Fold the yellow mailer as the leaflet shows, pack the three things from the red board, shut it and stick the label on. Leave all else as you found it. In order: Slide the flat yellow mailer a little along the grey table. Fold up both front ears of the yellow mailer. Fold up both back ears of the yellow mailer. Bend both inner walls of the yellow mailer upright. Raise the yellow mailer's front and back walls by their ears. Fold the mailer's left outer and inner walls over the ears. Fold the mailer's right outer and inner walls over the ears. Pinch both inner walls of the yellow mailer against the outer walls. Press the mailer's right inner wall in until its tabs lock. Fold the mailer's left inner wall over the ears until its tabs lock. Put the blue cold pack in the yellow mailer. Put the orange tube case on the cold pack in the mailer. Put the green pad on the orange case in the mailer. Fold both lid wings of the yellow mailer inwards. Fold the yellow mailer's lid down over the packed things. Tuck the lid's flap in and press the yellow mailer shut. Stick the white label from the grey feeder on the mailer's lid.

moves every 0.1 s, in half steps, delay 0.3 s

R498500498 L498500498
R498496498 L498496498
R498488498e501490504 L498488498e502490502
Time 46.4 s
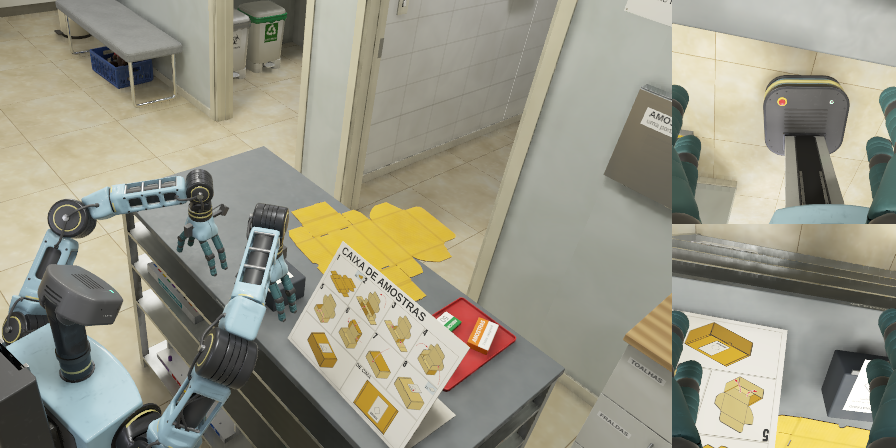C537 R486749509500600500422500562112t519434631i519566631m481566631r481434631e473723439 L439770565500600500578500438112t519566631i519434631m481434631r481566631e367732544

R498476498e500478502 L500476498e502478502
R498460498e500462502 L500460498e502462502
R500448498e501450504 L498448498e504450499
R500434498e499444506 L498434498e506444499
R500430498e497442509 L498430498e506440497
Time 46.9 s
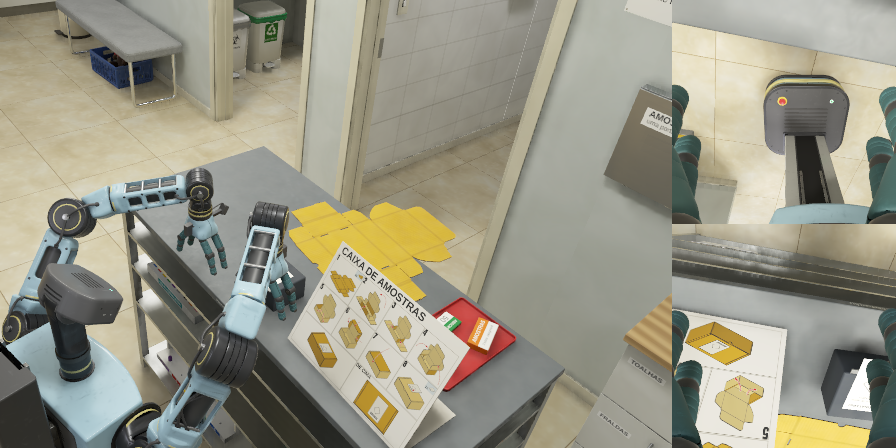C537 R486748509500600500422500562112t519434631i519566631m481566631r481434631e473721439 L439769565500600500578500438112t519566631i519434631m481434631r481566631e367731544

R498432498e499442506 L500432498e506442499
R498436498e499442504 L498436498e504442499
R498438498e501442504 L498440498e504444501
R498440498e501442504 L498440498e502444502
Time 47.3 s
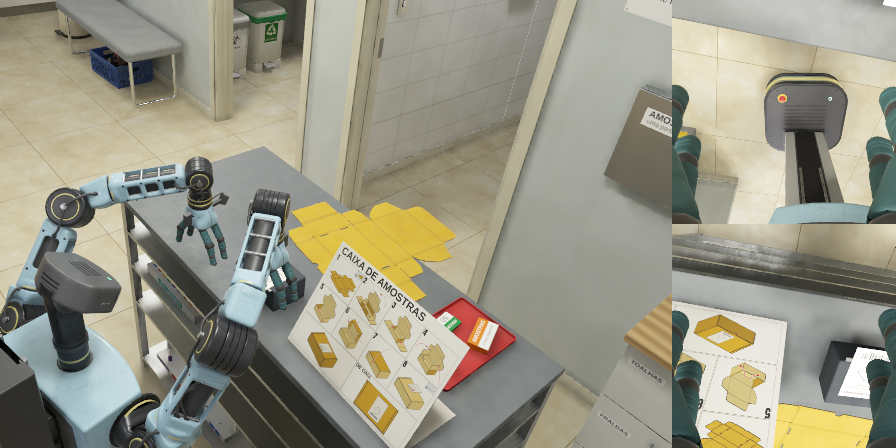C537 R486739509500600500422500562112t519434631i519566631m481566631r481434631e473713439 L439760565500600500578500438112t519566631i519434631m481434631r481566631e367723544

R498442498e500442502 L498442498e502444502
R498442498e500442502 L498440498e502442502
R498440498e501442504 L498440498e502442500
R498442498e502442502 L498442498e502442500
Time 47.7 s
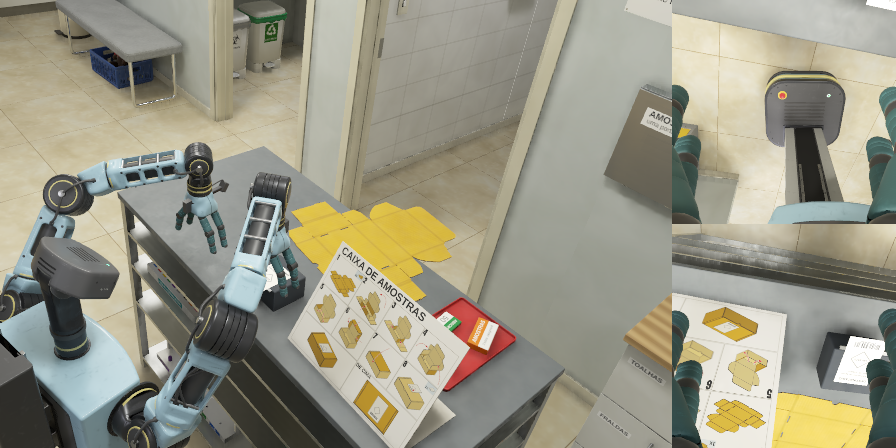C537 R486729509500600500422500562112t519434631i519566631m481566631r481434631e472704439 L439750564500600500578500438112t519566631i519434631m481434631r481566631e367714544

R498442498e502442502 L498442498e502442502
R500440498e501442504 L500440498e504442501
R500440498e501442504 L500440498e504442501
R500440498e501442504 L500440498e504442499
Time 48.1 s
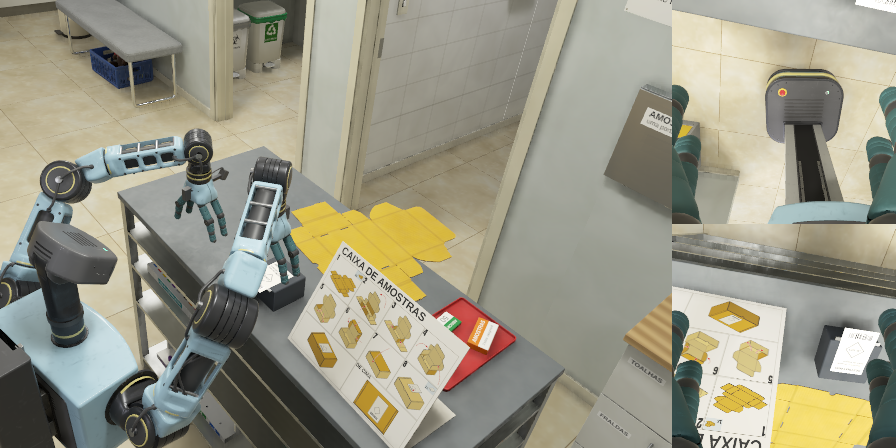C537 R486720509500600500422500562112t519434631i519566631m481566631r481434631e472695439 L439741565500600500578500438112t519566631i519434631m481434631r481566631e367705544

R498440498e501442504 L498440498e502442500
R498440498e500442502 L498440498e502442502
R498440498e500442502 L498442498e502442502
R498446498e502442500 L498446498e501444504
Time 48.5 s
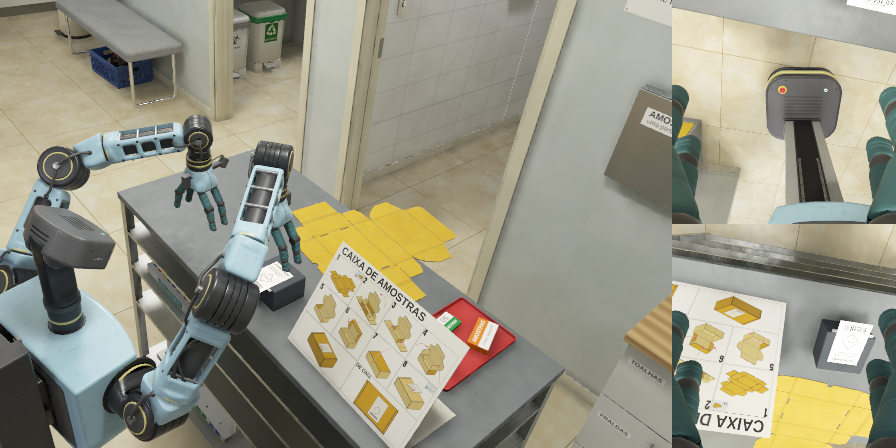C537 R486712509500600500422500562112t519434631i519566631m481566631r481434631e472686439 L439733565500600500578500438112t519566631i519434631m481434631r481566631e367696544

R498456498e504446497 L498456498e499448504
R498470498e504462497 L498470498e499462504
hold
hold
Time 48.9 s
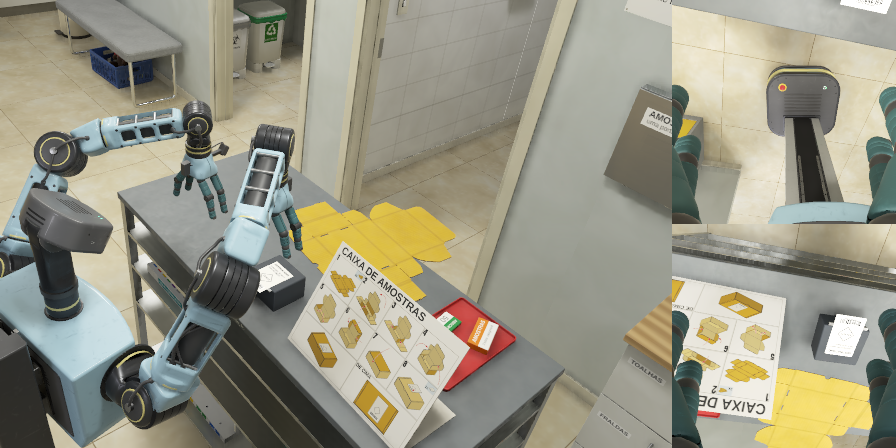C537 R486703509500600500422500562112t519434631i519566631m481566631r481434631e472677439 L439724565500600500578500438112t519566631i519434631m481434631r481566631e367687544

hold
hold
hold
L501500496500500498500
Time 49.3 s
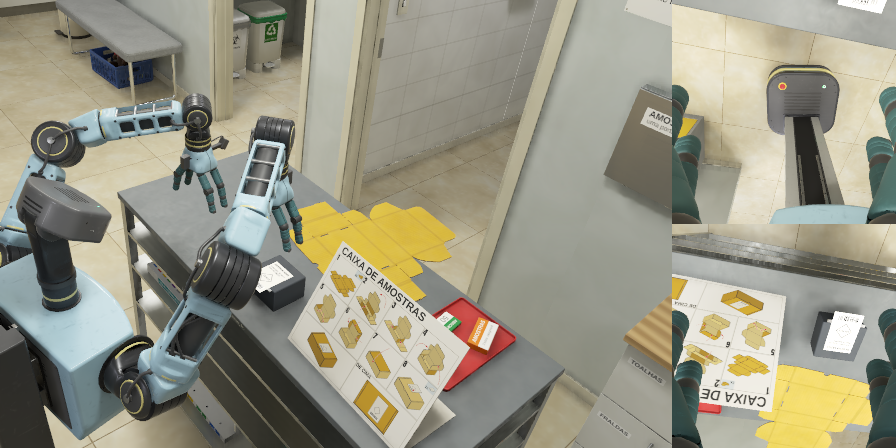C537 R486699509500600500422500562112t519434631i519566631m481566631r481434631e473672439 L439720565500600500578500438112t519566631i519434631m481434631r481566631e367682544

L508506489495500493500
L523514478486498486500
L537522464476496478500e497514517
L554528449465492469500e493518521
L568530430453486461500e488524528
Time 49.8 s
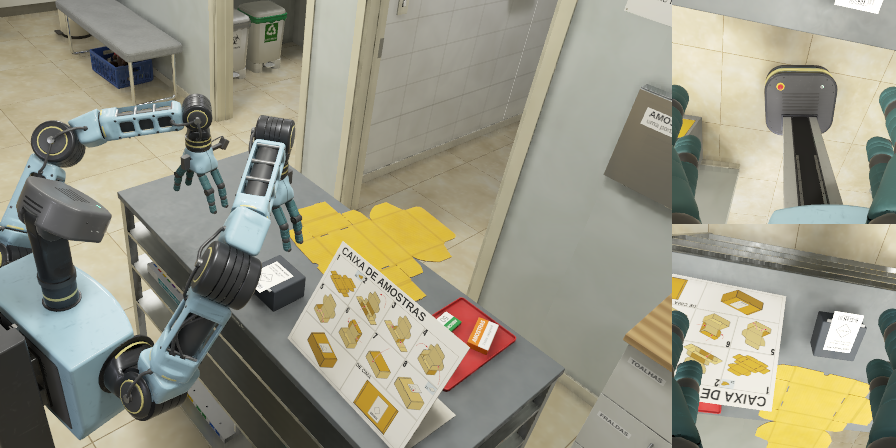C537 R486699509500600500422500562112t519434631i519566631m481566631r481434631e473672439 L439720564501600499578499438112t519566631i519434631m481434631r481566631e367682544

L581524412440480453500e483530535
L589508398425470447500e476538540
L592488394408458446500e471544545
L593462398392446447500e466550550
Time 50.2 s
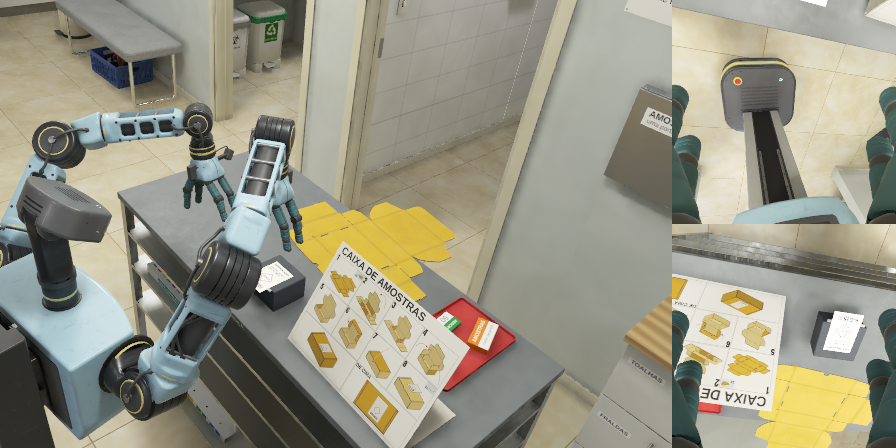C537 R486699509500600500422500562112t519434631i519566631m481566631r481434631e473672439 L448725556517597481579475444112t519566631i519434631m481434631r481566631e366684547

L589438415377432453500e460558551
L582420444364420463500e456564552
L570414484350410476500e449570551
L555424529339402492500e445576547
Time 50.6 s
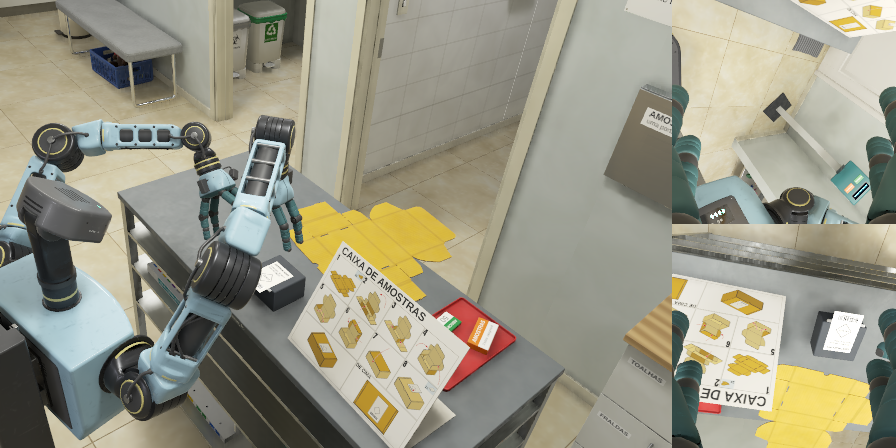C537 R486699509500600500422500562112t519434631i519566631m481566631r481434631e473672439 L463723539548570448575436483112t519566631i519434631m481434631r481566631e362690553

L537450575329396508500e440578544
L518484611323392523500e439576536
L499514634323390535500
L478526641321392543500e450552518
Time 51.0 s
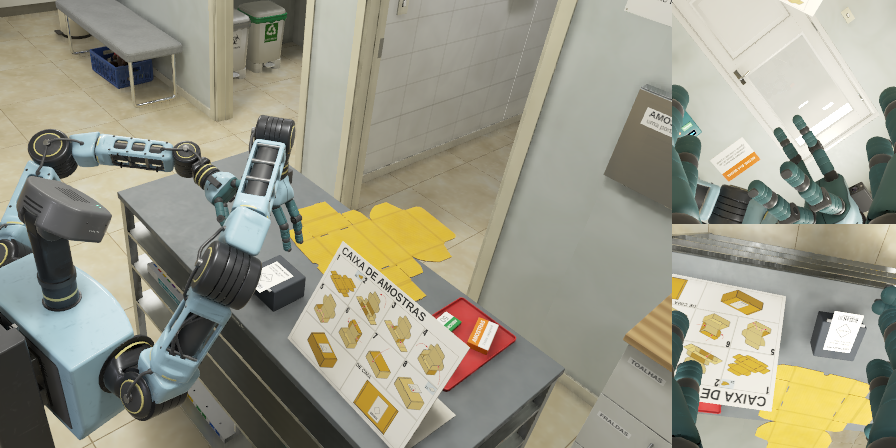C537 R486699509500600500422500562112t519434631i519566631m481566631r481434631e473672439 L475711534578524442559440554112t519566631i519434631m481434631r481566631e355699561

L454508639308394543500e461538510
R499500496 L429466627290402532500e466522503
L408432606281408511500e472512501
L397420579282414495500e478508500
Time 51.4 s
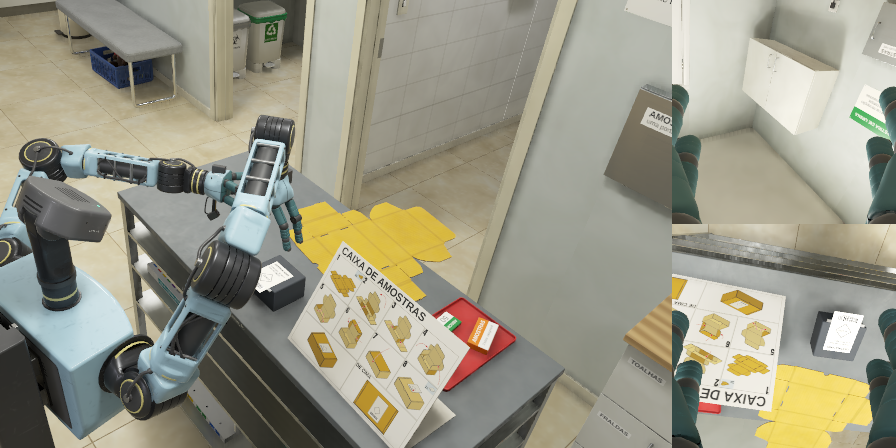C537 R486699509500600500422500562112t519434631i519566631m481566631r481434631e473672439 L477709557600503492507535593112t519566631i519434631m481434631r481566631e346709565

L397440553296418489500e486506500
L404478534312418490500e496510503
L416520520331418497500e505514505
L425552512349416504500e511516506
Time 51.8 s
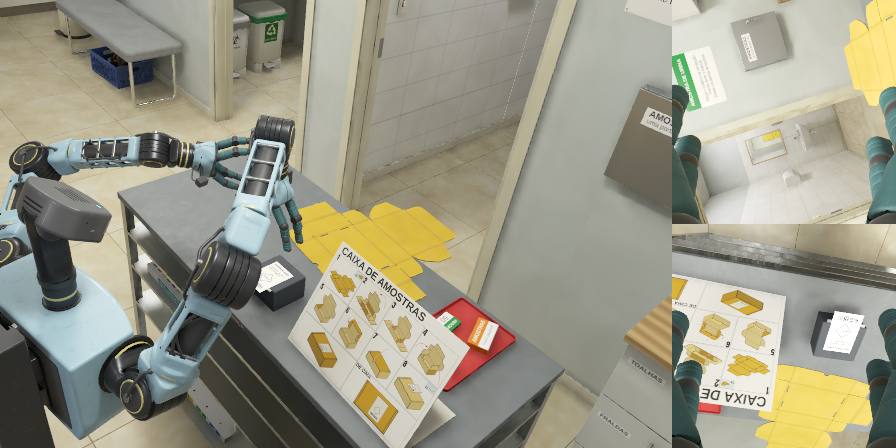C537 R486699509500600500422500562112t519434631i519566631m481566631r481434631e473672439 L464700574593525525473596503112t519566631i519434631m481434631r481566631e341712566

L430568505364414510500e513522508
L429572501379412514500e518524509
L429568497393414515500e520524509
L430562495408416517500e517522507
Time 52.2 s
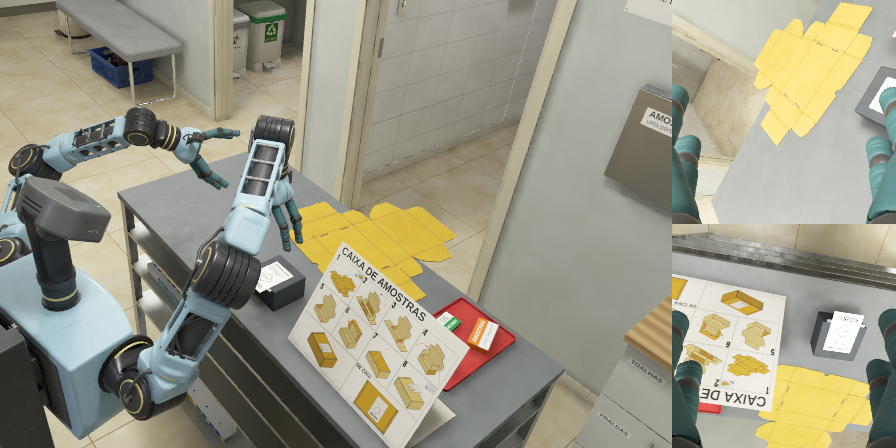C537 R486699509500600500422500562112t519434631i519566631m481566631r481434631e473672439 L453702578583547529489566426112t519566631i519434631m481434631r481566631e341713566

L434554493420422517500e519522507
L438546492432428517500e517518505
L444538491444436517500e517516505
L452530492456444515500e513512504
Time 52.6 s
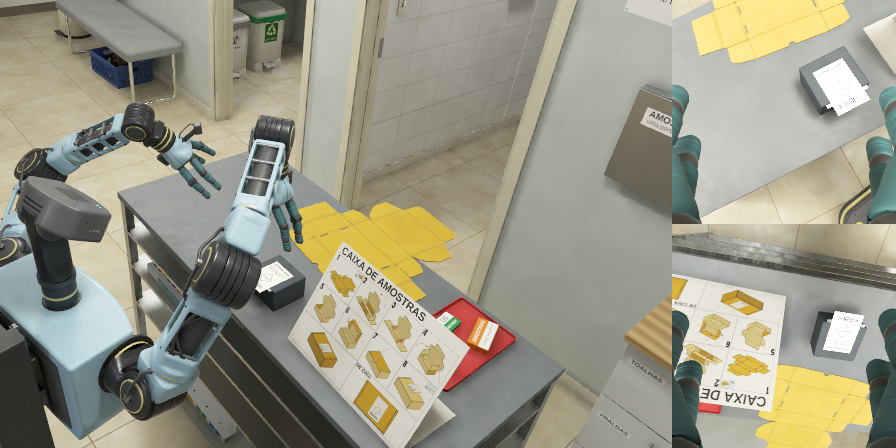C537 R486699509500600500422500562112t519434631i519566631m481566631r481434631e473672439 L442713579565571527526512404112t519566631i519434631m481434631r481566631e342717568

L460522492466454514500e509510503
L468516493475464510500e511508502
L479510493483476507500e506504501
hold
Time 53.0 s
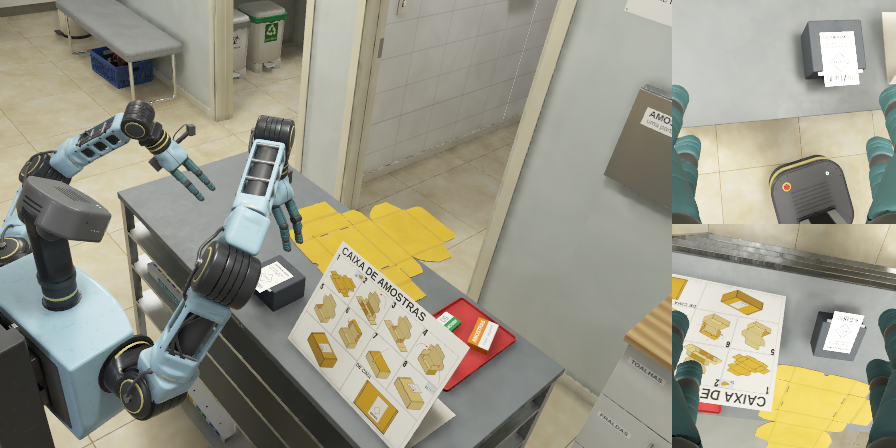C537 R486699509500600500422500562112t519434631i519566631m481566631r481434631e473672439 L433720578550584522558487419112t519566631i519434631m481434631r481566631e344720568

hold
hold
hold
hold
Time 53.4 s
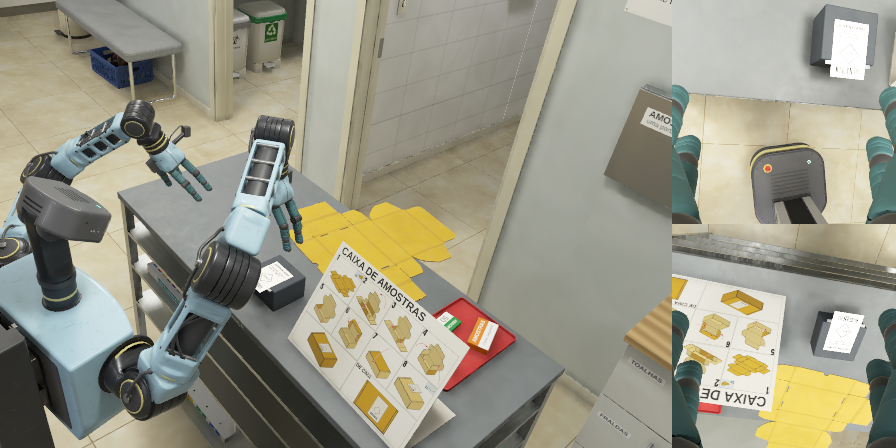C537 R486699509500600500422500562112t519434631i519566631m481566631r481434631e473672439 L428723577543588519570481431112t519566631i519434631m481434631r481566631e345721569

hold
hold
L499498496
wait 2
R498500498
R497504505505496503500
R488512516510492511500
R481524531519484519500
R467532548529478530500
R452536565541472542500
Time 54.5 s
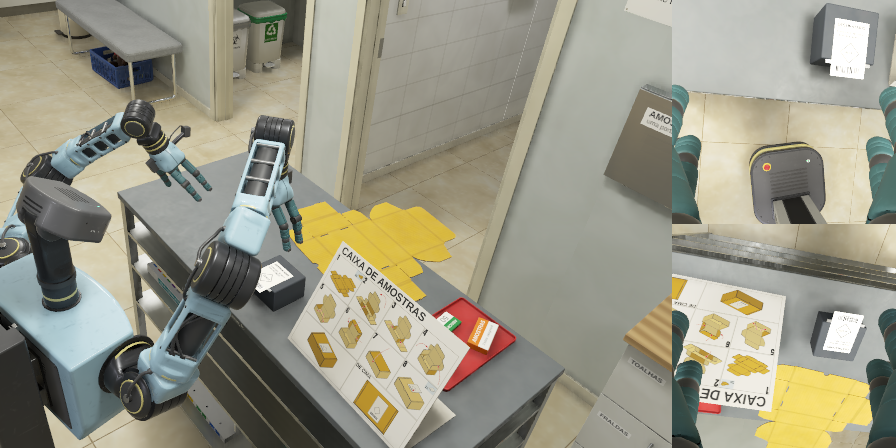C537 R486699509500600500422500562112t519434631i519566631m481566631r481434631e473672439 L428723577542589519571481432112t519566631i519434631m481434631r481566631e345721569

R435530575553470554500
R422516582565470564500
R412490583577476575500
R413458577586486583500
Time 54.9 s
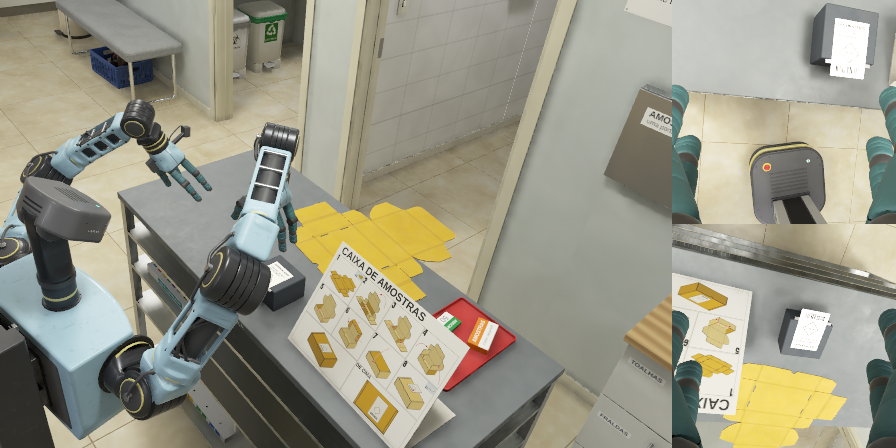C537 R481703516487598512417482553112t519434631i519566631m481566631r481434631e478675438 L428723577542589519571481432112t519566631i519434631m481434631r481566631e345721569

R428422566594498592500
R457388549597512598500
R503360528598530602500
R555346503592550605500
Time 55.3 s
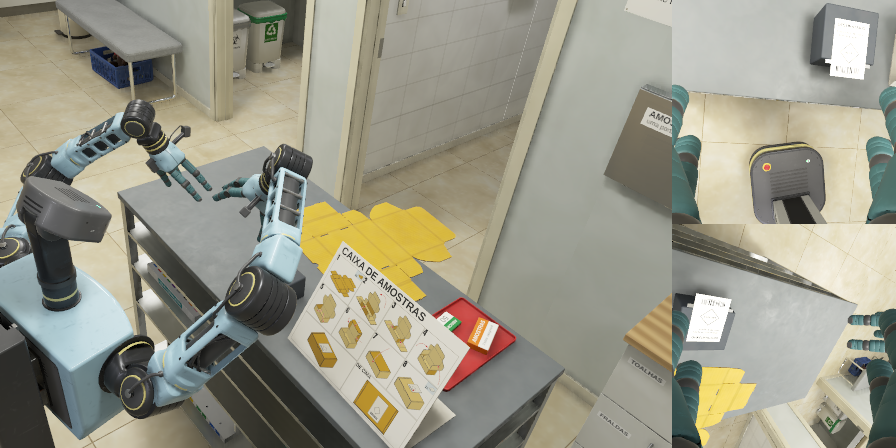C537 R470705528456582536422445530112t519434631i519566631m481566631r481434631e489683434 L428723577542589519571481432112t519566631i519434631m481434631r481566631e345721569

R610350480580568607500
R655368459562582609500
R682396448541588615500
R688428449516584625500
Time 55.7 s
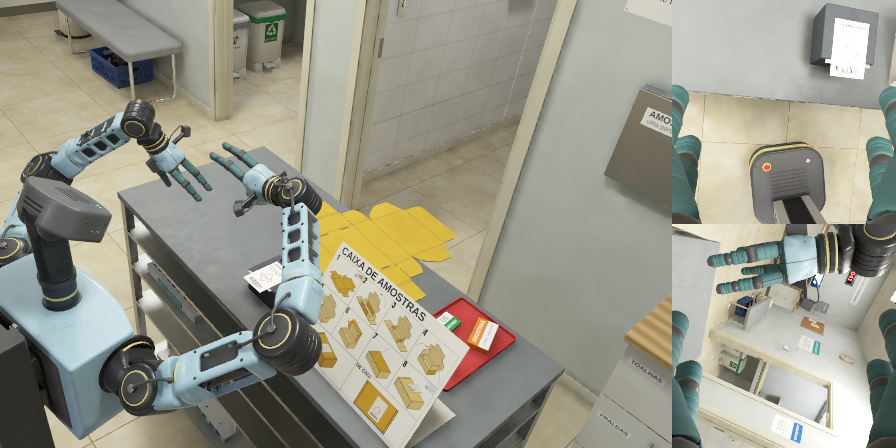C537 R463687538432526568460408495112t519434631i519566631m481566631r481434631e501698425 L428723577542589519571481432112t519566631i519434631m481434631r481566631e345721569

R668460464493570641500e507546470
R628492491473550660500e506514509
R571528523460530679500
R509566545447518687500
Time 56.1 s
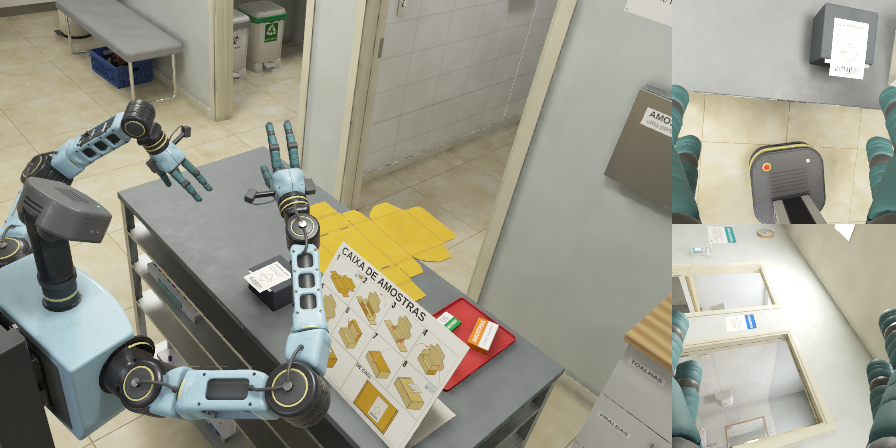C537 R489664532475465590514406468112t519434631i519566631m481566631r481434631e506713412 L429722577542589519571481432112t519566631i519434631m481434631r481566631e345721569

R458602551438514682500e499458595
R429632538428516666500e496462600
R425654512420520641500e497482594
R443664485415524611500e499502583
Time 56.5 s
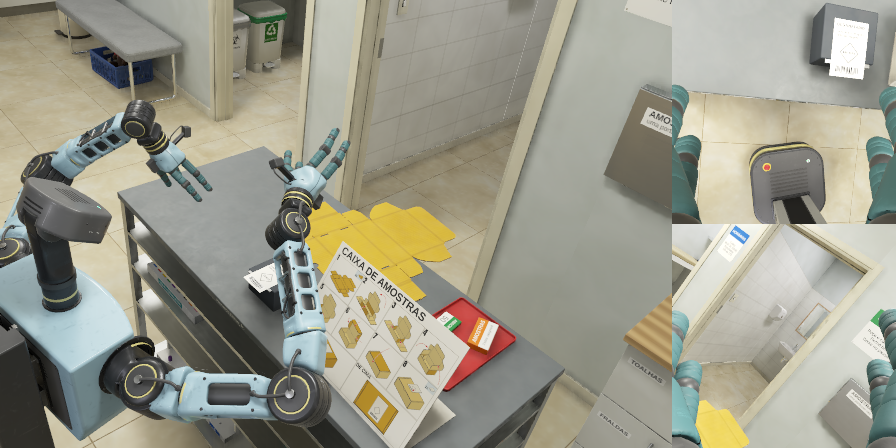C537 R506664532519475595570436469112t519434631i519566631m481566631r481434631e507714415 L429722577542589519571481432112t519566631i519434631m481434631r481566631e345721569

R467664461413524585500e503522570
R489654443417522564500e505534558
R506642434423520549500e507542543
R515622433433516537500e507546533
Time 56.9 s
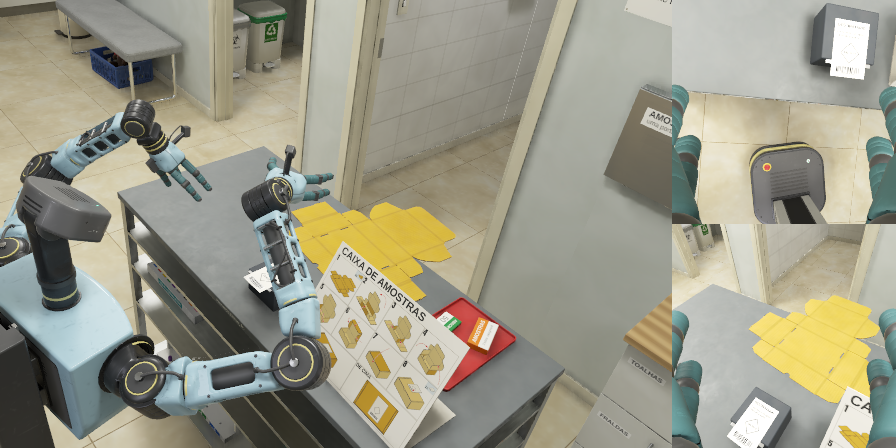C537 R497688538525537589595508470112t519434631i519566631m481566631r481434631e507710429 L428723577542589519571481432112t519566631i519434631m481434631r481566631e345721569

R518600438444512527500e507544521
R516576447455508520500e505536517
R512552462467506511500e503526516
R506530475
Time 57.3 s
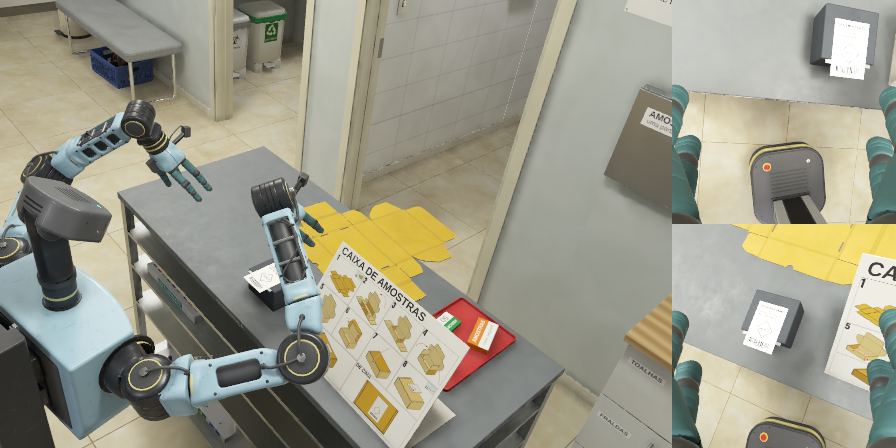C537 R497712529515576564586522454112t519434631i519566631m481566631r481434631e508716436 L428723577542589519571481432112t519566631i519434631m481434631r481566631e345721569

hold
R501504494496500501500
hold
hold
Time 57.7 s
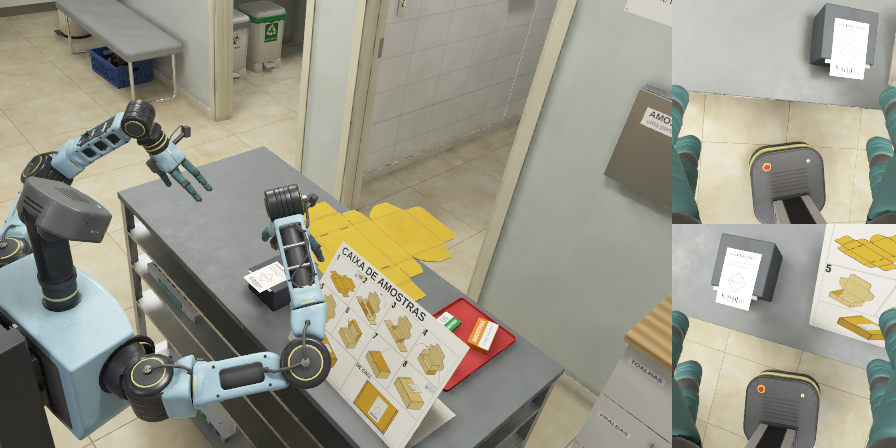C537 R498722522510588547582520446112t519434631i519566631m481566631r481434631e509721438 L428723577542589519571481432112t519566631i519434631m481434631r481566631e345721569

hold
hold
hold
R497498496
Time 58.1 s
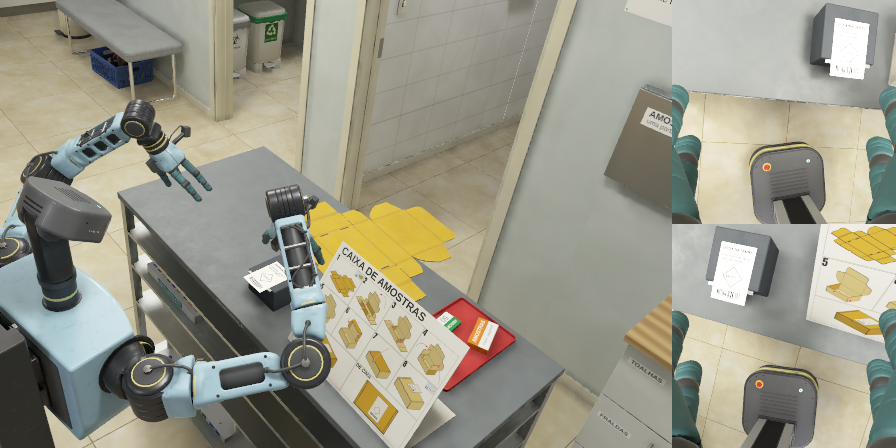C537 R499723521509589545582519446112t519434631i519566631m481566631r481434631e509721438 L428722577542589519571481432112t519566631i519434631m481434631r481566631e345721569

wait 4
B501504499
B503510498
R496498501 B505517497
B506523496
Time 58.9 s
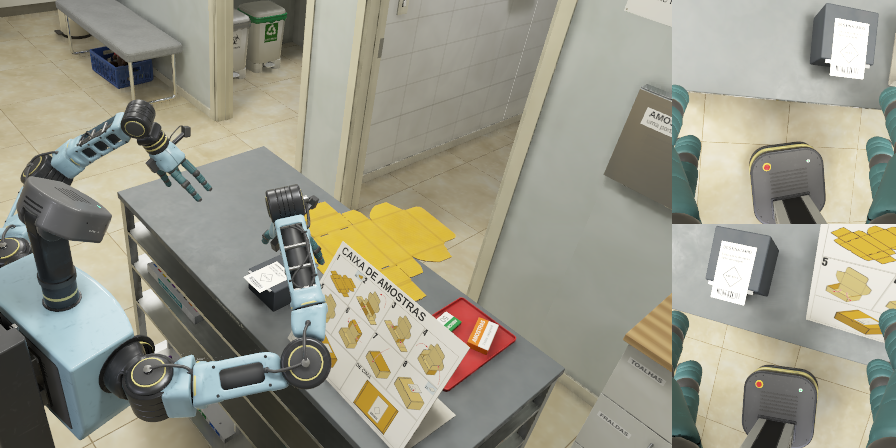C537 R499723521509589545582519446112t519434631i519566631m481566631r481434631e509721438 L428723577542589519571481432112t519566631i519434631m481434631r481566631e345721569

B508530495
B510536494
B512542493
B513547492
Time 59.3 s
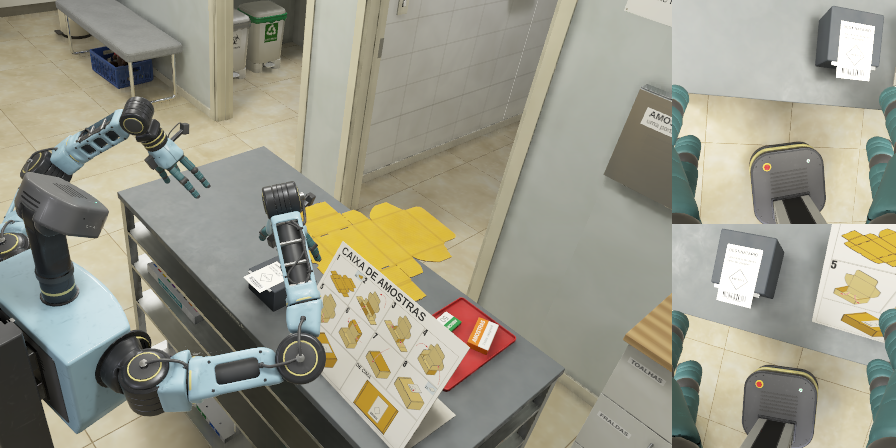C537 R496723525510589545582519446112t519434631i519566631m481566631r481434631e505721442 L426722581542589519570481432112t519566631i519434631m481434631r481566631e342721574

B514552491
B516557491
B517561490
B518565489
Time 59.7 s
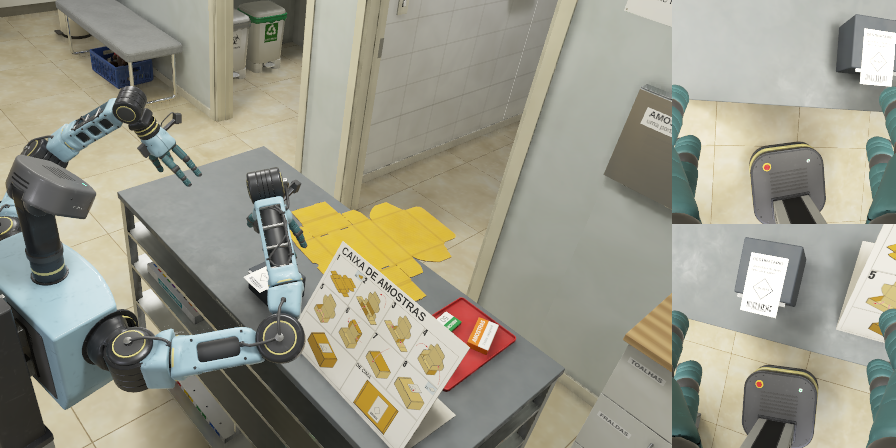C537 R487722537511589545581519444112t519434631i519566631m481566631r481434631e495721454 L418722595543589518569481430112t519566631i519434631m481434631r481566631e335721589

L496500501 B519568488
B520570488
B520572488
B520573488
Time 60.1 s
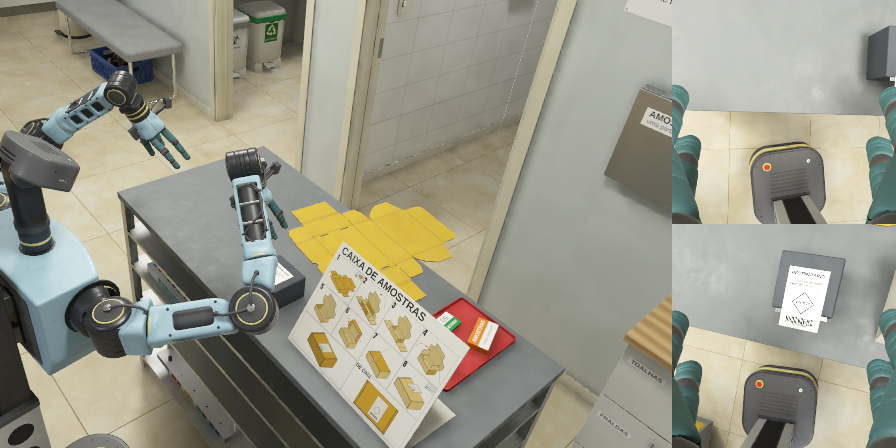C537 R474722555512589545579519442112t519434631i519566631m481566631r481434631e480721472 L408722615543589517567481428112t519566631i519434631m481434631r481566631e324721611

B521574487
B521573487
B521573487
B520572488
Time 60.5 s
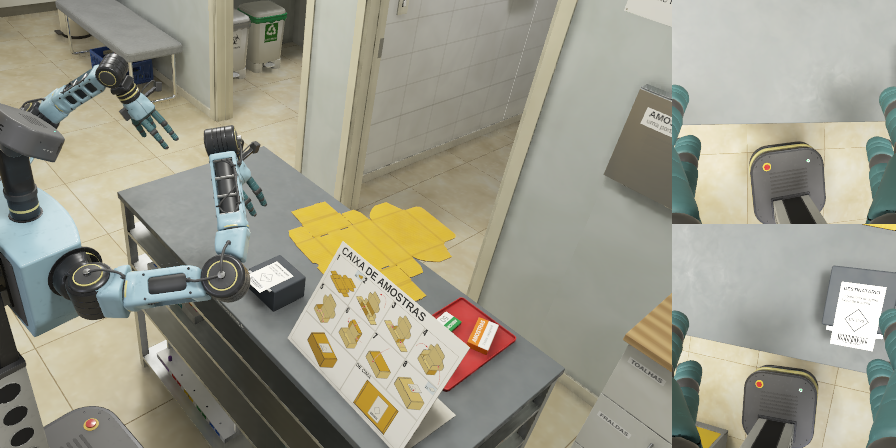C537 R460722577513589544577519439112t519434631i519566631m481566631r481434631e463721493 L395723639544589515564481426112t519566631i519434631m481434631r481566631e311721639

B520570488
B519567489
B518564489
B517561490
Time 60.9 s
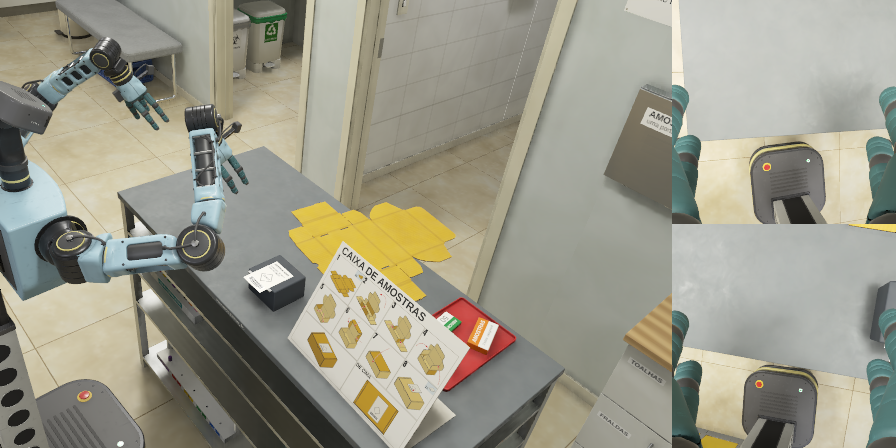C537 R446722600515589544574519436112t519434631i519566631m481566631r481434631e446721516 L384723664544589513562481424112t519566631i519434631m481434631r481566631e300721667

B516557490
B515552491
B513547492
B511541493
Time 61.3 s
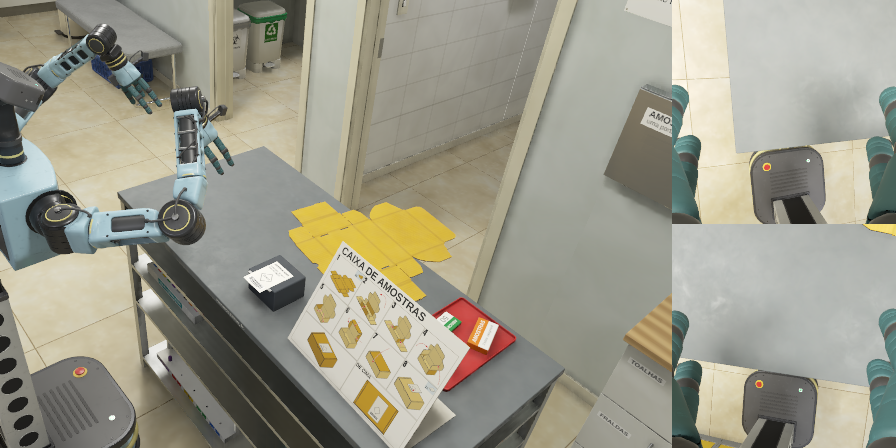C537 R436722619516589543573519434112t519434631i519566631m481566631r481434631e432721537 L375723685545589512559481422112t519566631i519434631m481434631r481566631e291721692

B509535494
B508529495
B506523496
B505516497
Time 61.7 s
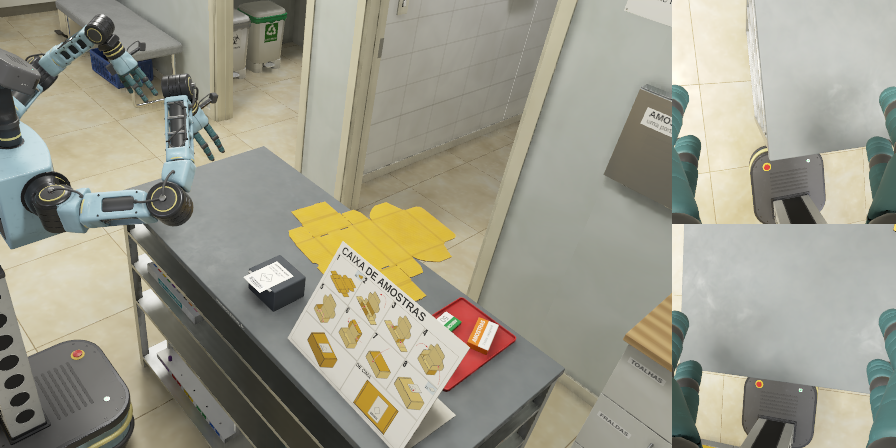C537 R427722637518589543571519432112t519434631i519566631m481566631r481434631e422721553 L368723705545589511557481420112t519566631i519434631m481434631r481566631e285721711

B503509499
B501504499
B500504495
B500509488
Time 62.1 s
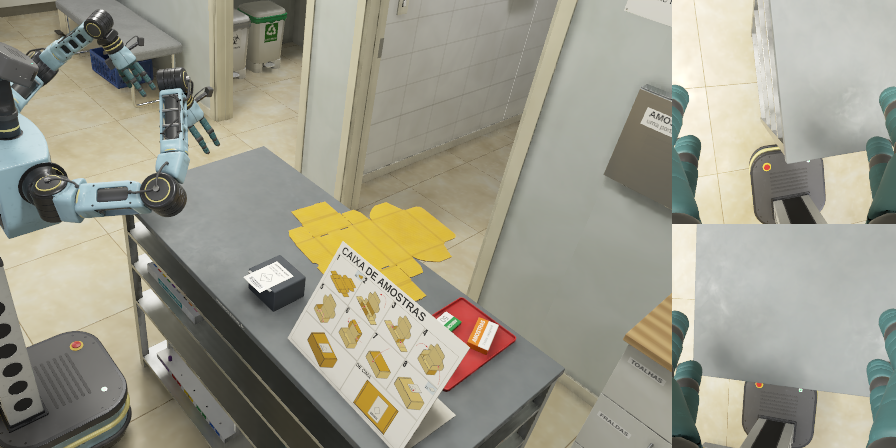C537 R423722645518589542570519431112t519434631i519566631m481566631r481434631e417721561 L365723713545589510556481420112t519566631i519434631m481434631r481566631e282721721

B500516481
B500523474
B501528468
B501534461
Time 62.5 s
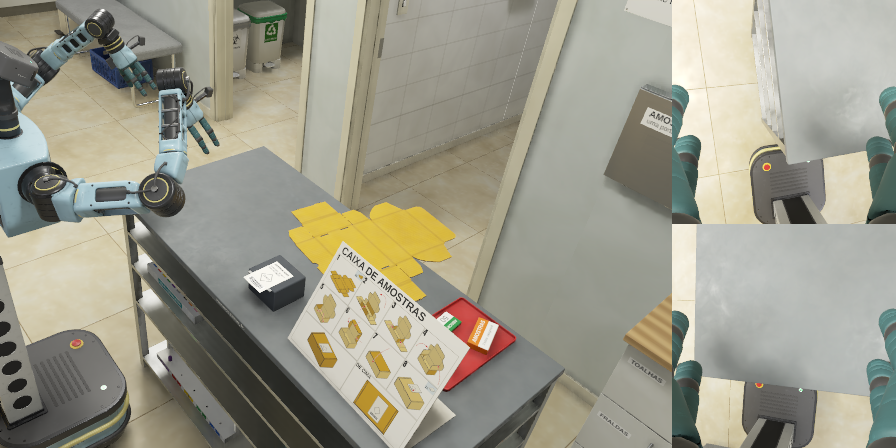C537 R423722643519589543569519430112t519434631i519566631m481566631r481434631e415721561 L366722713545589510555481419112t519566631i519434631m481434631r481566631e282721723

B502539454
B502544448
B503548443
B503552438
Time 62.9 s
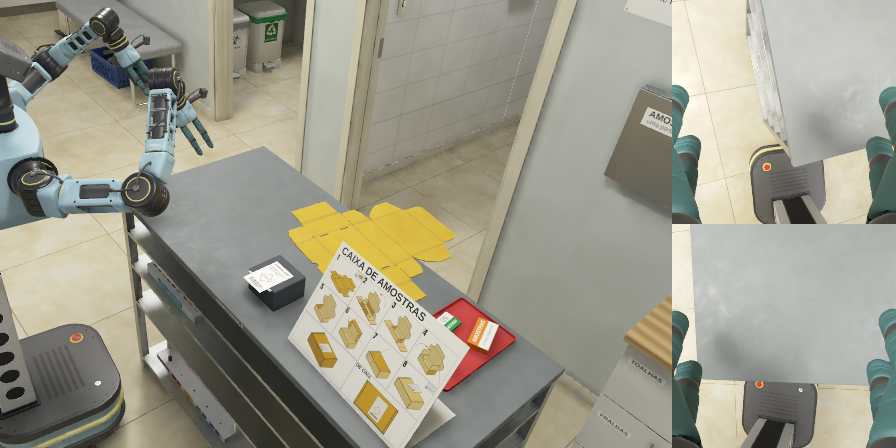C537 R420722642522589541564519425112t519434631i519566631m481566631r481434631e405721559 L368722716546589506549481415112t519566631i519434631m481434631r481566631e286721733

B503557433
B504561428
B504564424
B505567421
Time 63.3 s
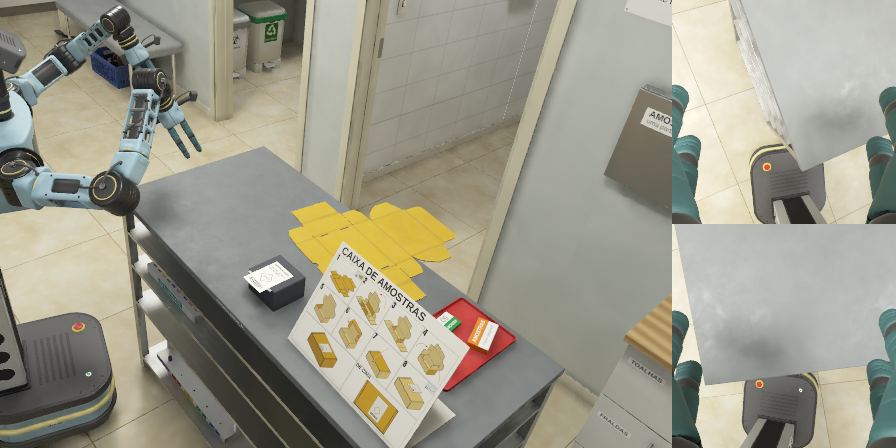C537 R414722638528589537551519416112t519434631i519566631m481566631r481434631e386721559 L374722718546589499535481408112t519566631i519434631m481434631r481566631e297721749

B505569418
B506571415
B506573413
B506574413
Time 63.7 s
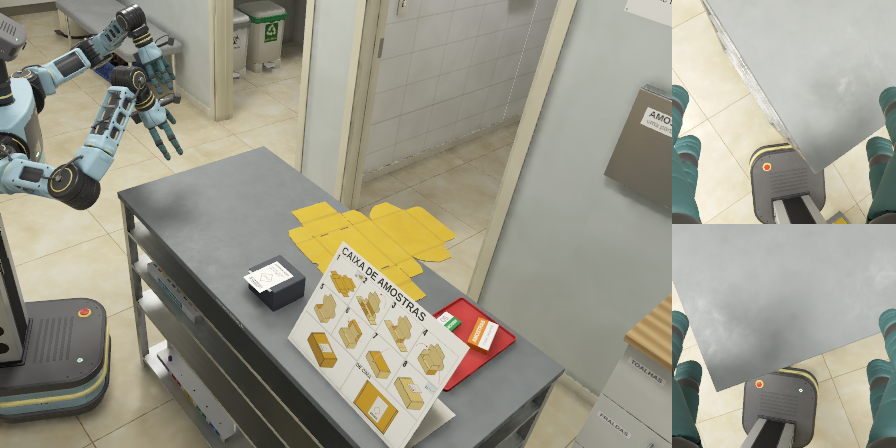C537 R405722634535589531533519407112t519434631i519566631m481566631r481434631e360721562 L383722721545589490515481403112t519566631i519434631m481434631r481566631e315721767

B506575412
B506574412
B506574412
B506573413
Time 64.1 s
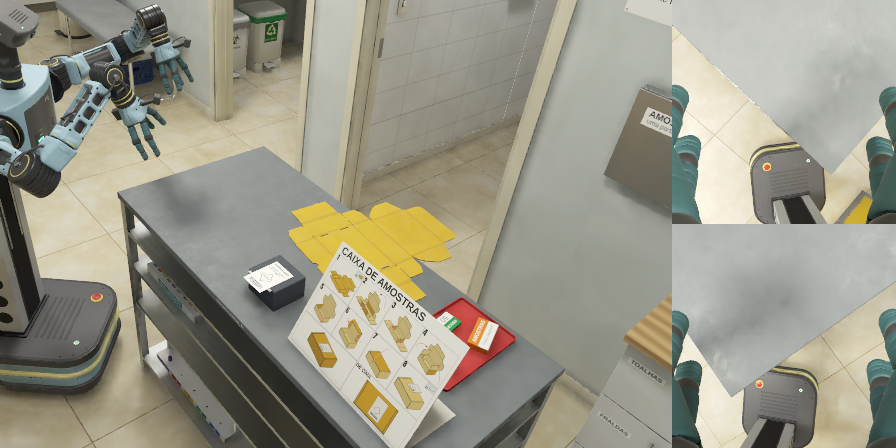C537 R393722631542589520506519402112t519434631i519566631m481566631r481434631e333721573 L396722721540589478488481403112t519566631i519434631m481434631r481566631e340721783

B506572415
B505570417
B505567420
B504564423
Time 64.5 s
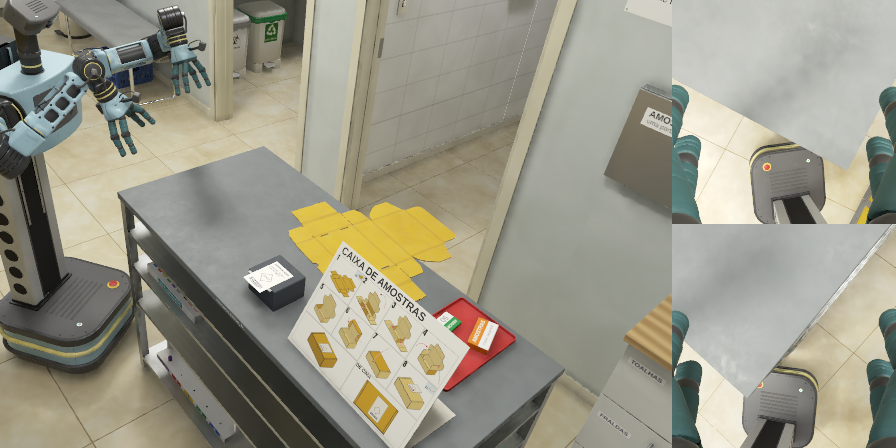C537 R382722632546589508481519404112t519434631i519566631m481566631r481434631e309721591 L407722718534589468464481409112t519566631i519434631m481434631r481566631e368721792

B504561428
B503558432
B503554436
B503550441
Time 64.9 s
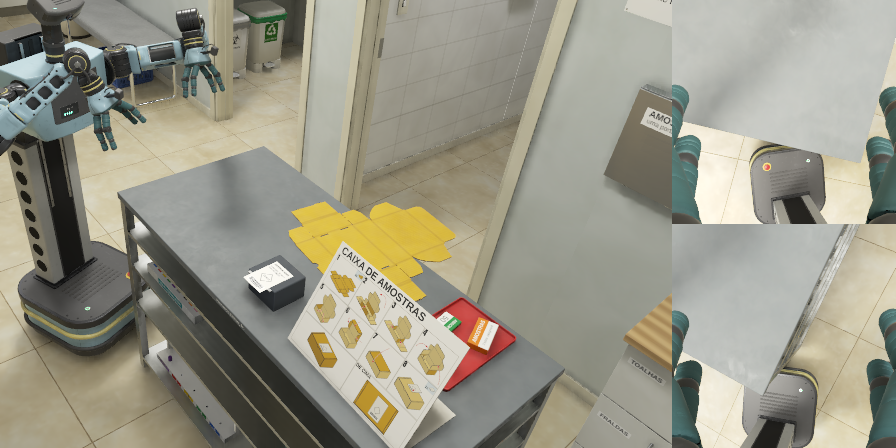C537 R372722635546589498459519411112t519434631i519566631m481566631r481434631e291721612 L416722713525589461444481420112t519566631i519434631m481434631r481566631e395721794

B503545447
B502539454
B501534460
B501529466
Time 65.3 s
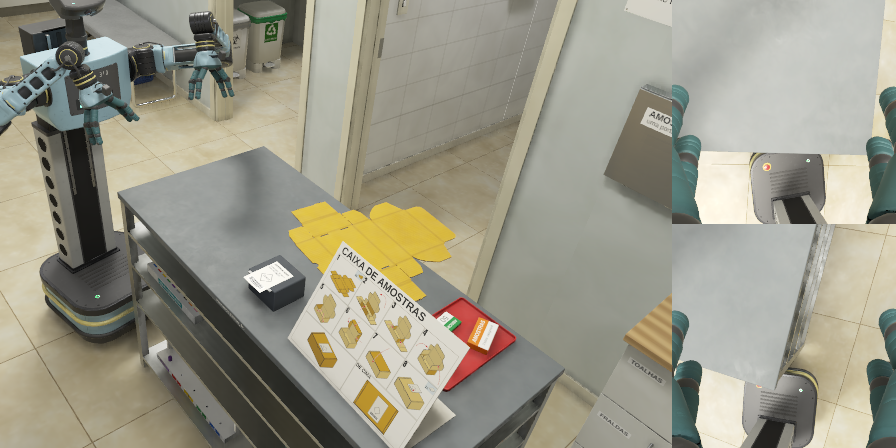C537 R365722640545589489443519420112t519434631i519566631m481566631r481434631e281721632 L423723708518589457430481431112t519566631i519434631m481434631r481566631e417721791

B501523472
B500517479
B500511487
B500506494
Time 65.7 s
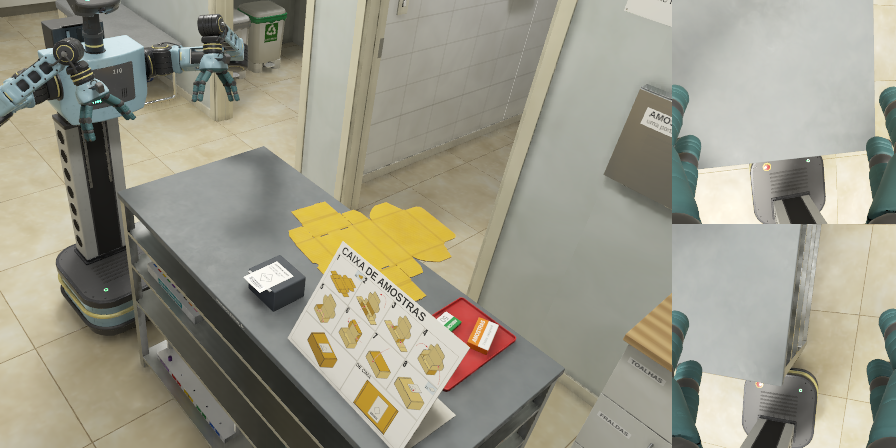C537 R361722643543589484434519427112t519434631i519566631m481566631r481434631e277721645 L427723704512589455422481440112t519566631i519434631m481434631r481566631e431721787

B500506498
B500515500
B500529500
B500542500
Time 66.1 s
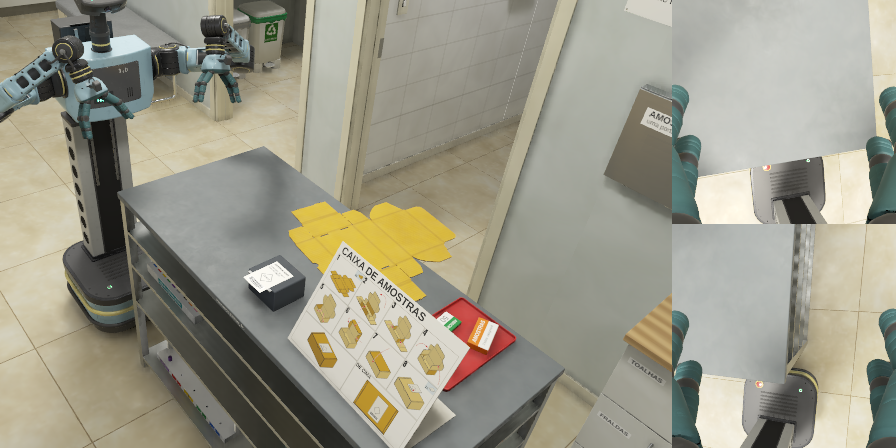C537 R359722644543589482431519430112t519434631i519566631m481566631r481434631e275721650 L428723702510589455420481444112t519566631i519434631m481434631r481566631e436721785

B500552499
B500559499
B500563499
B500563499
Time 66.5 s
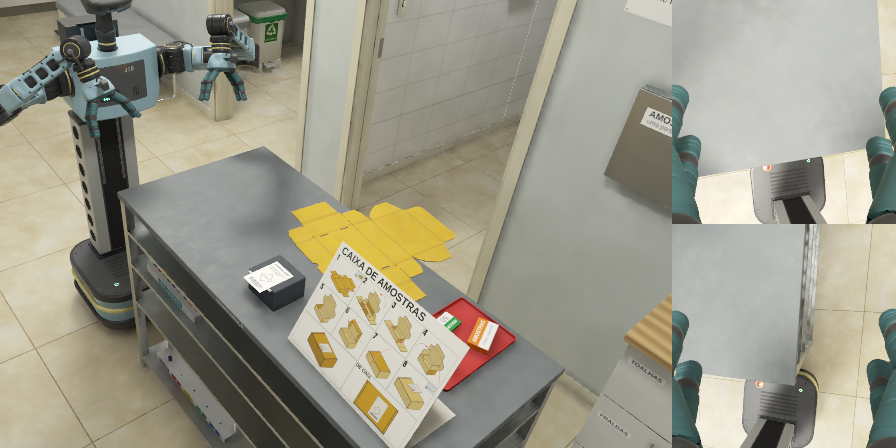C537 R366723650543589482431519430112t519434631i519566631m481566631r481434631e284721657 L434722707511589455419481444112t519566631i519434631m481434631r481566631e444721792

B500560499
B500554500
B500545500
B500533500
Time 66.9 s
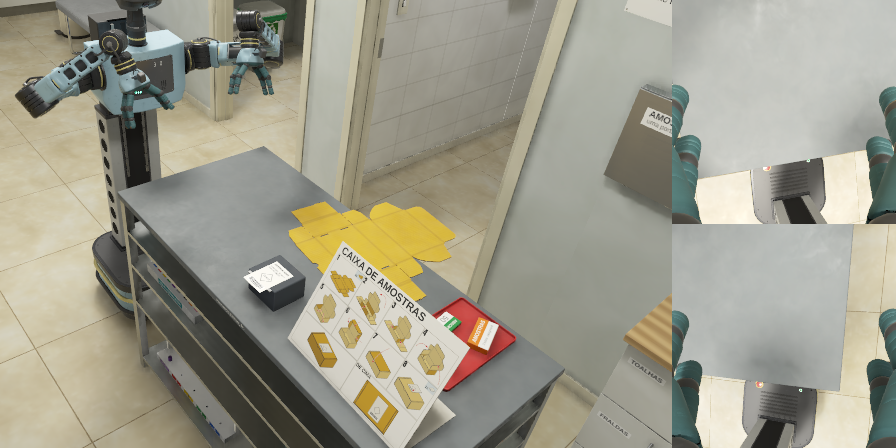C537 R386722667543589482431519430112t519434631i519566631m481566631r481434631e302721673 L455723724510589455419481444112t519566631i519434631m481434631r481566631e463721808

B500520499
hold
hold
hold
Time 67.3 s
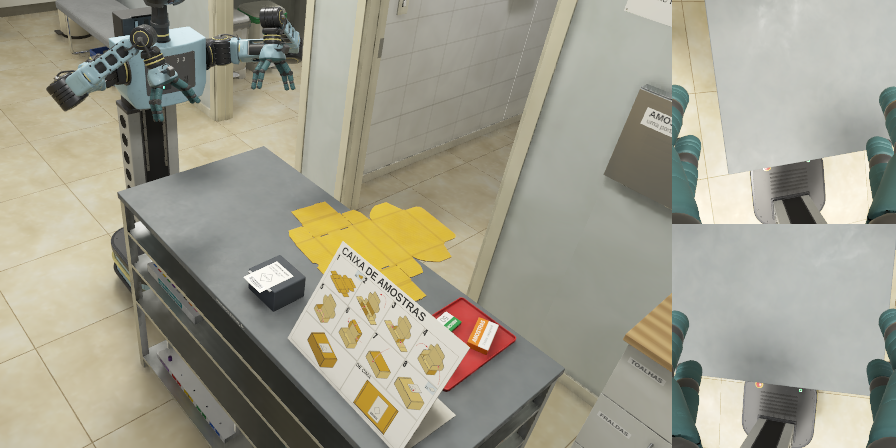C537 R400722679542589481431518430112t519434631i519566631m481566631r481434631e317721686 L469723737510589455419480444112t519566631i519434631m481434631r481566631e478721820

hold
hold
hold
hold
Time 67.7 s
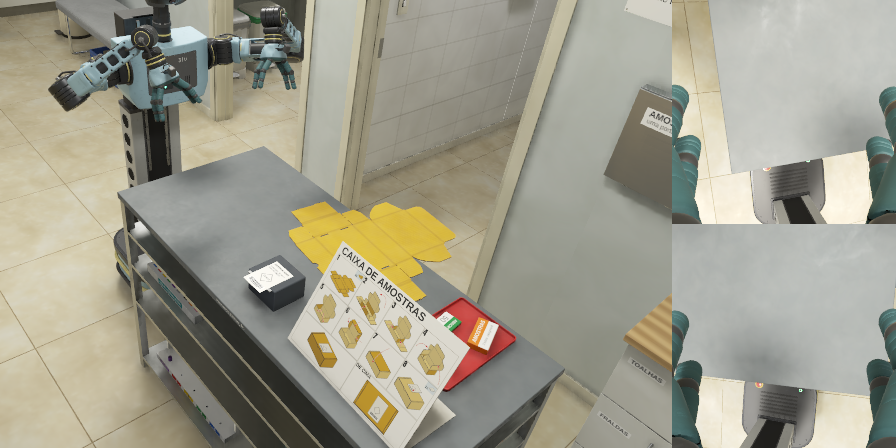C537 R401723680543589482431519431112t519434631i519566631m481566631r481434631e318721687 L470722737510589455419481444112t519566631i519434631m481434631r481566631e480721821

hold
hold
B499503497
B497510489
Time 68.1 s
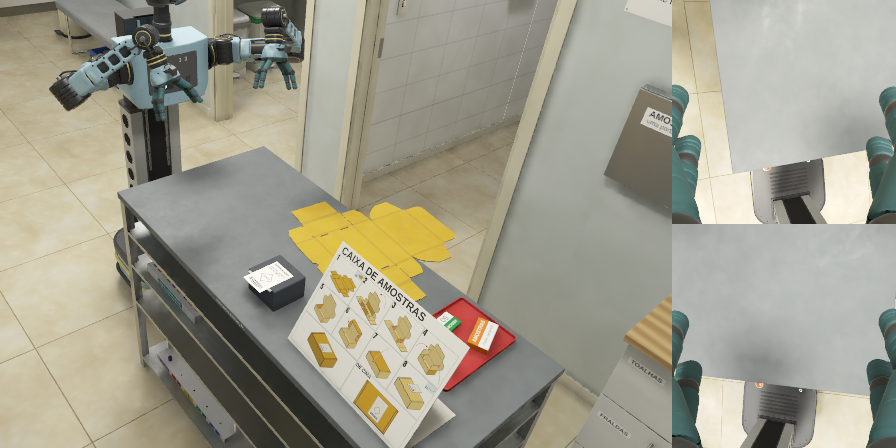C537 R402722680542589482431519430112t519434631i519566631m481566631r481434631e318721687 L471723738510589455419481444112t519566631i519434631m481434631r481566631e480721821

B495520479
B493530469
B491538460
B490546451
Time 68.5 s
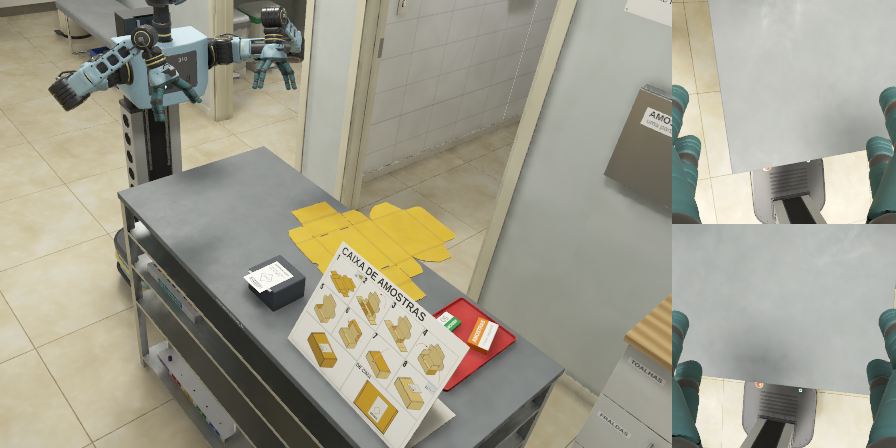C537 R401723680542589481430519431112t519434631i519566631m481566631r481434631e318721689 L470723737510589455418481445112t519566631i519434631m481434631r481566631e481721821

B489554443
B488560437
B487565432
B486568428
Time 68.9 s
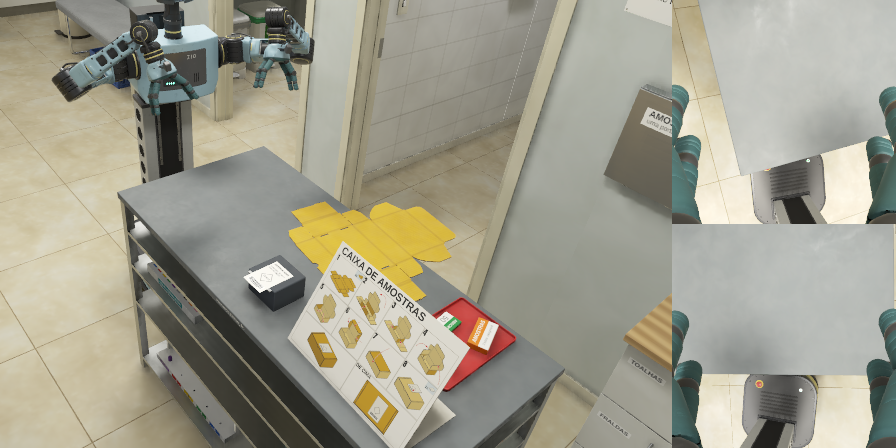C537 R397722687540589477424519438112t519434631i519566631m481566631r481434631e315721705 L472722738505589454414481453112t519566631i519434631m481434631r481566631e491721819

B486570426
B486571425
B486571426
B486569428
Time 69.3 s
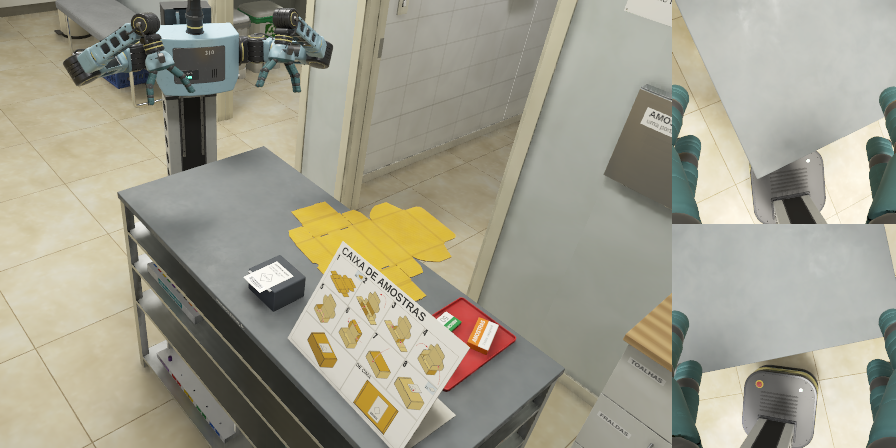C537 R391722703535589469413519455112t519434631i519566631m481566631r481434631e314721735 L474722737496589454406481472112t519566631i519434631m481434631r481566631e509721813

B487565431
B488560436
B489554442
B490547450
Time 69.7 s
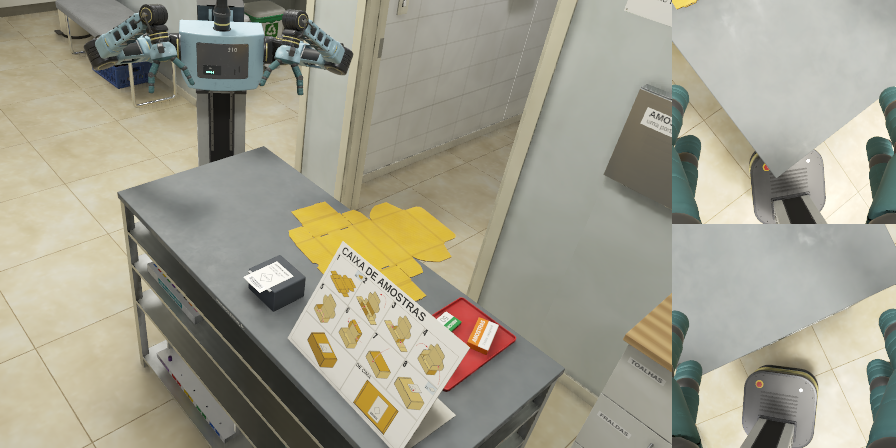C537 R388722721527589463405519475112t519434631i519566631m481566631r481434631e320721768 L477722736486589456402481493112t519566631i519434631m481434631r481566631e526721803

B491539459
B493531468
B495521477
B497511487
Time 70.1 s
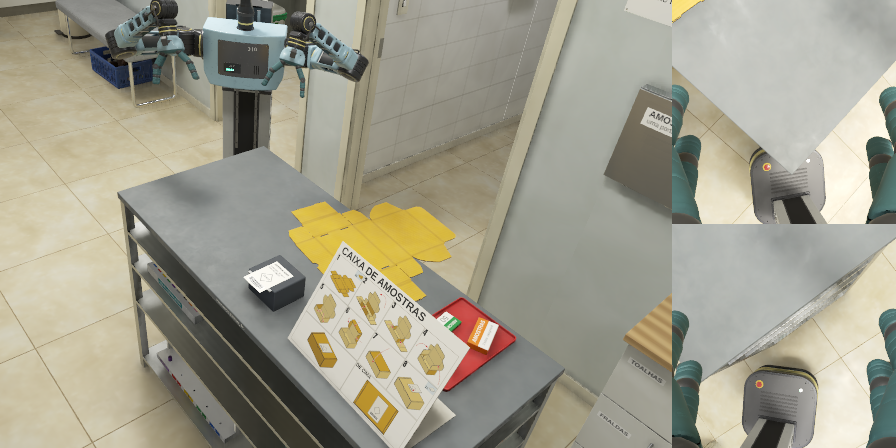C537 R389722734521589458402519492112t519434631i519566631m481566631r481434631e329721793 L479723734479589459402481510112t519566631i519434631m481434631r481566631e538721792

B499505494
B499508493
B498516485
B497525476
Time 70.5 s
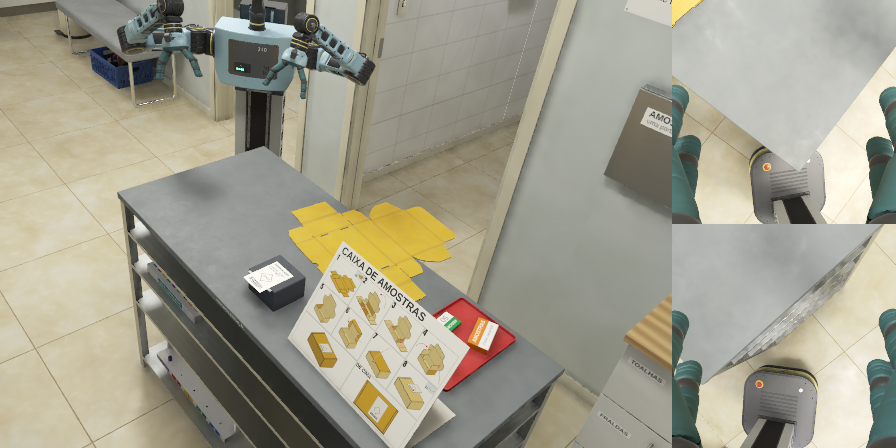C537 R390722740517589457402519499112t519434631i519566631m481566631r481434631e334721803 L479723733475589461403481517112t519566631i519434631m481434631r481566631e543721787

B497534467
B497542460
B497549452
B497554446
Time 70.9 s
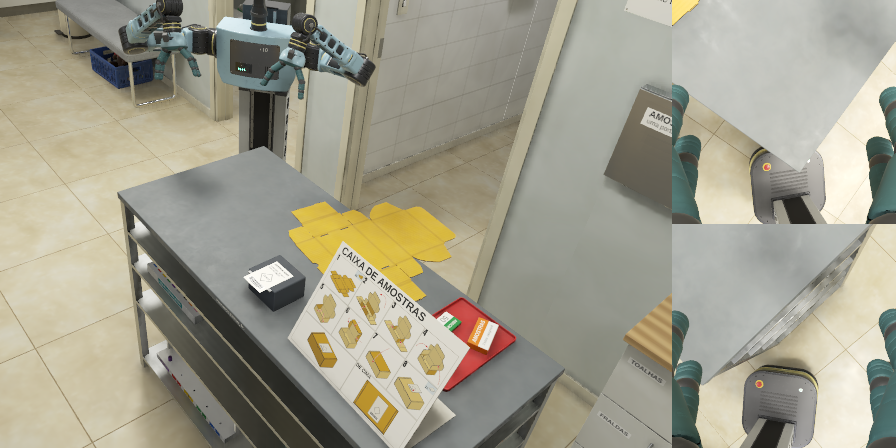C537 R389723742516589457402519503112t519434631i519566631m481566631r481434631e337721808 L478722732475589462404481520112t519566631i519434631m481434631r481566631e546721783

B496559441
B496564437
B496568434
B497570431
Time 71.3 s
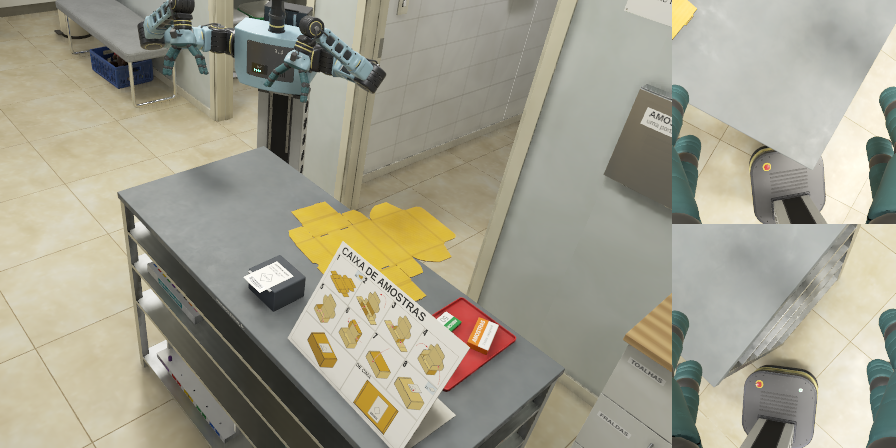C537 R394722750510589455403519515112t519434631i519566631m481566631r481434631e351721821 L481722728469589465407481533112t519566631i519434631m481434631r481566631e554721769

B497571430
B497571430
B496570431
B496568433
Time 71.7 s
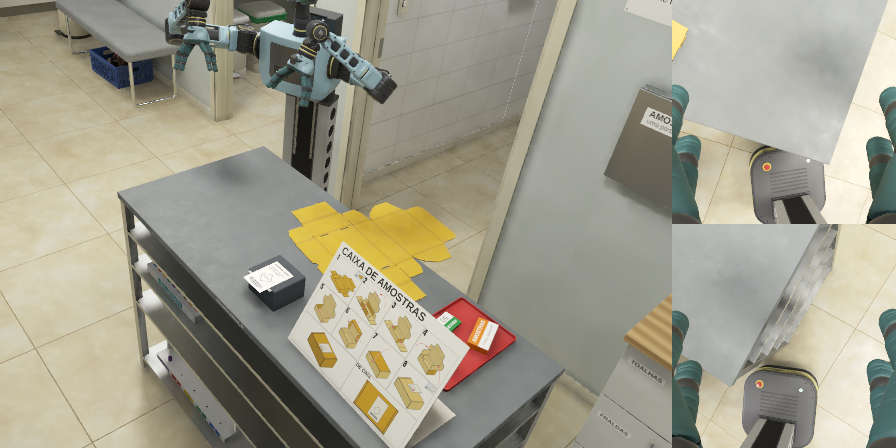C537 R402722760501589454408519533112t519434631i519566631m481566631r481434631e372721838 L483722722463589472415481550112t519566631i519434631m481434631r481566631e562721749

B497564437
B497560441
B497554446
B496548452
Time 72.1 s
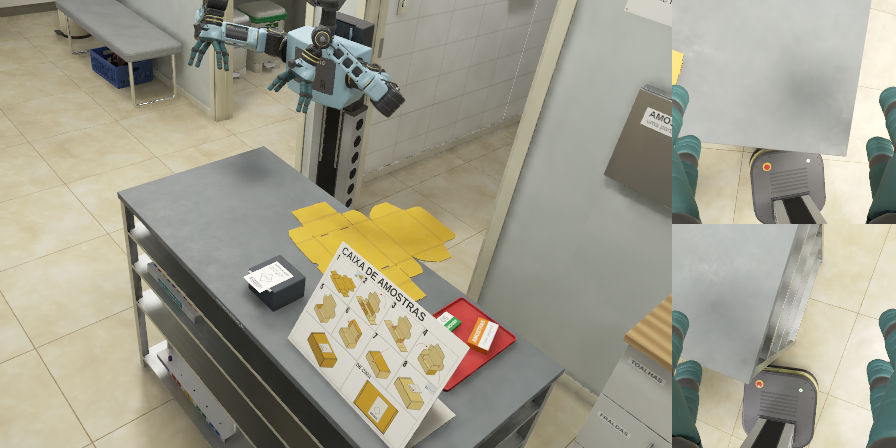C537 R411722768492589454416519551112t519434631i519566631m481566631r481434631e398721851 L483723715459589480427481565112t519566631i519434631m481434631r481566631e566721726

B497541460
B497534467
B498525475
B498516484
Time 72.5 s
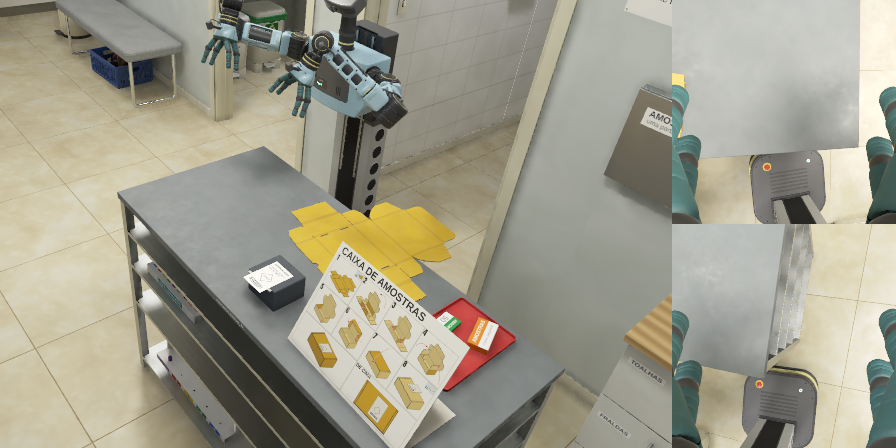C537 R419722773486589456424519563112t519434631i519566631m481566631r481434631e420721857 L483723709456589486437481575112t519566631i519434631m481434631r481566631e566721707

B499508493
B500505498
B501508500
B501516500
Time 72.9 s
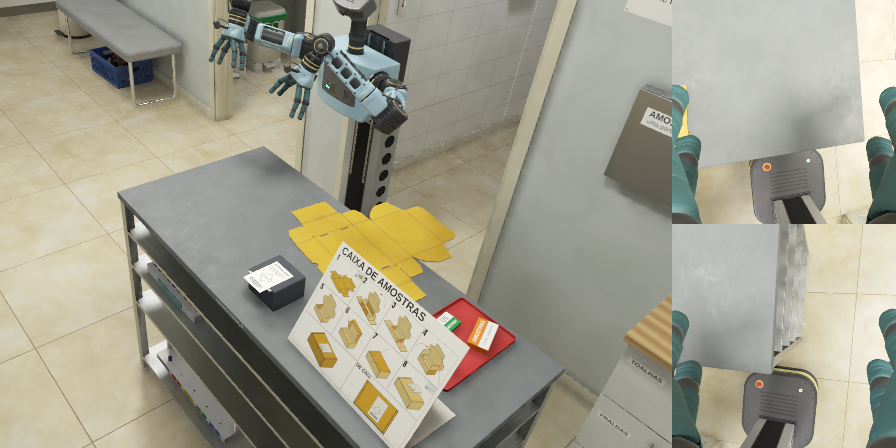C537 R425722775481589458430519569112t519434631i519566631m481566631r481434631e431721859 L482723706455589490444481581112t519566631i519434631m481434631r481566631e565721698

B501524499
B501532499
B502539499
B502545500
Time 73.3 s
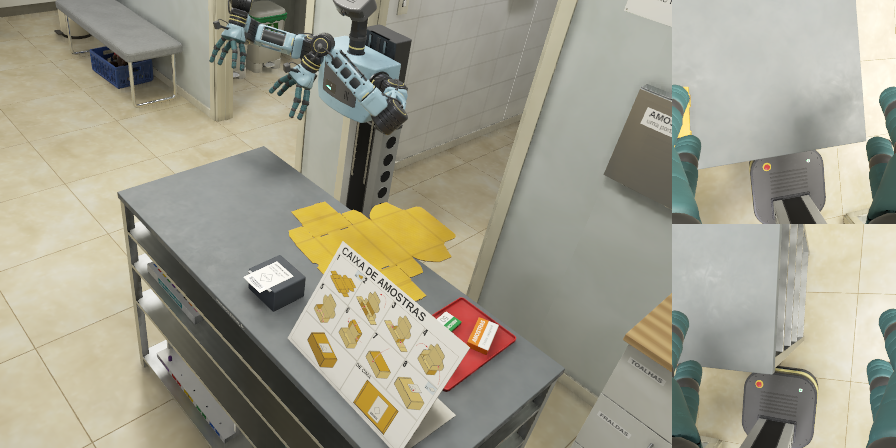C537 R425723774482589457431519569112t519434631i519566631m481566631r481434631e433721856 L483722705455589490444481581112t519566631i519434631m481434631r481566631e567721695

B503551499
B503556499
B503561499
B503564499
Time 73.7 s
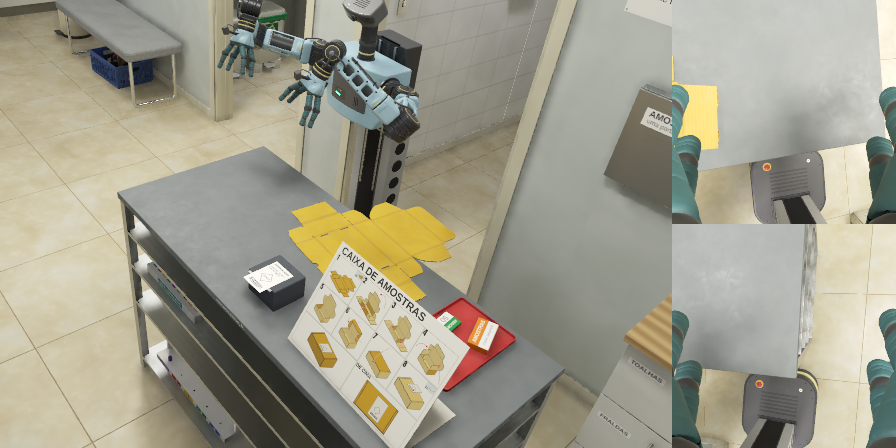C537 R435722761481589457431519570112t519434631i519566631m481566631r481434631e442721844 L493722692455589490445481581112t519566631i519434631m481434631r481566631e576721683

B503568499
B503570499
B503572499
B504573499
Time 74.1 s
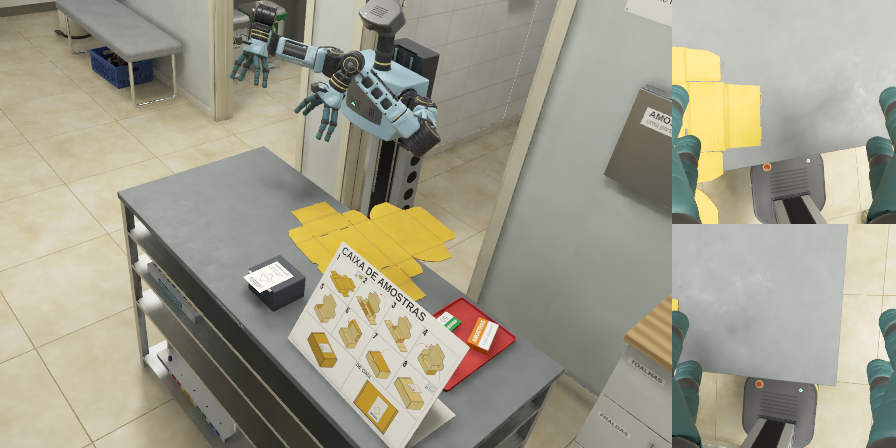C537 R450723742481589458431519570112t519434631i519566631m481566631r481434631e457721825 L507722673455589490445481581112t519566631i519434631m481434631r481566631e590721663

B504573499
B504572499
B503570499
B503567499
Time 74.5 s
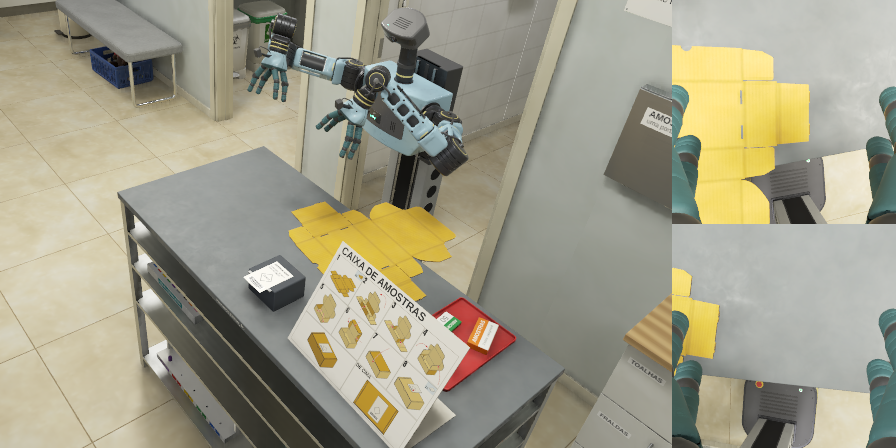C537 R465722721481589458431519570112t519434631i519566631m481566631r481434631e475721802 L522722652455589490445481581112t519566631i519434631m481434631r481566631e608721639

B503564499
B503560499
B503556499
B503550499
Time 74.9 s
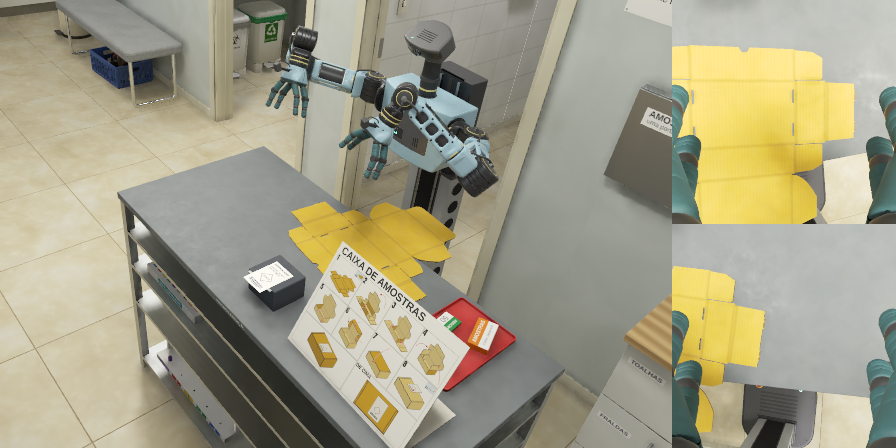C537 R485722695481589458431519570112t519434631i519566631m481566631r481434631e492721778 L542723625455589491445481582112t519566631i519434631m481434631r481566631e625721615

B502544499
B502537499
B502531499
B501524500
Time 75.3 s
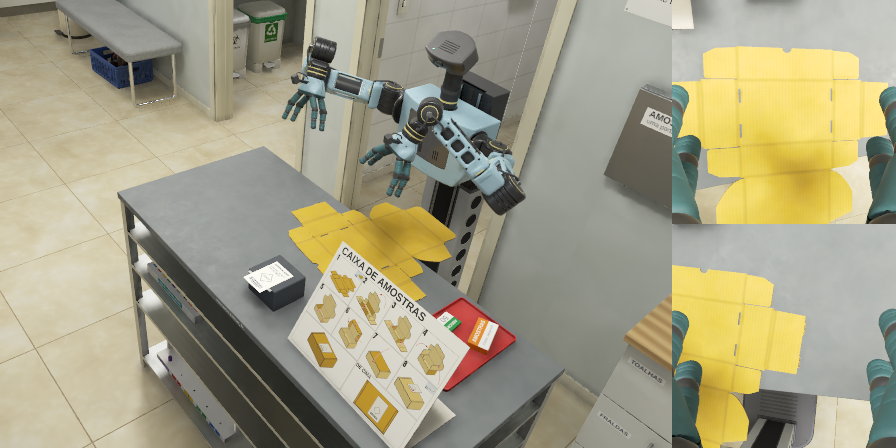C537 R499722676481589458432519571112t519434631i519566631m481566631r481434631e506721760 L555723606455589491446481582112t519566631i519434631m481434631r481566631e638721596

B500516500
B500508500
hold
hold
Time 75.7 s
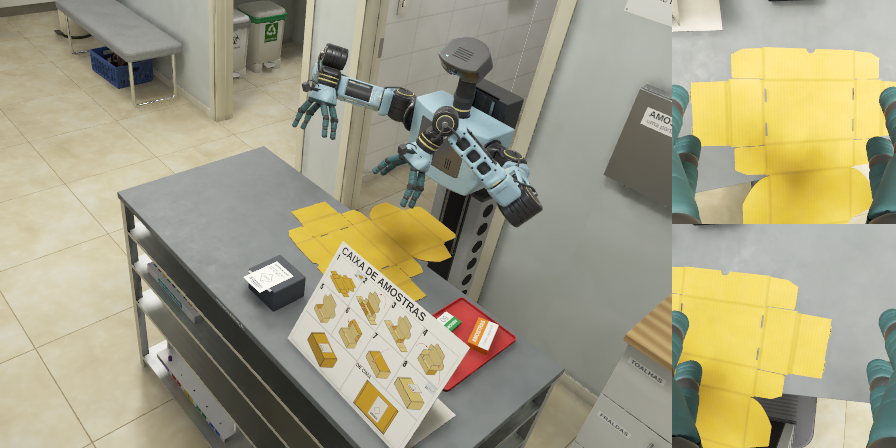C537 R506722666481589458432519571112t519434631i519566631m481566631r481434631e514721749 L562722596455589491446481582112t519566631i519434631m481434631r481566631e646721585

hold
hold
hold
hold
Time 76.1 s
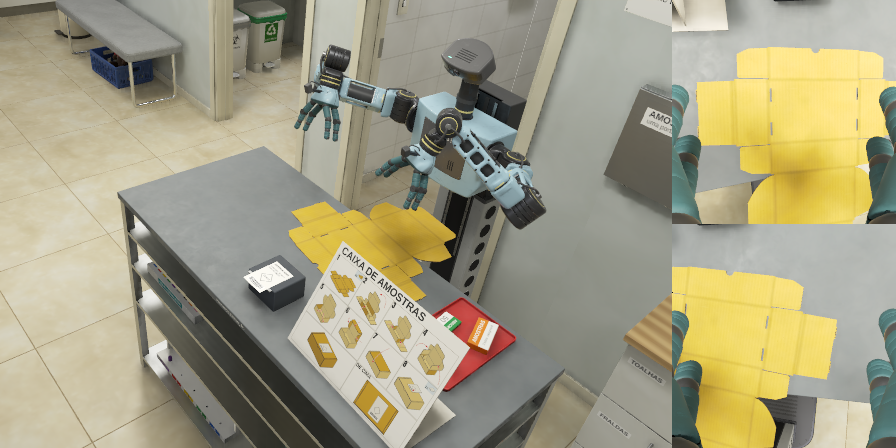C537 R508722664481589458432519571112t519434631i519566631m481566631r481434631e516721748 L564722594455589491446481582112t519566631i519434631m481434631r481566631e647721584

Rt500494498i500506498m500506498r500494498
Rt500484492i500516492m500516492r500484492
Rt500477486i500524486m500524486r500476486
Rt500478484i500523484m500523484r500477484
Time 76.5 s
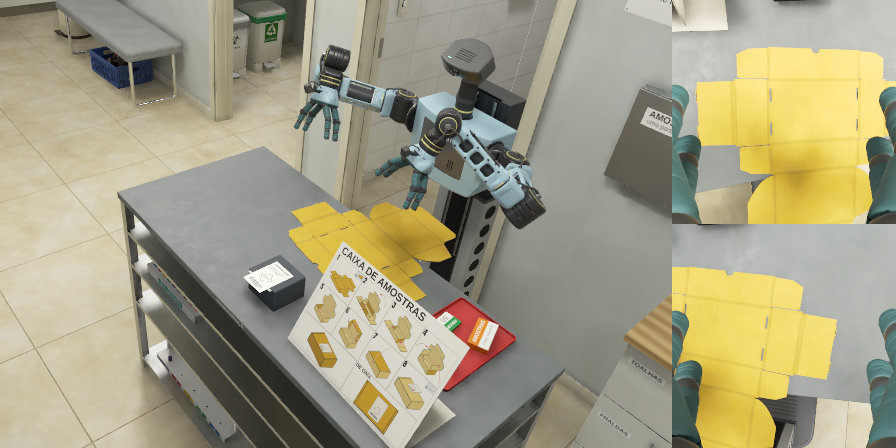C537 R508722664481589458432519571112t519434631i519566631m481566631r481434631e516721747 L564723594455589491446481582112t519566631i519434631m481434631r481566631e647721584

hold
Ri500508493m500508493r500492493
hold
hold
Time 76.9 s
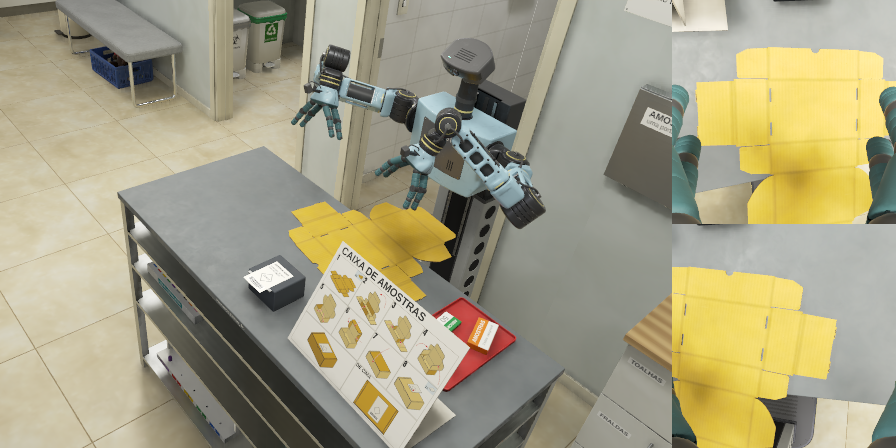C537 R507722664481589458432519571112t519415621i519583623m481583623r481417623e516721747 L564722594455589491446481582112t519566631i519434631m481434631r481566631e647721584

R516524487504502497500 L530498487501506492500
R530552473510502496500 L560496470501512482500e536482500
R551588451515504493500 L601494449501520467500e561468502
R565612437521506491500 L629494432501524459500e578454508
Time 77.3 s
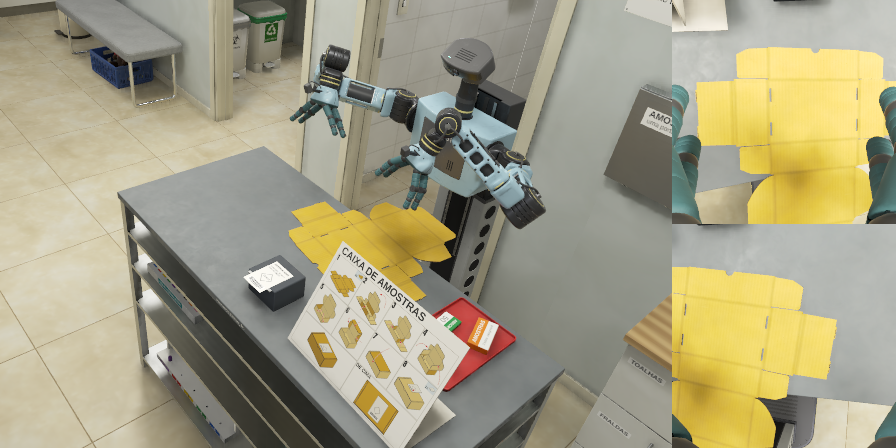C537 R508722664481589458432519571112t519406613i519594613m481594613r481406613e516721747 L564722594455589491446481582112t519566631i519434631m481434631r481566631e647721584

R575630427522506488500 L648492425502528453500e583450513
R579638424522508488500 L654492422504528451500e582442521
R579640424522506488500 L645492430504528453500e578432532
R579642426522508486500 L628492439503524459500e571426539
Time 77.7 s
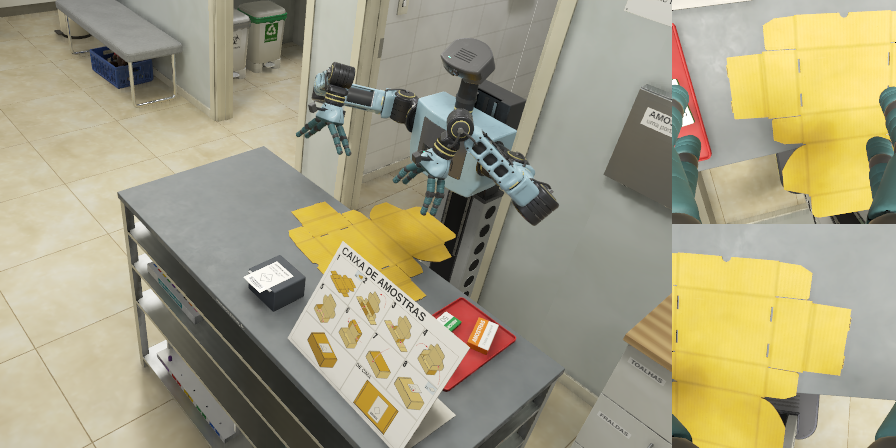C537 R514736657483592466434516574112t519406613i519594613m481594613r481406613e515723742 L578722586469595494452489587112t519566631i519434631m481434631r481566631e655717584

R579640426524506486500 L603494451503518467500e555434540
R577640427524508486500 L579494463502512475500e538448532
R577642425524506488500 L549496478502508486500e522466523
R577640425522506488500 L527496490501504492500
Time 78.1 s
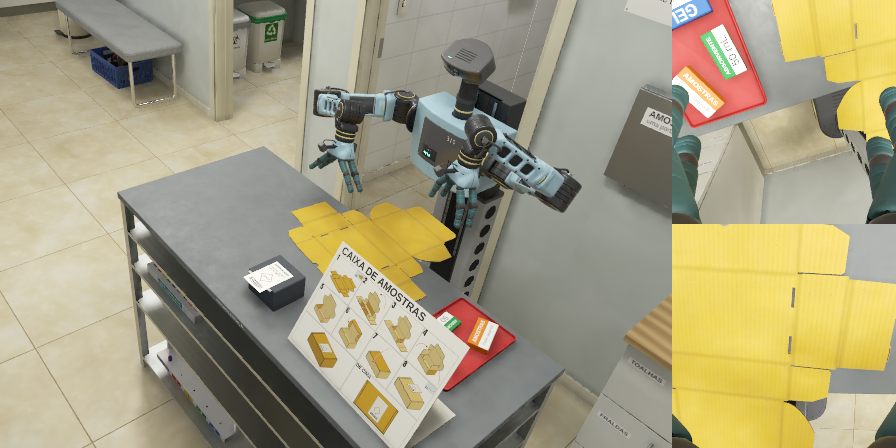C537 R525755646488596477438511577112t519406613i519594613m481594613r481406613e516729729 L597722576489599499463497593112t519566631i519434631m481434631r481566631e667708588

R570630432521506491500
R563612441517506491500
R549588455513506492500 L501498504
R537564468509504494500
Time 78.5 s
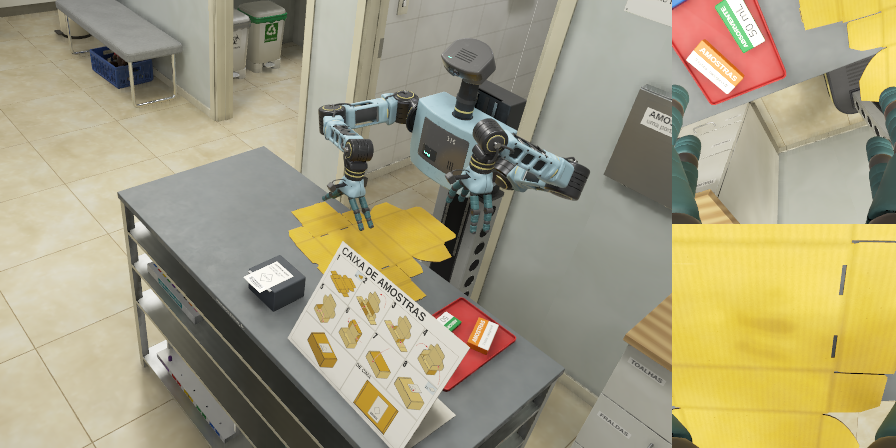C537 R538779633495600492441504581112t519406613i519594613m481594613r481406613e521737713 L608721571499600501468499595112t519566631i519434631m481434631r481566631e673701592

R521538480
R511520490
hold
hold
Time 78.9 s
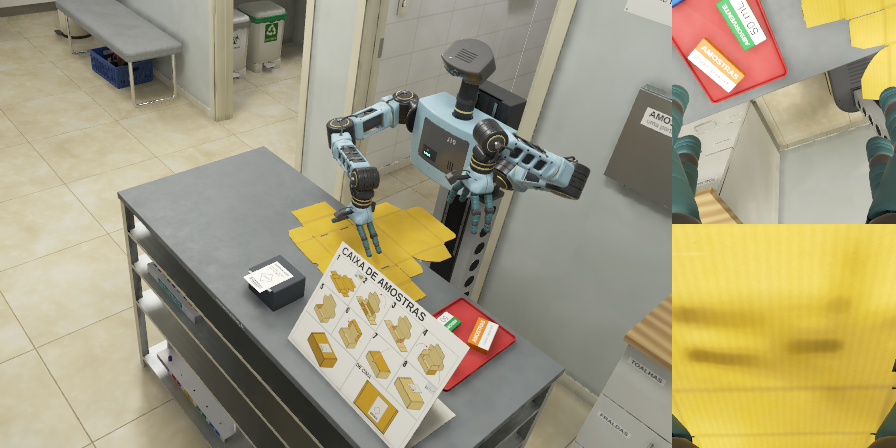C537 R545792626499600500444500583112t519406613i519594613m481594613r481406613e529743701 L608721571500600500468499595112t519566631i519434631m481434631r481566631e673701592

hold
hold
R501498504
hold
L499498504
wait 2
L499498504
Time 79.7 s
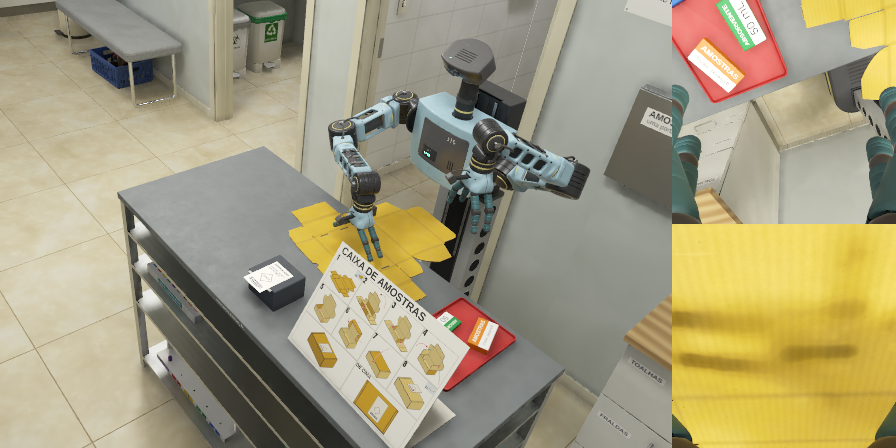C537 R546795625500600500444499583112t519406613i519594613m481594613r481406613e531744700 L608721571500600500468500595112t519566631i519434631m481434631r481566631e673701592

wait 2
R500520502
R500538502
R501552504
R501552504e504518501
R501544504
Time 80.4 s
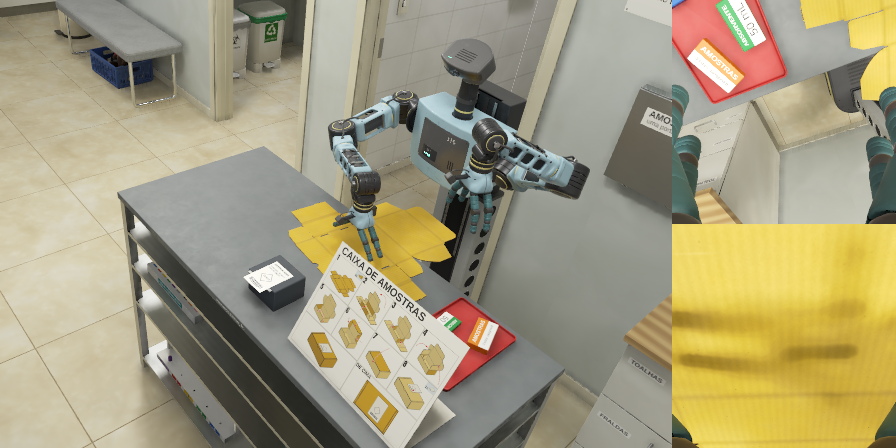C537 R546795625500600500444500583112t519406613i519594613m481594613r481406613e531744700 L607721571500600500468500595112t519566631i519434631m481434631r481566631e672701592

R498534500498498500500
R492522487498488500500
R484512474500476500500
R471510468500472500500
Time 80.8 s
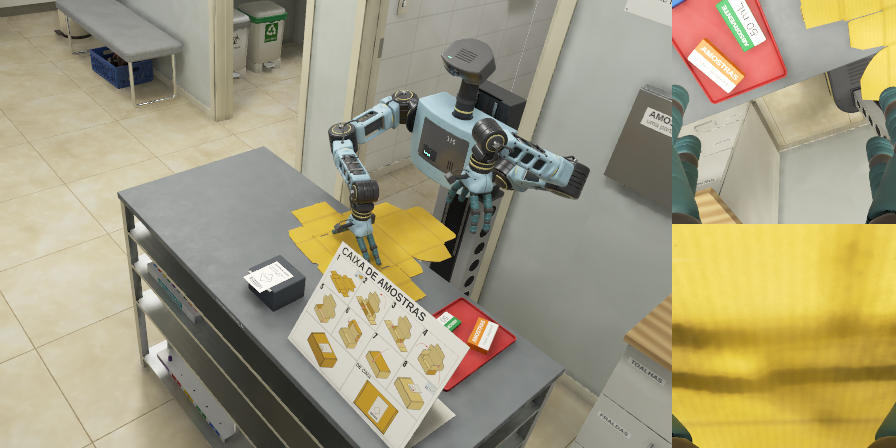C537 R546803625500600501444499583112t519406613i519594613m481594613r481406613e531747700 L607721571500600500468500595112t519566631i519434631m481434631r481566631e673701592

R457508471500474500500
R444508479500482500500i500498501m500498501r500502501
R436506490 L498500502
R441506499500498502500i500497502m500497502
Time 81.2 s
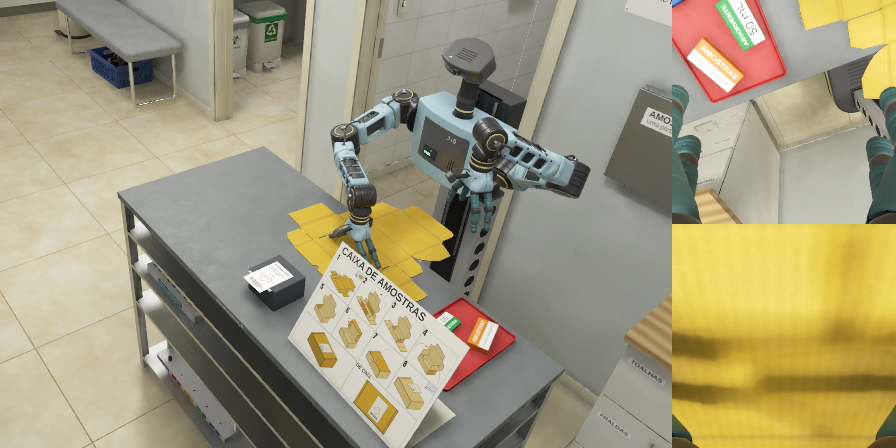C537 R545805623500600500439500579112t519405613i519596612m481596612r481405612e534747698 L608721572500600500468500595112t519566631i519434631m481434631r481566631e672701592

R452504506500502502500r500502501
R469494507500504500500
R481478507
R491454506i500502498m500502498r500500499
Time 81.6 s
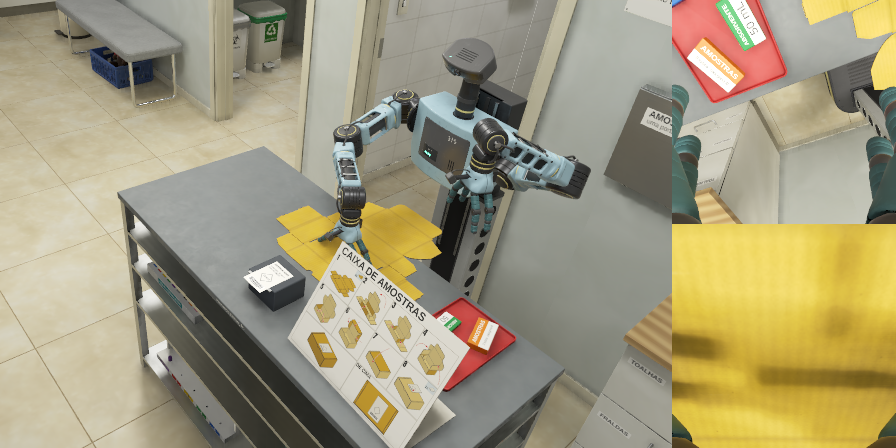C537 R538805619500600500432500573112t518405612i519594613m481594613r481406613e535746696 L608721571500600500468500595112t519566631i519434631m481434631r481566631e672701592

R497428505i500504496m500503497r500498497
R503412504i500504497r500496496e493456497
R503414504
R503438504r500494495
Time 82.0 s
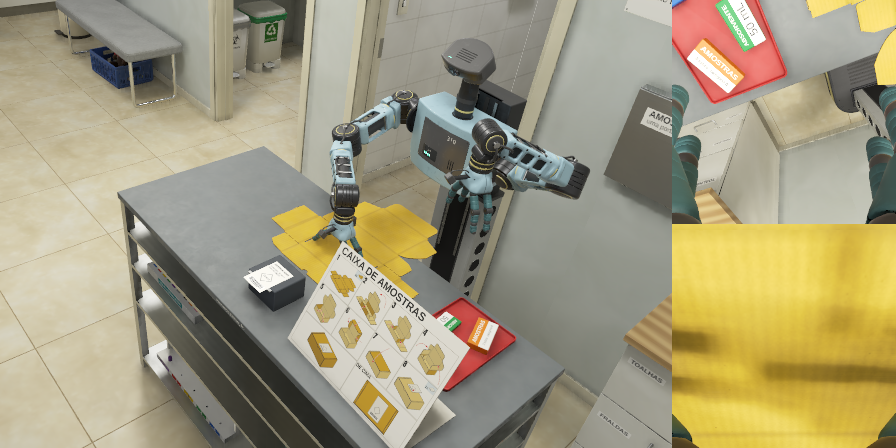C537 R533802620500600501433500574112t518406613i519591616m481591616r481410616e534745697 L607721571500600500468500595112t519566631i519434631m481434631r481566631e672701592

hold
Rr500495496
hold
hold
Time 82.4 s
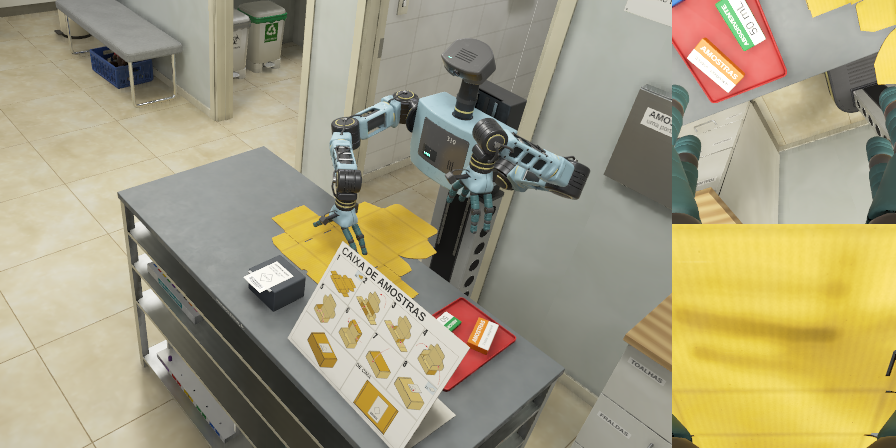C537 R533790620500600500433500574112t519406613i519595613m481591616r481411617e533739697 L608721571500600500468500595112t519566631i519434631m481434631r481566631e673701592

hold
hold
hold
R499500504
hold
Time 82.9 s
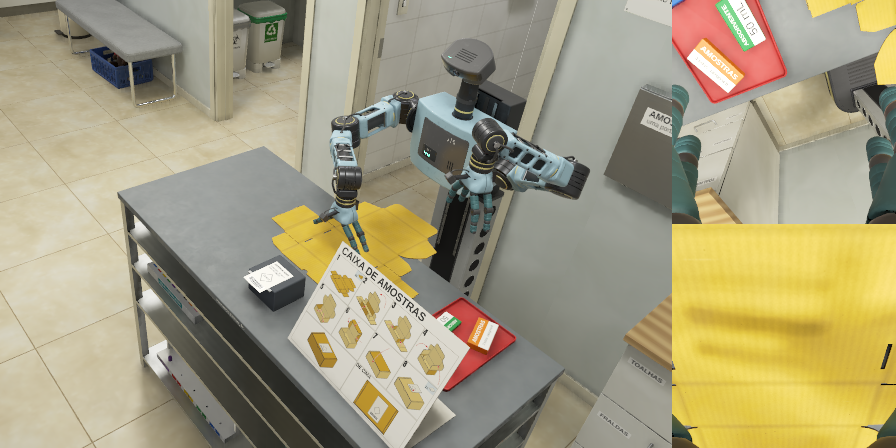C537 R533788620500600500433500574112t519406613i519595613m481591616r481407614e533738697 L608721571500600500468500595112t519566631i519434631m481434631r481566631e673701592

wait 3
R501498508 B502500501
R504498513 B505500503
R507500521500502500500 B508499504
R511500529 B511499506
R514500534500504500500 B513499507
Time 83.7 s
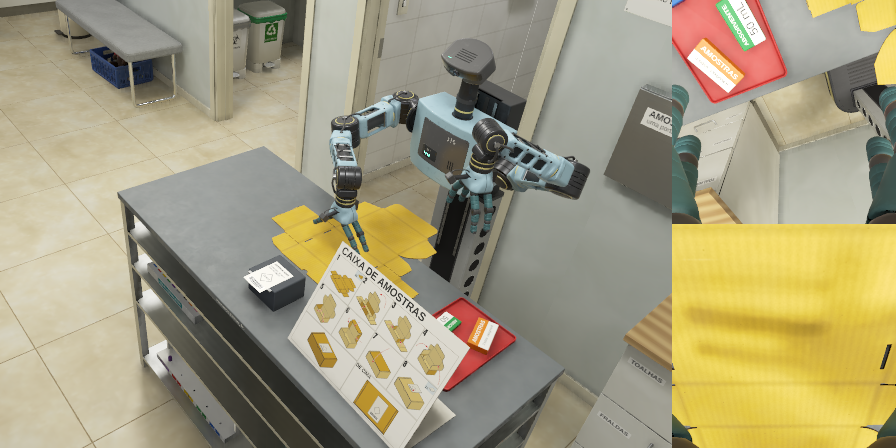C537 R533788620500600500433500574112t519406613i519595613m481591616r481407614e532738697 L608721571500600500468500595112t519566631i519434631m481434631r481566631e673701592

R516498538500504500500 B514500508
R519498540500504500500 B514500508
R519498540500504500500 B514500507
R516498536500504500500 B512499506
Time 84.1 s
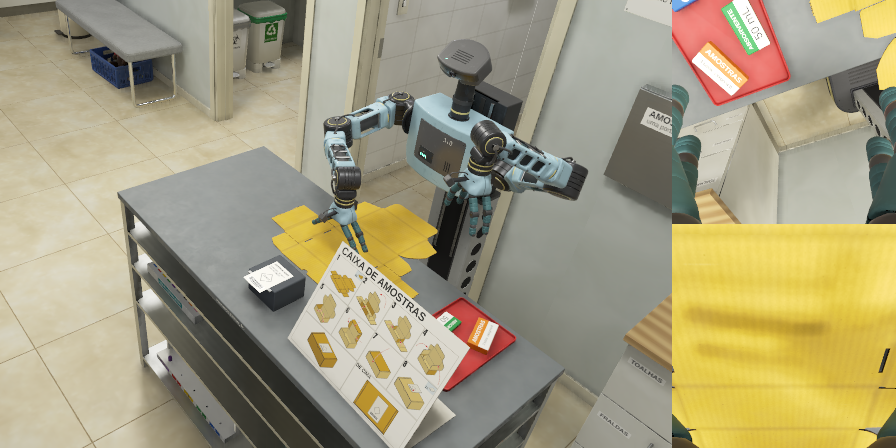C537 R532789619500600500433500574112t519406613i519595613m481591616r481407614e526739696 L606721568500600500466500594112t519566631i519434631m481434631r481566631e671701590

R513500530 B509499505
R508500523 B505499503
R507498515
hold
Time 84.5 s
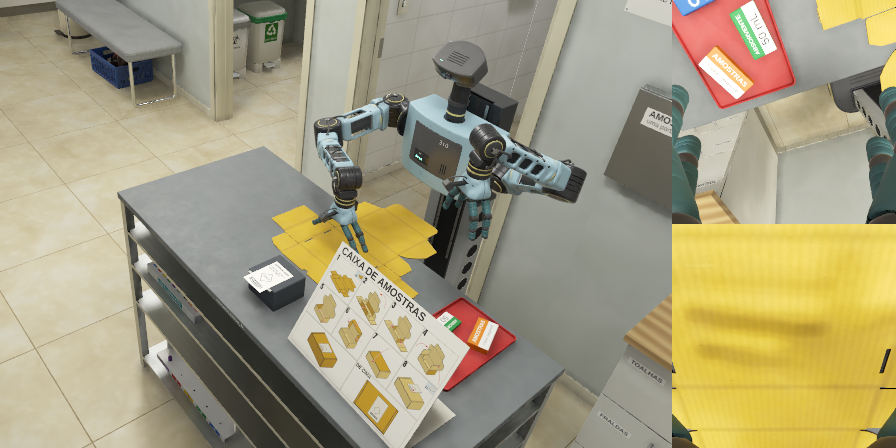C537 R532788619499600500433500574112t519406613i519595613m481591616r481407614e519740695 L605721564500600501464499593112t519566631i519434631m481434631r481566631e669701587

hold
hold
hold
hold
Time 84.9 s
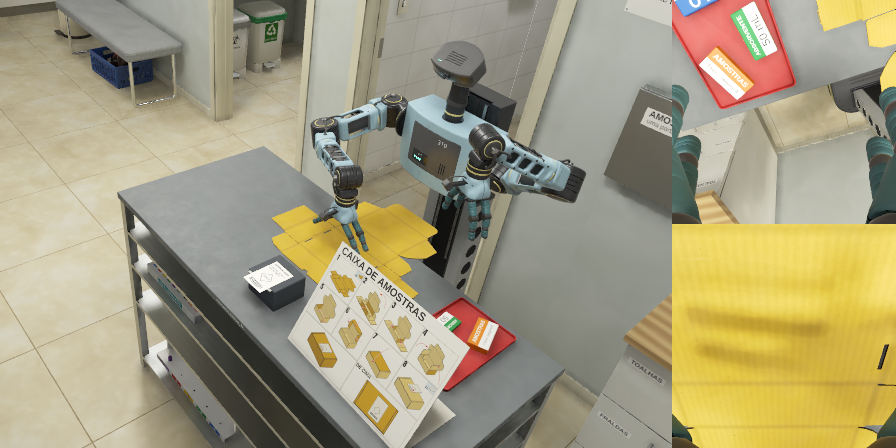C537 R533788621499600500433500574112t519406613i519595613m481591616r481407614e516741695 L604721564500600500464500593112t519566631i519434631m481434631r481566631e669701587

hold
hold
hold
hold
hold
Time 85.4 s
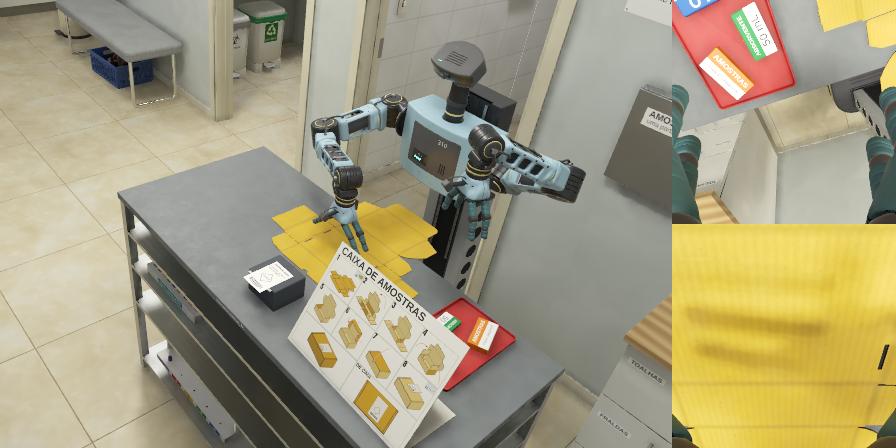C537 R532788621499600500433499574112t519406613i519595613m481591616r481407614e517741695 L604721564500600500464500593112t519566631i519434631m481434631r481566631e668701587

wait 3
Ri500499500m500503497
Rt500504504i500495504m500499501r500503503
Rt500514511i500486511m500490508r500512510
Rt500523515i500478515m500480513r500522515
Rt500523514i500476514m500477514r500524514
Rt500516508
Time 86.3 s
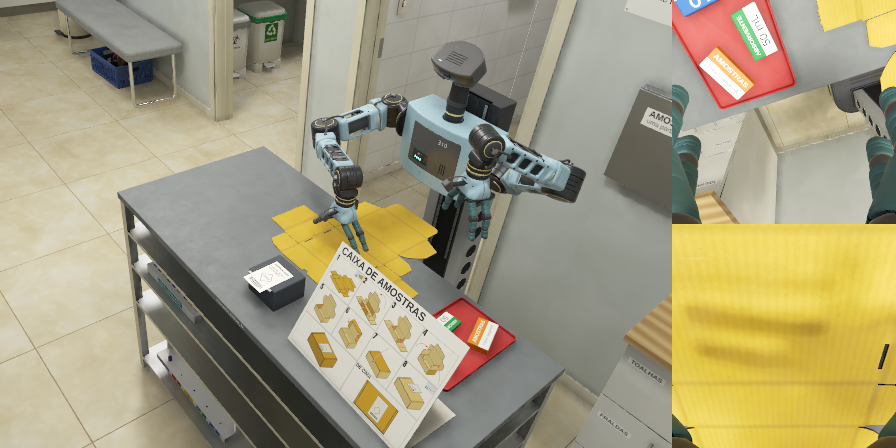C537 R533788621499600500433499574112t519406613i519594613m481591616r481407614e517741695 L604721564500600500464500593112t519566631i519434631m481434631r481566631e668701587

hold
Ri500496502r500504502
hold
R497498505t500508501i500491501m500492501r500509501 L497502505t500493500i500507500m500507500r500493500
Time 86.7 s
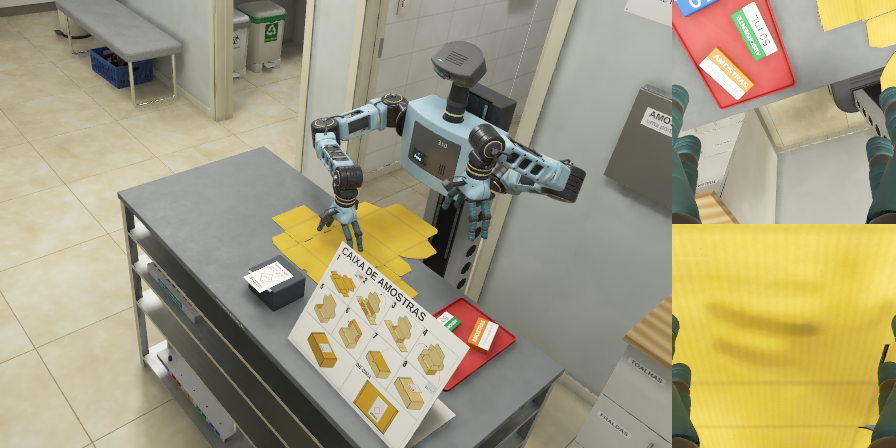C537 R533788621499600500433499574112t519431630i519570629m481570629r481430629e517741695 L604721564500600500464500593112t519566631i519434631m481434631r481566631e668701587

R485498507496500499500t500513500i500487500m500487500r500513500 L481518505503498504500t500488500i500512500m500512500r500488500
R469498511489500498500t500512500i500488500r500512500 L461540506503494508500t500488500i500512500m500512500r500488500
R450498516483498497500t500511499i500489499m500490499r500511499 L438566508506492513500t500489500i500511500m500511500r500489500
R434498521479498495500t500511498i500489500m500489500r500511500 L420586509509488517500t500489500i500511500m500511500r500489500
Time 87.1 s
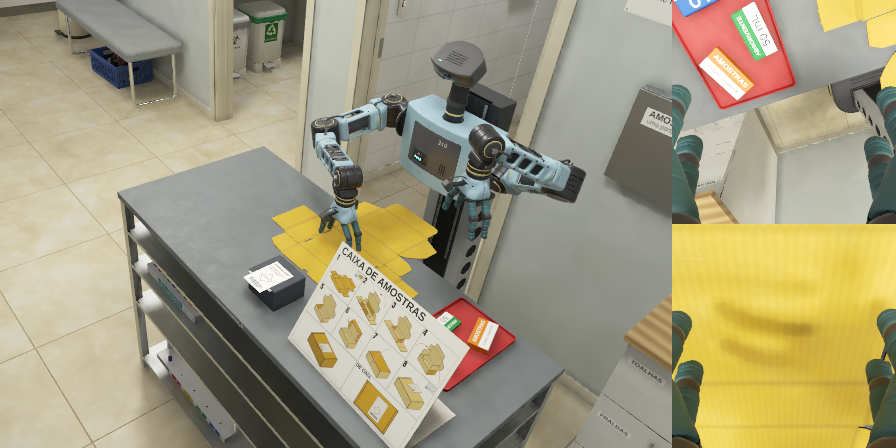C537 R532788621499600500433500574108t519438632i519562631m481563632r481437632e517741695 L604721564500600500464500593109t519562631i519437631m481437631r481563631e668701587

R427498524477498496500t500512493i500488495m500488497r500511496 L409598511509488521500t500489495i500511497m500511497r500489497
R423496525477498496500t500515486i500488489m500488491r500512489 L404604509510486523500t500489489i500511492m500511492r500489492e475524482
R423496525477498496500t500516483i500483482m500486485r500516484 L402606510510486523500t500484482i500514485m500514485r500486485e471522482
R423496523477498496500t500512486i500486484m500485483r500515484 L402606510510486523500t500486485i500515483m500515483r500485483e467522483
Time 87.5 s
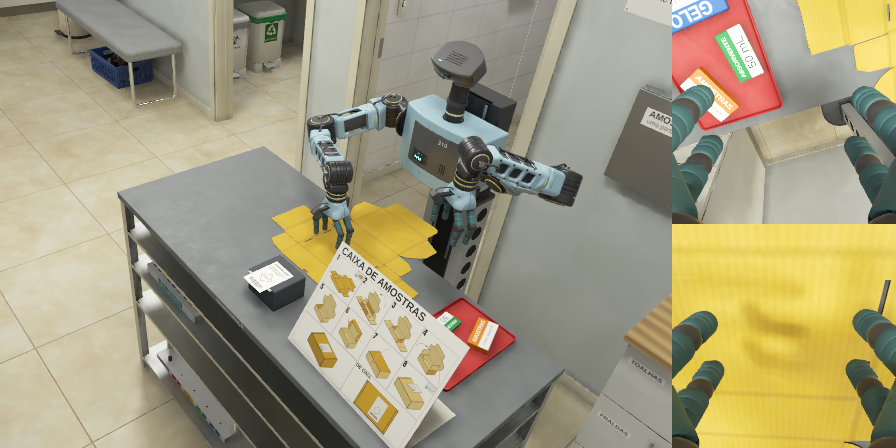C537 R525788622501600492432507573077t519454630i519548631m481549631r481452631e513742701 L595731564494600504460494591080t519547631i519451631m481451631r481549631e667703585

R423498525477498496500t500508491i500489488m500488487r500512488 L403606512512486522500t500489489i500512486m500512486r500487486e463524484
R421498523477498496500t500503497i500496495m500491491r500507492 L403606512510486525500t500496496i500509490m500509490r500491490
R421498523477498494500t500502498i500497497m500497496r500503496 L402606510510486525500t500498497i500503496m500503496r500497496
R421498523475498494500i500498498m500498498r500502498 L402608510510486525500i500503497m500503497r500498497
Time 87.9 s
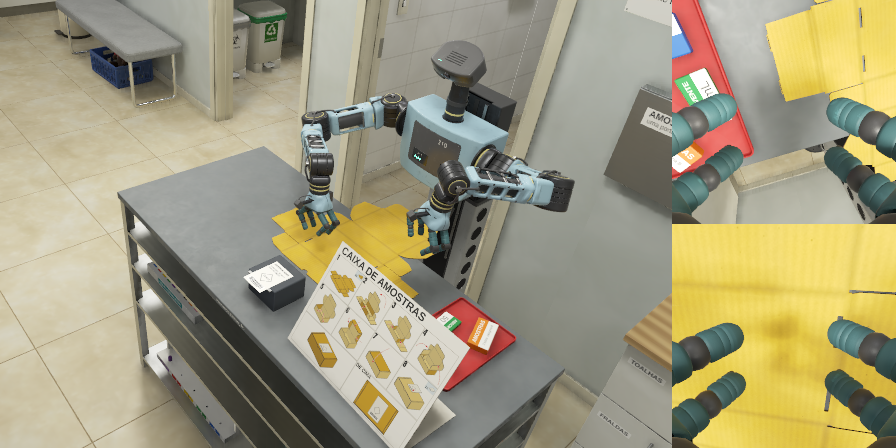C537 R515788625503598481432516571044t519471614i519532616m481534619r481468618e509744712 L581745566484598508455486588049t519530615i519466619m481466619r481534619e662706583

R423496523475498496500t500502499i500497499m500498500r500502500 L402608510510486523500t500497498i500503499m500503499r500497499
R423498525475498496500t500505498i500492497m500492497r500507497 L402608510510486523500t500494497i500509496m500509496r500491496
R423500525477498496500t500500501i500499499m500499499r500500499 L402606510510486523500t500500501i500500499m500500499r500499500e433540489
R427506522477498496500t500498501i500501500 L406606509510486523500t500502501i500498500m500498500r500502500e434542493
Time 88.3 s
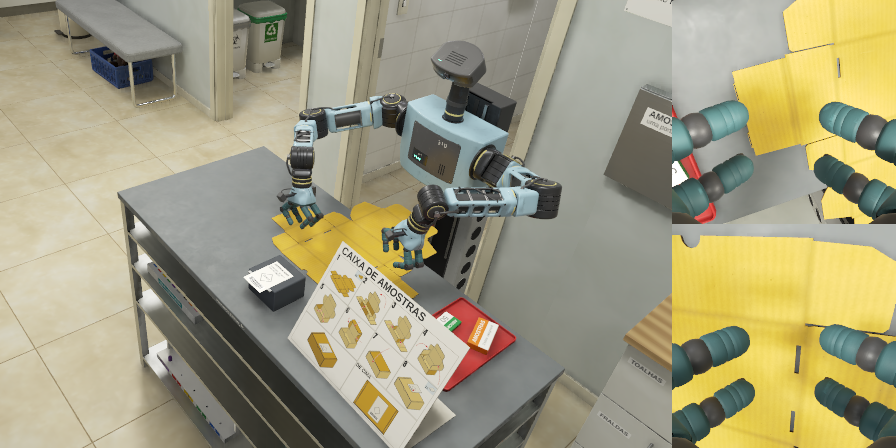C537 R501788629507594468432528567034t519475609i519526610m481526610r481474610e506746721 L564764567471595512451474583035t519525610i519474610m481474610r481526610e655711580

R442518518481498497500t500497501 L418600509507488521500e438546494
R461530512 L438594506507490517500e449544496
R481532507i500501500 L462576504
R493528505 L482558501
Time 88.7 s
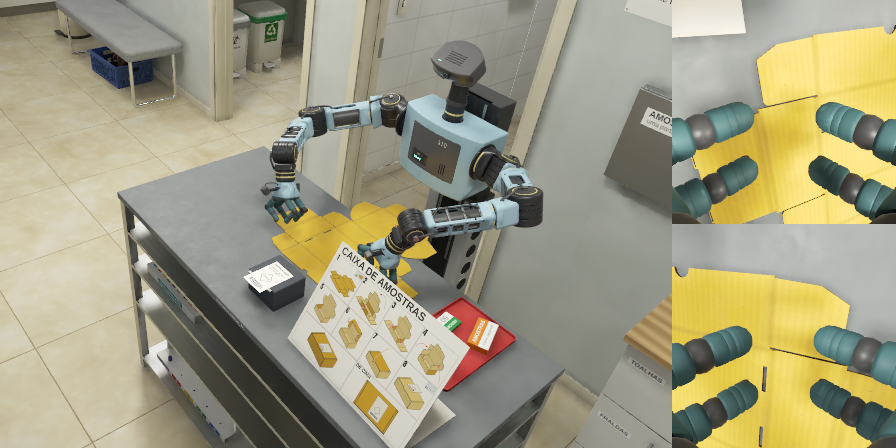C537 R490788632510589456432538562032t519476610i519524609m481524609r481476609e506747728 L549780569461591515448464578032t519524610i519476609m481476609r481523609e646716579

R498518502498500500500 L494536501
hold
hold
R502500502
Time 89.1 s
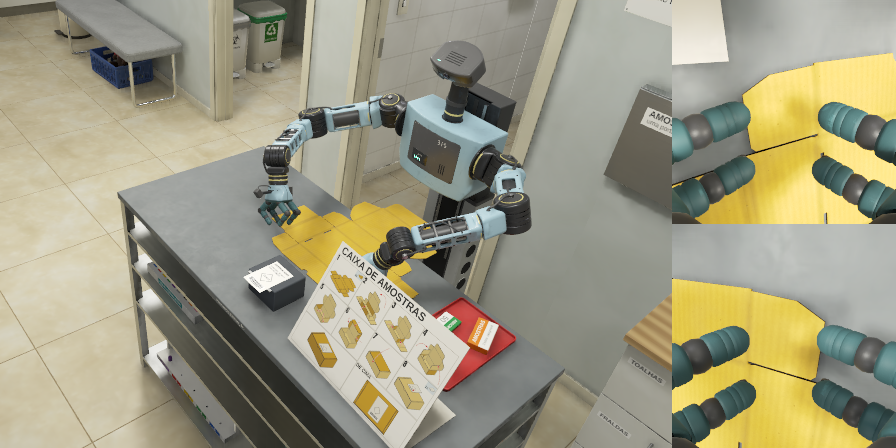C537 R486792633510588453432540561034t519475610i519525610m481524609r481475609e506750731 L542792569455588516448459575034t519525610i519475609m481475609r481525609e639722578

L502500502
hold
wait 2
R502498500
L504498499
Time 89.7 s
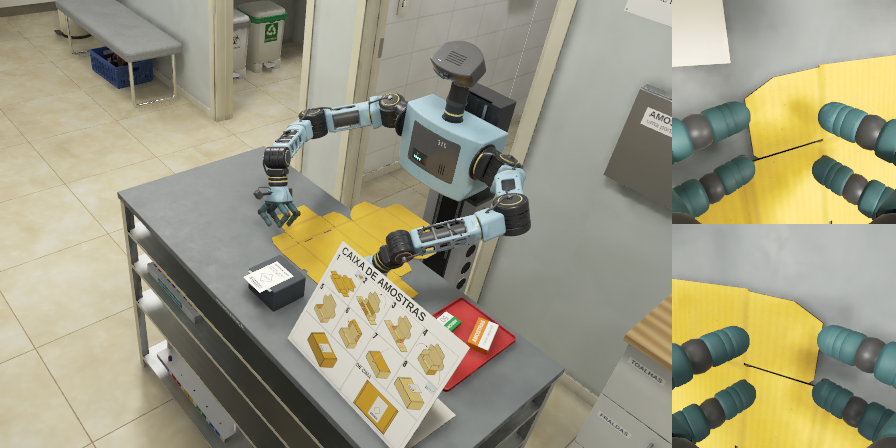C537 R486793633510588453431541560034t519475610i519525610m481524609r481475609e506751731 L542793569455588516448459575034t519525610i519475609m481475609r481525609e639723578

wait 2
R502498502
hold
R502498502
hold
R502506502 L502506502
R504518501 L503520504
R504534501 L503534504
R504542501e504510497 L503542506
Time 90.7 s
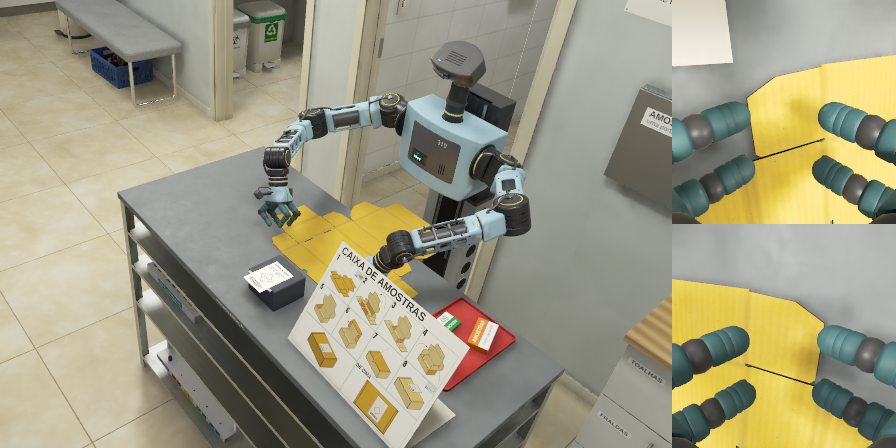C537 R486793632510588453431541560034t519475610i519525610m481524609r481475609e506751731 L542793569455588516448459575034t519525610i519475609m481475609r481525609e639723578

R504542501 L503542504
R505536503 L503534504
R503524504 L503524504
hold
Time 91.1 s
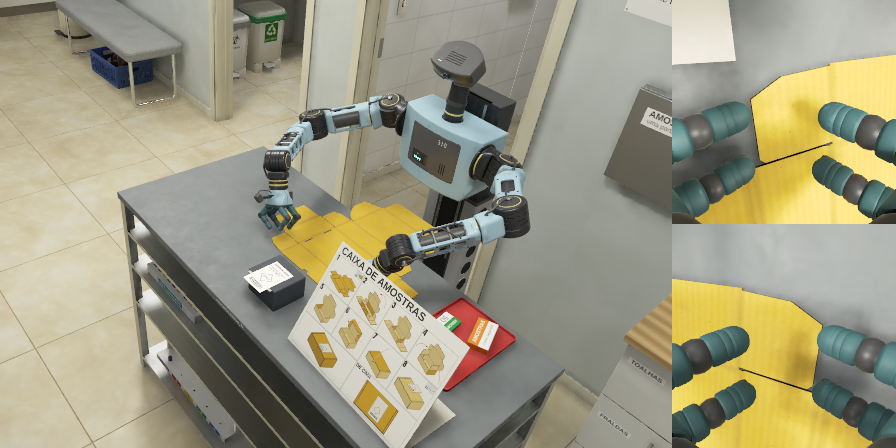C537 R486797632511588453431541560034t519475610i519525610m481524609r481475609e507752731 L543797569455588516448459575034t519525610i519475609m481475609r481525609e639725578

hold
R502504502
Rm500502502 Lm500499501
Rm500503502
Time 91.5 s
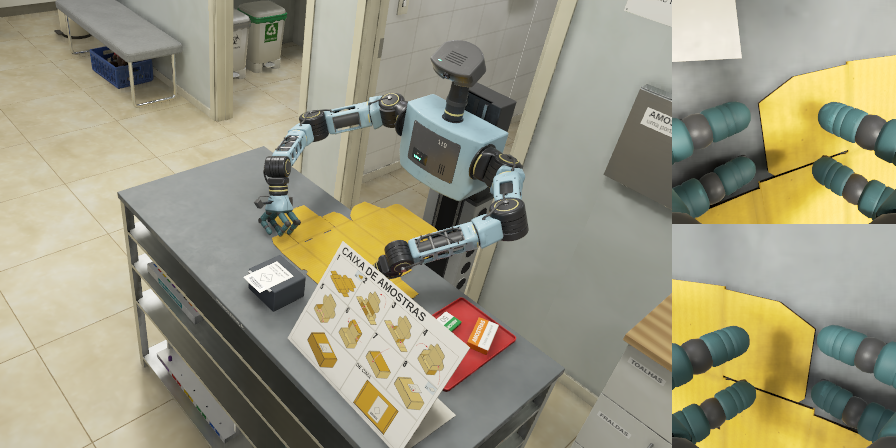C537 R487802632510587453432541560034t519475610i519525610m481524609r481475609e507753731 L543802569455588516448459575034t519525610i519475609m481475609r481525609e638727578

Lm500499502
R502504502m500504503 L500504502m500498502
R502508502 L500508502
R502510502m500505503 L500510502
Lm500497503
R504510499m500506504 Lm500496504
Rm500507505
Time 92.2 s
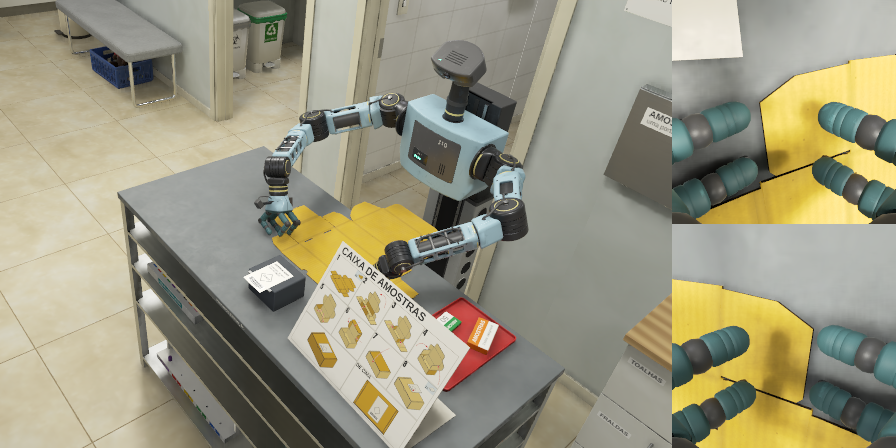C537 R486802633510588453431541560034t519475610i519525610m481523608r481475609e507753731 L543802569455588516448460575034t519525610i519475609m481477608r481525609e638727578

Rm500508505 Lm500494505
Rm500509506 Lm500493505
hold
R506508499505500493500m500510506 L499508506505500495500m500492506
R510508498515500481500 L500506510516500485500m500491506
R514508498524500472500m500511507 L498506514524500474500m500491506
R516506497529500465500m500511507 L499506516531498469500m500491506
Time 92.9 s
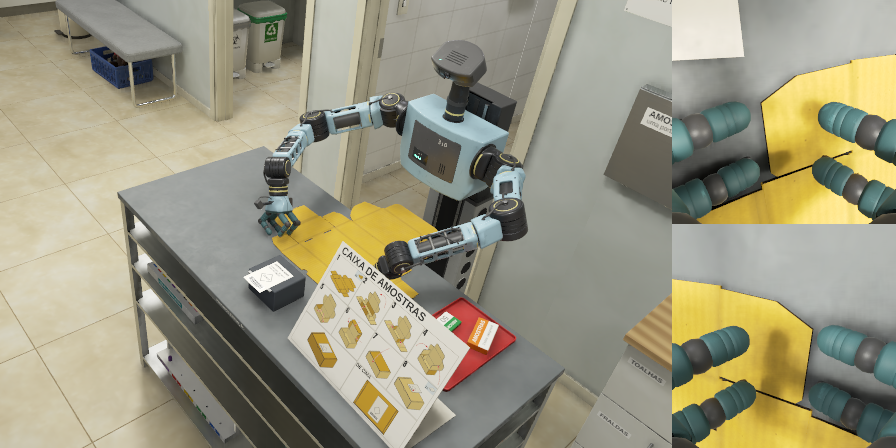C537 R486802633510588453431540560034t519475610i519525610m481522607r481475609e507753730 L543802569455588516448460575034t519525610i519475609m481478607r481525609e637728578

R519506495523500470500m500511507 L495506519528498473500m500491506
R521504491515500481500 L493504519m500491505
R519504491 L491504518509500492500
L494504513504500497500
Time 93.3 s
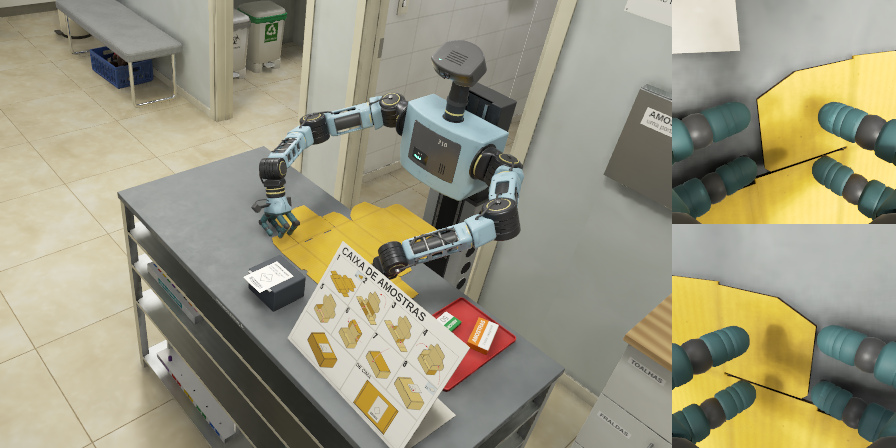C537 R488803633520590462436541565034t519475610i519525610m481524609r481475609e508752723 L543803571465591524443459571034t519525610i519475609m481476609r481525609e632729579

R508502497 L497500509
R506496497 L497494507
R506488497m500507503 L497486507m500494503
R508480497m500506502 L497478507m500495502
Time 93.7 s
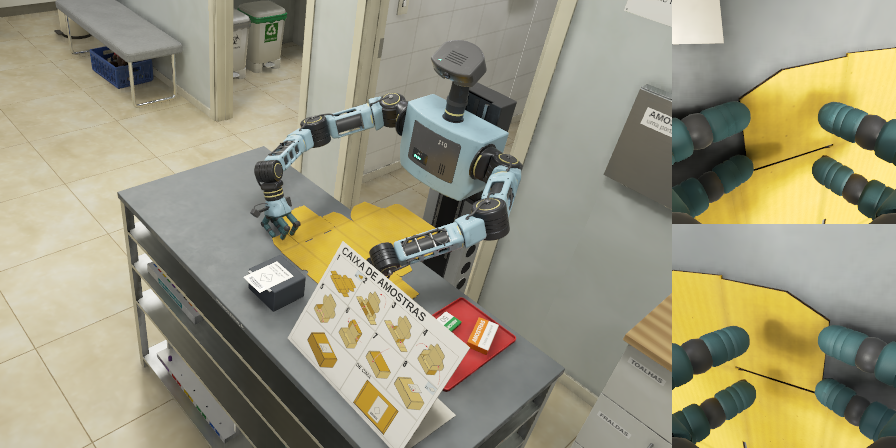C537 R490802632528591469439542568034t519475610i519526610m481527611r481475609e509751718 L542803573472591531439458568034t519525610i519475609m481474611r481525609e627730581

R509470494i500498498m500504501 L495468509i500502499m500497501
R513458492i500497498m500502500 L492458513e492478503
R518450485i500497497m500501499 L487450520i500503498m500499499
R525446478i500496497m500500498 L480446526m500500498
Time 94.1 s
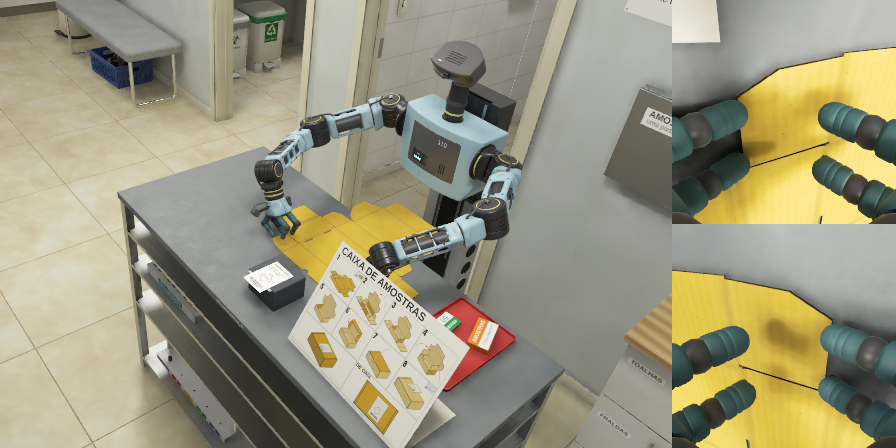C537 R490801631528591469439542568036t519475610i519527611m481529613r481475609e508751718 L542801573472591531439458567036t519525610i519473611m481471613r481525609e627730581

R533448468m500500498 L471448535i500504497m500501498
R540452461i500496497m500500498 L464452542i500504497m500501498
R547460454m500500498 L458460551m500501498
R551470449e511482456 L454470554
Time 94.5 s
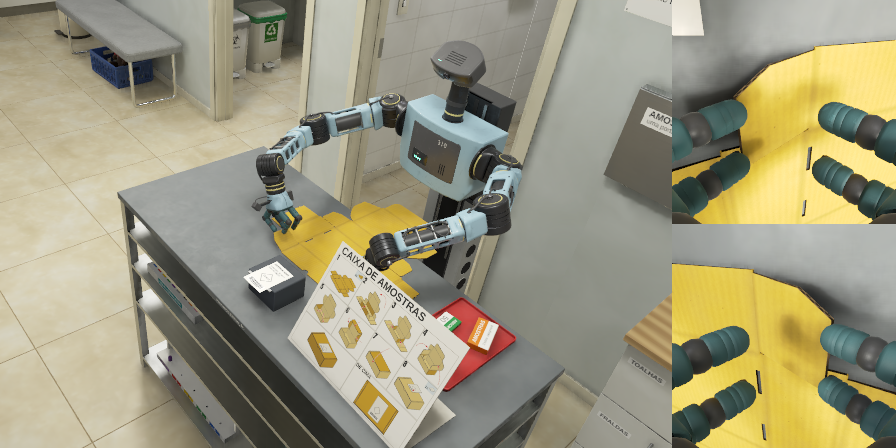C537 R491794630527591469440542568035t519475610i519526610m481528612r481475609e508749717 L541795574472591531439458567036t519525610i519473611m481472612r481525609e627726581

R555486442492500491500i500500501 L449486561510502509500
R559504438481500481500i500501502 L444504564519500519500i500499502
R559528440473500474500i500502503 L444526564529500526500i500498502
R555548442471500472500i500504504 L447548559529500526500i500496504
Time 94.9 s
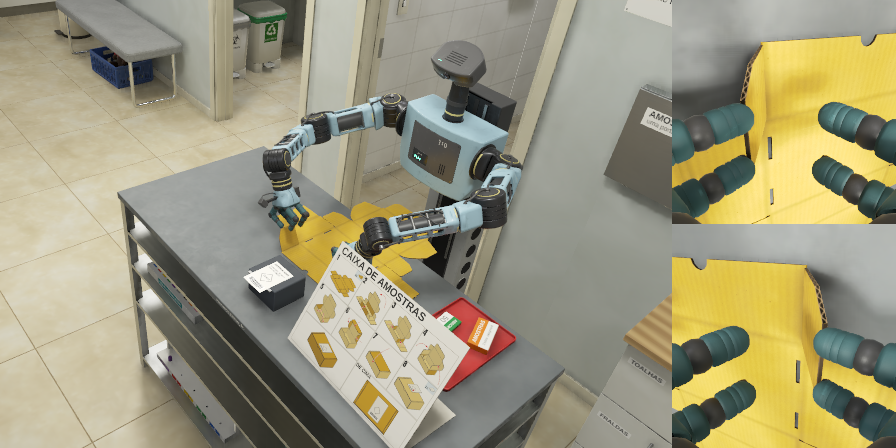C537 R497787624527591469439542568031t519475610i519522607m481525609r481475609e509746712 L535787581472591531439459568032t519525610i519478607m481475609r481525609e624723583

R545564454476500478500i500508506m500502501 L457562548526500522500i500492506m500499501e481562505
R533566466479500481500i500508505m500500501 L469568535519500517500i500492505
R521554482 L483554523512498512500i500497501
R513536494 L494536513i500498501
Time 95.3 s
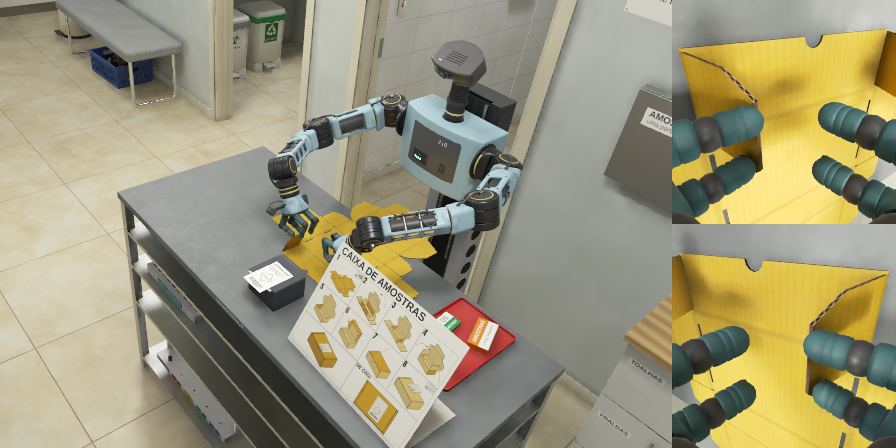C537 R505789615536584460444554563028t519475610i519520606m481525609r481475609e511749709 L527789590464584540444446563029t519525610i519480606m481475609r481525609e620728584

R503498504 L503498504i500499500m500501500
R494458513500502500500i500502500m500500499 L513458492500500500500
R479420534507500505500 L533420476493500495500
R466396562514500514500i500501500 L559396462486500488500
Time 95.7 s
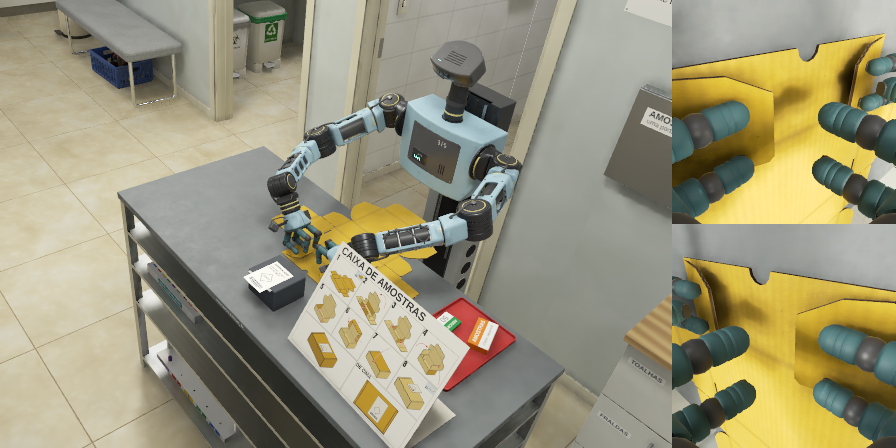C537 R509798610542577453448563557035t519475610i519526611m481525610r481475609e513756708 L523798595458578547448437558035t519525610i519474610m481474610r481525609e619735584

R461398598524500520500i500500499e463438557 L594398454476500480500i500501500e566412483
R462422630531500527500i500499499e461442581 L626420453471500472500e585410484
R490458652529500526500 L648458478471500472500
R528494658521500519500 L658492515
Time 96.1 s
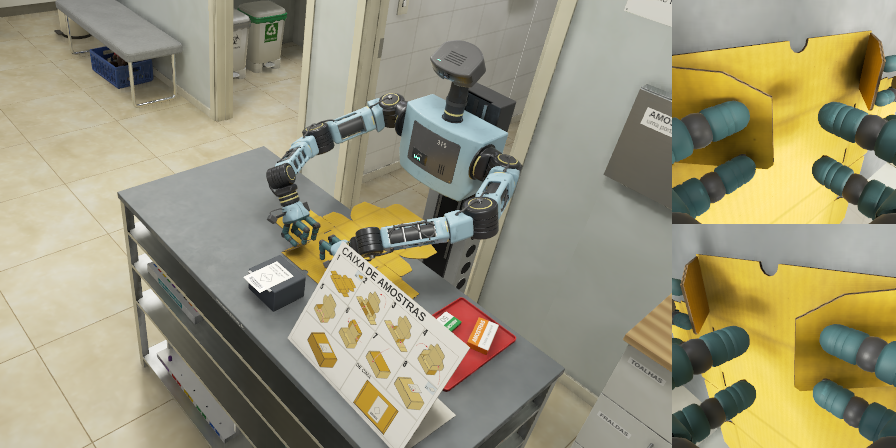C537 R507790613541579454447561559035t519475610i519526611m481525609r481475609e511752711 L526790592459579545447439559035t519525610i519474610m481475610r481525609e623730582

R566520655 L660520551
R589534652 L660534575495502493500
R601540650 L658540588499502496500
R603544647 L655544592
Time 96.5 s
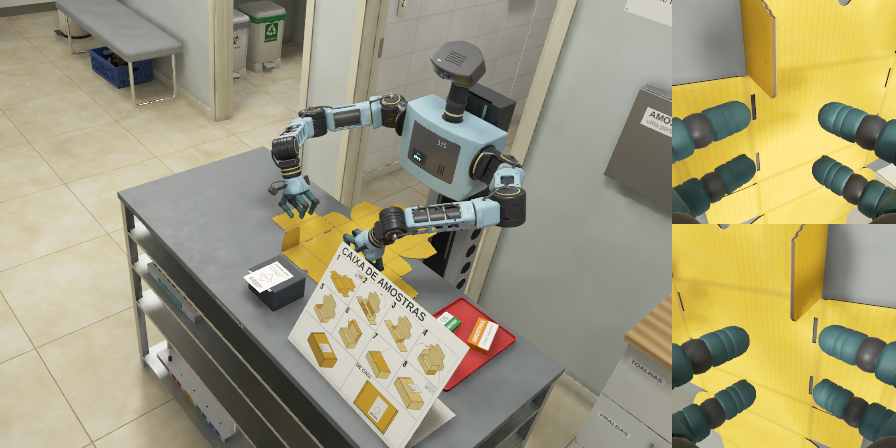C537 R504781634529589465441545566034t519475610i519526610m481525609r481475609e506746726 L546781586469589533440455566034t519525610i519475610m481475610r481525609e638718579

R594558627 L631556584
R576576595 L596576569
R552584556e521502551 L558582547e537546506
R529578528 L527578528e510536498
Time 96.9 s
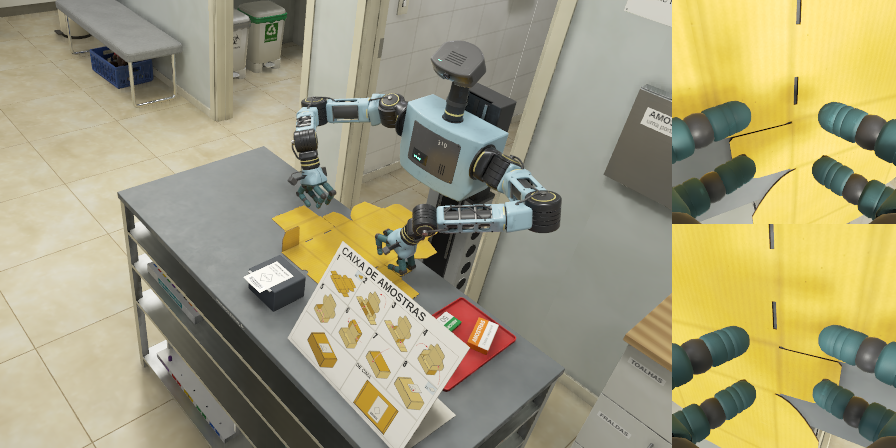C537 R517786656527590467440543568034t519475610i519526610m481525609r481475609e507747750 L570786597471591531439458567034t519525610i519475610m481475610r481525609e661720579

R514556510 L510556515
R509534505
L503514506
hold
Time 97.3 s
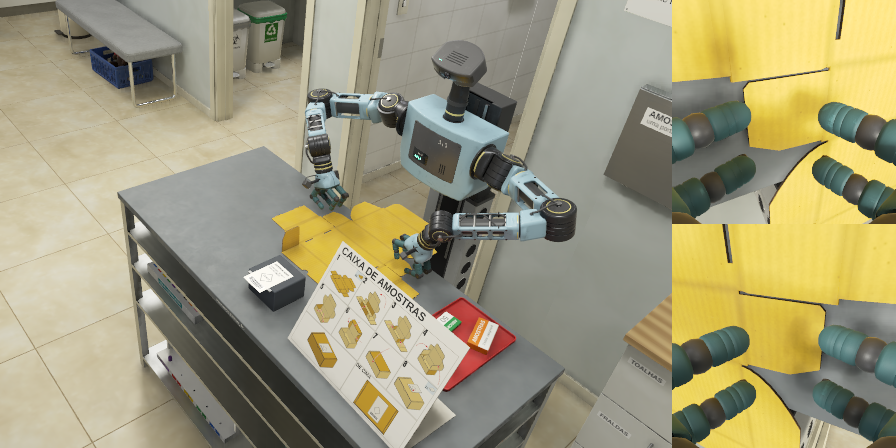C537 R527798668528591468440543568034t519475610i519526610m481525609r481475609e511747762 L582798606472591531440458567034t519525610i519475610m481475610r481525609e671727580

R502500502
hold
hold
hold
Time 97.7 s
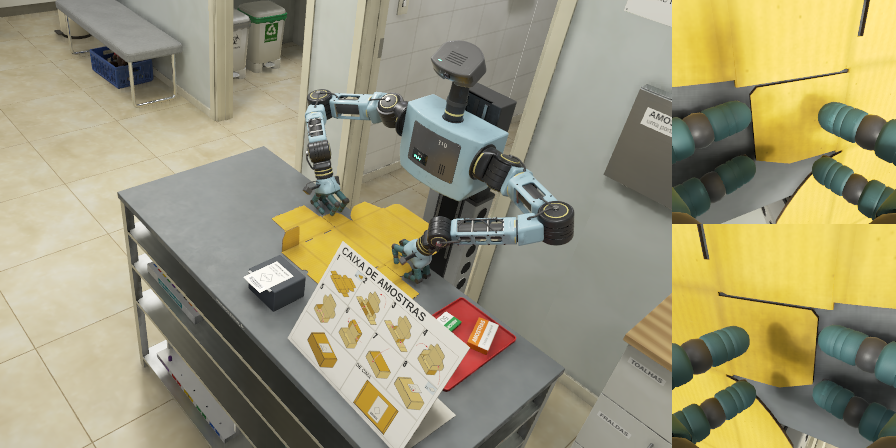C537 R528802668528590468440543568034t519475610i519526610m481525609r481475609e512748762 L583802607472591532440458567034t519525610i519475610m481475610r481525609e670728580

R504504497 L501504504
R507508495 L497508509
R511510490500498500500 L494508511
R512506488 L492506513
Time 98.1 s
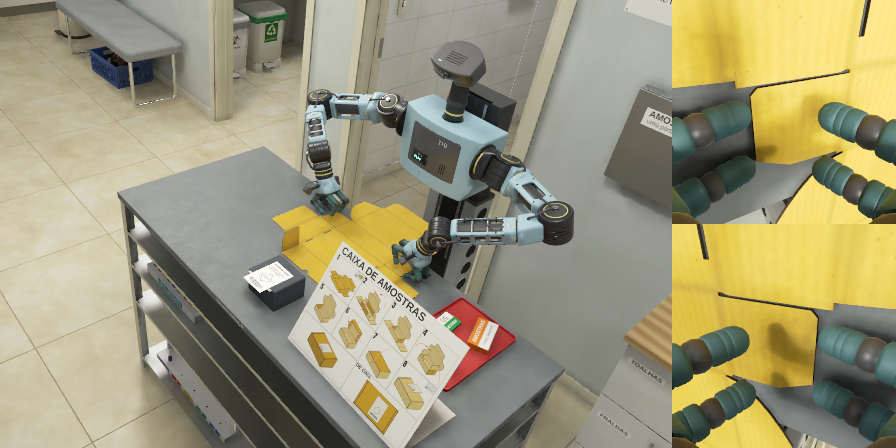C537 R528802668528590468440543568034t519475610i519526610m481525609r481475609e512748762 L583802607472591532440458567034t519525610i519475610m481475610r481525609e670728580

L494502511
R507500495500500500500m500500501 Lm500499500
R507496495 L497496507
R507488495 L497488507
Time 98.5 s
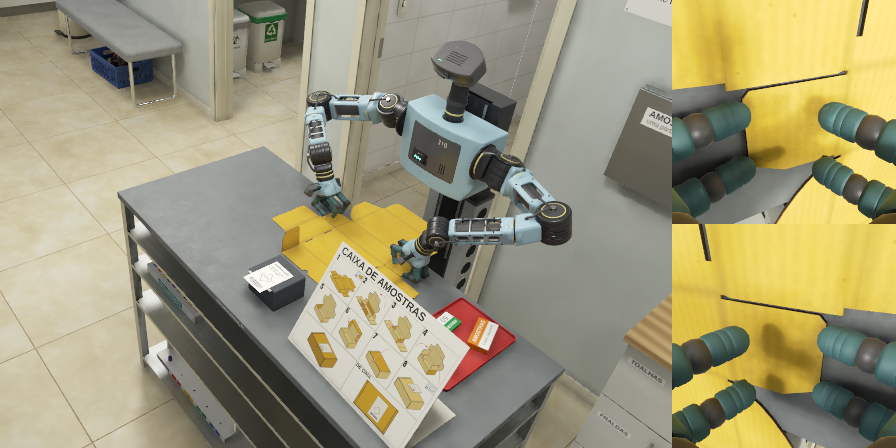C537 R529803667528591468439542567034t519475610i519525609m481525609r481475609e511749761 L582803608472591532440458568034t519525610i519475610m481475609r481525609e669728579

R507482495 L497480507
R509474494i500499500 L495472507i500501499m500501499
R511464492i500498499m500498499 L494464511
R516456487 L490456516i500502498
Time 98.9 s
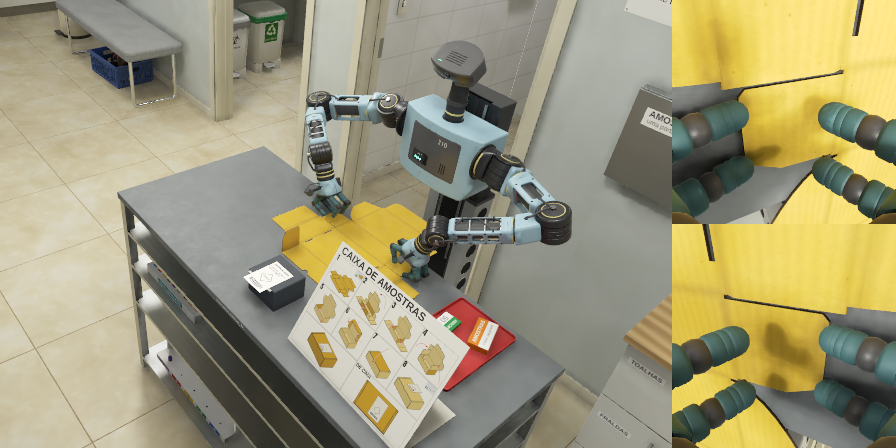C537 R529802667528591469439542568035t519475610i519526610m481526610r481475609e511749760 L582803608472591531439458568035t519525610i519474610m481474610r481525609e669728579

R521450480i500497498m500497498 L483452521i500503498m500502498
R528448473 L476450528
R537450466i500497497m500497497 L470452537i500503498m500502498
R544456456m500497498 L463456545
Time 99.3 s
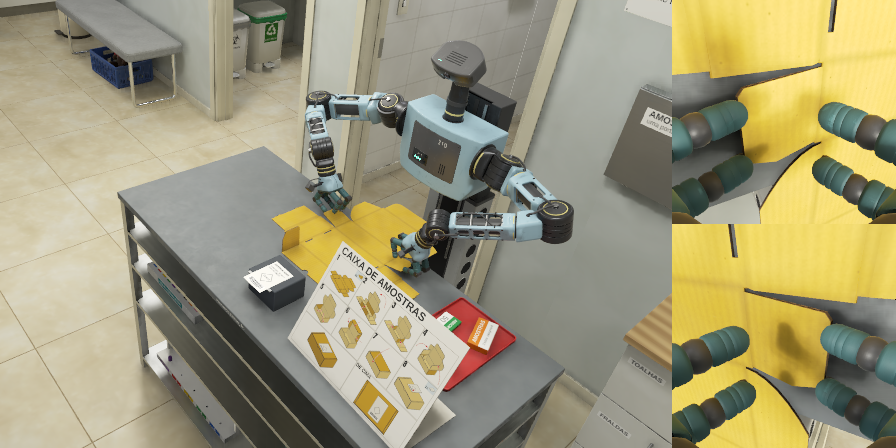C537 R530797666528591469439542568036t519475610i519527611m481527611r481475609e511748760 L581797609472591531439458568035t519525610i519474610m481474610r481525609e669727579

R549466452 L456466552e444472491
R552476447495500497500i500500501 L452476556503500504500i500500501m500499502e436470494
R557496442486500488500i500501502m500501502 L447494561512500512500
R559514440476500478500i500502503m500502503 L444514564524500522500i500498503
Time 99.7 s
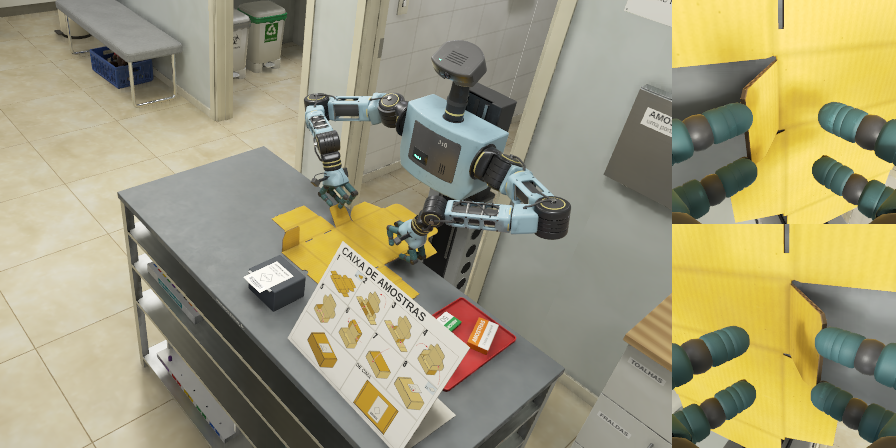C537 R533789662528591469439541568032t519475610i519523607m481523607r481475609e509748754 L577790613472591531439459568033t519525610i519476608m481477607r481525609e666724579

R557536440471500474500i500504504e508538487 L445536562530500525500m500496504
R552556447473500474500i500506505m500506505 L452556554529500526500i500495505m500494506
R540568459476500480500i500508506m500507505 L464568540524498520500i500492505m500492506
R528564473481500485500i500505503m500503501 L476564528517498517500m500497502
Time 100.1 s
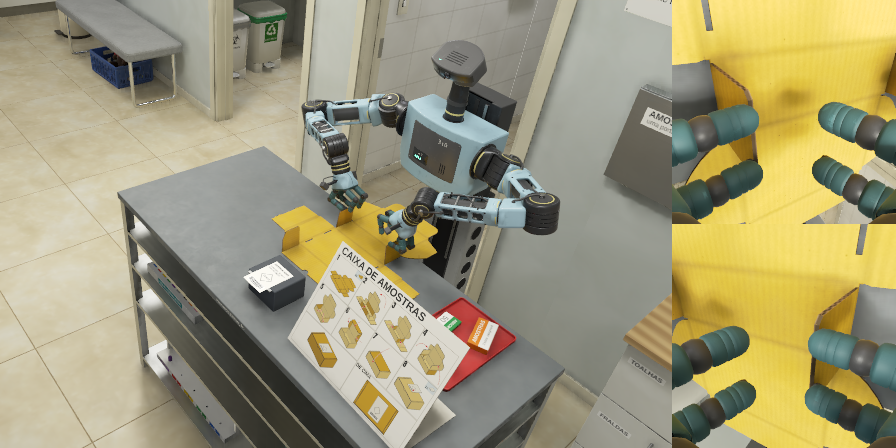C537 R541786653531588465441547565029t519475610i519520606m481520605r481475609e507750746 L570786621469589534441454566029t519525610i519480606m481480606r481525609e657721578

R518548489488500490500i500504502 L489548520i500499500m500498500
R510526496 L498526511505500507500
R499486506 L506486499i500501499
R488448514502502502500 L514450486498500498500
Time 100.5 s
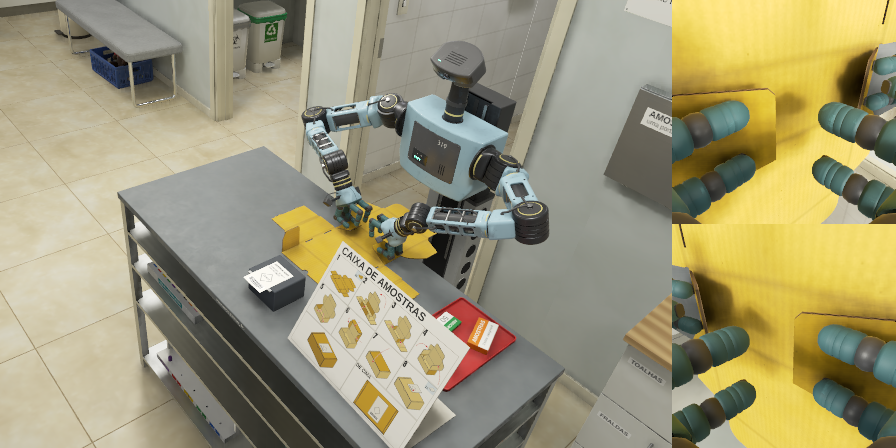C537 R548796645542578454447562558035t519475610i519526611m481525610r481475609e509757745 L562796629459579546447438558035t519525610i519474610m481475611r481525609e653727577

R468414527507500507500i500501500 L527414465493500493500m500499500
R444396542514500514500 L537398441486500486500e550458510
R415408552522500521500i500499499 L547406413476500480500m500500499e549456512
R390430560529500526500 L550430386471500474500
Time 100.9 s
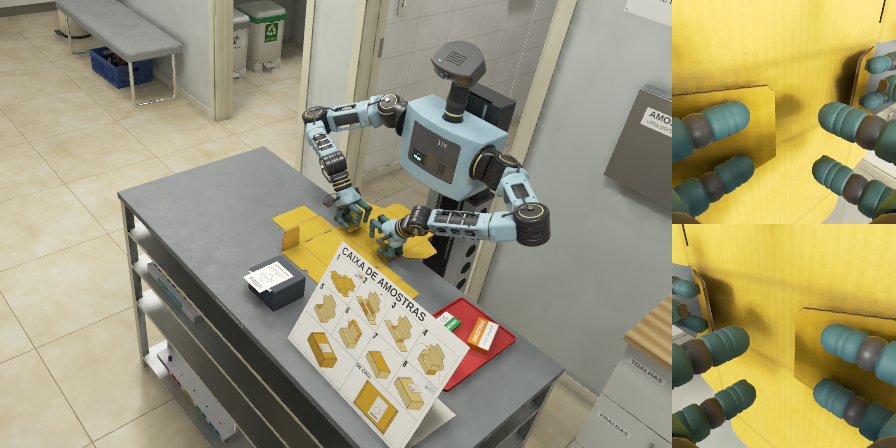C537 R548796645543577453448564557036t519475610i519527611m481525610r481475609e510757746 L563796629458577547448436557034t519525610i519475610m481474610r481525609e654729577

R370466560526500524500i500498499 L547464367474500476500m500501499
R357494556521500519500i500499499 L543494353481500481500
R350518551 L538520348488500488500
R350534547 L536536346
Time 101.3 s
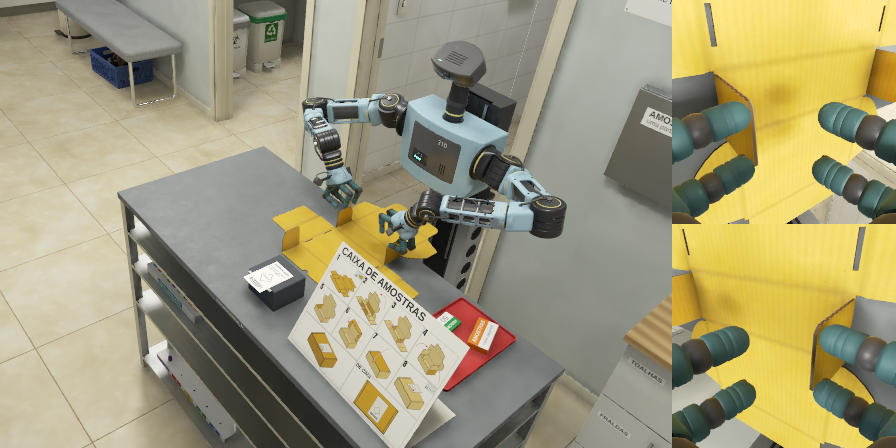C537 R535782654534586462443551564035t519475610i519526610m481525610r481475609e508749749 L570782615465586537443449564034t519525610i519475609m481475609r481525609e662723578

R349546545 L534546347e506518499
R357556542 L531556355497500496500e493512497
R388572532 L522572385
R424586520 L514584423
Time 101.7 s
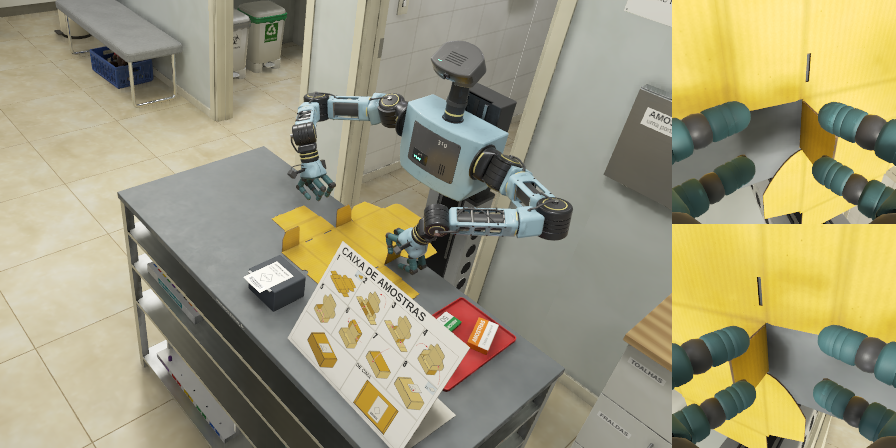C537 R515783660529590468440543567034t519475610i519525610m481525610r481475609e508746753 L574783595471590532440456567034t519525610i519475609m481475609r481525609e667725579

R459584511 L507582458
R483568505 L503568481
R496544503 L503544493
R500522502500500502500
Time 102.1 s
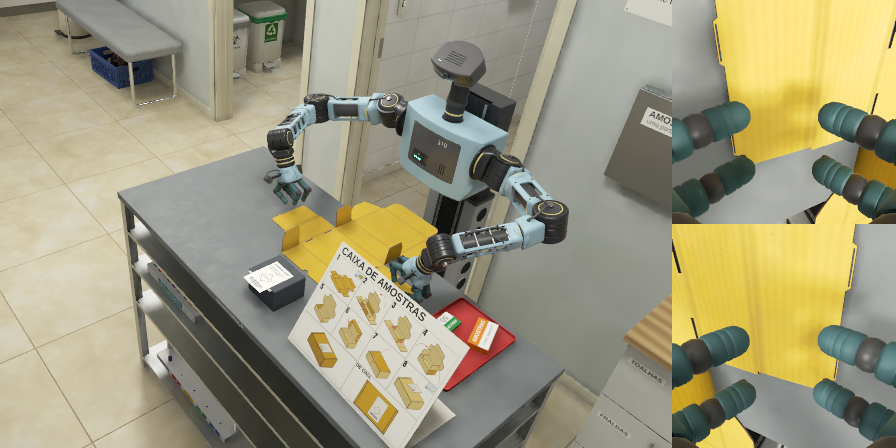C537 R496793666529590468440543567034t519475610i519525610m481525610r481475609e509748755 L577793576472590532439457567034t519525610i519475609m481475609r481525609e665727578

Re497494496 L502508502
hold
hold
hold
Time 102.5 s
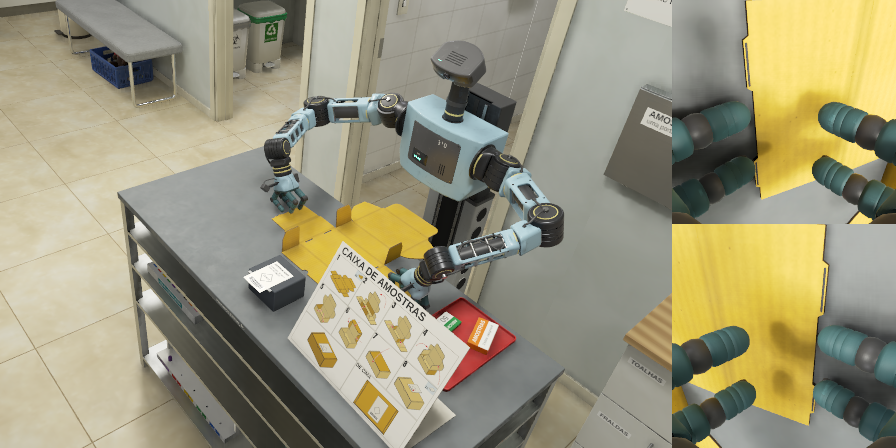C537 R494802666529590468440543567034t519475610i519525610m481525610r481475609e509750754 L578802573472591532439458567034t519525610i519475609m481475609r481525609e663729578

hold
R506504497 L499504504
R509508492 L495508509
R515510490 L492510511
R514506488 L490506514
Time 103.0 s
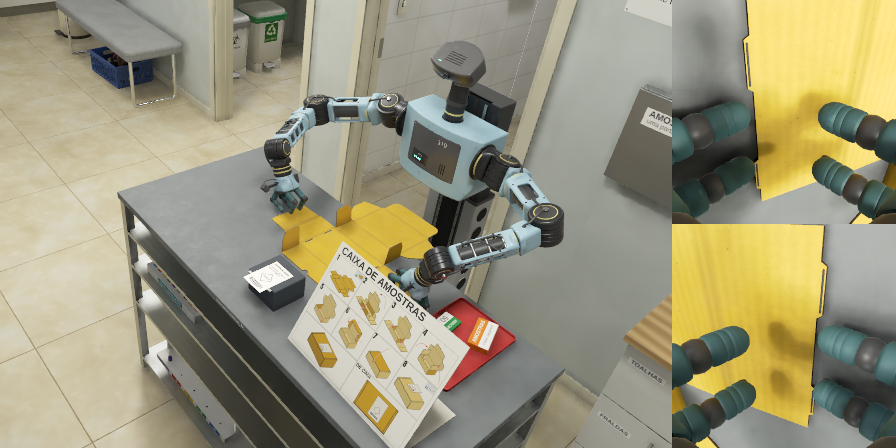C537 R494802666528591469439542567034t519475610i519525610m481525610r481475609e509749754 L578802573472591531439458567034t519525610i519475609m481475609r481525609e663729578

hold
L495500507m500500501
R507496495 L495494507
R507490495 L495488507
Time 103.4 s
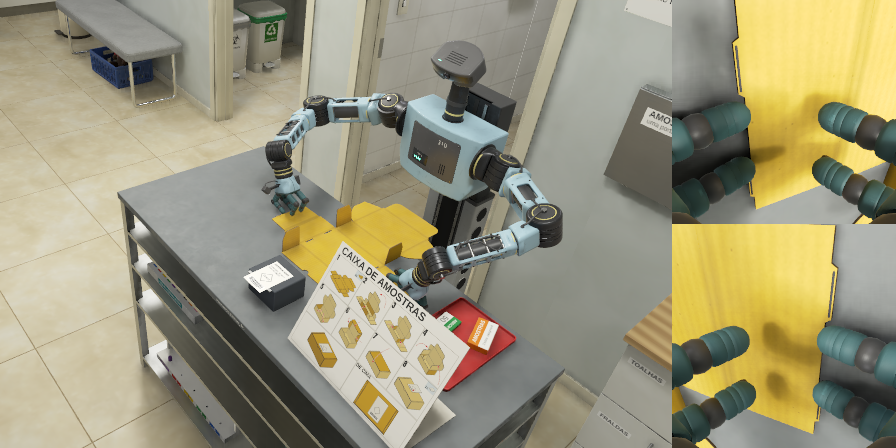C537 R495803665528591469439542567034t519475610i519525609m481525609r481475609e509750753 L577803574472591531439458567034t519525610i519475609m481475609r481525609e662730578

R507480495 L495480507
R509472494 L495472509
R513460492m500499499 L494460511
R516454487i500498499m500498499 L490452516
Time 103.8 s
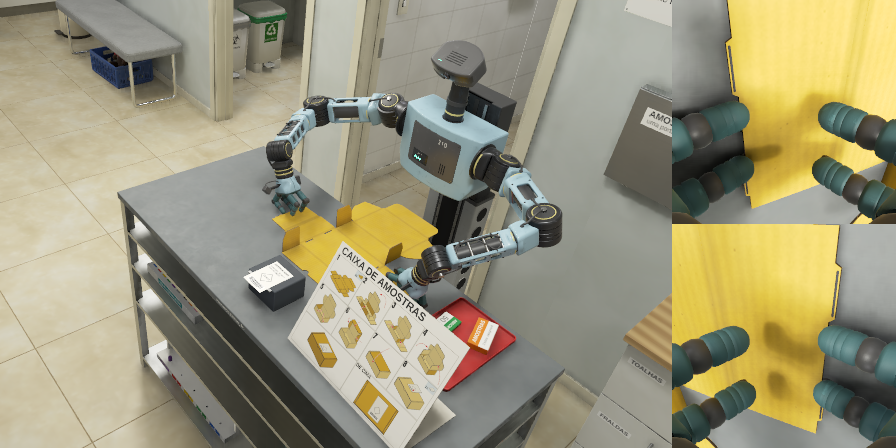C537 R495803665528591469439542568034t519475610i519525609m481525609r481475609e509750753 L576803575472591531439458567035t519525610i519474610m481474610r481525609e662729578

R521448480 L483448523i500502498m500503498
R528448473i500498498 L475448530i500503498
R537450464500500500500i500497498m500497498 L466450540500500500500m500503498
R546456456503500504500 L459456547498500498500m500503498e467474497
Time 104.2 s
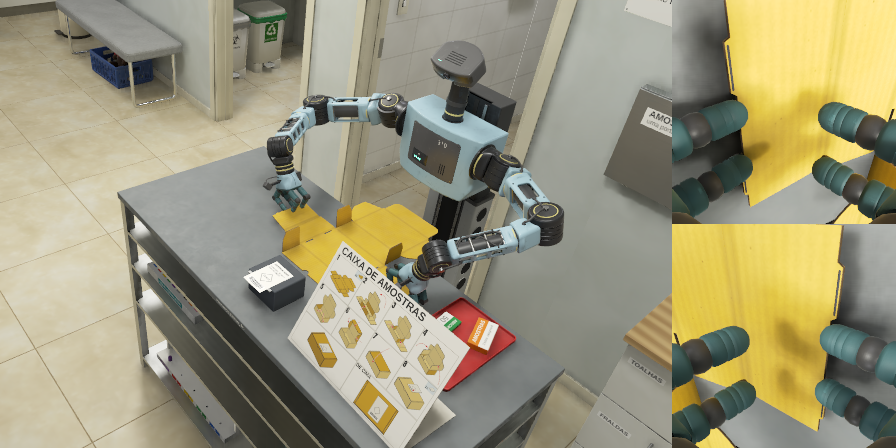C537 R496797664528591469439542568035t519475610i519526611m481526611r481475609e508748753 L576798575472591531439458567036t519525610i519474611m481473611r481525609e663728578

R551468449510500509500 L452468554490500491500
R554480445516500514500 L448480557484500486500
R557494442521500519500i500500501 L447494559479500481500m500500502
R557506440522500521500i500501502m500501502 L445506562476500480500i500498502m500499502
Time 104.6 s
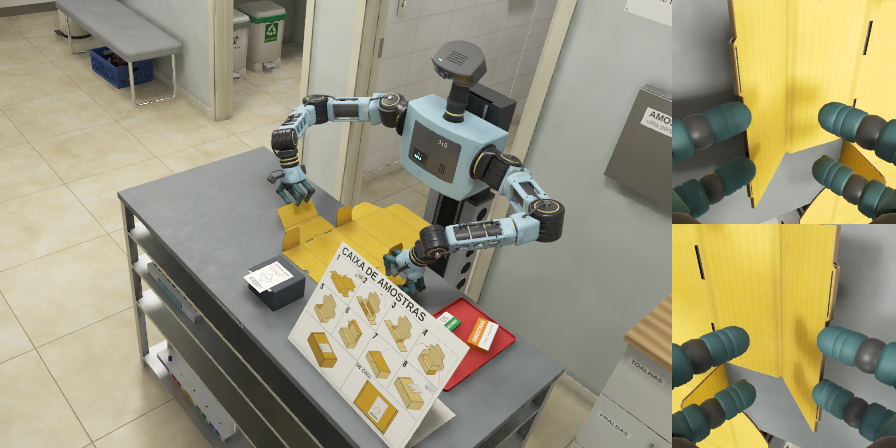C537 R499790661527591469439541568034t519475610i519525609m481525609r481475609e507747749 L573790579473591530439459568034t519525610i519476609m481476609r481525609e661725578

R556518444522500521500 L448518557476500480500i500497503m500498503
R551528449519500519500i500503503m500503503 L452526554481500483500m500497503
R544534456505500505500i500504504m500504504 L459534547495500495500i500496504m500496504
R538538461488500488500 L464538540514500512500i500495504e476516500
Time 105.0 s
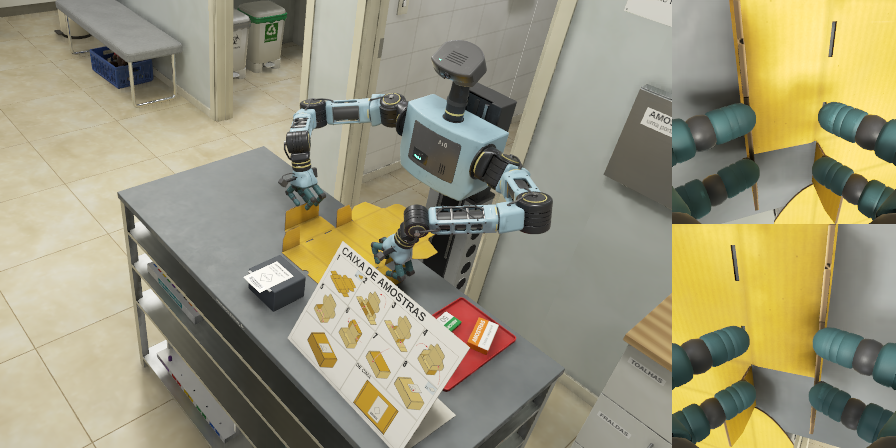C537 R506786653520595477436530571031t519475610i519522607m481522607r481475609e505746738 L566786587480595523436470571031t519525610i519478607m481478607r481525609e650720578

R531544469469500471500i500505504m500505504 L473544533531500529500m500495504e517540491
R525548478459500460500i500506504m500506504 L480546526543500540500i500494504m500494504
R514548488455502459500i500507504m500507504e511544565 L488546514546500543500
R507540495457502460500m500502501e514542563 L495538507543500540500i500496502m500496502
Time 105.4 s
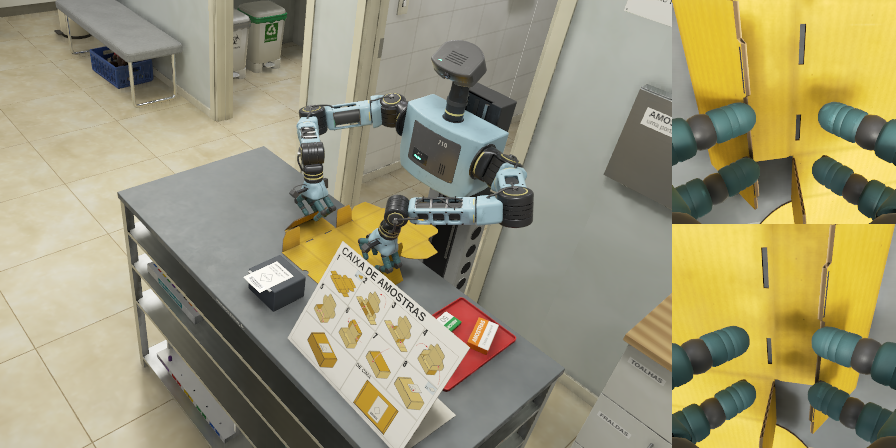C537 R513789645513598485434519573031t519475610i519522608m481522608r481475609e506747728 L559790595487598514434481573031t519525610i519478608m481478608r481525609e639718579

R502532500467502473500i500503501m500501499e511528545 L500532502529498530500
Rm500500499 Li500498500m500499500
R497492505493500497500i500502500m500499499 L506490497505498505500i500499500
R491458510505500505500i500502500 L509456492495500495500i500499499m500499499
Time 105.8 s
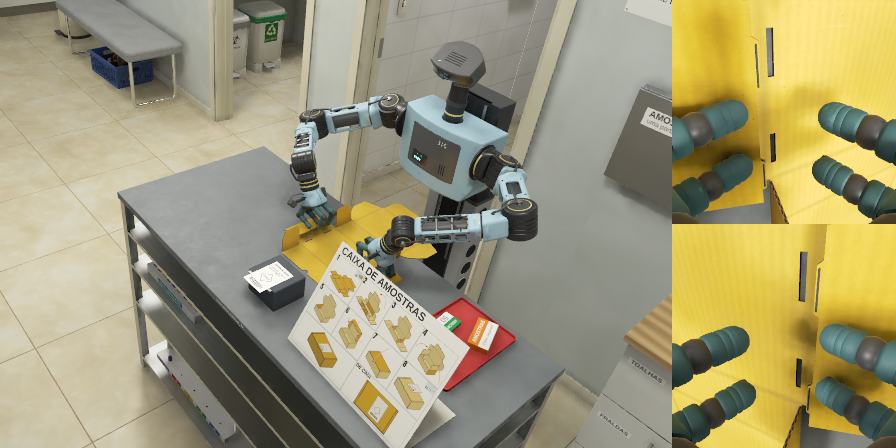C537 R517796640531589467440545566035t519475610i519526611m481527611r481475609e507754736 L555796599471589534440455566036t519525610i519474611m481473611r481525609e646727577

R483422521517500516500m500499499 L517422483483500484500
R473404533529500526500i500501500 L528404471471500474500i500500499m500500499
R463414547541500538500 L542414459459500462500i500500499
R452438554550500545500 L551438449450500455500i500501499
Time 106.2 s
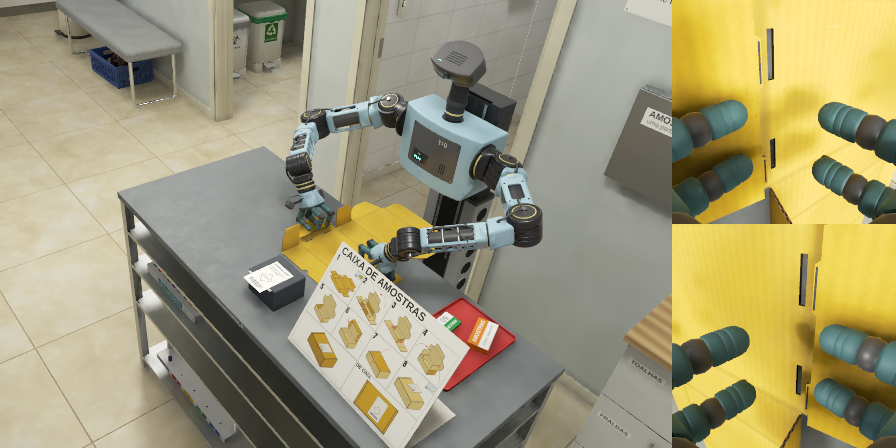C537 R517798640537583458444556561035t519475610i519526611m481526610r481475609e508755739 L555798599462583542444444561036t519525610i519473611m481474611r481525609e649730576

R448468557550500547500i500500499 L554468445448500454500
R450490555548502543500i500499499 L552492445452500455500m500500499
R459504547538500534500 L543504454462500464500m500501500e467468509
R470508537529502526500 L533510466471500472500e473474508
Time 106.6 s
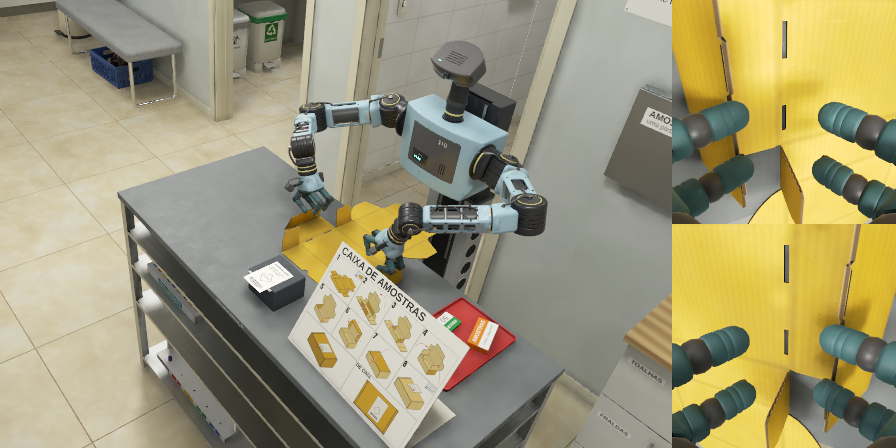C537 R512785647523594474437535569035t519475610i519526610m481525609r481475609e505747736 L560785593477594526437465570035t519525610i519474610m481474610r481525609e649721577

R481508523519500517500 L521506478481500483500e481484505
R490504514 L513504490
hold
hold
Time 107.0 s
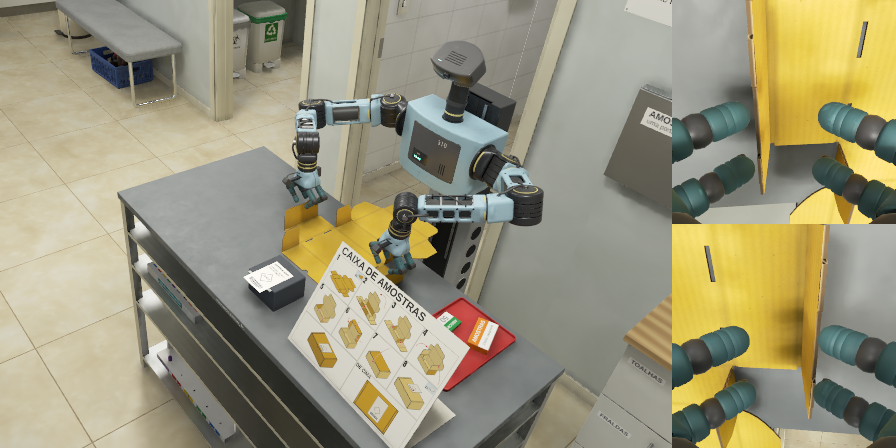C537 R505784654504600495433506574034t519475610i519525610m481525609r481475609e505743733 L567785585496600505433494574034t519525610i519475609m481475610r481525609e645715579

hold
hold
hold
hold
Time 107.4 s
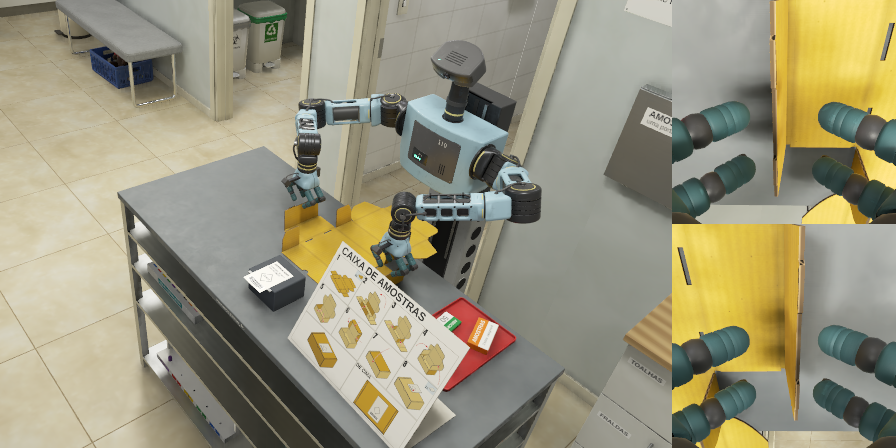C537 R503785656500600500433500574034t519475610i519525610m481525609r481475609e505742732 L569785583500600500433500574034t519525610i519475609m481475610r481525609e644714579

R502502502
hold
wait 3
R495508507t500504500i500496500m500495500r500505500 L506508497t500496499i500505499m500503499r500495500
R490522514 L507520495
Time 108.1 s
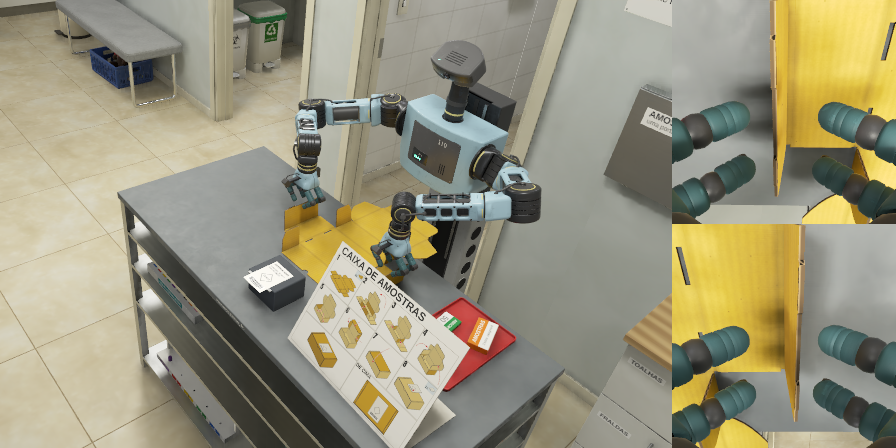C537 R503785656500600500433500574034t519475610i519525610m481525609r481475609e505742732 L569785583500600500433500574034t519525610i519475609m481475610r481525609e644714579

R492544511t500504500i500496500r500505500 L507544495t500495500i500505500m500504499r500495500
R497564507t500506500i500495500m500495500r500505500 L504564499t500495500i500505500m500505500r500495500
R506576497i500495500m500495500r500505500 L499576504t500495500i500505500m500505500r500495500
R509576492t500506500i500495500m500495500r500505500 L495578507t500495500i500505500m500505500r500495500
R509564492t500506500i500495500m500495500r500505500e503516493 L495562507t500495500i500505500m500505500r500495500
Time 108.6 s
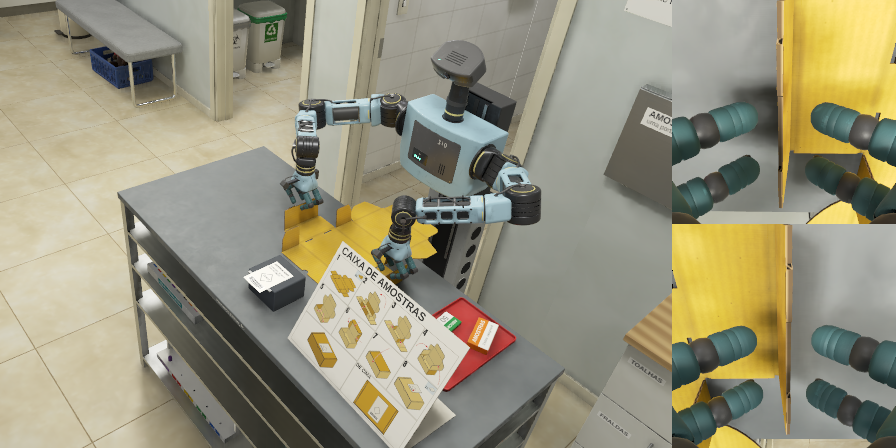C537 R502789657500600500433500574026t519479610i519521610m481521609r481480609e505743733 L569789582500600500433500574025t519520609i519480609m481478609r481520609e644715579

R507546495t500506500i500495500m500495500r500505500e503512493 L499546506t500495500i500505500m500505500r500495500e484512501
R506526499t500506500i500495500m500495500r500505500 Lt500495500i500505500m500505500r500495500
Rt500506500i500495500m500495500r500505500 L503512504t500495500i500505500m500505500r500495500
Rt500506500i500495500m500495500r500505500 Lt500495500i500505500m500505500r500495500
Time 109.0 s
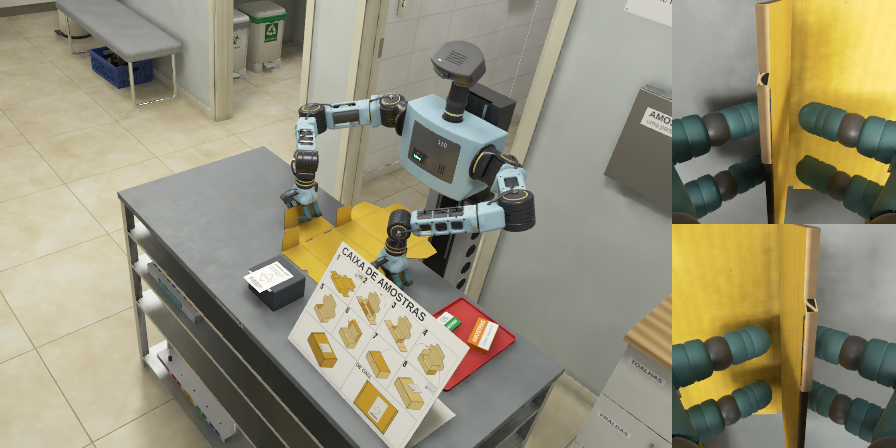C537 R503800656500600500433500574013t519487610i519516609m481515609r481486609e506747733 L569800583501600500433500574013t519514609i519485609m481484609r481514609e641720578

Rt500505500i500495500m500500499r500505500 Lt500495500i500505500m500505500r500495500
Rt500501499i500495499r500505500 Lt500495500i500499500m500505500r500495500
Rt500503497i500496497m500496497r500503498 Lt500500499i500501500m500501500r500499500
Rt500507494i500490491m500488492r500508493 Lt500496496i500508494m500507494r500494494
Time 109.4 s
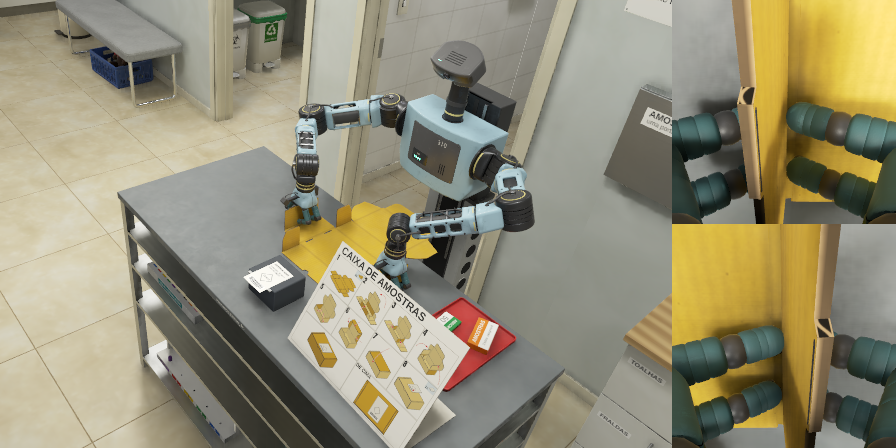C537 R503803656500600500433500574001t519493610i519510610m481510610r481491609e506748733 L569803583500600500433500574002t519508609i519491609m481490609r481509609e640720578

R500498502t500511491i500484485m500483487r500513487 L500498502t500492492i500515488m500513488r500488489
R500488502t500511490i500483484m500484486r500514486 L498488502t500489490i500517484m500517484r500484484
R500476502i500484486m500485487r500513487 L495476505t500490492i500516486m500515486r500485486
R504460499500502500500t500510491r500513488 L489462508i500515487m500514487r500486487
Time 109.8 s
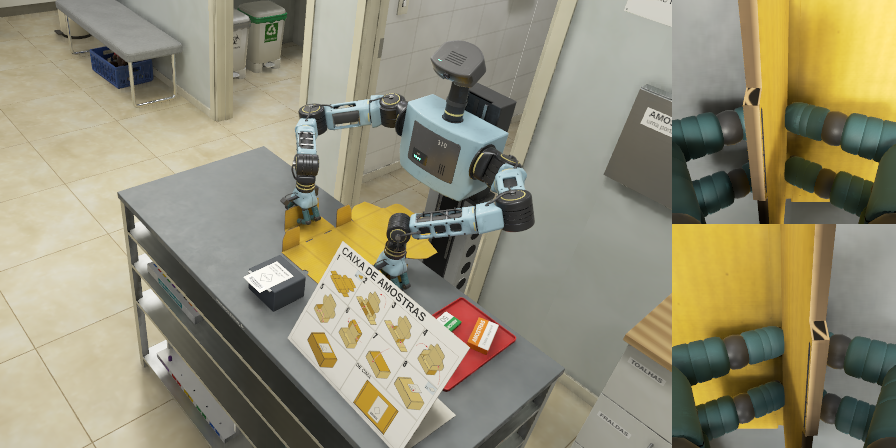C537 R503803656500600500433500574000t519495609i519508609m481508608r481494608e506748733 L569803583500600500433500574000t519506608i519492609m481492609r481506608e641720578

R508450497t500510492m500485488 L484450513500502500500t500491493
R515440490 L477440520
R519436481500502500500 L470436529
R528436471 L464438538500502500500
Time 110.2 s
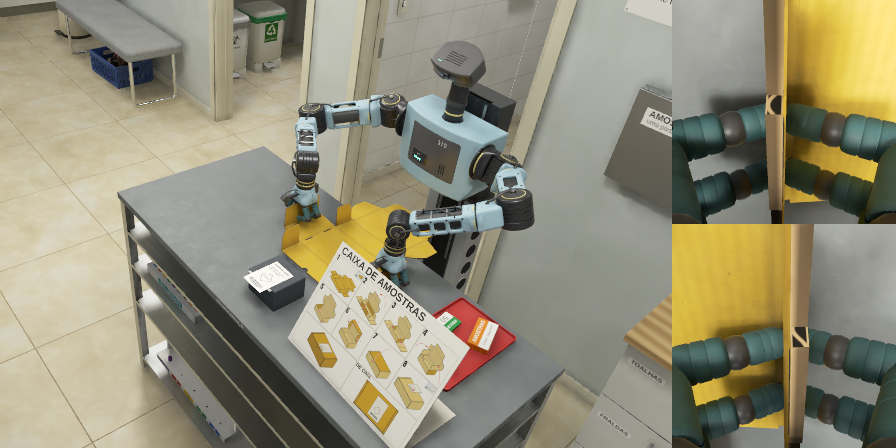C537 R503800656500600500433500574000t519495608i519508608m481508607r481495607e505747733 L568800584500600500433500574000t519506607i519493607m481493608r481506607e640719578

R535442464 L459442545
R540452459 L459450547
R542462459 L459460547
R539472463 L466472542e460486515
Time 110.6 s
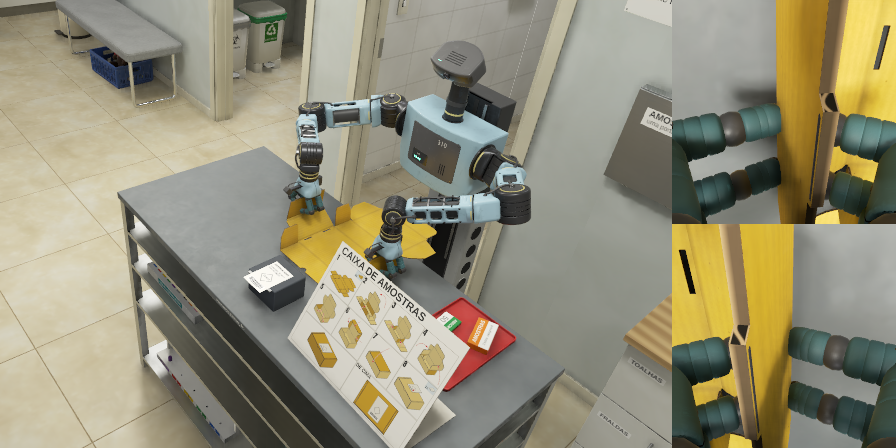C537 R506790653500600500434500575000t519495608i519507608m481507607r481495608e505745730 L563790588500600500434500575000t519506608i519493607m481493607r481506608e638716580

R530482471 L475482530e468486513
R512490488 L490490514
R497498507 L507498495
R478508528t500510491i500486488r500514487 L524508476
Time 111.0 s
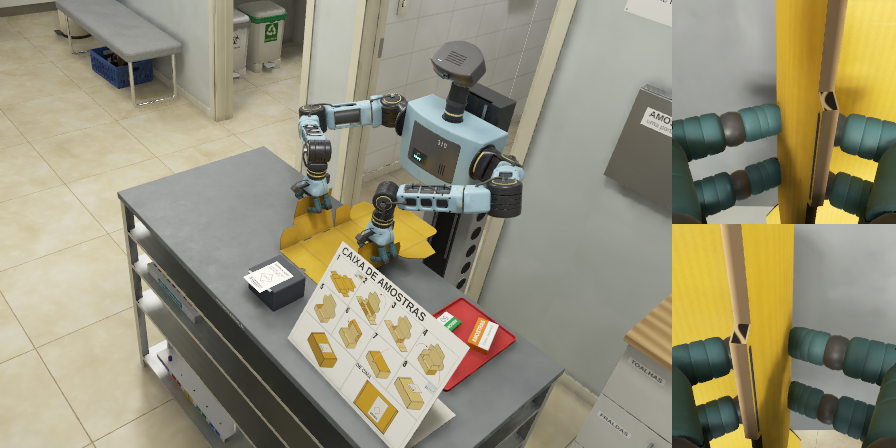C537 R511785647500600500434500575000t519495608i519508608m481507607r481494608e506743723 L557784594500600500434500575000t519506608i519493607m481493607r481506608e632713582

R466520542e493502544 L536520462
R463532545 L540530459
R466536542 L536536462
R477532530 L528532473i500514489m500514489r500485486
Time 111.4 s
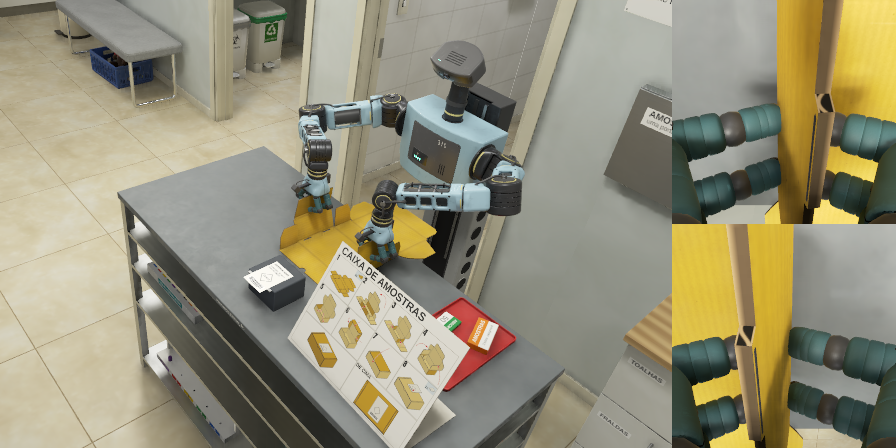C537 R511784647500600500434500575000t519495608i519507608m481507607r481494608e506743722 L557784594500600500434500575000t519506608i519493607m481493607r481506608e632712582

R485522521 L519524483
hold
hold
hold
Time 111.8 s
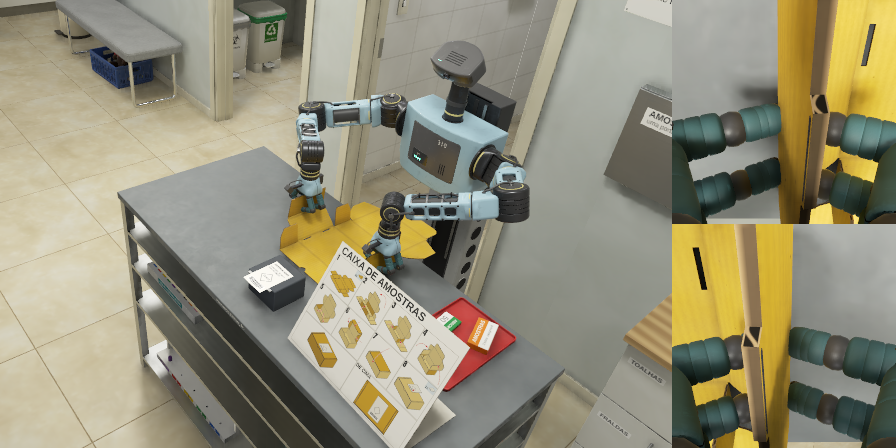C537 R505790654500600500434500575000t519495608i519507608m481507607r481494608e505744729 L563790588500600500434500575000t519506608i519493607m481493607r481506608e637715580

R500500502
hold
hold
Rt500506496i500492495m500493495r500508494 Lt500495496i500508495m500507495r500492493
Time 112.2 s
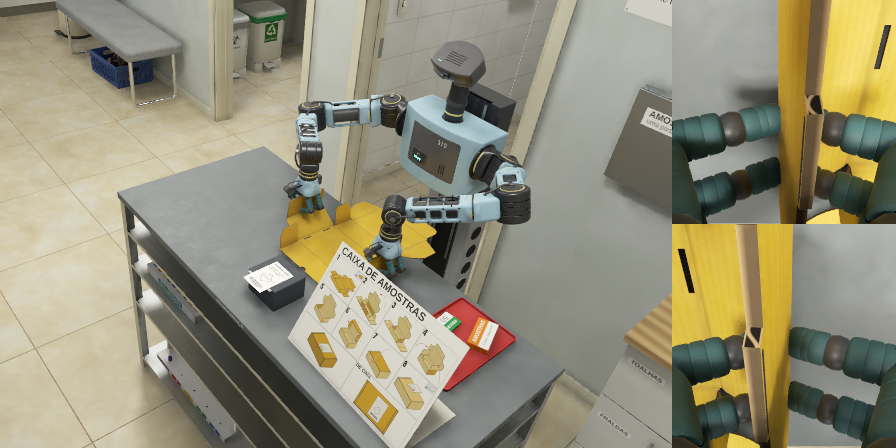C537 R505791654500600500434500575000t519495608i519507608m481507607r481494608e505744731 L564791587500600500434500575000t519506608i519493607m481493607r481506608e638716580

Rt500501500i500500501m500499500r500499500 Lt500501500i500500499m500499500r500499500
Rt500498500i500502500m500502500r500498500 Lt500502500i500498500m500498500r500502500
Rt500496499i500504499m500504499r500496499 Lt500504500i500496500m500496500r500504500
Rt500489498i500510499m500510499r500490499 Lt500510500i500490500m500490500r500511499
Rt500482501i500522503m500522504r500479502 Lt500520503i500478504m500479504r500523502
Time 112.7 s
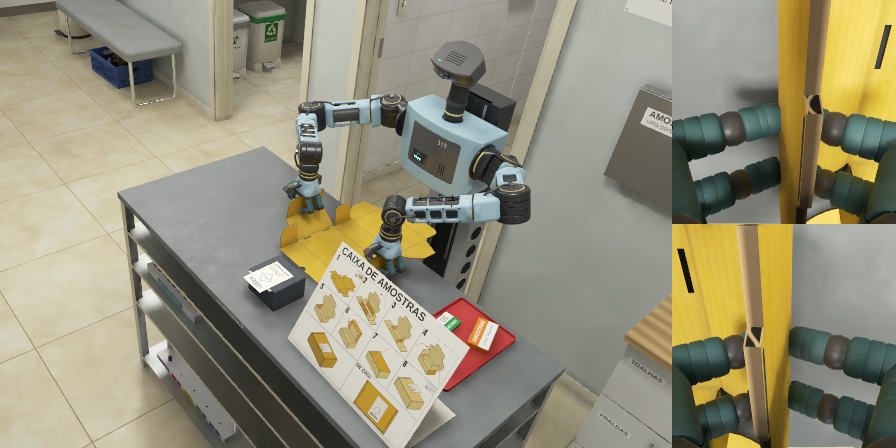C537 R505791654500600500434500575000t519494609i519508608m481508608r481494609e505744731 L564791587500600500434500575000t519507608i519493608m481492608r481507608e638716580

Rt500481504i500517504m500517505r500482504 Lt500517504i500483504m500483504r500518503
Rt500488504i500510504m500511504 Lm500489503r500511503
Ri500503502r500495502 Li500496502
Li500499501m500499501
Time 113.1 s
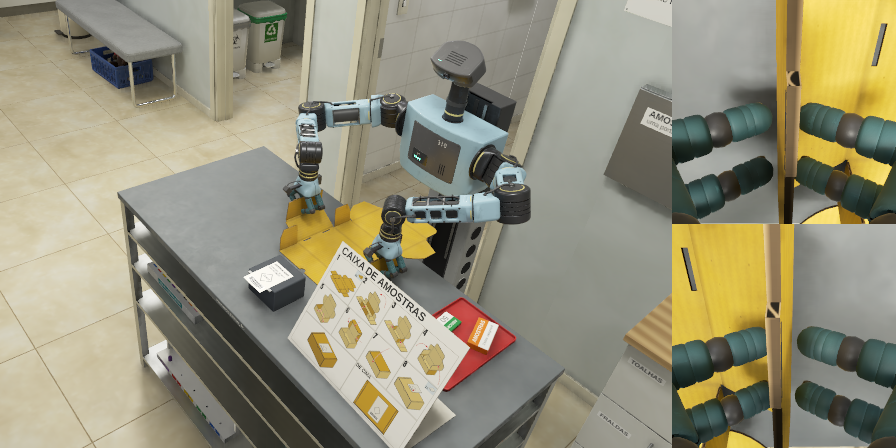C537 R505791654500600500434500575018t519483609i519518609m481518608r481484609e505744731 L564791587500600500434500575019t519517609i519483609m481483609r481517609e638716580

R502498502 L502498502
R502496502 L502496502
R502486502 L502486502
R502470502 L502470502
R502448502 L502448502
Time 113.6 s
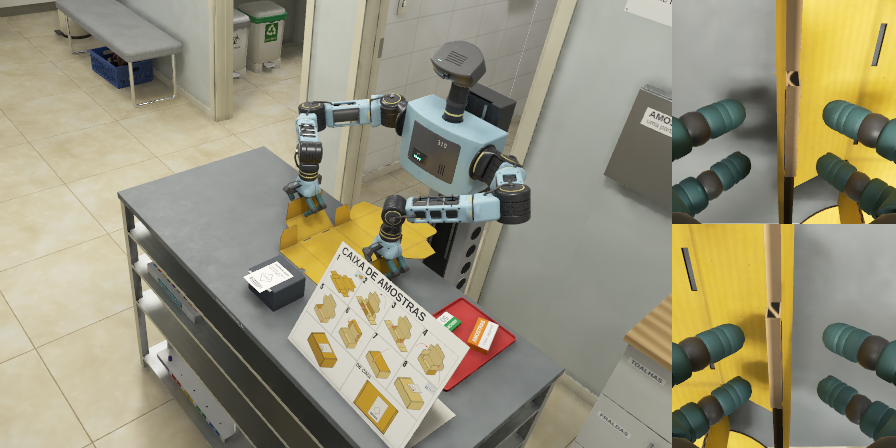C537 R505791654500600500434500575040t519472612i519528612m481528612r481472612e505744731 L564791587500600500434500575040t519528612i519472612m481472612r481528612e638716580

R500428502 L502428502
R500418502 L502418502e506468509
R502420502 L502420502
R502434502 L502434502
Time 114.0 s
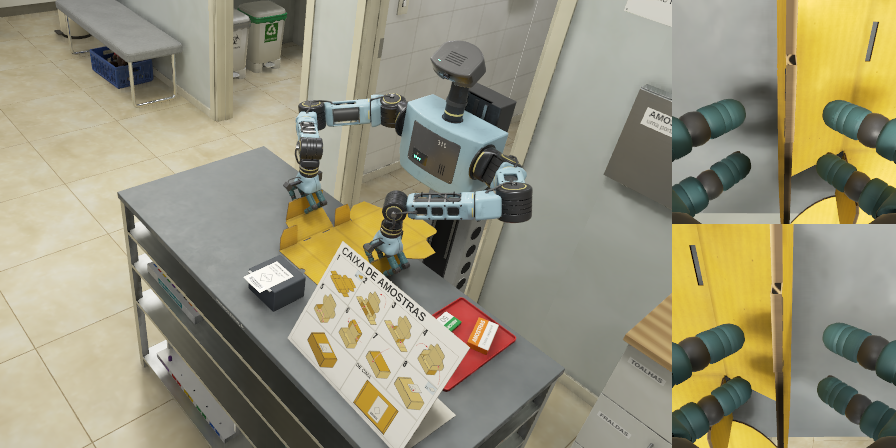C537 R505786655500600500434500575040t519472612i519528613m481528612r481472612e505743731 L564786587500600500434500575040t519528612i519472612m481472613r481528612e639715580

R502452502 L500454502
R500472502 L500472502
R500484500
hold
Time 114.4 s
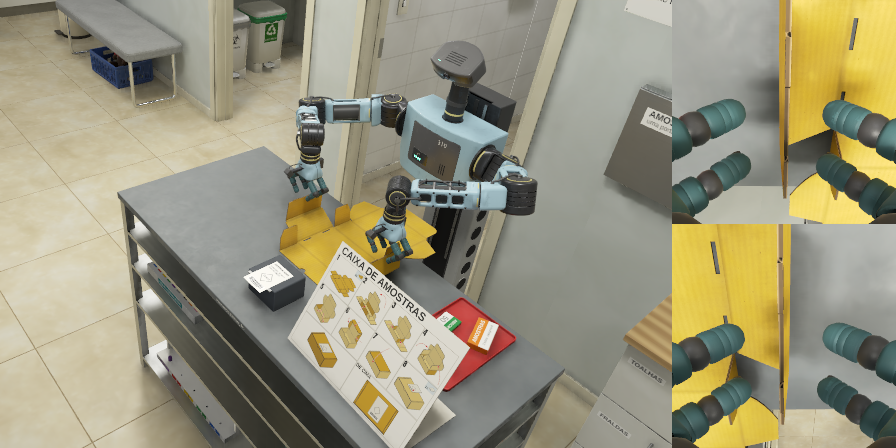C537 R505776655500600500434500575040t519472612i519528613m481528612r481472612e504739729 L564775587500600500434500575040t519528612i519472612m481472613r481528612e640710581

L502496502
R502498502
hold
hold
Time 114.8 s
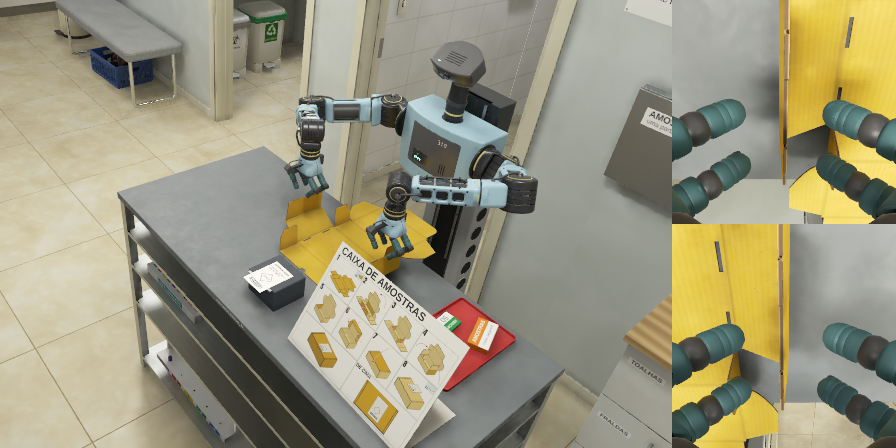C537 R505772654500600500434500575040t519472612i519528613m481528612r481472612e504738728 L564772587500600500434500575040t519528612i519472612m481472613r481528612e640709581

Lt500502502i500498502m500498502r500502502
Lt500510511i500490511m500490511r500510511
Lt500523518i500476518m500476518r500524518
Lt500531516i500468516m500468516r500532516
Lt500525508i500473509m500473509r500527509
hold
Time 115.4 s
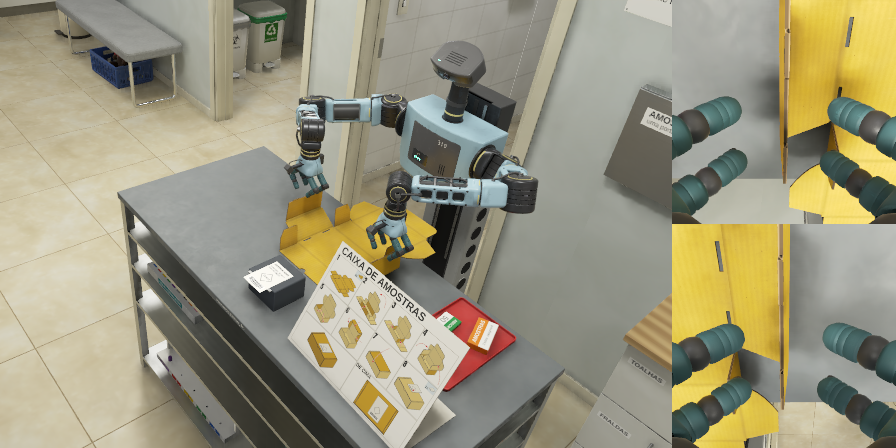C537 R505772654500600500434500575040t519472612i519528613m481528612r481472612e504738728 L564772587500600500434500575046t519531616i519469615m481469616r481531615e640709581

Lt500507500i500492500m500492500r500508500
Lr500504500
hold
Rt500498502i500502502m500502502r500498502
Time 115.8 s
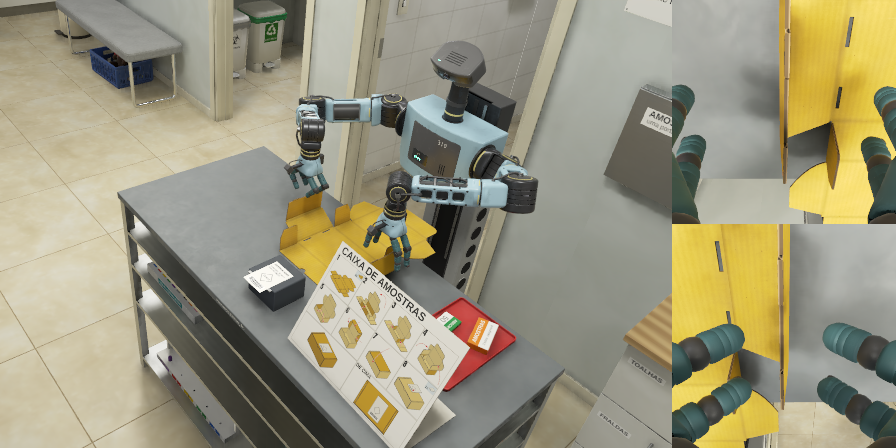C537 R505772654500600500434500575040t519472612i519528613m481528612r481472612e504738728 L564772587500600500434500575111t519563631i519436631m481436631r481563631e640709581

Rt500490511i500510511m500510511r500490511
Rt500477517i500524517m500524517r500476517
Rt500470515i500532516m500532516r500468516
Rt500475508i500527509m500527509r500473509
Rm500516503r500484503
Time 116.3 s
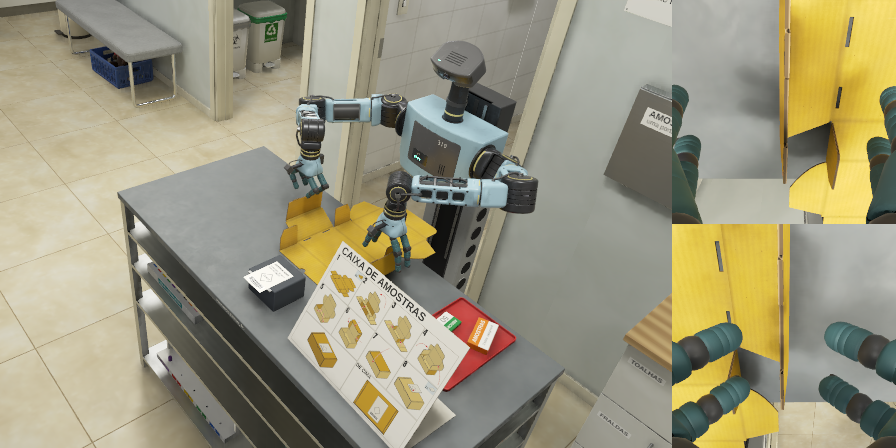C537 R505772654500600500434500575046t519468616i519531616m481531615r481469615e504738728 L564772587500600500434500575112t519566631i519434631m481434631r481566631e640709581

Rt500493500i500508500m500508500r500492500
hold
Rr500498500
R503498495t500512500i500488500m500487500r500513500e501494492 L493496509
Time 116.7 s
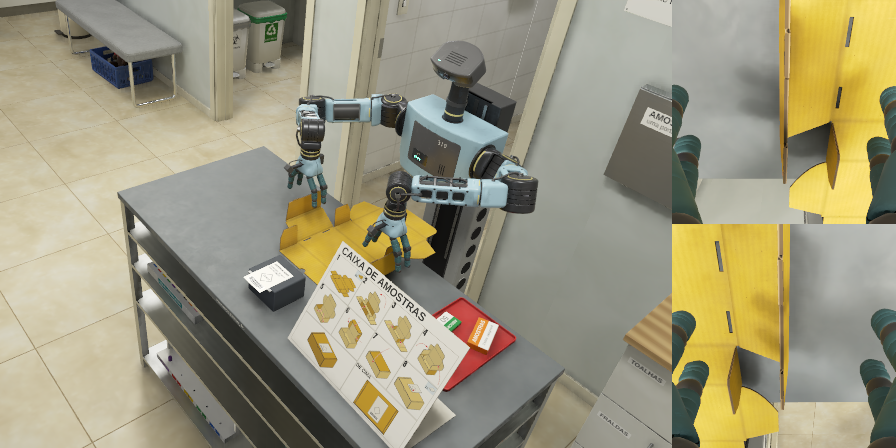C537 R505772654500600500434500575110t519437631i519563631m481563631r481438631e504738728 L564772587500600500434500575112t519566631i519434631m481434631r481566631e640709581

R504496485m500487500e501484482 L481492523
R505494469t500511500i500489500m500488500r500512500e503478469 L463486545
R505492455t500511500i500490500m500489500r500511500e505474457 L445482564
R505490444t500511500i500489500m500488500r500512500 L431482576
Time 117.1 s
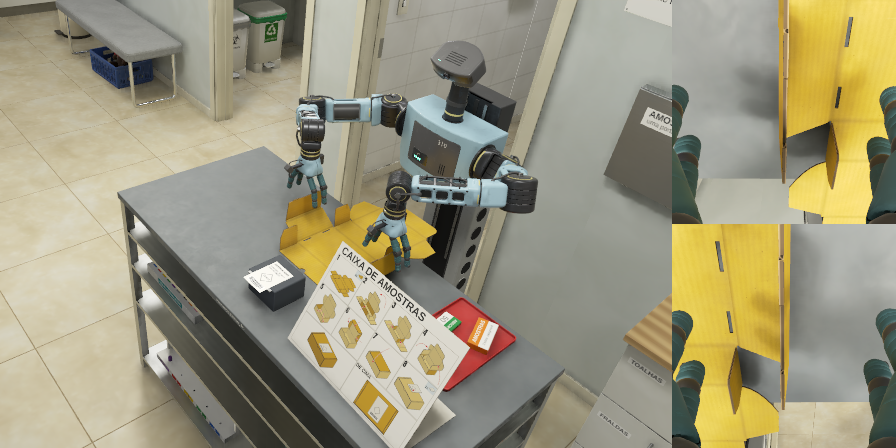C537 R505772654500600500434500575104t519440632i519561632m481560631r481440631e504737728 L563772587500600500434500575112t519566631i519434631m481434631r481566631e640709581

R506490440t500511500i500489500m500488500r500512500 L424488583
R506492438t500511500i500489500m500489500r500511500 L422502584
R504494437t500511500i500489500m500489500r500511500 L424524579
R500500437t500510500i500489500m500490500r500510500 L426548569e415518536
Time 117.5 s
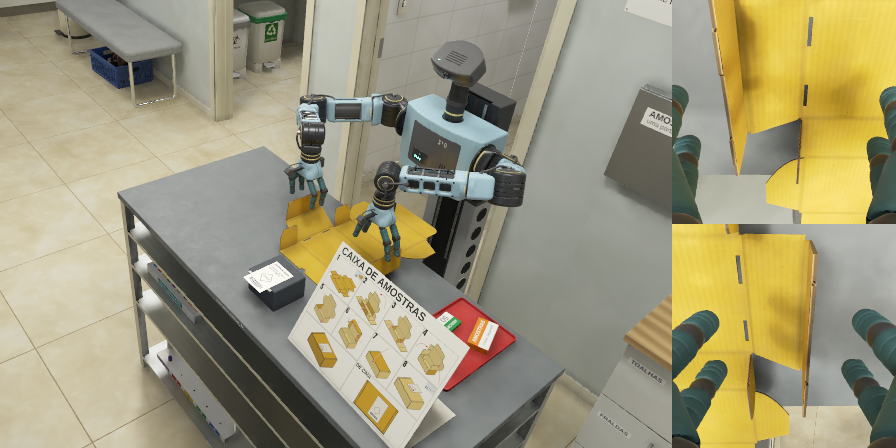C537 R505771647500600500434500575077t519454631i519548632m481546631r481454631e505734723 L555769596501600500434500575112t519566631i519434631m481434631r481566631e632707584

R492508438t500505500i500496500m500495500r500505500 L434570557e421526535
R485518444498502502500t500503500i500495500m500496500r500504500 L445588545
R478528451t500503499i500496499m500496499r500504499 L459600535
R475536459t500507498i500489498m500490498r500511498 L471602523
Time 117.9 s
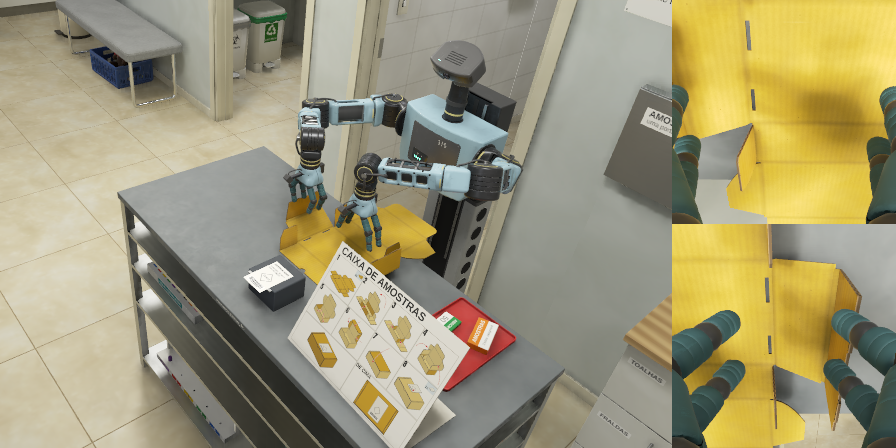C537 R505770639501600501434500575055t519466632i519537632m481535631r481465631e507732713 L545772607501600500434501575112t519566631i519434631m481434631r481566631e619708590

R472542466t500500499i500498500m500499500r500501500 L486598512
R475550474t500498500 L495584505
R480556479 L500566502
R486556488 L502548502
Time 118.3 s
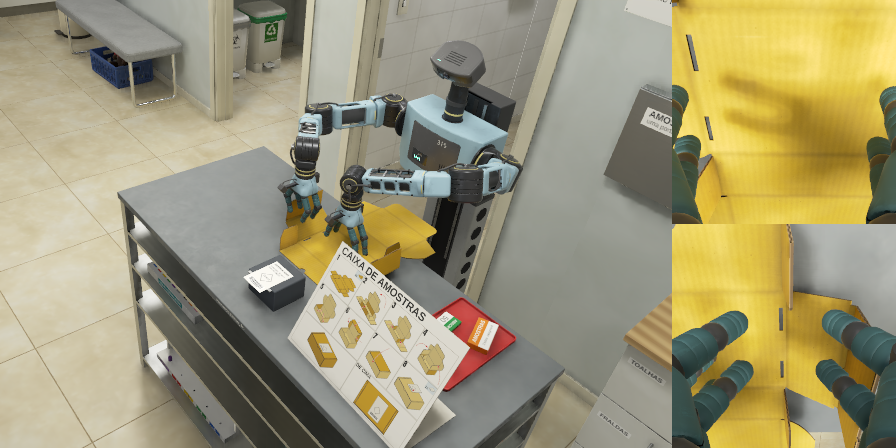C537 R502774630500600500435500576044t519471631i519531631m481530631r481471631e510733705 L537786613501600500434501575112t519566631i519434631m481434631r481566631e609714594

R493552493i500501500 L502538502
R498544498r500499500 L502530502
R500534500 L502528502
R502524502 L502522500
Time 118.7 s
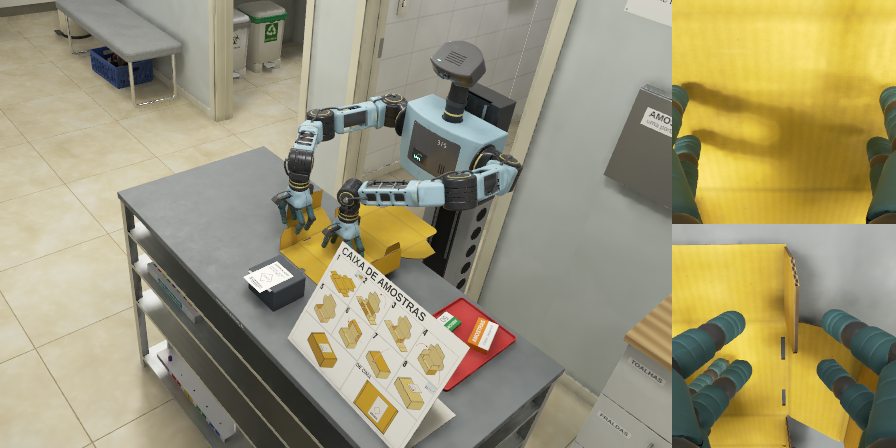C537 R498782626500600500435500576045t519469631i519531631m481530631r481470631e512736701 L536798614501600500434500575112t519566631i519434631m481434631r481566631e606719594

L504522499
Lt500499500
Lm500502501
Li500502501r500499501
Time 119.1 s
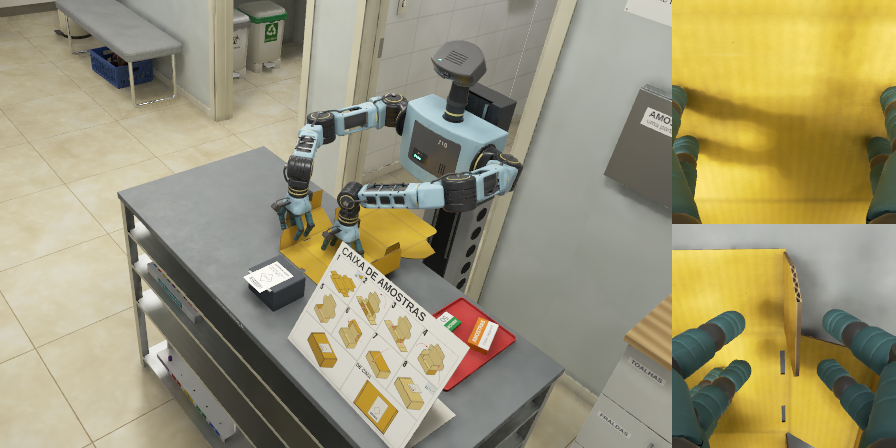C537 R498788626500600500435500576046t519469631i519531631m481531631r481469631e513739701 L536800614500600500434500575112t519567631i519433631m481433631r481567631e606721594

Lm500503501
hold
Lt500498500
Lm500503501
R500500498 Lr500498500
Li500503502m500504502r500498501
R499500496 Lt500498501r500497501
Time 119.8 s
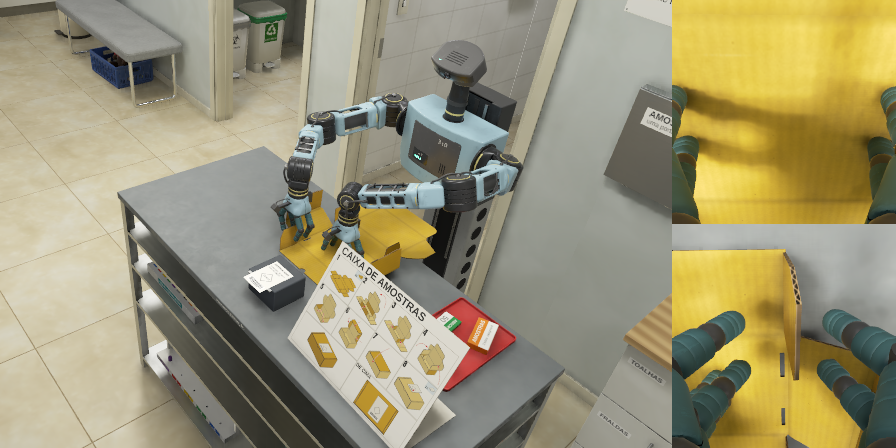C537 R498789626500600500435500576046t519469631i519531631m481531631r481469631e513739701 L536800614500600500434500575112t519567631i519433631m481433631r481567631e606721594

hold
hold
Li500504501
Lt500498501m500505501
R500500500t500507501i500493500m500498500r500503500 Lt500498502m500505502
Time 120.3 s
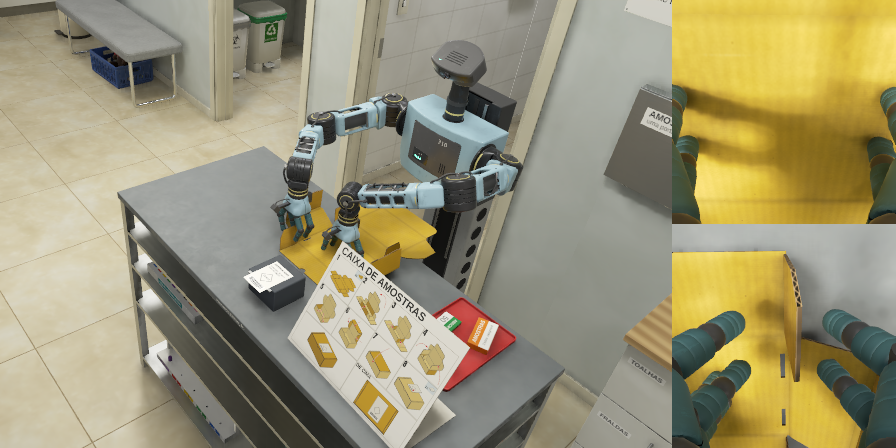C537 R498789626500600500435500576046t519469631i519531631m481531631r481469631e513739701 L536800614500600500434500575112t519566630i519433631m481433631r481567631e606721594

Rt500512502i500492501 Lm500505502
Rt500514501i500486497m500498500 Lt500497502i500504502m500505502
Rt500515499i500486497r500501500 Lr500496502
Rt500517497i500486496 Lm500506502
Ri500489497
Ri500490497 Li500505502
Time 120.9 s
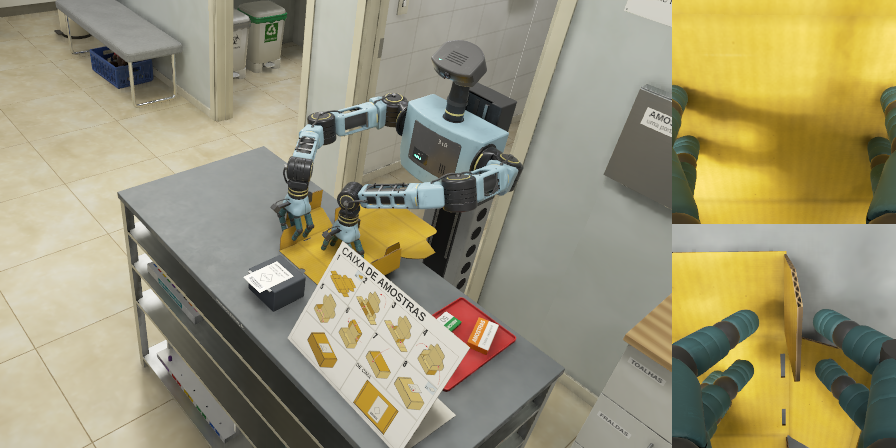C537 R498789626499600500435500576028t519479632i519524631m481529631r481471631e513739701 L536800614500600500434500575112t519567631i519433631m481433631r481567631e606721594

Ri500490497
Rt500503499i500490497 Lt500496501m500506503
Rt500504498i500490497 Lr500495502
Rt500506497i500490496
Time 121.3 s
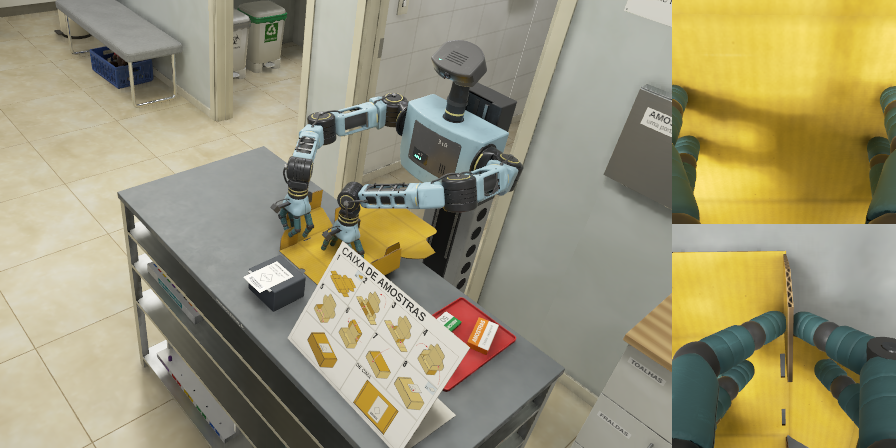C537 R498789626499600500435500576001t519494630i519511628m481529631r481471631e513739701 L536800614499600500434500575112t519567631i519433631m481433631r481567631e606721594

Rt500508496 Lm500507503
Rt500510495
Rt500512494 Li500506502
Lt500496501
hold
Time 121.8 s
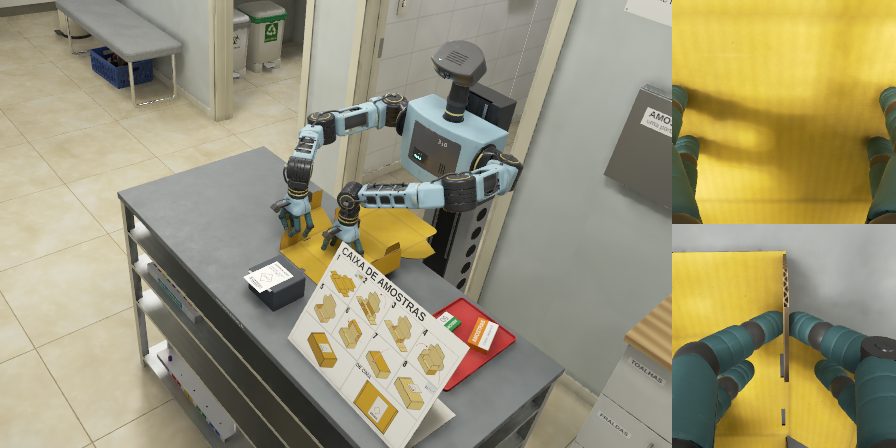C537 R498789626500600500435500576000t519494630i519509628m481529631r481471631e513739701 L536800614500600500434500575112t519566631i519433631m481433631r481567631e606721594

R502498502 Lm500508503
R509492507 Lm500508502
R519486515 Lr500494501
R528482524e484492529
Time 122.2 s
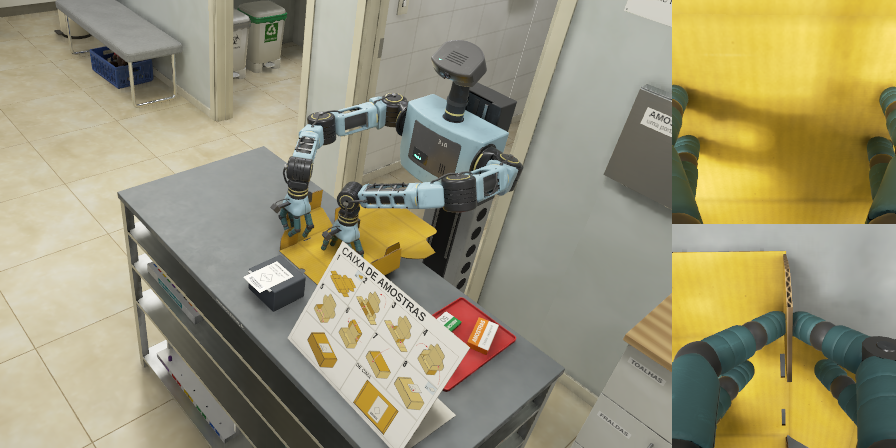C537 R498789626500600500435500576000t519496629i519510629m481529631r481471631e513739701 L536800614500600500434500575112t519566631i519433631m481433631r481567631e606721594

R536482533
R543486538 Lm500508503r500494502
R549492543 Li500507502
R552502544 Lt500496502m500509503r500494503
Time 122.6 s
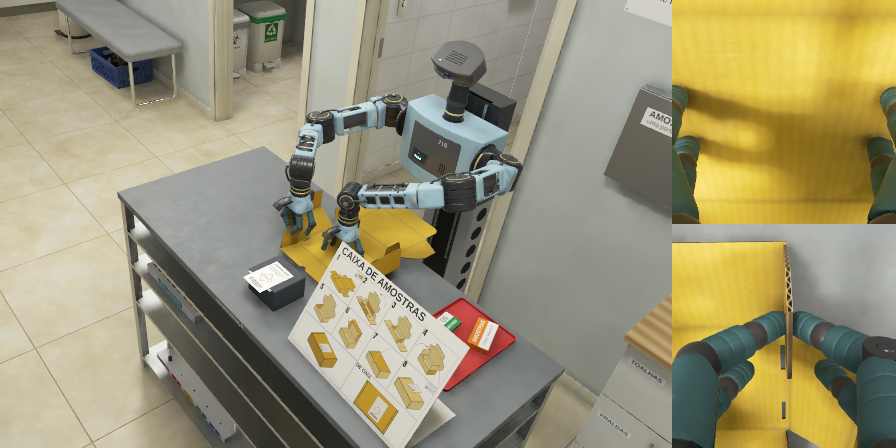C537 R500787628499600500435500576000t519496629i519510629m481529631r481471631e512739703 L536801614500600500434500575112t519566631i519433631m481433630r481567630e606721594

R550512545
R548522543502500498500
R545530539
R538536534 Lm500509503r500493503
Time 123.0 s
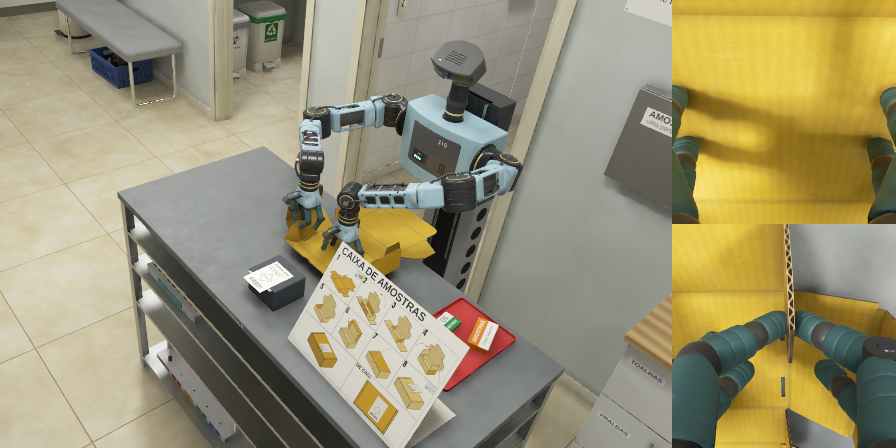C537 R505786633499600499435500576000t519496629i519511629m481529631r481471631e509739710 L536801614500600500434500575112t519566631i519433631m481433630r481566630e606721594

R533538527 Lt500495502m500509504
R526536520
R517530516
Li500507503r500493503
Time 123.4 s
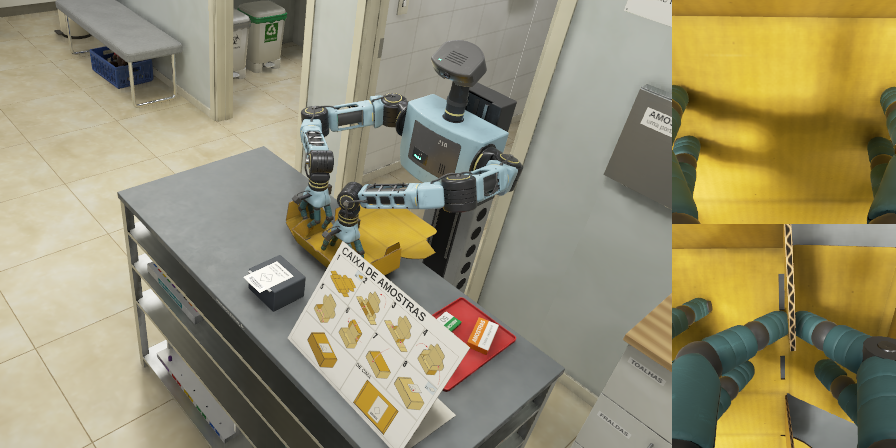C537 R512789639499600499434500576000t519497629i519511629m481529631r481471631e507742715 L536801614500600500434500575112t519567631i519434631m481434630r481567631e606721594

R507512505
hold
R504506501
R502506502
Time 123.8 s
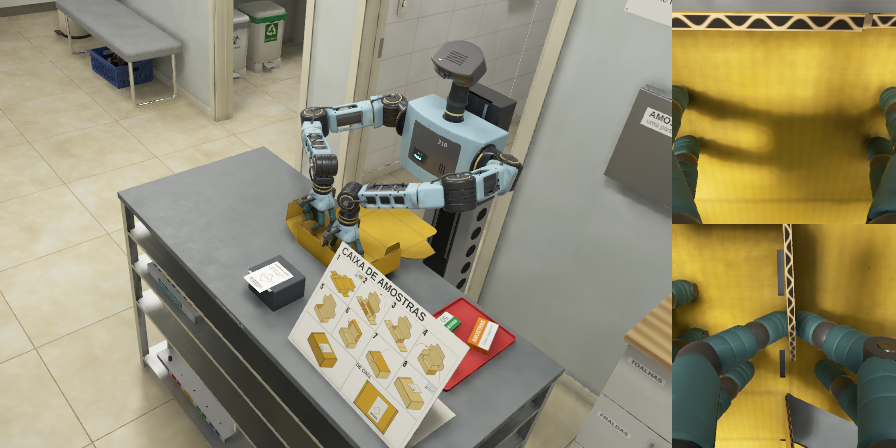C537 R516794642499600499435500576000t519497628i519511629m481529631r481471631e507744718 L536800614500600500434500575112t518566631i519434631m481433631r481567631e606721594

Lt500495502m500510504r500492503
hold
Lm500510503
Rt500499501i500493497
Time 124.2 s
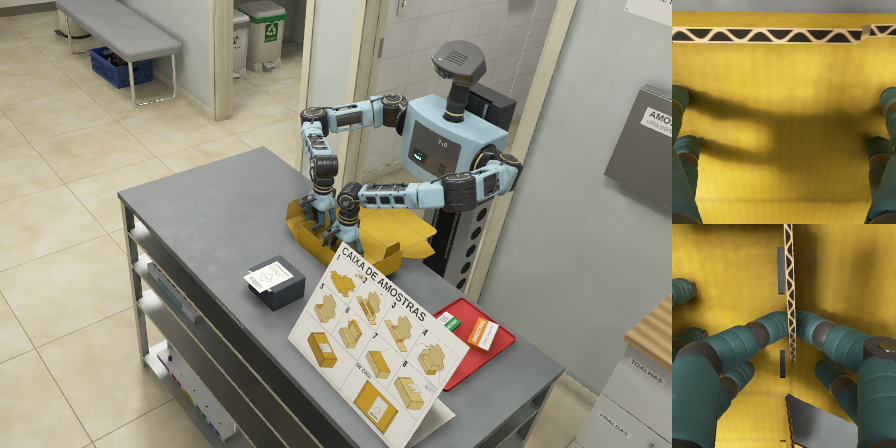C537 R516794642499600499435500576000t519497628i519511629m481529631r481471631e507744718 L536800614500600500434500575112t518566631i519434631m481433631r481567631e606721594

Rt500499500i500499500
Rt500499500i500502500m500502500r500498500 Lm500510503r500492502
Rt500498499i500504500m500504500r500496500
R507500505t500489500i500510500m500508500r500492500 Li500507503
R521494517t500474501i500518501m500512500r500488500e496492511
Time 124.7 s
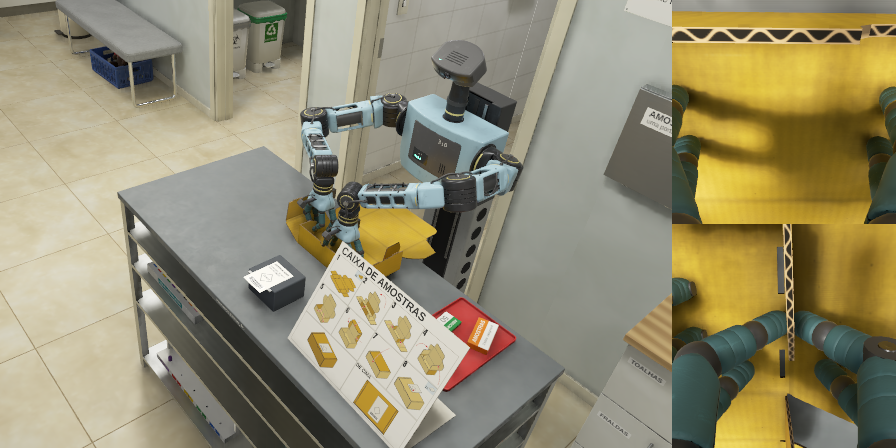C537 R516794642499600499435500576000t519496629i519511629m481529631r481471631e507744718 L536800614500600500434500575112t519566631i519434631m481434631r481566631e606721594

R538488532t500477502m500509500r500493500 Lr500492503e496504503
R557482550r500499500
R568476560i500505501m500502500r500505500 Lm500511504
R569476562m500497500r500507500
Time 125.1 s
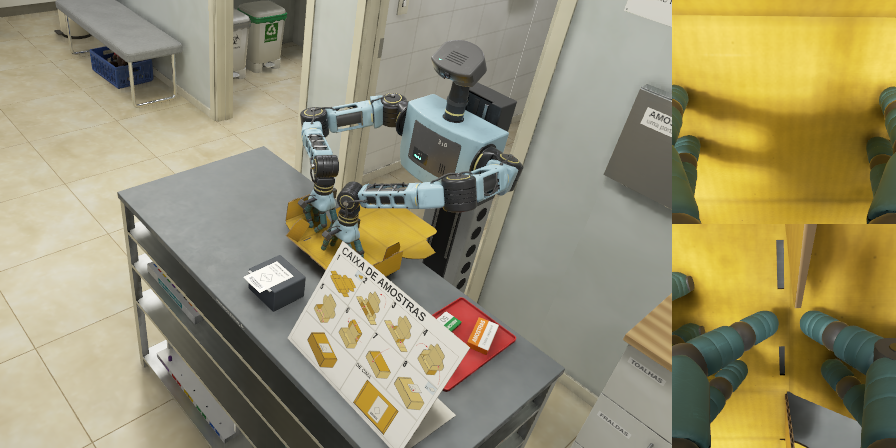C537 R517794643500600500434500576020t519484629i519520630m481535631r481465631e507744718 L536800614500600500434500575112t519566631i519433631m481433631r481566631e606721594

R562478555m500494500
R549484543m500491500
R535488531t500499501 Li500508502
R521494517
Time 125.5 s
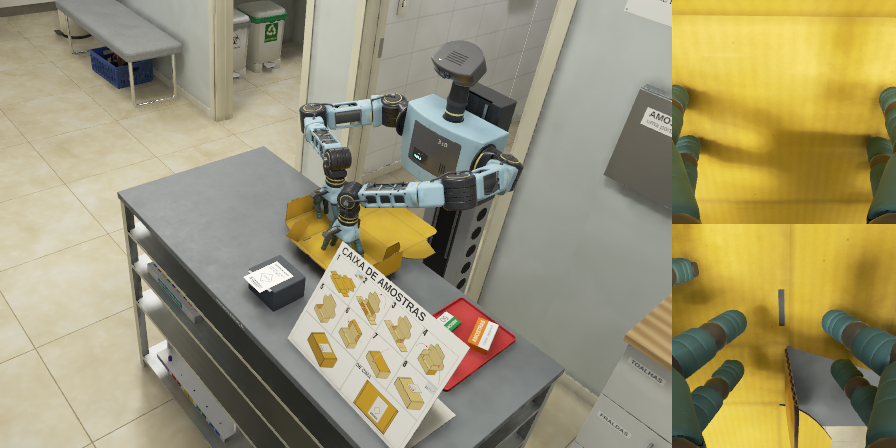C537 R527791651499600499435500576045t519470631i519531631m481540631r481465631e505743724 L536800614500600499434500575112t519566631i519434631m481434631r481566631e606721594

hold
hold
hold
hold
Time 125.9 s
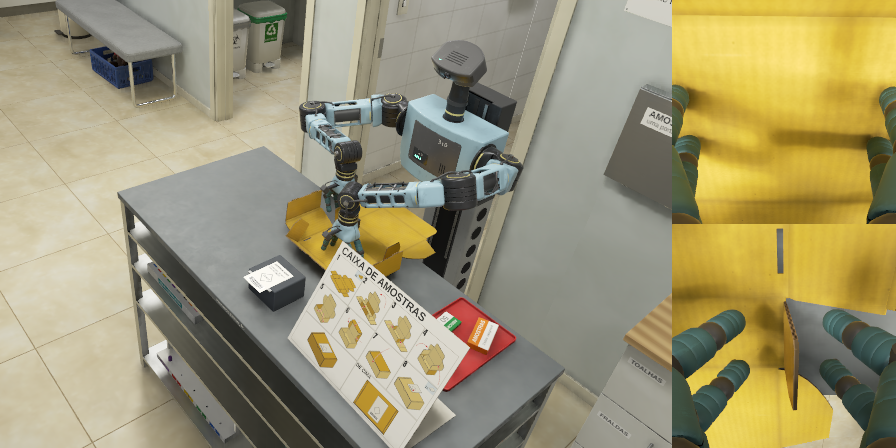C537 R533789657500600499435500576046t519469631i519531631m481532631r481468631e505743727 L536800614500600499434500575112t519566631i519434631m481434631r481566631e606721594

Rt500503500i500497500m500490500r500510500
Rm500487499 Li500507503m500512503
Rm500486497r500510500
Rm500486497r500510499
Rm500488497r500510499 Lr500491504
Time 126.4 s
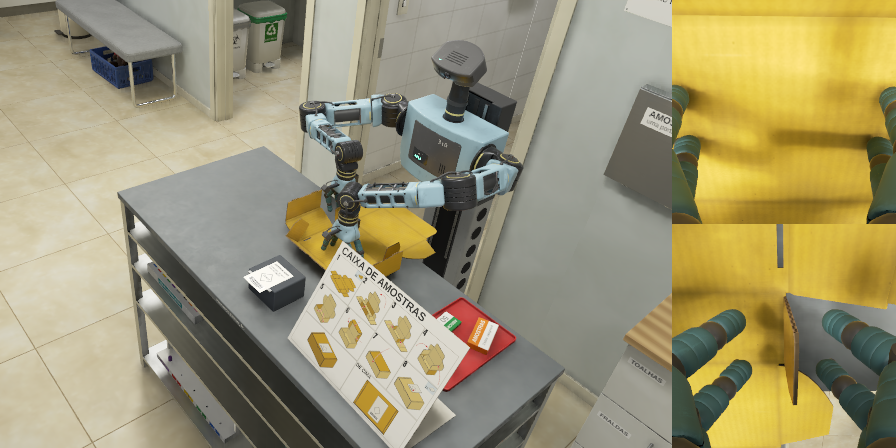C537 R534789657500600500435500576044t519470632i519530631m481528631r481472631e505743727 L536800614500600500434500575112t518566631i519434631m481434631r481566631e606721594

Rm500489498r500510499
Rm500489497r500510498 Lm500511504
Rm500490497r500510498
Rm500490497r500509498 Lt501494501
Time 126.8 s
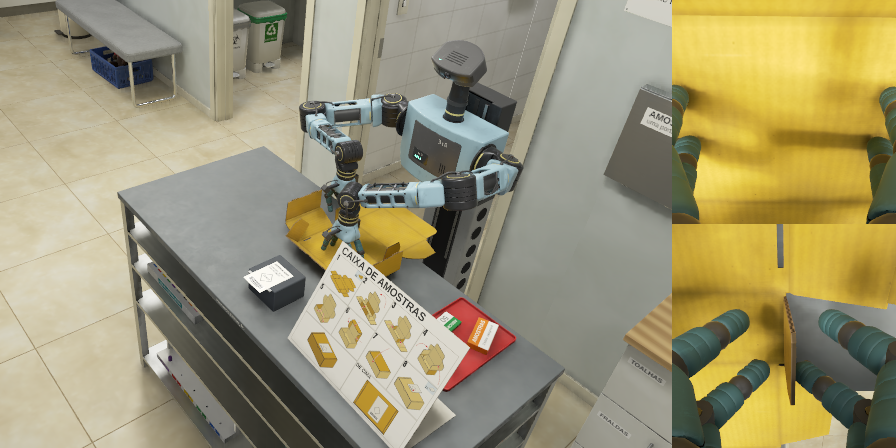C537 R534789657500600500435500576041t519471632i519529631m481514629r481482631e505743727 L536800614500600500434500575112t519566631i519434631m481434631r481567631e606721594

Rm500489496r500510497
Rm500488494r500511496
Rm500487493r500513494 Lr500490503
Lt500496502
Lt500497502
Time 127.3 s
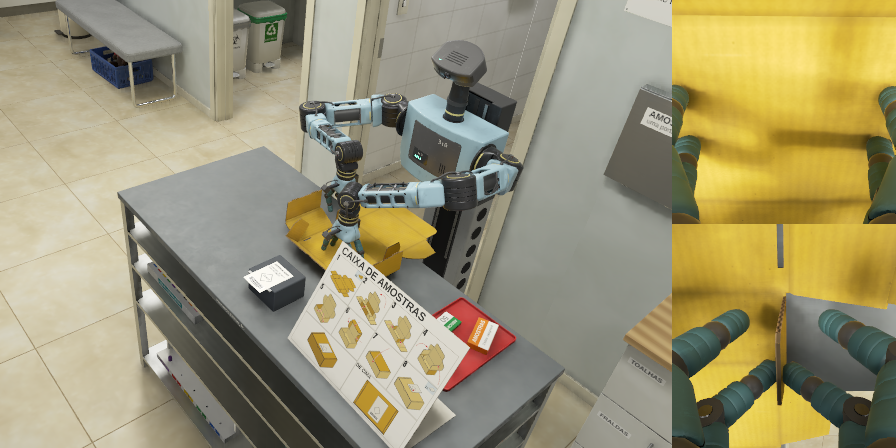C537 R534789657500600500435500576041t519471632i519529631m481505628r481490630e505743727 L536800614500600500434500575112t519565631i519434631m481434631r481566631e606721594

R500500498 Lt499497502
R493494493 Li500508503r500490503
R486488486 Lt499497501
R476482476 Lt500498501
R467482469
R459486462 Lm500512505
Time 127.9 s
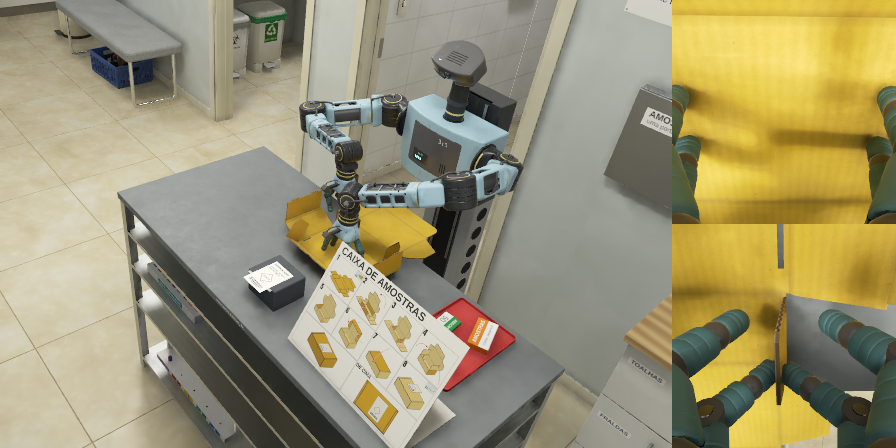C537 R534789657500600500435500576041t519471632i519529631m481504627r481490630e505743727 L536800614500600500434500575112t519565632i519434631m481434631r481566631e606721594

R452490457 Lr500490503
R450500453 Lt499498501m500511504
R448510454 Li500507502
R450520455e506500473
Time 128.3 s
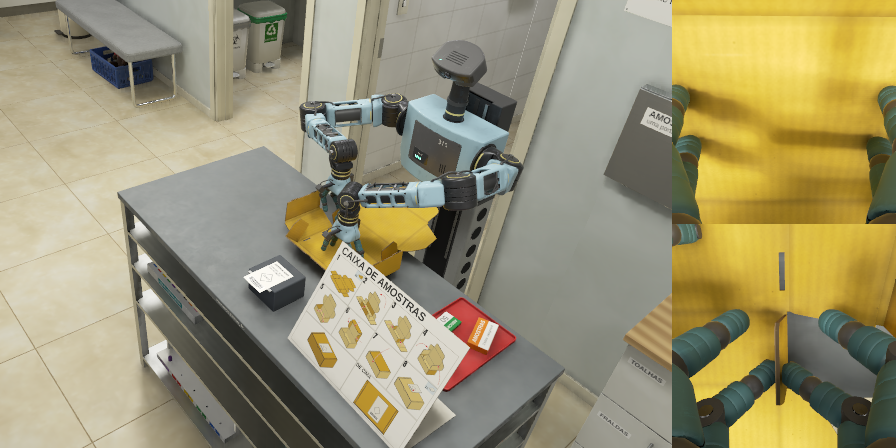C537 R529786653500600500434500576041t519471632i519529631m481504627r481490630e505742725 L536800614499600499434500575112t519565632i519434631m481434631r481566631e606721594

R452530457e506502475 Lt499498500
R460536464e506506477 Li500506502
R467538469e505508483
R476536478 Lm500511503
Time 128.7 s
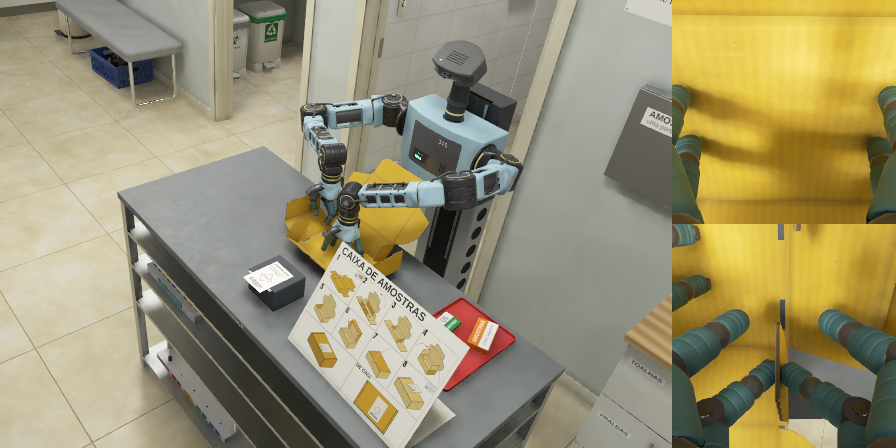C537 R521787646501600500434500575041t519471632i519529631m481504627r481490630e506742721 L536800614500600499434500575112t519566632i519435631m481434632r481566631e606721594

R486532486 Lt499499501
R492526491 Li500506502
R497520496 Lr500489504
Lm500510503
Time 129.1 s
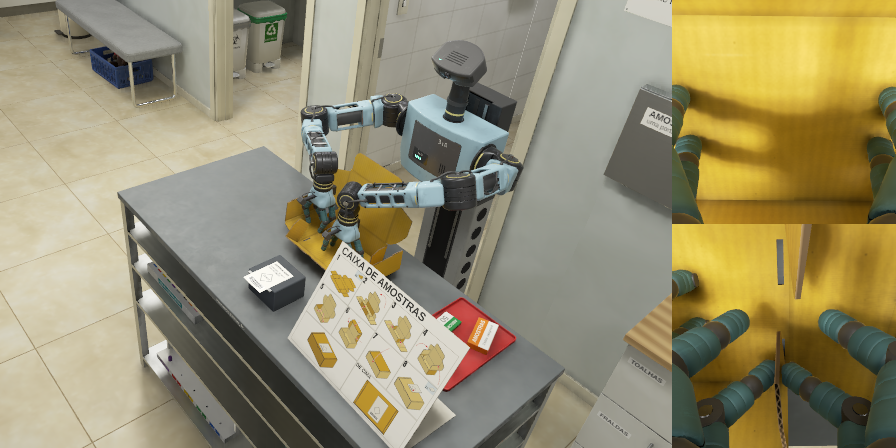C537 R516792642501600500435500576041t519471632i519529631m481504627r481490630e507742717 L536800614500600499434501575112t519566631i519435631m481434631r481567631e605721595

Li500505502
hold
hold
L502494502t500488500i500513500m500515500r500484501
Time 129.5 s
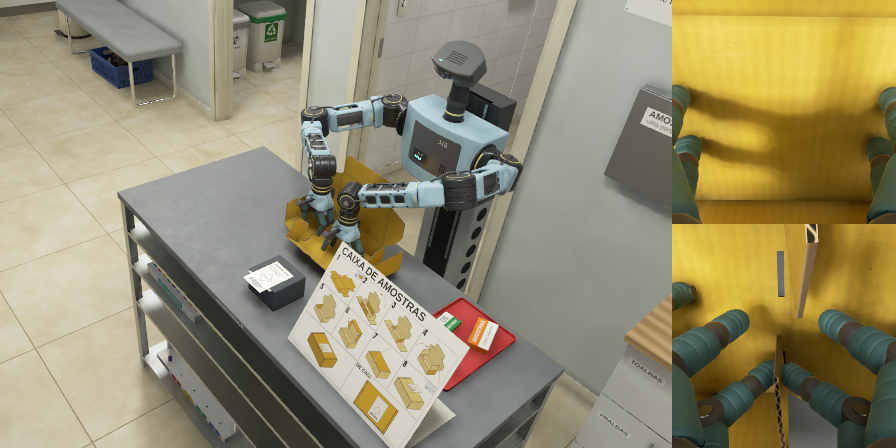C537 R515794641500600500435500576041t519471632i519529631m481504627r481490630e507743717 L536800614500600499434500575112t518566631i519435631m481435631r481567631e606721594

L502464502i500512500m500513500r500487500
L502420502t500488500i500512500r500487500
Rm500491495 L503382495t500489500i500511500m500511500r500489500e520448499
Rm500488493 L512374472t500489500i500511500m500511500r500489500e530442495
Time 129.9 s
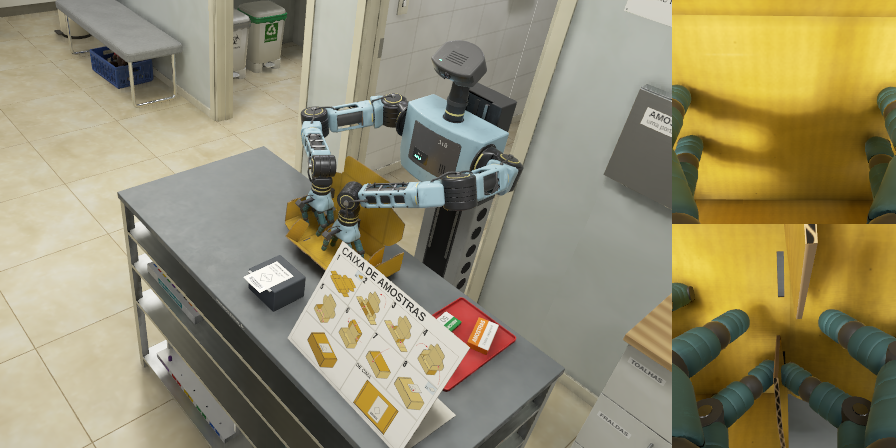C537 R515794641500600500435500576041t519471632i519529631m481503627r481490630e507743717 L536800614500600500434500575107t518561631i519438631m481439631r481562631e606721594

L523388442t500489500i500511500m500511500r500489500
L533420405t500489500i500511500m500511500r500489500
Rm500488493 L540452384t500489500i500511500m500511500r500489500
L539494390t500490500i500511500m500511500r500489500
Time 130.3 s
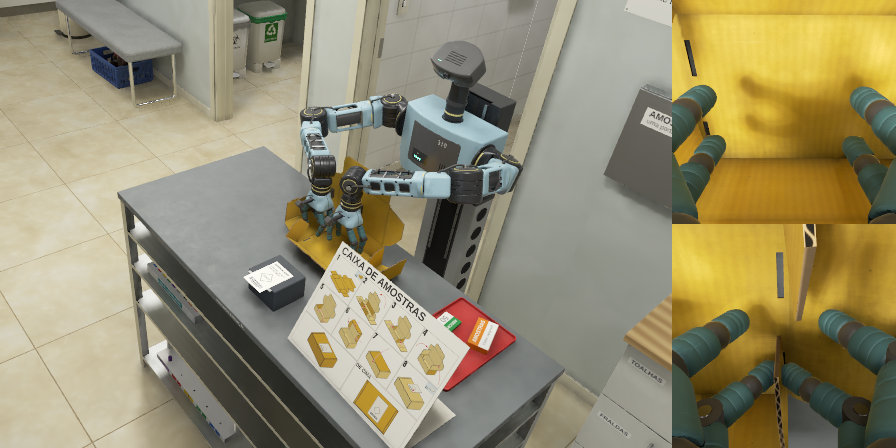C537 R515794641500600500435500576041t519471632i519529631m481504627r481490630e507743717 L536787613500600500434500575081t518548631i519451631m481452631r481549631e609714594

L531528414t500495499i500509499m500509499r500491499
R502508502 L520546446t500484496i500525494m500525494r500475494
L510548474t500495499i500506499m500506499r500494499
L505536491t500502501i500498501m500497501r500503501
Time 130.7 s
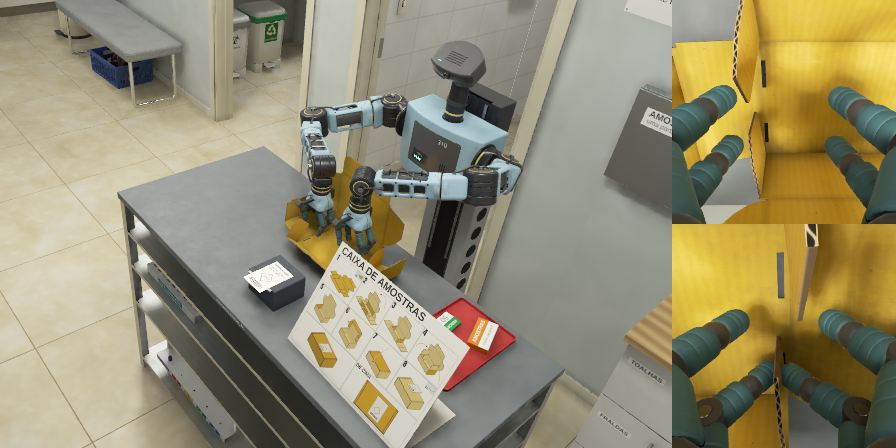C537 R515794641500600500435500576041t519471632i519529631m481504626r481490630e507743717 L541777597500600500434499575055t518535631i519463631m481464631r481536631e617711589

Lt500507502
hold
Li500497500
Lr500501500
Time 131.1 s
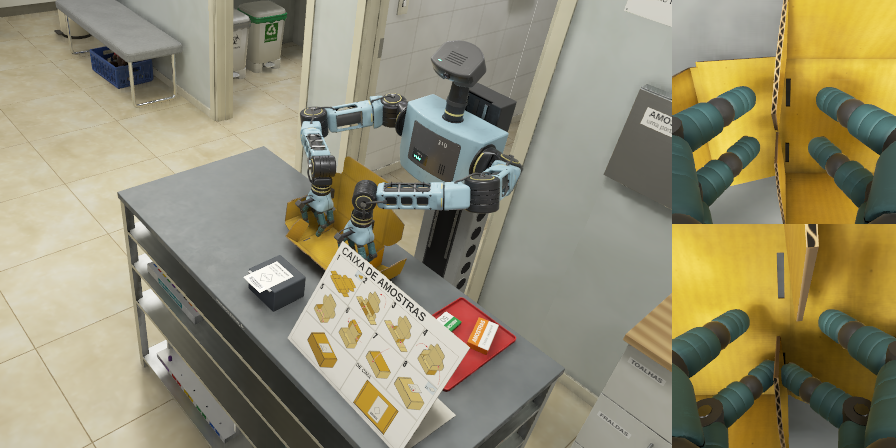C537 R515794641500600500435500576041t519471632i519529631m481504626r481490630e507743717 L543784591500600500434500575040t518529631i519473630m481474630r481527630e619715587

hold
hold
hold
L500500500
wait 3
Lt500491500i500509500m500502500r500497500
Lt500486501i500508501
Lt500486501i500513498
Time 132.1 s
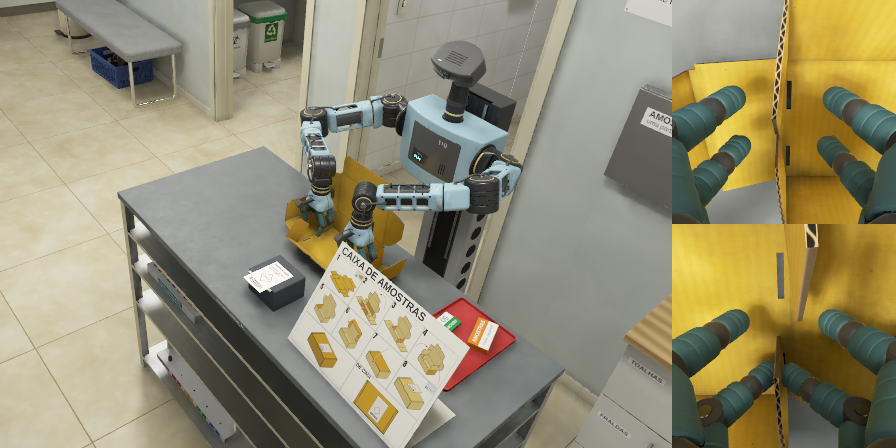C537 R515794641500600500435500576041t519471632i519529631m481504626r481490630e507743717 L543785591500600500434500575046t518531631i519469631m481469631r481531631e619716587

Lt500485499i500513497
Lt500485498i500513497
Lt500489497i500511497
Li500510497
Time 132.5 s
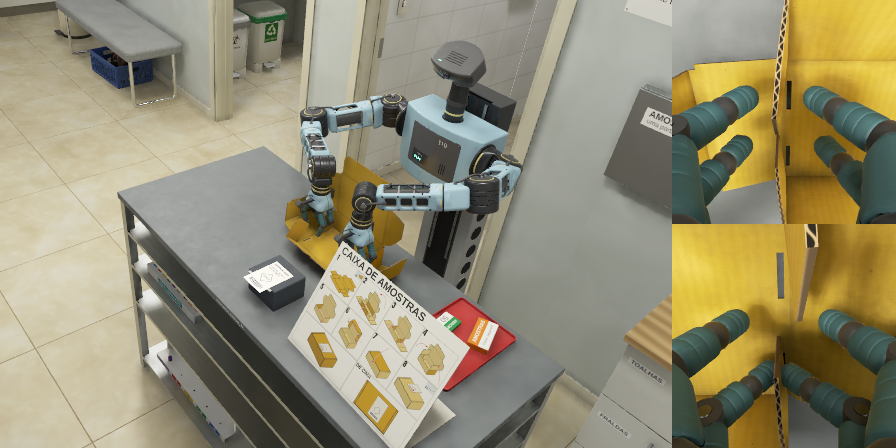C537 R515794641500600500435500576041t519471632i519529631m481504626r481490630e507743717 L543785591500600500434500575027t518519632i519477631m481471631r481529631e619716587

Li500510497
Lt500496499i500510497
Lt500494499i500511496
Lt501492498i500512495
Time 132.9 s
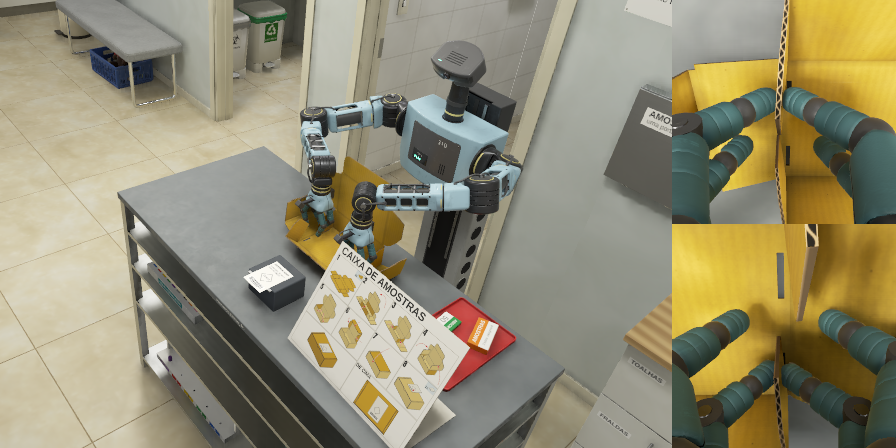C537 R515794641500600500435500576041t519471632i519529631m481504626r481490630e507743717 L543785591500600500434500575000t518506630i519490628m481471631r481529631e619716587

Lt501490496
Lt501488494
Lt500487493
L502500502
R507506505 L512504512e506494499
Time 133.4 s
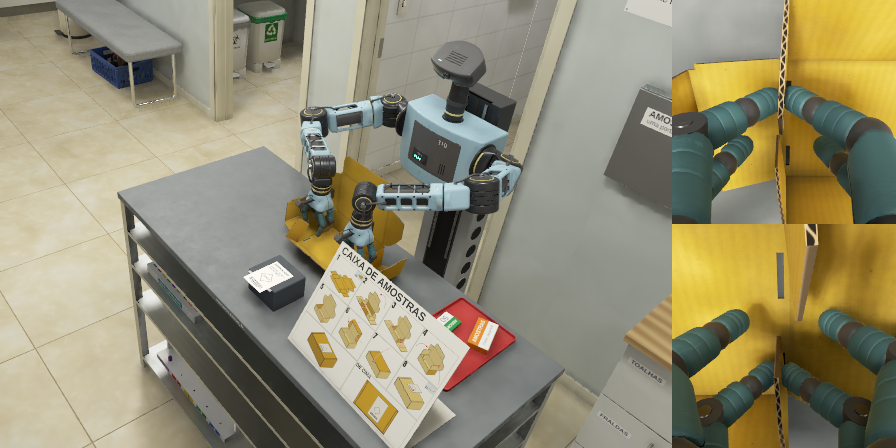C537 R515794641500600500435500576041t519471632i519529631m481504626r481490630e507743717 L543785591500600500434500575000t519506631i519491628m481471631r481529631e619716587

R511506508 L525508526e515490495
R521506517 L544514544e529484491
R530508525 L560520557e540488485
R536508533 L571526565
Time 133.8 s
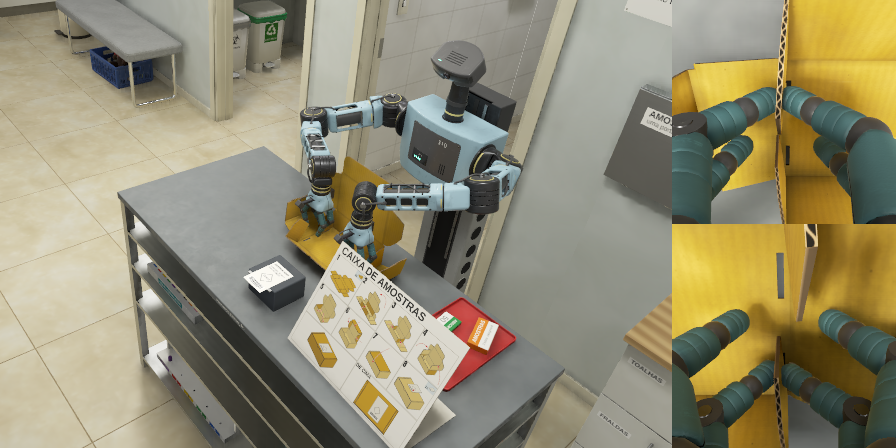C537 R515794641500600500435500576041t519471632i519529631m481504626r481490630e507743717 L543785591500600500434500575000t519504630i519491629m481471631r481529631e619716587

R538508536 L576532569
R538508534 L569534562
R533508529 L559534551
R526508522 L540528536
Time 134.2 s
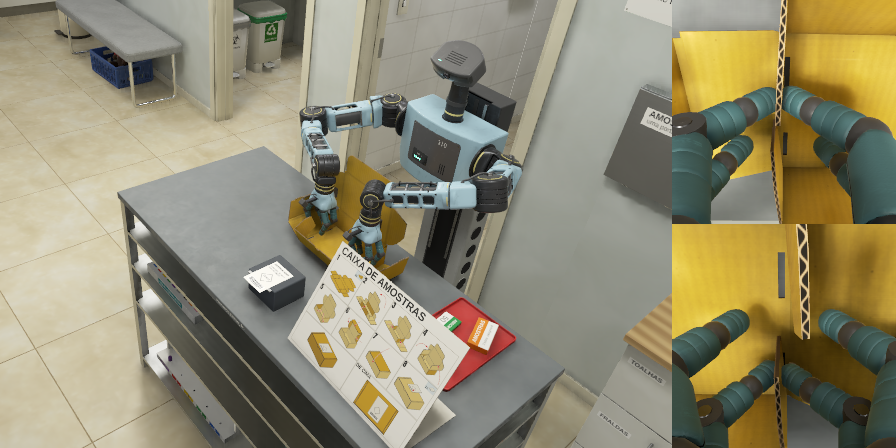C537 R518794644500600500435500576041t519471632i519529631m481504626r481490630e506743719 L551787598499600499434500575000t519504630i519490629m481471631r481529631e624713585

R517508516 L524520522
L512514512
hold
R505506505 Lt499502501
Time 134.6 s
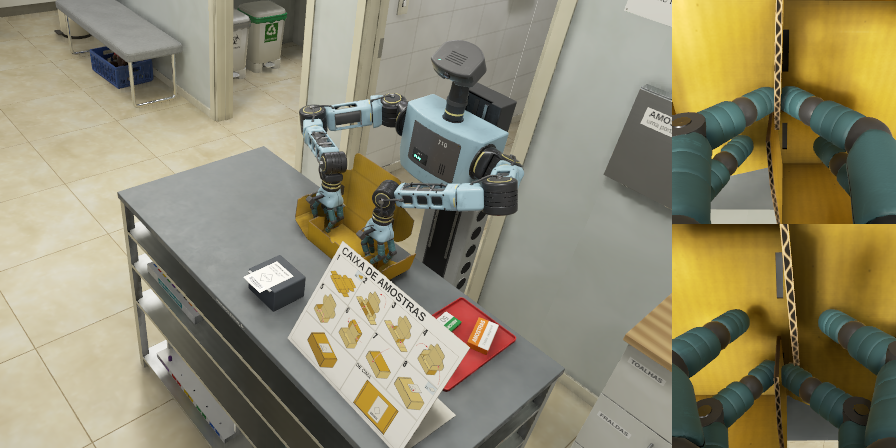C537 R523794648500600499435500576041t519471632i519529631m481504626r481490630e506744722 L560792606499600499434500575000t519503629i519490629m481471631r481529631e629713583

Lt498503501
Lt497504501
L503504504t498500499
Lt499494498
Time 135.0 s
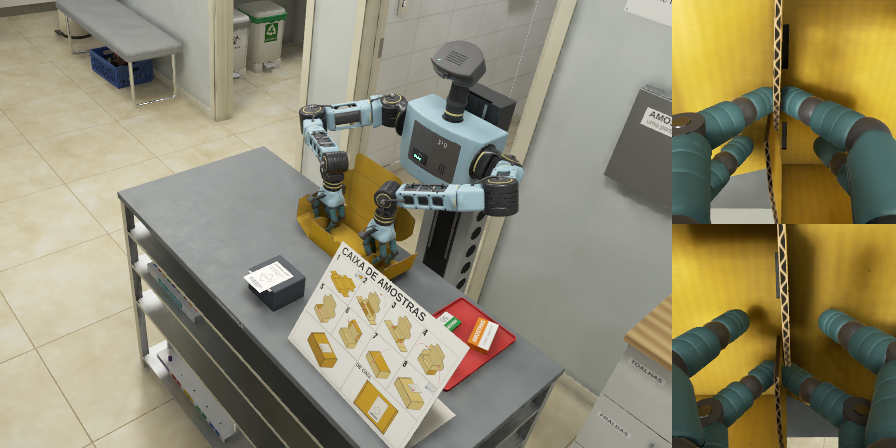C537 R524794648500600500435500576041t519471632i519529631m481503626r481490630e506744723 L561792607499600499434500575000t519503629i519489629m481471631r481529631e630713582

Lt501489496m500509500r500491500
Lt502485494m500514497r500490500
Lm500514497r500490499
Li500511495m500513497r500490499
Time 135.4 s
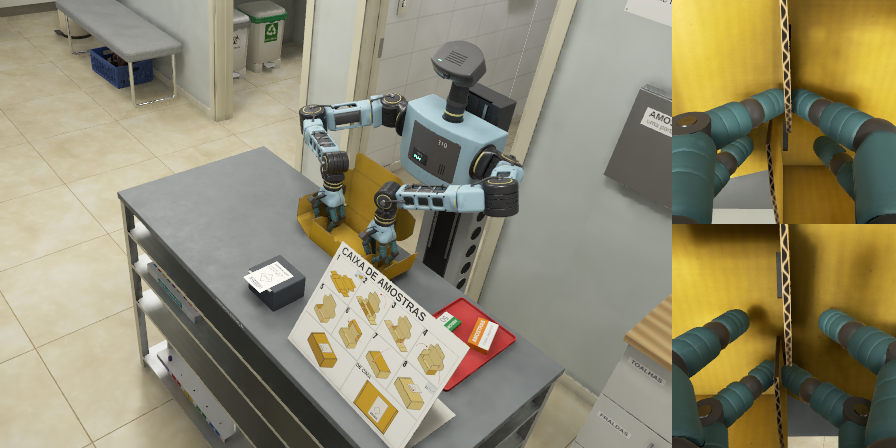C537 R524794649500600500435500576041t519471632i519529631m481504626r481490630e506744723 L561793607500600500434500575000t517510631i519495627m481471631r481529631e630714582

Lt500489495m500511497r500490498
Li500512494m500511497r500490498
Lm500510497r500490498
Li501512494m500510497r500491498
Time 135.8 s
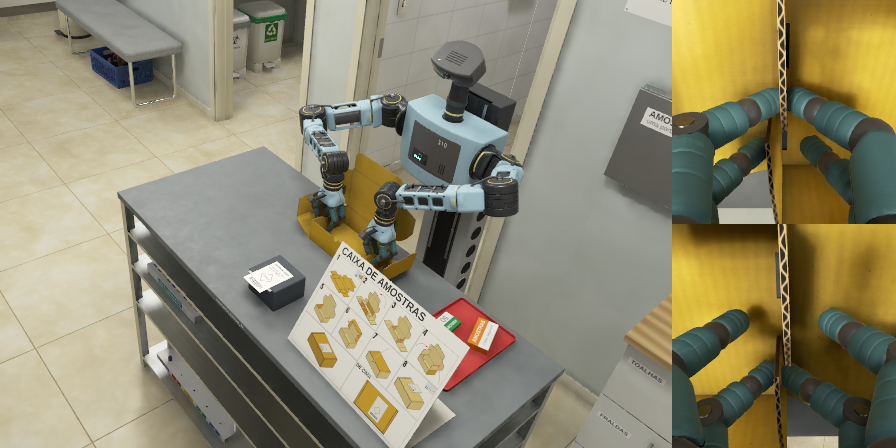C537 R524794649500600500435500576041t519471632i519529631m481504626r481490630e506744723 L561793607500600500434500575000t519506630i519493628m481485629r481518631e630714582

Lm500510497
Lm500510496r500490497
Lr500488496
Lr500487494
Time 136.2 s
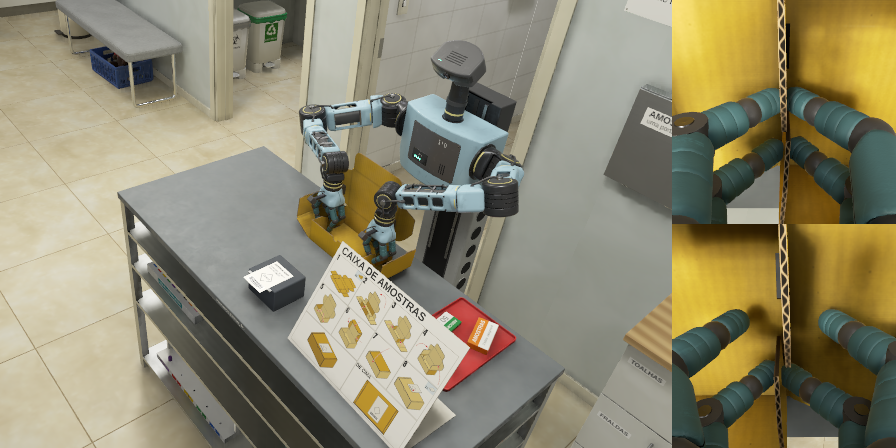C537 R524794649500600500435500576041t519471632i519529631m481504626r481490630e506744723 L561793607500600500434500575000t518507630i519493627m481494627r481509630e630714582

Lr500487494
Lr500487494
hold
Rm500496499r500508497
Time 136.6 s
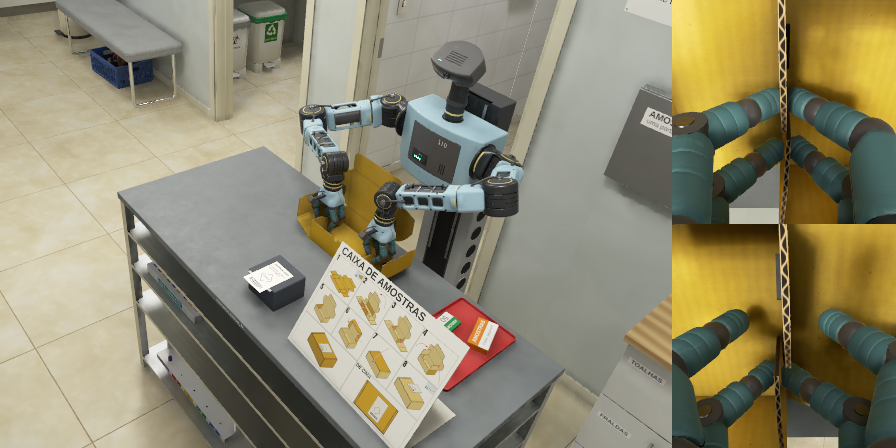C537 R524794649500600500435500576041t519471632i519529631m481504626r481490630e506744723 L561793607500600500434500575000t518507630i519493627m481494628r481508630e630714582

Rm500499500r500501500 L502506502
Rt500498500i500502500m500501500r500498500
Rt500496500i500504500m500503500r500496500 L502508502
R503494504t500492500i500508500m500512501r500488500 L502510502
R502466502t500497500i500504500m500525503r500479500
R501430504t500501500i500499500m500522504r500483501
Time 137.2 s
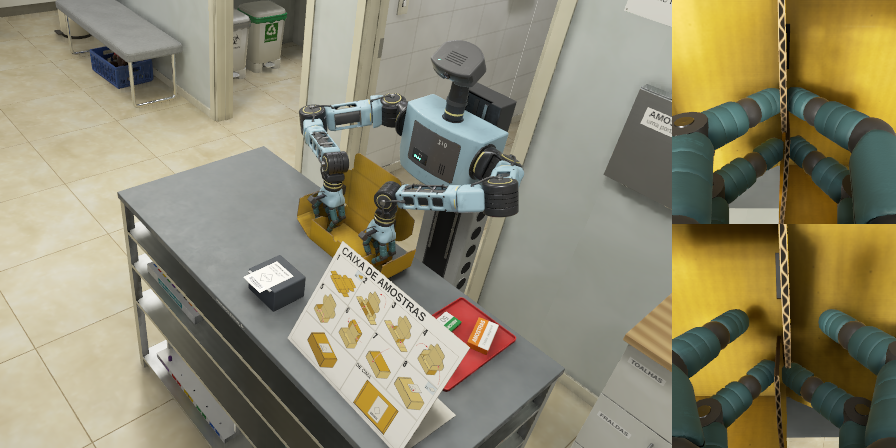C537 R524795649500600500435500576042t519471632i519529631m481505627r481488631e506744723 L561793607500600500434500575000t518507630i519493627m481494628r481508630e630714582

R497392507498500498500
R487372518493500493500m500507501r500497500
R466374540483500484500r500499500
R445394564474500476500e490474613
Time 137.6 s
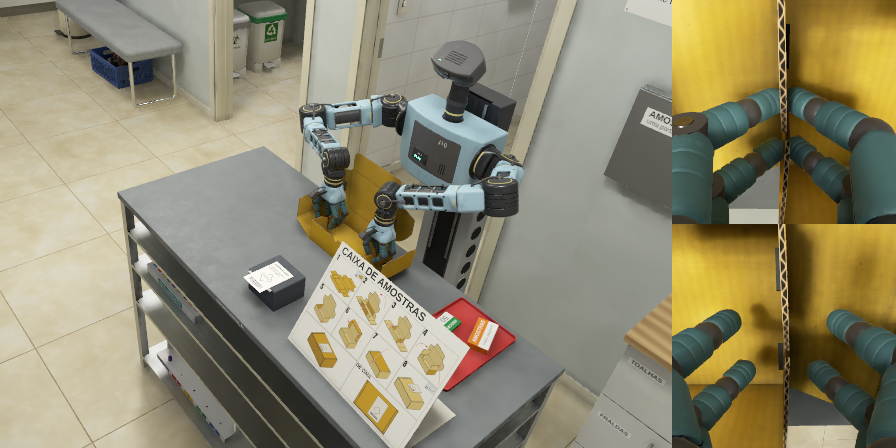C537 R524789649500600500435500576050t519467632i519533631m481526630r481471631e506743723 L561793607500600500434500575000t518507630i519493627m481494628r481508630e630714582

R432426580467500469500m500501500
R430454582467500469500
R440474568471500474500
R457486549479500481500
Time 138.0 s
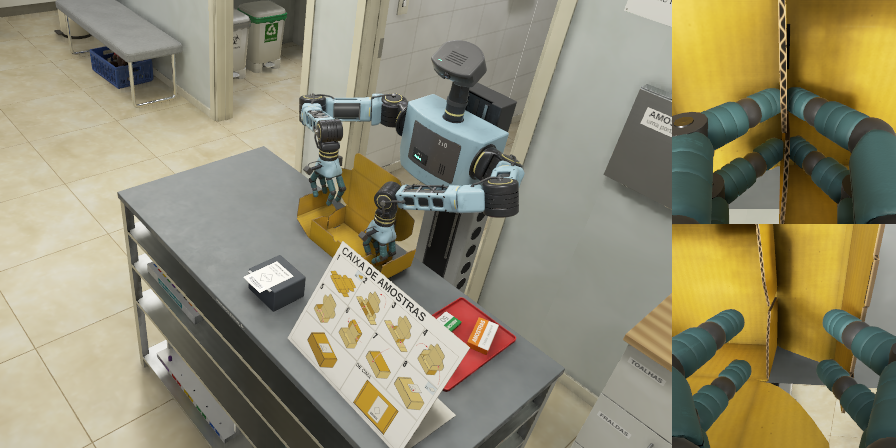C537 R521773653506600493435509575047t519468632i519532631m481530631r481469631e504737730 L561793607500600500434500575000t518507630i519493627m481494628r481508630e630714582

R476492528
hold
R497498505
hold
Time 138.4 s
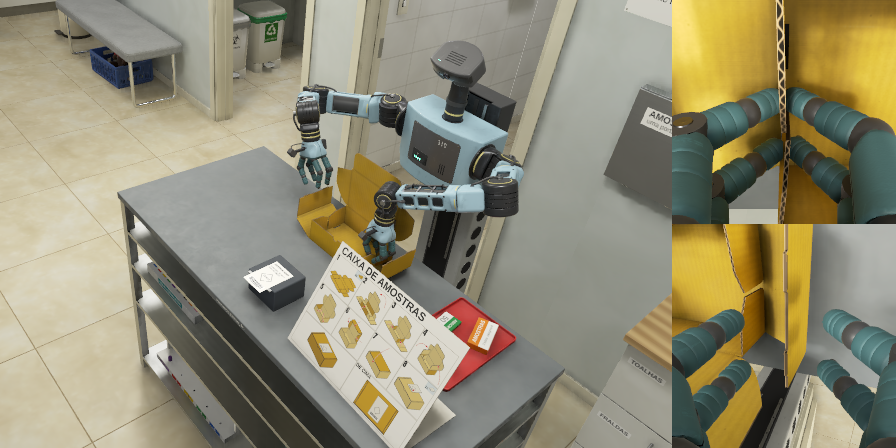C537 R511766665521595475438532572047t519468632i519531631m481531631r481469631e506737750 L561793607500600500434500575000t518506630i519493627m481494628r481508630e630714582

hold
hold
hold
hold
hold
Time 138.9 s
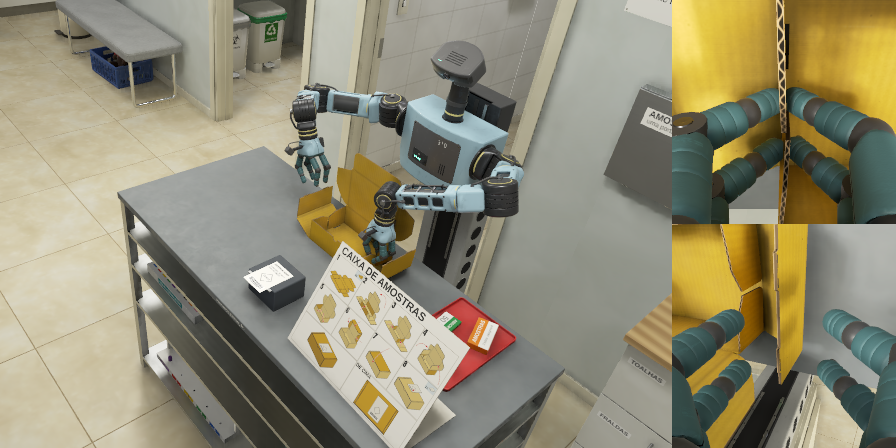C537 R510766666522594474439534571047t519468632i519531631m481531631r481469631e507738753 L561793607500600500434500575000t518506630i519493627m481494628r481508630e630714582

R504500499
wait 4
Rt500497501i500503501m500504502r500496501
Rt500487502i500514502m500515503r500486502
Rt500475501i500526502m500526502r500474502
Rt500473499i500530499m500530499r500472500
Rt500479498i500523498m500523498r500477498
Rt499488497i500513497m500513497r500486497
hold
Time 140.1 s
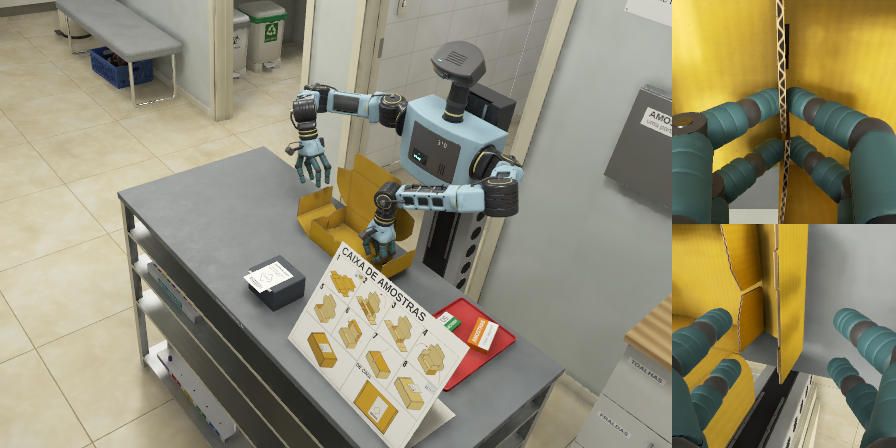C537 R510766666522594474439534571071t519456634i519543634m481543634r481457633e507738753 L561793607500600500434500575000t518506630i519493627m481494628r481508630e630714582

Rt500498499
Rt500503501i500497500m500497500r500503500
R499504504498500498500t500513501i500488500m500488500r500512500
R493508509i500488500m500488500
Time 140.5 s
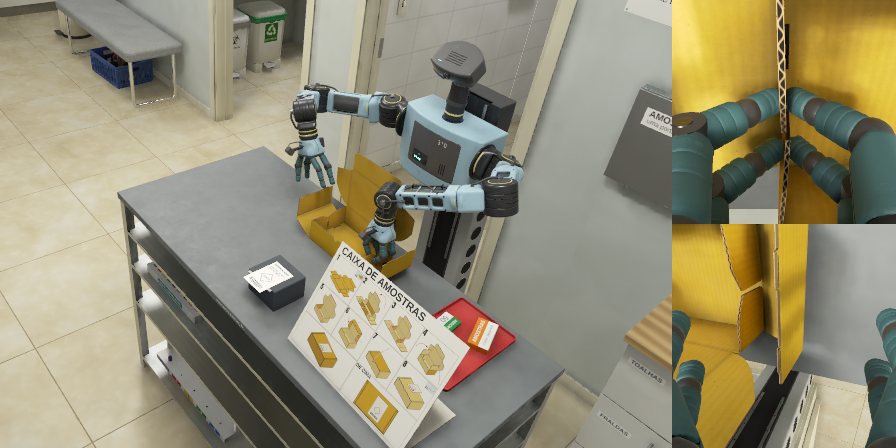C537 R510766666522594474439534571112t519435631i519564632m481564632r481436632e507738753 L561793607500600500434500575000t518506630i519493627m481494628r481508630e630714582

R488516514495500497500t500510499i500489499m500489499r500511499
R483522519495500495500t500509499i500489499m500489499r500510499
R480528524493498495500t500510497i500489497m500489496r500511498
R478530526493500493500t500512491i500488490m500488490r500512491
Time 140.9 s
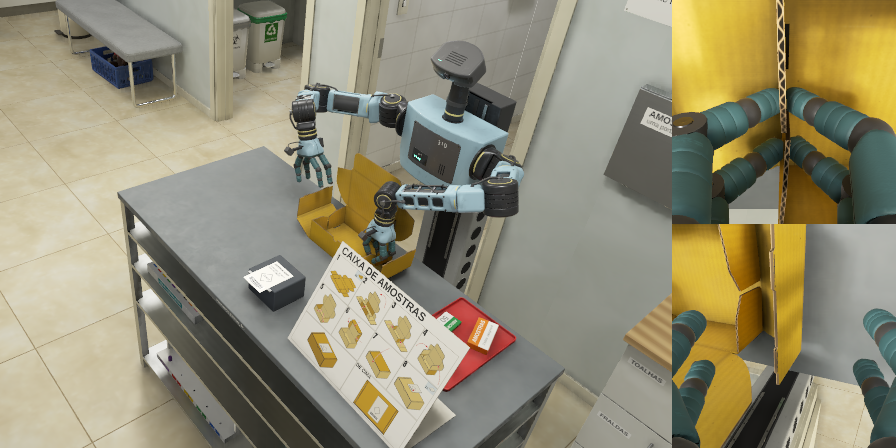C537 R509767667523594473439535571093t518446632i519555631m481555631r481445632e507738754 L561793607500600500434500575000t518506630i519493627m481494628r481508630e630714582

R478530526493500493500t500515485i500485485m500487487r500515485
R478530524493500493500t500506491i500494491m500494491r500506491
R479532522493500493500t500505493i500495493m500494493r500505493
R481534521493500495500t500499500i500499499m500498499r500501499
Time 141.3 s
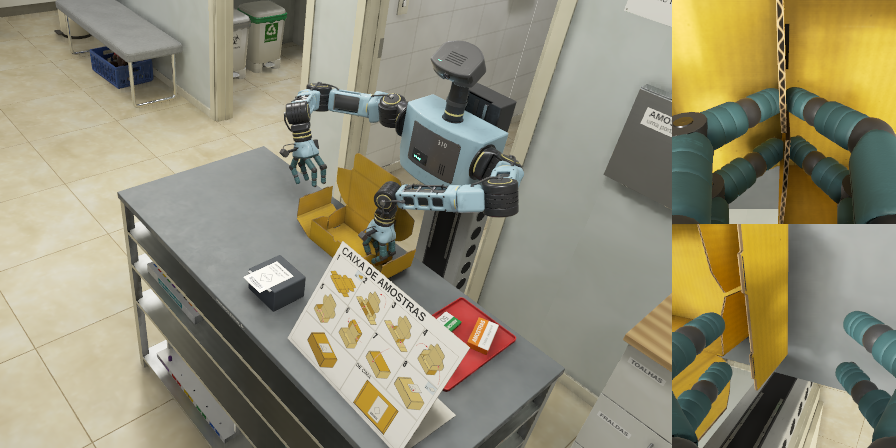C537 R506771670526592470440540569065t518459626i519541626m481541626r481458627e509739758 L561793607500600500434500575000t518506630i519493627m481494628r481508630e630714582

R485538519493500495500t500507498i500489497m500490497r500511497
R488540514493500495500t500501499i500498499m500498499r500502499
R495542507495500495500t500507497i500491497m500491497r500509497
R500542500495500495500t500499499i500501499m500501499r500499499
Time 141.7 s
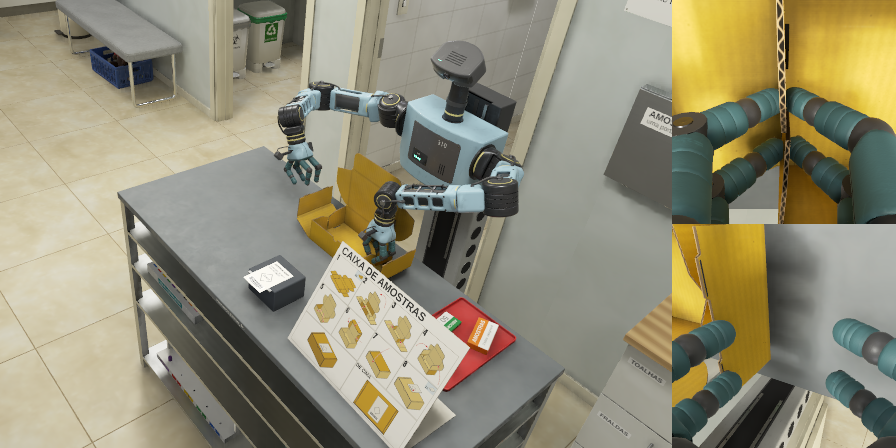C537 R503775673529590467441544568052t518466617i519535618m481534618r481465619e511740763 L561793607500600500434500575000t518506630i519493627m481494628r481508630e630714582

R507542493495500497500i500503499m500502499r500498498
R512540488495500497500r500496499
R526534473495500497500i500503500
R543524454493500495500
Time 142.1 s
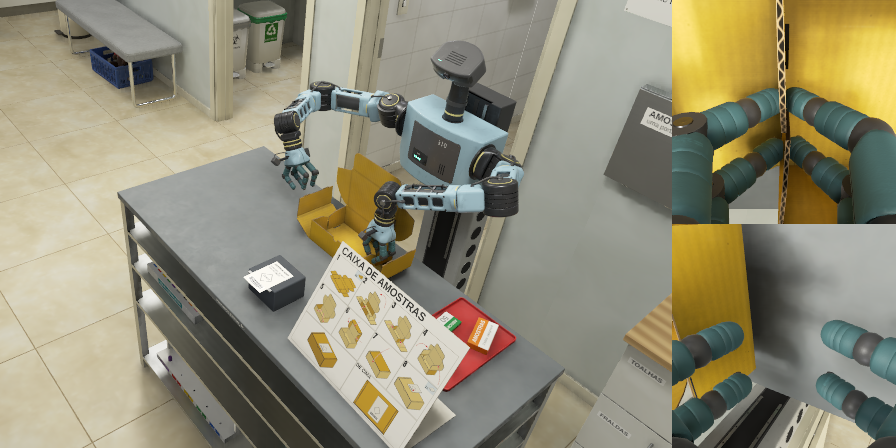C537 R502783675532588464443548566042t518470616i519528616m481529616r481471617e512741766 L561793607500600500434500575000t518506630i519493627m481494628r481508630e630714582

R560516435490500491500m500501500
R572512421488500490500e485518458
R578508416490500491500
R580504416493500495500
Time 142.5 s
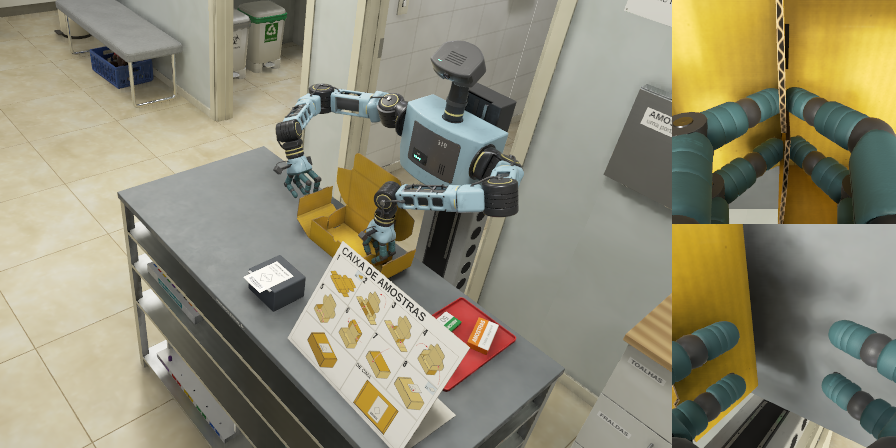C537 R506788670534586461444551565048t518468616i519532616m481532616r481468616e512743765 L561793607500600500434500575000t518506630i519493627m481494628r481508630e630714582

R576500419
R571494426
R560492435t500499500
R550492447
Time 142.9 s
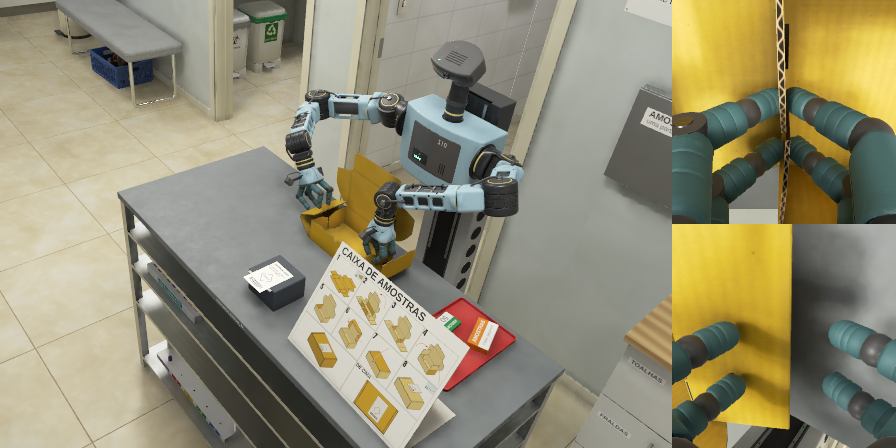C537 R517789658537582457446557562047t518468616i519532616m481532616r481468616e509746757 L561793607500600500434500575000t518506630i519493627m481494628r481508630e630714582

R535494464
R521496478
hold
hold
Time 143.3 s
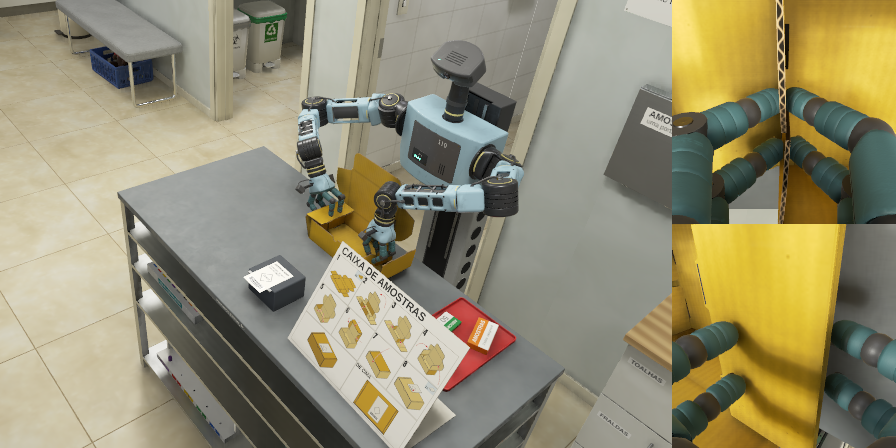C537 R525788649538582457446557562048t518468616i519532616m481532616r481468616e507748748 L561793607500600500434500575000t518506630i519493627m481494628r481508630e630714582

hold
hold
R506512497514500512500t500508494r500508494
R507522495528500524500t500504499i500494499m500494499r500506499
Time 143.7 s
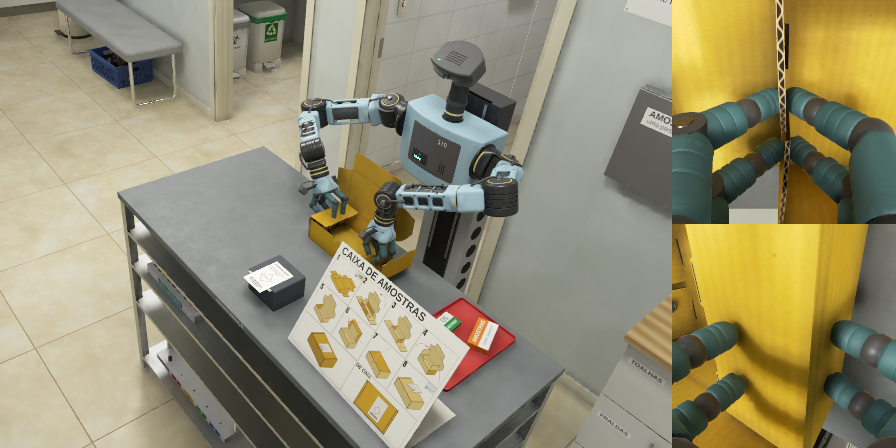C537 R527788646537582457446557562048t518468616i519532616m481532616r481468616e507749746 L561793607500600500434500575000t518506630i519493627m481494628r481508630e630714582

R507532493540500536500i500493498m500493498r500505499
R505534495543500540500
R502536498538500534500i500497499m500497499
R500536500529500528500
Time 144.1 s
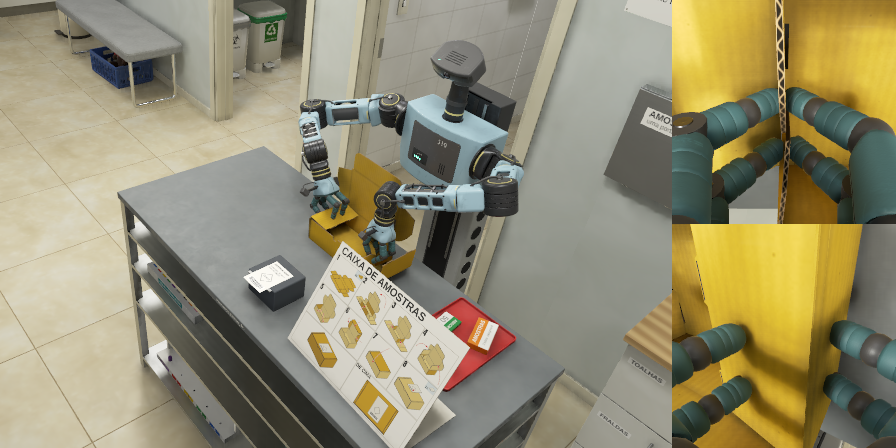C537 R527789646534586461444552565043t519472613i519532616m481532616r481472613e506748743 L561793607500600500434500575000t518506630i519493627m481494628r481508630e630714582

R498536502521500519500
R499534504514500514500
R497532505t500502498i500497499m500497499r500502499
R497528505505500507500
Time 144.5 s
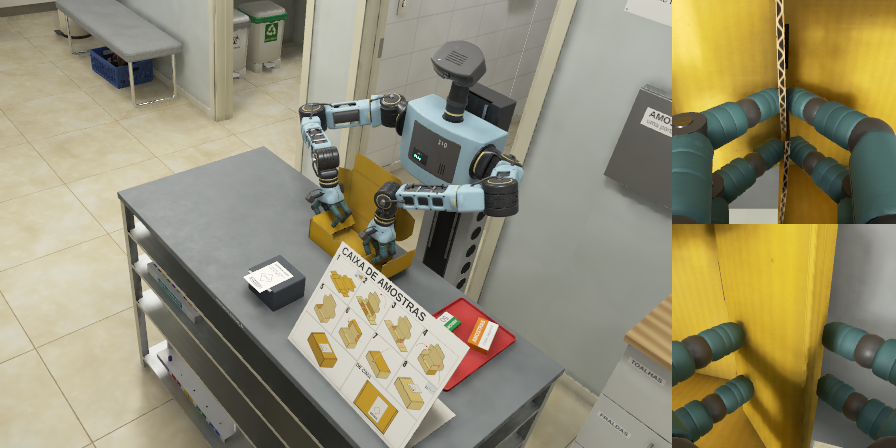C537 R527795646517597481436525573039t518472615i519527614m481527614r481474613e505747732 L561793607500600500434500575000t518506630i519493627m481494628r481508630e630714582

R495526507508500509500t500502498i500497498m500497498 L502504502
R493524507512500510500t500502498i500497498m500497498r500503498 L502498502
R493524509514500514500t500503498i500497497m500497497r500504497
R493522509517500516500t500503498i500496497m500496497r500505497e502492473
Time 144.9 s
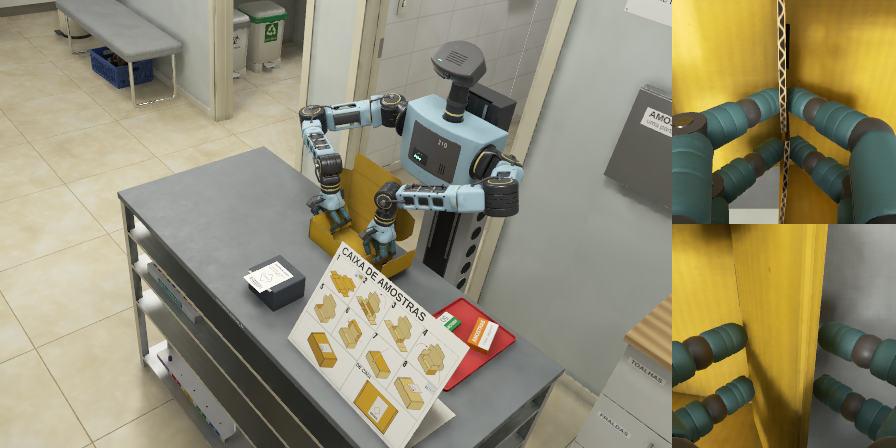C537 R527799646512598486435518574035t519473613i519525613m481525613r481475613e506748729 L561793607500600500434500575000t518506630i519493627m481494628r481508630e630714582

R493522509517500516500t500505496i500494495m500494495r500506495
R493524509514500514500t500505496i500494495m500494495r500507496
R495526507t500507496i500492495m500492495r500509496
R497526507507500507500
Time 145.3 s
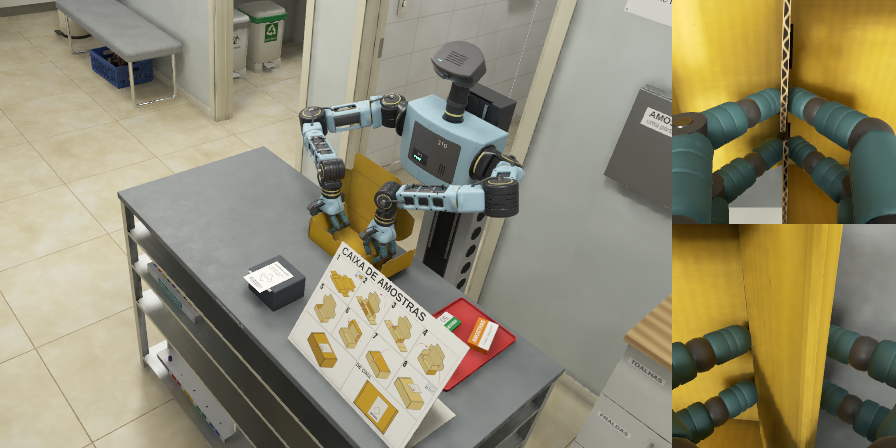C537 R526803647505600494434508575029t518476611i519521610m481521610r481478609e506748726 L561793607500600500434500575000t518506630i519493627m481494628r481508630e630714582

R499524504i500495498m500495498r500505499
Rt500501500i500498500m500498500r500502500
Rt500499501i500500501m500500501r500499501
Rt500498501i500501501m500501501r500498502
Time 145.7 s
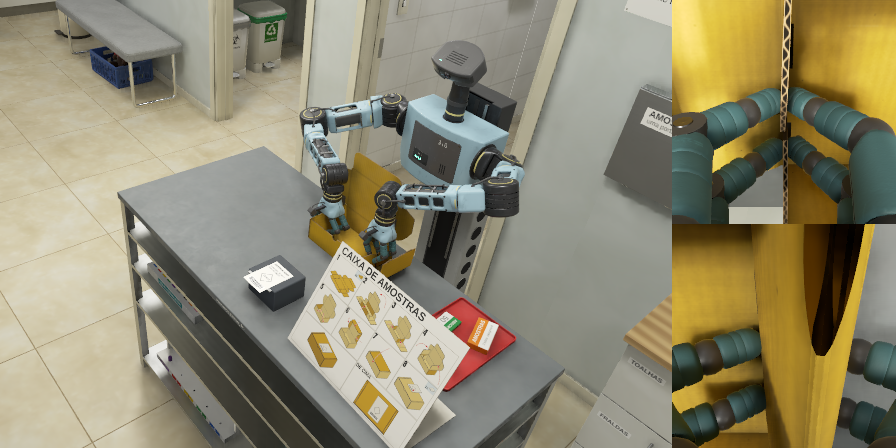C537 R525804648500600500434500575018t518482607i519517606m481517606r481484606e506747723 L561793607500600500434500575000t518506630i519493627m481494628r481508630e630714582

Rt500498501i500502501m500502501r500497502
Rt500498501i500502502m500502502
Rr500498502 Lt500492496i500509496m500507496r500496498
Ri500501501m500501501 Lt500497499i500503499m500503499r500499500
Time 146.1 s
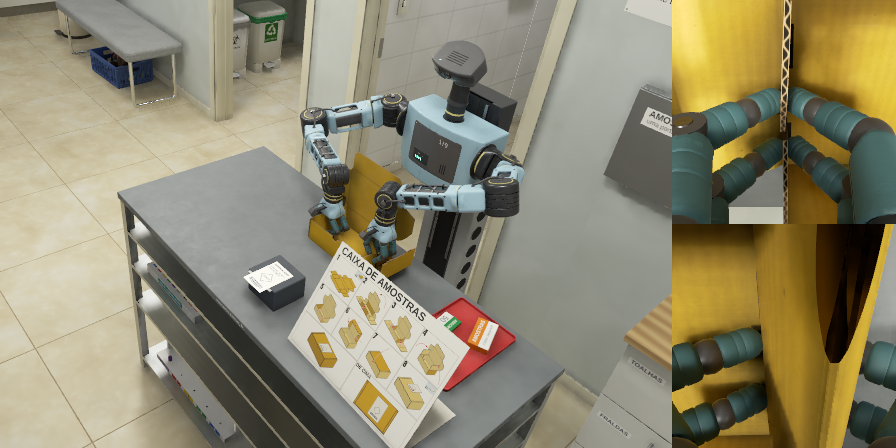C537 R525805648499600501434498575019t518482608i519517607m481518607r481483606e507747722 L562793607500600500434500575000t518506630i519493627m481494628r481508630e630714582

Rt500499500 Lt500501500i500499500m500499500r500501500
Ri500501500m500501500r500499500 Lt500503500i500497500m500496500r500502500
Rr500499500 L498496502t500505499i500495500m500495500r500504499
Rt500498501i500503501m500503501r500496501 L498474500t500520500i500479502m500479502r500518500e505484503
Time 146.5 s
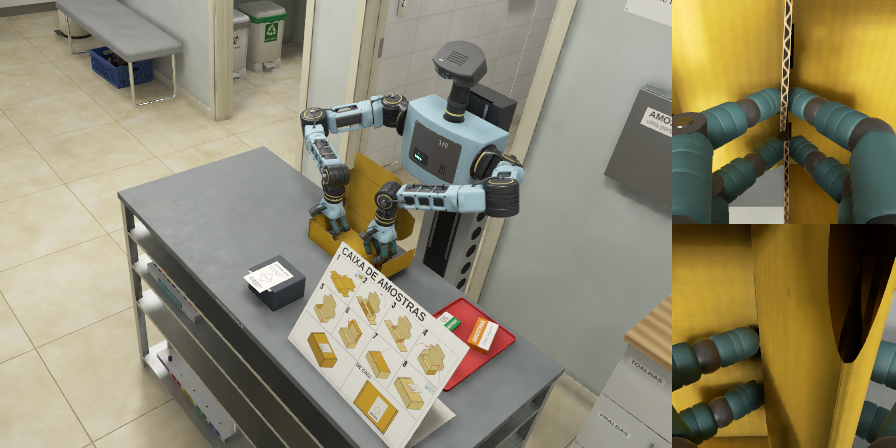C537 R525805648499600501434498575023t518480608i519520608m481520608r481481608e507747722 L562793607500600500434500575000t518507630i519492628m481494628r481509630e630714582

Rt500497501m500502501 L500444498t500522501i500477503m500479503r500520501e513470506
Rr500496502 L503408493502500502500i500484502
Ri500501500r500496501 L510384484505500505500i500493501m500491501
Rt500497502r500496502 L530382463514500514500
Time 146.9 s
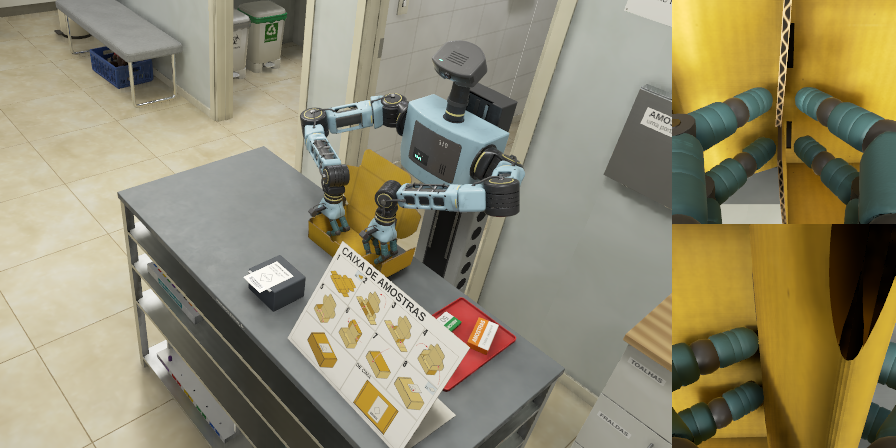C537 R525805648499600501434499575026t518479608i519521609m481521609r481480608e507747722 L562791607500600500434500575023t518519631i519481629m481482629r481519631e630714582

Rr500496502 L551398439526500522500
L567428424533500529500
Rr500496503 L570454420535500531500
L560474432529500526500
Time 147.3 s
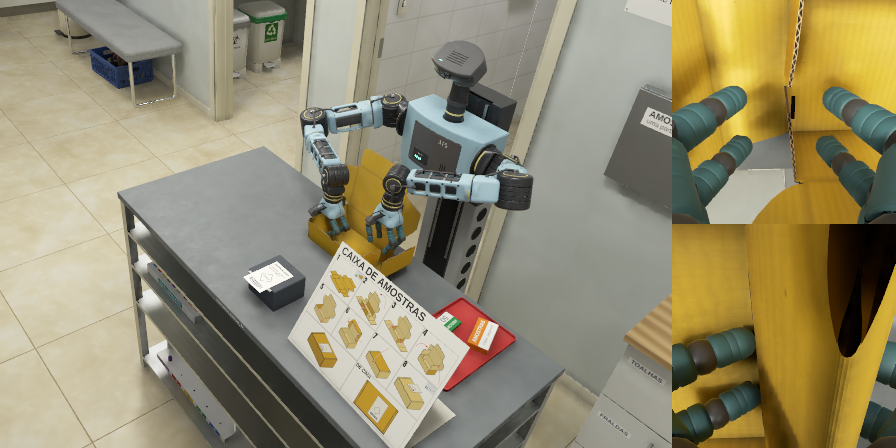C537 R525805648499600500434499575028t518478608i519523609m481522609r481478608e507747722 L564775604496600504434494575046t518531631i519470631m481470631r481530631e636708582

Rt500497502 L547486450521500519500
Rt500497502 L528492471514500512500
hold
L503498495
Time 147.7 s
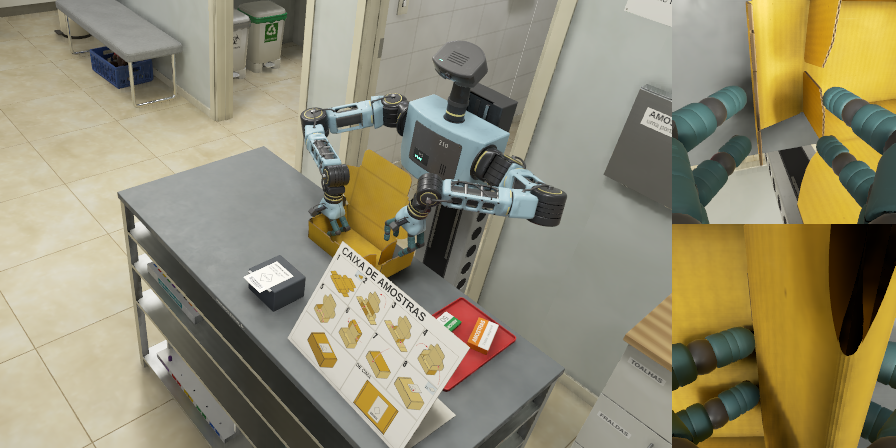C537 R525805648499600501434499575029t518478609i519523609m481522609r481477608e507747722 L574767592481596521437471572046t518531631i519469631m481470631r481531631e658715579

Rt500497503r500497503 L498500500500500500500
hold
hold
L498500502
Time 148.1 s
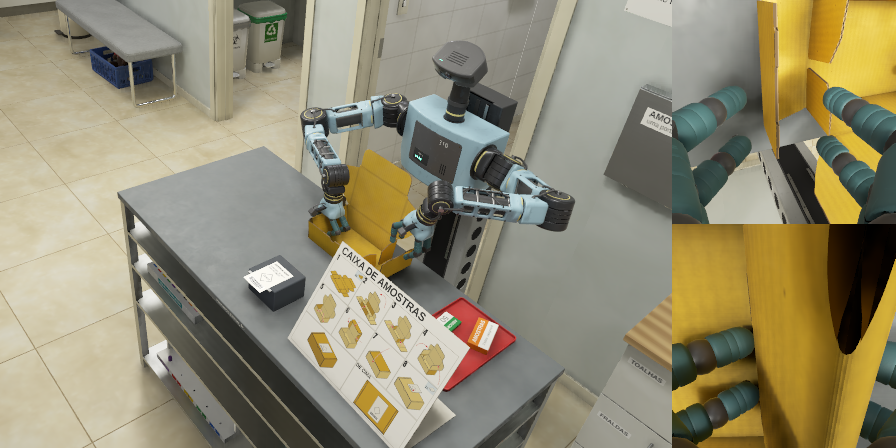C537 R525805648499600500434499575029t518478609i519523609m481522609r481477608e507747722 L576766590477594526438465571046t518531631i519469631m481470631r481531631e665718580

hold
Lt500502500i500497501m500497501r500502500
Lt500510502i500489503m500489503r500511502
Lt500520502i500477502m500477502r500523502
Rt500496503r500496504 Lt500527500i500470500m500471500r500528500
Lt500524498i500474498m500474498r500526498
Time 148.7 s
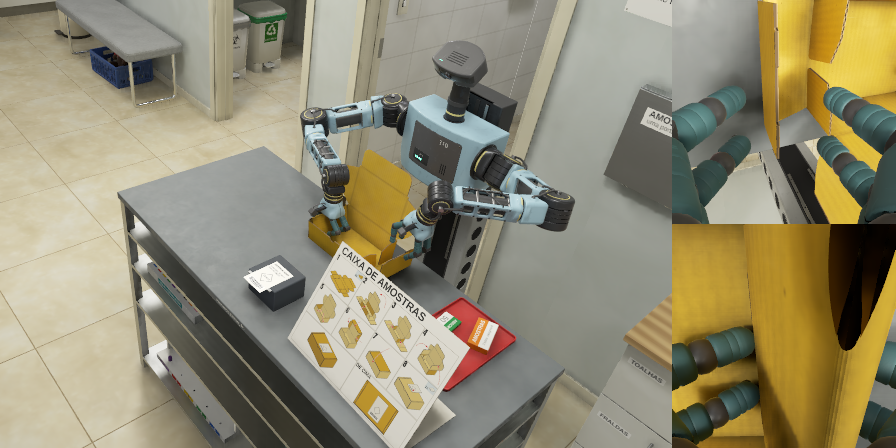C537 R525805648499600500434499575028t518478609i519523609m481522609r481478609e507747722 L576766590477594526438466571048t518532631i519468631m481468631r481532631e665718580

Lt500516497
hold
Rt501496503
hold
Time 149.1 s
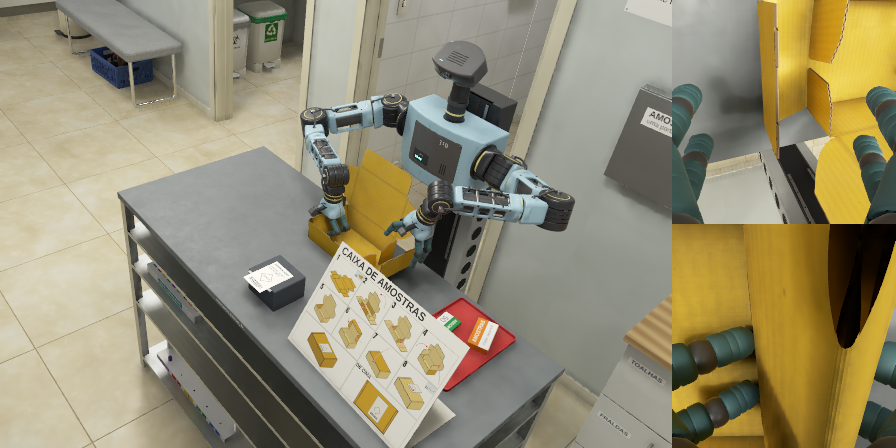C537 R525805648499600500434499575028t518478609i519523609m481522609r481478609e507747722 L576766590477594526438466571101t518559633i519442633m481442633r481557633e665718580

L500502500t501487501i500511500m500511500r500489500
Rt500495503 L503508495502500502500
R499520506500500498500 L508516489t500488500i500511499m500510499r500489499
Rr500496503 L514522484505500503500t500490499i500510499m500509499r500490499
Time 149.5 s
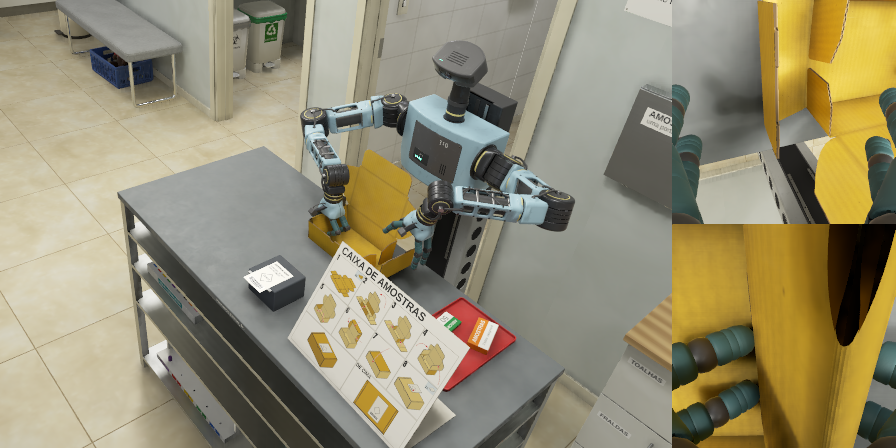C537 R525805648499600500434499575028t520478609i519523609m481522609r481478609e507747722 L576766590477594526438466571112t518566631i519435631m481435632r481565631e665718580

L519526481507500505500t500490497i500511499m500510499r500490499
Rt498495503 L521530478507500505500t500489491i500512494m500511496r500488494
L521530478507500507500t500485485i500513488m500511490r500488488
L521532478507500505500t500494491i500507491m500514485r500490489
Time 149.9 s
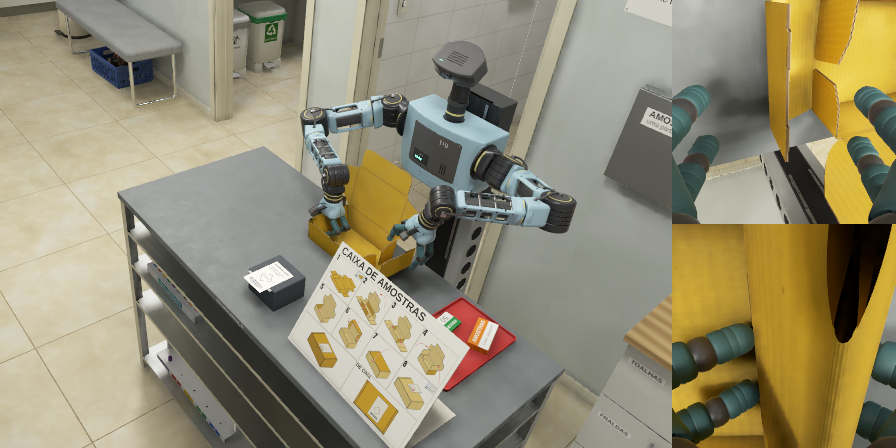C537 R525805648499600500434500575028t521478609i519523609m481522609r481478609e506747722 L578769588476593527439464570084t519549631i519449631m481448631r481551631e666720580

L521532478507500507500t500495493i500505492m500506491r500494492
L519534481507500505500t500498497i500506493m500506493r500494493
L516538483507500505500t500498499i500504499m500501501r500497500
L512540486507500505500t500492497i500512497m500511497r500488497
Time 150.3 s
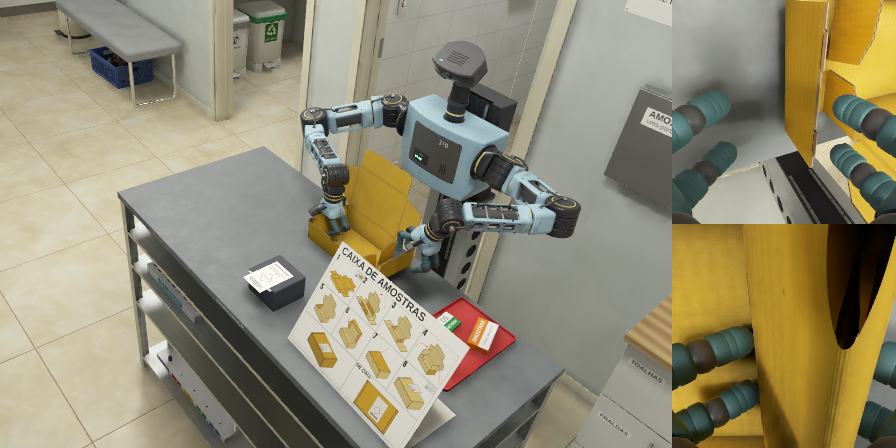C537 R525805648499600500434499575029t518477609i519523609m481522609r481478609e506747722 L581773584473591531440459569057t519535619i519462622m481463621r481537621e671723580

L507542493507500505500t500498499i500503499m500503499r500497499e509508503
L500542500505500505500t500494498i500508497m500509497r500492497
L495542507505500505500t500503500i500497498m500497498r500504498
L490542512r500504499
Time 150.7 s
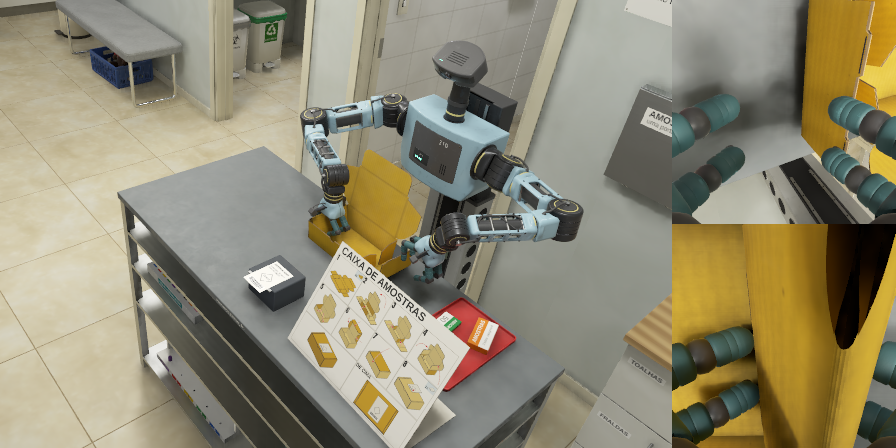C537 R525805648499600500434499575029t518477609i519523609m481522609r481478609e506747722 L584779581470589535442454567044t519530616i519470618m481470618r481530618e674726581

L480536524505500503500t500504501
L462526543505500505500
Rr500495503 L445516562507500507500
L431512576512500510500
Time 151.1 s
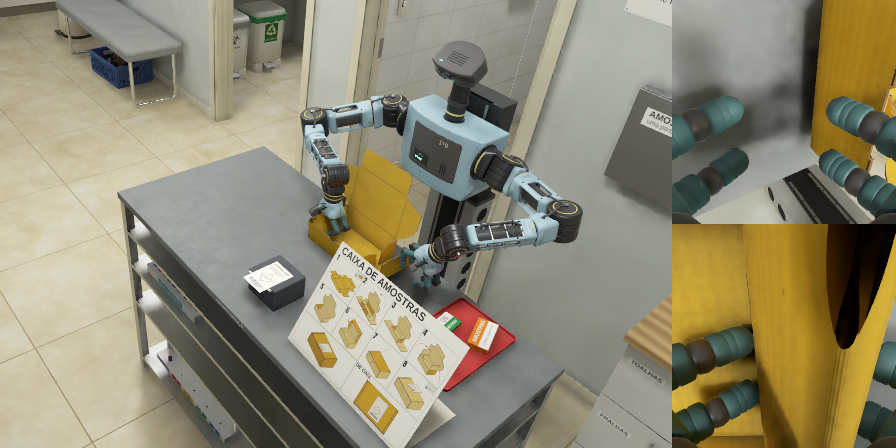C537 R525805648499600500434499575029t518477609i519523609m481522609r481478609e506747722 L583786582468587537443451566046t519531615i519469616m481469616r481531616e674727581

L425508585512500510500
L423506587e439492486
Rt500496502 L425500585e437482488
L428496581
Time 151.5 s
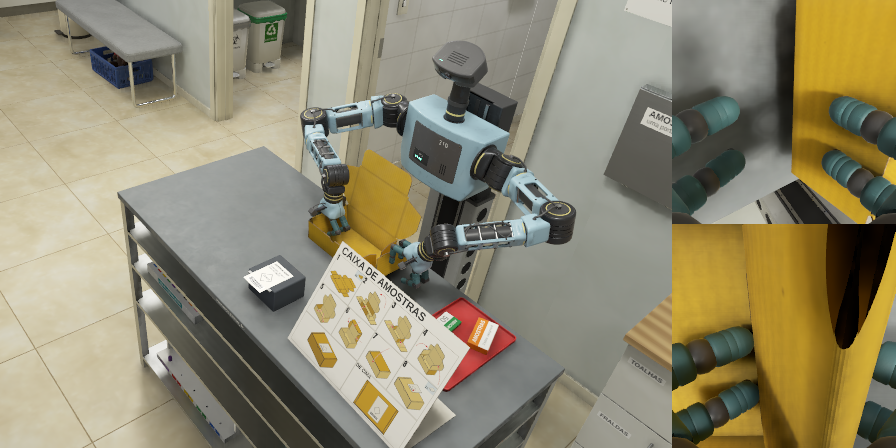C537 R525805648499600500434499575029t518477609i519523609m481522609r481478609e506747722 L576789591465584541445446563048t519532616i519468616m481468616r481532616e670728579

L437494571
L449494559
L463494545
Rt500497502 L476496528
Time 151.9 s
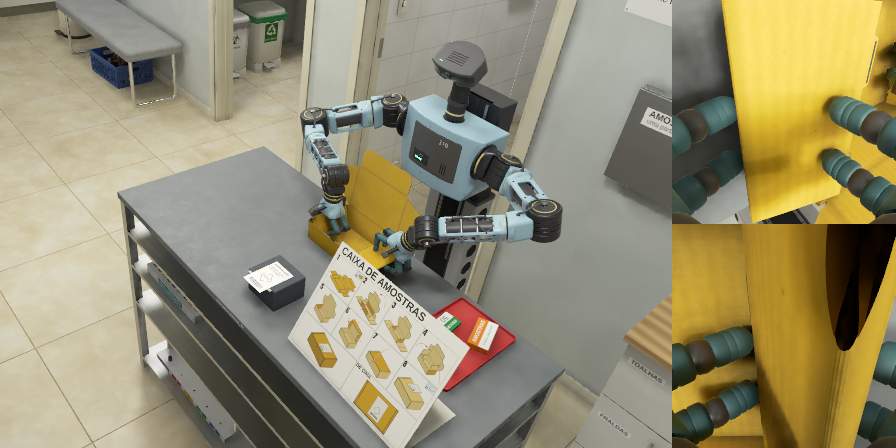C537 R525805648499600500434499575029t518477609i519523609m481522609r481477609e506747722 L564789603463582543446443562048t519532616i519468616m481468616r481532616e660726577

hold
hold
hold
Rt501497503
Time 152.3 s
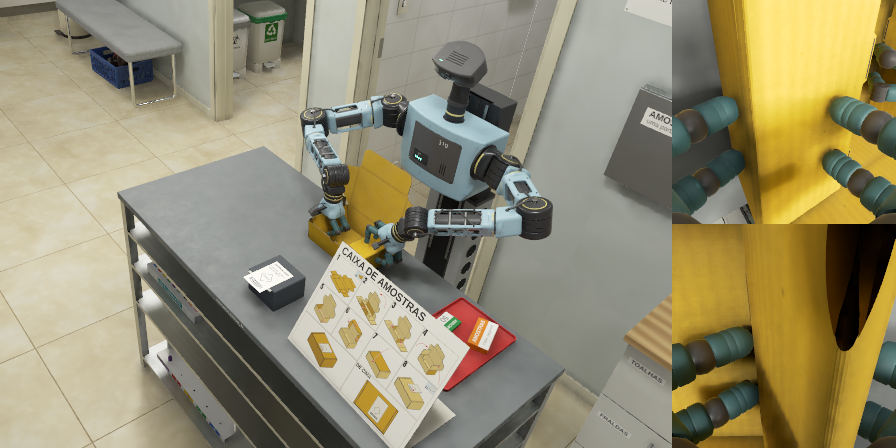C537 R525805648499600500434499575029t518477609i519523609m481522609r481477609e506747722 L559788610463582543446443562048t519532616i519468616m481468615r481532616e653724577

hold
L497506505493500493500t500490493r500490493
L493516507479500481500t500496499i500506498m500506498r500494498
Rt499497503 L493526507465500469500i500507498m500507498
L493534507457500462500t500499500i500510495m500510495r500496499
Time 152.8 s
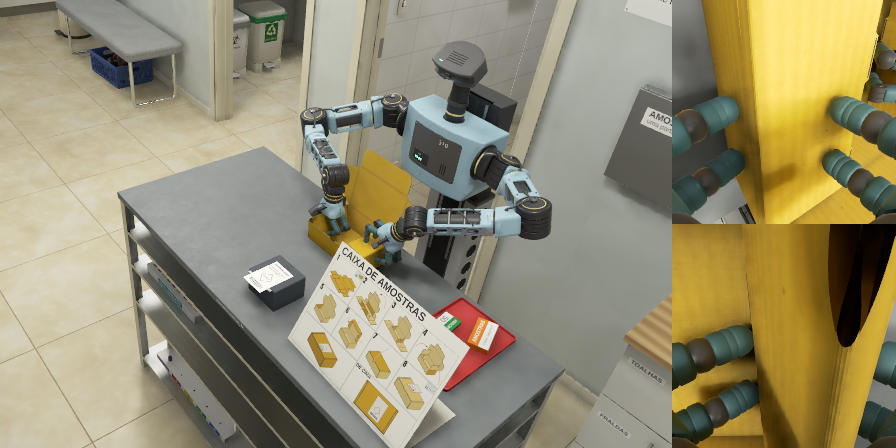C537 R525805648499600500434499575029t520477609i519523609m481522609r481477609e506747722 L559788610463582543446443562048t519532616i519468615m481468615r481532616e652724577

L494534503460498464500t500497498i500506497m500506497r500496498
L498536500465498469500e424466518
L500536500474500478500e442478516
Rr500496503 L500534500481500485500e456486513
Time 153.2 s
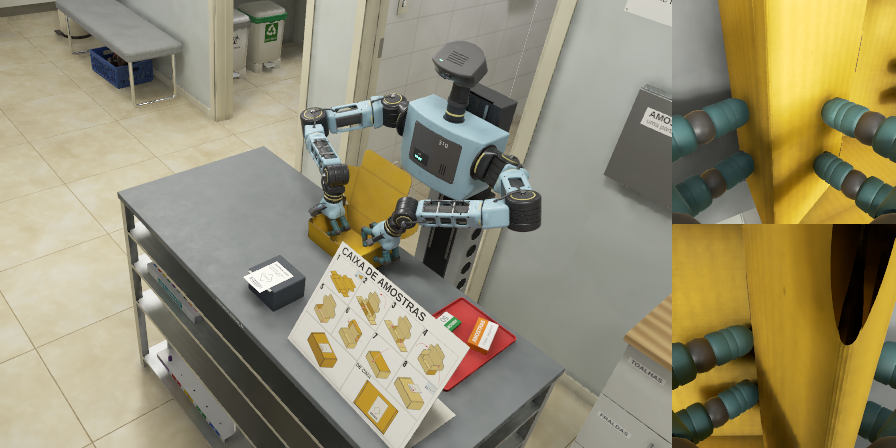C537 R525805648499600500434500575029t519477609i519523609m481522609r481477609e506747722 L559792610476593529439462570035t519527613i519475612m481475612r481525613e645720578

Rt499498502 L502532498488500490500i500501499m500501499
L502530498t500496496i500505496m500505496r500496496
L502528498493500493500t500496495i500506495m500505495r500495495
L503528495490500491500t500496496m500505496r500494496
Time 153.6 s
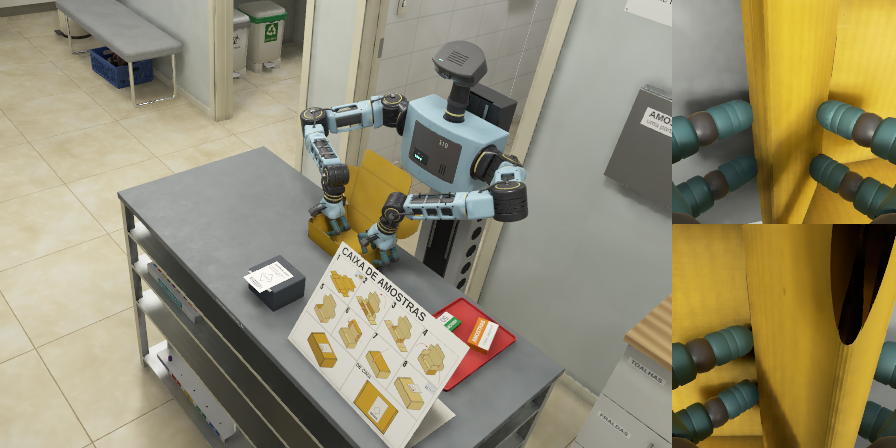C537 R525805648499600500434500575029t519477609i519523609m481522609r481477609e506747722 L559796610486598517436478573032t519525612i519477611m481477611r481523611e635715581

L505528493486500488500t500494497i500507497m500507497r500492497
L507530491481500485500
L507530491481500485500t500496499
L505532493483500484500t500499500i500500501m500500501r500499502
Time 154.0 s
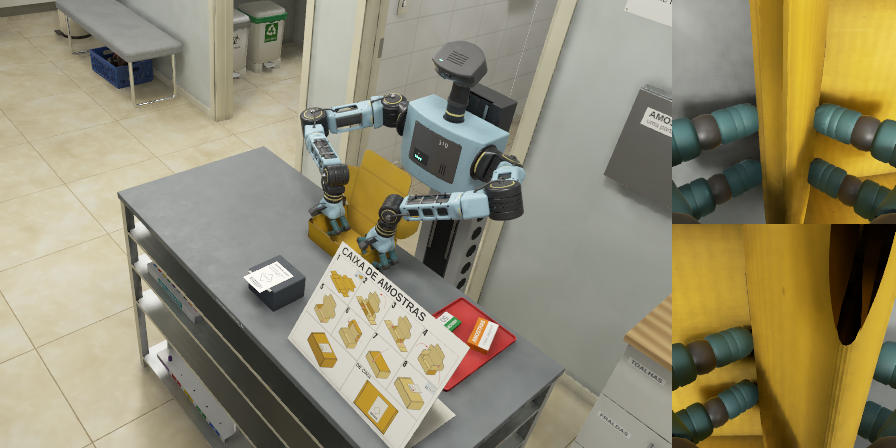C537 R525805648499600500434500575029t518477609i519523609m481522609r481477609e506747722 L559800609490599513435484574025t519521608i519481607m481481607r481520607e632715581

L503530495488500490500t500501501i500498502m500498502r500501503
Rr500497503 L504528497493500493500t500502501i500497502m500497502r500502503
L504524497495500495500i500497502m500497502r500502503
Rt501499502 L504524499t500502501m500497501r500502501
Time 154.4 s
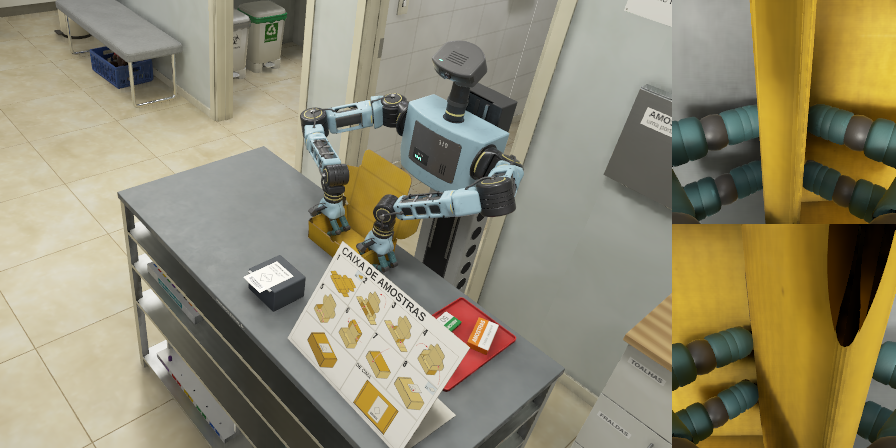C537 R525805648499600500434500575029t518477609i519523609m481522609r481477609e507747722 L560803608497600504434495575016t519517607i519485605m481485605r481516605e627715583

Li500498501
Lt500500501i500499501m500500501r500500501
Lm500500501
hold
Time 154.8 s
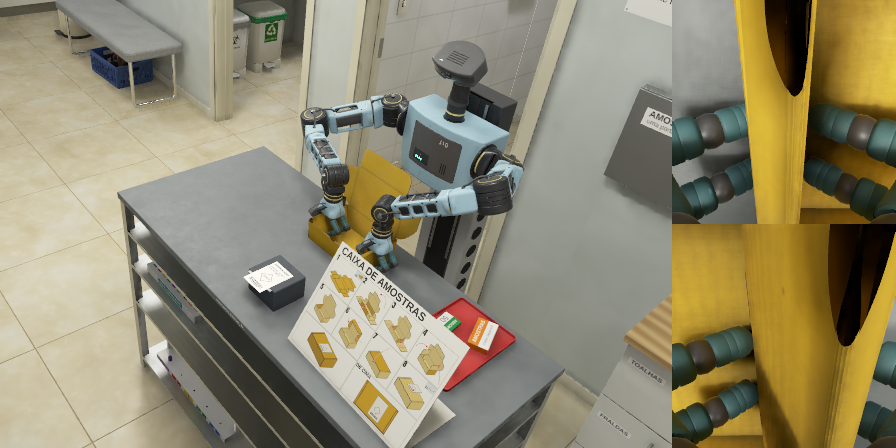C537 R525805648499600500434500575029t518477609i519523609m481522609r481477609e507747722 L561804607500600500434500575022t519520608i519482608m481482608r481519608e624715584

hold
R495518507t500499501i500498500m500497500r500500502 L502520500
R493516509t499500500i500495500m500495500r500505500 L502518500t500497499i500505498m500504498r500495498
Rm500495500r500501500 Lt500492495i500511493m500511493r500489493
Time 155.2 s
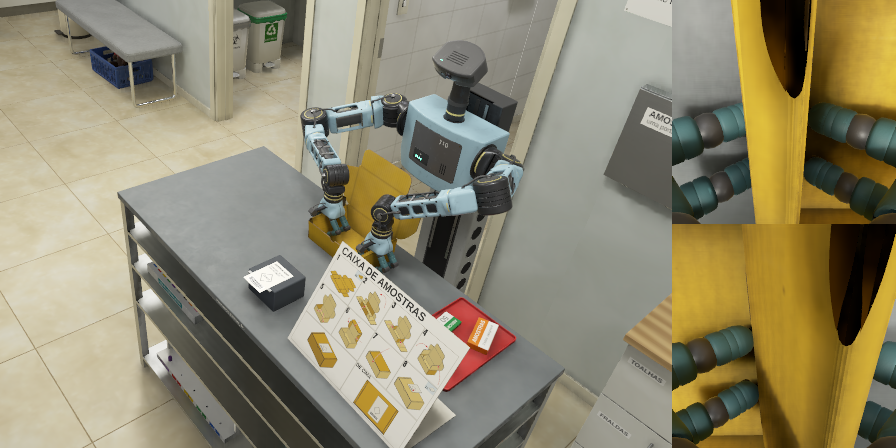C537 R525805648499600500434500575029t519477609i519523609m481522609r481477609e507747722 L561804607500600500434500575023t519520609i519481609m481481609r481519609e624715584

R493514509i500495500m500499500 L502516500t500489492i500516488m500516488r500483488
Rt500503499i500497498m500496498r500504498 Li500513490m500513490
R495512509t501508496i500490494m500489493r500512494 L502514500t500491494i500513492m500513492r500487491
Rt501512492i500484488m500483487r500518488 L500512502t500493495
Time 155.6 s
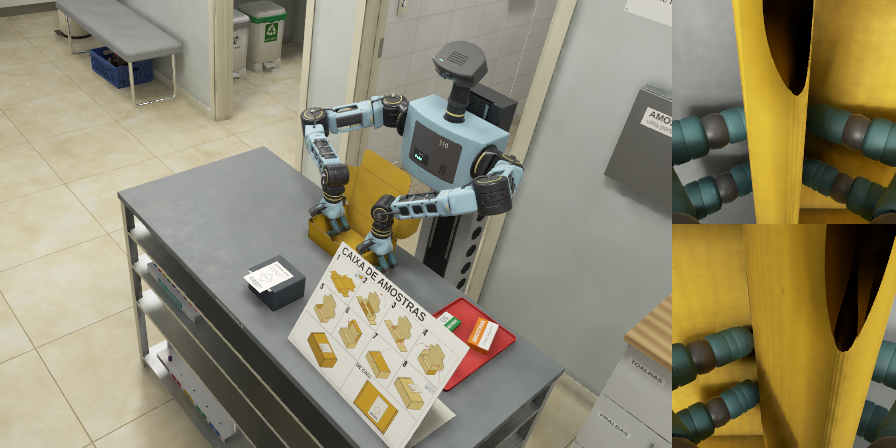C537 R525805648499600500434499575026t518477609i519520609m481519610r481478609e507747722 L561804607500600500434500575016t519517608i519485607m481485607r481516608e624715584

Rt500511493i500483487m500483486r500517488
R499510504495498495500i500486488m500485487r500511492 L500512502r500489492
R499510504t500504495r500506496
R499508504t500502496m500486488r500504498 L500510502
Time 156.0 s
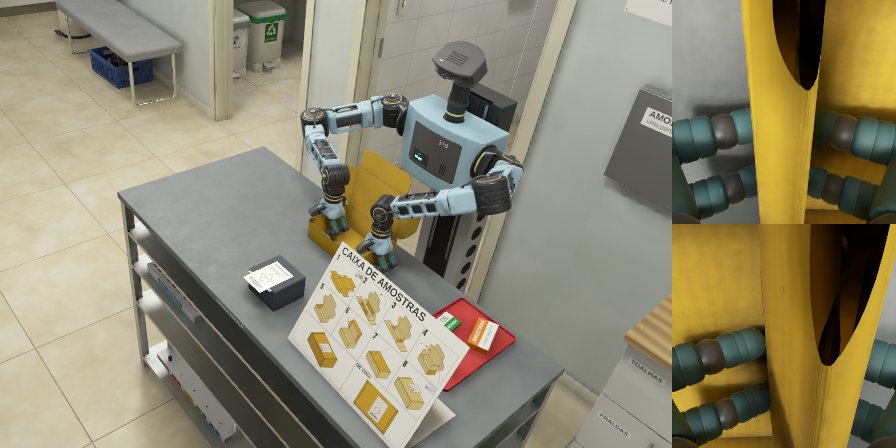C537 R525805649498600502434497575014t519485606i519515608m481515608r481488604e507747722 L561804607501600499434502575004t519510605i519490605m481490605r481509605e624714585

Lm500512491
Rr500504497 Li500512491
R498500502500500500500i500487489 L498500502500500500500
hold
hold
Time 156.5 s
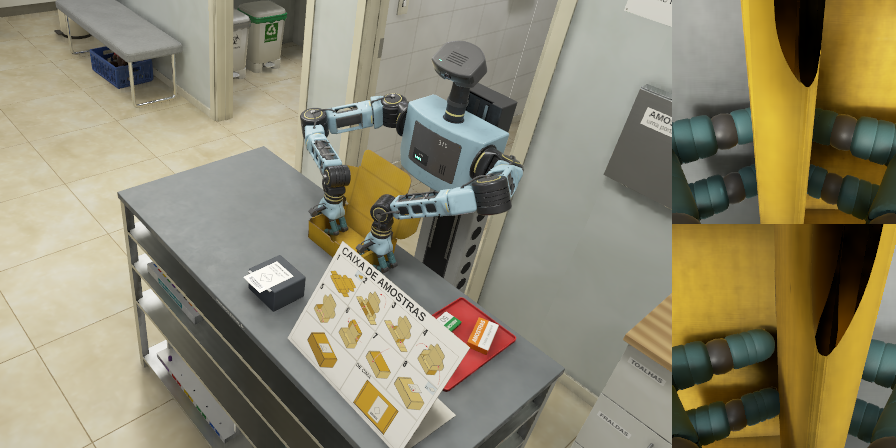C537 R524805649497600504434495575010t519488606i519514607m481514608r481491603e507747721 L561804607501600499434502575004t519510605i519490605m481490605r481509605e624714585

hold
hold
hold
R504504499488500488500 L503506504503500504500r500489491
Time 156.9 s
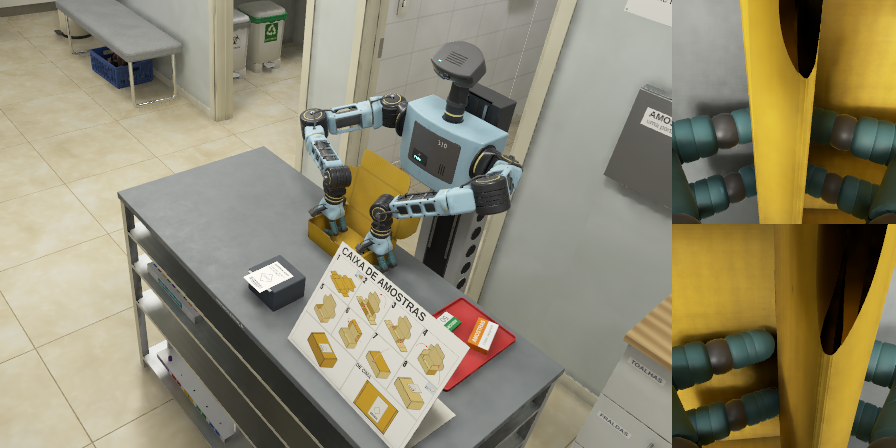C537 R524805649494600506434492575009t519488606i519513607m481513608r481492603e507747720 L561804607502600498434503575004t519510605i519490606m481490606r481509605e624714585

R504508499483498483500 L505510503503502506500t500494496
R504508501483498483500
R502508502 L504510501503502504500
L502508502
R500508502490500491500i500487488 L502508502502500502500
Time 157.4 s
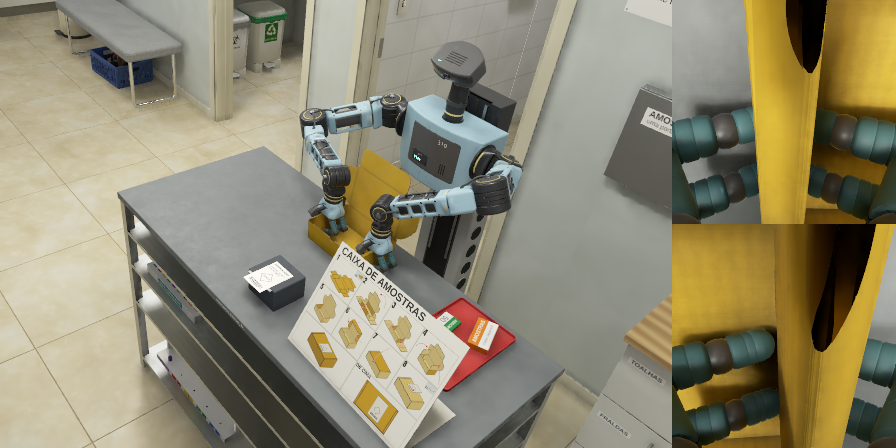C537 R524805649497600504434495575009t519488606i519513608m481513608r481491603e507747721 L561804607501600499434501575004t519510605i519490606m481490606r481509605e624714584

R500506502 L502506502
hold
hold
hold
hold
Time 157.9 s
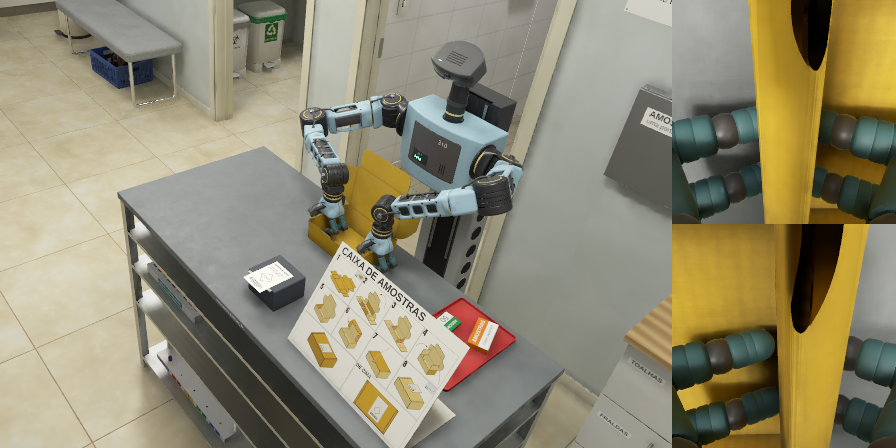C537 R524805649499600501434498575010t519488606i519514608m481514609r481491603e506747722 L561804607500600500434500575004t519510606i519490606m481490605r481510605e625714584

R500510502 L502510502
R500514502 L502512502
R500516502 L502516502
R500520502 L502518502
R500522502 L502522502
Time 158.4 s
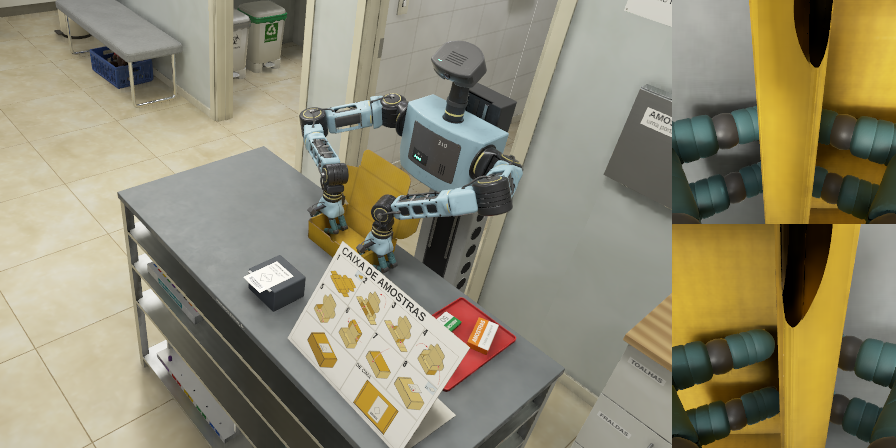C537 R524804649499600500434499575010t519488606i519514608m481514609r481491603e506747723 L561804607500600500434500575004t519510606i519490606m481490605r481510605e625714584

hold
Rr500504496
hold
R500522502
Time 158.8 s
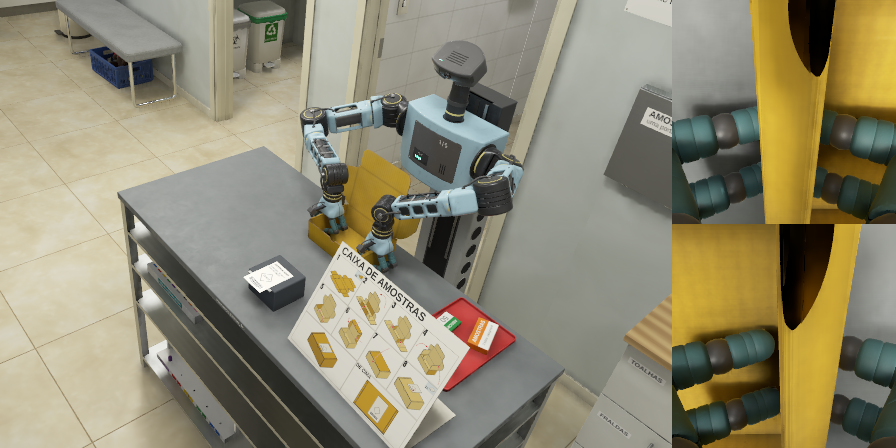C537 R524805649499600500434499575010t519488606i519514608m481514609r481492603e506747723 L561804607500600500434500575003t519510606i519490605m481490605r481509605e625715584

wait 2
Lt500495496i500510492m500510492r500490492
Rt500501497i500489490m500488489r500502498 Lt500498498i500505497m500505497r500495497
Rt500499500i500494495m500494495r500498502 Lt500501500i500499500m500499500r500501500
R500524502t500497503i500500499m500500499r500494506 Lt500502500i500498500m500498500r500502500
Ri500501500m500501500r500493505
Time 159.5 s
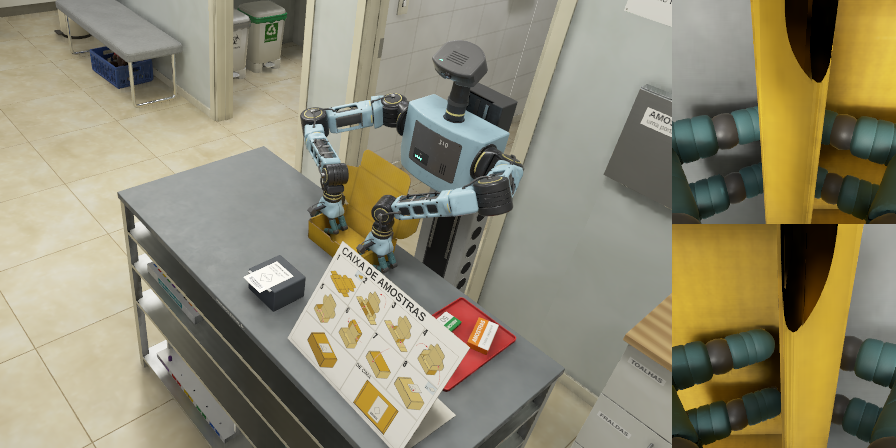C537 R524805649499600500434499575010t519488606i519514608m481514609r481492603e506748723 L561805607500600500434500575004t519510606i519490605m481490605r481510605e625715584

Ri500501500r500493505 L502522500
Ri500499500m500499500r500495504
Rr500496503
Rr500499501
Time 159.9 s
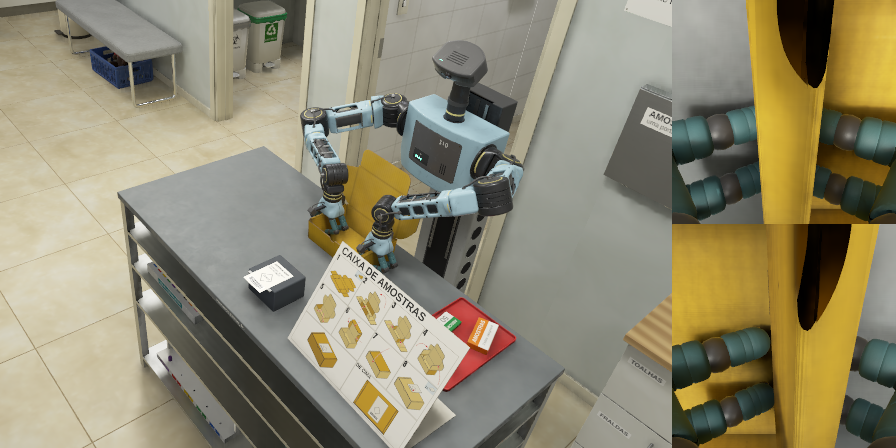C537 R525805649500600499434501575015t519485608i519517609m481517609r481486608e506748723 L561805607500600500434500575008t519512606i519488605m481488605r481512605e625715584

Rm500498499r500501499
Ri500497499
Ri500497500m500497499
Rt500500501
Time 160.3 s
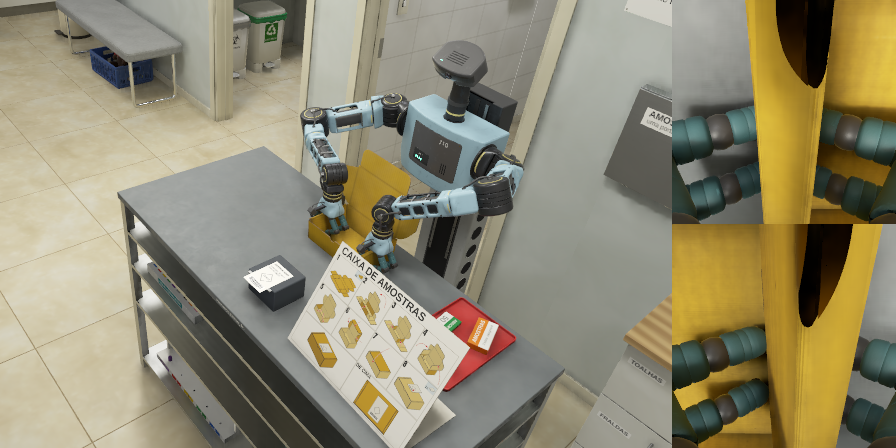C537 R525805648501600499434501575016t519484609i519517609m481517610r481483610e506748723 L561805607500600500434500575008t519512606i519488605m481488605r481512605e625715584

Rt500497501i500500499m500500499r500498500 Lt500502500i500498500m500498500r500502500
R499516504t500486503i500510502m500511502r500489502 L502514500t500515504i500486505m500486505r500515505
R499504504t500483504i500513503m500513503r500488503 L502504500t500515506i500481507m500481507r500520507
R497494507i500513503m500512503r500488503 L502494500i500486506m500486506r500521507
R497486505t500491502i500506501m500505501r500491502 L502486500i500493503m500493503r500516504
R497474505t500493501i500501500 L502474500t500502501i500499501m500499501r500506501
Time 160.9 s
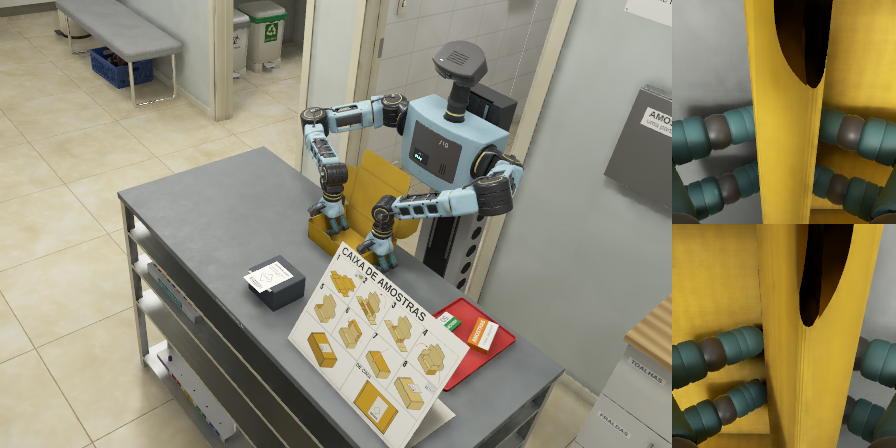C537 R525805648500600499434501575019t519483610i519517609m481518609r481482610e506748723 L561805607500600500434500575011t519513606i519487605m481487605r481513606e625715584

R499464504t500497500r500495501 L502464502t500501501r500503500
R501458506t500499499 L505458503r500500499
R503462506t500500499r500499500 L505460503r500499499
R501472504r500501499 L504472501
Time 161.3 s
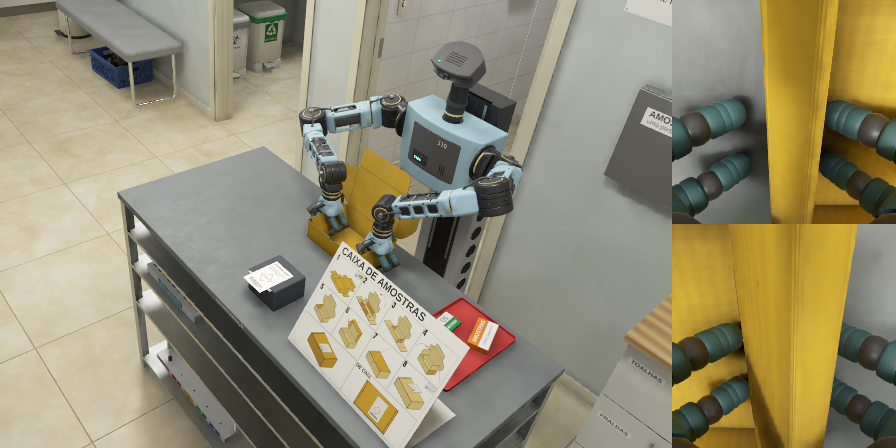C537 R524803649502600498434503575041t519471613i519528612m481528612r481471613e506748725 L561803607500600500434500575040t519528612i519472612m481472612r481530613e626714584

R500484502 L500484500
Rt500500499
hold
hold
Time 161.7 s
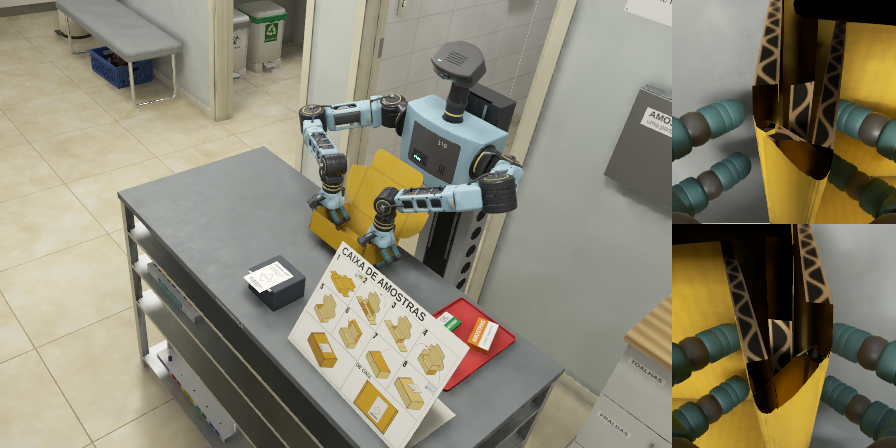C537 R524797649502600497434504575040t519471613i519528612m481528612r481471613e506745725 L561797607500600500434499575041t519529613i519472612m481472612r481528613e628712584

hold
hold
Lt500499499
hold
hold
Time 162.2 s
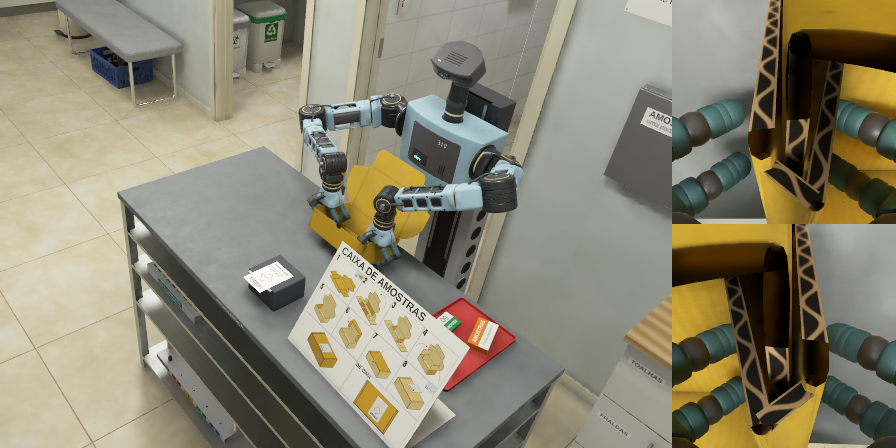C537 R524796649502600497434503575040t519472612i519528612m481528612r481472613e506745725 L561796607500600500434500575041t519529613i519472612m481472612r481528612e628712584

R502510502t500500499i500499500m500499500r500501499 L502508502502500502500i500502499m500502499r500498499
R502518502502500500500 L502516502503500504500i500501500m500501500r500499500e500506498
R504526499500500498500t500500499 L503524504505500505500t500499499m500500499e501510496
R504528499497502496500 L501526504505500507500i500499500m500499500
R504526499495502497500 L501526504507500507500
R504522499495500497500 L501522504
R502516500 L500516502
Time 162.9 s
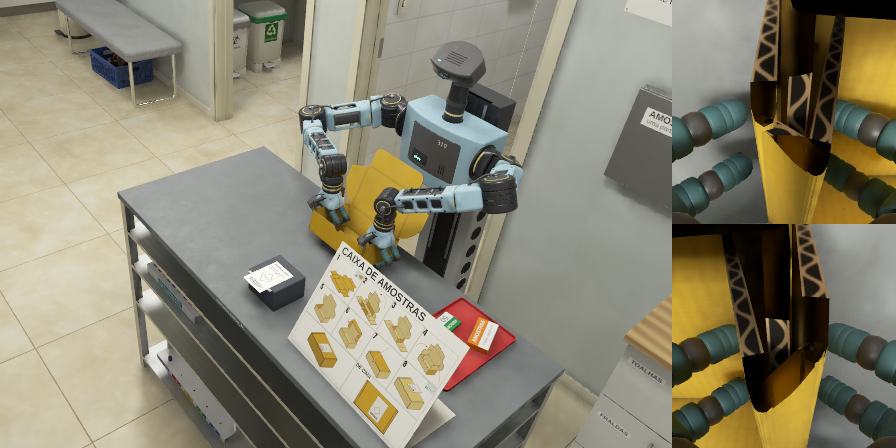C537 R524798649503600498434503575038t519473612i519527612m481527612r481473612e506746725 L561798607499600502434498575039t519528612i519473612m481473612r481527612e628712583

R502512500498500498500 L500512502r500500499
hold
hold
hold
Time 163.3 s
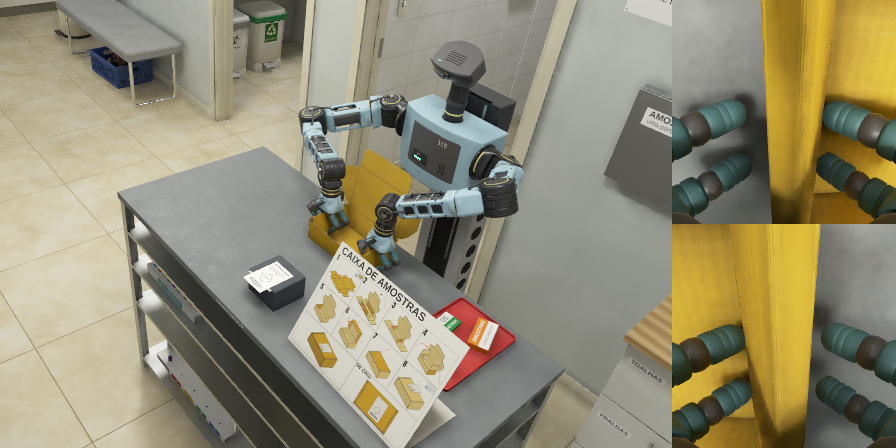C537 R525802649504600496434506575038t519473612i519527612m481527612r481473612e506747726 L561801608496600505434494575039t519527612i519472612m481473612r481527612e629714583

hold
R501504504502500502500i500498498m500498498r500503498 L502506500498500498500t500497498i500503498m500503498
R499510504505500503500t500499500 L504510497495500497500
R499516504507500507500t500501500i500498498m500498498r500503498 L506516497493500495500t500501500i500503498m500503498
R499520504507500507500t500501500i500498498m500498498r500499500 L506518497493500493500t500501501i500503499m500503499
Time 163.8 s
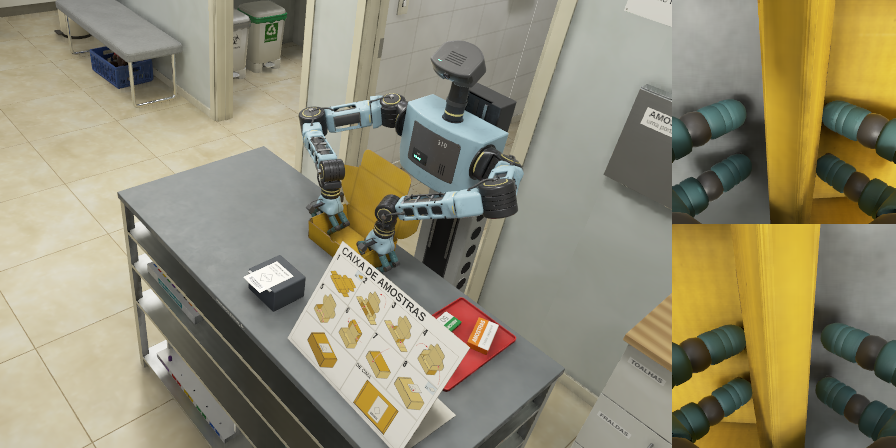C537 R525803649505600495434507575038t519473611i519527612m481527612r481473612e506748726 L561803608496600505434493575039t519527611i519472612m481473612r481527611e629715582

R499522504507500507500t500501500i500497499m500497499 L504522499493500495500t500497498i500504498m500504498r500495498
R501526504t500505498i500493497m500493497r500508497 L502524500495500495500t500491494i500511494m500511494r500487493
R500526502t500511494i500486492m500486492r500516491 L502524500t500486491i500517489m500517489r500480488
Rt500514490i500482487m500482487r500521485 Lt500489494i500514491m500514491r500483490
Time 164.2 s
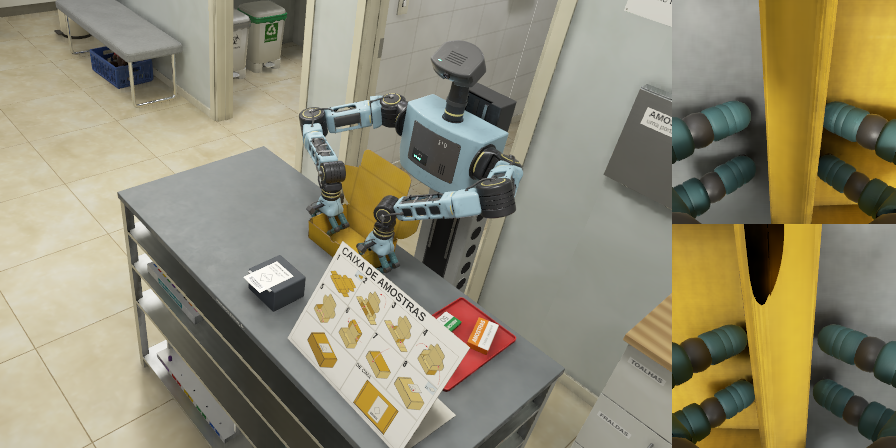C537 R524804649502600498434503575035t519474611i519525610m481525610r481475610e506748725 L561804607498600502434497575035t519526611i519475610m481476610r481527611e627715583

R500524502t500509494i500488492m500488492r500514490 Lt500503502i500493504m500493504r500505502
Rt500506497i500493498m500493498r500509497 Li500487508m500487508r500512506
Rt500493503i500513507m500513507r500487507 Li500485508m500485508r500515507
Ri500516507m500515507r500484507 Lt500503501i500494503m500493503r500511504
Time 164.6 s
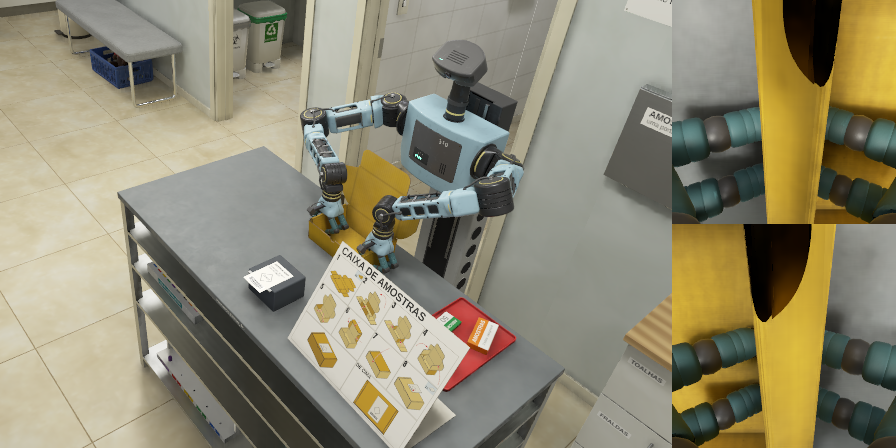C537 R524804649501600500434501575018t519481608i519516605m481516605r481483606e507748723 L561805607499600500434499575014t519517607i519488603m481488603r481514605e625715584

R498502498i500517507m500516507r500483507 L498502498500500500500m500498500r500505501
Ri500506502m500506502r500491503 Li500501499m500501499r500501500
Ri500499500m500499500r500501500 Lr500499500
Rt500499500i500496499m500497499r500503499 Lm500501500r500497499
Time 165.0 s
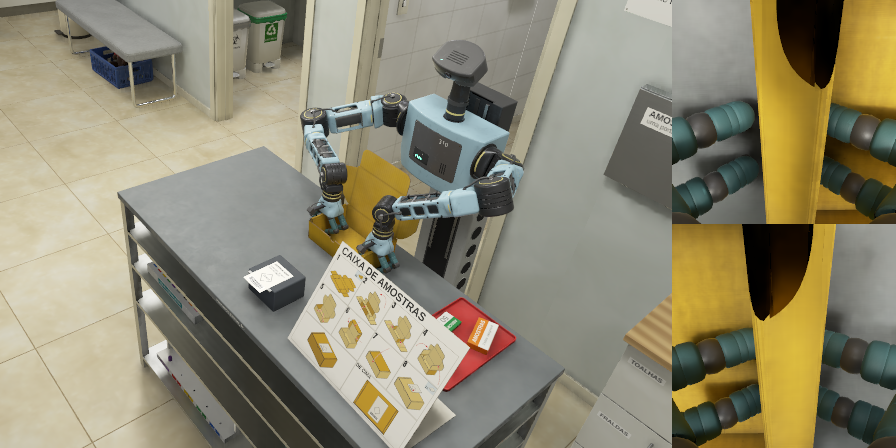C537 R524805649500600500434500575022t519481608i519519608m481519608r481481608e507748723 L561805607499600500434499575030t519522609i519476610m481476610r481525610e625715584

Ri500497499m500497499
Rr500502499
Rm500499499
R500514500 L500514500
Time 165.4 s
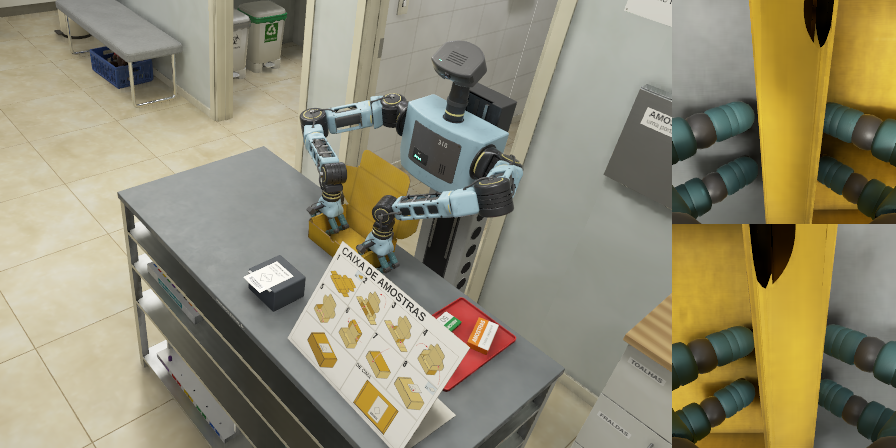C537 R524804649500600500434500575030t519478609i519524610m481524610r481475610e506748724 L561805607499600500434499575030t519523609i519477609m481477609r481525610e626715583

R502524500t500500499 L502524500500500498500
R502526500 L502526500
R500526500502500500500 L502524500501500496500
Rt500501500 L500522500
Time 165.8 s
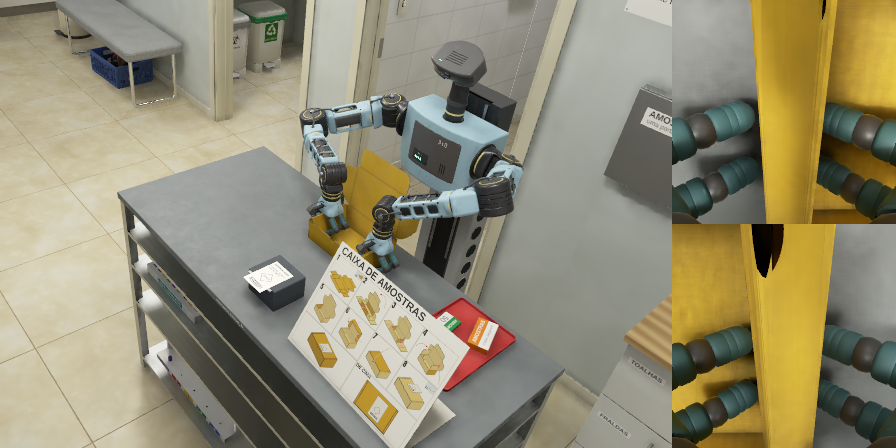C537 R524804649500600500434500575030t519477609i519523610m481523609r481477610e506748724 L561804607499600500434499575030t519523609i519477609m481477609r481523609e626715583

hold
L500522500500500498500
Rr500501500
hold
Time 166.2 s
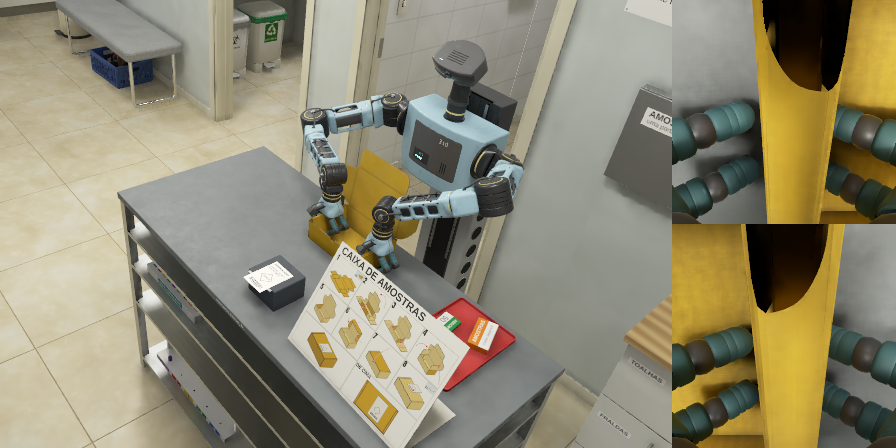C537 R524805649500600500434501575030t519477609i519523610m481522609r481477609e507749723 L561805607500600500434499575030t519523609i519477609m481477609r481523609e625716583

Rt500503500i500496499m500496500r500504500 Lt500497500i500504500m500504500r500497500
R498522502t500505500i500495499m500495500r500505500 Lt500495500i500505500m500505500r500495500
R497520505t500499500i500495500m500495500r500500501 L500520498t500497500i500505500m500505500
R497518505i500495500m500495500r500499500 L500520498t500501500i500505500m500505500r500501500
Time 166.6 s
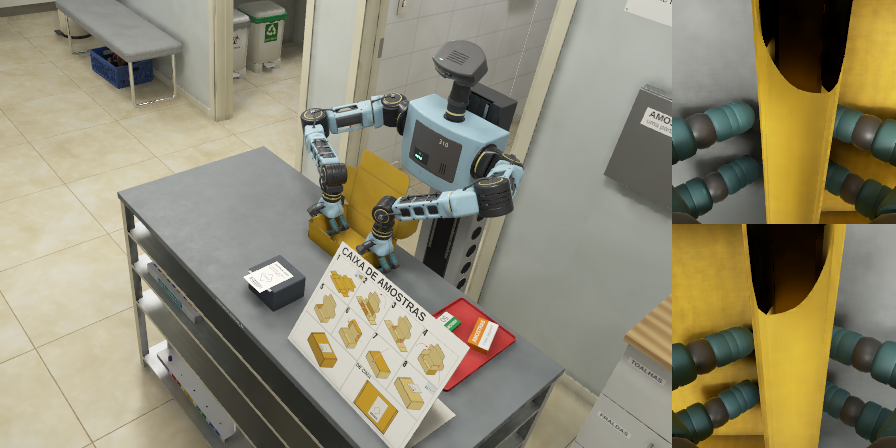C537 R524805649500600500434501575029t519478609i519523609m481522609r481478609e507749723 L561805607500600500434499575030t519523609i519477609m481478609r481523609e625716583

Rt500498500i500495500m500495500 L500518498i500505500m500505500
R496516503i500495500m500495500 L500516498i500505500m500505500
R498514502i500495500m500495500 Li500505500m500505500
Ri500495500m500495500 L500514500i500505500m500505500
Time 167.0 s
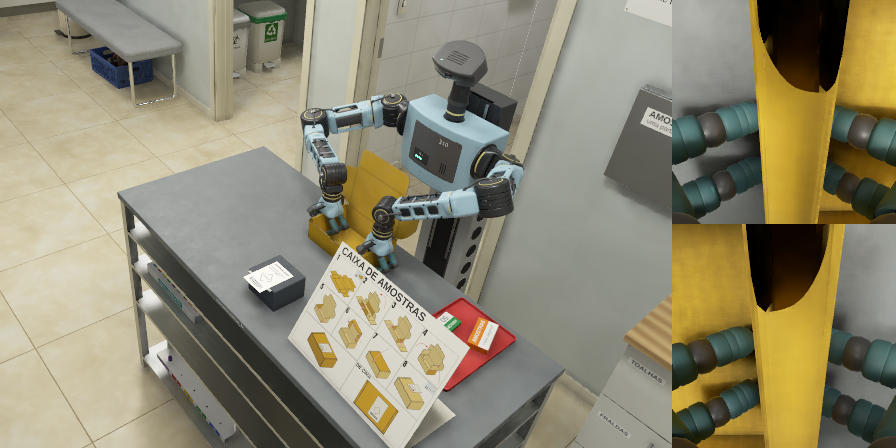C537 R524805649500600500434501575023t519477609i519517609m481517609r481478609e507749723 L561805607499600501434499575022t519521609i519483609m481483609r481521609e625716583

R498512500i500497500m500501500 Li500505500m500505500
Rt500504498i500495496m500495496r500507497 L500512500i500501500m500501500
R500510500t500510494i500489490m500488490r500514491 Lt500495498i500505496m500505496r500493497
Rt500513491i500483485m500482485r500520486 L498510500t500490494i500511490m500512490r500486492
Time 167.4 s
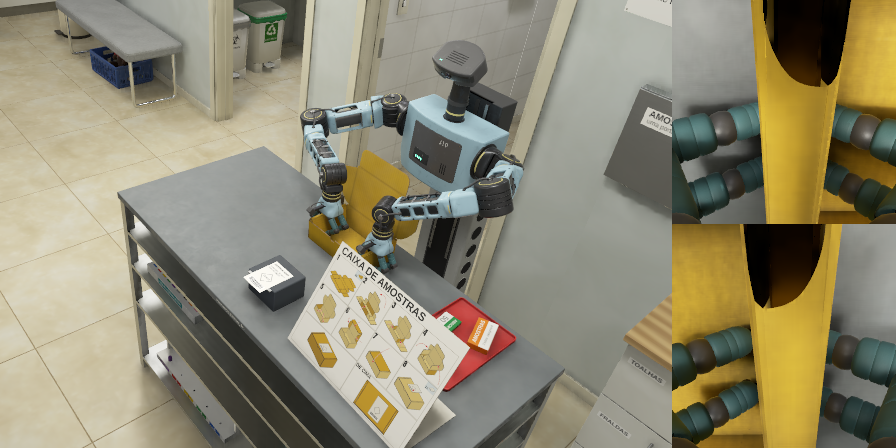C537 R524805649500600500434500575019t519477609i519512609m481512610r481477609e507749723 L561805607500600500434499575018t519522609i519488609m481489609r481522609e625716583

Lt500487491i500517485m500517485r500481487
R500508500t500508494r500515489 L498508500r500484488
Rt500506495r500512490 Lt500493494i500514487m500514486r500488491
Rr500511491 L497506505t500496496m500513487r500492494
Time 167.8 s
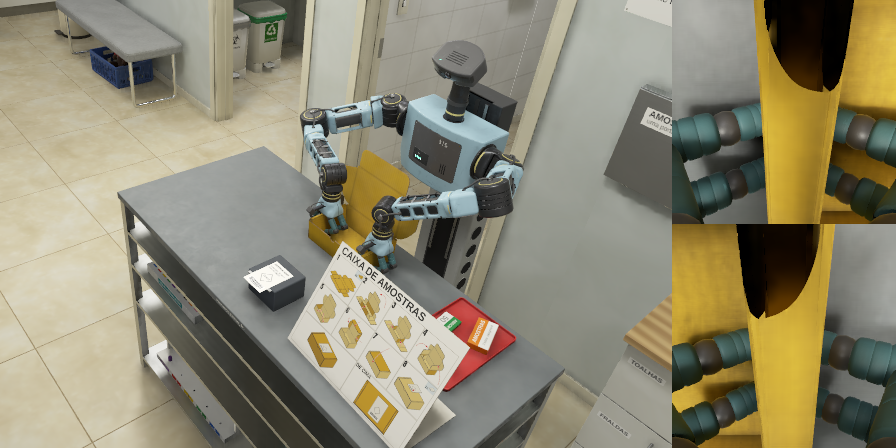C537 R524805649500600500434500575012t519482607i519510608m481511608r481482608e507749724 L561805607500600500434500575013t519519608i519490608m481490609r481519608e625716583

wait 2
Rt500505496
Ri500486486
Rt500504496
hold
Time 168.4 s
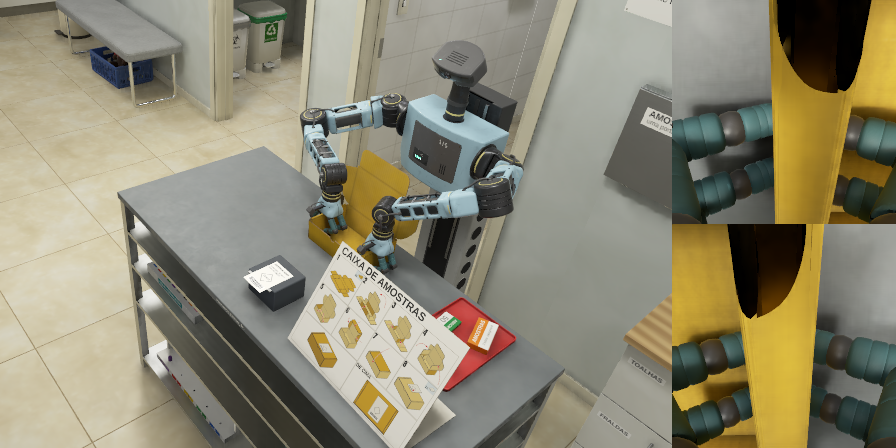C537 R524805650499600501434499575008t519485606i519509608m481509608r481486607e507748724 L562805607500600500434500575004t519513606i519493607m481493608r481513605e625716584

hold
R502506500
R500504500
hold
R500502500
R500502500t500504497
hold
R500502500t500503497r500509492
Ri500487486
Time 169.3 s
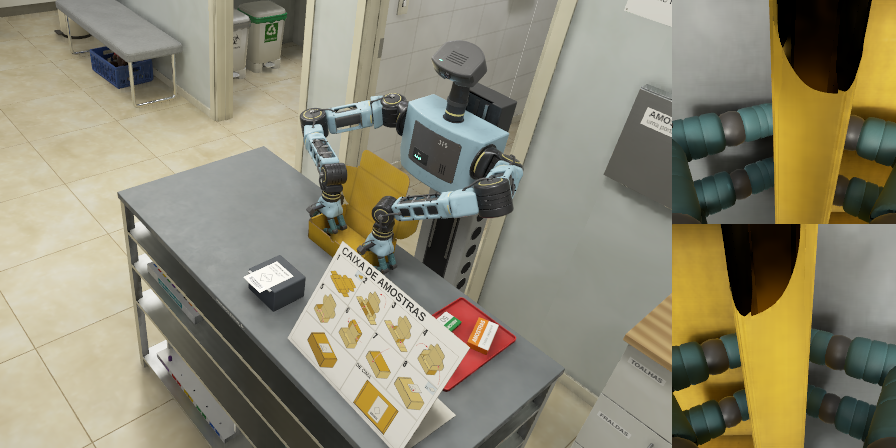C537 R523805650499600501434499575007t519485606i519509608m481509608r481486607e507748724 L562805607500600500434500575004t519513606i519493607m481493608r481513605e625716583

hold
Rt500504495i500489488m500488487r500509491
hold
Rm500488488r500509492
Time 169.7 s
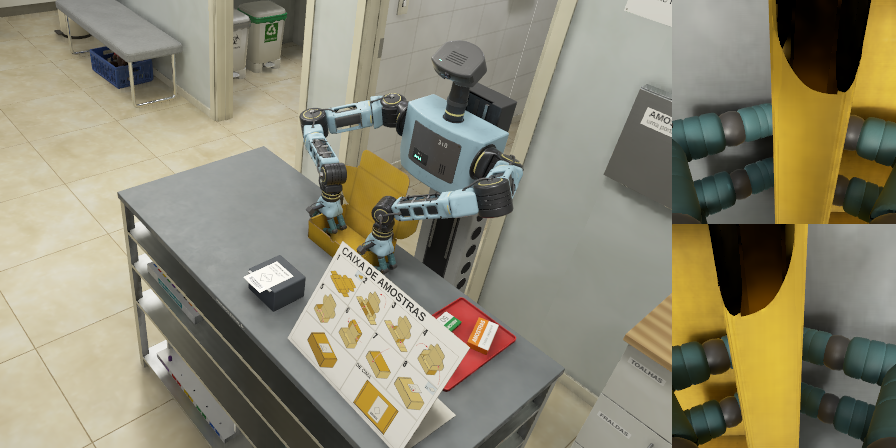C537 R523805650499600501434499575005t519486606i519508608m481508608r481487607e506748724 L562805607500600500434500575004t519513606i519493607m481493608r481513605e625716584

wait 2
R502506500 L498510502
R502512500 L498512502r500491493
R502516500 L498516502
R502518500 L498518502
R502522500 L498522502
R502524500 L498524502
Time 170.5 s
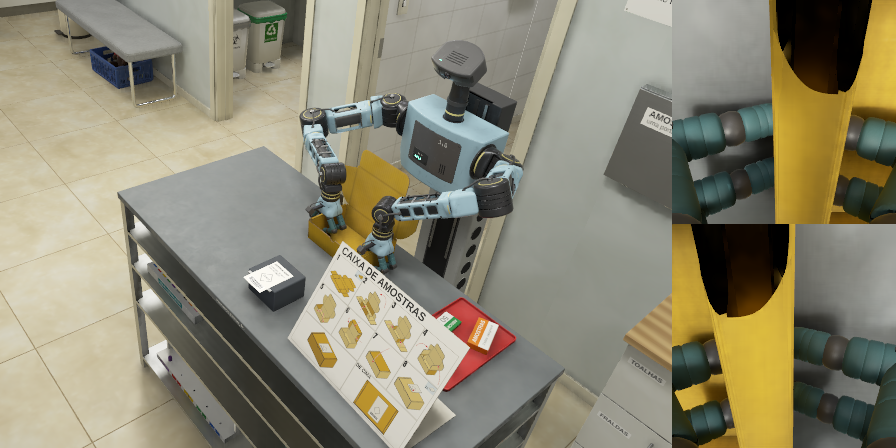C537 R523805650500600501435499576004t519486606i519507607m481507608r481488606e506748724 L561805607500600500434500575004t519513606i519493607m481493608r481513605e625716583

Li500512488
L498524502
R502524500
hold
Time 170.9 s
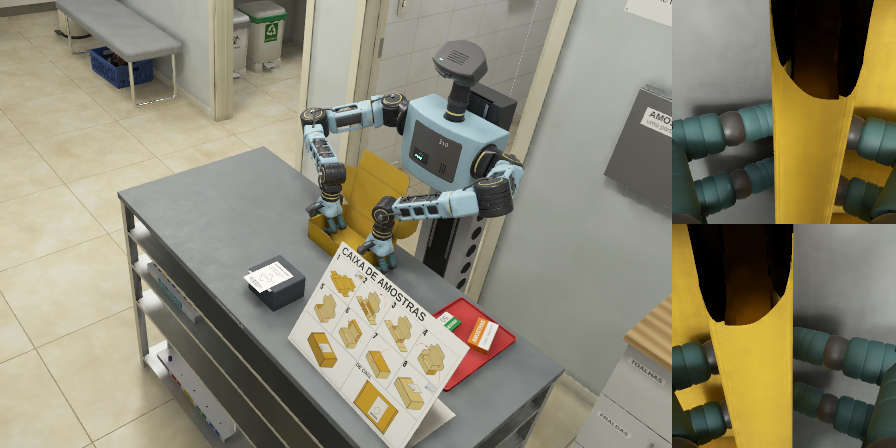C537 R523805650500600500435500576004t519486606i519507607m481507608r481488606e507749724 L562805607500600500434500575004t519513606i519493607m481493608r481513605e625716583

hold
Rt500501497i500492492m500491491r500506495 L498526502t500498497i500510491m500510490r500494496
Rt500500498i500494493m500493493r500503496 Lt500500498i500507493m500508492r500497497
R502526500t500499499i500495495m500495494r500502498 Lt500501499i500506494m500506494r500498499
Rt500499499i500496495m500496495r500501498 Lt500501499i500505495m500505495r500499499
Rt500499499i500497496m500496496r500500499 Lt500501500i500504496r500499500
Rt500499500i500497497m500497497 Lm500504496r500501500
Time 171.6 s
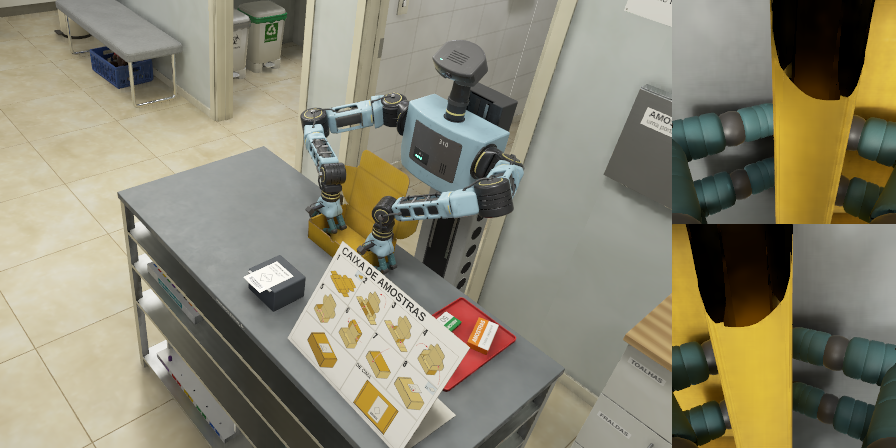C537 R523805650500600500435500576005t519486606i519507607m481508608r481487606e507749724 L562805607500600500434500575005t519514606i519493607m481493608r481513605e625716583

Rt500499500i500498497r500499500 Lt500501500i500503497
Ri500498498m500497497 Lm500504497r500501500
Rt500499500 Lt500501500m500504497
Rm500497497 Lm500503497
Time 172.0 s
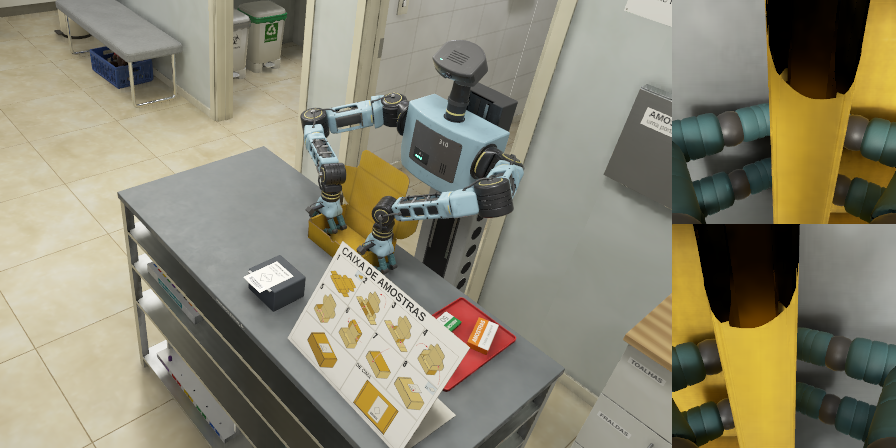C537 R523805650500600500434500575009t519483607i519508607m481509607r481486605e507749724 L561805607500600500434500575008t519516607i519492607m481492608r481514605e625716583

hold
Ri500498498m500497498
Lr500500501
hold
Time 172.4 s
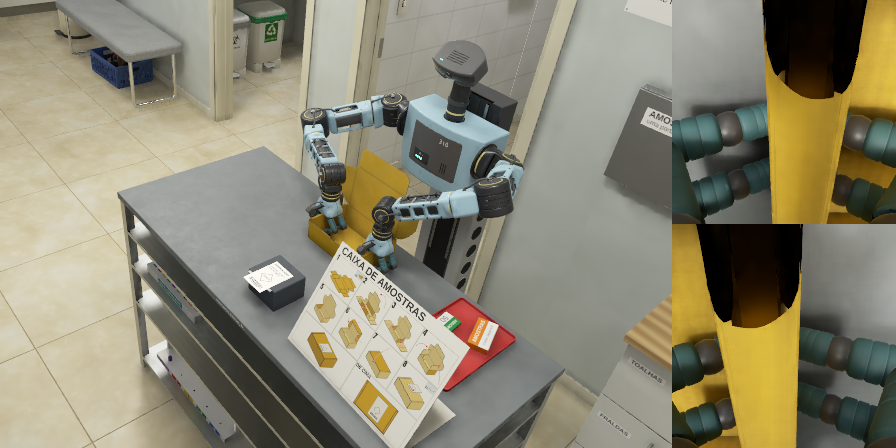C537 R523805650500600500434500575010t519482607i519509607m481509607r481485606e507749724 L561805607500600500434500575009t519517607i519492607m481492608r481515605e625716583

Li500503497
hold
R502518500t500498500i500501499m500500499r500498501 L498518502t500502501i500500499m500500499r500502501
R502508500t500494503i500509503m500509503r500493504 L498506502t500506504i500491503m500491503r500507504
R502500498t500491505i500517505m500517505r500488506 L498498502t500510505i500483505m500483504r500511506
R502494500t500492505i500517505m500517505r500488506 L498492500t500509504i500482504m500482504r500511505
R502488500t500493504m500512503 L500488500t500508504i500487503
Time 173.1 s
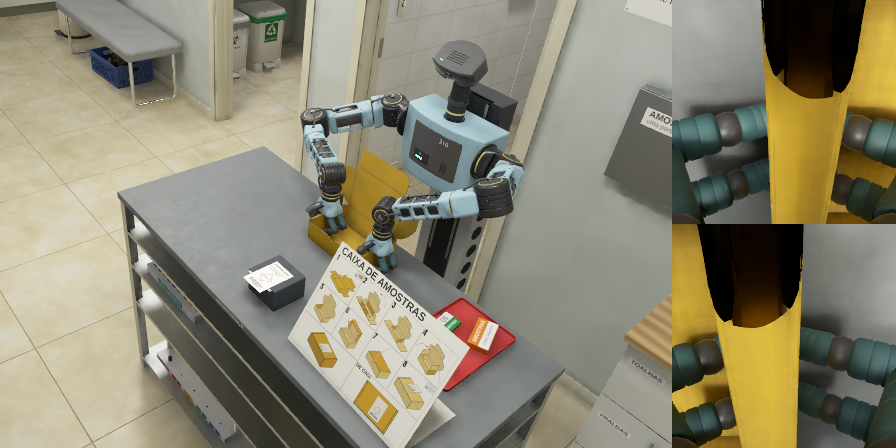C537 R523805650500600500434500575011t519482607i519509607m481509607r481485606e507749724 L561805607500600500434500575010t519517607i519491607m481491608r481515606e625716583

R502486500t500494503 L500484502t500507503r500507502
R502484502t500495502r500497501 L503484504r500503501
R504484501t500499500r500499500 L503484504t500501500i500499500
Lt500499499
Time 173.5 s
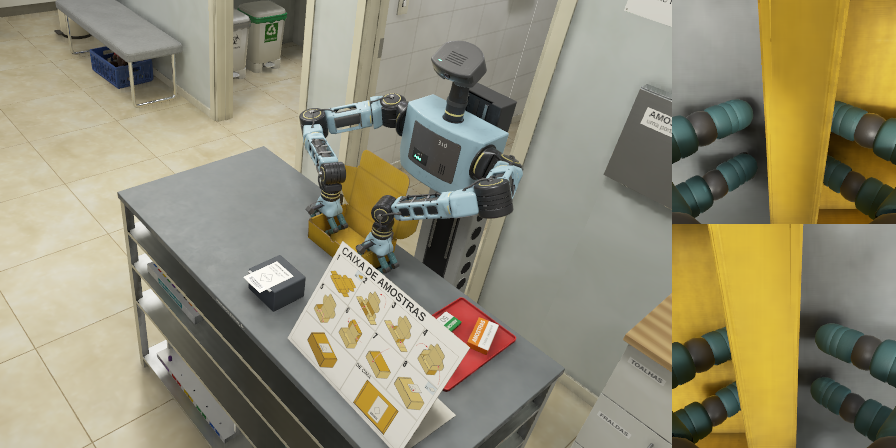C537 R523804650501600500434500575035t519474611i519526612m481525612r481474612e506749724 L561804607500600500434500575036t519527612i519474612m481474612r481526612e626716583

R502494502t500501499
hold
L502500500
hold
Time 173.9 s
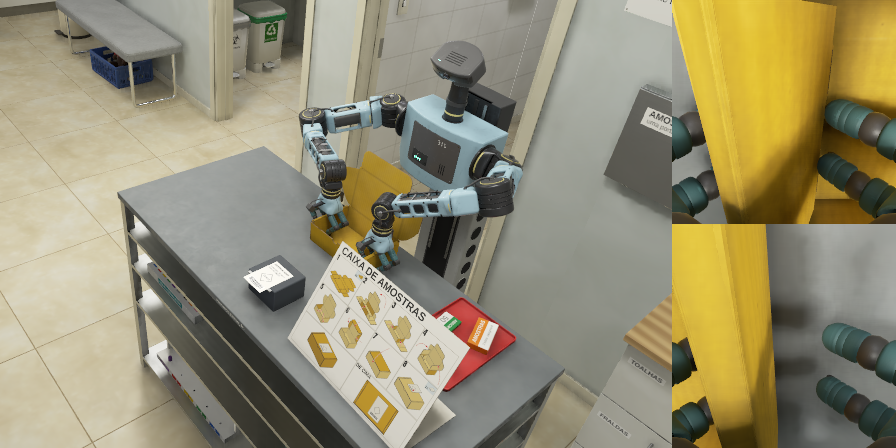C537 R524802650500600500434500575040t519471613i519528612m481528613r481472612e506748724 L561802607501600500434500575041t519529613i519472612m481472612r481528613e626715583

hold
hold
R500504502502500502500i500499499m500499499r500501499 L502504502498500498500t500499499i500501499m500501499e491494506
R500506502505500505500i500497497m500498497r500503497 L502506502495500497500t500497497i500503497m500503497
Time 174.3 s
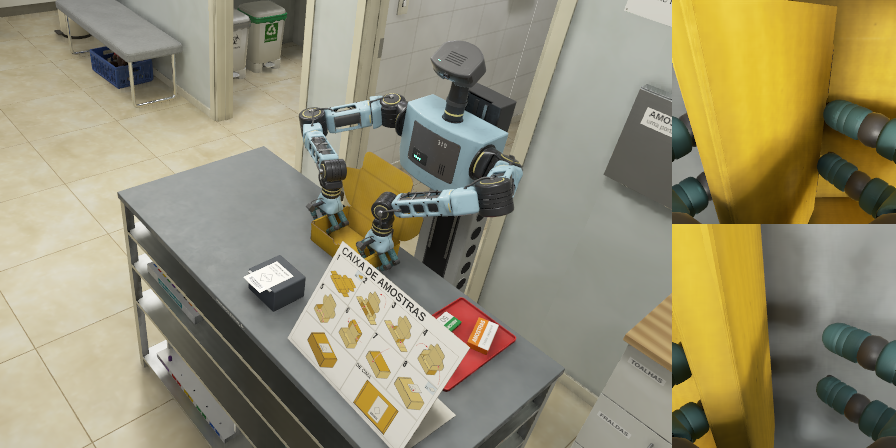C537 R524802650500600500434500575040t519472612i519528612m481528613r481472612e506748724 L561802607501600500434500575041t519528613i519472612m481472612r481529613e626715583

R500510502505500507500 L502508500493500495500
R500510502507500507500m500498497r500499500 L502510500493500493500t500499499i500503498m500503498
R500510502507500507500i500496499m500497499 L502510500493500493500t500501501i500504499m500504499
R500508502i500496499m500496499r500498502 L502508502493500495500i500504499m500504499
R500506502505500505500i500496500m500495500 L502506502495500495500i500504500m500505500
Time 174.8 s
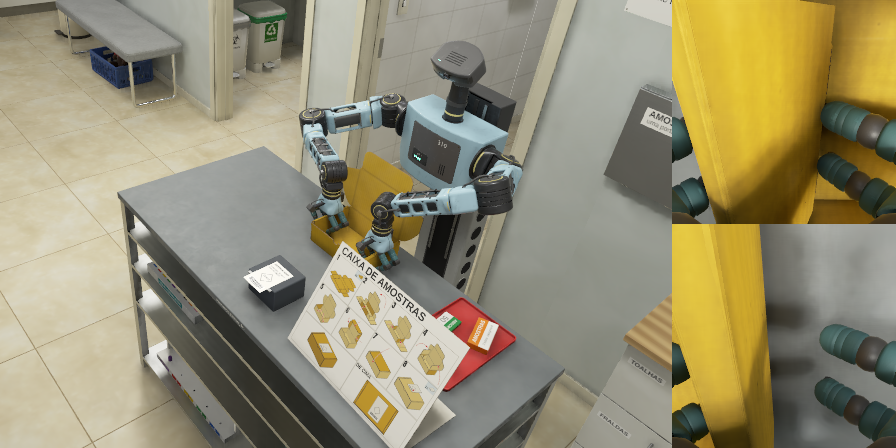C537 R523802650499600502434497575038t519472612i519526610m481526611r481474610e506748723 L561802607502600499434502575036t519526610i519474610m481474610r481528613e625714584

R500504502i500495500m500495500 L502504502495500497500i500505500m500505500
R500502502503500504500i500495500m500495500 Li500501500m500501500r500499500
Ri500495500m500495500 Lt500496498i500503497m500503497r500495498
Ri500495500m500495500 Lt500493497i500507495m500506496r500490496
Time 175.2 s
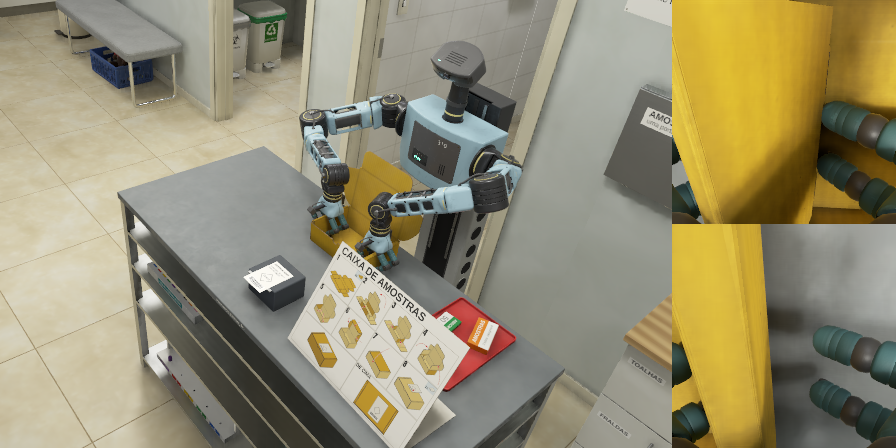C537 R523804650496600505434493575034t519472612i519522609m481522609r481472612e507748721 L561803607505600495434507575033t519527611i519478609m481478609r481528613e623713585

Ri500495500m500495500 Lt500492496i500509494m500509494r500488495
R502502502i500495500m500495500
Ri500495500m500495500 L500500502t500494496i500511496m500511496r500492494
Ri500495500m500495500 Lt500495498i500510498
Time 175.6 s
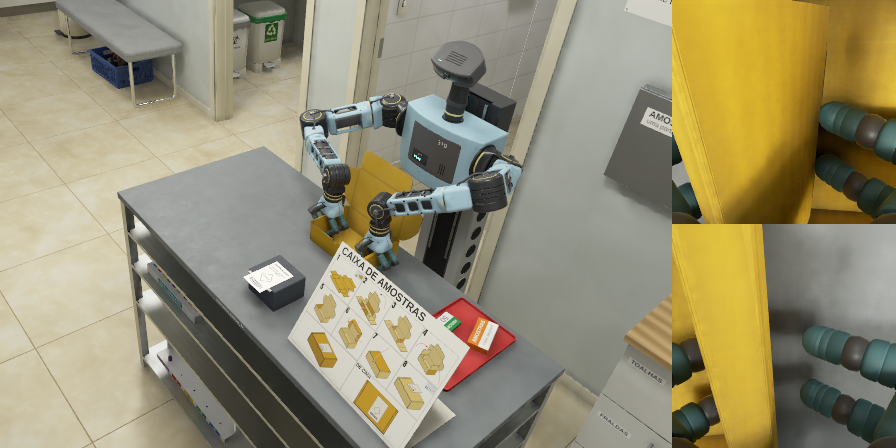C537 R523804650494600506434491575028t519472612i519517609m481517609r481473612e507748720 L562804607506600494434508575030t519525610i519479609m481480608r481526612e622713586

Ri500495500m500495500 Li500509498m500509498r500495496
Ri500495500m500495500 Lt500496498i500508497
Ri500497500m500500499 Lt500496498i500508496m500507497r500496498
Rt500503499i500497498m500497498r500504499 Lt500497499
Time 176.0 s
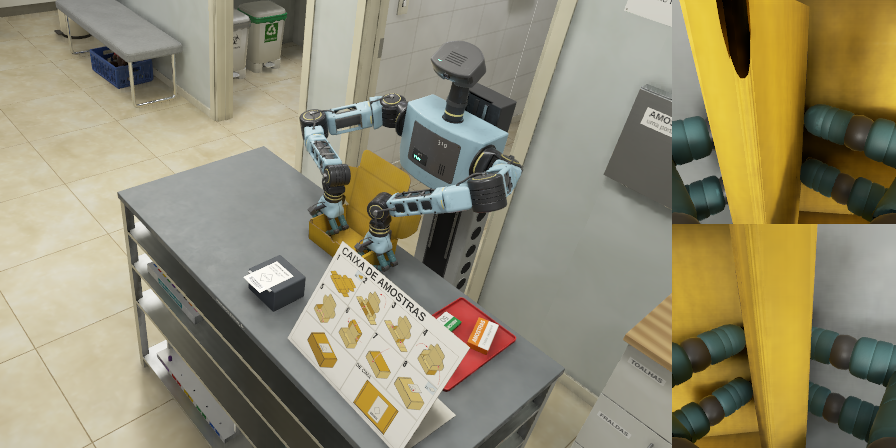C537 R523804650494600506434491575022t519473612i519511609m481511609r481473612e507748720 L562804607506600494434509575013t519517607i519488606m481489605r481516606e622714586

R502500502t500506497i500494494m500494494r500509496 L500500502500500500500
Rt500508496i500491492m500490492r500512494 Li500506496
R502498500m500491493
Rr500506497
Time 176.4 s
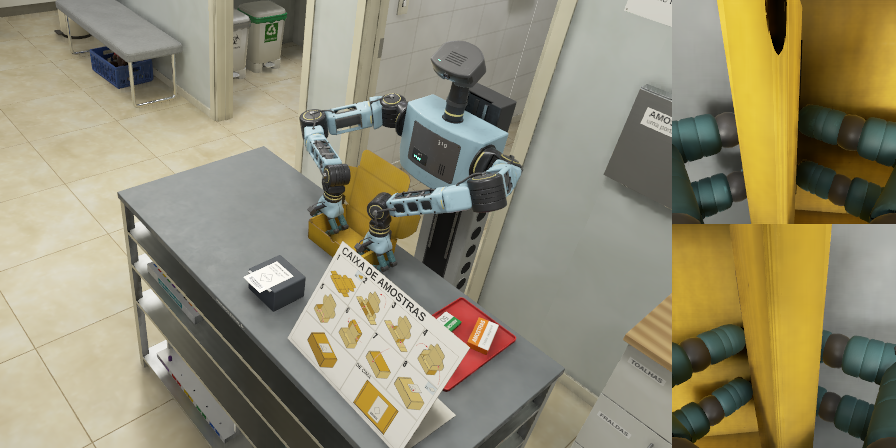C537 R523804650494600506434491575019t519473612i519508610m481509609r481473612e507748721 L562804606506600494434509575006t519513606i519492607m481492606r481514605e622714586

Rt500501500i500494495m500494495r500503499 Lm500506496
hold
L501498504r500498499
L501494506500500502500
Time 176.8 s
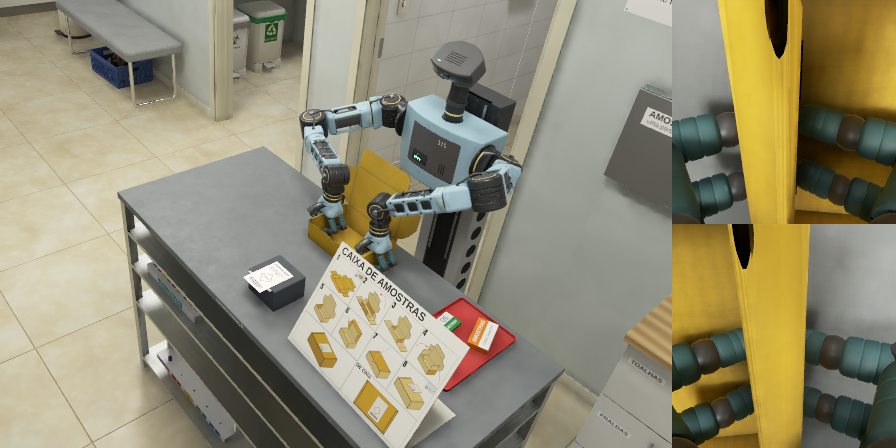C537 R523804651494600507435491575008t519481608i519505607m481506607r481483607e507748721 L562804606507600493434509575006t519513606i519492607m481492606r481514605e622714586

L499494508
hold
L499496506
hold
hold
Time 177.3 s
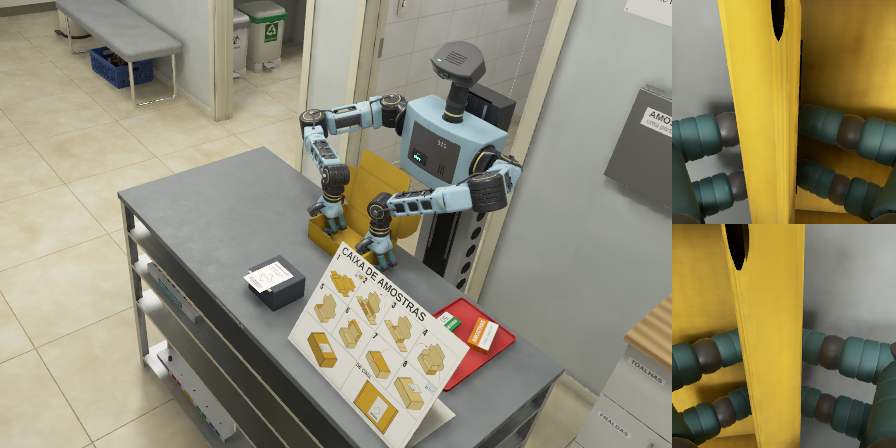C537 R522804650494600507435491575008t519481608i519505607m481506607r481483608e507748721 L562804606506600493434509575006t519513606i519492607m481492607r481514606e622713586

hold
hold
hold
hold
hold
hold
hold
Li500506495
hold
hold
hold
hold
Lm500506495
hold
hold
hold
hold
hold
Lt500499500
hold
Li500507494
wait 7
Lr500498499
hold
hold
R504498499
R504500501t500503498i500491491m500490491r500506496 L499500504t500497498i500511491m500510491r500493496
Rt500506496i500488488m500487488r500510493 L499502504t500494496i500514487m500513488r500490493
R504502499i500488488m500487488 L499504504m500513488
R504504497t500508494i500482487m500481486r500513490 L499504504
R504506497 L499506504
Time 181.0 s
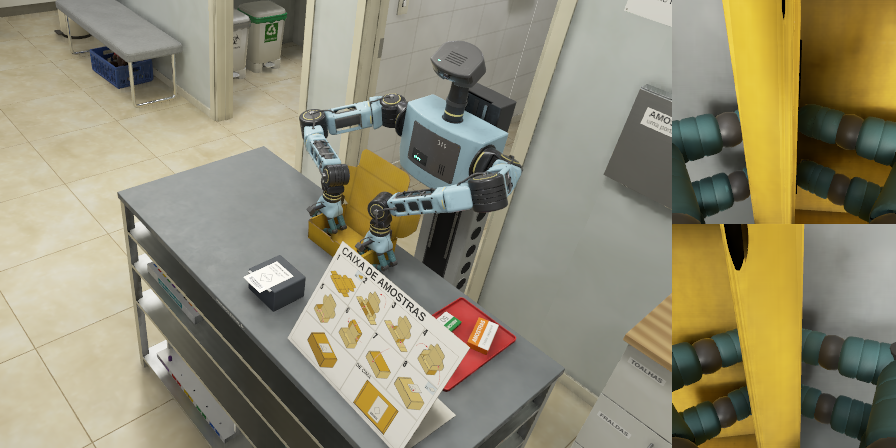C537 R522804651494600507435491575008t519481608i519505607m481506607r481483608e507748721 L562804607506600494434509575006t519513607i519492607m481492607r481514606e622713586

R504510497 L499508504
R506516497 L499512504
R506520497 L499518504
R506524497 L499522504
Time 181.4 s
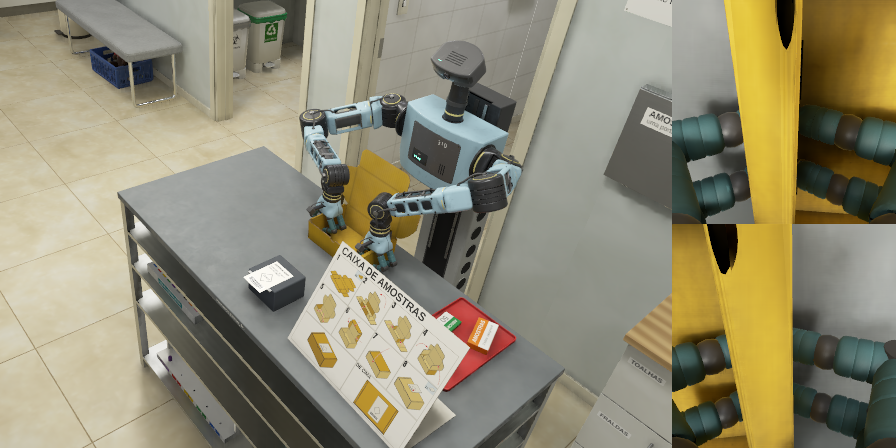C537 R522804651494600507435491575003t519483607i519502607m481503608r481484607e507748721 L562804607506600494434509574004t519512606i519493606m481493606r481513605e622714586

R506528497 L499526504t500494495i500512490m500512490r500491493
R506532497 L499530504
R506534497
L499532504
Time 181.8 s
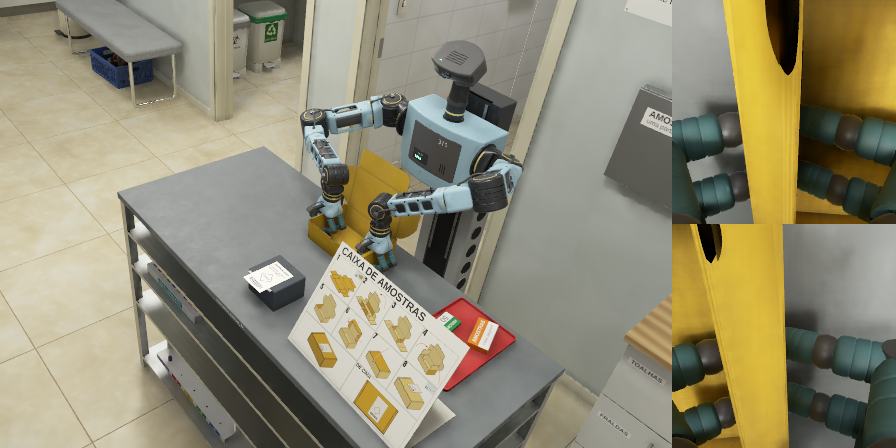C537 R522804651494600506435492575003t519483607i519502607m481503607r481484607e507748721 L562804607505600494434508574003t519512606i519493606m481493606r481512605e622714586

hold
hold
R495504497500500500500 L495504497500500500500
hold
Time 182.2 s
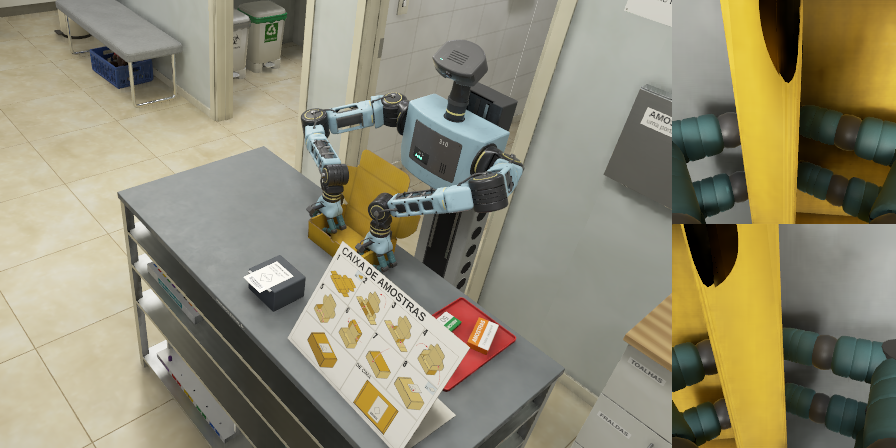C537 R522804651494600506435492575002t519483607i519502607m481502607r481484606e507748722 L562805607505600494434508574003t519512606i519493606m481493605r481512604e621715585

hold
hold
hold
Rm500485487r500514490
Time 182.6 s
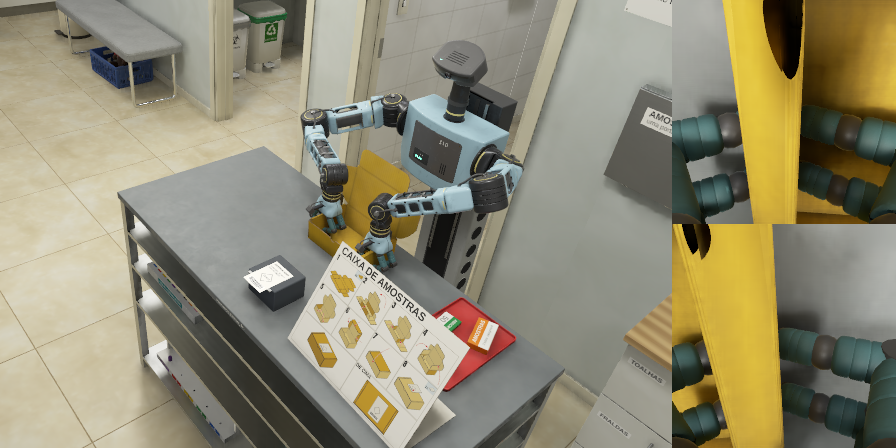C537 R522804651495600505435493575003t519482607i519501607m481502607r481483607e507749722 L562804607505600494434508574003t519512606i519493606m481493605r481512605e622715585

R502506498t500504497i500493494m500492494r500507495
Rt500499500i500501500m500501500r500499500 L500506500
Rt500498500i500503500m500503500r500498500
Rt500497500i500504500m500504500r500496500
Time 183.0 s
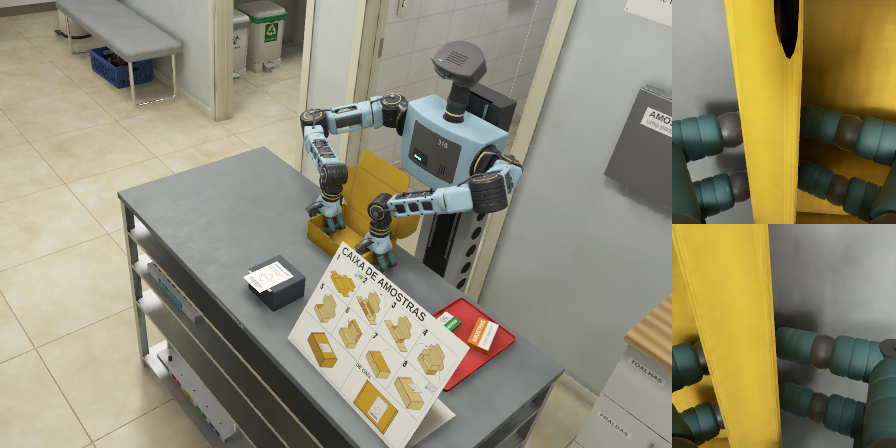C537 R521804651495600505435493575003t519482607i519501607m481502607r481483607e507748722 L561804606505600494434508574004t519512606i519493606m481493606r481513605e622714586

Rt500497501i500504500m500504500
hold
hold
R502504500502500500500t500499500
R502504500504500497500
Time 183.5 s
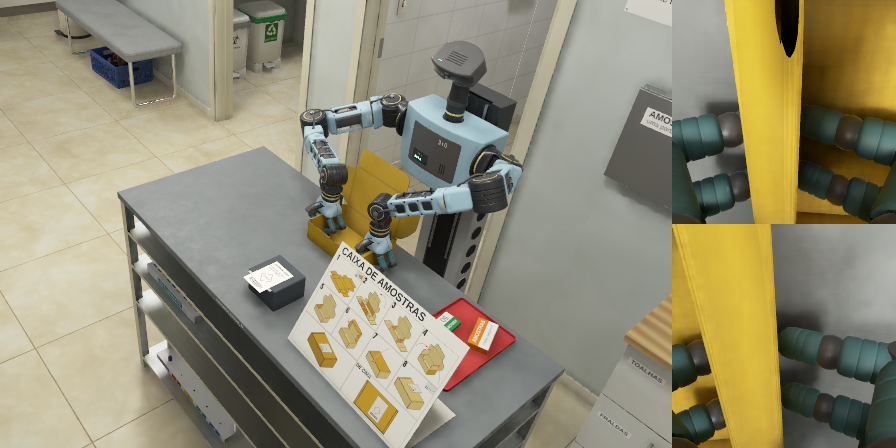C537 R521804651495600505435493575010t519478607i519505607m481506607r481479607e507748722 L561804606505600494434508574004t519512606i519493606m481493606r481513605e622714585

R506502497505500491500
R508498497508500485500
R509494494513500478500
R509488494520500472500
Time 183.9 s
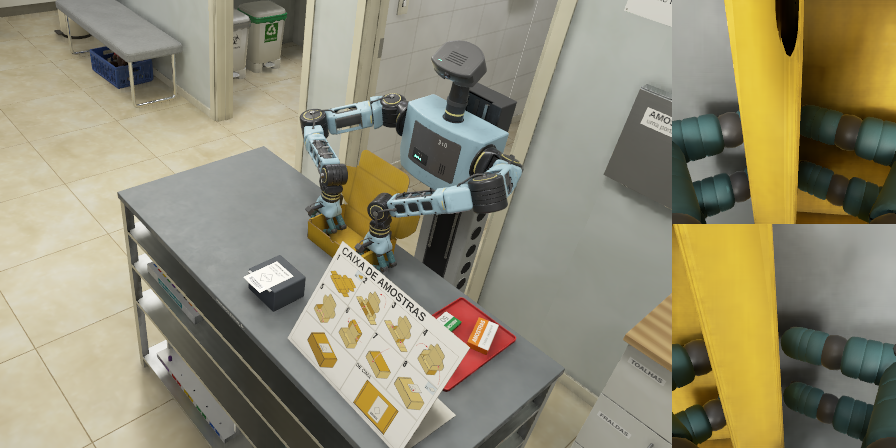C537 R522804651495600505435493575013t519477608i519507608m481507608r481478607e507748722 L561804606505600494434508574004t519512606i519493606m481493606r481513605e622714585

R507484495525500468500
R507480495529500467500m500499499
R507480495529500467500i500499499r500501500e514490449
R505482495527500469500i500498498m500498498r500504500e514486449
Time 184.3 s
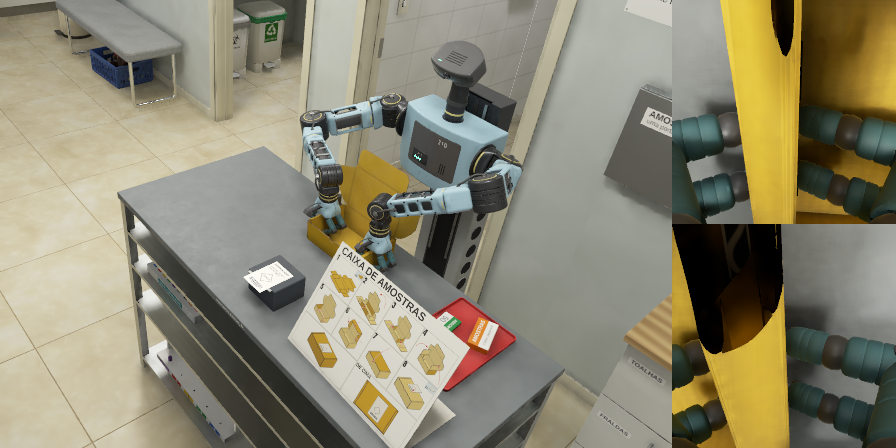C537 R523804650505599510434495575014t519476608i519507608m481508608r481478607e507749720 L561804606505600494434508574004t519512606i519493606m481494606r481513605e622714585

R506486497524500474500m500497497e513484453
R504492497517500481500t500501500i500497497e510488462
R504502497512500488500i500496497m500496496r500502500e508494476
R504508497i500496497m500495496
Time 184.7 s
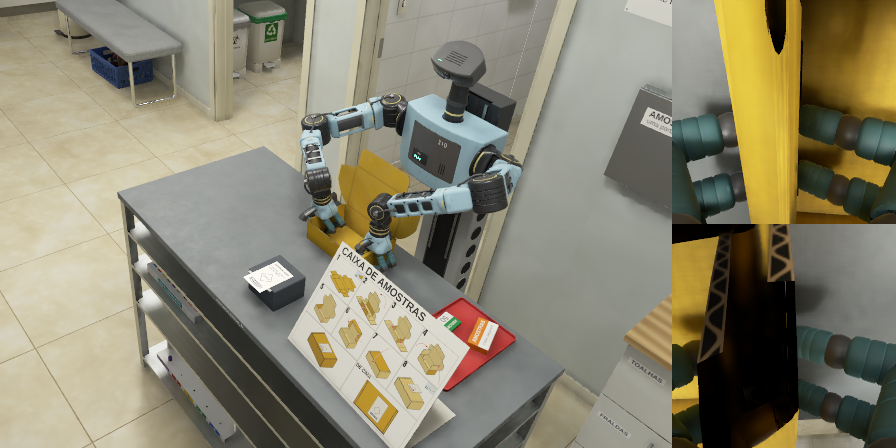C537 R524801650521595524433496575016t519476608i519509609m481510609r481479607e509748713 L561804606505600494434508574004t519512606i519493606m481494606r481513605e622714585

R504514497i500496496m500495495r500502499
R504512497i500495496m500494495
R504512497r500502499 Li500512489
R506512497t500501499i500495496m500494495
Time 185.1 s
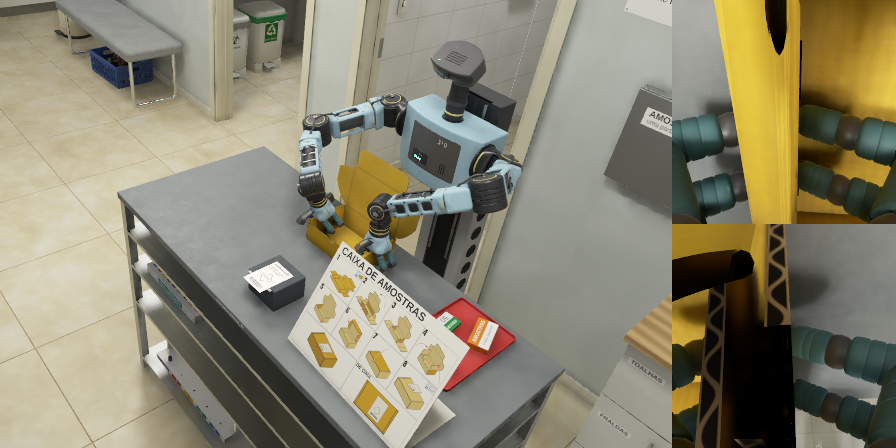C537 R524800650529591530433497575015t519477608i519509609m481510609r481481607e510747710 L561804606505600494433508574004t519512606i519493606m481494606r481513605e622714585

Rt500504499
Rt500504499m500494495 Lm500511491
Ri500495496m500493495
Rt500502499
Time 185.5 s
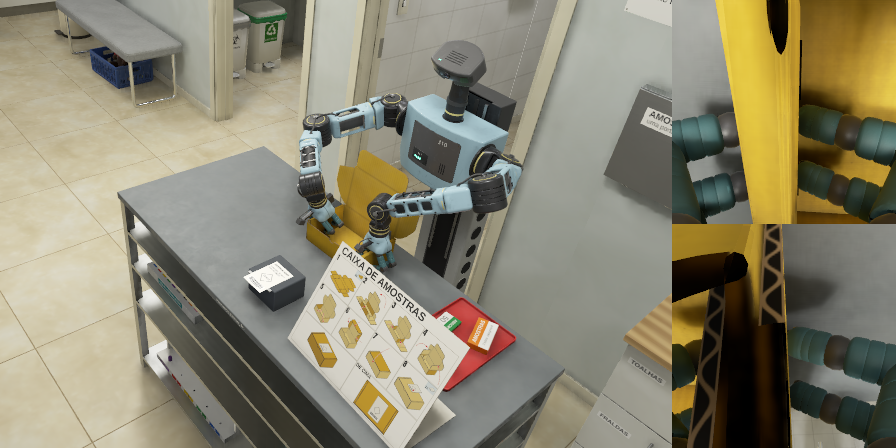C537 R524801650528591529433497575014t519477608i519508608m481509608r481482607e510747710 L561804606505600494433508574004t519512606i519493606m481494606r481513605e622714585

Rt500502500r500499500
Ri500494496m500493495
R506510497
Rm500492495 Lt500495496
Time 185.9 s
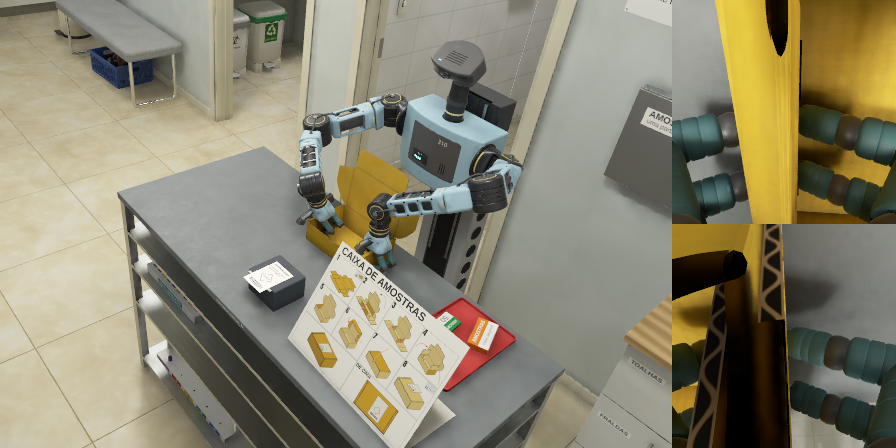C537 R523801650528591529433497575011t519481607i519508607m481509608r481483607e510747710 L561804606505600494433508574004t519512606i519493606m481494606r481513605e622714585

Rt500501499
hold
hold
Ri500494496m500492495
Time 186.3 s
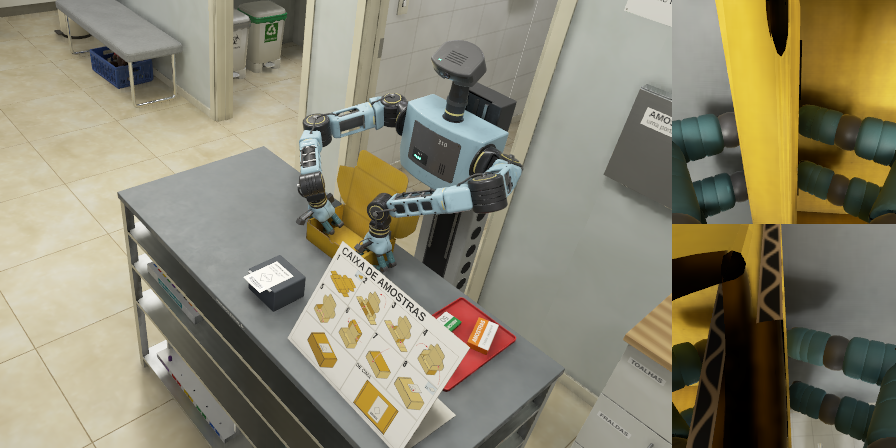C537 R523801650528592529433497574009t519482607i519507607m481508607r481482607e510747710 L561804606505600494433508574004t519512606i519493606m481494606r481513605e622714585

hold
hold
hold
Rm500492494
hold
Ri500494496
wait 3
Rt500500499
Rm500491494
hold
hold
Lr500490492
Rm500492493 Li500513488
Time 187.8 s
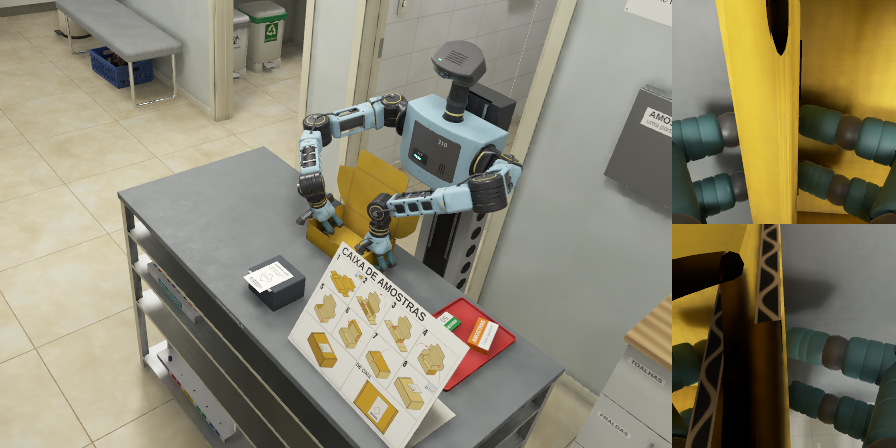C537 R523801651528591529433497574009t519481607i519507607m481508608r481482607e510747710 L561804606505600494433508574004t519512606i519493606m481494606r481513605e622714585

hold
hold
hold
hold
hold
Rt500502499
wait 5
R505508495t500499502i500497499m500495497r500500503
R503506495t500498502i500500501m500499500r500503502
Ri500501501m500501501
R503504495i500501501r500504501
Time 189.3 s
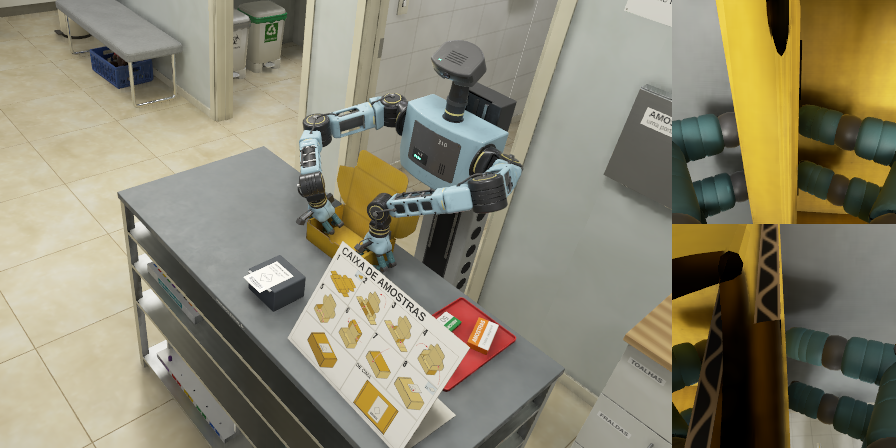C537 R523801651528591529433497574008t519482607i519507607m481508607r481482607e510747710 L561804606505600494433508574004t519512606i519493606m481494606r481513605e622714585

Rr500500501
Rt500505497i500493495m500492495r500507495
R502506498t500510494i500486489m500486489r500513490
R502508498t500512491i500483484m500482484r500517485
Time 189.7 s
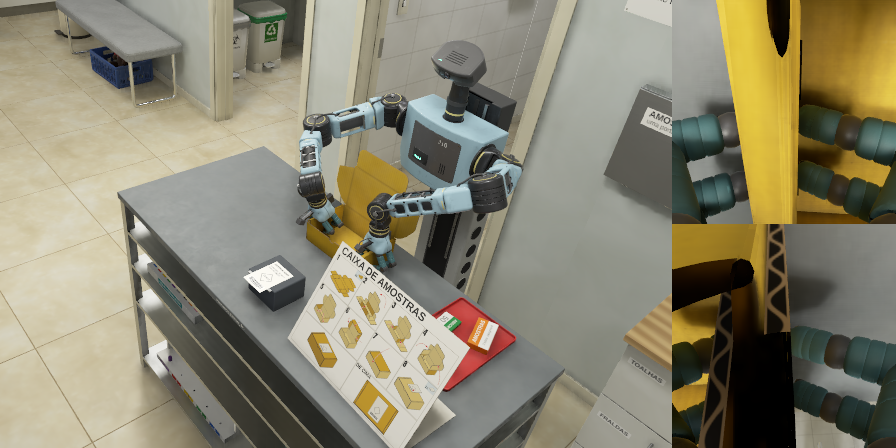C537 R523801650528591529433497574012t519480609i519509609m481510609r481484609e510747710 L561804606505600494433508574004t519512606i519493606m481494606r481513605e622714585

R504510497t500508494i500485486m500484485r500514488
R504514497m500485486r500513489
R504518497t500506495i500486487
R504520497
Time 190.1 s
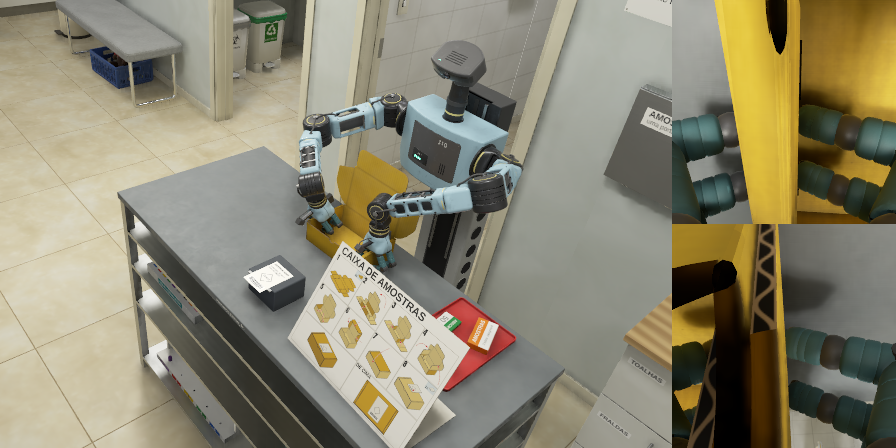C537 R523801650528591530433497574003t519486606i519506607m481507608r481488607e510747710 L561804606505600494433508574004t519512606i519493606m481494606r481513605e622714585

R504520497
R504520497
hold
R504520497
hold
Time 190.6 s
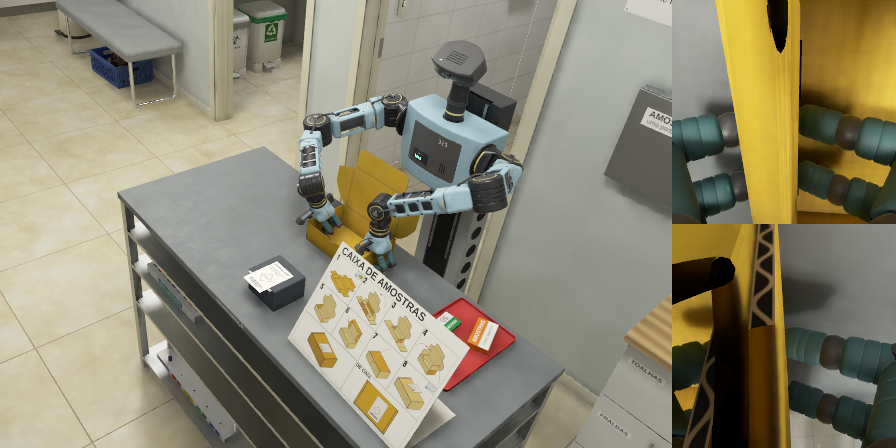C537 R523801650528592529433497575003t519486606i519506607m481507608r481488606e510747710 L561804606505600494433508574004t519512606i519493606m481494606r481513605e622714585

hold
R504522497t500505497i500488490m500488490r500510493
Rt500503497i500490492m500490492r500508494
R504524497t500502498i500492493m500491493r500506495
R504526497t500501499i500493495m500492495r500505497
Rm500493495
R504528497i500494496m500493496r500504498
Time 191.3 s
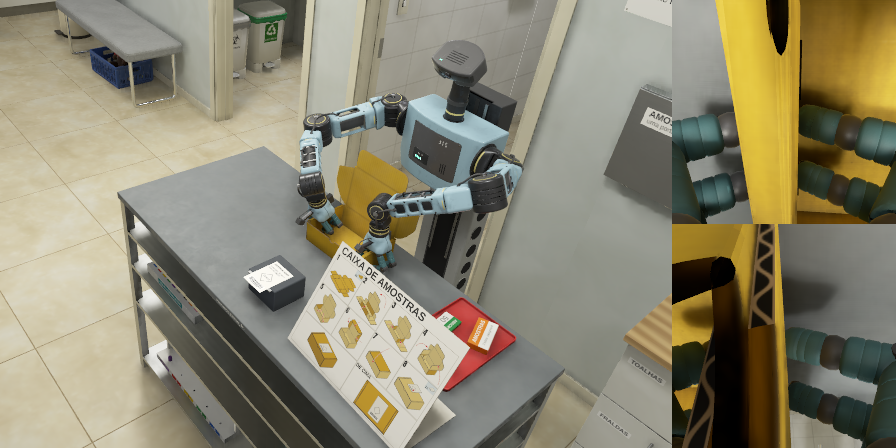C537 R523801650528592529433497575003t519486606i519506607m481507607r481488606e510747710 L561804606506600494433508574004t519512606i519493606m481494606r481513605e622715585

Rt500501499
Rm500494496
hold
Rt500501500i500494497m500494497r500503499
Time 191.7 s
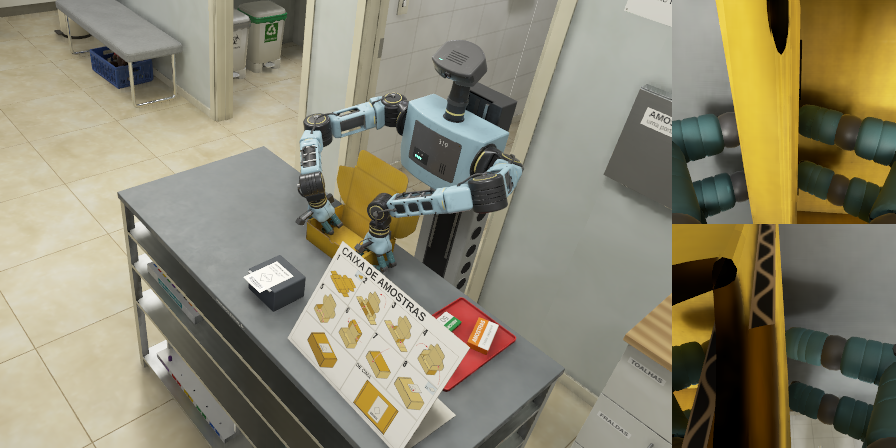C537 R523801650527592528433497575004t519486606i519506607m481508607r481488606e510747710 L561804606506600494433508574004t519512606i519493606m481494606r481513605e622715585

hold
Ri500495497
Rt500500499
hold
Rt500501500i500496498m500496498r500502499
Rt500501500i500499499m500499499r500501500
R504526497t500499500i500501500m500501500r500499500
Rt500497500i500503500m500503500r500497500
Rt500495500i500505500m500504500r500495500
Rt500491503i500518501m500516501r500488503
Rt500494502i500518501m500518501r500490502
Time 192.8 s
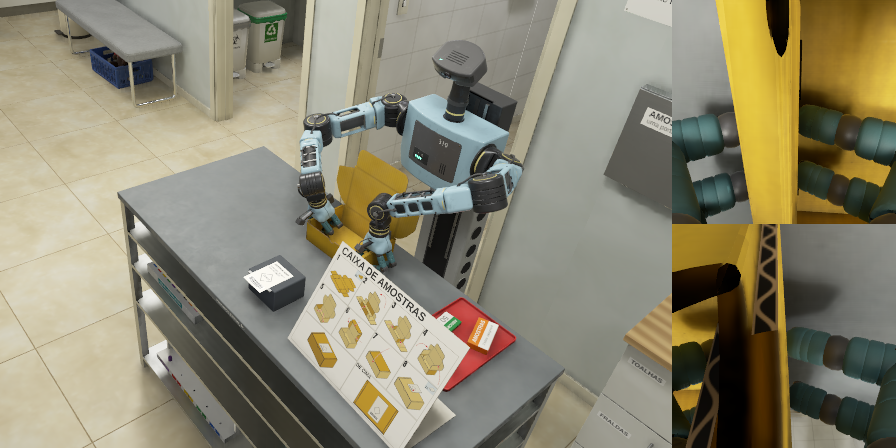C537 R523802650527592527434497575006t519485607i519508608m481509607r481487606e510747711 L561804606506600494433508574004t519512606i519493606m481494606r481513605e622715585

Ri500512501m500512501r500493502
Rt500498501m500504501r500497501 Lt500495497
hold
hold
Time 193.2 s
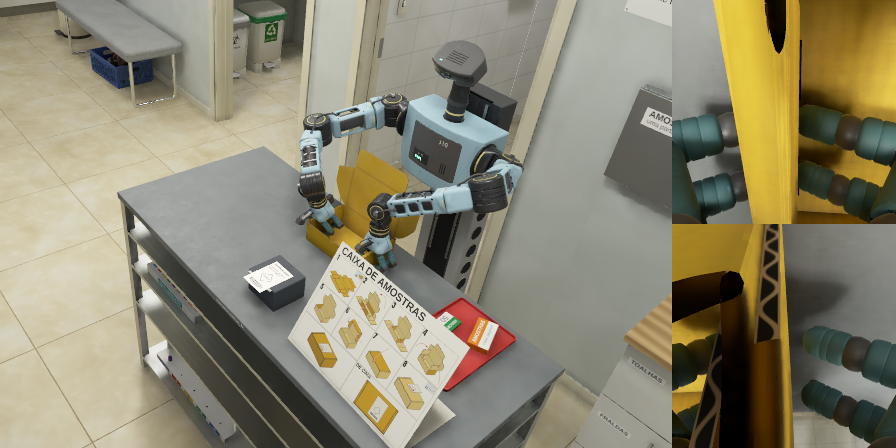C537 R523802649527593526434498575023t519478608i519518609m481518608r481480608e509747711 L561804606506600494433508574004t519512606i519493606m481494606r481513605e622715585

R503524504
R503526504
hold
R503528504
hold
R503530504
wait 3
R503528506517496493500t500501499i500497499m500497499r500503499
R501526508521494493500t500505497i500491496m500491496r500509496
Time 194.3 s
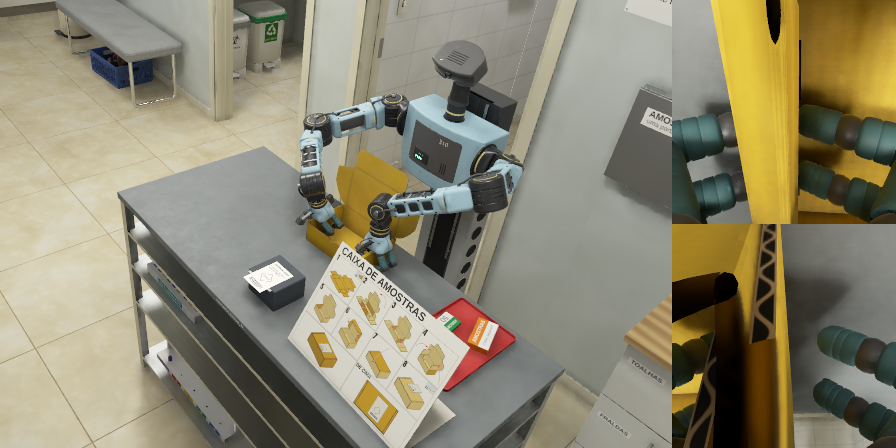C537 R523802649526593526434498575033t519475610i519525609m481525609r481475609e510747711 L562804606506600494433508574004t519512606i519493606m481494606r481513605e622715586

R498524511525492494500t500502499i500496499m500496499r500504499
R498522511528492496500t500506497i500491496m500491496r500509496e518496459
R496522511530492497500t500499501i500503502m500503502r500497502e519490454 Li500513487
R496522511530492497500e519488454
R494522511528492497500r500494503e519492454
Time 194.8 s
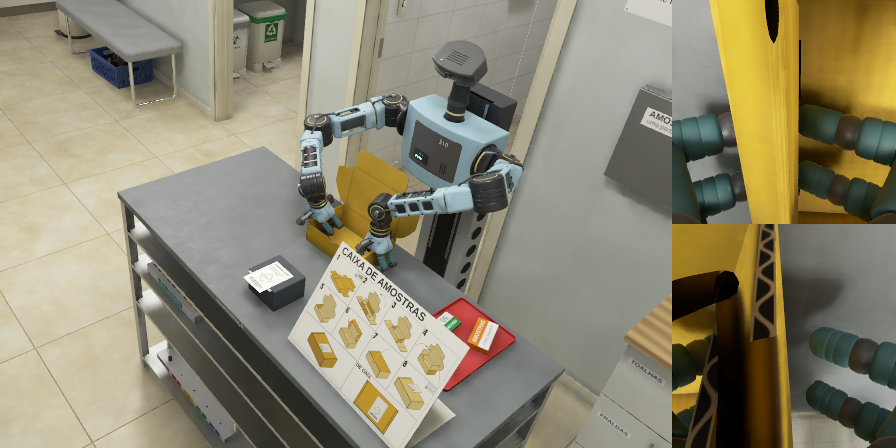C537 R523802650525592529433496574025t519478608i519519607m481520607r481481607e510747710 L562804606505600494433508574004t519512606i519493606m481494606r481513605e622715585

R496522511526492498500e519498456
R495524509524492496500e518498463
R497528509e517500467
R499530506519496495500
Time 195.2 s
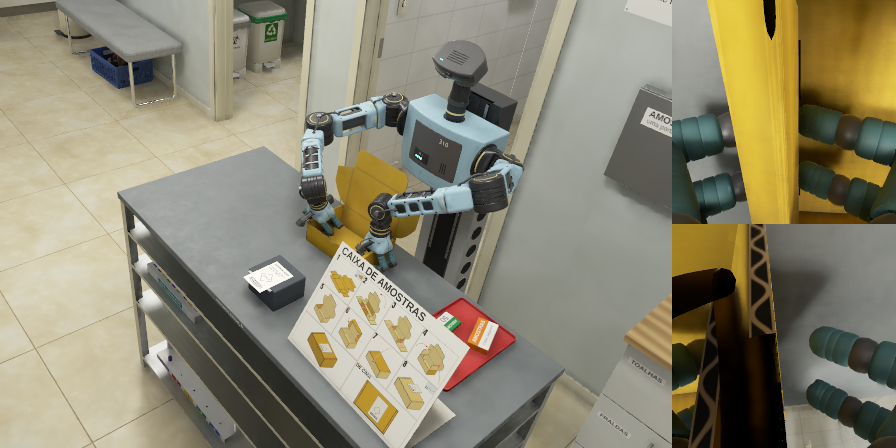C537 R522801651522591536431488571027t519478609i519521608m481522609r481479609e511743706 L562804606505600494433508574004t519512606i519493606m481494606r481513605e622715585

hold
R501532506
Rt500501500
hold
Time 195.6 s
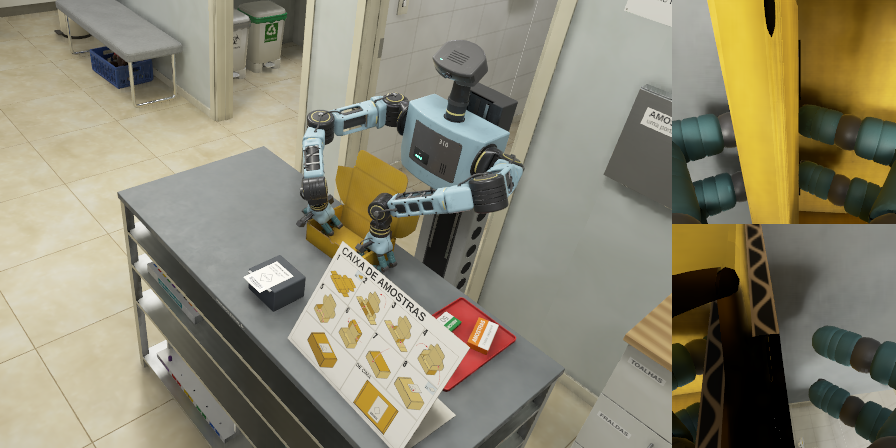C537 R521801651519590540429485569029t519477609i519522609m481522609r481477609e511741705 L562804606505600494433508574004t519512606i519493606m481494606r481514605e621714585

Rt500501501
hold
Rt500501500
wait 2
R501526504515498493500t500501500
R500522502511500494500
R500516500508502497500
R500510498503502495500
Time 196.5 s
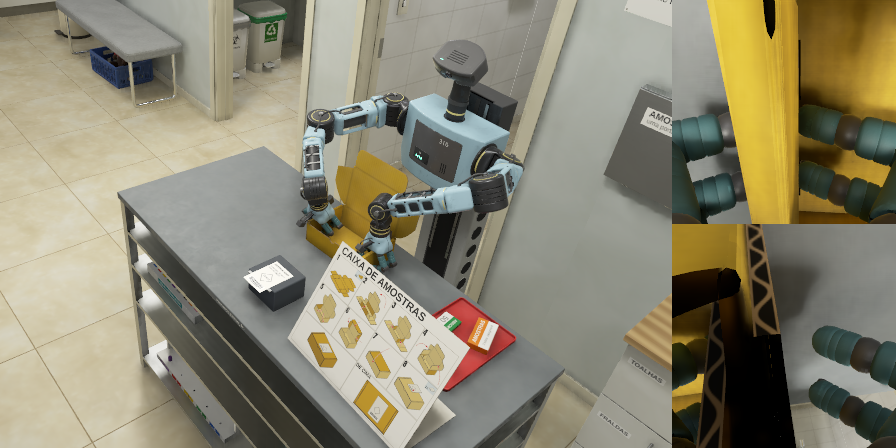C537 R521801651519590539429485569029t519477609i519522609m481523609r481477609e511741705 L562804606505600494433508574004t519512606i519493606m481494606r481514605e621714585

R502504498501502494500
R503500495501504492500t500501499
R505496495498504490500
R507494495498506490500
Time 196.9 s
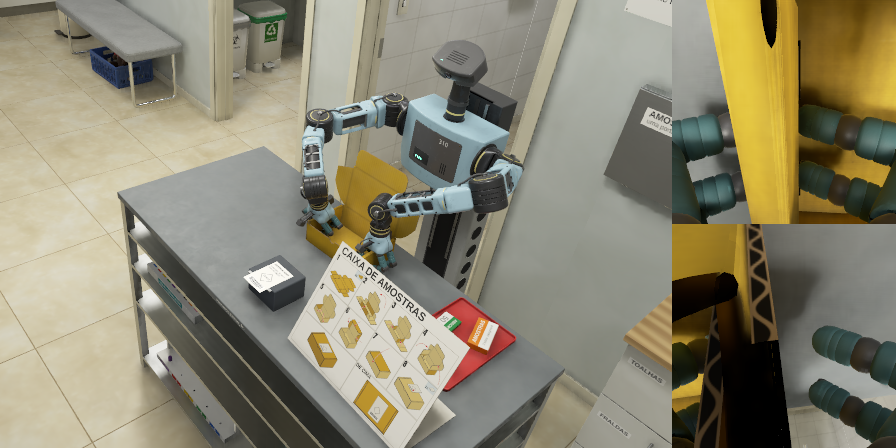C537 R521801651519591536430487570028t519478610i519522609m481523609r481477609e510741706 L562804606505600494433508574004t519512606i519493606m481494606r481514605e622714585

R508494497498504490500
R506494499t500499500
R504496499499502496500
hold
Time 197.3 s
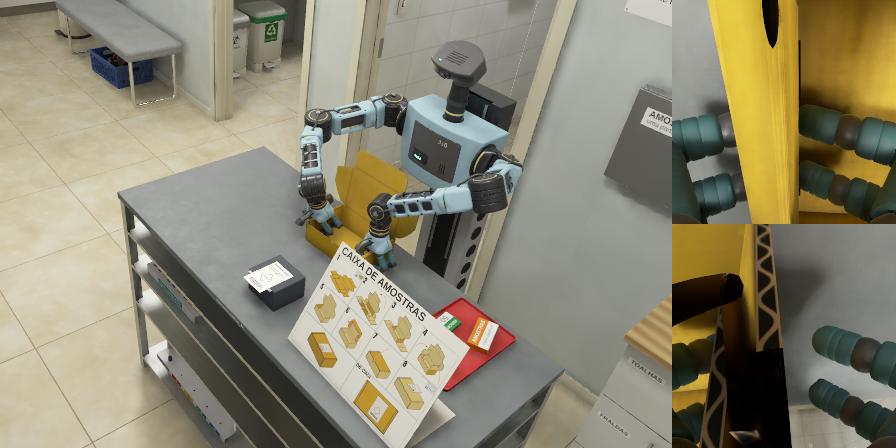C537 R521801650523591534431491572028t519478609i519522609m481523609r481477609e510741707 L561804606505600494433508574004t519512606i519493606m481494606r481514605e622714585

hold
hold
R497504496504492499500i500495500m500495500r500505500
R494506491506488499500
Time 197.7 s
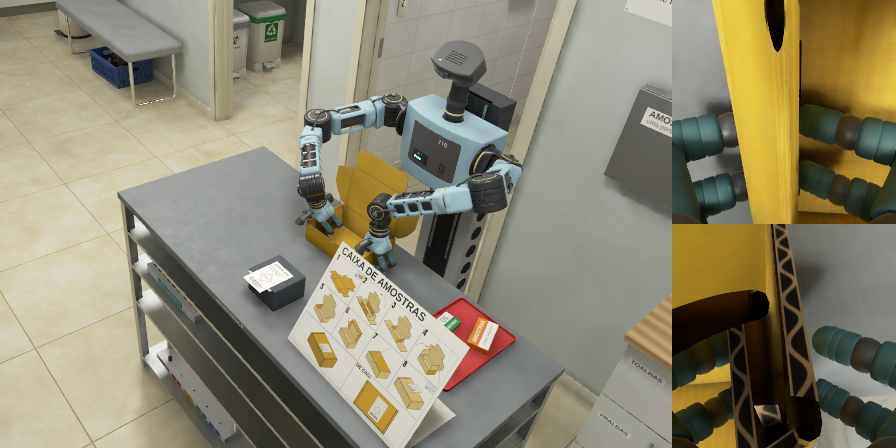C537 R522800649526591533432493573029t519477609i519522609m481523609r481477609e510741708 L561804606505600494433508574004t519512606i519493606m481494606r481513605e622714585

R494508491506488499500i500495500m500495500r500505500
R497510494i500495500m500495500r500505500
Ri500495500m500495500r500500499
R500508502500498500500i500495500m500495500r500499500
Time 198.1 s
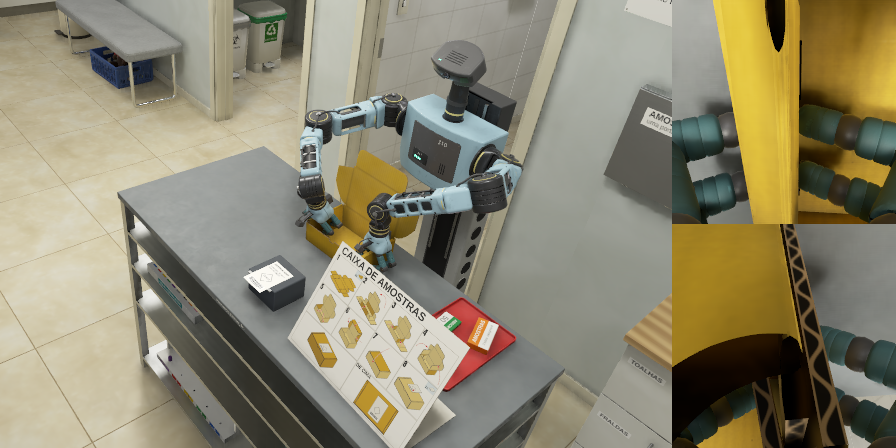C537 R522800649525590534430493571026t519477609i519519609m481520609r481480609e510741706 L561804606505600494433508574004t519512606i519493606m481494606r481513605e622714585

Ri500495500m500495500
Ri500495500m500495500
R500506502i500500501m500497500
Rt500505498i500494496m500494495r500508496
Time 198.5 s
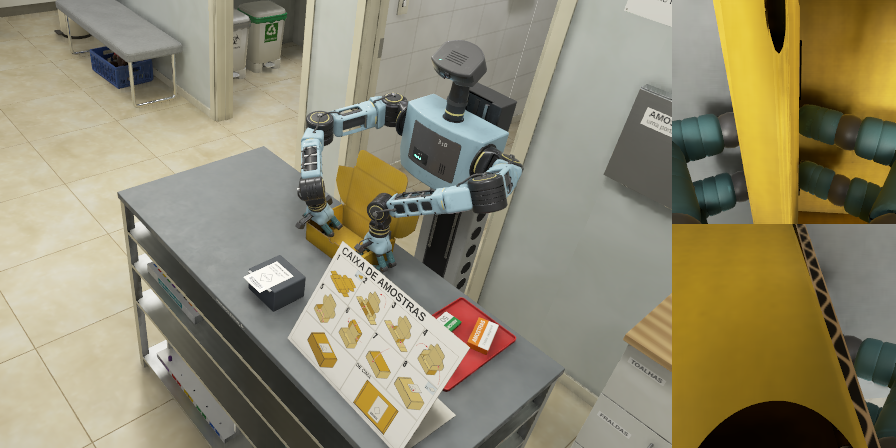C537 R521801648524590536428492569020t519477609i519514609m481514609r481482609e511741704 L561804606505600494433508574004t519512606i519493606m481494606r481513605e622714586

R500508502t500510494i500488489m500488489r500515490
R500510502t500512492i500483485m500484485r500519486
R502512500i500485486r500514489
R502516500t500505495i500486487m500486487r500510492
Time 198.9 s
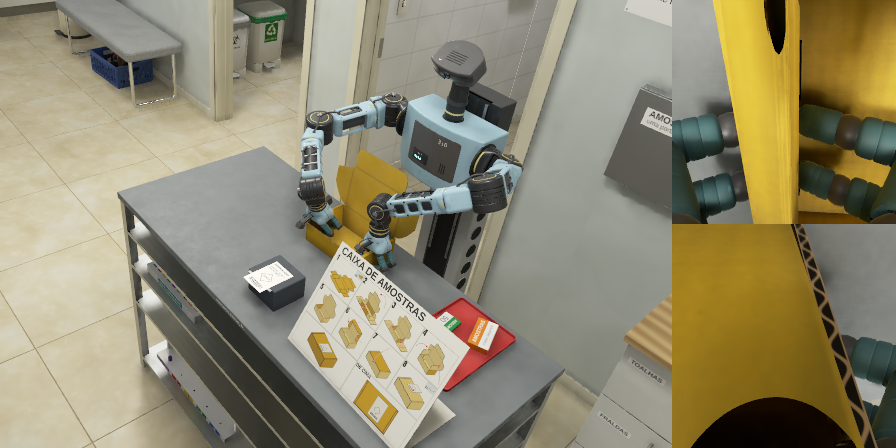C537 R521801648523591536428492569015t519480608i519511609m481511609r481483608e511741705 L561804606505600494433508574004t519512606i519493606m481494606r481513605e622714585

R502518500
hold
R502518500i500487488m500487488
hold
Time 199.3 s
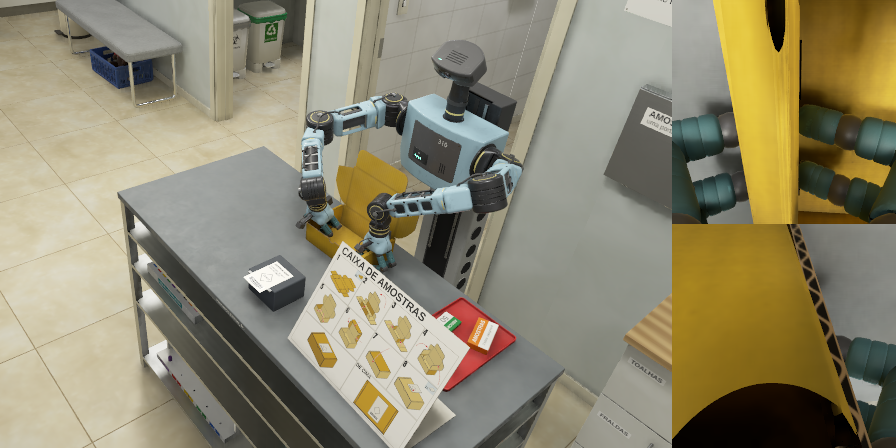C537 R521801648521591536428490568005t519487606i519508607m481508607r481489605e511741704 L561804606505600494433508574004t519512606i519493606m481494606r481513605e622714585

hold
Rt500501498i500493494m500493494r500505497 Lt500497498i500507494m500505496r500494496
Rt500499500i500499500m500500501r500500501 Lt499500500i500499500m500501500r500501500
Rt500498500i500502500m500502500r500498500 Lt500502500i500498500m500498500r500502500
Rt500496500i500504500m500504500r500496500 Lt500504500i500496500m500496500r500504500
R502518502t500491502i500513500m500513500r500489502 Lt500508501i500489501m500488501r500507502
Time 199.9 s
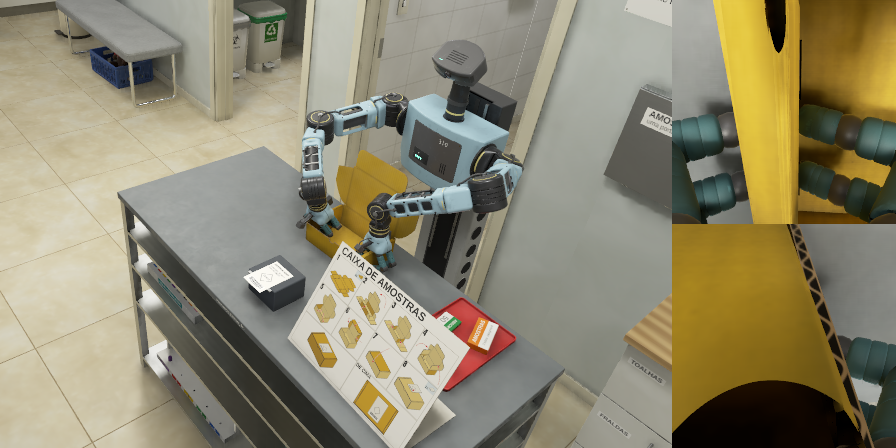C537 R521801648521591535428490568005t519487606i519508608m481508607r481489605e511741704 L561804606505600494433508574004t519512606i519493606m481494606r481514605e621714586

Ri500515500m500515500r500489503 Lt500508502i500487502m500485502r500509503
Ri500513500m500513500 Lt500505502i500491502m500489502r500510504
Rt500497501i500505500m500505500r500496502 L502506500500500500500t500501501r500508503
Rm500500501r500498502 Lm500499501
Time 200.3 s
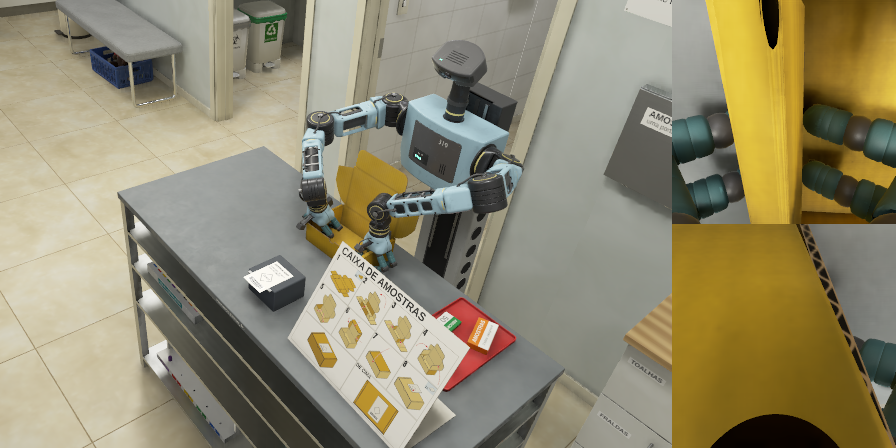C537 R521802648521591535427491568021t519480607i519517608m481517608r481483606e511741704 L561804606505600494434508574017t518519607i519485607m481487607r481519606e621714586

Ri500500501 Li500501500m500501500r500499500
Rt500499501 Lt500498500i500504499m500504499r500495498
Lt500496498i500507497m500507497r500491496
L500504502502498500500t500500501i500499501m500499501r500497500
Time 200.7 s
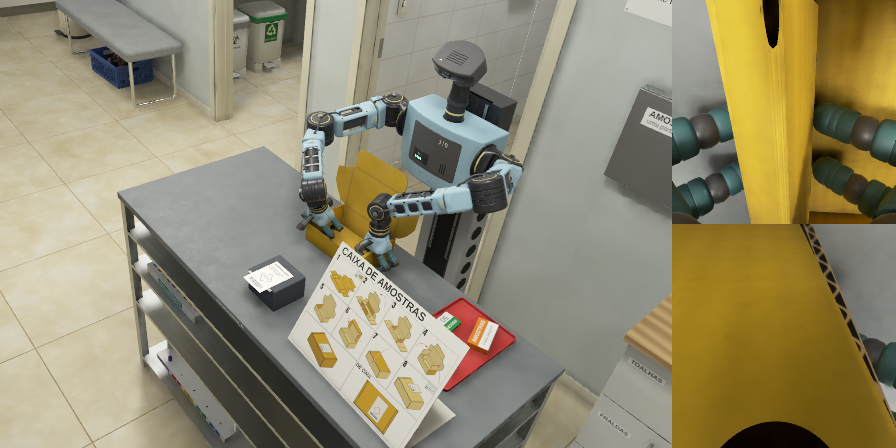C537 R522802647521591535427491568032t519477608i519524609m481524609r481477609e512742704 L561804606505600494434508574027t518522608i519479609m481479608r481525609e622714586

R497512509505502493500t500499501 L503502504505492495500
R497514509507502495500 L503498504511490490500
L502494502515492481500r500501501
R497516509507500495500 L500490500522496476500r500501501
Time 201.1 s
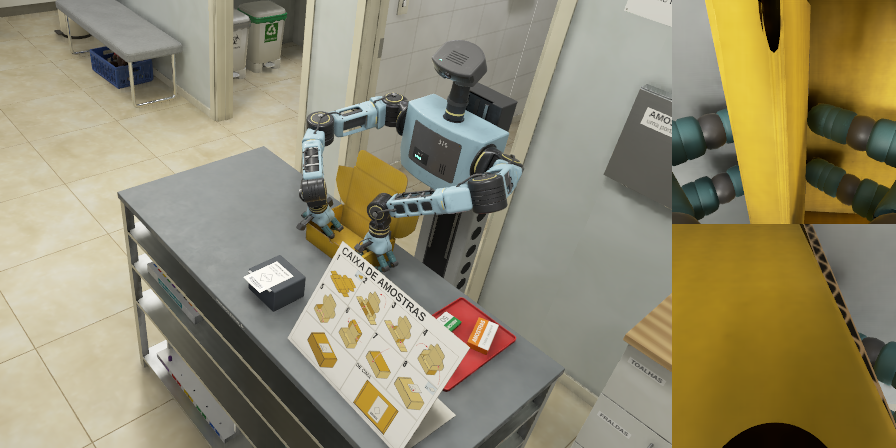C537 R521802647521591535427491568032t519476609i519525609m481524609r481476609e512742704 L561804606506600494433508574022t518520608i519482608m481482608r481520608e621714586

R497518509509500492500t500499502 L498484498528498471500i500499500
R495520509 L498482500529500469500
R496520511509500494500t500498502 L496480501532500471500t500500499
R496520511509502494500 L496484501528500473500r500499499
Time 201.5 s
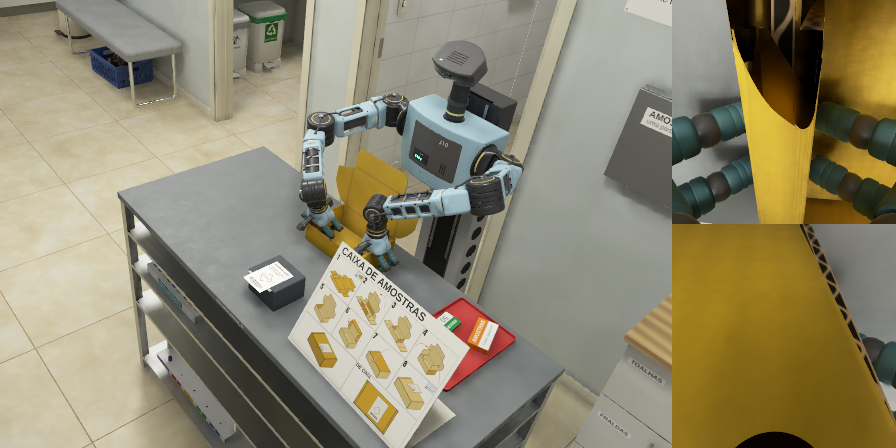C537 R521802648521591537427490568032t518476608i519525609m481524609r481476609e512742703 L562803606515599502431509572026t518522610i519479609m481479609r481522609e620716586

R496522511509502494500t500497503 L496486501524500476500
R496522511509502492500 L496492501517500481500
R496522513509502492500t500497504 L496500503512500488500t501499499
R496524513 L496506503
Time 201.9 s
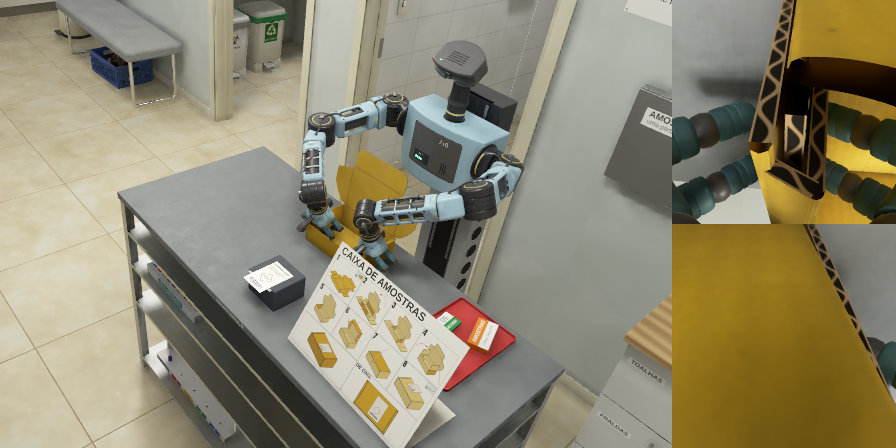C537 R521802648521590538426489567031t518477608i519525609m481524609r481476609e512742702 L562800606530594518432508573028t518522609i519479609m481479609r481522609e616721587

L496510503
Rt501496505 L498510500t500499500
hold
R496524513 L498508500
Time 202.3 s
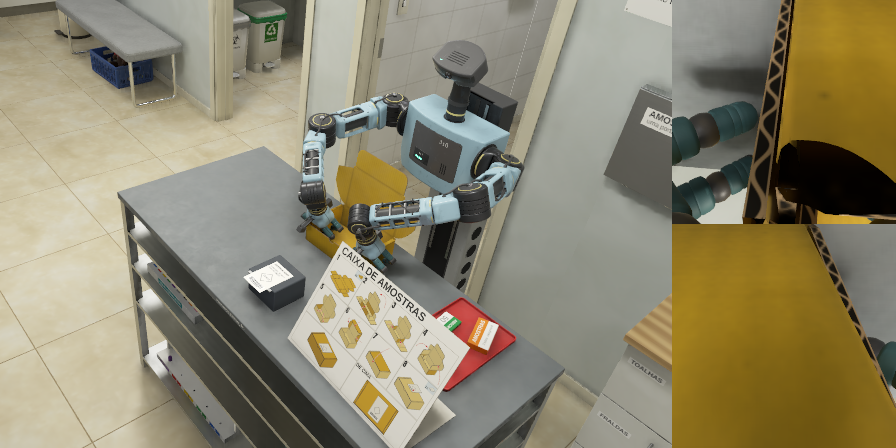C537 R522802647522589539426490566031t518477608i519525609m481524609r481476609e513742702 L562800607536590524433507574027t519522609i519479609m481479609r481521609e613724588

Rt500494506 L498508502500500498500
hold
Rt498493506 Lt500500501
Rt497492506
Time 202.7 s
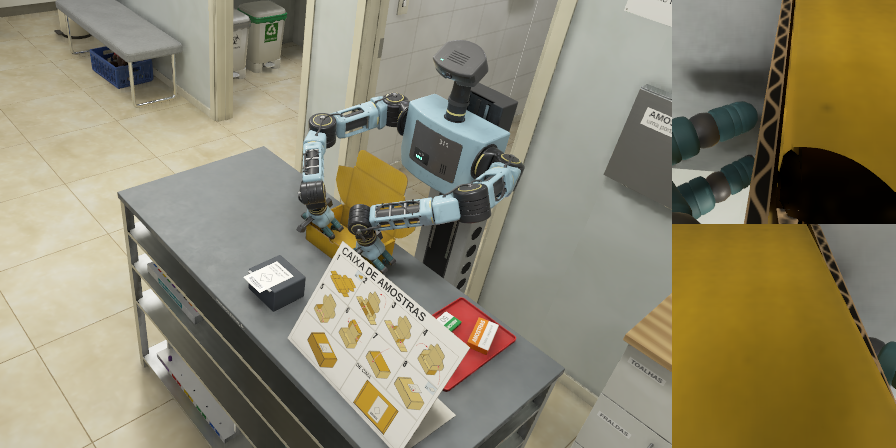C537 R522802648523589539426490566030t520478607i519525609m481524609r481476609e513742702 L562800607535590524433507574027t519521608i519479609m481479609r481521609e613724588

hold
Rt500492507
Rt502492507
Rt502491508i500501501m500502501r500498501 Lt499502500i500498500m500497500r500502500
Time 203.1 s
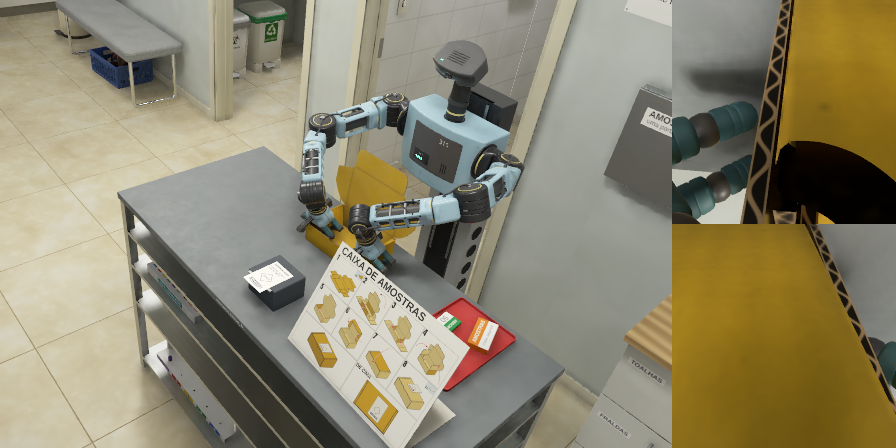C537 R522802648523589539426490566031t519478608i519525609m481524609r481476609e513742702 L562801607535591523433507574027t519521609i519479609m481479609r481521609e613724588

R499514508506504497500t502480513i500510508m500510508r500490508 Lt500513508i500487508m500487508r500513508
R500500502500504500500t502479513 L500504500t500516509
R502496502496506501500t501477513 L498502502t501515508i500490506
R505498503493506497500t499476510i500503502 L497502505500498502500t501511504
R510500500491504497500t498478506 L495500507499498506500t500511504
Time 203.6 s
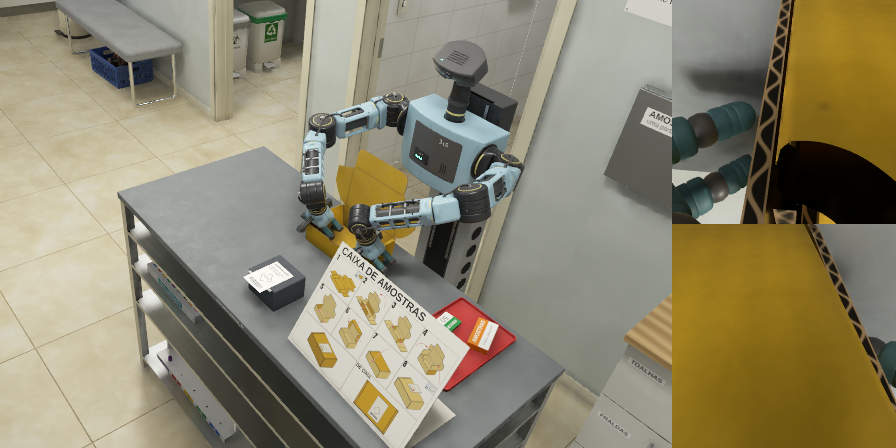C537 R521802648522589539426490566032t517477608i519525610m481525610r481475610e513742702 L562801607535591523433507574029t519523610i519478609m481478609r481522609e613724588

R514500498492504499500t498480504 L493498509497498509500t500510503
R517498495490502504500t499485502e494492513 L494494511496498511500e508486499
R515494493489502506500t500491501 L492492513494498513500t500505501e508482499
R515490492485502508500t501505500i500494499m500495499r500505499 L490486514491498518500t500503500e512474498
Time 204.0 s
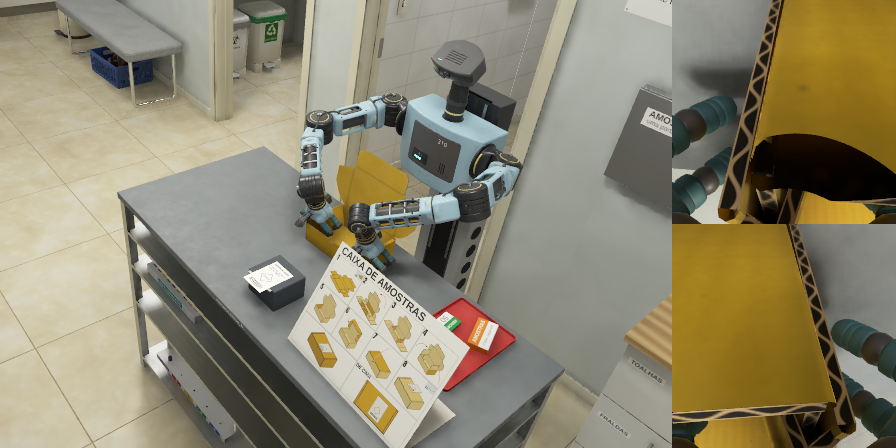C537 R521799648524591533428493569052t518465619i519534617m481534617r481467617e511741705 L561800607534591523432506573052t519535618i519466617m481467617r481534617e614723587

R515484492482502511500t501510498i500494498m500494498r500506498 L490482514489498520500t500500501i500502500m500502500r500498500
R513478492478502514500t501511497i500494498m500493498r500507498 L492478511487498522500t500494499i500507498m500507498r500493498
R511476494478502514500m500497499r500504499 L496476511485498523500t500489498i500512497m500512497r500488497
R508476497480502513500t500500498i500505501m500505501r500495501 L497476507487498520500t500489497i500512496m500512496r500488496
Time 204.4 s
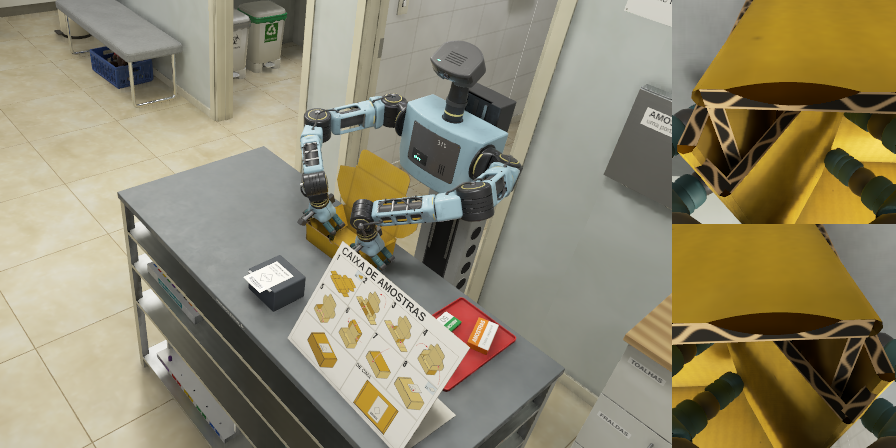C537 R523799646522594527429496571060t517456622i519533617m481533617r481467617e510740708 L560799608527594521431503572057t519540620i519466617m481466617r481534617e616721587

R504480497484500511500t500501497 L499480504488500516500t500493497m500507496
R502484500489500508500i500506501m500506501 L498484502t500497498i500503498m500503498r500498498
R502492500i500504501 Lt499500499i500498500m500499500r500503500
Ri500503501m500501500 L500494502498500502500t499502500i500496501m500496501r500505501
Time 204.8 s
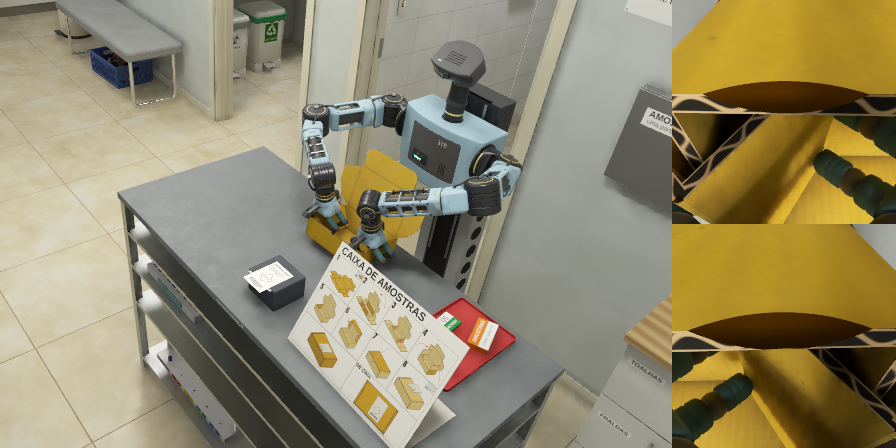C537 R524796645515598516430499572046t518466619i519529616m481529616r481472616e508738712 L558796610516598515430501572042t519532619i519475615m481474615r481525614e620716586

Li500496501m500496501r500505501
R502500502 Lt500500499i500498499m500498499r500503499
L502500502t500500499r500502499
Li500500499m500499499
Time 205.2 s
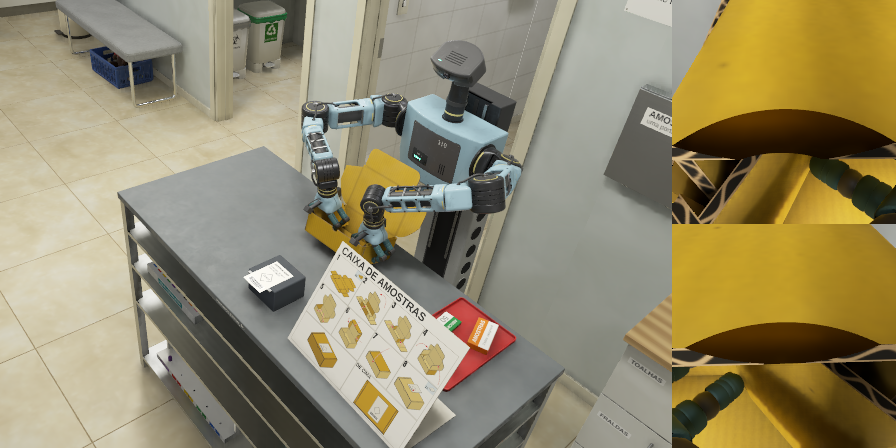C537 R524794644512599512430500572052t518466617i519534617m481534617r481466617e507737714 L558794610512599512430500572042t518532618i519474614m481474615r481525613e622714585

hold
R500500502498500502500m500494495r500506495 L502500500498500502500t500498499i500502499m500502499r500498499
R497502505495498505500 L504502497495498505500t500495498i500506497m500506497r500494498
R493504505491498510500i500501500 L507506495489498510500t500491497i500510496m500511496r500490496
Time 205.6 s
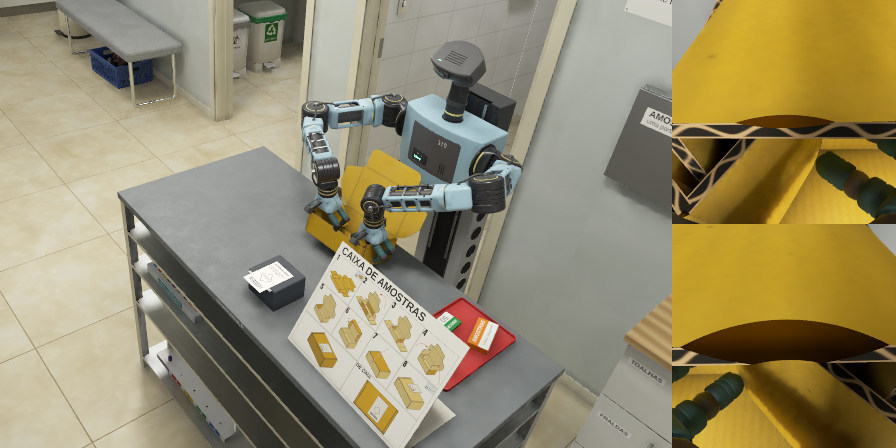C537 R524794644512599512430500572052t518466617i519535617m481534617r481466617e507737714 L558794610512599512430500572046t518534617i519472613m481472614r481528613e622714585

R489510508486498514500i500499500m500501501r500503497 L509510492486498512500t500491497i500511496m500510496r500490496
R491514510484500515500t500503499i500495499m500497500r500503500 L509512492484500517500t501491495i500509494m500509494r500491494
R491516510486500514500t500507498i500490497m500492498r500507498 L509516492486500514500t501489491i500508494m500507494r500493494
R493518509487500510500t500510497i500485496m500487495r500511497 L509520494488500512500
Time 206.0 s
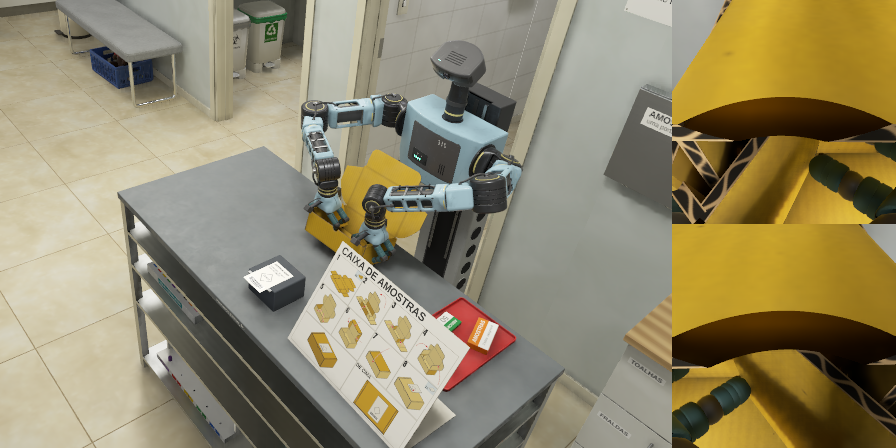C537 R523794644509599509430499571052t518466617i519535617m481529613r481472612e507737715 L558794609509599509430500571036t518530616i519477611m481477611r481521611e623714585

R493520507i500488496 L509524494i500505496
R495524507t500510494i500489493m500492494r500509495 L509528492t500494496i500505496m500504499
R495524507498500502500t501510492i500493493m500495495r500508495 L511532494m500503500
R495526507r500508495 L511534494r500494498
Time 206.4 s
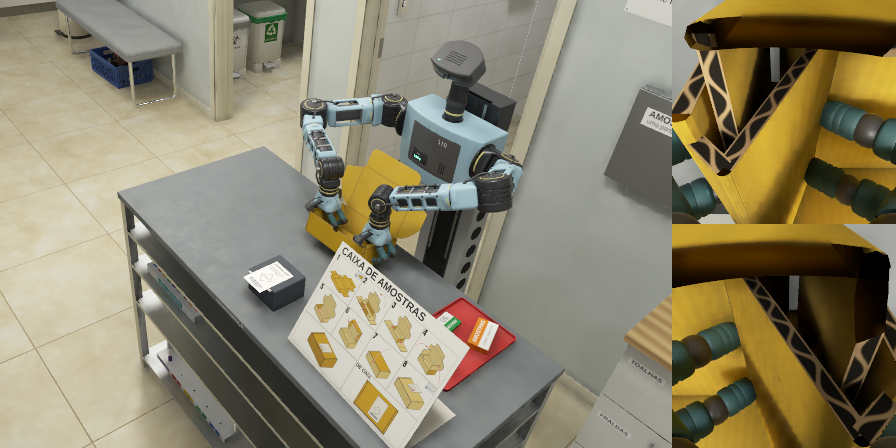C537 R522797645502600502430500571036t518471616i519524615m481521611r481477611e506737719 L559796608501600502430500571028t519525611i519481608m481481606r481519607e625712584

R495524507t500507495i500497496 L512530496t500496498
R495520507t500505497 L510526496t500497499r500493497e494506501
R495516507t500504498 L509526494t500496498m500503498r500494499
R495518507 L509526494
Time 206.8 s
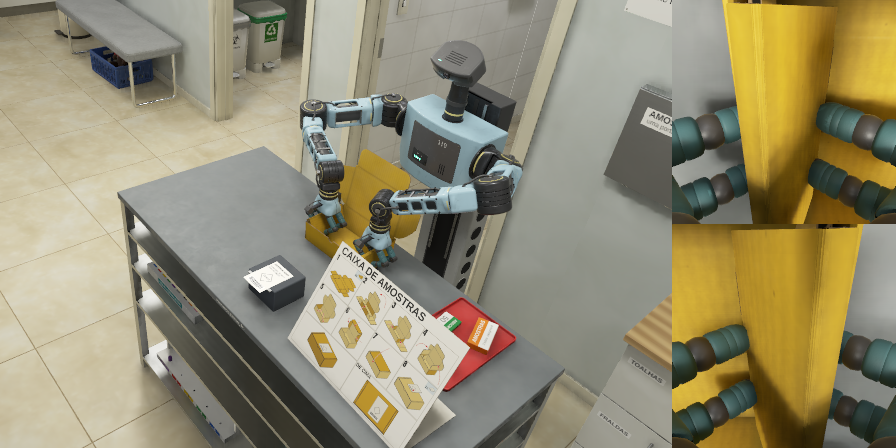C537 R522801646501600501430500571026t519476611i519518610m481518608r481477609e506739720 L559800607501600501430500571024t519523609i519483607m481483607r481521606e625714584

hold
L509524494
hold
hold
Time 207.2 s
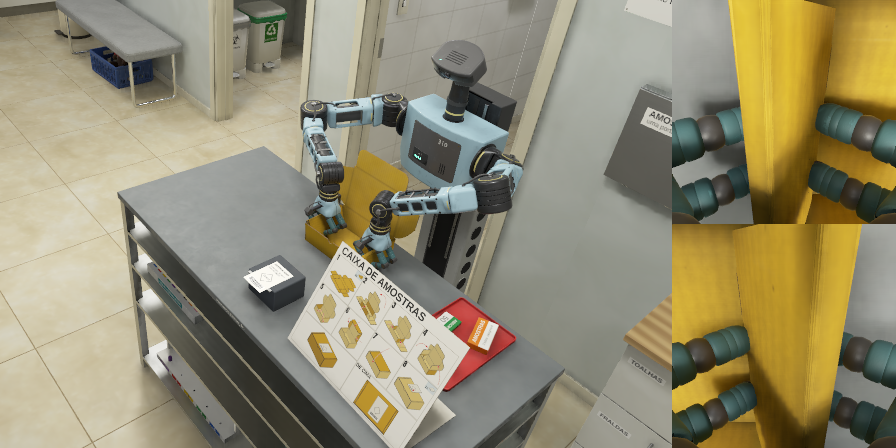C537 R522802646500600500430500571025t519476610i519518608m481517607r481478608e506739720 L559801607500600501429499571022t519522608i519484605m481484605r481520604e625714584

R496512503 L503516495t500498500i500501500m500501500r500496500
R500510498 L499510496t500499500r500499500
L497506496500502498500t500501500i500499500m500499500r500501500
L495502497503502495500t500502501i500497500m500497500r500502502
R503510504e500492498 L496496499513502492500t500502502i500497500m500496500
R505510507500502502500e499494504 L496492499524502486500
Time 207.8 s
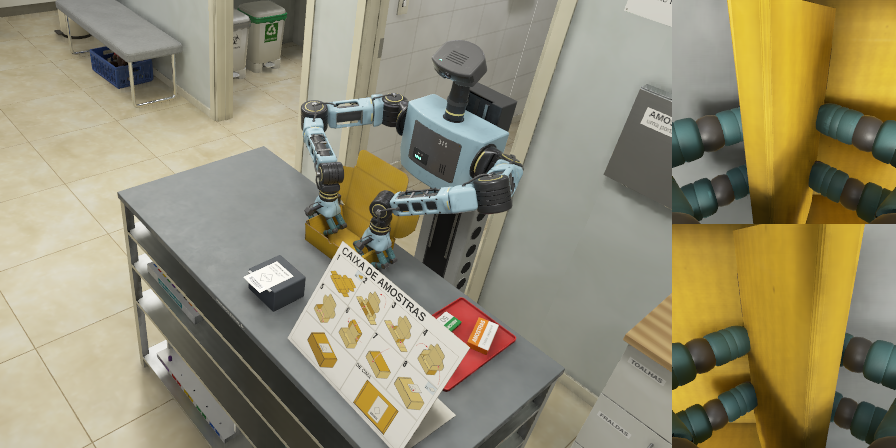C537 R522802646501600500430500571025t519477610i519518608m481518606r481478607e506740719 L559801607500600501430499571023t519522608i519483605m481483605r481521604e624714584

R510510513500504502500 L496486501532502483500i500498500r500502502
R515510520500504500500 L498484502537502478500i500499500
R520510525502506500500 L501482506539502477500r500501501
R520508525 L503486506537502478500r500500499
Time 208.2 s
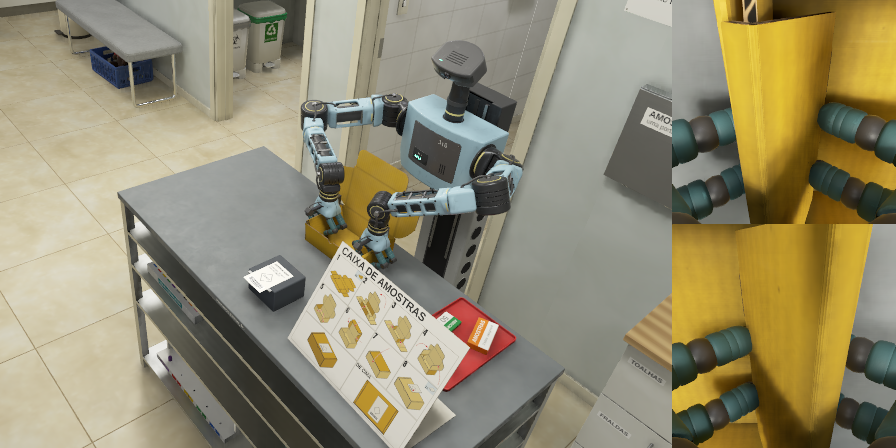C537 R522802645500600500430500571025t519477609i519519608m481519606r481479607e506739719 L558800607503600506430498571029t519525609i519480605m481480605r481522606e624715584

R518508521502504500500 L503490506530502483500
R515510518500502500500i500496498 L505494503520502487500
R510510515500502500500
hold
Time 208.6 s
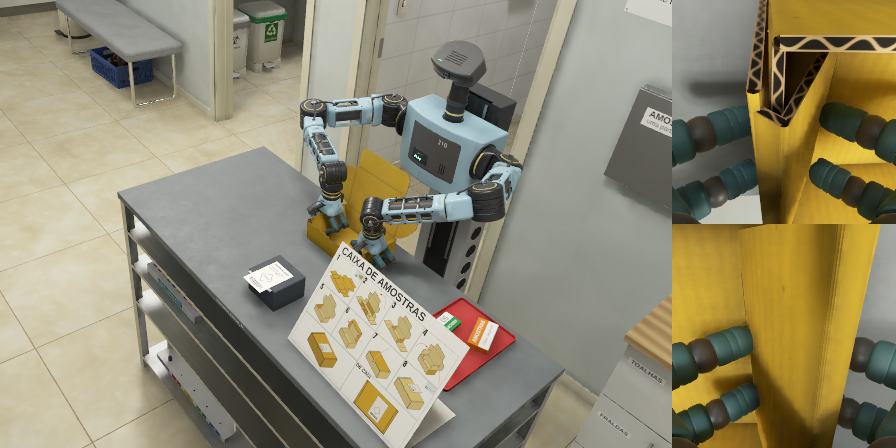C537 R524802648500600501432500573025t519478609i519519608m481519607r481479607e505739721 L558798608515596524430493571030t519525610i519479605m481479605r481523607e622720584

hold
R503508506i500496499 L500498502502500500500
Rm500496499
Lt500499499
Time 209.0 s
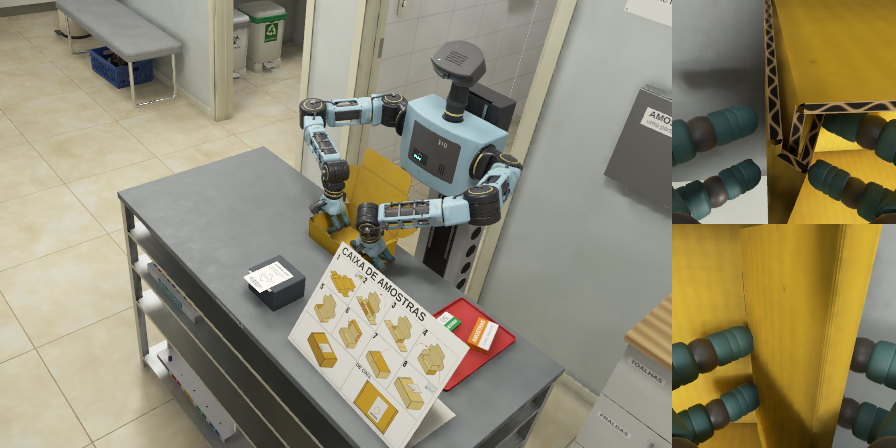C537 R525802649500600500433500574025t519478609i519519608m481519606r481479607e505739723 L559797608521592532430491571030t519525610i519479605m481479605r481522605e620722584

hold
Ri500497499m500497499r500505499 Lt499500500i500502504m500502504r500497504
Rt500501500i500499500m500499500r500502500 L495500497500502500500t500500501
Rt500499500i500501500m500501500r500499500 L491500495500504500500
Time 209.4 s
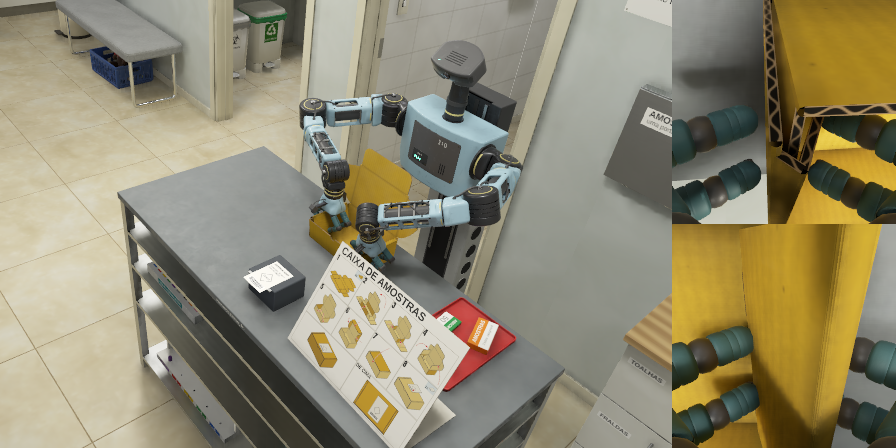C537 R526802650500600501433500574025t519478609i519519608m481518606r481479607e505739723 L559797609521592533431490571030t519525610i519479605m481479605r481522605e620723584

Rt500497500i500503500m500503500r500498501 L491500495i500504501m500504501r500496501
Rt500496501i500505500m500504501r500497502 Li500505500m500505500r500495500
Rt500495503i500508503m500507504r500495505 Li500505500m500505500r500495500
R500500502t500495503i500507503m500507505r500494506 Li500501500m500501500r500499500
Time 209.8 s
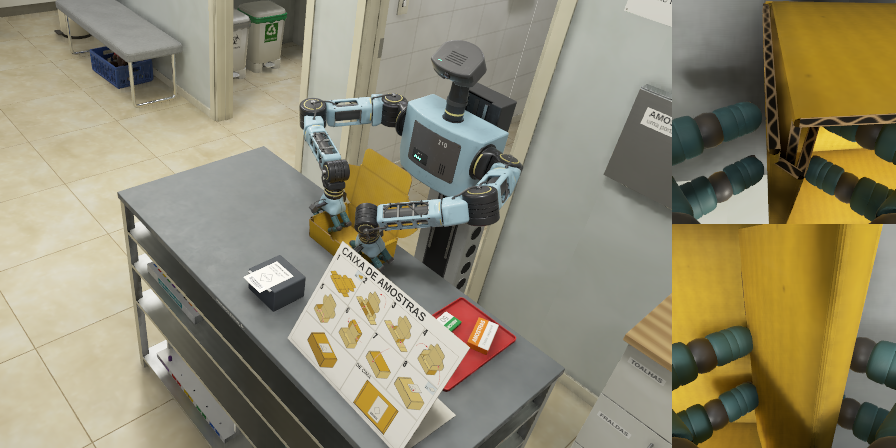C537 R526802650500600501433500574026t519478609i519520608m481519606r481478607e505739723 L558797608521592533431490572029t519526610i519481609m481480609r481520609e619723585

R500480500t500498502i500504503m500505504r500493506 Lt500495497i500506495m500506495r500492494
R500456498500502500500r500495504 Lt500490494i500513490m500513490r500486489
R499426496i500501501r500496503 Lt500487492i500517486m500517486r500481485
R499402494500504498500t500501499r500499500 Lt500490494i500514490m500515489r500483487
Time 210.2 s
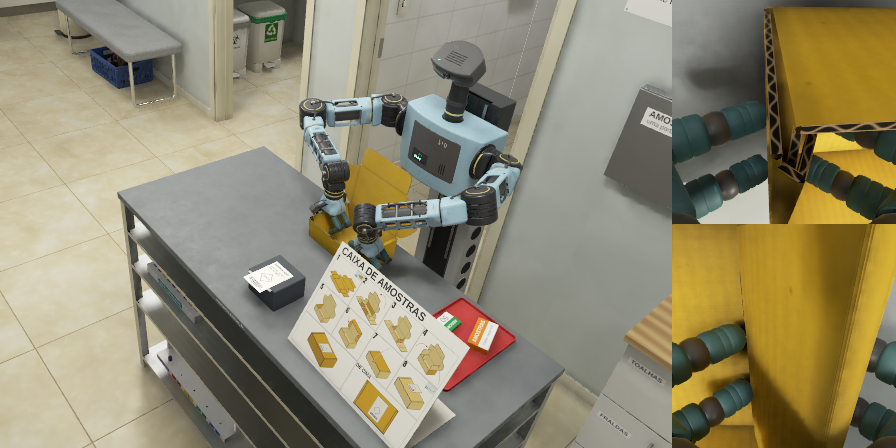C537 R526803650500600501433500574038t519472612i519526611m481526610r481473612e505739723 L557797608522592533432490572025t519525610i519484609m481484609r481518610e619723585

R499388494501502494500r500502498 Lt500492496i500511493m500513491
R503382491500502486500r500503497e501456494 Lm500512491r500485488e498504500
R516390485498502476500t500502500i500496499m500497499r500503500
R537406476495504468500t500499500i500499499m500500501r500501499 Lm500513490
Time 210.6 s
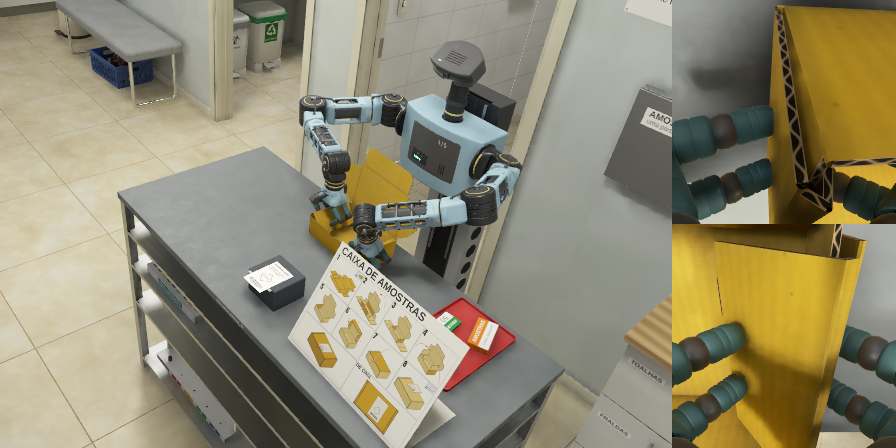C537 R525794649500600501434500575039t519472612i519528612m481527611r481469615e505736723 L557797608522592533432490572014t519520607i519490605m481488606r481514608e619723585

R563438465492504465500t500499500m500501500
R584468456488504463500t500499500i500501500
R597490450486504462500m500501500
R603502447484506462500
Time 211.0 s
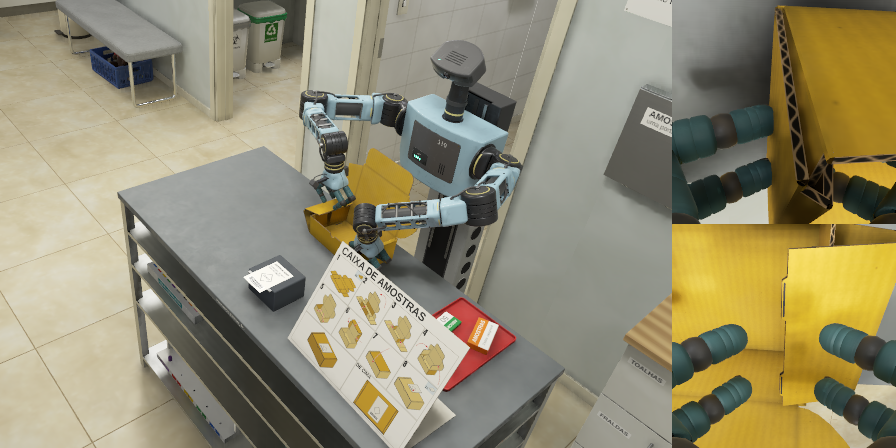C537 R528776647513599499436509576037t519473612i519526612m481526612r481472613e505730722 L557797608522592533432490572014t519520607i519489606m481488606r481514608e619723585

R602510443482506466500
R599512437481506473500e514530459
R589514439482506479500e514524461
R578516443483504483500
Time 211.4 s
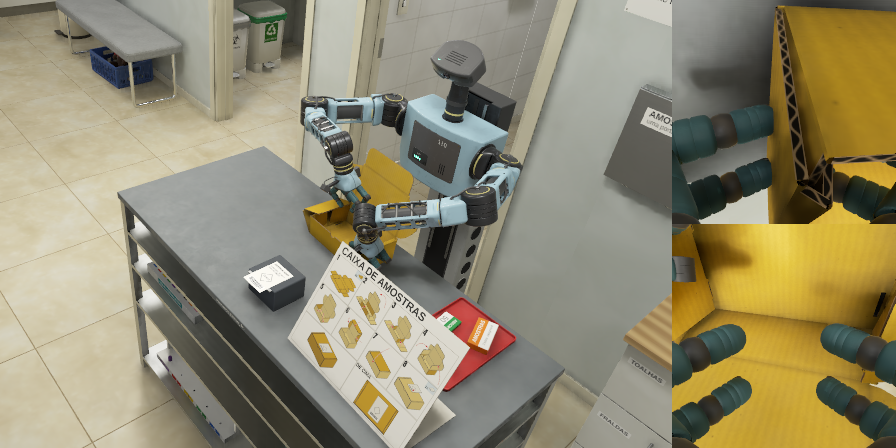C537 R542773638531595491441526576038t519473612i519527612m481527612r481472612e506733717 L557797608522592533432490572014t519520607i519490606m481488606r481514608e619723585

R559514454486504488500
R543510467490504491500
R527506479493502495500
hold
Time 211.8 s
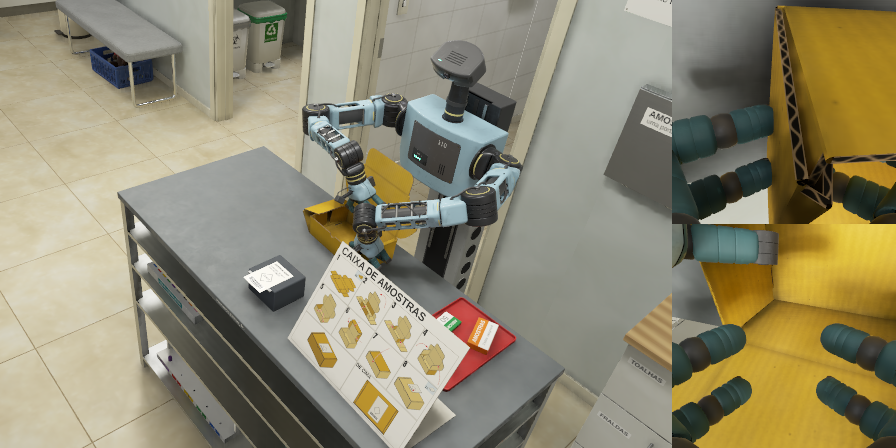C537 R556775629541589482447539575038t519473612i519527612m481527612r481472612e508736711 L557797608522592533432490572014t519520607i519490606m481488606r481514608e619723585

hold
hold
hold
Rt500505506i500496503m500496503r500504503 Li500510494r500485487
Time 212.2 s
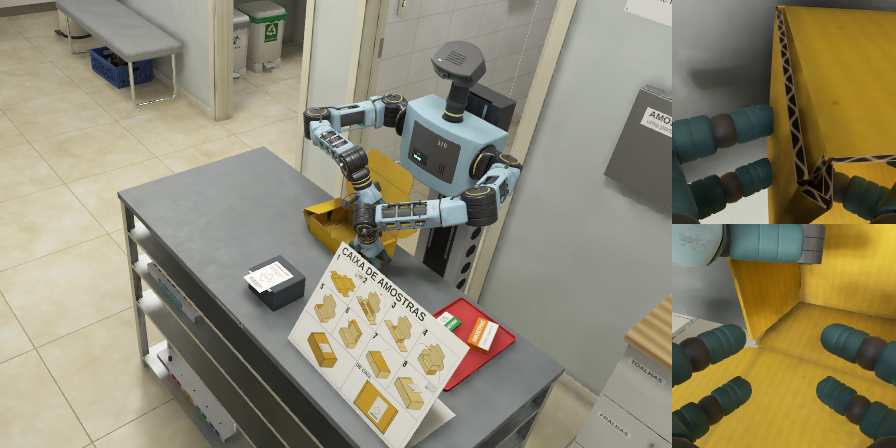C537 R560776625544587479448543574038t519473612i519527612m481527612r481472612e509738708 L557797608522592533432490572014t519520607i519490606m481488606r481514608e619723585

Rt500506506
Rt500506506i500496503m500496503r500504503
Rt500507506i500495503m500495503r500505503
Rt500507505i500495503m500495503r500505503
Rt500507505i500495503m500495503r500505503
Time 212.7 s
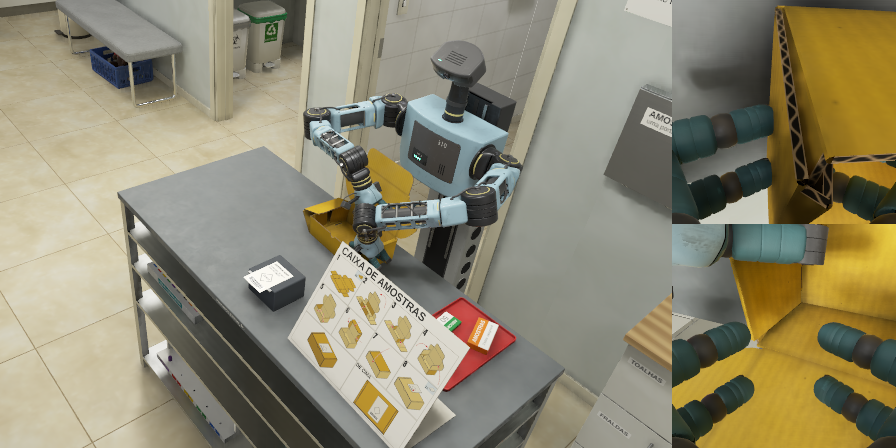C537 R560776625544587479448544574032t519476616i519525614m481525614r481474614e509738708 L557797608522592533432490572014t519520607i519489606m481488606r481514608e619723585

Rt500508505i500495503m500495503r500505503
Rt500508504i500495503m500495503r500505503
Rt500508503i500495502m500495502r500505502
Rt500505503i500495502m500495502r500505502
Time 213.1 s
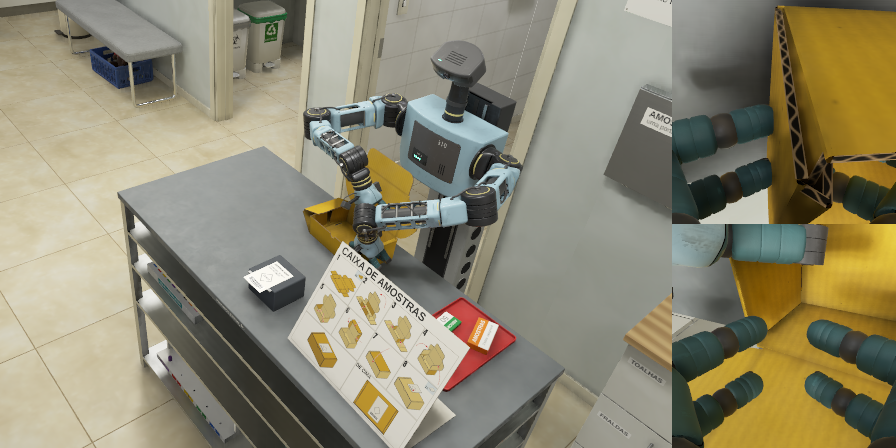C537 R560776625544587479448544574019t519484623i519520617m481520617r481480617e509738708 L557797608522592533432490572014t519520607i519489606m481488606r481514608e619723585

Rt500501504i500495502m500495502r500505502
Ri500495502m500495502r500505502
Ri500495502m500495502r500505502
Ri500494502m500494502r500506502
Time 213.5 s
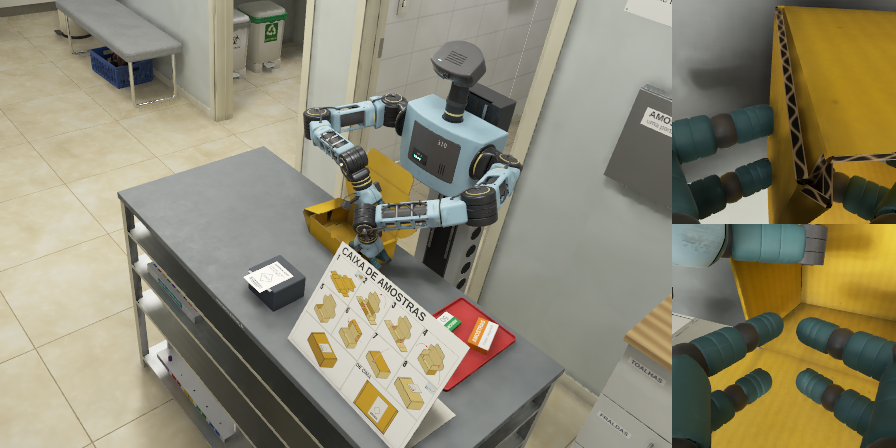C537 R560776625544587479448544574005t519493628i519514620m481515620r481485620e509738708 L557797608522592533432490572014t519520607i519489606m481488606r481514608e619723585

R504500501500502500500i500494501m500494501r500506501 Lm500512491r500485486
R513500490500506500500i500494501m500494501r500506501
R523500478498510500500i500494501m500494501r500506501
R531504467498510500500i500495501m500494501r500506501
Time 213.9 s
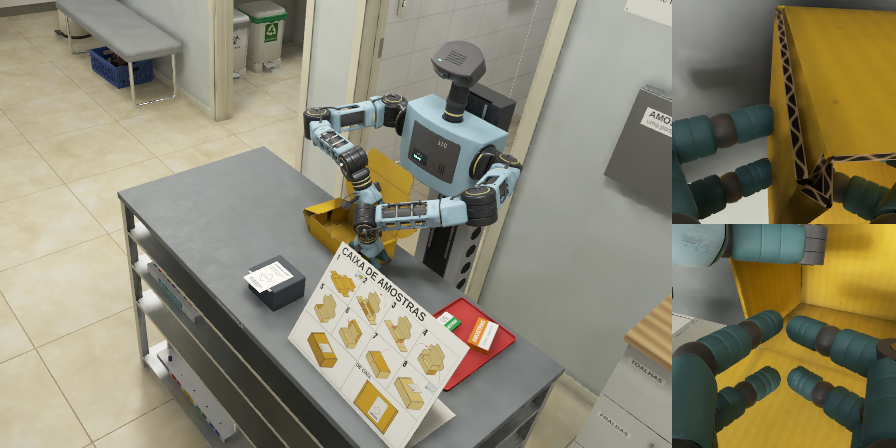C537 R560776625544587479448544574000t519492631i519509622m481509622r481491623e509738708 L557797608522592533432490572014t519520607i519489606m481488606r481514608e619723585

R536510462i500497501m500495501r500505501
R529516469i500499502m500497501r500503501
R521518478i500501503m500498502r500501502
R511518490m500499502r500500502 Lt500492495i500509495
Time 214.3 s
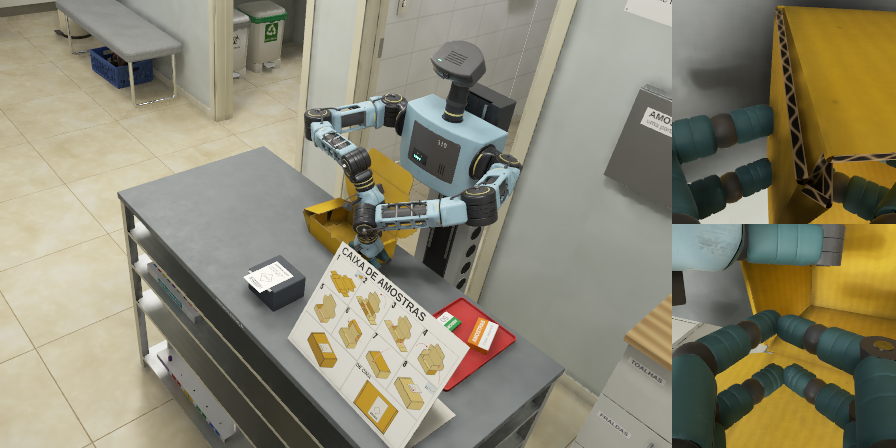C537 R562777622543587477451544575000t519491631i519503624m481506626r481493626e511738705 L557797608522592533432490572014t519520607i519489606m481488606r481514608e619723585

R506516497i500502503m500500502r500499502
R502514500i500503503
Ri500503503r500500501
hold
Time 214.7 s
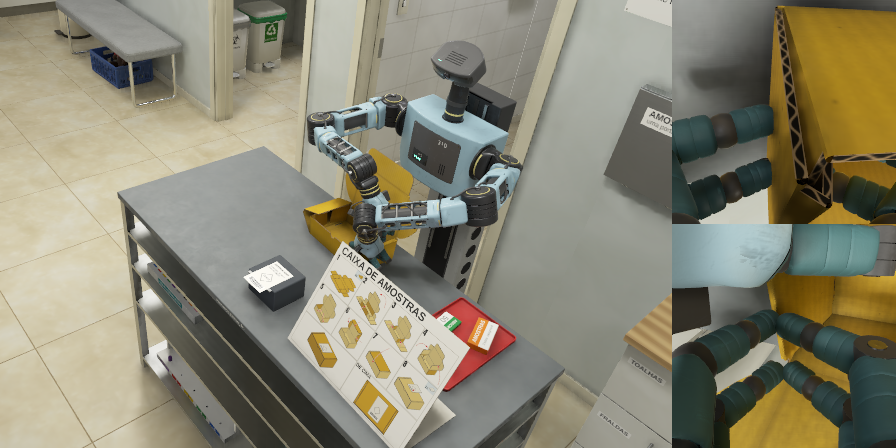C537 R566779617543587476452544576000t519490631i519503627m481506629r481492629e513739701 L557797608522592533432490572014t519520607i519489606m481488606r481514608e619723585

Rt500503500
hold
R501502504t500504500
Rt500504499
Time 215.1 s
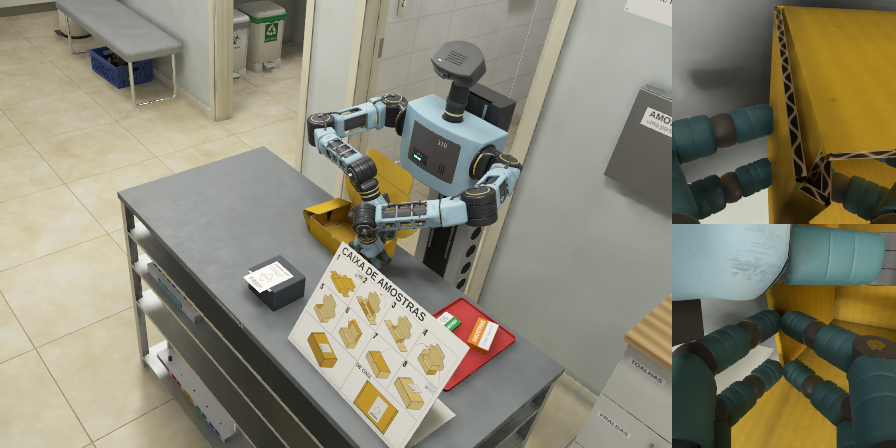C537 R566781617542587476452544576000t519491631i519506630m481507630r481491631e513740701 L557797608522592533432490572014t519520607i519489606m481488606r481514608e619723585

Rt500504498
Lt500494496i500507496m500510493r500487489
Rt500503497 Lt500498499i500502499m500503498r500495497
Lt500501500i500499500m500499500r500501500
Lt500503500i500497500m500497500r500503500
Lt500503501i500496500m500496500r500504500
Rt501503500 Lt500502500r500503499
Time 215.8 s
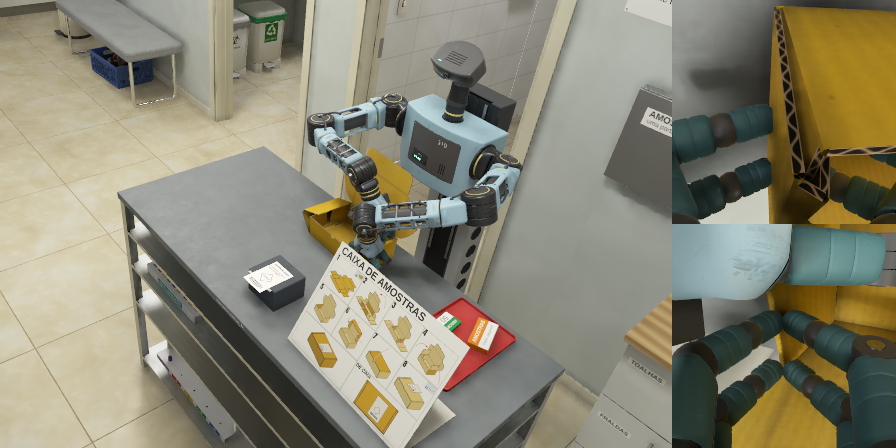C537 R566781617542587475452545576000t518492630i519507630m481507630r481491631e513740701 L557797608522592533432490572016t519520608i519488607m481487607r481515608e619724585

Rt501502501 Lt500501500
Rt501502502
hold
Rt500501501
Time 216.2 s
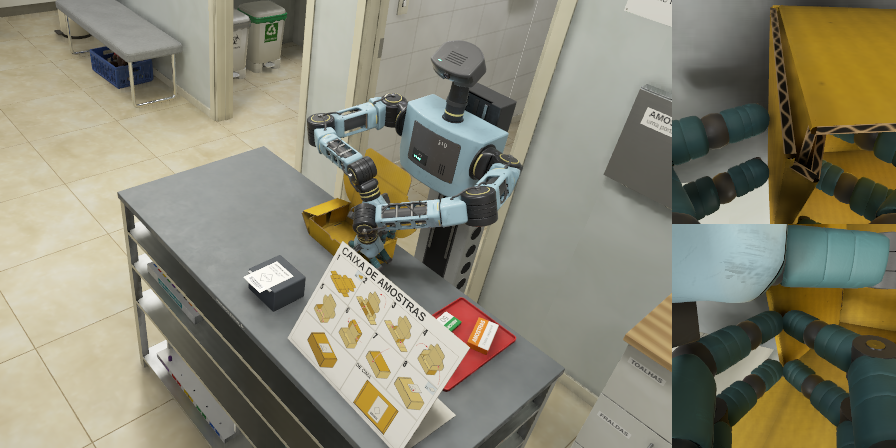C537 R566781617542587476452545576000t519492630i519507630m481507630r481491631e513740701 L557797608522592533432490573024t519524609i519484607m481483607r481519608e619723585

Rt499501500 L502500500
R502506502t499500499
R502508502t499499497
R502512502t499499496 Lt500499500
R502512502
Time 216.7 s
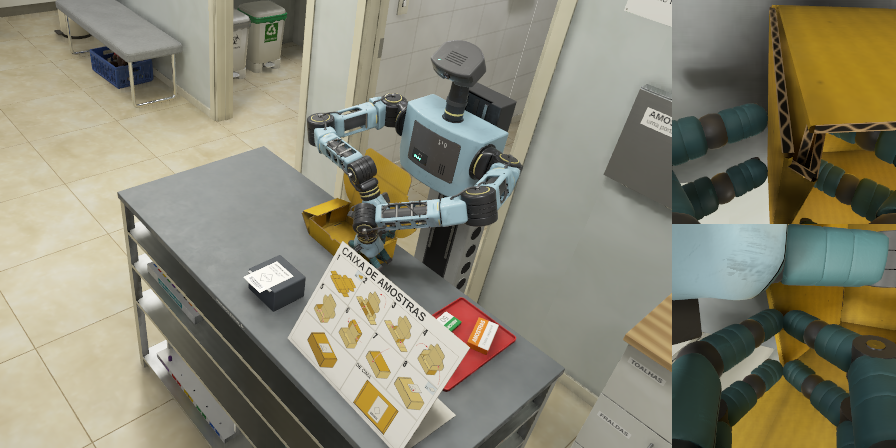C537 R566781617542587475452545576000t519492632i519507631m481507630r481491631e513740701 L557797608522592533432490573025t519525609i519484607m481483607r481520608e619724585

R502512502t501501499
Rt502503501
R502510502t503506503
Rt503508502
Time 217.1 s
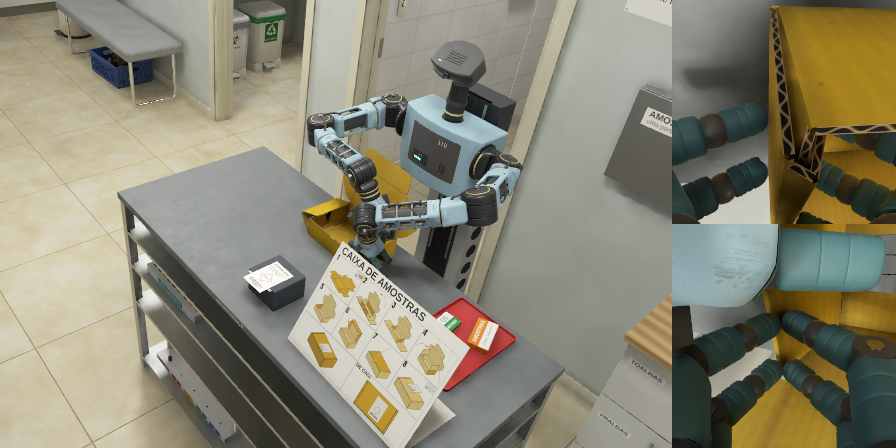C537 R566782617542587475452545576000t518490629i519507630m481507630r481491631e513741701 L557797608522592533432490573024t519524609i519484607m481483607r481520608e619724585

Rt502508502
Rt501508501
Rt500508499
Rt499506497 Lt500499499
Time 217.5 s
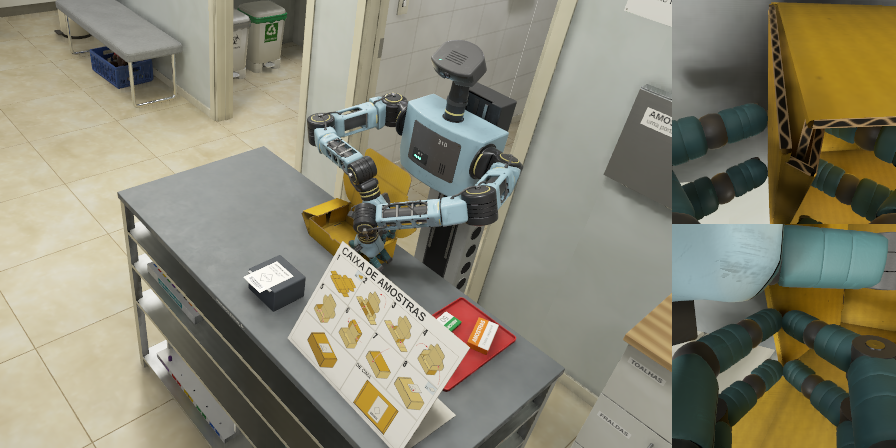C537 R566781618542587474452546575000t520492632i519507630m481507630r481491631e513741701 L558797608522592533432490573024t519524609i519484607m481483607r481520608e619724585

R502520500t499503496
Rt499497497
Rt500495497
Rt501498496
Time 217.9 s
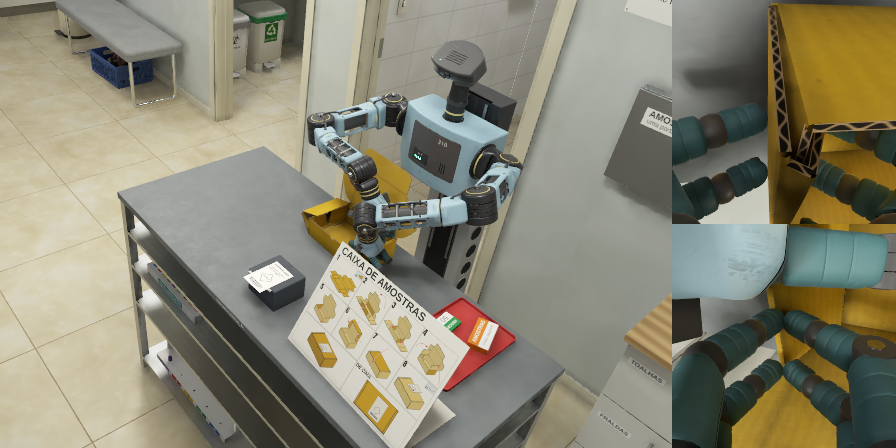C537 R566781617542587474452546575000t518493633i519507631m481507630r481491631e513741701 L558797608522592533432490573024t519524609i519484607m481483607r481520608e619724585

Rt502502498
Rt502507500 L502498498
Rt502507502
hold
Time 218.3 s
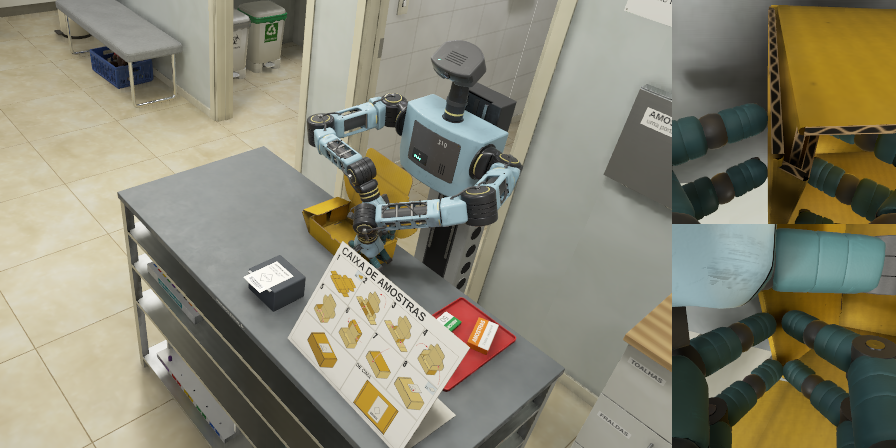C537 R566782617542587475452545575003t518488629i519507630m481507630r481491631e513741701 L557797608522592533432490573024t519524608i519484607m481483607r481520608e619724585

Lt500499500
hold
hold
Lt500500501i500503502m500503502r500496501
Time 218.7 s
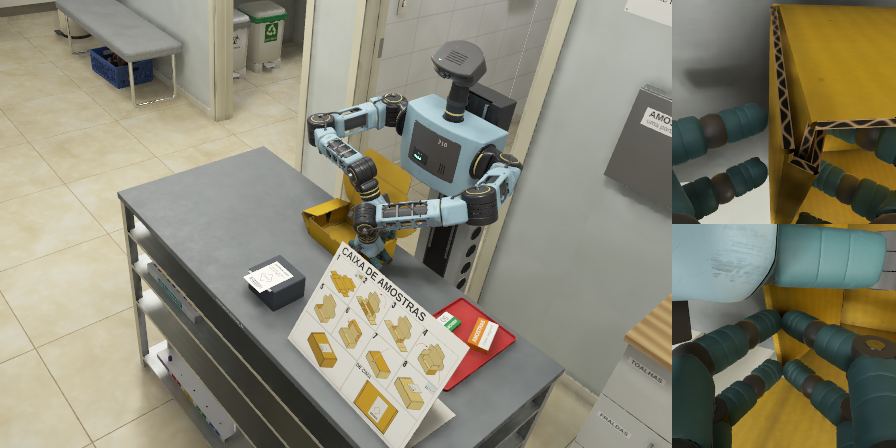C537 R566781618542587474452545575000t519491630i519507630m481507630r481491631e513741701 L558797608522592533432490573024t519524608i519484607m481483607r481520608e619724585

hold
Li500503502m500503502
Li500504501m500504501r500502501
Li500499500m500505500r500502500
Lt500495497i500506496m500506496r500493496
Lt500490494i500512490m500511490r500484490
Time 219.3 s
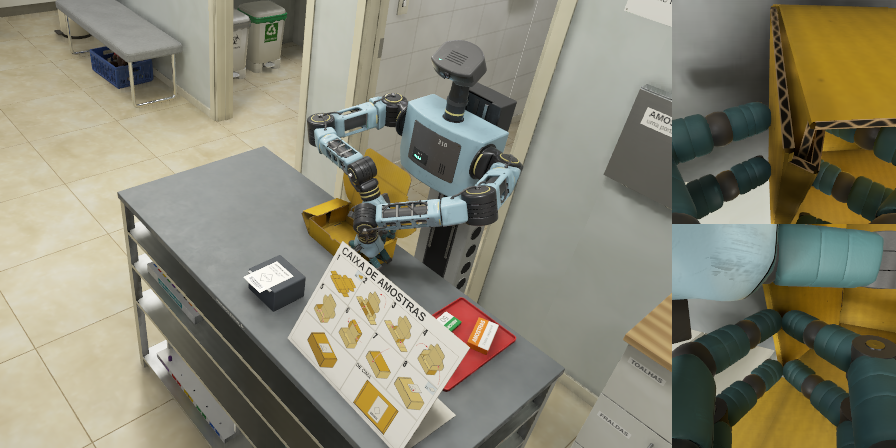C537 R566781618542587474452546575000t519491631i519507630m481507630r481491631e513741701 L558797608522592533432490572022t519524610i519486609m481485609r481518609e619724585

Lt500487491i500517486m500516486r500480486
Lt500491494r500483487
Lt500493495i500512490m500513489r500485488
R500510502 Li500511491m500512490
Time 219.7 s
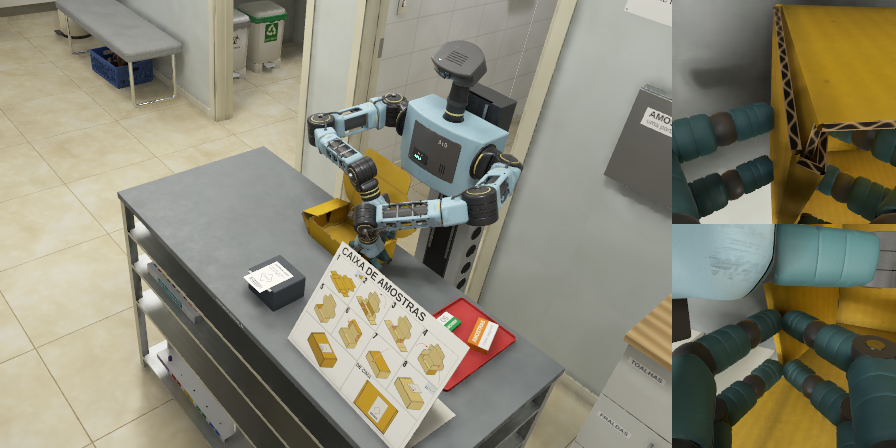C537 R566781617542587474452546575000t519492630i519507630m481507630r481491631e513741701 L558797607522592533432490572015t519521608i519489607m481488608r481516608e619724585

R500504502
R499494504
R497484507
R478476524507498505500t501504499
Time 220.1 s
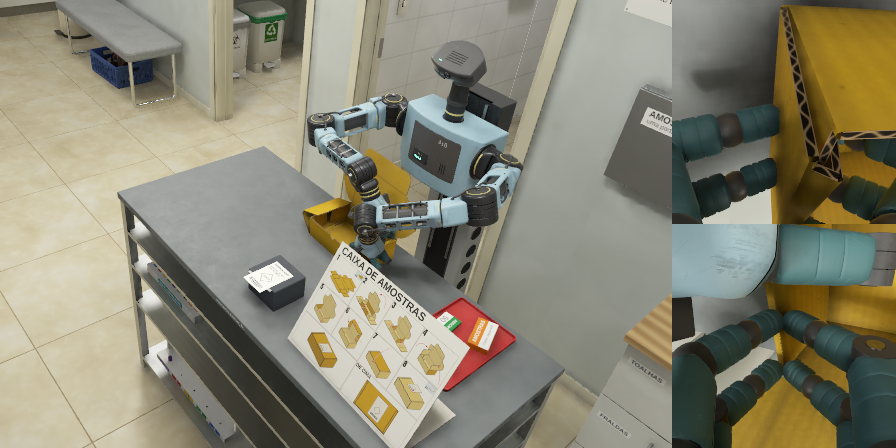C537 R566781617542587474452545575000t519492630i519507630m481507630r481491631e513741701 L558797607522592533432490572010t519518607i519492606m481491607r481514607e619724585

R446474551513496516500e481466531 Li500510492
R413480575519496529500e476452540
R390488587525494544500 Le492498503
R386496585529494552500
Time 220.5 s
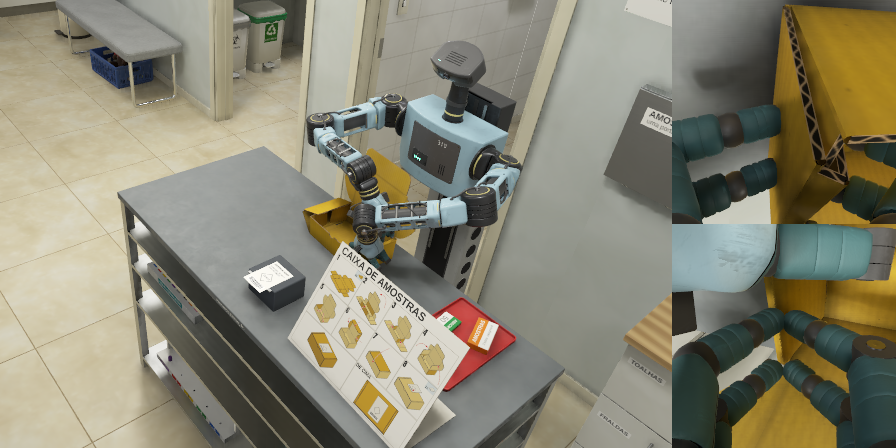C537 R565780618542587476452544576000t520494630i519507631m481507630r481491631e512740702 L557797607522592533432490572009t519518607i519493606m481491606r481514607e619724585

R393500576527494554500
R409504561524496549500
R429504548519496540500
R453502532515498528500
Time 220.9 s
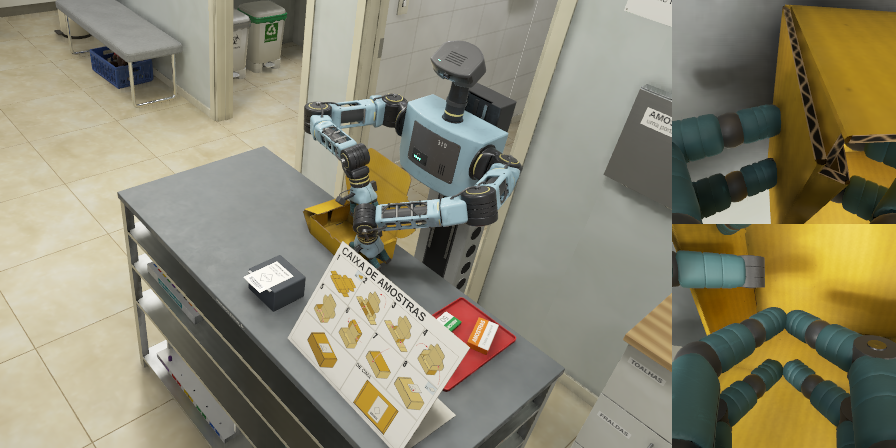C537 R551778630526596487444526578000t521494630i519508631m481507630r481492631e509732708 L557797607522592533432490572009t519518607i519493606m481491606r481513607e619723585

R475502520509498517500
R487500510
hold
Li500510493r500485487
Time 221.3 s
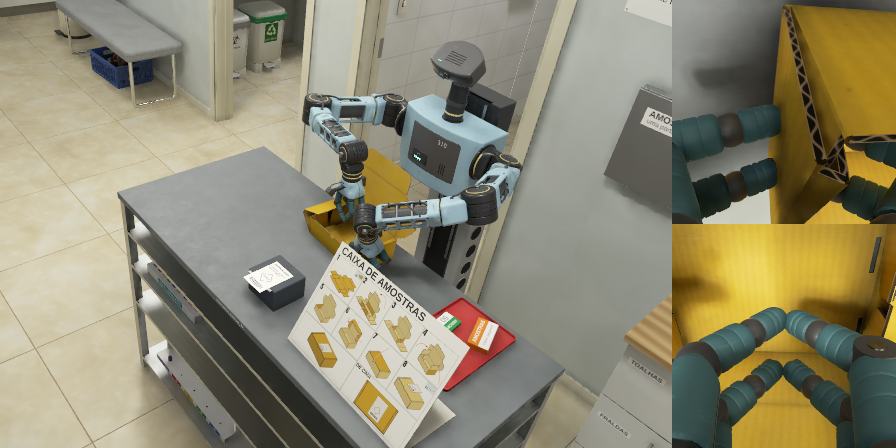C537 R539779638506600497439506579000t521494630i519508631m481507630r481492631e508728711 L557797607522592533432490572009t519518607i519493606m481491606r481513607e619723585

hold
hold
hold
hold
L503498504
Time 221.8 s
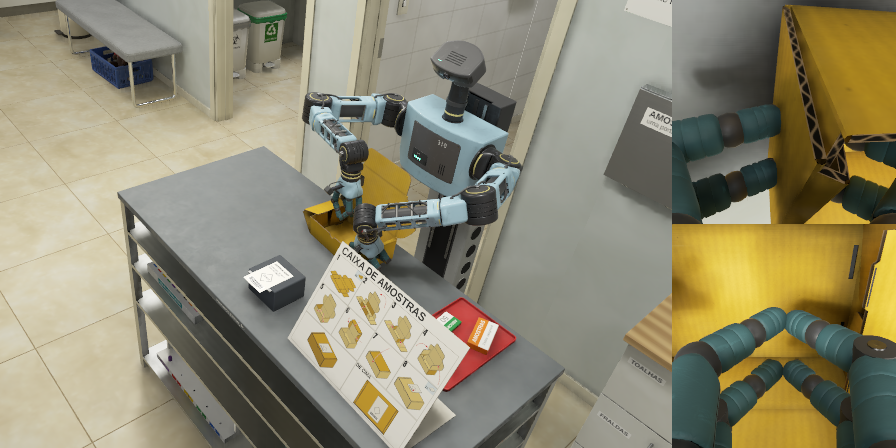C537 R536779640501600500438500579000t521494630i519508631m481507630r481492631e508727711 L557797607522592533432490572009t519518607i519493606m481491606r481513607e619723585

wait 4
Rt500498501i500501501m500502501r500498501
Rt500484505i500515504m500517505r500484504
Rt499467506i500537505m500538506r500463505
Rt498450501i500551501m500551501r500450500
Rt498456496i500545496m500545496r500456496 Lm500511491r500485486
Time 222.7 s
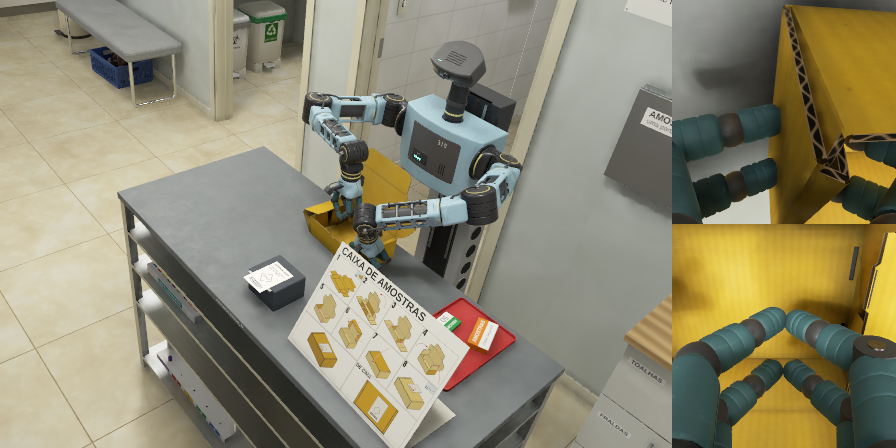C537 R536779640501600500438500579000t521493631i519509631m481508631r481491632e508727711 L558797607522592533432490572009t519518607i519493606m481491606r481513607e619723585

Rt499471494
Ri500515495
hold
Ri500503499
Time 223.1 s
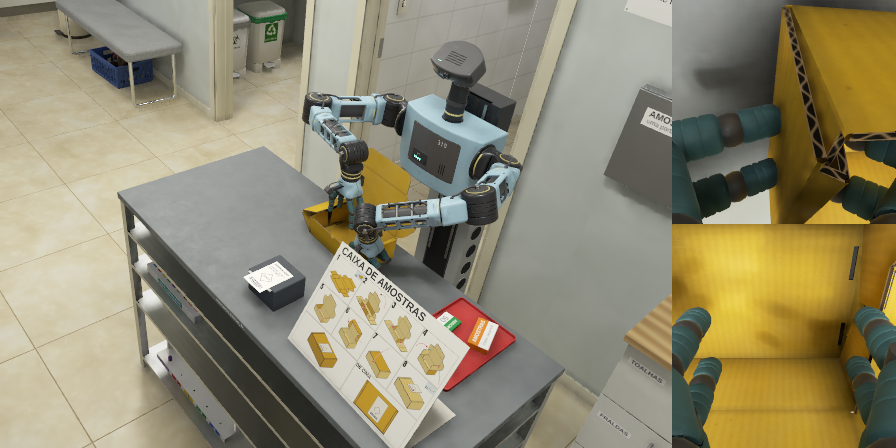C537 R536779640501600500438500579099t519442633i519557634m481557634r481442634e508727711 L558797607522592533432490572009t519518607i519493606m481491606r481513607e619723585

Rt500503500i500496500m500497500r500503500 Li500509493
Rt500513500i500487500m500488500r500512500
Rm500488500
Rt500512500i500488500m500489500r500511500 Lr500485485
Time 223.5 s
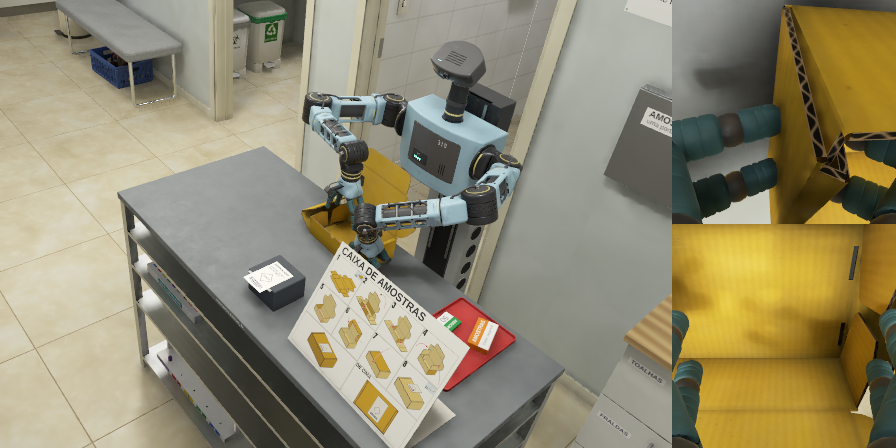C537 R536779640501600500438500579112t519434631i519566631m481565631r481435631e508727711 L558797607522592533432490572009t519518607i519493606m481491606r481513607e619723585

Rt500512500i500489500m500489500r500510500
Rt500512500i500488500m500489500r500510500
Rt500512500i500488500m500489500r500510500
Rt500510500i500489500m500489500r500510500
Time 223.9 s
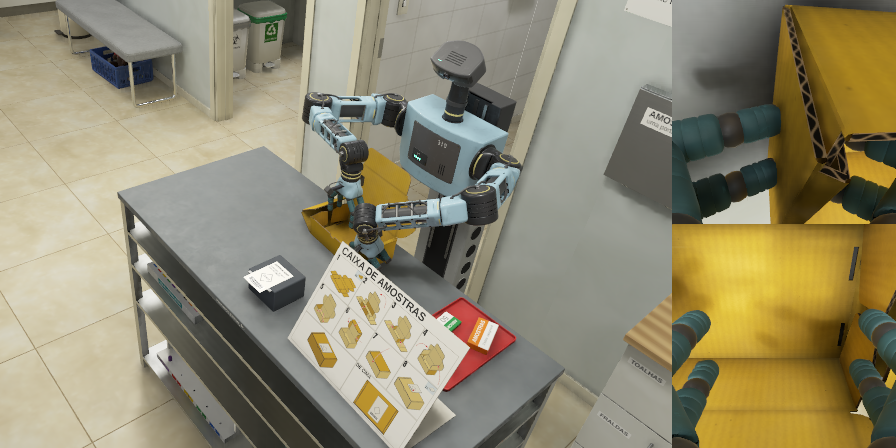C537 R536779640501600500438500579087t519449631i519552631m481553631r481447632e508727711 L558797607522592533432490572009t519518607i519493606m481491606r481513607e619723585

Rt500505500i500495500m500490500r500510500
Rt500504500i500495500m500496500r500509500
Ri500496500m500496500r500504500 Li500509494
Ri500497500
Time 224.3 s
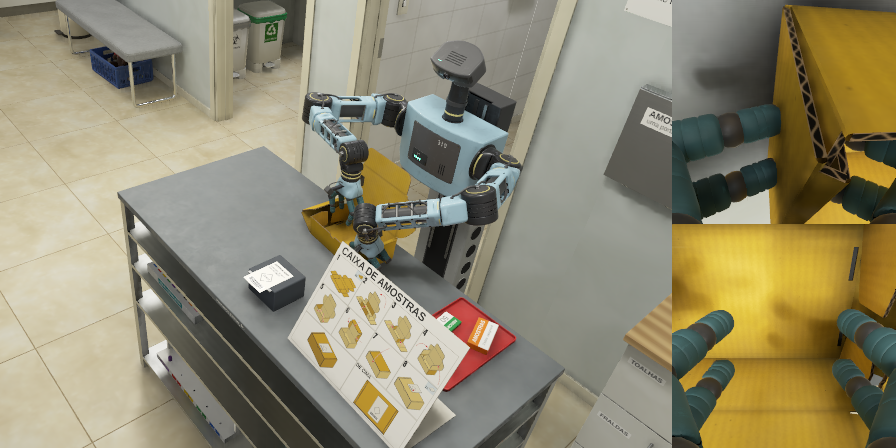C537 R536779640501600500438500579059t519463631i519539631m481540632r481459632e508727711 L558797607522592533432490572009t519518607i519493606m481491606r481513607e619723585

Rt500508499i500489499m500488498r500510498
Rt500501500i500499500m500498500r500502500
Rt500499500m500501500
Rr500497500
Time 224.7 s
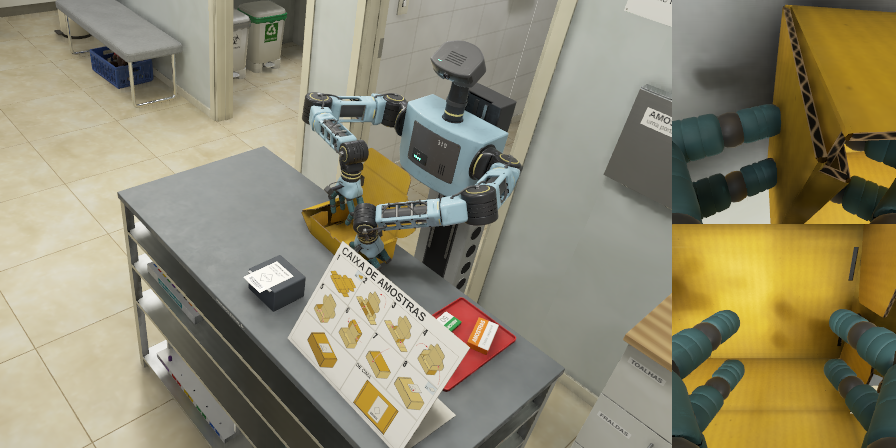C537 R536779640501600500438500579053t519466631i519535631m481535632r481464632e508727711 L558797607522592533432490572009t519518607i519493606m481491606r481513607e619723585

Rt500498500i500502500
hold
hold
R499506508510500509500
R496516515519502517500
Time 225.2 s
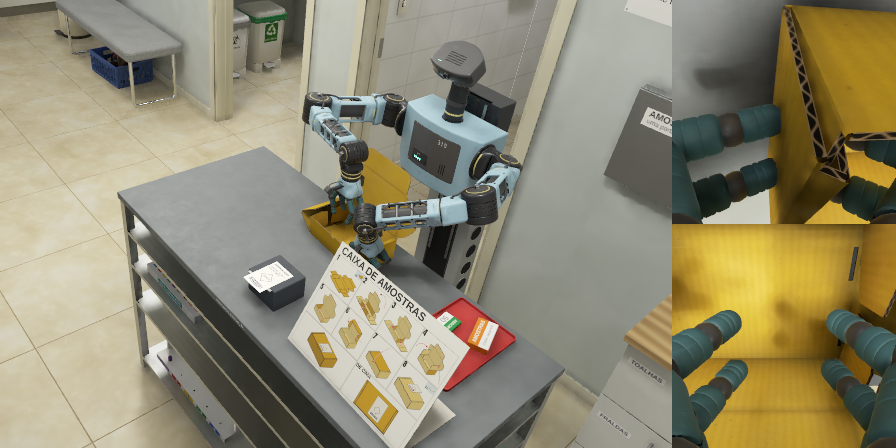C537 R536779640501600500438500579051t519466631i519534631m481534631r481466631e508727711 L558797607522592533432490572009t519518607i519493606m481491606r481513607e619723585

R492526524533502527500
R487532533542504532500
R478534540544502535500e528480449
R471532547542502534500e524472462
R466530550e512464488
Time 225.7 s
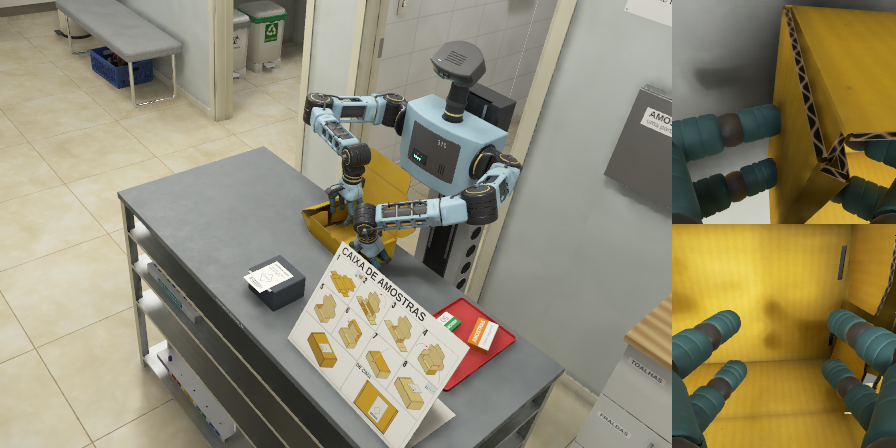C537 R535781641494600508439490579052t519466631i519534631m481534631r481466631e509726708 L558797608522592533432490572009t519518607i519493606m481491606r481513607e619723585

R466532550512500510500e496474515
R472534541493500495500e481486544
R480534530479500485500 Lr500485484
R490528516477500481500
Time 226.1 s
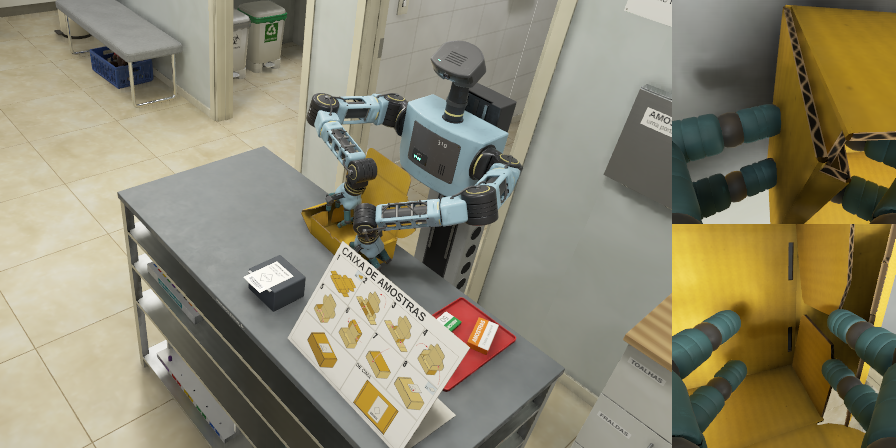C537 R531786648478593529444463574052t519466631i519534631m481534631r481466631e513723702 L558797607522592533432490573009t519518607i519493606m481491606r481513607e619723585

R495518509479500483500
R501510504 Lm500511492
hold
hold
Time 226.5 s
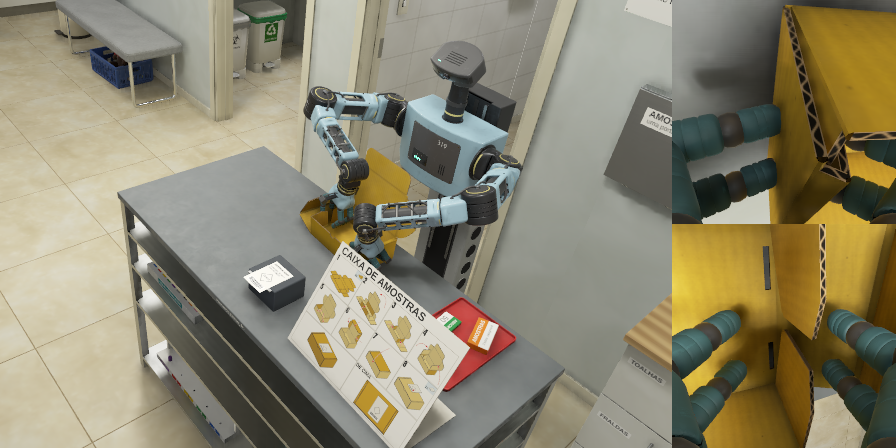C537 R528791653482595524442470576052t519466631i519534631m481534631r481466631e510722709 L558797608522592533432490573009t519518607i519493606m481491606r481513607e619723585

R502500500
R502500500498500500500
hold
hold
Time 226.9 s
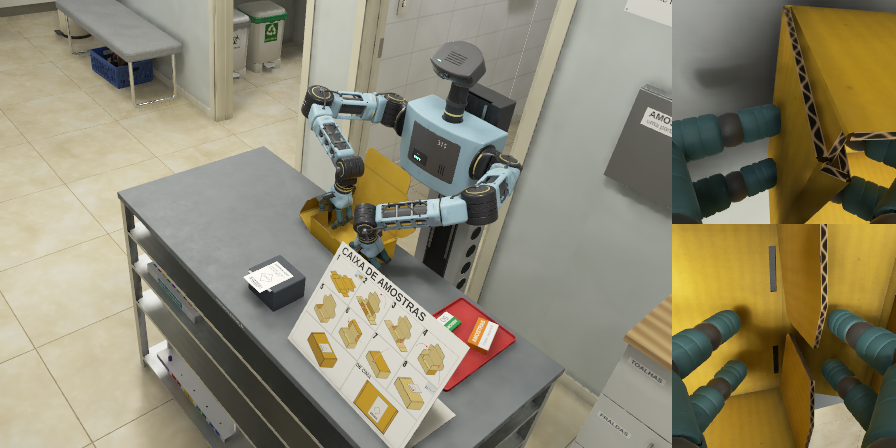C537 R527793653487597519441477578052t519466631i519534631m481534631r481466631e508723713 L558797607522592533432490572009t519518607i519493606m481491606r481513607e619723585

R500498502498500498500t500505500i500495500m500495500r500505500
R498498502497500496500
R498498502495500495500t500505500i500495500m500495500r500505500
R499498504493500495500t500505500i500495500m500495500r500505500
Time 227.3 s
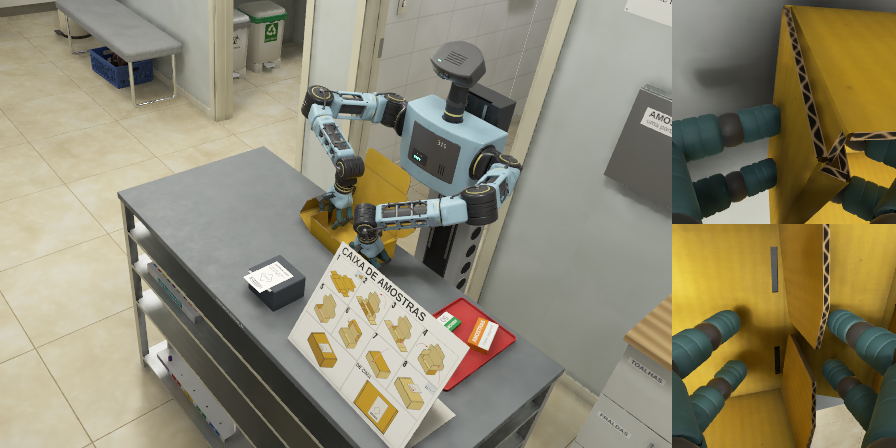C537 R528793653486597518441477578052t519466631i519534631m481534631r481466631e508723713 L558797607522592533432490572009t519518607i519493606m481491606r481513607e619723585

R497498505493500495500t500505500i500495500m500494500r500505500
R497496507493500495500t500505500i500495500m500494500r500505500
R499498506493500495500t500505500i500495500m500494500r500505500
R499498506491500493500t500505500i500495500m500494500r500505500
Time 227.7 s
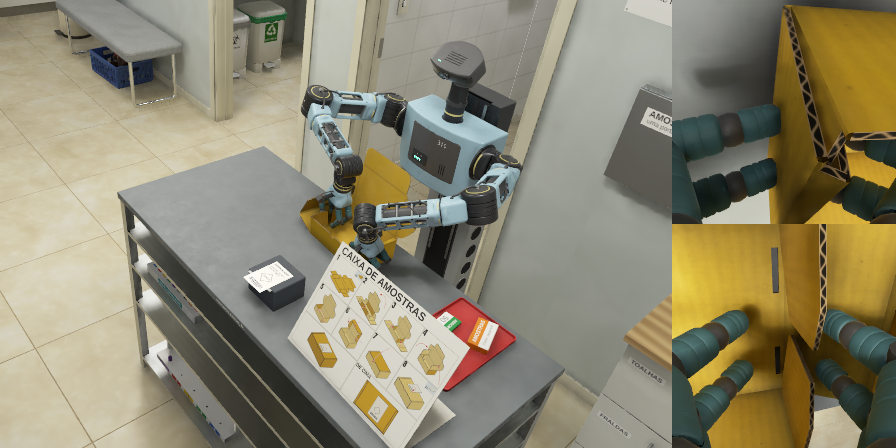C537 R527793653488598516441480578042t519471631i519530631m481530631r481471631e507723715 L558797607522592533432490572009t519518607i519493606m481491606r481513607e619723585

R499498504491500493500t500505500i500495500m500494500r500505500
R499496504491500493500t500505500i500495500m500494500r500505500 Li500509495
R499496504493500495500t500505500i500495500m500494500r500505500
R501498504495500495500t500505500i500495500m500494500r500505500
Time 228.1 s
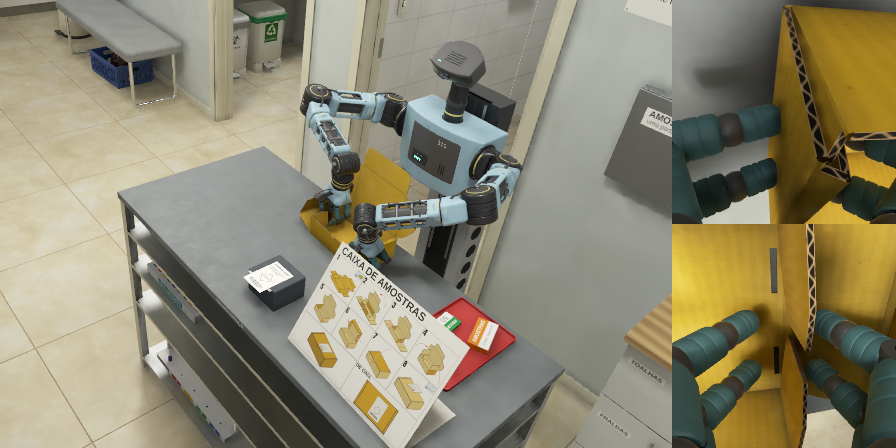C537 R527792654491599513440484579030t519477631i519524631m481523631r481476631e507724718 L558797608522592533432490572009t519518607i519493606m481491606r481513607e619723585

R501498504495500497500t500505500i500495500m500494500r500505500 Li500509494
R500498502495500497500t500505500i500495500m500494500r500505500
Rt500505500i500495500m500494500r500505500
Rt500505500i500495500m500494500r500505500
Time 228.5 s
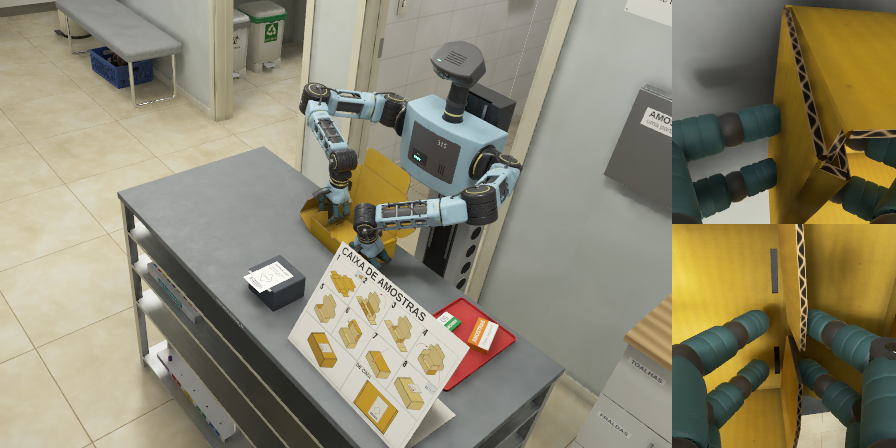C537 R526792654494600508440490579017t519484631i519517631m481515631r481483631e506724721 L558797608522592533432490572009t519518607i519493606m481491606r481513607e619723585

Rt500505500i500494500m500494500r500505500
R502500502t500505500i500494500r500505500
Rt500504500i500494500m500498500r500505500
Rt500505497i500492496m500491495r500508496
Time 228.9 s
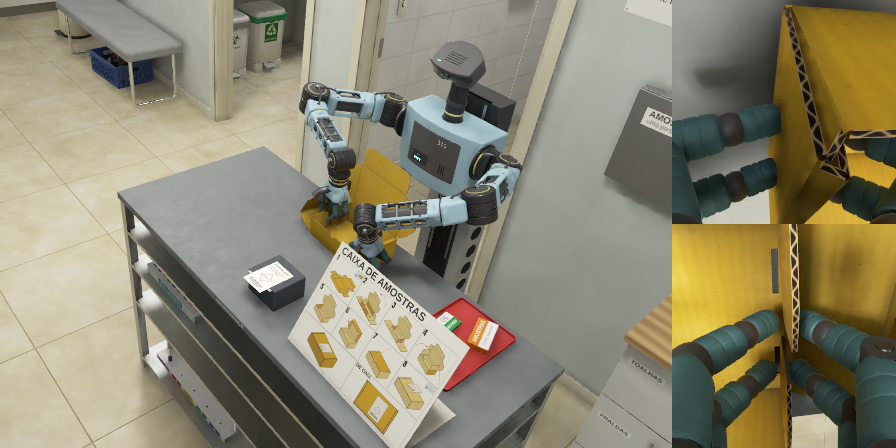C537 R526792654496600506440492579005t519490631i519512631m481509632r481488631e505724723 L558797608522592533432490572009t519518607i519493606m481491606r481513607e619723585

Rt500513492i500478487m500477486r500521488
Rt500521486i500467476m500466475r500531478
Rt500522486i500466475m500465474r500533476
Ri500467476
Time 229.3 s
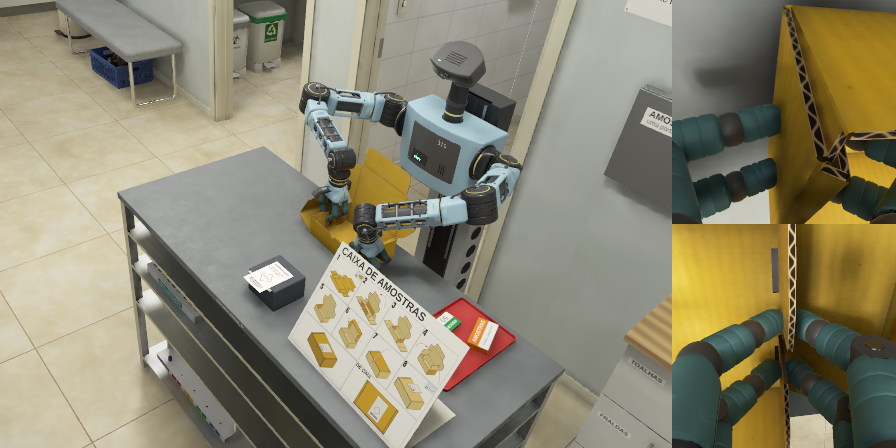C537 R526792654496600506440493579000t519493632i519509632m481507632r481491632e505724723 L558797608522592533432490572009t519518607i519493606m481491606r481513607e619723585

Rr500532477 Lt500495497i500507496m500508495r500488489
R502498502498500498500 Lt500498499i500502499m500503499r500495497
R500498502495500497500 Lt500501500i500499500m500499500r500501500
Lt500503500i500497500m500497500r500503500
Lt500504500i500496499m500496499r500504499
R502502502 Lt500505501i500486500m500489500r500507500
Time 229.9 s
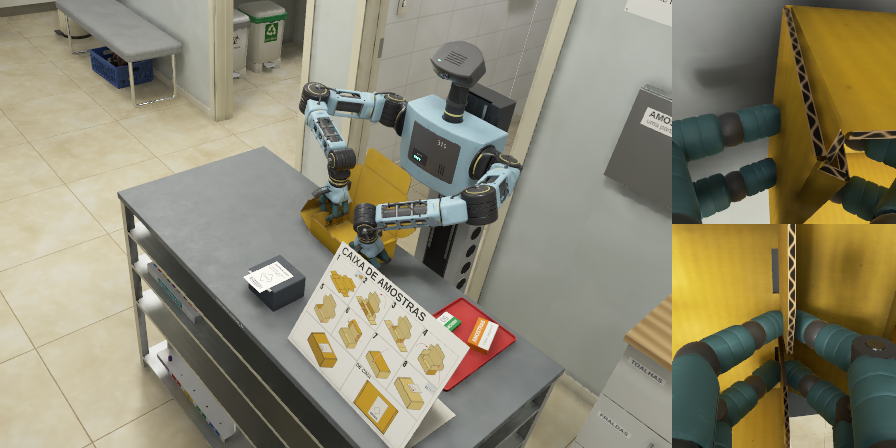C537 R526792654496600506440493579000t519495630i519507631m481505631r481493630e505725723 L558797608522592533432490573009t519518607i519493607m481490607r481513607e619723585

R502506502 L502500502t500505502i500484501m500487501r500508501
R502508502 Lt500505503i500490502m500491502r500505502
R502510502 Lm500497501r500502501
R502514502 Lt500503502i500500501m500500501
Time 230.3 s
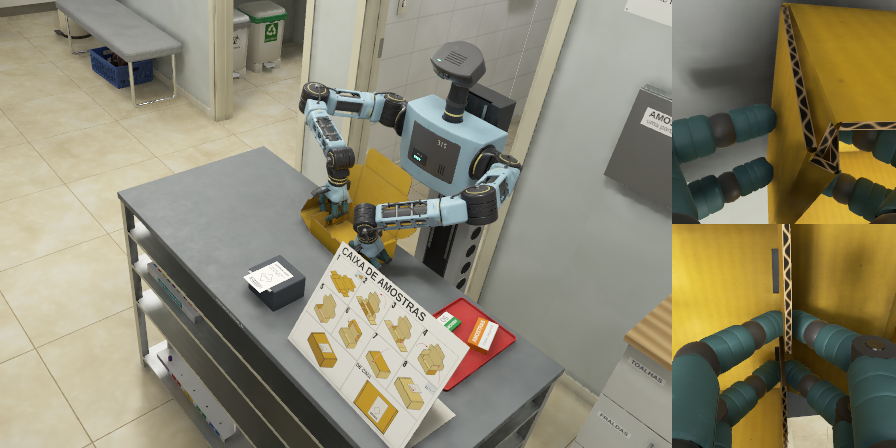C537 R526792654497600504440495579000t519495630i519507631m481505631r481493630e505725724 L557797608522592533432490573018t519522608i519488607m481486607r481517607e619723585

R502518502
R502518502
R500520502 Lt500501500
hold
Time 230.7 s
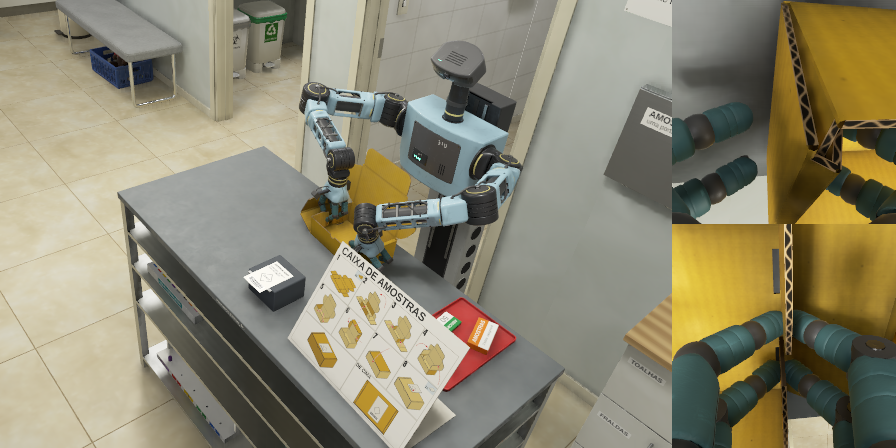C537 R526793654497600504440495579000t519495630i519507631m481505631r481493630e505725724 L558797608521592533432490572034t519526611i519476609m481476609r481523609e619723585

Lt500501499
Lt500500499
hold
hold
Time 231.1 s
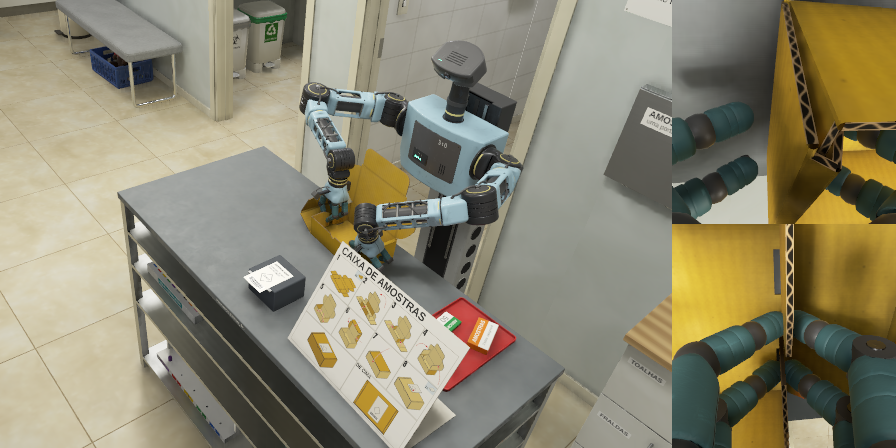C537 R526793654497600504440495580000t518495629i519507631m481505631r481493630e505725724 L558797608521592533432490572034t519527611i519477609m481477609r481523609e619723585

Lt500500499
hold
L498500498
hold
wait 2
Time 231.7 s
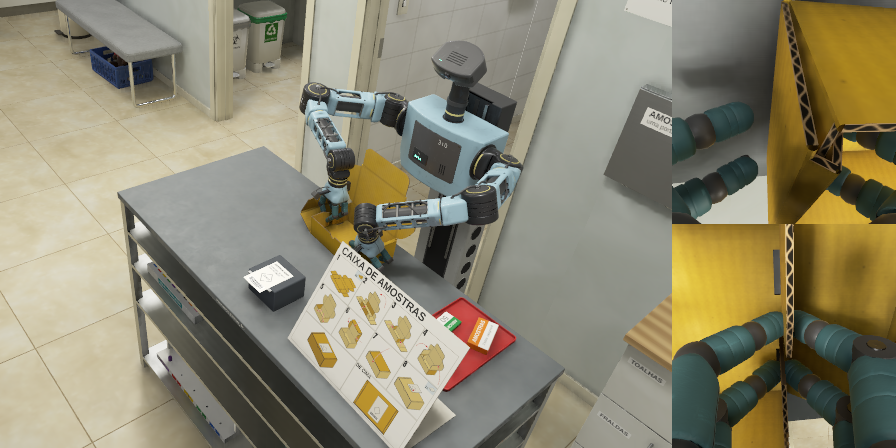C537 R526793654497600504440495580000t518495629i519507630m481505631r481493630e505726724 L558797608522592533432490573033t519526610i519477609m481477609r481523609e619723585

Rt500519489i500469479m500469478r500530480
R500518502t500516491i500474483m500473482r500525484
Rt500513493i500477486m500476485r500522487
Rt501512494i500480488m500479487r500519489
R500520502t501510495i500481490m500481489r500518491
Rt501509496i500483492m500482491r500517492
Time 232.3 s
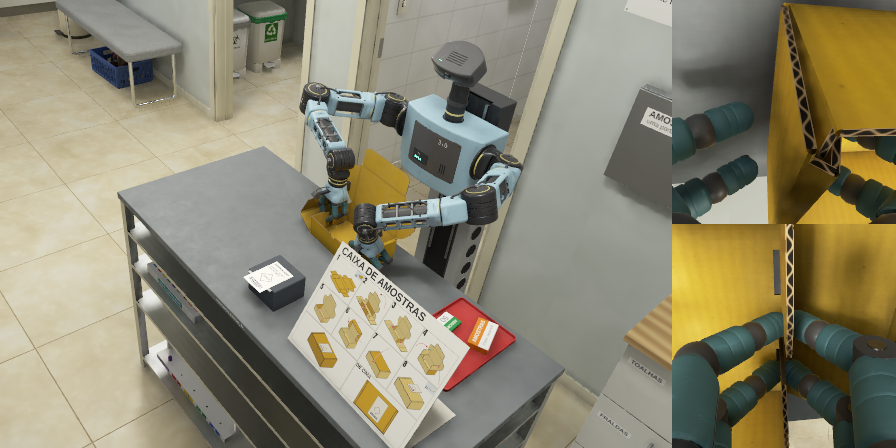C537 R526793654497600504440495580000t518495629i519508630m481505631r481493630e505726724 L558797608522592533432490573033t519526610i519477609m481477609r481523609e618723585

R500520502m500483491r500516492 Lt500500499
Rt500508497i500484493m500484492r500515493
Ri500485493r500514493
Rm500485492r500514494
Rm500485493
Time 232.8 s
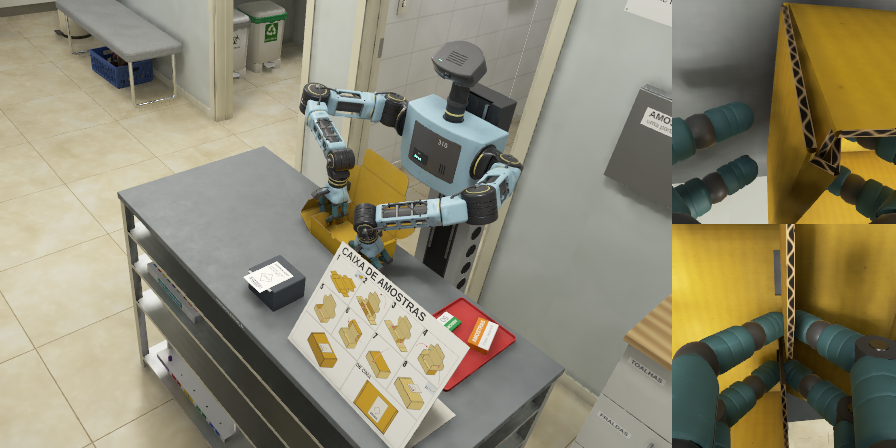C537 R526793654497600504440495580000t518495629i519508630m481505630r481492630e505726724 L558797608521592533432490573033t519526610i519477609m481477609r481523609e618723585

hold
Rt501507497 Lt500501500
Ri500486494r500513494
hold
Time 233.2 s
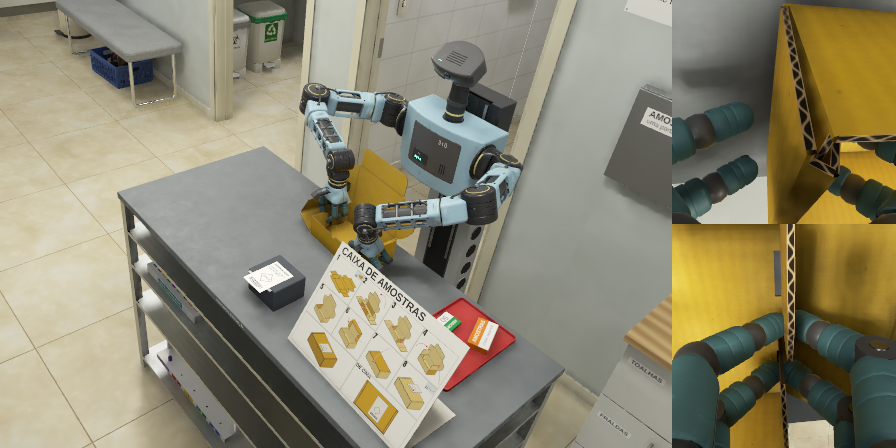C537 R526794654497600504440495580000t518495630i519508630m481505630r481492630e505726724 L557797608522592533432490573033t519525610i519477609m481477609r481523609e618723585

R500518502
hold
R501520504
R501520504
R501520504
R500520502
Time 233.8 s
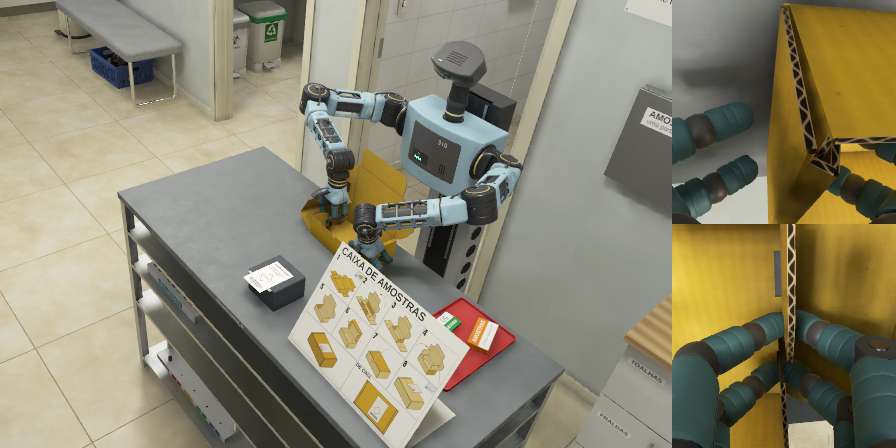C537 R526794654497600504440495580000t518495630i519509630m481505630r481492630e505726724 L557797608522592533432490573033t519526610i519477609m481477609r481523609e618723585

hold
hold
hold
hold
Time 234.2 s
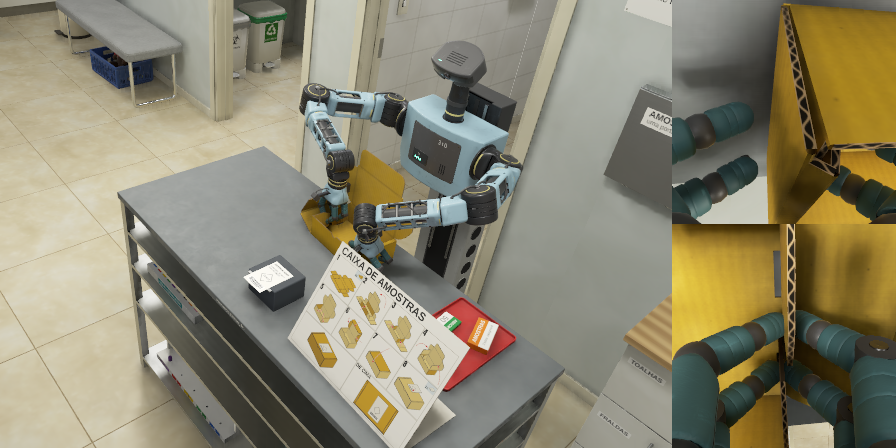C537 R526795654497600504440495580000t518495630i519509630m481505630r481492630e505726724 L557797608522592533432490573033t519526610i519477609m481477609r481523609e618723585

Li500505500m500505500r500495500
hold
Lt499500500i500505500m500505500r500495500
Lt499500500i500505500m500505500r500495500
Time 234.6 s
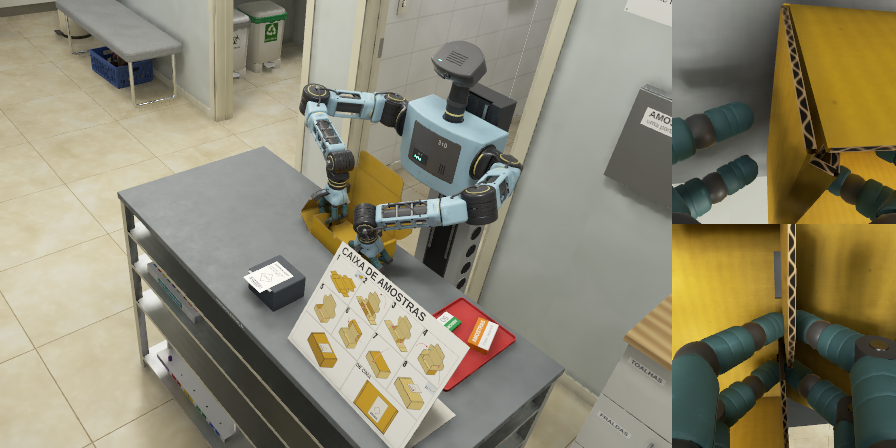C537 R526795654497600504440495580000t518495630i519509630m481505631r481492630e505726723 L557797608522592533432490573033t519526610i519477609m481477609r481523609e618723585

Lt501500500i500505500m500505500r500500501
Lt501500500i500505500m500505500r500501500
Li500505500m500505500
Li500505500m500505500
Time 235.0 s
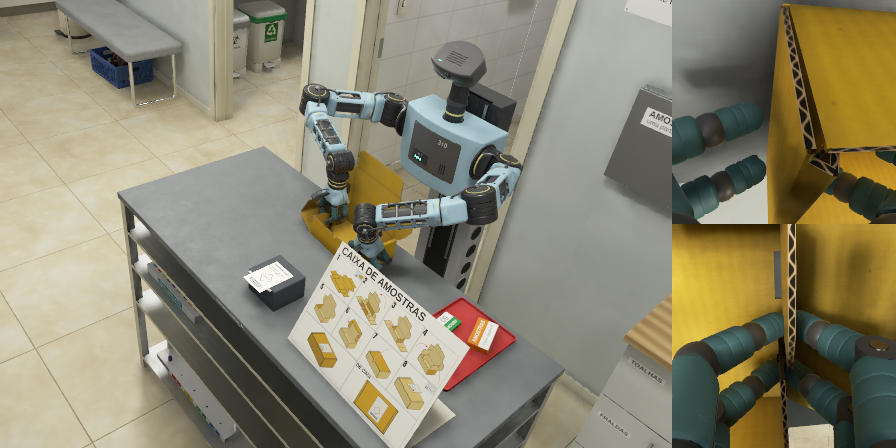C537 R526795654497600504440495580000t518495630i519509630m481505631r481492630e505726723 L557797608522592533432490573028t518526610i519482609m481482609r481519609e618723585

Li500505500m500501500
Li500505500m500499500
R501514504 Li500505501
Lt500495497i500505496m500508495r500493496
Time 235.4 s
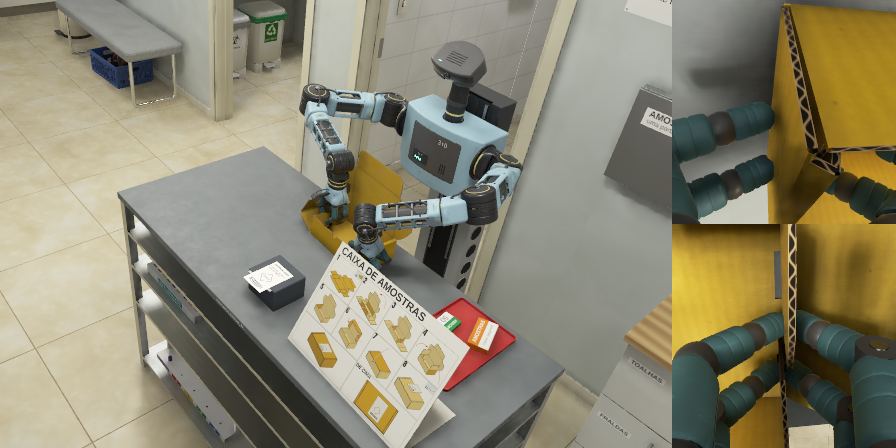C537 R526795654497600504440495580000t518495630i519509630m481505631r481492630e505726723 L558797607522592533432490572022t519526610i519488609m481487609r481519609e618723585

Lt500489494i500511490m500514490r500486491
Lt500486491i500515484m500518485r500481486
Lt500491495i500513488m500514489r500485489
Li500510492m500511492
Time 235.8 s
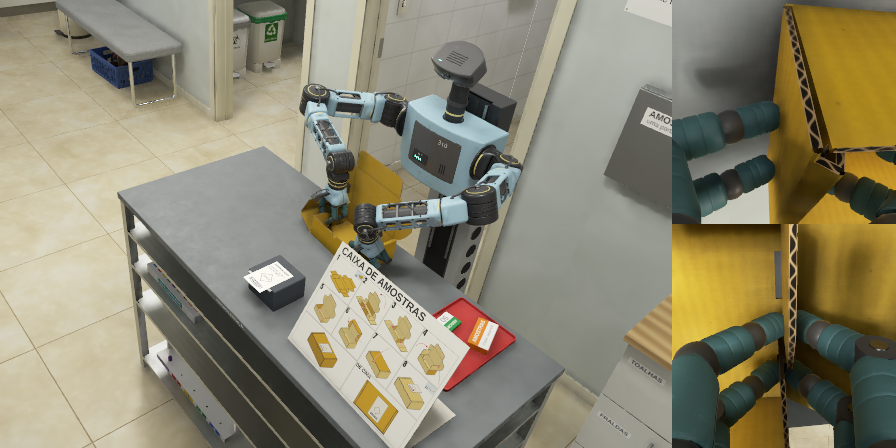C537 R526795654497600504440495580000t518495630i519509630m481505631r481492630e505726723 L558797607521592533432490572018t519525610i519492610m481488609r481519609e619723585

L497498505
L497498507
Lm500511491
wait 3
L497500507
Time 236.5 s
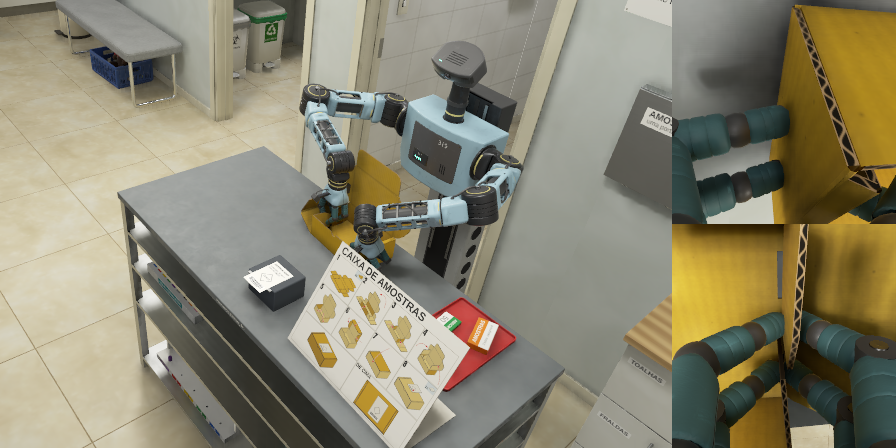C537 R527795654497600504440495580000t518495630i519509630m481505631r481492630e505727724 L558797607522592533432490572005t519517607i519496605m481494605r481514606e619723585

L497502507
L497504507
L497504507
L495506507
L495506507
L497506507
L497504507
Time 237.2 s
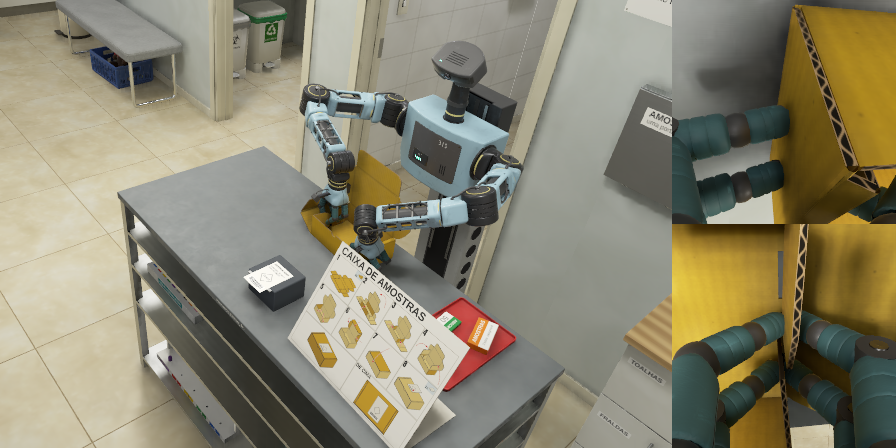C537 R527795654497600504440495580000t518495630i519509630m481505631r481492630e505727724 L558798607522592533432490572005t519517607i519496605m481494605r481514606e618723585

L497504505
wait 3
L501504504498508500500t500498498i500505496m500506496r500493496
L503502504498516500500t500499500i500499500m500500501r500500501
L503502506496518501500t500502500i500498500m500498500r500502500
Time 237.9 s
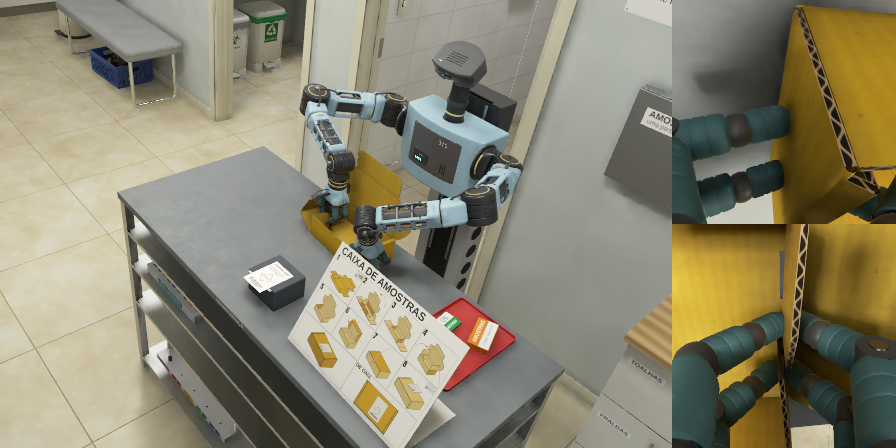C537 R527795654497600504440495580000t518495630i519509630m481505631r481492630e505727723 L558798607522592533432490572004t519517607i519497605m481494605r481514606e618724585

L503504508492514499500t500504500i500496500m500495500r500504500
L504506512486510502500t500509504i500484501m500483502r500509502
L505508515482508503500t500507503i500478503m500479503r500511503
L504508513480506503500i500479504m500485504r500511504
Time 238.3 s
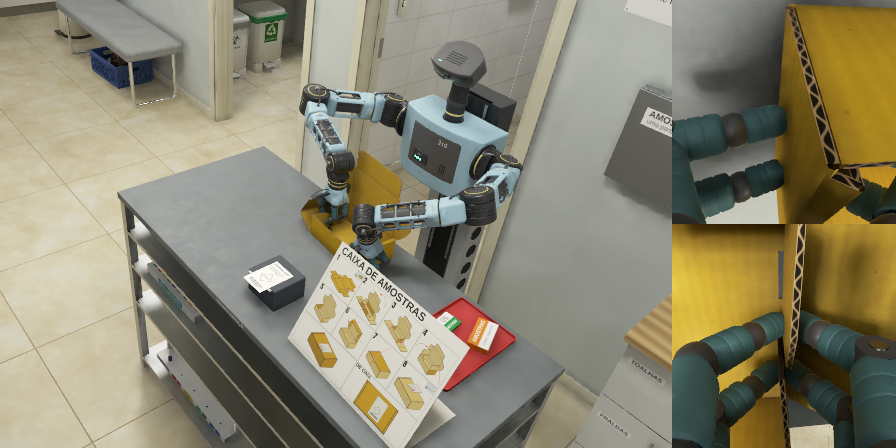C537 R526795654497600504440495580000t518495630i519509630m481505631r481492630e505727723 L558798607523592531436490576007t519517607i519495605m481493605r481515607e618724585

L504512510482504503500i500490503m500493503r500506503
L501514508486504502500t500501500i500498502r500501501
L501518504
L500518502
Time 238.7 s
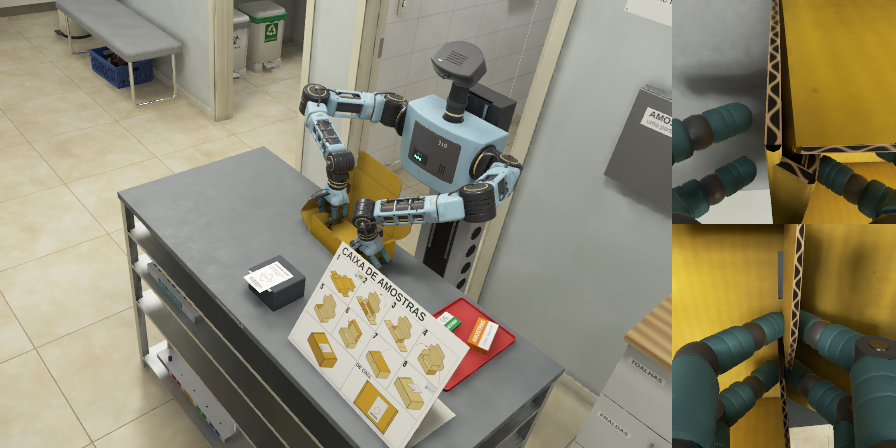C537 R526795654497600504440495580000t518495630i519509630m481505631r481492630e505727724 L558799609523595523439496579033t519525610i519476608m481476608r481525609e617722586

L500518502
L500516502e492502503
L500516502
hold
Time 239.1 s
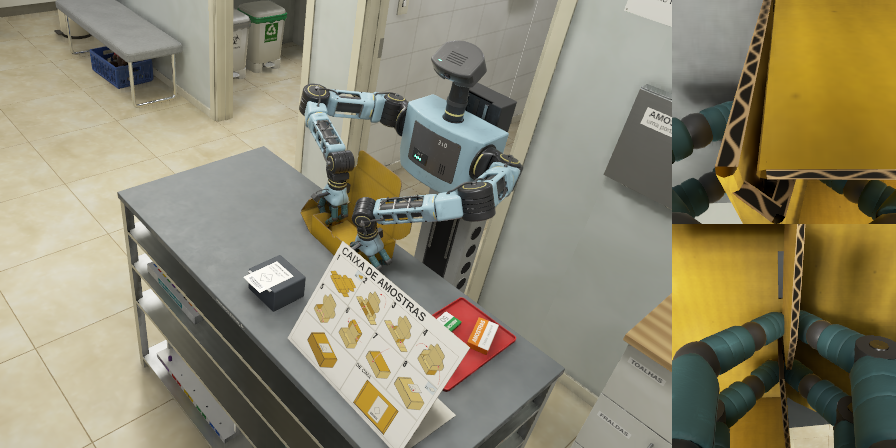C537 R526795654497600504440495580000t518495630i519509630m481505631r481492630e505727723 L558802609522596517441500581035t519526610i519474610m481474610r481526610e616721587

L502514500
hold
hold
hold
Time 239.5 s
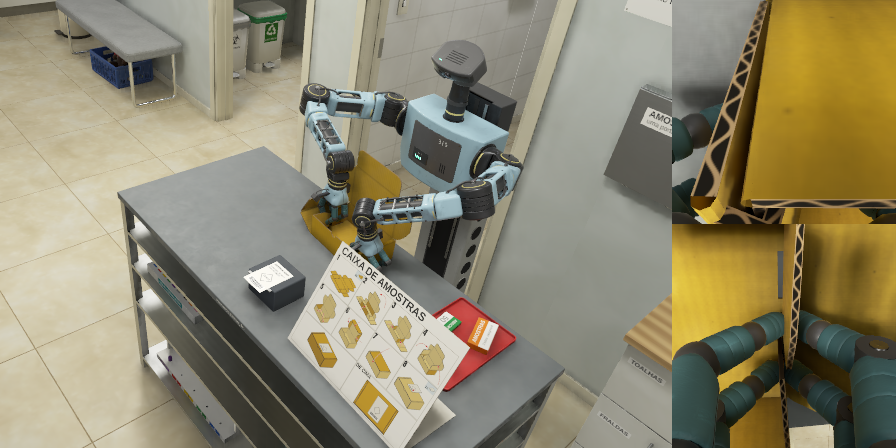C537 R526795654497600504440495580000t518495630i519509630m481505631r481492630e505726723 L558803609521596516441500581035t519526610i519474610m481474610r481526610e616721587

L504508499501500496500t500496499i500504499m500504499r500496499
L506504499501500494500
L508500499501500492500t499500500
L508498499500500490500t500502500i500505499m500505499r500494499
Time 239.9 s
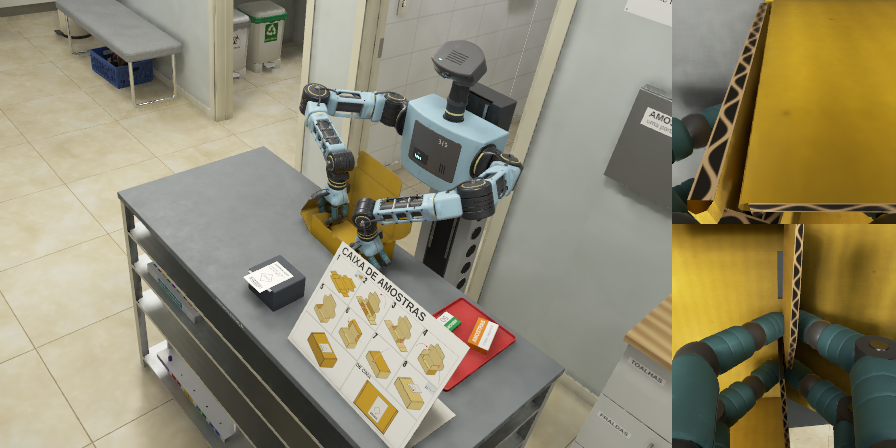C537 R526795654497600504440495580000t518495630i519509630m481505631r481492630e505726723 L558803609521597515441500581035t519526610i519474610m481474610r481526610e616721587

L508498499i500505500m500505500
L506498499501500492500i500505500m500505500r500499500
Li500505500m500505500
L504498501503500495500i500505500m500505500
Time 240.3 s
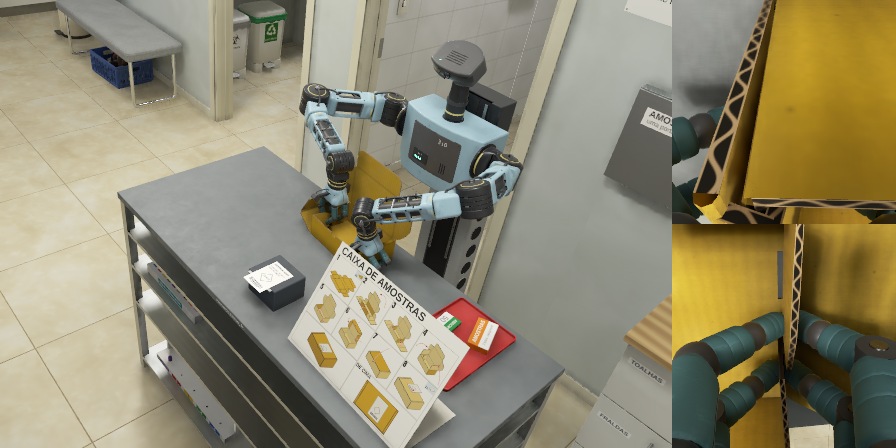C537 R526795654497600504440495580000t518495630i519509630m481505631r481492630e505726723 L559803609524596514441503581030t518525610i519479609m481479609r481521610e615721587

Li500505500m500505500
Li500505500m500505500
Li500505500m500505500
L502502500t500499500i500501500m500501500r500498499
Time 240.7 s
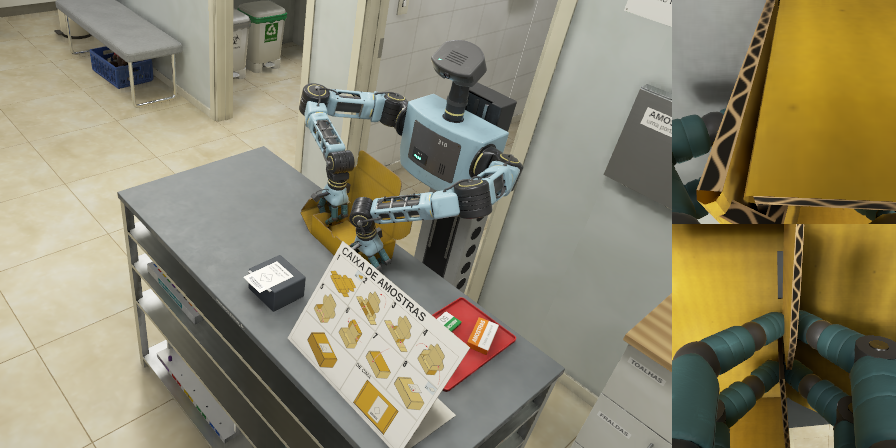C537 R526795654497600504440495580000t518495630i519509630m481505631r481492630e505726723 L559802609527595515441504581024t519525610i519485609m481485609r481522610e614721588

Lt500494497i500506495m500506495r500491495
L502504500t500489494i500512489m500513489r500484489
L502506502t500487491i500516485m500516485r500481485
L500508502t500492494i500514487m500514487r500486489
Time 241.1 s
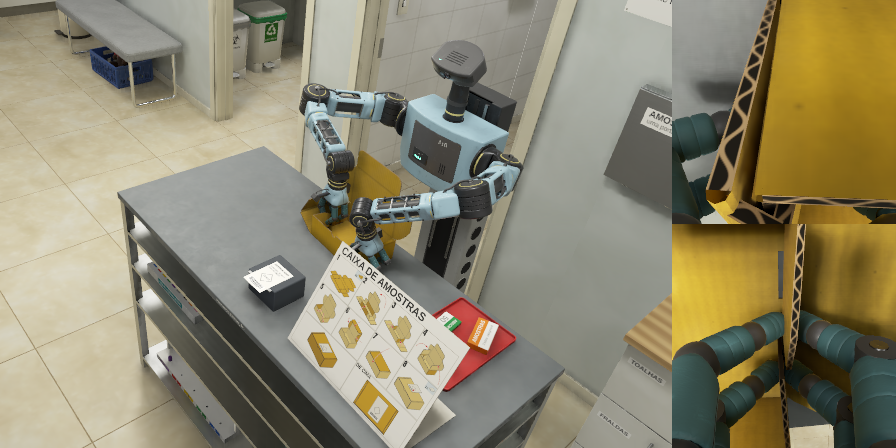C537 R526795654497600504440495580000t518495630i519509630m481505631r481492630e505726723 L559802609527595515441504581021t519525610i519488609m481488610r481522610e614721588

L499510504t500492494i500516488m500515488r500487492
L499512504t500494495
R498500502500500500500 L498500502500500500500
L498500502
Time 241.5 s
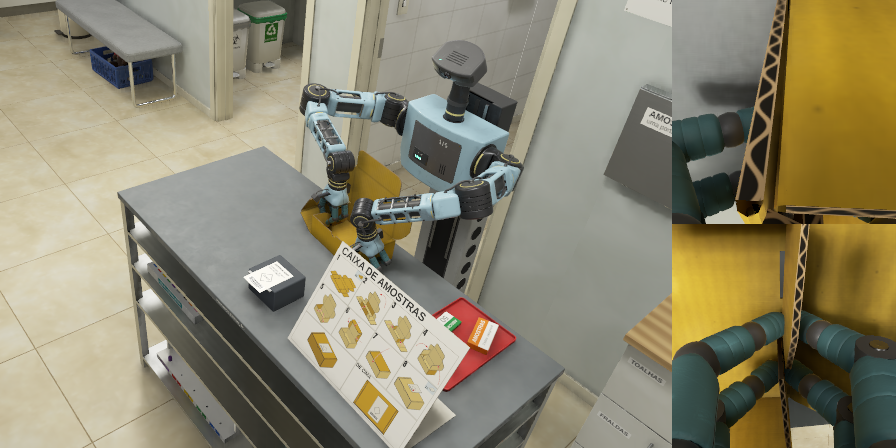C537 R527795654497600504440495580000t518495630i519509630m481505631r481492630e505726723 L560802609527595514441504581006t519515606i519493606m481493606r481512604e614721588

Lm500514488
hold
hold
R500512500 L501506508504502499500r500486491
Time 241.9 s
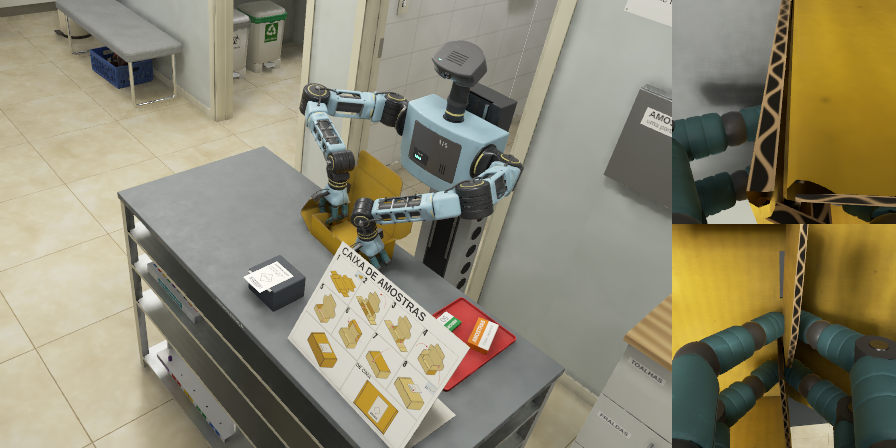C537 R527795654497600504440495580000t518495630i519509631m481505631r481492630e505726723 L560802608527595514441505581004t519514606i519494607m481493607r481512605e615721588

R498518500 L502510512504504497500
R498520500 L502512512
L500514512
L500516510t500496496i500514487
Lt500496495r500487491
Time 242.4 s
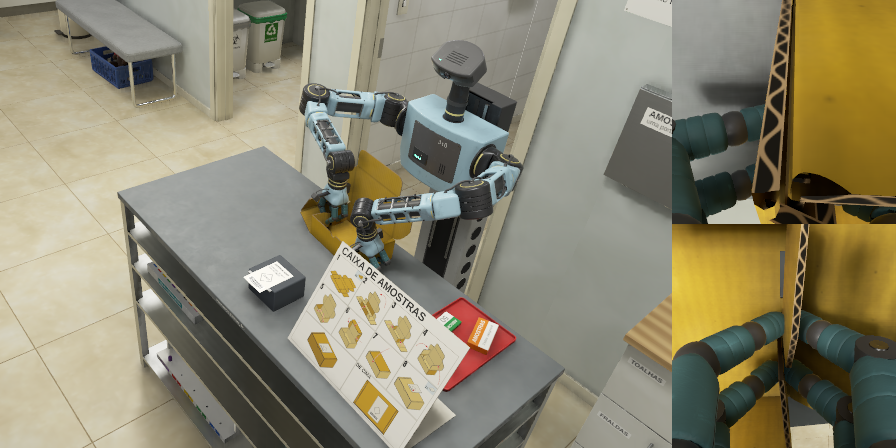C537 R526795654497600504440495580000t518495630i519509631m481505631r481492630e505726723 L560802608527595514441505581004t519514606i519494607m481494607r481512605e615721588

hold
hold
Lt500498497i500507494m500507494r500493496
L500516510t500499500i500500501m500500501r500500501
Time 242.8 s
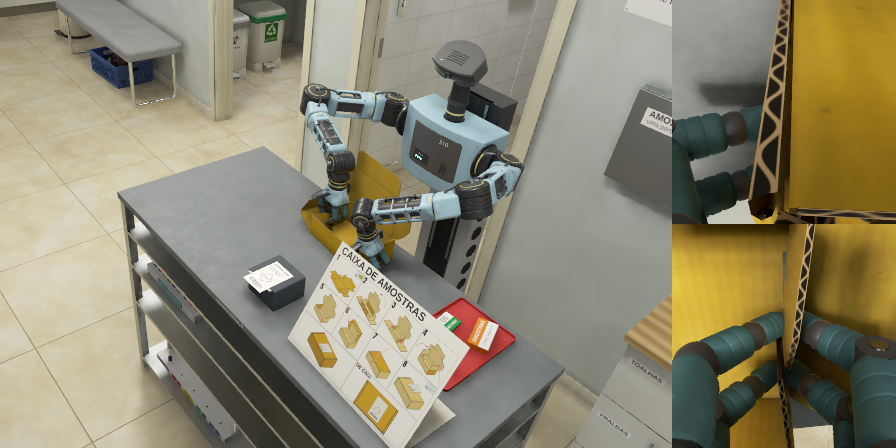C537 R527795654497600504440495580000t518495630i519509631m481505631r481492630e505727723 L560802609527595515441504581004t519514606i519494607m481494607r481512605e614721588

Lt500502500i500498500m500498500r500502500
hold
L502516510502502498500
Lt500499500
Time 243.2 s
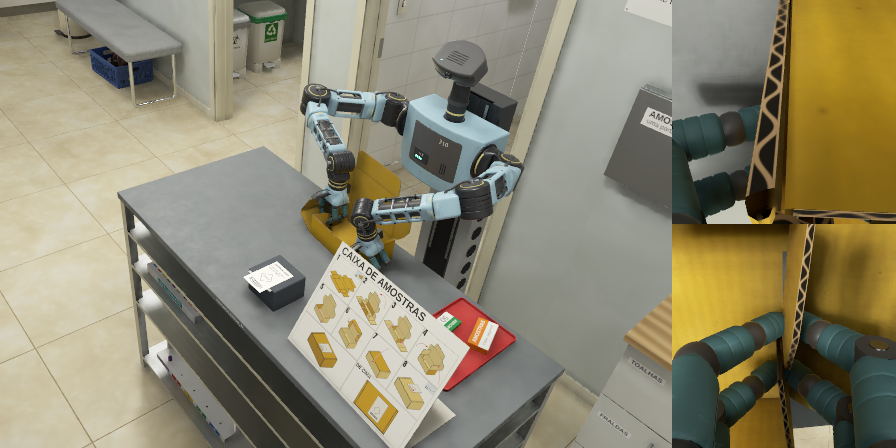C537 R527795654497600504440495580000t518495630i519509631m481505631r481492630e505727723 L560802609527595515441504581006t519514606i519492607m481492607r481513605e614721588

Lt500497499
hold
L501516508
Lt500499500
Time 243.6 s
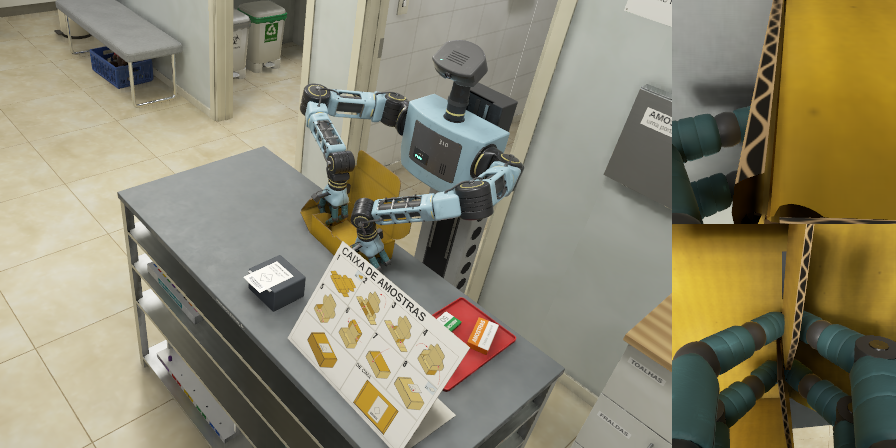C537 R527795654497600504440495580000t518495630i519509631m481505631r481492630e505727723 L560803609526595515442503581008t519515606i519491607m481491607r481515605e614722588

Li500502500
hold
hold
Lr500499500
Li500503500r500498500
Lt500499499m500502500
Lr500498500
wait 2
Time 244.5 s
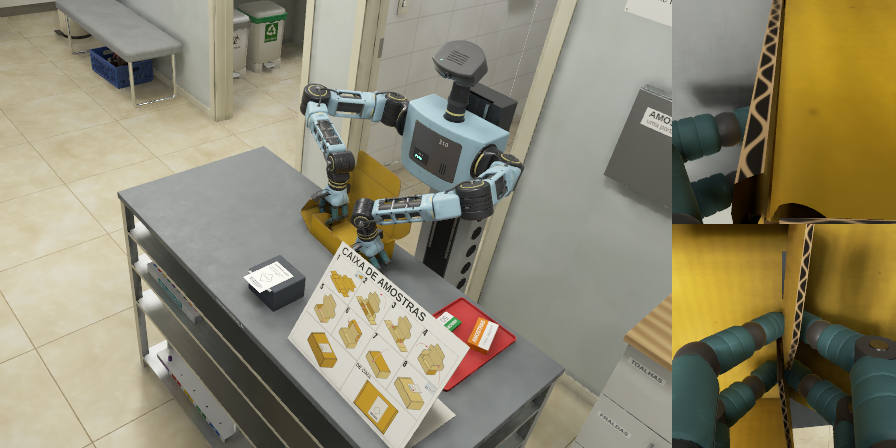C537 R527795654497600504440495580000t518495630i519509631m481505631r481492630e505727723 L560803609526596515442503581007t519514606i519491607m481491607r481514605e615722587

Lt500510502i500486502m500485502r500509503
Lt500516505i500480504m500479505r500515506
Lt500514505i500477504m500479504r500515506
Lt500506503i500489502m500490502r500508504
L503516506t500502502i500497501m500498501
Lt500503502
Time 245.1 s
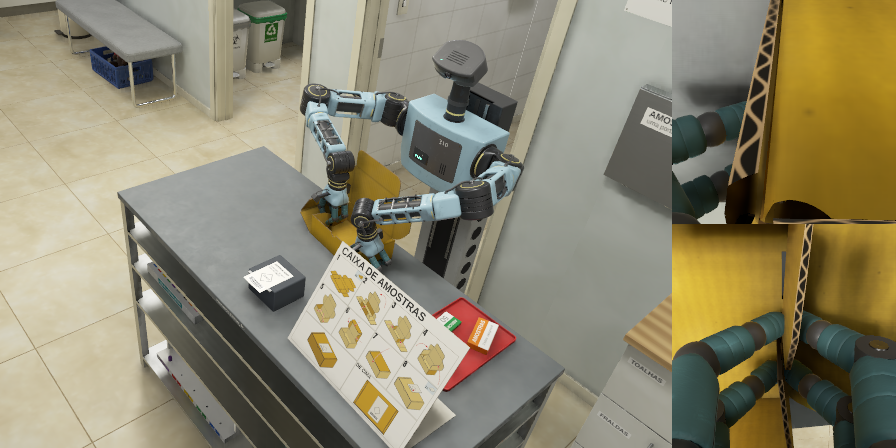C537 R527795654497600504440495580000t518495630i519509631m481505631r481492630e505727723 L559803609525596515441503581030t519524610i519478610m481477610r481522609e615722587

Lt500503503
Lt500504503
hold
Lt499505504
Lt499506504
L503518506
Lt499507505
Lt500508505
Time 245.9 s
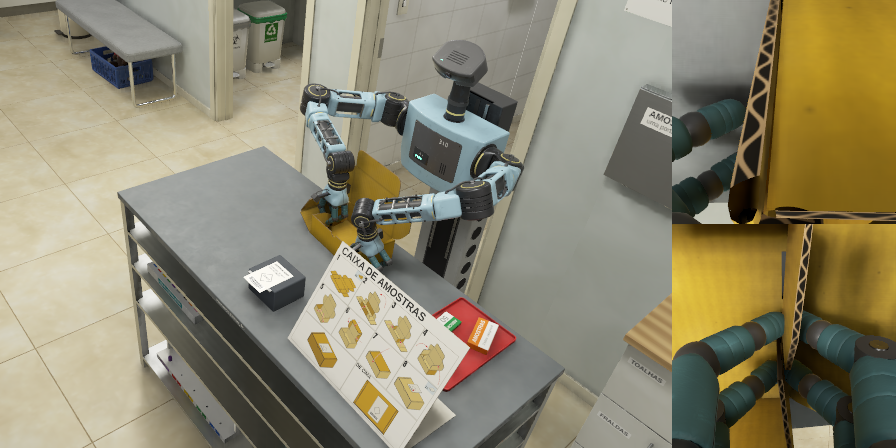C537 R527795654497600504440495580000t518495630i519509631m481505631r481492630e505727723 L559803609525596515441502581037t520525610i519472612m481472612r481527612e615722587

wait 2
L503512506t501508505r500501501
L503504506t501508505
L503494506499502496500t501509505
L503486506498502498500m500499500
L501478504491500510500
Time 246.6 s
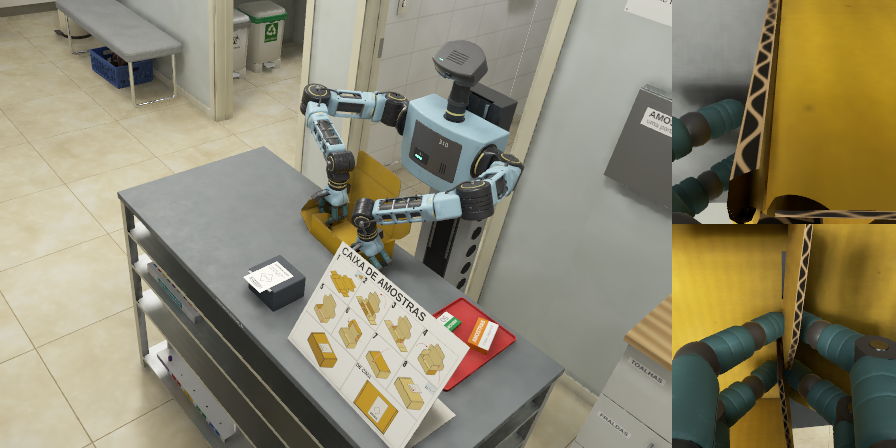C537 R527795654497600504440495580000t518495630i519509631m481505631r481492630e505727723 L559803609525596515442502581038t518527612i519472612m481472612r481528612e615722587

L498468502485500523500
L498458500478498538500t500499498
L500454502475500545500t500496497e563440488
L503456506479500536500t500495497
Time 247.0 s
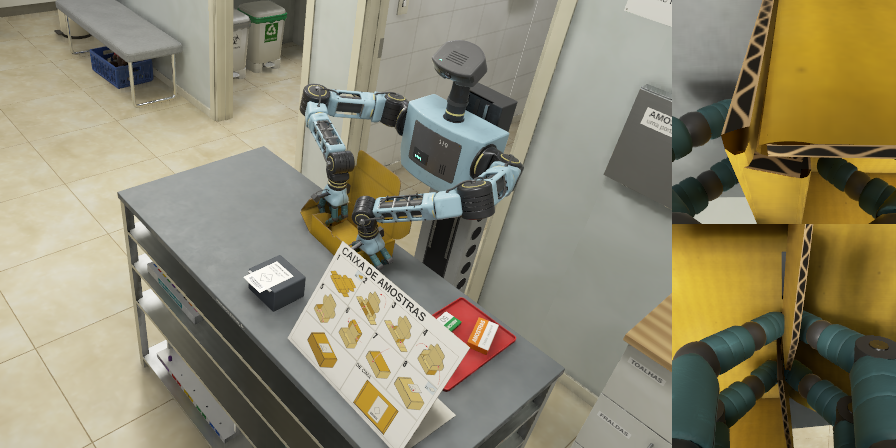C537 R526795654497600504440495580000t518495630i519509631m481505631r481492630e505727723 L560801610524596514442503581045t519533616i519472612m481472612r481528613e616720587

L503462506t500497498
L503474506495500509500
hold
hold
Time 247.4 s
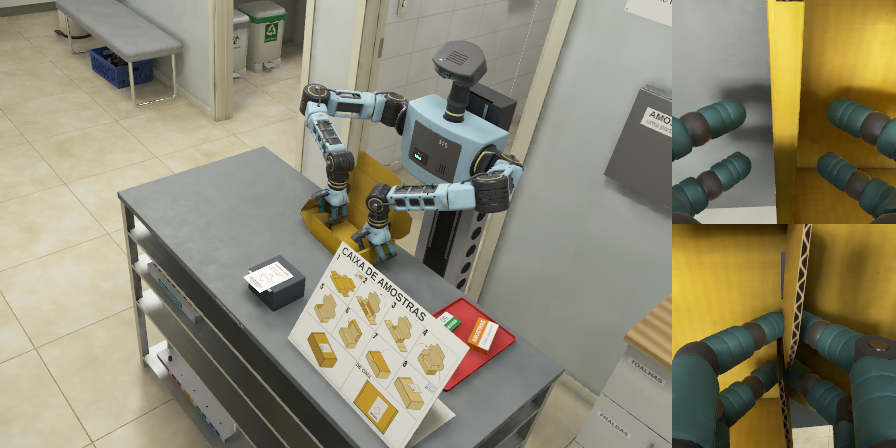C537 R526795654497600504440495580000t518495630i519509631m481505631r481492630e505727723 L559796609507600504441501581042t519530614i519472612m481472612r481528613e624712585

hold
hold
L498470500
L496442503
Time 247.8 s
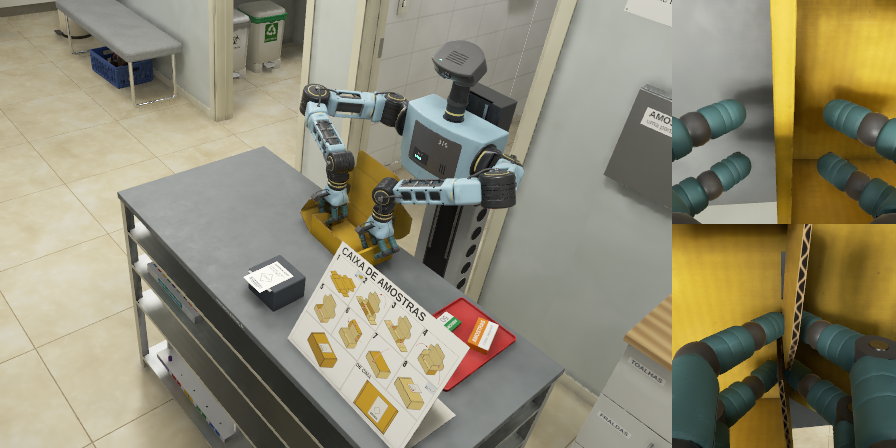C537 R526795654497600504440495580000t518495630i519509631m481505631r481492630e505727723 L560791610500600500441500581040t519528613i519472612m481472612r481528613e627710585

L488436514
L480454526
L473480535
L473500535
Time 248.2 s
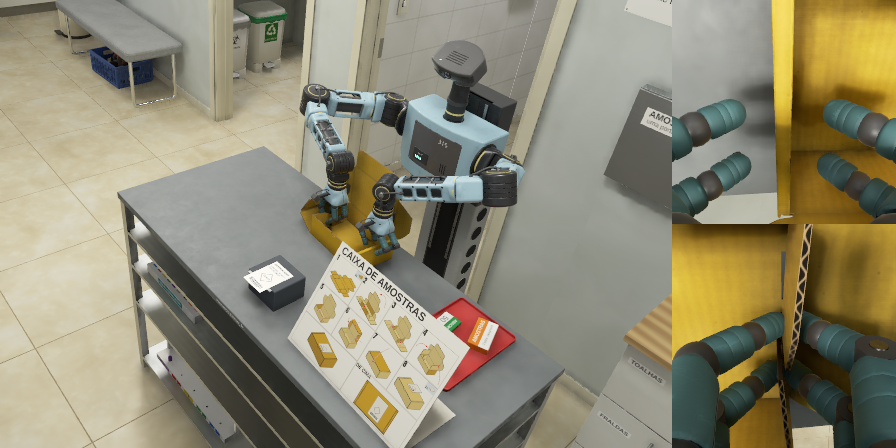C537 R526795654497600504440495580000t518495630i519509631m481505631r481492630e505727723 L560786610500600501441500581040t519528613i519472612m481472612r481528613e627709585

L480514526
L488522516
L495528507
L499530504
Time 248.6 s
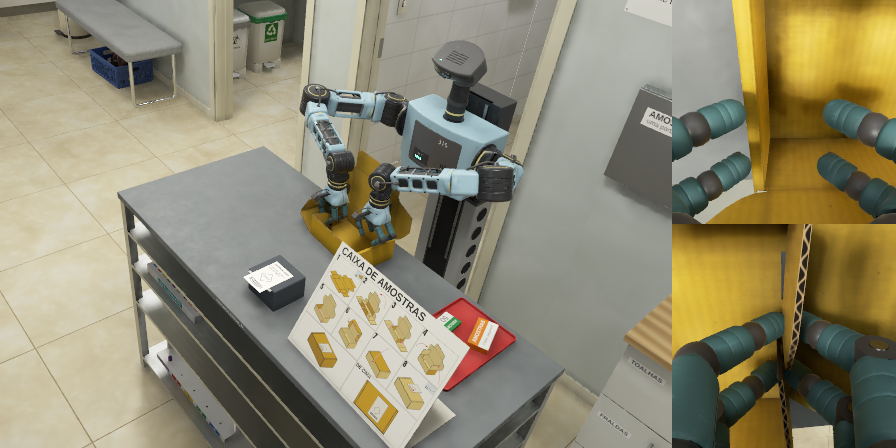C537 R526795654497600504440495580000t518495630i519509631m481505631r481492630e505727723 L556783614500600501441500581040t519528613i519472612m481472612r481528613e625707587

L498526502
L500522500i500499501m500499501e494504501
L500522500m500498502
Li500497503m500497503
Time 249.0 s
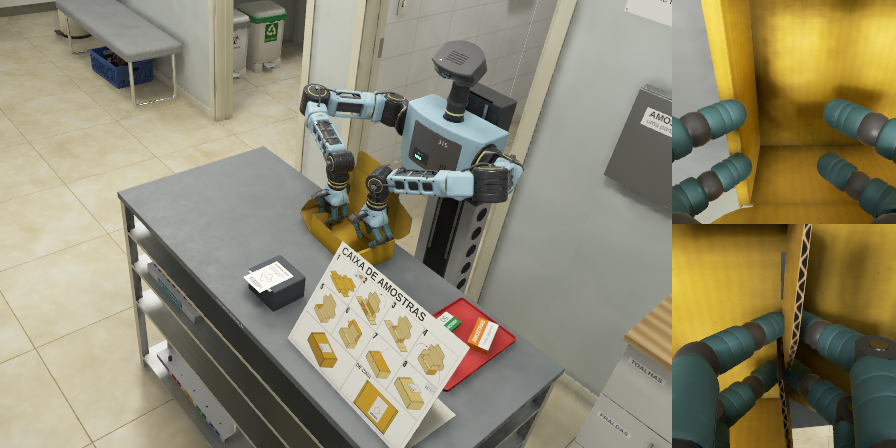C537 R526795654497600504440495580000t518495630i519509631m481505631r481492630e505727723 L555786616500600501441500581040t519528613i519473612m481473612r481528613e622708587

L500520498m500496504
Li500495504
Li500494505m500493505
Li500493505
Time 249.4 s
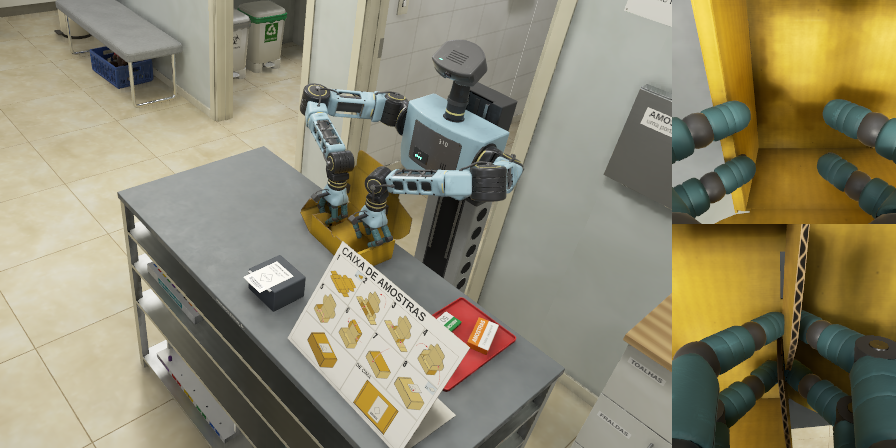C537 R526795654497600504440495580000t518495630i519509631m481505631r481492630e505727723 L555787617501600500441501581037t519528613i519475610m481475610r481528613e621708588

Li500492505m500492505
Lm500491505
Li500491505m500490505
hold
L503512493i500491505m500490505
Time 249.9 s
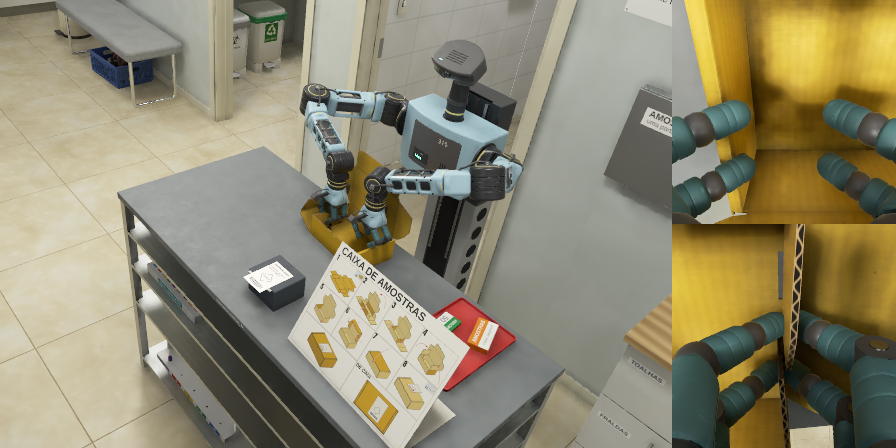C537 R526795654497600503440495580000t518495630i519509631m481505631r481492630e505727723 L555788617501600499441501581037t519528613i519475611m481475611r481528613e620708588

L501504496i500490504m500489505
L500494498
L501484496i500490503m500489504
L505474493
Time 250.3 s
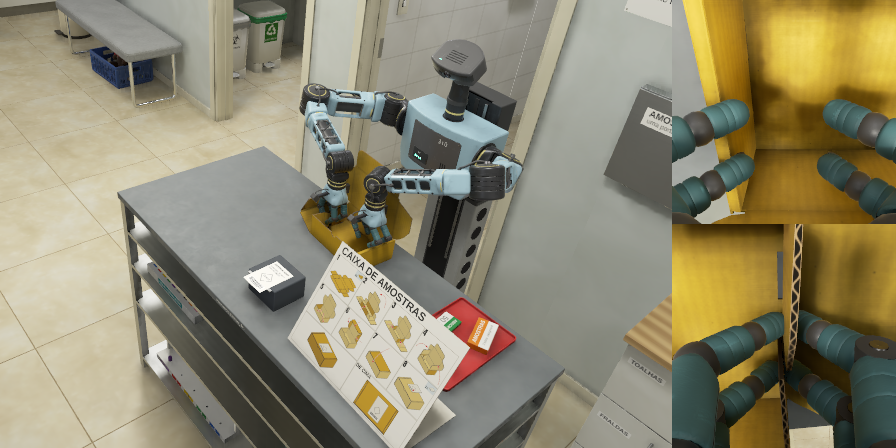C537 R526795654497600503440495580000t518495630i519509631m481505631r481492630e505727723 L554788617501600499441502581038t519528613i519474612m481474612r481528613e620708588

L508474489
L510482488i500496500m500494501
L507496491i500502498m500499499
L503510495i500504497m500504497
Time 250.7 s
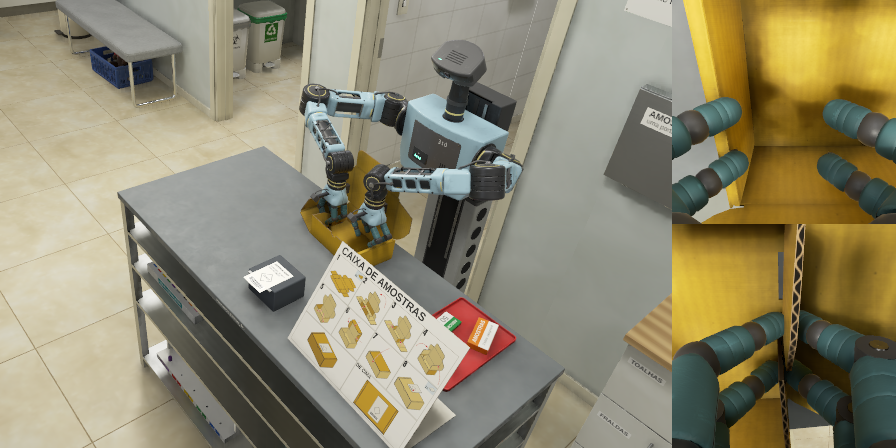C537 R526795654497600504440495580000t518495630i519509631m481505631r481492630e505727723 L554786617501600500441501581043t519528613i519470614m481470615r481528613e621708588

L502522498m500504497
L500526500m500503497
L500526500m500502498
L500524500
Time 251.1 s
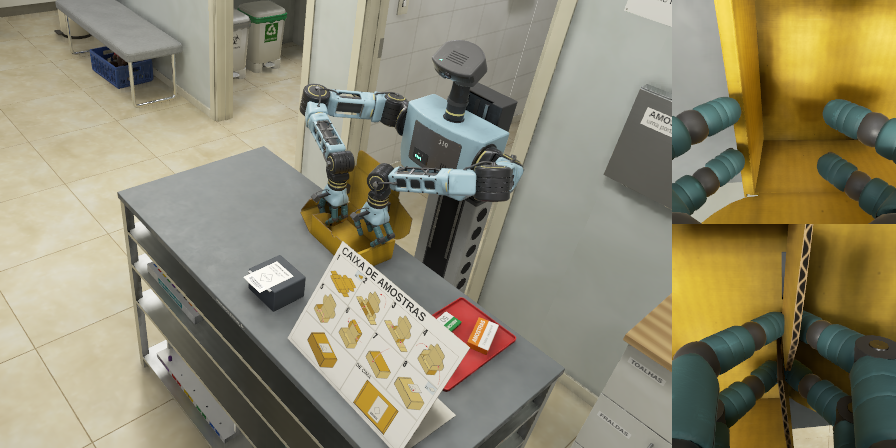C537 R526795654497600504440495580000t518495630i519509631m481505631r481492630e505727723 L556784615500600501441500581043t519528613i519470614m481468615r481528613e623707587

L498526500
L498526502
L496526503m500498502
L497526505i500496504m500497503
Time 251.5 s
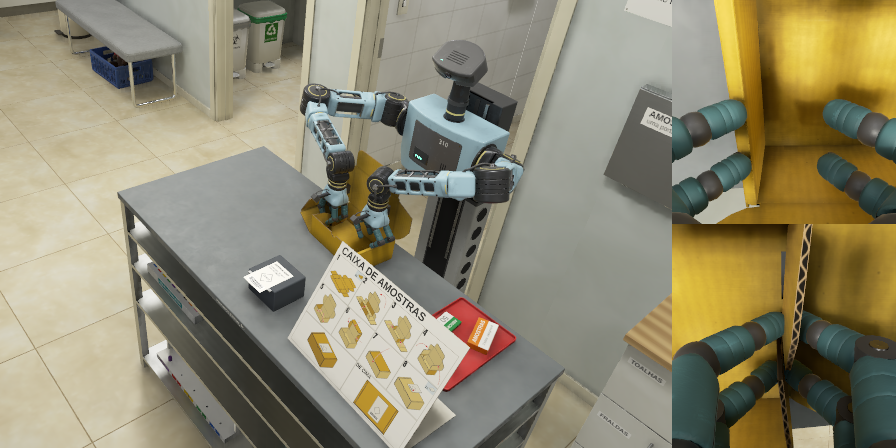C537 R526795654497600504440495580000t518495630i519509631m481505631r481492630e505727723 L556786615500600500441500581039t519528613i519473612m481472612r481528613e623708587

hold
Li500495505m500496505
Li500494505m500495505
Li500494506
Li500493506m500494506
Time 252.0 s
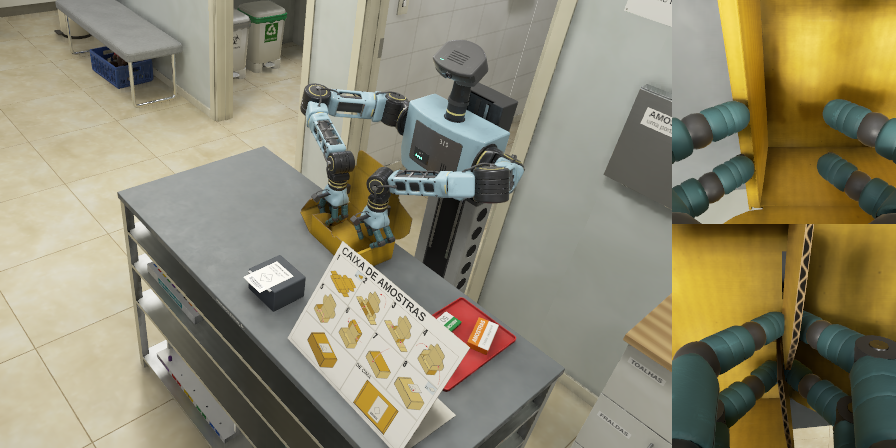C537 R527795654497600504440495580000t518495630i519509631m481505631r481492630e505727723 L556787615501600499441501581038t519528613i519475610m481474610r481528613e622708587

hold
L496524503i500493506
L496516503i500493506m500494506
L498504502i500493506e506498499
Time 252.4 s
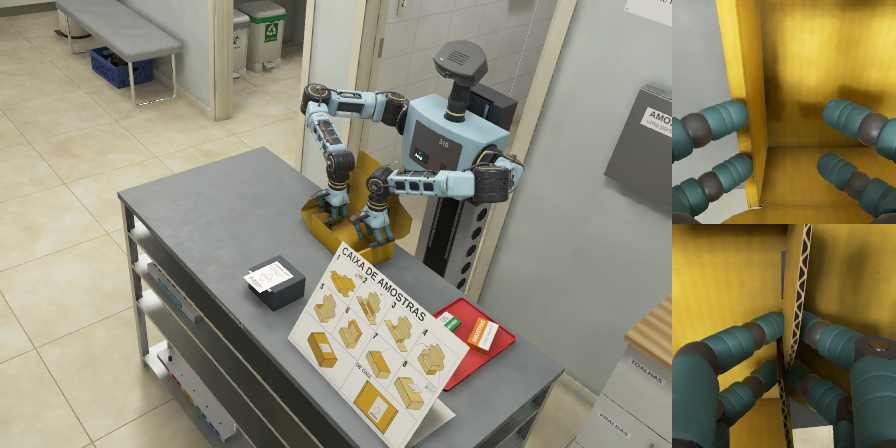C537 R527795654497600504440495580000t518495630i519509631m481505631r481492630e505727723 L556786615501600499441502581039t519528613i519474611m481473611r481528613e622708587

L498490502i500493506m500494505
L498476500
L496462503i500495503
L495452507i500500499m500502499
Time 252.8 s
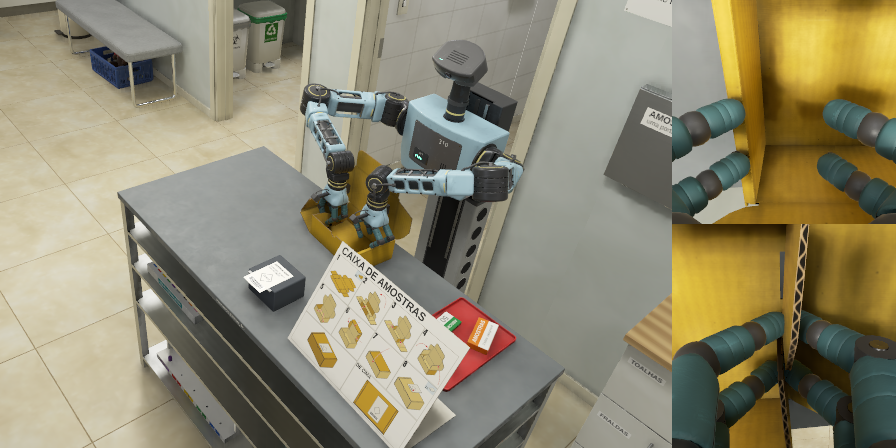C537 R526795654497600504440495580000t518495630i519509631m481505631r481492630e505727723 L556786615501600499441502581041t519528613i519472613m481471613r481528613e622708588

L493460509i500504497m500504497
L495476507i500505496m500504496
hold
hold
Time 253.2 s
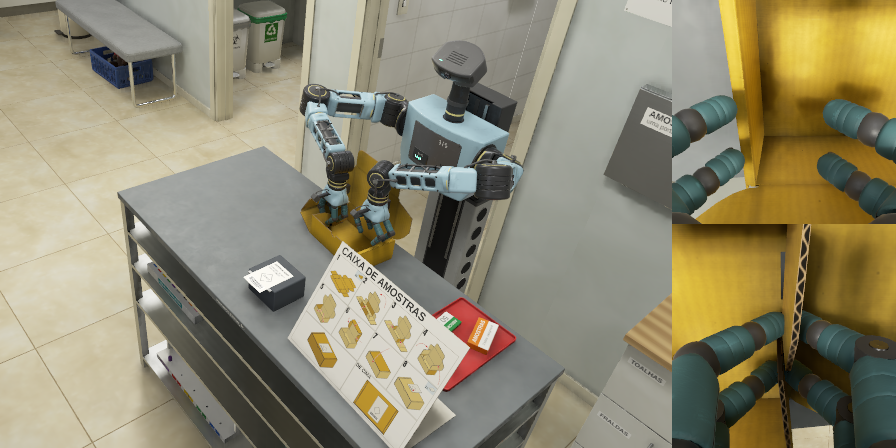C537 R526795654497600504440495580000t518495630i519509631m481505631r481492630e505727723 L555781616500600500441500581046t519528613i519467617m481467616r481528613e623706588

hold
hold
Lt500494506i500504503m500504503r500496503
hold
Lt500494506i500504503m500504503r500496503
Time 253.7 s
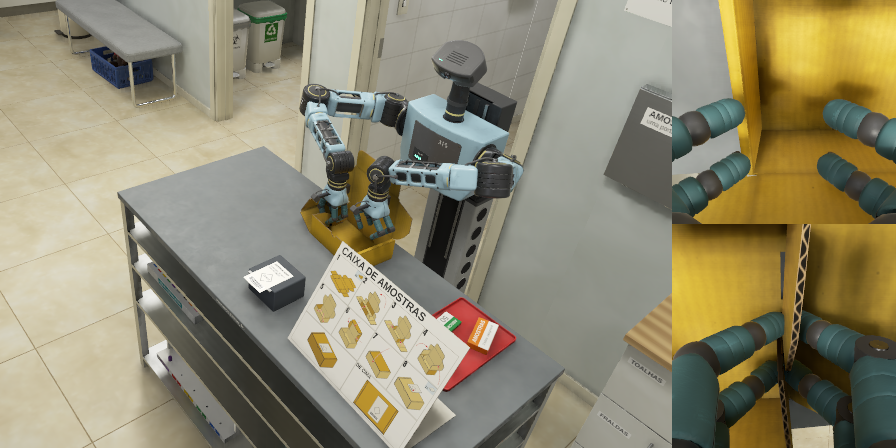C537 R526795654497600504440495580000t518495630i519509631m481505631r481492630e505727723 L555778616500600501441500581041t519528613i519471613m481472612r481528613e623705588

Lt500494506i500505503m500505503r500495503
Lt500497506i500505503m500505503r500495503
Lt500501506i500505503m500505503r500495503
Lt500506506i500505503m500505503r500495503
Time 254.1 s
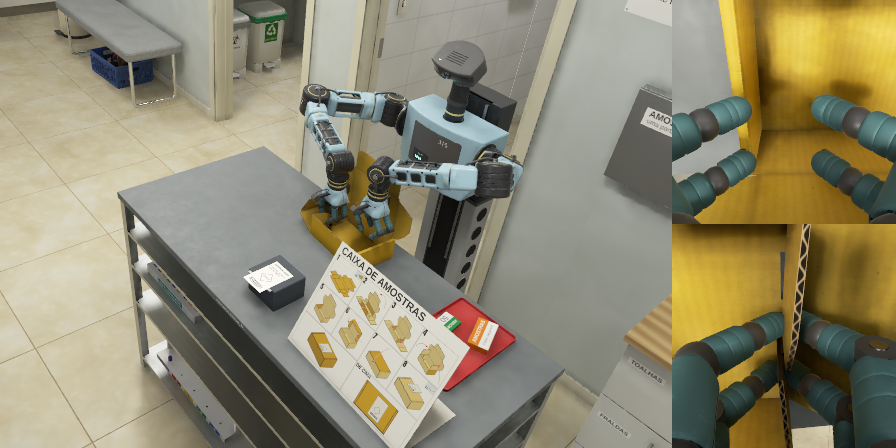C537 R526795654497600504440495580000t518495630i519509631m481505631r481492630e505727723 L555778616500600501441500581031t519522620i519475616m481475615r481525616e623705588

Lt500508505i500505502m500505502r500495502
Lt500509505i500503503m500504503r500496503
Lt500506503i500501503m500501503r500499503
Li500499503m500499503r500501503
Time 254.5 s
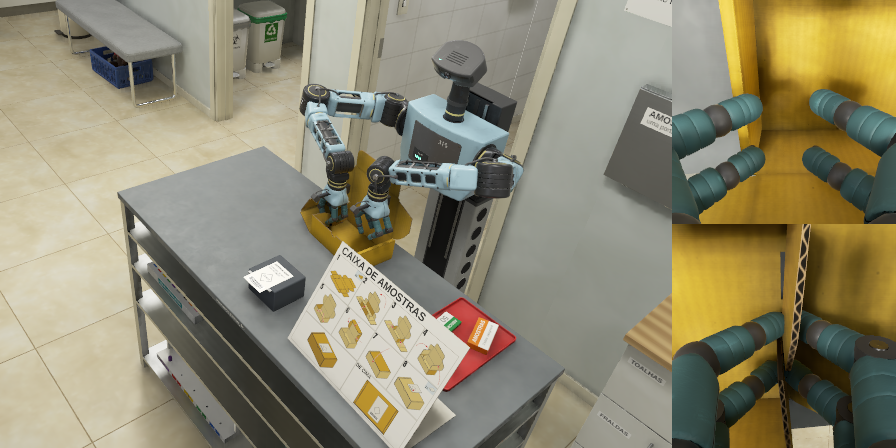C537 R526795654497600504440495580000t518495630i519509631m481505631r481492630e505727723 L555778616500600501441500581027t519524628i519481619m481481619r481519619e623705588

Li500497503m500497503r500503503
Li500497503m500497503r500504503
Li500496503m500496503r500504503
Li500502503m500502503r500499503
Li500496503m500496503r500504503
Li500495503m500495503r500505503
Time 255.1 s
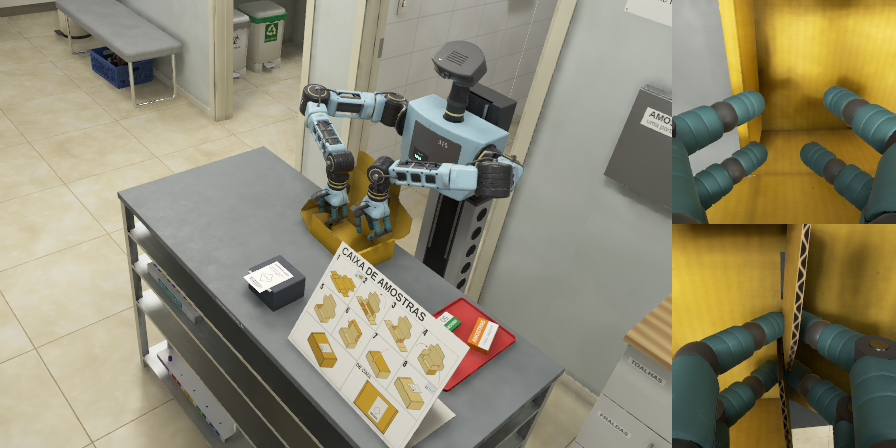C537 R526795654497600504440495580000t518495630i519509631m481505631r481492630e505727723 L555778616500600501441500581035t519531631i519481624m481481623r481519623e623705588

Li500493503m500493503r500507503
Li500494503m500494503r500506503
Li500494502m500495502r500505502
Li500495502m500495502r500505502
hold
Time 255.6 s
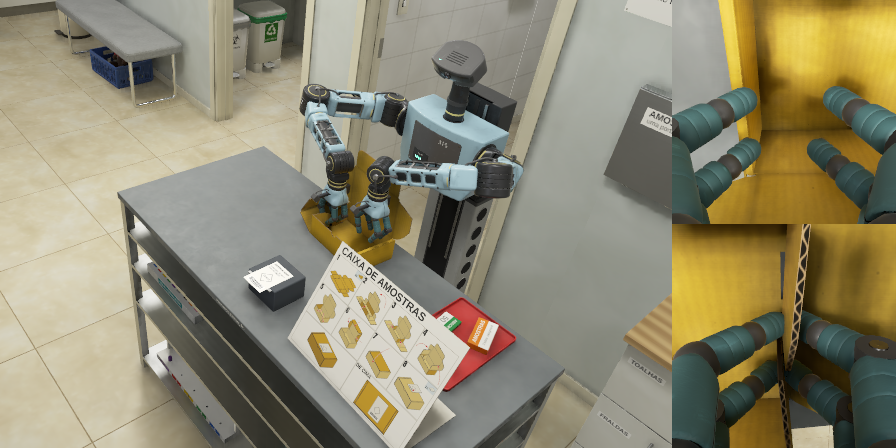C537 R526795654497600504440495580000t518495630i519509631m481505631r481492630e505727723 L555778616500600501441500581039t519531631i519476628m481477628r481524628e623705588

hold
hold
L498508502
L498516502
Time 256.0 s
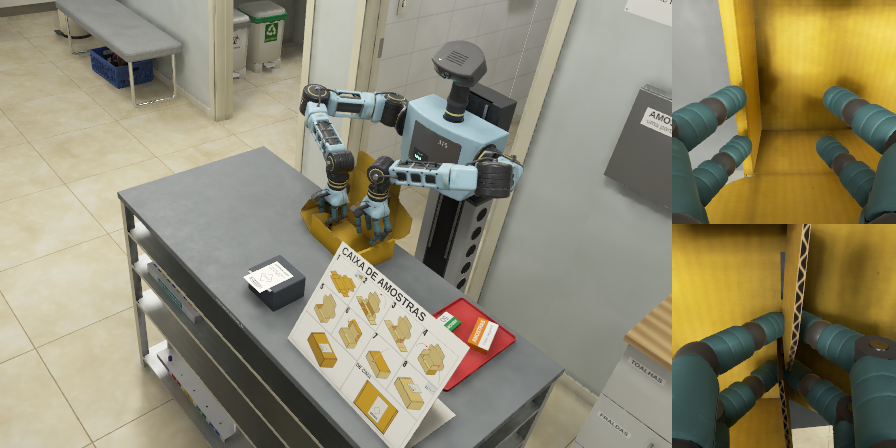C537 R526795654497600504440495580000t518495630i519509631m481505631r481492630e505727723 L555778616500600501441500581046t519531631i519469631m481470631r481530631e623705588

L498520502
L498522502
L500520500
L500518500
L500520500m500499500
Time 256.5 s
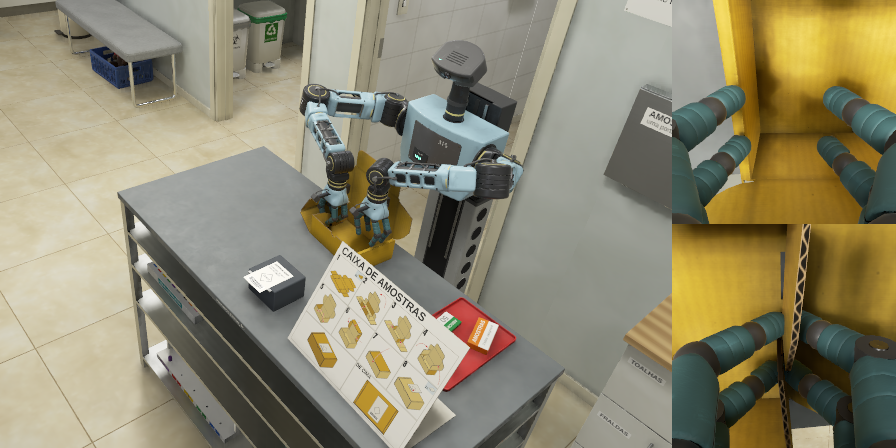C537 R526795654497600504440495580000t518495630i519509631m481505631r481492630e505727723 L555780617500600501441500581047t519531631i519469631m481469631r481531631e623706588

L500522500m500498501
L500524500
L500526500
Li500501502m500499502
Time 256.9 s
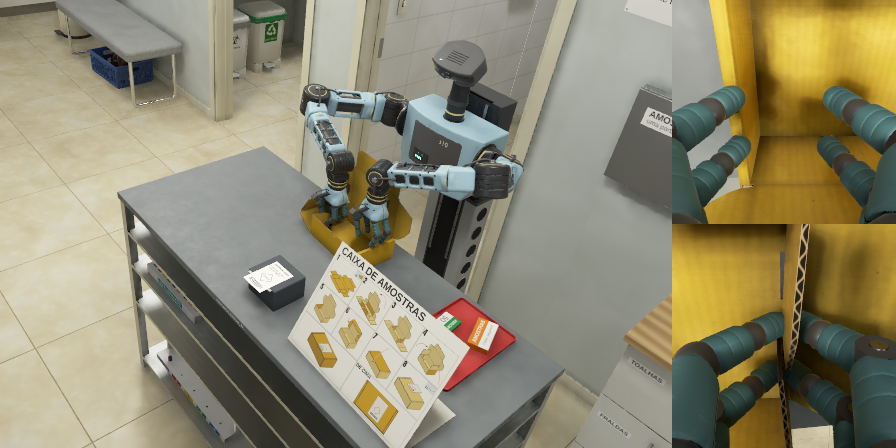C537 R526795654497600504440495580000t518495630i519509631m481505631r481492630e505727723 L555781617500600500441501581047t519532631i519469631m481469630r481531631e622706588

Lm500500502
hold
hold
L502526498
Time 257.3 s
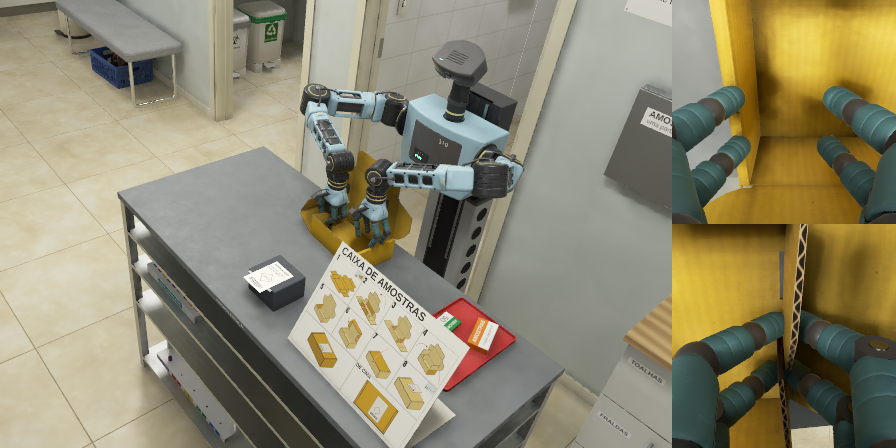C537 R526795654497600503440495580000t518495630i519509631m481505631r481492630e505727723 L555781617501600498441502581047t519532631i519468631m481469630r481531631e621706589

L502528498
L502530498
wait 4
R498514502502500500500 L502524498
R499514504502502500500 L500516500
L500508500
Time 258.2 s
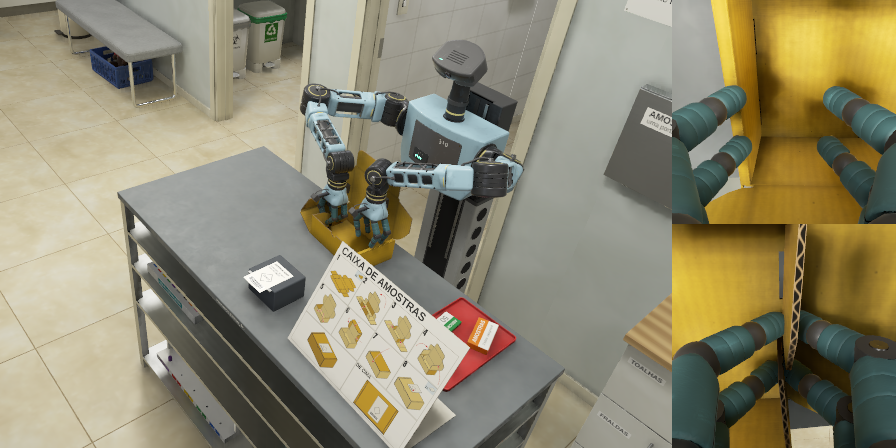C537 R526795654497600503440495580000t518495630i519509631m481505631r481492630e505727723 L555781617502600497441503581046t519532631i519469631m481470631r481531631e621706589

R500510502 L500500500e509500494
R500508502 L500498500i500499500m500498500e510496496
R500504502 Li500499499m500497500
Lm500496499
R501502504 Li500499498m500498499
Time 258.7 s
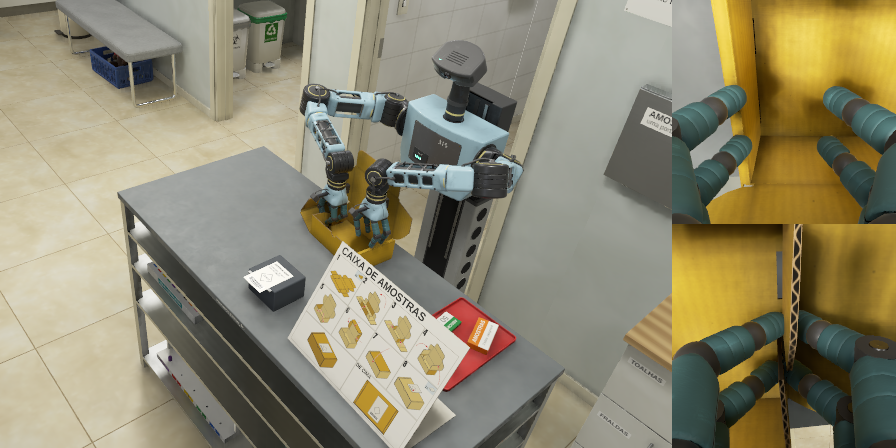C537 R526795654497600504441495580000t518495630i519509631m481505631r481492630e505727723 L555781617501600499441502581046t519532631i519469632m481470632r481531631e622706589

hold
Li500500499m500501500
Li500500501
Lm500502501
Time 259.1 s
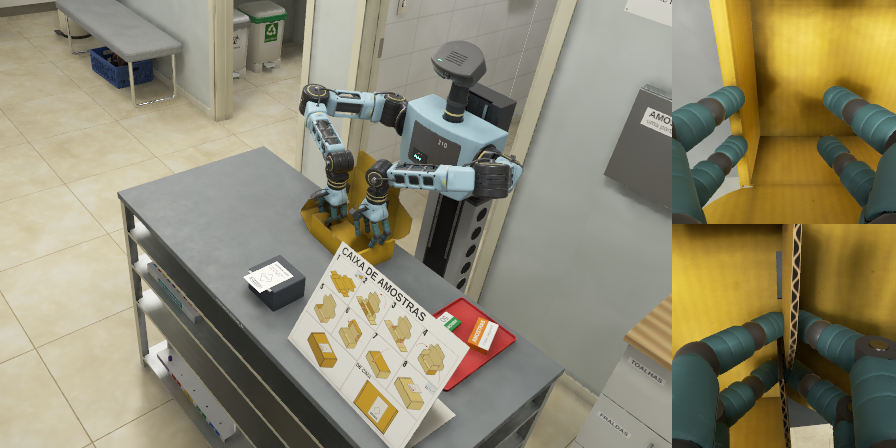C537 R526795654497600504441495580000t518495630i519509631m481505631r481491630e505727724 L554781616501600500441500581047t519532631i519468630m481467631r481531631e622706589

hold
Li500501501m500501500
hold
hold
L502500502
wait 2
L502506502i500501499
L502512502
L502516502
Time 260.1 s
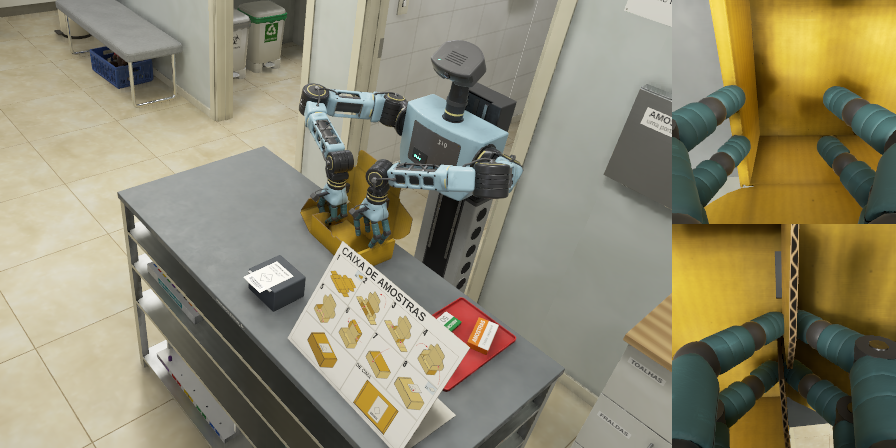C537 R526795654497600504441495580000t518495630i519509631m481505631r481491630e505726724 L555781617500600501441500581047t519532631i519469631m481469631r481531631e623705588

L502520502
L502524502i500500501m500499501
L504526501m500499502
L504526501i500500502m500500502
L504528501i500502502m500502502
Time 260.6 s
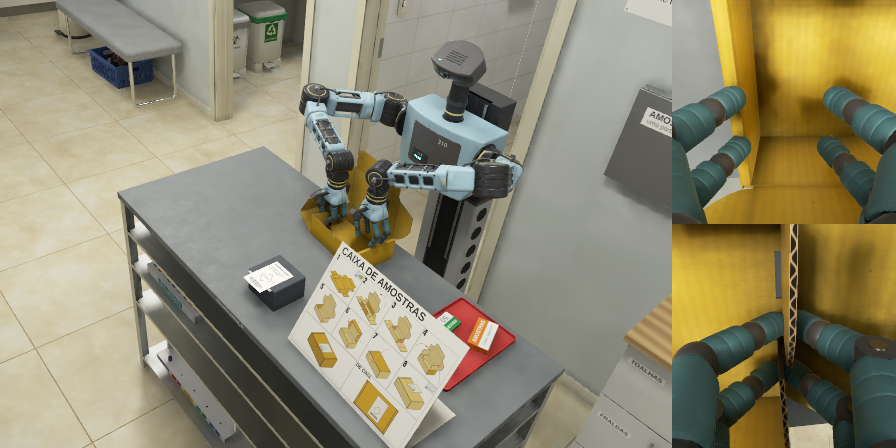C537 R526795654497600504441495580000t518495630i519509631m481505631r481491630e505726724 L555781617501600500441501581046t519532631i519469630m481470630r481531631e622705589

Li500503502m500503502
hold
hold
L502528502
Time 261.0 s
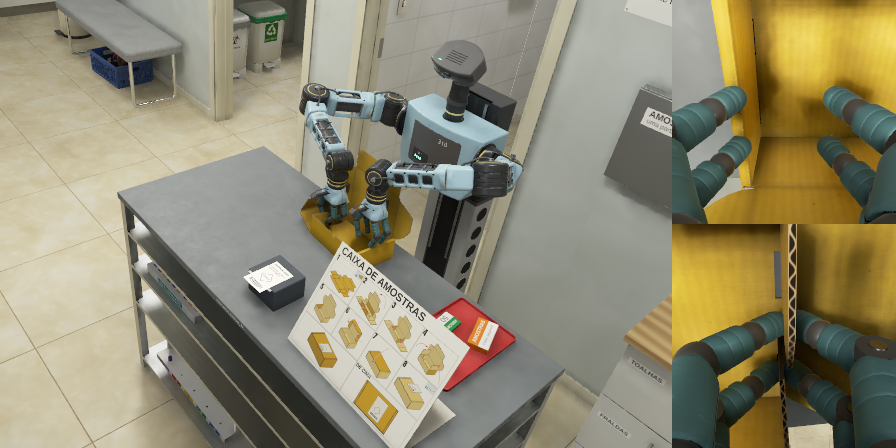C537 R526795654497600504441495580000t518495630i519509631m481505631r481491630e505726724 L555782617501600498441502581046t519532631i519470630m481470630r481531631e622705589

hold
hold
hold
hold
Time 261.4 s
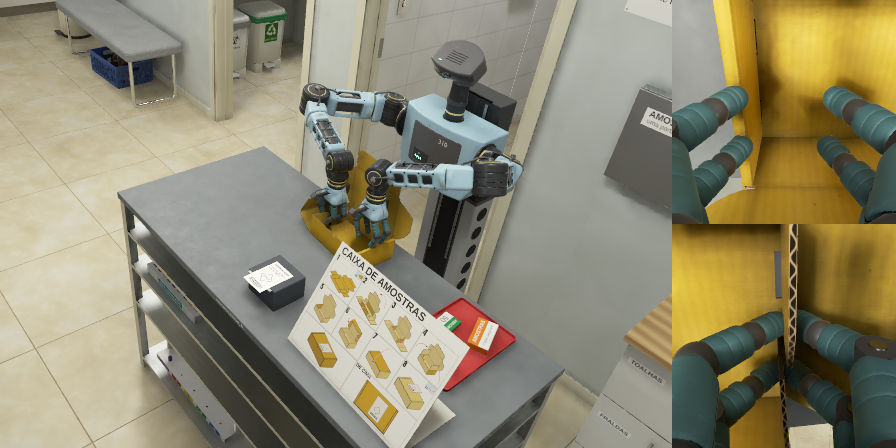C537 R526795654497600504441495580000t518495630i519509631m481505631r481491630e505726724 L555782616502600497441503581045t519532631i519471631m481471630r481531631e621705589

hold
hold
hold
hold
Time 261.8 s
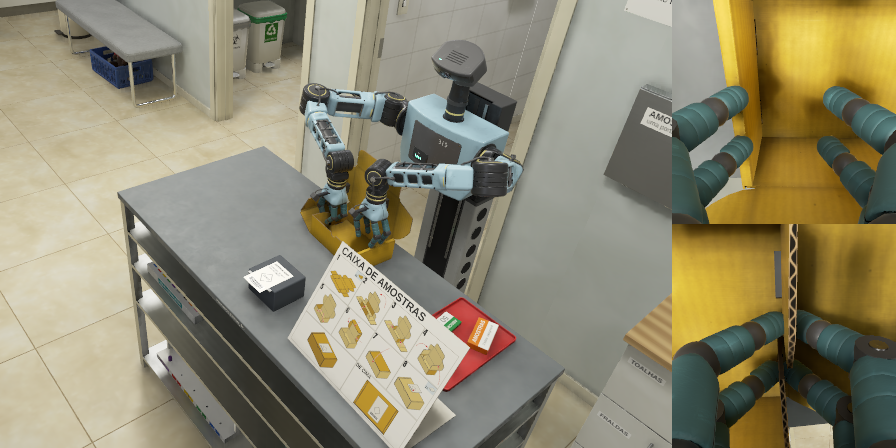C537 R526795654497600504441495580000t518495630i519509631m481505631r481491630e505726724 L555782616502600497441503581045t519532631i519471631m481471630r481531631e621705589

hold
L502528502
L502530502
L502532502
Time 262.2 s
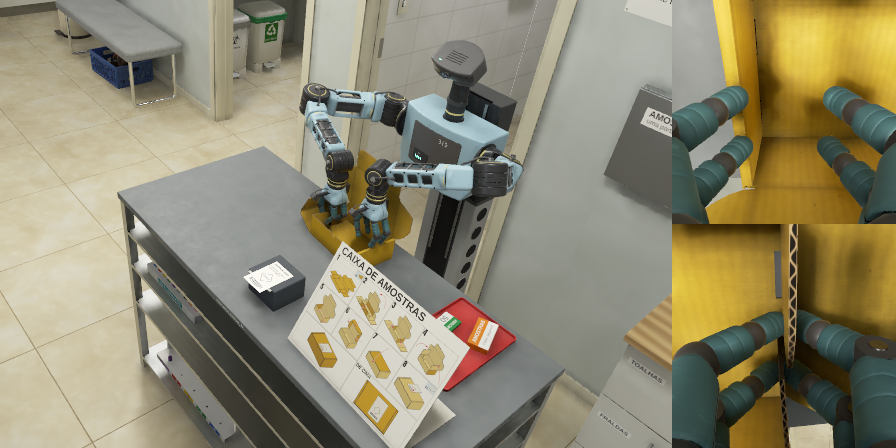C537 R526795654497600504441495580000t518495630i519509631m481505631r481491630e505726724 L555782616502600497441503581045t519532631i519471631m481471630r481531631e621705589

hold
hold
hold
hold
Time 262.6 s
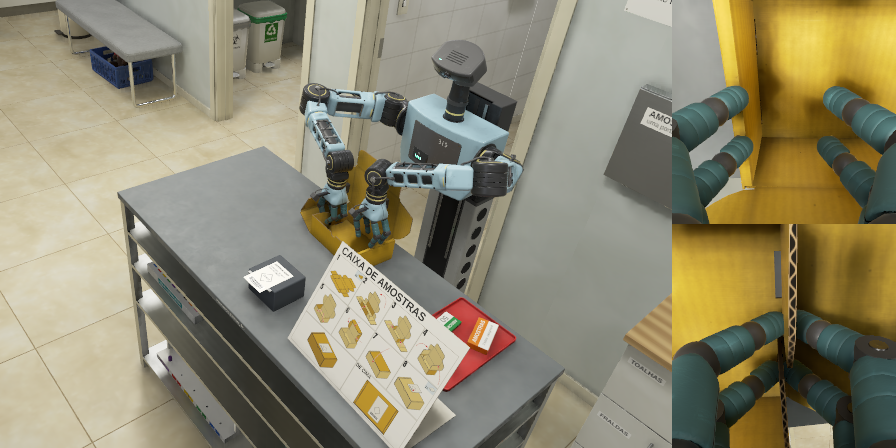C537 R526795654497600504441495580000t518495630i519509631m481505631r481491630e505726724 L555782616502600497441503581045t519532631i519471631m481471630r481531631e621705589

Rt500504498i500493497m500493496r500507497 L504526501
Rt500499500i500499500m500499500r500499500 L504522501
Rt500498500i500502500m500502500r500498500 L502518502
R502502500t500496500i500504500m500504500r500496500 L502514502
R500490498502500502500t500492500i500508500m500511500r500492500
R500474498507498505500t500491501i500508500m500511500r500492501
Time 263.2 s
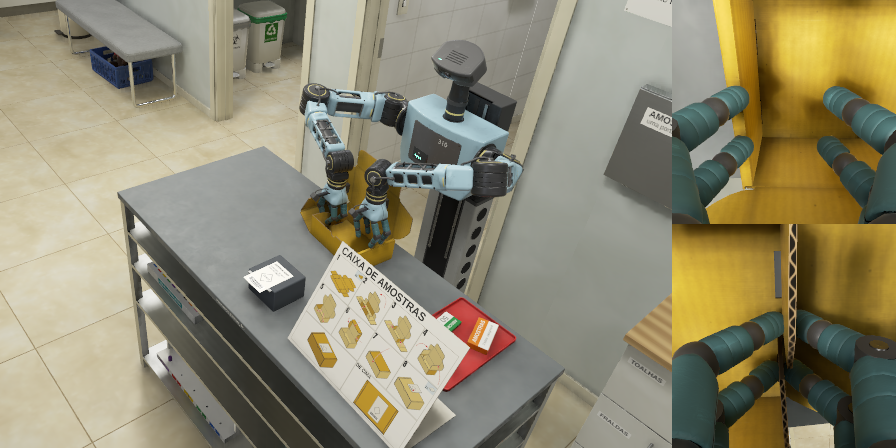C537 R526795654497600504441495580000t518493630i519509631m481506631r481490630e505726724 L555782616502600497441503581044t519532631i519471631m481471630r481531631e621705589

R499456496510498509500i500505500m500507500r500497501
R501444496512500510500 Li500497500m500497500
R503438495510500509500r500501500 Li500495500m500494500
R507436493 Li500493500m500492500
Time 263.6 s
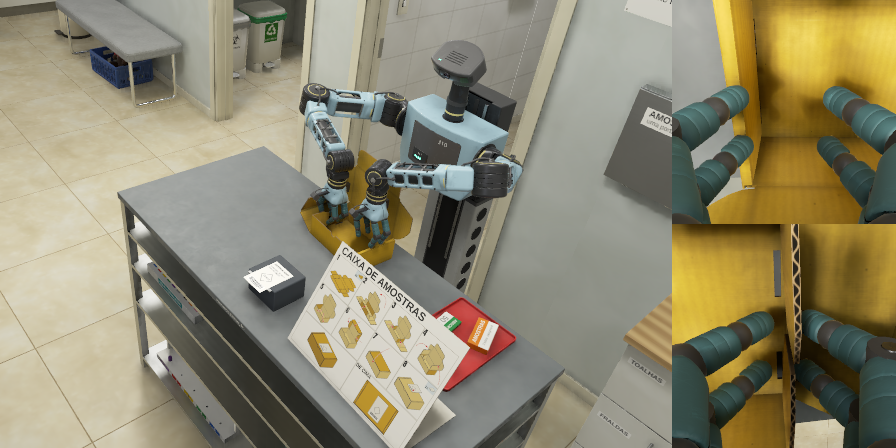C537 R526794654496600505440494580013t518486630i519516631m481514631r481484630e505726723 L555782616501600498441502581045t519532631i519471631m481471631r481531631e622706589

R514442484500500500500 Li500493500m500492501
R519446477495500495500i500501500e507476491 Lm500492501
R510426488481500485500i500499500e499478529 Li500496502m500495502
R494406511470500477500e489484583
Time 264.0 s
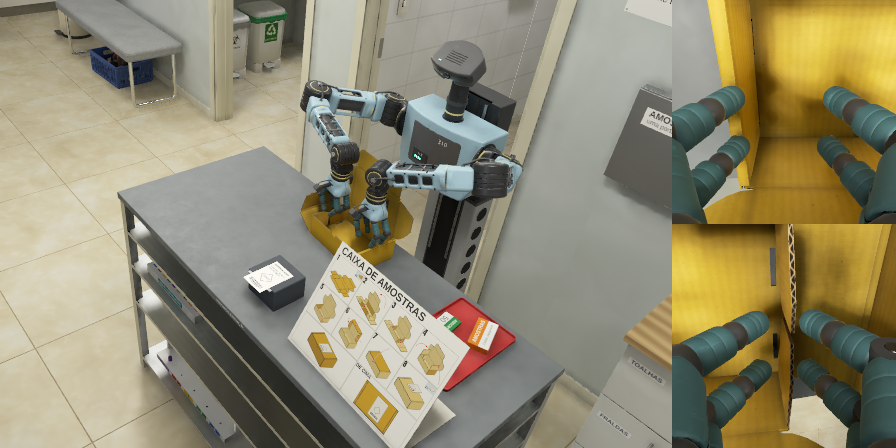C537 R526785654492599510441487579018t518483631i519517631m481517631r481484631e506722720 L554782617501600499441501581047t519532631i519469630m481469630r481531631e622706589

R462410553458500468500i500499500e485506646
R433436588456500465500e494528687 Li500508501m500507501
R421472602456500465500 Li500512500m500511500
R423500600461500470500 Li500513499m500512499
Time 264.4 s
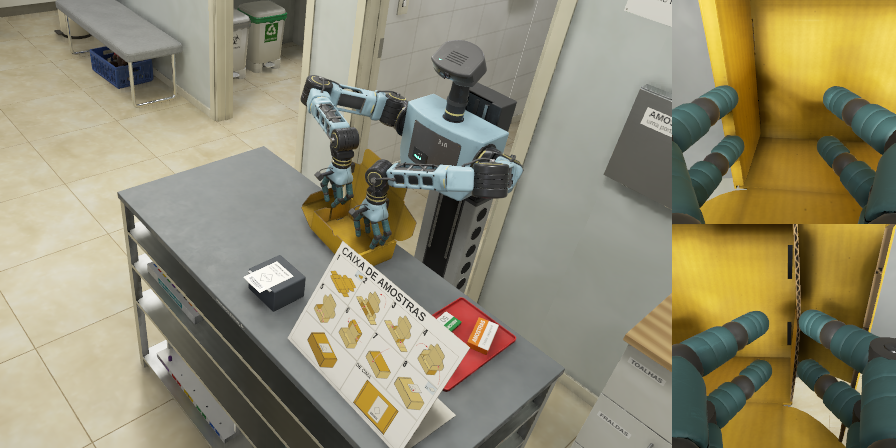C537 R527772652499600501440499580017t518483631i519517631m481517631r481484631e506718723 L555782616501600499441501581052t519532631i519464631m481464631r481531631e622706589

R440516581470500477500 Li500511499m500510499
R457518558479500483500 Li500509499m500508500
R474514537488500490500 Li500506499m500505500
hold
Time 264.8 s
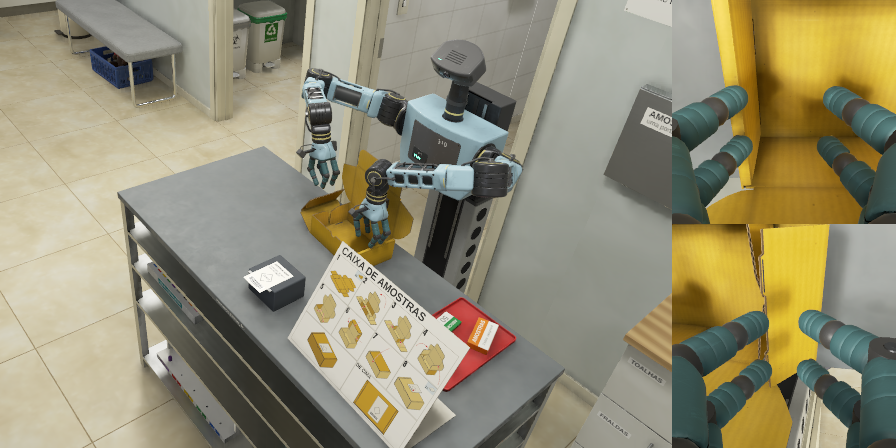C537 R517767666517596477442528577017t518483631i519517631m481517631r481484631e507723751 L555782616501600499441502581045t519532631i519471631m481471631r481531631e622706589

Li500492501m500493501
Lm500491502
R500500500500500500500 Li500493501
Li500495500m500495502
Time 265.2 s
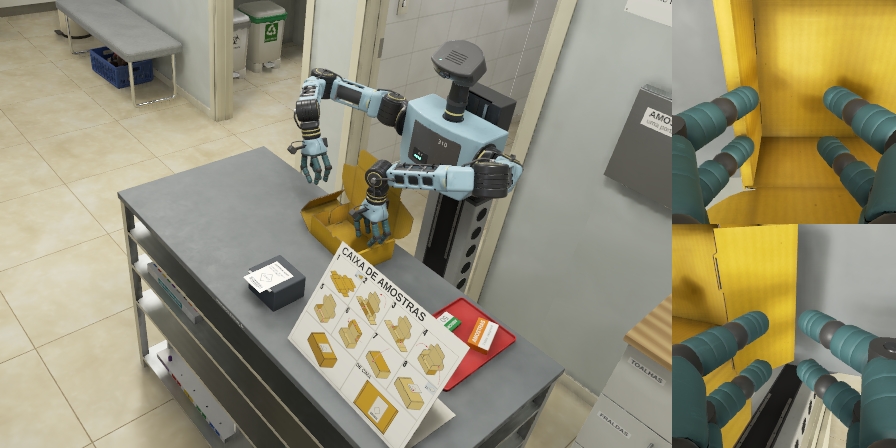C537 R512769672522593470444537574017t518483631i519517631m481517631r481484631e511728763 L555782616502600499441502581039t519532631i519477630m481471630r481531631e622706589

Li500494500m500498502
Rr500499500 Li500492500m500500502
Rt500493502i500507502m500507502r500492502 Li500491500m500503502
Rt500477504i500523504m500523504r500477504 Li500490501m500505502
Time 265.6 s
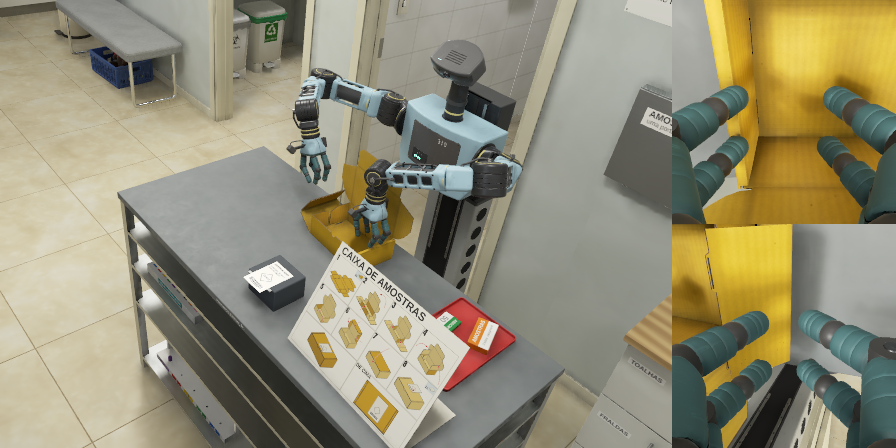C537 R512769673523593470444538574017t518483631i519517631m481517631r481484631e511728764 L554782617502600499441501581045t519532631i519470631m481468630r481531631e622706589

Rt500462503i500538503m500538503r500461503 Li500490501
Rt500461499i500540499m500540499r500458499
Rt501472496i500531496m500531496r500469496
hold
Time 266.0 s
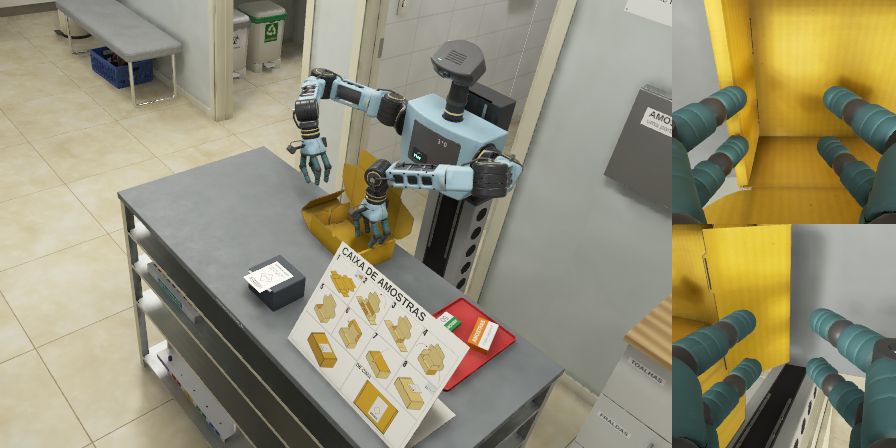C537 R512769673523593470444537574032t518475633i519523633m481523633r481476633e511728764 L554782617502600499441501581046t519532631i519470631m481468631r481531631e622706589

hold
Rt500498499 Li500505500m500498500
Rt500505500i500495500m500495500r500505500 Lm500496501
R500504502498500498500t500512500i500489500m500489500r500512500 Lm500494501
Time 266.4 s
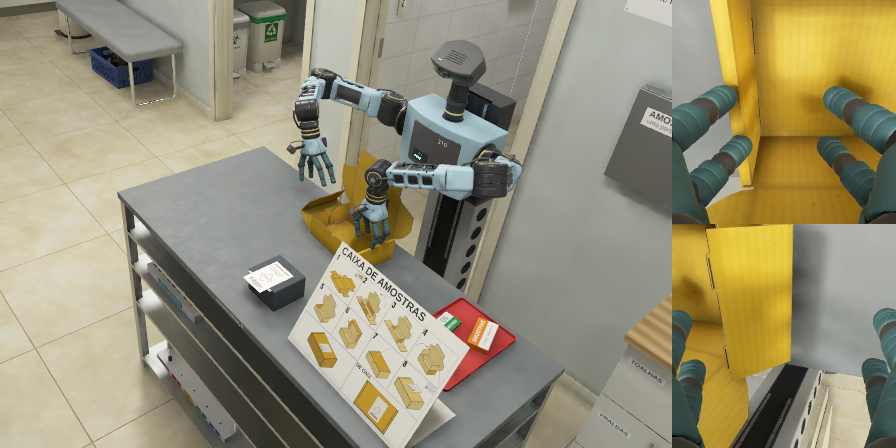C537 R512769672523593470444537574112t519435632i519564632m481564632r481435632e511728764 L555782617502600499441502581054t519532631i519462631m481471631r481531631e622706589

R499508504t500512500i500489500m500489500 Li500507499m500494502
R497516507495500497500t500511499i500490499m500490499r500510499 Li500511499m500495502
R495522509495500497500t500511499i500490499m500490499r500510499 Li500514498m500496502
R494526511495500497500t500511494i500489498m500489498r500511498 Li500514498m500497502
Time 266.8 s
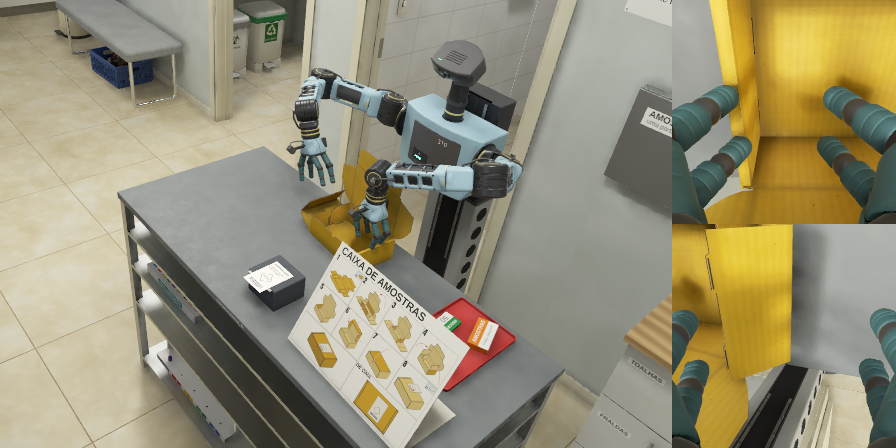C537 R512769673523593470444538574105t519440632i519561632m481561632r481439632e511728764 L555782617502600499441501581051t519532631i519465631m481470630r481531631e622706589

R494526513495500497500t500513488i500488492m500488492r500512492 Li500514498m500498502
R492528513493500497500t500507491i500486486m500486486r500515486 Li500514498
R494528511493502495500t500506492i500494491m500494491r500506491
R495530509493502495500t500505494i500495492m500495492r500505492
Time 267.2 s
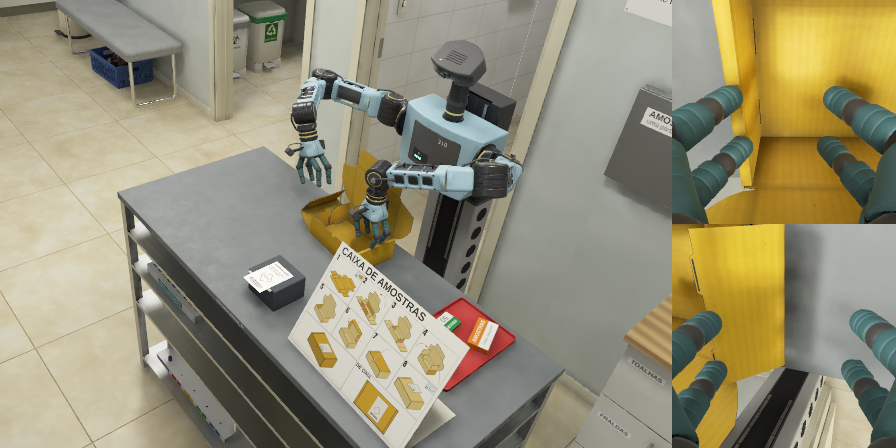C537 R511773674525591468445541573073t519457628i519546630m481546630r481454630e512729766 L555782616502600499441502581048t519532631i519467631m481471630r481531631e622706589

R497530507493500495500t500501499i500499500m500499500r500501500
R500530502493500495500t500507499i500488497m500488497r500512497
R502530500493500495500t500503499i500496499m500496499r500504499
R503530495t500509496i500488496m500488496r500512496
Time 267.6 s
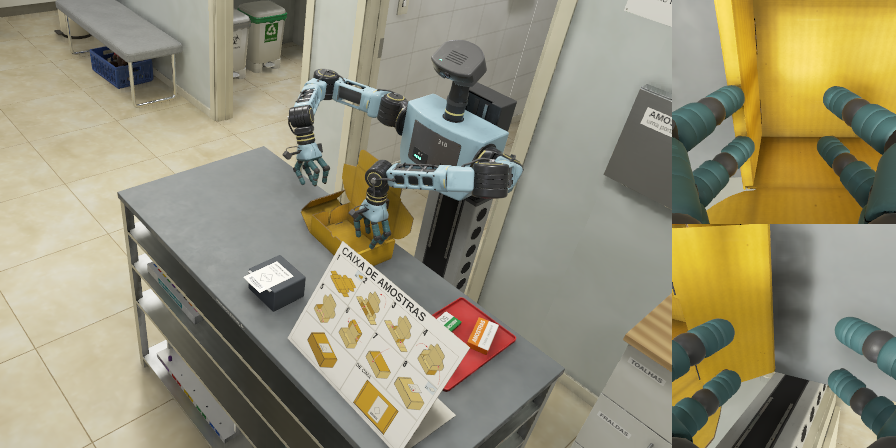C537 R510777675526590465446544572055t519465618i519536620m481536620r481464620e514731769 L555782616502600499441502581048t519532631i519468631m481472630r481531631e622706589

R505530493495500495500t500497499i500504499m500504499r500496499
R507530491493500497500t499503498i500496497m500496497r500504497
R510530488493500495500t499496501i500505499m500505499r500494499
R525532470489500492500t500498500
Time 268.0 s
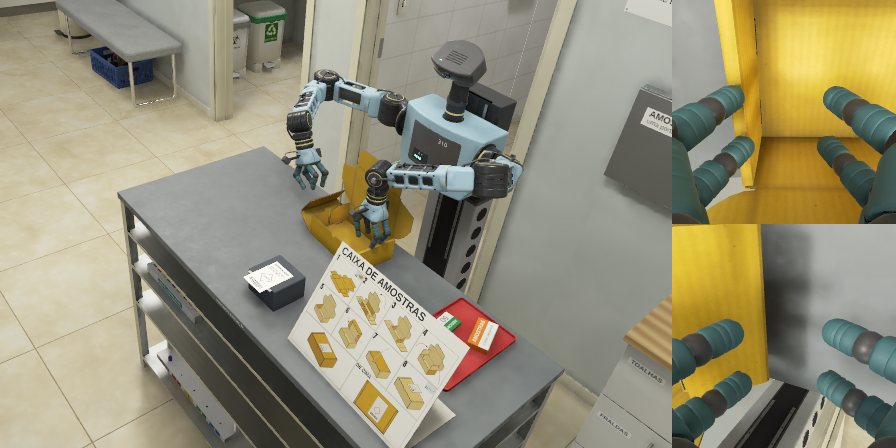C537 R510781676529588462448548570042t519471616i519529618m481529618r481472618e514732770 L555782616502600499441502581048t519532631i519468631m481472630r481531631e622706589

R542532449486500490500
R557524428489500492500r500498500
R566514418e470504438
R565502416e469498432
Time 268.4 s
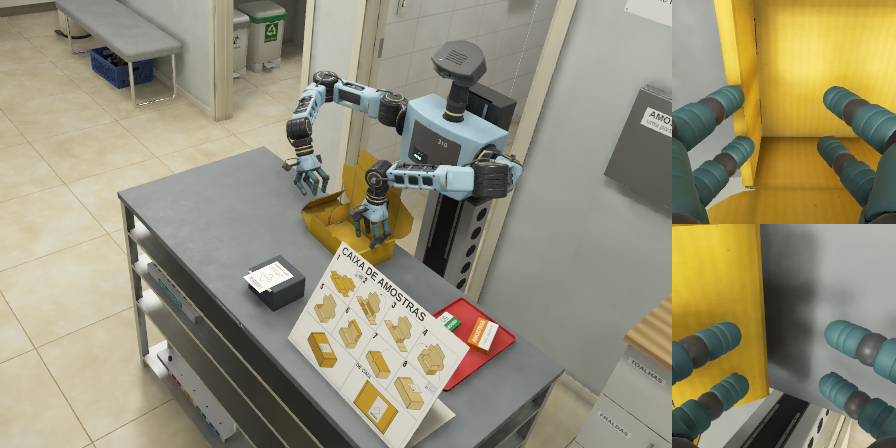C537 R512787672532585458449553568045t518469616i519530616m481530616r481469616e514733770 L555782616502600499441502581048t519532631i519468631m481472630r481531631e622706589

R562496421e472498430
R554494432e476494439
R544494446
R529496465
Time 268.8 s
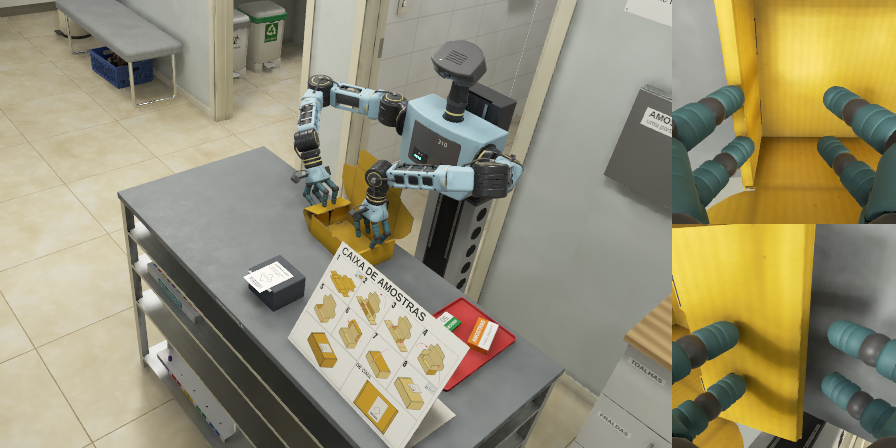C537 R521789660534582455451557566047t519468616i519532616m481531616r481468616e510734762 L555782616502600499441502581048t519532631i519468631m481472630r481531631e622706589

hold
hold
R504500497498500498500m500501500
hold
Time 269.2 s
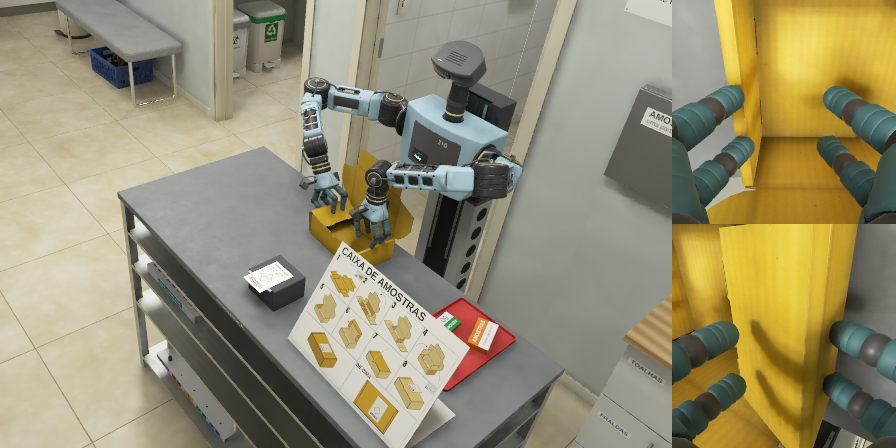C537 R527788652534582455451557566047t519468616i519532616m481532616r481468616e507734753 L555782616502600499441502581047t519532631i519468631m481472630r481531631e622706589

hold
R505510495518500509500t500505496r500505496
R507520493535500517500
R505528491552498522500t500504496r500504496
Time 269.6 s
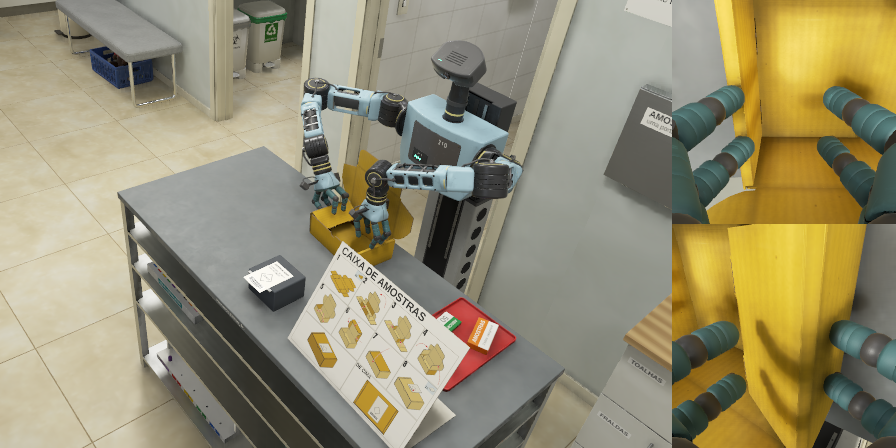C537 R528788651534582454451557566048t519468616i519532616m481532616r481468616e506734753 L555782616502600499441502581047t519532631i519468631m481472630r481531631e622706589

R499532492558498519500t500502497r500503497
R495534495555496511500t500502498
R495532497549496502500t500500501r500503498
R494530499540496496500t500502499i500494498m500494498r500504498
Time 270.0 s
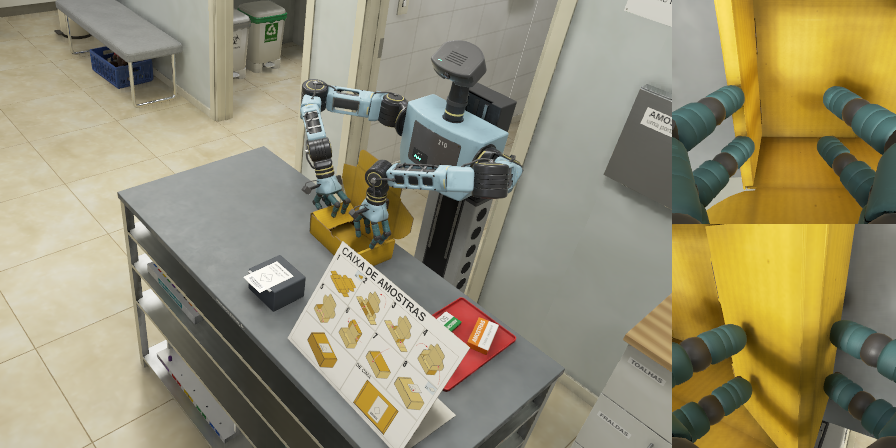C537 R528791651529591469447542574043t519473611i519532616m481532616r481473612e505732745 L555782616502600499441502581047t519532631i519468631m481472630r481531631e622706589

R494528501533496491500t500506498i500488496m500488496r500509497
R495526505525496494500t500503498i500494498m500494498r500503499
R497524507522496498500t500503498i500494495m500494495r500503498
R497524507519496505500t500503498i500496496m500495496r500502498
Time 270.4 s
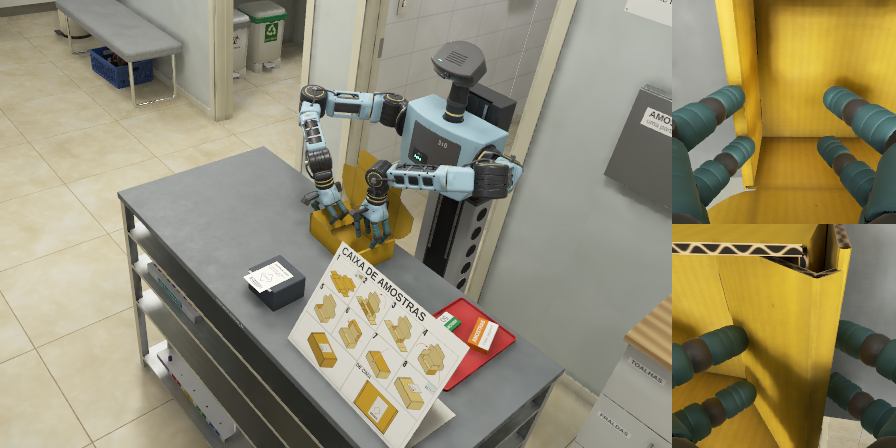C537 R528795651528596491445523580041t519474611i519531616m481532616r481475610e504731731 L555782616502600499441502581047t519532631i519469631m481472630r481531631e622706589

R495524507518496509500i500496496m500495496
R495524509516494512500t500506499i500496496m500495495r500506498
R495522509514494512500t500506499i500495496m500495496r500506498
R495516509512494510500m500497498r500505499
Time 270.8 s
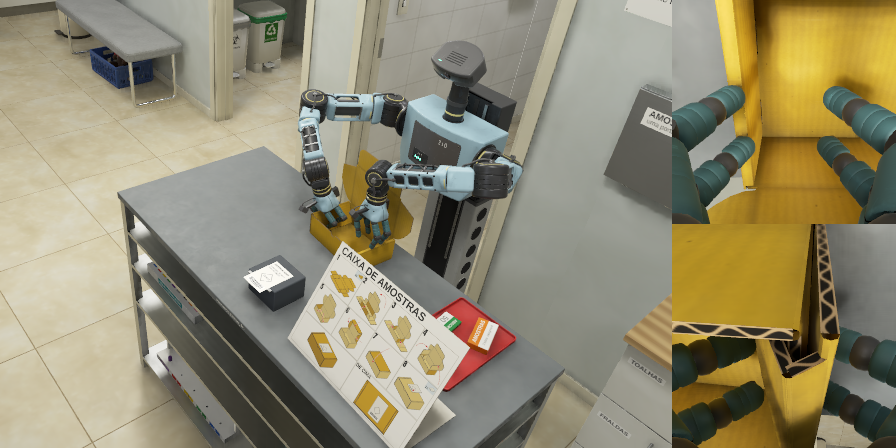C537 R527800652529595506444512582027t519479607i519522610m481522610r481481607e505732724 L555782616502600499441502581047t519532631i519469631m481472630r481531631e622706589

R497512507510496509500t500503500i500499499r500502500
Rt500501501m500501500r500500501
R499510504i500501501m500501501r500499502
R499508504504500499500t500500501m500502501
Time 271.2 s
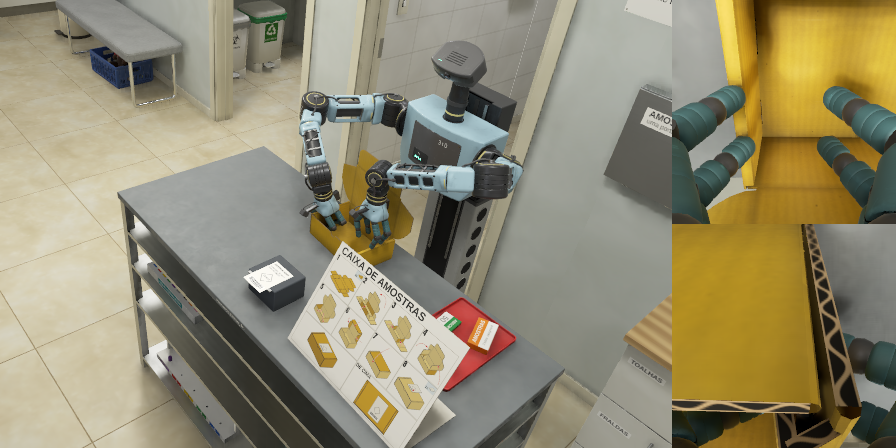C537 R526802653523596514441503580016t519485606i519518607m481518607r481486606e505732720 L555782616501600499441502581047t519532631i519469631m481473630r481531631e622706589

Rt500488502i500506502m500506502r500490502
R500508502t500486502r500490502
Rt500489501
Rt500498500
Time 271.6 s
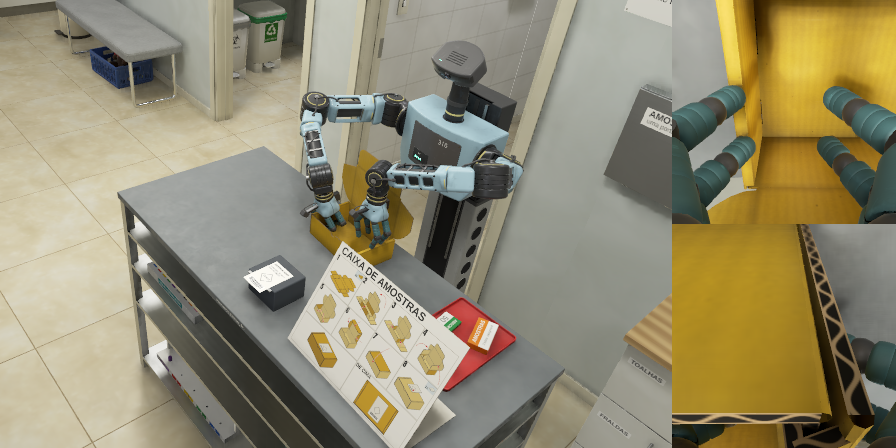C537 R526803654521597516440500580017t519485608i519519607m481519607r481485607e506732719 L555782616501600499441501581047t519532631i519469631m481473630r481531631e622706589

R500500500500500500500 L500500500500500500500
Rt500501500
hold
L498500502i500498500m500491501
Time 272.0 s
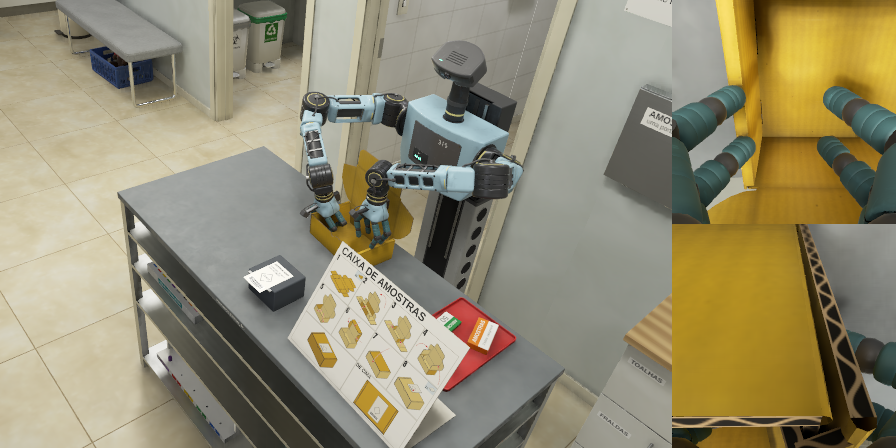C537 R526803654521597516440500580032t519475609i519524609m481524609r481476609e506732719 L555782616501600499441501581047t519532631i519469631m481473630r481531631e622706589

Li500497499m500487501
R500502502 Li500496499m500485501
Li500498499m500489500
R501506504501500496500 L500506502502500502500i500500499m500501500
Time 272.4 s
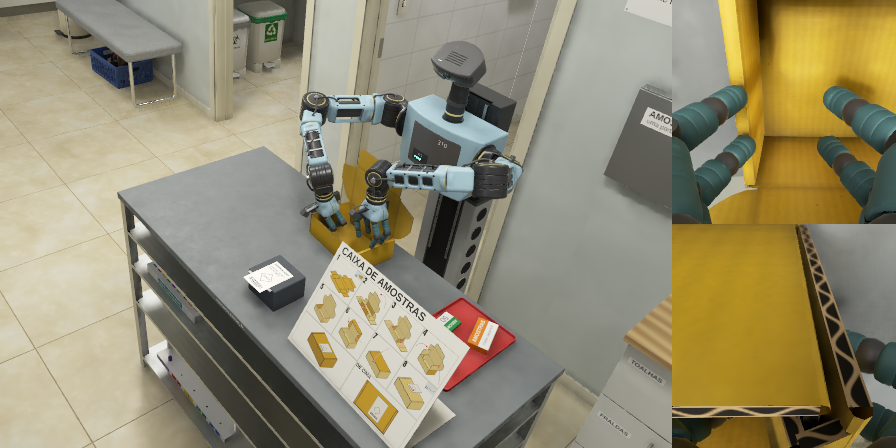C537 R525803653520597516440499580032t519475609i519524609m481524609r481476609e506732719 L555782616502600499441502581047t519532631i519469631m481471631r481531631e622706589

R501510506 L501510504503500504500i500502501m500507500
R501512506503500493500 L501512504503500506500i500502501m500509500
Li500503502m500510499
Li500504502m500513498
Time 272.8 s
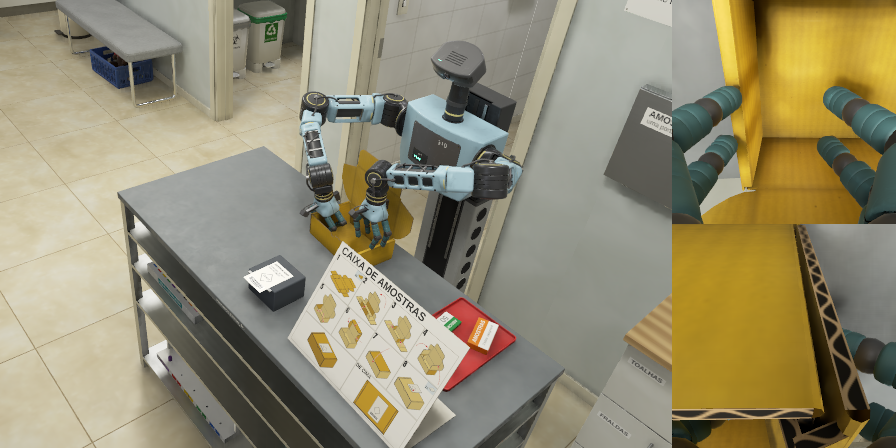C537 R525803654521597516440500580032t519476609i519524609m481524609r481476609e506732719 L555782616501600500441501581049t519532631i519467630m481461632r481531631e622706589

Li500505502m500515498
Li500505502m500514498
Li500505502m500514498
hold
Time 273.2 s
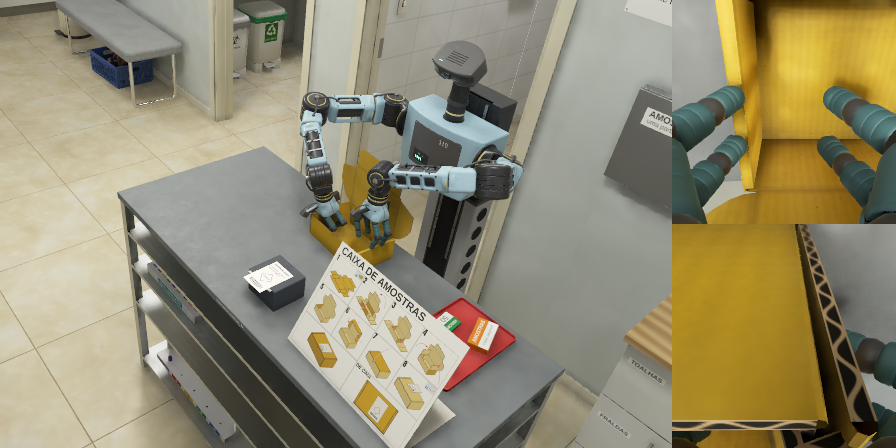C537 R526803654521596516440500580032t519476609i519524609m481524609r481476609e506732719 L555782616499600499441500581047t519532631i519468631m481466631r481531631e623706588

hold
R499508504t500505500i500495500m500495500r500505500
R499506506
R499504506503500495500t500500499r500505500
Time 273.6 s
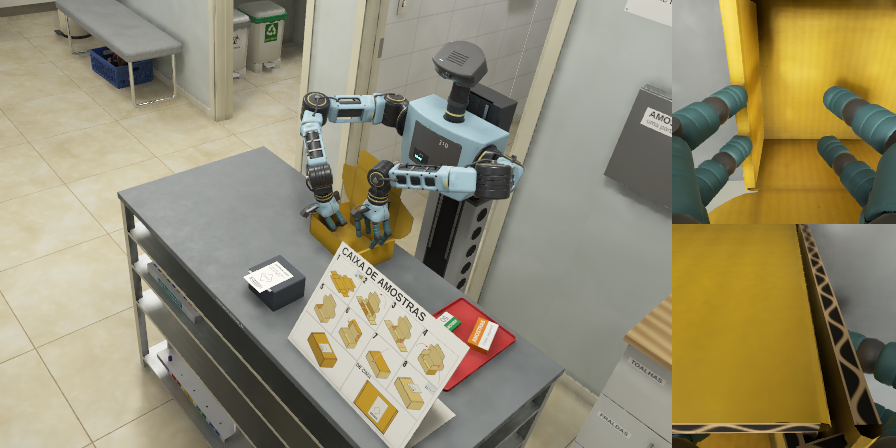C537 R526803654521596516440500580032t519476609i519524609m481524609r481476609e506732719 L555782616499600498441501581046t519532631i519470632m481470631r481531631e623706588

R499502506t500498499i500495500m500495500r500505500
R499502506504500497500i500496500m500495500r500505500
R499500506i500496501r500500499
R497500507504500499500i500496500m500495500r500499499
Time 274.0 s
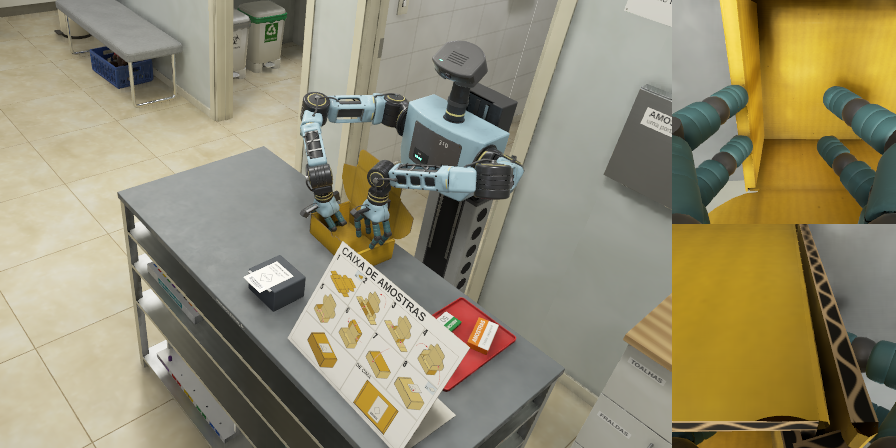C537 R526803654522596517440500580024t519479609i519520609m481520609r481480609e506732719 L555782616499600498441501581045t519532631i519470632m481470631r481531631e623706588

Ri500495500m500495500
R497500505502500500500i500495500m500495500
R497498505502500500500i500499500m500499500
R499498504502500500500t500505498i500494496m500494496r500508496
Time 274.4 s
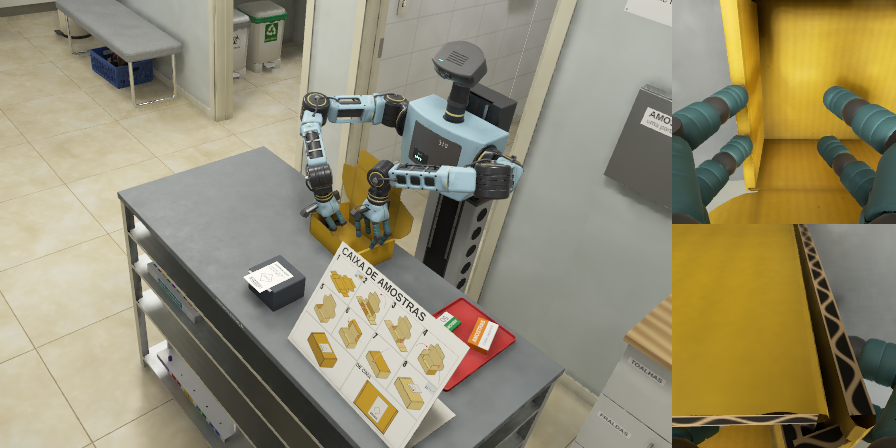C537 R526802654522596519440498580022t519477609i519515609m481514609r481481609e506732718 L555782616499600498441501581045t519532631i519470632m481471631r481531631e623706588

R499500504502500500500t500510494i500488489m500488489r500515490
R498500502t500512492i500483485m500483485r500519486
Rt500509494i500486487r500514489
R500500498500500500500t500508494i500485488m500484487r500512492
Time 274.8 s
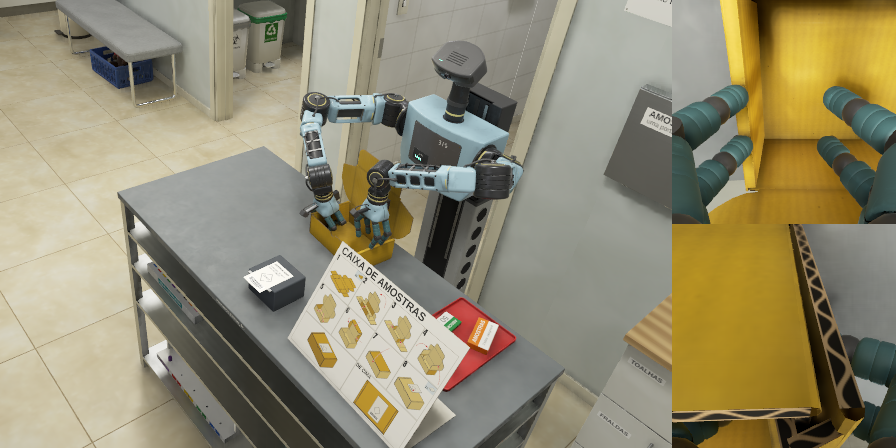C537 R525802655521596520439497579019t519478608i519513609m481513609r481481609e506732718 L555782616499600498441501581045t519532631i519470632m481471631r481531631e623706588

R502504498t500506495m500485488
R502508498
R502512498m500486487
R502516498t500504496i500486487
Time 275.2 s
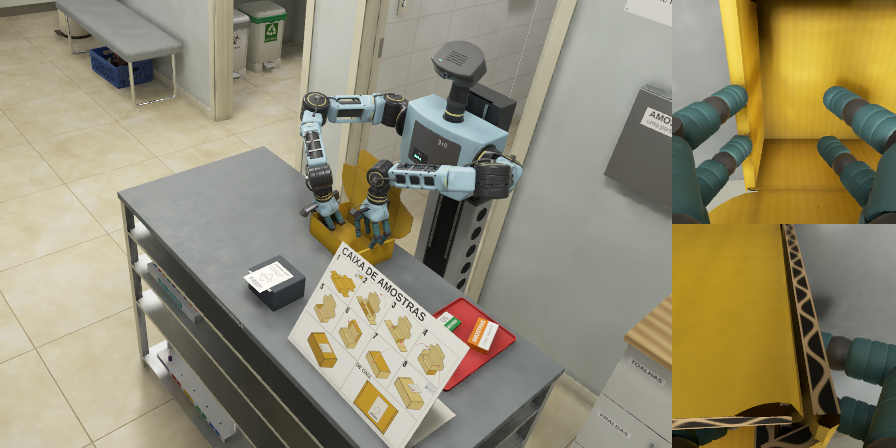C537 R525802655520596521440496579005t519487606i519508607m481508607r481489605e506732718 L555782616500600498441501581046t519532631i519470632m481470631r481531631e623706588

R502518498
hold
R502518498
Ri500486488
hold
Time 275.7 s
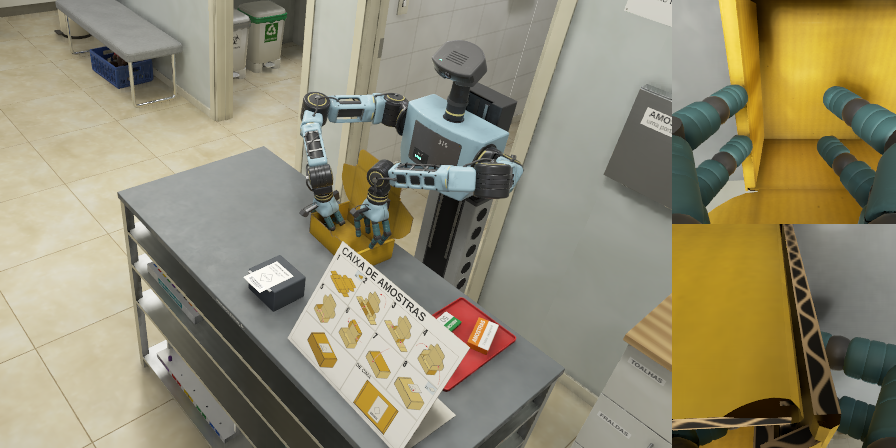C537 R525802655520596521440495580004t519488606i519508607m481508607r481489605e506732718 L555782616499600498441501581046t519532631i519470632m481470631r481531631e623706588

hold
R504518497t500502498i500492495m500492495r500506497
R504518497503500495500t500499500i500500499m500500501r500500501
Rt500498500i500502500m500502500r500498500
R502518500503498495500t500497500i500503500m500503500r500497500
R502518502504498497500r500497500
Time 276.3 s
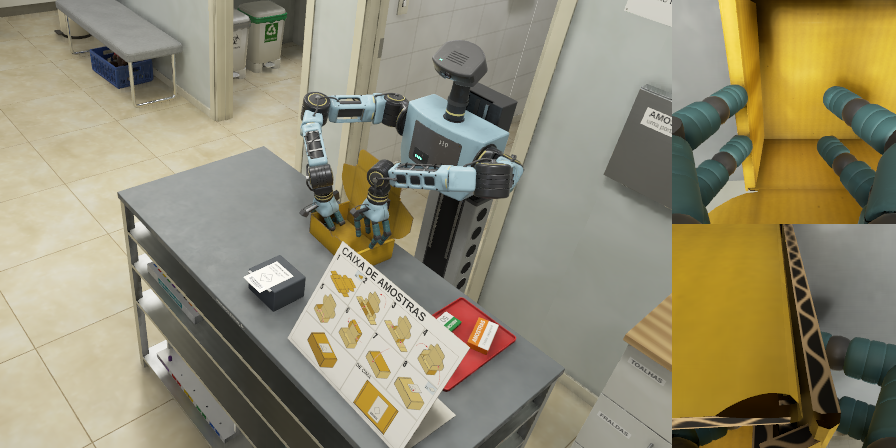C537 R525802655519596520440495580004t519488606i519508607m481508607r481489604e506732718 L555782616499600498441501581046t519532631i519470632m481470631r481531631e623706588

R500520502t500500499r500499500
R501522504506498497500r500501500
R501522504508498497500i500499499
R501524504t500501499m500499499
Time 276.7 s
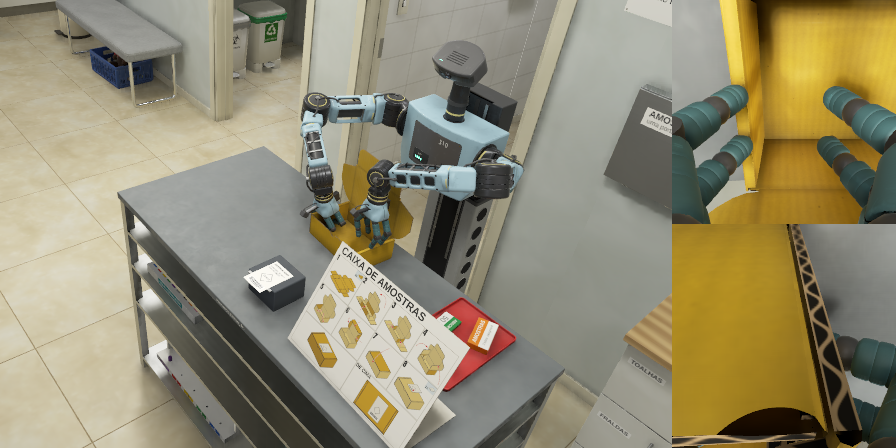C537 R525803655519596520439496579011t519485607i519512608m481512608r481486605e506732717 L555782616499600498441501581045t519532631i519470632m481471631r481531631e623706588

hold
hold
hold
R503522504
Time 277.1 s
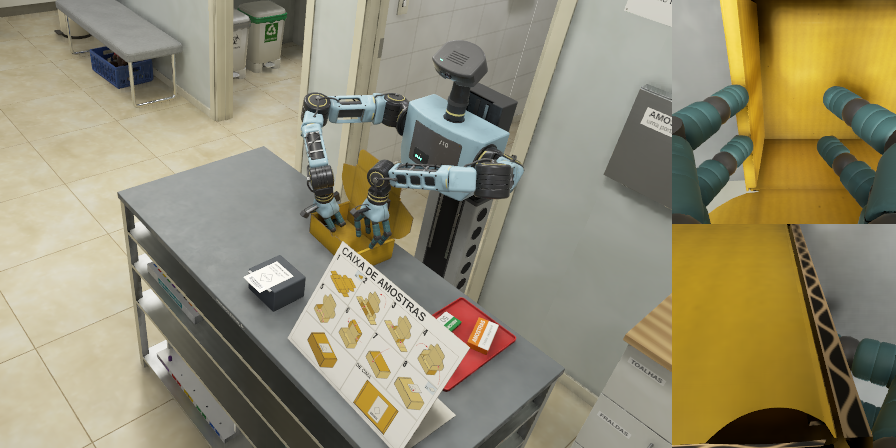C537 R525803655518596521439495579011t519485606i519512607m481512608r481487605e506732717 L555782616499600498441501581045t519532631i519470632m481471631r481531631e623706588

R503522504
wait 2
R502514502505500495500t500491503i500514503m500514503r500490504 Li500496498m500495500
R502508502503500493500t500489504i500519504m500519504r500487506 Li500495498m500493500
R502500500501502494500t500490505i500517504m500517504r500488506 Li500495498m500491500
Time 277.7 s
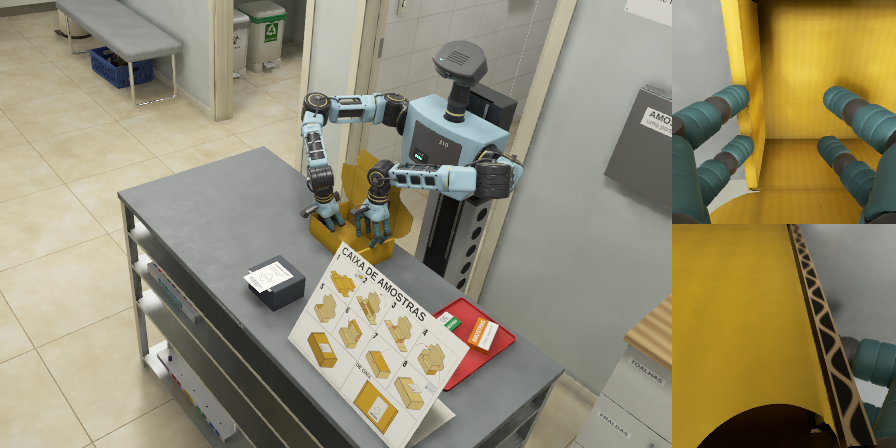C537 R525803655518596520439495579010t519485606i519512607m481512607r481487605e506732717 L555782616499600498441501581045t519532631i519471632m481472631r481531631e623706588

R504492499499502494500t500492504i500507502m500507502r500492504 Li500495498m500491501
R504484497495502497500t500493504 Li500497499m500493502
R504472497492502501500t500493503 L502510498502500502500i500500501m500498502
R504450497485502510500 Li500502502m500502502
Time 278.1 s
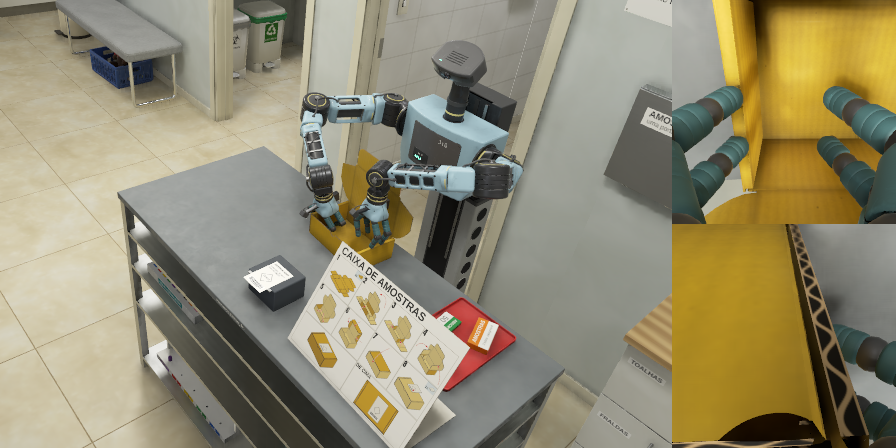C537 R525803655519596520439496579032t519478609i519527611m481527611r481477610e506732718 L555782617500600499441500581048t519532631i519467630m481468630r481531631e622706588

R504430499481500517500t500499500e496456535 Li500504502m500505503
R507410503476500524500t500501499 Li500505502m500505502
R507400503476500526500 Li500506502m500506502
R508402501481500523500 Li500506502m500504502
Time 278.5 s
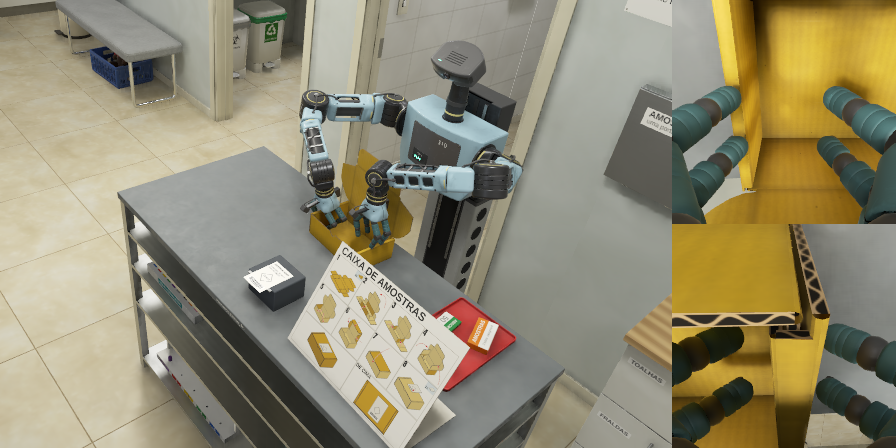C537 R525800655518597516440499580039t519471613i519527611m481527612r481473612e505731720 L554782617501600500441500580049t519532631i519466630m481468630r481531631e622706588

R508412497487500518500 Li500505501m500503501
R509432492 Li500504499m500501500
R509454490 Li500502498m500499499
R507474493
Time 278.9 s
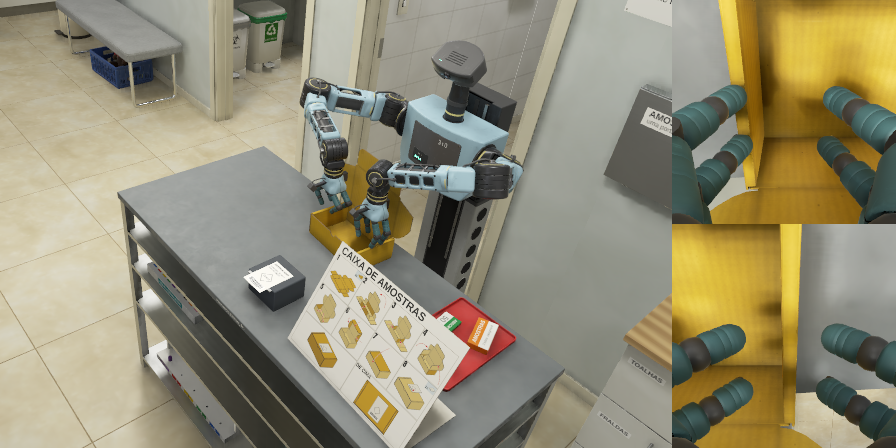C537 R526783654504600502440500580038t519472612i519527612m481527612r481473612e505722727 L555781616500600499441501580046t519532631i519470633m481471632r481531631e623706588

hold
Li500499500m500497500
Lm500497500
R500500500 Lm500496501
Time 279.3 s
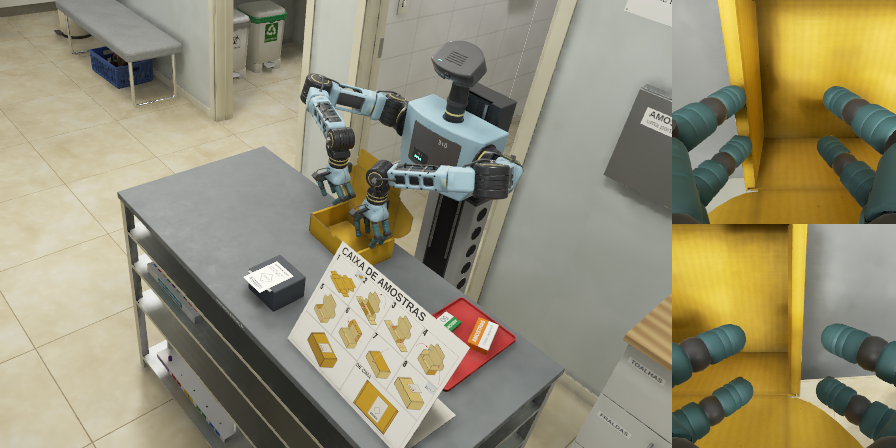C537 R527776653501600500440500580038t519472612i519527612m481527612r481473612e506719727 L555782616500600499441501580046t519532631i519469631m481470631r481531631e622706588

Li500500501
Li500502502m500497502
Li500503502m500499502
hold
R500502498
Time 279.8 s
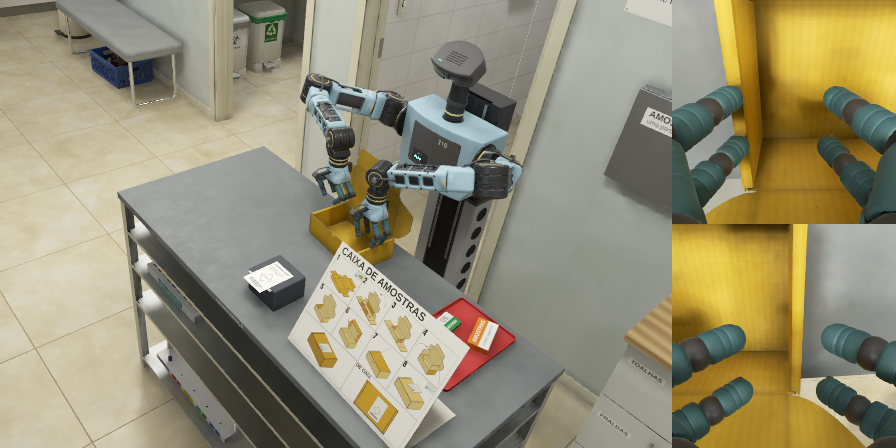C537 R527776653501600500440500580038t519472612i519527612m481527612r481473612e506718726 L555782617500600499441501580048t519532631i519467631m481468631r481531631e622706588

hold
hold
R500500498
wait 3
L502508498
L502504498
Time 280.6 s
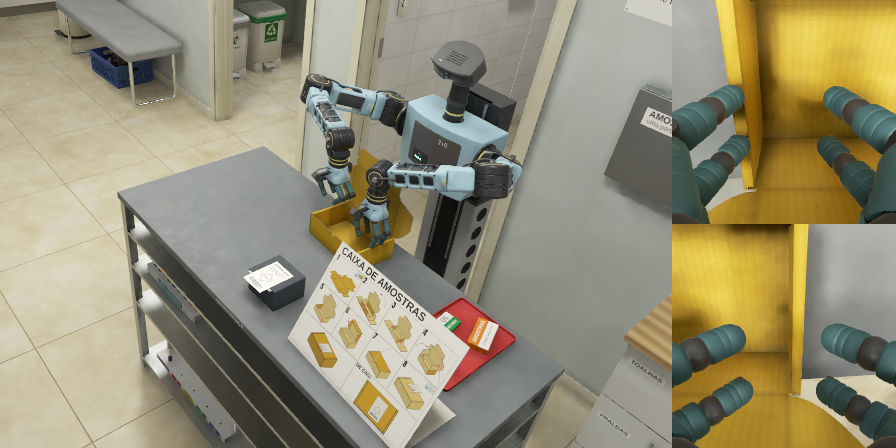C537 R526776653501600500440500580038t519472612i519527612m481527612r481473612e506718726 L555782617500600499440501580048t519532631i519468632m481469632r481531631e622706588

L502498498
L500492500i500501499m500500499
L500482500i500500498m500499498
L504472499i500498498
L511460494500498502500i500499499
L518456489500496500500m500500501
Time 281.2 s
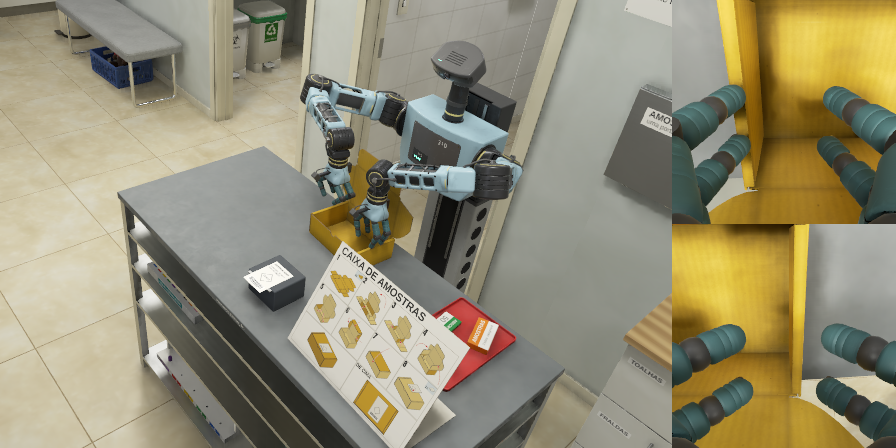C537 R526776653501600501440500580038t519472612i519527612m481527612r481473612e506718726 L555781616500600500441500580047t519532631i519469632m481469632r481531631e623706588

L516466487
hold
hold
hold
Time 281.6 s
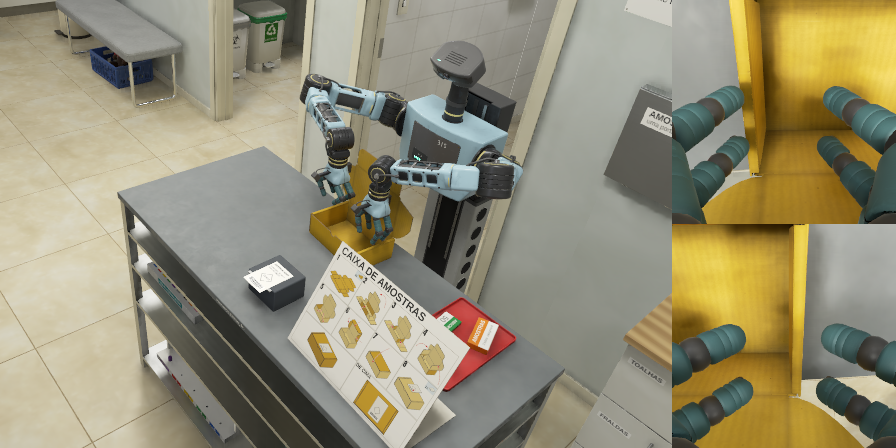C537 R526776653501600500440500580038t519472612i519527612m481527612r481473612e506718726 L555777616499600500440499580048t519532631i519468631m481468630r481531631e626705588

hold
hold
Lt500505501i500496502m500495501r500505501
Lt500516502i500484503m500484502r500517502
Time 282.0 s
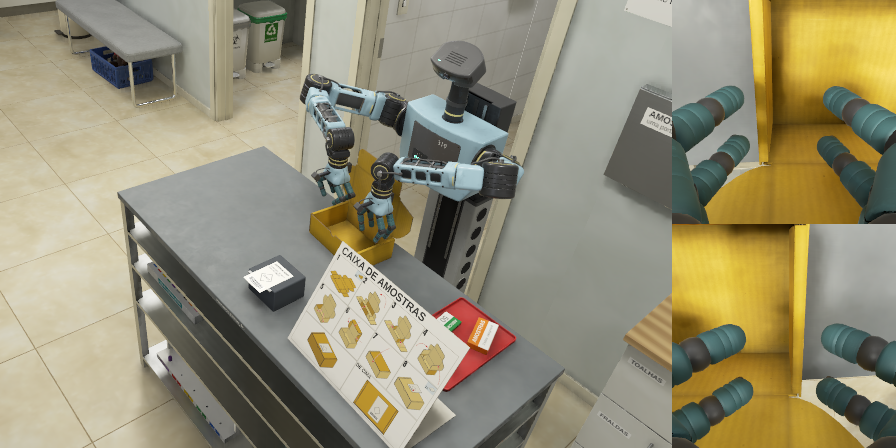C537 R526776653501600501440500580038t519472612i519527612m481527612r481473612e506718726 L556774614500600501439499579048t519532631i519468631m481468631r481531631e627704587

Lt500526501i500473502m500473501r500527501
Lt500527499i500471499m500471499r500529499
Lt500519498m500479498r500521498
Lt500510498r500512498
hold
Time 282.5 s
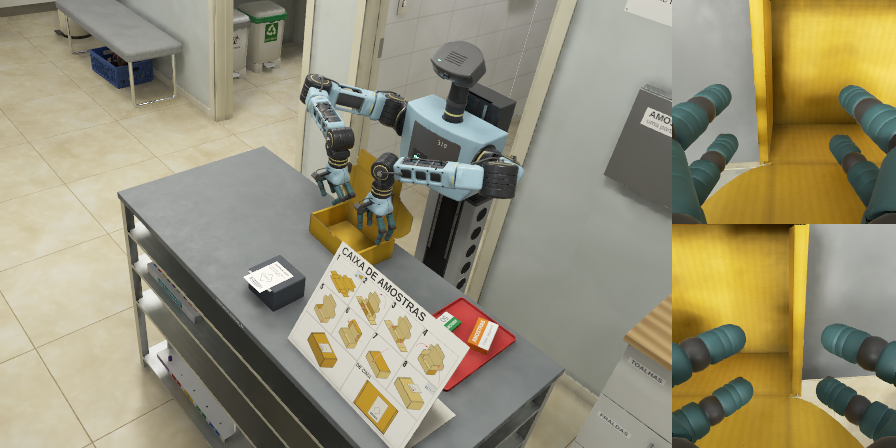C537 R526776653501600500440500580038t519472612i519527612m481527612r481473612e506718726 L557774614500600501439499579066t518542633i519460633m481460633r481540633e627704587

Li500498499m500498499
Rr500499501
Rt500495506i500505506m500505506r500494506
Rt500483516i500517516m500517516r500483516
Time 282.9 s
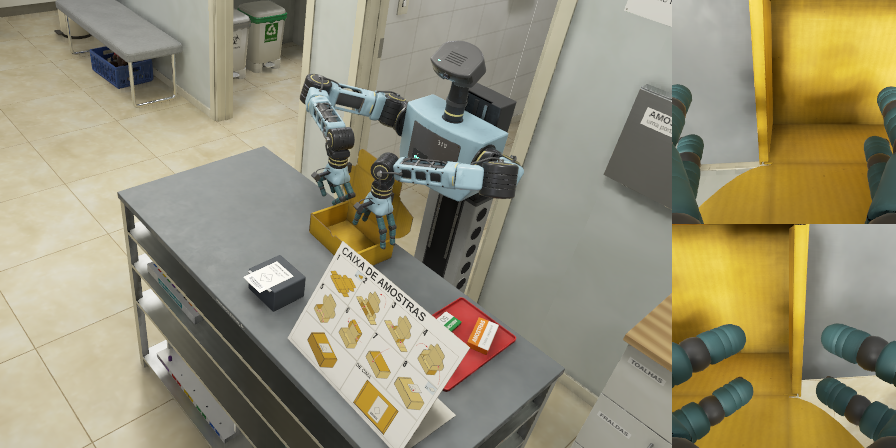C537 R526776653501600500440500580038t519472612i519527612m481527612r481473612e506718726 L557774614500600501439499579112t518565631i519436632m481436632r481565632e627704587

Rt500471518i500530519m500530519r500470518
Rt500468512i500529514m500529514r500471514
Rt500479504
Ri500513501m500513501r500487501
Rt500497500
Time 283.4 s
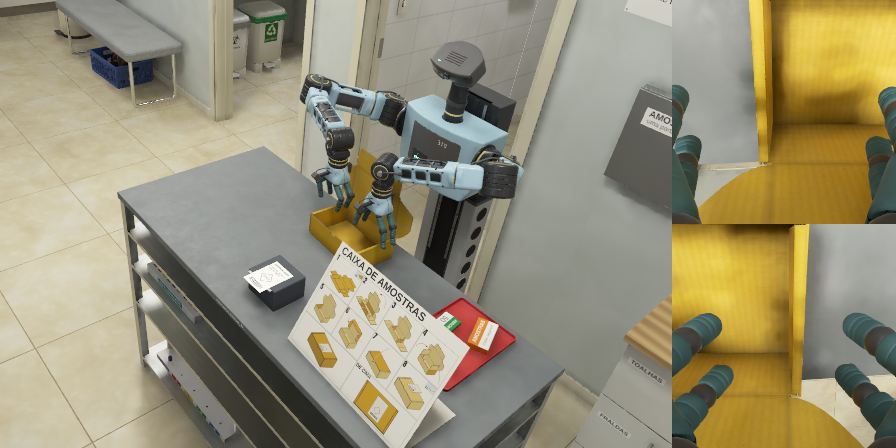C537 R526776653501600500440500580082t519450629i519548629m481548629r481452628e506718726 L557774614500600501439499579112t518566631i519434631m481434631r481566631e627704587

hold
R501496504 L504498497
R486484514 L513490480
R465470532 L525482453
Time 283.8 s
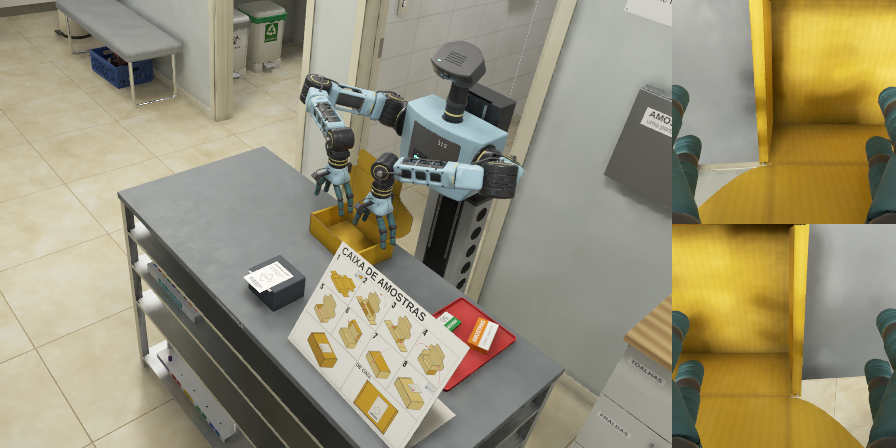C537 R526776653501600500440500580112t519434631i519565631m481565631r481435631e506718726 L557774614500600501439499579112t518566631i519434631m481434631r481566631e627704587

R432464558e497494569 L541478418e562502480
R406462582500498500500e499500595 L555476392500502500500e579510475
R394450596500494500500e505500607 L570468379500512500500e591510477
R395432604500488500500 L578454380498524500500
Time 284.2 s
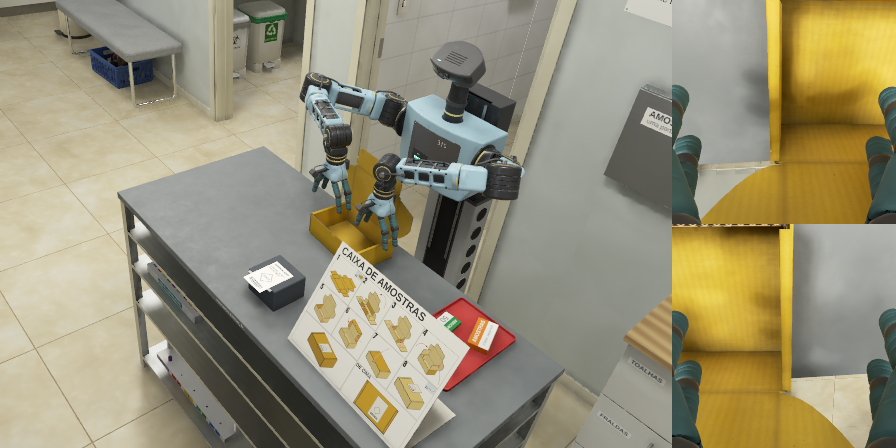C537 R524774654501600500440500580112t519434631i519566631m481566631r481434631e506718728 L558773612500600501439499580112t518566631i519434631m481434631r481566631e629704586

R407406602500480502500 L586432393498542500500
R421386598500472502500 L588410409498556500500
R432372592500468502500 L591394424498568498500
R438366589502466502500 L592386432498576498500
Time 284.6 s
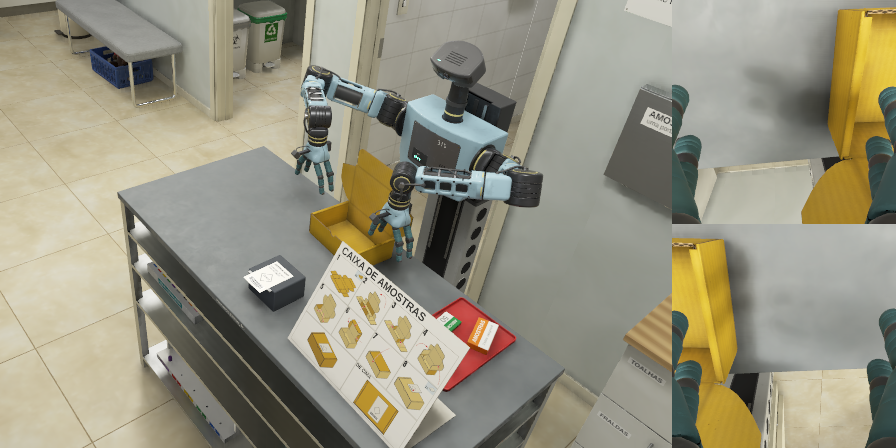C537 R510767667501600500438501578112t519434631i519566631m481566631r481434631e506718744 L566769595499600501443499582112t518566631i519434631m481434631r481566631e643705583

R439364589502466502500 L591384439498580498500e562496510
R441364587502466502500e520460523 L592382441497582496500
R448374579502468500500e530438521 L592382442497582496500
R455388572500472502500e538422520 L590382443497580496500
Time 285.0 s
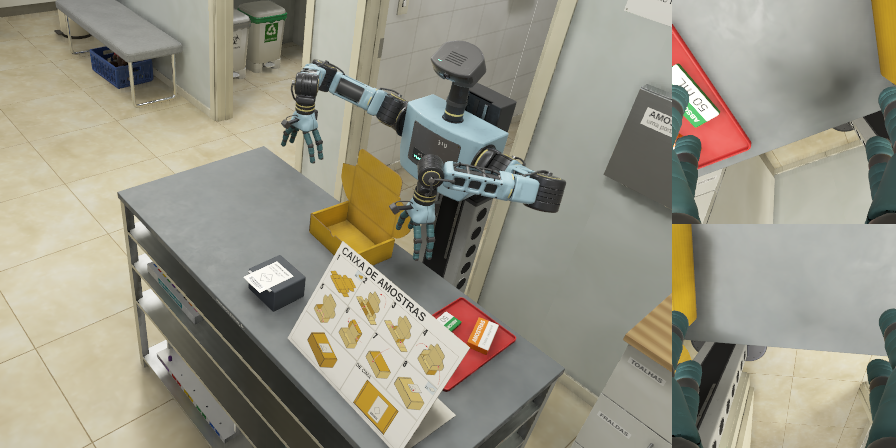C537 R497747683501600499425501567112t519434631i519566631m481566631r481434631e509717755 L581752580499600501477499597112t518566631i519434631m481434631r481566631e657707582

R465410558500478502500e537426516 L584390446498574498500
R473432545500484502500e532440511 L575402453498566498500e518480513
R484458529e521460505 L561422464498552498500e513472516
R492478515 L544442473498538498500e509468519
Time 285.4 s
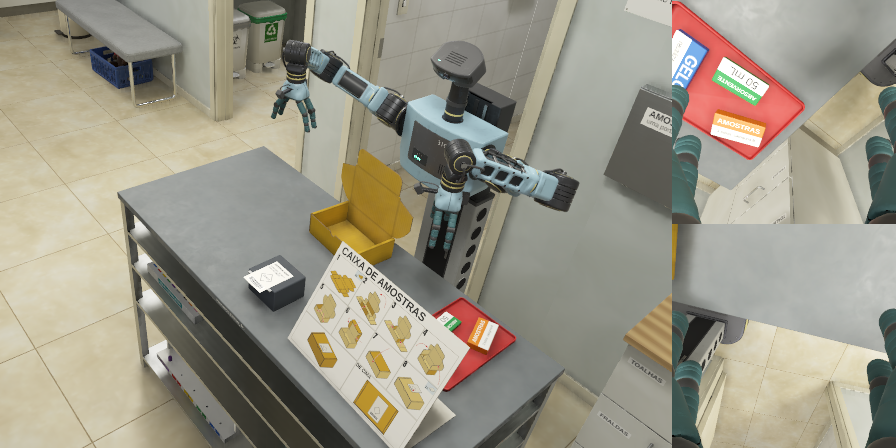C537 R489728695501600499415501553112t519434631i519566631m481566631r481434631e513709759 L594734570499600500519500598112t518566631i519434631m481434631r481566631e665706584

R497490507 L526464486498524498500e505474515
hold
L506492499
hold
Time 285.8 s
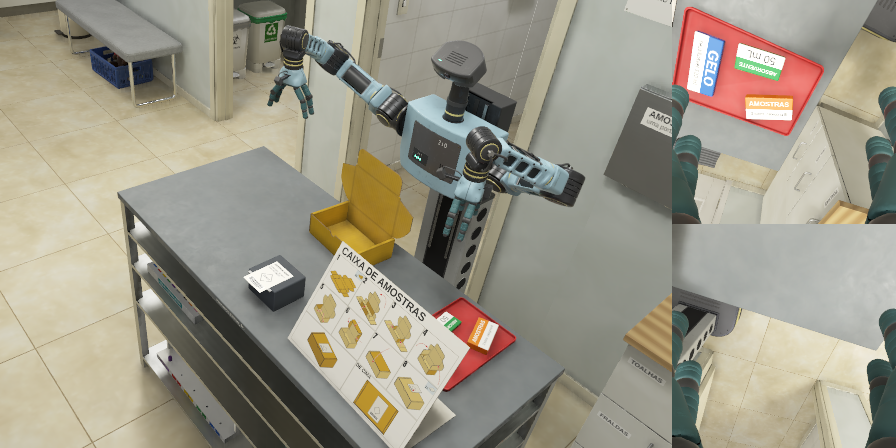C537 R486722699501600499413501549112t519434631i519566631m481566631r481434631e517702760 L603723565499600500543500590112t518566631i519434631m481434631r481566631e668703586

hold
hold
hold
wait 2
R503498504 L500498502
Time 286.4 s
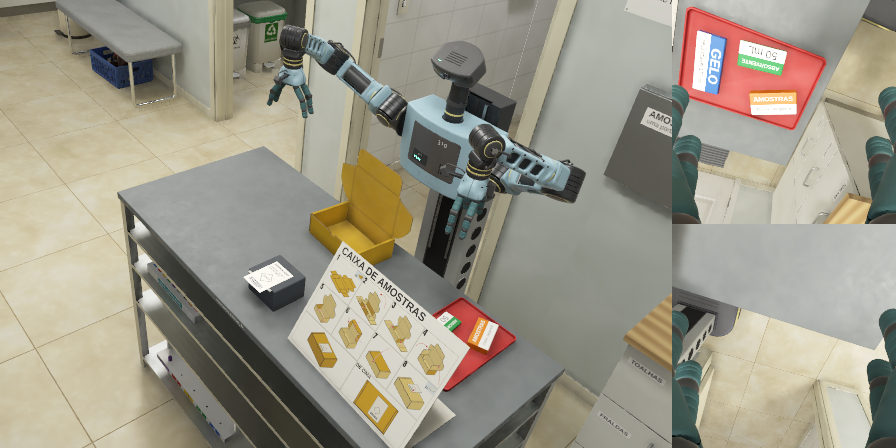C537 R486721700500600500413500549112t519434631i519566631m481566631r481434631e517702760 L604721564500600500548500588112t518566631i519434631m481434631r481566631e669701587

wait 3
B500500499
B498502491
R502500502 B493507476
L505498503 B488512459
B485516444
B483519435
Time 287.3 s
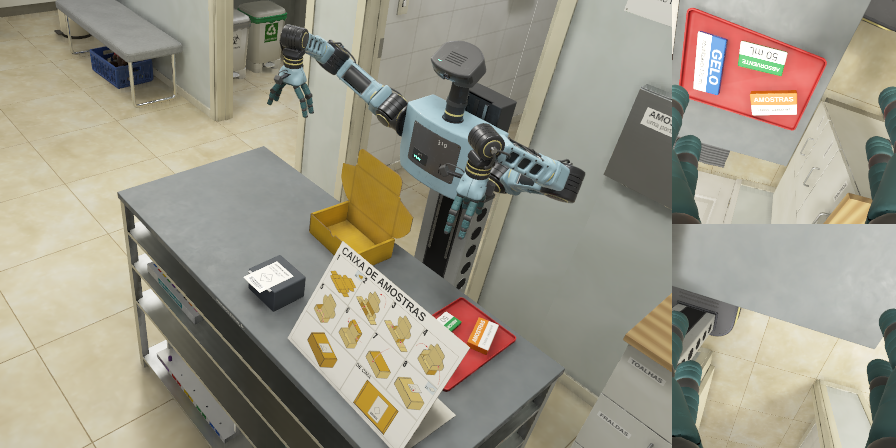C537 R486721701500600500413500549112t519434631i519566631m481566631r481434631e518702761 L603721564500600500549500587112t518566631i519434631m481434631r481566631e668701587

B482521430
B481521430
B483519435
B486515445
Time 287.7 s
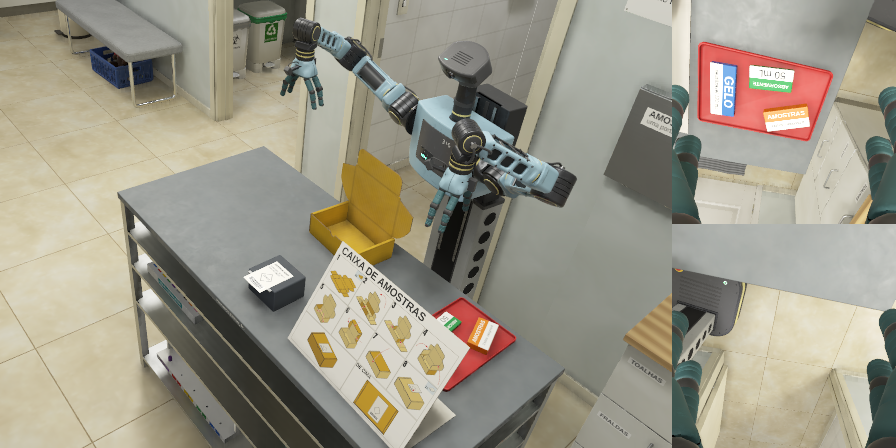C537 R494721717500600500420500560112t519434631i519566631m481566631r481434631e536702775 L594721567499600500559501581112t518566631i519434631m481434631r481566631e659701581

B489511459
B493507476
hold
hold
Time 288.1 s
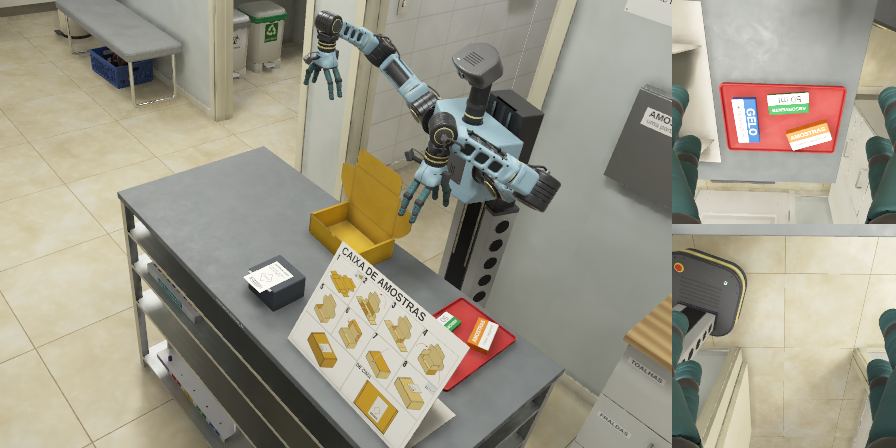C537 R511721740500600500433500574112t519434631i519566631m481566631r481434631e562702788 L580721573499600500574501568112t518566631i519434631m481434631r481566631e646701575

hold
hold
L505498503500500500500
hold
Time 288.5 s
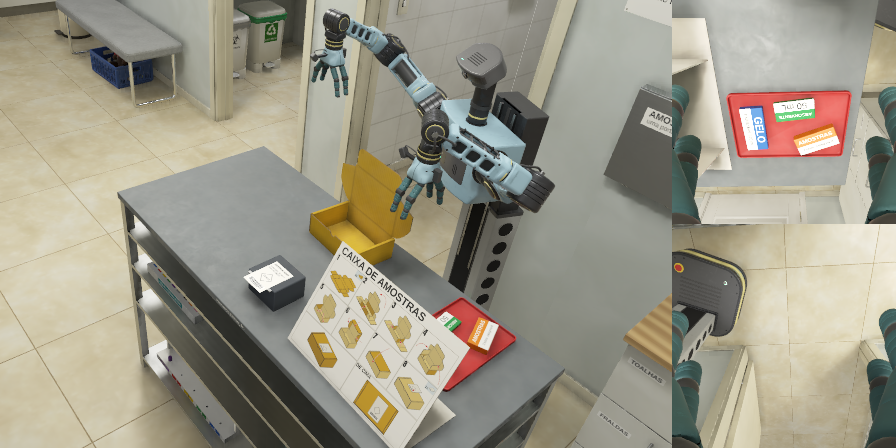C537 R517721746500600500437500578112t519434631i519566631m481566631r481434631e568702791 L575721576500600500578500563112t518566631i519434631m481434631r481566631e643701574

hold
hold
L511520478t500496500i500505500m500505500r500496500
L521542454500498500500t500488500i500512500m500512500r500488500
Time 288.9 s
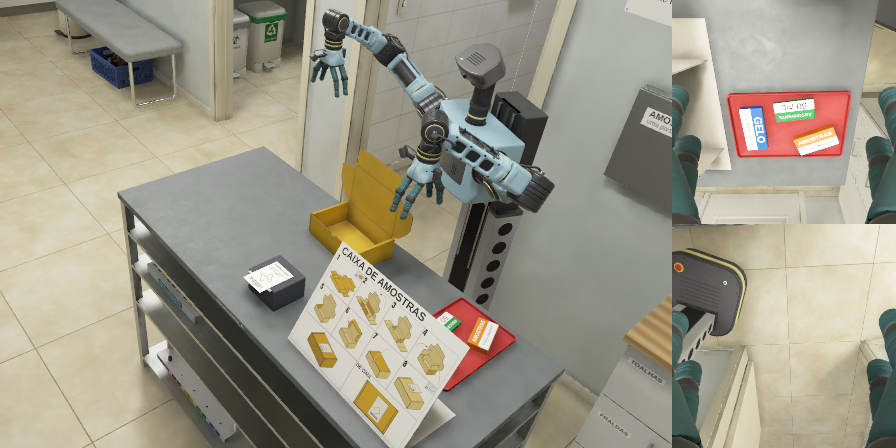C537 R516721747500600500437500578112t519434631i519566631m481566631r481434631e568702791 L575721576500600500578500563112t518566631i519434631m481434631r481566631e644701574

L534572422500496500500i500512500m500512500
L544594398500494500500t500489500i500512500m500511500r500489500
L550608382t500489500i500511500m500511500r500490500
L551616376500494500500t500489500i500512500m500511500r500489500
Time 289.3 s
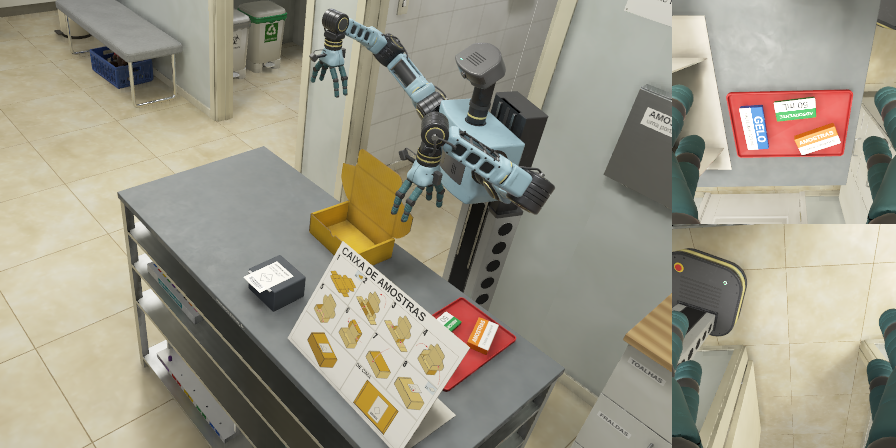C537 R516721747500600500437500578112t519434631i519566631m481566631r481434631e568702791 L576723574500600500577500563106t518561632i519439631m481439631r481562632e645703573

L550618374t500496500i500505500m500509500r500490500
L552616374498494500500t500496500i500504500m500504500r500497500
L552616374498494498500i500503500m500503500r500497500
L552618374498494498500t500494500i500510500m500509500r500492500
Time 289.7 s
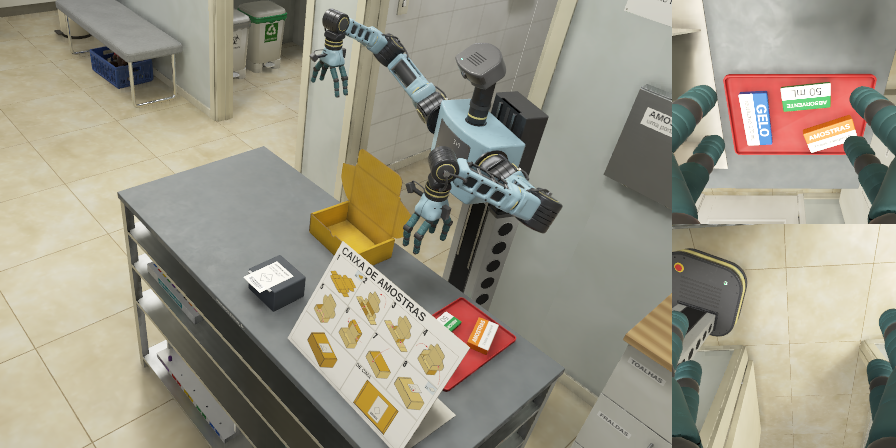C537 R516721746500600500437500578112t519434631i519566631m481566631r481434631e568702791 L582738557500600501576500565077t518546632i519453631m481453631r481548632e652714568

L553620378498494498500t500498500i500502500m500502500r500498500
L550624384t500492499i500513499m500513499r500488499
L542622408496496501500t500501500i500497500m500497500r500502500
L530618434
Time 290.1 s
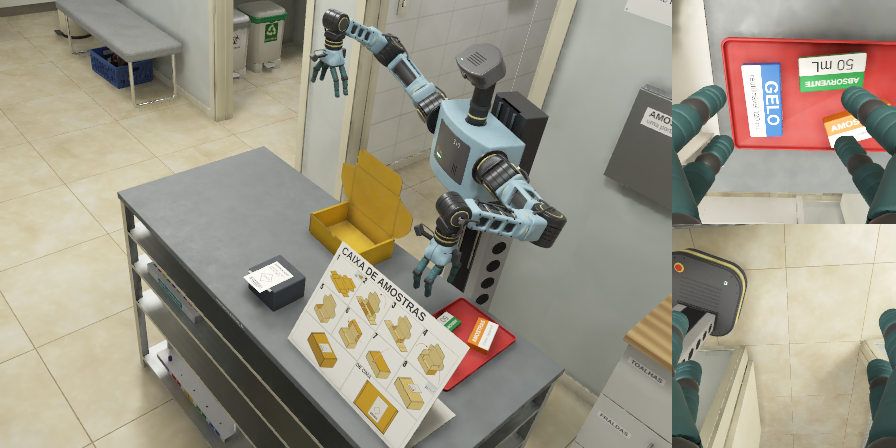C537 R516721746500600500437500578112t519434631i519566631m481566631r481434631e568702791 L588754540500600501574499567070t518543631i519457631m481457631r481544632e657723567

L518598463r500505500
L509576482498498500500i500497500
L503546495
L502524500
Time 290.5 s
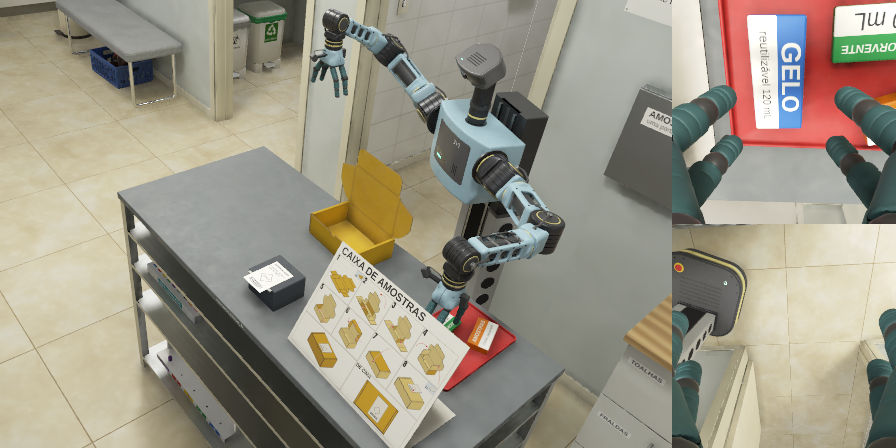C537 R516721746500600500437500578112t519434631i519566631m481566631r481434631e568702791 L595775522500600501572499569062t519540631i519462631m481462631r481539632e658728566

hold
hold
hold
hold
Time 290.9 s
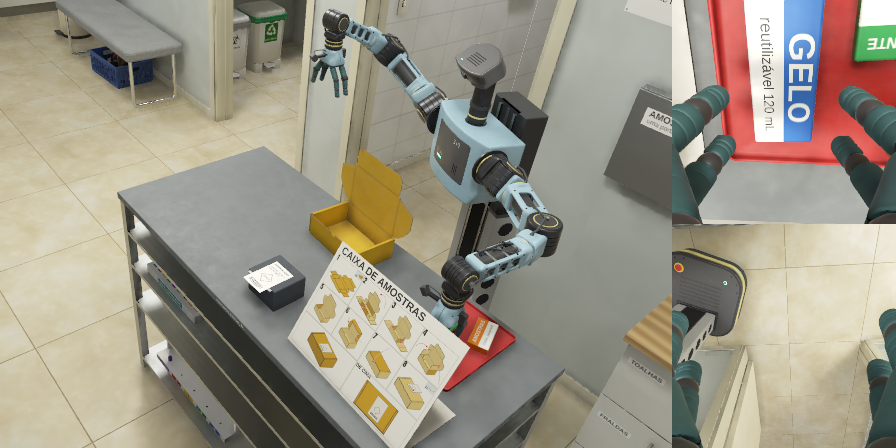C537 R516721746500600500437500578112t519434631i519566631m481566631r481434631e568702791 L596785520500600500572500570066t519541632i519459631m481459631r481541631e657729566

L500518502
L502538502
L502558502
L502566502
L502560500
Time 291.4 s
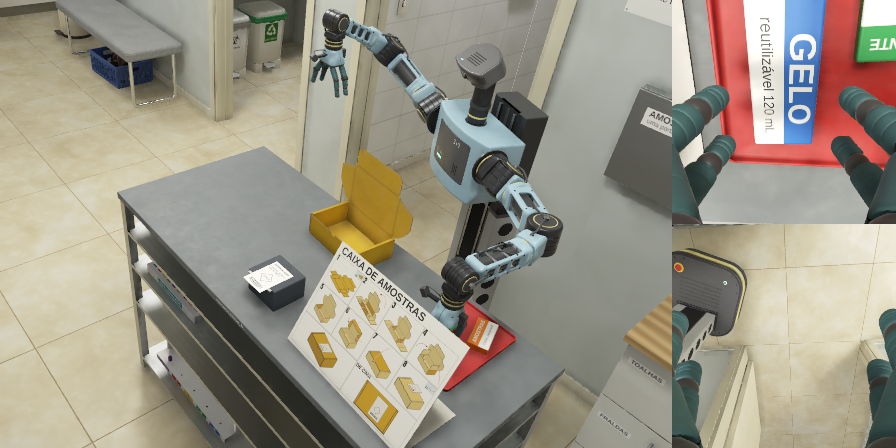C537 R516721746500600500437500578112t519434631i519566631m481566631r481434631e568702791 L596786520500600500572500570066t519541632i519459631m481459631r481541631e658729566

L502548500
L502530502
hold
hold
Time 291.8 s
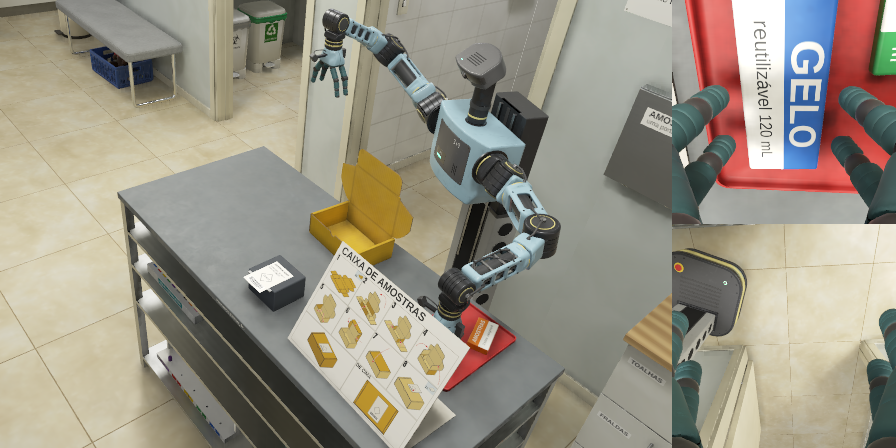C537 R516721746500600500437500578112t519434631i519566631m481566631r481434631e568702791 L597795520500600500572500570066t519541632i519459631m481459631r481541631e657731566

hold
hold
Lt500496500i500505500m500504500r500496500
hold
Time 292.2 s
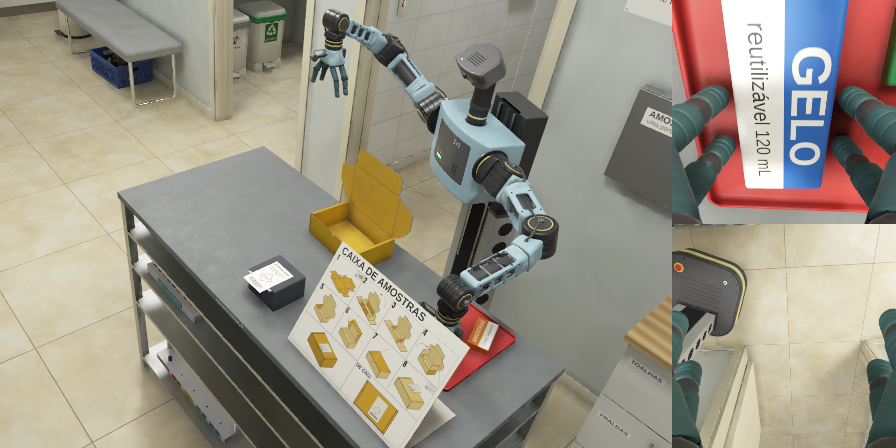C537 R516721746500600500437500578112t519434631i519566631m481566631r481434631e568702791 L597799520500600500572500570066t518541631i519459631m481459631r481541631e656731566

Lt500496500m500504500r500495500
Lt500495500i500505500m500504500r500495500
L500500500i500505500m500505500r500495500
Lt500495500r500495500
Lt500500499i500499500m500505500r500495500
Li500501500m500500499r500499500
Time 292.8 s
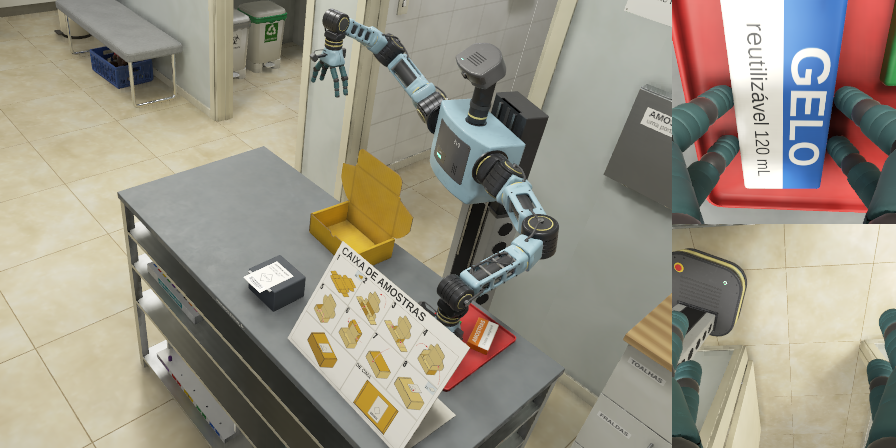C537 R517721746500600500437500578112t519434631i519566631m481566631r481434631e568702791 L597799520500600500572500570059t518538631i519463631m481462631r481538631e656731566

Lt500496499i500507499m500506499r500494499
Lt500491499i500514498m500512498r500488498
Lt500489499i500517497m500516497r500483497
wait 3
L502494502
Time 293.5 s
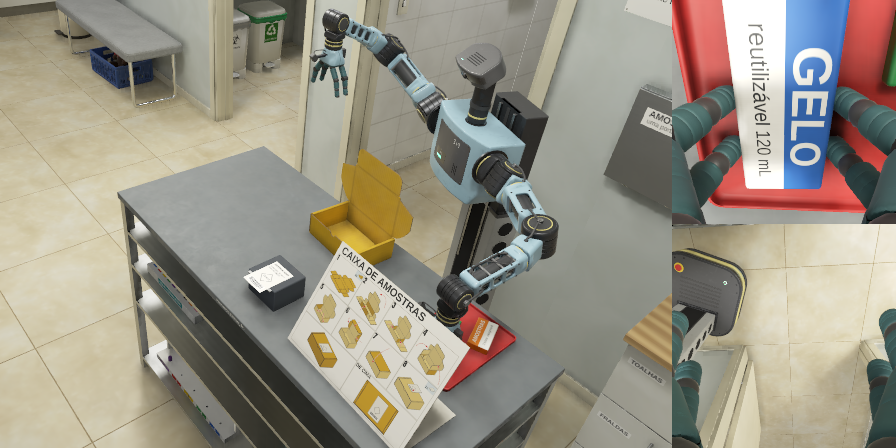C537 R516721746500600500437500578112t519434631i519566631m481566631r481434631e568702791 L597799520500600500571500570053t519535631i519466631m481466631r481535631e656731566

L502468502
L500434502
L497390509
L493364521
L478368554500502500500
L464392591500504500500
L450430626500506500500
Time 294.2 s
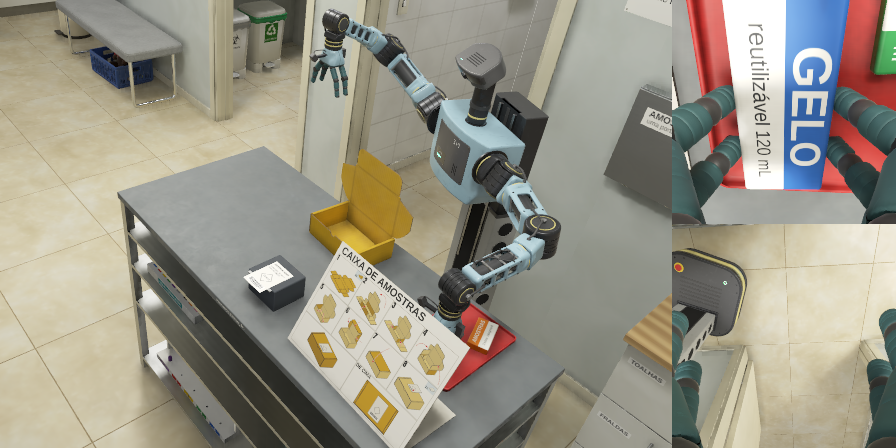C537 R516721746500600500437500578112t519434631i519566631m481566631r481434631e568702791 L596792520500600500572500570053t519535631i519466631m481466631r481535631e657730566

L439462646500508498500
L435484659500508500500
L433494663502510500500
L434496665502510500500
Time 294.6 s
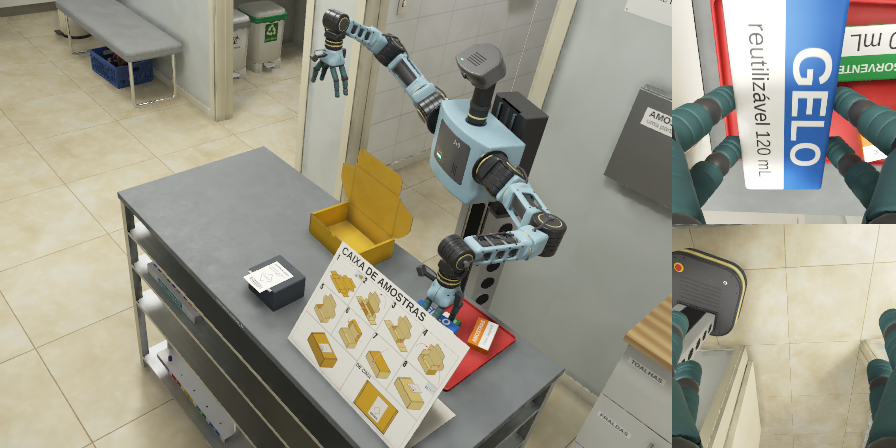C537 R517721746500600500437500578112t519434631i519566631m481566631r481434631e568702791 L592775530499600500573501569053t519535631i519466631m481466631r481535631e659729567

L434498665502510500500
L432498665502508500500e437468498
L432500665502508502500e425460502
L429500663504508501500e412452508
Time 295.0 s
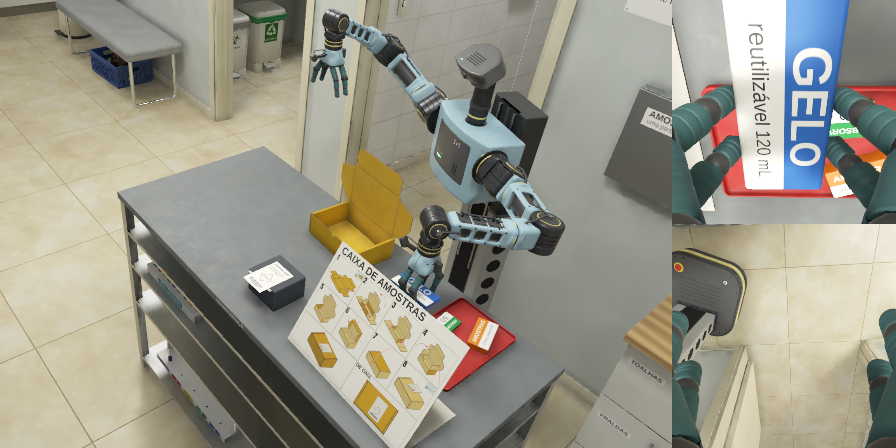C537 R516721746500600500437500578112t519434631i519566631m481566631r481434631e568702791 L582773554500600499576501565053t519535631i519466631m481466631r481535631e657728566

L427502662
L422506659
L418508657
L414512654502502500500
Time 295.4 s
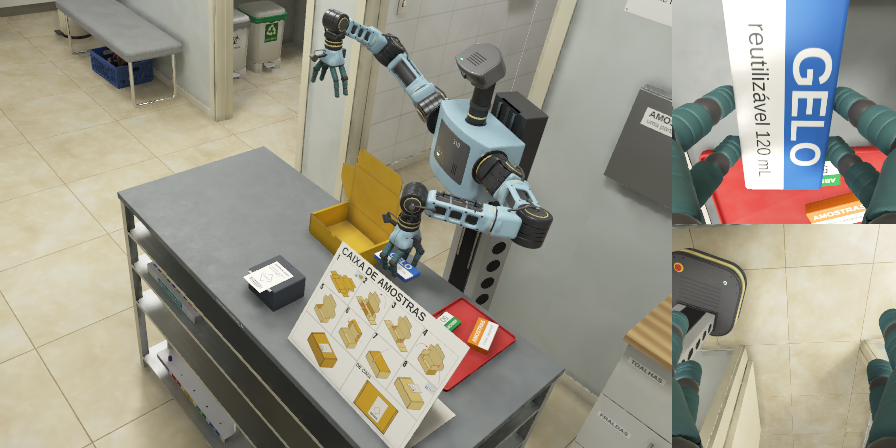C537 R516721746500600500437500578112t519434631i519566631m481566631r481434631e568702791 L571773578500600499579501562053t519535631i519466631m481466631r481535631e647723566

L411512652e363468557
L417512639e374474563
L427510625
L445508598
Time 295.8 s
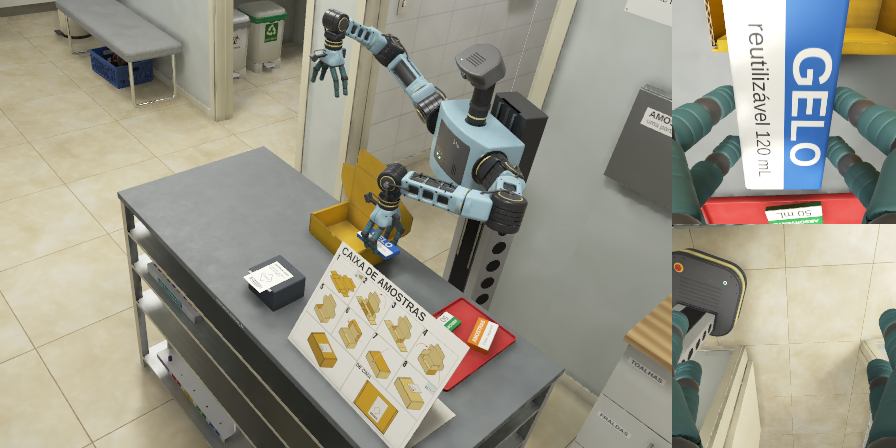C537 R516721746500600500437500578112t519434631i519566631m481566631r481434631e568702791 L561773599500600499579500561053t519535631i519466631m481466631r481535631e629716571

L459506573
L477504544
L488500524
hold
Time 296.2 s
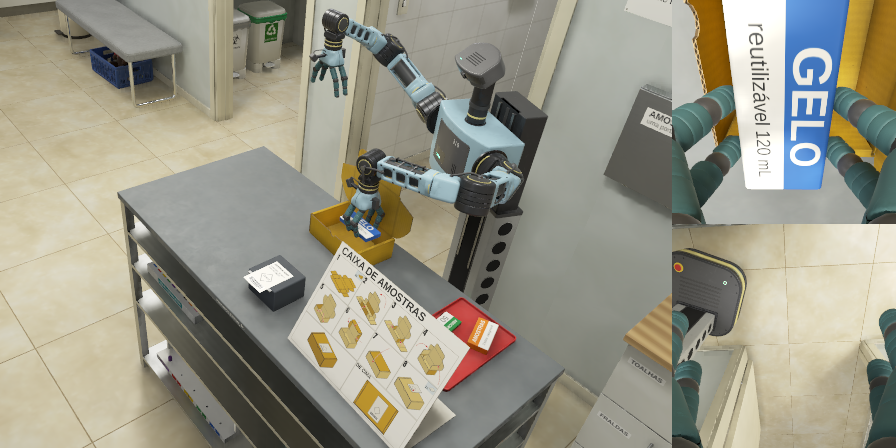C537 R516721747500600500437500578112t519434631i519566631m481566631r481434631e568702791 L547775621501600499580500560053t519535631i519466631m481466631r481535631e611713580

hold
hold
L502500500500500502500
hold
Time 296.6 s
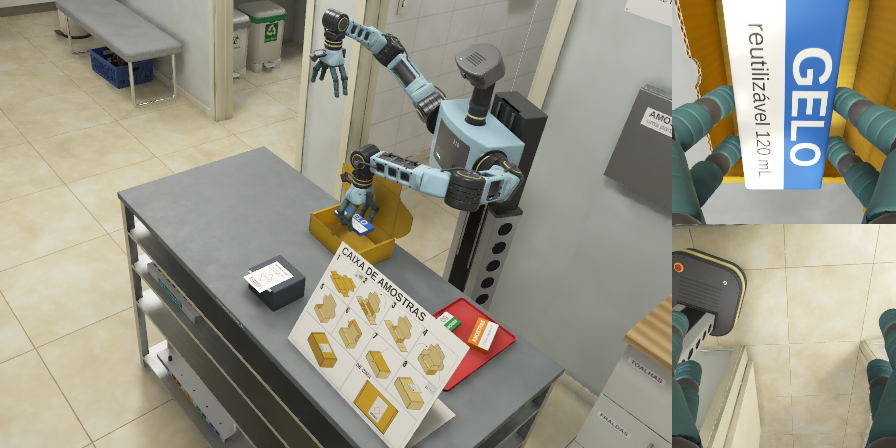C537 R516721747500600500437500578112t519434631i519566631m481566631r481434631e568702791 L544776627501600499580500560053t519535631i519466631m481466631r481535631e607713584

hold
L504520499
L502544500
L502574500500498500500
L502594500e486534500
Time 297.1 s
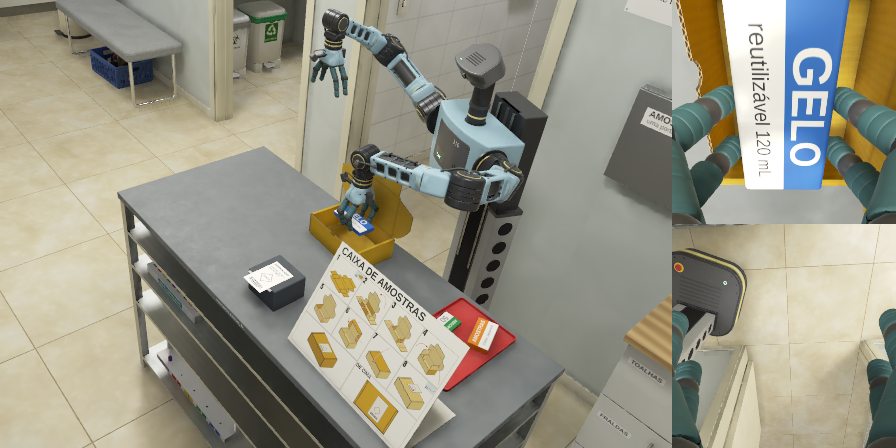C537 R516721747500600500437500578112t519434631i519566631m481566631r481434631e568702791 L544776627500600500580500560053t519535631i519466631m481466631r481535631e607713584

L504598501e482538503
L504592499e483534505
L504572501e488530502
L504554499e492522501
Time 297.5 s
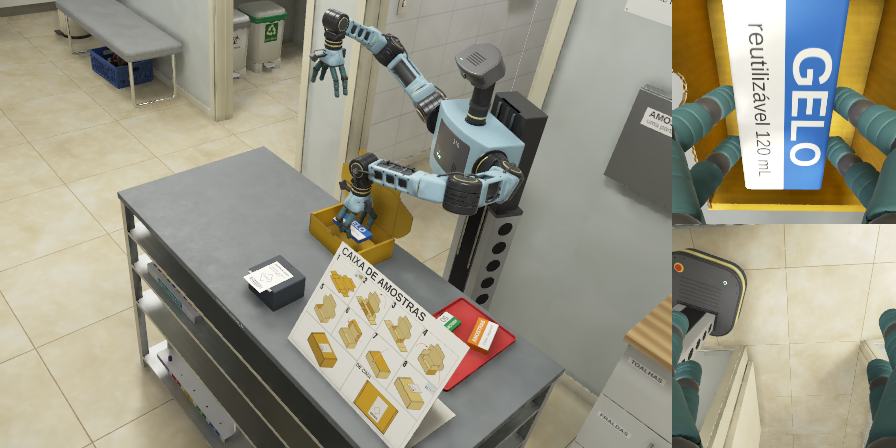C537 R516721747500600500437500578112t519434631i519566631m481566631r481434631e568702791 L544783627500600500580500561053t519535631i519466631m481466631r481535631e605716584

L502532500
hold
hold
hold
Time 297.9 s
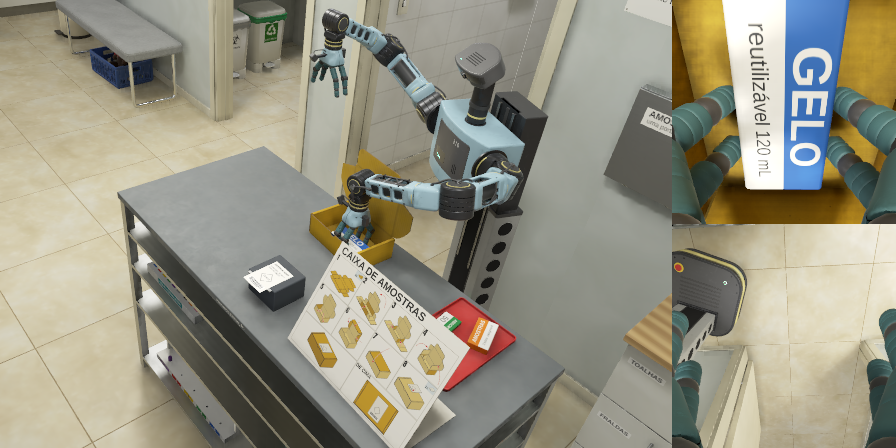C537 R516721747500600500437500578112t519434631i519566631m481566631r481434631e568702791 L544798627500600499579500561053t519535631i519466631m481466631r481535631e603721584

Lt500493499i500512498m500511499r500489499
Lt500498500i500504500m500504500r500496500
Lt500501500i500499500m500499500r500501500
Lt500503500i500497500m500497500r500503500
Lt500505500i500495500m500495500r500505500
Lt500507500i500492500m500493500r500508500
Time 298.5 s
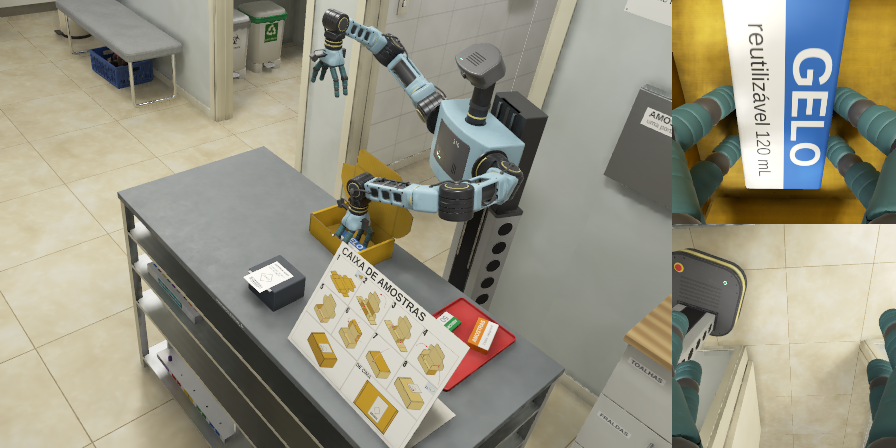C537 R516721747500600500437500578112t519434631i519566631m481566631r481434631e568702791 L544800627500600500579500561054t518535631i519465631m481465631r481535631e603722584

Lt500505500i500494500r500508500
Li500497500m500497500r500508500
hold
Lr500504500
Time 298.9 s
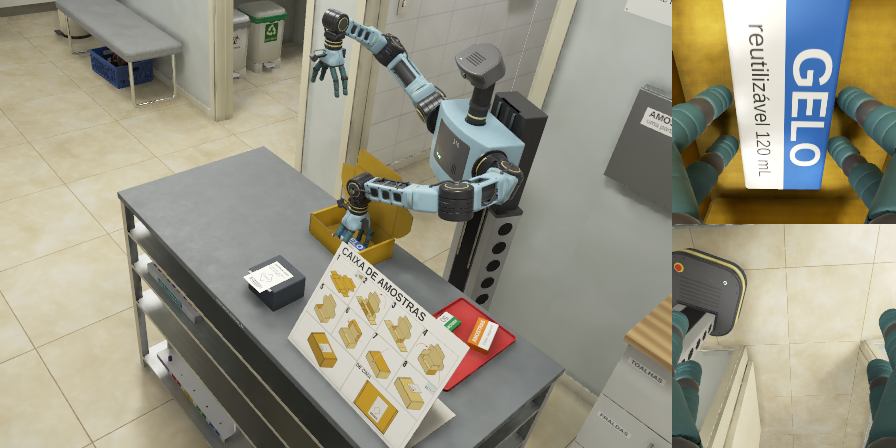C537 R516721747500600500437500578112t519434631i519566631m481566631r481434631e568702791 L544800627500600500579500561066t518541631i519459631m481459631r481540631e603722584

L504494499r500502500
L502468500r500499500
L504434499r500497500
L505394495
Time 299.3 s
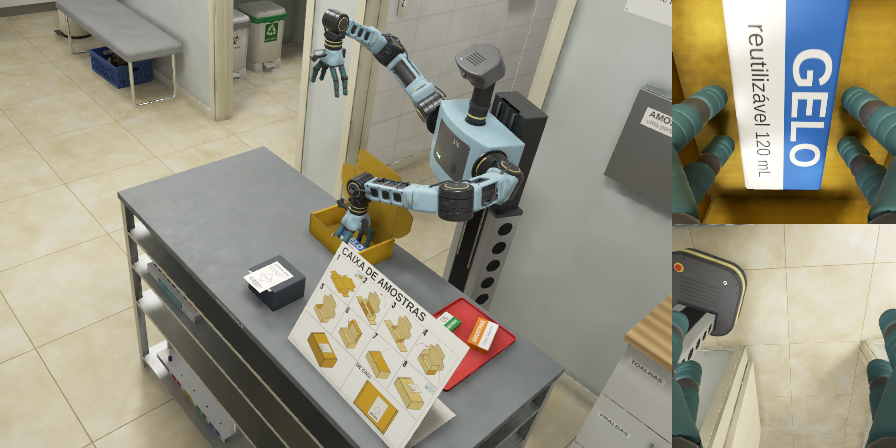C537 R516721747500600500437500578112t519434631i519566631m481566631r481434631e568702791 L544800627500600500579500561069t518543631i519458631m481458631r481546631e603722584

L512366486e527448494
L529366457e551450478
L551384425r500499500e577462461
L572422393e604486443
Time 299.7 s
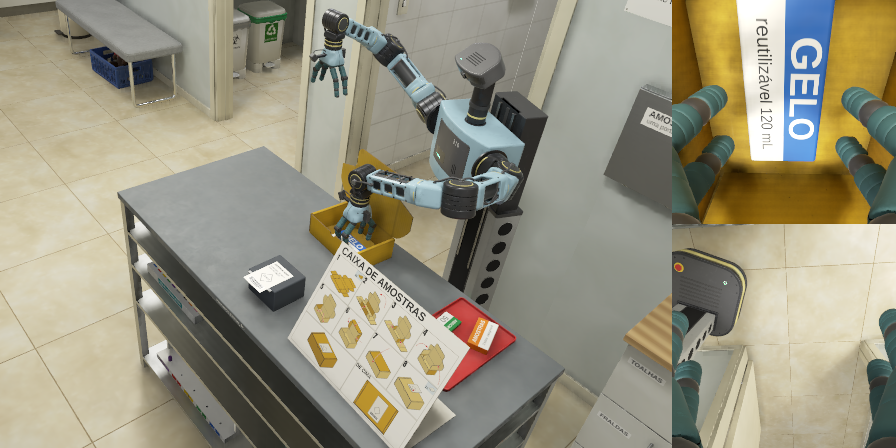C537 R516721747500600500437500578112t519434631i519566631m481566631r481434631e568702791 L544792627500600500579500561069t518543631i519458631m481458631r481544631e604719583

L586452370e618508438
L595474359500498498500e628522441
L600486356500494498500
L607494361500478498500
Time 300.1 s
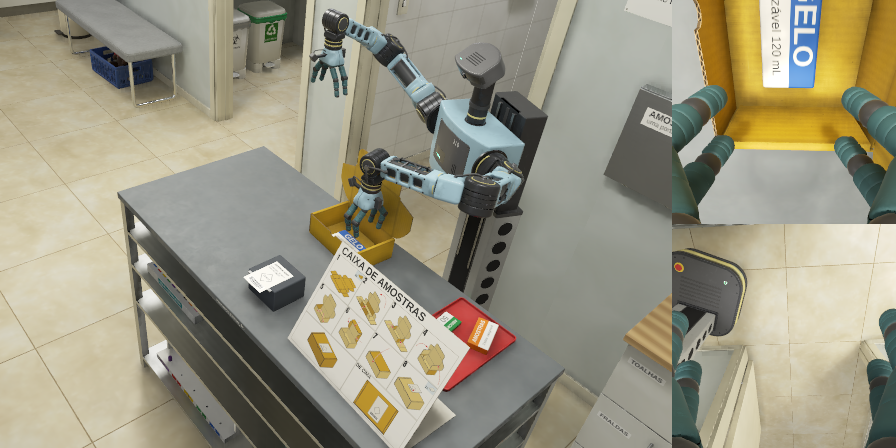C537 R516721747500600499437501578112t519434631i519566631m481566631r481434631e568702791 L551773616499600500579501561069t518543631i519458631m481458631r481543631e615713578

L615496370500458498500
L617500386500436498500
L618502402500422498500
L616506414500412498500
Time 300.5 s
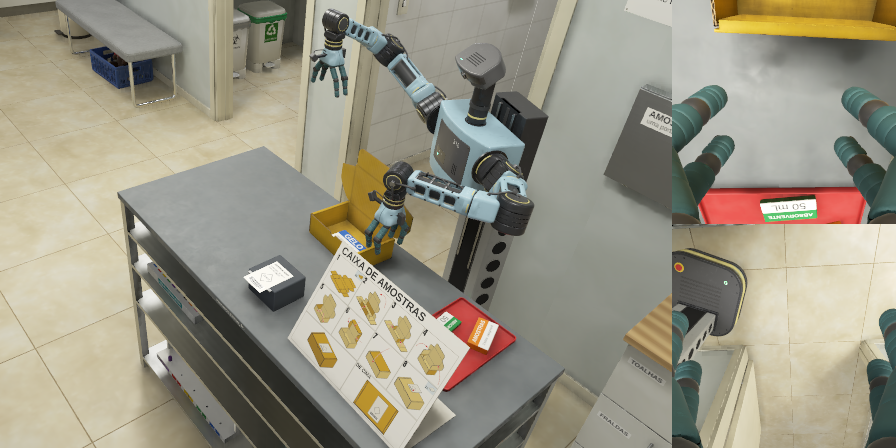C537 R516721746500600499437501578112t519434631i519566631m481566631r481434631e568702791 L563770597499600500578501563069t518543631i519458631m481458631r481543631e635717569

L613506423500408498500
L610506427500406498500
L610506429499406496500
L610506429499406496500
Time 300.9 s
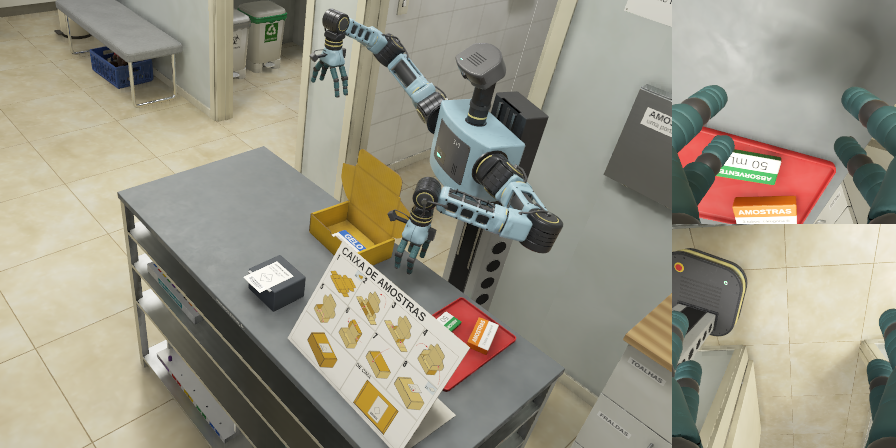C537 R516721746500600499437500578112t519434631i519566631m481566631r481434631e568702791 L582770579499600500545500589069t518543631i519458631m481458631r481543631e656726566

L610506429500404498500e581560535
L610506429500404498500e575548538
L610506429500404498500e572534541
L610506429502406498500e572512543
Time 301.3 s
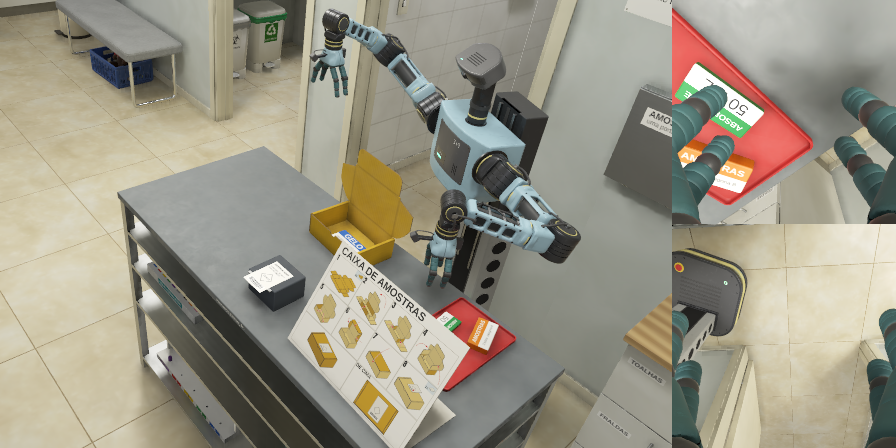C537 R516721746500600500437500578112t519434631i519566631m481566631r481434631e568702791 L598771568499600500498500600069t518543631i519458631m481458631r481543631e671736569

L610506429500406498500e568494544
L610510429500406498500e571478547
L606518430500408498500e562468545
L592540441500422498500e553472542
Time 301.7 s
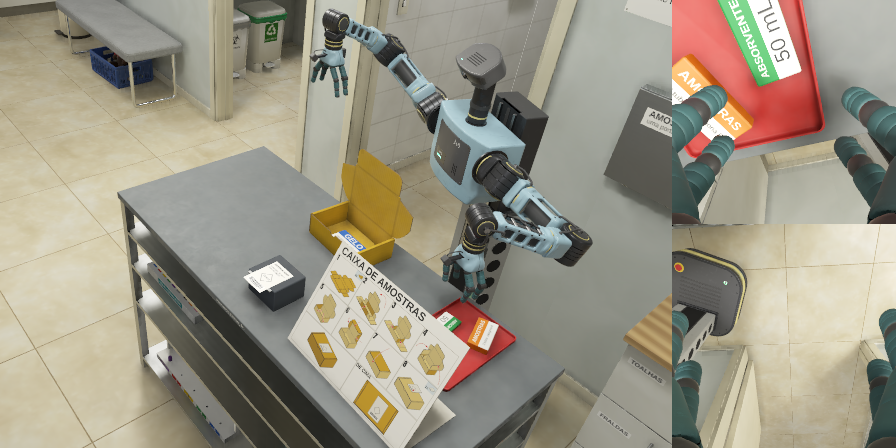C537 R516721746500600500437500578112t519434631i519566631m481566631r481434631e568702791 L614772556499600501450499587069t518543631i519458631m481458631r481543631e683742575

L570560456498440498500e540482534
L544568473498464498500e526494524
L522562486
L510540496
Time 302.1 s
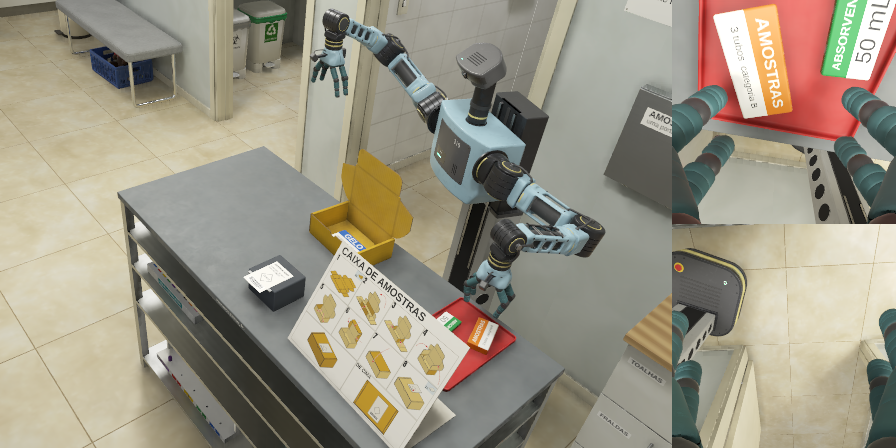C537 R517721746500600500437500578112t519434631i519566631m481566631r481434631e568702791 L629776546499600501417499556069t518543631i519458631m481458631r481543631e693739582

L504522501
hold
hold
hold
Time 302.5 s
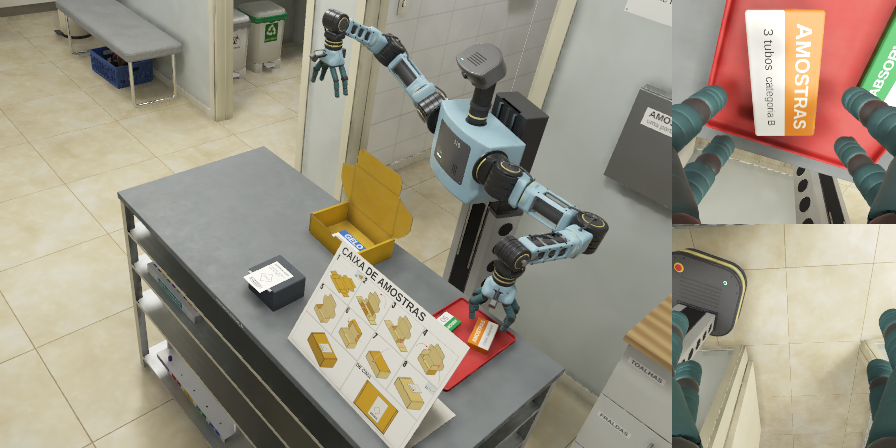C537 R516721746500600500437500578112t519434631i519566631m481566631r481434631e568702791 L633785543500600500411500546069t518543631i519458631m481458631r481543631e696738585

hold
L500518502500498500500t500501500i500498500m500498500r500501500
L498538502
L498560502
L498568502
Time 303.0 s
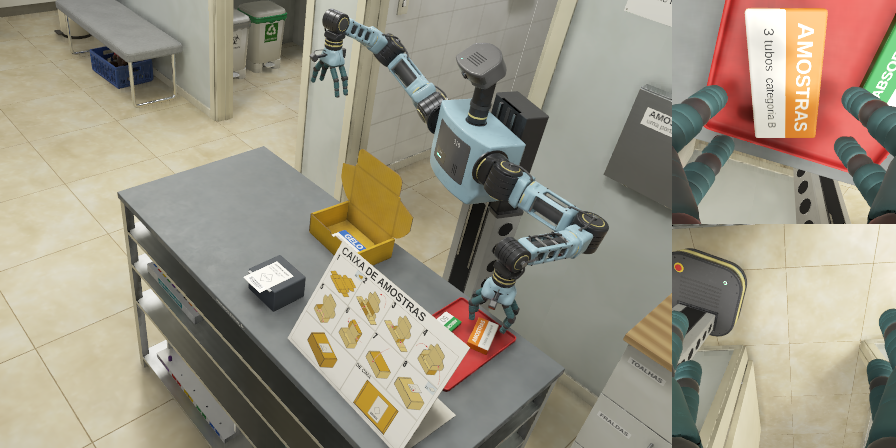C537 R516721746500600500437500578112t519434631i519566631m481566631r481434631e568702791 L633785544500600500411500546069t518543631i519458631m481458631r481543631e697738586

L500562502
L502548502
L502528502
hold
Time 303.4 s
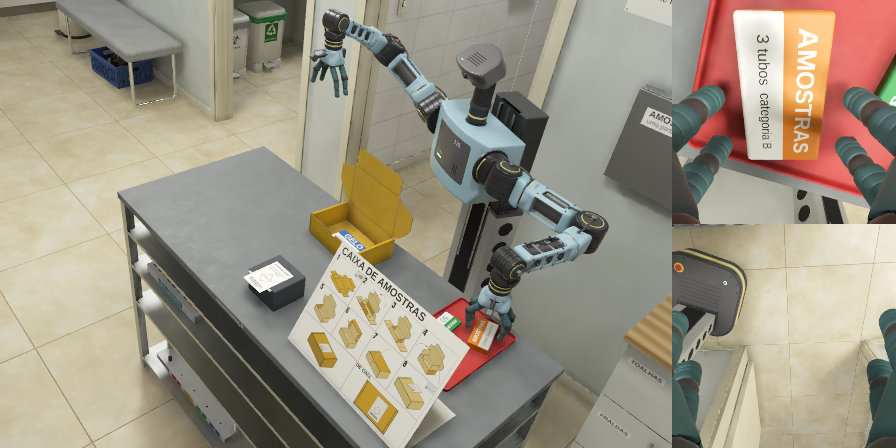C537 R516721746500600500437500578112t519434631i519566631m481566631r481434631e568702791 L632793544500600500411500545072t518543631i519456631m481456631r481544631e697738585

L500504502
hold
hold
hold
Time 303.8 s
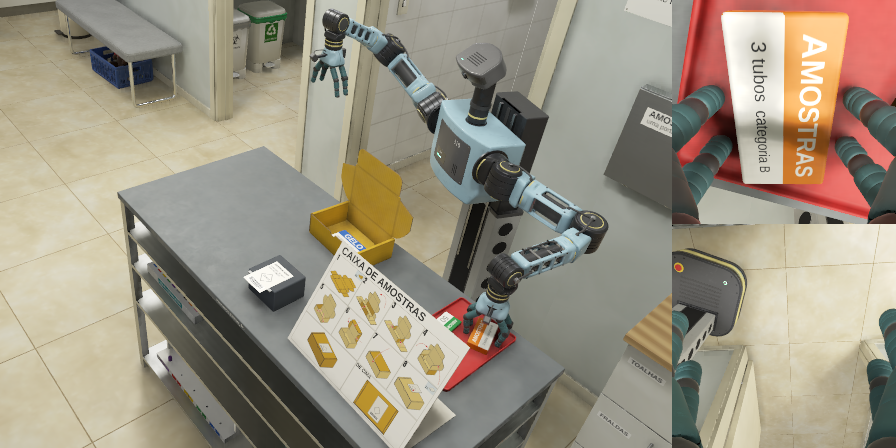C537 R516721746500600500437500578112t519434631i519566631m481566631r481434631e568702791 L633799544500600500411500545072t518543631i519456631m481456631r481544631e696738585

Lt500494500i500504500m500505500r500495500
hold
Li500504500m500505500r500495500
Lt500495500i500504500m500505500r500495500
Lt500495500i500505500m500505500r500495500
Lt500495500m500505500r500495500
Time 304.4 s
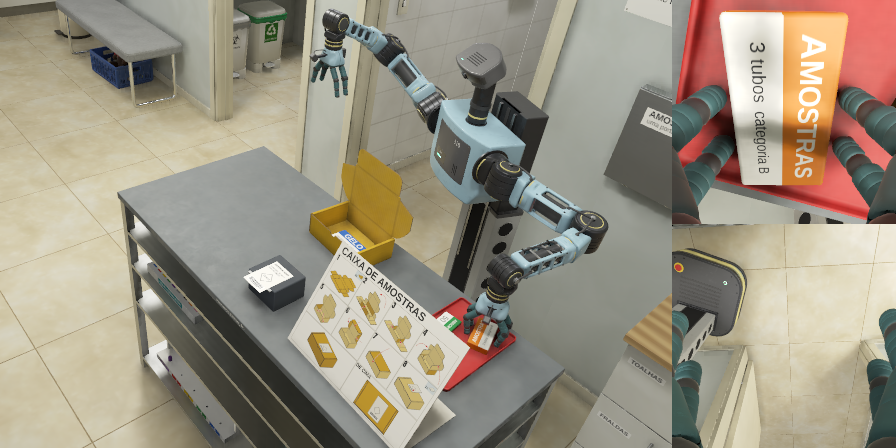C537 R516721746500600500437500578112t519434631i519566631m481566631r481434631e568702791 L632799544500600500411500545065t518539631i519458631m481459631r481541631e696738585

Lt500495500i500505500m500505500r500495500
Lt500501500i500500499m500501500r500495500
Lt500499500i500502500m500503500r500498500
Lt500495499i500509499m500509499r500492499
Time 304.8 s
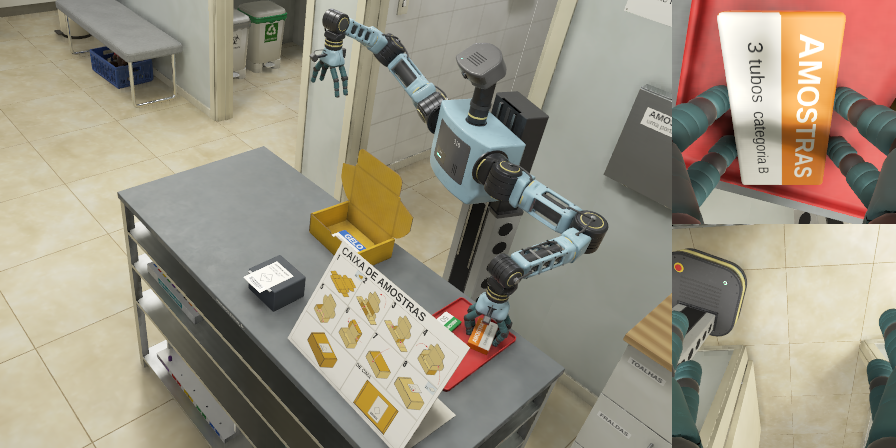C537 R516721746500600500437500578112t519434631i519566631m481566631r481434631e568702791 L632799544500600500411500545057t519535631i519462631m481462631r481536631e696738585

Lt500490499i500515498m500515498r500487498
Lt500489498i500517497m500517497r500484497
Li500516498
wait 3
L502482500e500510502
L502452500
L498412502500502500500
L493374507500508500500
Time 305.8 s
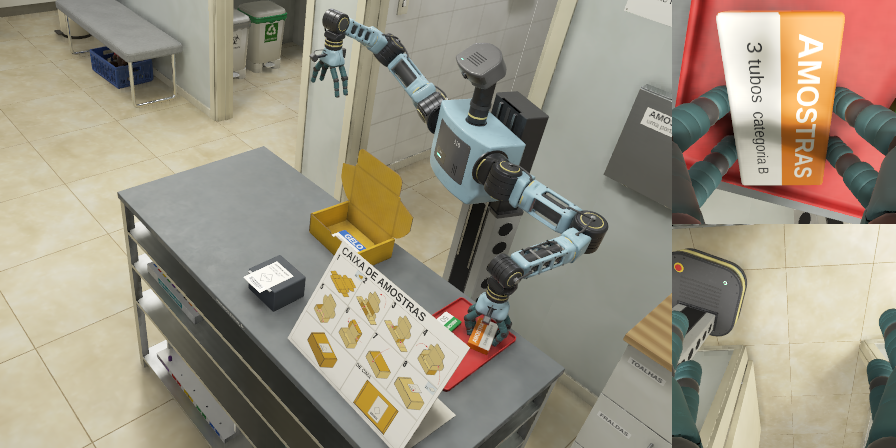C537 R516721746500600500437500578112t519434631i519566631m481566631r481434631e568702791 L632799544500600500411500545053t519533631i519464631m481464631r481533631e696738585

L475366522500524500500
L448382541500548500500
L422416557500570498500
L406450568500584498500
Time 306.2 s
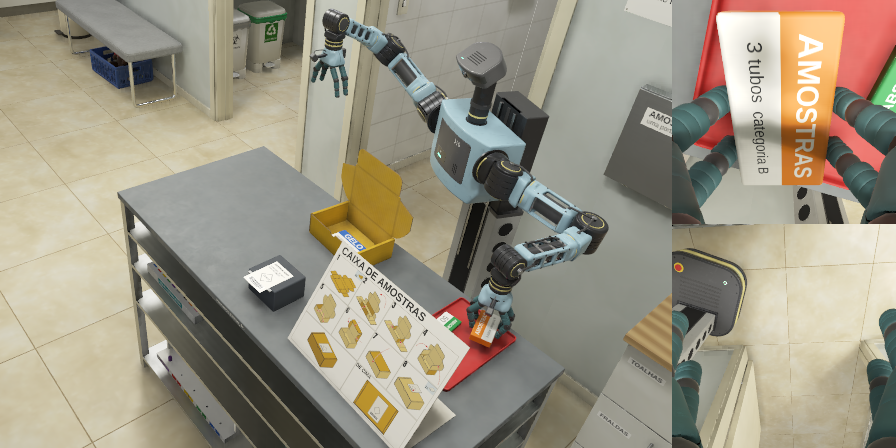C537 R517721746500600500437500578112t519434631i519566631m481566631r481434631e568701791 L632789544500600500411500546053t519533631i519464631m481464631r481533631e696738585

L398476571500592498500
L396490574500594500500
L397496576500594500500
L397498576500594502500
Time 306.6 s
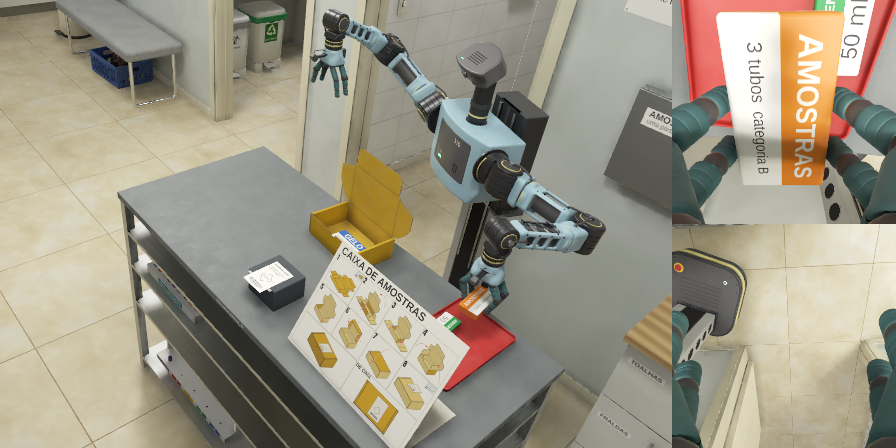C537 R516721746500600500437500578112t519434631i519566631m481566631r481434631e568701791 L622774551500600500429500570053t519533631i519464631m481464631r481533631e691736580

L397498576502594502500
L397498576502594502500
L397498576502594500500
L395498576500594500500
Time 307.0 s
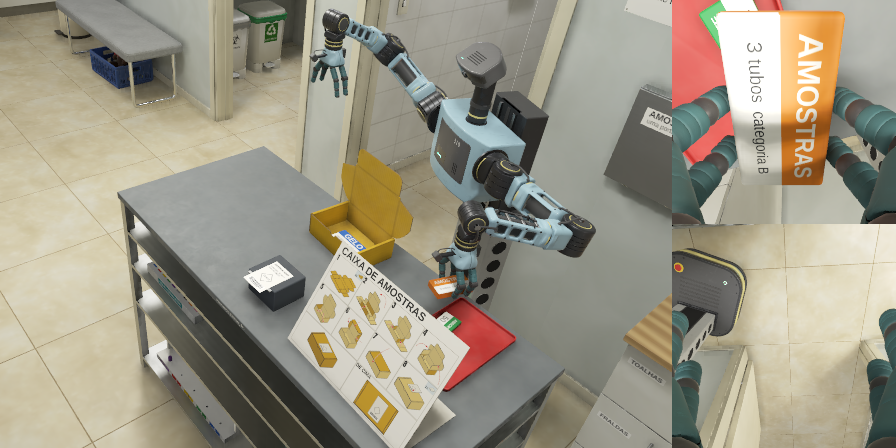C537 R516721746500600500437500578112t519434631i519566631m481566631r481434631e568701791 L609773560501600499465501594053t519533631i519464631m481464631r481533631e680733573

L395498576500594502500
L395500576500594502500
L392500584500592502500
L388500597500586502500e368488499
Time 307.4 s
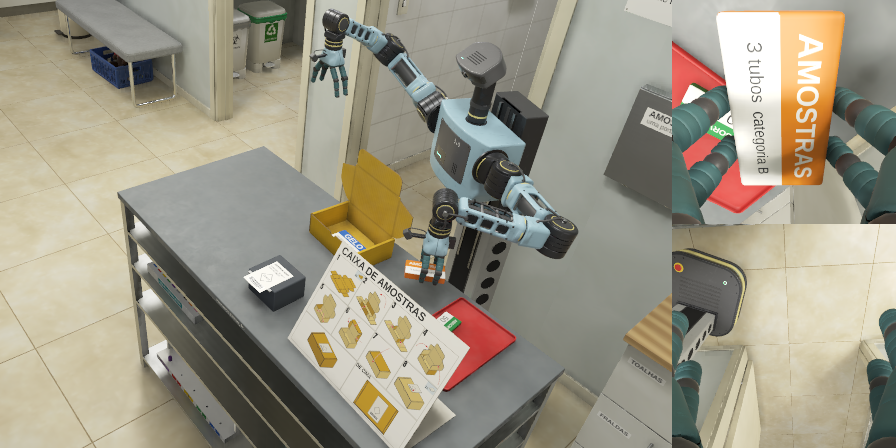C537 R516721746500600500437500578112t519434631i519566631m481566631r481434631e568701791 L591772573501600500520500598053t519533631i519464631m481464631r481533631e665731568

L387502614500570502500e356484511
L391506627500548502500
L397508638500528502500
L402510646
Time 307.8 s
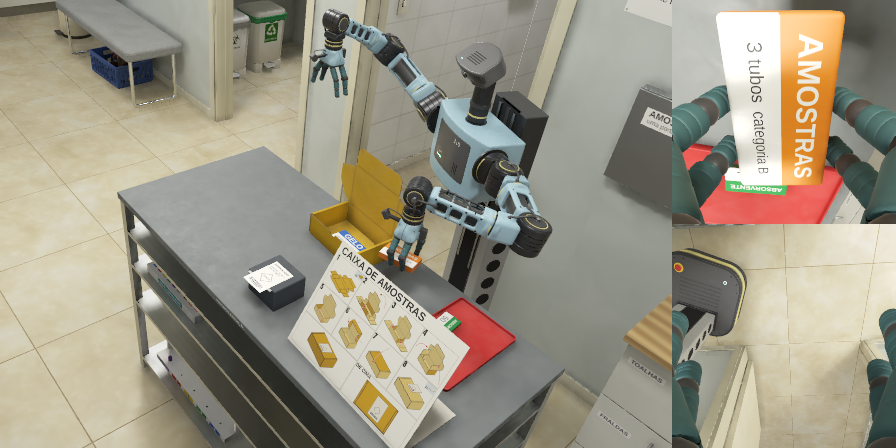C537 R516721746500600500437500578112t519434631i519566631m481566631r481434631e568701791 L576773584501600500560500580053t519533631i519464631m481464631r481533631e647730566

L410510642
L420510631e382492560
L434508608
L451506583
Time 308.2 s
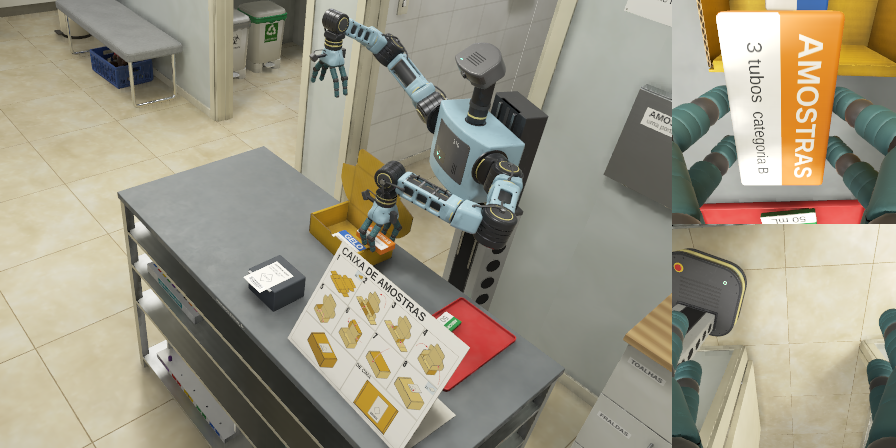C537 R516721746500600500437500578112t519434631i519566631m481566631r481434631e568702791 L558774605501600499579500561053t519533631i519464631m481464631r481533631e624728570

L469502556
hold
L494500511
hold
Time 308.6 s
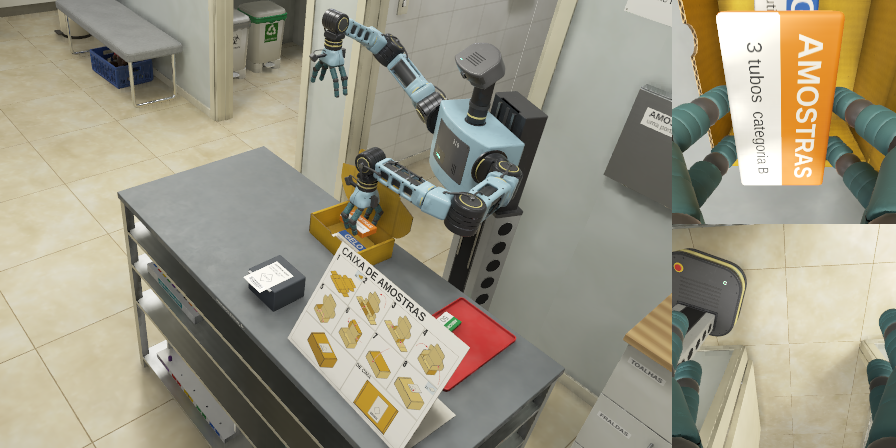C537 R516721747500600500437500578112t519434631i519566631m481566631r481434631e568702791 L546775624501600499580500560053t519533631i519464631m481464631r481533631e608727579

hold
hold
hold
hold
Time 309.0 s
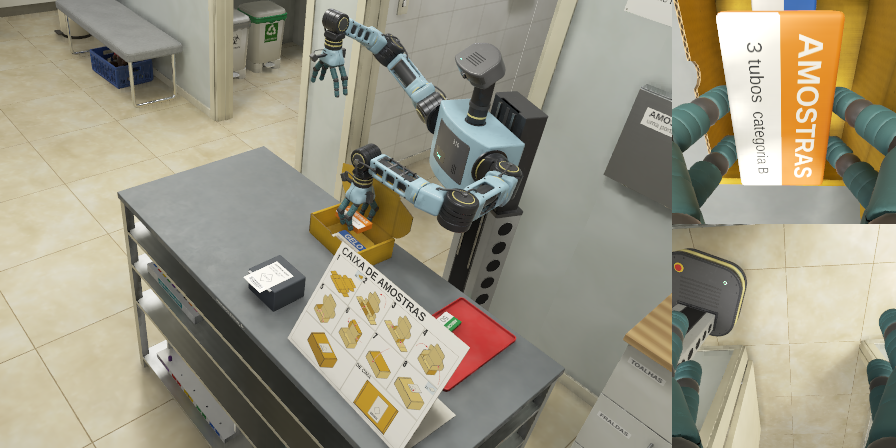C537 R516721747500600500437500578112t519434631i519566631m481566631r481434631e568702791 L544776628500600500579500561053t519533631i519464631m481464631r481533631e605727582

hold
L504498497
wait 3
L502516500500502500500
L500536500500504500500
L500562500
L500580500
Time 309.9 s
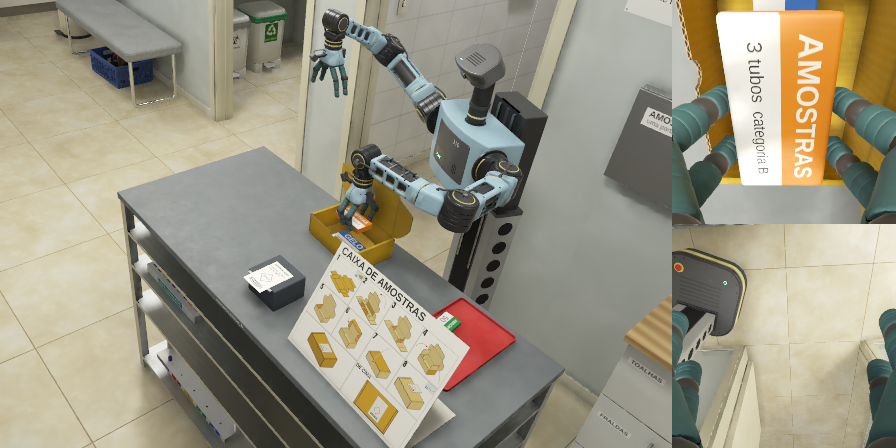C537 R516721747500600500437500578112t519434631i519566631m481566631r481434631e568702791 L544776627500600500579500561053t519533631i519464631m481464631r481533631e605727581

L502584500
L502578500
L502562500
L502544500e496512503
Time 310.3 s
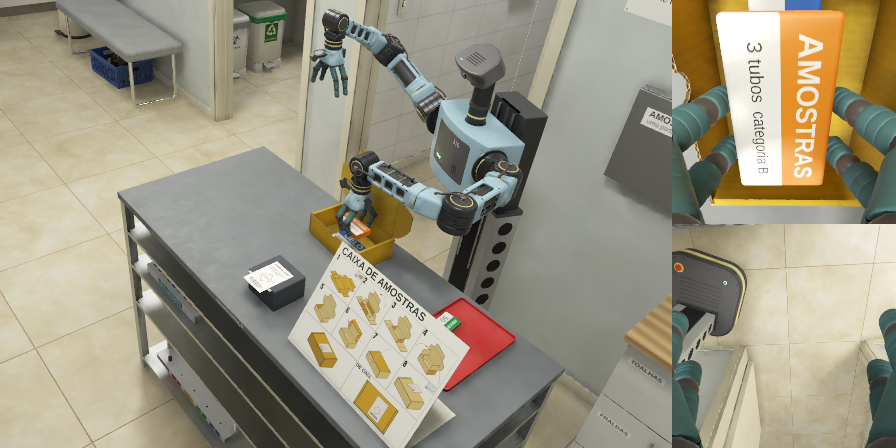C537 R516721747500600500437500578112t519434631i519566631m481566631r481434631e568702791 L544783628500600500580500560053t519533631i519464631m481464631r481533631e605730581

L502526500
hold
hold
hold
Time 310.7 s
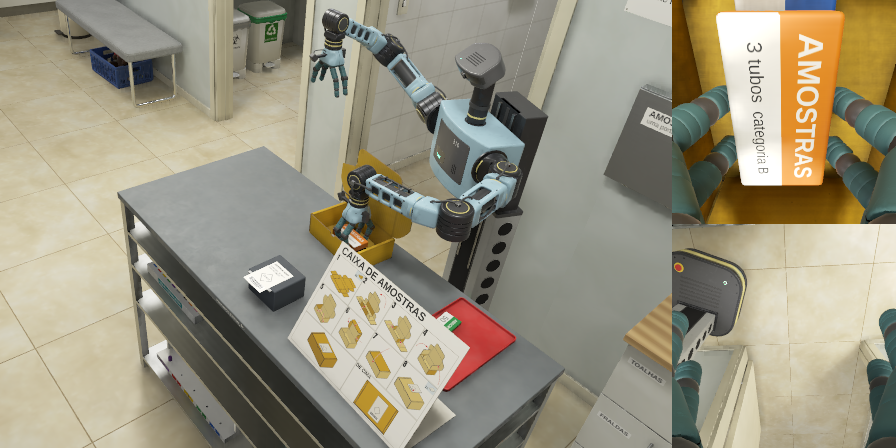C537 R516721747500600500437500578112t519434631i519566631m481566631r481434631e568702791 L543794628500600500580500560053t519533631i519464631m481464631r481533631e605735581

hold
Lt500495499i500508499m500508499r500493499
Lt500501500i500501500m500501500r500501500
Lt500502500i500498500m500498500r500502500
Lt500504500i500496500m500496500r500504500
Lt500508500i500492500m500492500r500508500
Lt500508500
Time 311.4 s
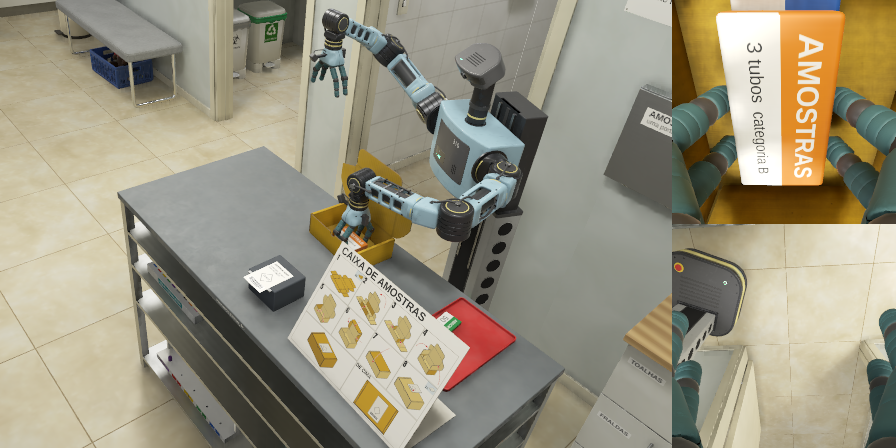C537 R516721747500600500437500578112t519434631i519566631m481566631r481434631e568702791 L543796628500600500580500560055t519534630i519463631m481463631r481535631e605735581

Lt500505500i500497500m500497500r500505500
hold
Li500501500
hold
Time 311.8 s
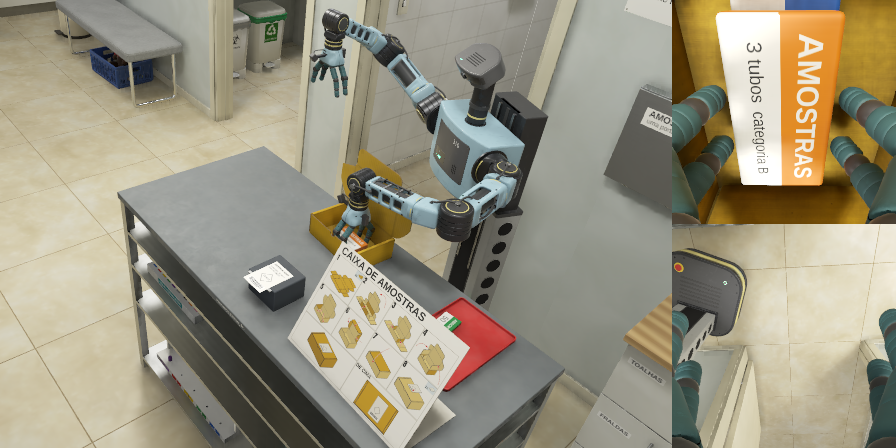C537 R516721747500600500437500578112t519434631i519566631m481566631r481434631e568702791 L543796628500600500580500560070t518542631i519456631m481457631r481541631e605735581

L502482500i500501500
L502452500
L507412493
L515376479
L533372452
L555394416
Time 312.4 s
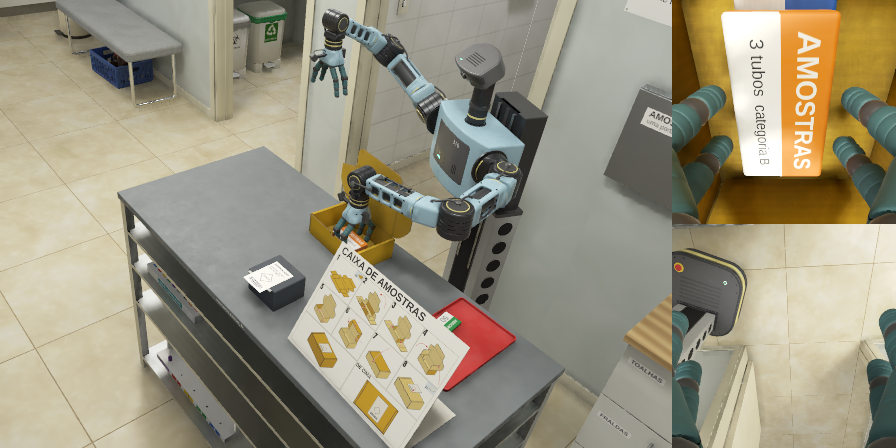C537 R516721747500600500437500578112t519434631i519566631m481566631r481434631e568702791 L543794627500600500580500560070t518542631i519457631m481457631r481542631e605734581

L576430382e600480443
L588460358e622494440
L597478348500496498500e633500446
L603488348500486498500e641510455
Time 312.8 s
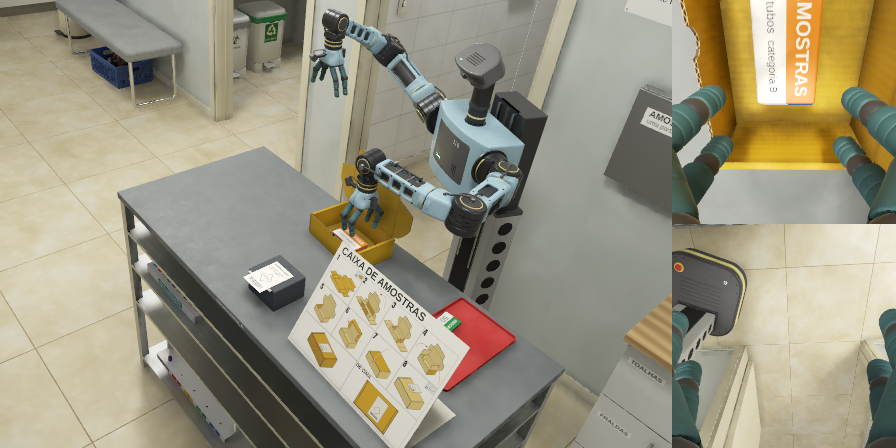C537 R516721747500600499437501578112t519434631i519566631m481566631r481434631e568702791 L548774620499600500580501560070t518542631i519457631m481457631r481542631e610728578

L606492355500468498500e641514467
L608498367500444498500e633512480
L604502382500424498500
L599504397500412498500
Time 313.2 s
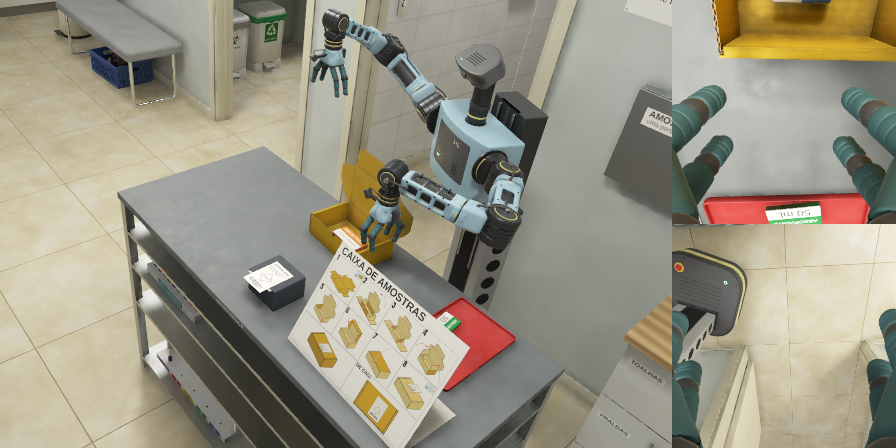C537 R516721746500600500437500578112t519434631i519566631m481566631r481434631e568702791 L562770597499600500578501562070t518542631i519457631m481457631r481542631e629727569

L593506410500406498500
L589506415500402498500
L588506419500402498500
L586504421500402498500
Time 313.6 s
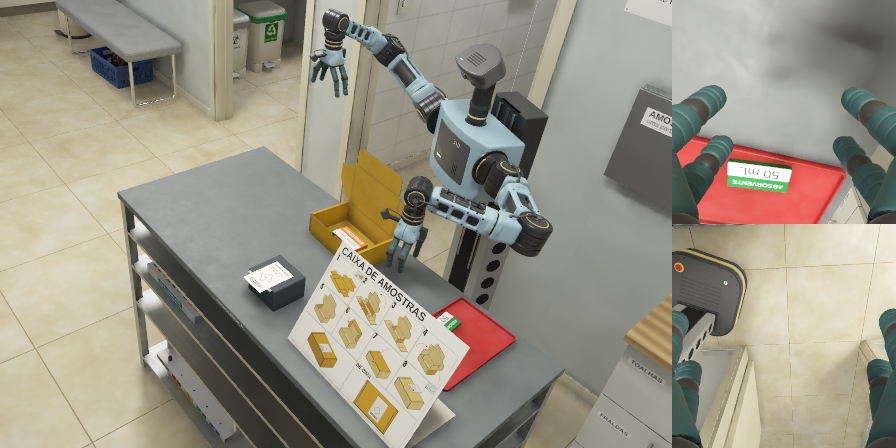C537 R516721746500600500437500578112t519434631i519566631m481566631r481434631e568702791 L577771579499600501550500587070t518542631i519457631m481457631r481542631e649729566

L586504421500404498500
L586504421500404500500
L584506421498404500500
L585510423498404500500
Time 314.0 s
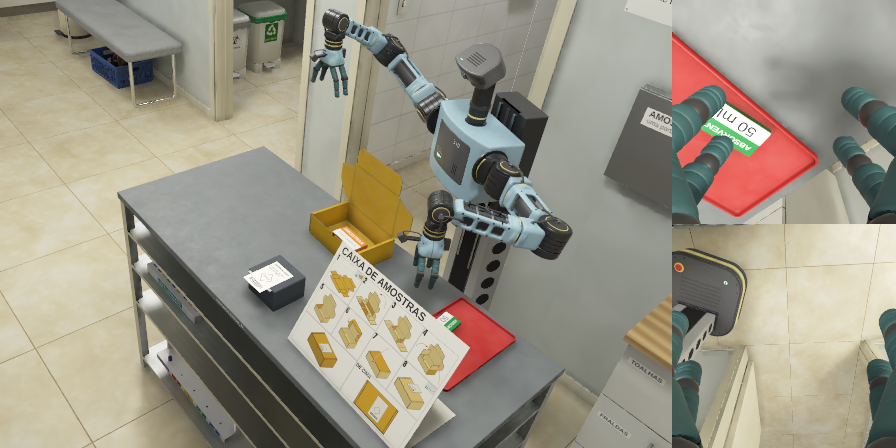C537 R516721746500600500437500578112t519434631i519566631m481566631r481434631e568702791 L590772566500600501500499600070t518542631i519457631m481457631r481542631e663732567

L575524435500410498500
L555542453500424498500
L532556473500446498500
L511558492498468498500
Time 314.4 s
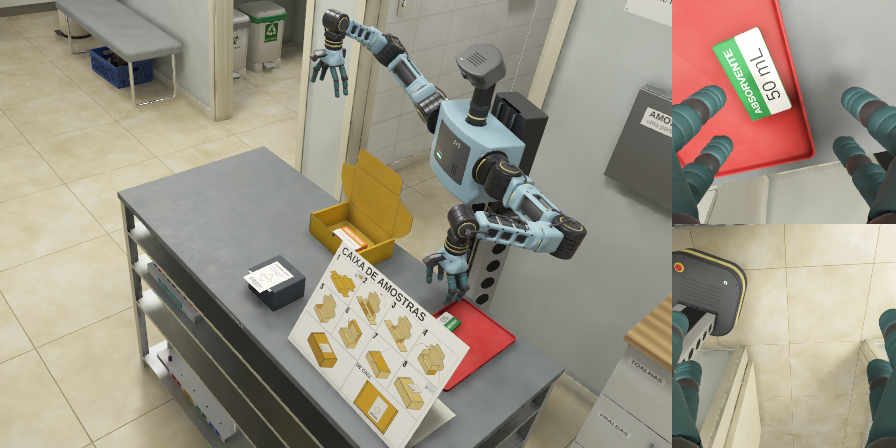C537 R516721746500600500437500578112t519434631i519566631m481566631r481434631e568702791 L601772555499600500457499590070t518542631i519457631m481457631r481542631e674733571

L498546502
L497528507
hold
L501504504500500502500
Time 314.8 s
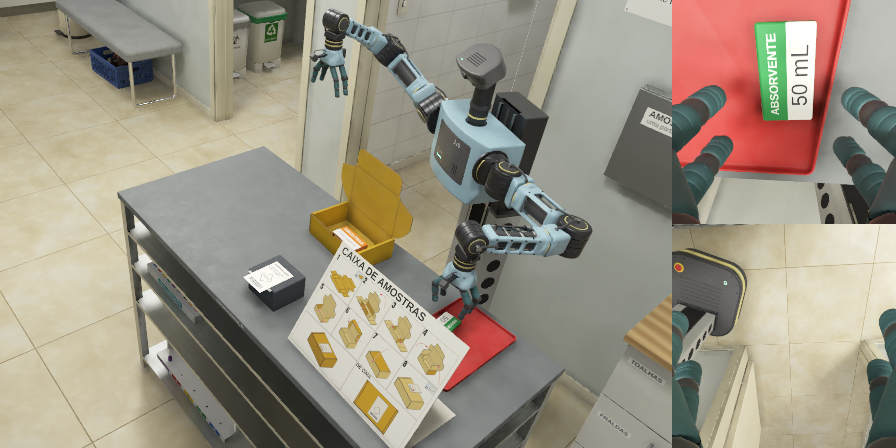C537 R517721746500600500437500578112t519434631i519566631m481566631r481434631e568702791 L607780549500600500429500570070t518542631i519457631m481457631r481542631e679733573

hold
hold
hold
L505518503
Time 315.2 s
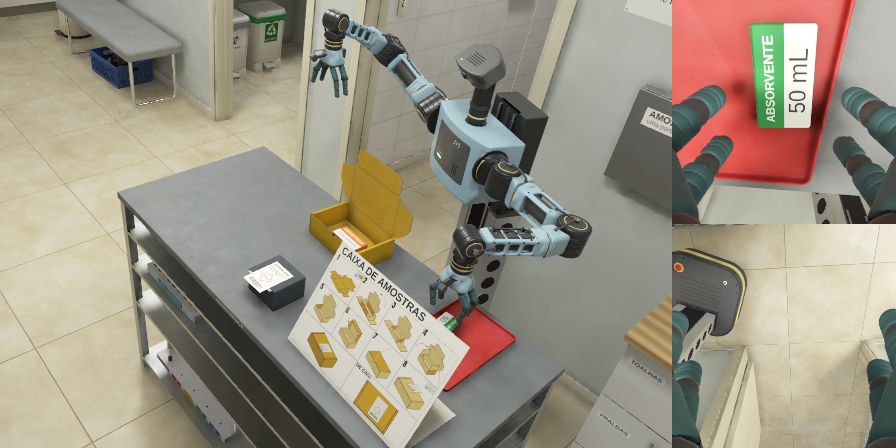C537 R516721746500600500437500578112t519434631i519566631m481566631r481434631e568702791 L607783550500600500427500568070t518542631i519457631m481457631r481542631e679733573

Re500500500 L507538505500498500500e504508501
L509558505
L507566505
L505560503500498500500
L504548501
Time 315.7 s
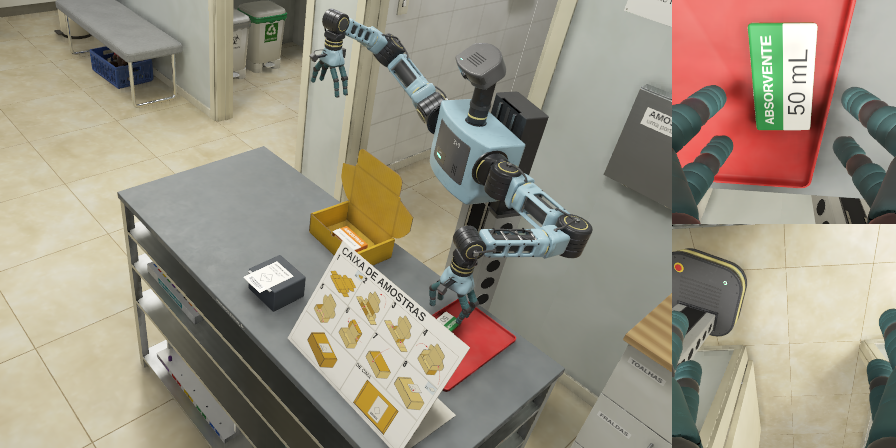C537 R516721746500600500437500578112t519434631i519566631m481566631r481434631e568702791 L607786550500600500427500568070t518542631i519457631m481457631r481542631e680734573

L510530496
L515516490
L518508487
L518508485
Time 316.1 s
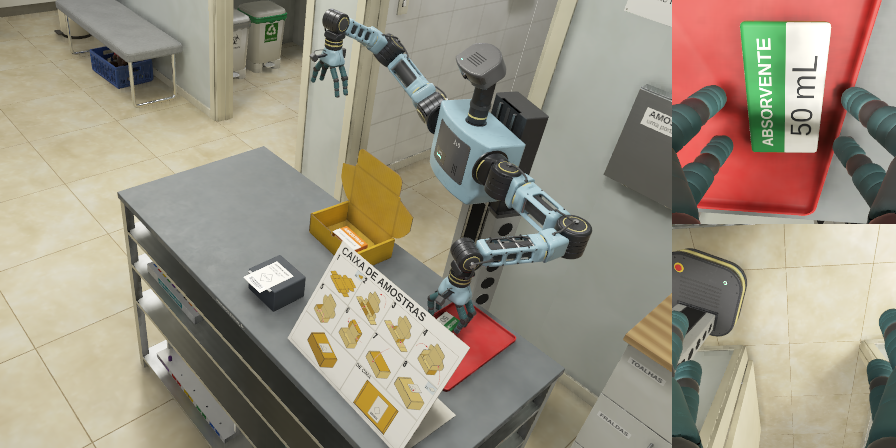C537 R516721746500600500437500578112t519434631i519566631m481566631r481434631e568702791 L608794550500600500426500568070t518542631i519457631m481457631r481542631e680734573

L515512490
L511512492t500500501
hold
hold
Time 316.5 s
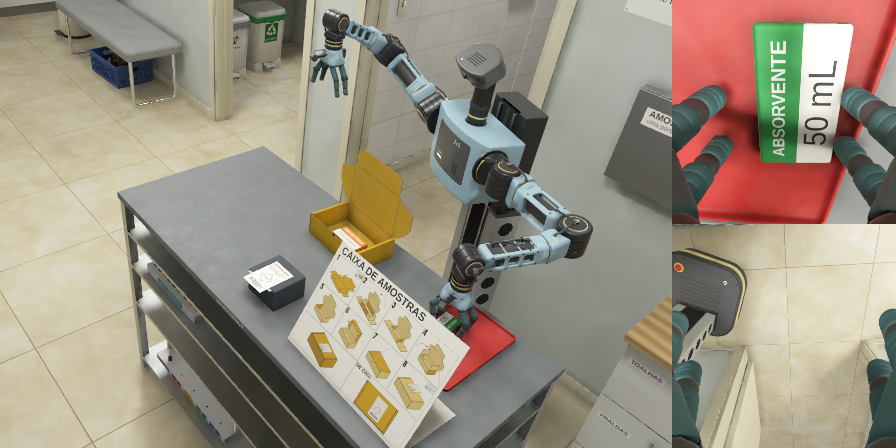C537 R516721746500600500437500578112t519434631i519566631m481566631r481434631e568702791 L609797549500600500426500567070t518543631i519457631m481457631r481543631e681734574

Li500502500m500502500r500497500
Lt500495500i500508500m500508500r500492500
L502498502t500492499i500514499m500514499r500486499
Lt500495499i500506500m500506500r500494500
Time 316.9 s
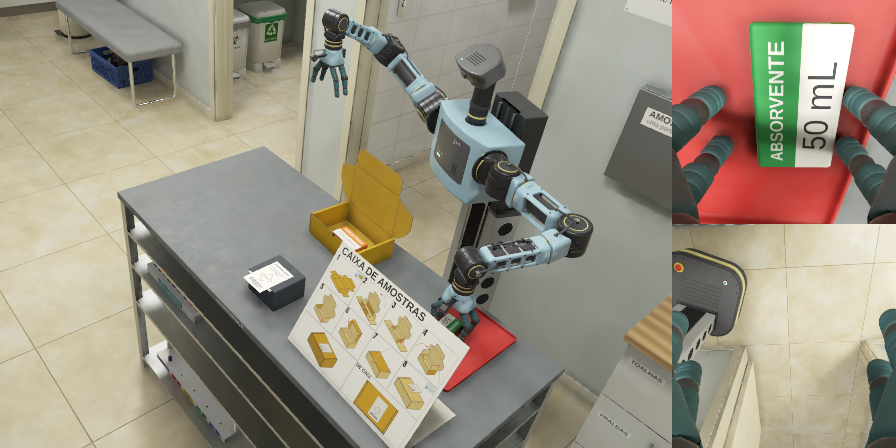C537 R516721747500600500437500578112t519434631i519566631m481566631r481434631e568702791 L611799547500600500426500567070t518543631i519457631m481457631r481544631e682734574

Lt500502500i500496500m500496500r500503500
Lt500500501i500498500m500499500r500501500
Lt500504500i500493500m500494500r500506500
L501498504t500503500i500495500m500495500r500505500
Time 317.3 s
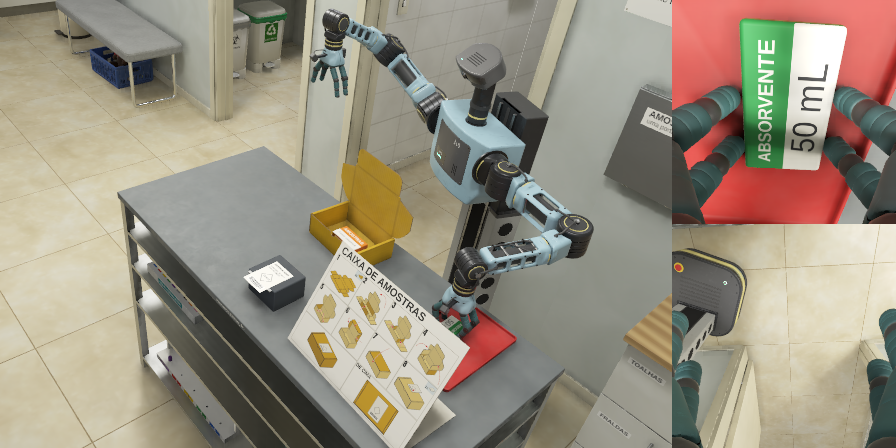C537 R516721746500600500437500578112t519434631i519566631m481566631r481434631e568702791 L611799547500600500426500567054t518537631i519467631m481466631r481535631e682734574

Lt500504500i500495500
hold
hold
hold
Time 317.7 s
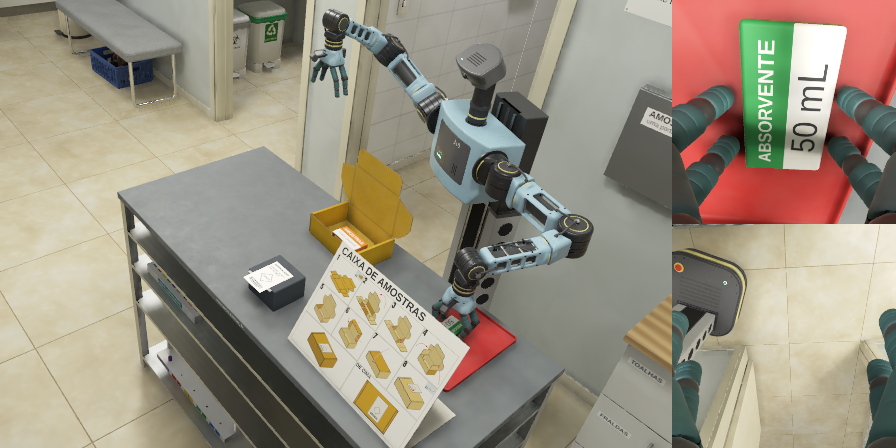C537 R516721746500600500437500578112t519434631i519566631m481566631r481434631e568702791 L611799547500600500426500567062t518540631i519461631m481461631r481539631e682734574

Lt500496500i500505500m500505500r500494500
hold
Lt500496500i500505500m500505500
Lt500495500i500505500m500505500r500495500
Lt500495500i500505500m500505500r500495500
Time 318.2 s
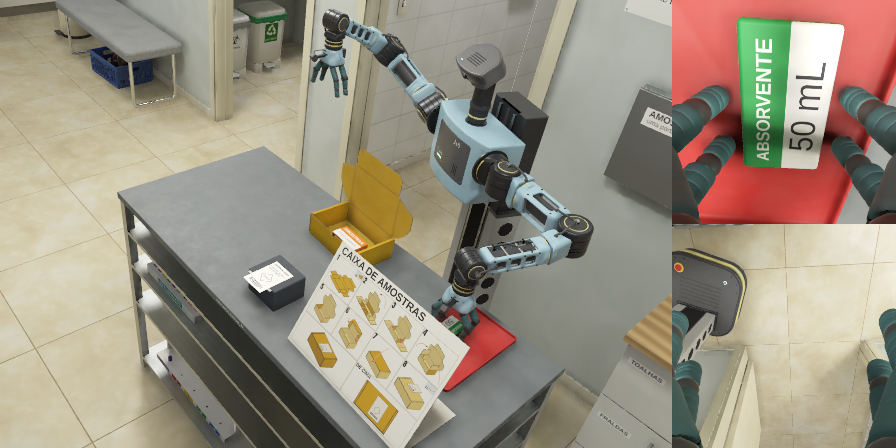C537 R516721746500600500437500578112t519434631i519566631m481566631r481434631e568702791 L611799548500600500426500567067t518542631i519459631m481458631r481541631e682734574

Lt500495500i500505500m500505500r500495500
Lt500495500i500505500m500505500r500495500
Lt500499500i500501500m500501500r500499500
Lt500496499i500507499m500507499r500493499
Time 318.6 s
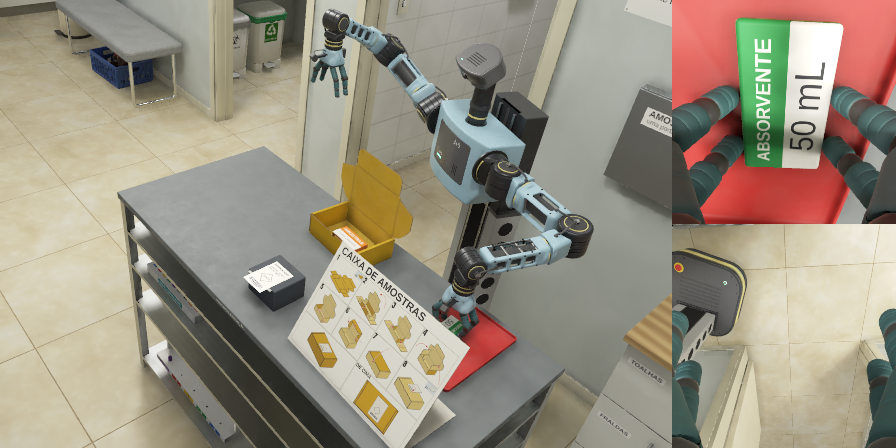C537 R516721746500600500437500578112t519434631i519566631m481566631r481434631e568702791 L611799548500600500426500567054t518535631i519465631m481465631r481534631e682734574

Lt500492498i500513498m500513498r500487498
Lt500489498i500517497m500517497r500484497
Lt500490498i500516497
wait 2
L502494502
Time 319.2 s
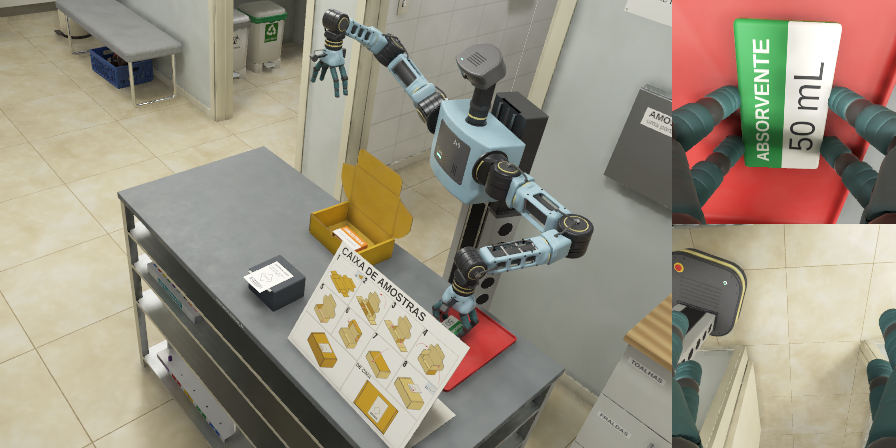C537 R516721746500600500437500578112t519434631i519566631m481566631r481434631e568702791 L611799548500600500426500567050t519533631i519467631m481466631r481532631e682734574

L502468502
L500436502
L497394505500506500500
L490368514500514500500
L471372533500536500500
L450396553500560500500
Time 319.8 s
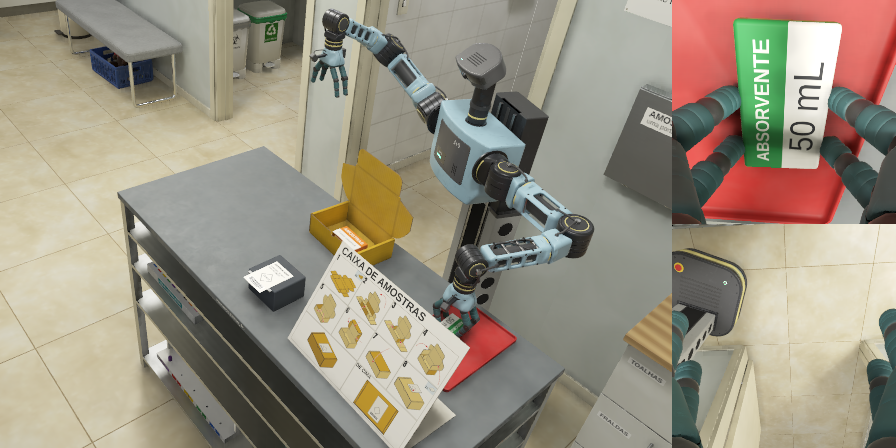C537 R516721746500600500437500578112t519434631i519566631m481566631r481434631e568702791 L611796547500600500426500567050t519533631i519467631m481466631r481532631e682734575

L434434566500578498500
L425464573500588498500
L423484575500592498500
L423492577500594500500
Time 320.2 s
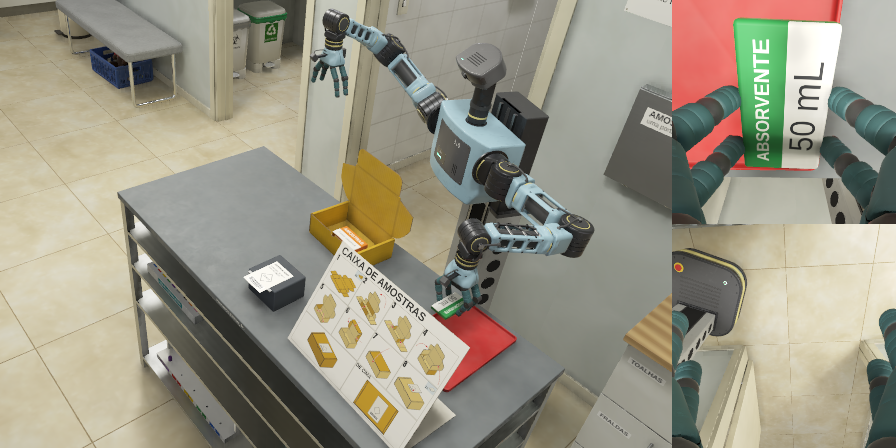C537 R517721746500600500437500578112t519434631i519566631m481566631r481434631e568702791 L607777551499600500436500577050t519533631i519467631m481466631r481532631e680733573

L423496577500594500500
L423498577500594502500
L423498577500592500500
Re500500500 L423498577502592500500e417488485
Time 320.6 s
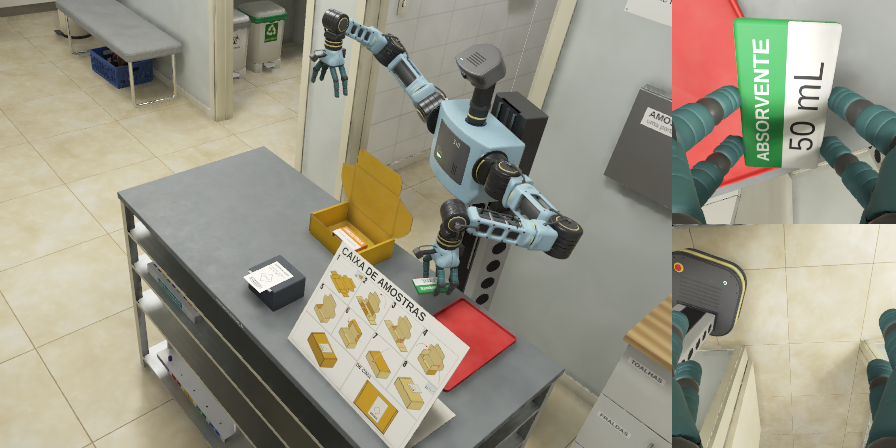C537 R516721746500600500437500578112t519434631i519566631m481566631r481434631e568702791 L596773562501600499479501598050t519533631i519467631m481466631r481532631e670732569

L422498580502592500500
L420498582500592502500
L414500595500588502500
L407502610500580502500
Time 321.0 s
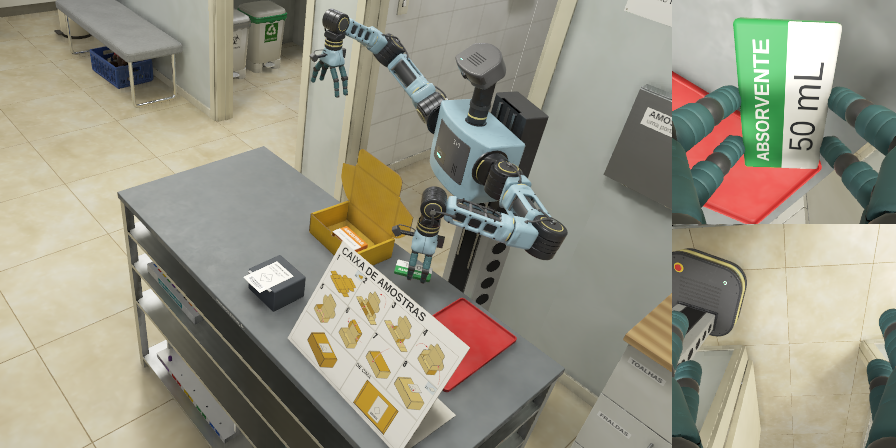C537 R516721746500600500437500578112t519434631i519566631m481566631r481434631e568702791 L584773574501600499528500596050t519533631i519467631m481466631r481532631e658732566

L403506627500560500500
L403508637500540500500e361486529
L408508645
L412510646502508502500
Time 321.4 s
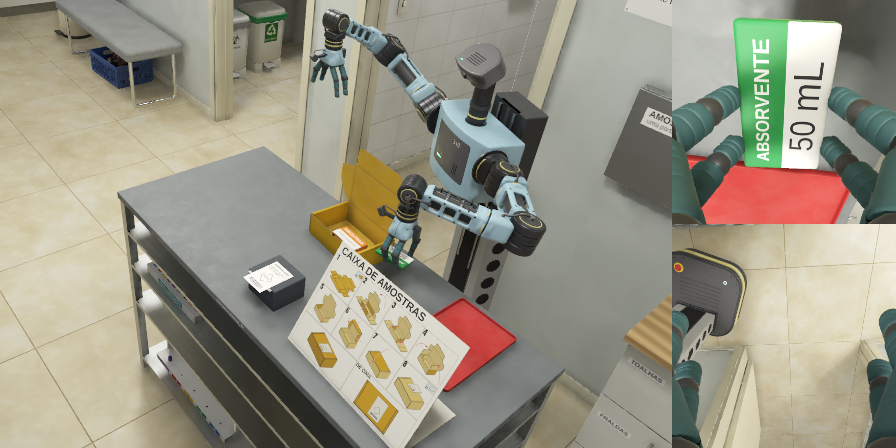C537 R516721746500600500437500578112t519434631i519566631m481566631r481434631e568702791 L571773588500600499569500572050t519533631i519467631m481466631r481532631e643729566

L421508636
L430508621
L444506594
L459506570
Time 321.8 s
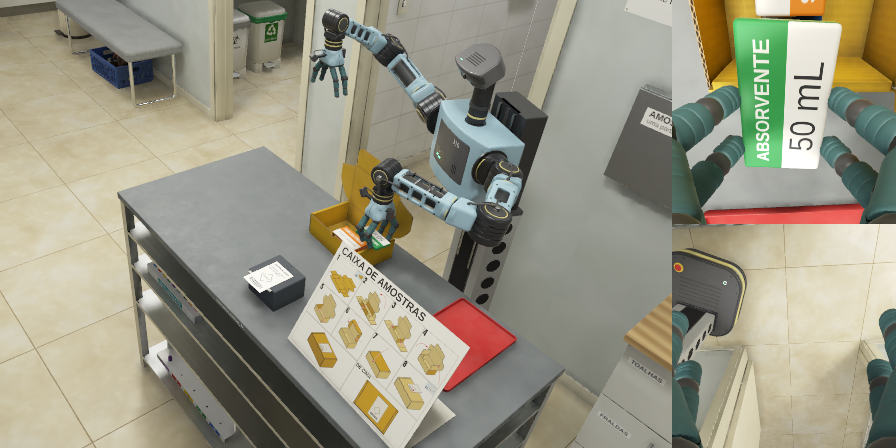C537 R516721747500600500437500578112t519434631i519566631m481566631r481434631e568702791 L556774609501600499581500559050t519533631i519467631m481466631r481532631e621727571

L476504542
hold
hold
hold
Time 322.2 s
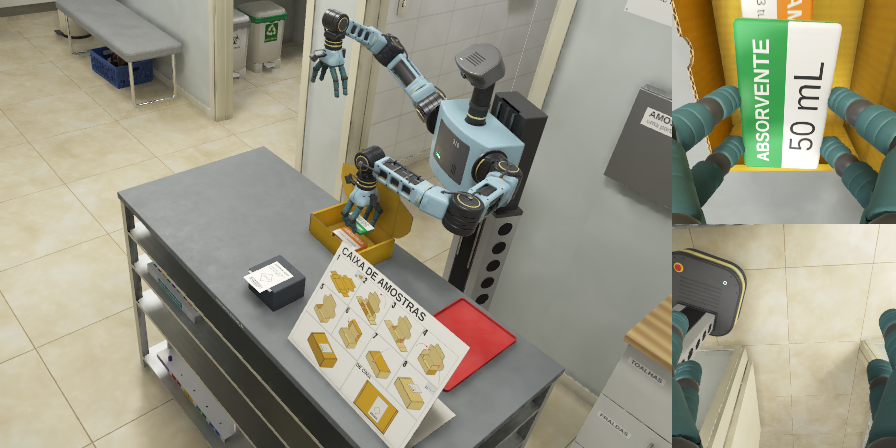C537 R516721747500600500437500578112t519434631i519566631m481566631r481434631e568702791 L547775624501600499581500559050t519533631i519467631m481466631r481532631e607727580

L502498500
hold
hold
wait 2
L504498497
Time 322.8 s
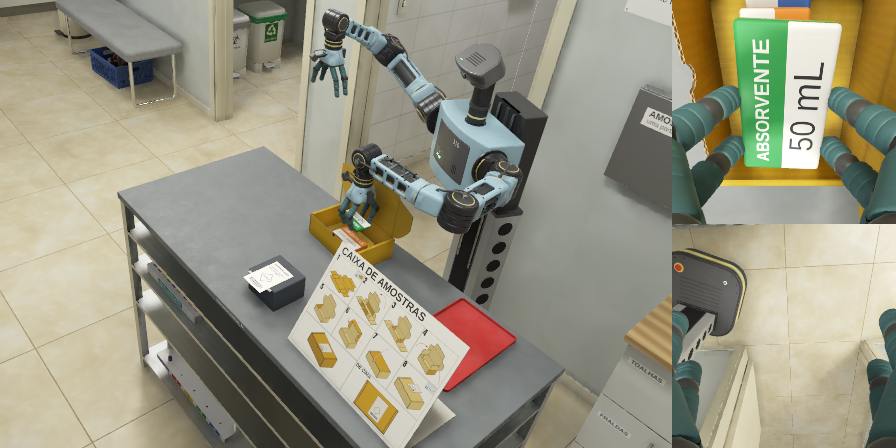C537 R516721747500600500437500578112t519434631i519566631m481566631r481434631e568702791 L545776628500600500580500559050t519533631i519467631m481466631r481532631e605728581

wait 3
L497512496
L495526495e496502503
L495546495
L497558496
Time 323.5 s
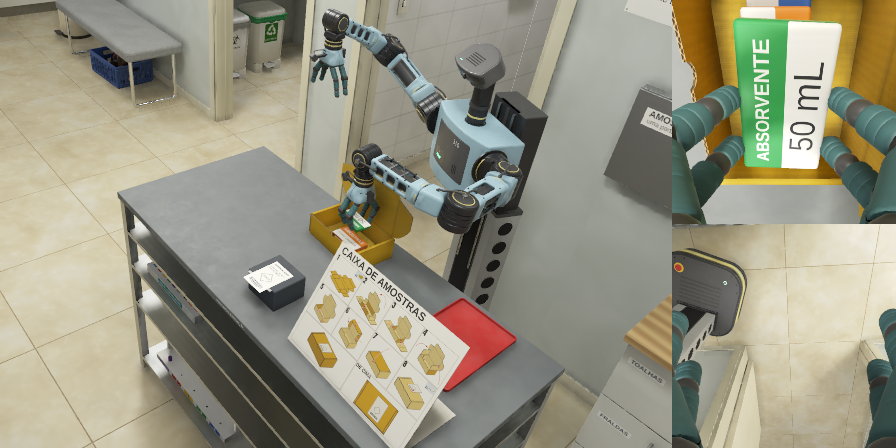C537 R516721747500600500437500578112t519434631i519566631m481566631r481434631e568702791 L545776628500600500580500559050t519533631i519467631m481466631r481532631e605728581

L500562498
L502558498
L502546498
L502534500
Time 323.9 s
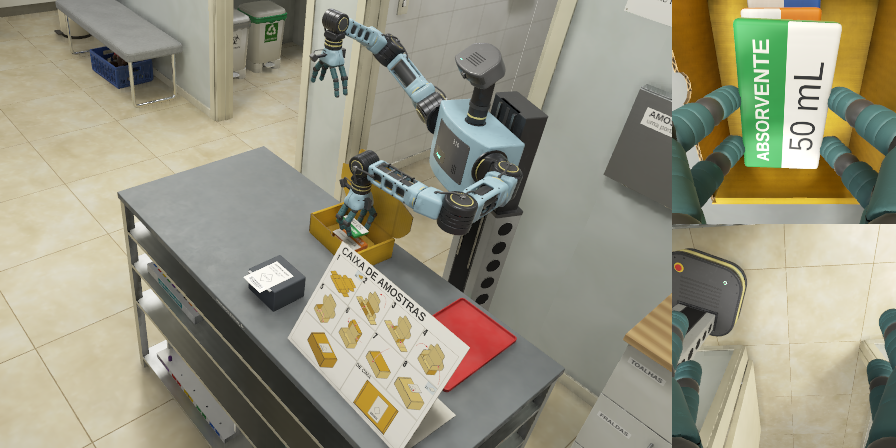C537 R516721747500600500437500578112t519434631i519566631m481566631r481434631e568702791 L544781628500600500580500559050t519533631i519467631m481466631r481532631e605729581

Lt500492499
hold
hold
hold
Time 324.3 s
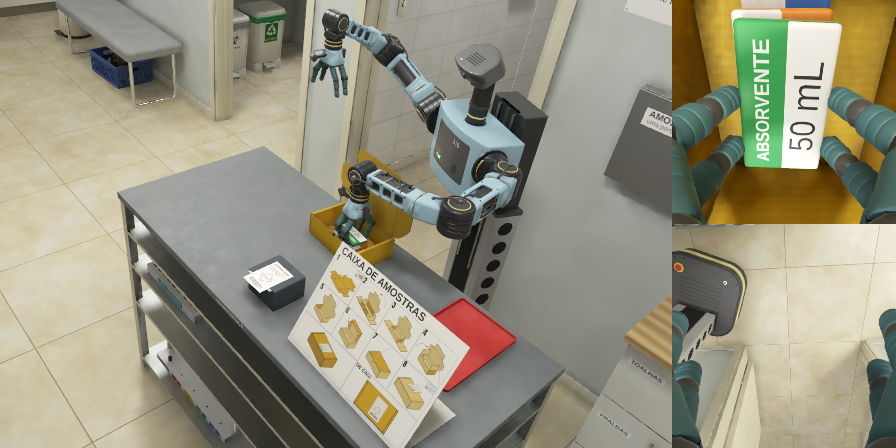C537 R516721747500600500437500578112t519434631i519566631m481566631r481434631e568702791 L543790627500600500580500559050t519533631i519467631m481466631r481532631e605732581

hold
Lt500496500i500508499m500508499r500492499
Lt500499500i500499500m500499500r500499500
Lt500502500i500498500m500498500r500502500
Lt500504500i500496500m500496500r500504500
Lt500507500i500493500m500494500r500508500
Lm500494500r500508500
Li500496500m500497500r500505500
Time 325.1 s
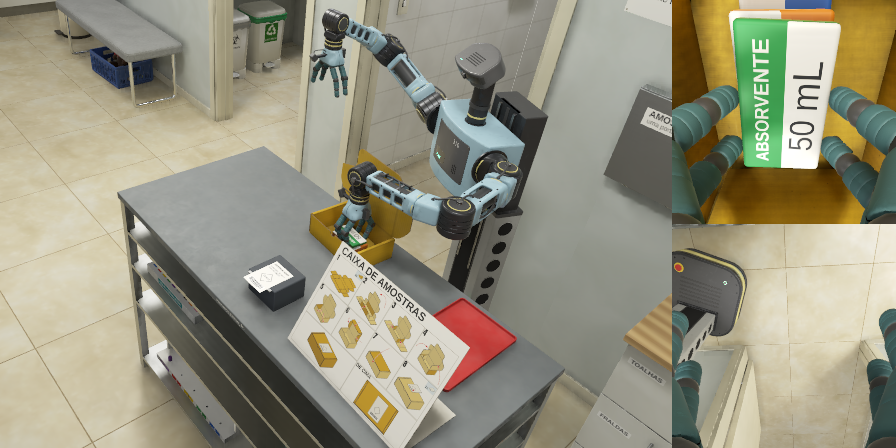C537 R516721747500600500437500578112t519434631i519566631m481566631r481434631e568702791 L543790627500600500580500559054t518535631i519465631m481464631r481534631e605733581

hold
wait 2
L504484499
L504456499
L508424489
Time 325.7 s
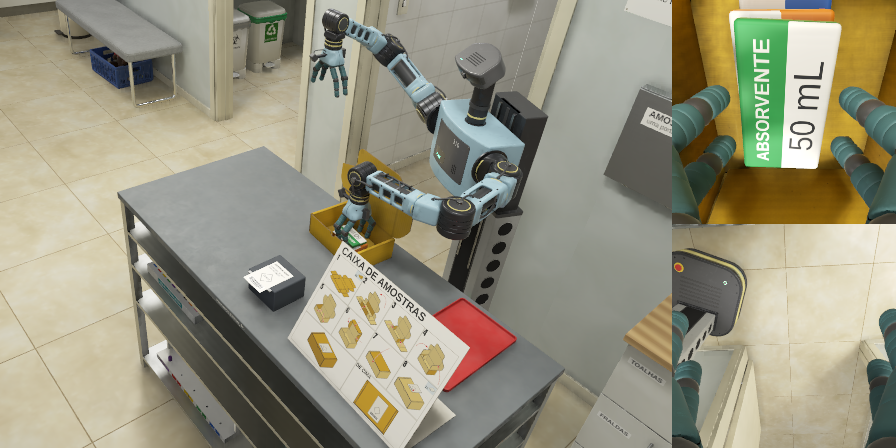C537 R516721747500600500437500578112t519434631i519566631m481566631r481434631e568702791 L543790627500600500580500559066t518541631i519459631m481459631r481541631e605733581

L520398470
L539400441
L558422409e577470453
L576450384
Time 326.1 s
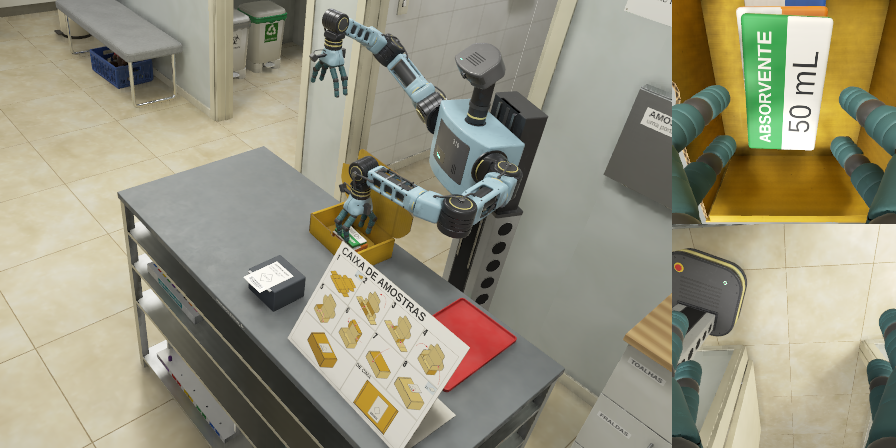C537 R516721747500600500437500578112t519434631i519566631m481566631r481434631e568702791 L544784627500600500580500559066t518541631i519459631m481459631r481541631e605731581

L584472367
L587478362
L587474362
L581452375498498498500
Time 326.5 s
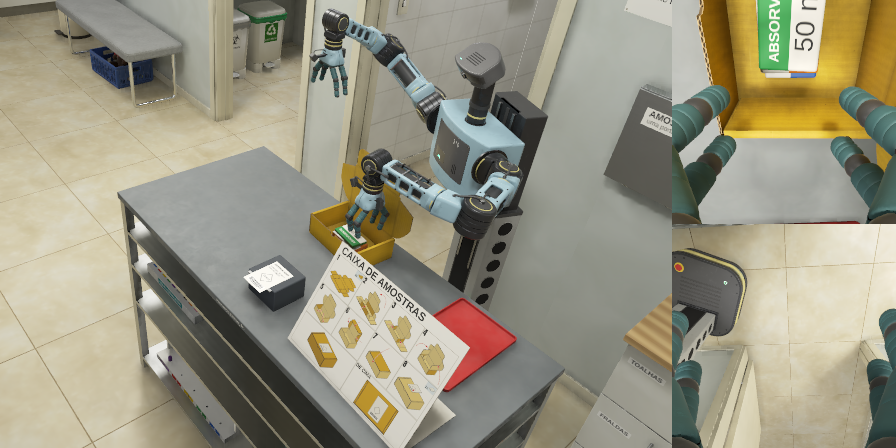C537 R516721747500600499437501578112t519434631i519566631m481566631r481434631e568702791 L550772616499600500580500559066t518541631i519459631m481459631r481541631e615726575

L572420393
L559388415498496498500
L546364436
L536352450500496498500e505450507
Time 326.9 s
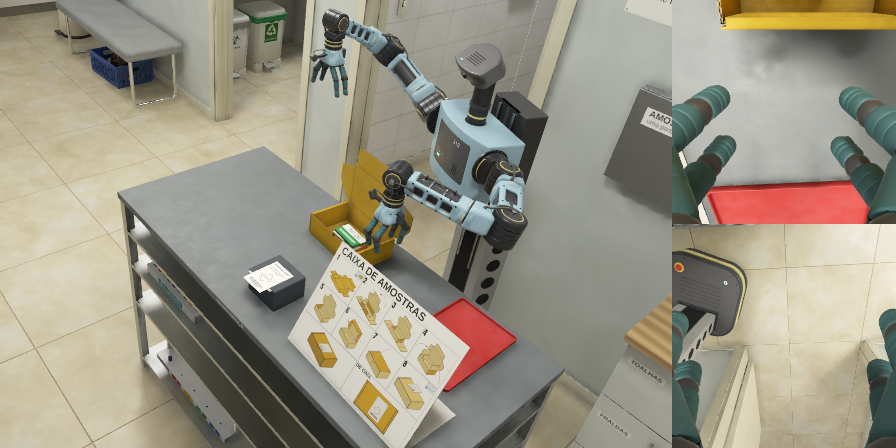C537 R516721746500600500437500578112t519434631i519566631m481566631r481434631e568702791 L564767593499600501580500560066t518541631i519459631m481459631r481541631e633727568

L531346456500496498500e505420515
L528352461500496498500e512396524
L529362465498496498500e519388531
L526384471498496500500e520398533
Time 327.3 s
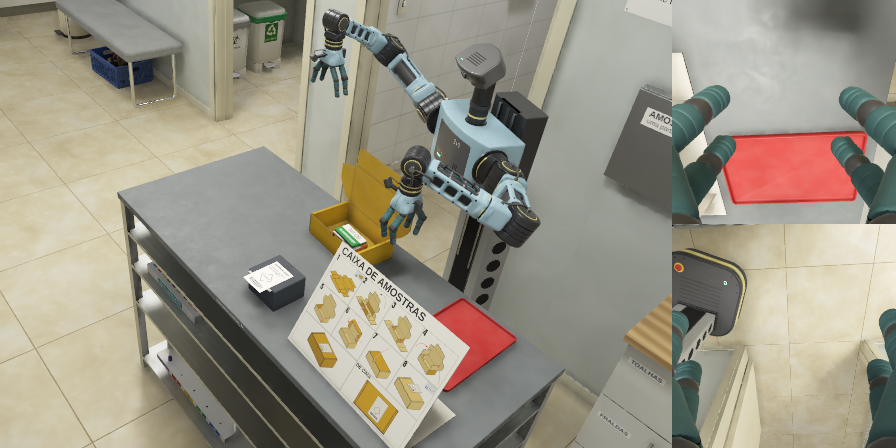C537 R516721746500600500437500578112t519434631i519566631m481566631r481434631e568702791 L570747583499600500579500561066t518541631i519459631m481459631r481541631e639724567

L521410478498496500500e517418532
L514438484e512444524
L509466490
L505484495
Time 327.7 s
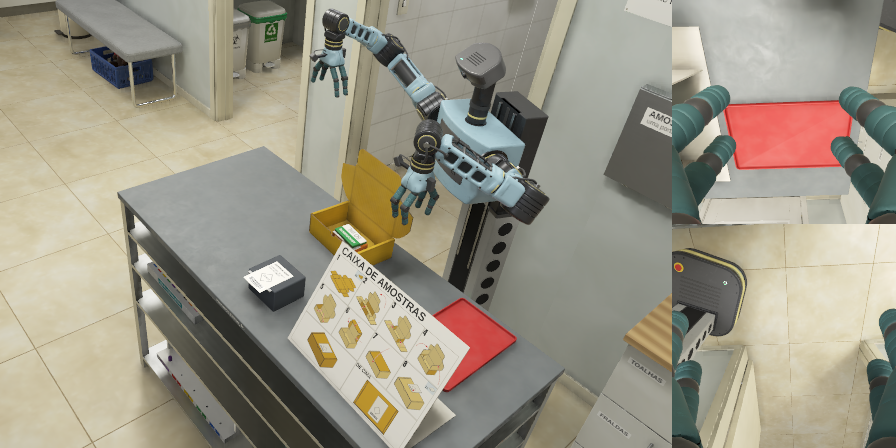C537 R516721747500600500437500578112t519434631i519566631m481566631r481434631e568702791 L574727578500600500578500562066t518541631i519459631m481459631r481541631e642708571

hold
hold
hold
hold
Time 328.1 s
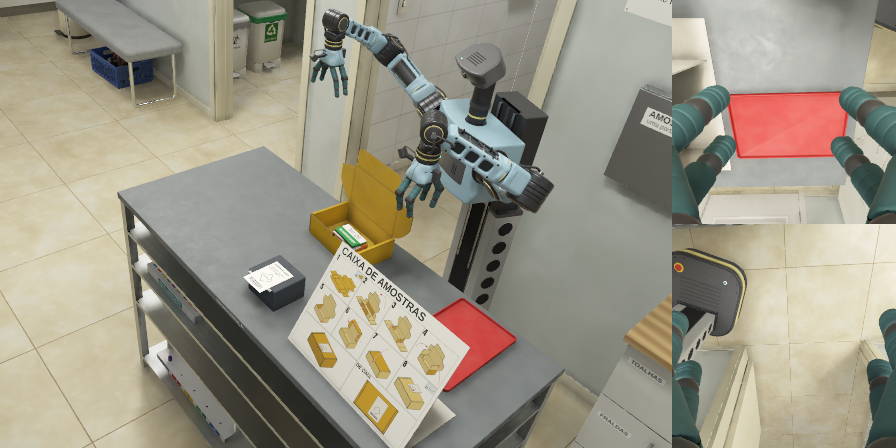C537 R516721746500600500437500578112t519434631i519566631m481566631r481434631e568702791 L575721576500600500578500563066t518541631i519459631m481459631r481541631e643701574

hold
L500500502
L501500504
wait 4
B501499504
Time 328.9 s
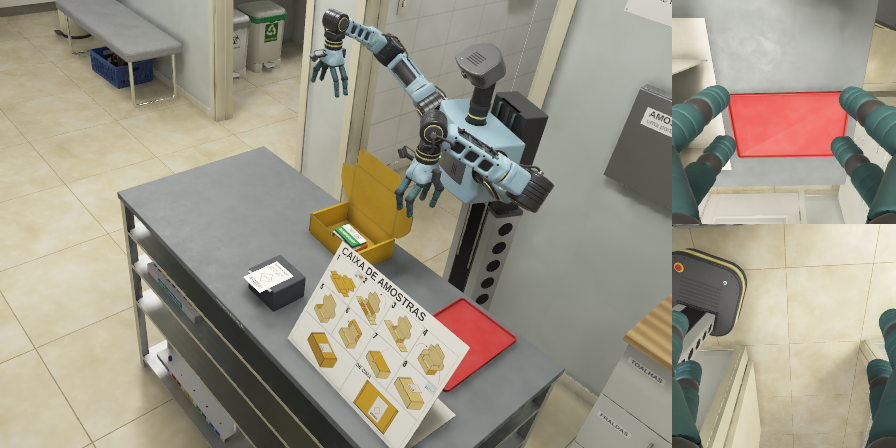C537 R516721746500600500437500578112t519434631i519566631m481566631r481434631e568702791 L575721576500600500578500563066t518541631i519459631m481459631r481541631e643701574

B505497517
B511493536
B517490553
B520488563
B521488566
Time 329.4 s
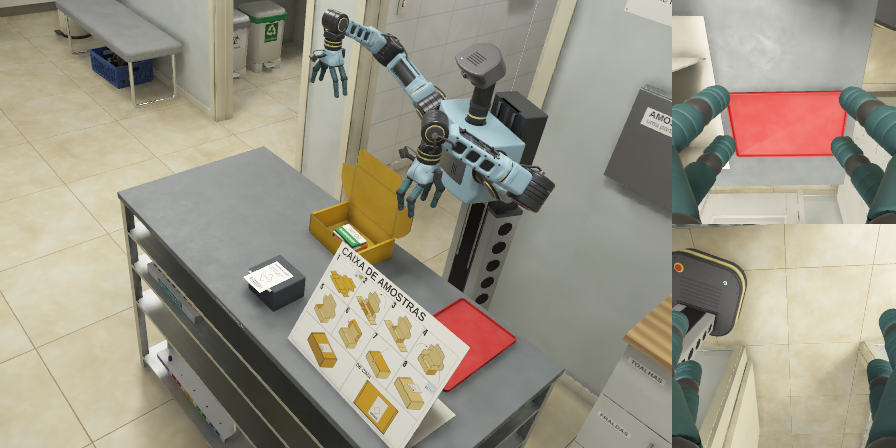C537 R516721746500600500437500577112t519434631i519566631m481566631r481434631e566702790 L576721576500600500577500564066t518541631i519459631m481459631r481541631e644701574

B520489564
B517490555
B512493541
B507496522
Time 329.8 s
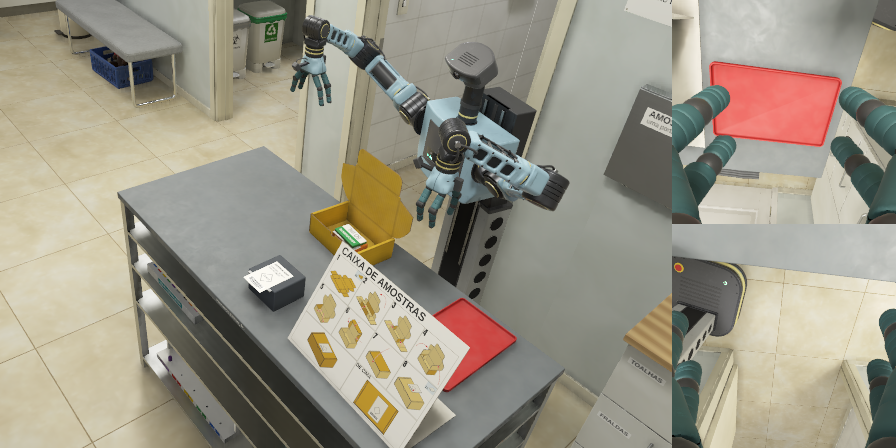C537 R501721726500600500425500567112t519434631i519566631m481566631r481434631e542702776 L586721568500600500566500575066t518541631i519459631m481459631r481541631e656701577

hold
hold
hold
hold
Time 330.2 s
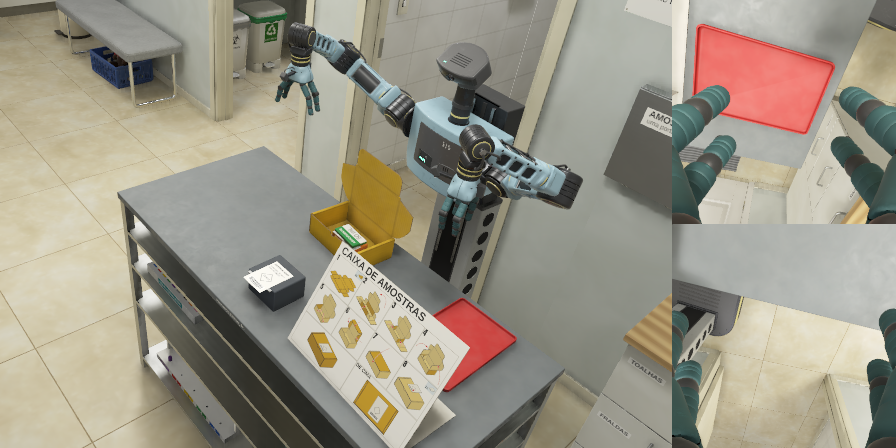C537 R491721706500600500416500555112t519434631i519566631m481566631r481434631e527702764 L599721562500600500555500584066t518541631i519459631m481459631r481541631e665701580

hold
hold
hold
hold
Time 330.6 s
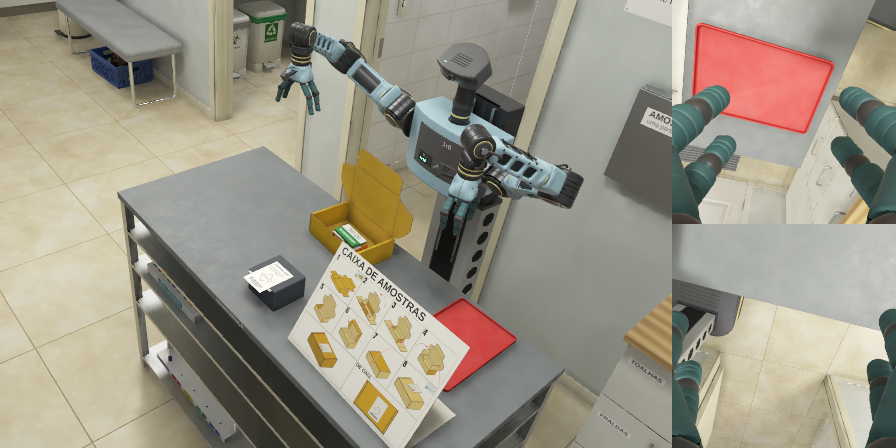C537 R491721706500600500417500555112t519434631i519566631m481566631r481434631e527702764 L599721562500600500555500584066t518541631i519459631m481459631r481541631e665701580

R508506499496490499500t500507500i500493500m500493500r500507500 L499518518509514505500t500493500i500507500m500507500r500493500
R515514495491478497500t500512500i500488500m500488500r500512500 L496540535518528511500t500488500i500512500m500512500r500488500
R523526492485464496500t500511500r500511500 L489568557529546518500t500488500i500512500m500512500r500488500
R531534489481454495500t500511499i500490499m500490499r500511499 L486586573538560524500t500488500i500512500m500512500r500488500
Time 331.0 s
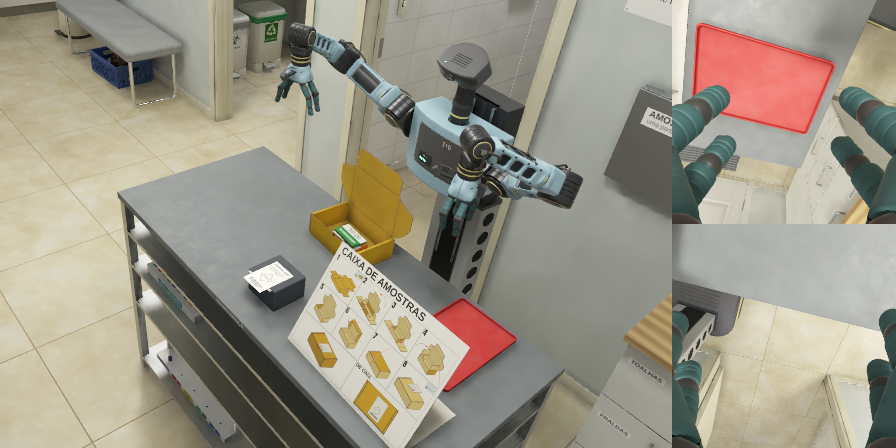C537 R491721706500600500417500555112t519434631i519566631m481566631r481434631e527702764 L599721562500600500555500584066t518541631i519459631m481459631r481541631e664701580

R535538488479446493500t500511500i500490500m500490500r500511500 L484600586543570527500t500499500i500502500m500502500r500498500
R535540488479444493500t500512500i500489500m500489500r500511500 L482606590548574531500t500495499i500508499m500508499r500492499
R534542486477442494500t500512500i500488500m500488500r500512500 L483608592548576531500t500496500i500505500m500505500r500495500
R534542486476442492500t500512500i500489500m500489500r500511500 L479608593548574531500t500495499i500506499m500506499r500494499e511546490
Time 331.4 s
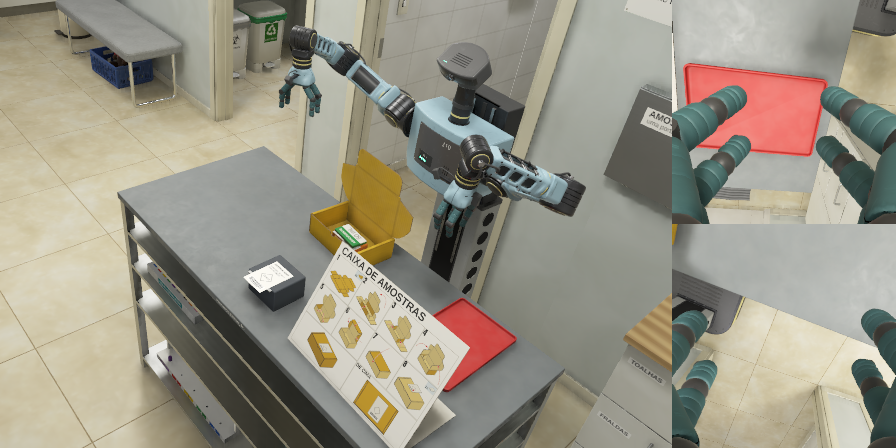C537 R494724705502600494409504542091t519447631i519554631m481554631r481446631e527705767 L597729569495599512570495571041t519528631i519471631m481471631r481529631e668707578

R534542486476442492500t500512500i500489500m500489500r500511500 L472608600545568527500t500497500i500502500m500503500r500498500e496532490
R535542488476442492500t500512500i500488500m500488500r500512500 L460604606538558524500t500498500i500505499m500505499r500495499
R535542488476442492500t500512500i500488500m500488500r500512500 L449584608527540518500t500501500i500499500m500499500r500501500
R534542486476442492500t500505500i500488500m500488500r500512500 L442562603t500497500i500506499m500505499r500495499
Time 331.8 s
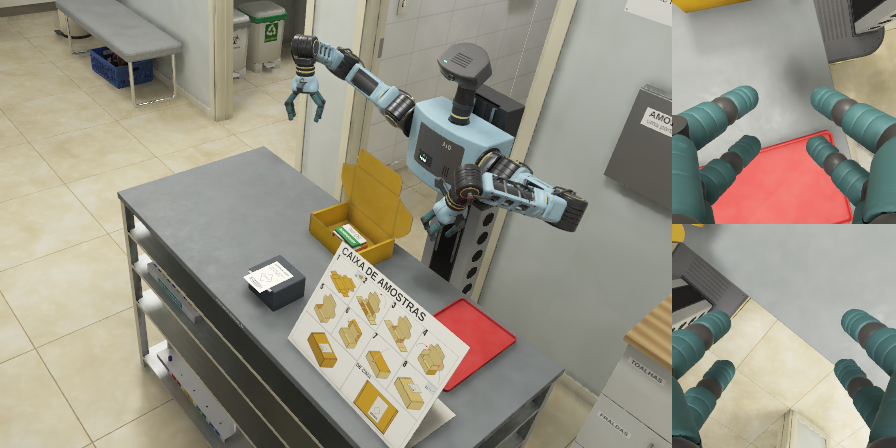C537 R499731702509598484401511512063t519462631i519541631m481541631r481459631e527711771 L594746583491592539593494537030t519523631i519477631m481477631r481523631e671717576

R534542486477444494500t500505500i500494500m500494500r500506500 L447536586t500500501i500499501m500499501r500501501
R534542486477444494500i500494500m500494500r500506500 L458518566r500501501
R534542486477444494500t500505499i500494498m500494498r500505498 L474506541502502502500i500497501
R534540486476442492500t500510497i500485496m500485496r500515496 L487500522i500498500
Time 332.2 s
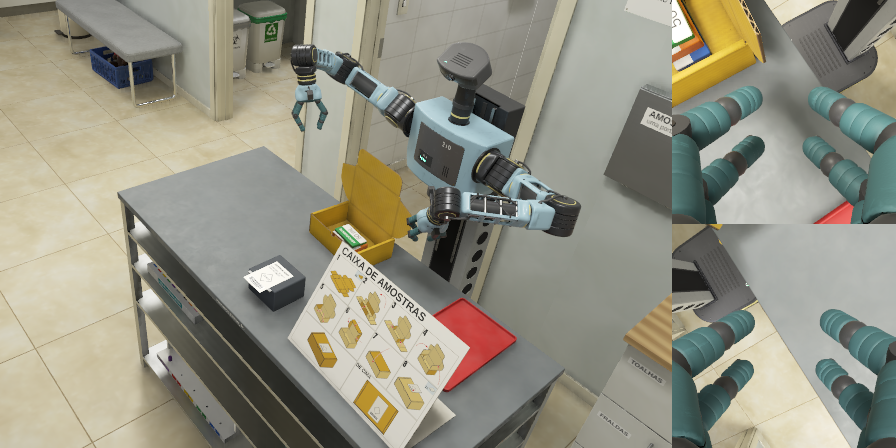C537 R504737700519595476403514480036t519475631i519528632m481528632r481472631e527716774 L587760599494583556599499512027t519522631i519479630m481479630r481521630e667718574

R534540484476442492500t500499500i500499500m500499500r500501500e498508500 Lm500499500
R536542484476442492500t500497501
R536542484477442494500
R536544482477442494500
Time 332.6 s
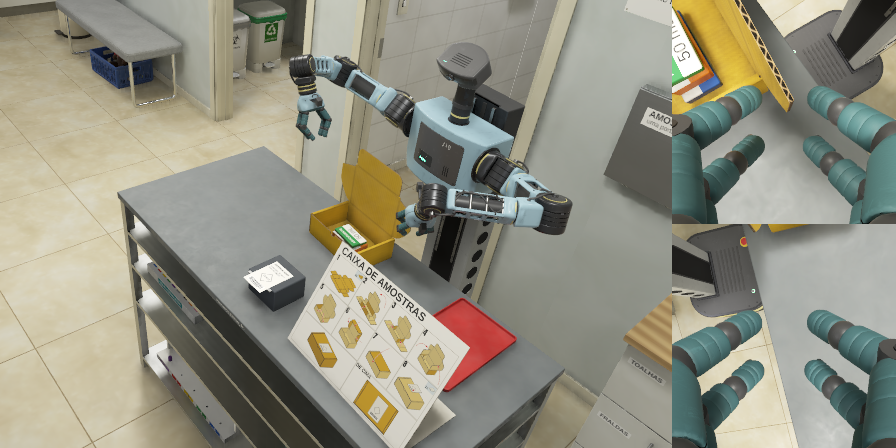C537 R509743698528592473412513454026t519479631i519522631m481522631r481478631e527720776 L582762607494582557599500510027t518522632i519479631m481479631r481521631e662717573

R539546477477442494500
R544548471479444493500
R551550455483456495500
R557550442487468496500
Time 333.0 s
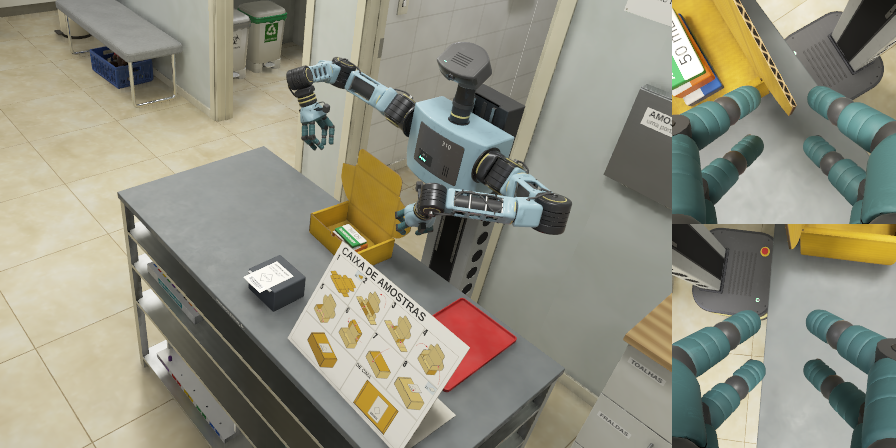C537 R514750695541587472431509428027t519478631i519521631m481521631r481479631e527721775 L581762607494582557599500510028t518522632i519478631m481478631r481521631e661717573

R560540433e479482461
R556526434
R546512446
R534504460
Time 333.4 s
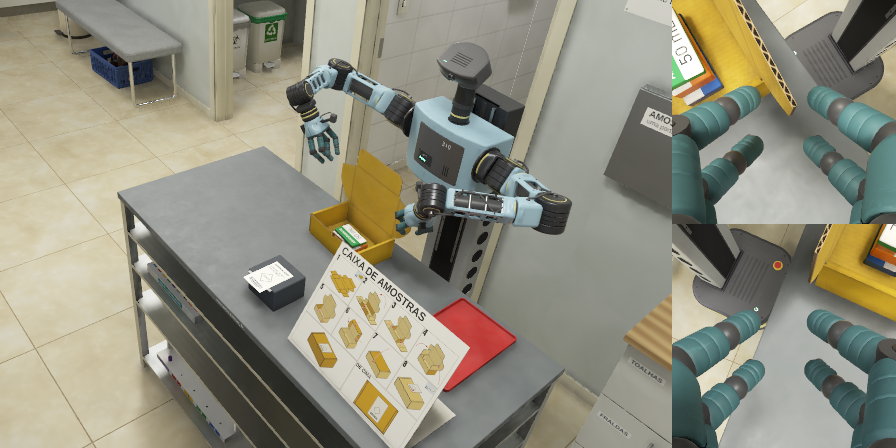C537 R521757690550583476454502411027t519478631i519522631m481522631r481479631e524721771 L581762607494582557599500510028t518522632i519478631m481478631r481521631e661717573

R520500476
R512500488
hold
hold
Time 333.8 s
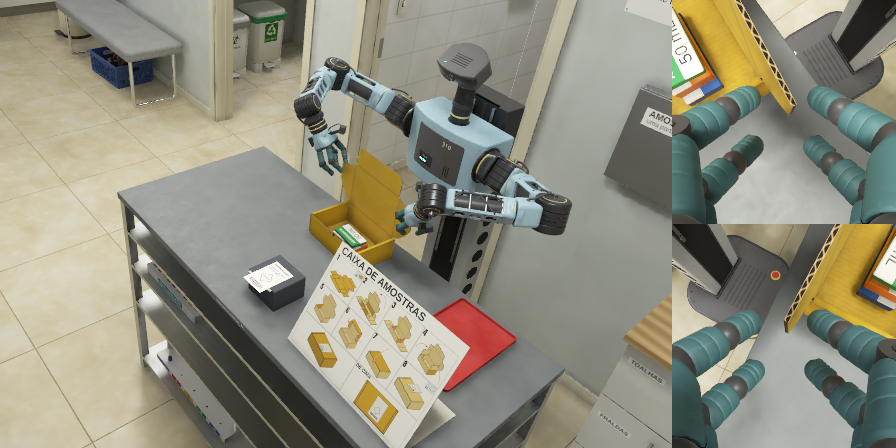C537 R529762679552582477460501408027t519478631i519522631m481522631r481479631e521718766 L581762607494582557599500510028t518522632i519478631m481478631r481521631e661717573

hold
hold
R496498501500498500500t500505500i500495500m500495500r500505500 L501500504500498500500t500494500i500505500m500505500r500495500
R494498501 L501500506500496500500
Rt500505500i500495500m500495500r500505500 Lt500494500i500505500m500505500r500495500
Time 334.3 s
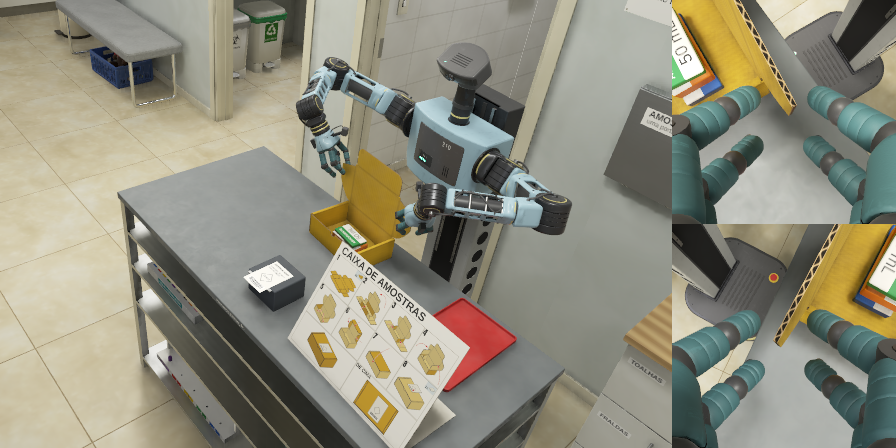C537 R530762678552582477459500409027t519478631i519522631m481522631r481479631e521718765 L581762607494582557599500510028t518522632i519478631m481478631r481521631e661717573

Rt500505500i500495500m500495500r500505500 Lt500494500i500505500m500505500r500495500
R498500502t500505500i500495500m500495500r500505500 Lt500494500i500505500m500505500r500495500
R500500502t500505500i500495500m500495500r500505500 Lt500494500i500505500m500505500r500495500
Rt500505500i500495500m500495500r500505500 Lt500494499i500505500m500505500r500495500
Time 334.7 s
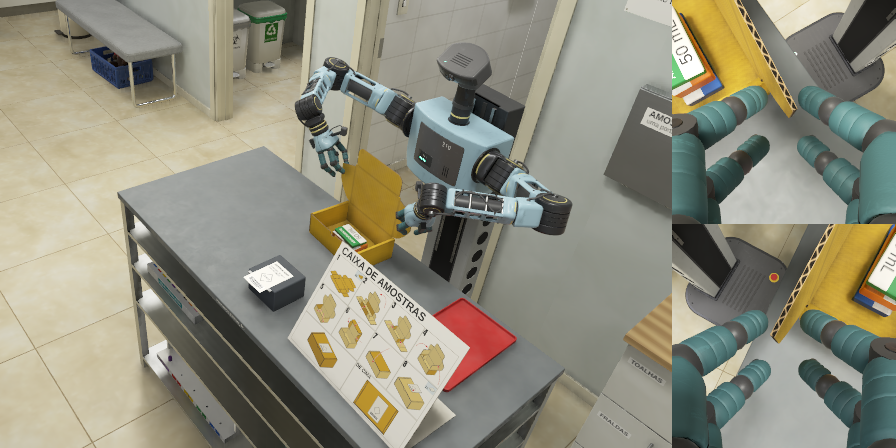C537 R529762678553582477460500408017t519483631i519517631m481517631r481483631e520718764 L581762608493582557599500512017t518516632i519483631m481483631r481517631e662717573

Rt500505500i500495500m500495500r500505500 Lt500494499i500505500m500505500r500495500
Rt500505500i500495500m500495500r500505500 Lt500495500i500505500m500505500r500495500
Ri500497500m500495500r500505500 Lt500500499i500500499m500505500r500495500
Rt500500499i500500499m500495500r500505500 Lt500498500i500502500r500497500
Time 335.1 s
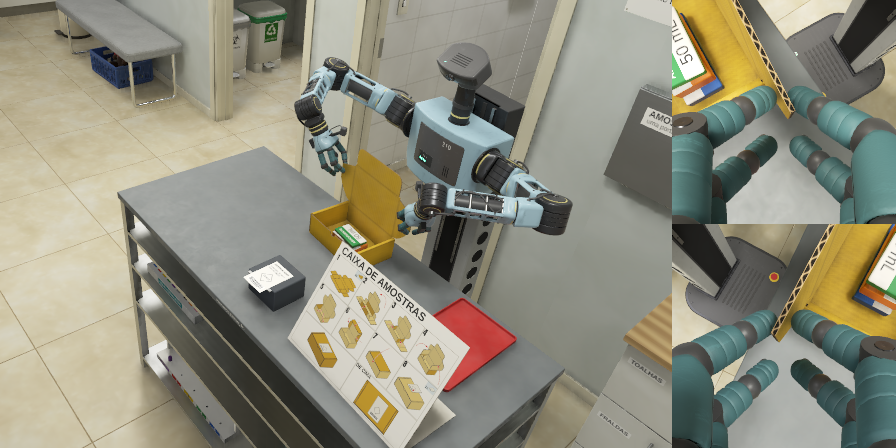C537 R529762678553582477460500408006t519490631i519512631m481512631r481489631e520718764 L581762608493582557599500512004t518509631i519488631m481489631r481511631e662717573

R500500500498498500500t500510495i500485493m500487494r500512494 L500500502t500489495i500515493m500513493r500487493
R495500495498496500500t500518490i500472484m500475484r500524484 L493500497500504500500t500480490i500528485m500525484r500475484
R488498488500492500500t500524485i500464475m500467475r500533475 L485498492500508500500t500475484i500536475m500533475r500467475e471488499
R483498481500488500500t500523486r500531476 L476498488500512500500m500531476e461484498
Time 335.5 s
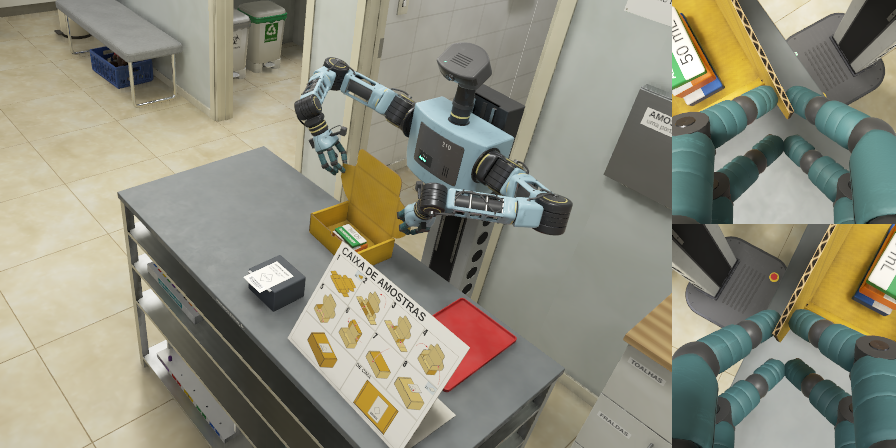C537 R529762678553582477460500408003t519491632i519511632m481507632r481493631e520718764 L581762608493582557599500512004t518508631i519488631m481493632r481507631e662717573

R480498475500486500500 L469500487500514500500m500531476e453482499
R478500467500484500500 L464500488500516500500m500531477
R479502461500482500500 L458502491500518500500
R483502456500482500500 L453502496498518500500
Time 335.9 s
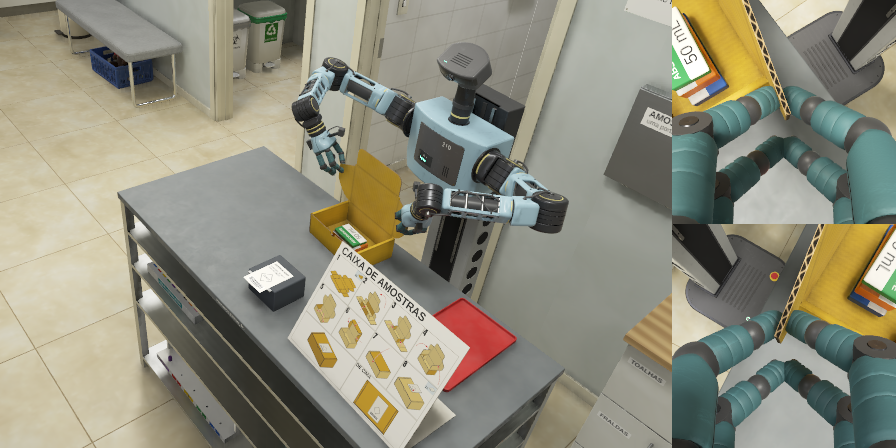C537 R527762676554582480464500407000t519494630i519507630m481505630r481495630e519717762 L579762607495582557600500508000t519505630i519491631m481495630r481505630e659716573

R486502454498482500500 L451502500498518502500
R493502455 L456502503
R497502458 L461502506500508502500
R500502465 L467502507t501479487i500535475
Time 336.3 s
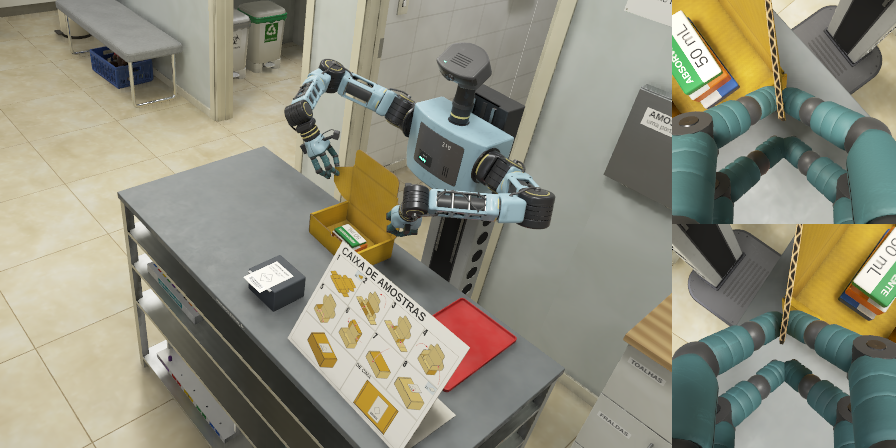C537 R524762671555582484472501404000t518494630i519507630m481505630r481495630e516716753 L573762605500582558600500500000t518504630i519491631m481495630r481505630e650714573

R502502473 L475502508
R503502481500500502500 L483502507
R502502489t502520489
hold
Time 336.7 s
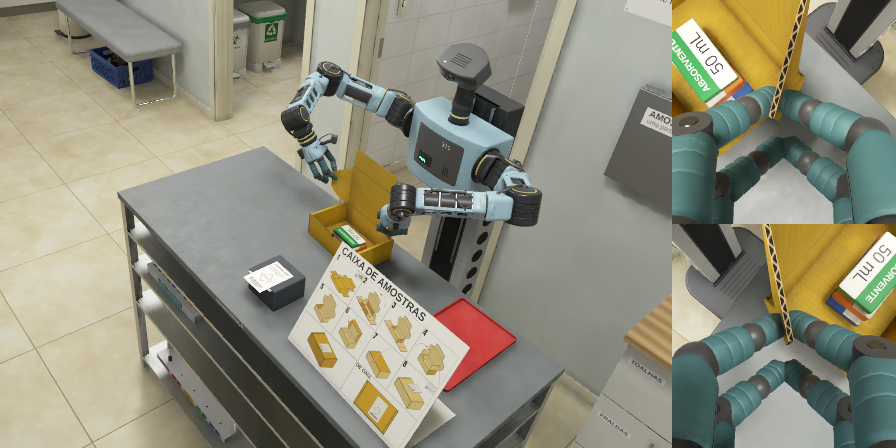C537 R522762664556582487477500403000t517495629i519507630m481505630r481495630e515715745 L566762605503582558600500494000t517503629i519491631m481495630r481505630e642713574

hold
L500500502i499536475
Lt503480489i499536475
R504500499500504500500t501515492i499473483m500475484r500525484 L500500502498496500500t502485492i499528483m500525484r500475484
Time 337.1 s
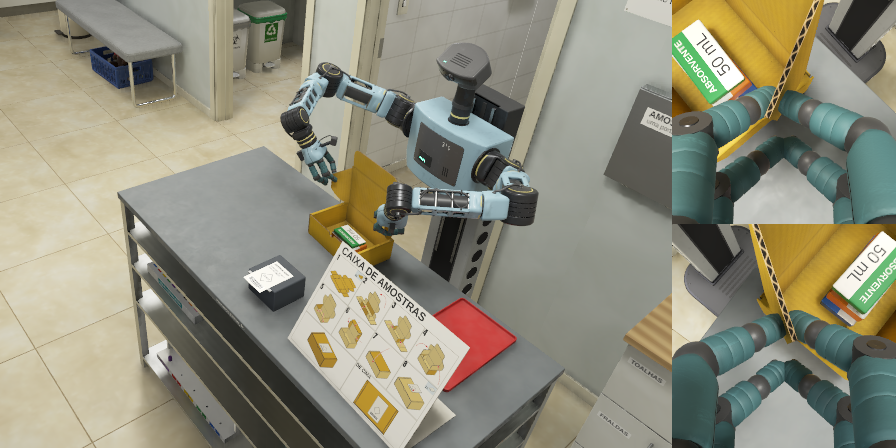C537 R522763663556582487478500403000t517495629i519507631m481505630r481495630e515715743 L565763606504582558600500494000t517503629i519491631m481495630r481505630e640714575

R497500496500512500500t500505498i500490496m500491496r500509496 L499500494498486500500t501495498i500510496m500509496r500491496
R491500493500524500500t500499500i500501500m500501500r500499500e504492512 L496500488500474500500t500501500i500499500m500499500r500501500
R490500489500534500500t500497500i500503500m500503500r500497500e503496516 L490500489500464500500t500503500i500497500m500497500r500503500
R493500483500542500500t501495500i500505499m500505499r500495499e506492523 L485500496500458500500t500505499i500495499m500495499r500505499
R501502480500546500500t501481501i500517499m500517500r500483500 L481502505500454500500t501519500i500484499m500484500r500516500
R504502477500546500500t502474501i500519500m500520501r500480501 L480502511500454500500t502525500i500481499m500480500r500520500
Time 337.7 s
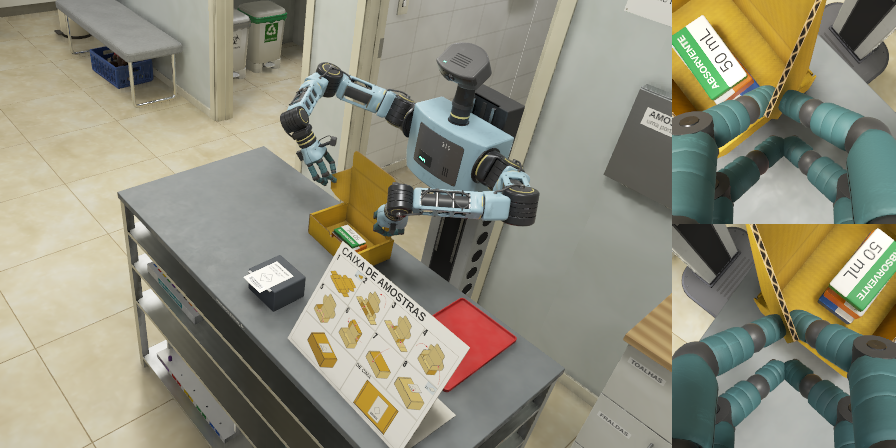C537 R521763662555582485473500404000t517494629i519509631m481506631r481494631e515715743 L564763605501582557600500498000t517504630i519489632m481494630r481506631e641714574

R508502476500546500500t502475500i500515500r500483501 L480502513500454500500t502526500i500487500m500483501r500517501e522492500
R511502478498546500500t502482499m500510500 L482502515500454502500t502519500e523488502
R511502482498546500500 L484502515500454502500
R511502490498546500500t501497500i500501500r500498500 L494502511500454502500m500498500
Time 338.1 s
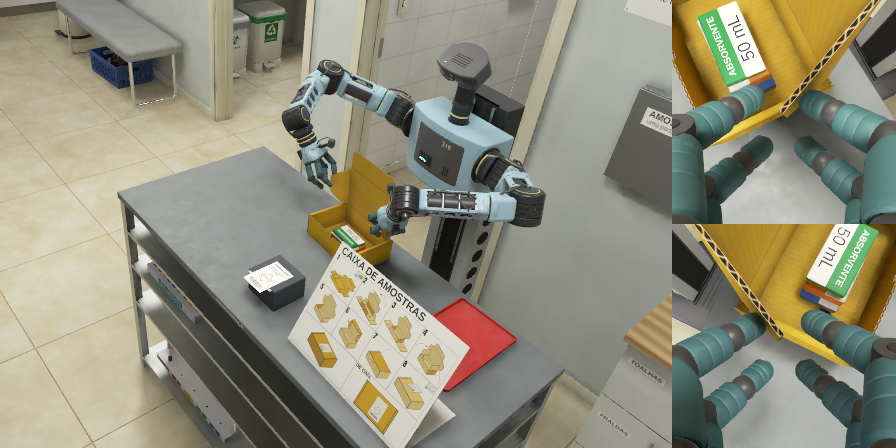C537 R520763659551582473453500412029t518476630i519522631m481519631r481481631e515714747 L561763604488582556598500521029t517522630i519477631m481481630r481519631e645713574

R505502517500542500500t500501501 L518500499500460500500t501500500
R496498551500536500500t500504501r500499500 L548498484500464500500t501496501m500499500r500501500
R493494582500536500500t500506501 L579494473500464500500t500494501
R496490602500538500500t500507501 L599490472500460500500t500493501
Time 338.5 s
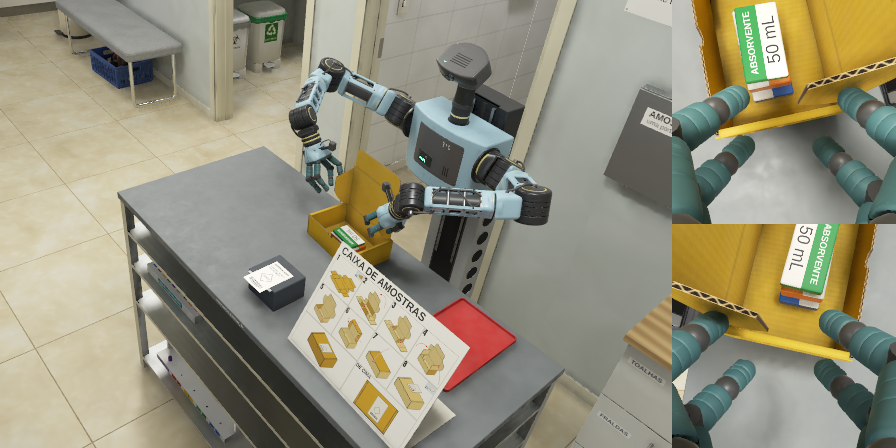C537 R521764655543582461433500426054t519459629i519529631m481529631r481472631e517713751 L558764606475582552590500544053t519540630i519471631m481472631r481528631e649712574

R511486606500540502500t500507501 L605486485500460500500t500494501
R528486599500540500500t499506500 L602486502500460500500t500495500
R544486572502536500500 L581484523500464500500
R552486546502530500500 L559486539500470500500t499498500
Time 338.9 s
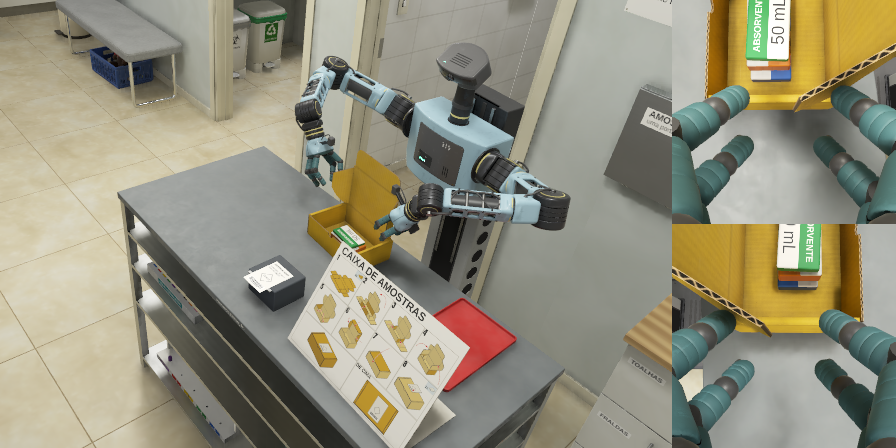C537 R520763663536582454421500439049t519463631i519529631m481529631r481471631e521717765 L565763603466582546581500559049t519536631i519471631m481471631r481529631e663715574

R542490524502520500500t500501500 L534490535500480498500
hold
hold
hold
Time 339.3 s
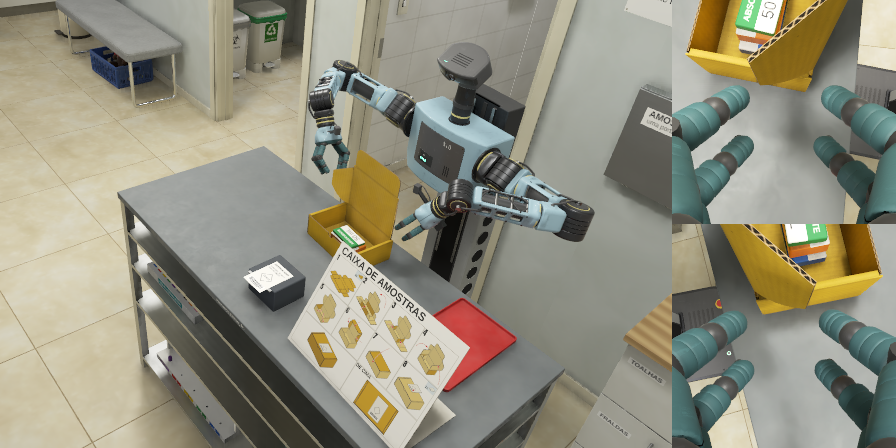C537 R524761676525581448410500457043t518470631i519529631m481529631r481471631e529726780 L579761603457582538567501574043t519530631i519471631m481471631r481529631e680725578

L502498502500500500500
hold
hold
L502500502
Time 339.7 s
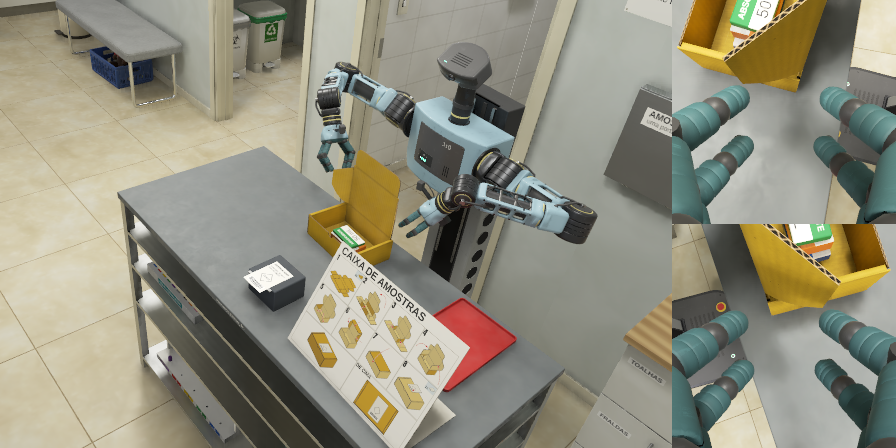C537 R528760678521582447407500463042t518471631i519529631m481529631r481471631e531727781 L582760606455582535562500579042t518529631i519471631m481471631r481529631e682726579

R513496492 L494498515
R534492472 L482492537
R542490457e478456467 L469490548
R532492450 L460492539
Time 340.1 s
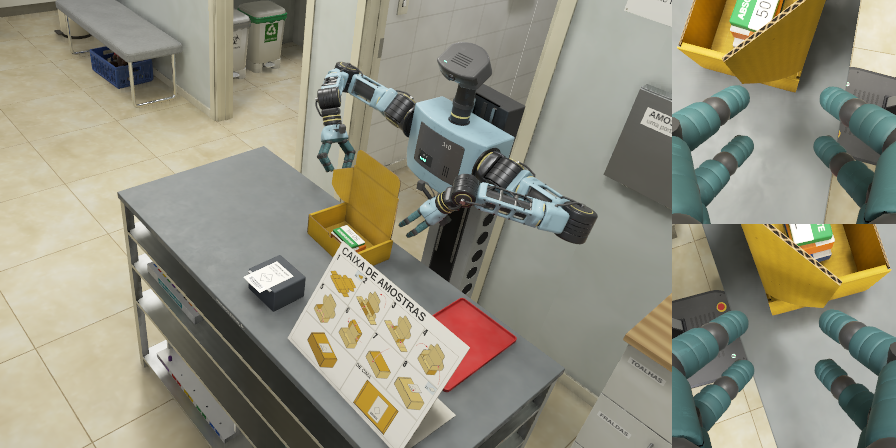C537 R528760678522582447407500463042t518471631i519529631m481529631r481471631e531727781 L582760606455582535562500579042t518529631i519471631m481471631r481529631e682726579

R516496449 L456498525
R508500450 L455500520
R507502454 L457500519
R510502460 L463502520
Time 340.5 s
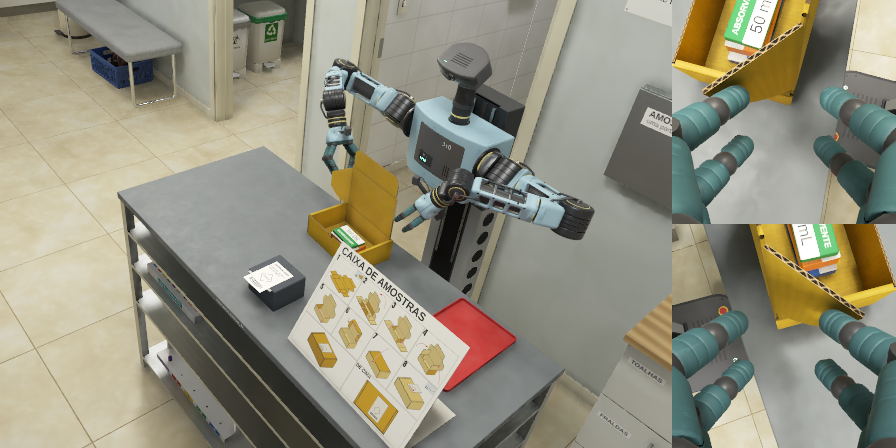C537 R533759673521582447407500462042t518471631i519529631m481529631r481471631e528723778 L578759612455582535562500579042t518529631i519471631m481471631r481529631e677722577

R502504465 L465504512
R488510465 L465510498
R474518468 L463518484
R471528470 L464526478
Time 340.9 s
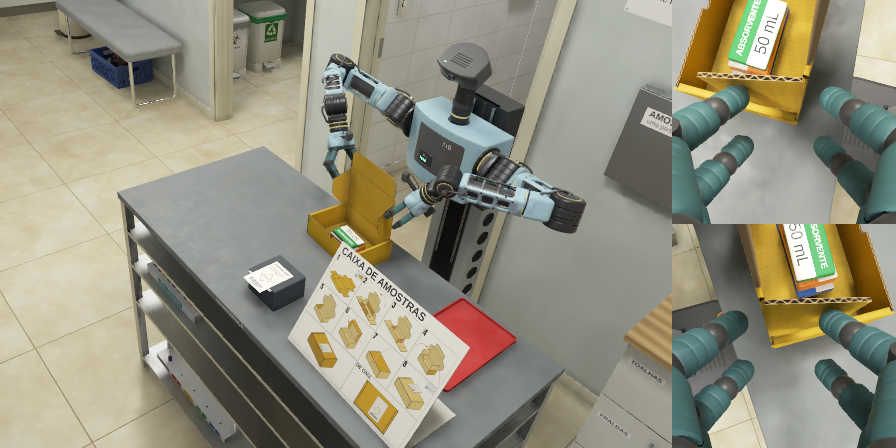C537 R533759665522582447407500463042t518471631i519529631m481529631r481471631e525717771 L571759615455582535562500579042t518529631i519471631m481471631r481529631e670716576

R472534476 L468534479
R474538480i500500501 L475538482
R477542483500504502500 L479542483
R477546483500508500500e491498479 L479546483500494500500
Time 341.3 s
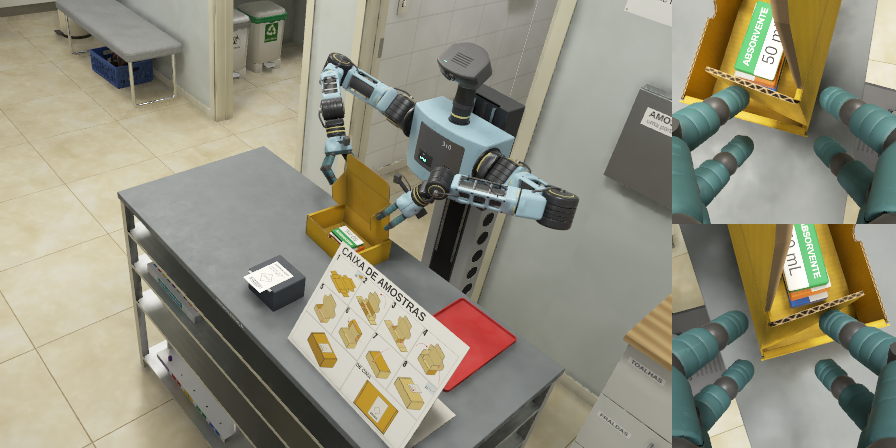C537 R531761660522582447407500463042t518471631i519529631m481529631r481471631e522715766 L566762613455582535562500579042t518529631i519471631m481471631r481529631e664714575

R479550485500514500500e491502483 L481550481500488500500t500499500
R480550487500520500500i500498500e492510489 L483550483500480500500
R482548491500528502500t500502500i500497499e493516495 L487548484498472500500t500498500
R485544496500534502500i500496499e496516499 L492544489498466500500i500503499
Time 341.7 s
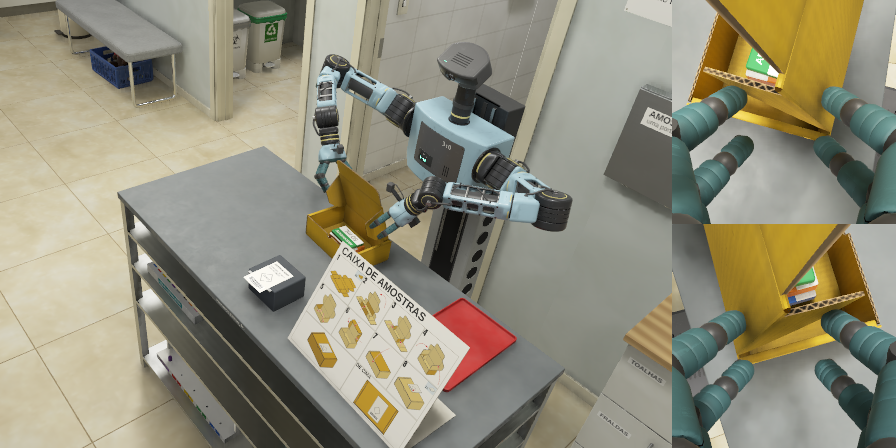C537 R527767658521582447407500463044t519470631i519530632m481529631r481471631e520715763 L562767611455582535562500579044t518530631i519470631m481471631r481529631e661715574

R491534497500530502500i500496499e496514501 L495534493498470502500t500498500e500508498
R496520501498520500500e500506500 L497520496500480502500
R498510500t500501501i500499500e500502500 Lt500499500i500501500
Ri500501500e500502500
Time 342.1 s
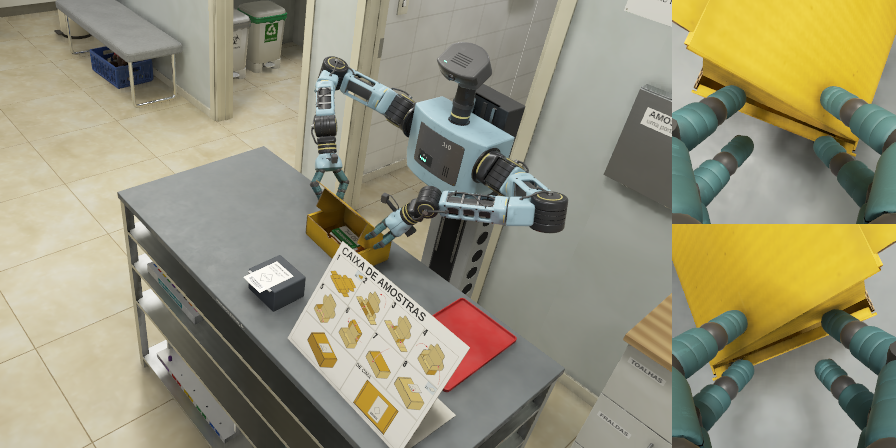C537 R523775656514582445403500476043t519471631i519530632m481529631r481471631e519717761 L559775608451582529551500586044t519529631i519469631m481471631r481529631e659716573

hold
Li500499500
hold
Rt499501500 L505494503t500512500i500488500m500488500r500512500
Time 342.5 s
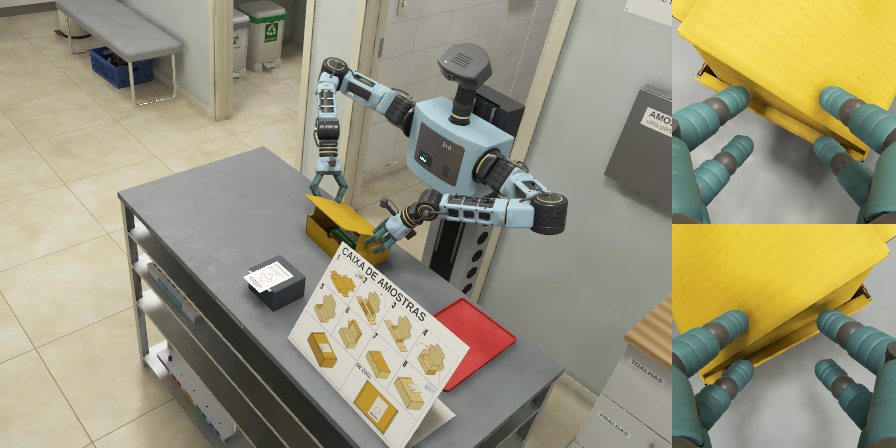C537 R523777655509581443401500484040t519471631i519528631m481529631r481471631e519718762 L559778607448582525543500590041t519529631i519472631m481471631r481529631e660717573

L513484506t500528499i500476500m500476500r500524500
Rt499501499 L521472515496500499500t500531499i500473500m500473500r500528500
L527460528490502500500t500519500r500526499
L523460541482504499500t500506500r500514499
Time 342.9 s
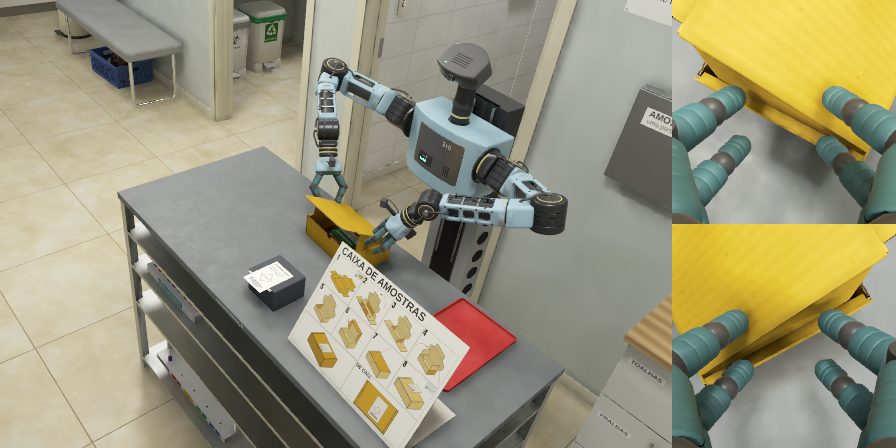C537 R522777655510581443401501485041t519471632i519529631m481529631r481471631e519718762 L559777607448582525543500590053t519535631i519466631m481466631r481533631e660717573

Rt500501500 L512466551474506500500r500505499
L501478557465508500500m500498500r500500499
L491488558462510500500r500499500
L488496561460510500500e420432521
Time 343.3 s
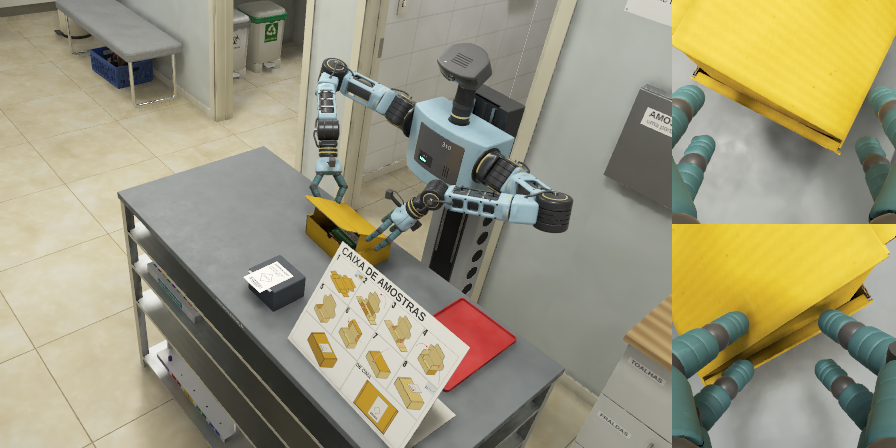C537 R523778655509581443401501485041t518471631i519529631m481529631r481471631e519718762 L562772611448583521544505590100t519559631i519443631m481444631r481559631e662716574

L483498559460510500500e411428529
Rt501501500 L483498559460510500500
L483498559460510500500
L483500559459510499500
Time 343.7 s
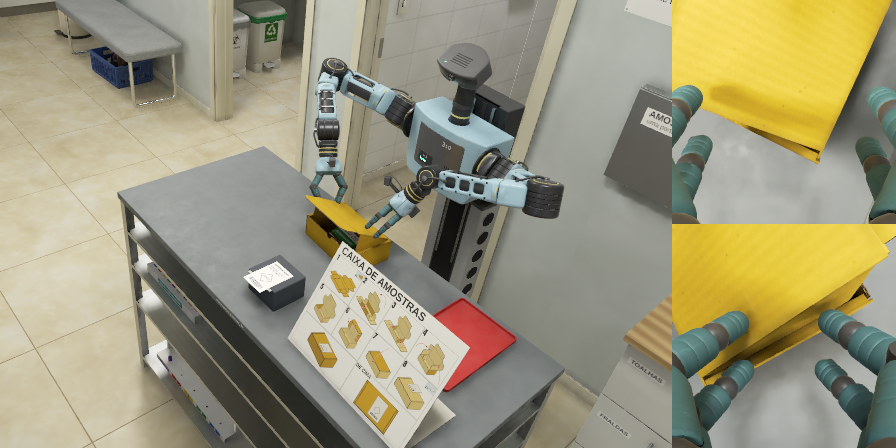C537 R522778655509581443401501485041t518471631i519529631m481529631r481471631e519718762 L561770619449586506548523585100t519558631i519443631m481442631r481558631e654708576

L483500557460510500500
L485500557462512500500
L485500557462512500500
Rt499501500 L485500557461510498500e409456586
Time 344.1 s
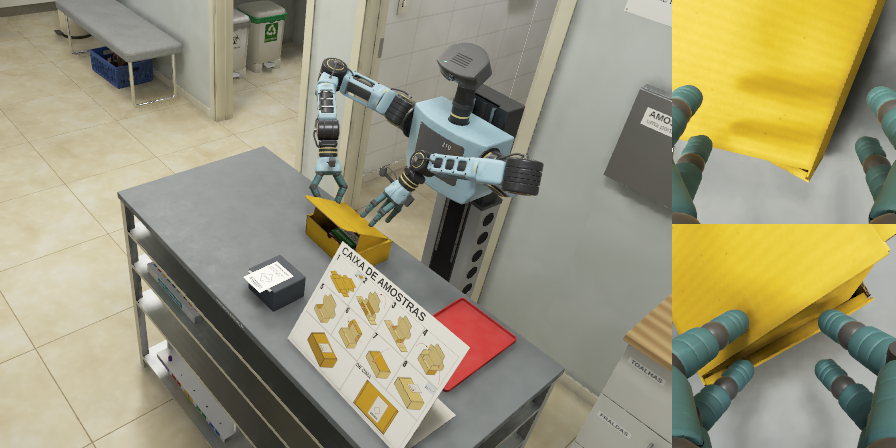C537 R522778656509581443401500485041t519471631i519529631m481529631r481471631e519718762 L558770628449585490552540575100t519558631i519442631m481442631r481558631e640697582

L483500555459510499500
L478506552460510500500
L473514547462510500500
L469524531468508501500
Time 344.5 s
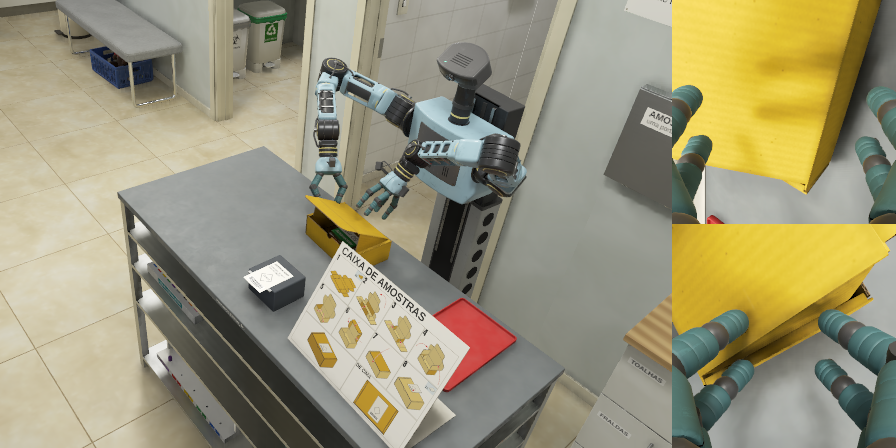C537 R522778655509582443401500484041t519471631i519529631m481529631r481471631e519718762 L556770635448582477556553564100t519558631i519442631m481442631r481558631e625690593

L467530511478506500500
Rt500500501 L471530497
L478526487
L486518488
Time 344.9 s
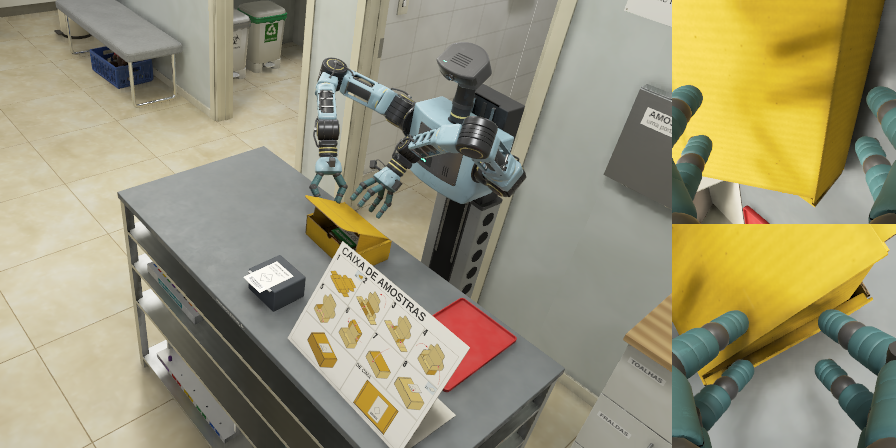C537 R522778656509581443401500485041t519471631i519529631m481529631r481471631e519718762 L551772643447576462559565547100t519558631i519442631m481442631r481558631e612686608

Rt500501500
L499504496
hold
hold
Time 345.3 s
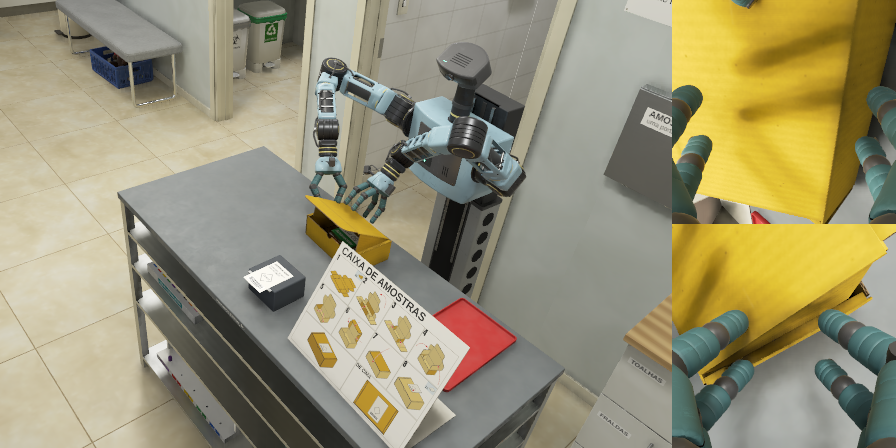C537 R522777656509581443401500484042t519471632i519529631m481529631r481471631e519718762 L548776642447574460560567544100t519558631i519442631m481442631r481558631e607689611

hold
hold
Rt500500499 L504498497
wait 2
Rt500501500
hold
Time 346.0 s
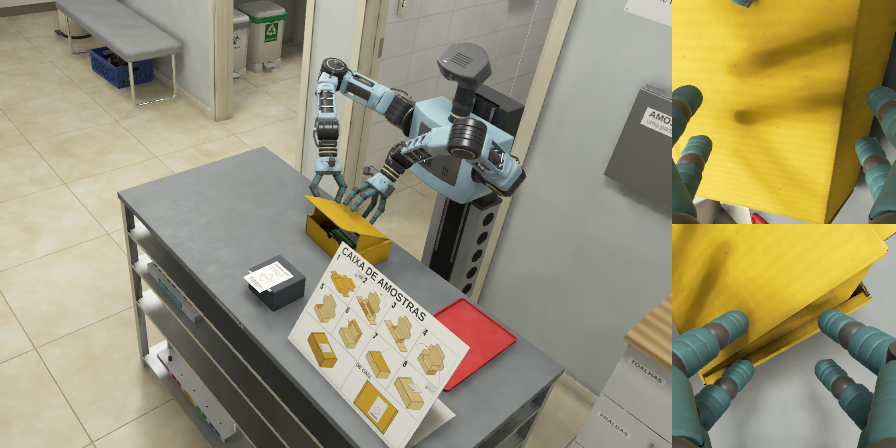C537 R522778656509581443401501484041t519471631i519529631m481529631r481471631e519718762 L547777641447574460560567544100t519558631i519442631m481442631r481558631e607689611

hold
Rt500505500i500495500m500495500r500505500 L495506495507500493500
R500496500 L486512490514498486500
R486474502502504502500i500495500m500495500r500505500 L482516487520498476500
R472450501504508499500i500496499m500496499r500504499 L484518486523498470500e502526463
R465438469513528492500t500510497i500485495m500484495r500516495 L486518488527500465500e502530461
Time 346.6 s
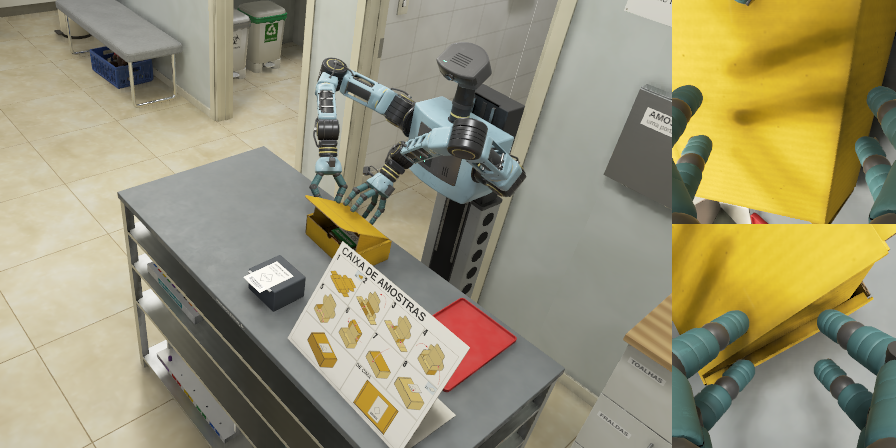C537 R522778656509581443401500484038t519472631i519527631m481527631r481473631e519718762 L547777641448576461561565545100t519558631i519442631m481442631r481558631e607689610

R467442432524550484500t500517494i500474490m500474490r500526490 L488518490530500463500e500536462
R473456397531570479500t500516494i500476490m500476490r500524490 L488520490530500463500
R478468376537580476500t500493503i500511504m500511504r500489504 L490520489529500467500
R483474369537584476500m500517506 L492516491524500472500
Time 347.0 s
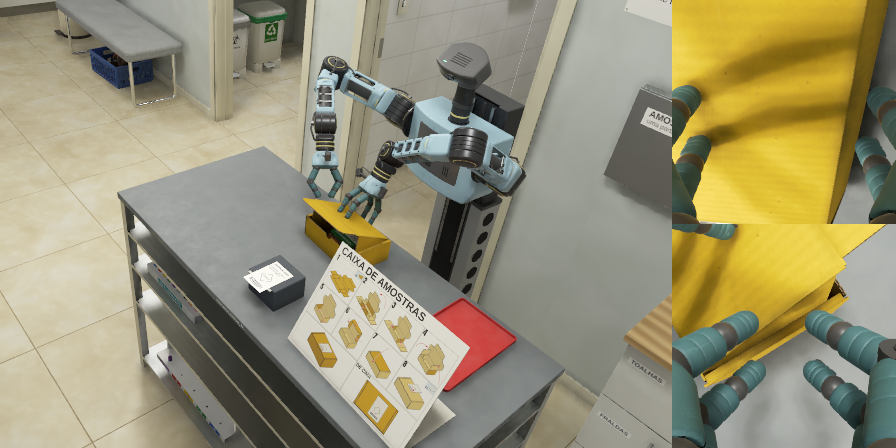C537 R518771655507583445400503492020t519480629i519517629m481517629r481483629e520716762 L544780639461587470569549553101t519558631i519442631m481441631r481558631e607693605

R485478369537584476500r500484505 L497512494519500479500i500500501m500501500
R487480368535584476500t500496501e543476303 L499508496512500486500m500501500
R487488370533582476500
R487524383527570479500
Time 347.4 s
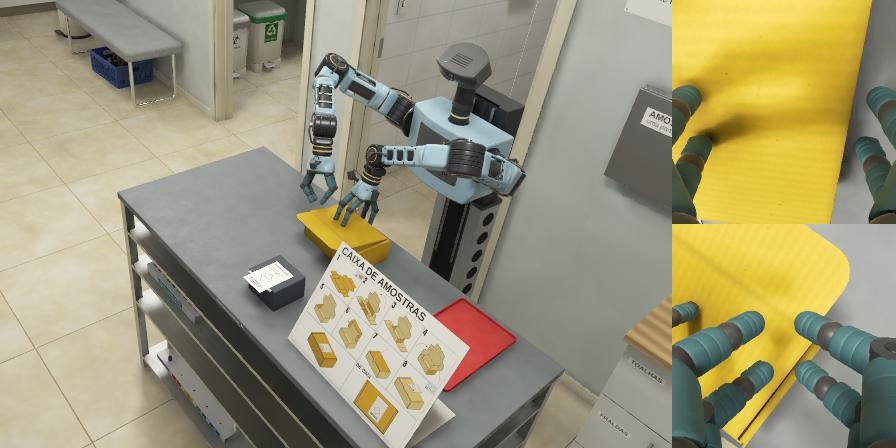C537 R513766637500592461407514533022t519479631i519517630m481518630r481482630e518705738 L543783638477596483576528558100t519558631i519442631m481442631r481558631e607699600

R486564403522554484500
R490590437513534490500
R493594469
R498584490
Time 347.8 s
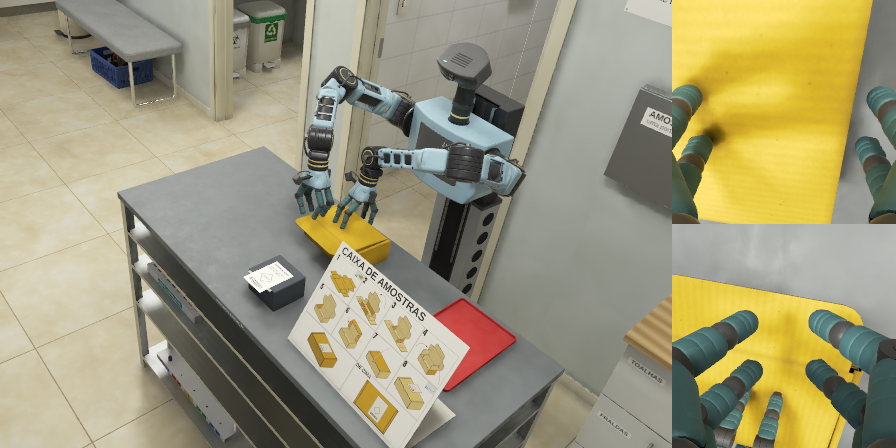C537 R510765620499597477427515567029t519477631i519523631m481523631r481477631e524703708 L543783638482597486577523559100t519558631i519442632m481442631r481558631e606701598

R502574500e498528488 Li500500499
R507564505
R512558510
R518558513m500501501
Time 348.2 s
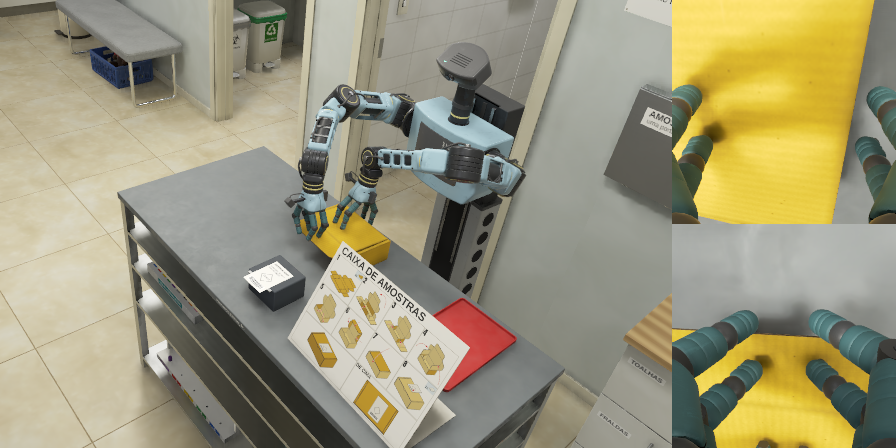C537 R509780612501598483438514578030t519477631i519523631m481523631r481477631e527713696 L543784638482597487577523559101t519558631i519442632m481442631r481558631e606701598

R519552515
R507530507
R493506495m500504502
R477480481 Lt500499500
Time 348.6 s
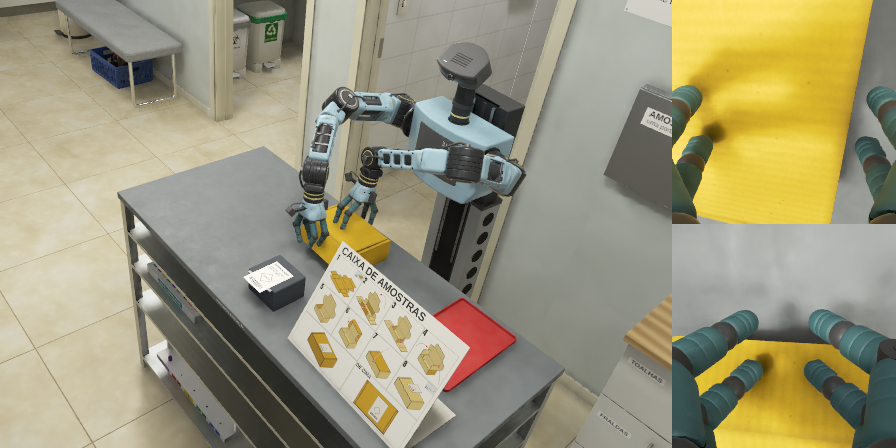C537 R510787613500598483439514578030t519477631i519523631m481521630r481477631e526715696 L543784638482597487577523559100t519558631i519442631m481442631r481558631e606701598

R468468475m500504502 L500498502498500502500
R468460475m500504501 L503494504493500509500
R472458480 L507488505485500519500t500498500
R484458488 L510482509476500528500
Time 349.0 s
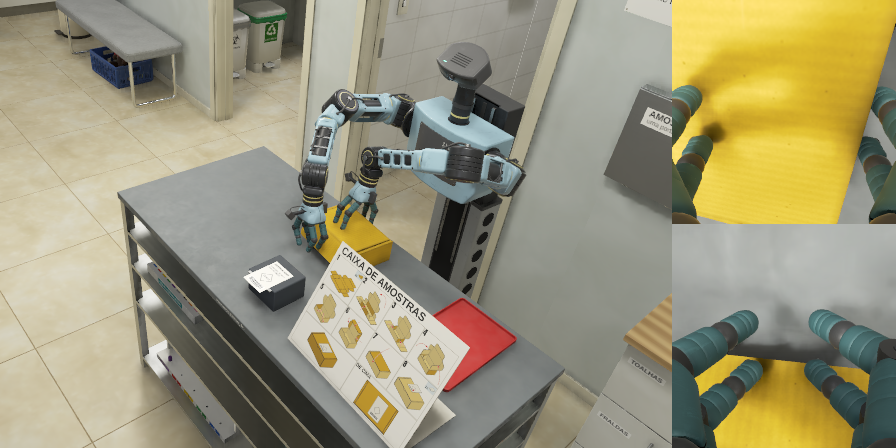C537 R509789612501598483438514578030t519477631i519523631m481522631r481477631e526716695 L543784638482597487577523559101t519559631i519442631m481442631r481558631e606701598

R493462495m500499499 L514480510471500535500
Rm500498499 L516480512470500539500e505450546
R500484502 L516480512470500539500t500499501m500499500
L514484512473500535500
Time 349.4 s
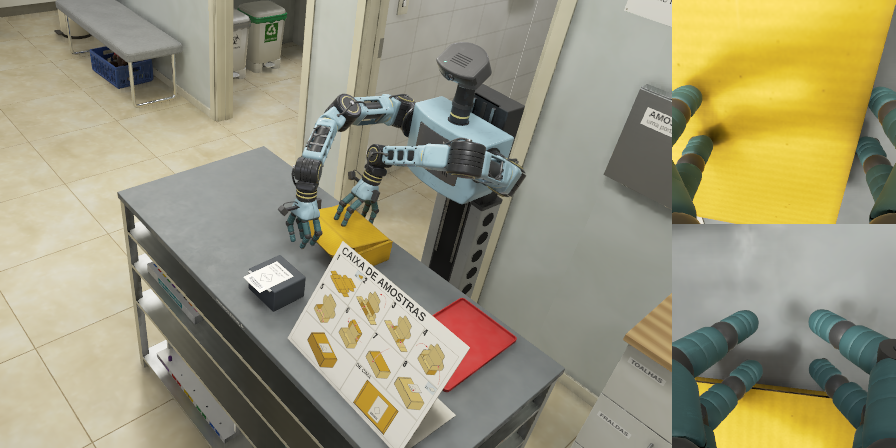C537 R505784609501598483439514578030t519477631i519523631m481525632r481477631e528718691 L543782638475595481575532558100t519558631i519442631m481442631r481558631e607698600

L512488510478500528500
L509492507t500499500
Lt500500499
L504498501497500505500
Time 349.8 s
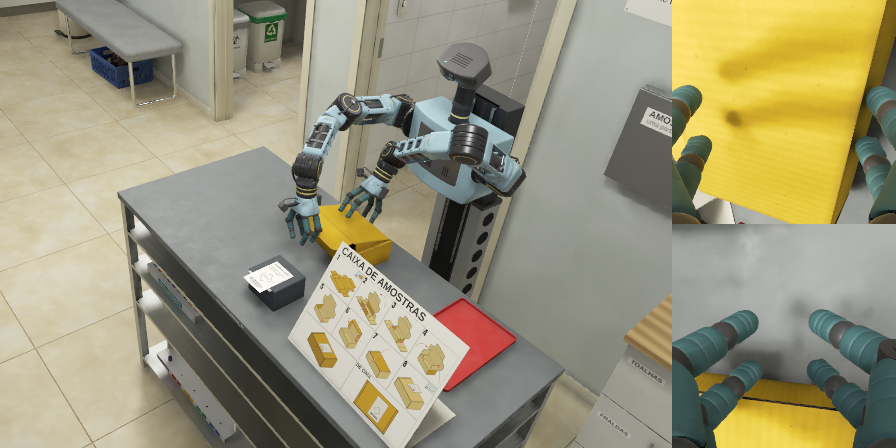C537 R504780609501598482438514578030t519477631i519523631m481524631r481477631e529717691 L545779639455582465565557550100t519558631i519442631m481442631r481558631e608691607

hold
hold
hold
R510498509500504502500 L507498503500502500500
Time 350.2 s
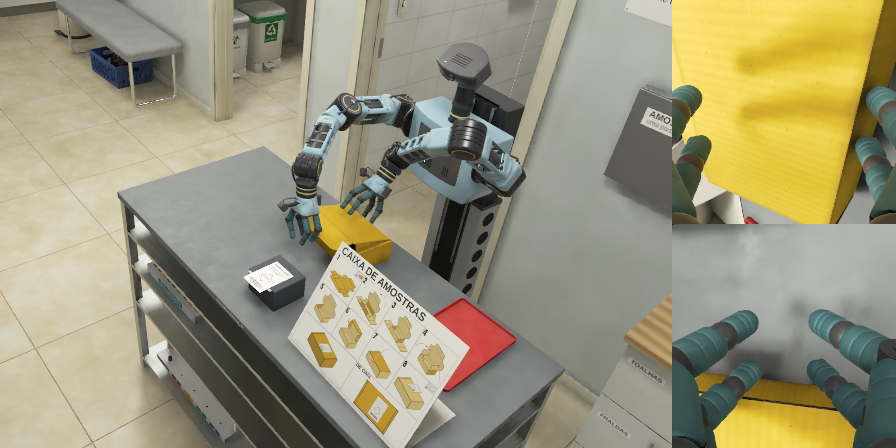C537 R504780609501598482439514578030t519477631i519523631m481524631r481477631e529717691 L546778640450578462562563547100t519558631i519442631m481441631r481558631e607689610

R517496516 L511498502500504500500
R530496525500504500500e488468528
R542496534 L509498503496502503500
R547496537 L507496505495502507500
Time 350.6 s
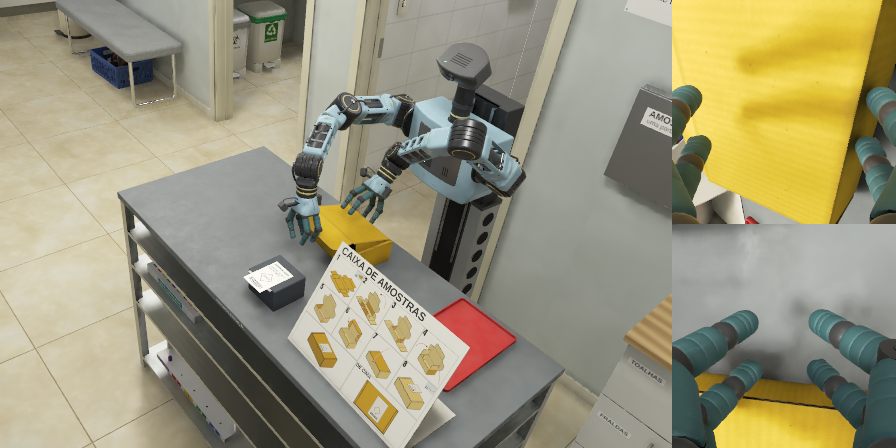C537 R505780609500598482439514578030t519477631i519523631m481524631r481477631e529717691 L546778640450577462562563547100t519558630i519442631m481441631r481558631e607689610

R549496537 L507496505492500511500t500499501
R544496533 L505494505488500516500r500497501
R542498532 L505496503488500516500t500497502
R539498528m500499500 L503496504490500514500t500496502r500496501
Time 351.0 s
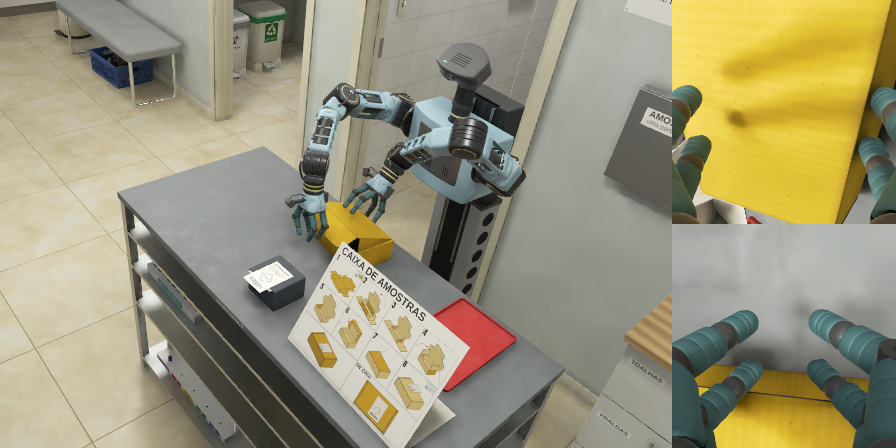C537 R509780613500598482440514579030t519477631i519523631m481524631r481477631e526712696 L547778640448577462562564545102t519560630i519442631m481441631r481560630e607688610

R539500528 Lt500495502r500495501
R537500526 Lr500494501
R532500525 Lt500495501
R523498519 L500500498t500495501r500495502
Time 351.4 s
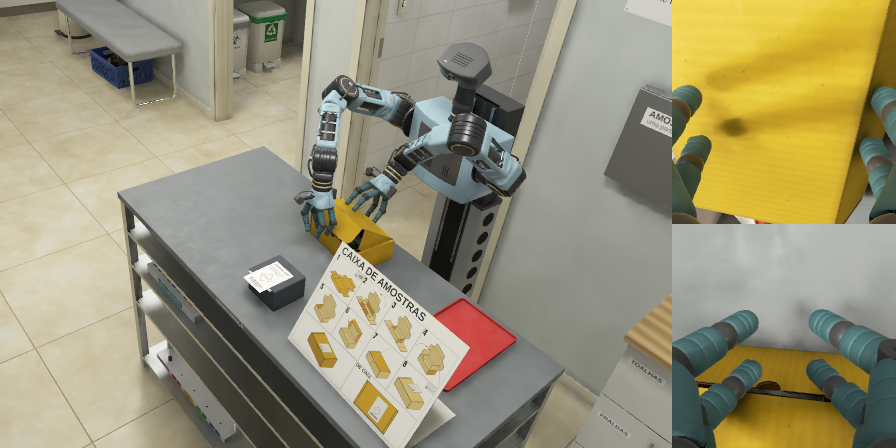C537 R515780618500598482440514579030t519477631i519523631m481523631r481477631e525708701 L548777641443571459557570542102t519561631i519442631m481441631r481561630e607687613

R516498512r500500501 Lr500495502
hold
Lm500501500
hold
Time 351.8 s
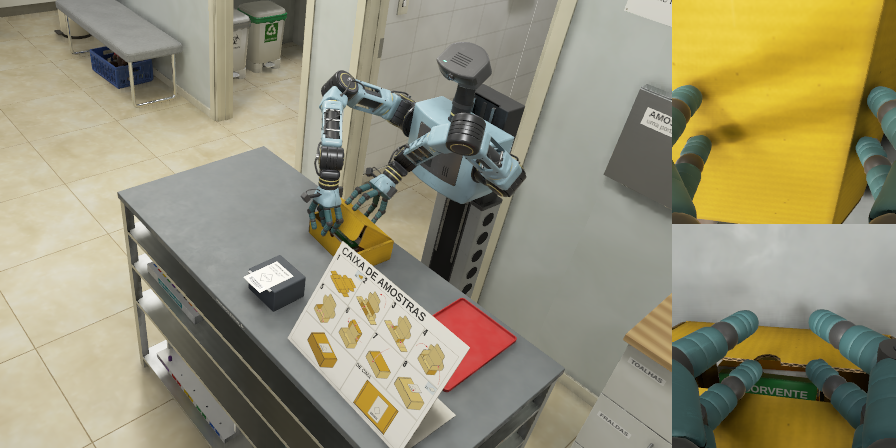C537 R520780621500598482440514579030t519477631i519523631m481523631r481477631e524705705 L548777641442570458556572541100t519558631i519442631m481441631r481558631e606687614

Lr500496501
Rr500501499
L500500498502500498500e504498501
R505500505502502500500m500501500 L500502498507502491500
R507500507504502497500e504498497 L500506498513502482500
R507500507507502493500 L497508496518502475500i500500501m500502501
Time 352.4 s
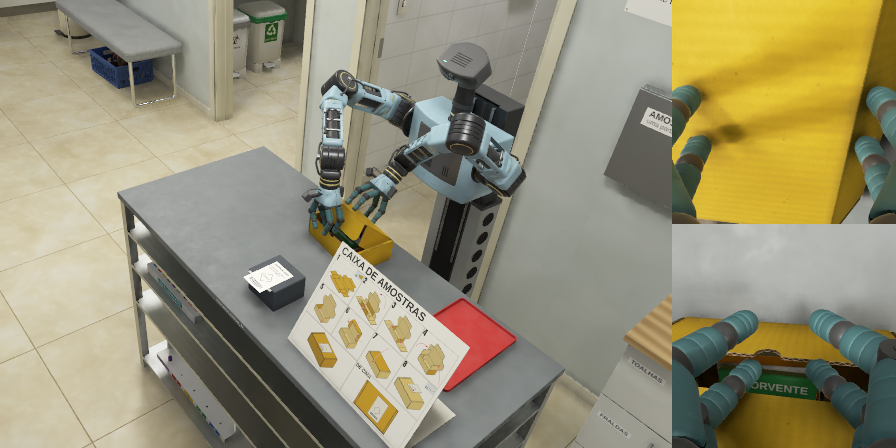C537 R521780622500598482440514579030t519477631i519523631m481523631r481476632e524705705 L548777641442570458556572541100t519558631i519442631m481441631r481558631e606687614

R502500502508502489500 L493512495520502472500i500501501r500498500
R498500498508502487500 L493512493520500474500t500501499r500501499
R495500497508500489500 L493512493518500475500t500503499i500503501m500504501r500503499
R491500493 L493510493517500477500
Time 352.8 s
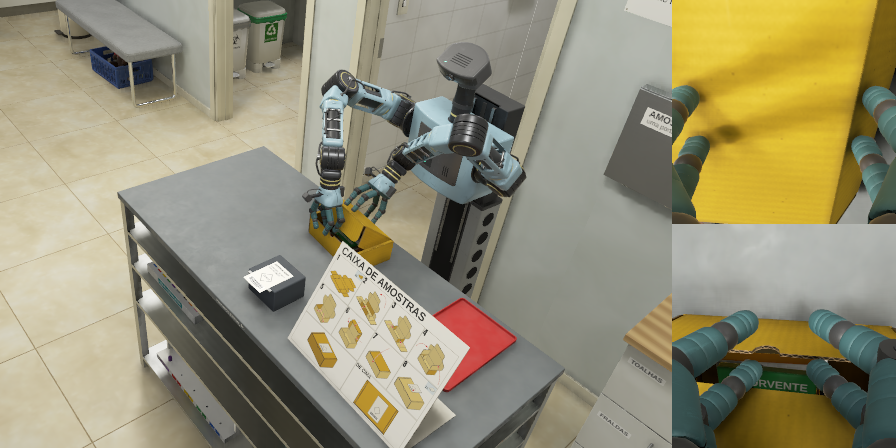C537 R521780622501599484441514580030t519477631i519523631m481523631r481477631e525705705 L548777641447575462561566544099t519556632i519440630m481440630r481556632e608687611

R484496488m500499500 L493512495517500477500i500503501m500504501
R474488478498500502500 L493514495522500472500m500504501
R465472473493500509500 L491518493525500468500i500503501m500504501
R463448474490502514500 L491518493527500465500
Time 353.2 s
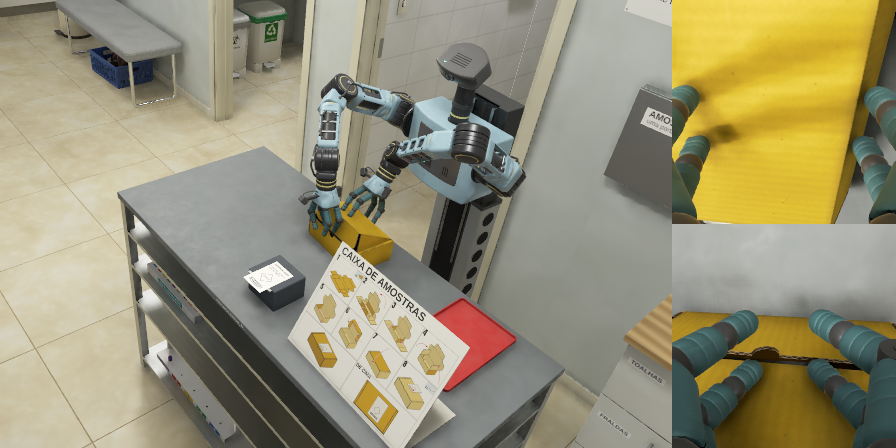C537 R520780622507599487442514580030t519477631i519523631m481524631r481477631e524707703 L547779640456584468568555549100t519557631i519441631m481441631r481556631e609690606

R470430477488500514500 L491518493525500468500
R482438487492500511500 L493516495521500470500m500503501
L495516497518500475500e490532485
Re508490497 L497514496515500479500
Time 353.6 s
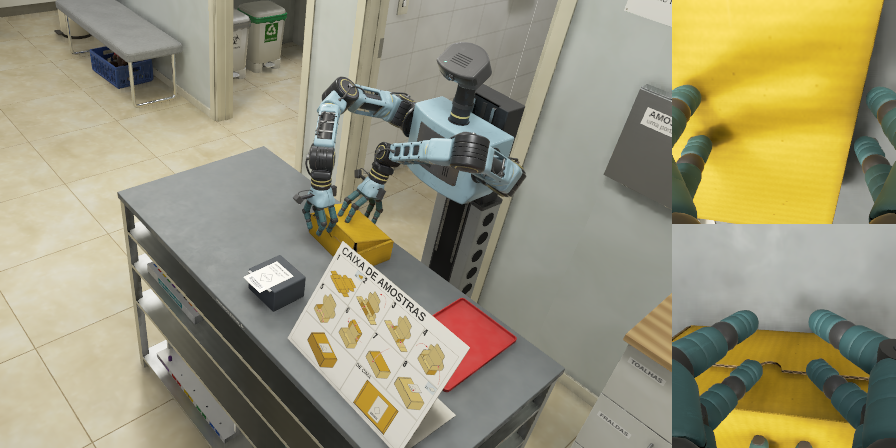C537 R516777618505599486442514580030t519477631i519523631m481523631r481477631e525708701 L546782639471593479576536554100t519558631i519442631m481442631r481558631e608695601

R500494500 L498510498512500486500
L500506500509500490500i500501500m500501500
hold
hold
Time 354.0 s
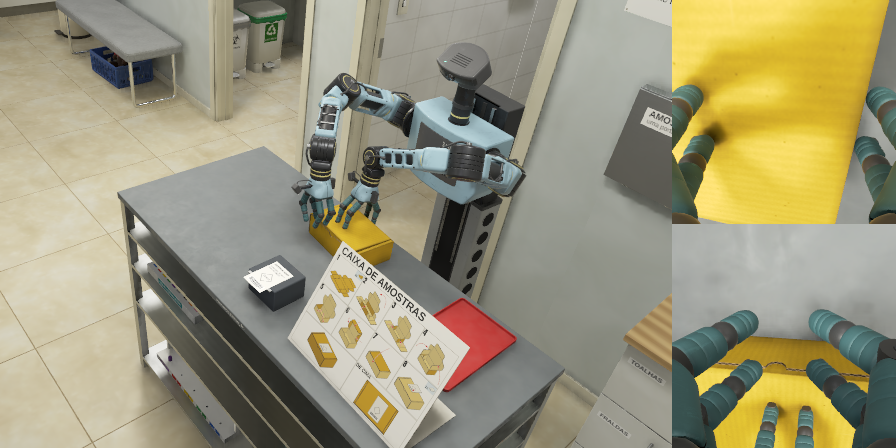C537 R513770617500598483441514580030t519477631i519523631m481523631r481477631e526705701 L545784639485598489580519557099t519558631i519443632m481443632r481558631e607701598

Lm500499500
Li500499500
hold
R500492502 L498502498
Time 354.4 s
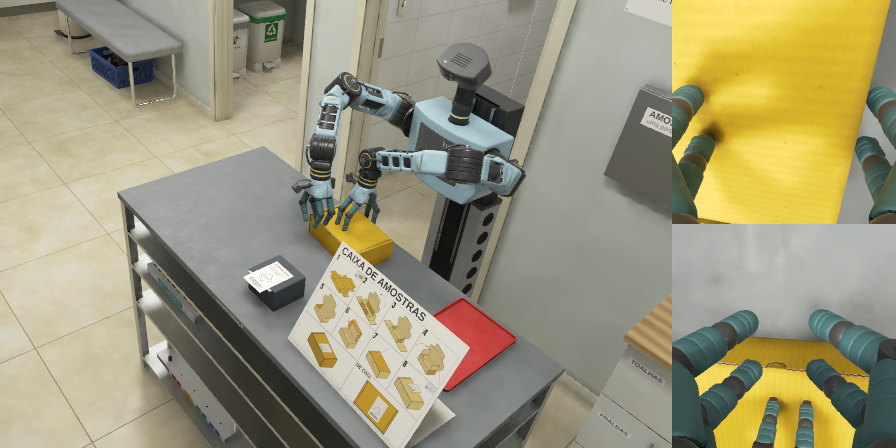C537 R513769616500598483441514580030t519477631i519523631m481523631r481477631e527705701 L545784639488599492581514558099t519558631i519443631m481444631r481558631e606702598

R499470508 L486502488
R496444523500498500500 L468502477m500499500
R487426557502494502500 L449502462
R476420591504490501500 L433500452i500499499
R469424621508486501500e480458603 L424500445
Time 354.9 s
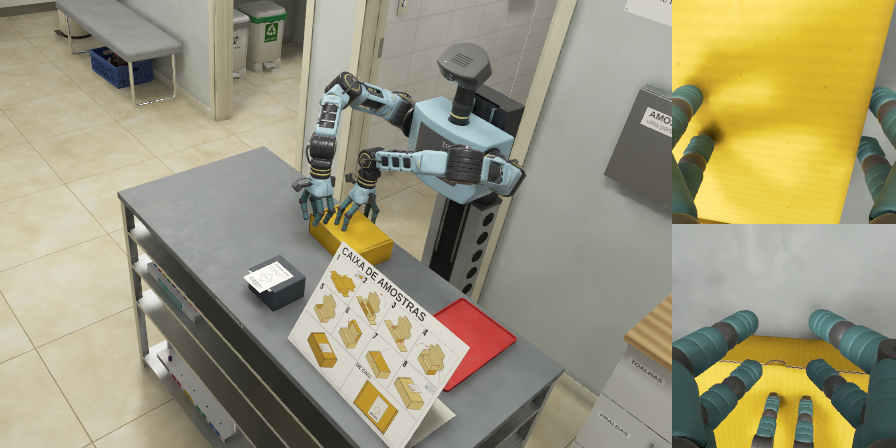C537 R513767617500598483441514580030t519477631i519523631m481523631r481477631e527704701 L544784638488599492581514558099t519558631i519443631m481443632r481558631e606702598

R466428637508484501500e482464612 L422500444
R467432643510482500500e486470616 L429500447m500499499
R467432645510482500500e491480617 L438498453
R467434645510482500500e494488612 L453498463
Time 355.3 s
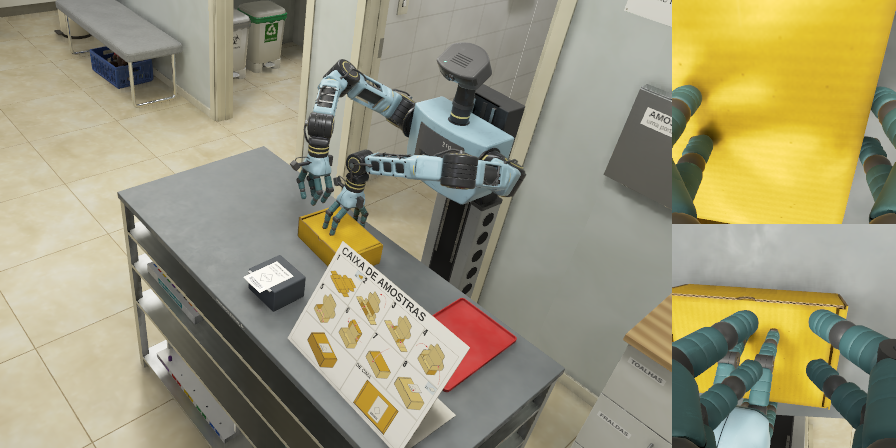C537 R509756630500599484437512577030t519477631i519523631m481523631r481477631e525699712 L534785631489599493581513558101t519558631i519442631m481442631r481559631e603706598

R465434646510482500500e500494609 L467500473m500499500
R465434646510482500500 L481498483
R467434645510482500500
R467434645511482502500
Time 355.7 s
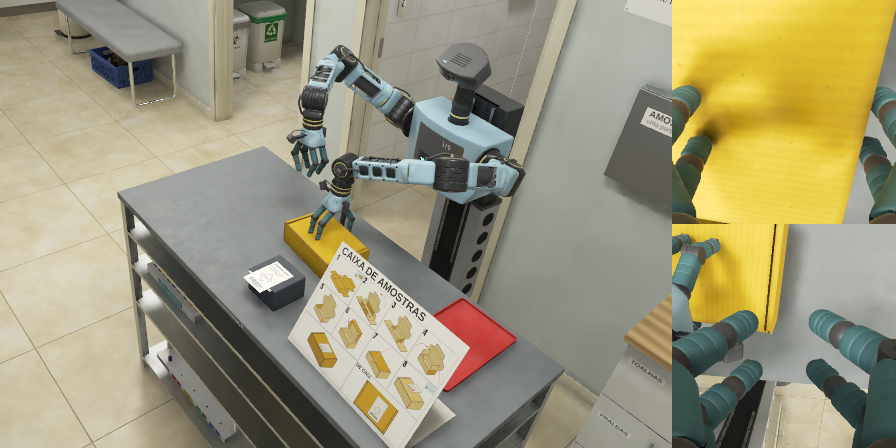C537 R504746652500599488430509571030t519477631i519523631m481523631r481477631e523694730 L524785624489599493581513558101t519558631i519442631m481442631r481559631e600711600

R467434645511484502500
R467434645512484502500e517512578 Lm500501500
R466434641512484502500e517514570
R471440630510484500500e518510558 Lr500499500
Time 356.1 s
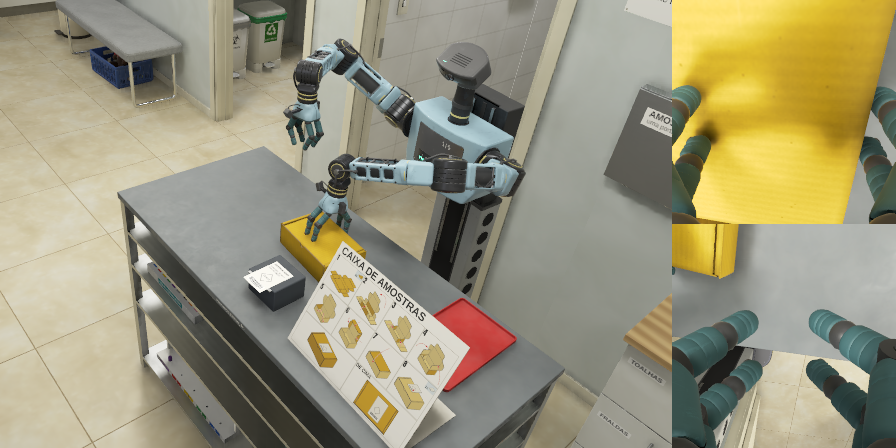C537 R498736674500600492424505565030t519477631i519523631m481523631r481477631e524695747 L522785623489599492581513558101t519558631i519442631m481441631r481559631e599712600

R474448614510486500500
R480460590508490501500 Lr500498500
R486470565506492501500 Lt500499500
R494480539
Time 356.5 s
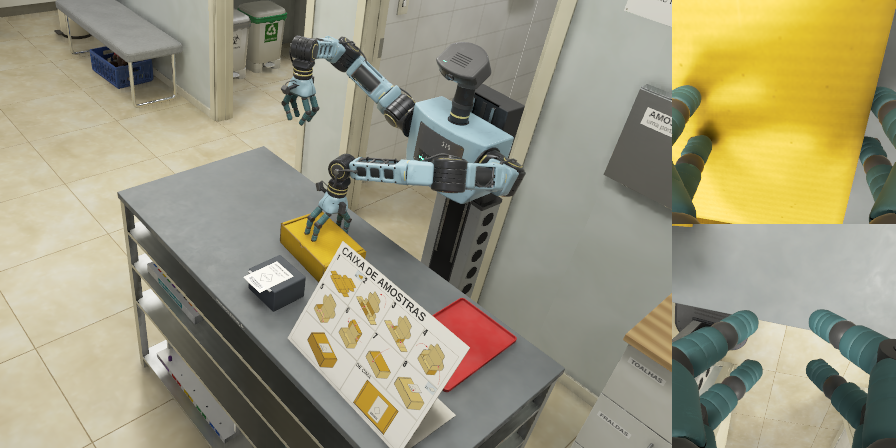C537 R494727693500600496419502559030t519477631i519523631m481523631r481477631e527698759 L522784623489599492581514558101t519558631i519442631m481442631r481559631e599712600

Li500500501r500498501
hold
R502498502
hold
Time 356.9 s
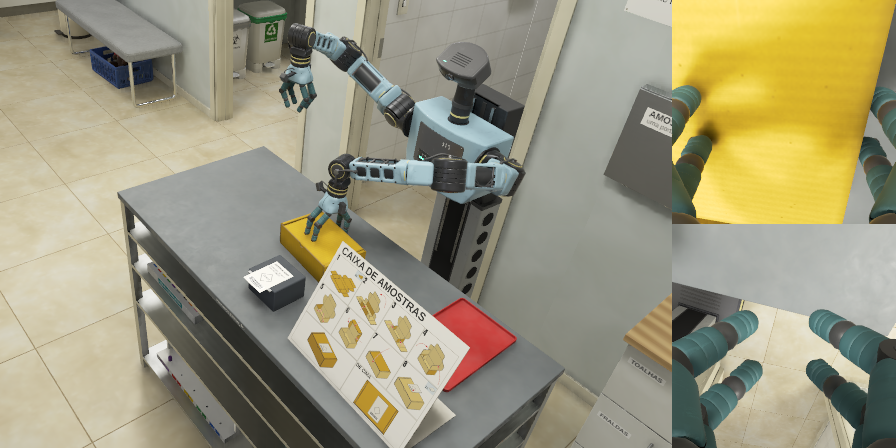C537 R491722705500600499416501555030t519477631i519523631m481523631r481477631e528699764 L522785623489599492581514558100t519558631i519442631m481442631r481558631e599712600

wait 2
Lt500500501
R504498499
hold
L502500500
Lt500500499
Li500501500m500503501r500497501
R504498499 Lt500496501i500507502m500509502r500492502
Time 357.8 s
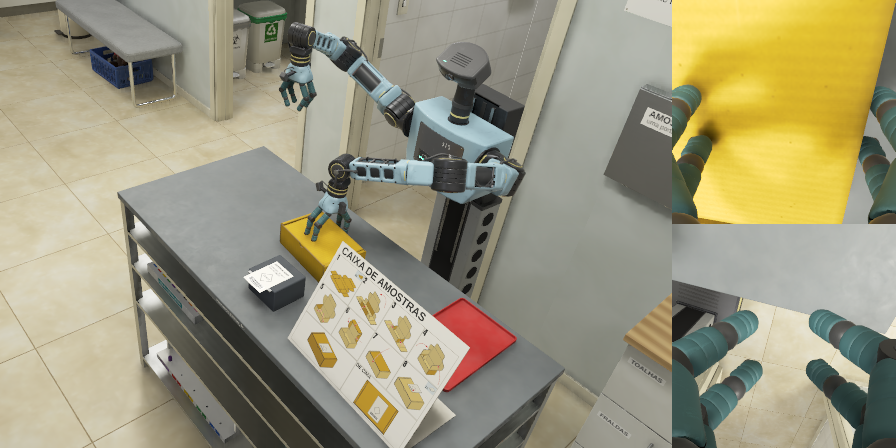C537 R491721706500600500416500555030t519477631i519523631m481523631r481477631e529699764 L522785623489599492581514558101t519558631i519442631m481442631r481558631e599712600

Lt500493502i500513502m500514502r500487502
R504498497 Lt500496501i500507501m500508501r500492501
R509498480496504501500 L502482500t500490502i500517502m500517502r500481502
R514498451487508504500 L502452498t500480501i500530500m500530499r500466499
R526498411475516508500 L511416490502490502500t500474500i500539497m500539496r500457496e520464497
R536498375463522512500 L524384476507474507500i500532495m500532494e542446483
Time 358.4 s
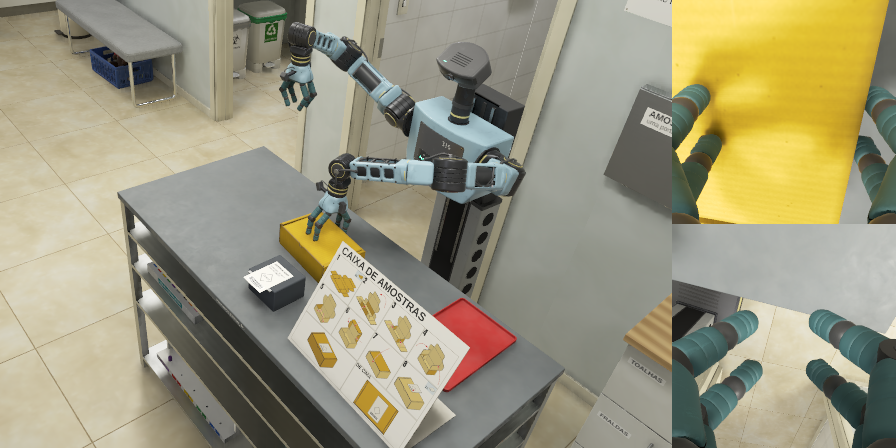C537 R491721706500600500416500555030t519477631i519523631m481523631r481477631e529699764 L522784623488599492581514558092t519555632i519447632m481449632r481555632e598712600

R545498351458528513500 L544372460514454512500t500468489i500537482m500536483r500463482e568436467
R549498338452530514500 L558374444519436517500t500502499i500486500m500485501r500515501
R546500349456528513500e501478467 L563392439521430519500t500510500m500476504
R533500393467518509500 L547428454517448516500i500473506
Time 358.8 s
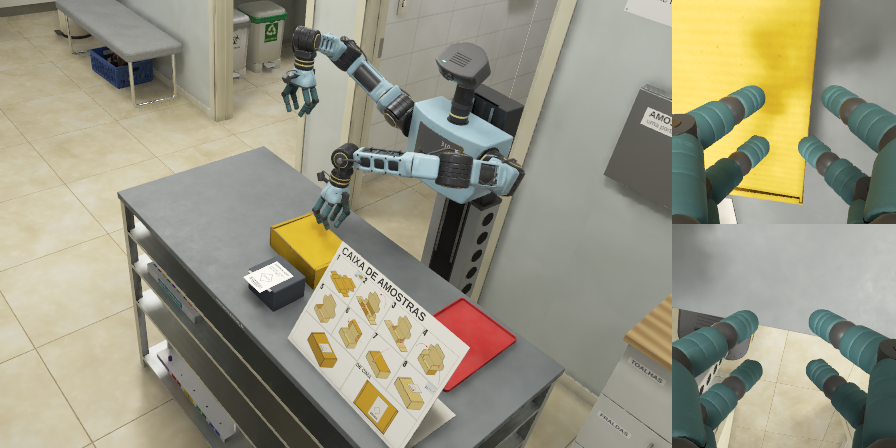C537 R494721692495599488421504561030t519477631i519523631m481523631r481477631e528698762 L523772621487599493576514563028t519528632i519484630m481486629r481514629e601707600

hold
R509498478490504502500 L513486492r500505500
R501498496
hold
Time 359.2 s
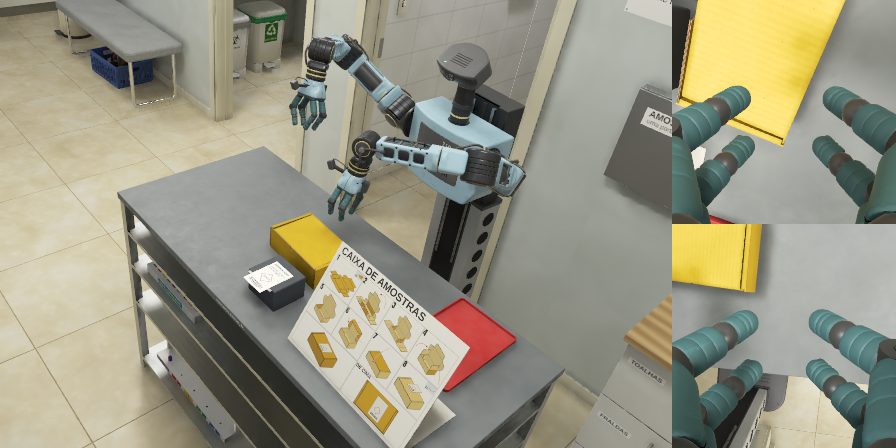C537 R499721672486595471429511569030t519477631i519523631m481523631r481477631e528695757 L531758613480598497553513584043t519531631i519472631m481472631r481528631e615699592

hold
hold
R512500472492504503500 L519478483507480505500
R518500446485510505500 L535454466512460510500
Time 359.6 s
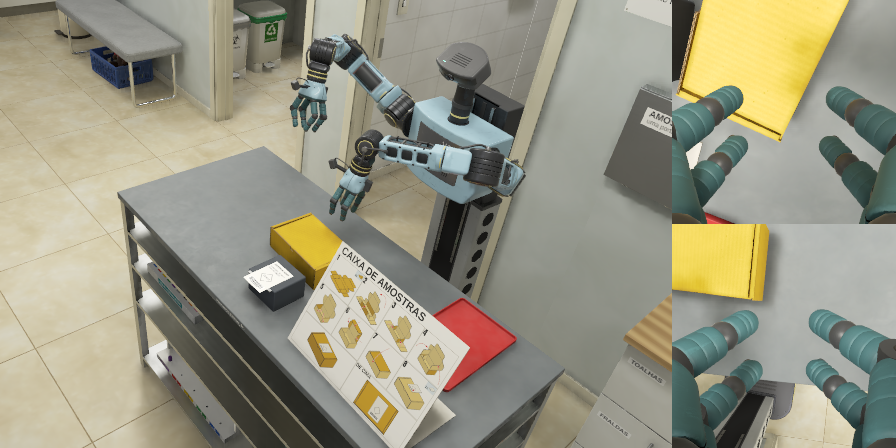C537 R499721669485593467430513570030t519477631i519523631m481523631r481477631e528694757 L532756612479598498549512586050t519533631i519467631m481467631r481533631e617698591

R522500434481512505500 L552430447519440517500
R522500438483510505500 L565418437522428521500
R517498457488508504500 L572410432524422522500e607480474
R511498478492504503500 L572408432524418522500e608482480
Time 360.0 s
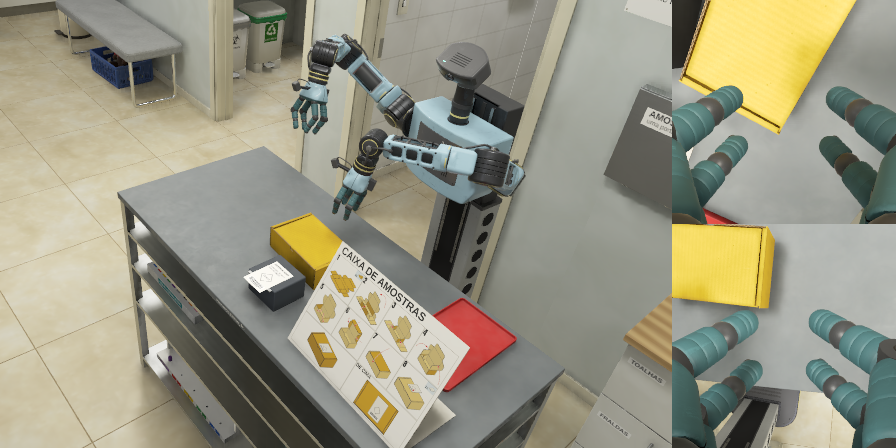C537 R500721665483592464432515571030t519477631i519523631m481523631r481477631e528694756 L534752610476597499538511592050t519533631i519467631m481467631r481533631e620697590

L572406432526418522500e603484487
L570406434526418522500
L565414439524424520500
R502500500 L558424444519434517500
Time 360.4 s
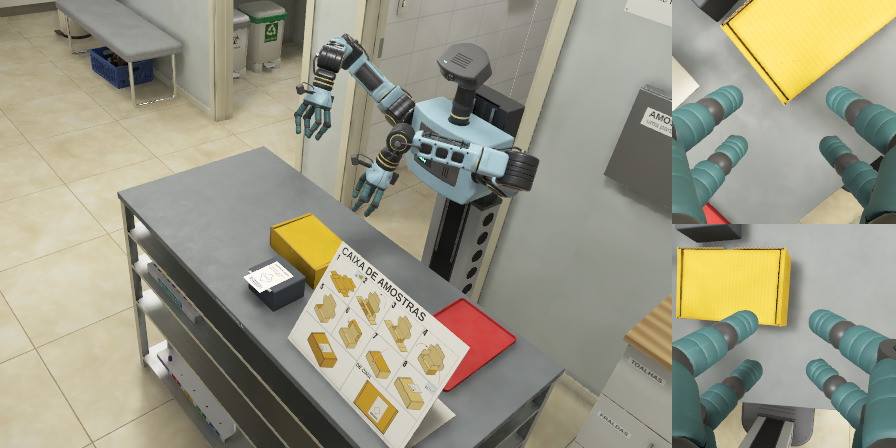C537 R502721658480589459434518573030t519477631i519523631m481523631r481477631e528693753 L543741600467594499503502600050t519533631i519467631m481467631r481533631e636694585

L546440456514448514500
L533456468512462510500
L521472482507476507500
hold
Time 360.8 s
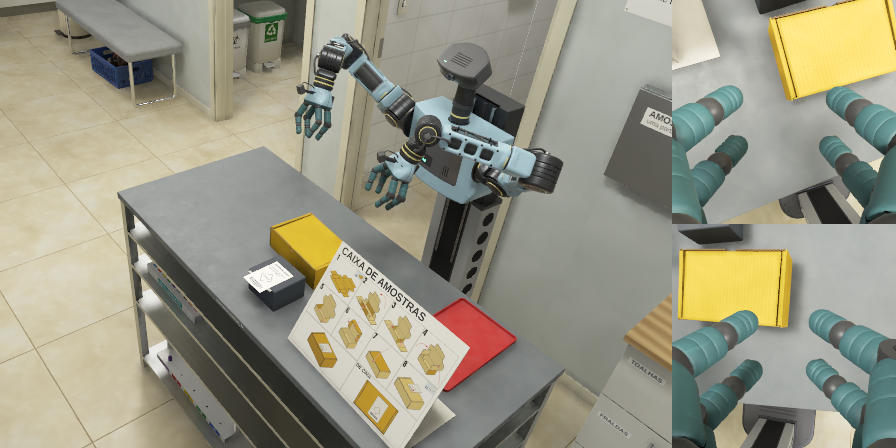C537 R502721658479589458434519573030t519477631i519523631m481523631r481477631e528693753 L553726589457590495460486591050t519533631i519467631m481467631r481533631e650693583

hold
hold
hold
hold
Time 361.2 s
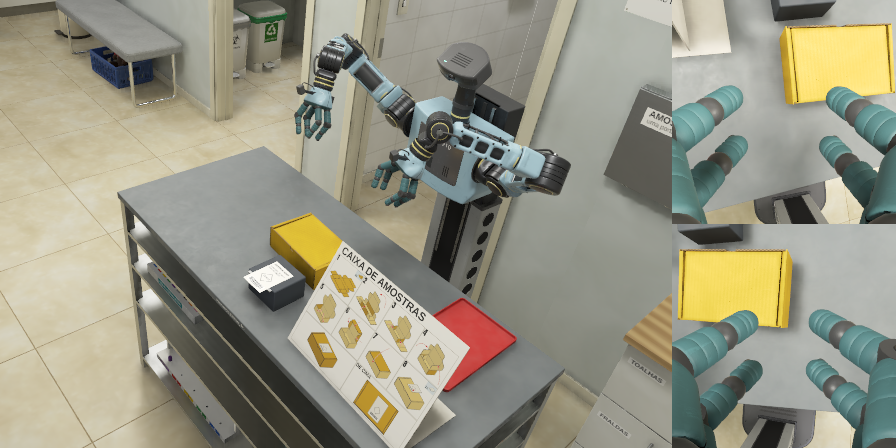C537 R502721658479589458434519573030t519477631i519523631m481523631r481477631e528693753 L556721586454588492449481584050t519533631i519467631m481467631r481533631e655694583

hold
R501498504
L501500504
hold
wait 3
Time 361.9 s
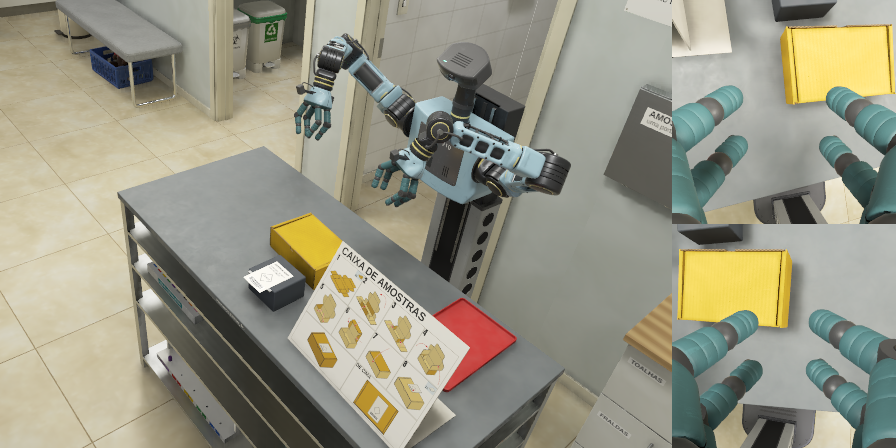C537 R502721658479589458434519573030t519477631i519523631m481523631r481477631e528693753 L556721586454588492449481584050t519533631i519467631m481467631r481533631e655694583

L502498502 B500498500
B499494500
B499487501
R499500506 B498479502
B497471502
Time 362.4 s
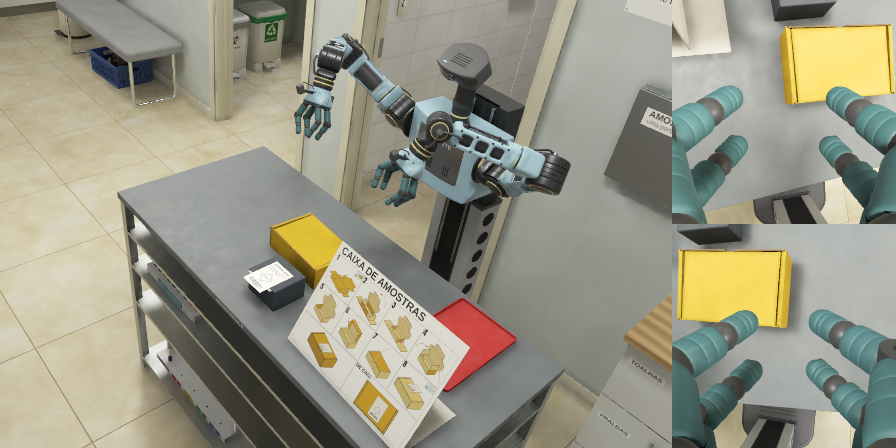C537 R502721658479589459434519573030t519477631i519523631m481523631r481477631e528693754 L556721586454588492449481584050t519533631i519467631m481467631r481533631e655694583

B496464502
B496458503
B495453504
B494447504
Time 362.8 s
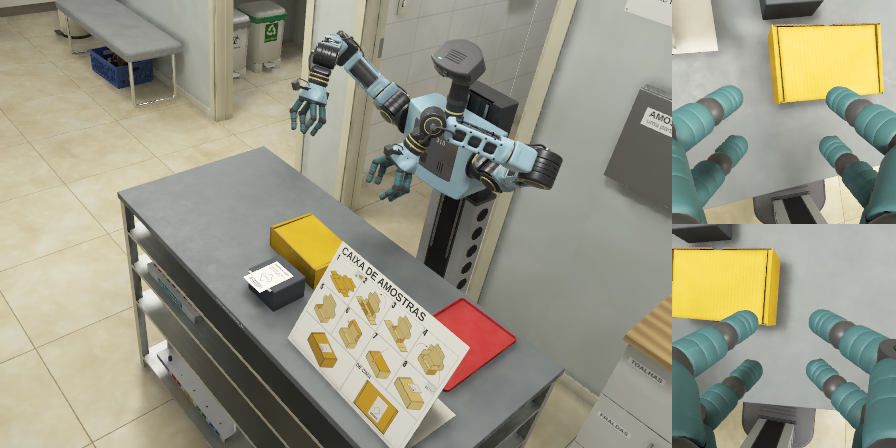C537 R498721664479589459434518573030t519477631i519523631m481523631r481477631e524693760 L553721592454588492448480583050t519533631i519467631m481467631r481533631e651694590

B494442504
B494438505
B493435505
B493431505
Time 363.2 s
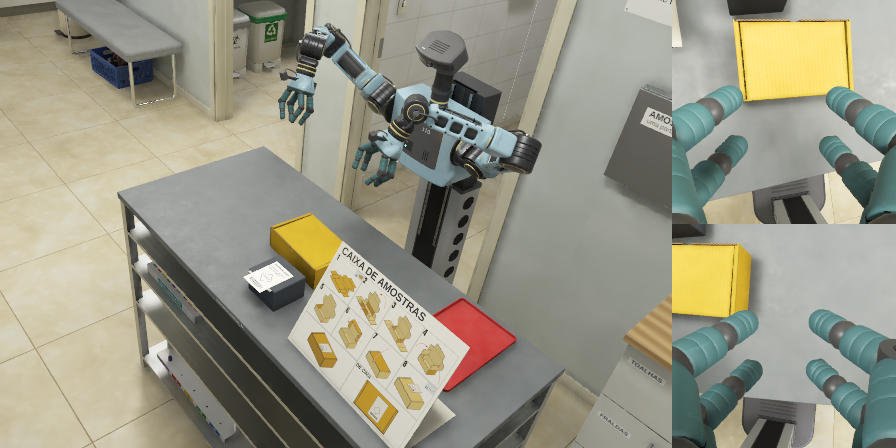C537 R487721682480589458433518572030t519477631i519523631m481523631r481477631e513693776 L543721610454588492447480583050t519533631i519467631m481467631r481533631e643694607

B493429505
B493427505
B492427505
B492427505
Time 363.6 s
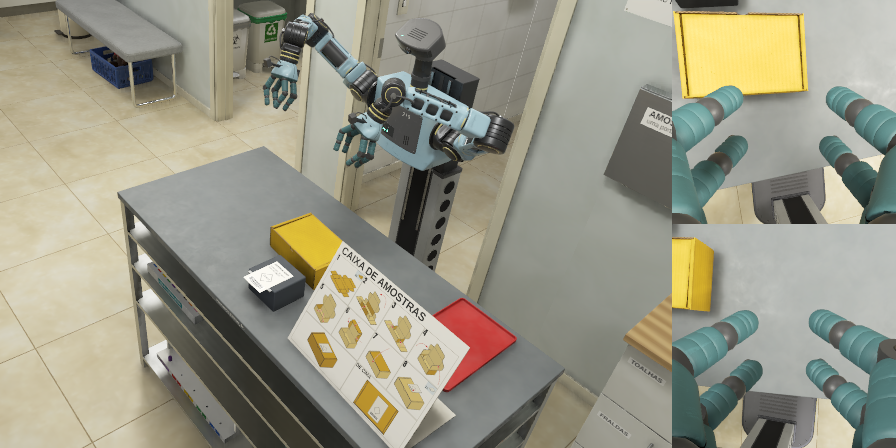C537 R475721701480589458432519571030t519477631i519523631m481523631r481477631e498693797 L531721630454588491446481582050t519533631i519467631m481467631r481533631e630694630

B493428505
B493430505
B493432505
B493435505
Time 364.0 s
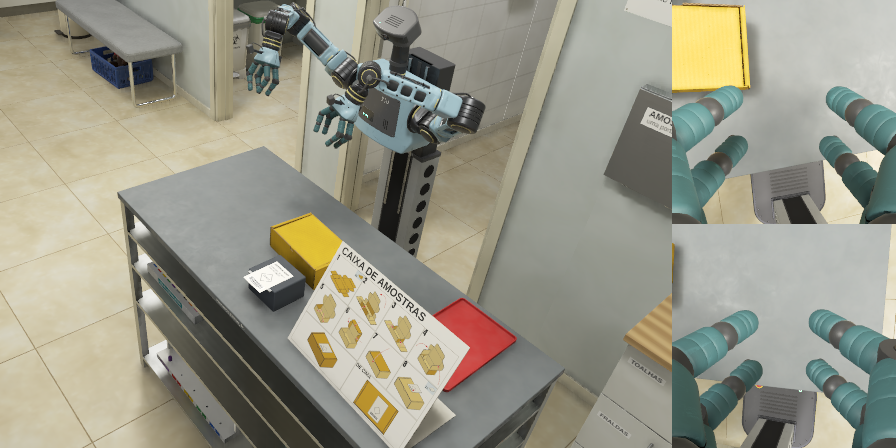C537 R457721728481589458431519570030t519477631i519523631m481523631r481477631e481693821 L514721658455589490445481581050t519533631i519467631m481467631r481533631e615694656

B494439505
B495444504
B495449504
B495454503
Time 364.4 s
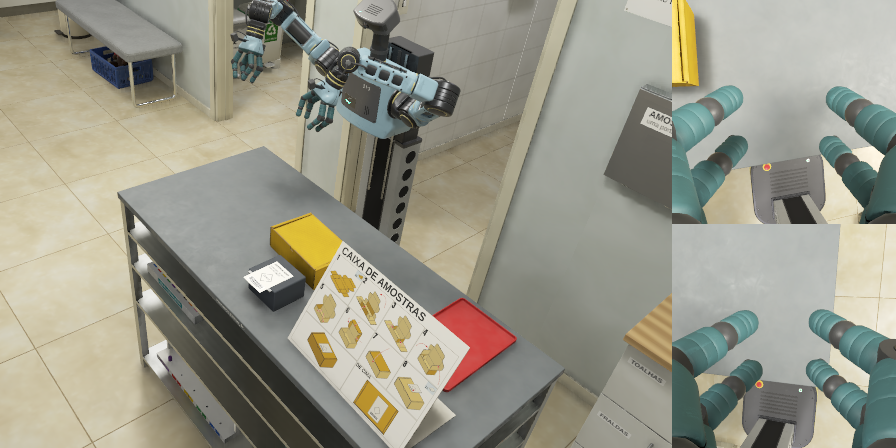C537 R444721747482589457430519569030t519477631i519523631m481523631r481477631e464693843 L502721678455589489444481581050t519533631i519467631m481467631r481533631e601694680

B496460503
B497467502
B497474502
B498481502
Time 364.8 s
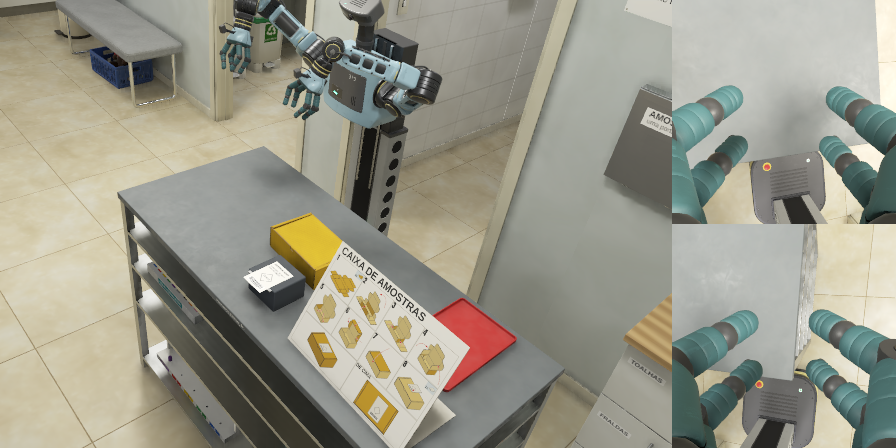C537 R430721765482589457429519568030t519477631i519523631m481523631r481477631e451693860 L489721697455589489443481580050t519533631i519467631m481467631r481533631e590694699

B499488501
B499495501
B499496504
B500492510
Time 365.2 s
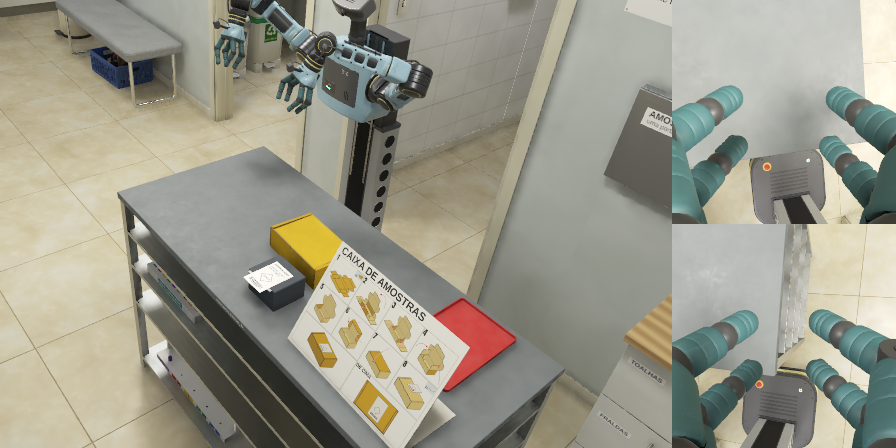C537 R425721773482588457429519568030t519477631i519523631m481523631r481477631e444693869 L484721705455589489442481580050t519533631i519467631m481467631r481533631e584694708

B501485517
B501479524
B501473531
B501468538
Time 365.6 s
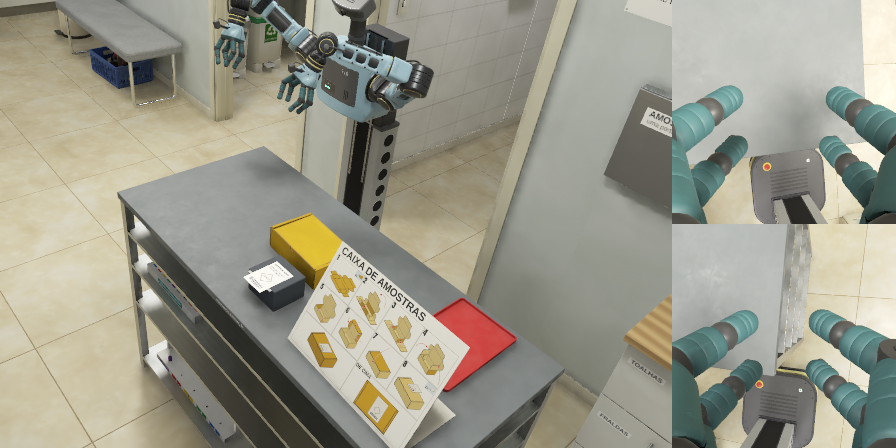C537 R425721771483589457428518567030t519477631i519523631m481523631r481477631e442693870 L486721705455588488441480578050t519533631i519467631m481467631r481533631e583694711

B501463545
B502458551
B502453556
B503448561
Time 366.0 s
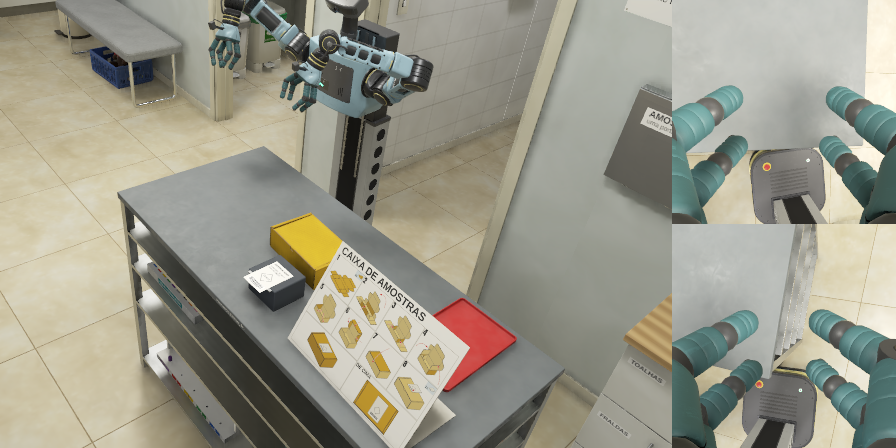C537 R421721769487589455422519559030t519477631i519523631m481523631r481477631e431693868 L488721708456588484434481573050t519533631i519467631m481467631r481533631e585694722

B503444567
B504440571
B504437575
B505434578
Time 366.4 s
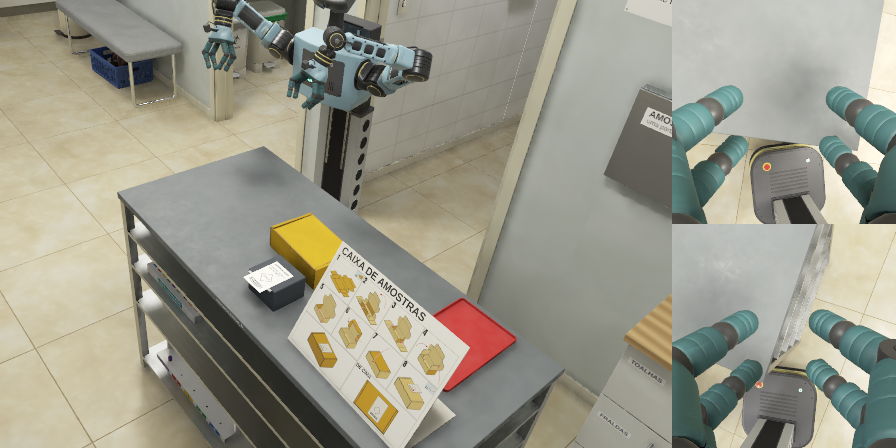C537 R419721763494589454414518548030t519477631i519523631m481523631r481477631e412693862 L493721713459588478424481562050t519533631i519467631m481467631r481533631e587694742

B505431582
B506429584
B506428586
B506427587
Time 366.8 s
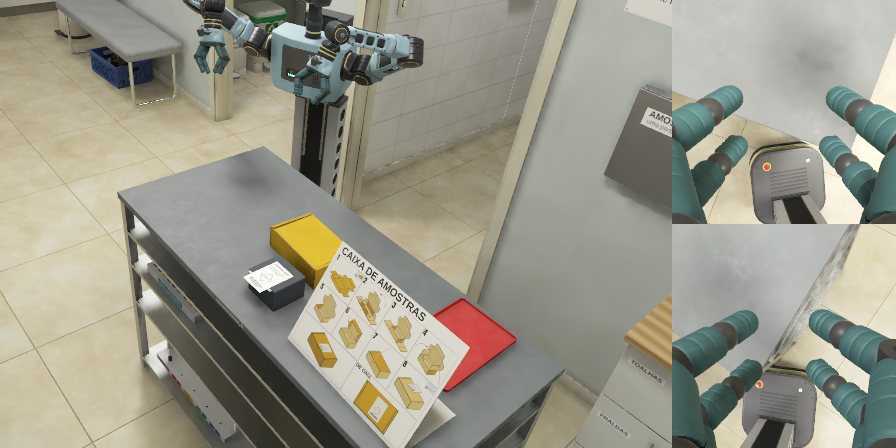C537 R414721753505589454405519525030t519477631i519523631m481523631r481477631e387693849 L499721722466588468411481542050t519533631i519467631m481467631r481533631e584694770

B506426588
B506426588
B506427588
B506428586
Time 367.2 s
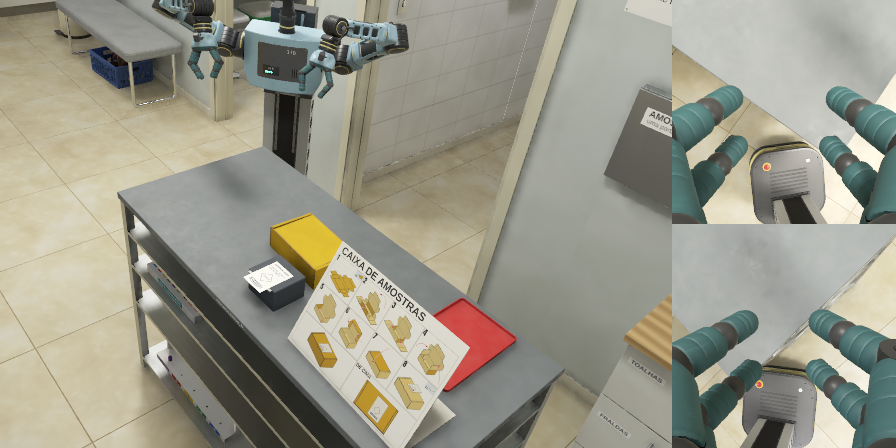C537 R413721742516589457402519501030t519477631i519523631m481523631r481477631e363693828 L502721733475588461404481519050t519533631i519467631m481467631r481533631e573694800

B505429585
B505431583
B505433580
B505435576
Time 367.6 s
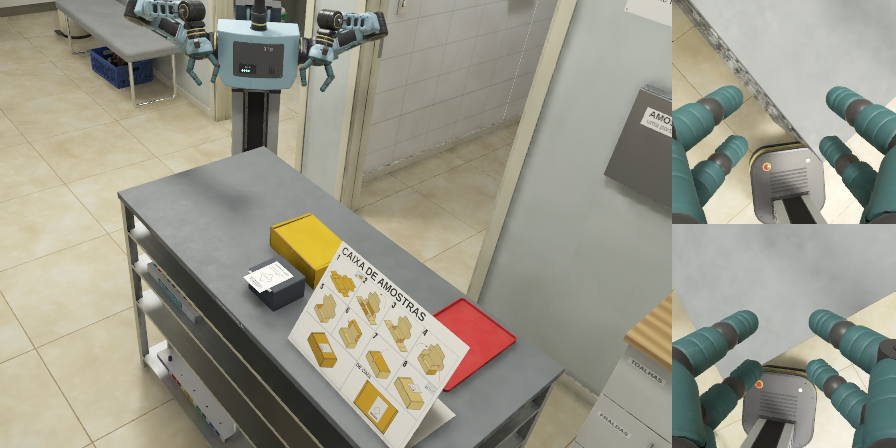C537 R414721730527589462405519477030t519477631i519523631m481523631r481477631e344693802 L503721744485588456402481494050t519533631i519467631m481467631r481533631e555694827

B504439572
B503443569
B503447564
B503450559
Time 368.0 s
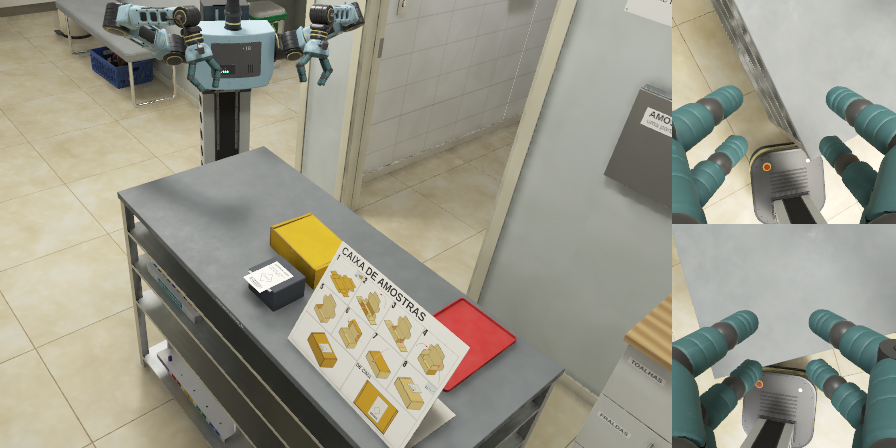C537 R417721722534589468411519458030t519477631i519523631m481523631r481477631e333693774 L502721753494588454405481475050t519533631i519467631m481467631r481533631e533694847

B502455553
B502461547
B501466540
B501471534
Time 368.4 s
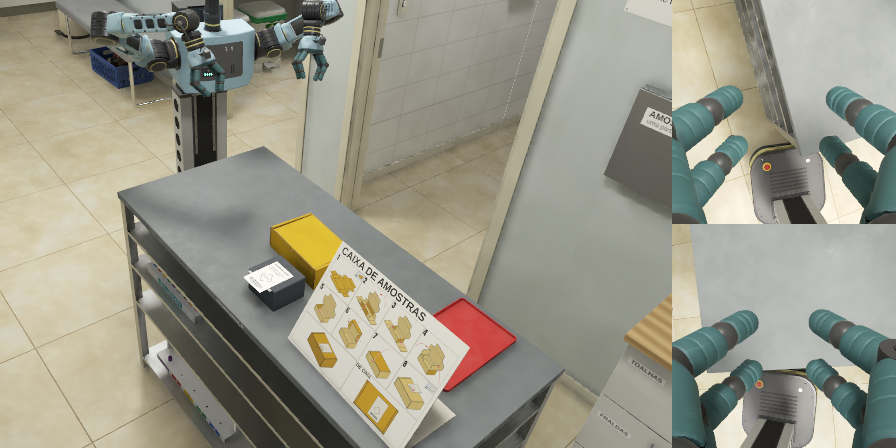C537 R422721714539589475421519442030t519477631i519523631m481523631r481477631e330693750 L499721761503588453412481457050t519533631i519467631m481467631r481533631e512694859

B500477528
B501483521
B500489513
B500494506
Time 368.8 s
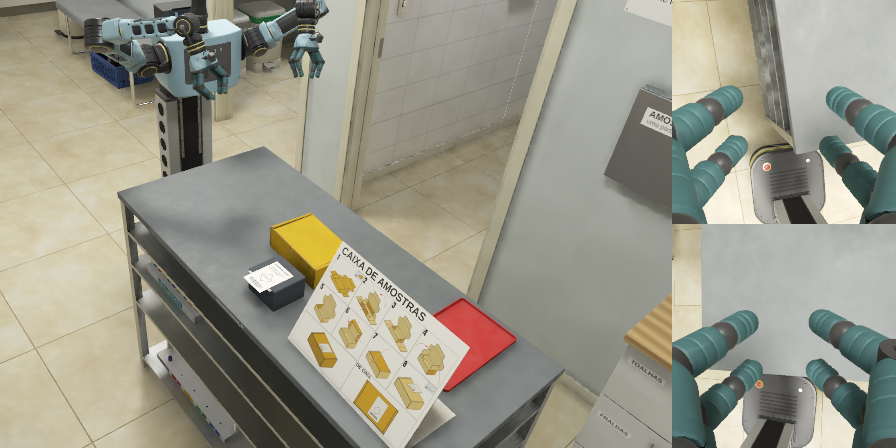C537 R425721710542589480428519433030t519477631i519523631m481523631r481477631e330693734 L496721765509589454417481447050t519533631i519467631m481467631r481533631e497694865

B500495501
B500489500
B500479500
B500469500
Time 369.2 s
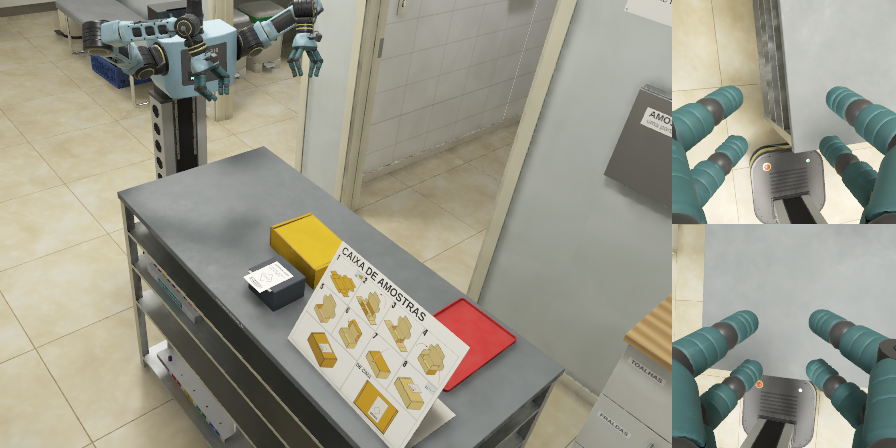C537 R427721708543589482431519430030t519477631i519523631m481523631r481477631e330693729 L495721767511589455420481443050t519533631i519467631m481467631r481533631e492694866

B500460500
B500452500
B500445500
B500439499
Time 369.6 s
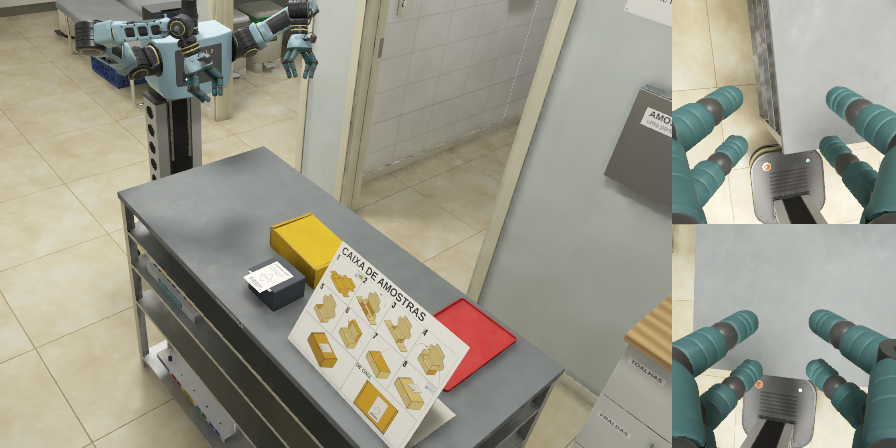C537 R422721705542589481431518430030t519477631i519523631m481523631r481477631e324693724 L491721763510588454420480444050t519533631i519467631m481467631r481533631e486694861

B500435499
B500433500
B500431500
B500431500
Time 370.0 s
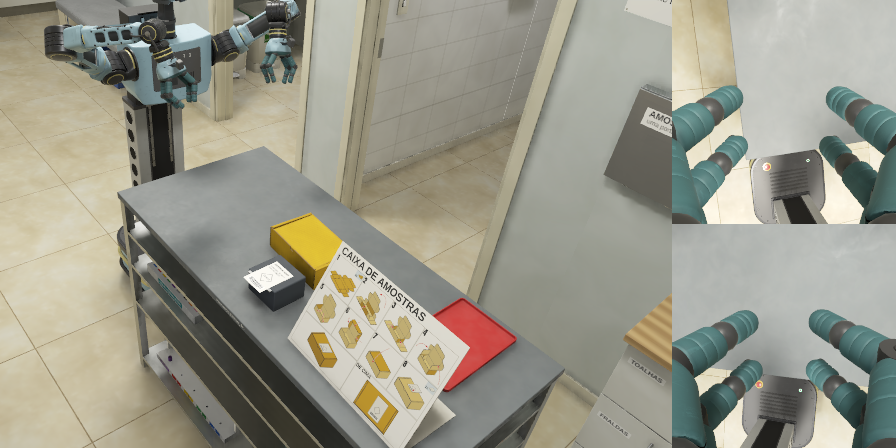C537 R402721688543589482431518430030t519477631i519523631m481523631r481477631e307693709 L471721746510588455420481444050t519533631i519467631m481467631r481533631e470694847

B500433500
B500436500
B500440499
B500446499
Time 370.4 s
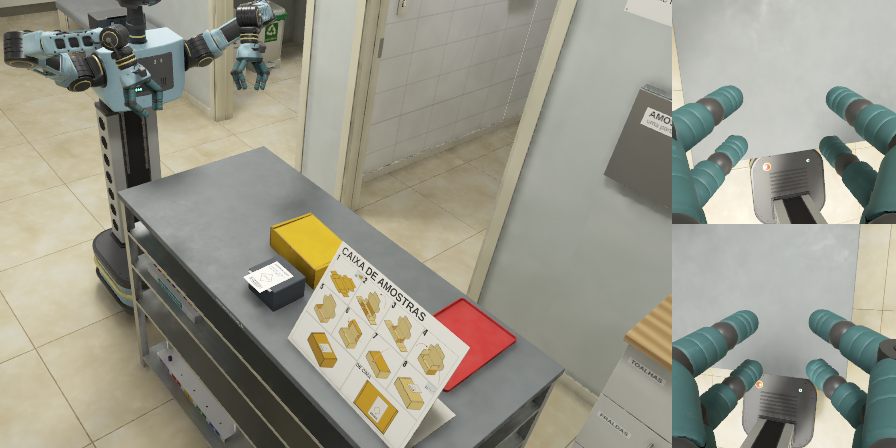C537 R383721671543589482431519430030t519477631i519523631m481523631r481477631e286693691 L451721730511589455420481444050t519533631i519467631m481467631r481533631e448694828

B500453500
B500461500
B500470500
B500479500
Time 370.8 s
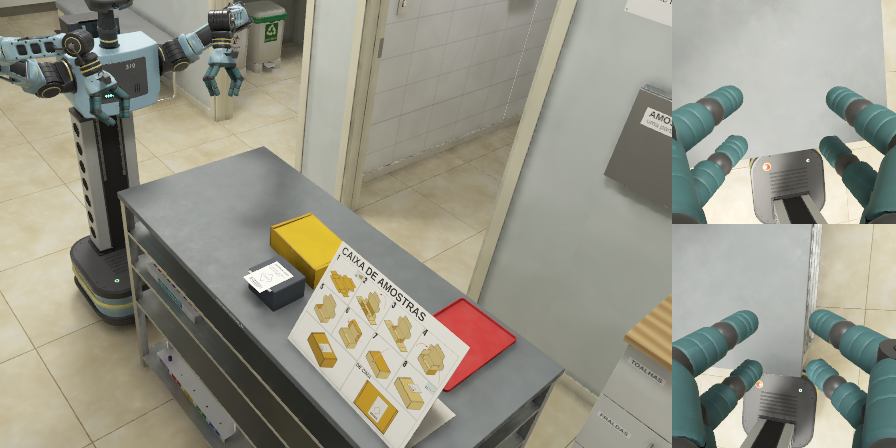C537 R361721653543588482431519430030t519477631i519523631m481523631r481477631e267693675 L430721711511589455420481444050t519533631i519467631m481467631r481533631e429694812

B500489500
B500495502
B500495507
B500489514
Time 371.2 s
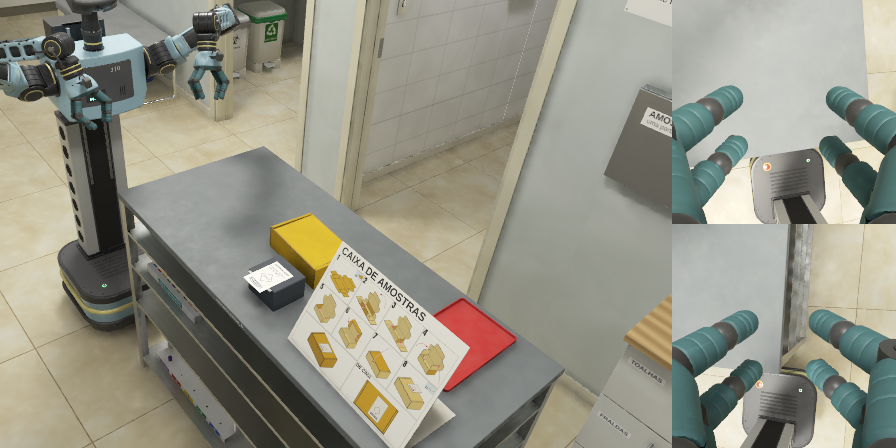C537 R352721645543588482431519430030t519477631i519523631m481523631r481477631e256693666 L421721704511589455420481444050t519533631i519467631m481467631r481533631e419694803

B500482522
B500476529
B501470536
B502465542
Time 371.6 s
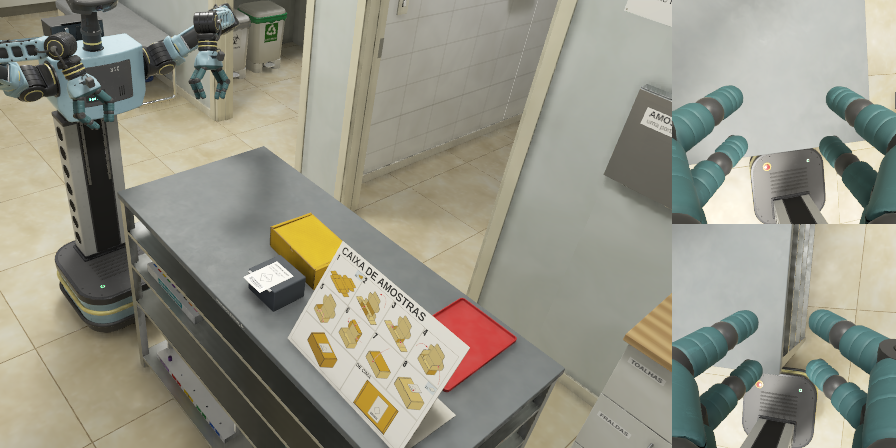C537 R354721646543589482432518429030t519477631i519523631m481523631r481477631e256693663 L422721706511588455421480442050t519533631i519467631m481467631r481533631e416694803

B502460548
B502455554
B502450560
B503446566
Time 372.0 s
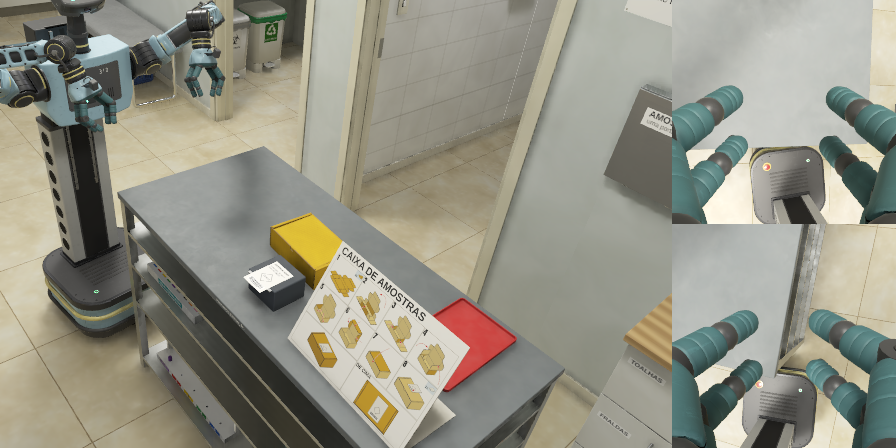C537 R358721642545589487441519421030t519477631i519523631m481523631r481477631e258693651 L418721709517588456428481433050t519533631i519467631m481467631r481533631e404694806

B504442571
B505438575
B505435578
B505433581
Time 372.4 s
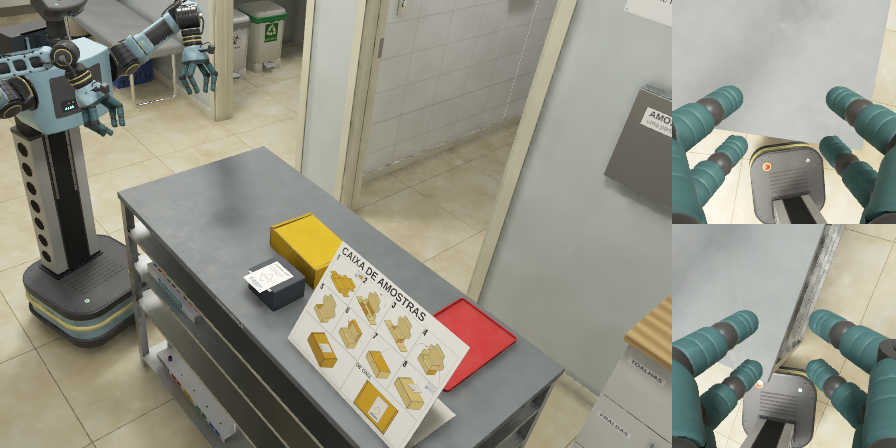C537 R365721639546589496456519412030t519477631i519523631m481523631r481477631e265693630 L412721715524588460441481422050t519533631i519467631m481467631r481533631e382694808

B505431584
B505429587
B506428588
B506427589
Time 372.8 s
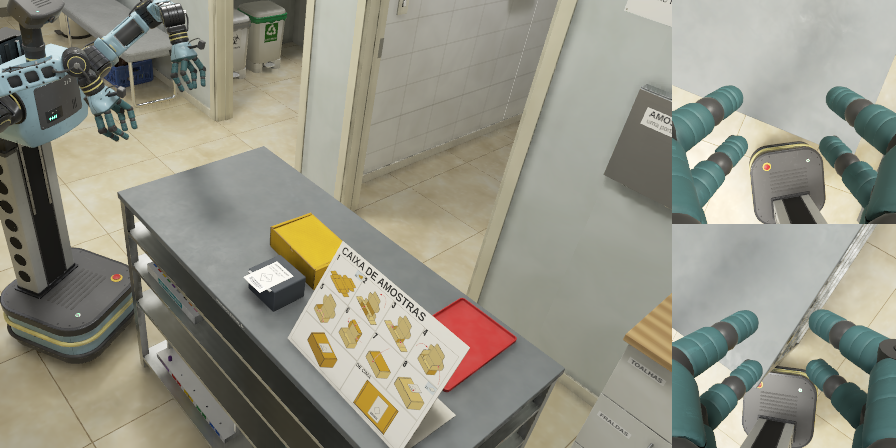C537 R373721635546589505474519405030t519477631i519523631m481523631r481477631e279693605 L405721720531588466457481412050t519533631i519467631m481467631r481533631e354694804

B506427589
B506427588
B506428587
B506430586
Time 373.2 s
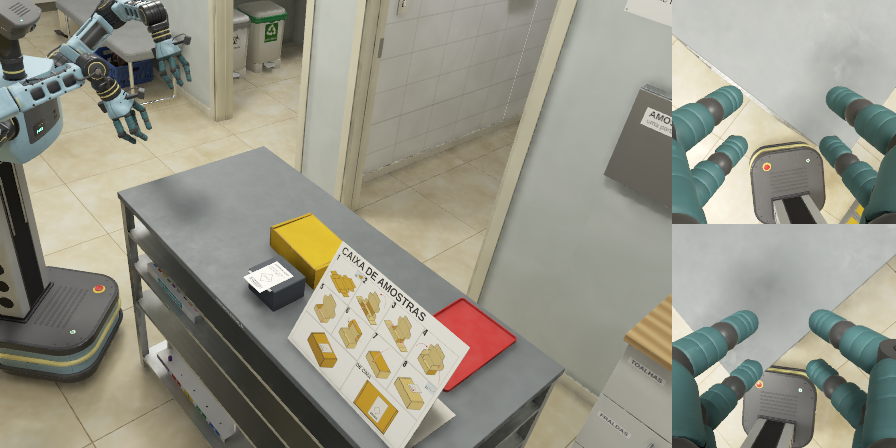C537 R385721635544589516499519402030t519477631i519523631m481523631r481477631e301693582 L394721724539588475481481404050t519533631i519467631m481467631r481533631e323694793

B505432584
B505434581
B504436577
B504439573
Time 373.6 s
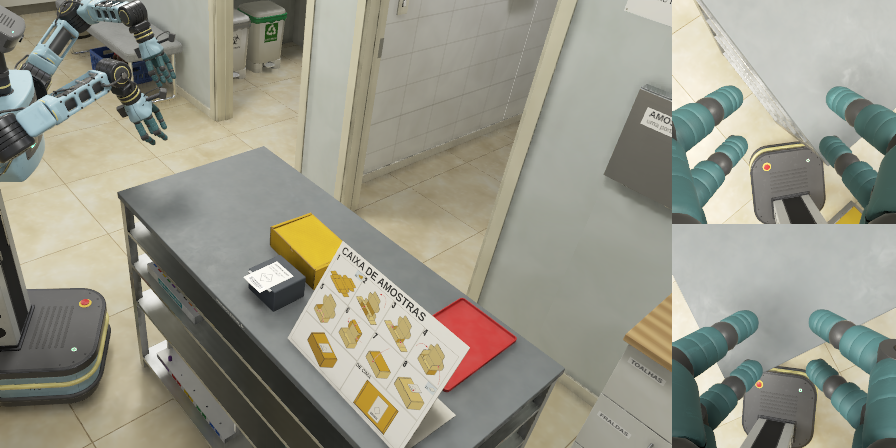C537 R398721637537589528526519405030t519477631i519523631m481523631r481477631e329693565 L381721726545588487509481402050t519533631i519467631m481467631r481533631e297694775

B503443569
B503447564
B503452559
B503456553
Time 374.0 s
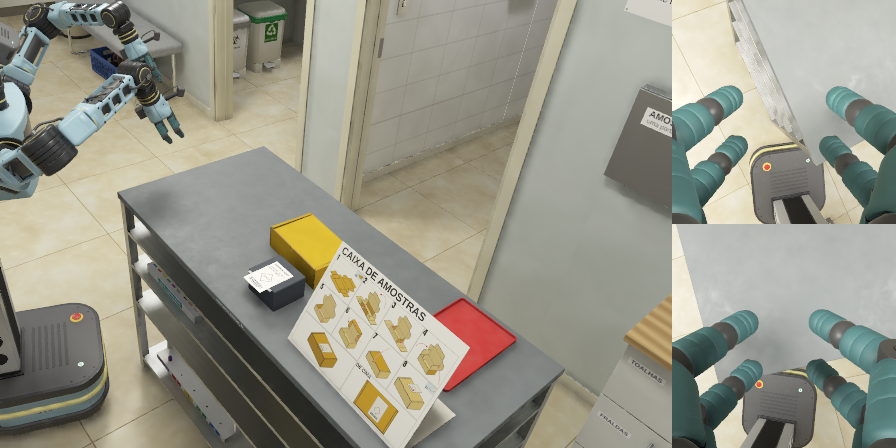C537 R407721641530589535547519413030t519477631i519523631m481523631r481477631e356693556 L371721724546588497530481407050t519533631i519467631m481467631r481533631e278694753

B502461547
B501467540
B501473534
B500478527
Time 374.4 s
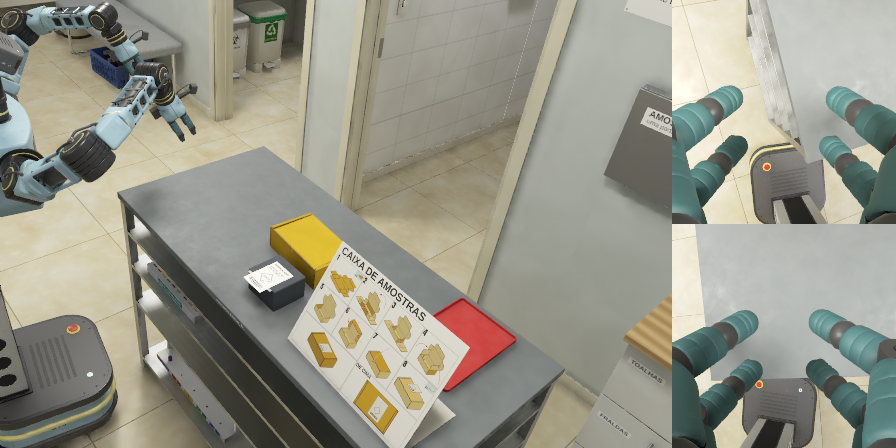C537 R413721646524589540560519422030t519477631i519523631m481523631r481477631e378693553 L364721722546589504545481413050t519533631i519467631m481467631r481533631e267694734

B500483520
B500490512
B500495505
B500493501
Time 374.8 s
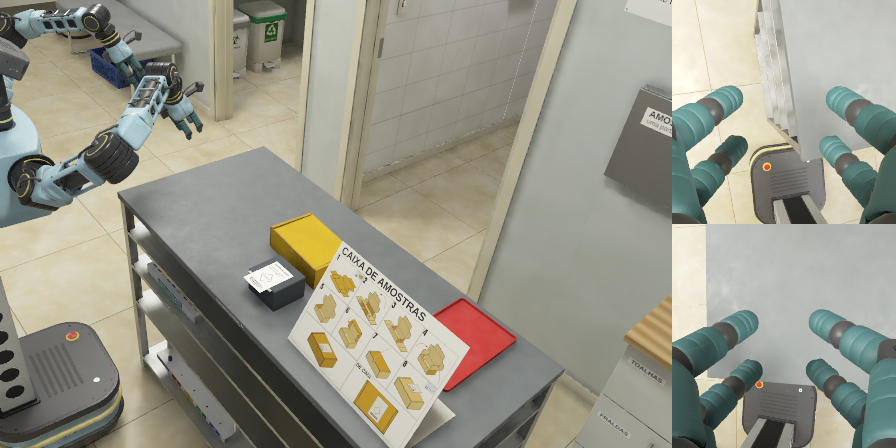C537 R416721649520589542567519428030t519477631i519523631m481523631r481477631e391693553 L360721720546589509553481417050t519533631i519467631m481467631r481533631e262694722

B500482500
B500468501
B500456501
B500447501
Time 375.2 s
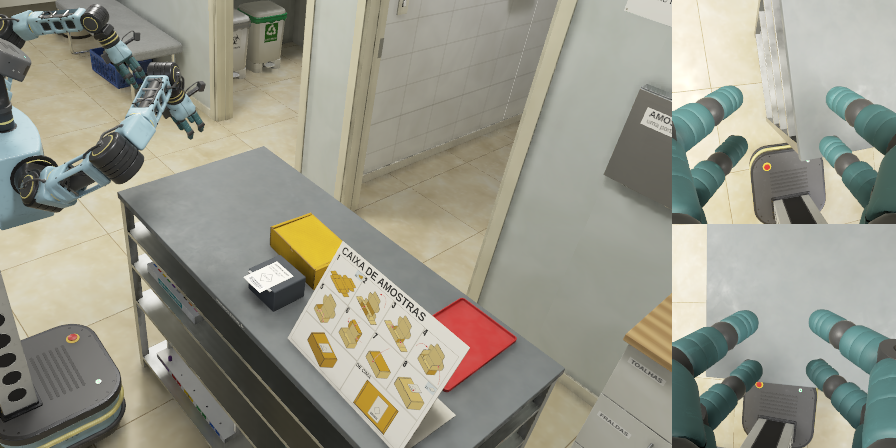C537 R417721649520589542568519429030t519477631i519523631m481523631r481477631e394693553 L360721719546588509554481418050t519533631i519467631m481467631r481533631e261694719

B500440501
B500437501
B500438501
B500442501
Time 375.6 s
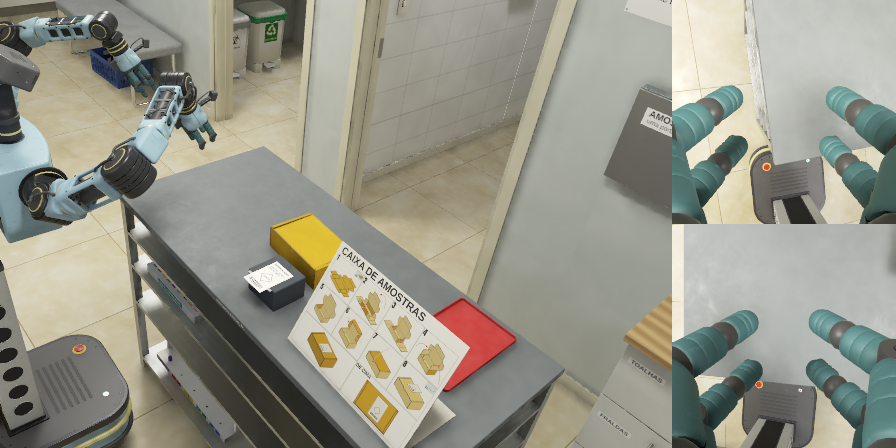C537 R429721634519589542568519429030t519477631i519523631m481523631r481477631e405693540 L373721704546589510554481418050t519533631i519467631m481467631r481533631e272693706

B500448501
B500457501
B500469501
B500482500
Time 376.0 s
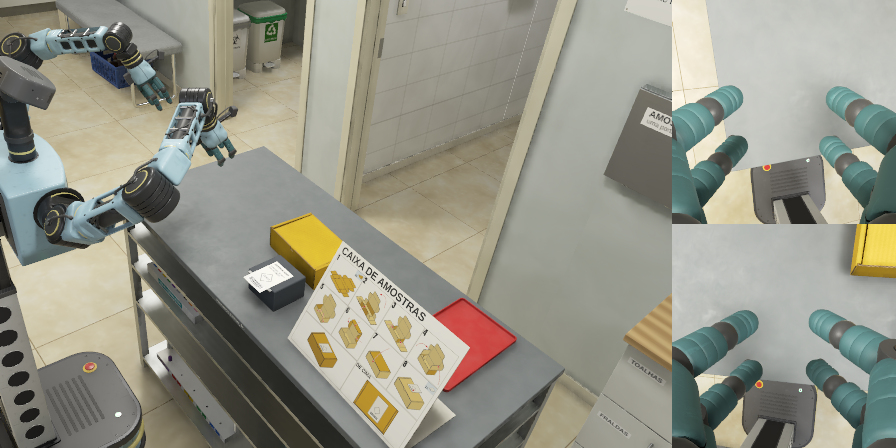C537 R443721617519589542569519430030t519477631i519523631m481523631r481477631e421693521 L386721687545589510555481418050t519533631i519467631m481467631r481533631e287694686

hold
hold
hold
hold
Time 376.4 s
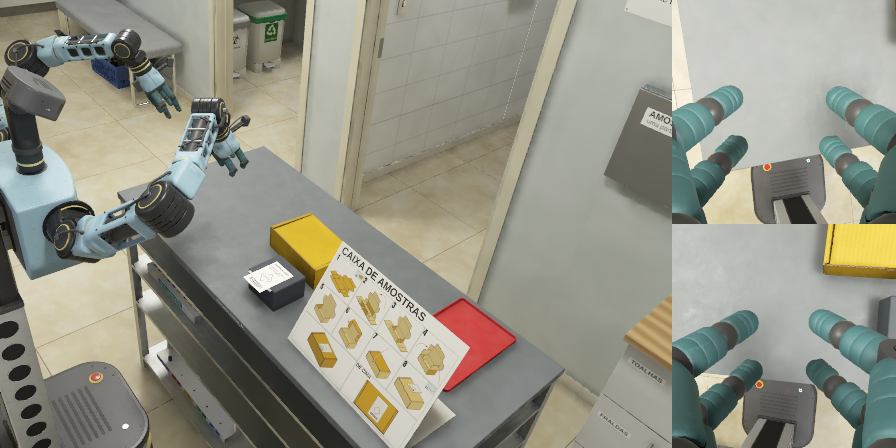C537 R453721605519588543569519430030t519477631i519523631m481523631r481477631e430693510 L396721675545589510555481418050t519533631i519467631m481467631r481533631e296694675

hold
hold
hold
hold
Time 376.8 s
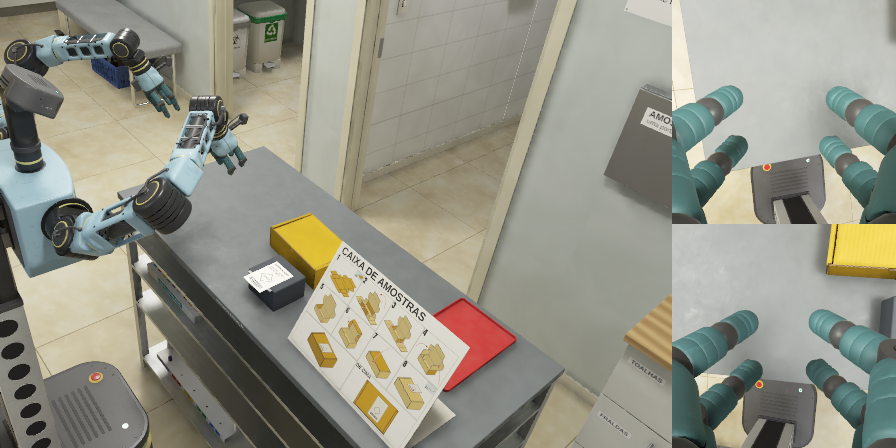C537 R451721607519589542569519430030t519477631i519523631m481523631r481477631e430693510 L394721677546588510555481419050t519533631i519467631m481467631r481533631e296694675

hold
hold
hold
hold
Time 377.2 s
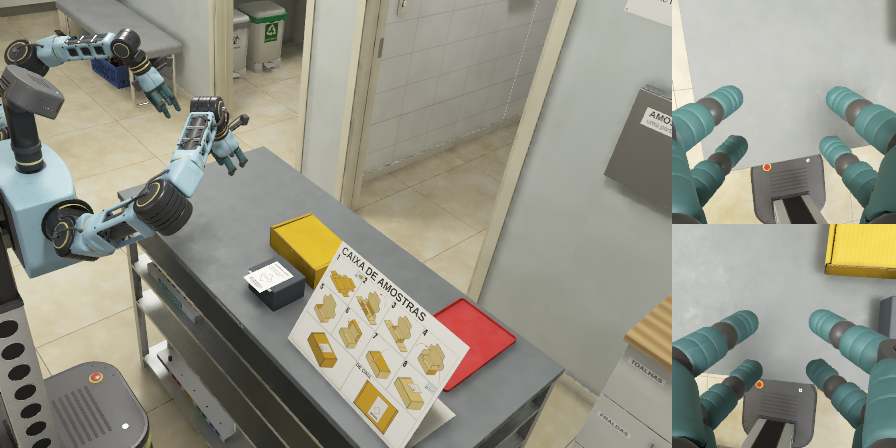C537 R452721606519589542569519430030t519477631i519523631m481523631r481477631e430693510 L395721676545589510555481419050t519533631i519467631m481467631r481533631e296694675

B500499494
B501498484
B501497471
B502496459
B502495447
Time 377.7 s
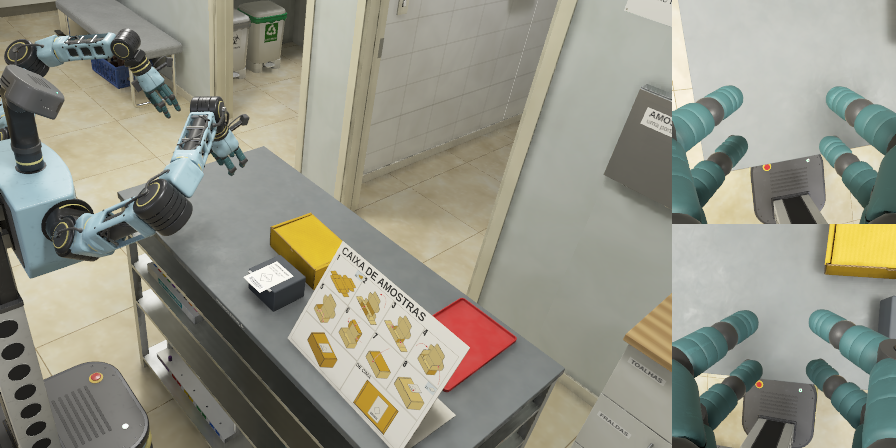C537 R452721606519589542569519430030t519477631i519523631m481523631r481477631e430693509 L395721676546589510555481419050t519533631i519467631m481467631r481533631e296694675

B502494437
B502493430
B503492425
B503492421
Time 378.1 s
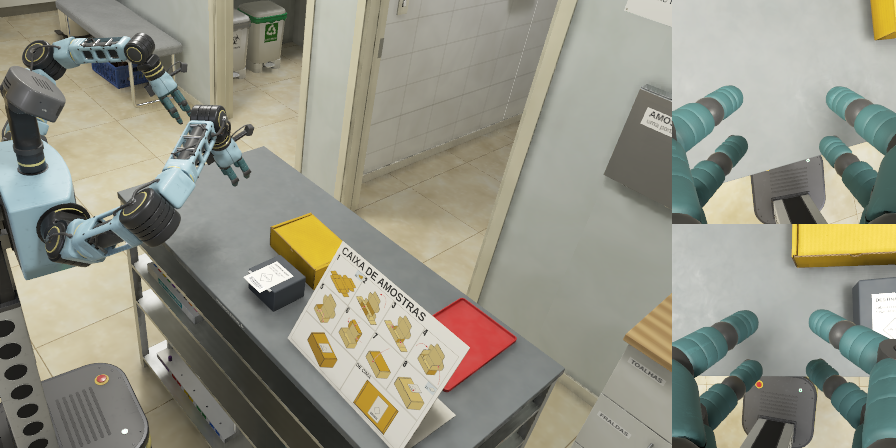C537 R458721591524589540560519422030t519477631i519523631m481523631r481477631e425693498 L409721667546588504545481413050t519533631i519467631m481467631r481533631e311694677

B503492419
B503492420
B503492423
B502493429
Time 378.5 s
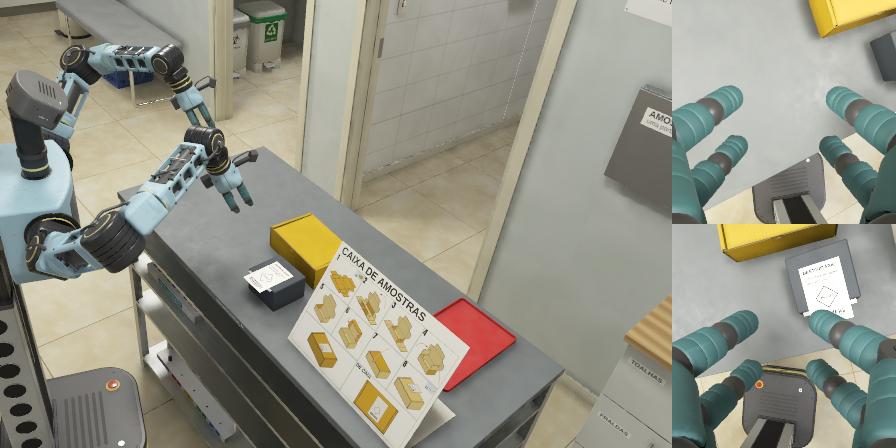C537 R463721560532589534542519411030t519477631i519523631m481523631r481477631e412693476 L432721645546589495526481405050t519533631i519467631m481467631r481533631e338694676

B502494436
B502495445
B502495456
B501496468
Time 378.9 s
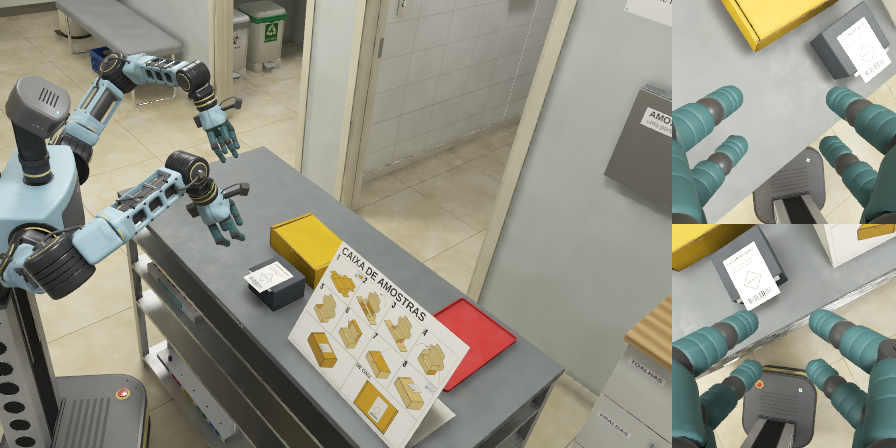C537 R463721528538589526522519404030t519477631i519523631m481523631r481477631e393693457 L451721617544589485504481402050t519533631i519467631m481467631r481533631e366694668

B501498480
B500500490
B501499487
B502498473
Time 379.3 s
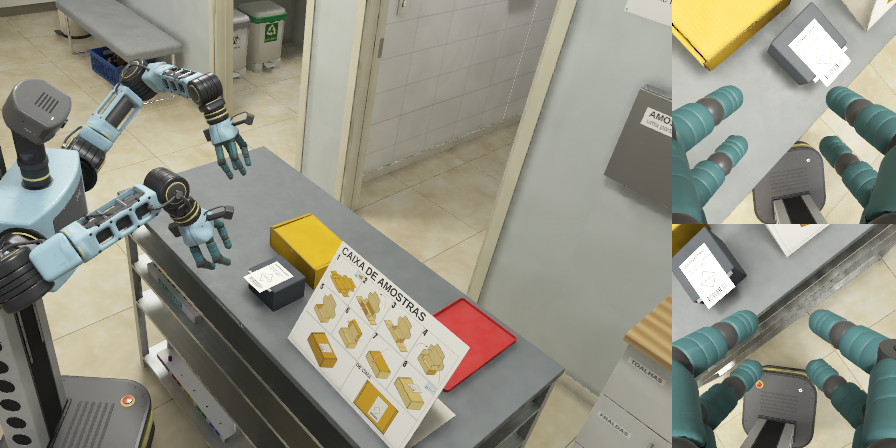C537 R459721509542588521509519402030t519477631i519523631m481523631r481477631e380693448 L458721599541589479491481402050t519533631i519467631m481467631r481533631e381694661

B504497454
B505496440
B505495432
B505495431
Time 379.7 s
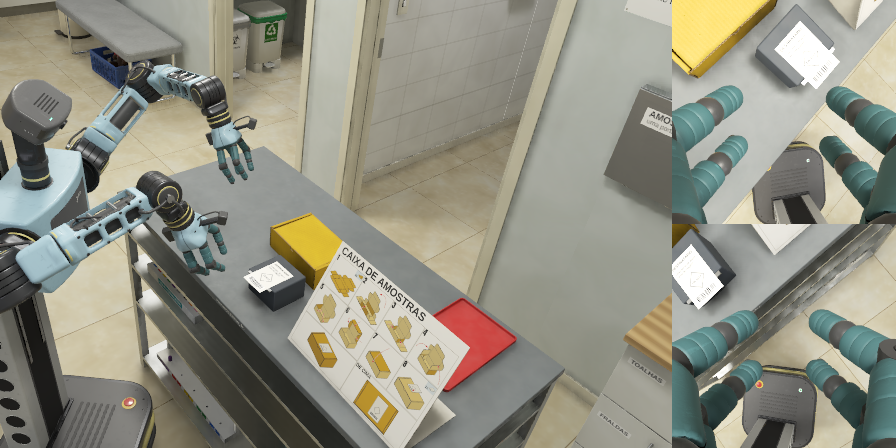C537 R456721503543589518504518402030t519477631i519523631m481523631r481477631e376693446 L461721593540588476486480403050t519533631i519467631m481467631r481533631e387694658

B505495435
B505496445
B503497459
B502498477
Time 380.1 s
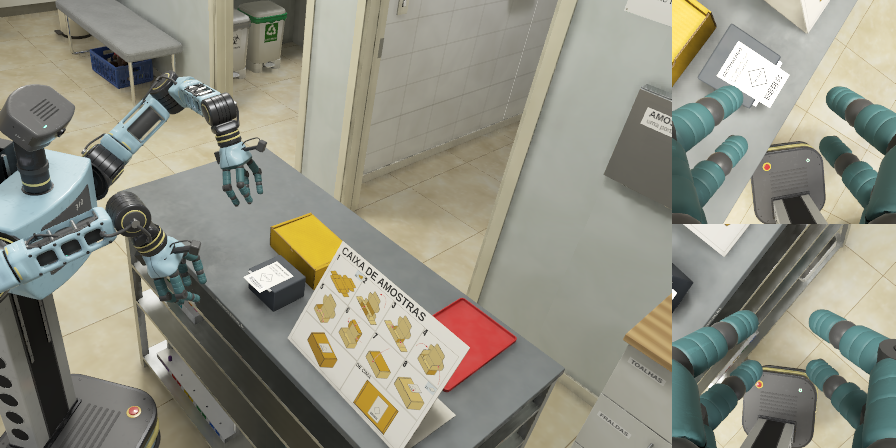C537 R449721482545589512488519402030t519477631i519523631m481523631r481477631e357693438 L467721570536589471471481406050t519533631i519467631m481467631r481533631e407694644

B501500488
B503504484
B507509467
B511513450
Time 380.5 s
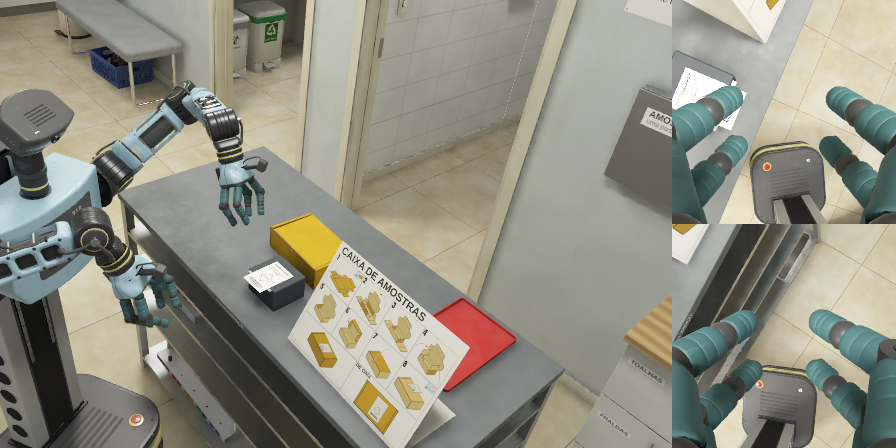C537 R438721463546589505474519405030t519477631i519523631m481523631r481477631e343693434 L470721548531589466457481412050t519533631i519467631m481467631r481533631e419694633

B514516438
B515517432
B515517432
B513515438
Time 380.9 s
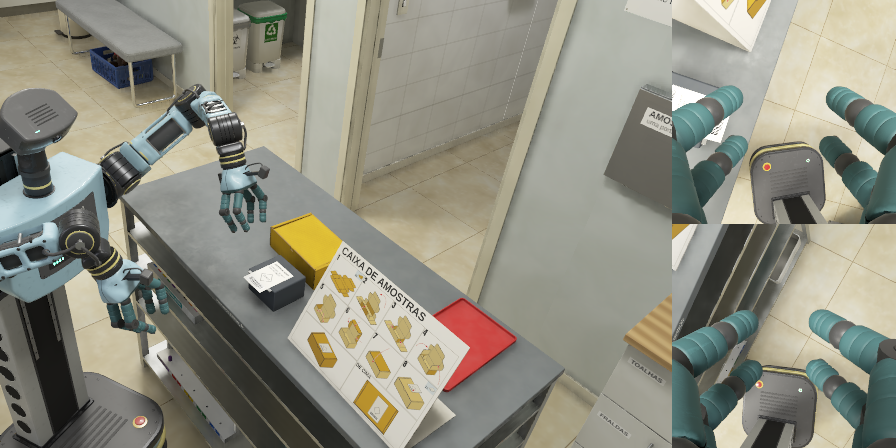C537 R433721457547588501466519408030t519477631i519523631m481523631r481477631e337693436 L472721539528588463450481416050t519533631i519467631m481467631r481533631e429694627

B511512449
B508508464
B504504482
hold
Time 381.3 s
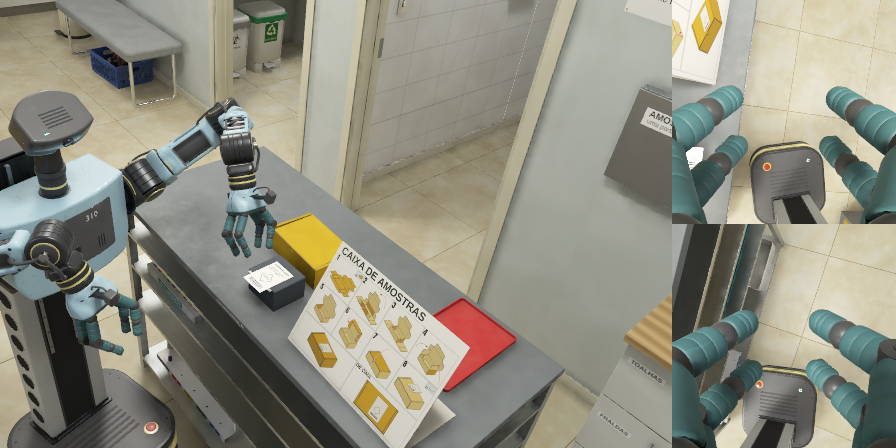C537 R424721446546589493451519415030t519477631i519523631m481523631r481477631e324693442 L476721520521589459436481425050t519533631i519467631m481467631r481533631e450694613

hold
L496518523508500499500 B500500500
L497542543518500497500
L497574569530500497500
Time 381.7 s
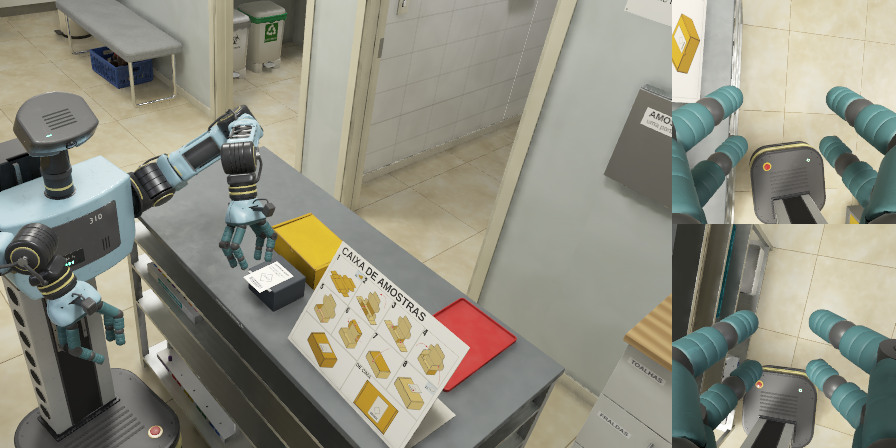C537 R418721440545589489443519420030t519477631i519523631m481523631r481477631e319693444 L476721509518589457430481431050t519533631i519467631m481467631r481533631e457694606

L495594592538500496500
L491606605542502495500
L490610611546502495500
L490612613548502496500
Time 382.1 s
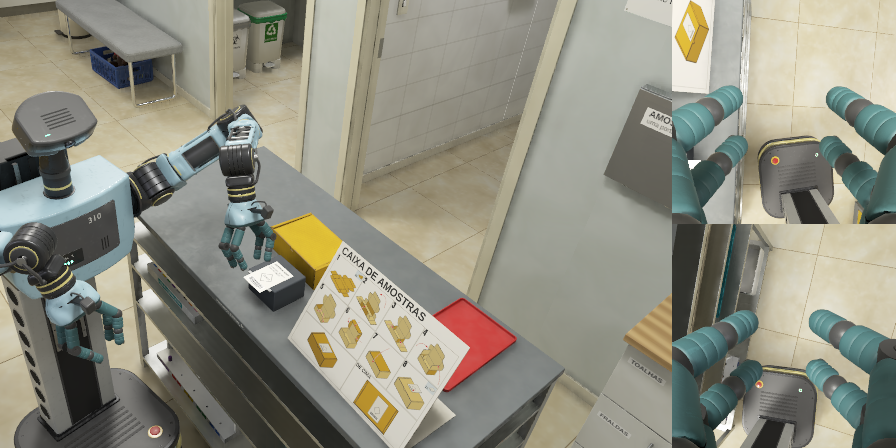C537 R418721440545589489443519420030t519477631i519523631m481523631r481477631e319693444 L476726514519591463430486430050t519533631i519467631m481467631r481533631e457695608

L492614613548500496500
L492616613548500496500
L492614613548500494500
L491604605544502495500
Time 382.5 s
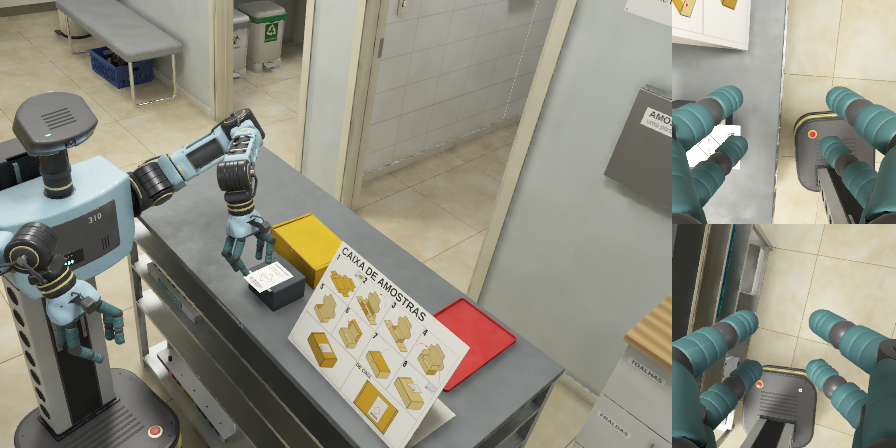C537 R418721440545589489443519420030t519477631i519523631m481523631r481477631e319693444 L475743531521596484429504430050t519533631i519467631m481467631r481533631e458701615

L491592593540502496500e509552521
L493572572532500497500
L495554554524500498500
L497532533
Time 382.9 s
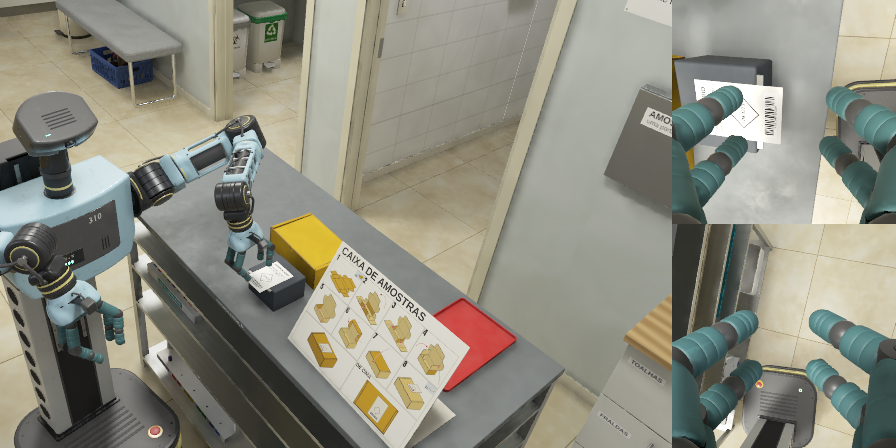C537 R418721440545589489443519420030t519477631i519523631m481523631r481477631e319693444 L475760548524597507429523433050t519533631i519467631m481467631r481533631e459709621

L497516517
hold
hold
hold
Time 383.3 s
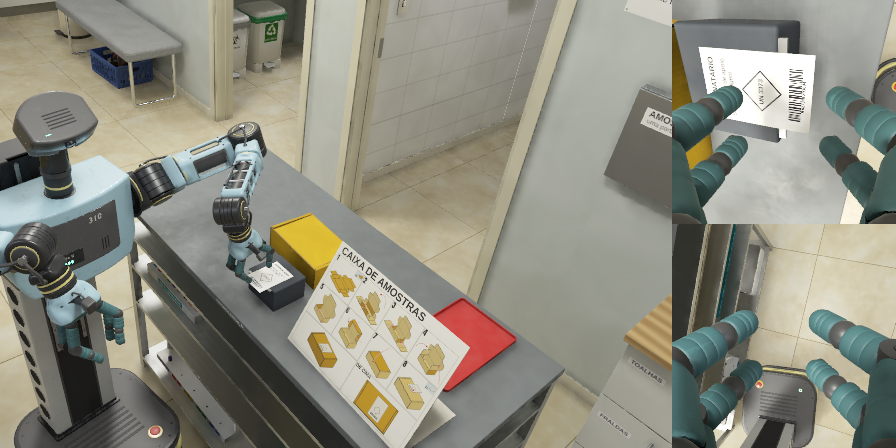C537 R418721440545589489443519420030t519477631i519523631m481523631r481477631e319693444 L474770558526594521429533438050t519533631i519467631m481467631r481533631e460715623

hold
L499518504500498500500
L501538508
L502558510500496500500e507532505
L504566510500498500500e509538503
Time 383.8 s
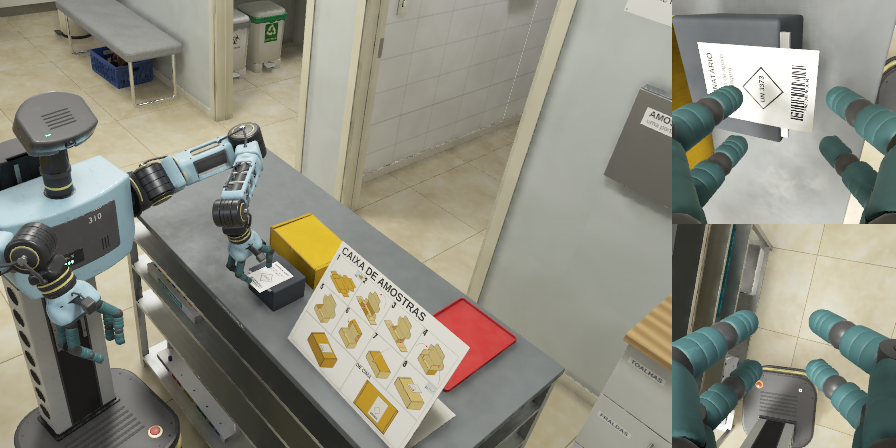C537 R418721440545589489443519420030t519477631i519523631m481523631r481477631e319693444 L474771559526594522429534438050t519533631i519467631m481467631r481533631e460715623

L503558508e508536499
L503542508e504528501
L508524513
L515510518
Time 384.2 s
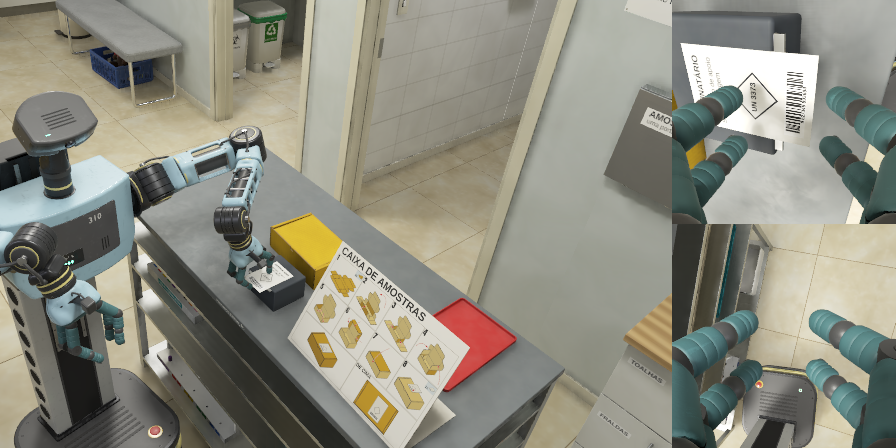C537 R418721440545589489443519420030t519477631i519523631m481523631r481477631e319693444 L475778560525594523430534437050t519533631i519467631m481467631r481533631e461719623

L520504521
L520500521
hold
L508498509
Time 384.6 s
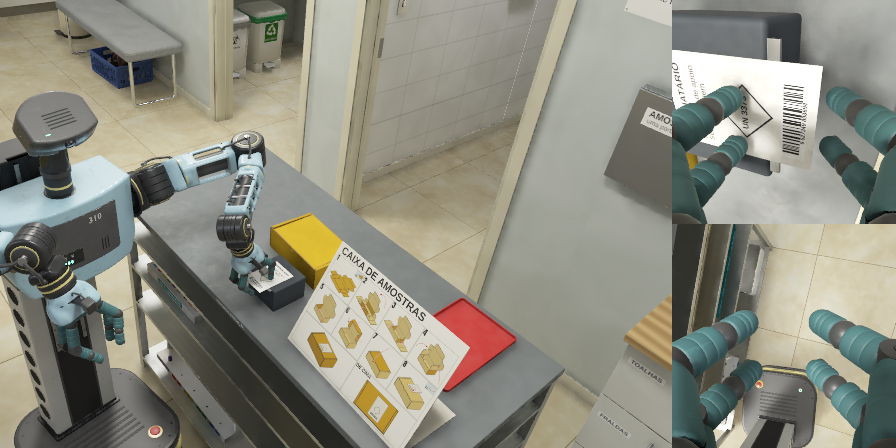C537 R418721440545589489443519420030t519477631i519523631m481523631r481477631e319693444 L476784561525594523430534437050t519533631i519467631m481467631r481533631e461723625

hold
hold
hold
L496496501t500495500i500505500m500505500r500495500
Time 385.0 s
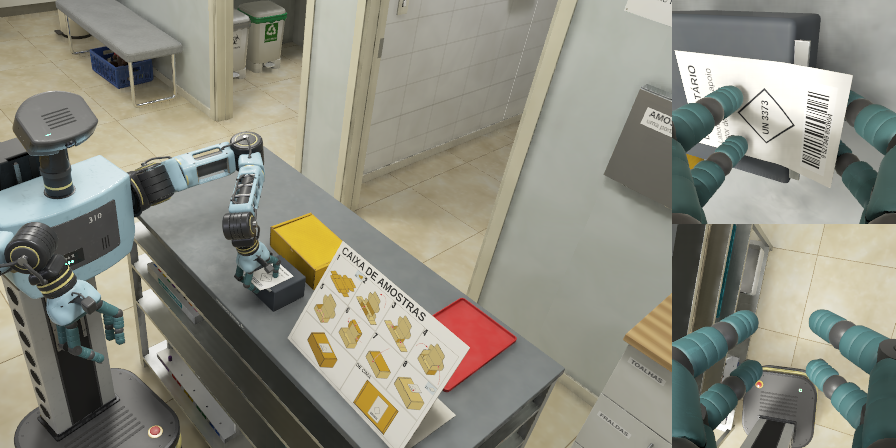C537 R418721440545589489443519420030t519477631i519523631m481523631r481477631e319693444 L479784564525594523430534437050t519533631i519467631m481467631r481533631e460724627

L496492499
L493486497t500495500i500505500m500505500r500495500
L493484495t500495500i500505500m500505500r500495500
L493482495t500495500i500505500m500505500r500495500
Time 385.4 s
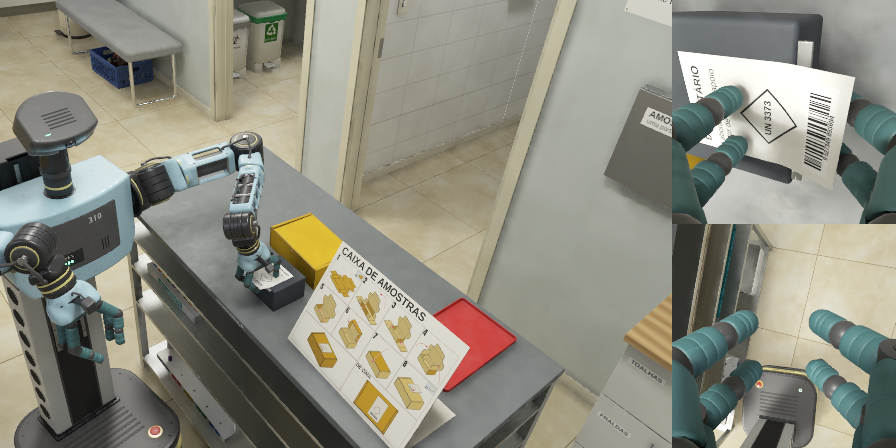C537 R418721440545589489443519420030t519477631i519523631m481523631r481477631e319693444 L479784564525594523430534437049t519532631i519468631m481468631r481532631e460725627

L493484497t500495500i500505500m500505500r500495500
L495486497t500495500i500505500m500505500r500495500
L496488499t500495500i500505500m500505500r500495500
L496490499t500495500i500505500m500505500r500495500
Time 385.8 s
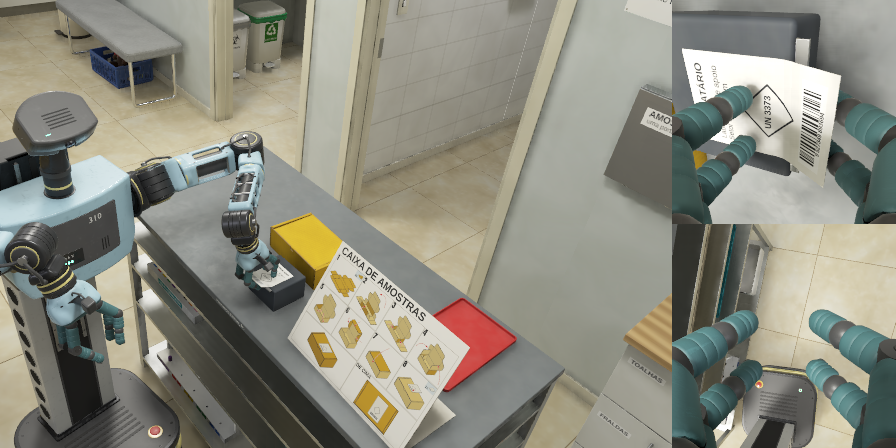C537 R418721440545589489443519420030t519477631i519523631m481523631r481477631e319693444 L478782563525594523430534437036t519526631i519474631m481474631r481526631e460724627

L496490501t500495500i500505500m500505500r500495500
L496492501t500495500i500505500m500505500r500495500
L496492501t500495500i500505500m500505500r500495500
Lt500495500i500505500m500505500r500495500
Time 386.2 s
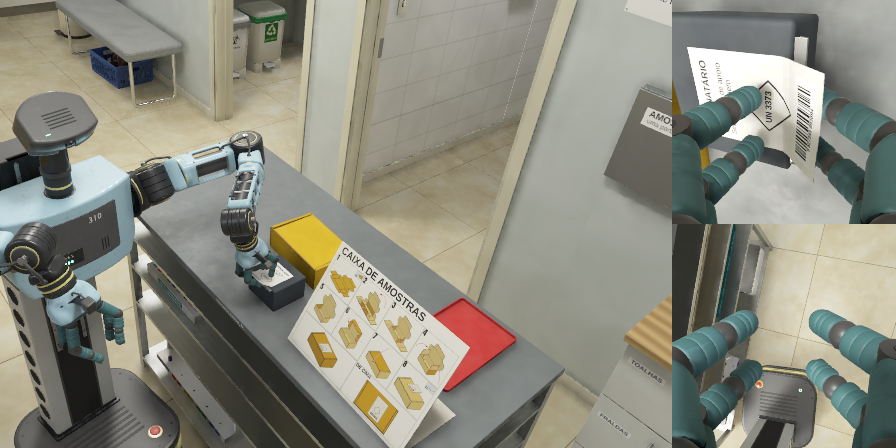C537 R418721440545589489443519420030t519477631i519523631m481523631r481477631e319693444 L478780563525594523430534437025t519520631i519479631m481479631r481521631e460723627

L498494498t500495500i500505500m500505500r500495500
Lt500495500i500505500m500505500r500495500
L498496498t500495500i500505500m500505500r500495500
L496498499t500495500i500505500m500505500r500495500
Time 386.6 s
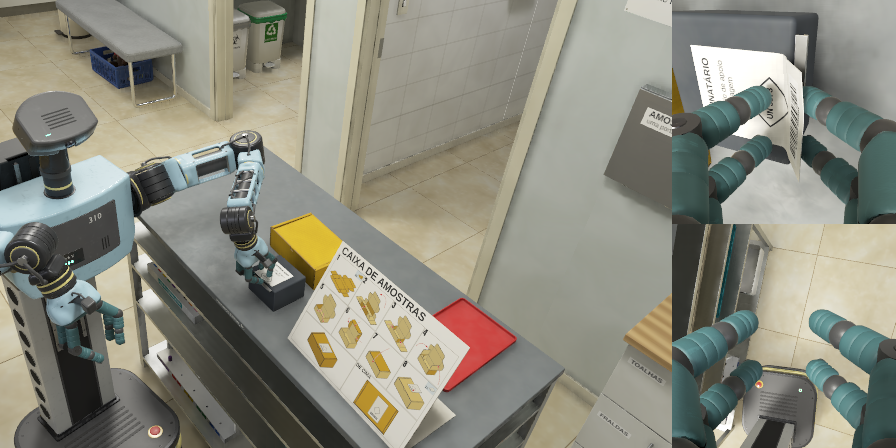C537 R418721440545589489443519420030t519477631i519523631m481523631r481477631e319693444 L478779563525594523430534437012t519513631i519485631m481485631r481515631e460723627

L494498499t500495500i500505500m500505500r500495500
Li500505500m500505500r500495500
L494500499t500497498i500505498m500505498r500495498
L496498499t500491495i500514493m500513493r500487493
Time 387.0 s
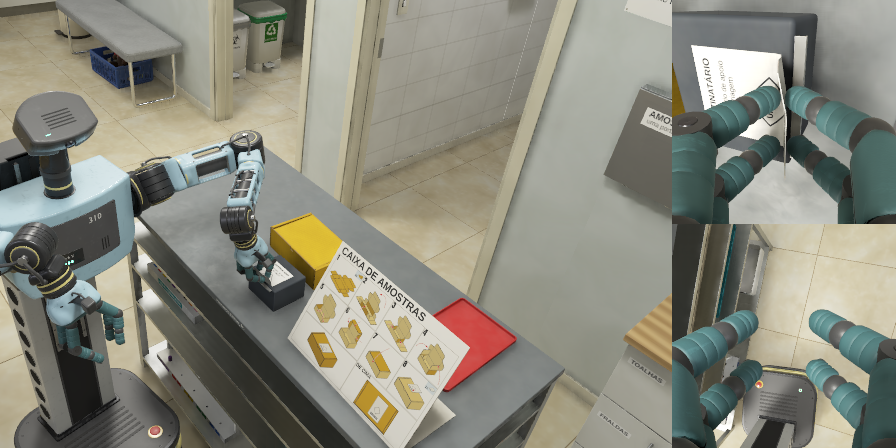C537 R418721440545589489443519420030t519477631i519523631m481523631r481477631e319693444 L477778562525594523430534437000t519507631i519491631m481491631r481509631e460723626

L496496501t500485491i500521487m500521487r500479487
L500484502i500522487m500522487r500478487
L503470506r500479487
L508454511
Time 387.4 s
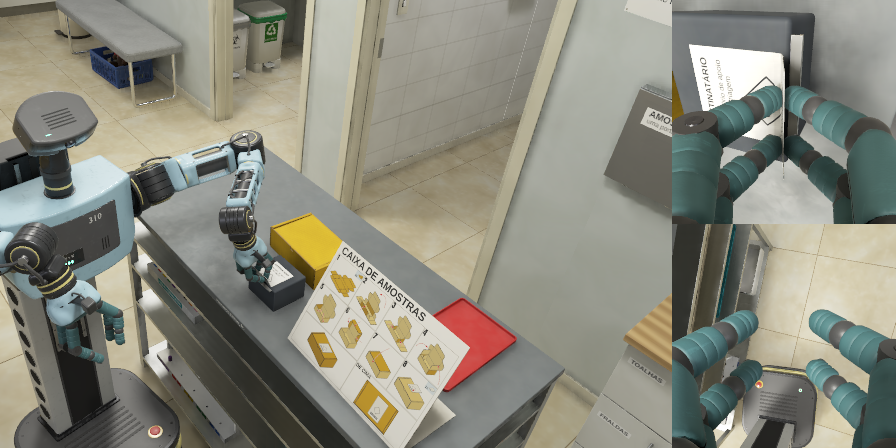C537 R418721440545589489443519420030t519477631i519523631m481523631r481477631e319693444 L477778562525594523430534437000t519506631i519493631m481493631r481506631e460722626

L512440514r500480488
L522428523
L529422532
L534418535
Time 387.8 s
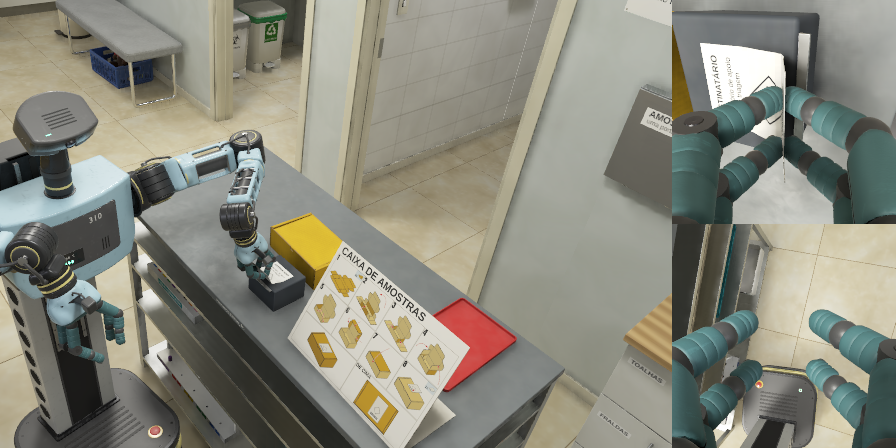C537 R418721440545589489443519420030t519477631i519523631m481523631r481477631e319693444 L477776562525594523430534437000t519505630i519494630m481494630r481505630e460722627

L532422533
L522432525
L515444516
L506464509
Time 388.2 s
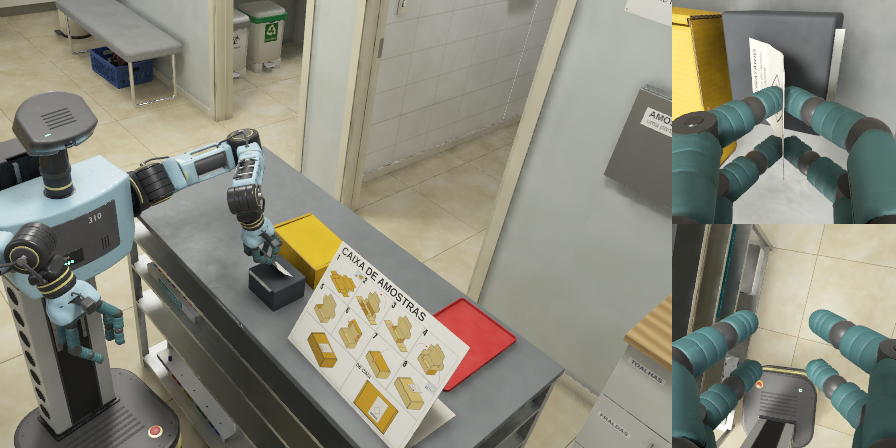C537 R418721440545589489443519420030t519477631i519523631m481523631r481477631e319693444 L482764566525594522430534437000t519505630i519494630m481494630r481505630e458722629

hold
hold
hold
hold
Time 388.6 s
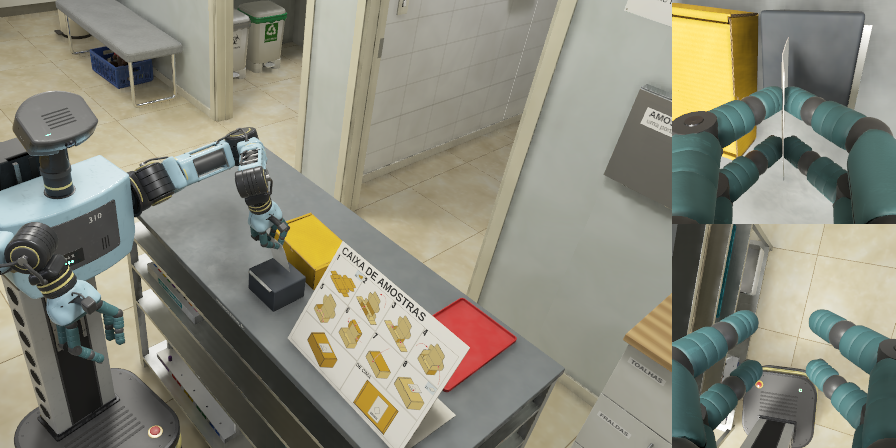C537 R418721440545589489443519420030t519477631i519523631m481523631r481477631e319693444 L485755569525594522430533437000t519505630i519494630m481494630r481505630e457722630

L519498515
L539498530
L567498550500502500500
L585498563
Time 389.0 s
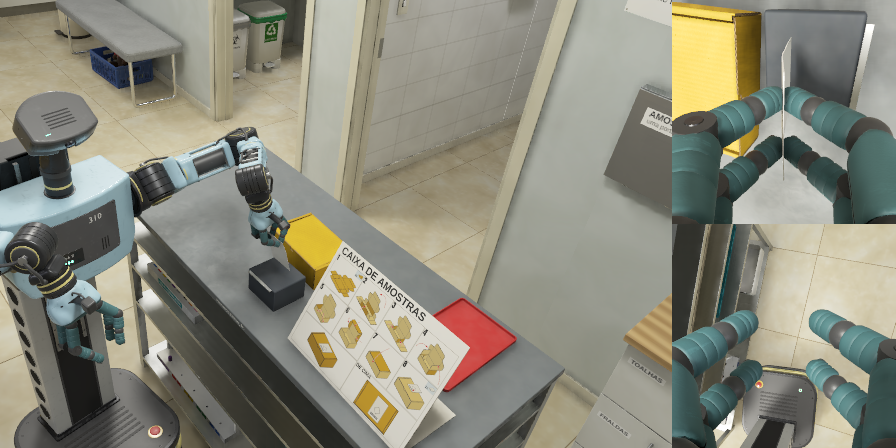C537 R418721440545589489443519420030t519477631i519523631m481523631r481477631e319693444 L485754570525594522430534437000t519505630i519494630m481494630r481505630e457721630

L597500573502504498500
L600500579502504498500
L597500588502504498500
L590498595502504498500
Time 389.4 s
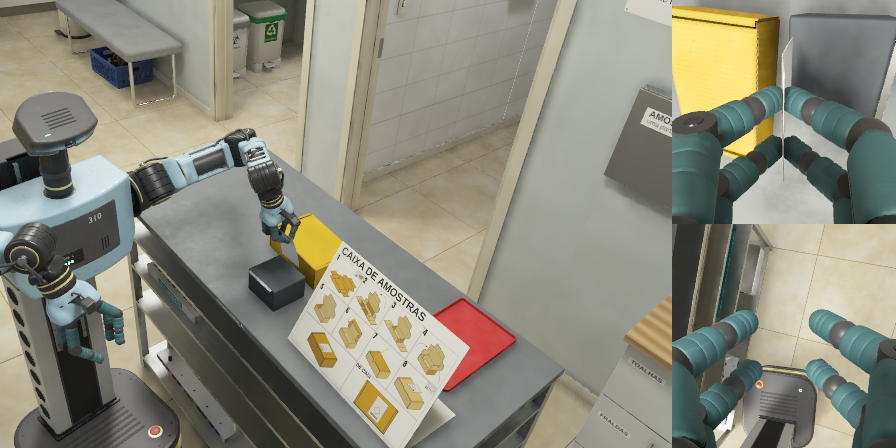C537 R418721440545589489443519420030t519477631i519523631m481523631r481477631e319693444 L492754574525594522430533437000t519505630i519494630m481494630r481505630e456724632

L576498605502504498500
L559498614502506498500
L541500613
Re500500500 L525500605502506498500e474538525
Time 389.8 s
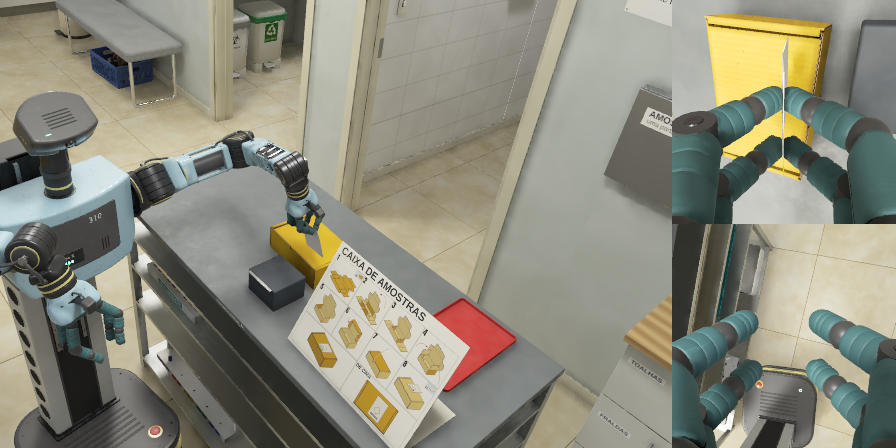C537 R418721440545589489443519420030t519477631i519523631m481523631r481477631e319693444 L509754587525594522428533439000t519505630i519494630m481494630r481505630e454727635

L514500585
L508500562
L504500536
hold
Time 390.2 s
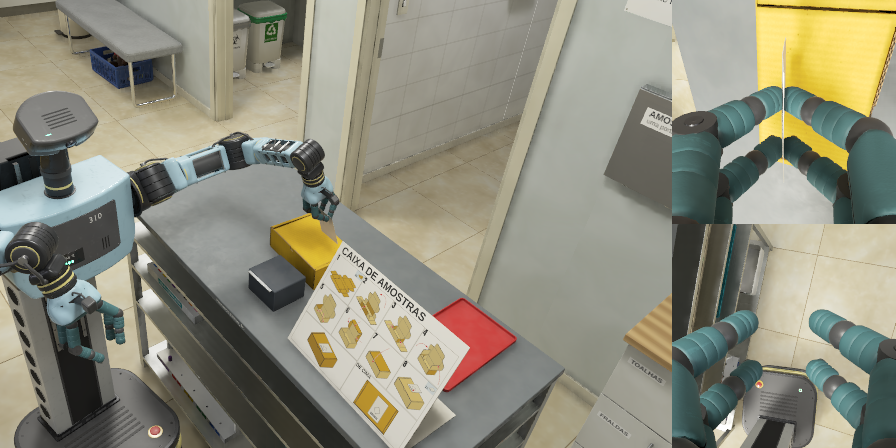C537 R418721441545589489443519420030t519477631i519523631m481523631r481477631e319693444 L517754604526594521427533441000t519505630i519494630m481494630r481505630e451732639

hold
hold
hold
L496498501
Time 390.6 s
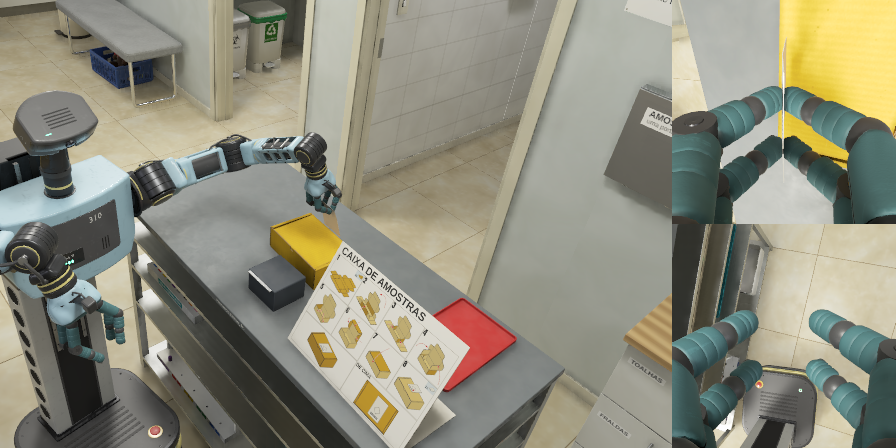C537 R418721441545589489443519420030t519477631i519523631m481523631r481477631e319693444 L519754611527594521426534442000t519505630i519494630m481494630r481505630e449735641

hold
L496496499
hold
Lt500488494i500521487m500521487
hold
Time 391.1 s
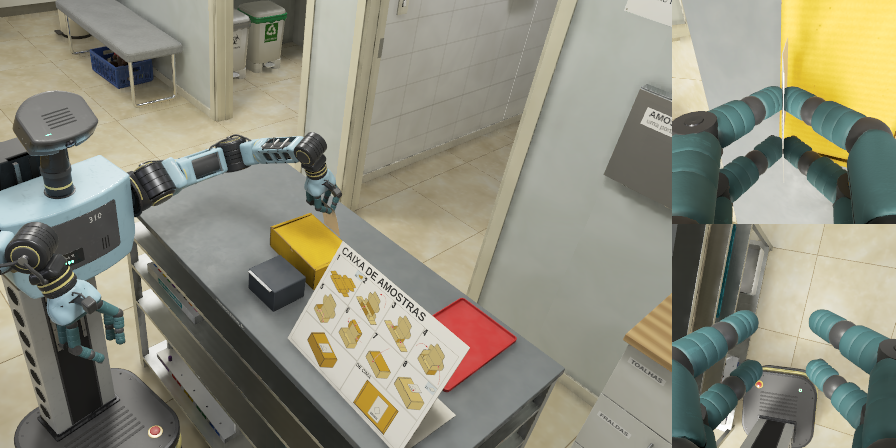C537 R418721440545589489443519420030t519477631i519523631m481523631r481477631e319693444 L519754612527594521426534442000t519505630i519494630m481494630r481505630e449736641

hold
L499512496
L501524494500502500500
L501534494
L499532496
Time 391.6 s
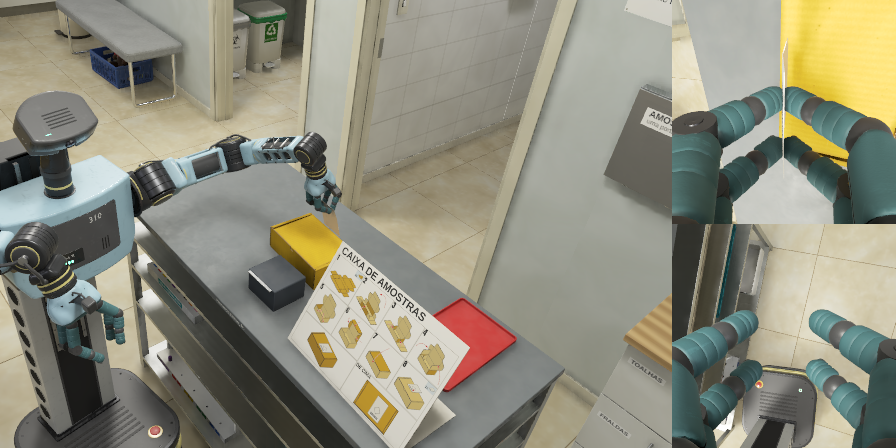C537 R418721440545589489443519420030t519477631i519523631m481523631r481477631e319693444 L519754612527594521426534442000t519505630i519494630m481494630r481505630e449735641

L497526496
L493520495
L486516490498500500500
L477516483496500503500
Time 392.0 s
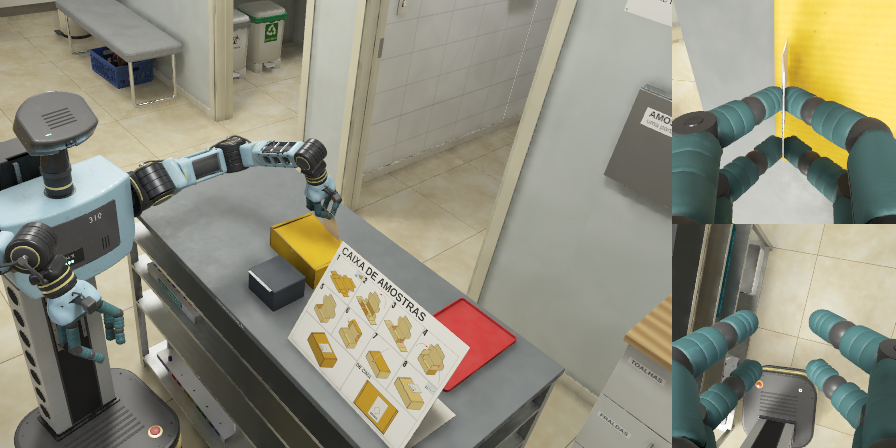C537 R418721440545589489443519420030t519477631i519523631m481523631r481477631e319693444 L519758611527594521426534442000t519505630i519494630m481494630r481505630e448736641

L470522479493500507500
L466530475492500511500
L468536475488500516500
L470542479485500519500
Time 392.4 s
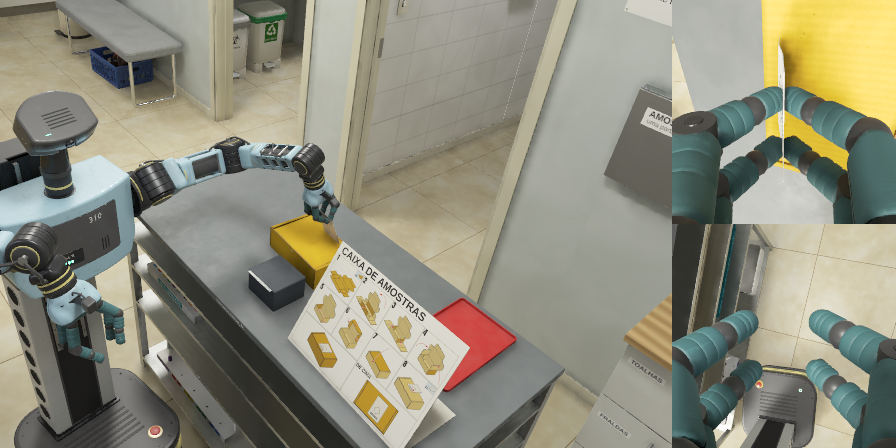C537 R418721440545589489443519420030t519477631i519523631m481523631r481477631e319693444 L518761610527594521426534442000t519505630i519494630m481494630r481505630e447738642

L477546483481500521500
L482548489478500526500
L489550494476500528500
L493546497476500528500
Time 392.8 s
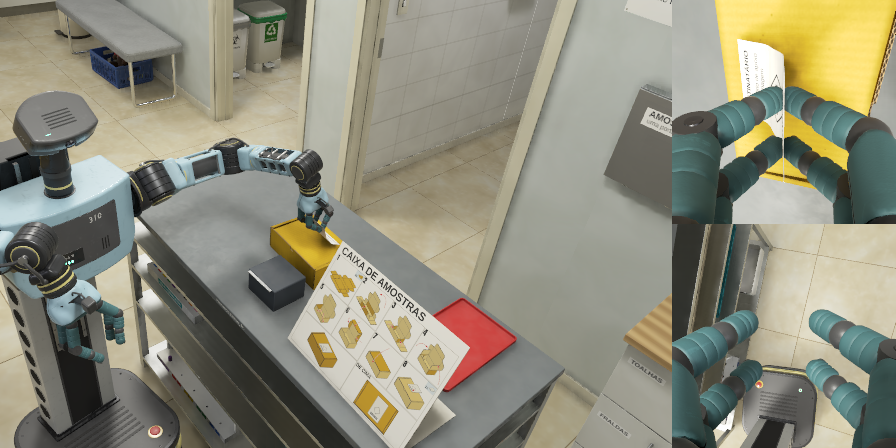C537 R418721440545589489443519420030t519477631i519523631m481523631r481477631e319693444 L513766606520597516424525441000t519505630i519494630m481494630r481505630e446739643

L496532499481500521500
L498518500
hold
hold
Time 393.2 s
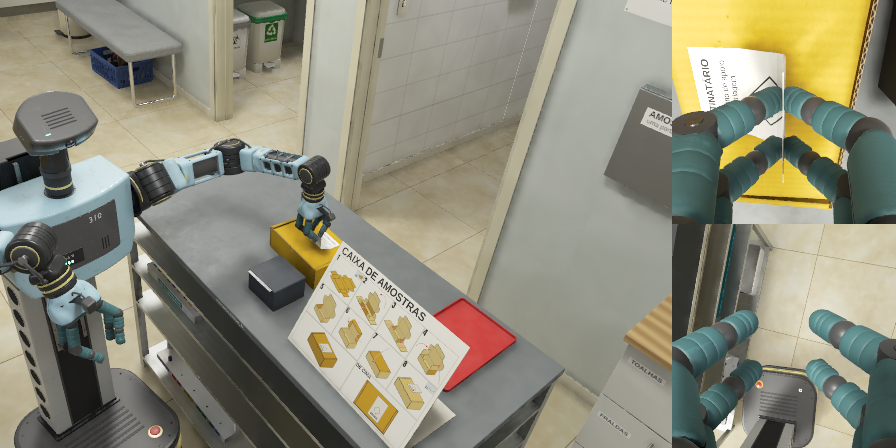C537 R418721440545589489443519420030t519477631i519523631m481523631r481477631e319693444 L511774604506600504421507439000t519505630i519494630m481494630r481505630e446739643

hold
hold
L498500500493500509500t500494497i500511494m500511494r500489494
L501502504487500518500t500501500i500501500m500500501r500501500
L503504506478500528500t500502500i500498500m500498500r500502500
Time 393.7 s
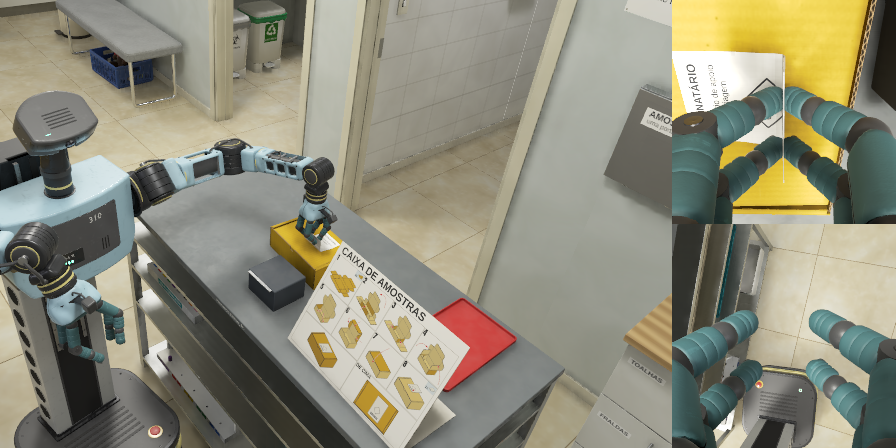C537 R418721440545589489443519420030t519477631i519523631m481523631r481477631e319693444 L511777604500600499421500438000t519505630i519494630m481494630r481505630e446739643

L505506507475500532500t500504500i500496500m500496500r500504500
L505504507475500530500t500511500i500489500m500489500r500511500
L505504507478500526500t500522500i500477500m500477500r500526500
L505504505483500521500t500531500i500473501m500473501r500537499
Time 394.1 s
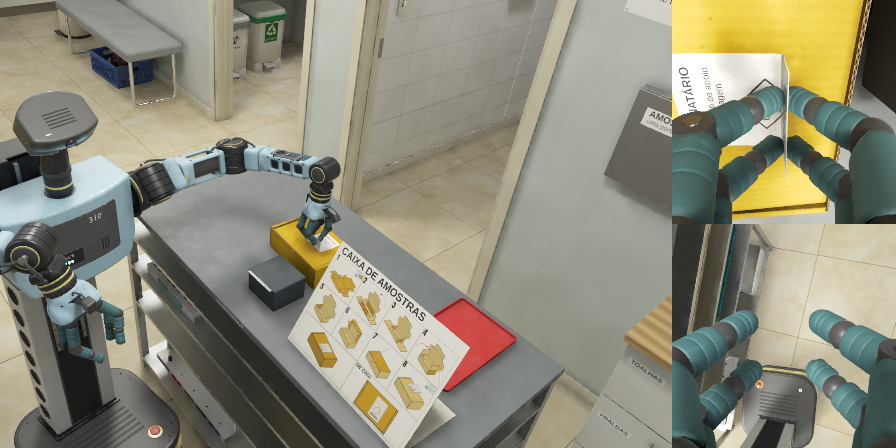C537 R418721440545589489443519420030t519477631i519523631m481523631r481477631e319693444 L511777604493600494421491439000t519506630i519493631m481493631r481507630e448737641

L503506504488500514500t500534497r500535497
L503504504491500510500t500526496i500488500m500488500r500527496
L503506504493500507500t500515497r500513497
L503506504495500507500t500495502i500496500m500496500r500497501
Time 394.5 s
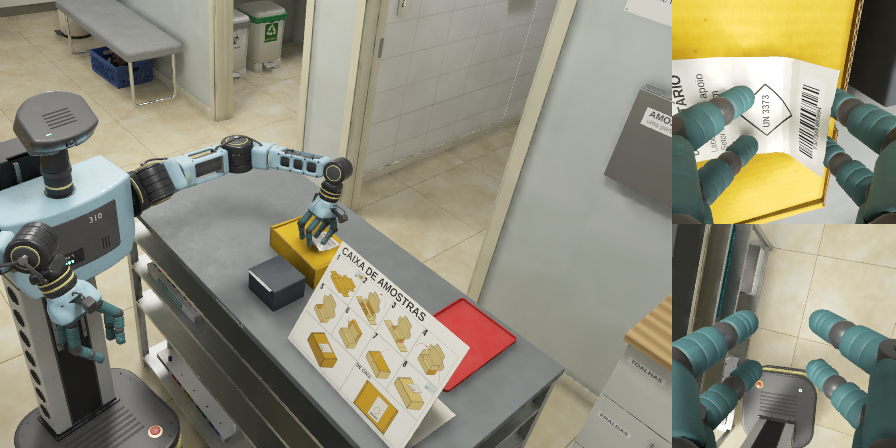C537 R418721441545589489443519420030t519477631i519523631m481523631r481477631e319693444 L512778605476595481425470441047t519533631i519470631m481471631r481533631e452733638

L503508506495500507500t500488503i500496500m500495500r500489503
L503510504t500488503i500495500m500494500r500488503
L500510502t500493501i500494500m500493500
L498510500i500493501
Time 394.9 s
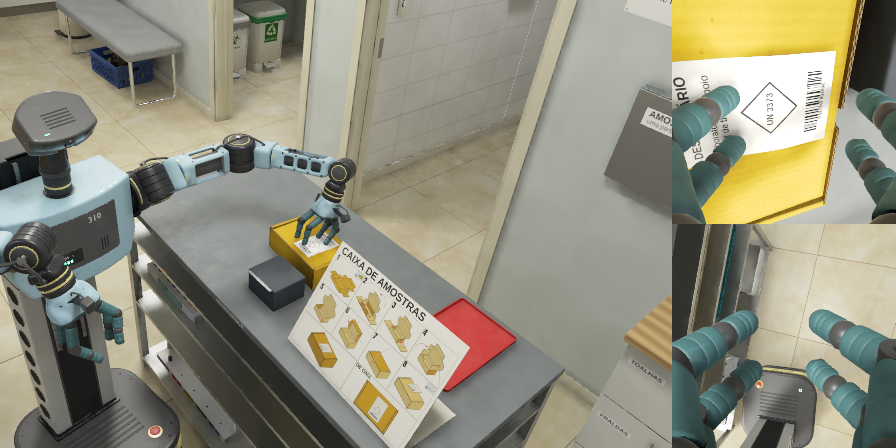C537 R417721440545588489443519420030t519477631i519523631m481523631r481477631e319693444 L513779606472593478426464443066t519548629i519465631m481466631r481548629e454731636

L494508499i500492500m500491500
L493506497500500500500i500491501m500490501
L491506495i500491501m500490501
L491506495i500491501m500490501
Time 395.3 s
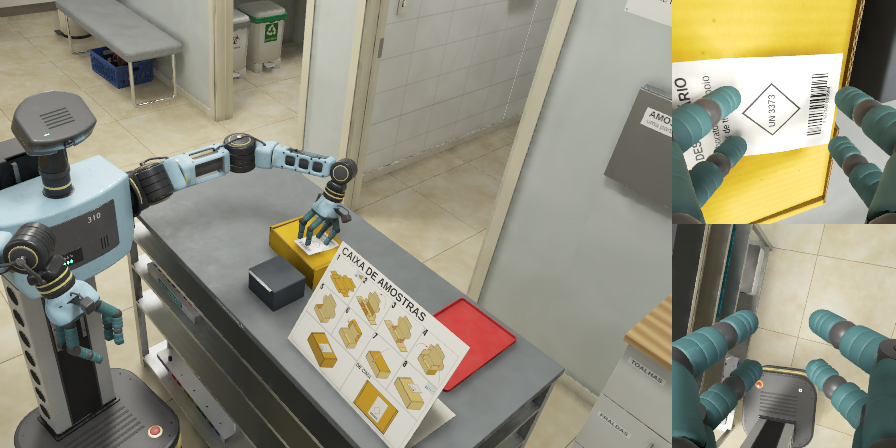C537 R417721440545588489443519420030t519477631i519523631m481523631r481477631e319693444 L513779606471593477427463443056t519538631i519466630m481466630r481539631e455730635

L491506495m500490501
L491506495
L491506495
L491506497500500500500
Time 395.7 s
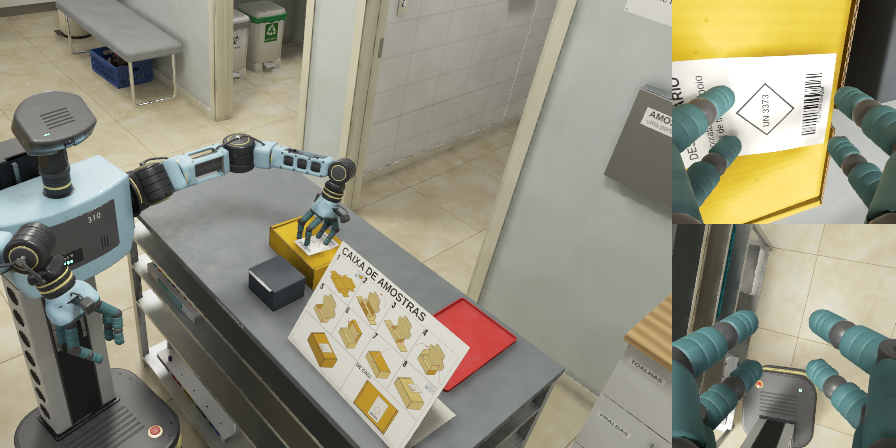C537 R417721440545589489443519420030t519477631i519523631m481523631r481477631e319693444 L512778605472593478426464443060t519538631i519462631m481462631r481538631e454731636

L493506497498500502500m500495500
L496506501495500507500i500498500m500497500
L498504502i500499500m500498500
L503500506507500491500i500501500m500499500
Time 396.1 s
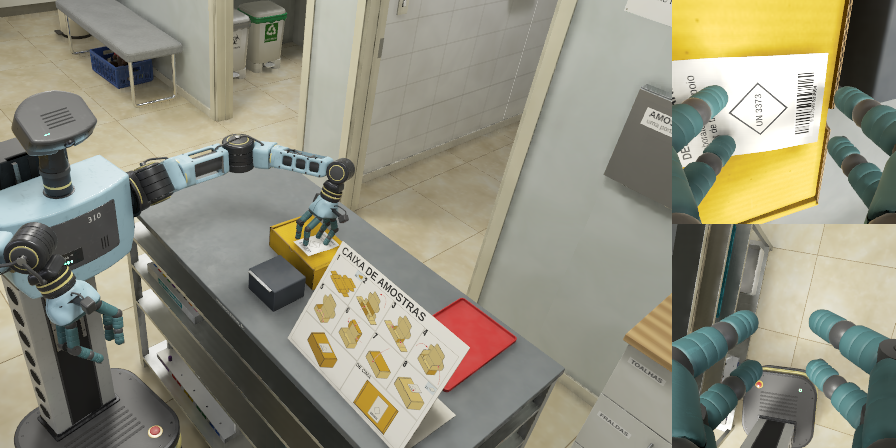C537 R418721440545589489443519420030t519477631i519523631m481523631r481477631e319693444 L511778604472594478426465442064t519538631i519458631m481458631r481538631e453732637

L505494507522500472500i500502501m500500501
L505492507523500470500i500502501m500500501
L503488506517500477500i500503500m500501500
Lm500504500
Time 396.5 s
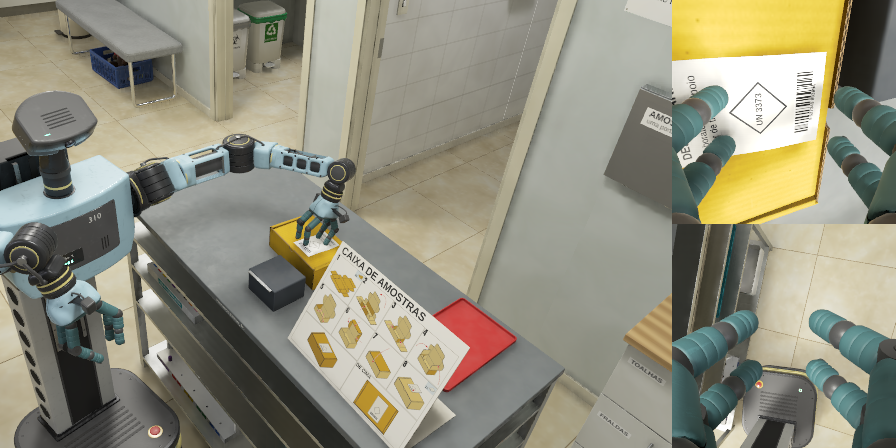C537 R418721440545589489443519420030t519477631i519523631m481523631r481477631e319693444 L512778604473594479426465442064t519538631i519459631m481459631r481538631e453731636

L498496500
Li500501500
hold
L498500500502500498500
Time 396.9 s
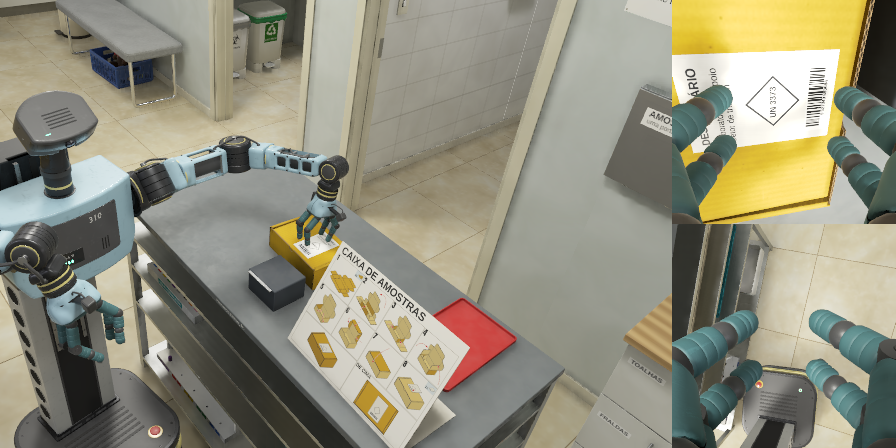C537 R418721441545589489443519420030t519477631i519523631m481523631r481477631e319693444 L513777606484598487423480440061t519538631i519461631m481460631r481538631e450734639

L503508506510500486500
L508516509520498476500
L507524507522498472500
L503528504519498477500
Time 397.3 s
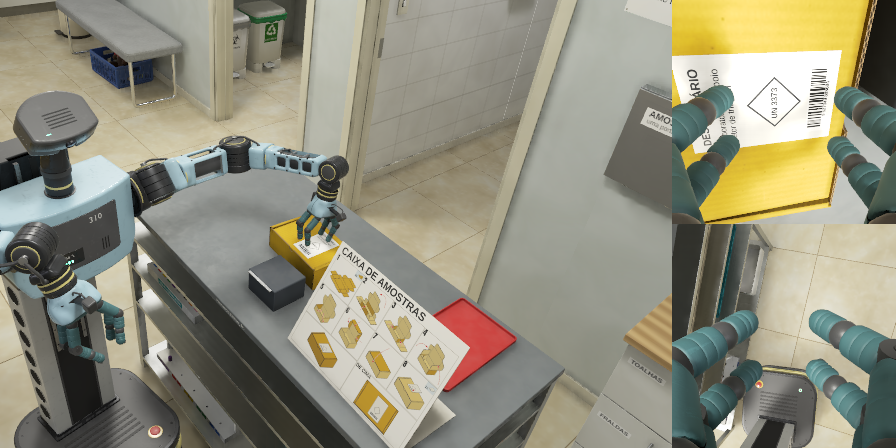C537 R418721441545589489443519420030t519477631i519523631m481523631r481477631e319693444 L513777606485598488423481440061t519538631i519462631m481461632r481538631e450734639

L500524500511500482500
L498518500508500489500
hold
L498510500
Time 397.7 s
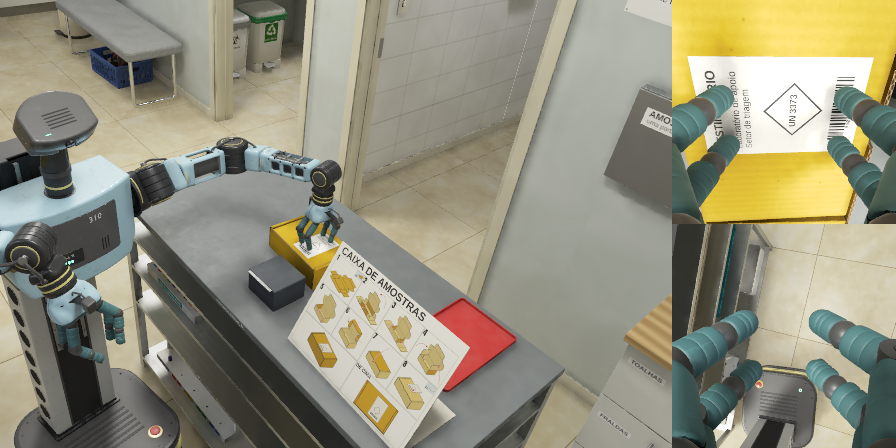C537 R418721440545589489443519420030t519477631i519523631m481523631r481477631e319693444 L514781607496600497422495438060t519538631i519462631m481461632r481538631e448737641

hold
hold
hold
L498498502
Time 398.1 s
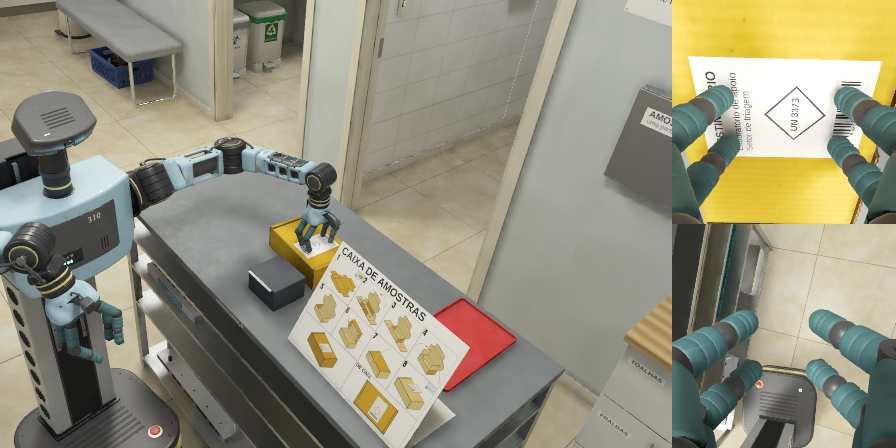C537 R417721440545589489443519420030t519477631i519523631m481523631r481477631e319693444 L514782607502600502422503438060t519538631i519462631m481462631r481538631e447738642

L498486502i500501500m500501500
L498462502
L496434501
L485402494
L474384490
L465394485
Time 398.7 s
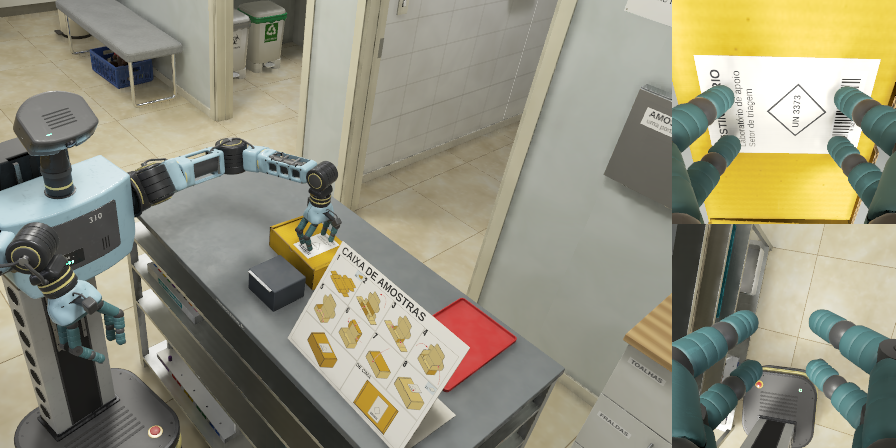C537 R418721440545589489443519420030t519477631i519523631m481523631r481477631e319693444 L515781607501600501422502438060t519538631i519462631m481462631r481538631e447737642

L461418486
L459440486
Re500500500 L459452486e496490503
Re498500500 L457456485e491480508
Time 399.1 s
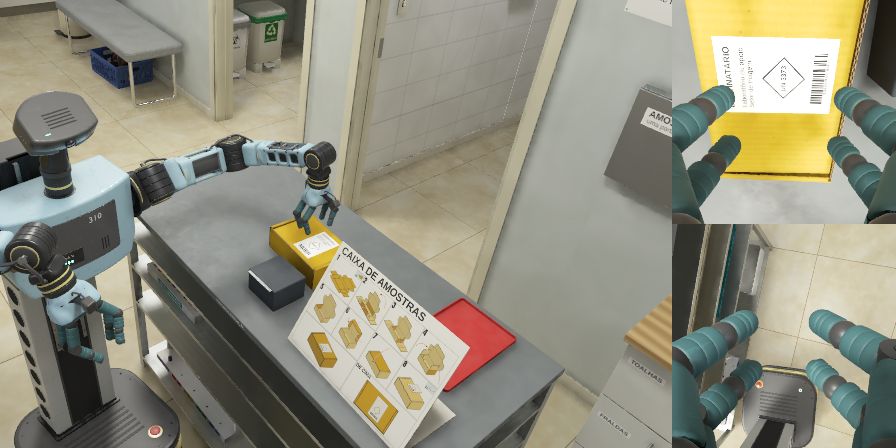C537 R418721440545589489443519420030t519477631i519523631m481523631r481477631e319693444 L511764606502600501422502438060t519538631i519462631m481462631r481538631e448735641

Re498500500 L452458481e487468510
Re498500500 L448456480e484462513
Re498500500 L446454476e482460513
L446452476e481458509
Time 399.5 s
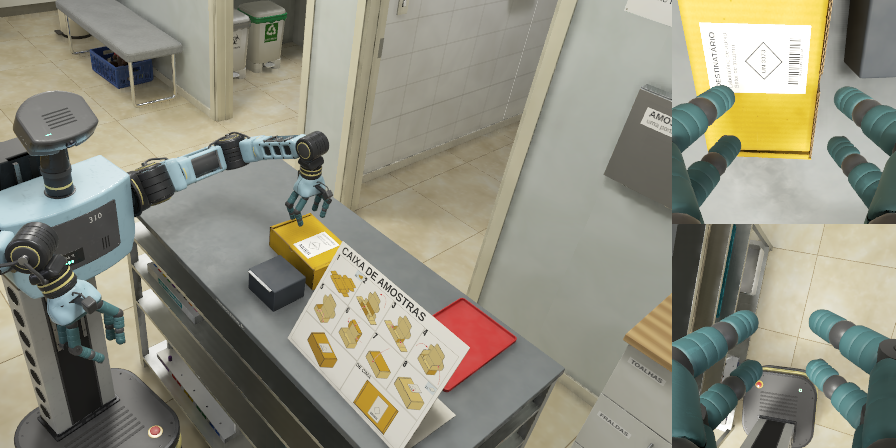C537 R418721440545589489443519420030t519477631i519523631m481523631r481477631e319693444 L506757604502600501422502438060t519538631i519462631m481462631r481538631e447734642

L439448473e479456509
L433446472e477454510
L435450474e479456507
L446458478e483464505
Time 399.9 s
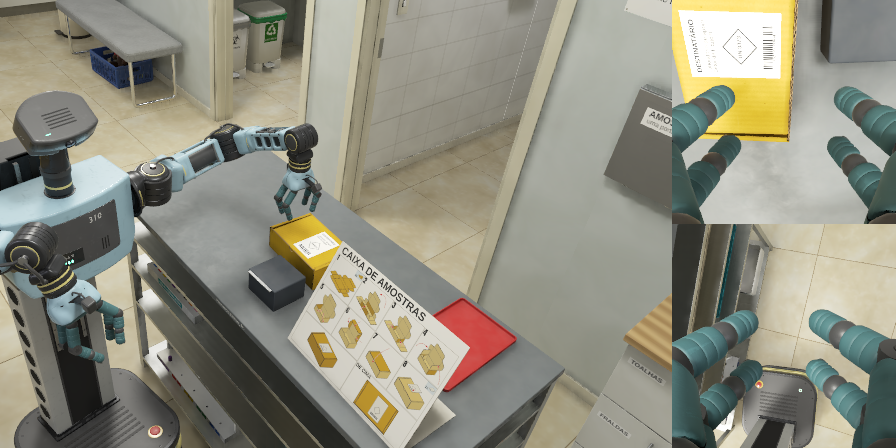C537 R418721440545589489443519420030t519477631i519523631m481523631r481477631e319692445 L498749600502600501422502438060t519538631i519462631m481462631r481538631e444728644

L463472486e490476502
Le496490501
hold
hold
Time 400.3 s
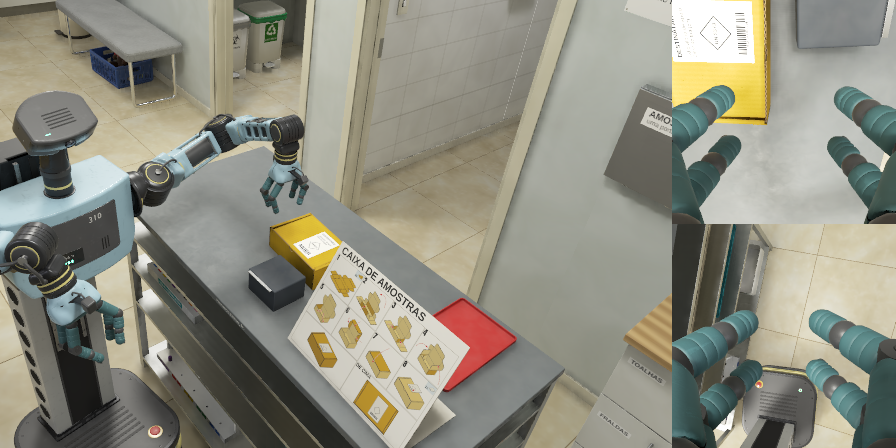C537 R418721440545589489443519420030t519477631i519523631m481523631r481477631e319692445 L489743597502600501422502438060t519538631i519462631m481462631r481538631e441722646

hold
hold
hold
hold
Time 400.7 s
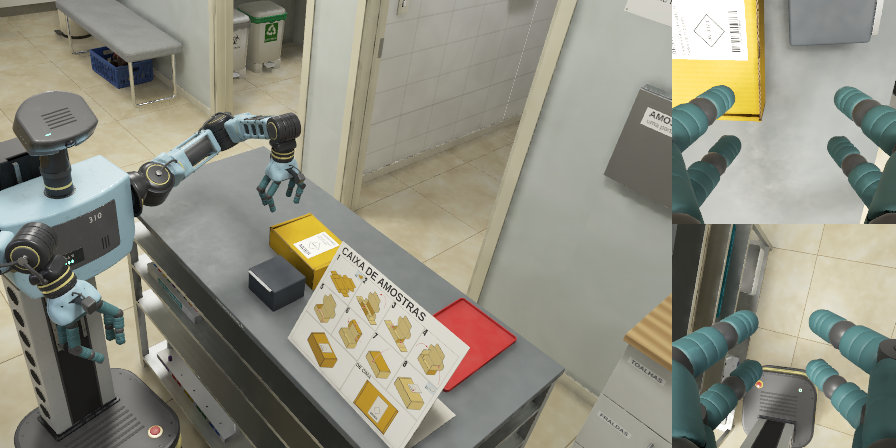C537 R418721440545589489443519420030t519477631i519523631m481523631r481477631e319692444 L487741596501600501422502438060t519538631i519462631m481462631r481538631e440720646

hold
hold
hold
hold
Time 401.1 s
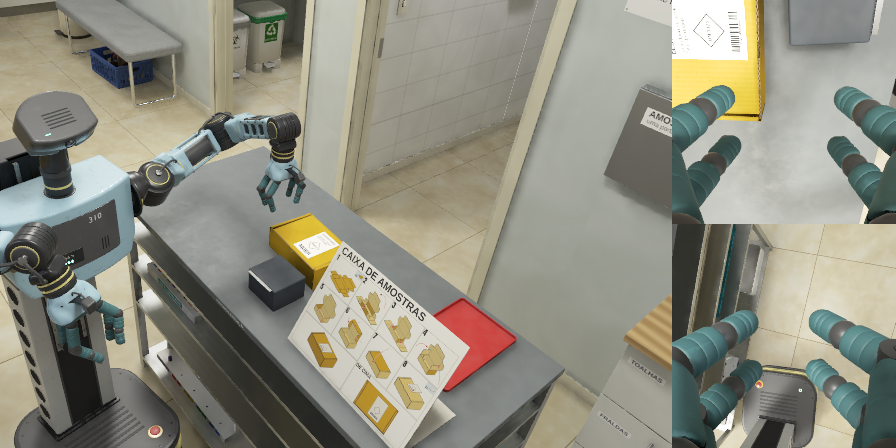C537 R418721440545589489443519420030t519477631i519523631m481523631r481477631e319692445 L487741596501600501422501438060t519538631i519462631m481462631r481538631e440720646

hold
hold
hold
hold
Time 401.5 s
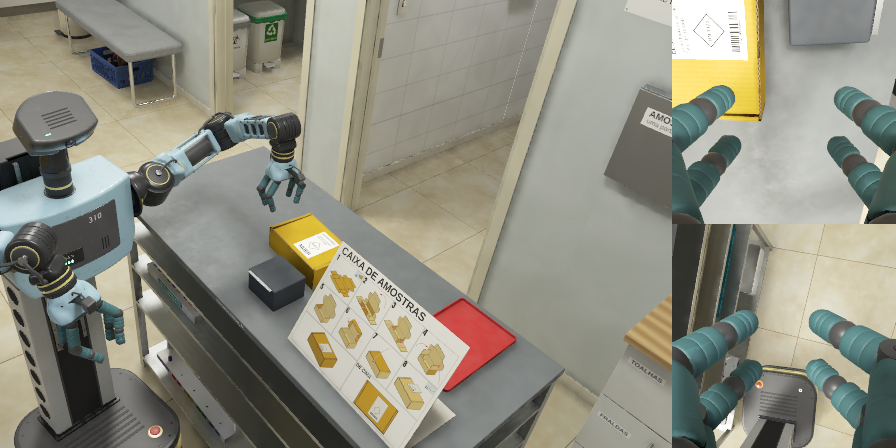C537 R418721440545589489443519420030t519477631i519523631m481523631r481477631e319692445 L487741596501600501422501438060t519538631i519462631m481462631r481538631e440720646

done
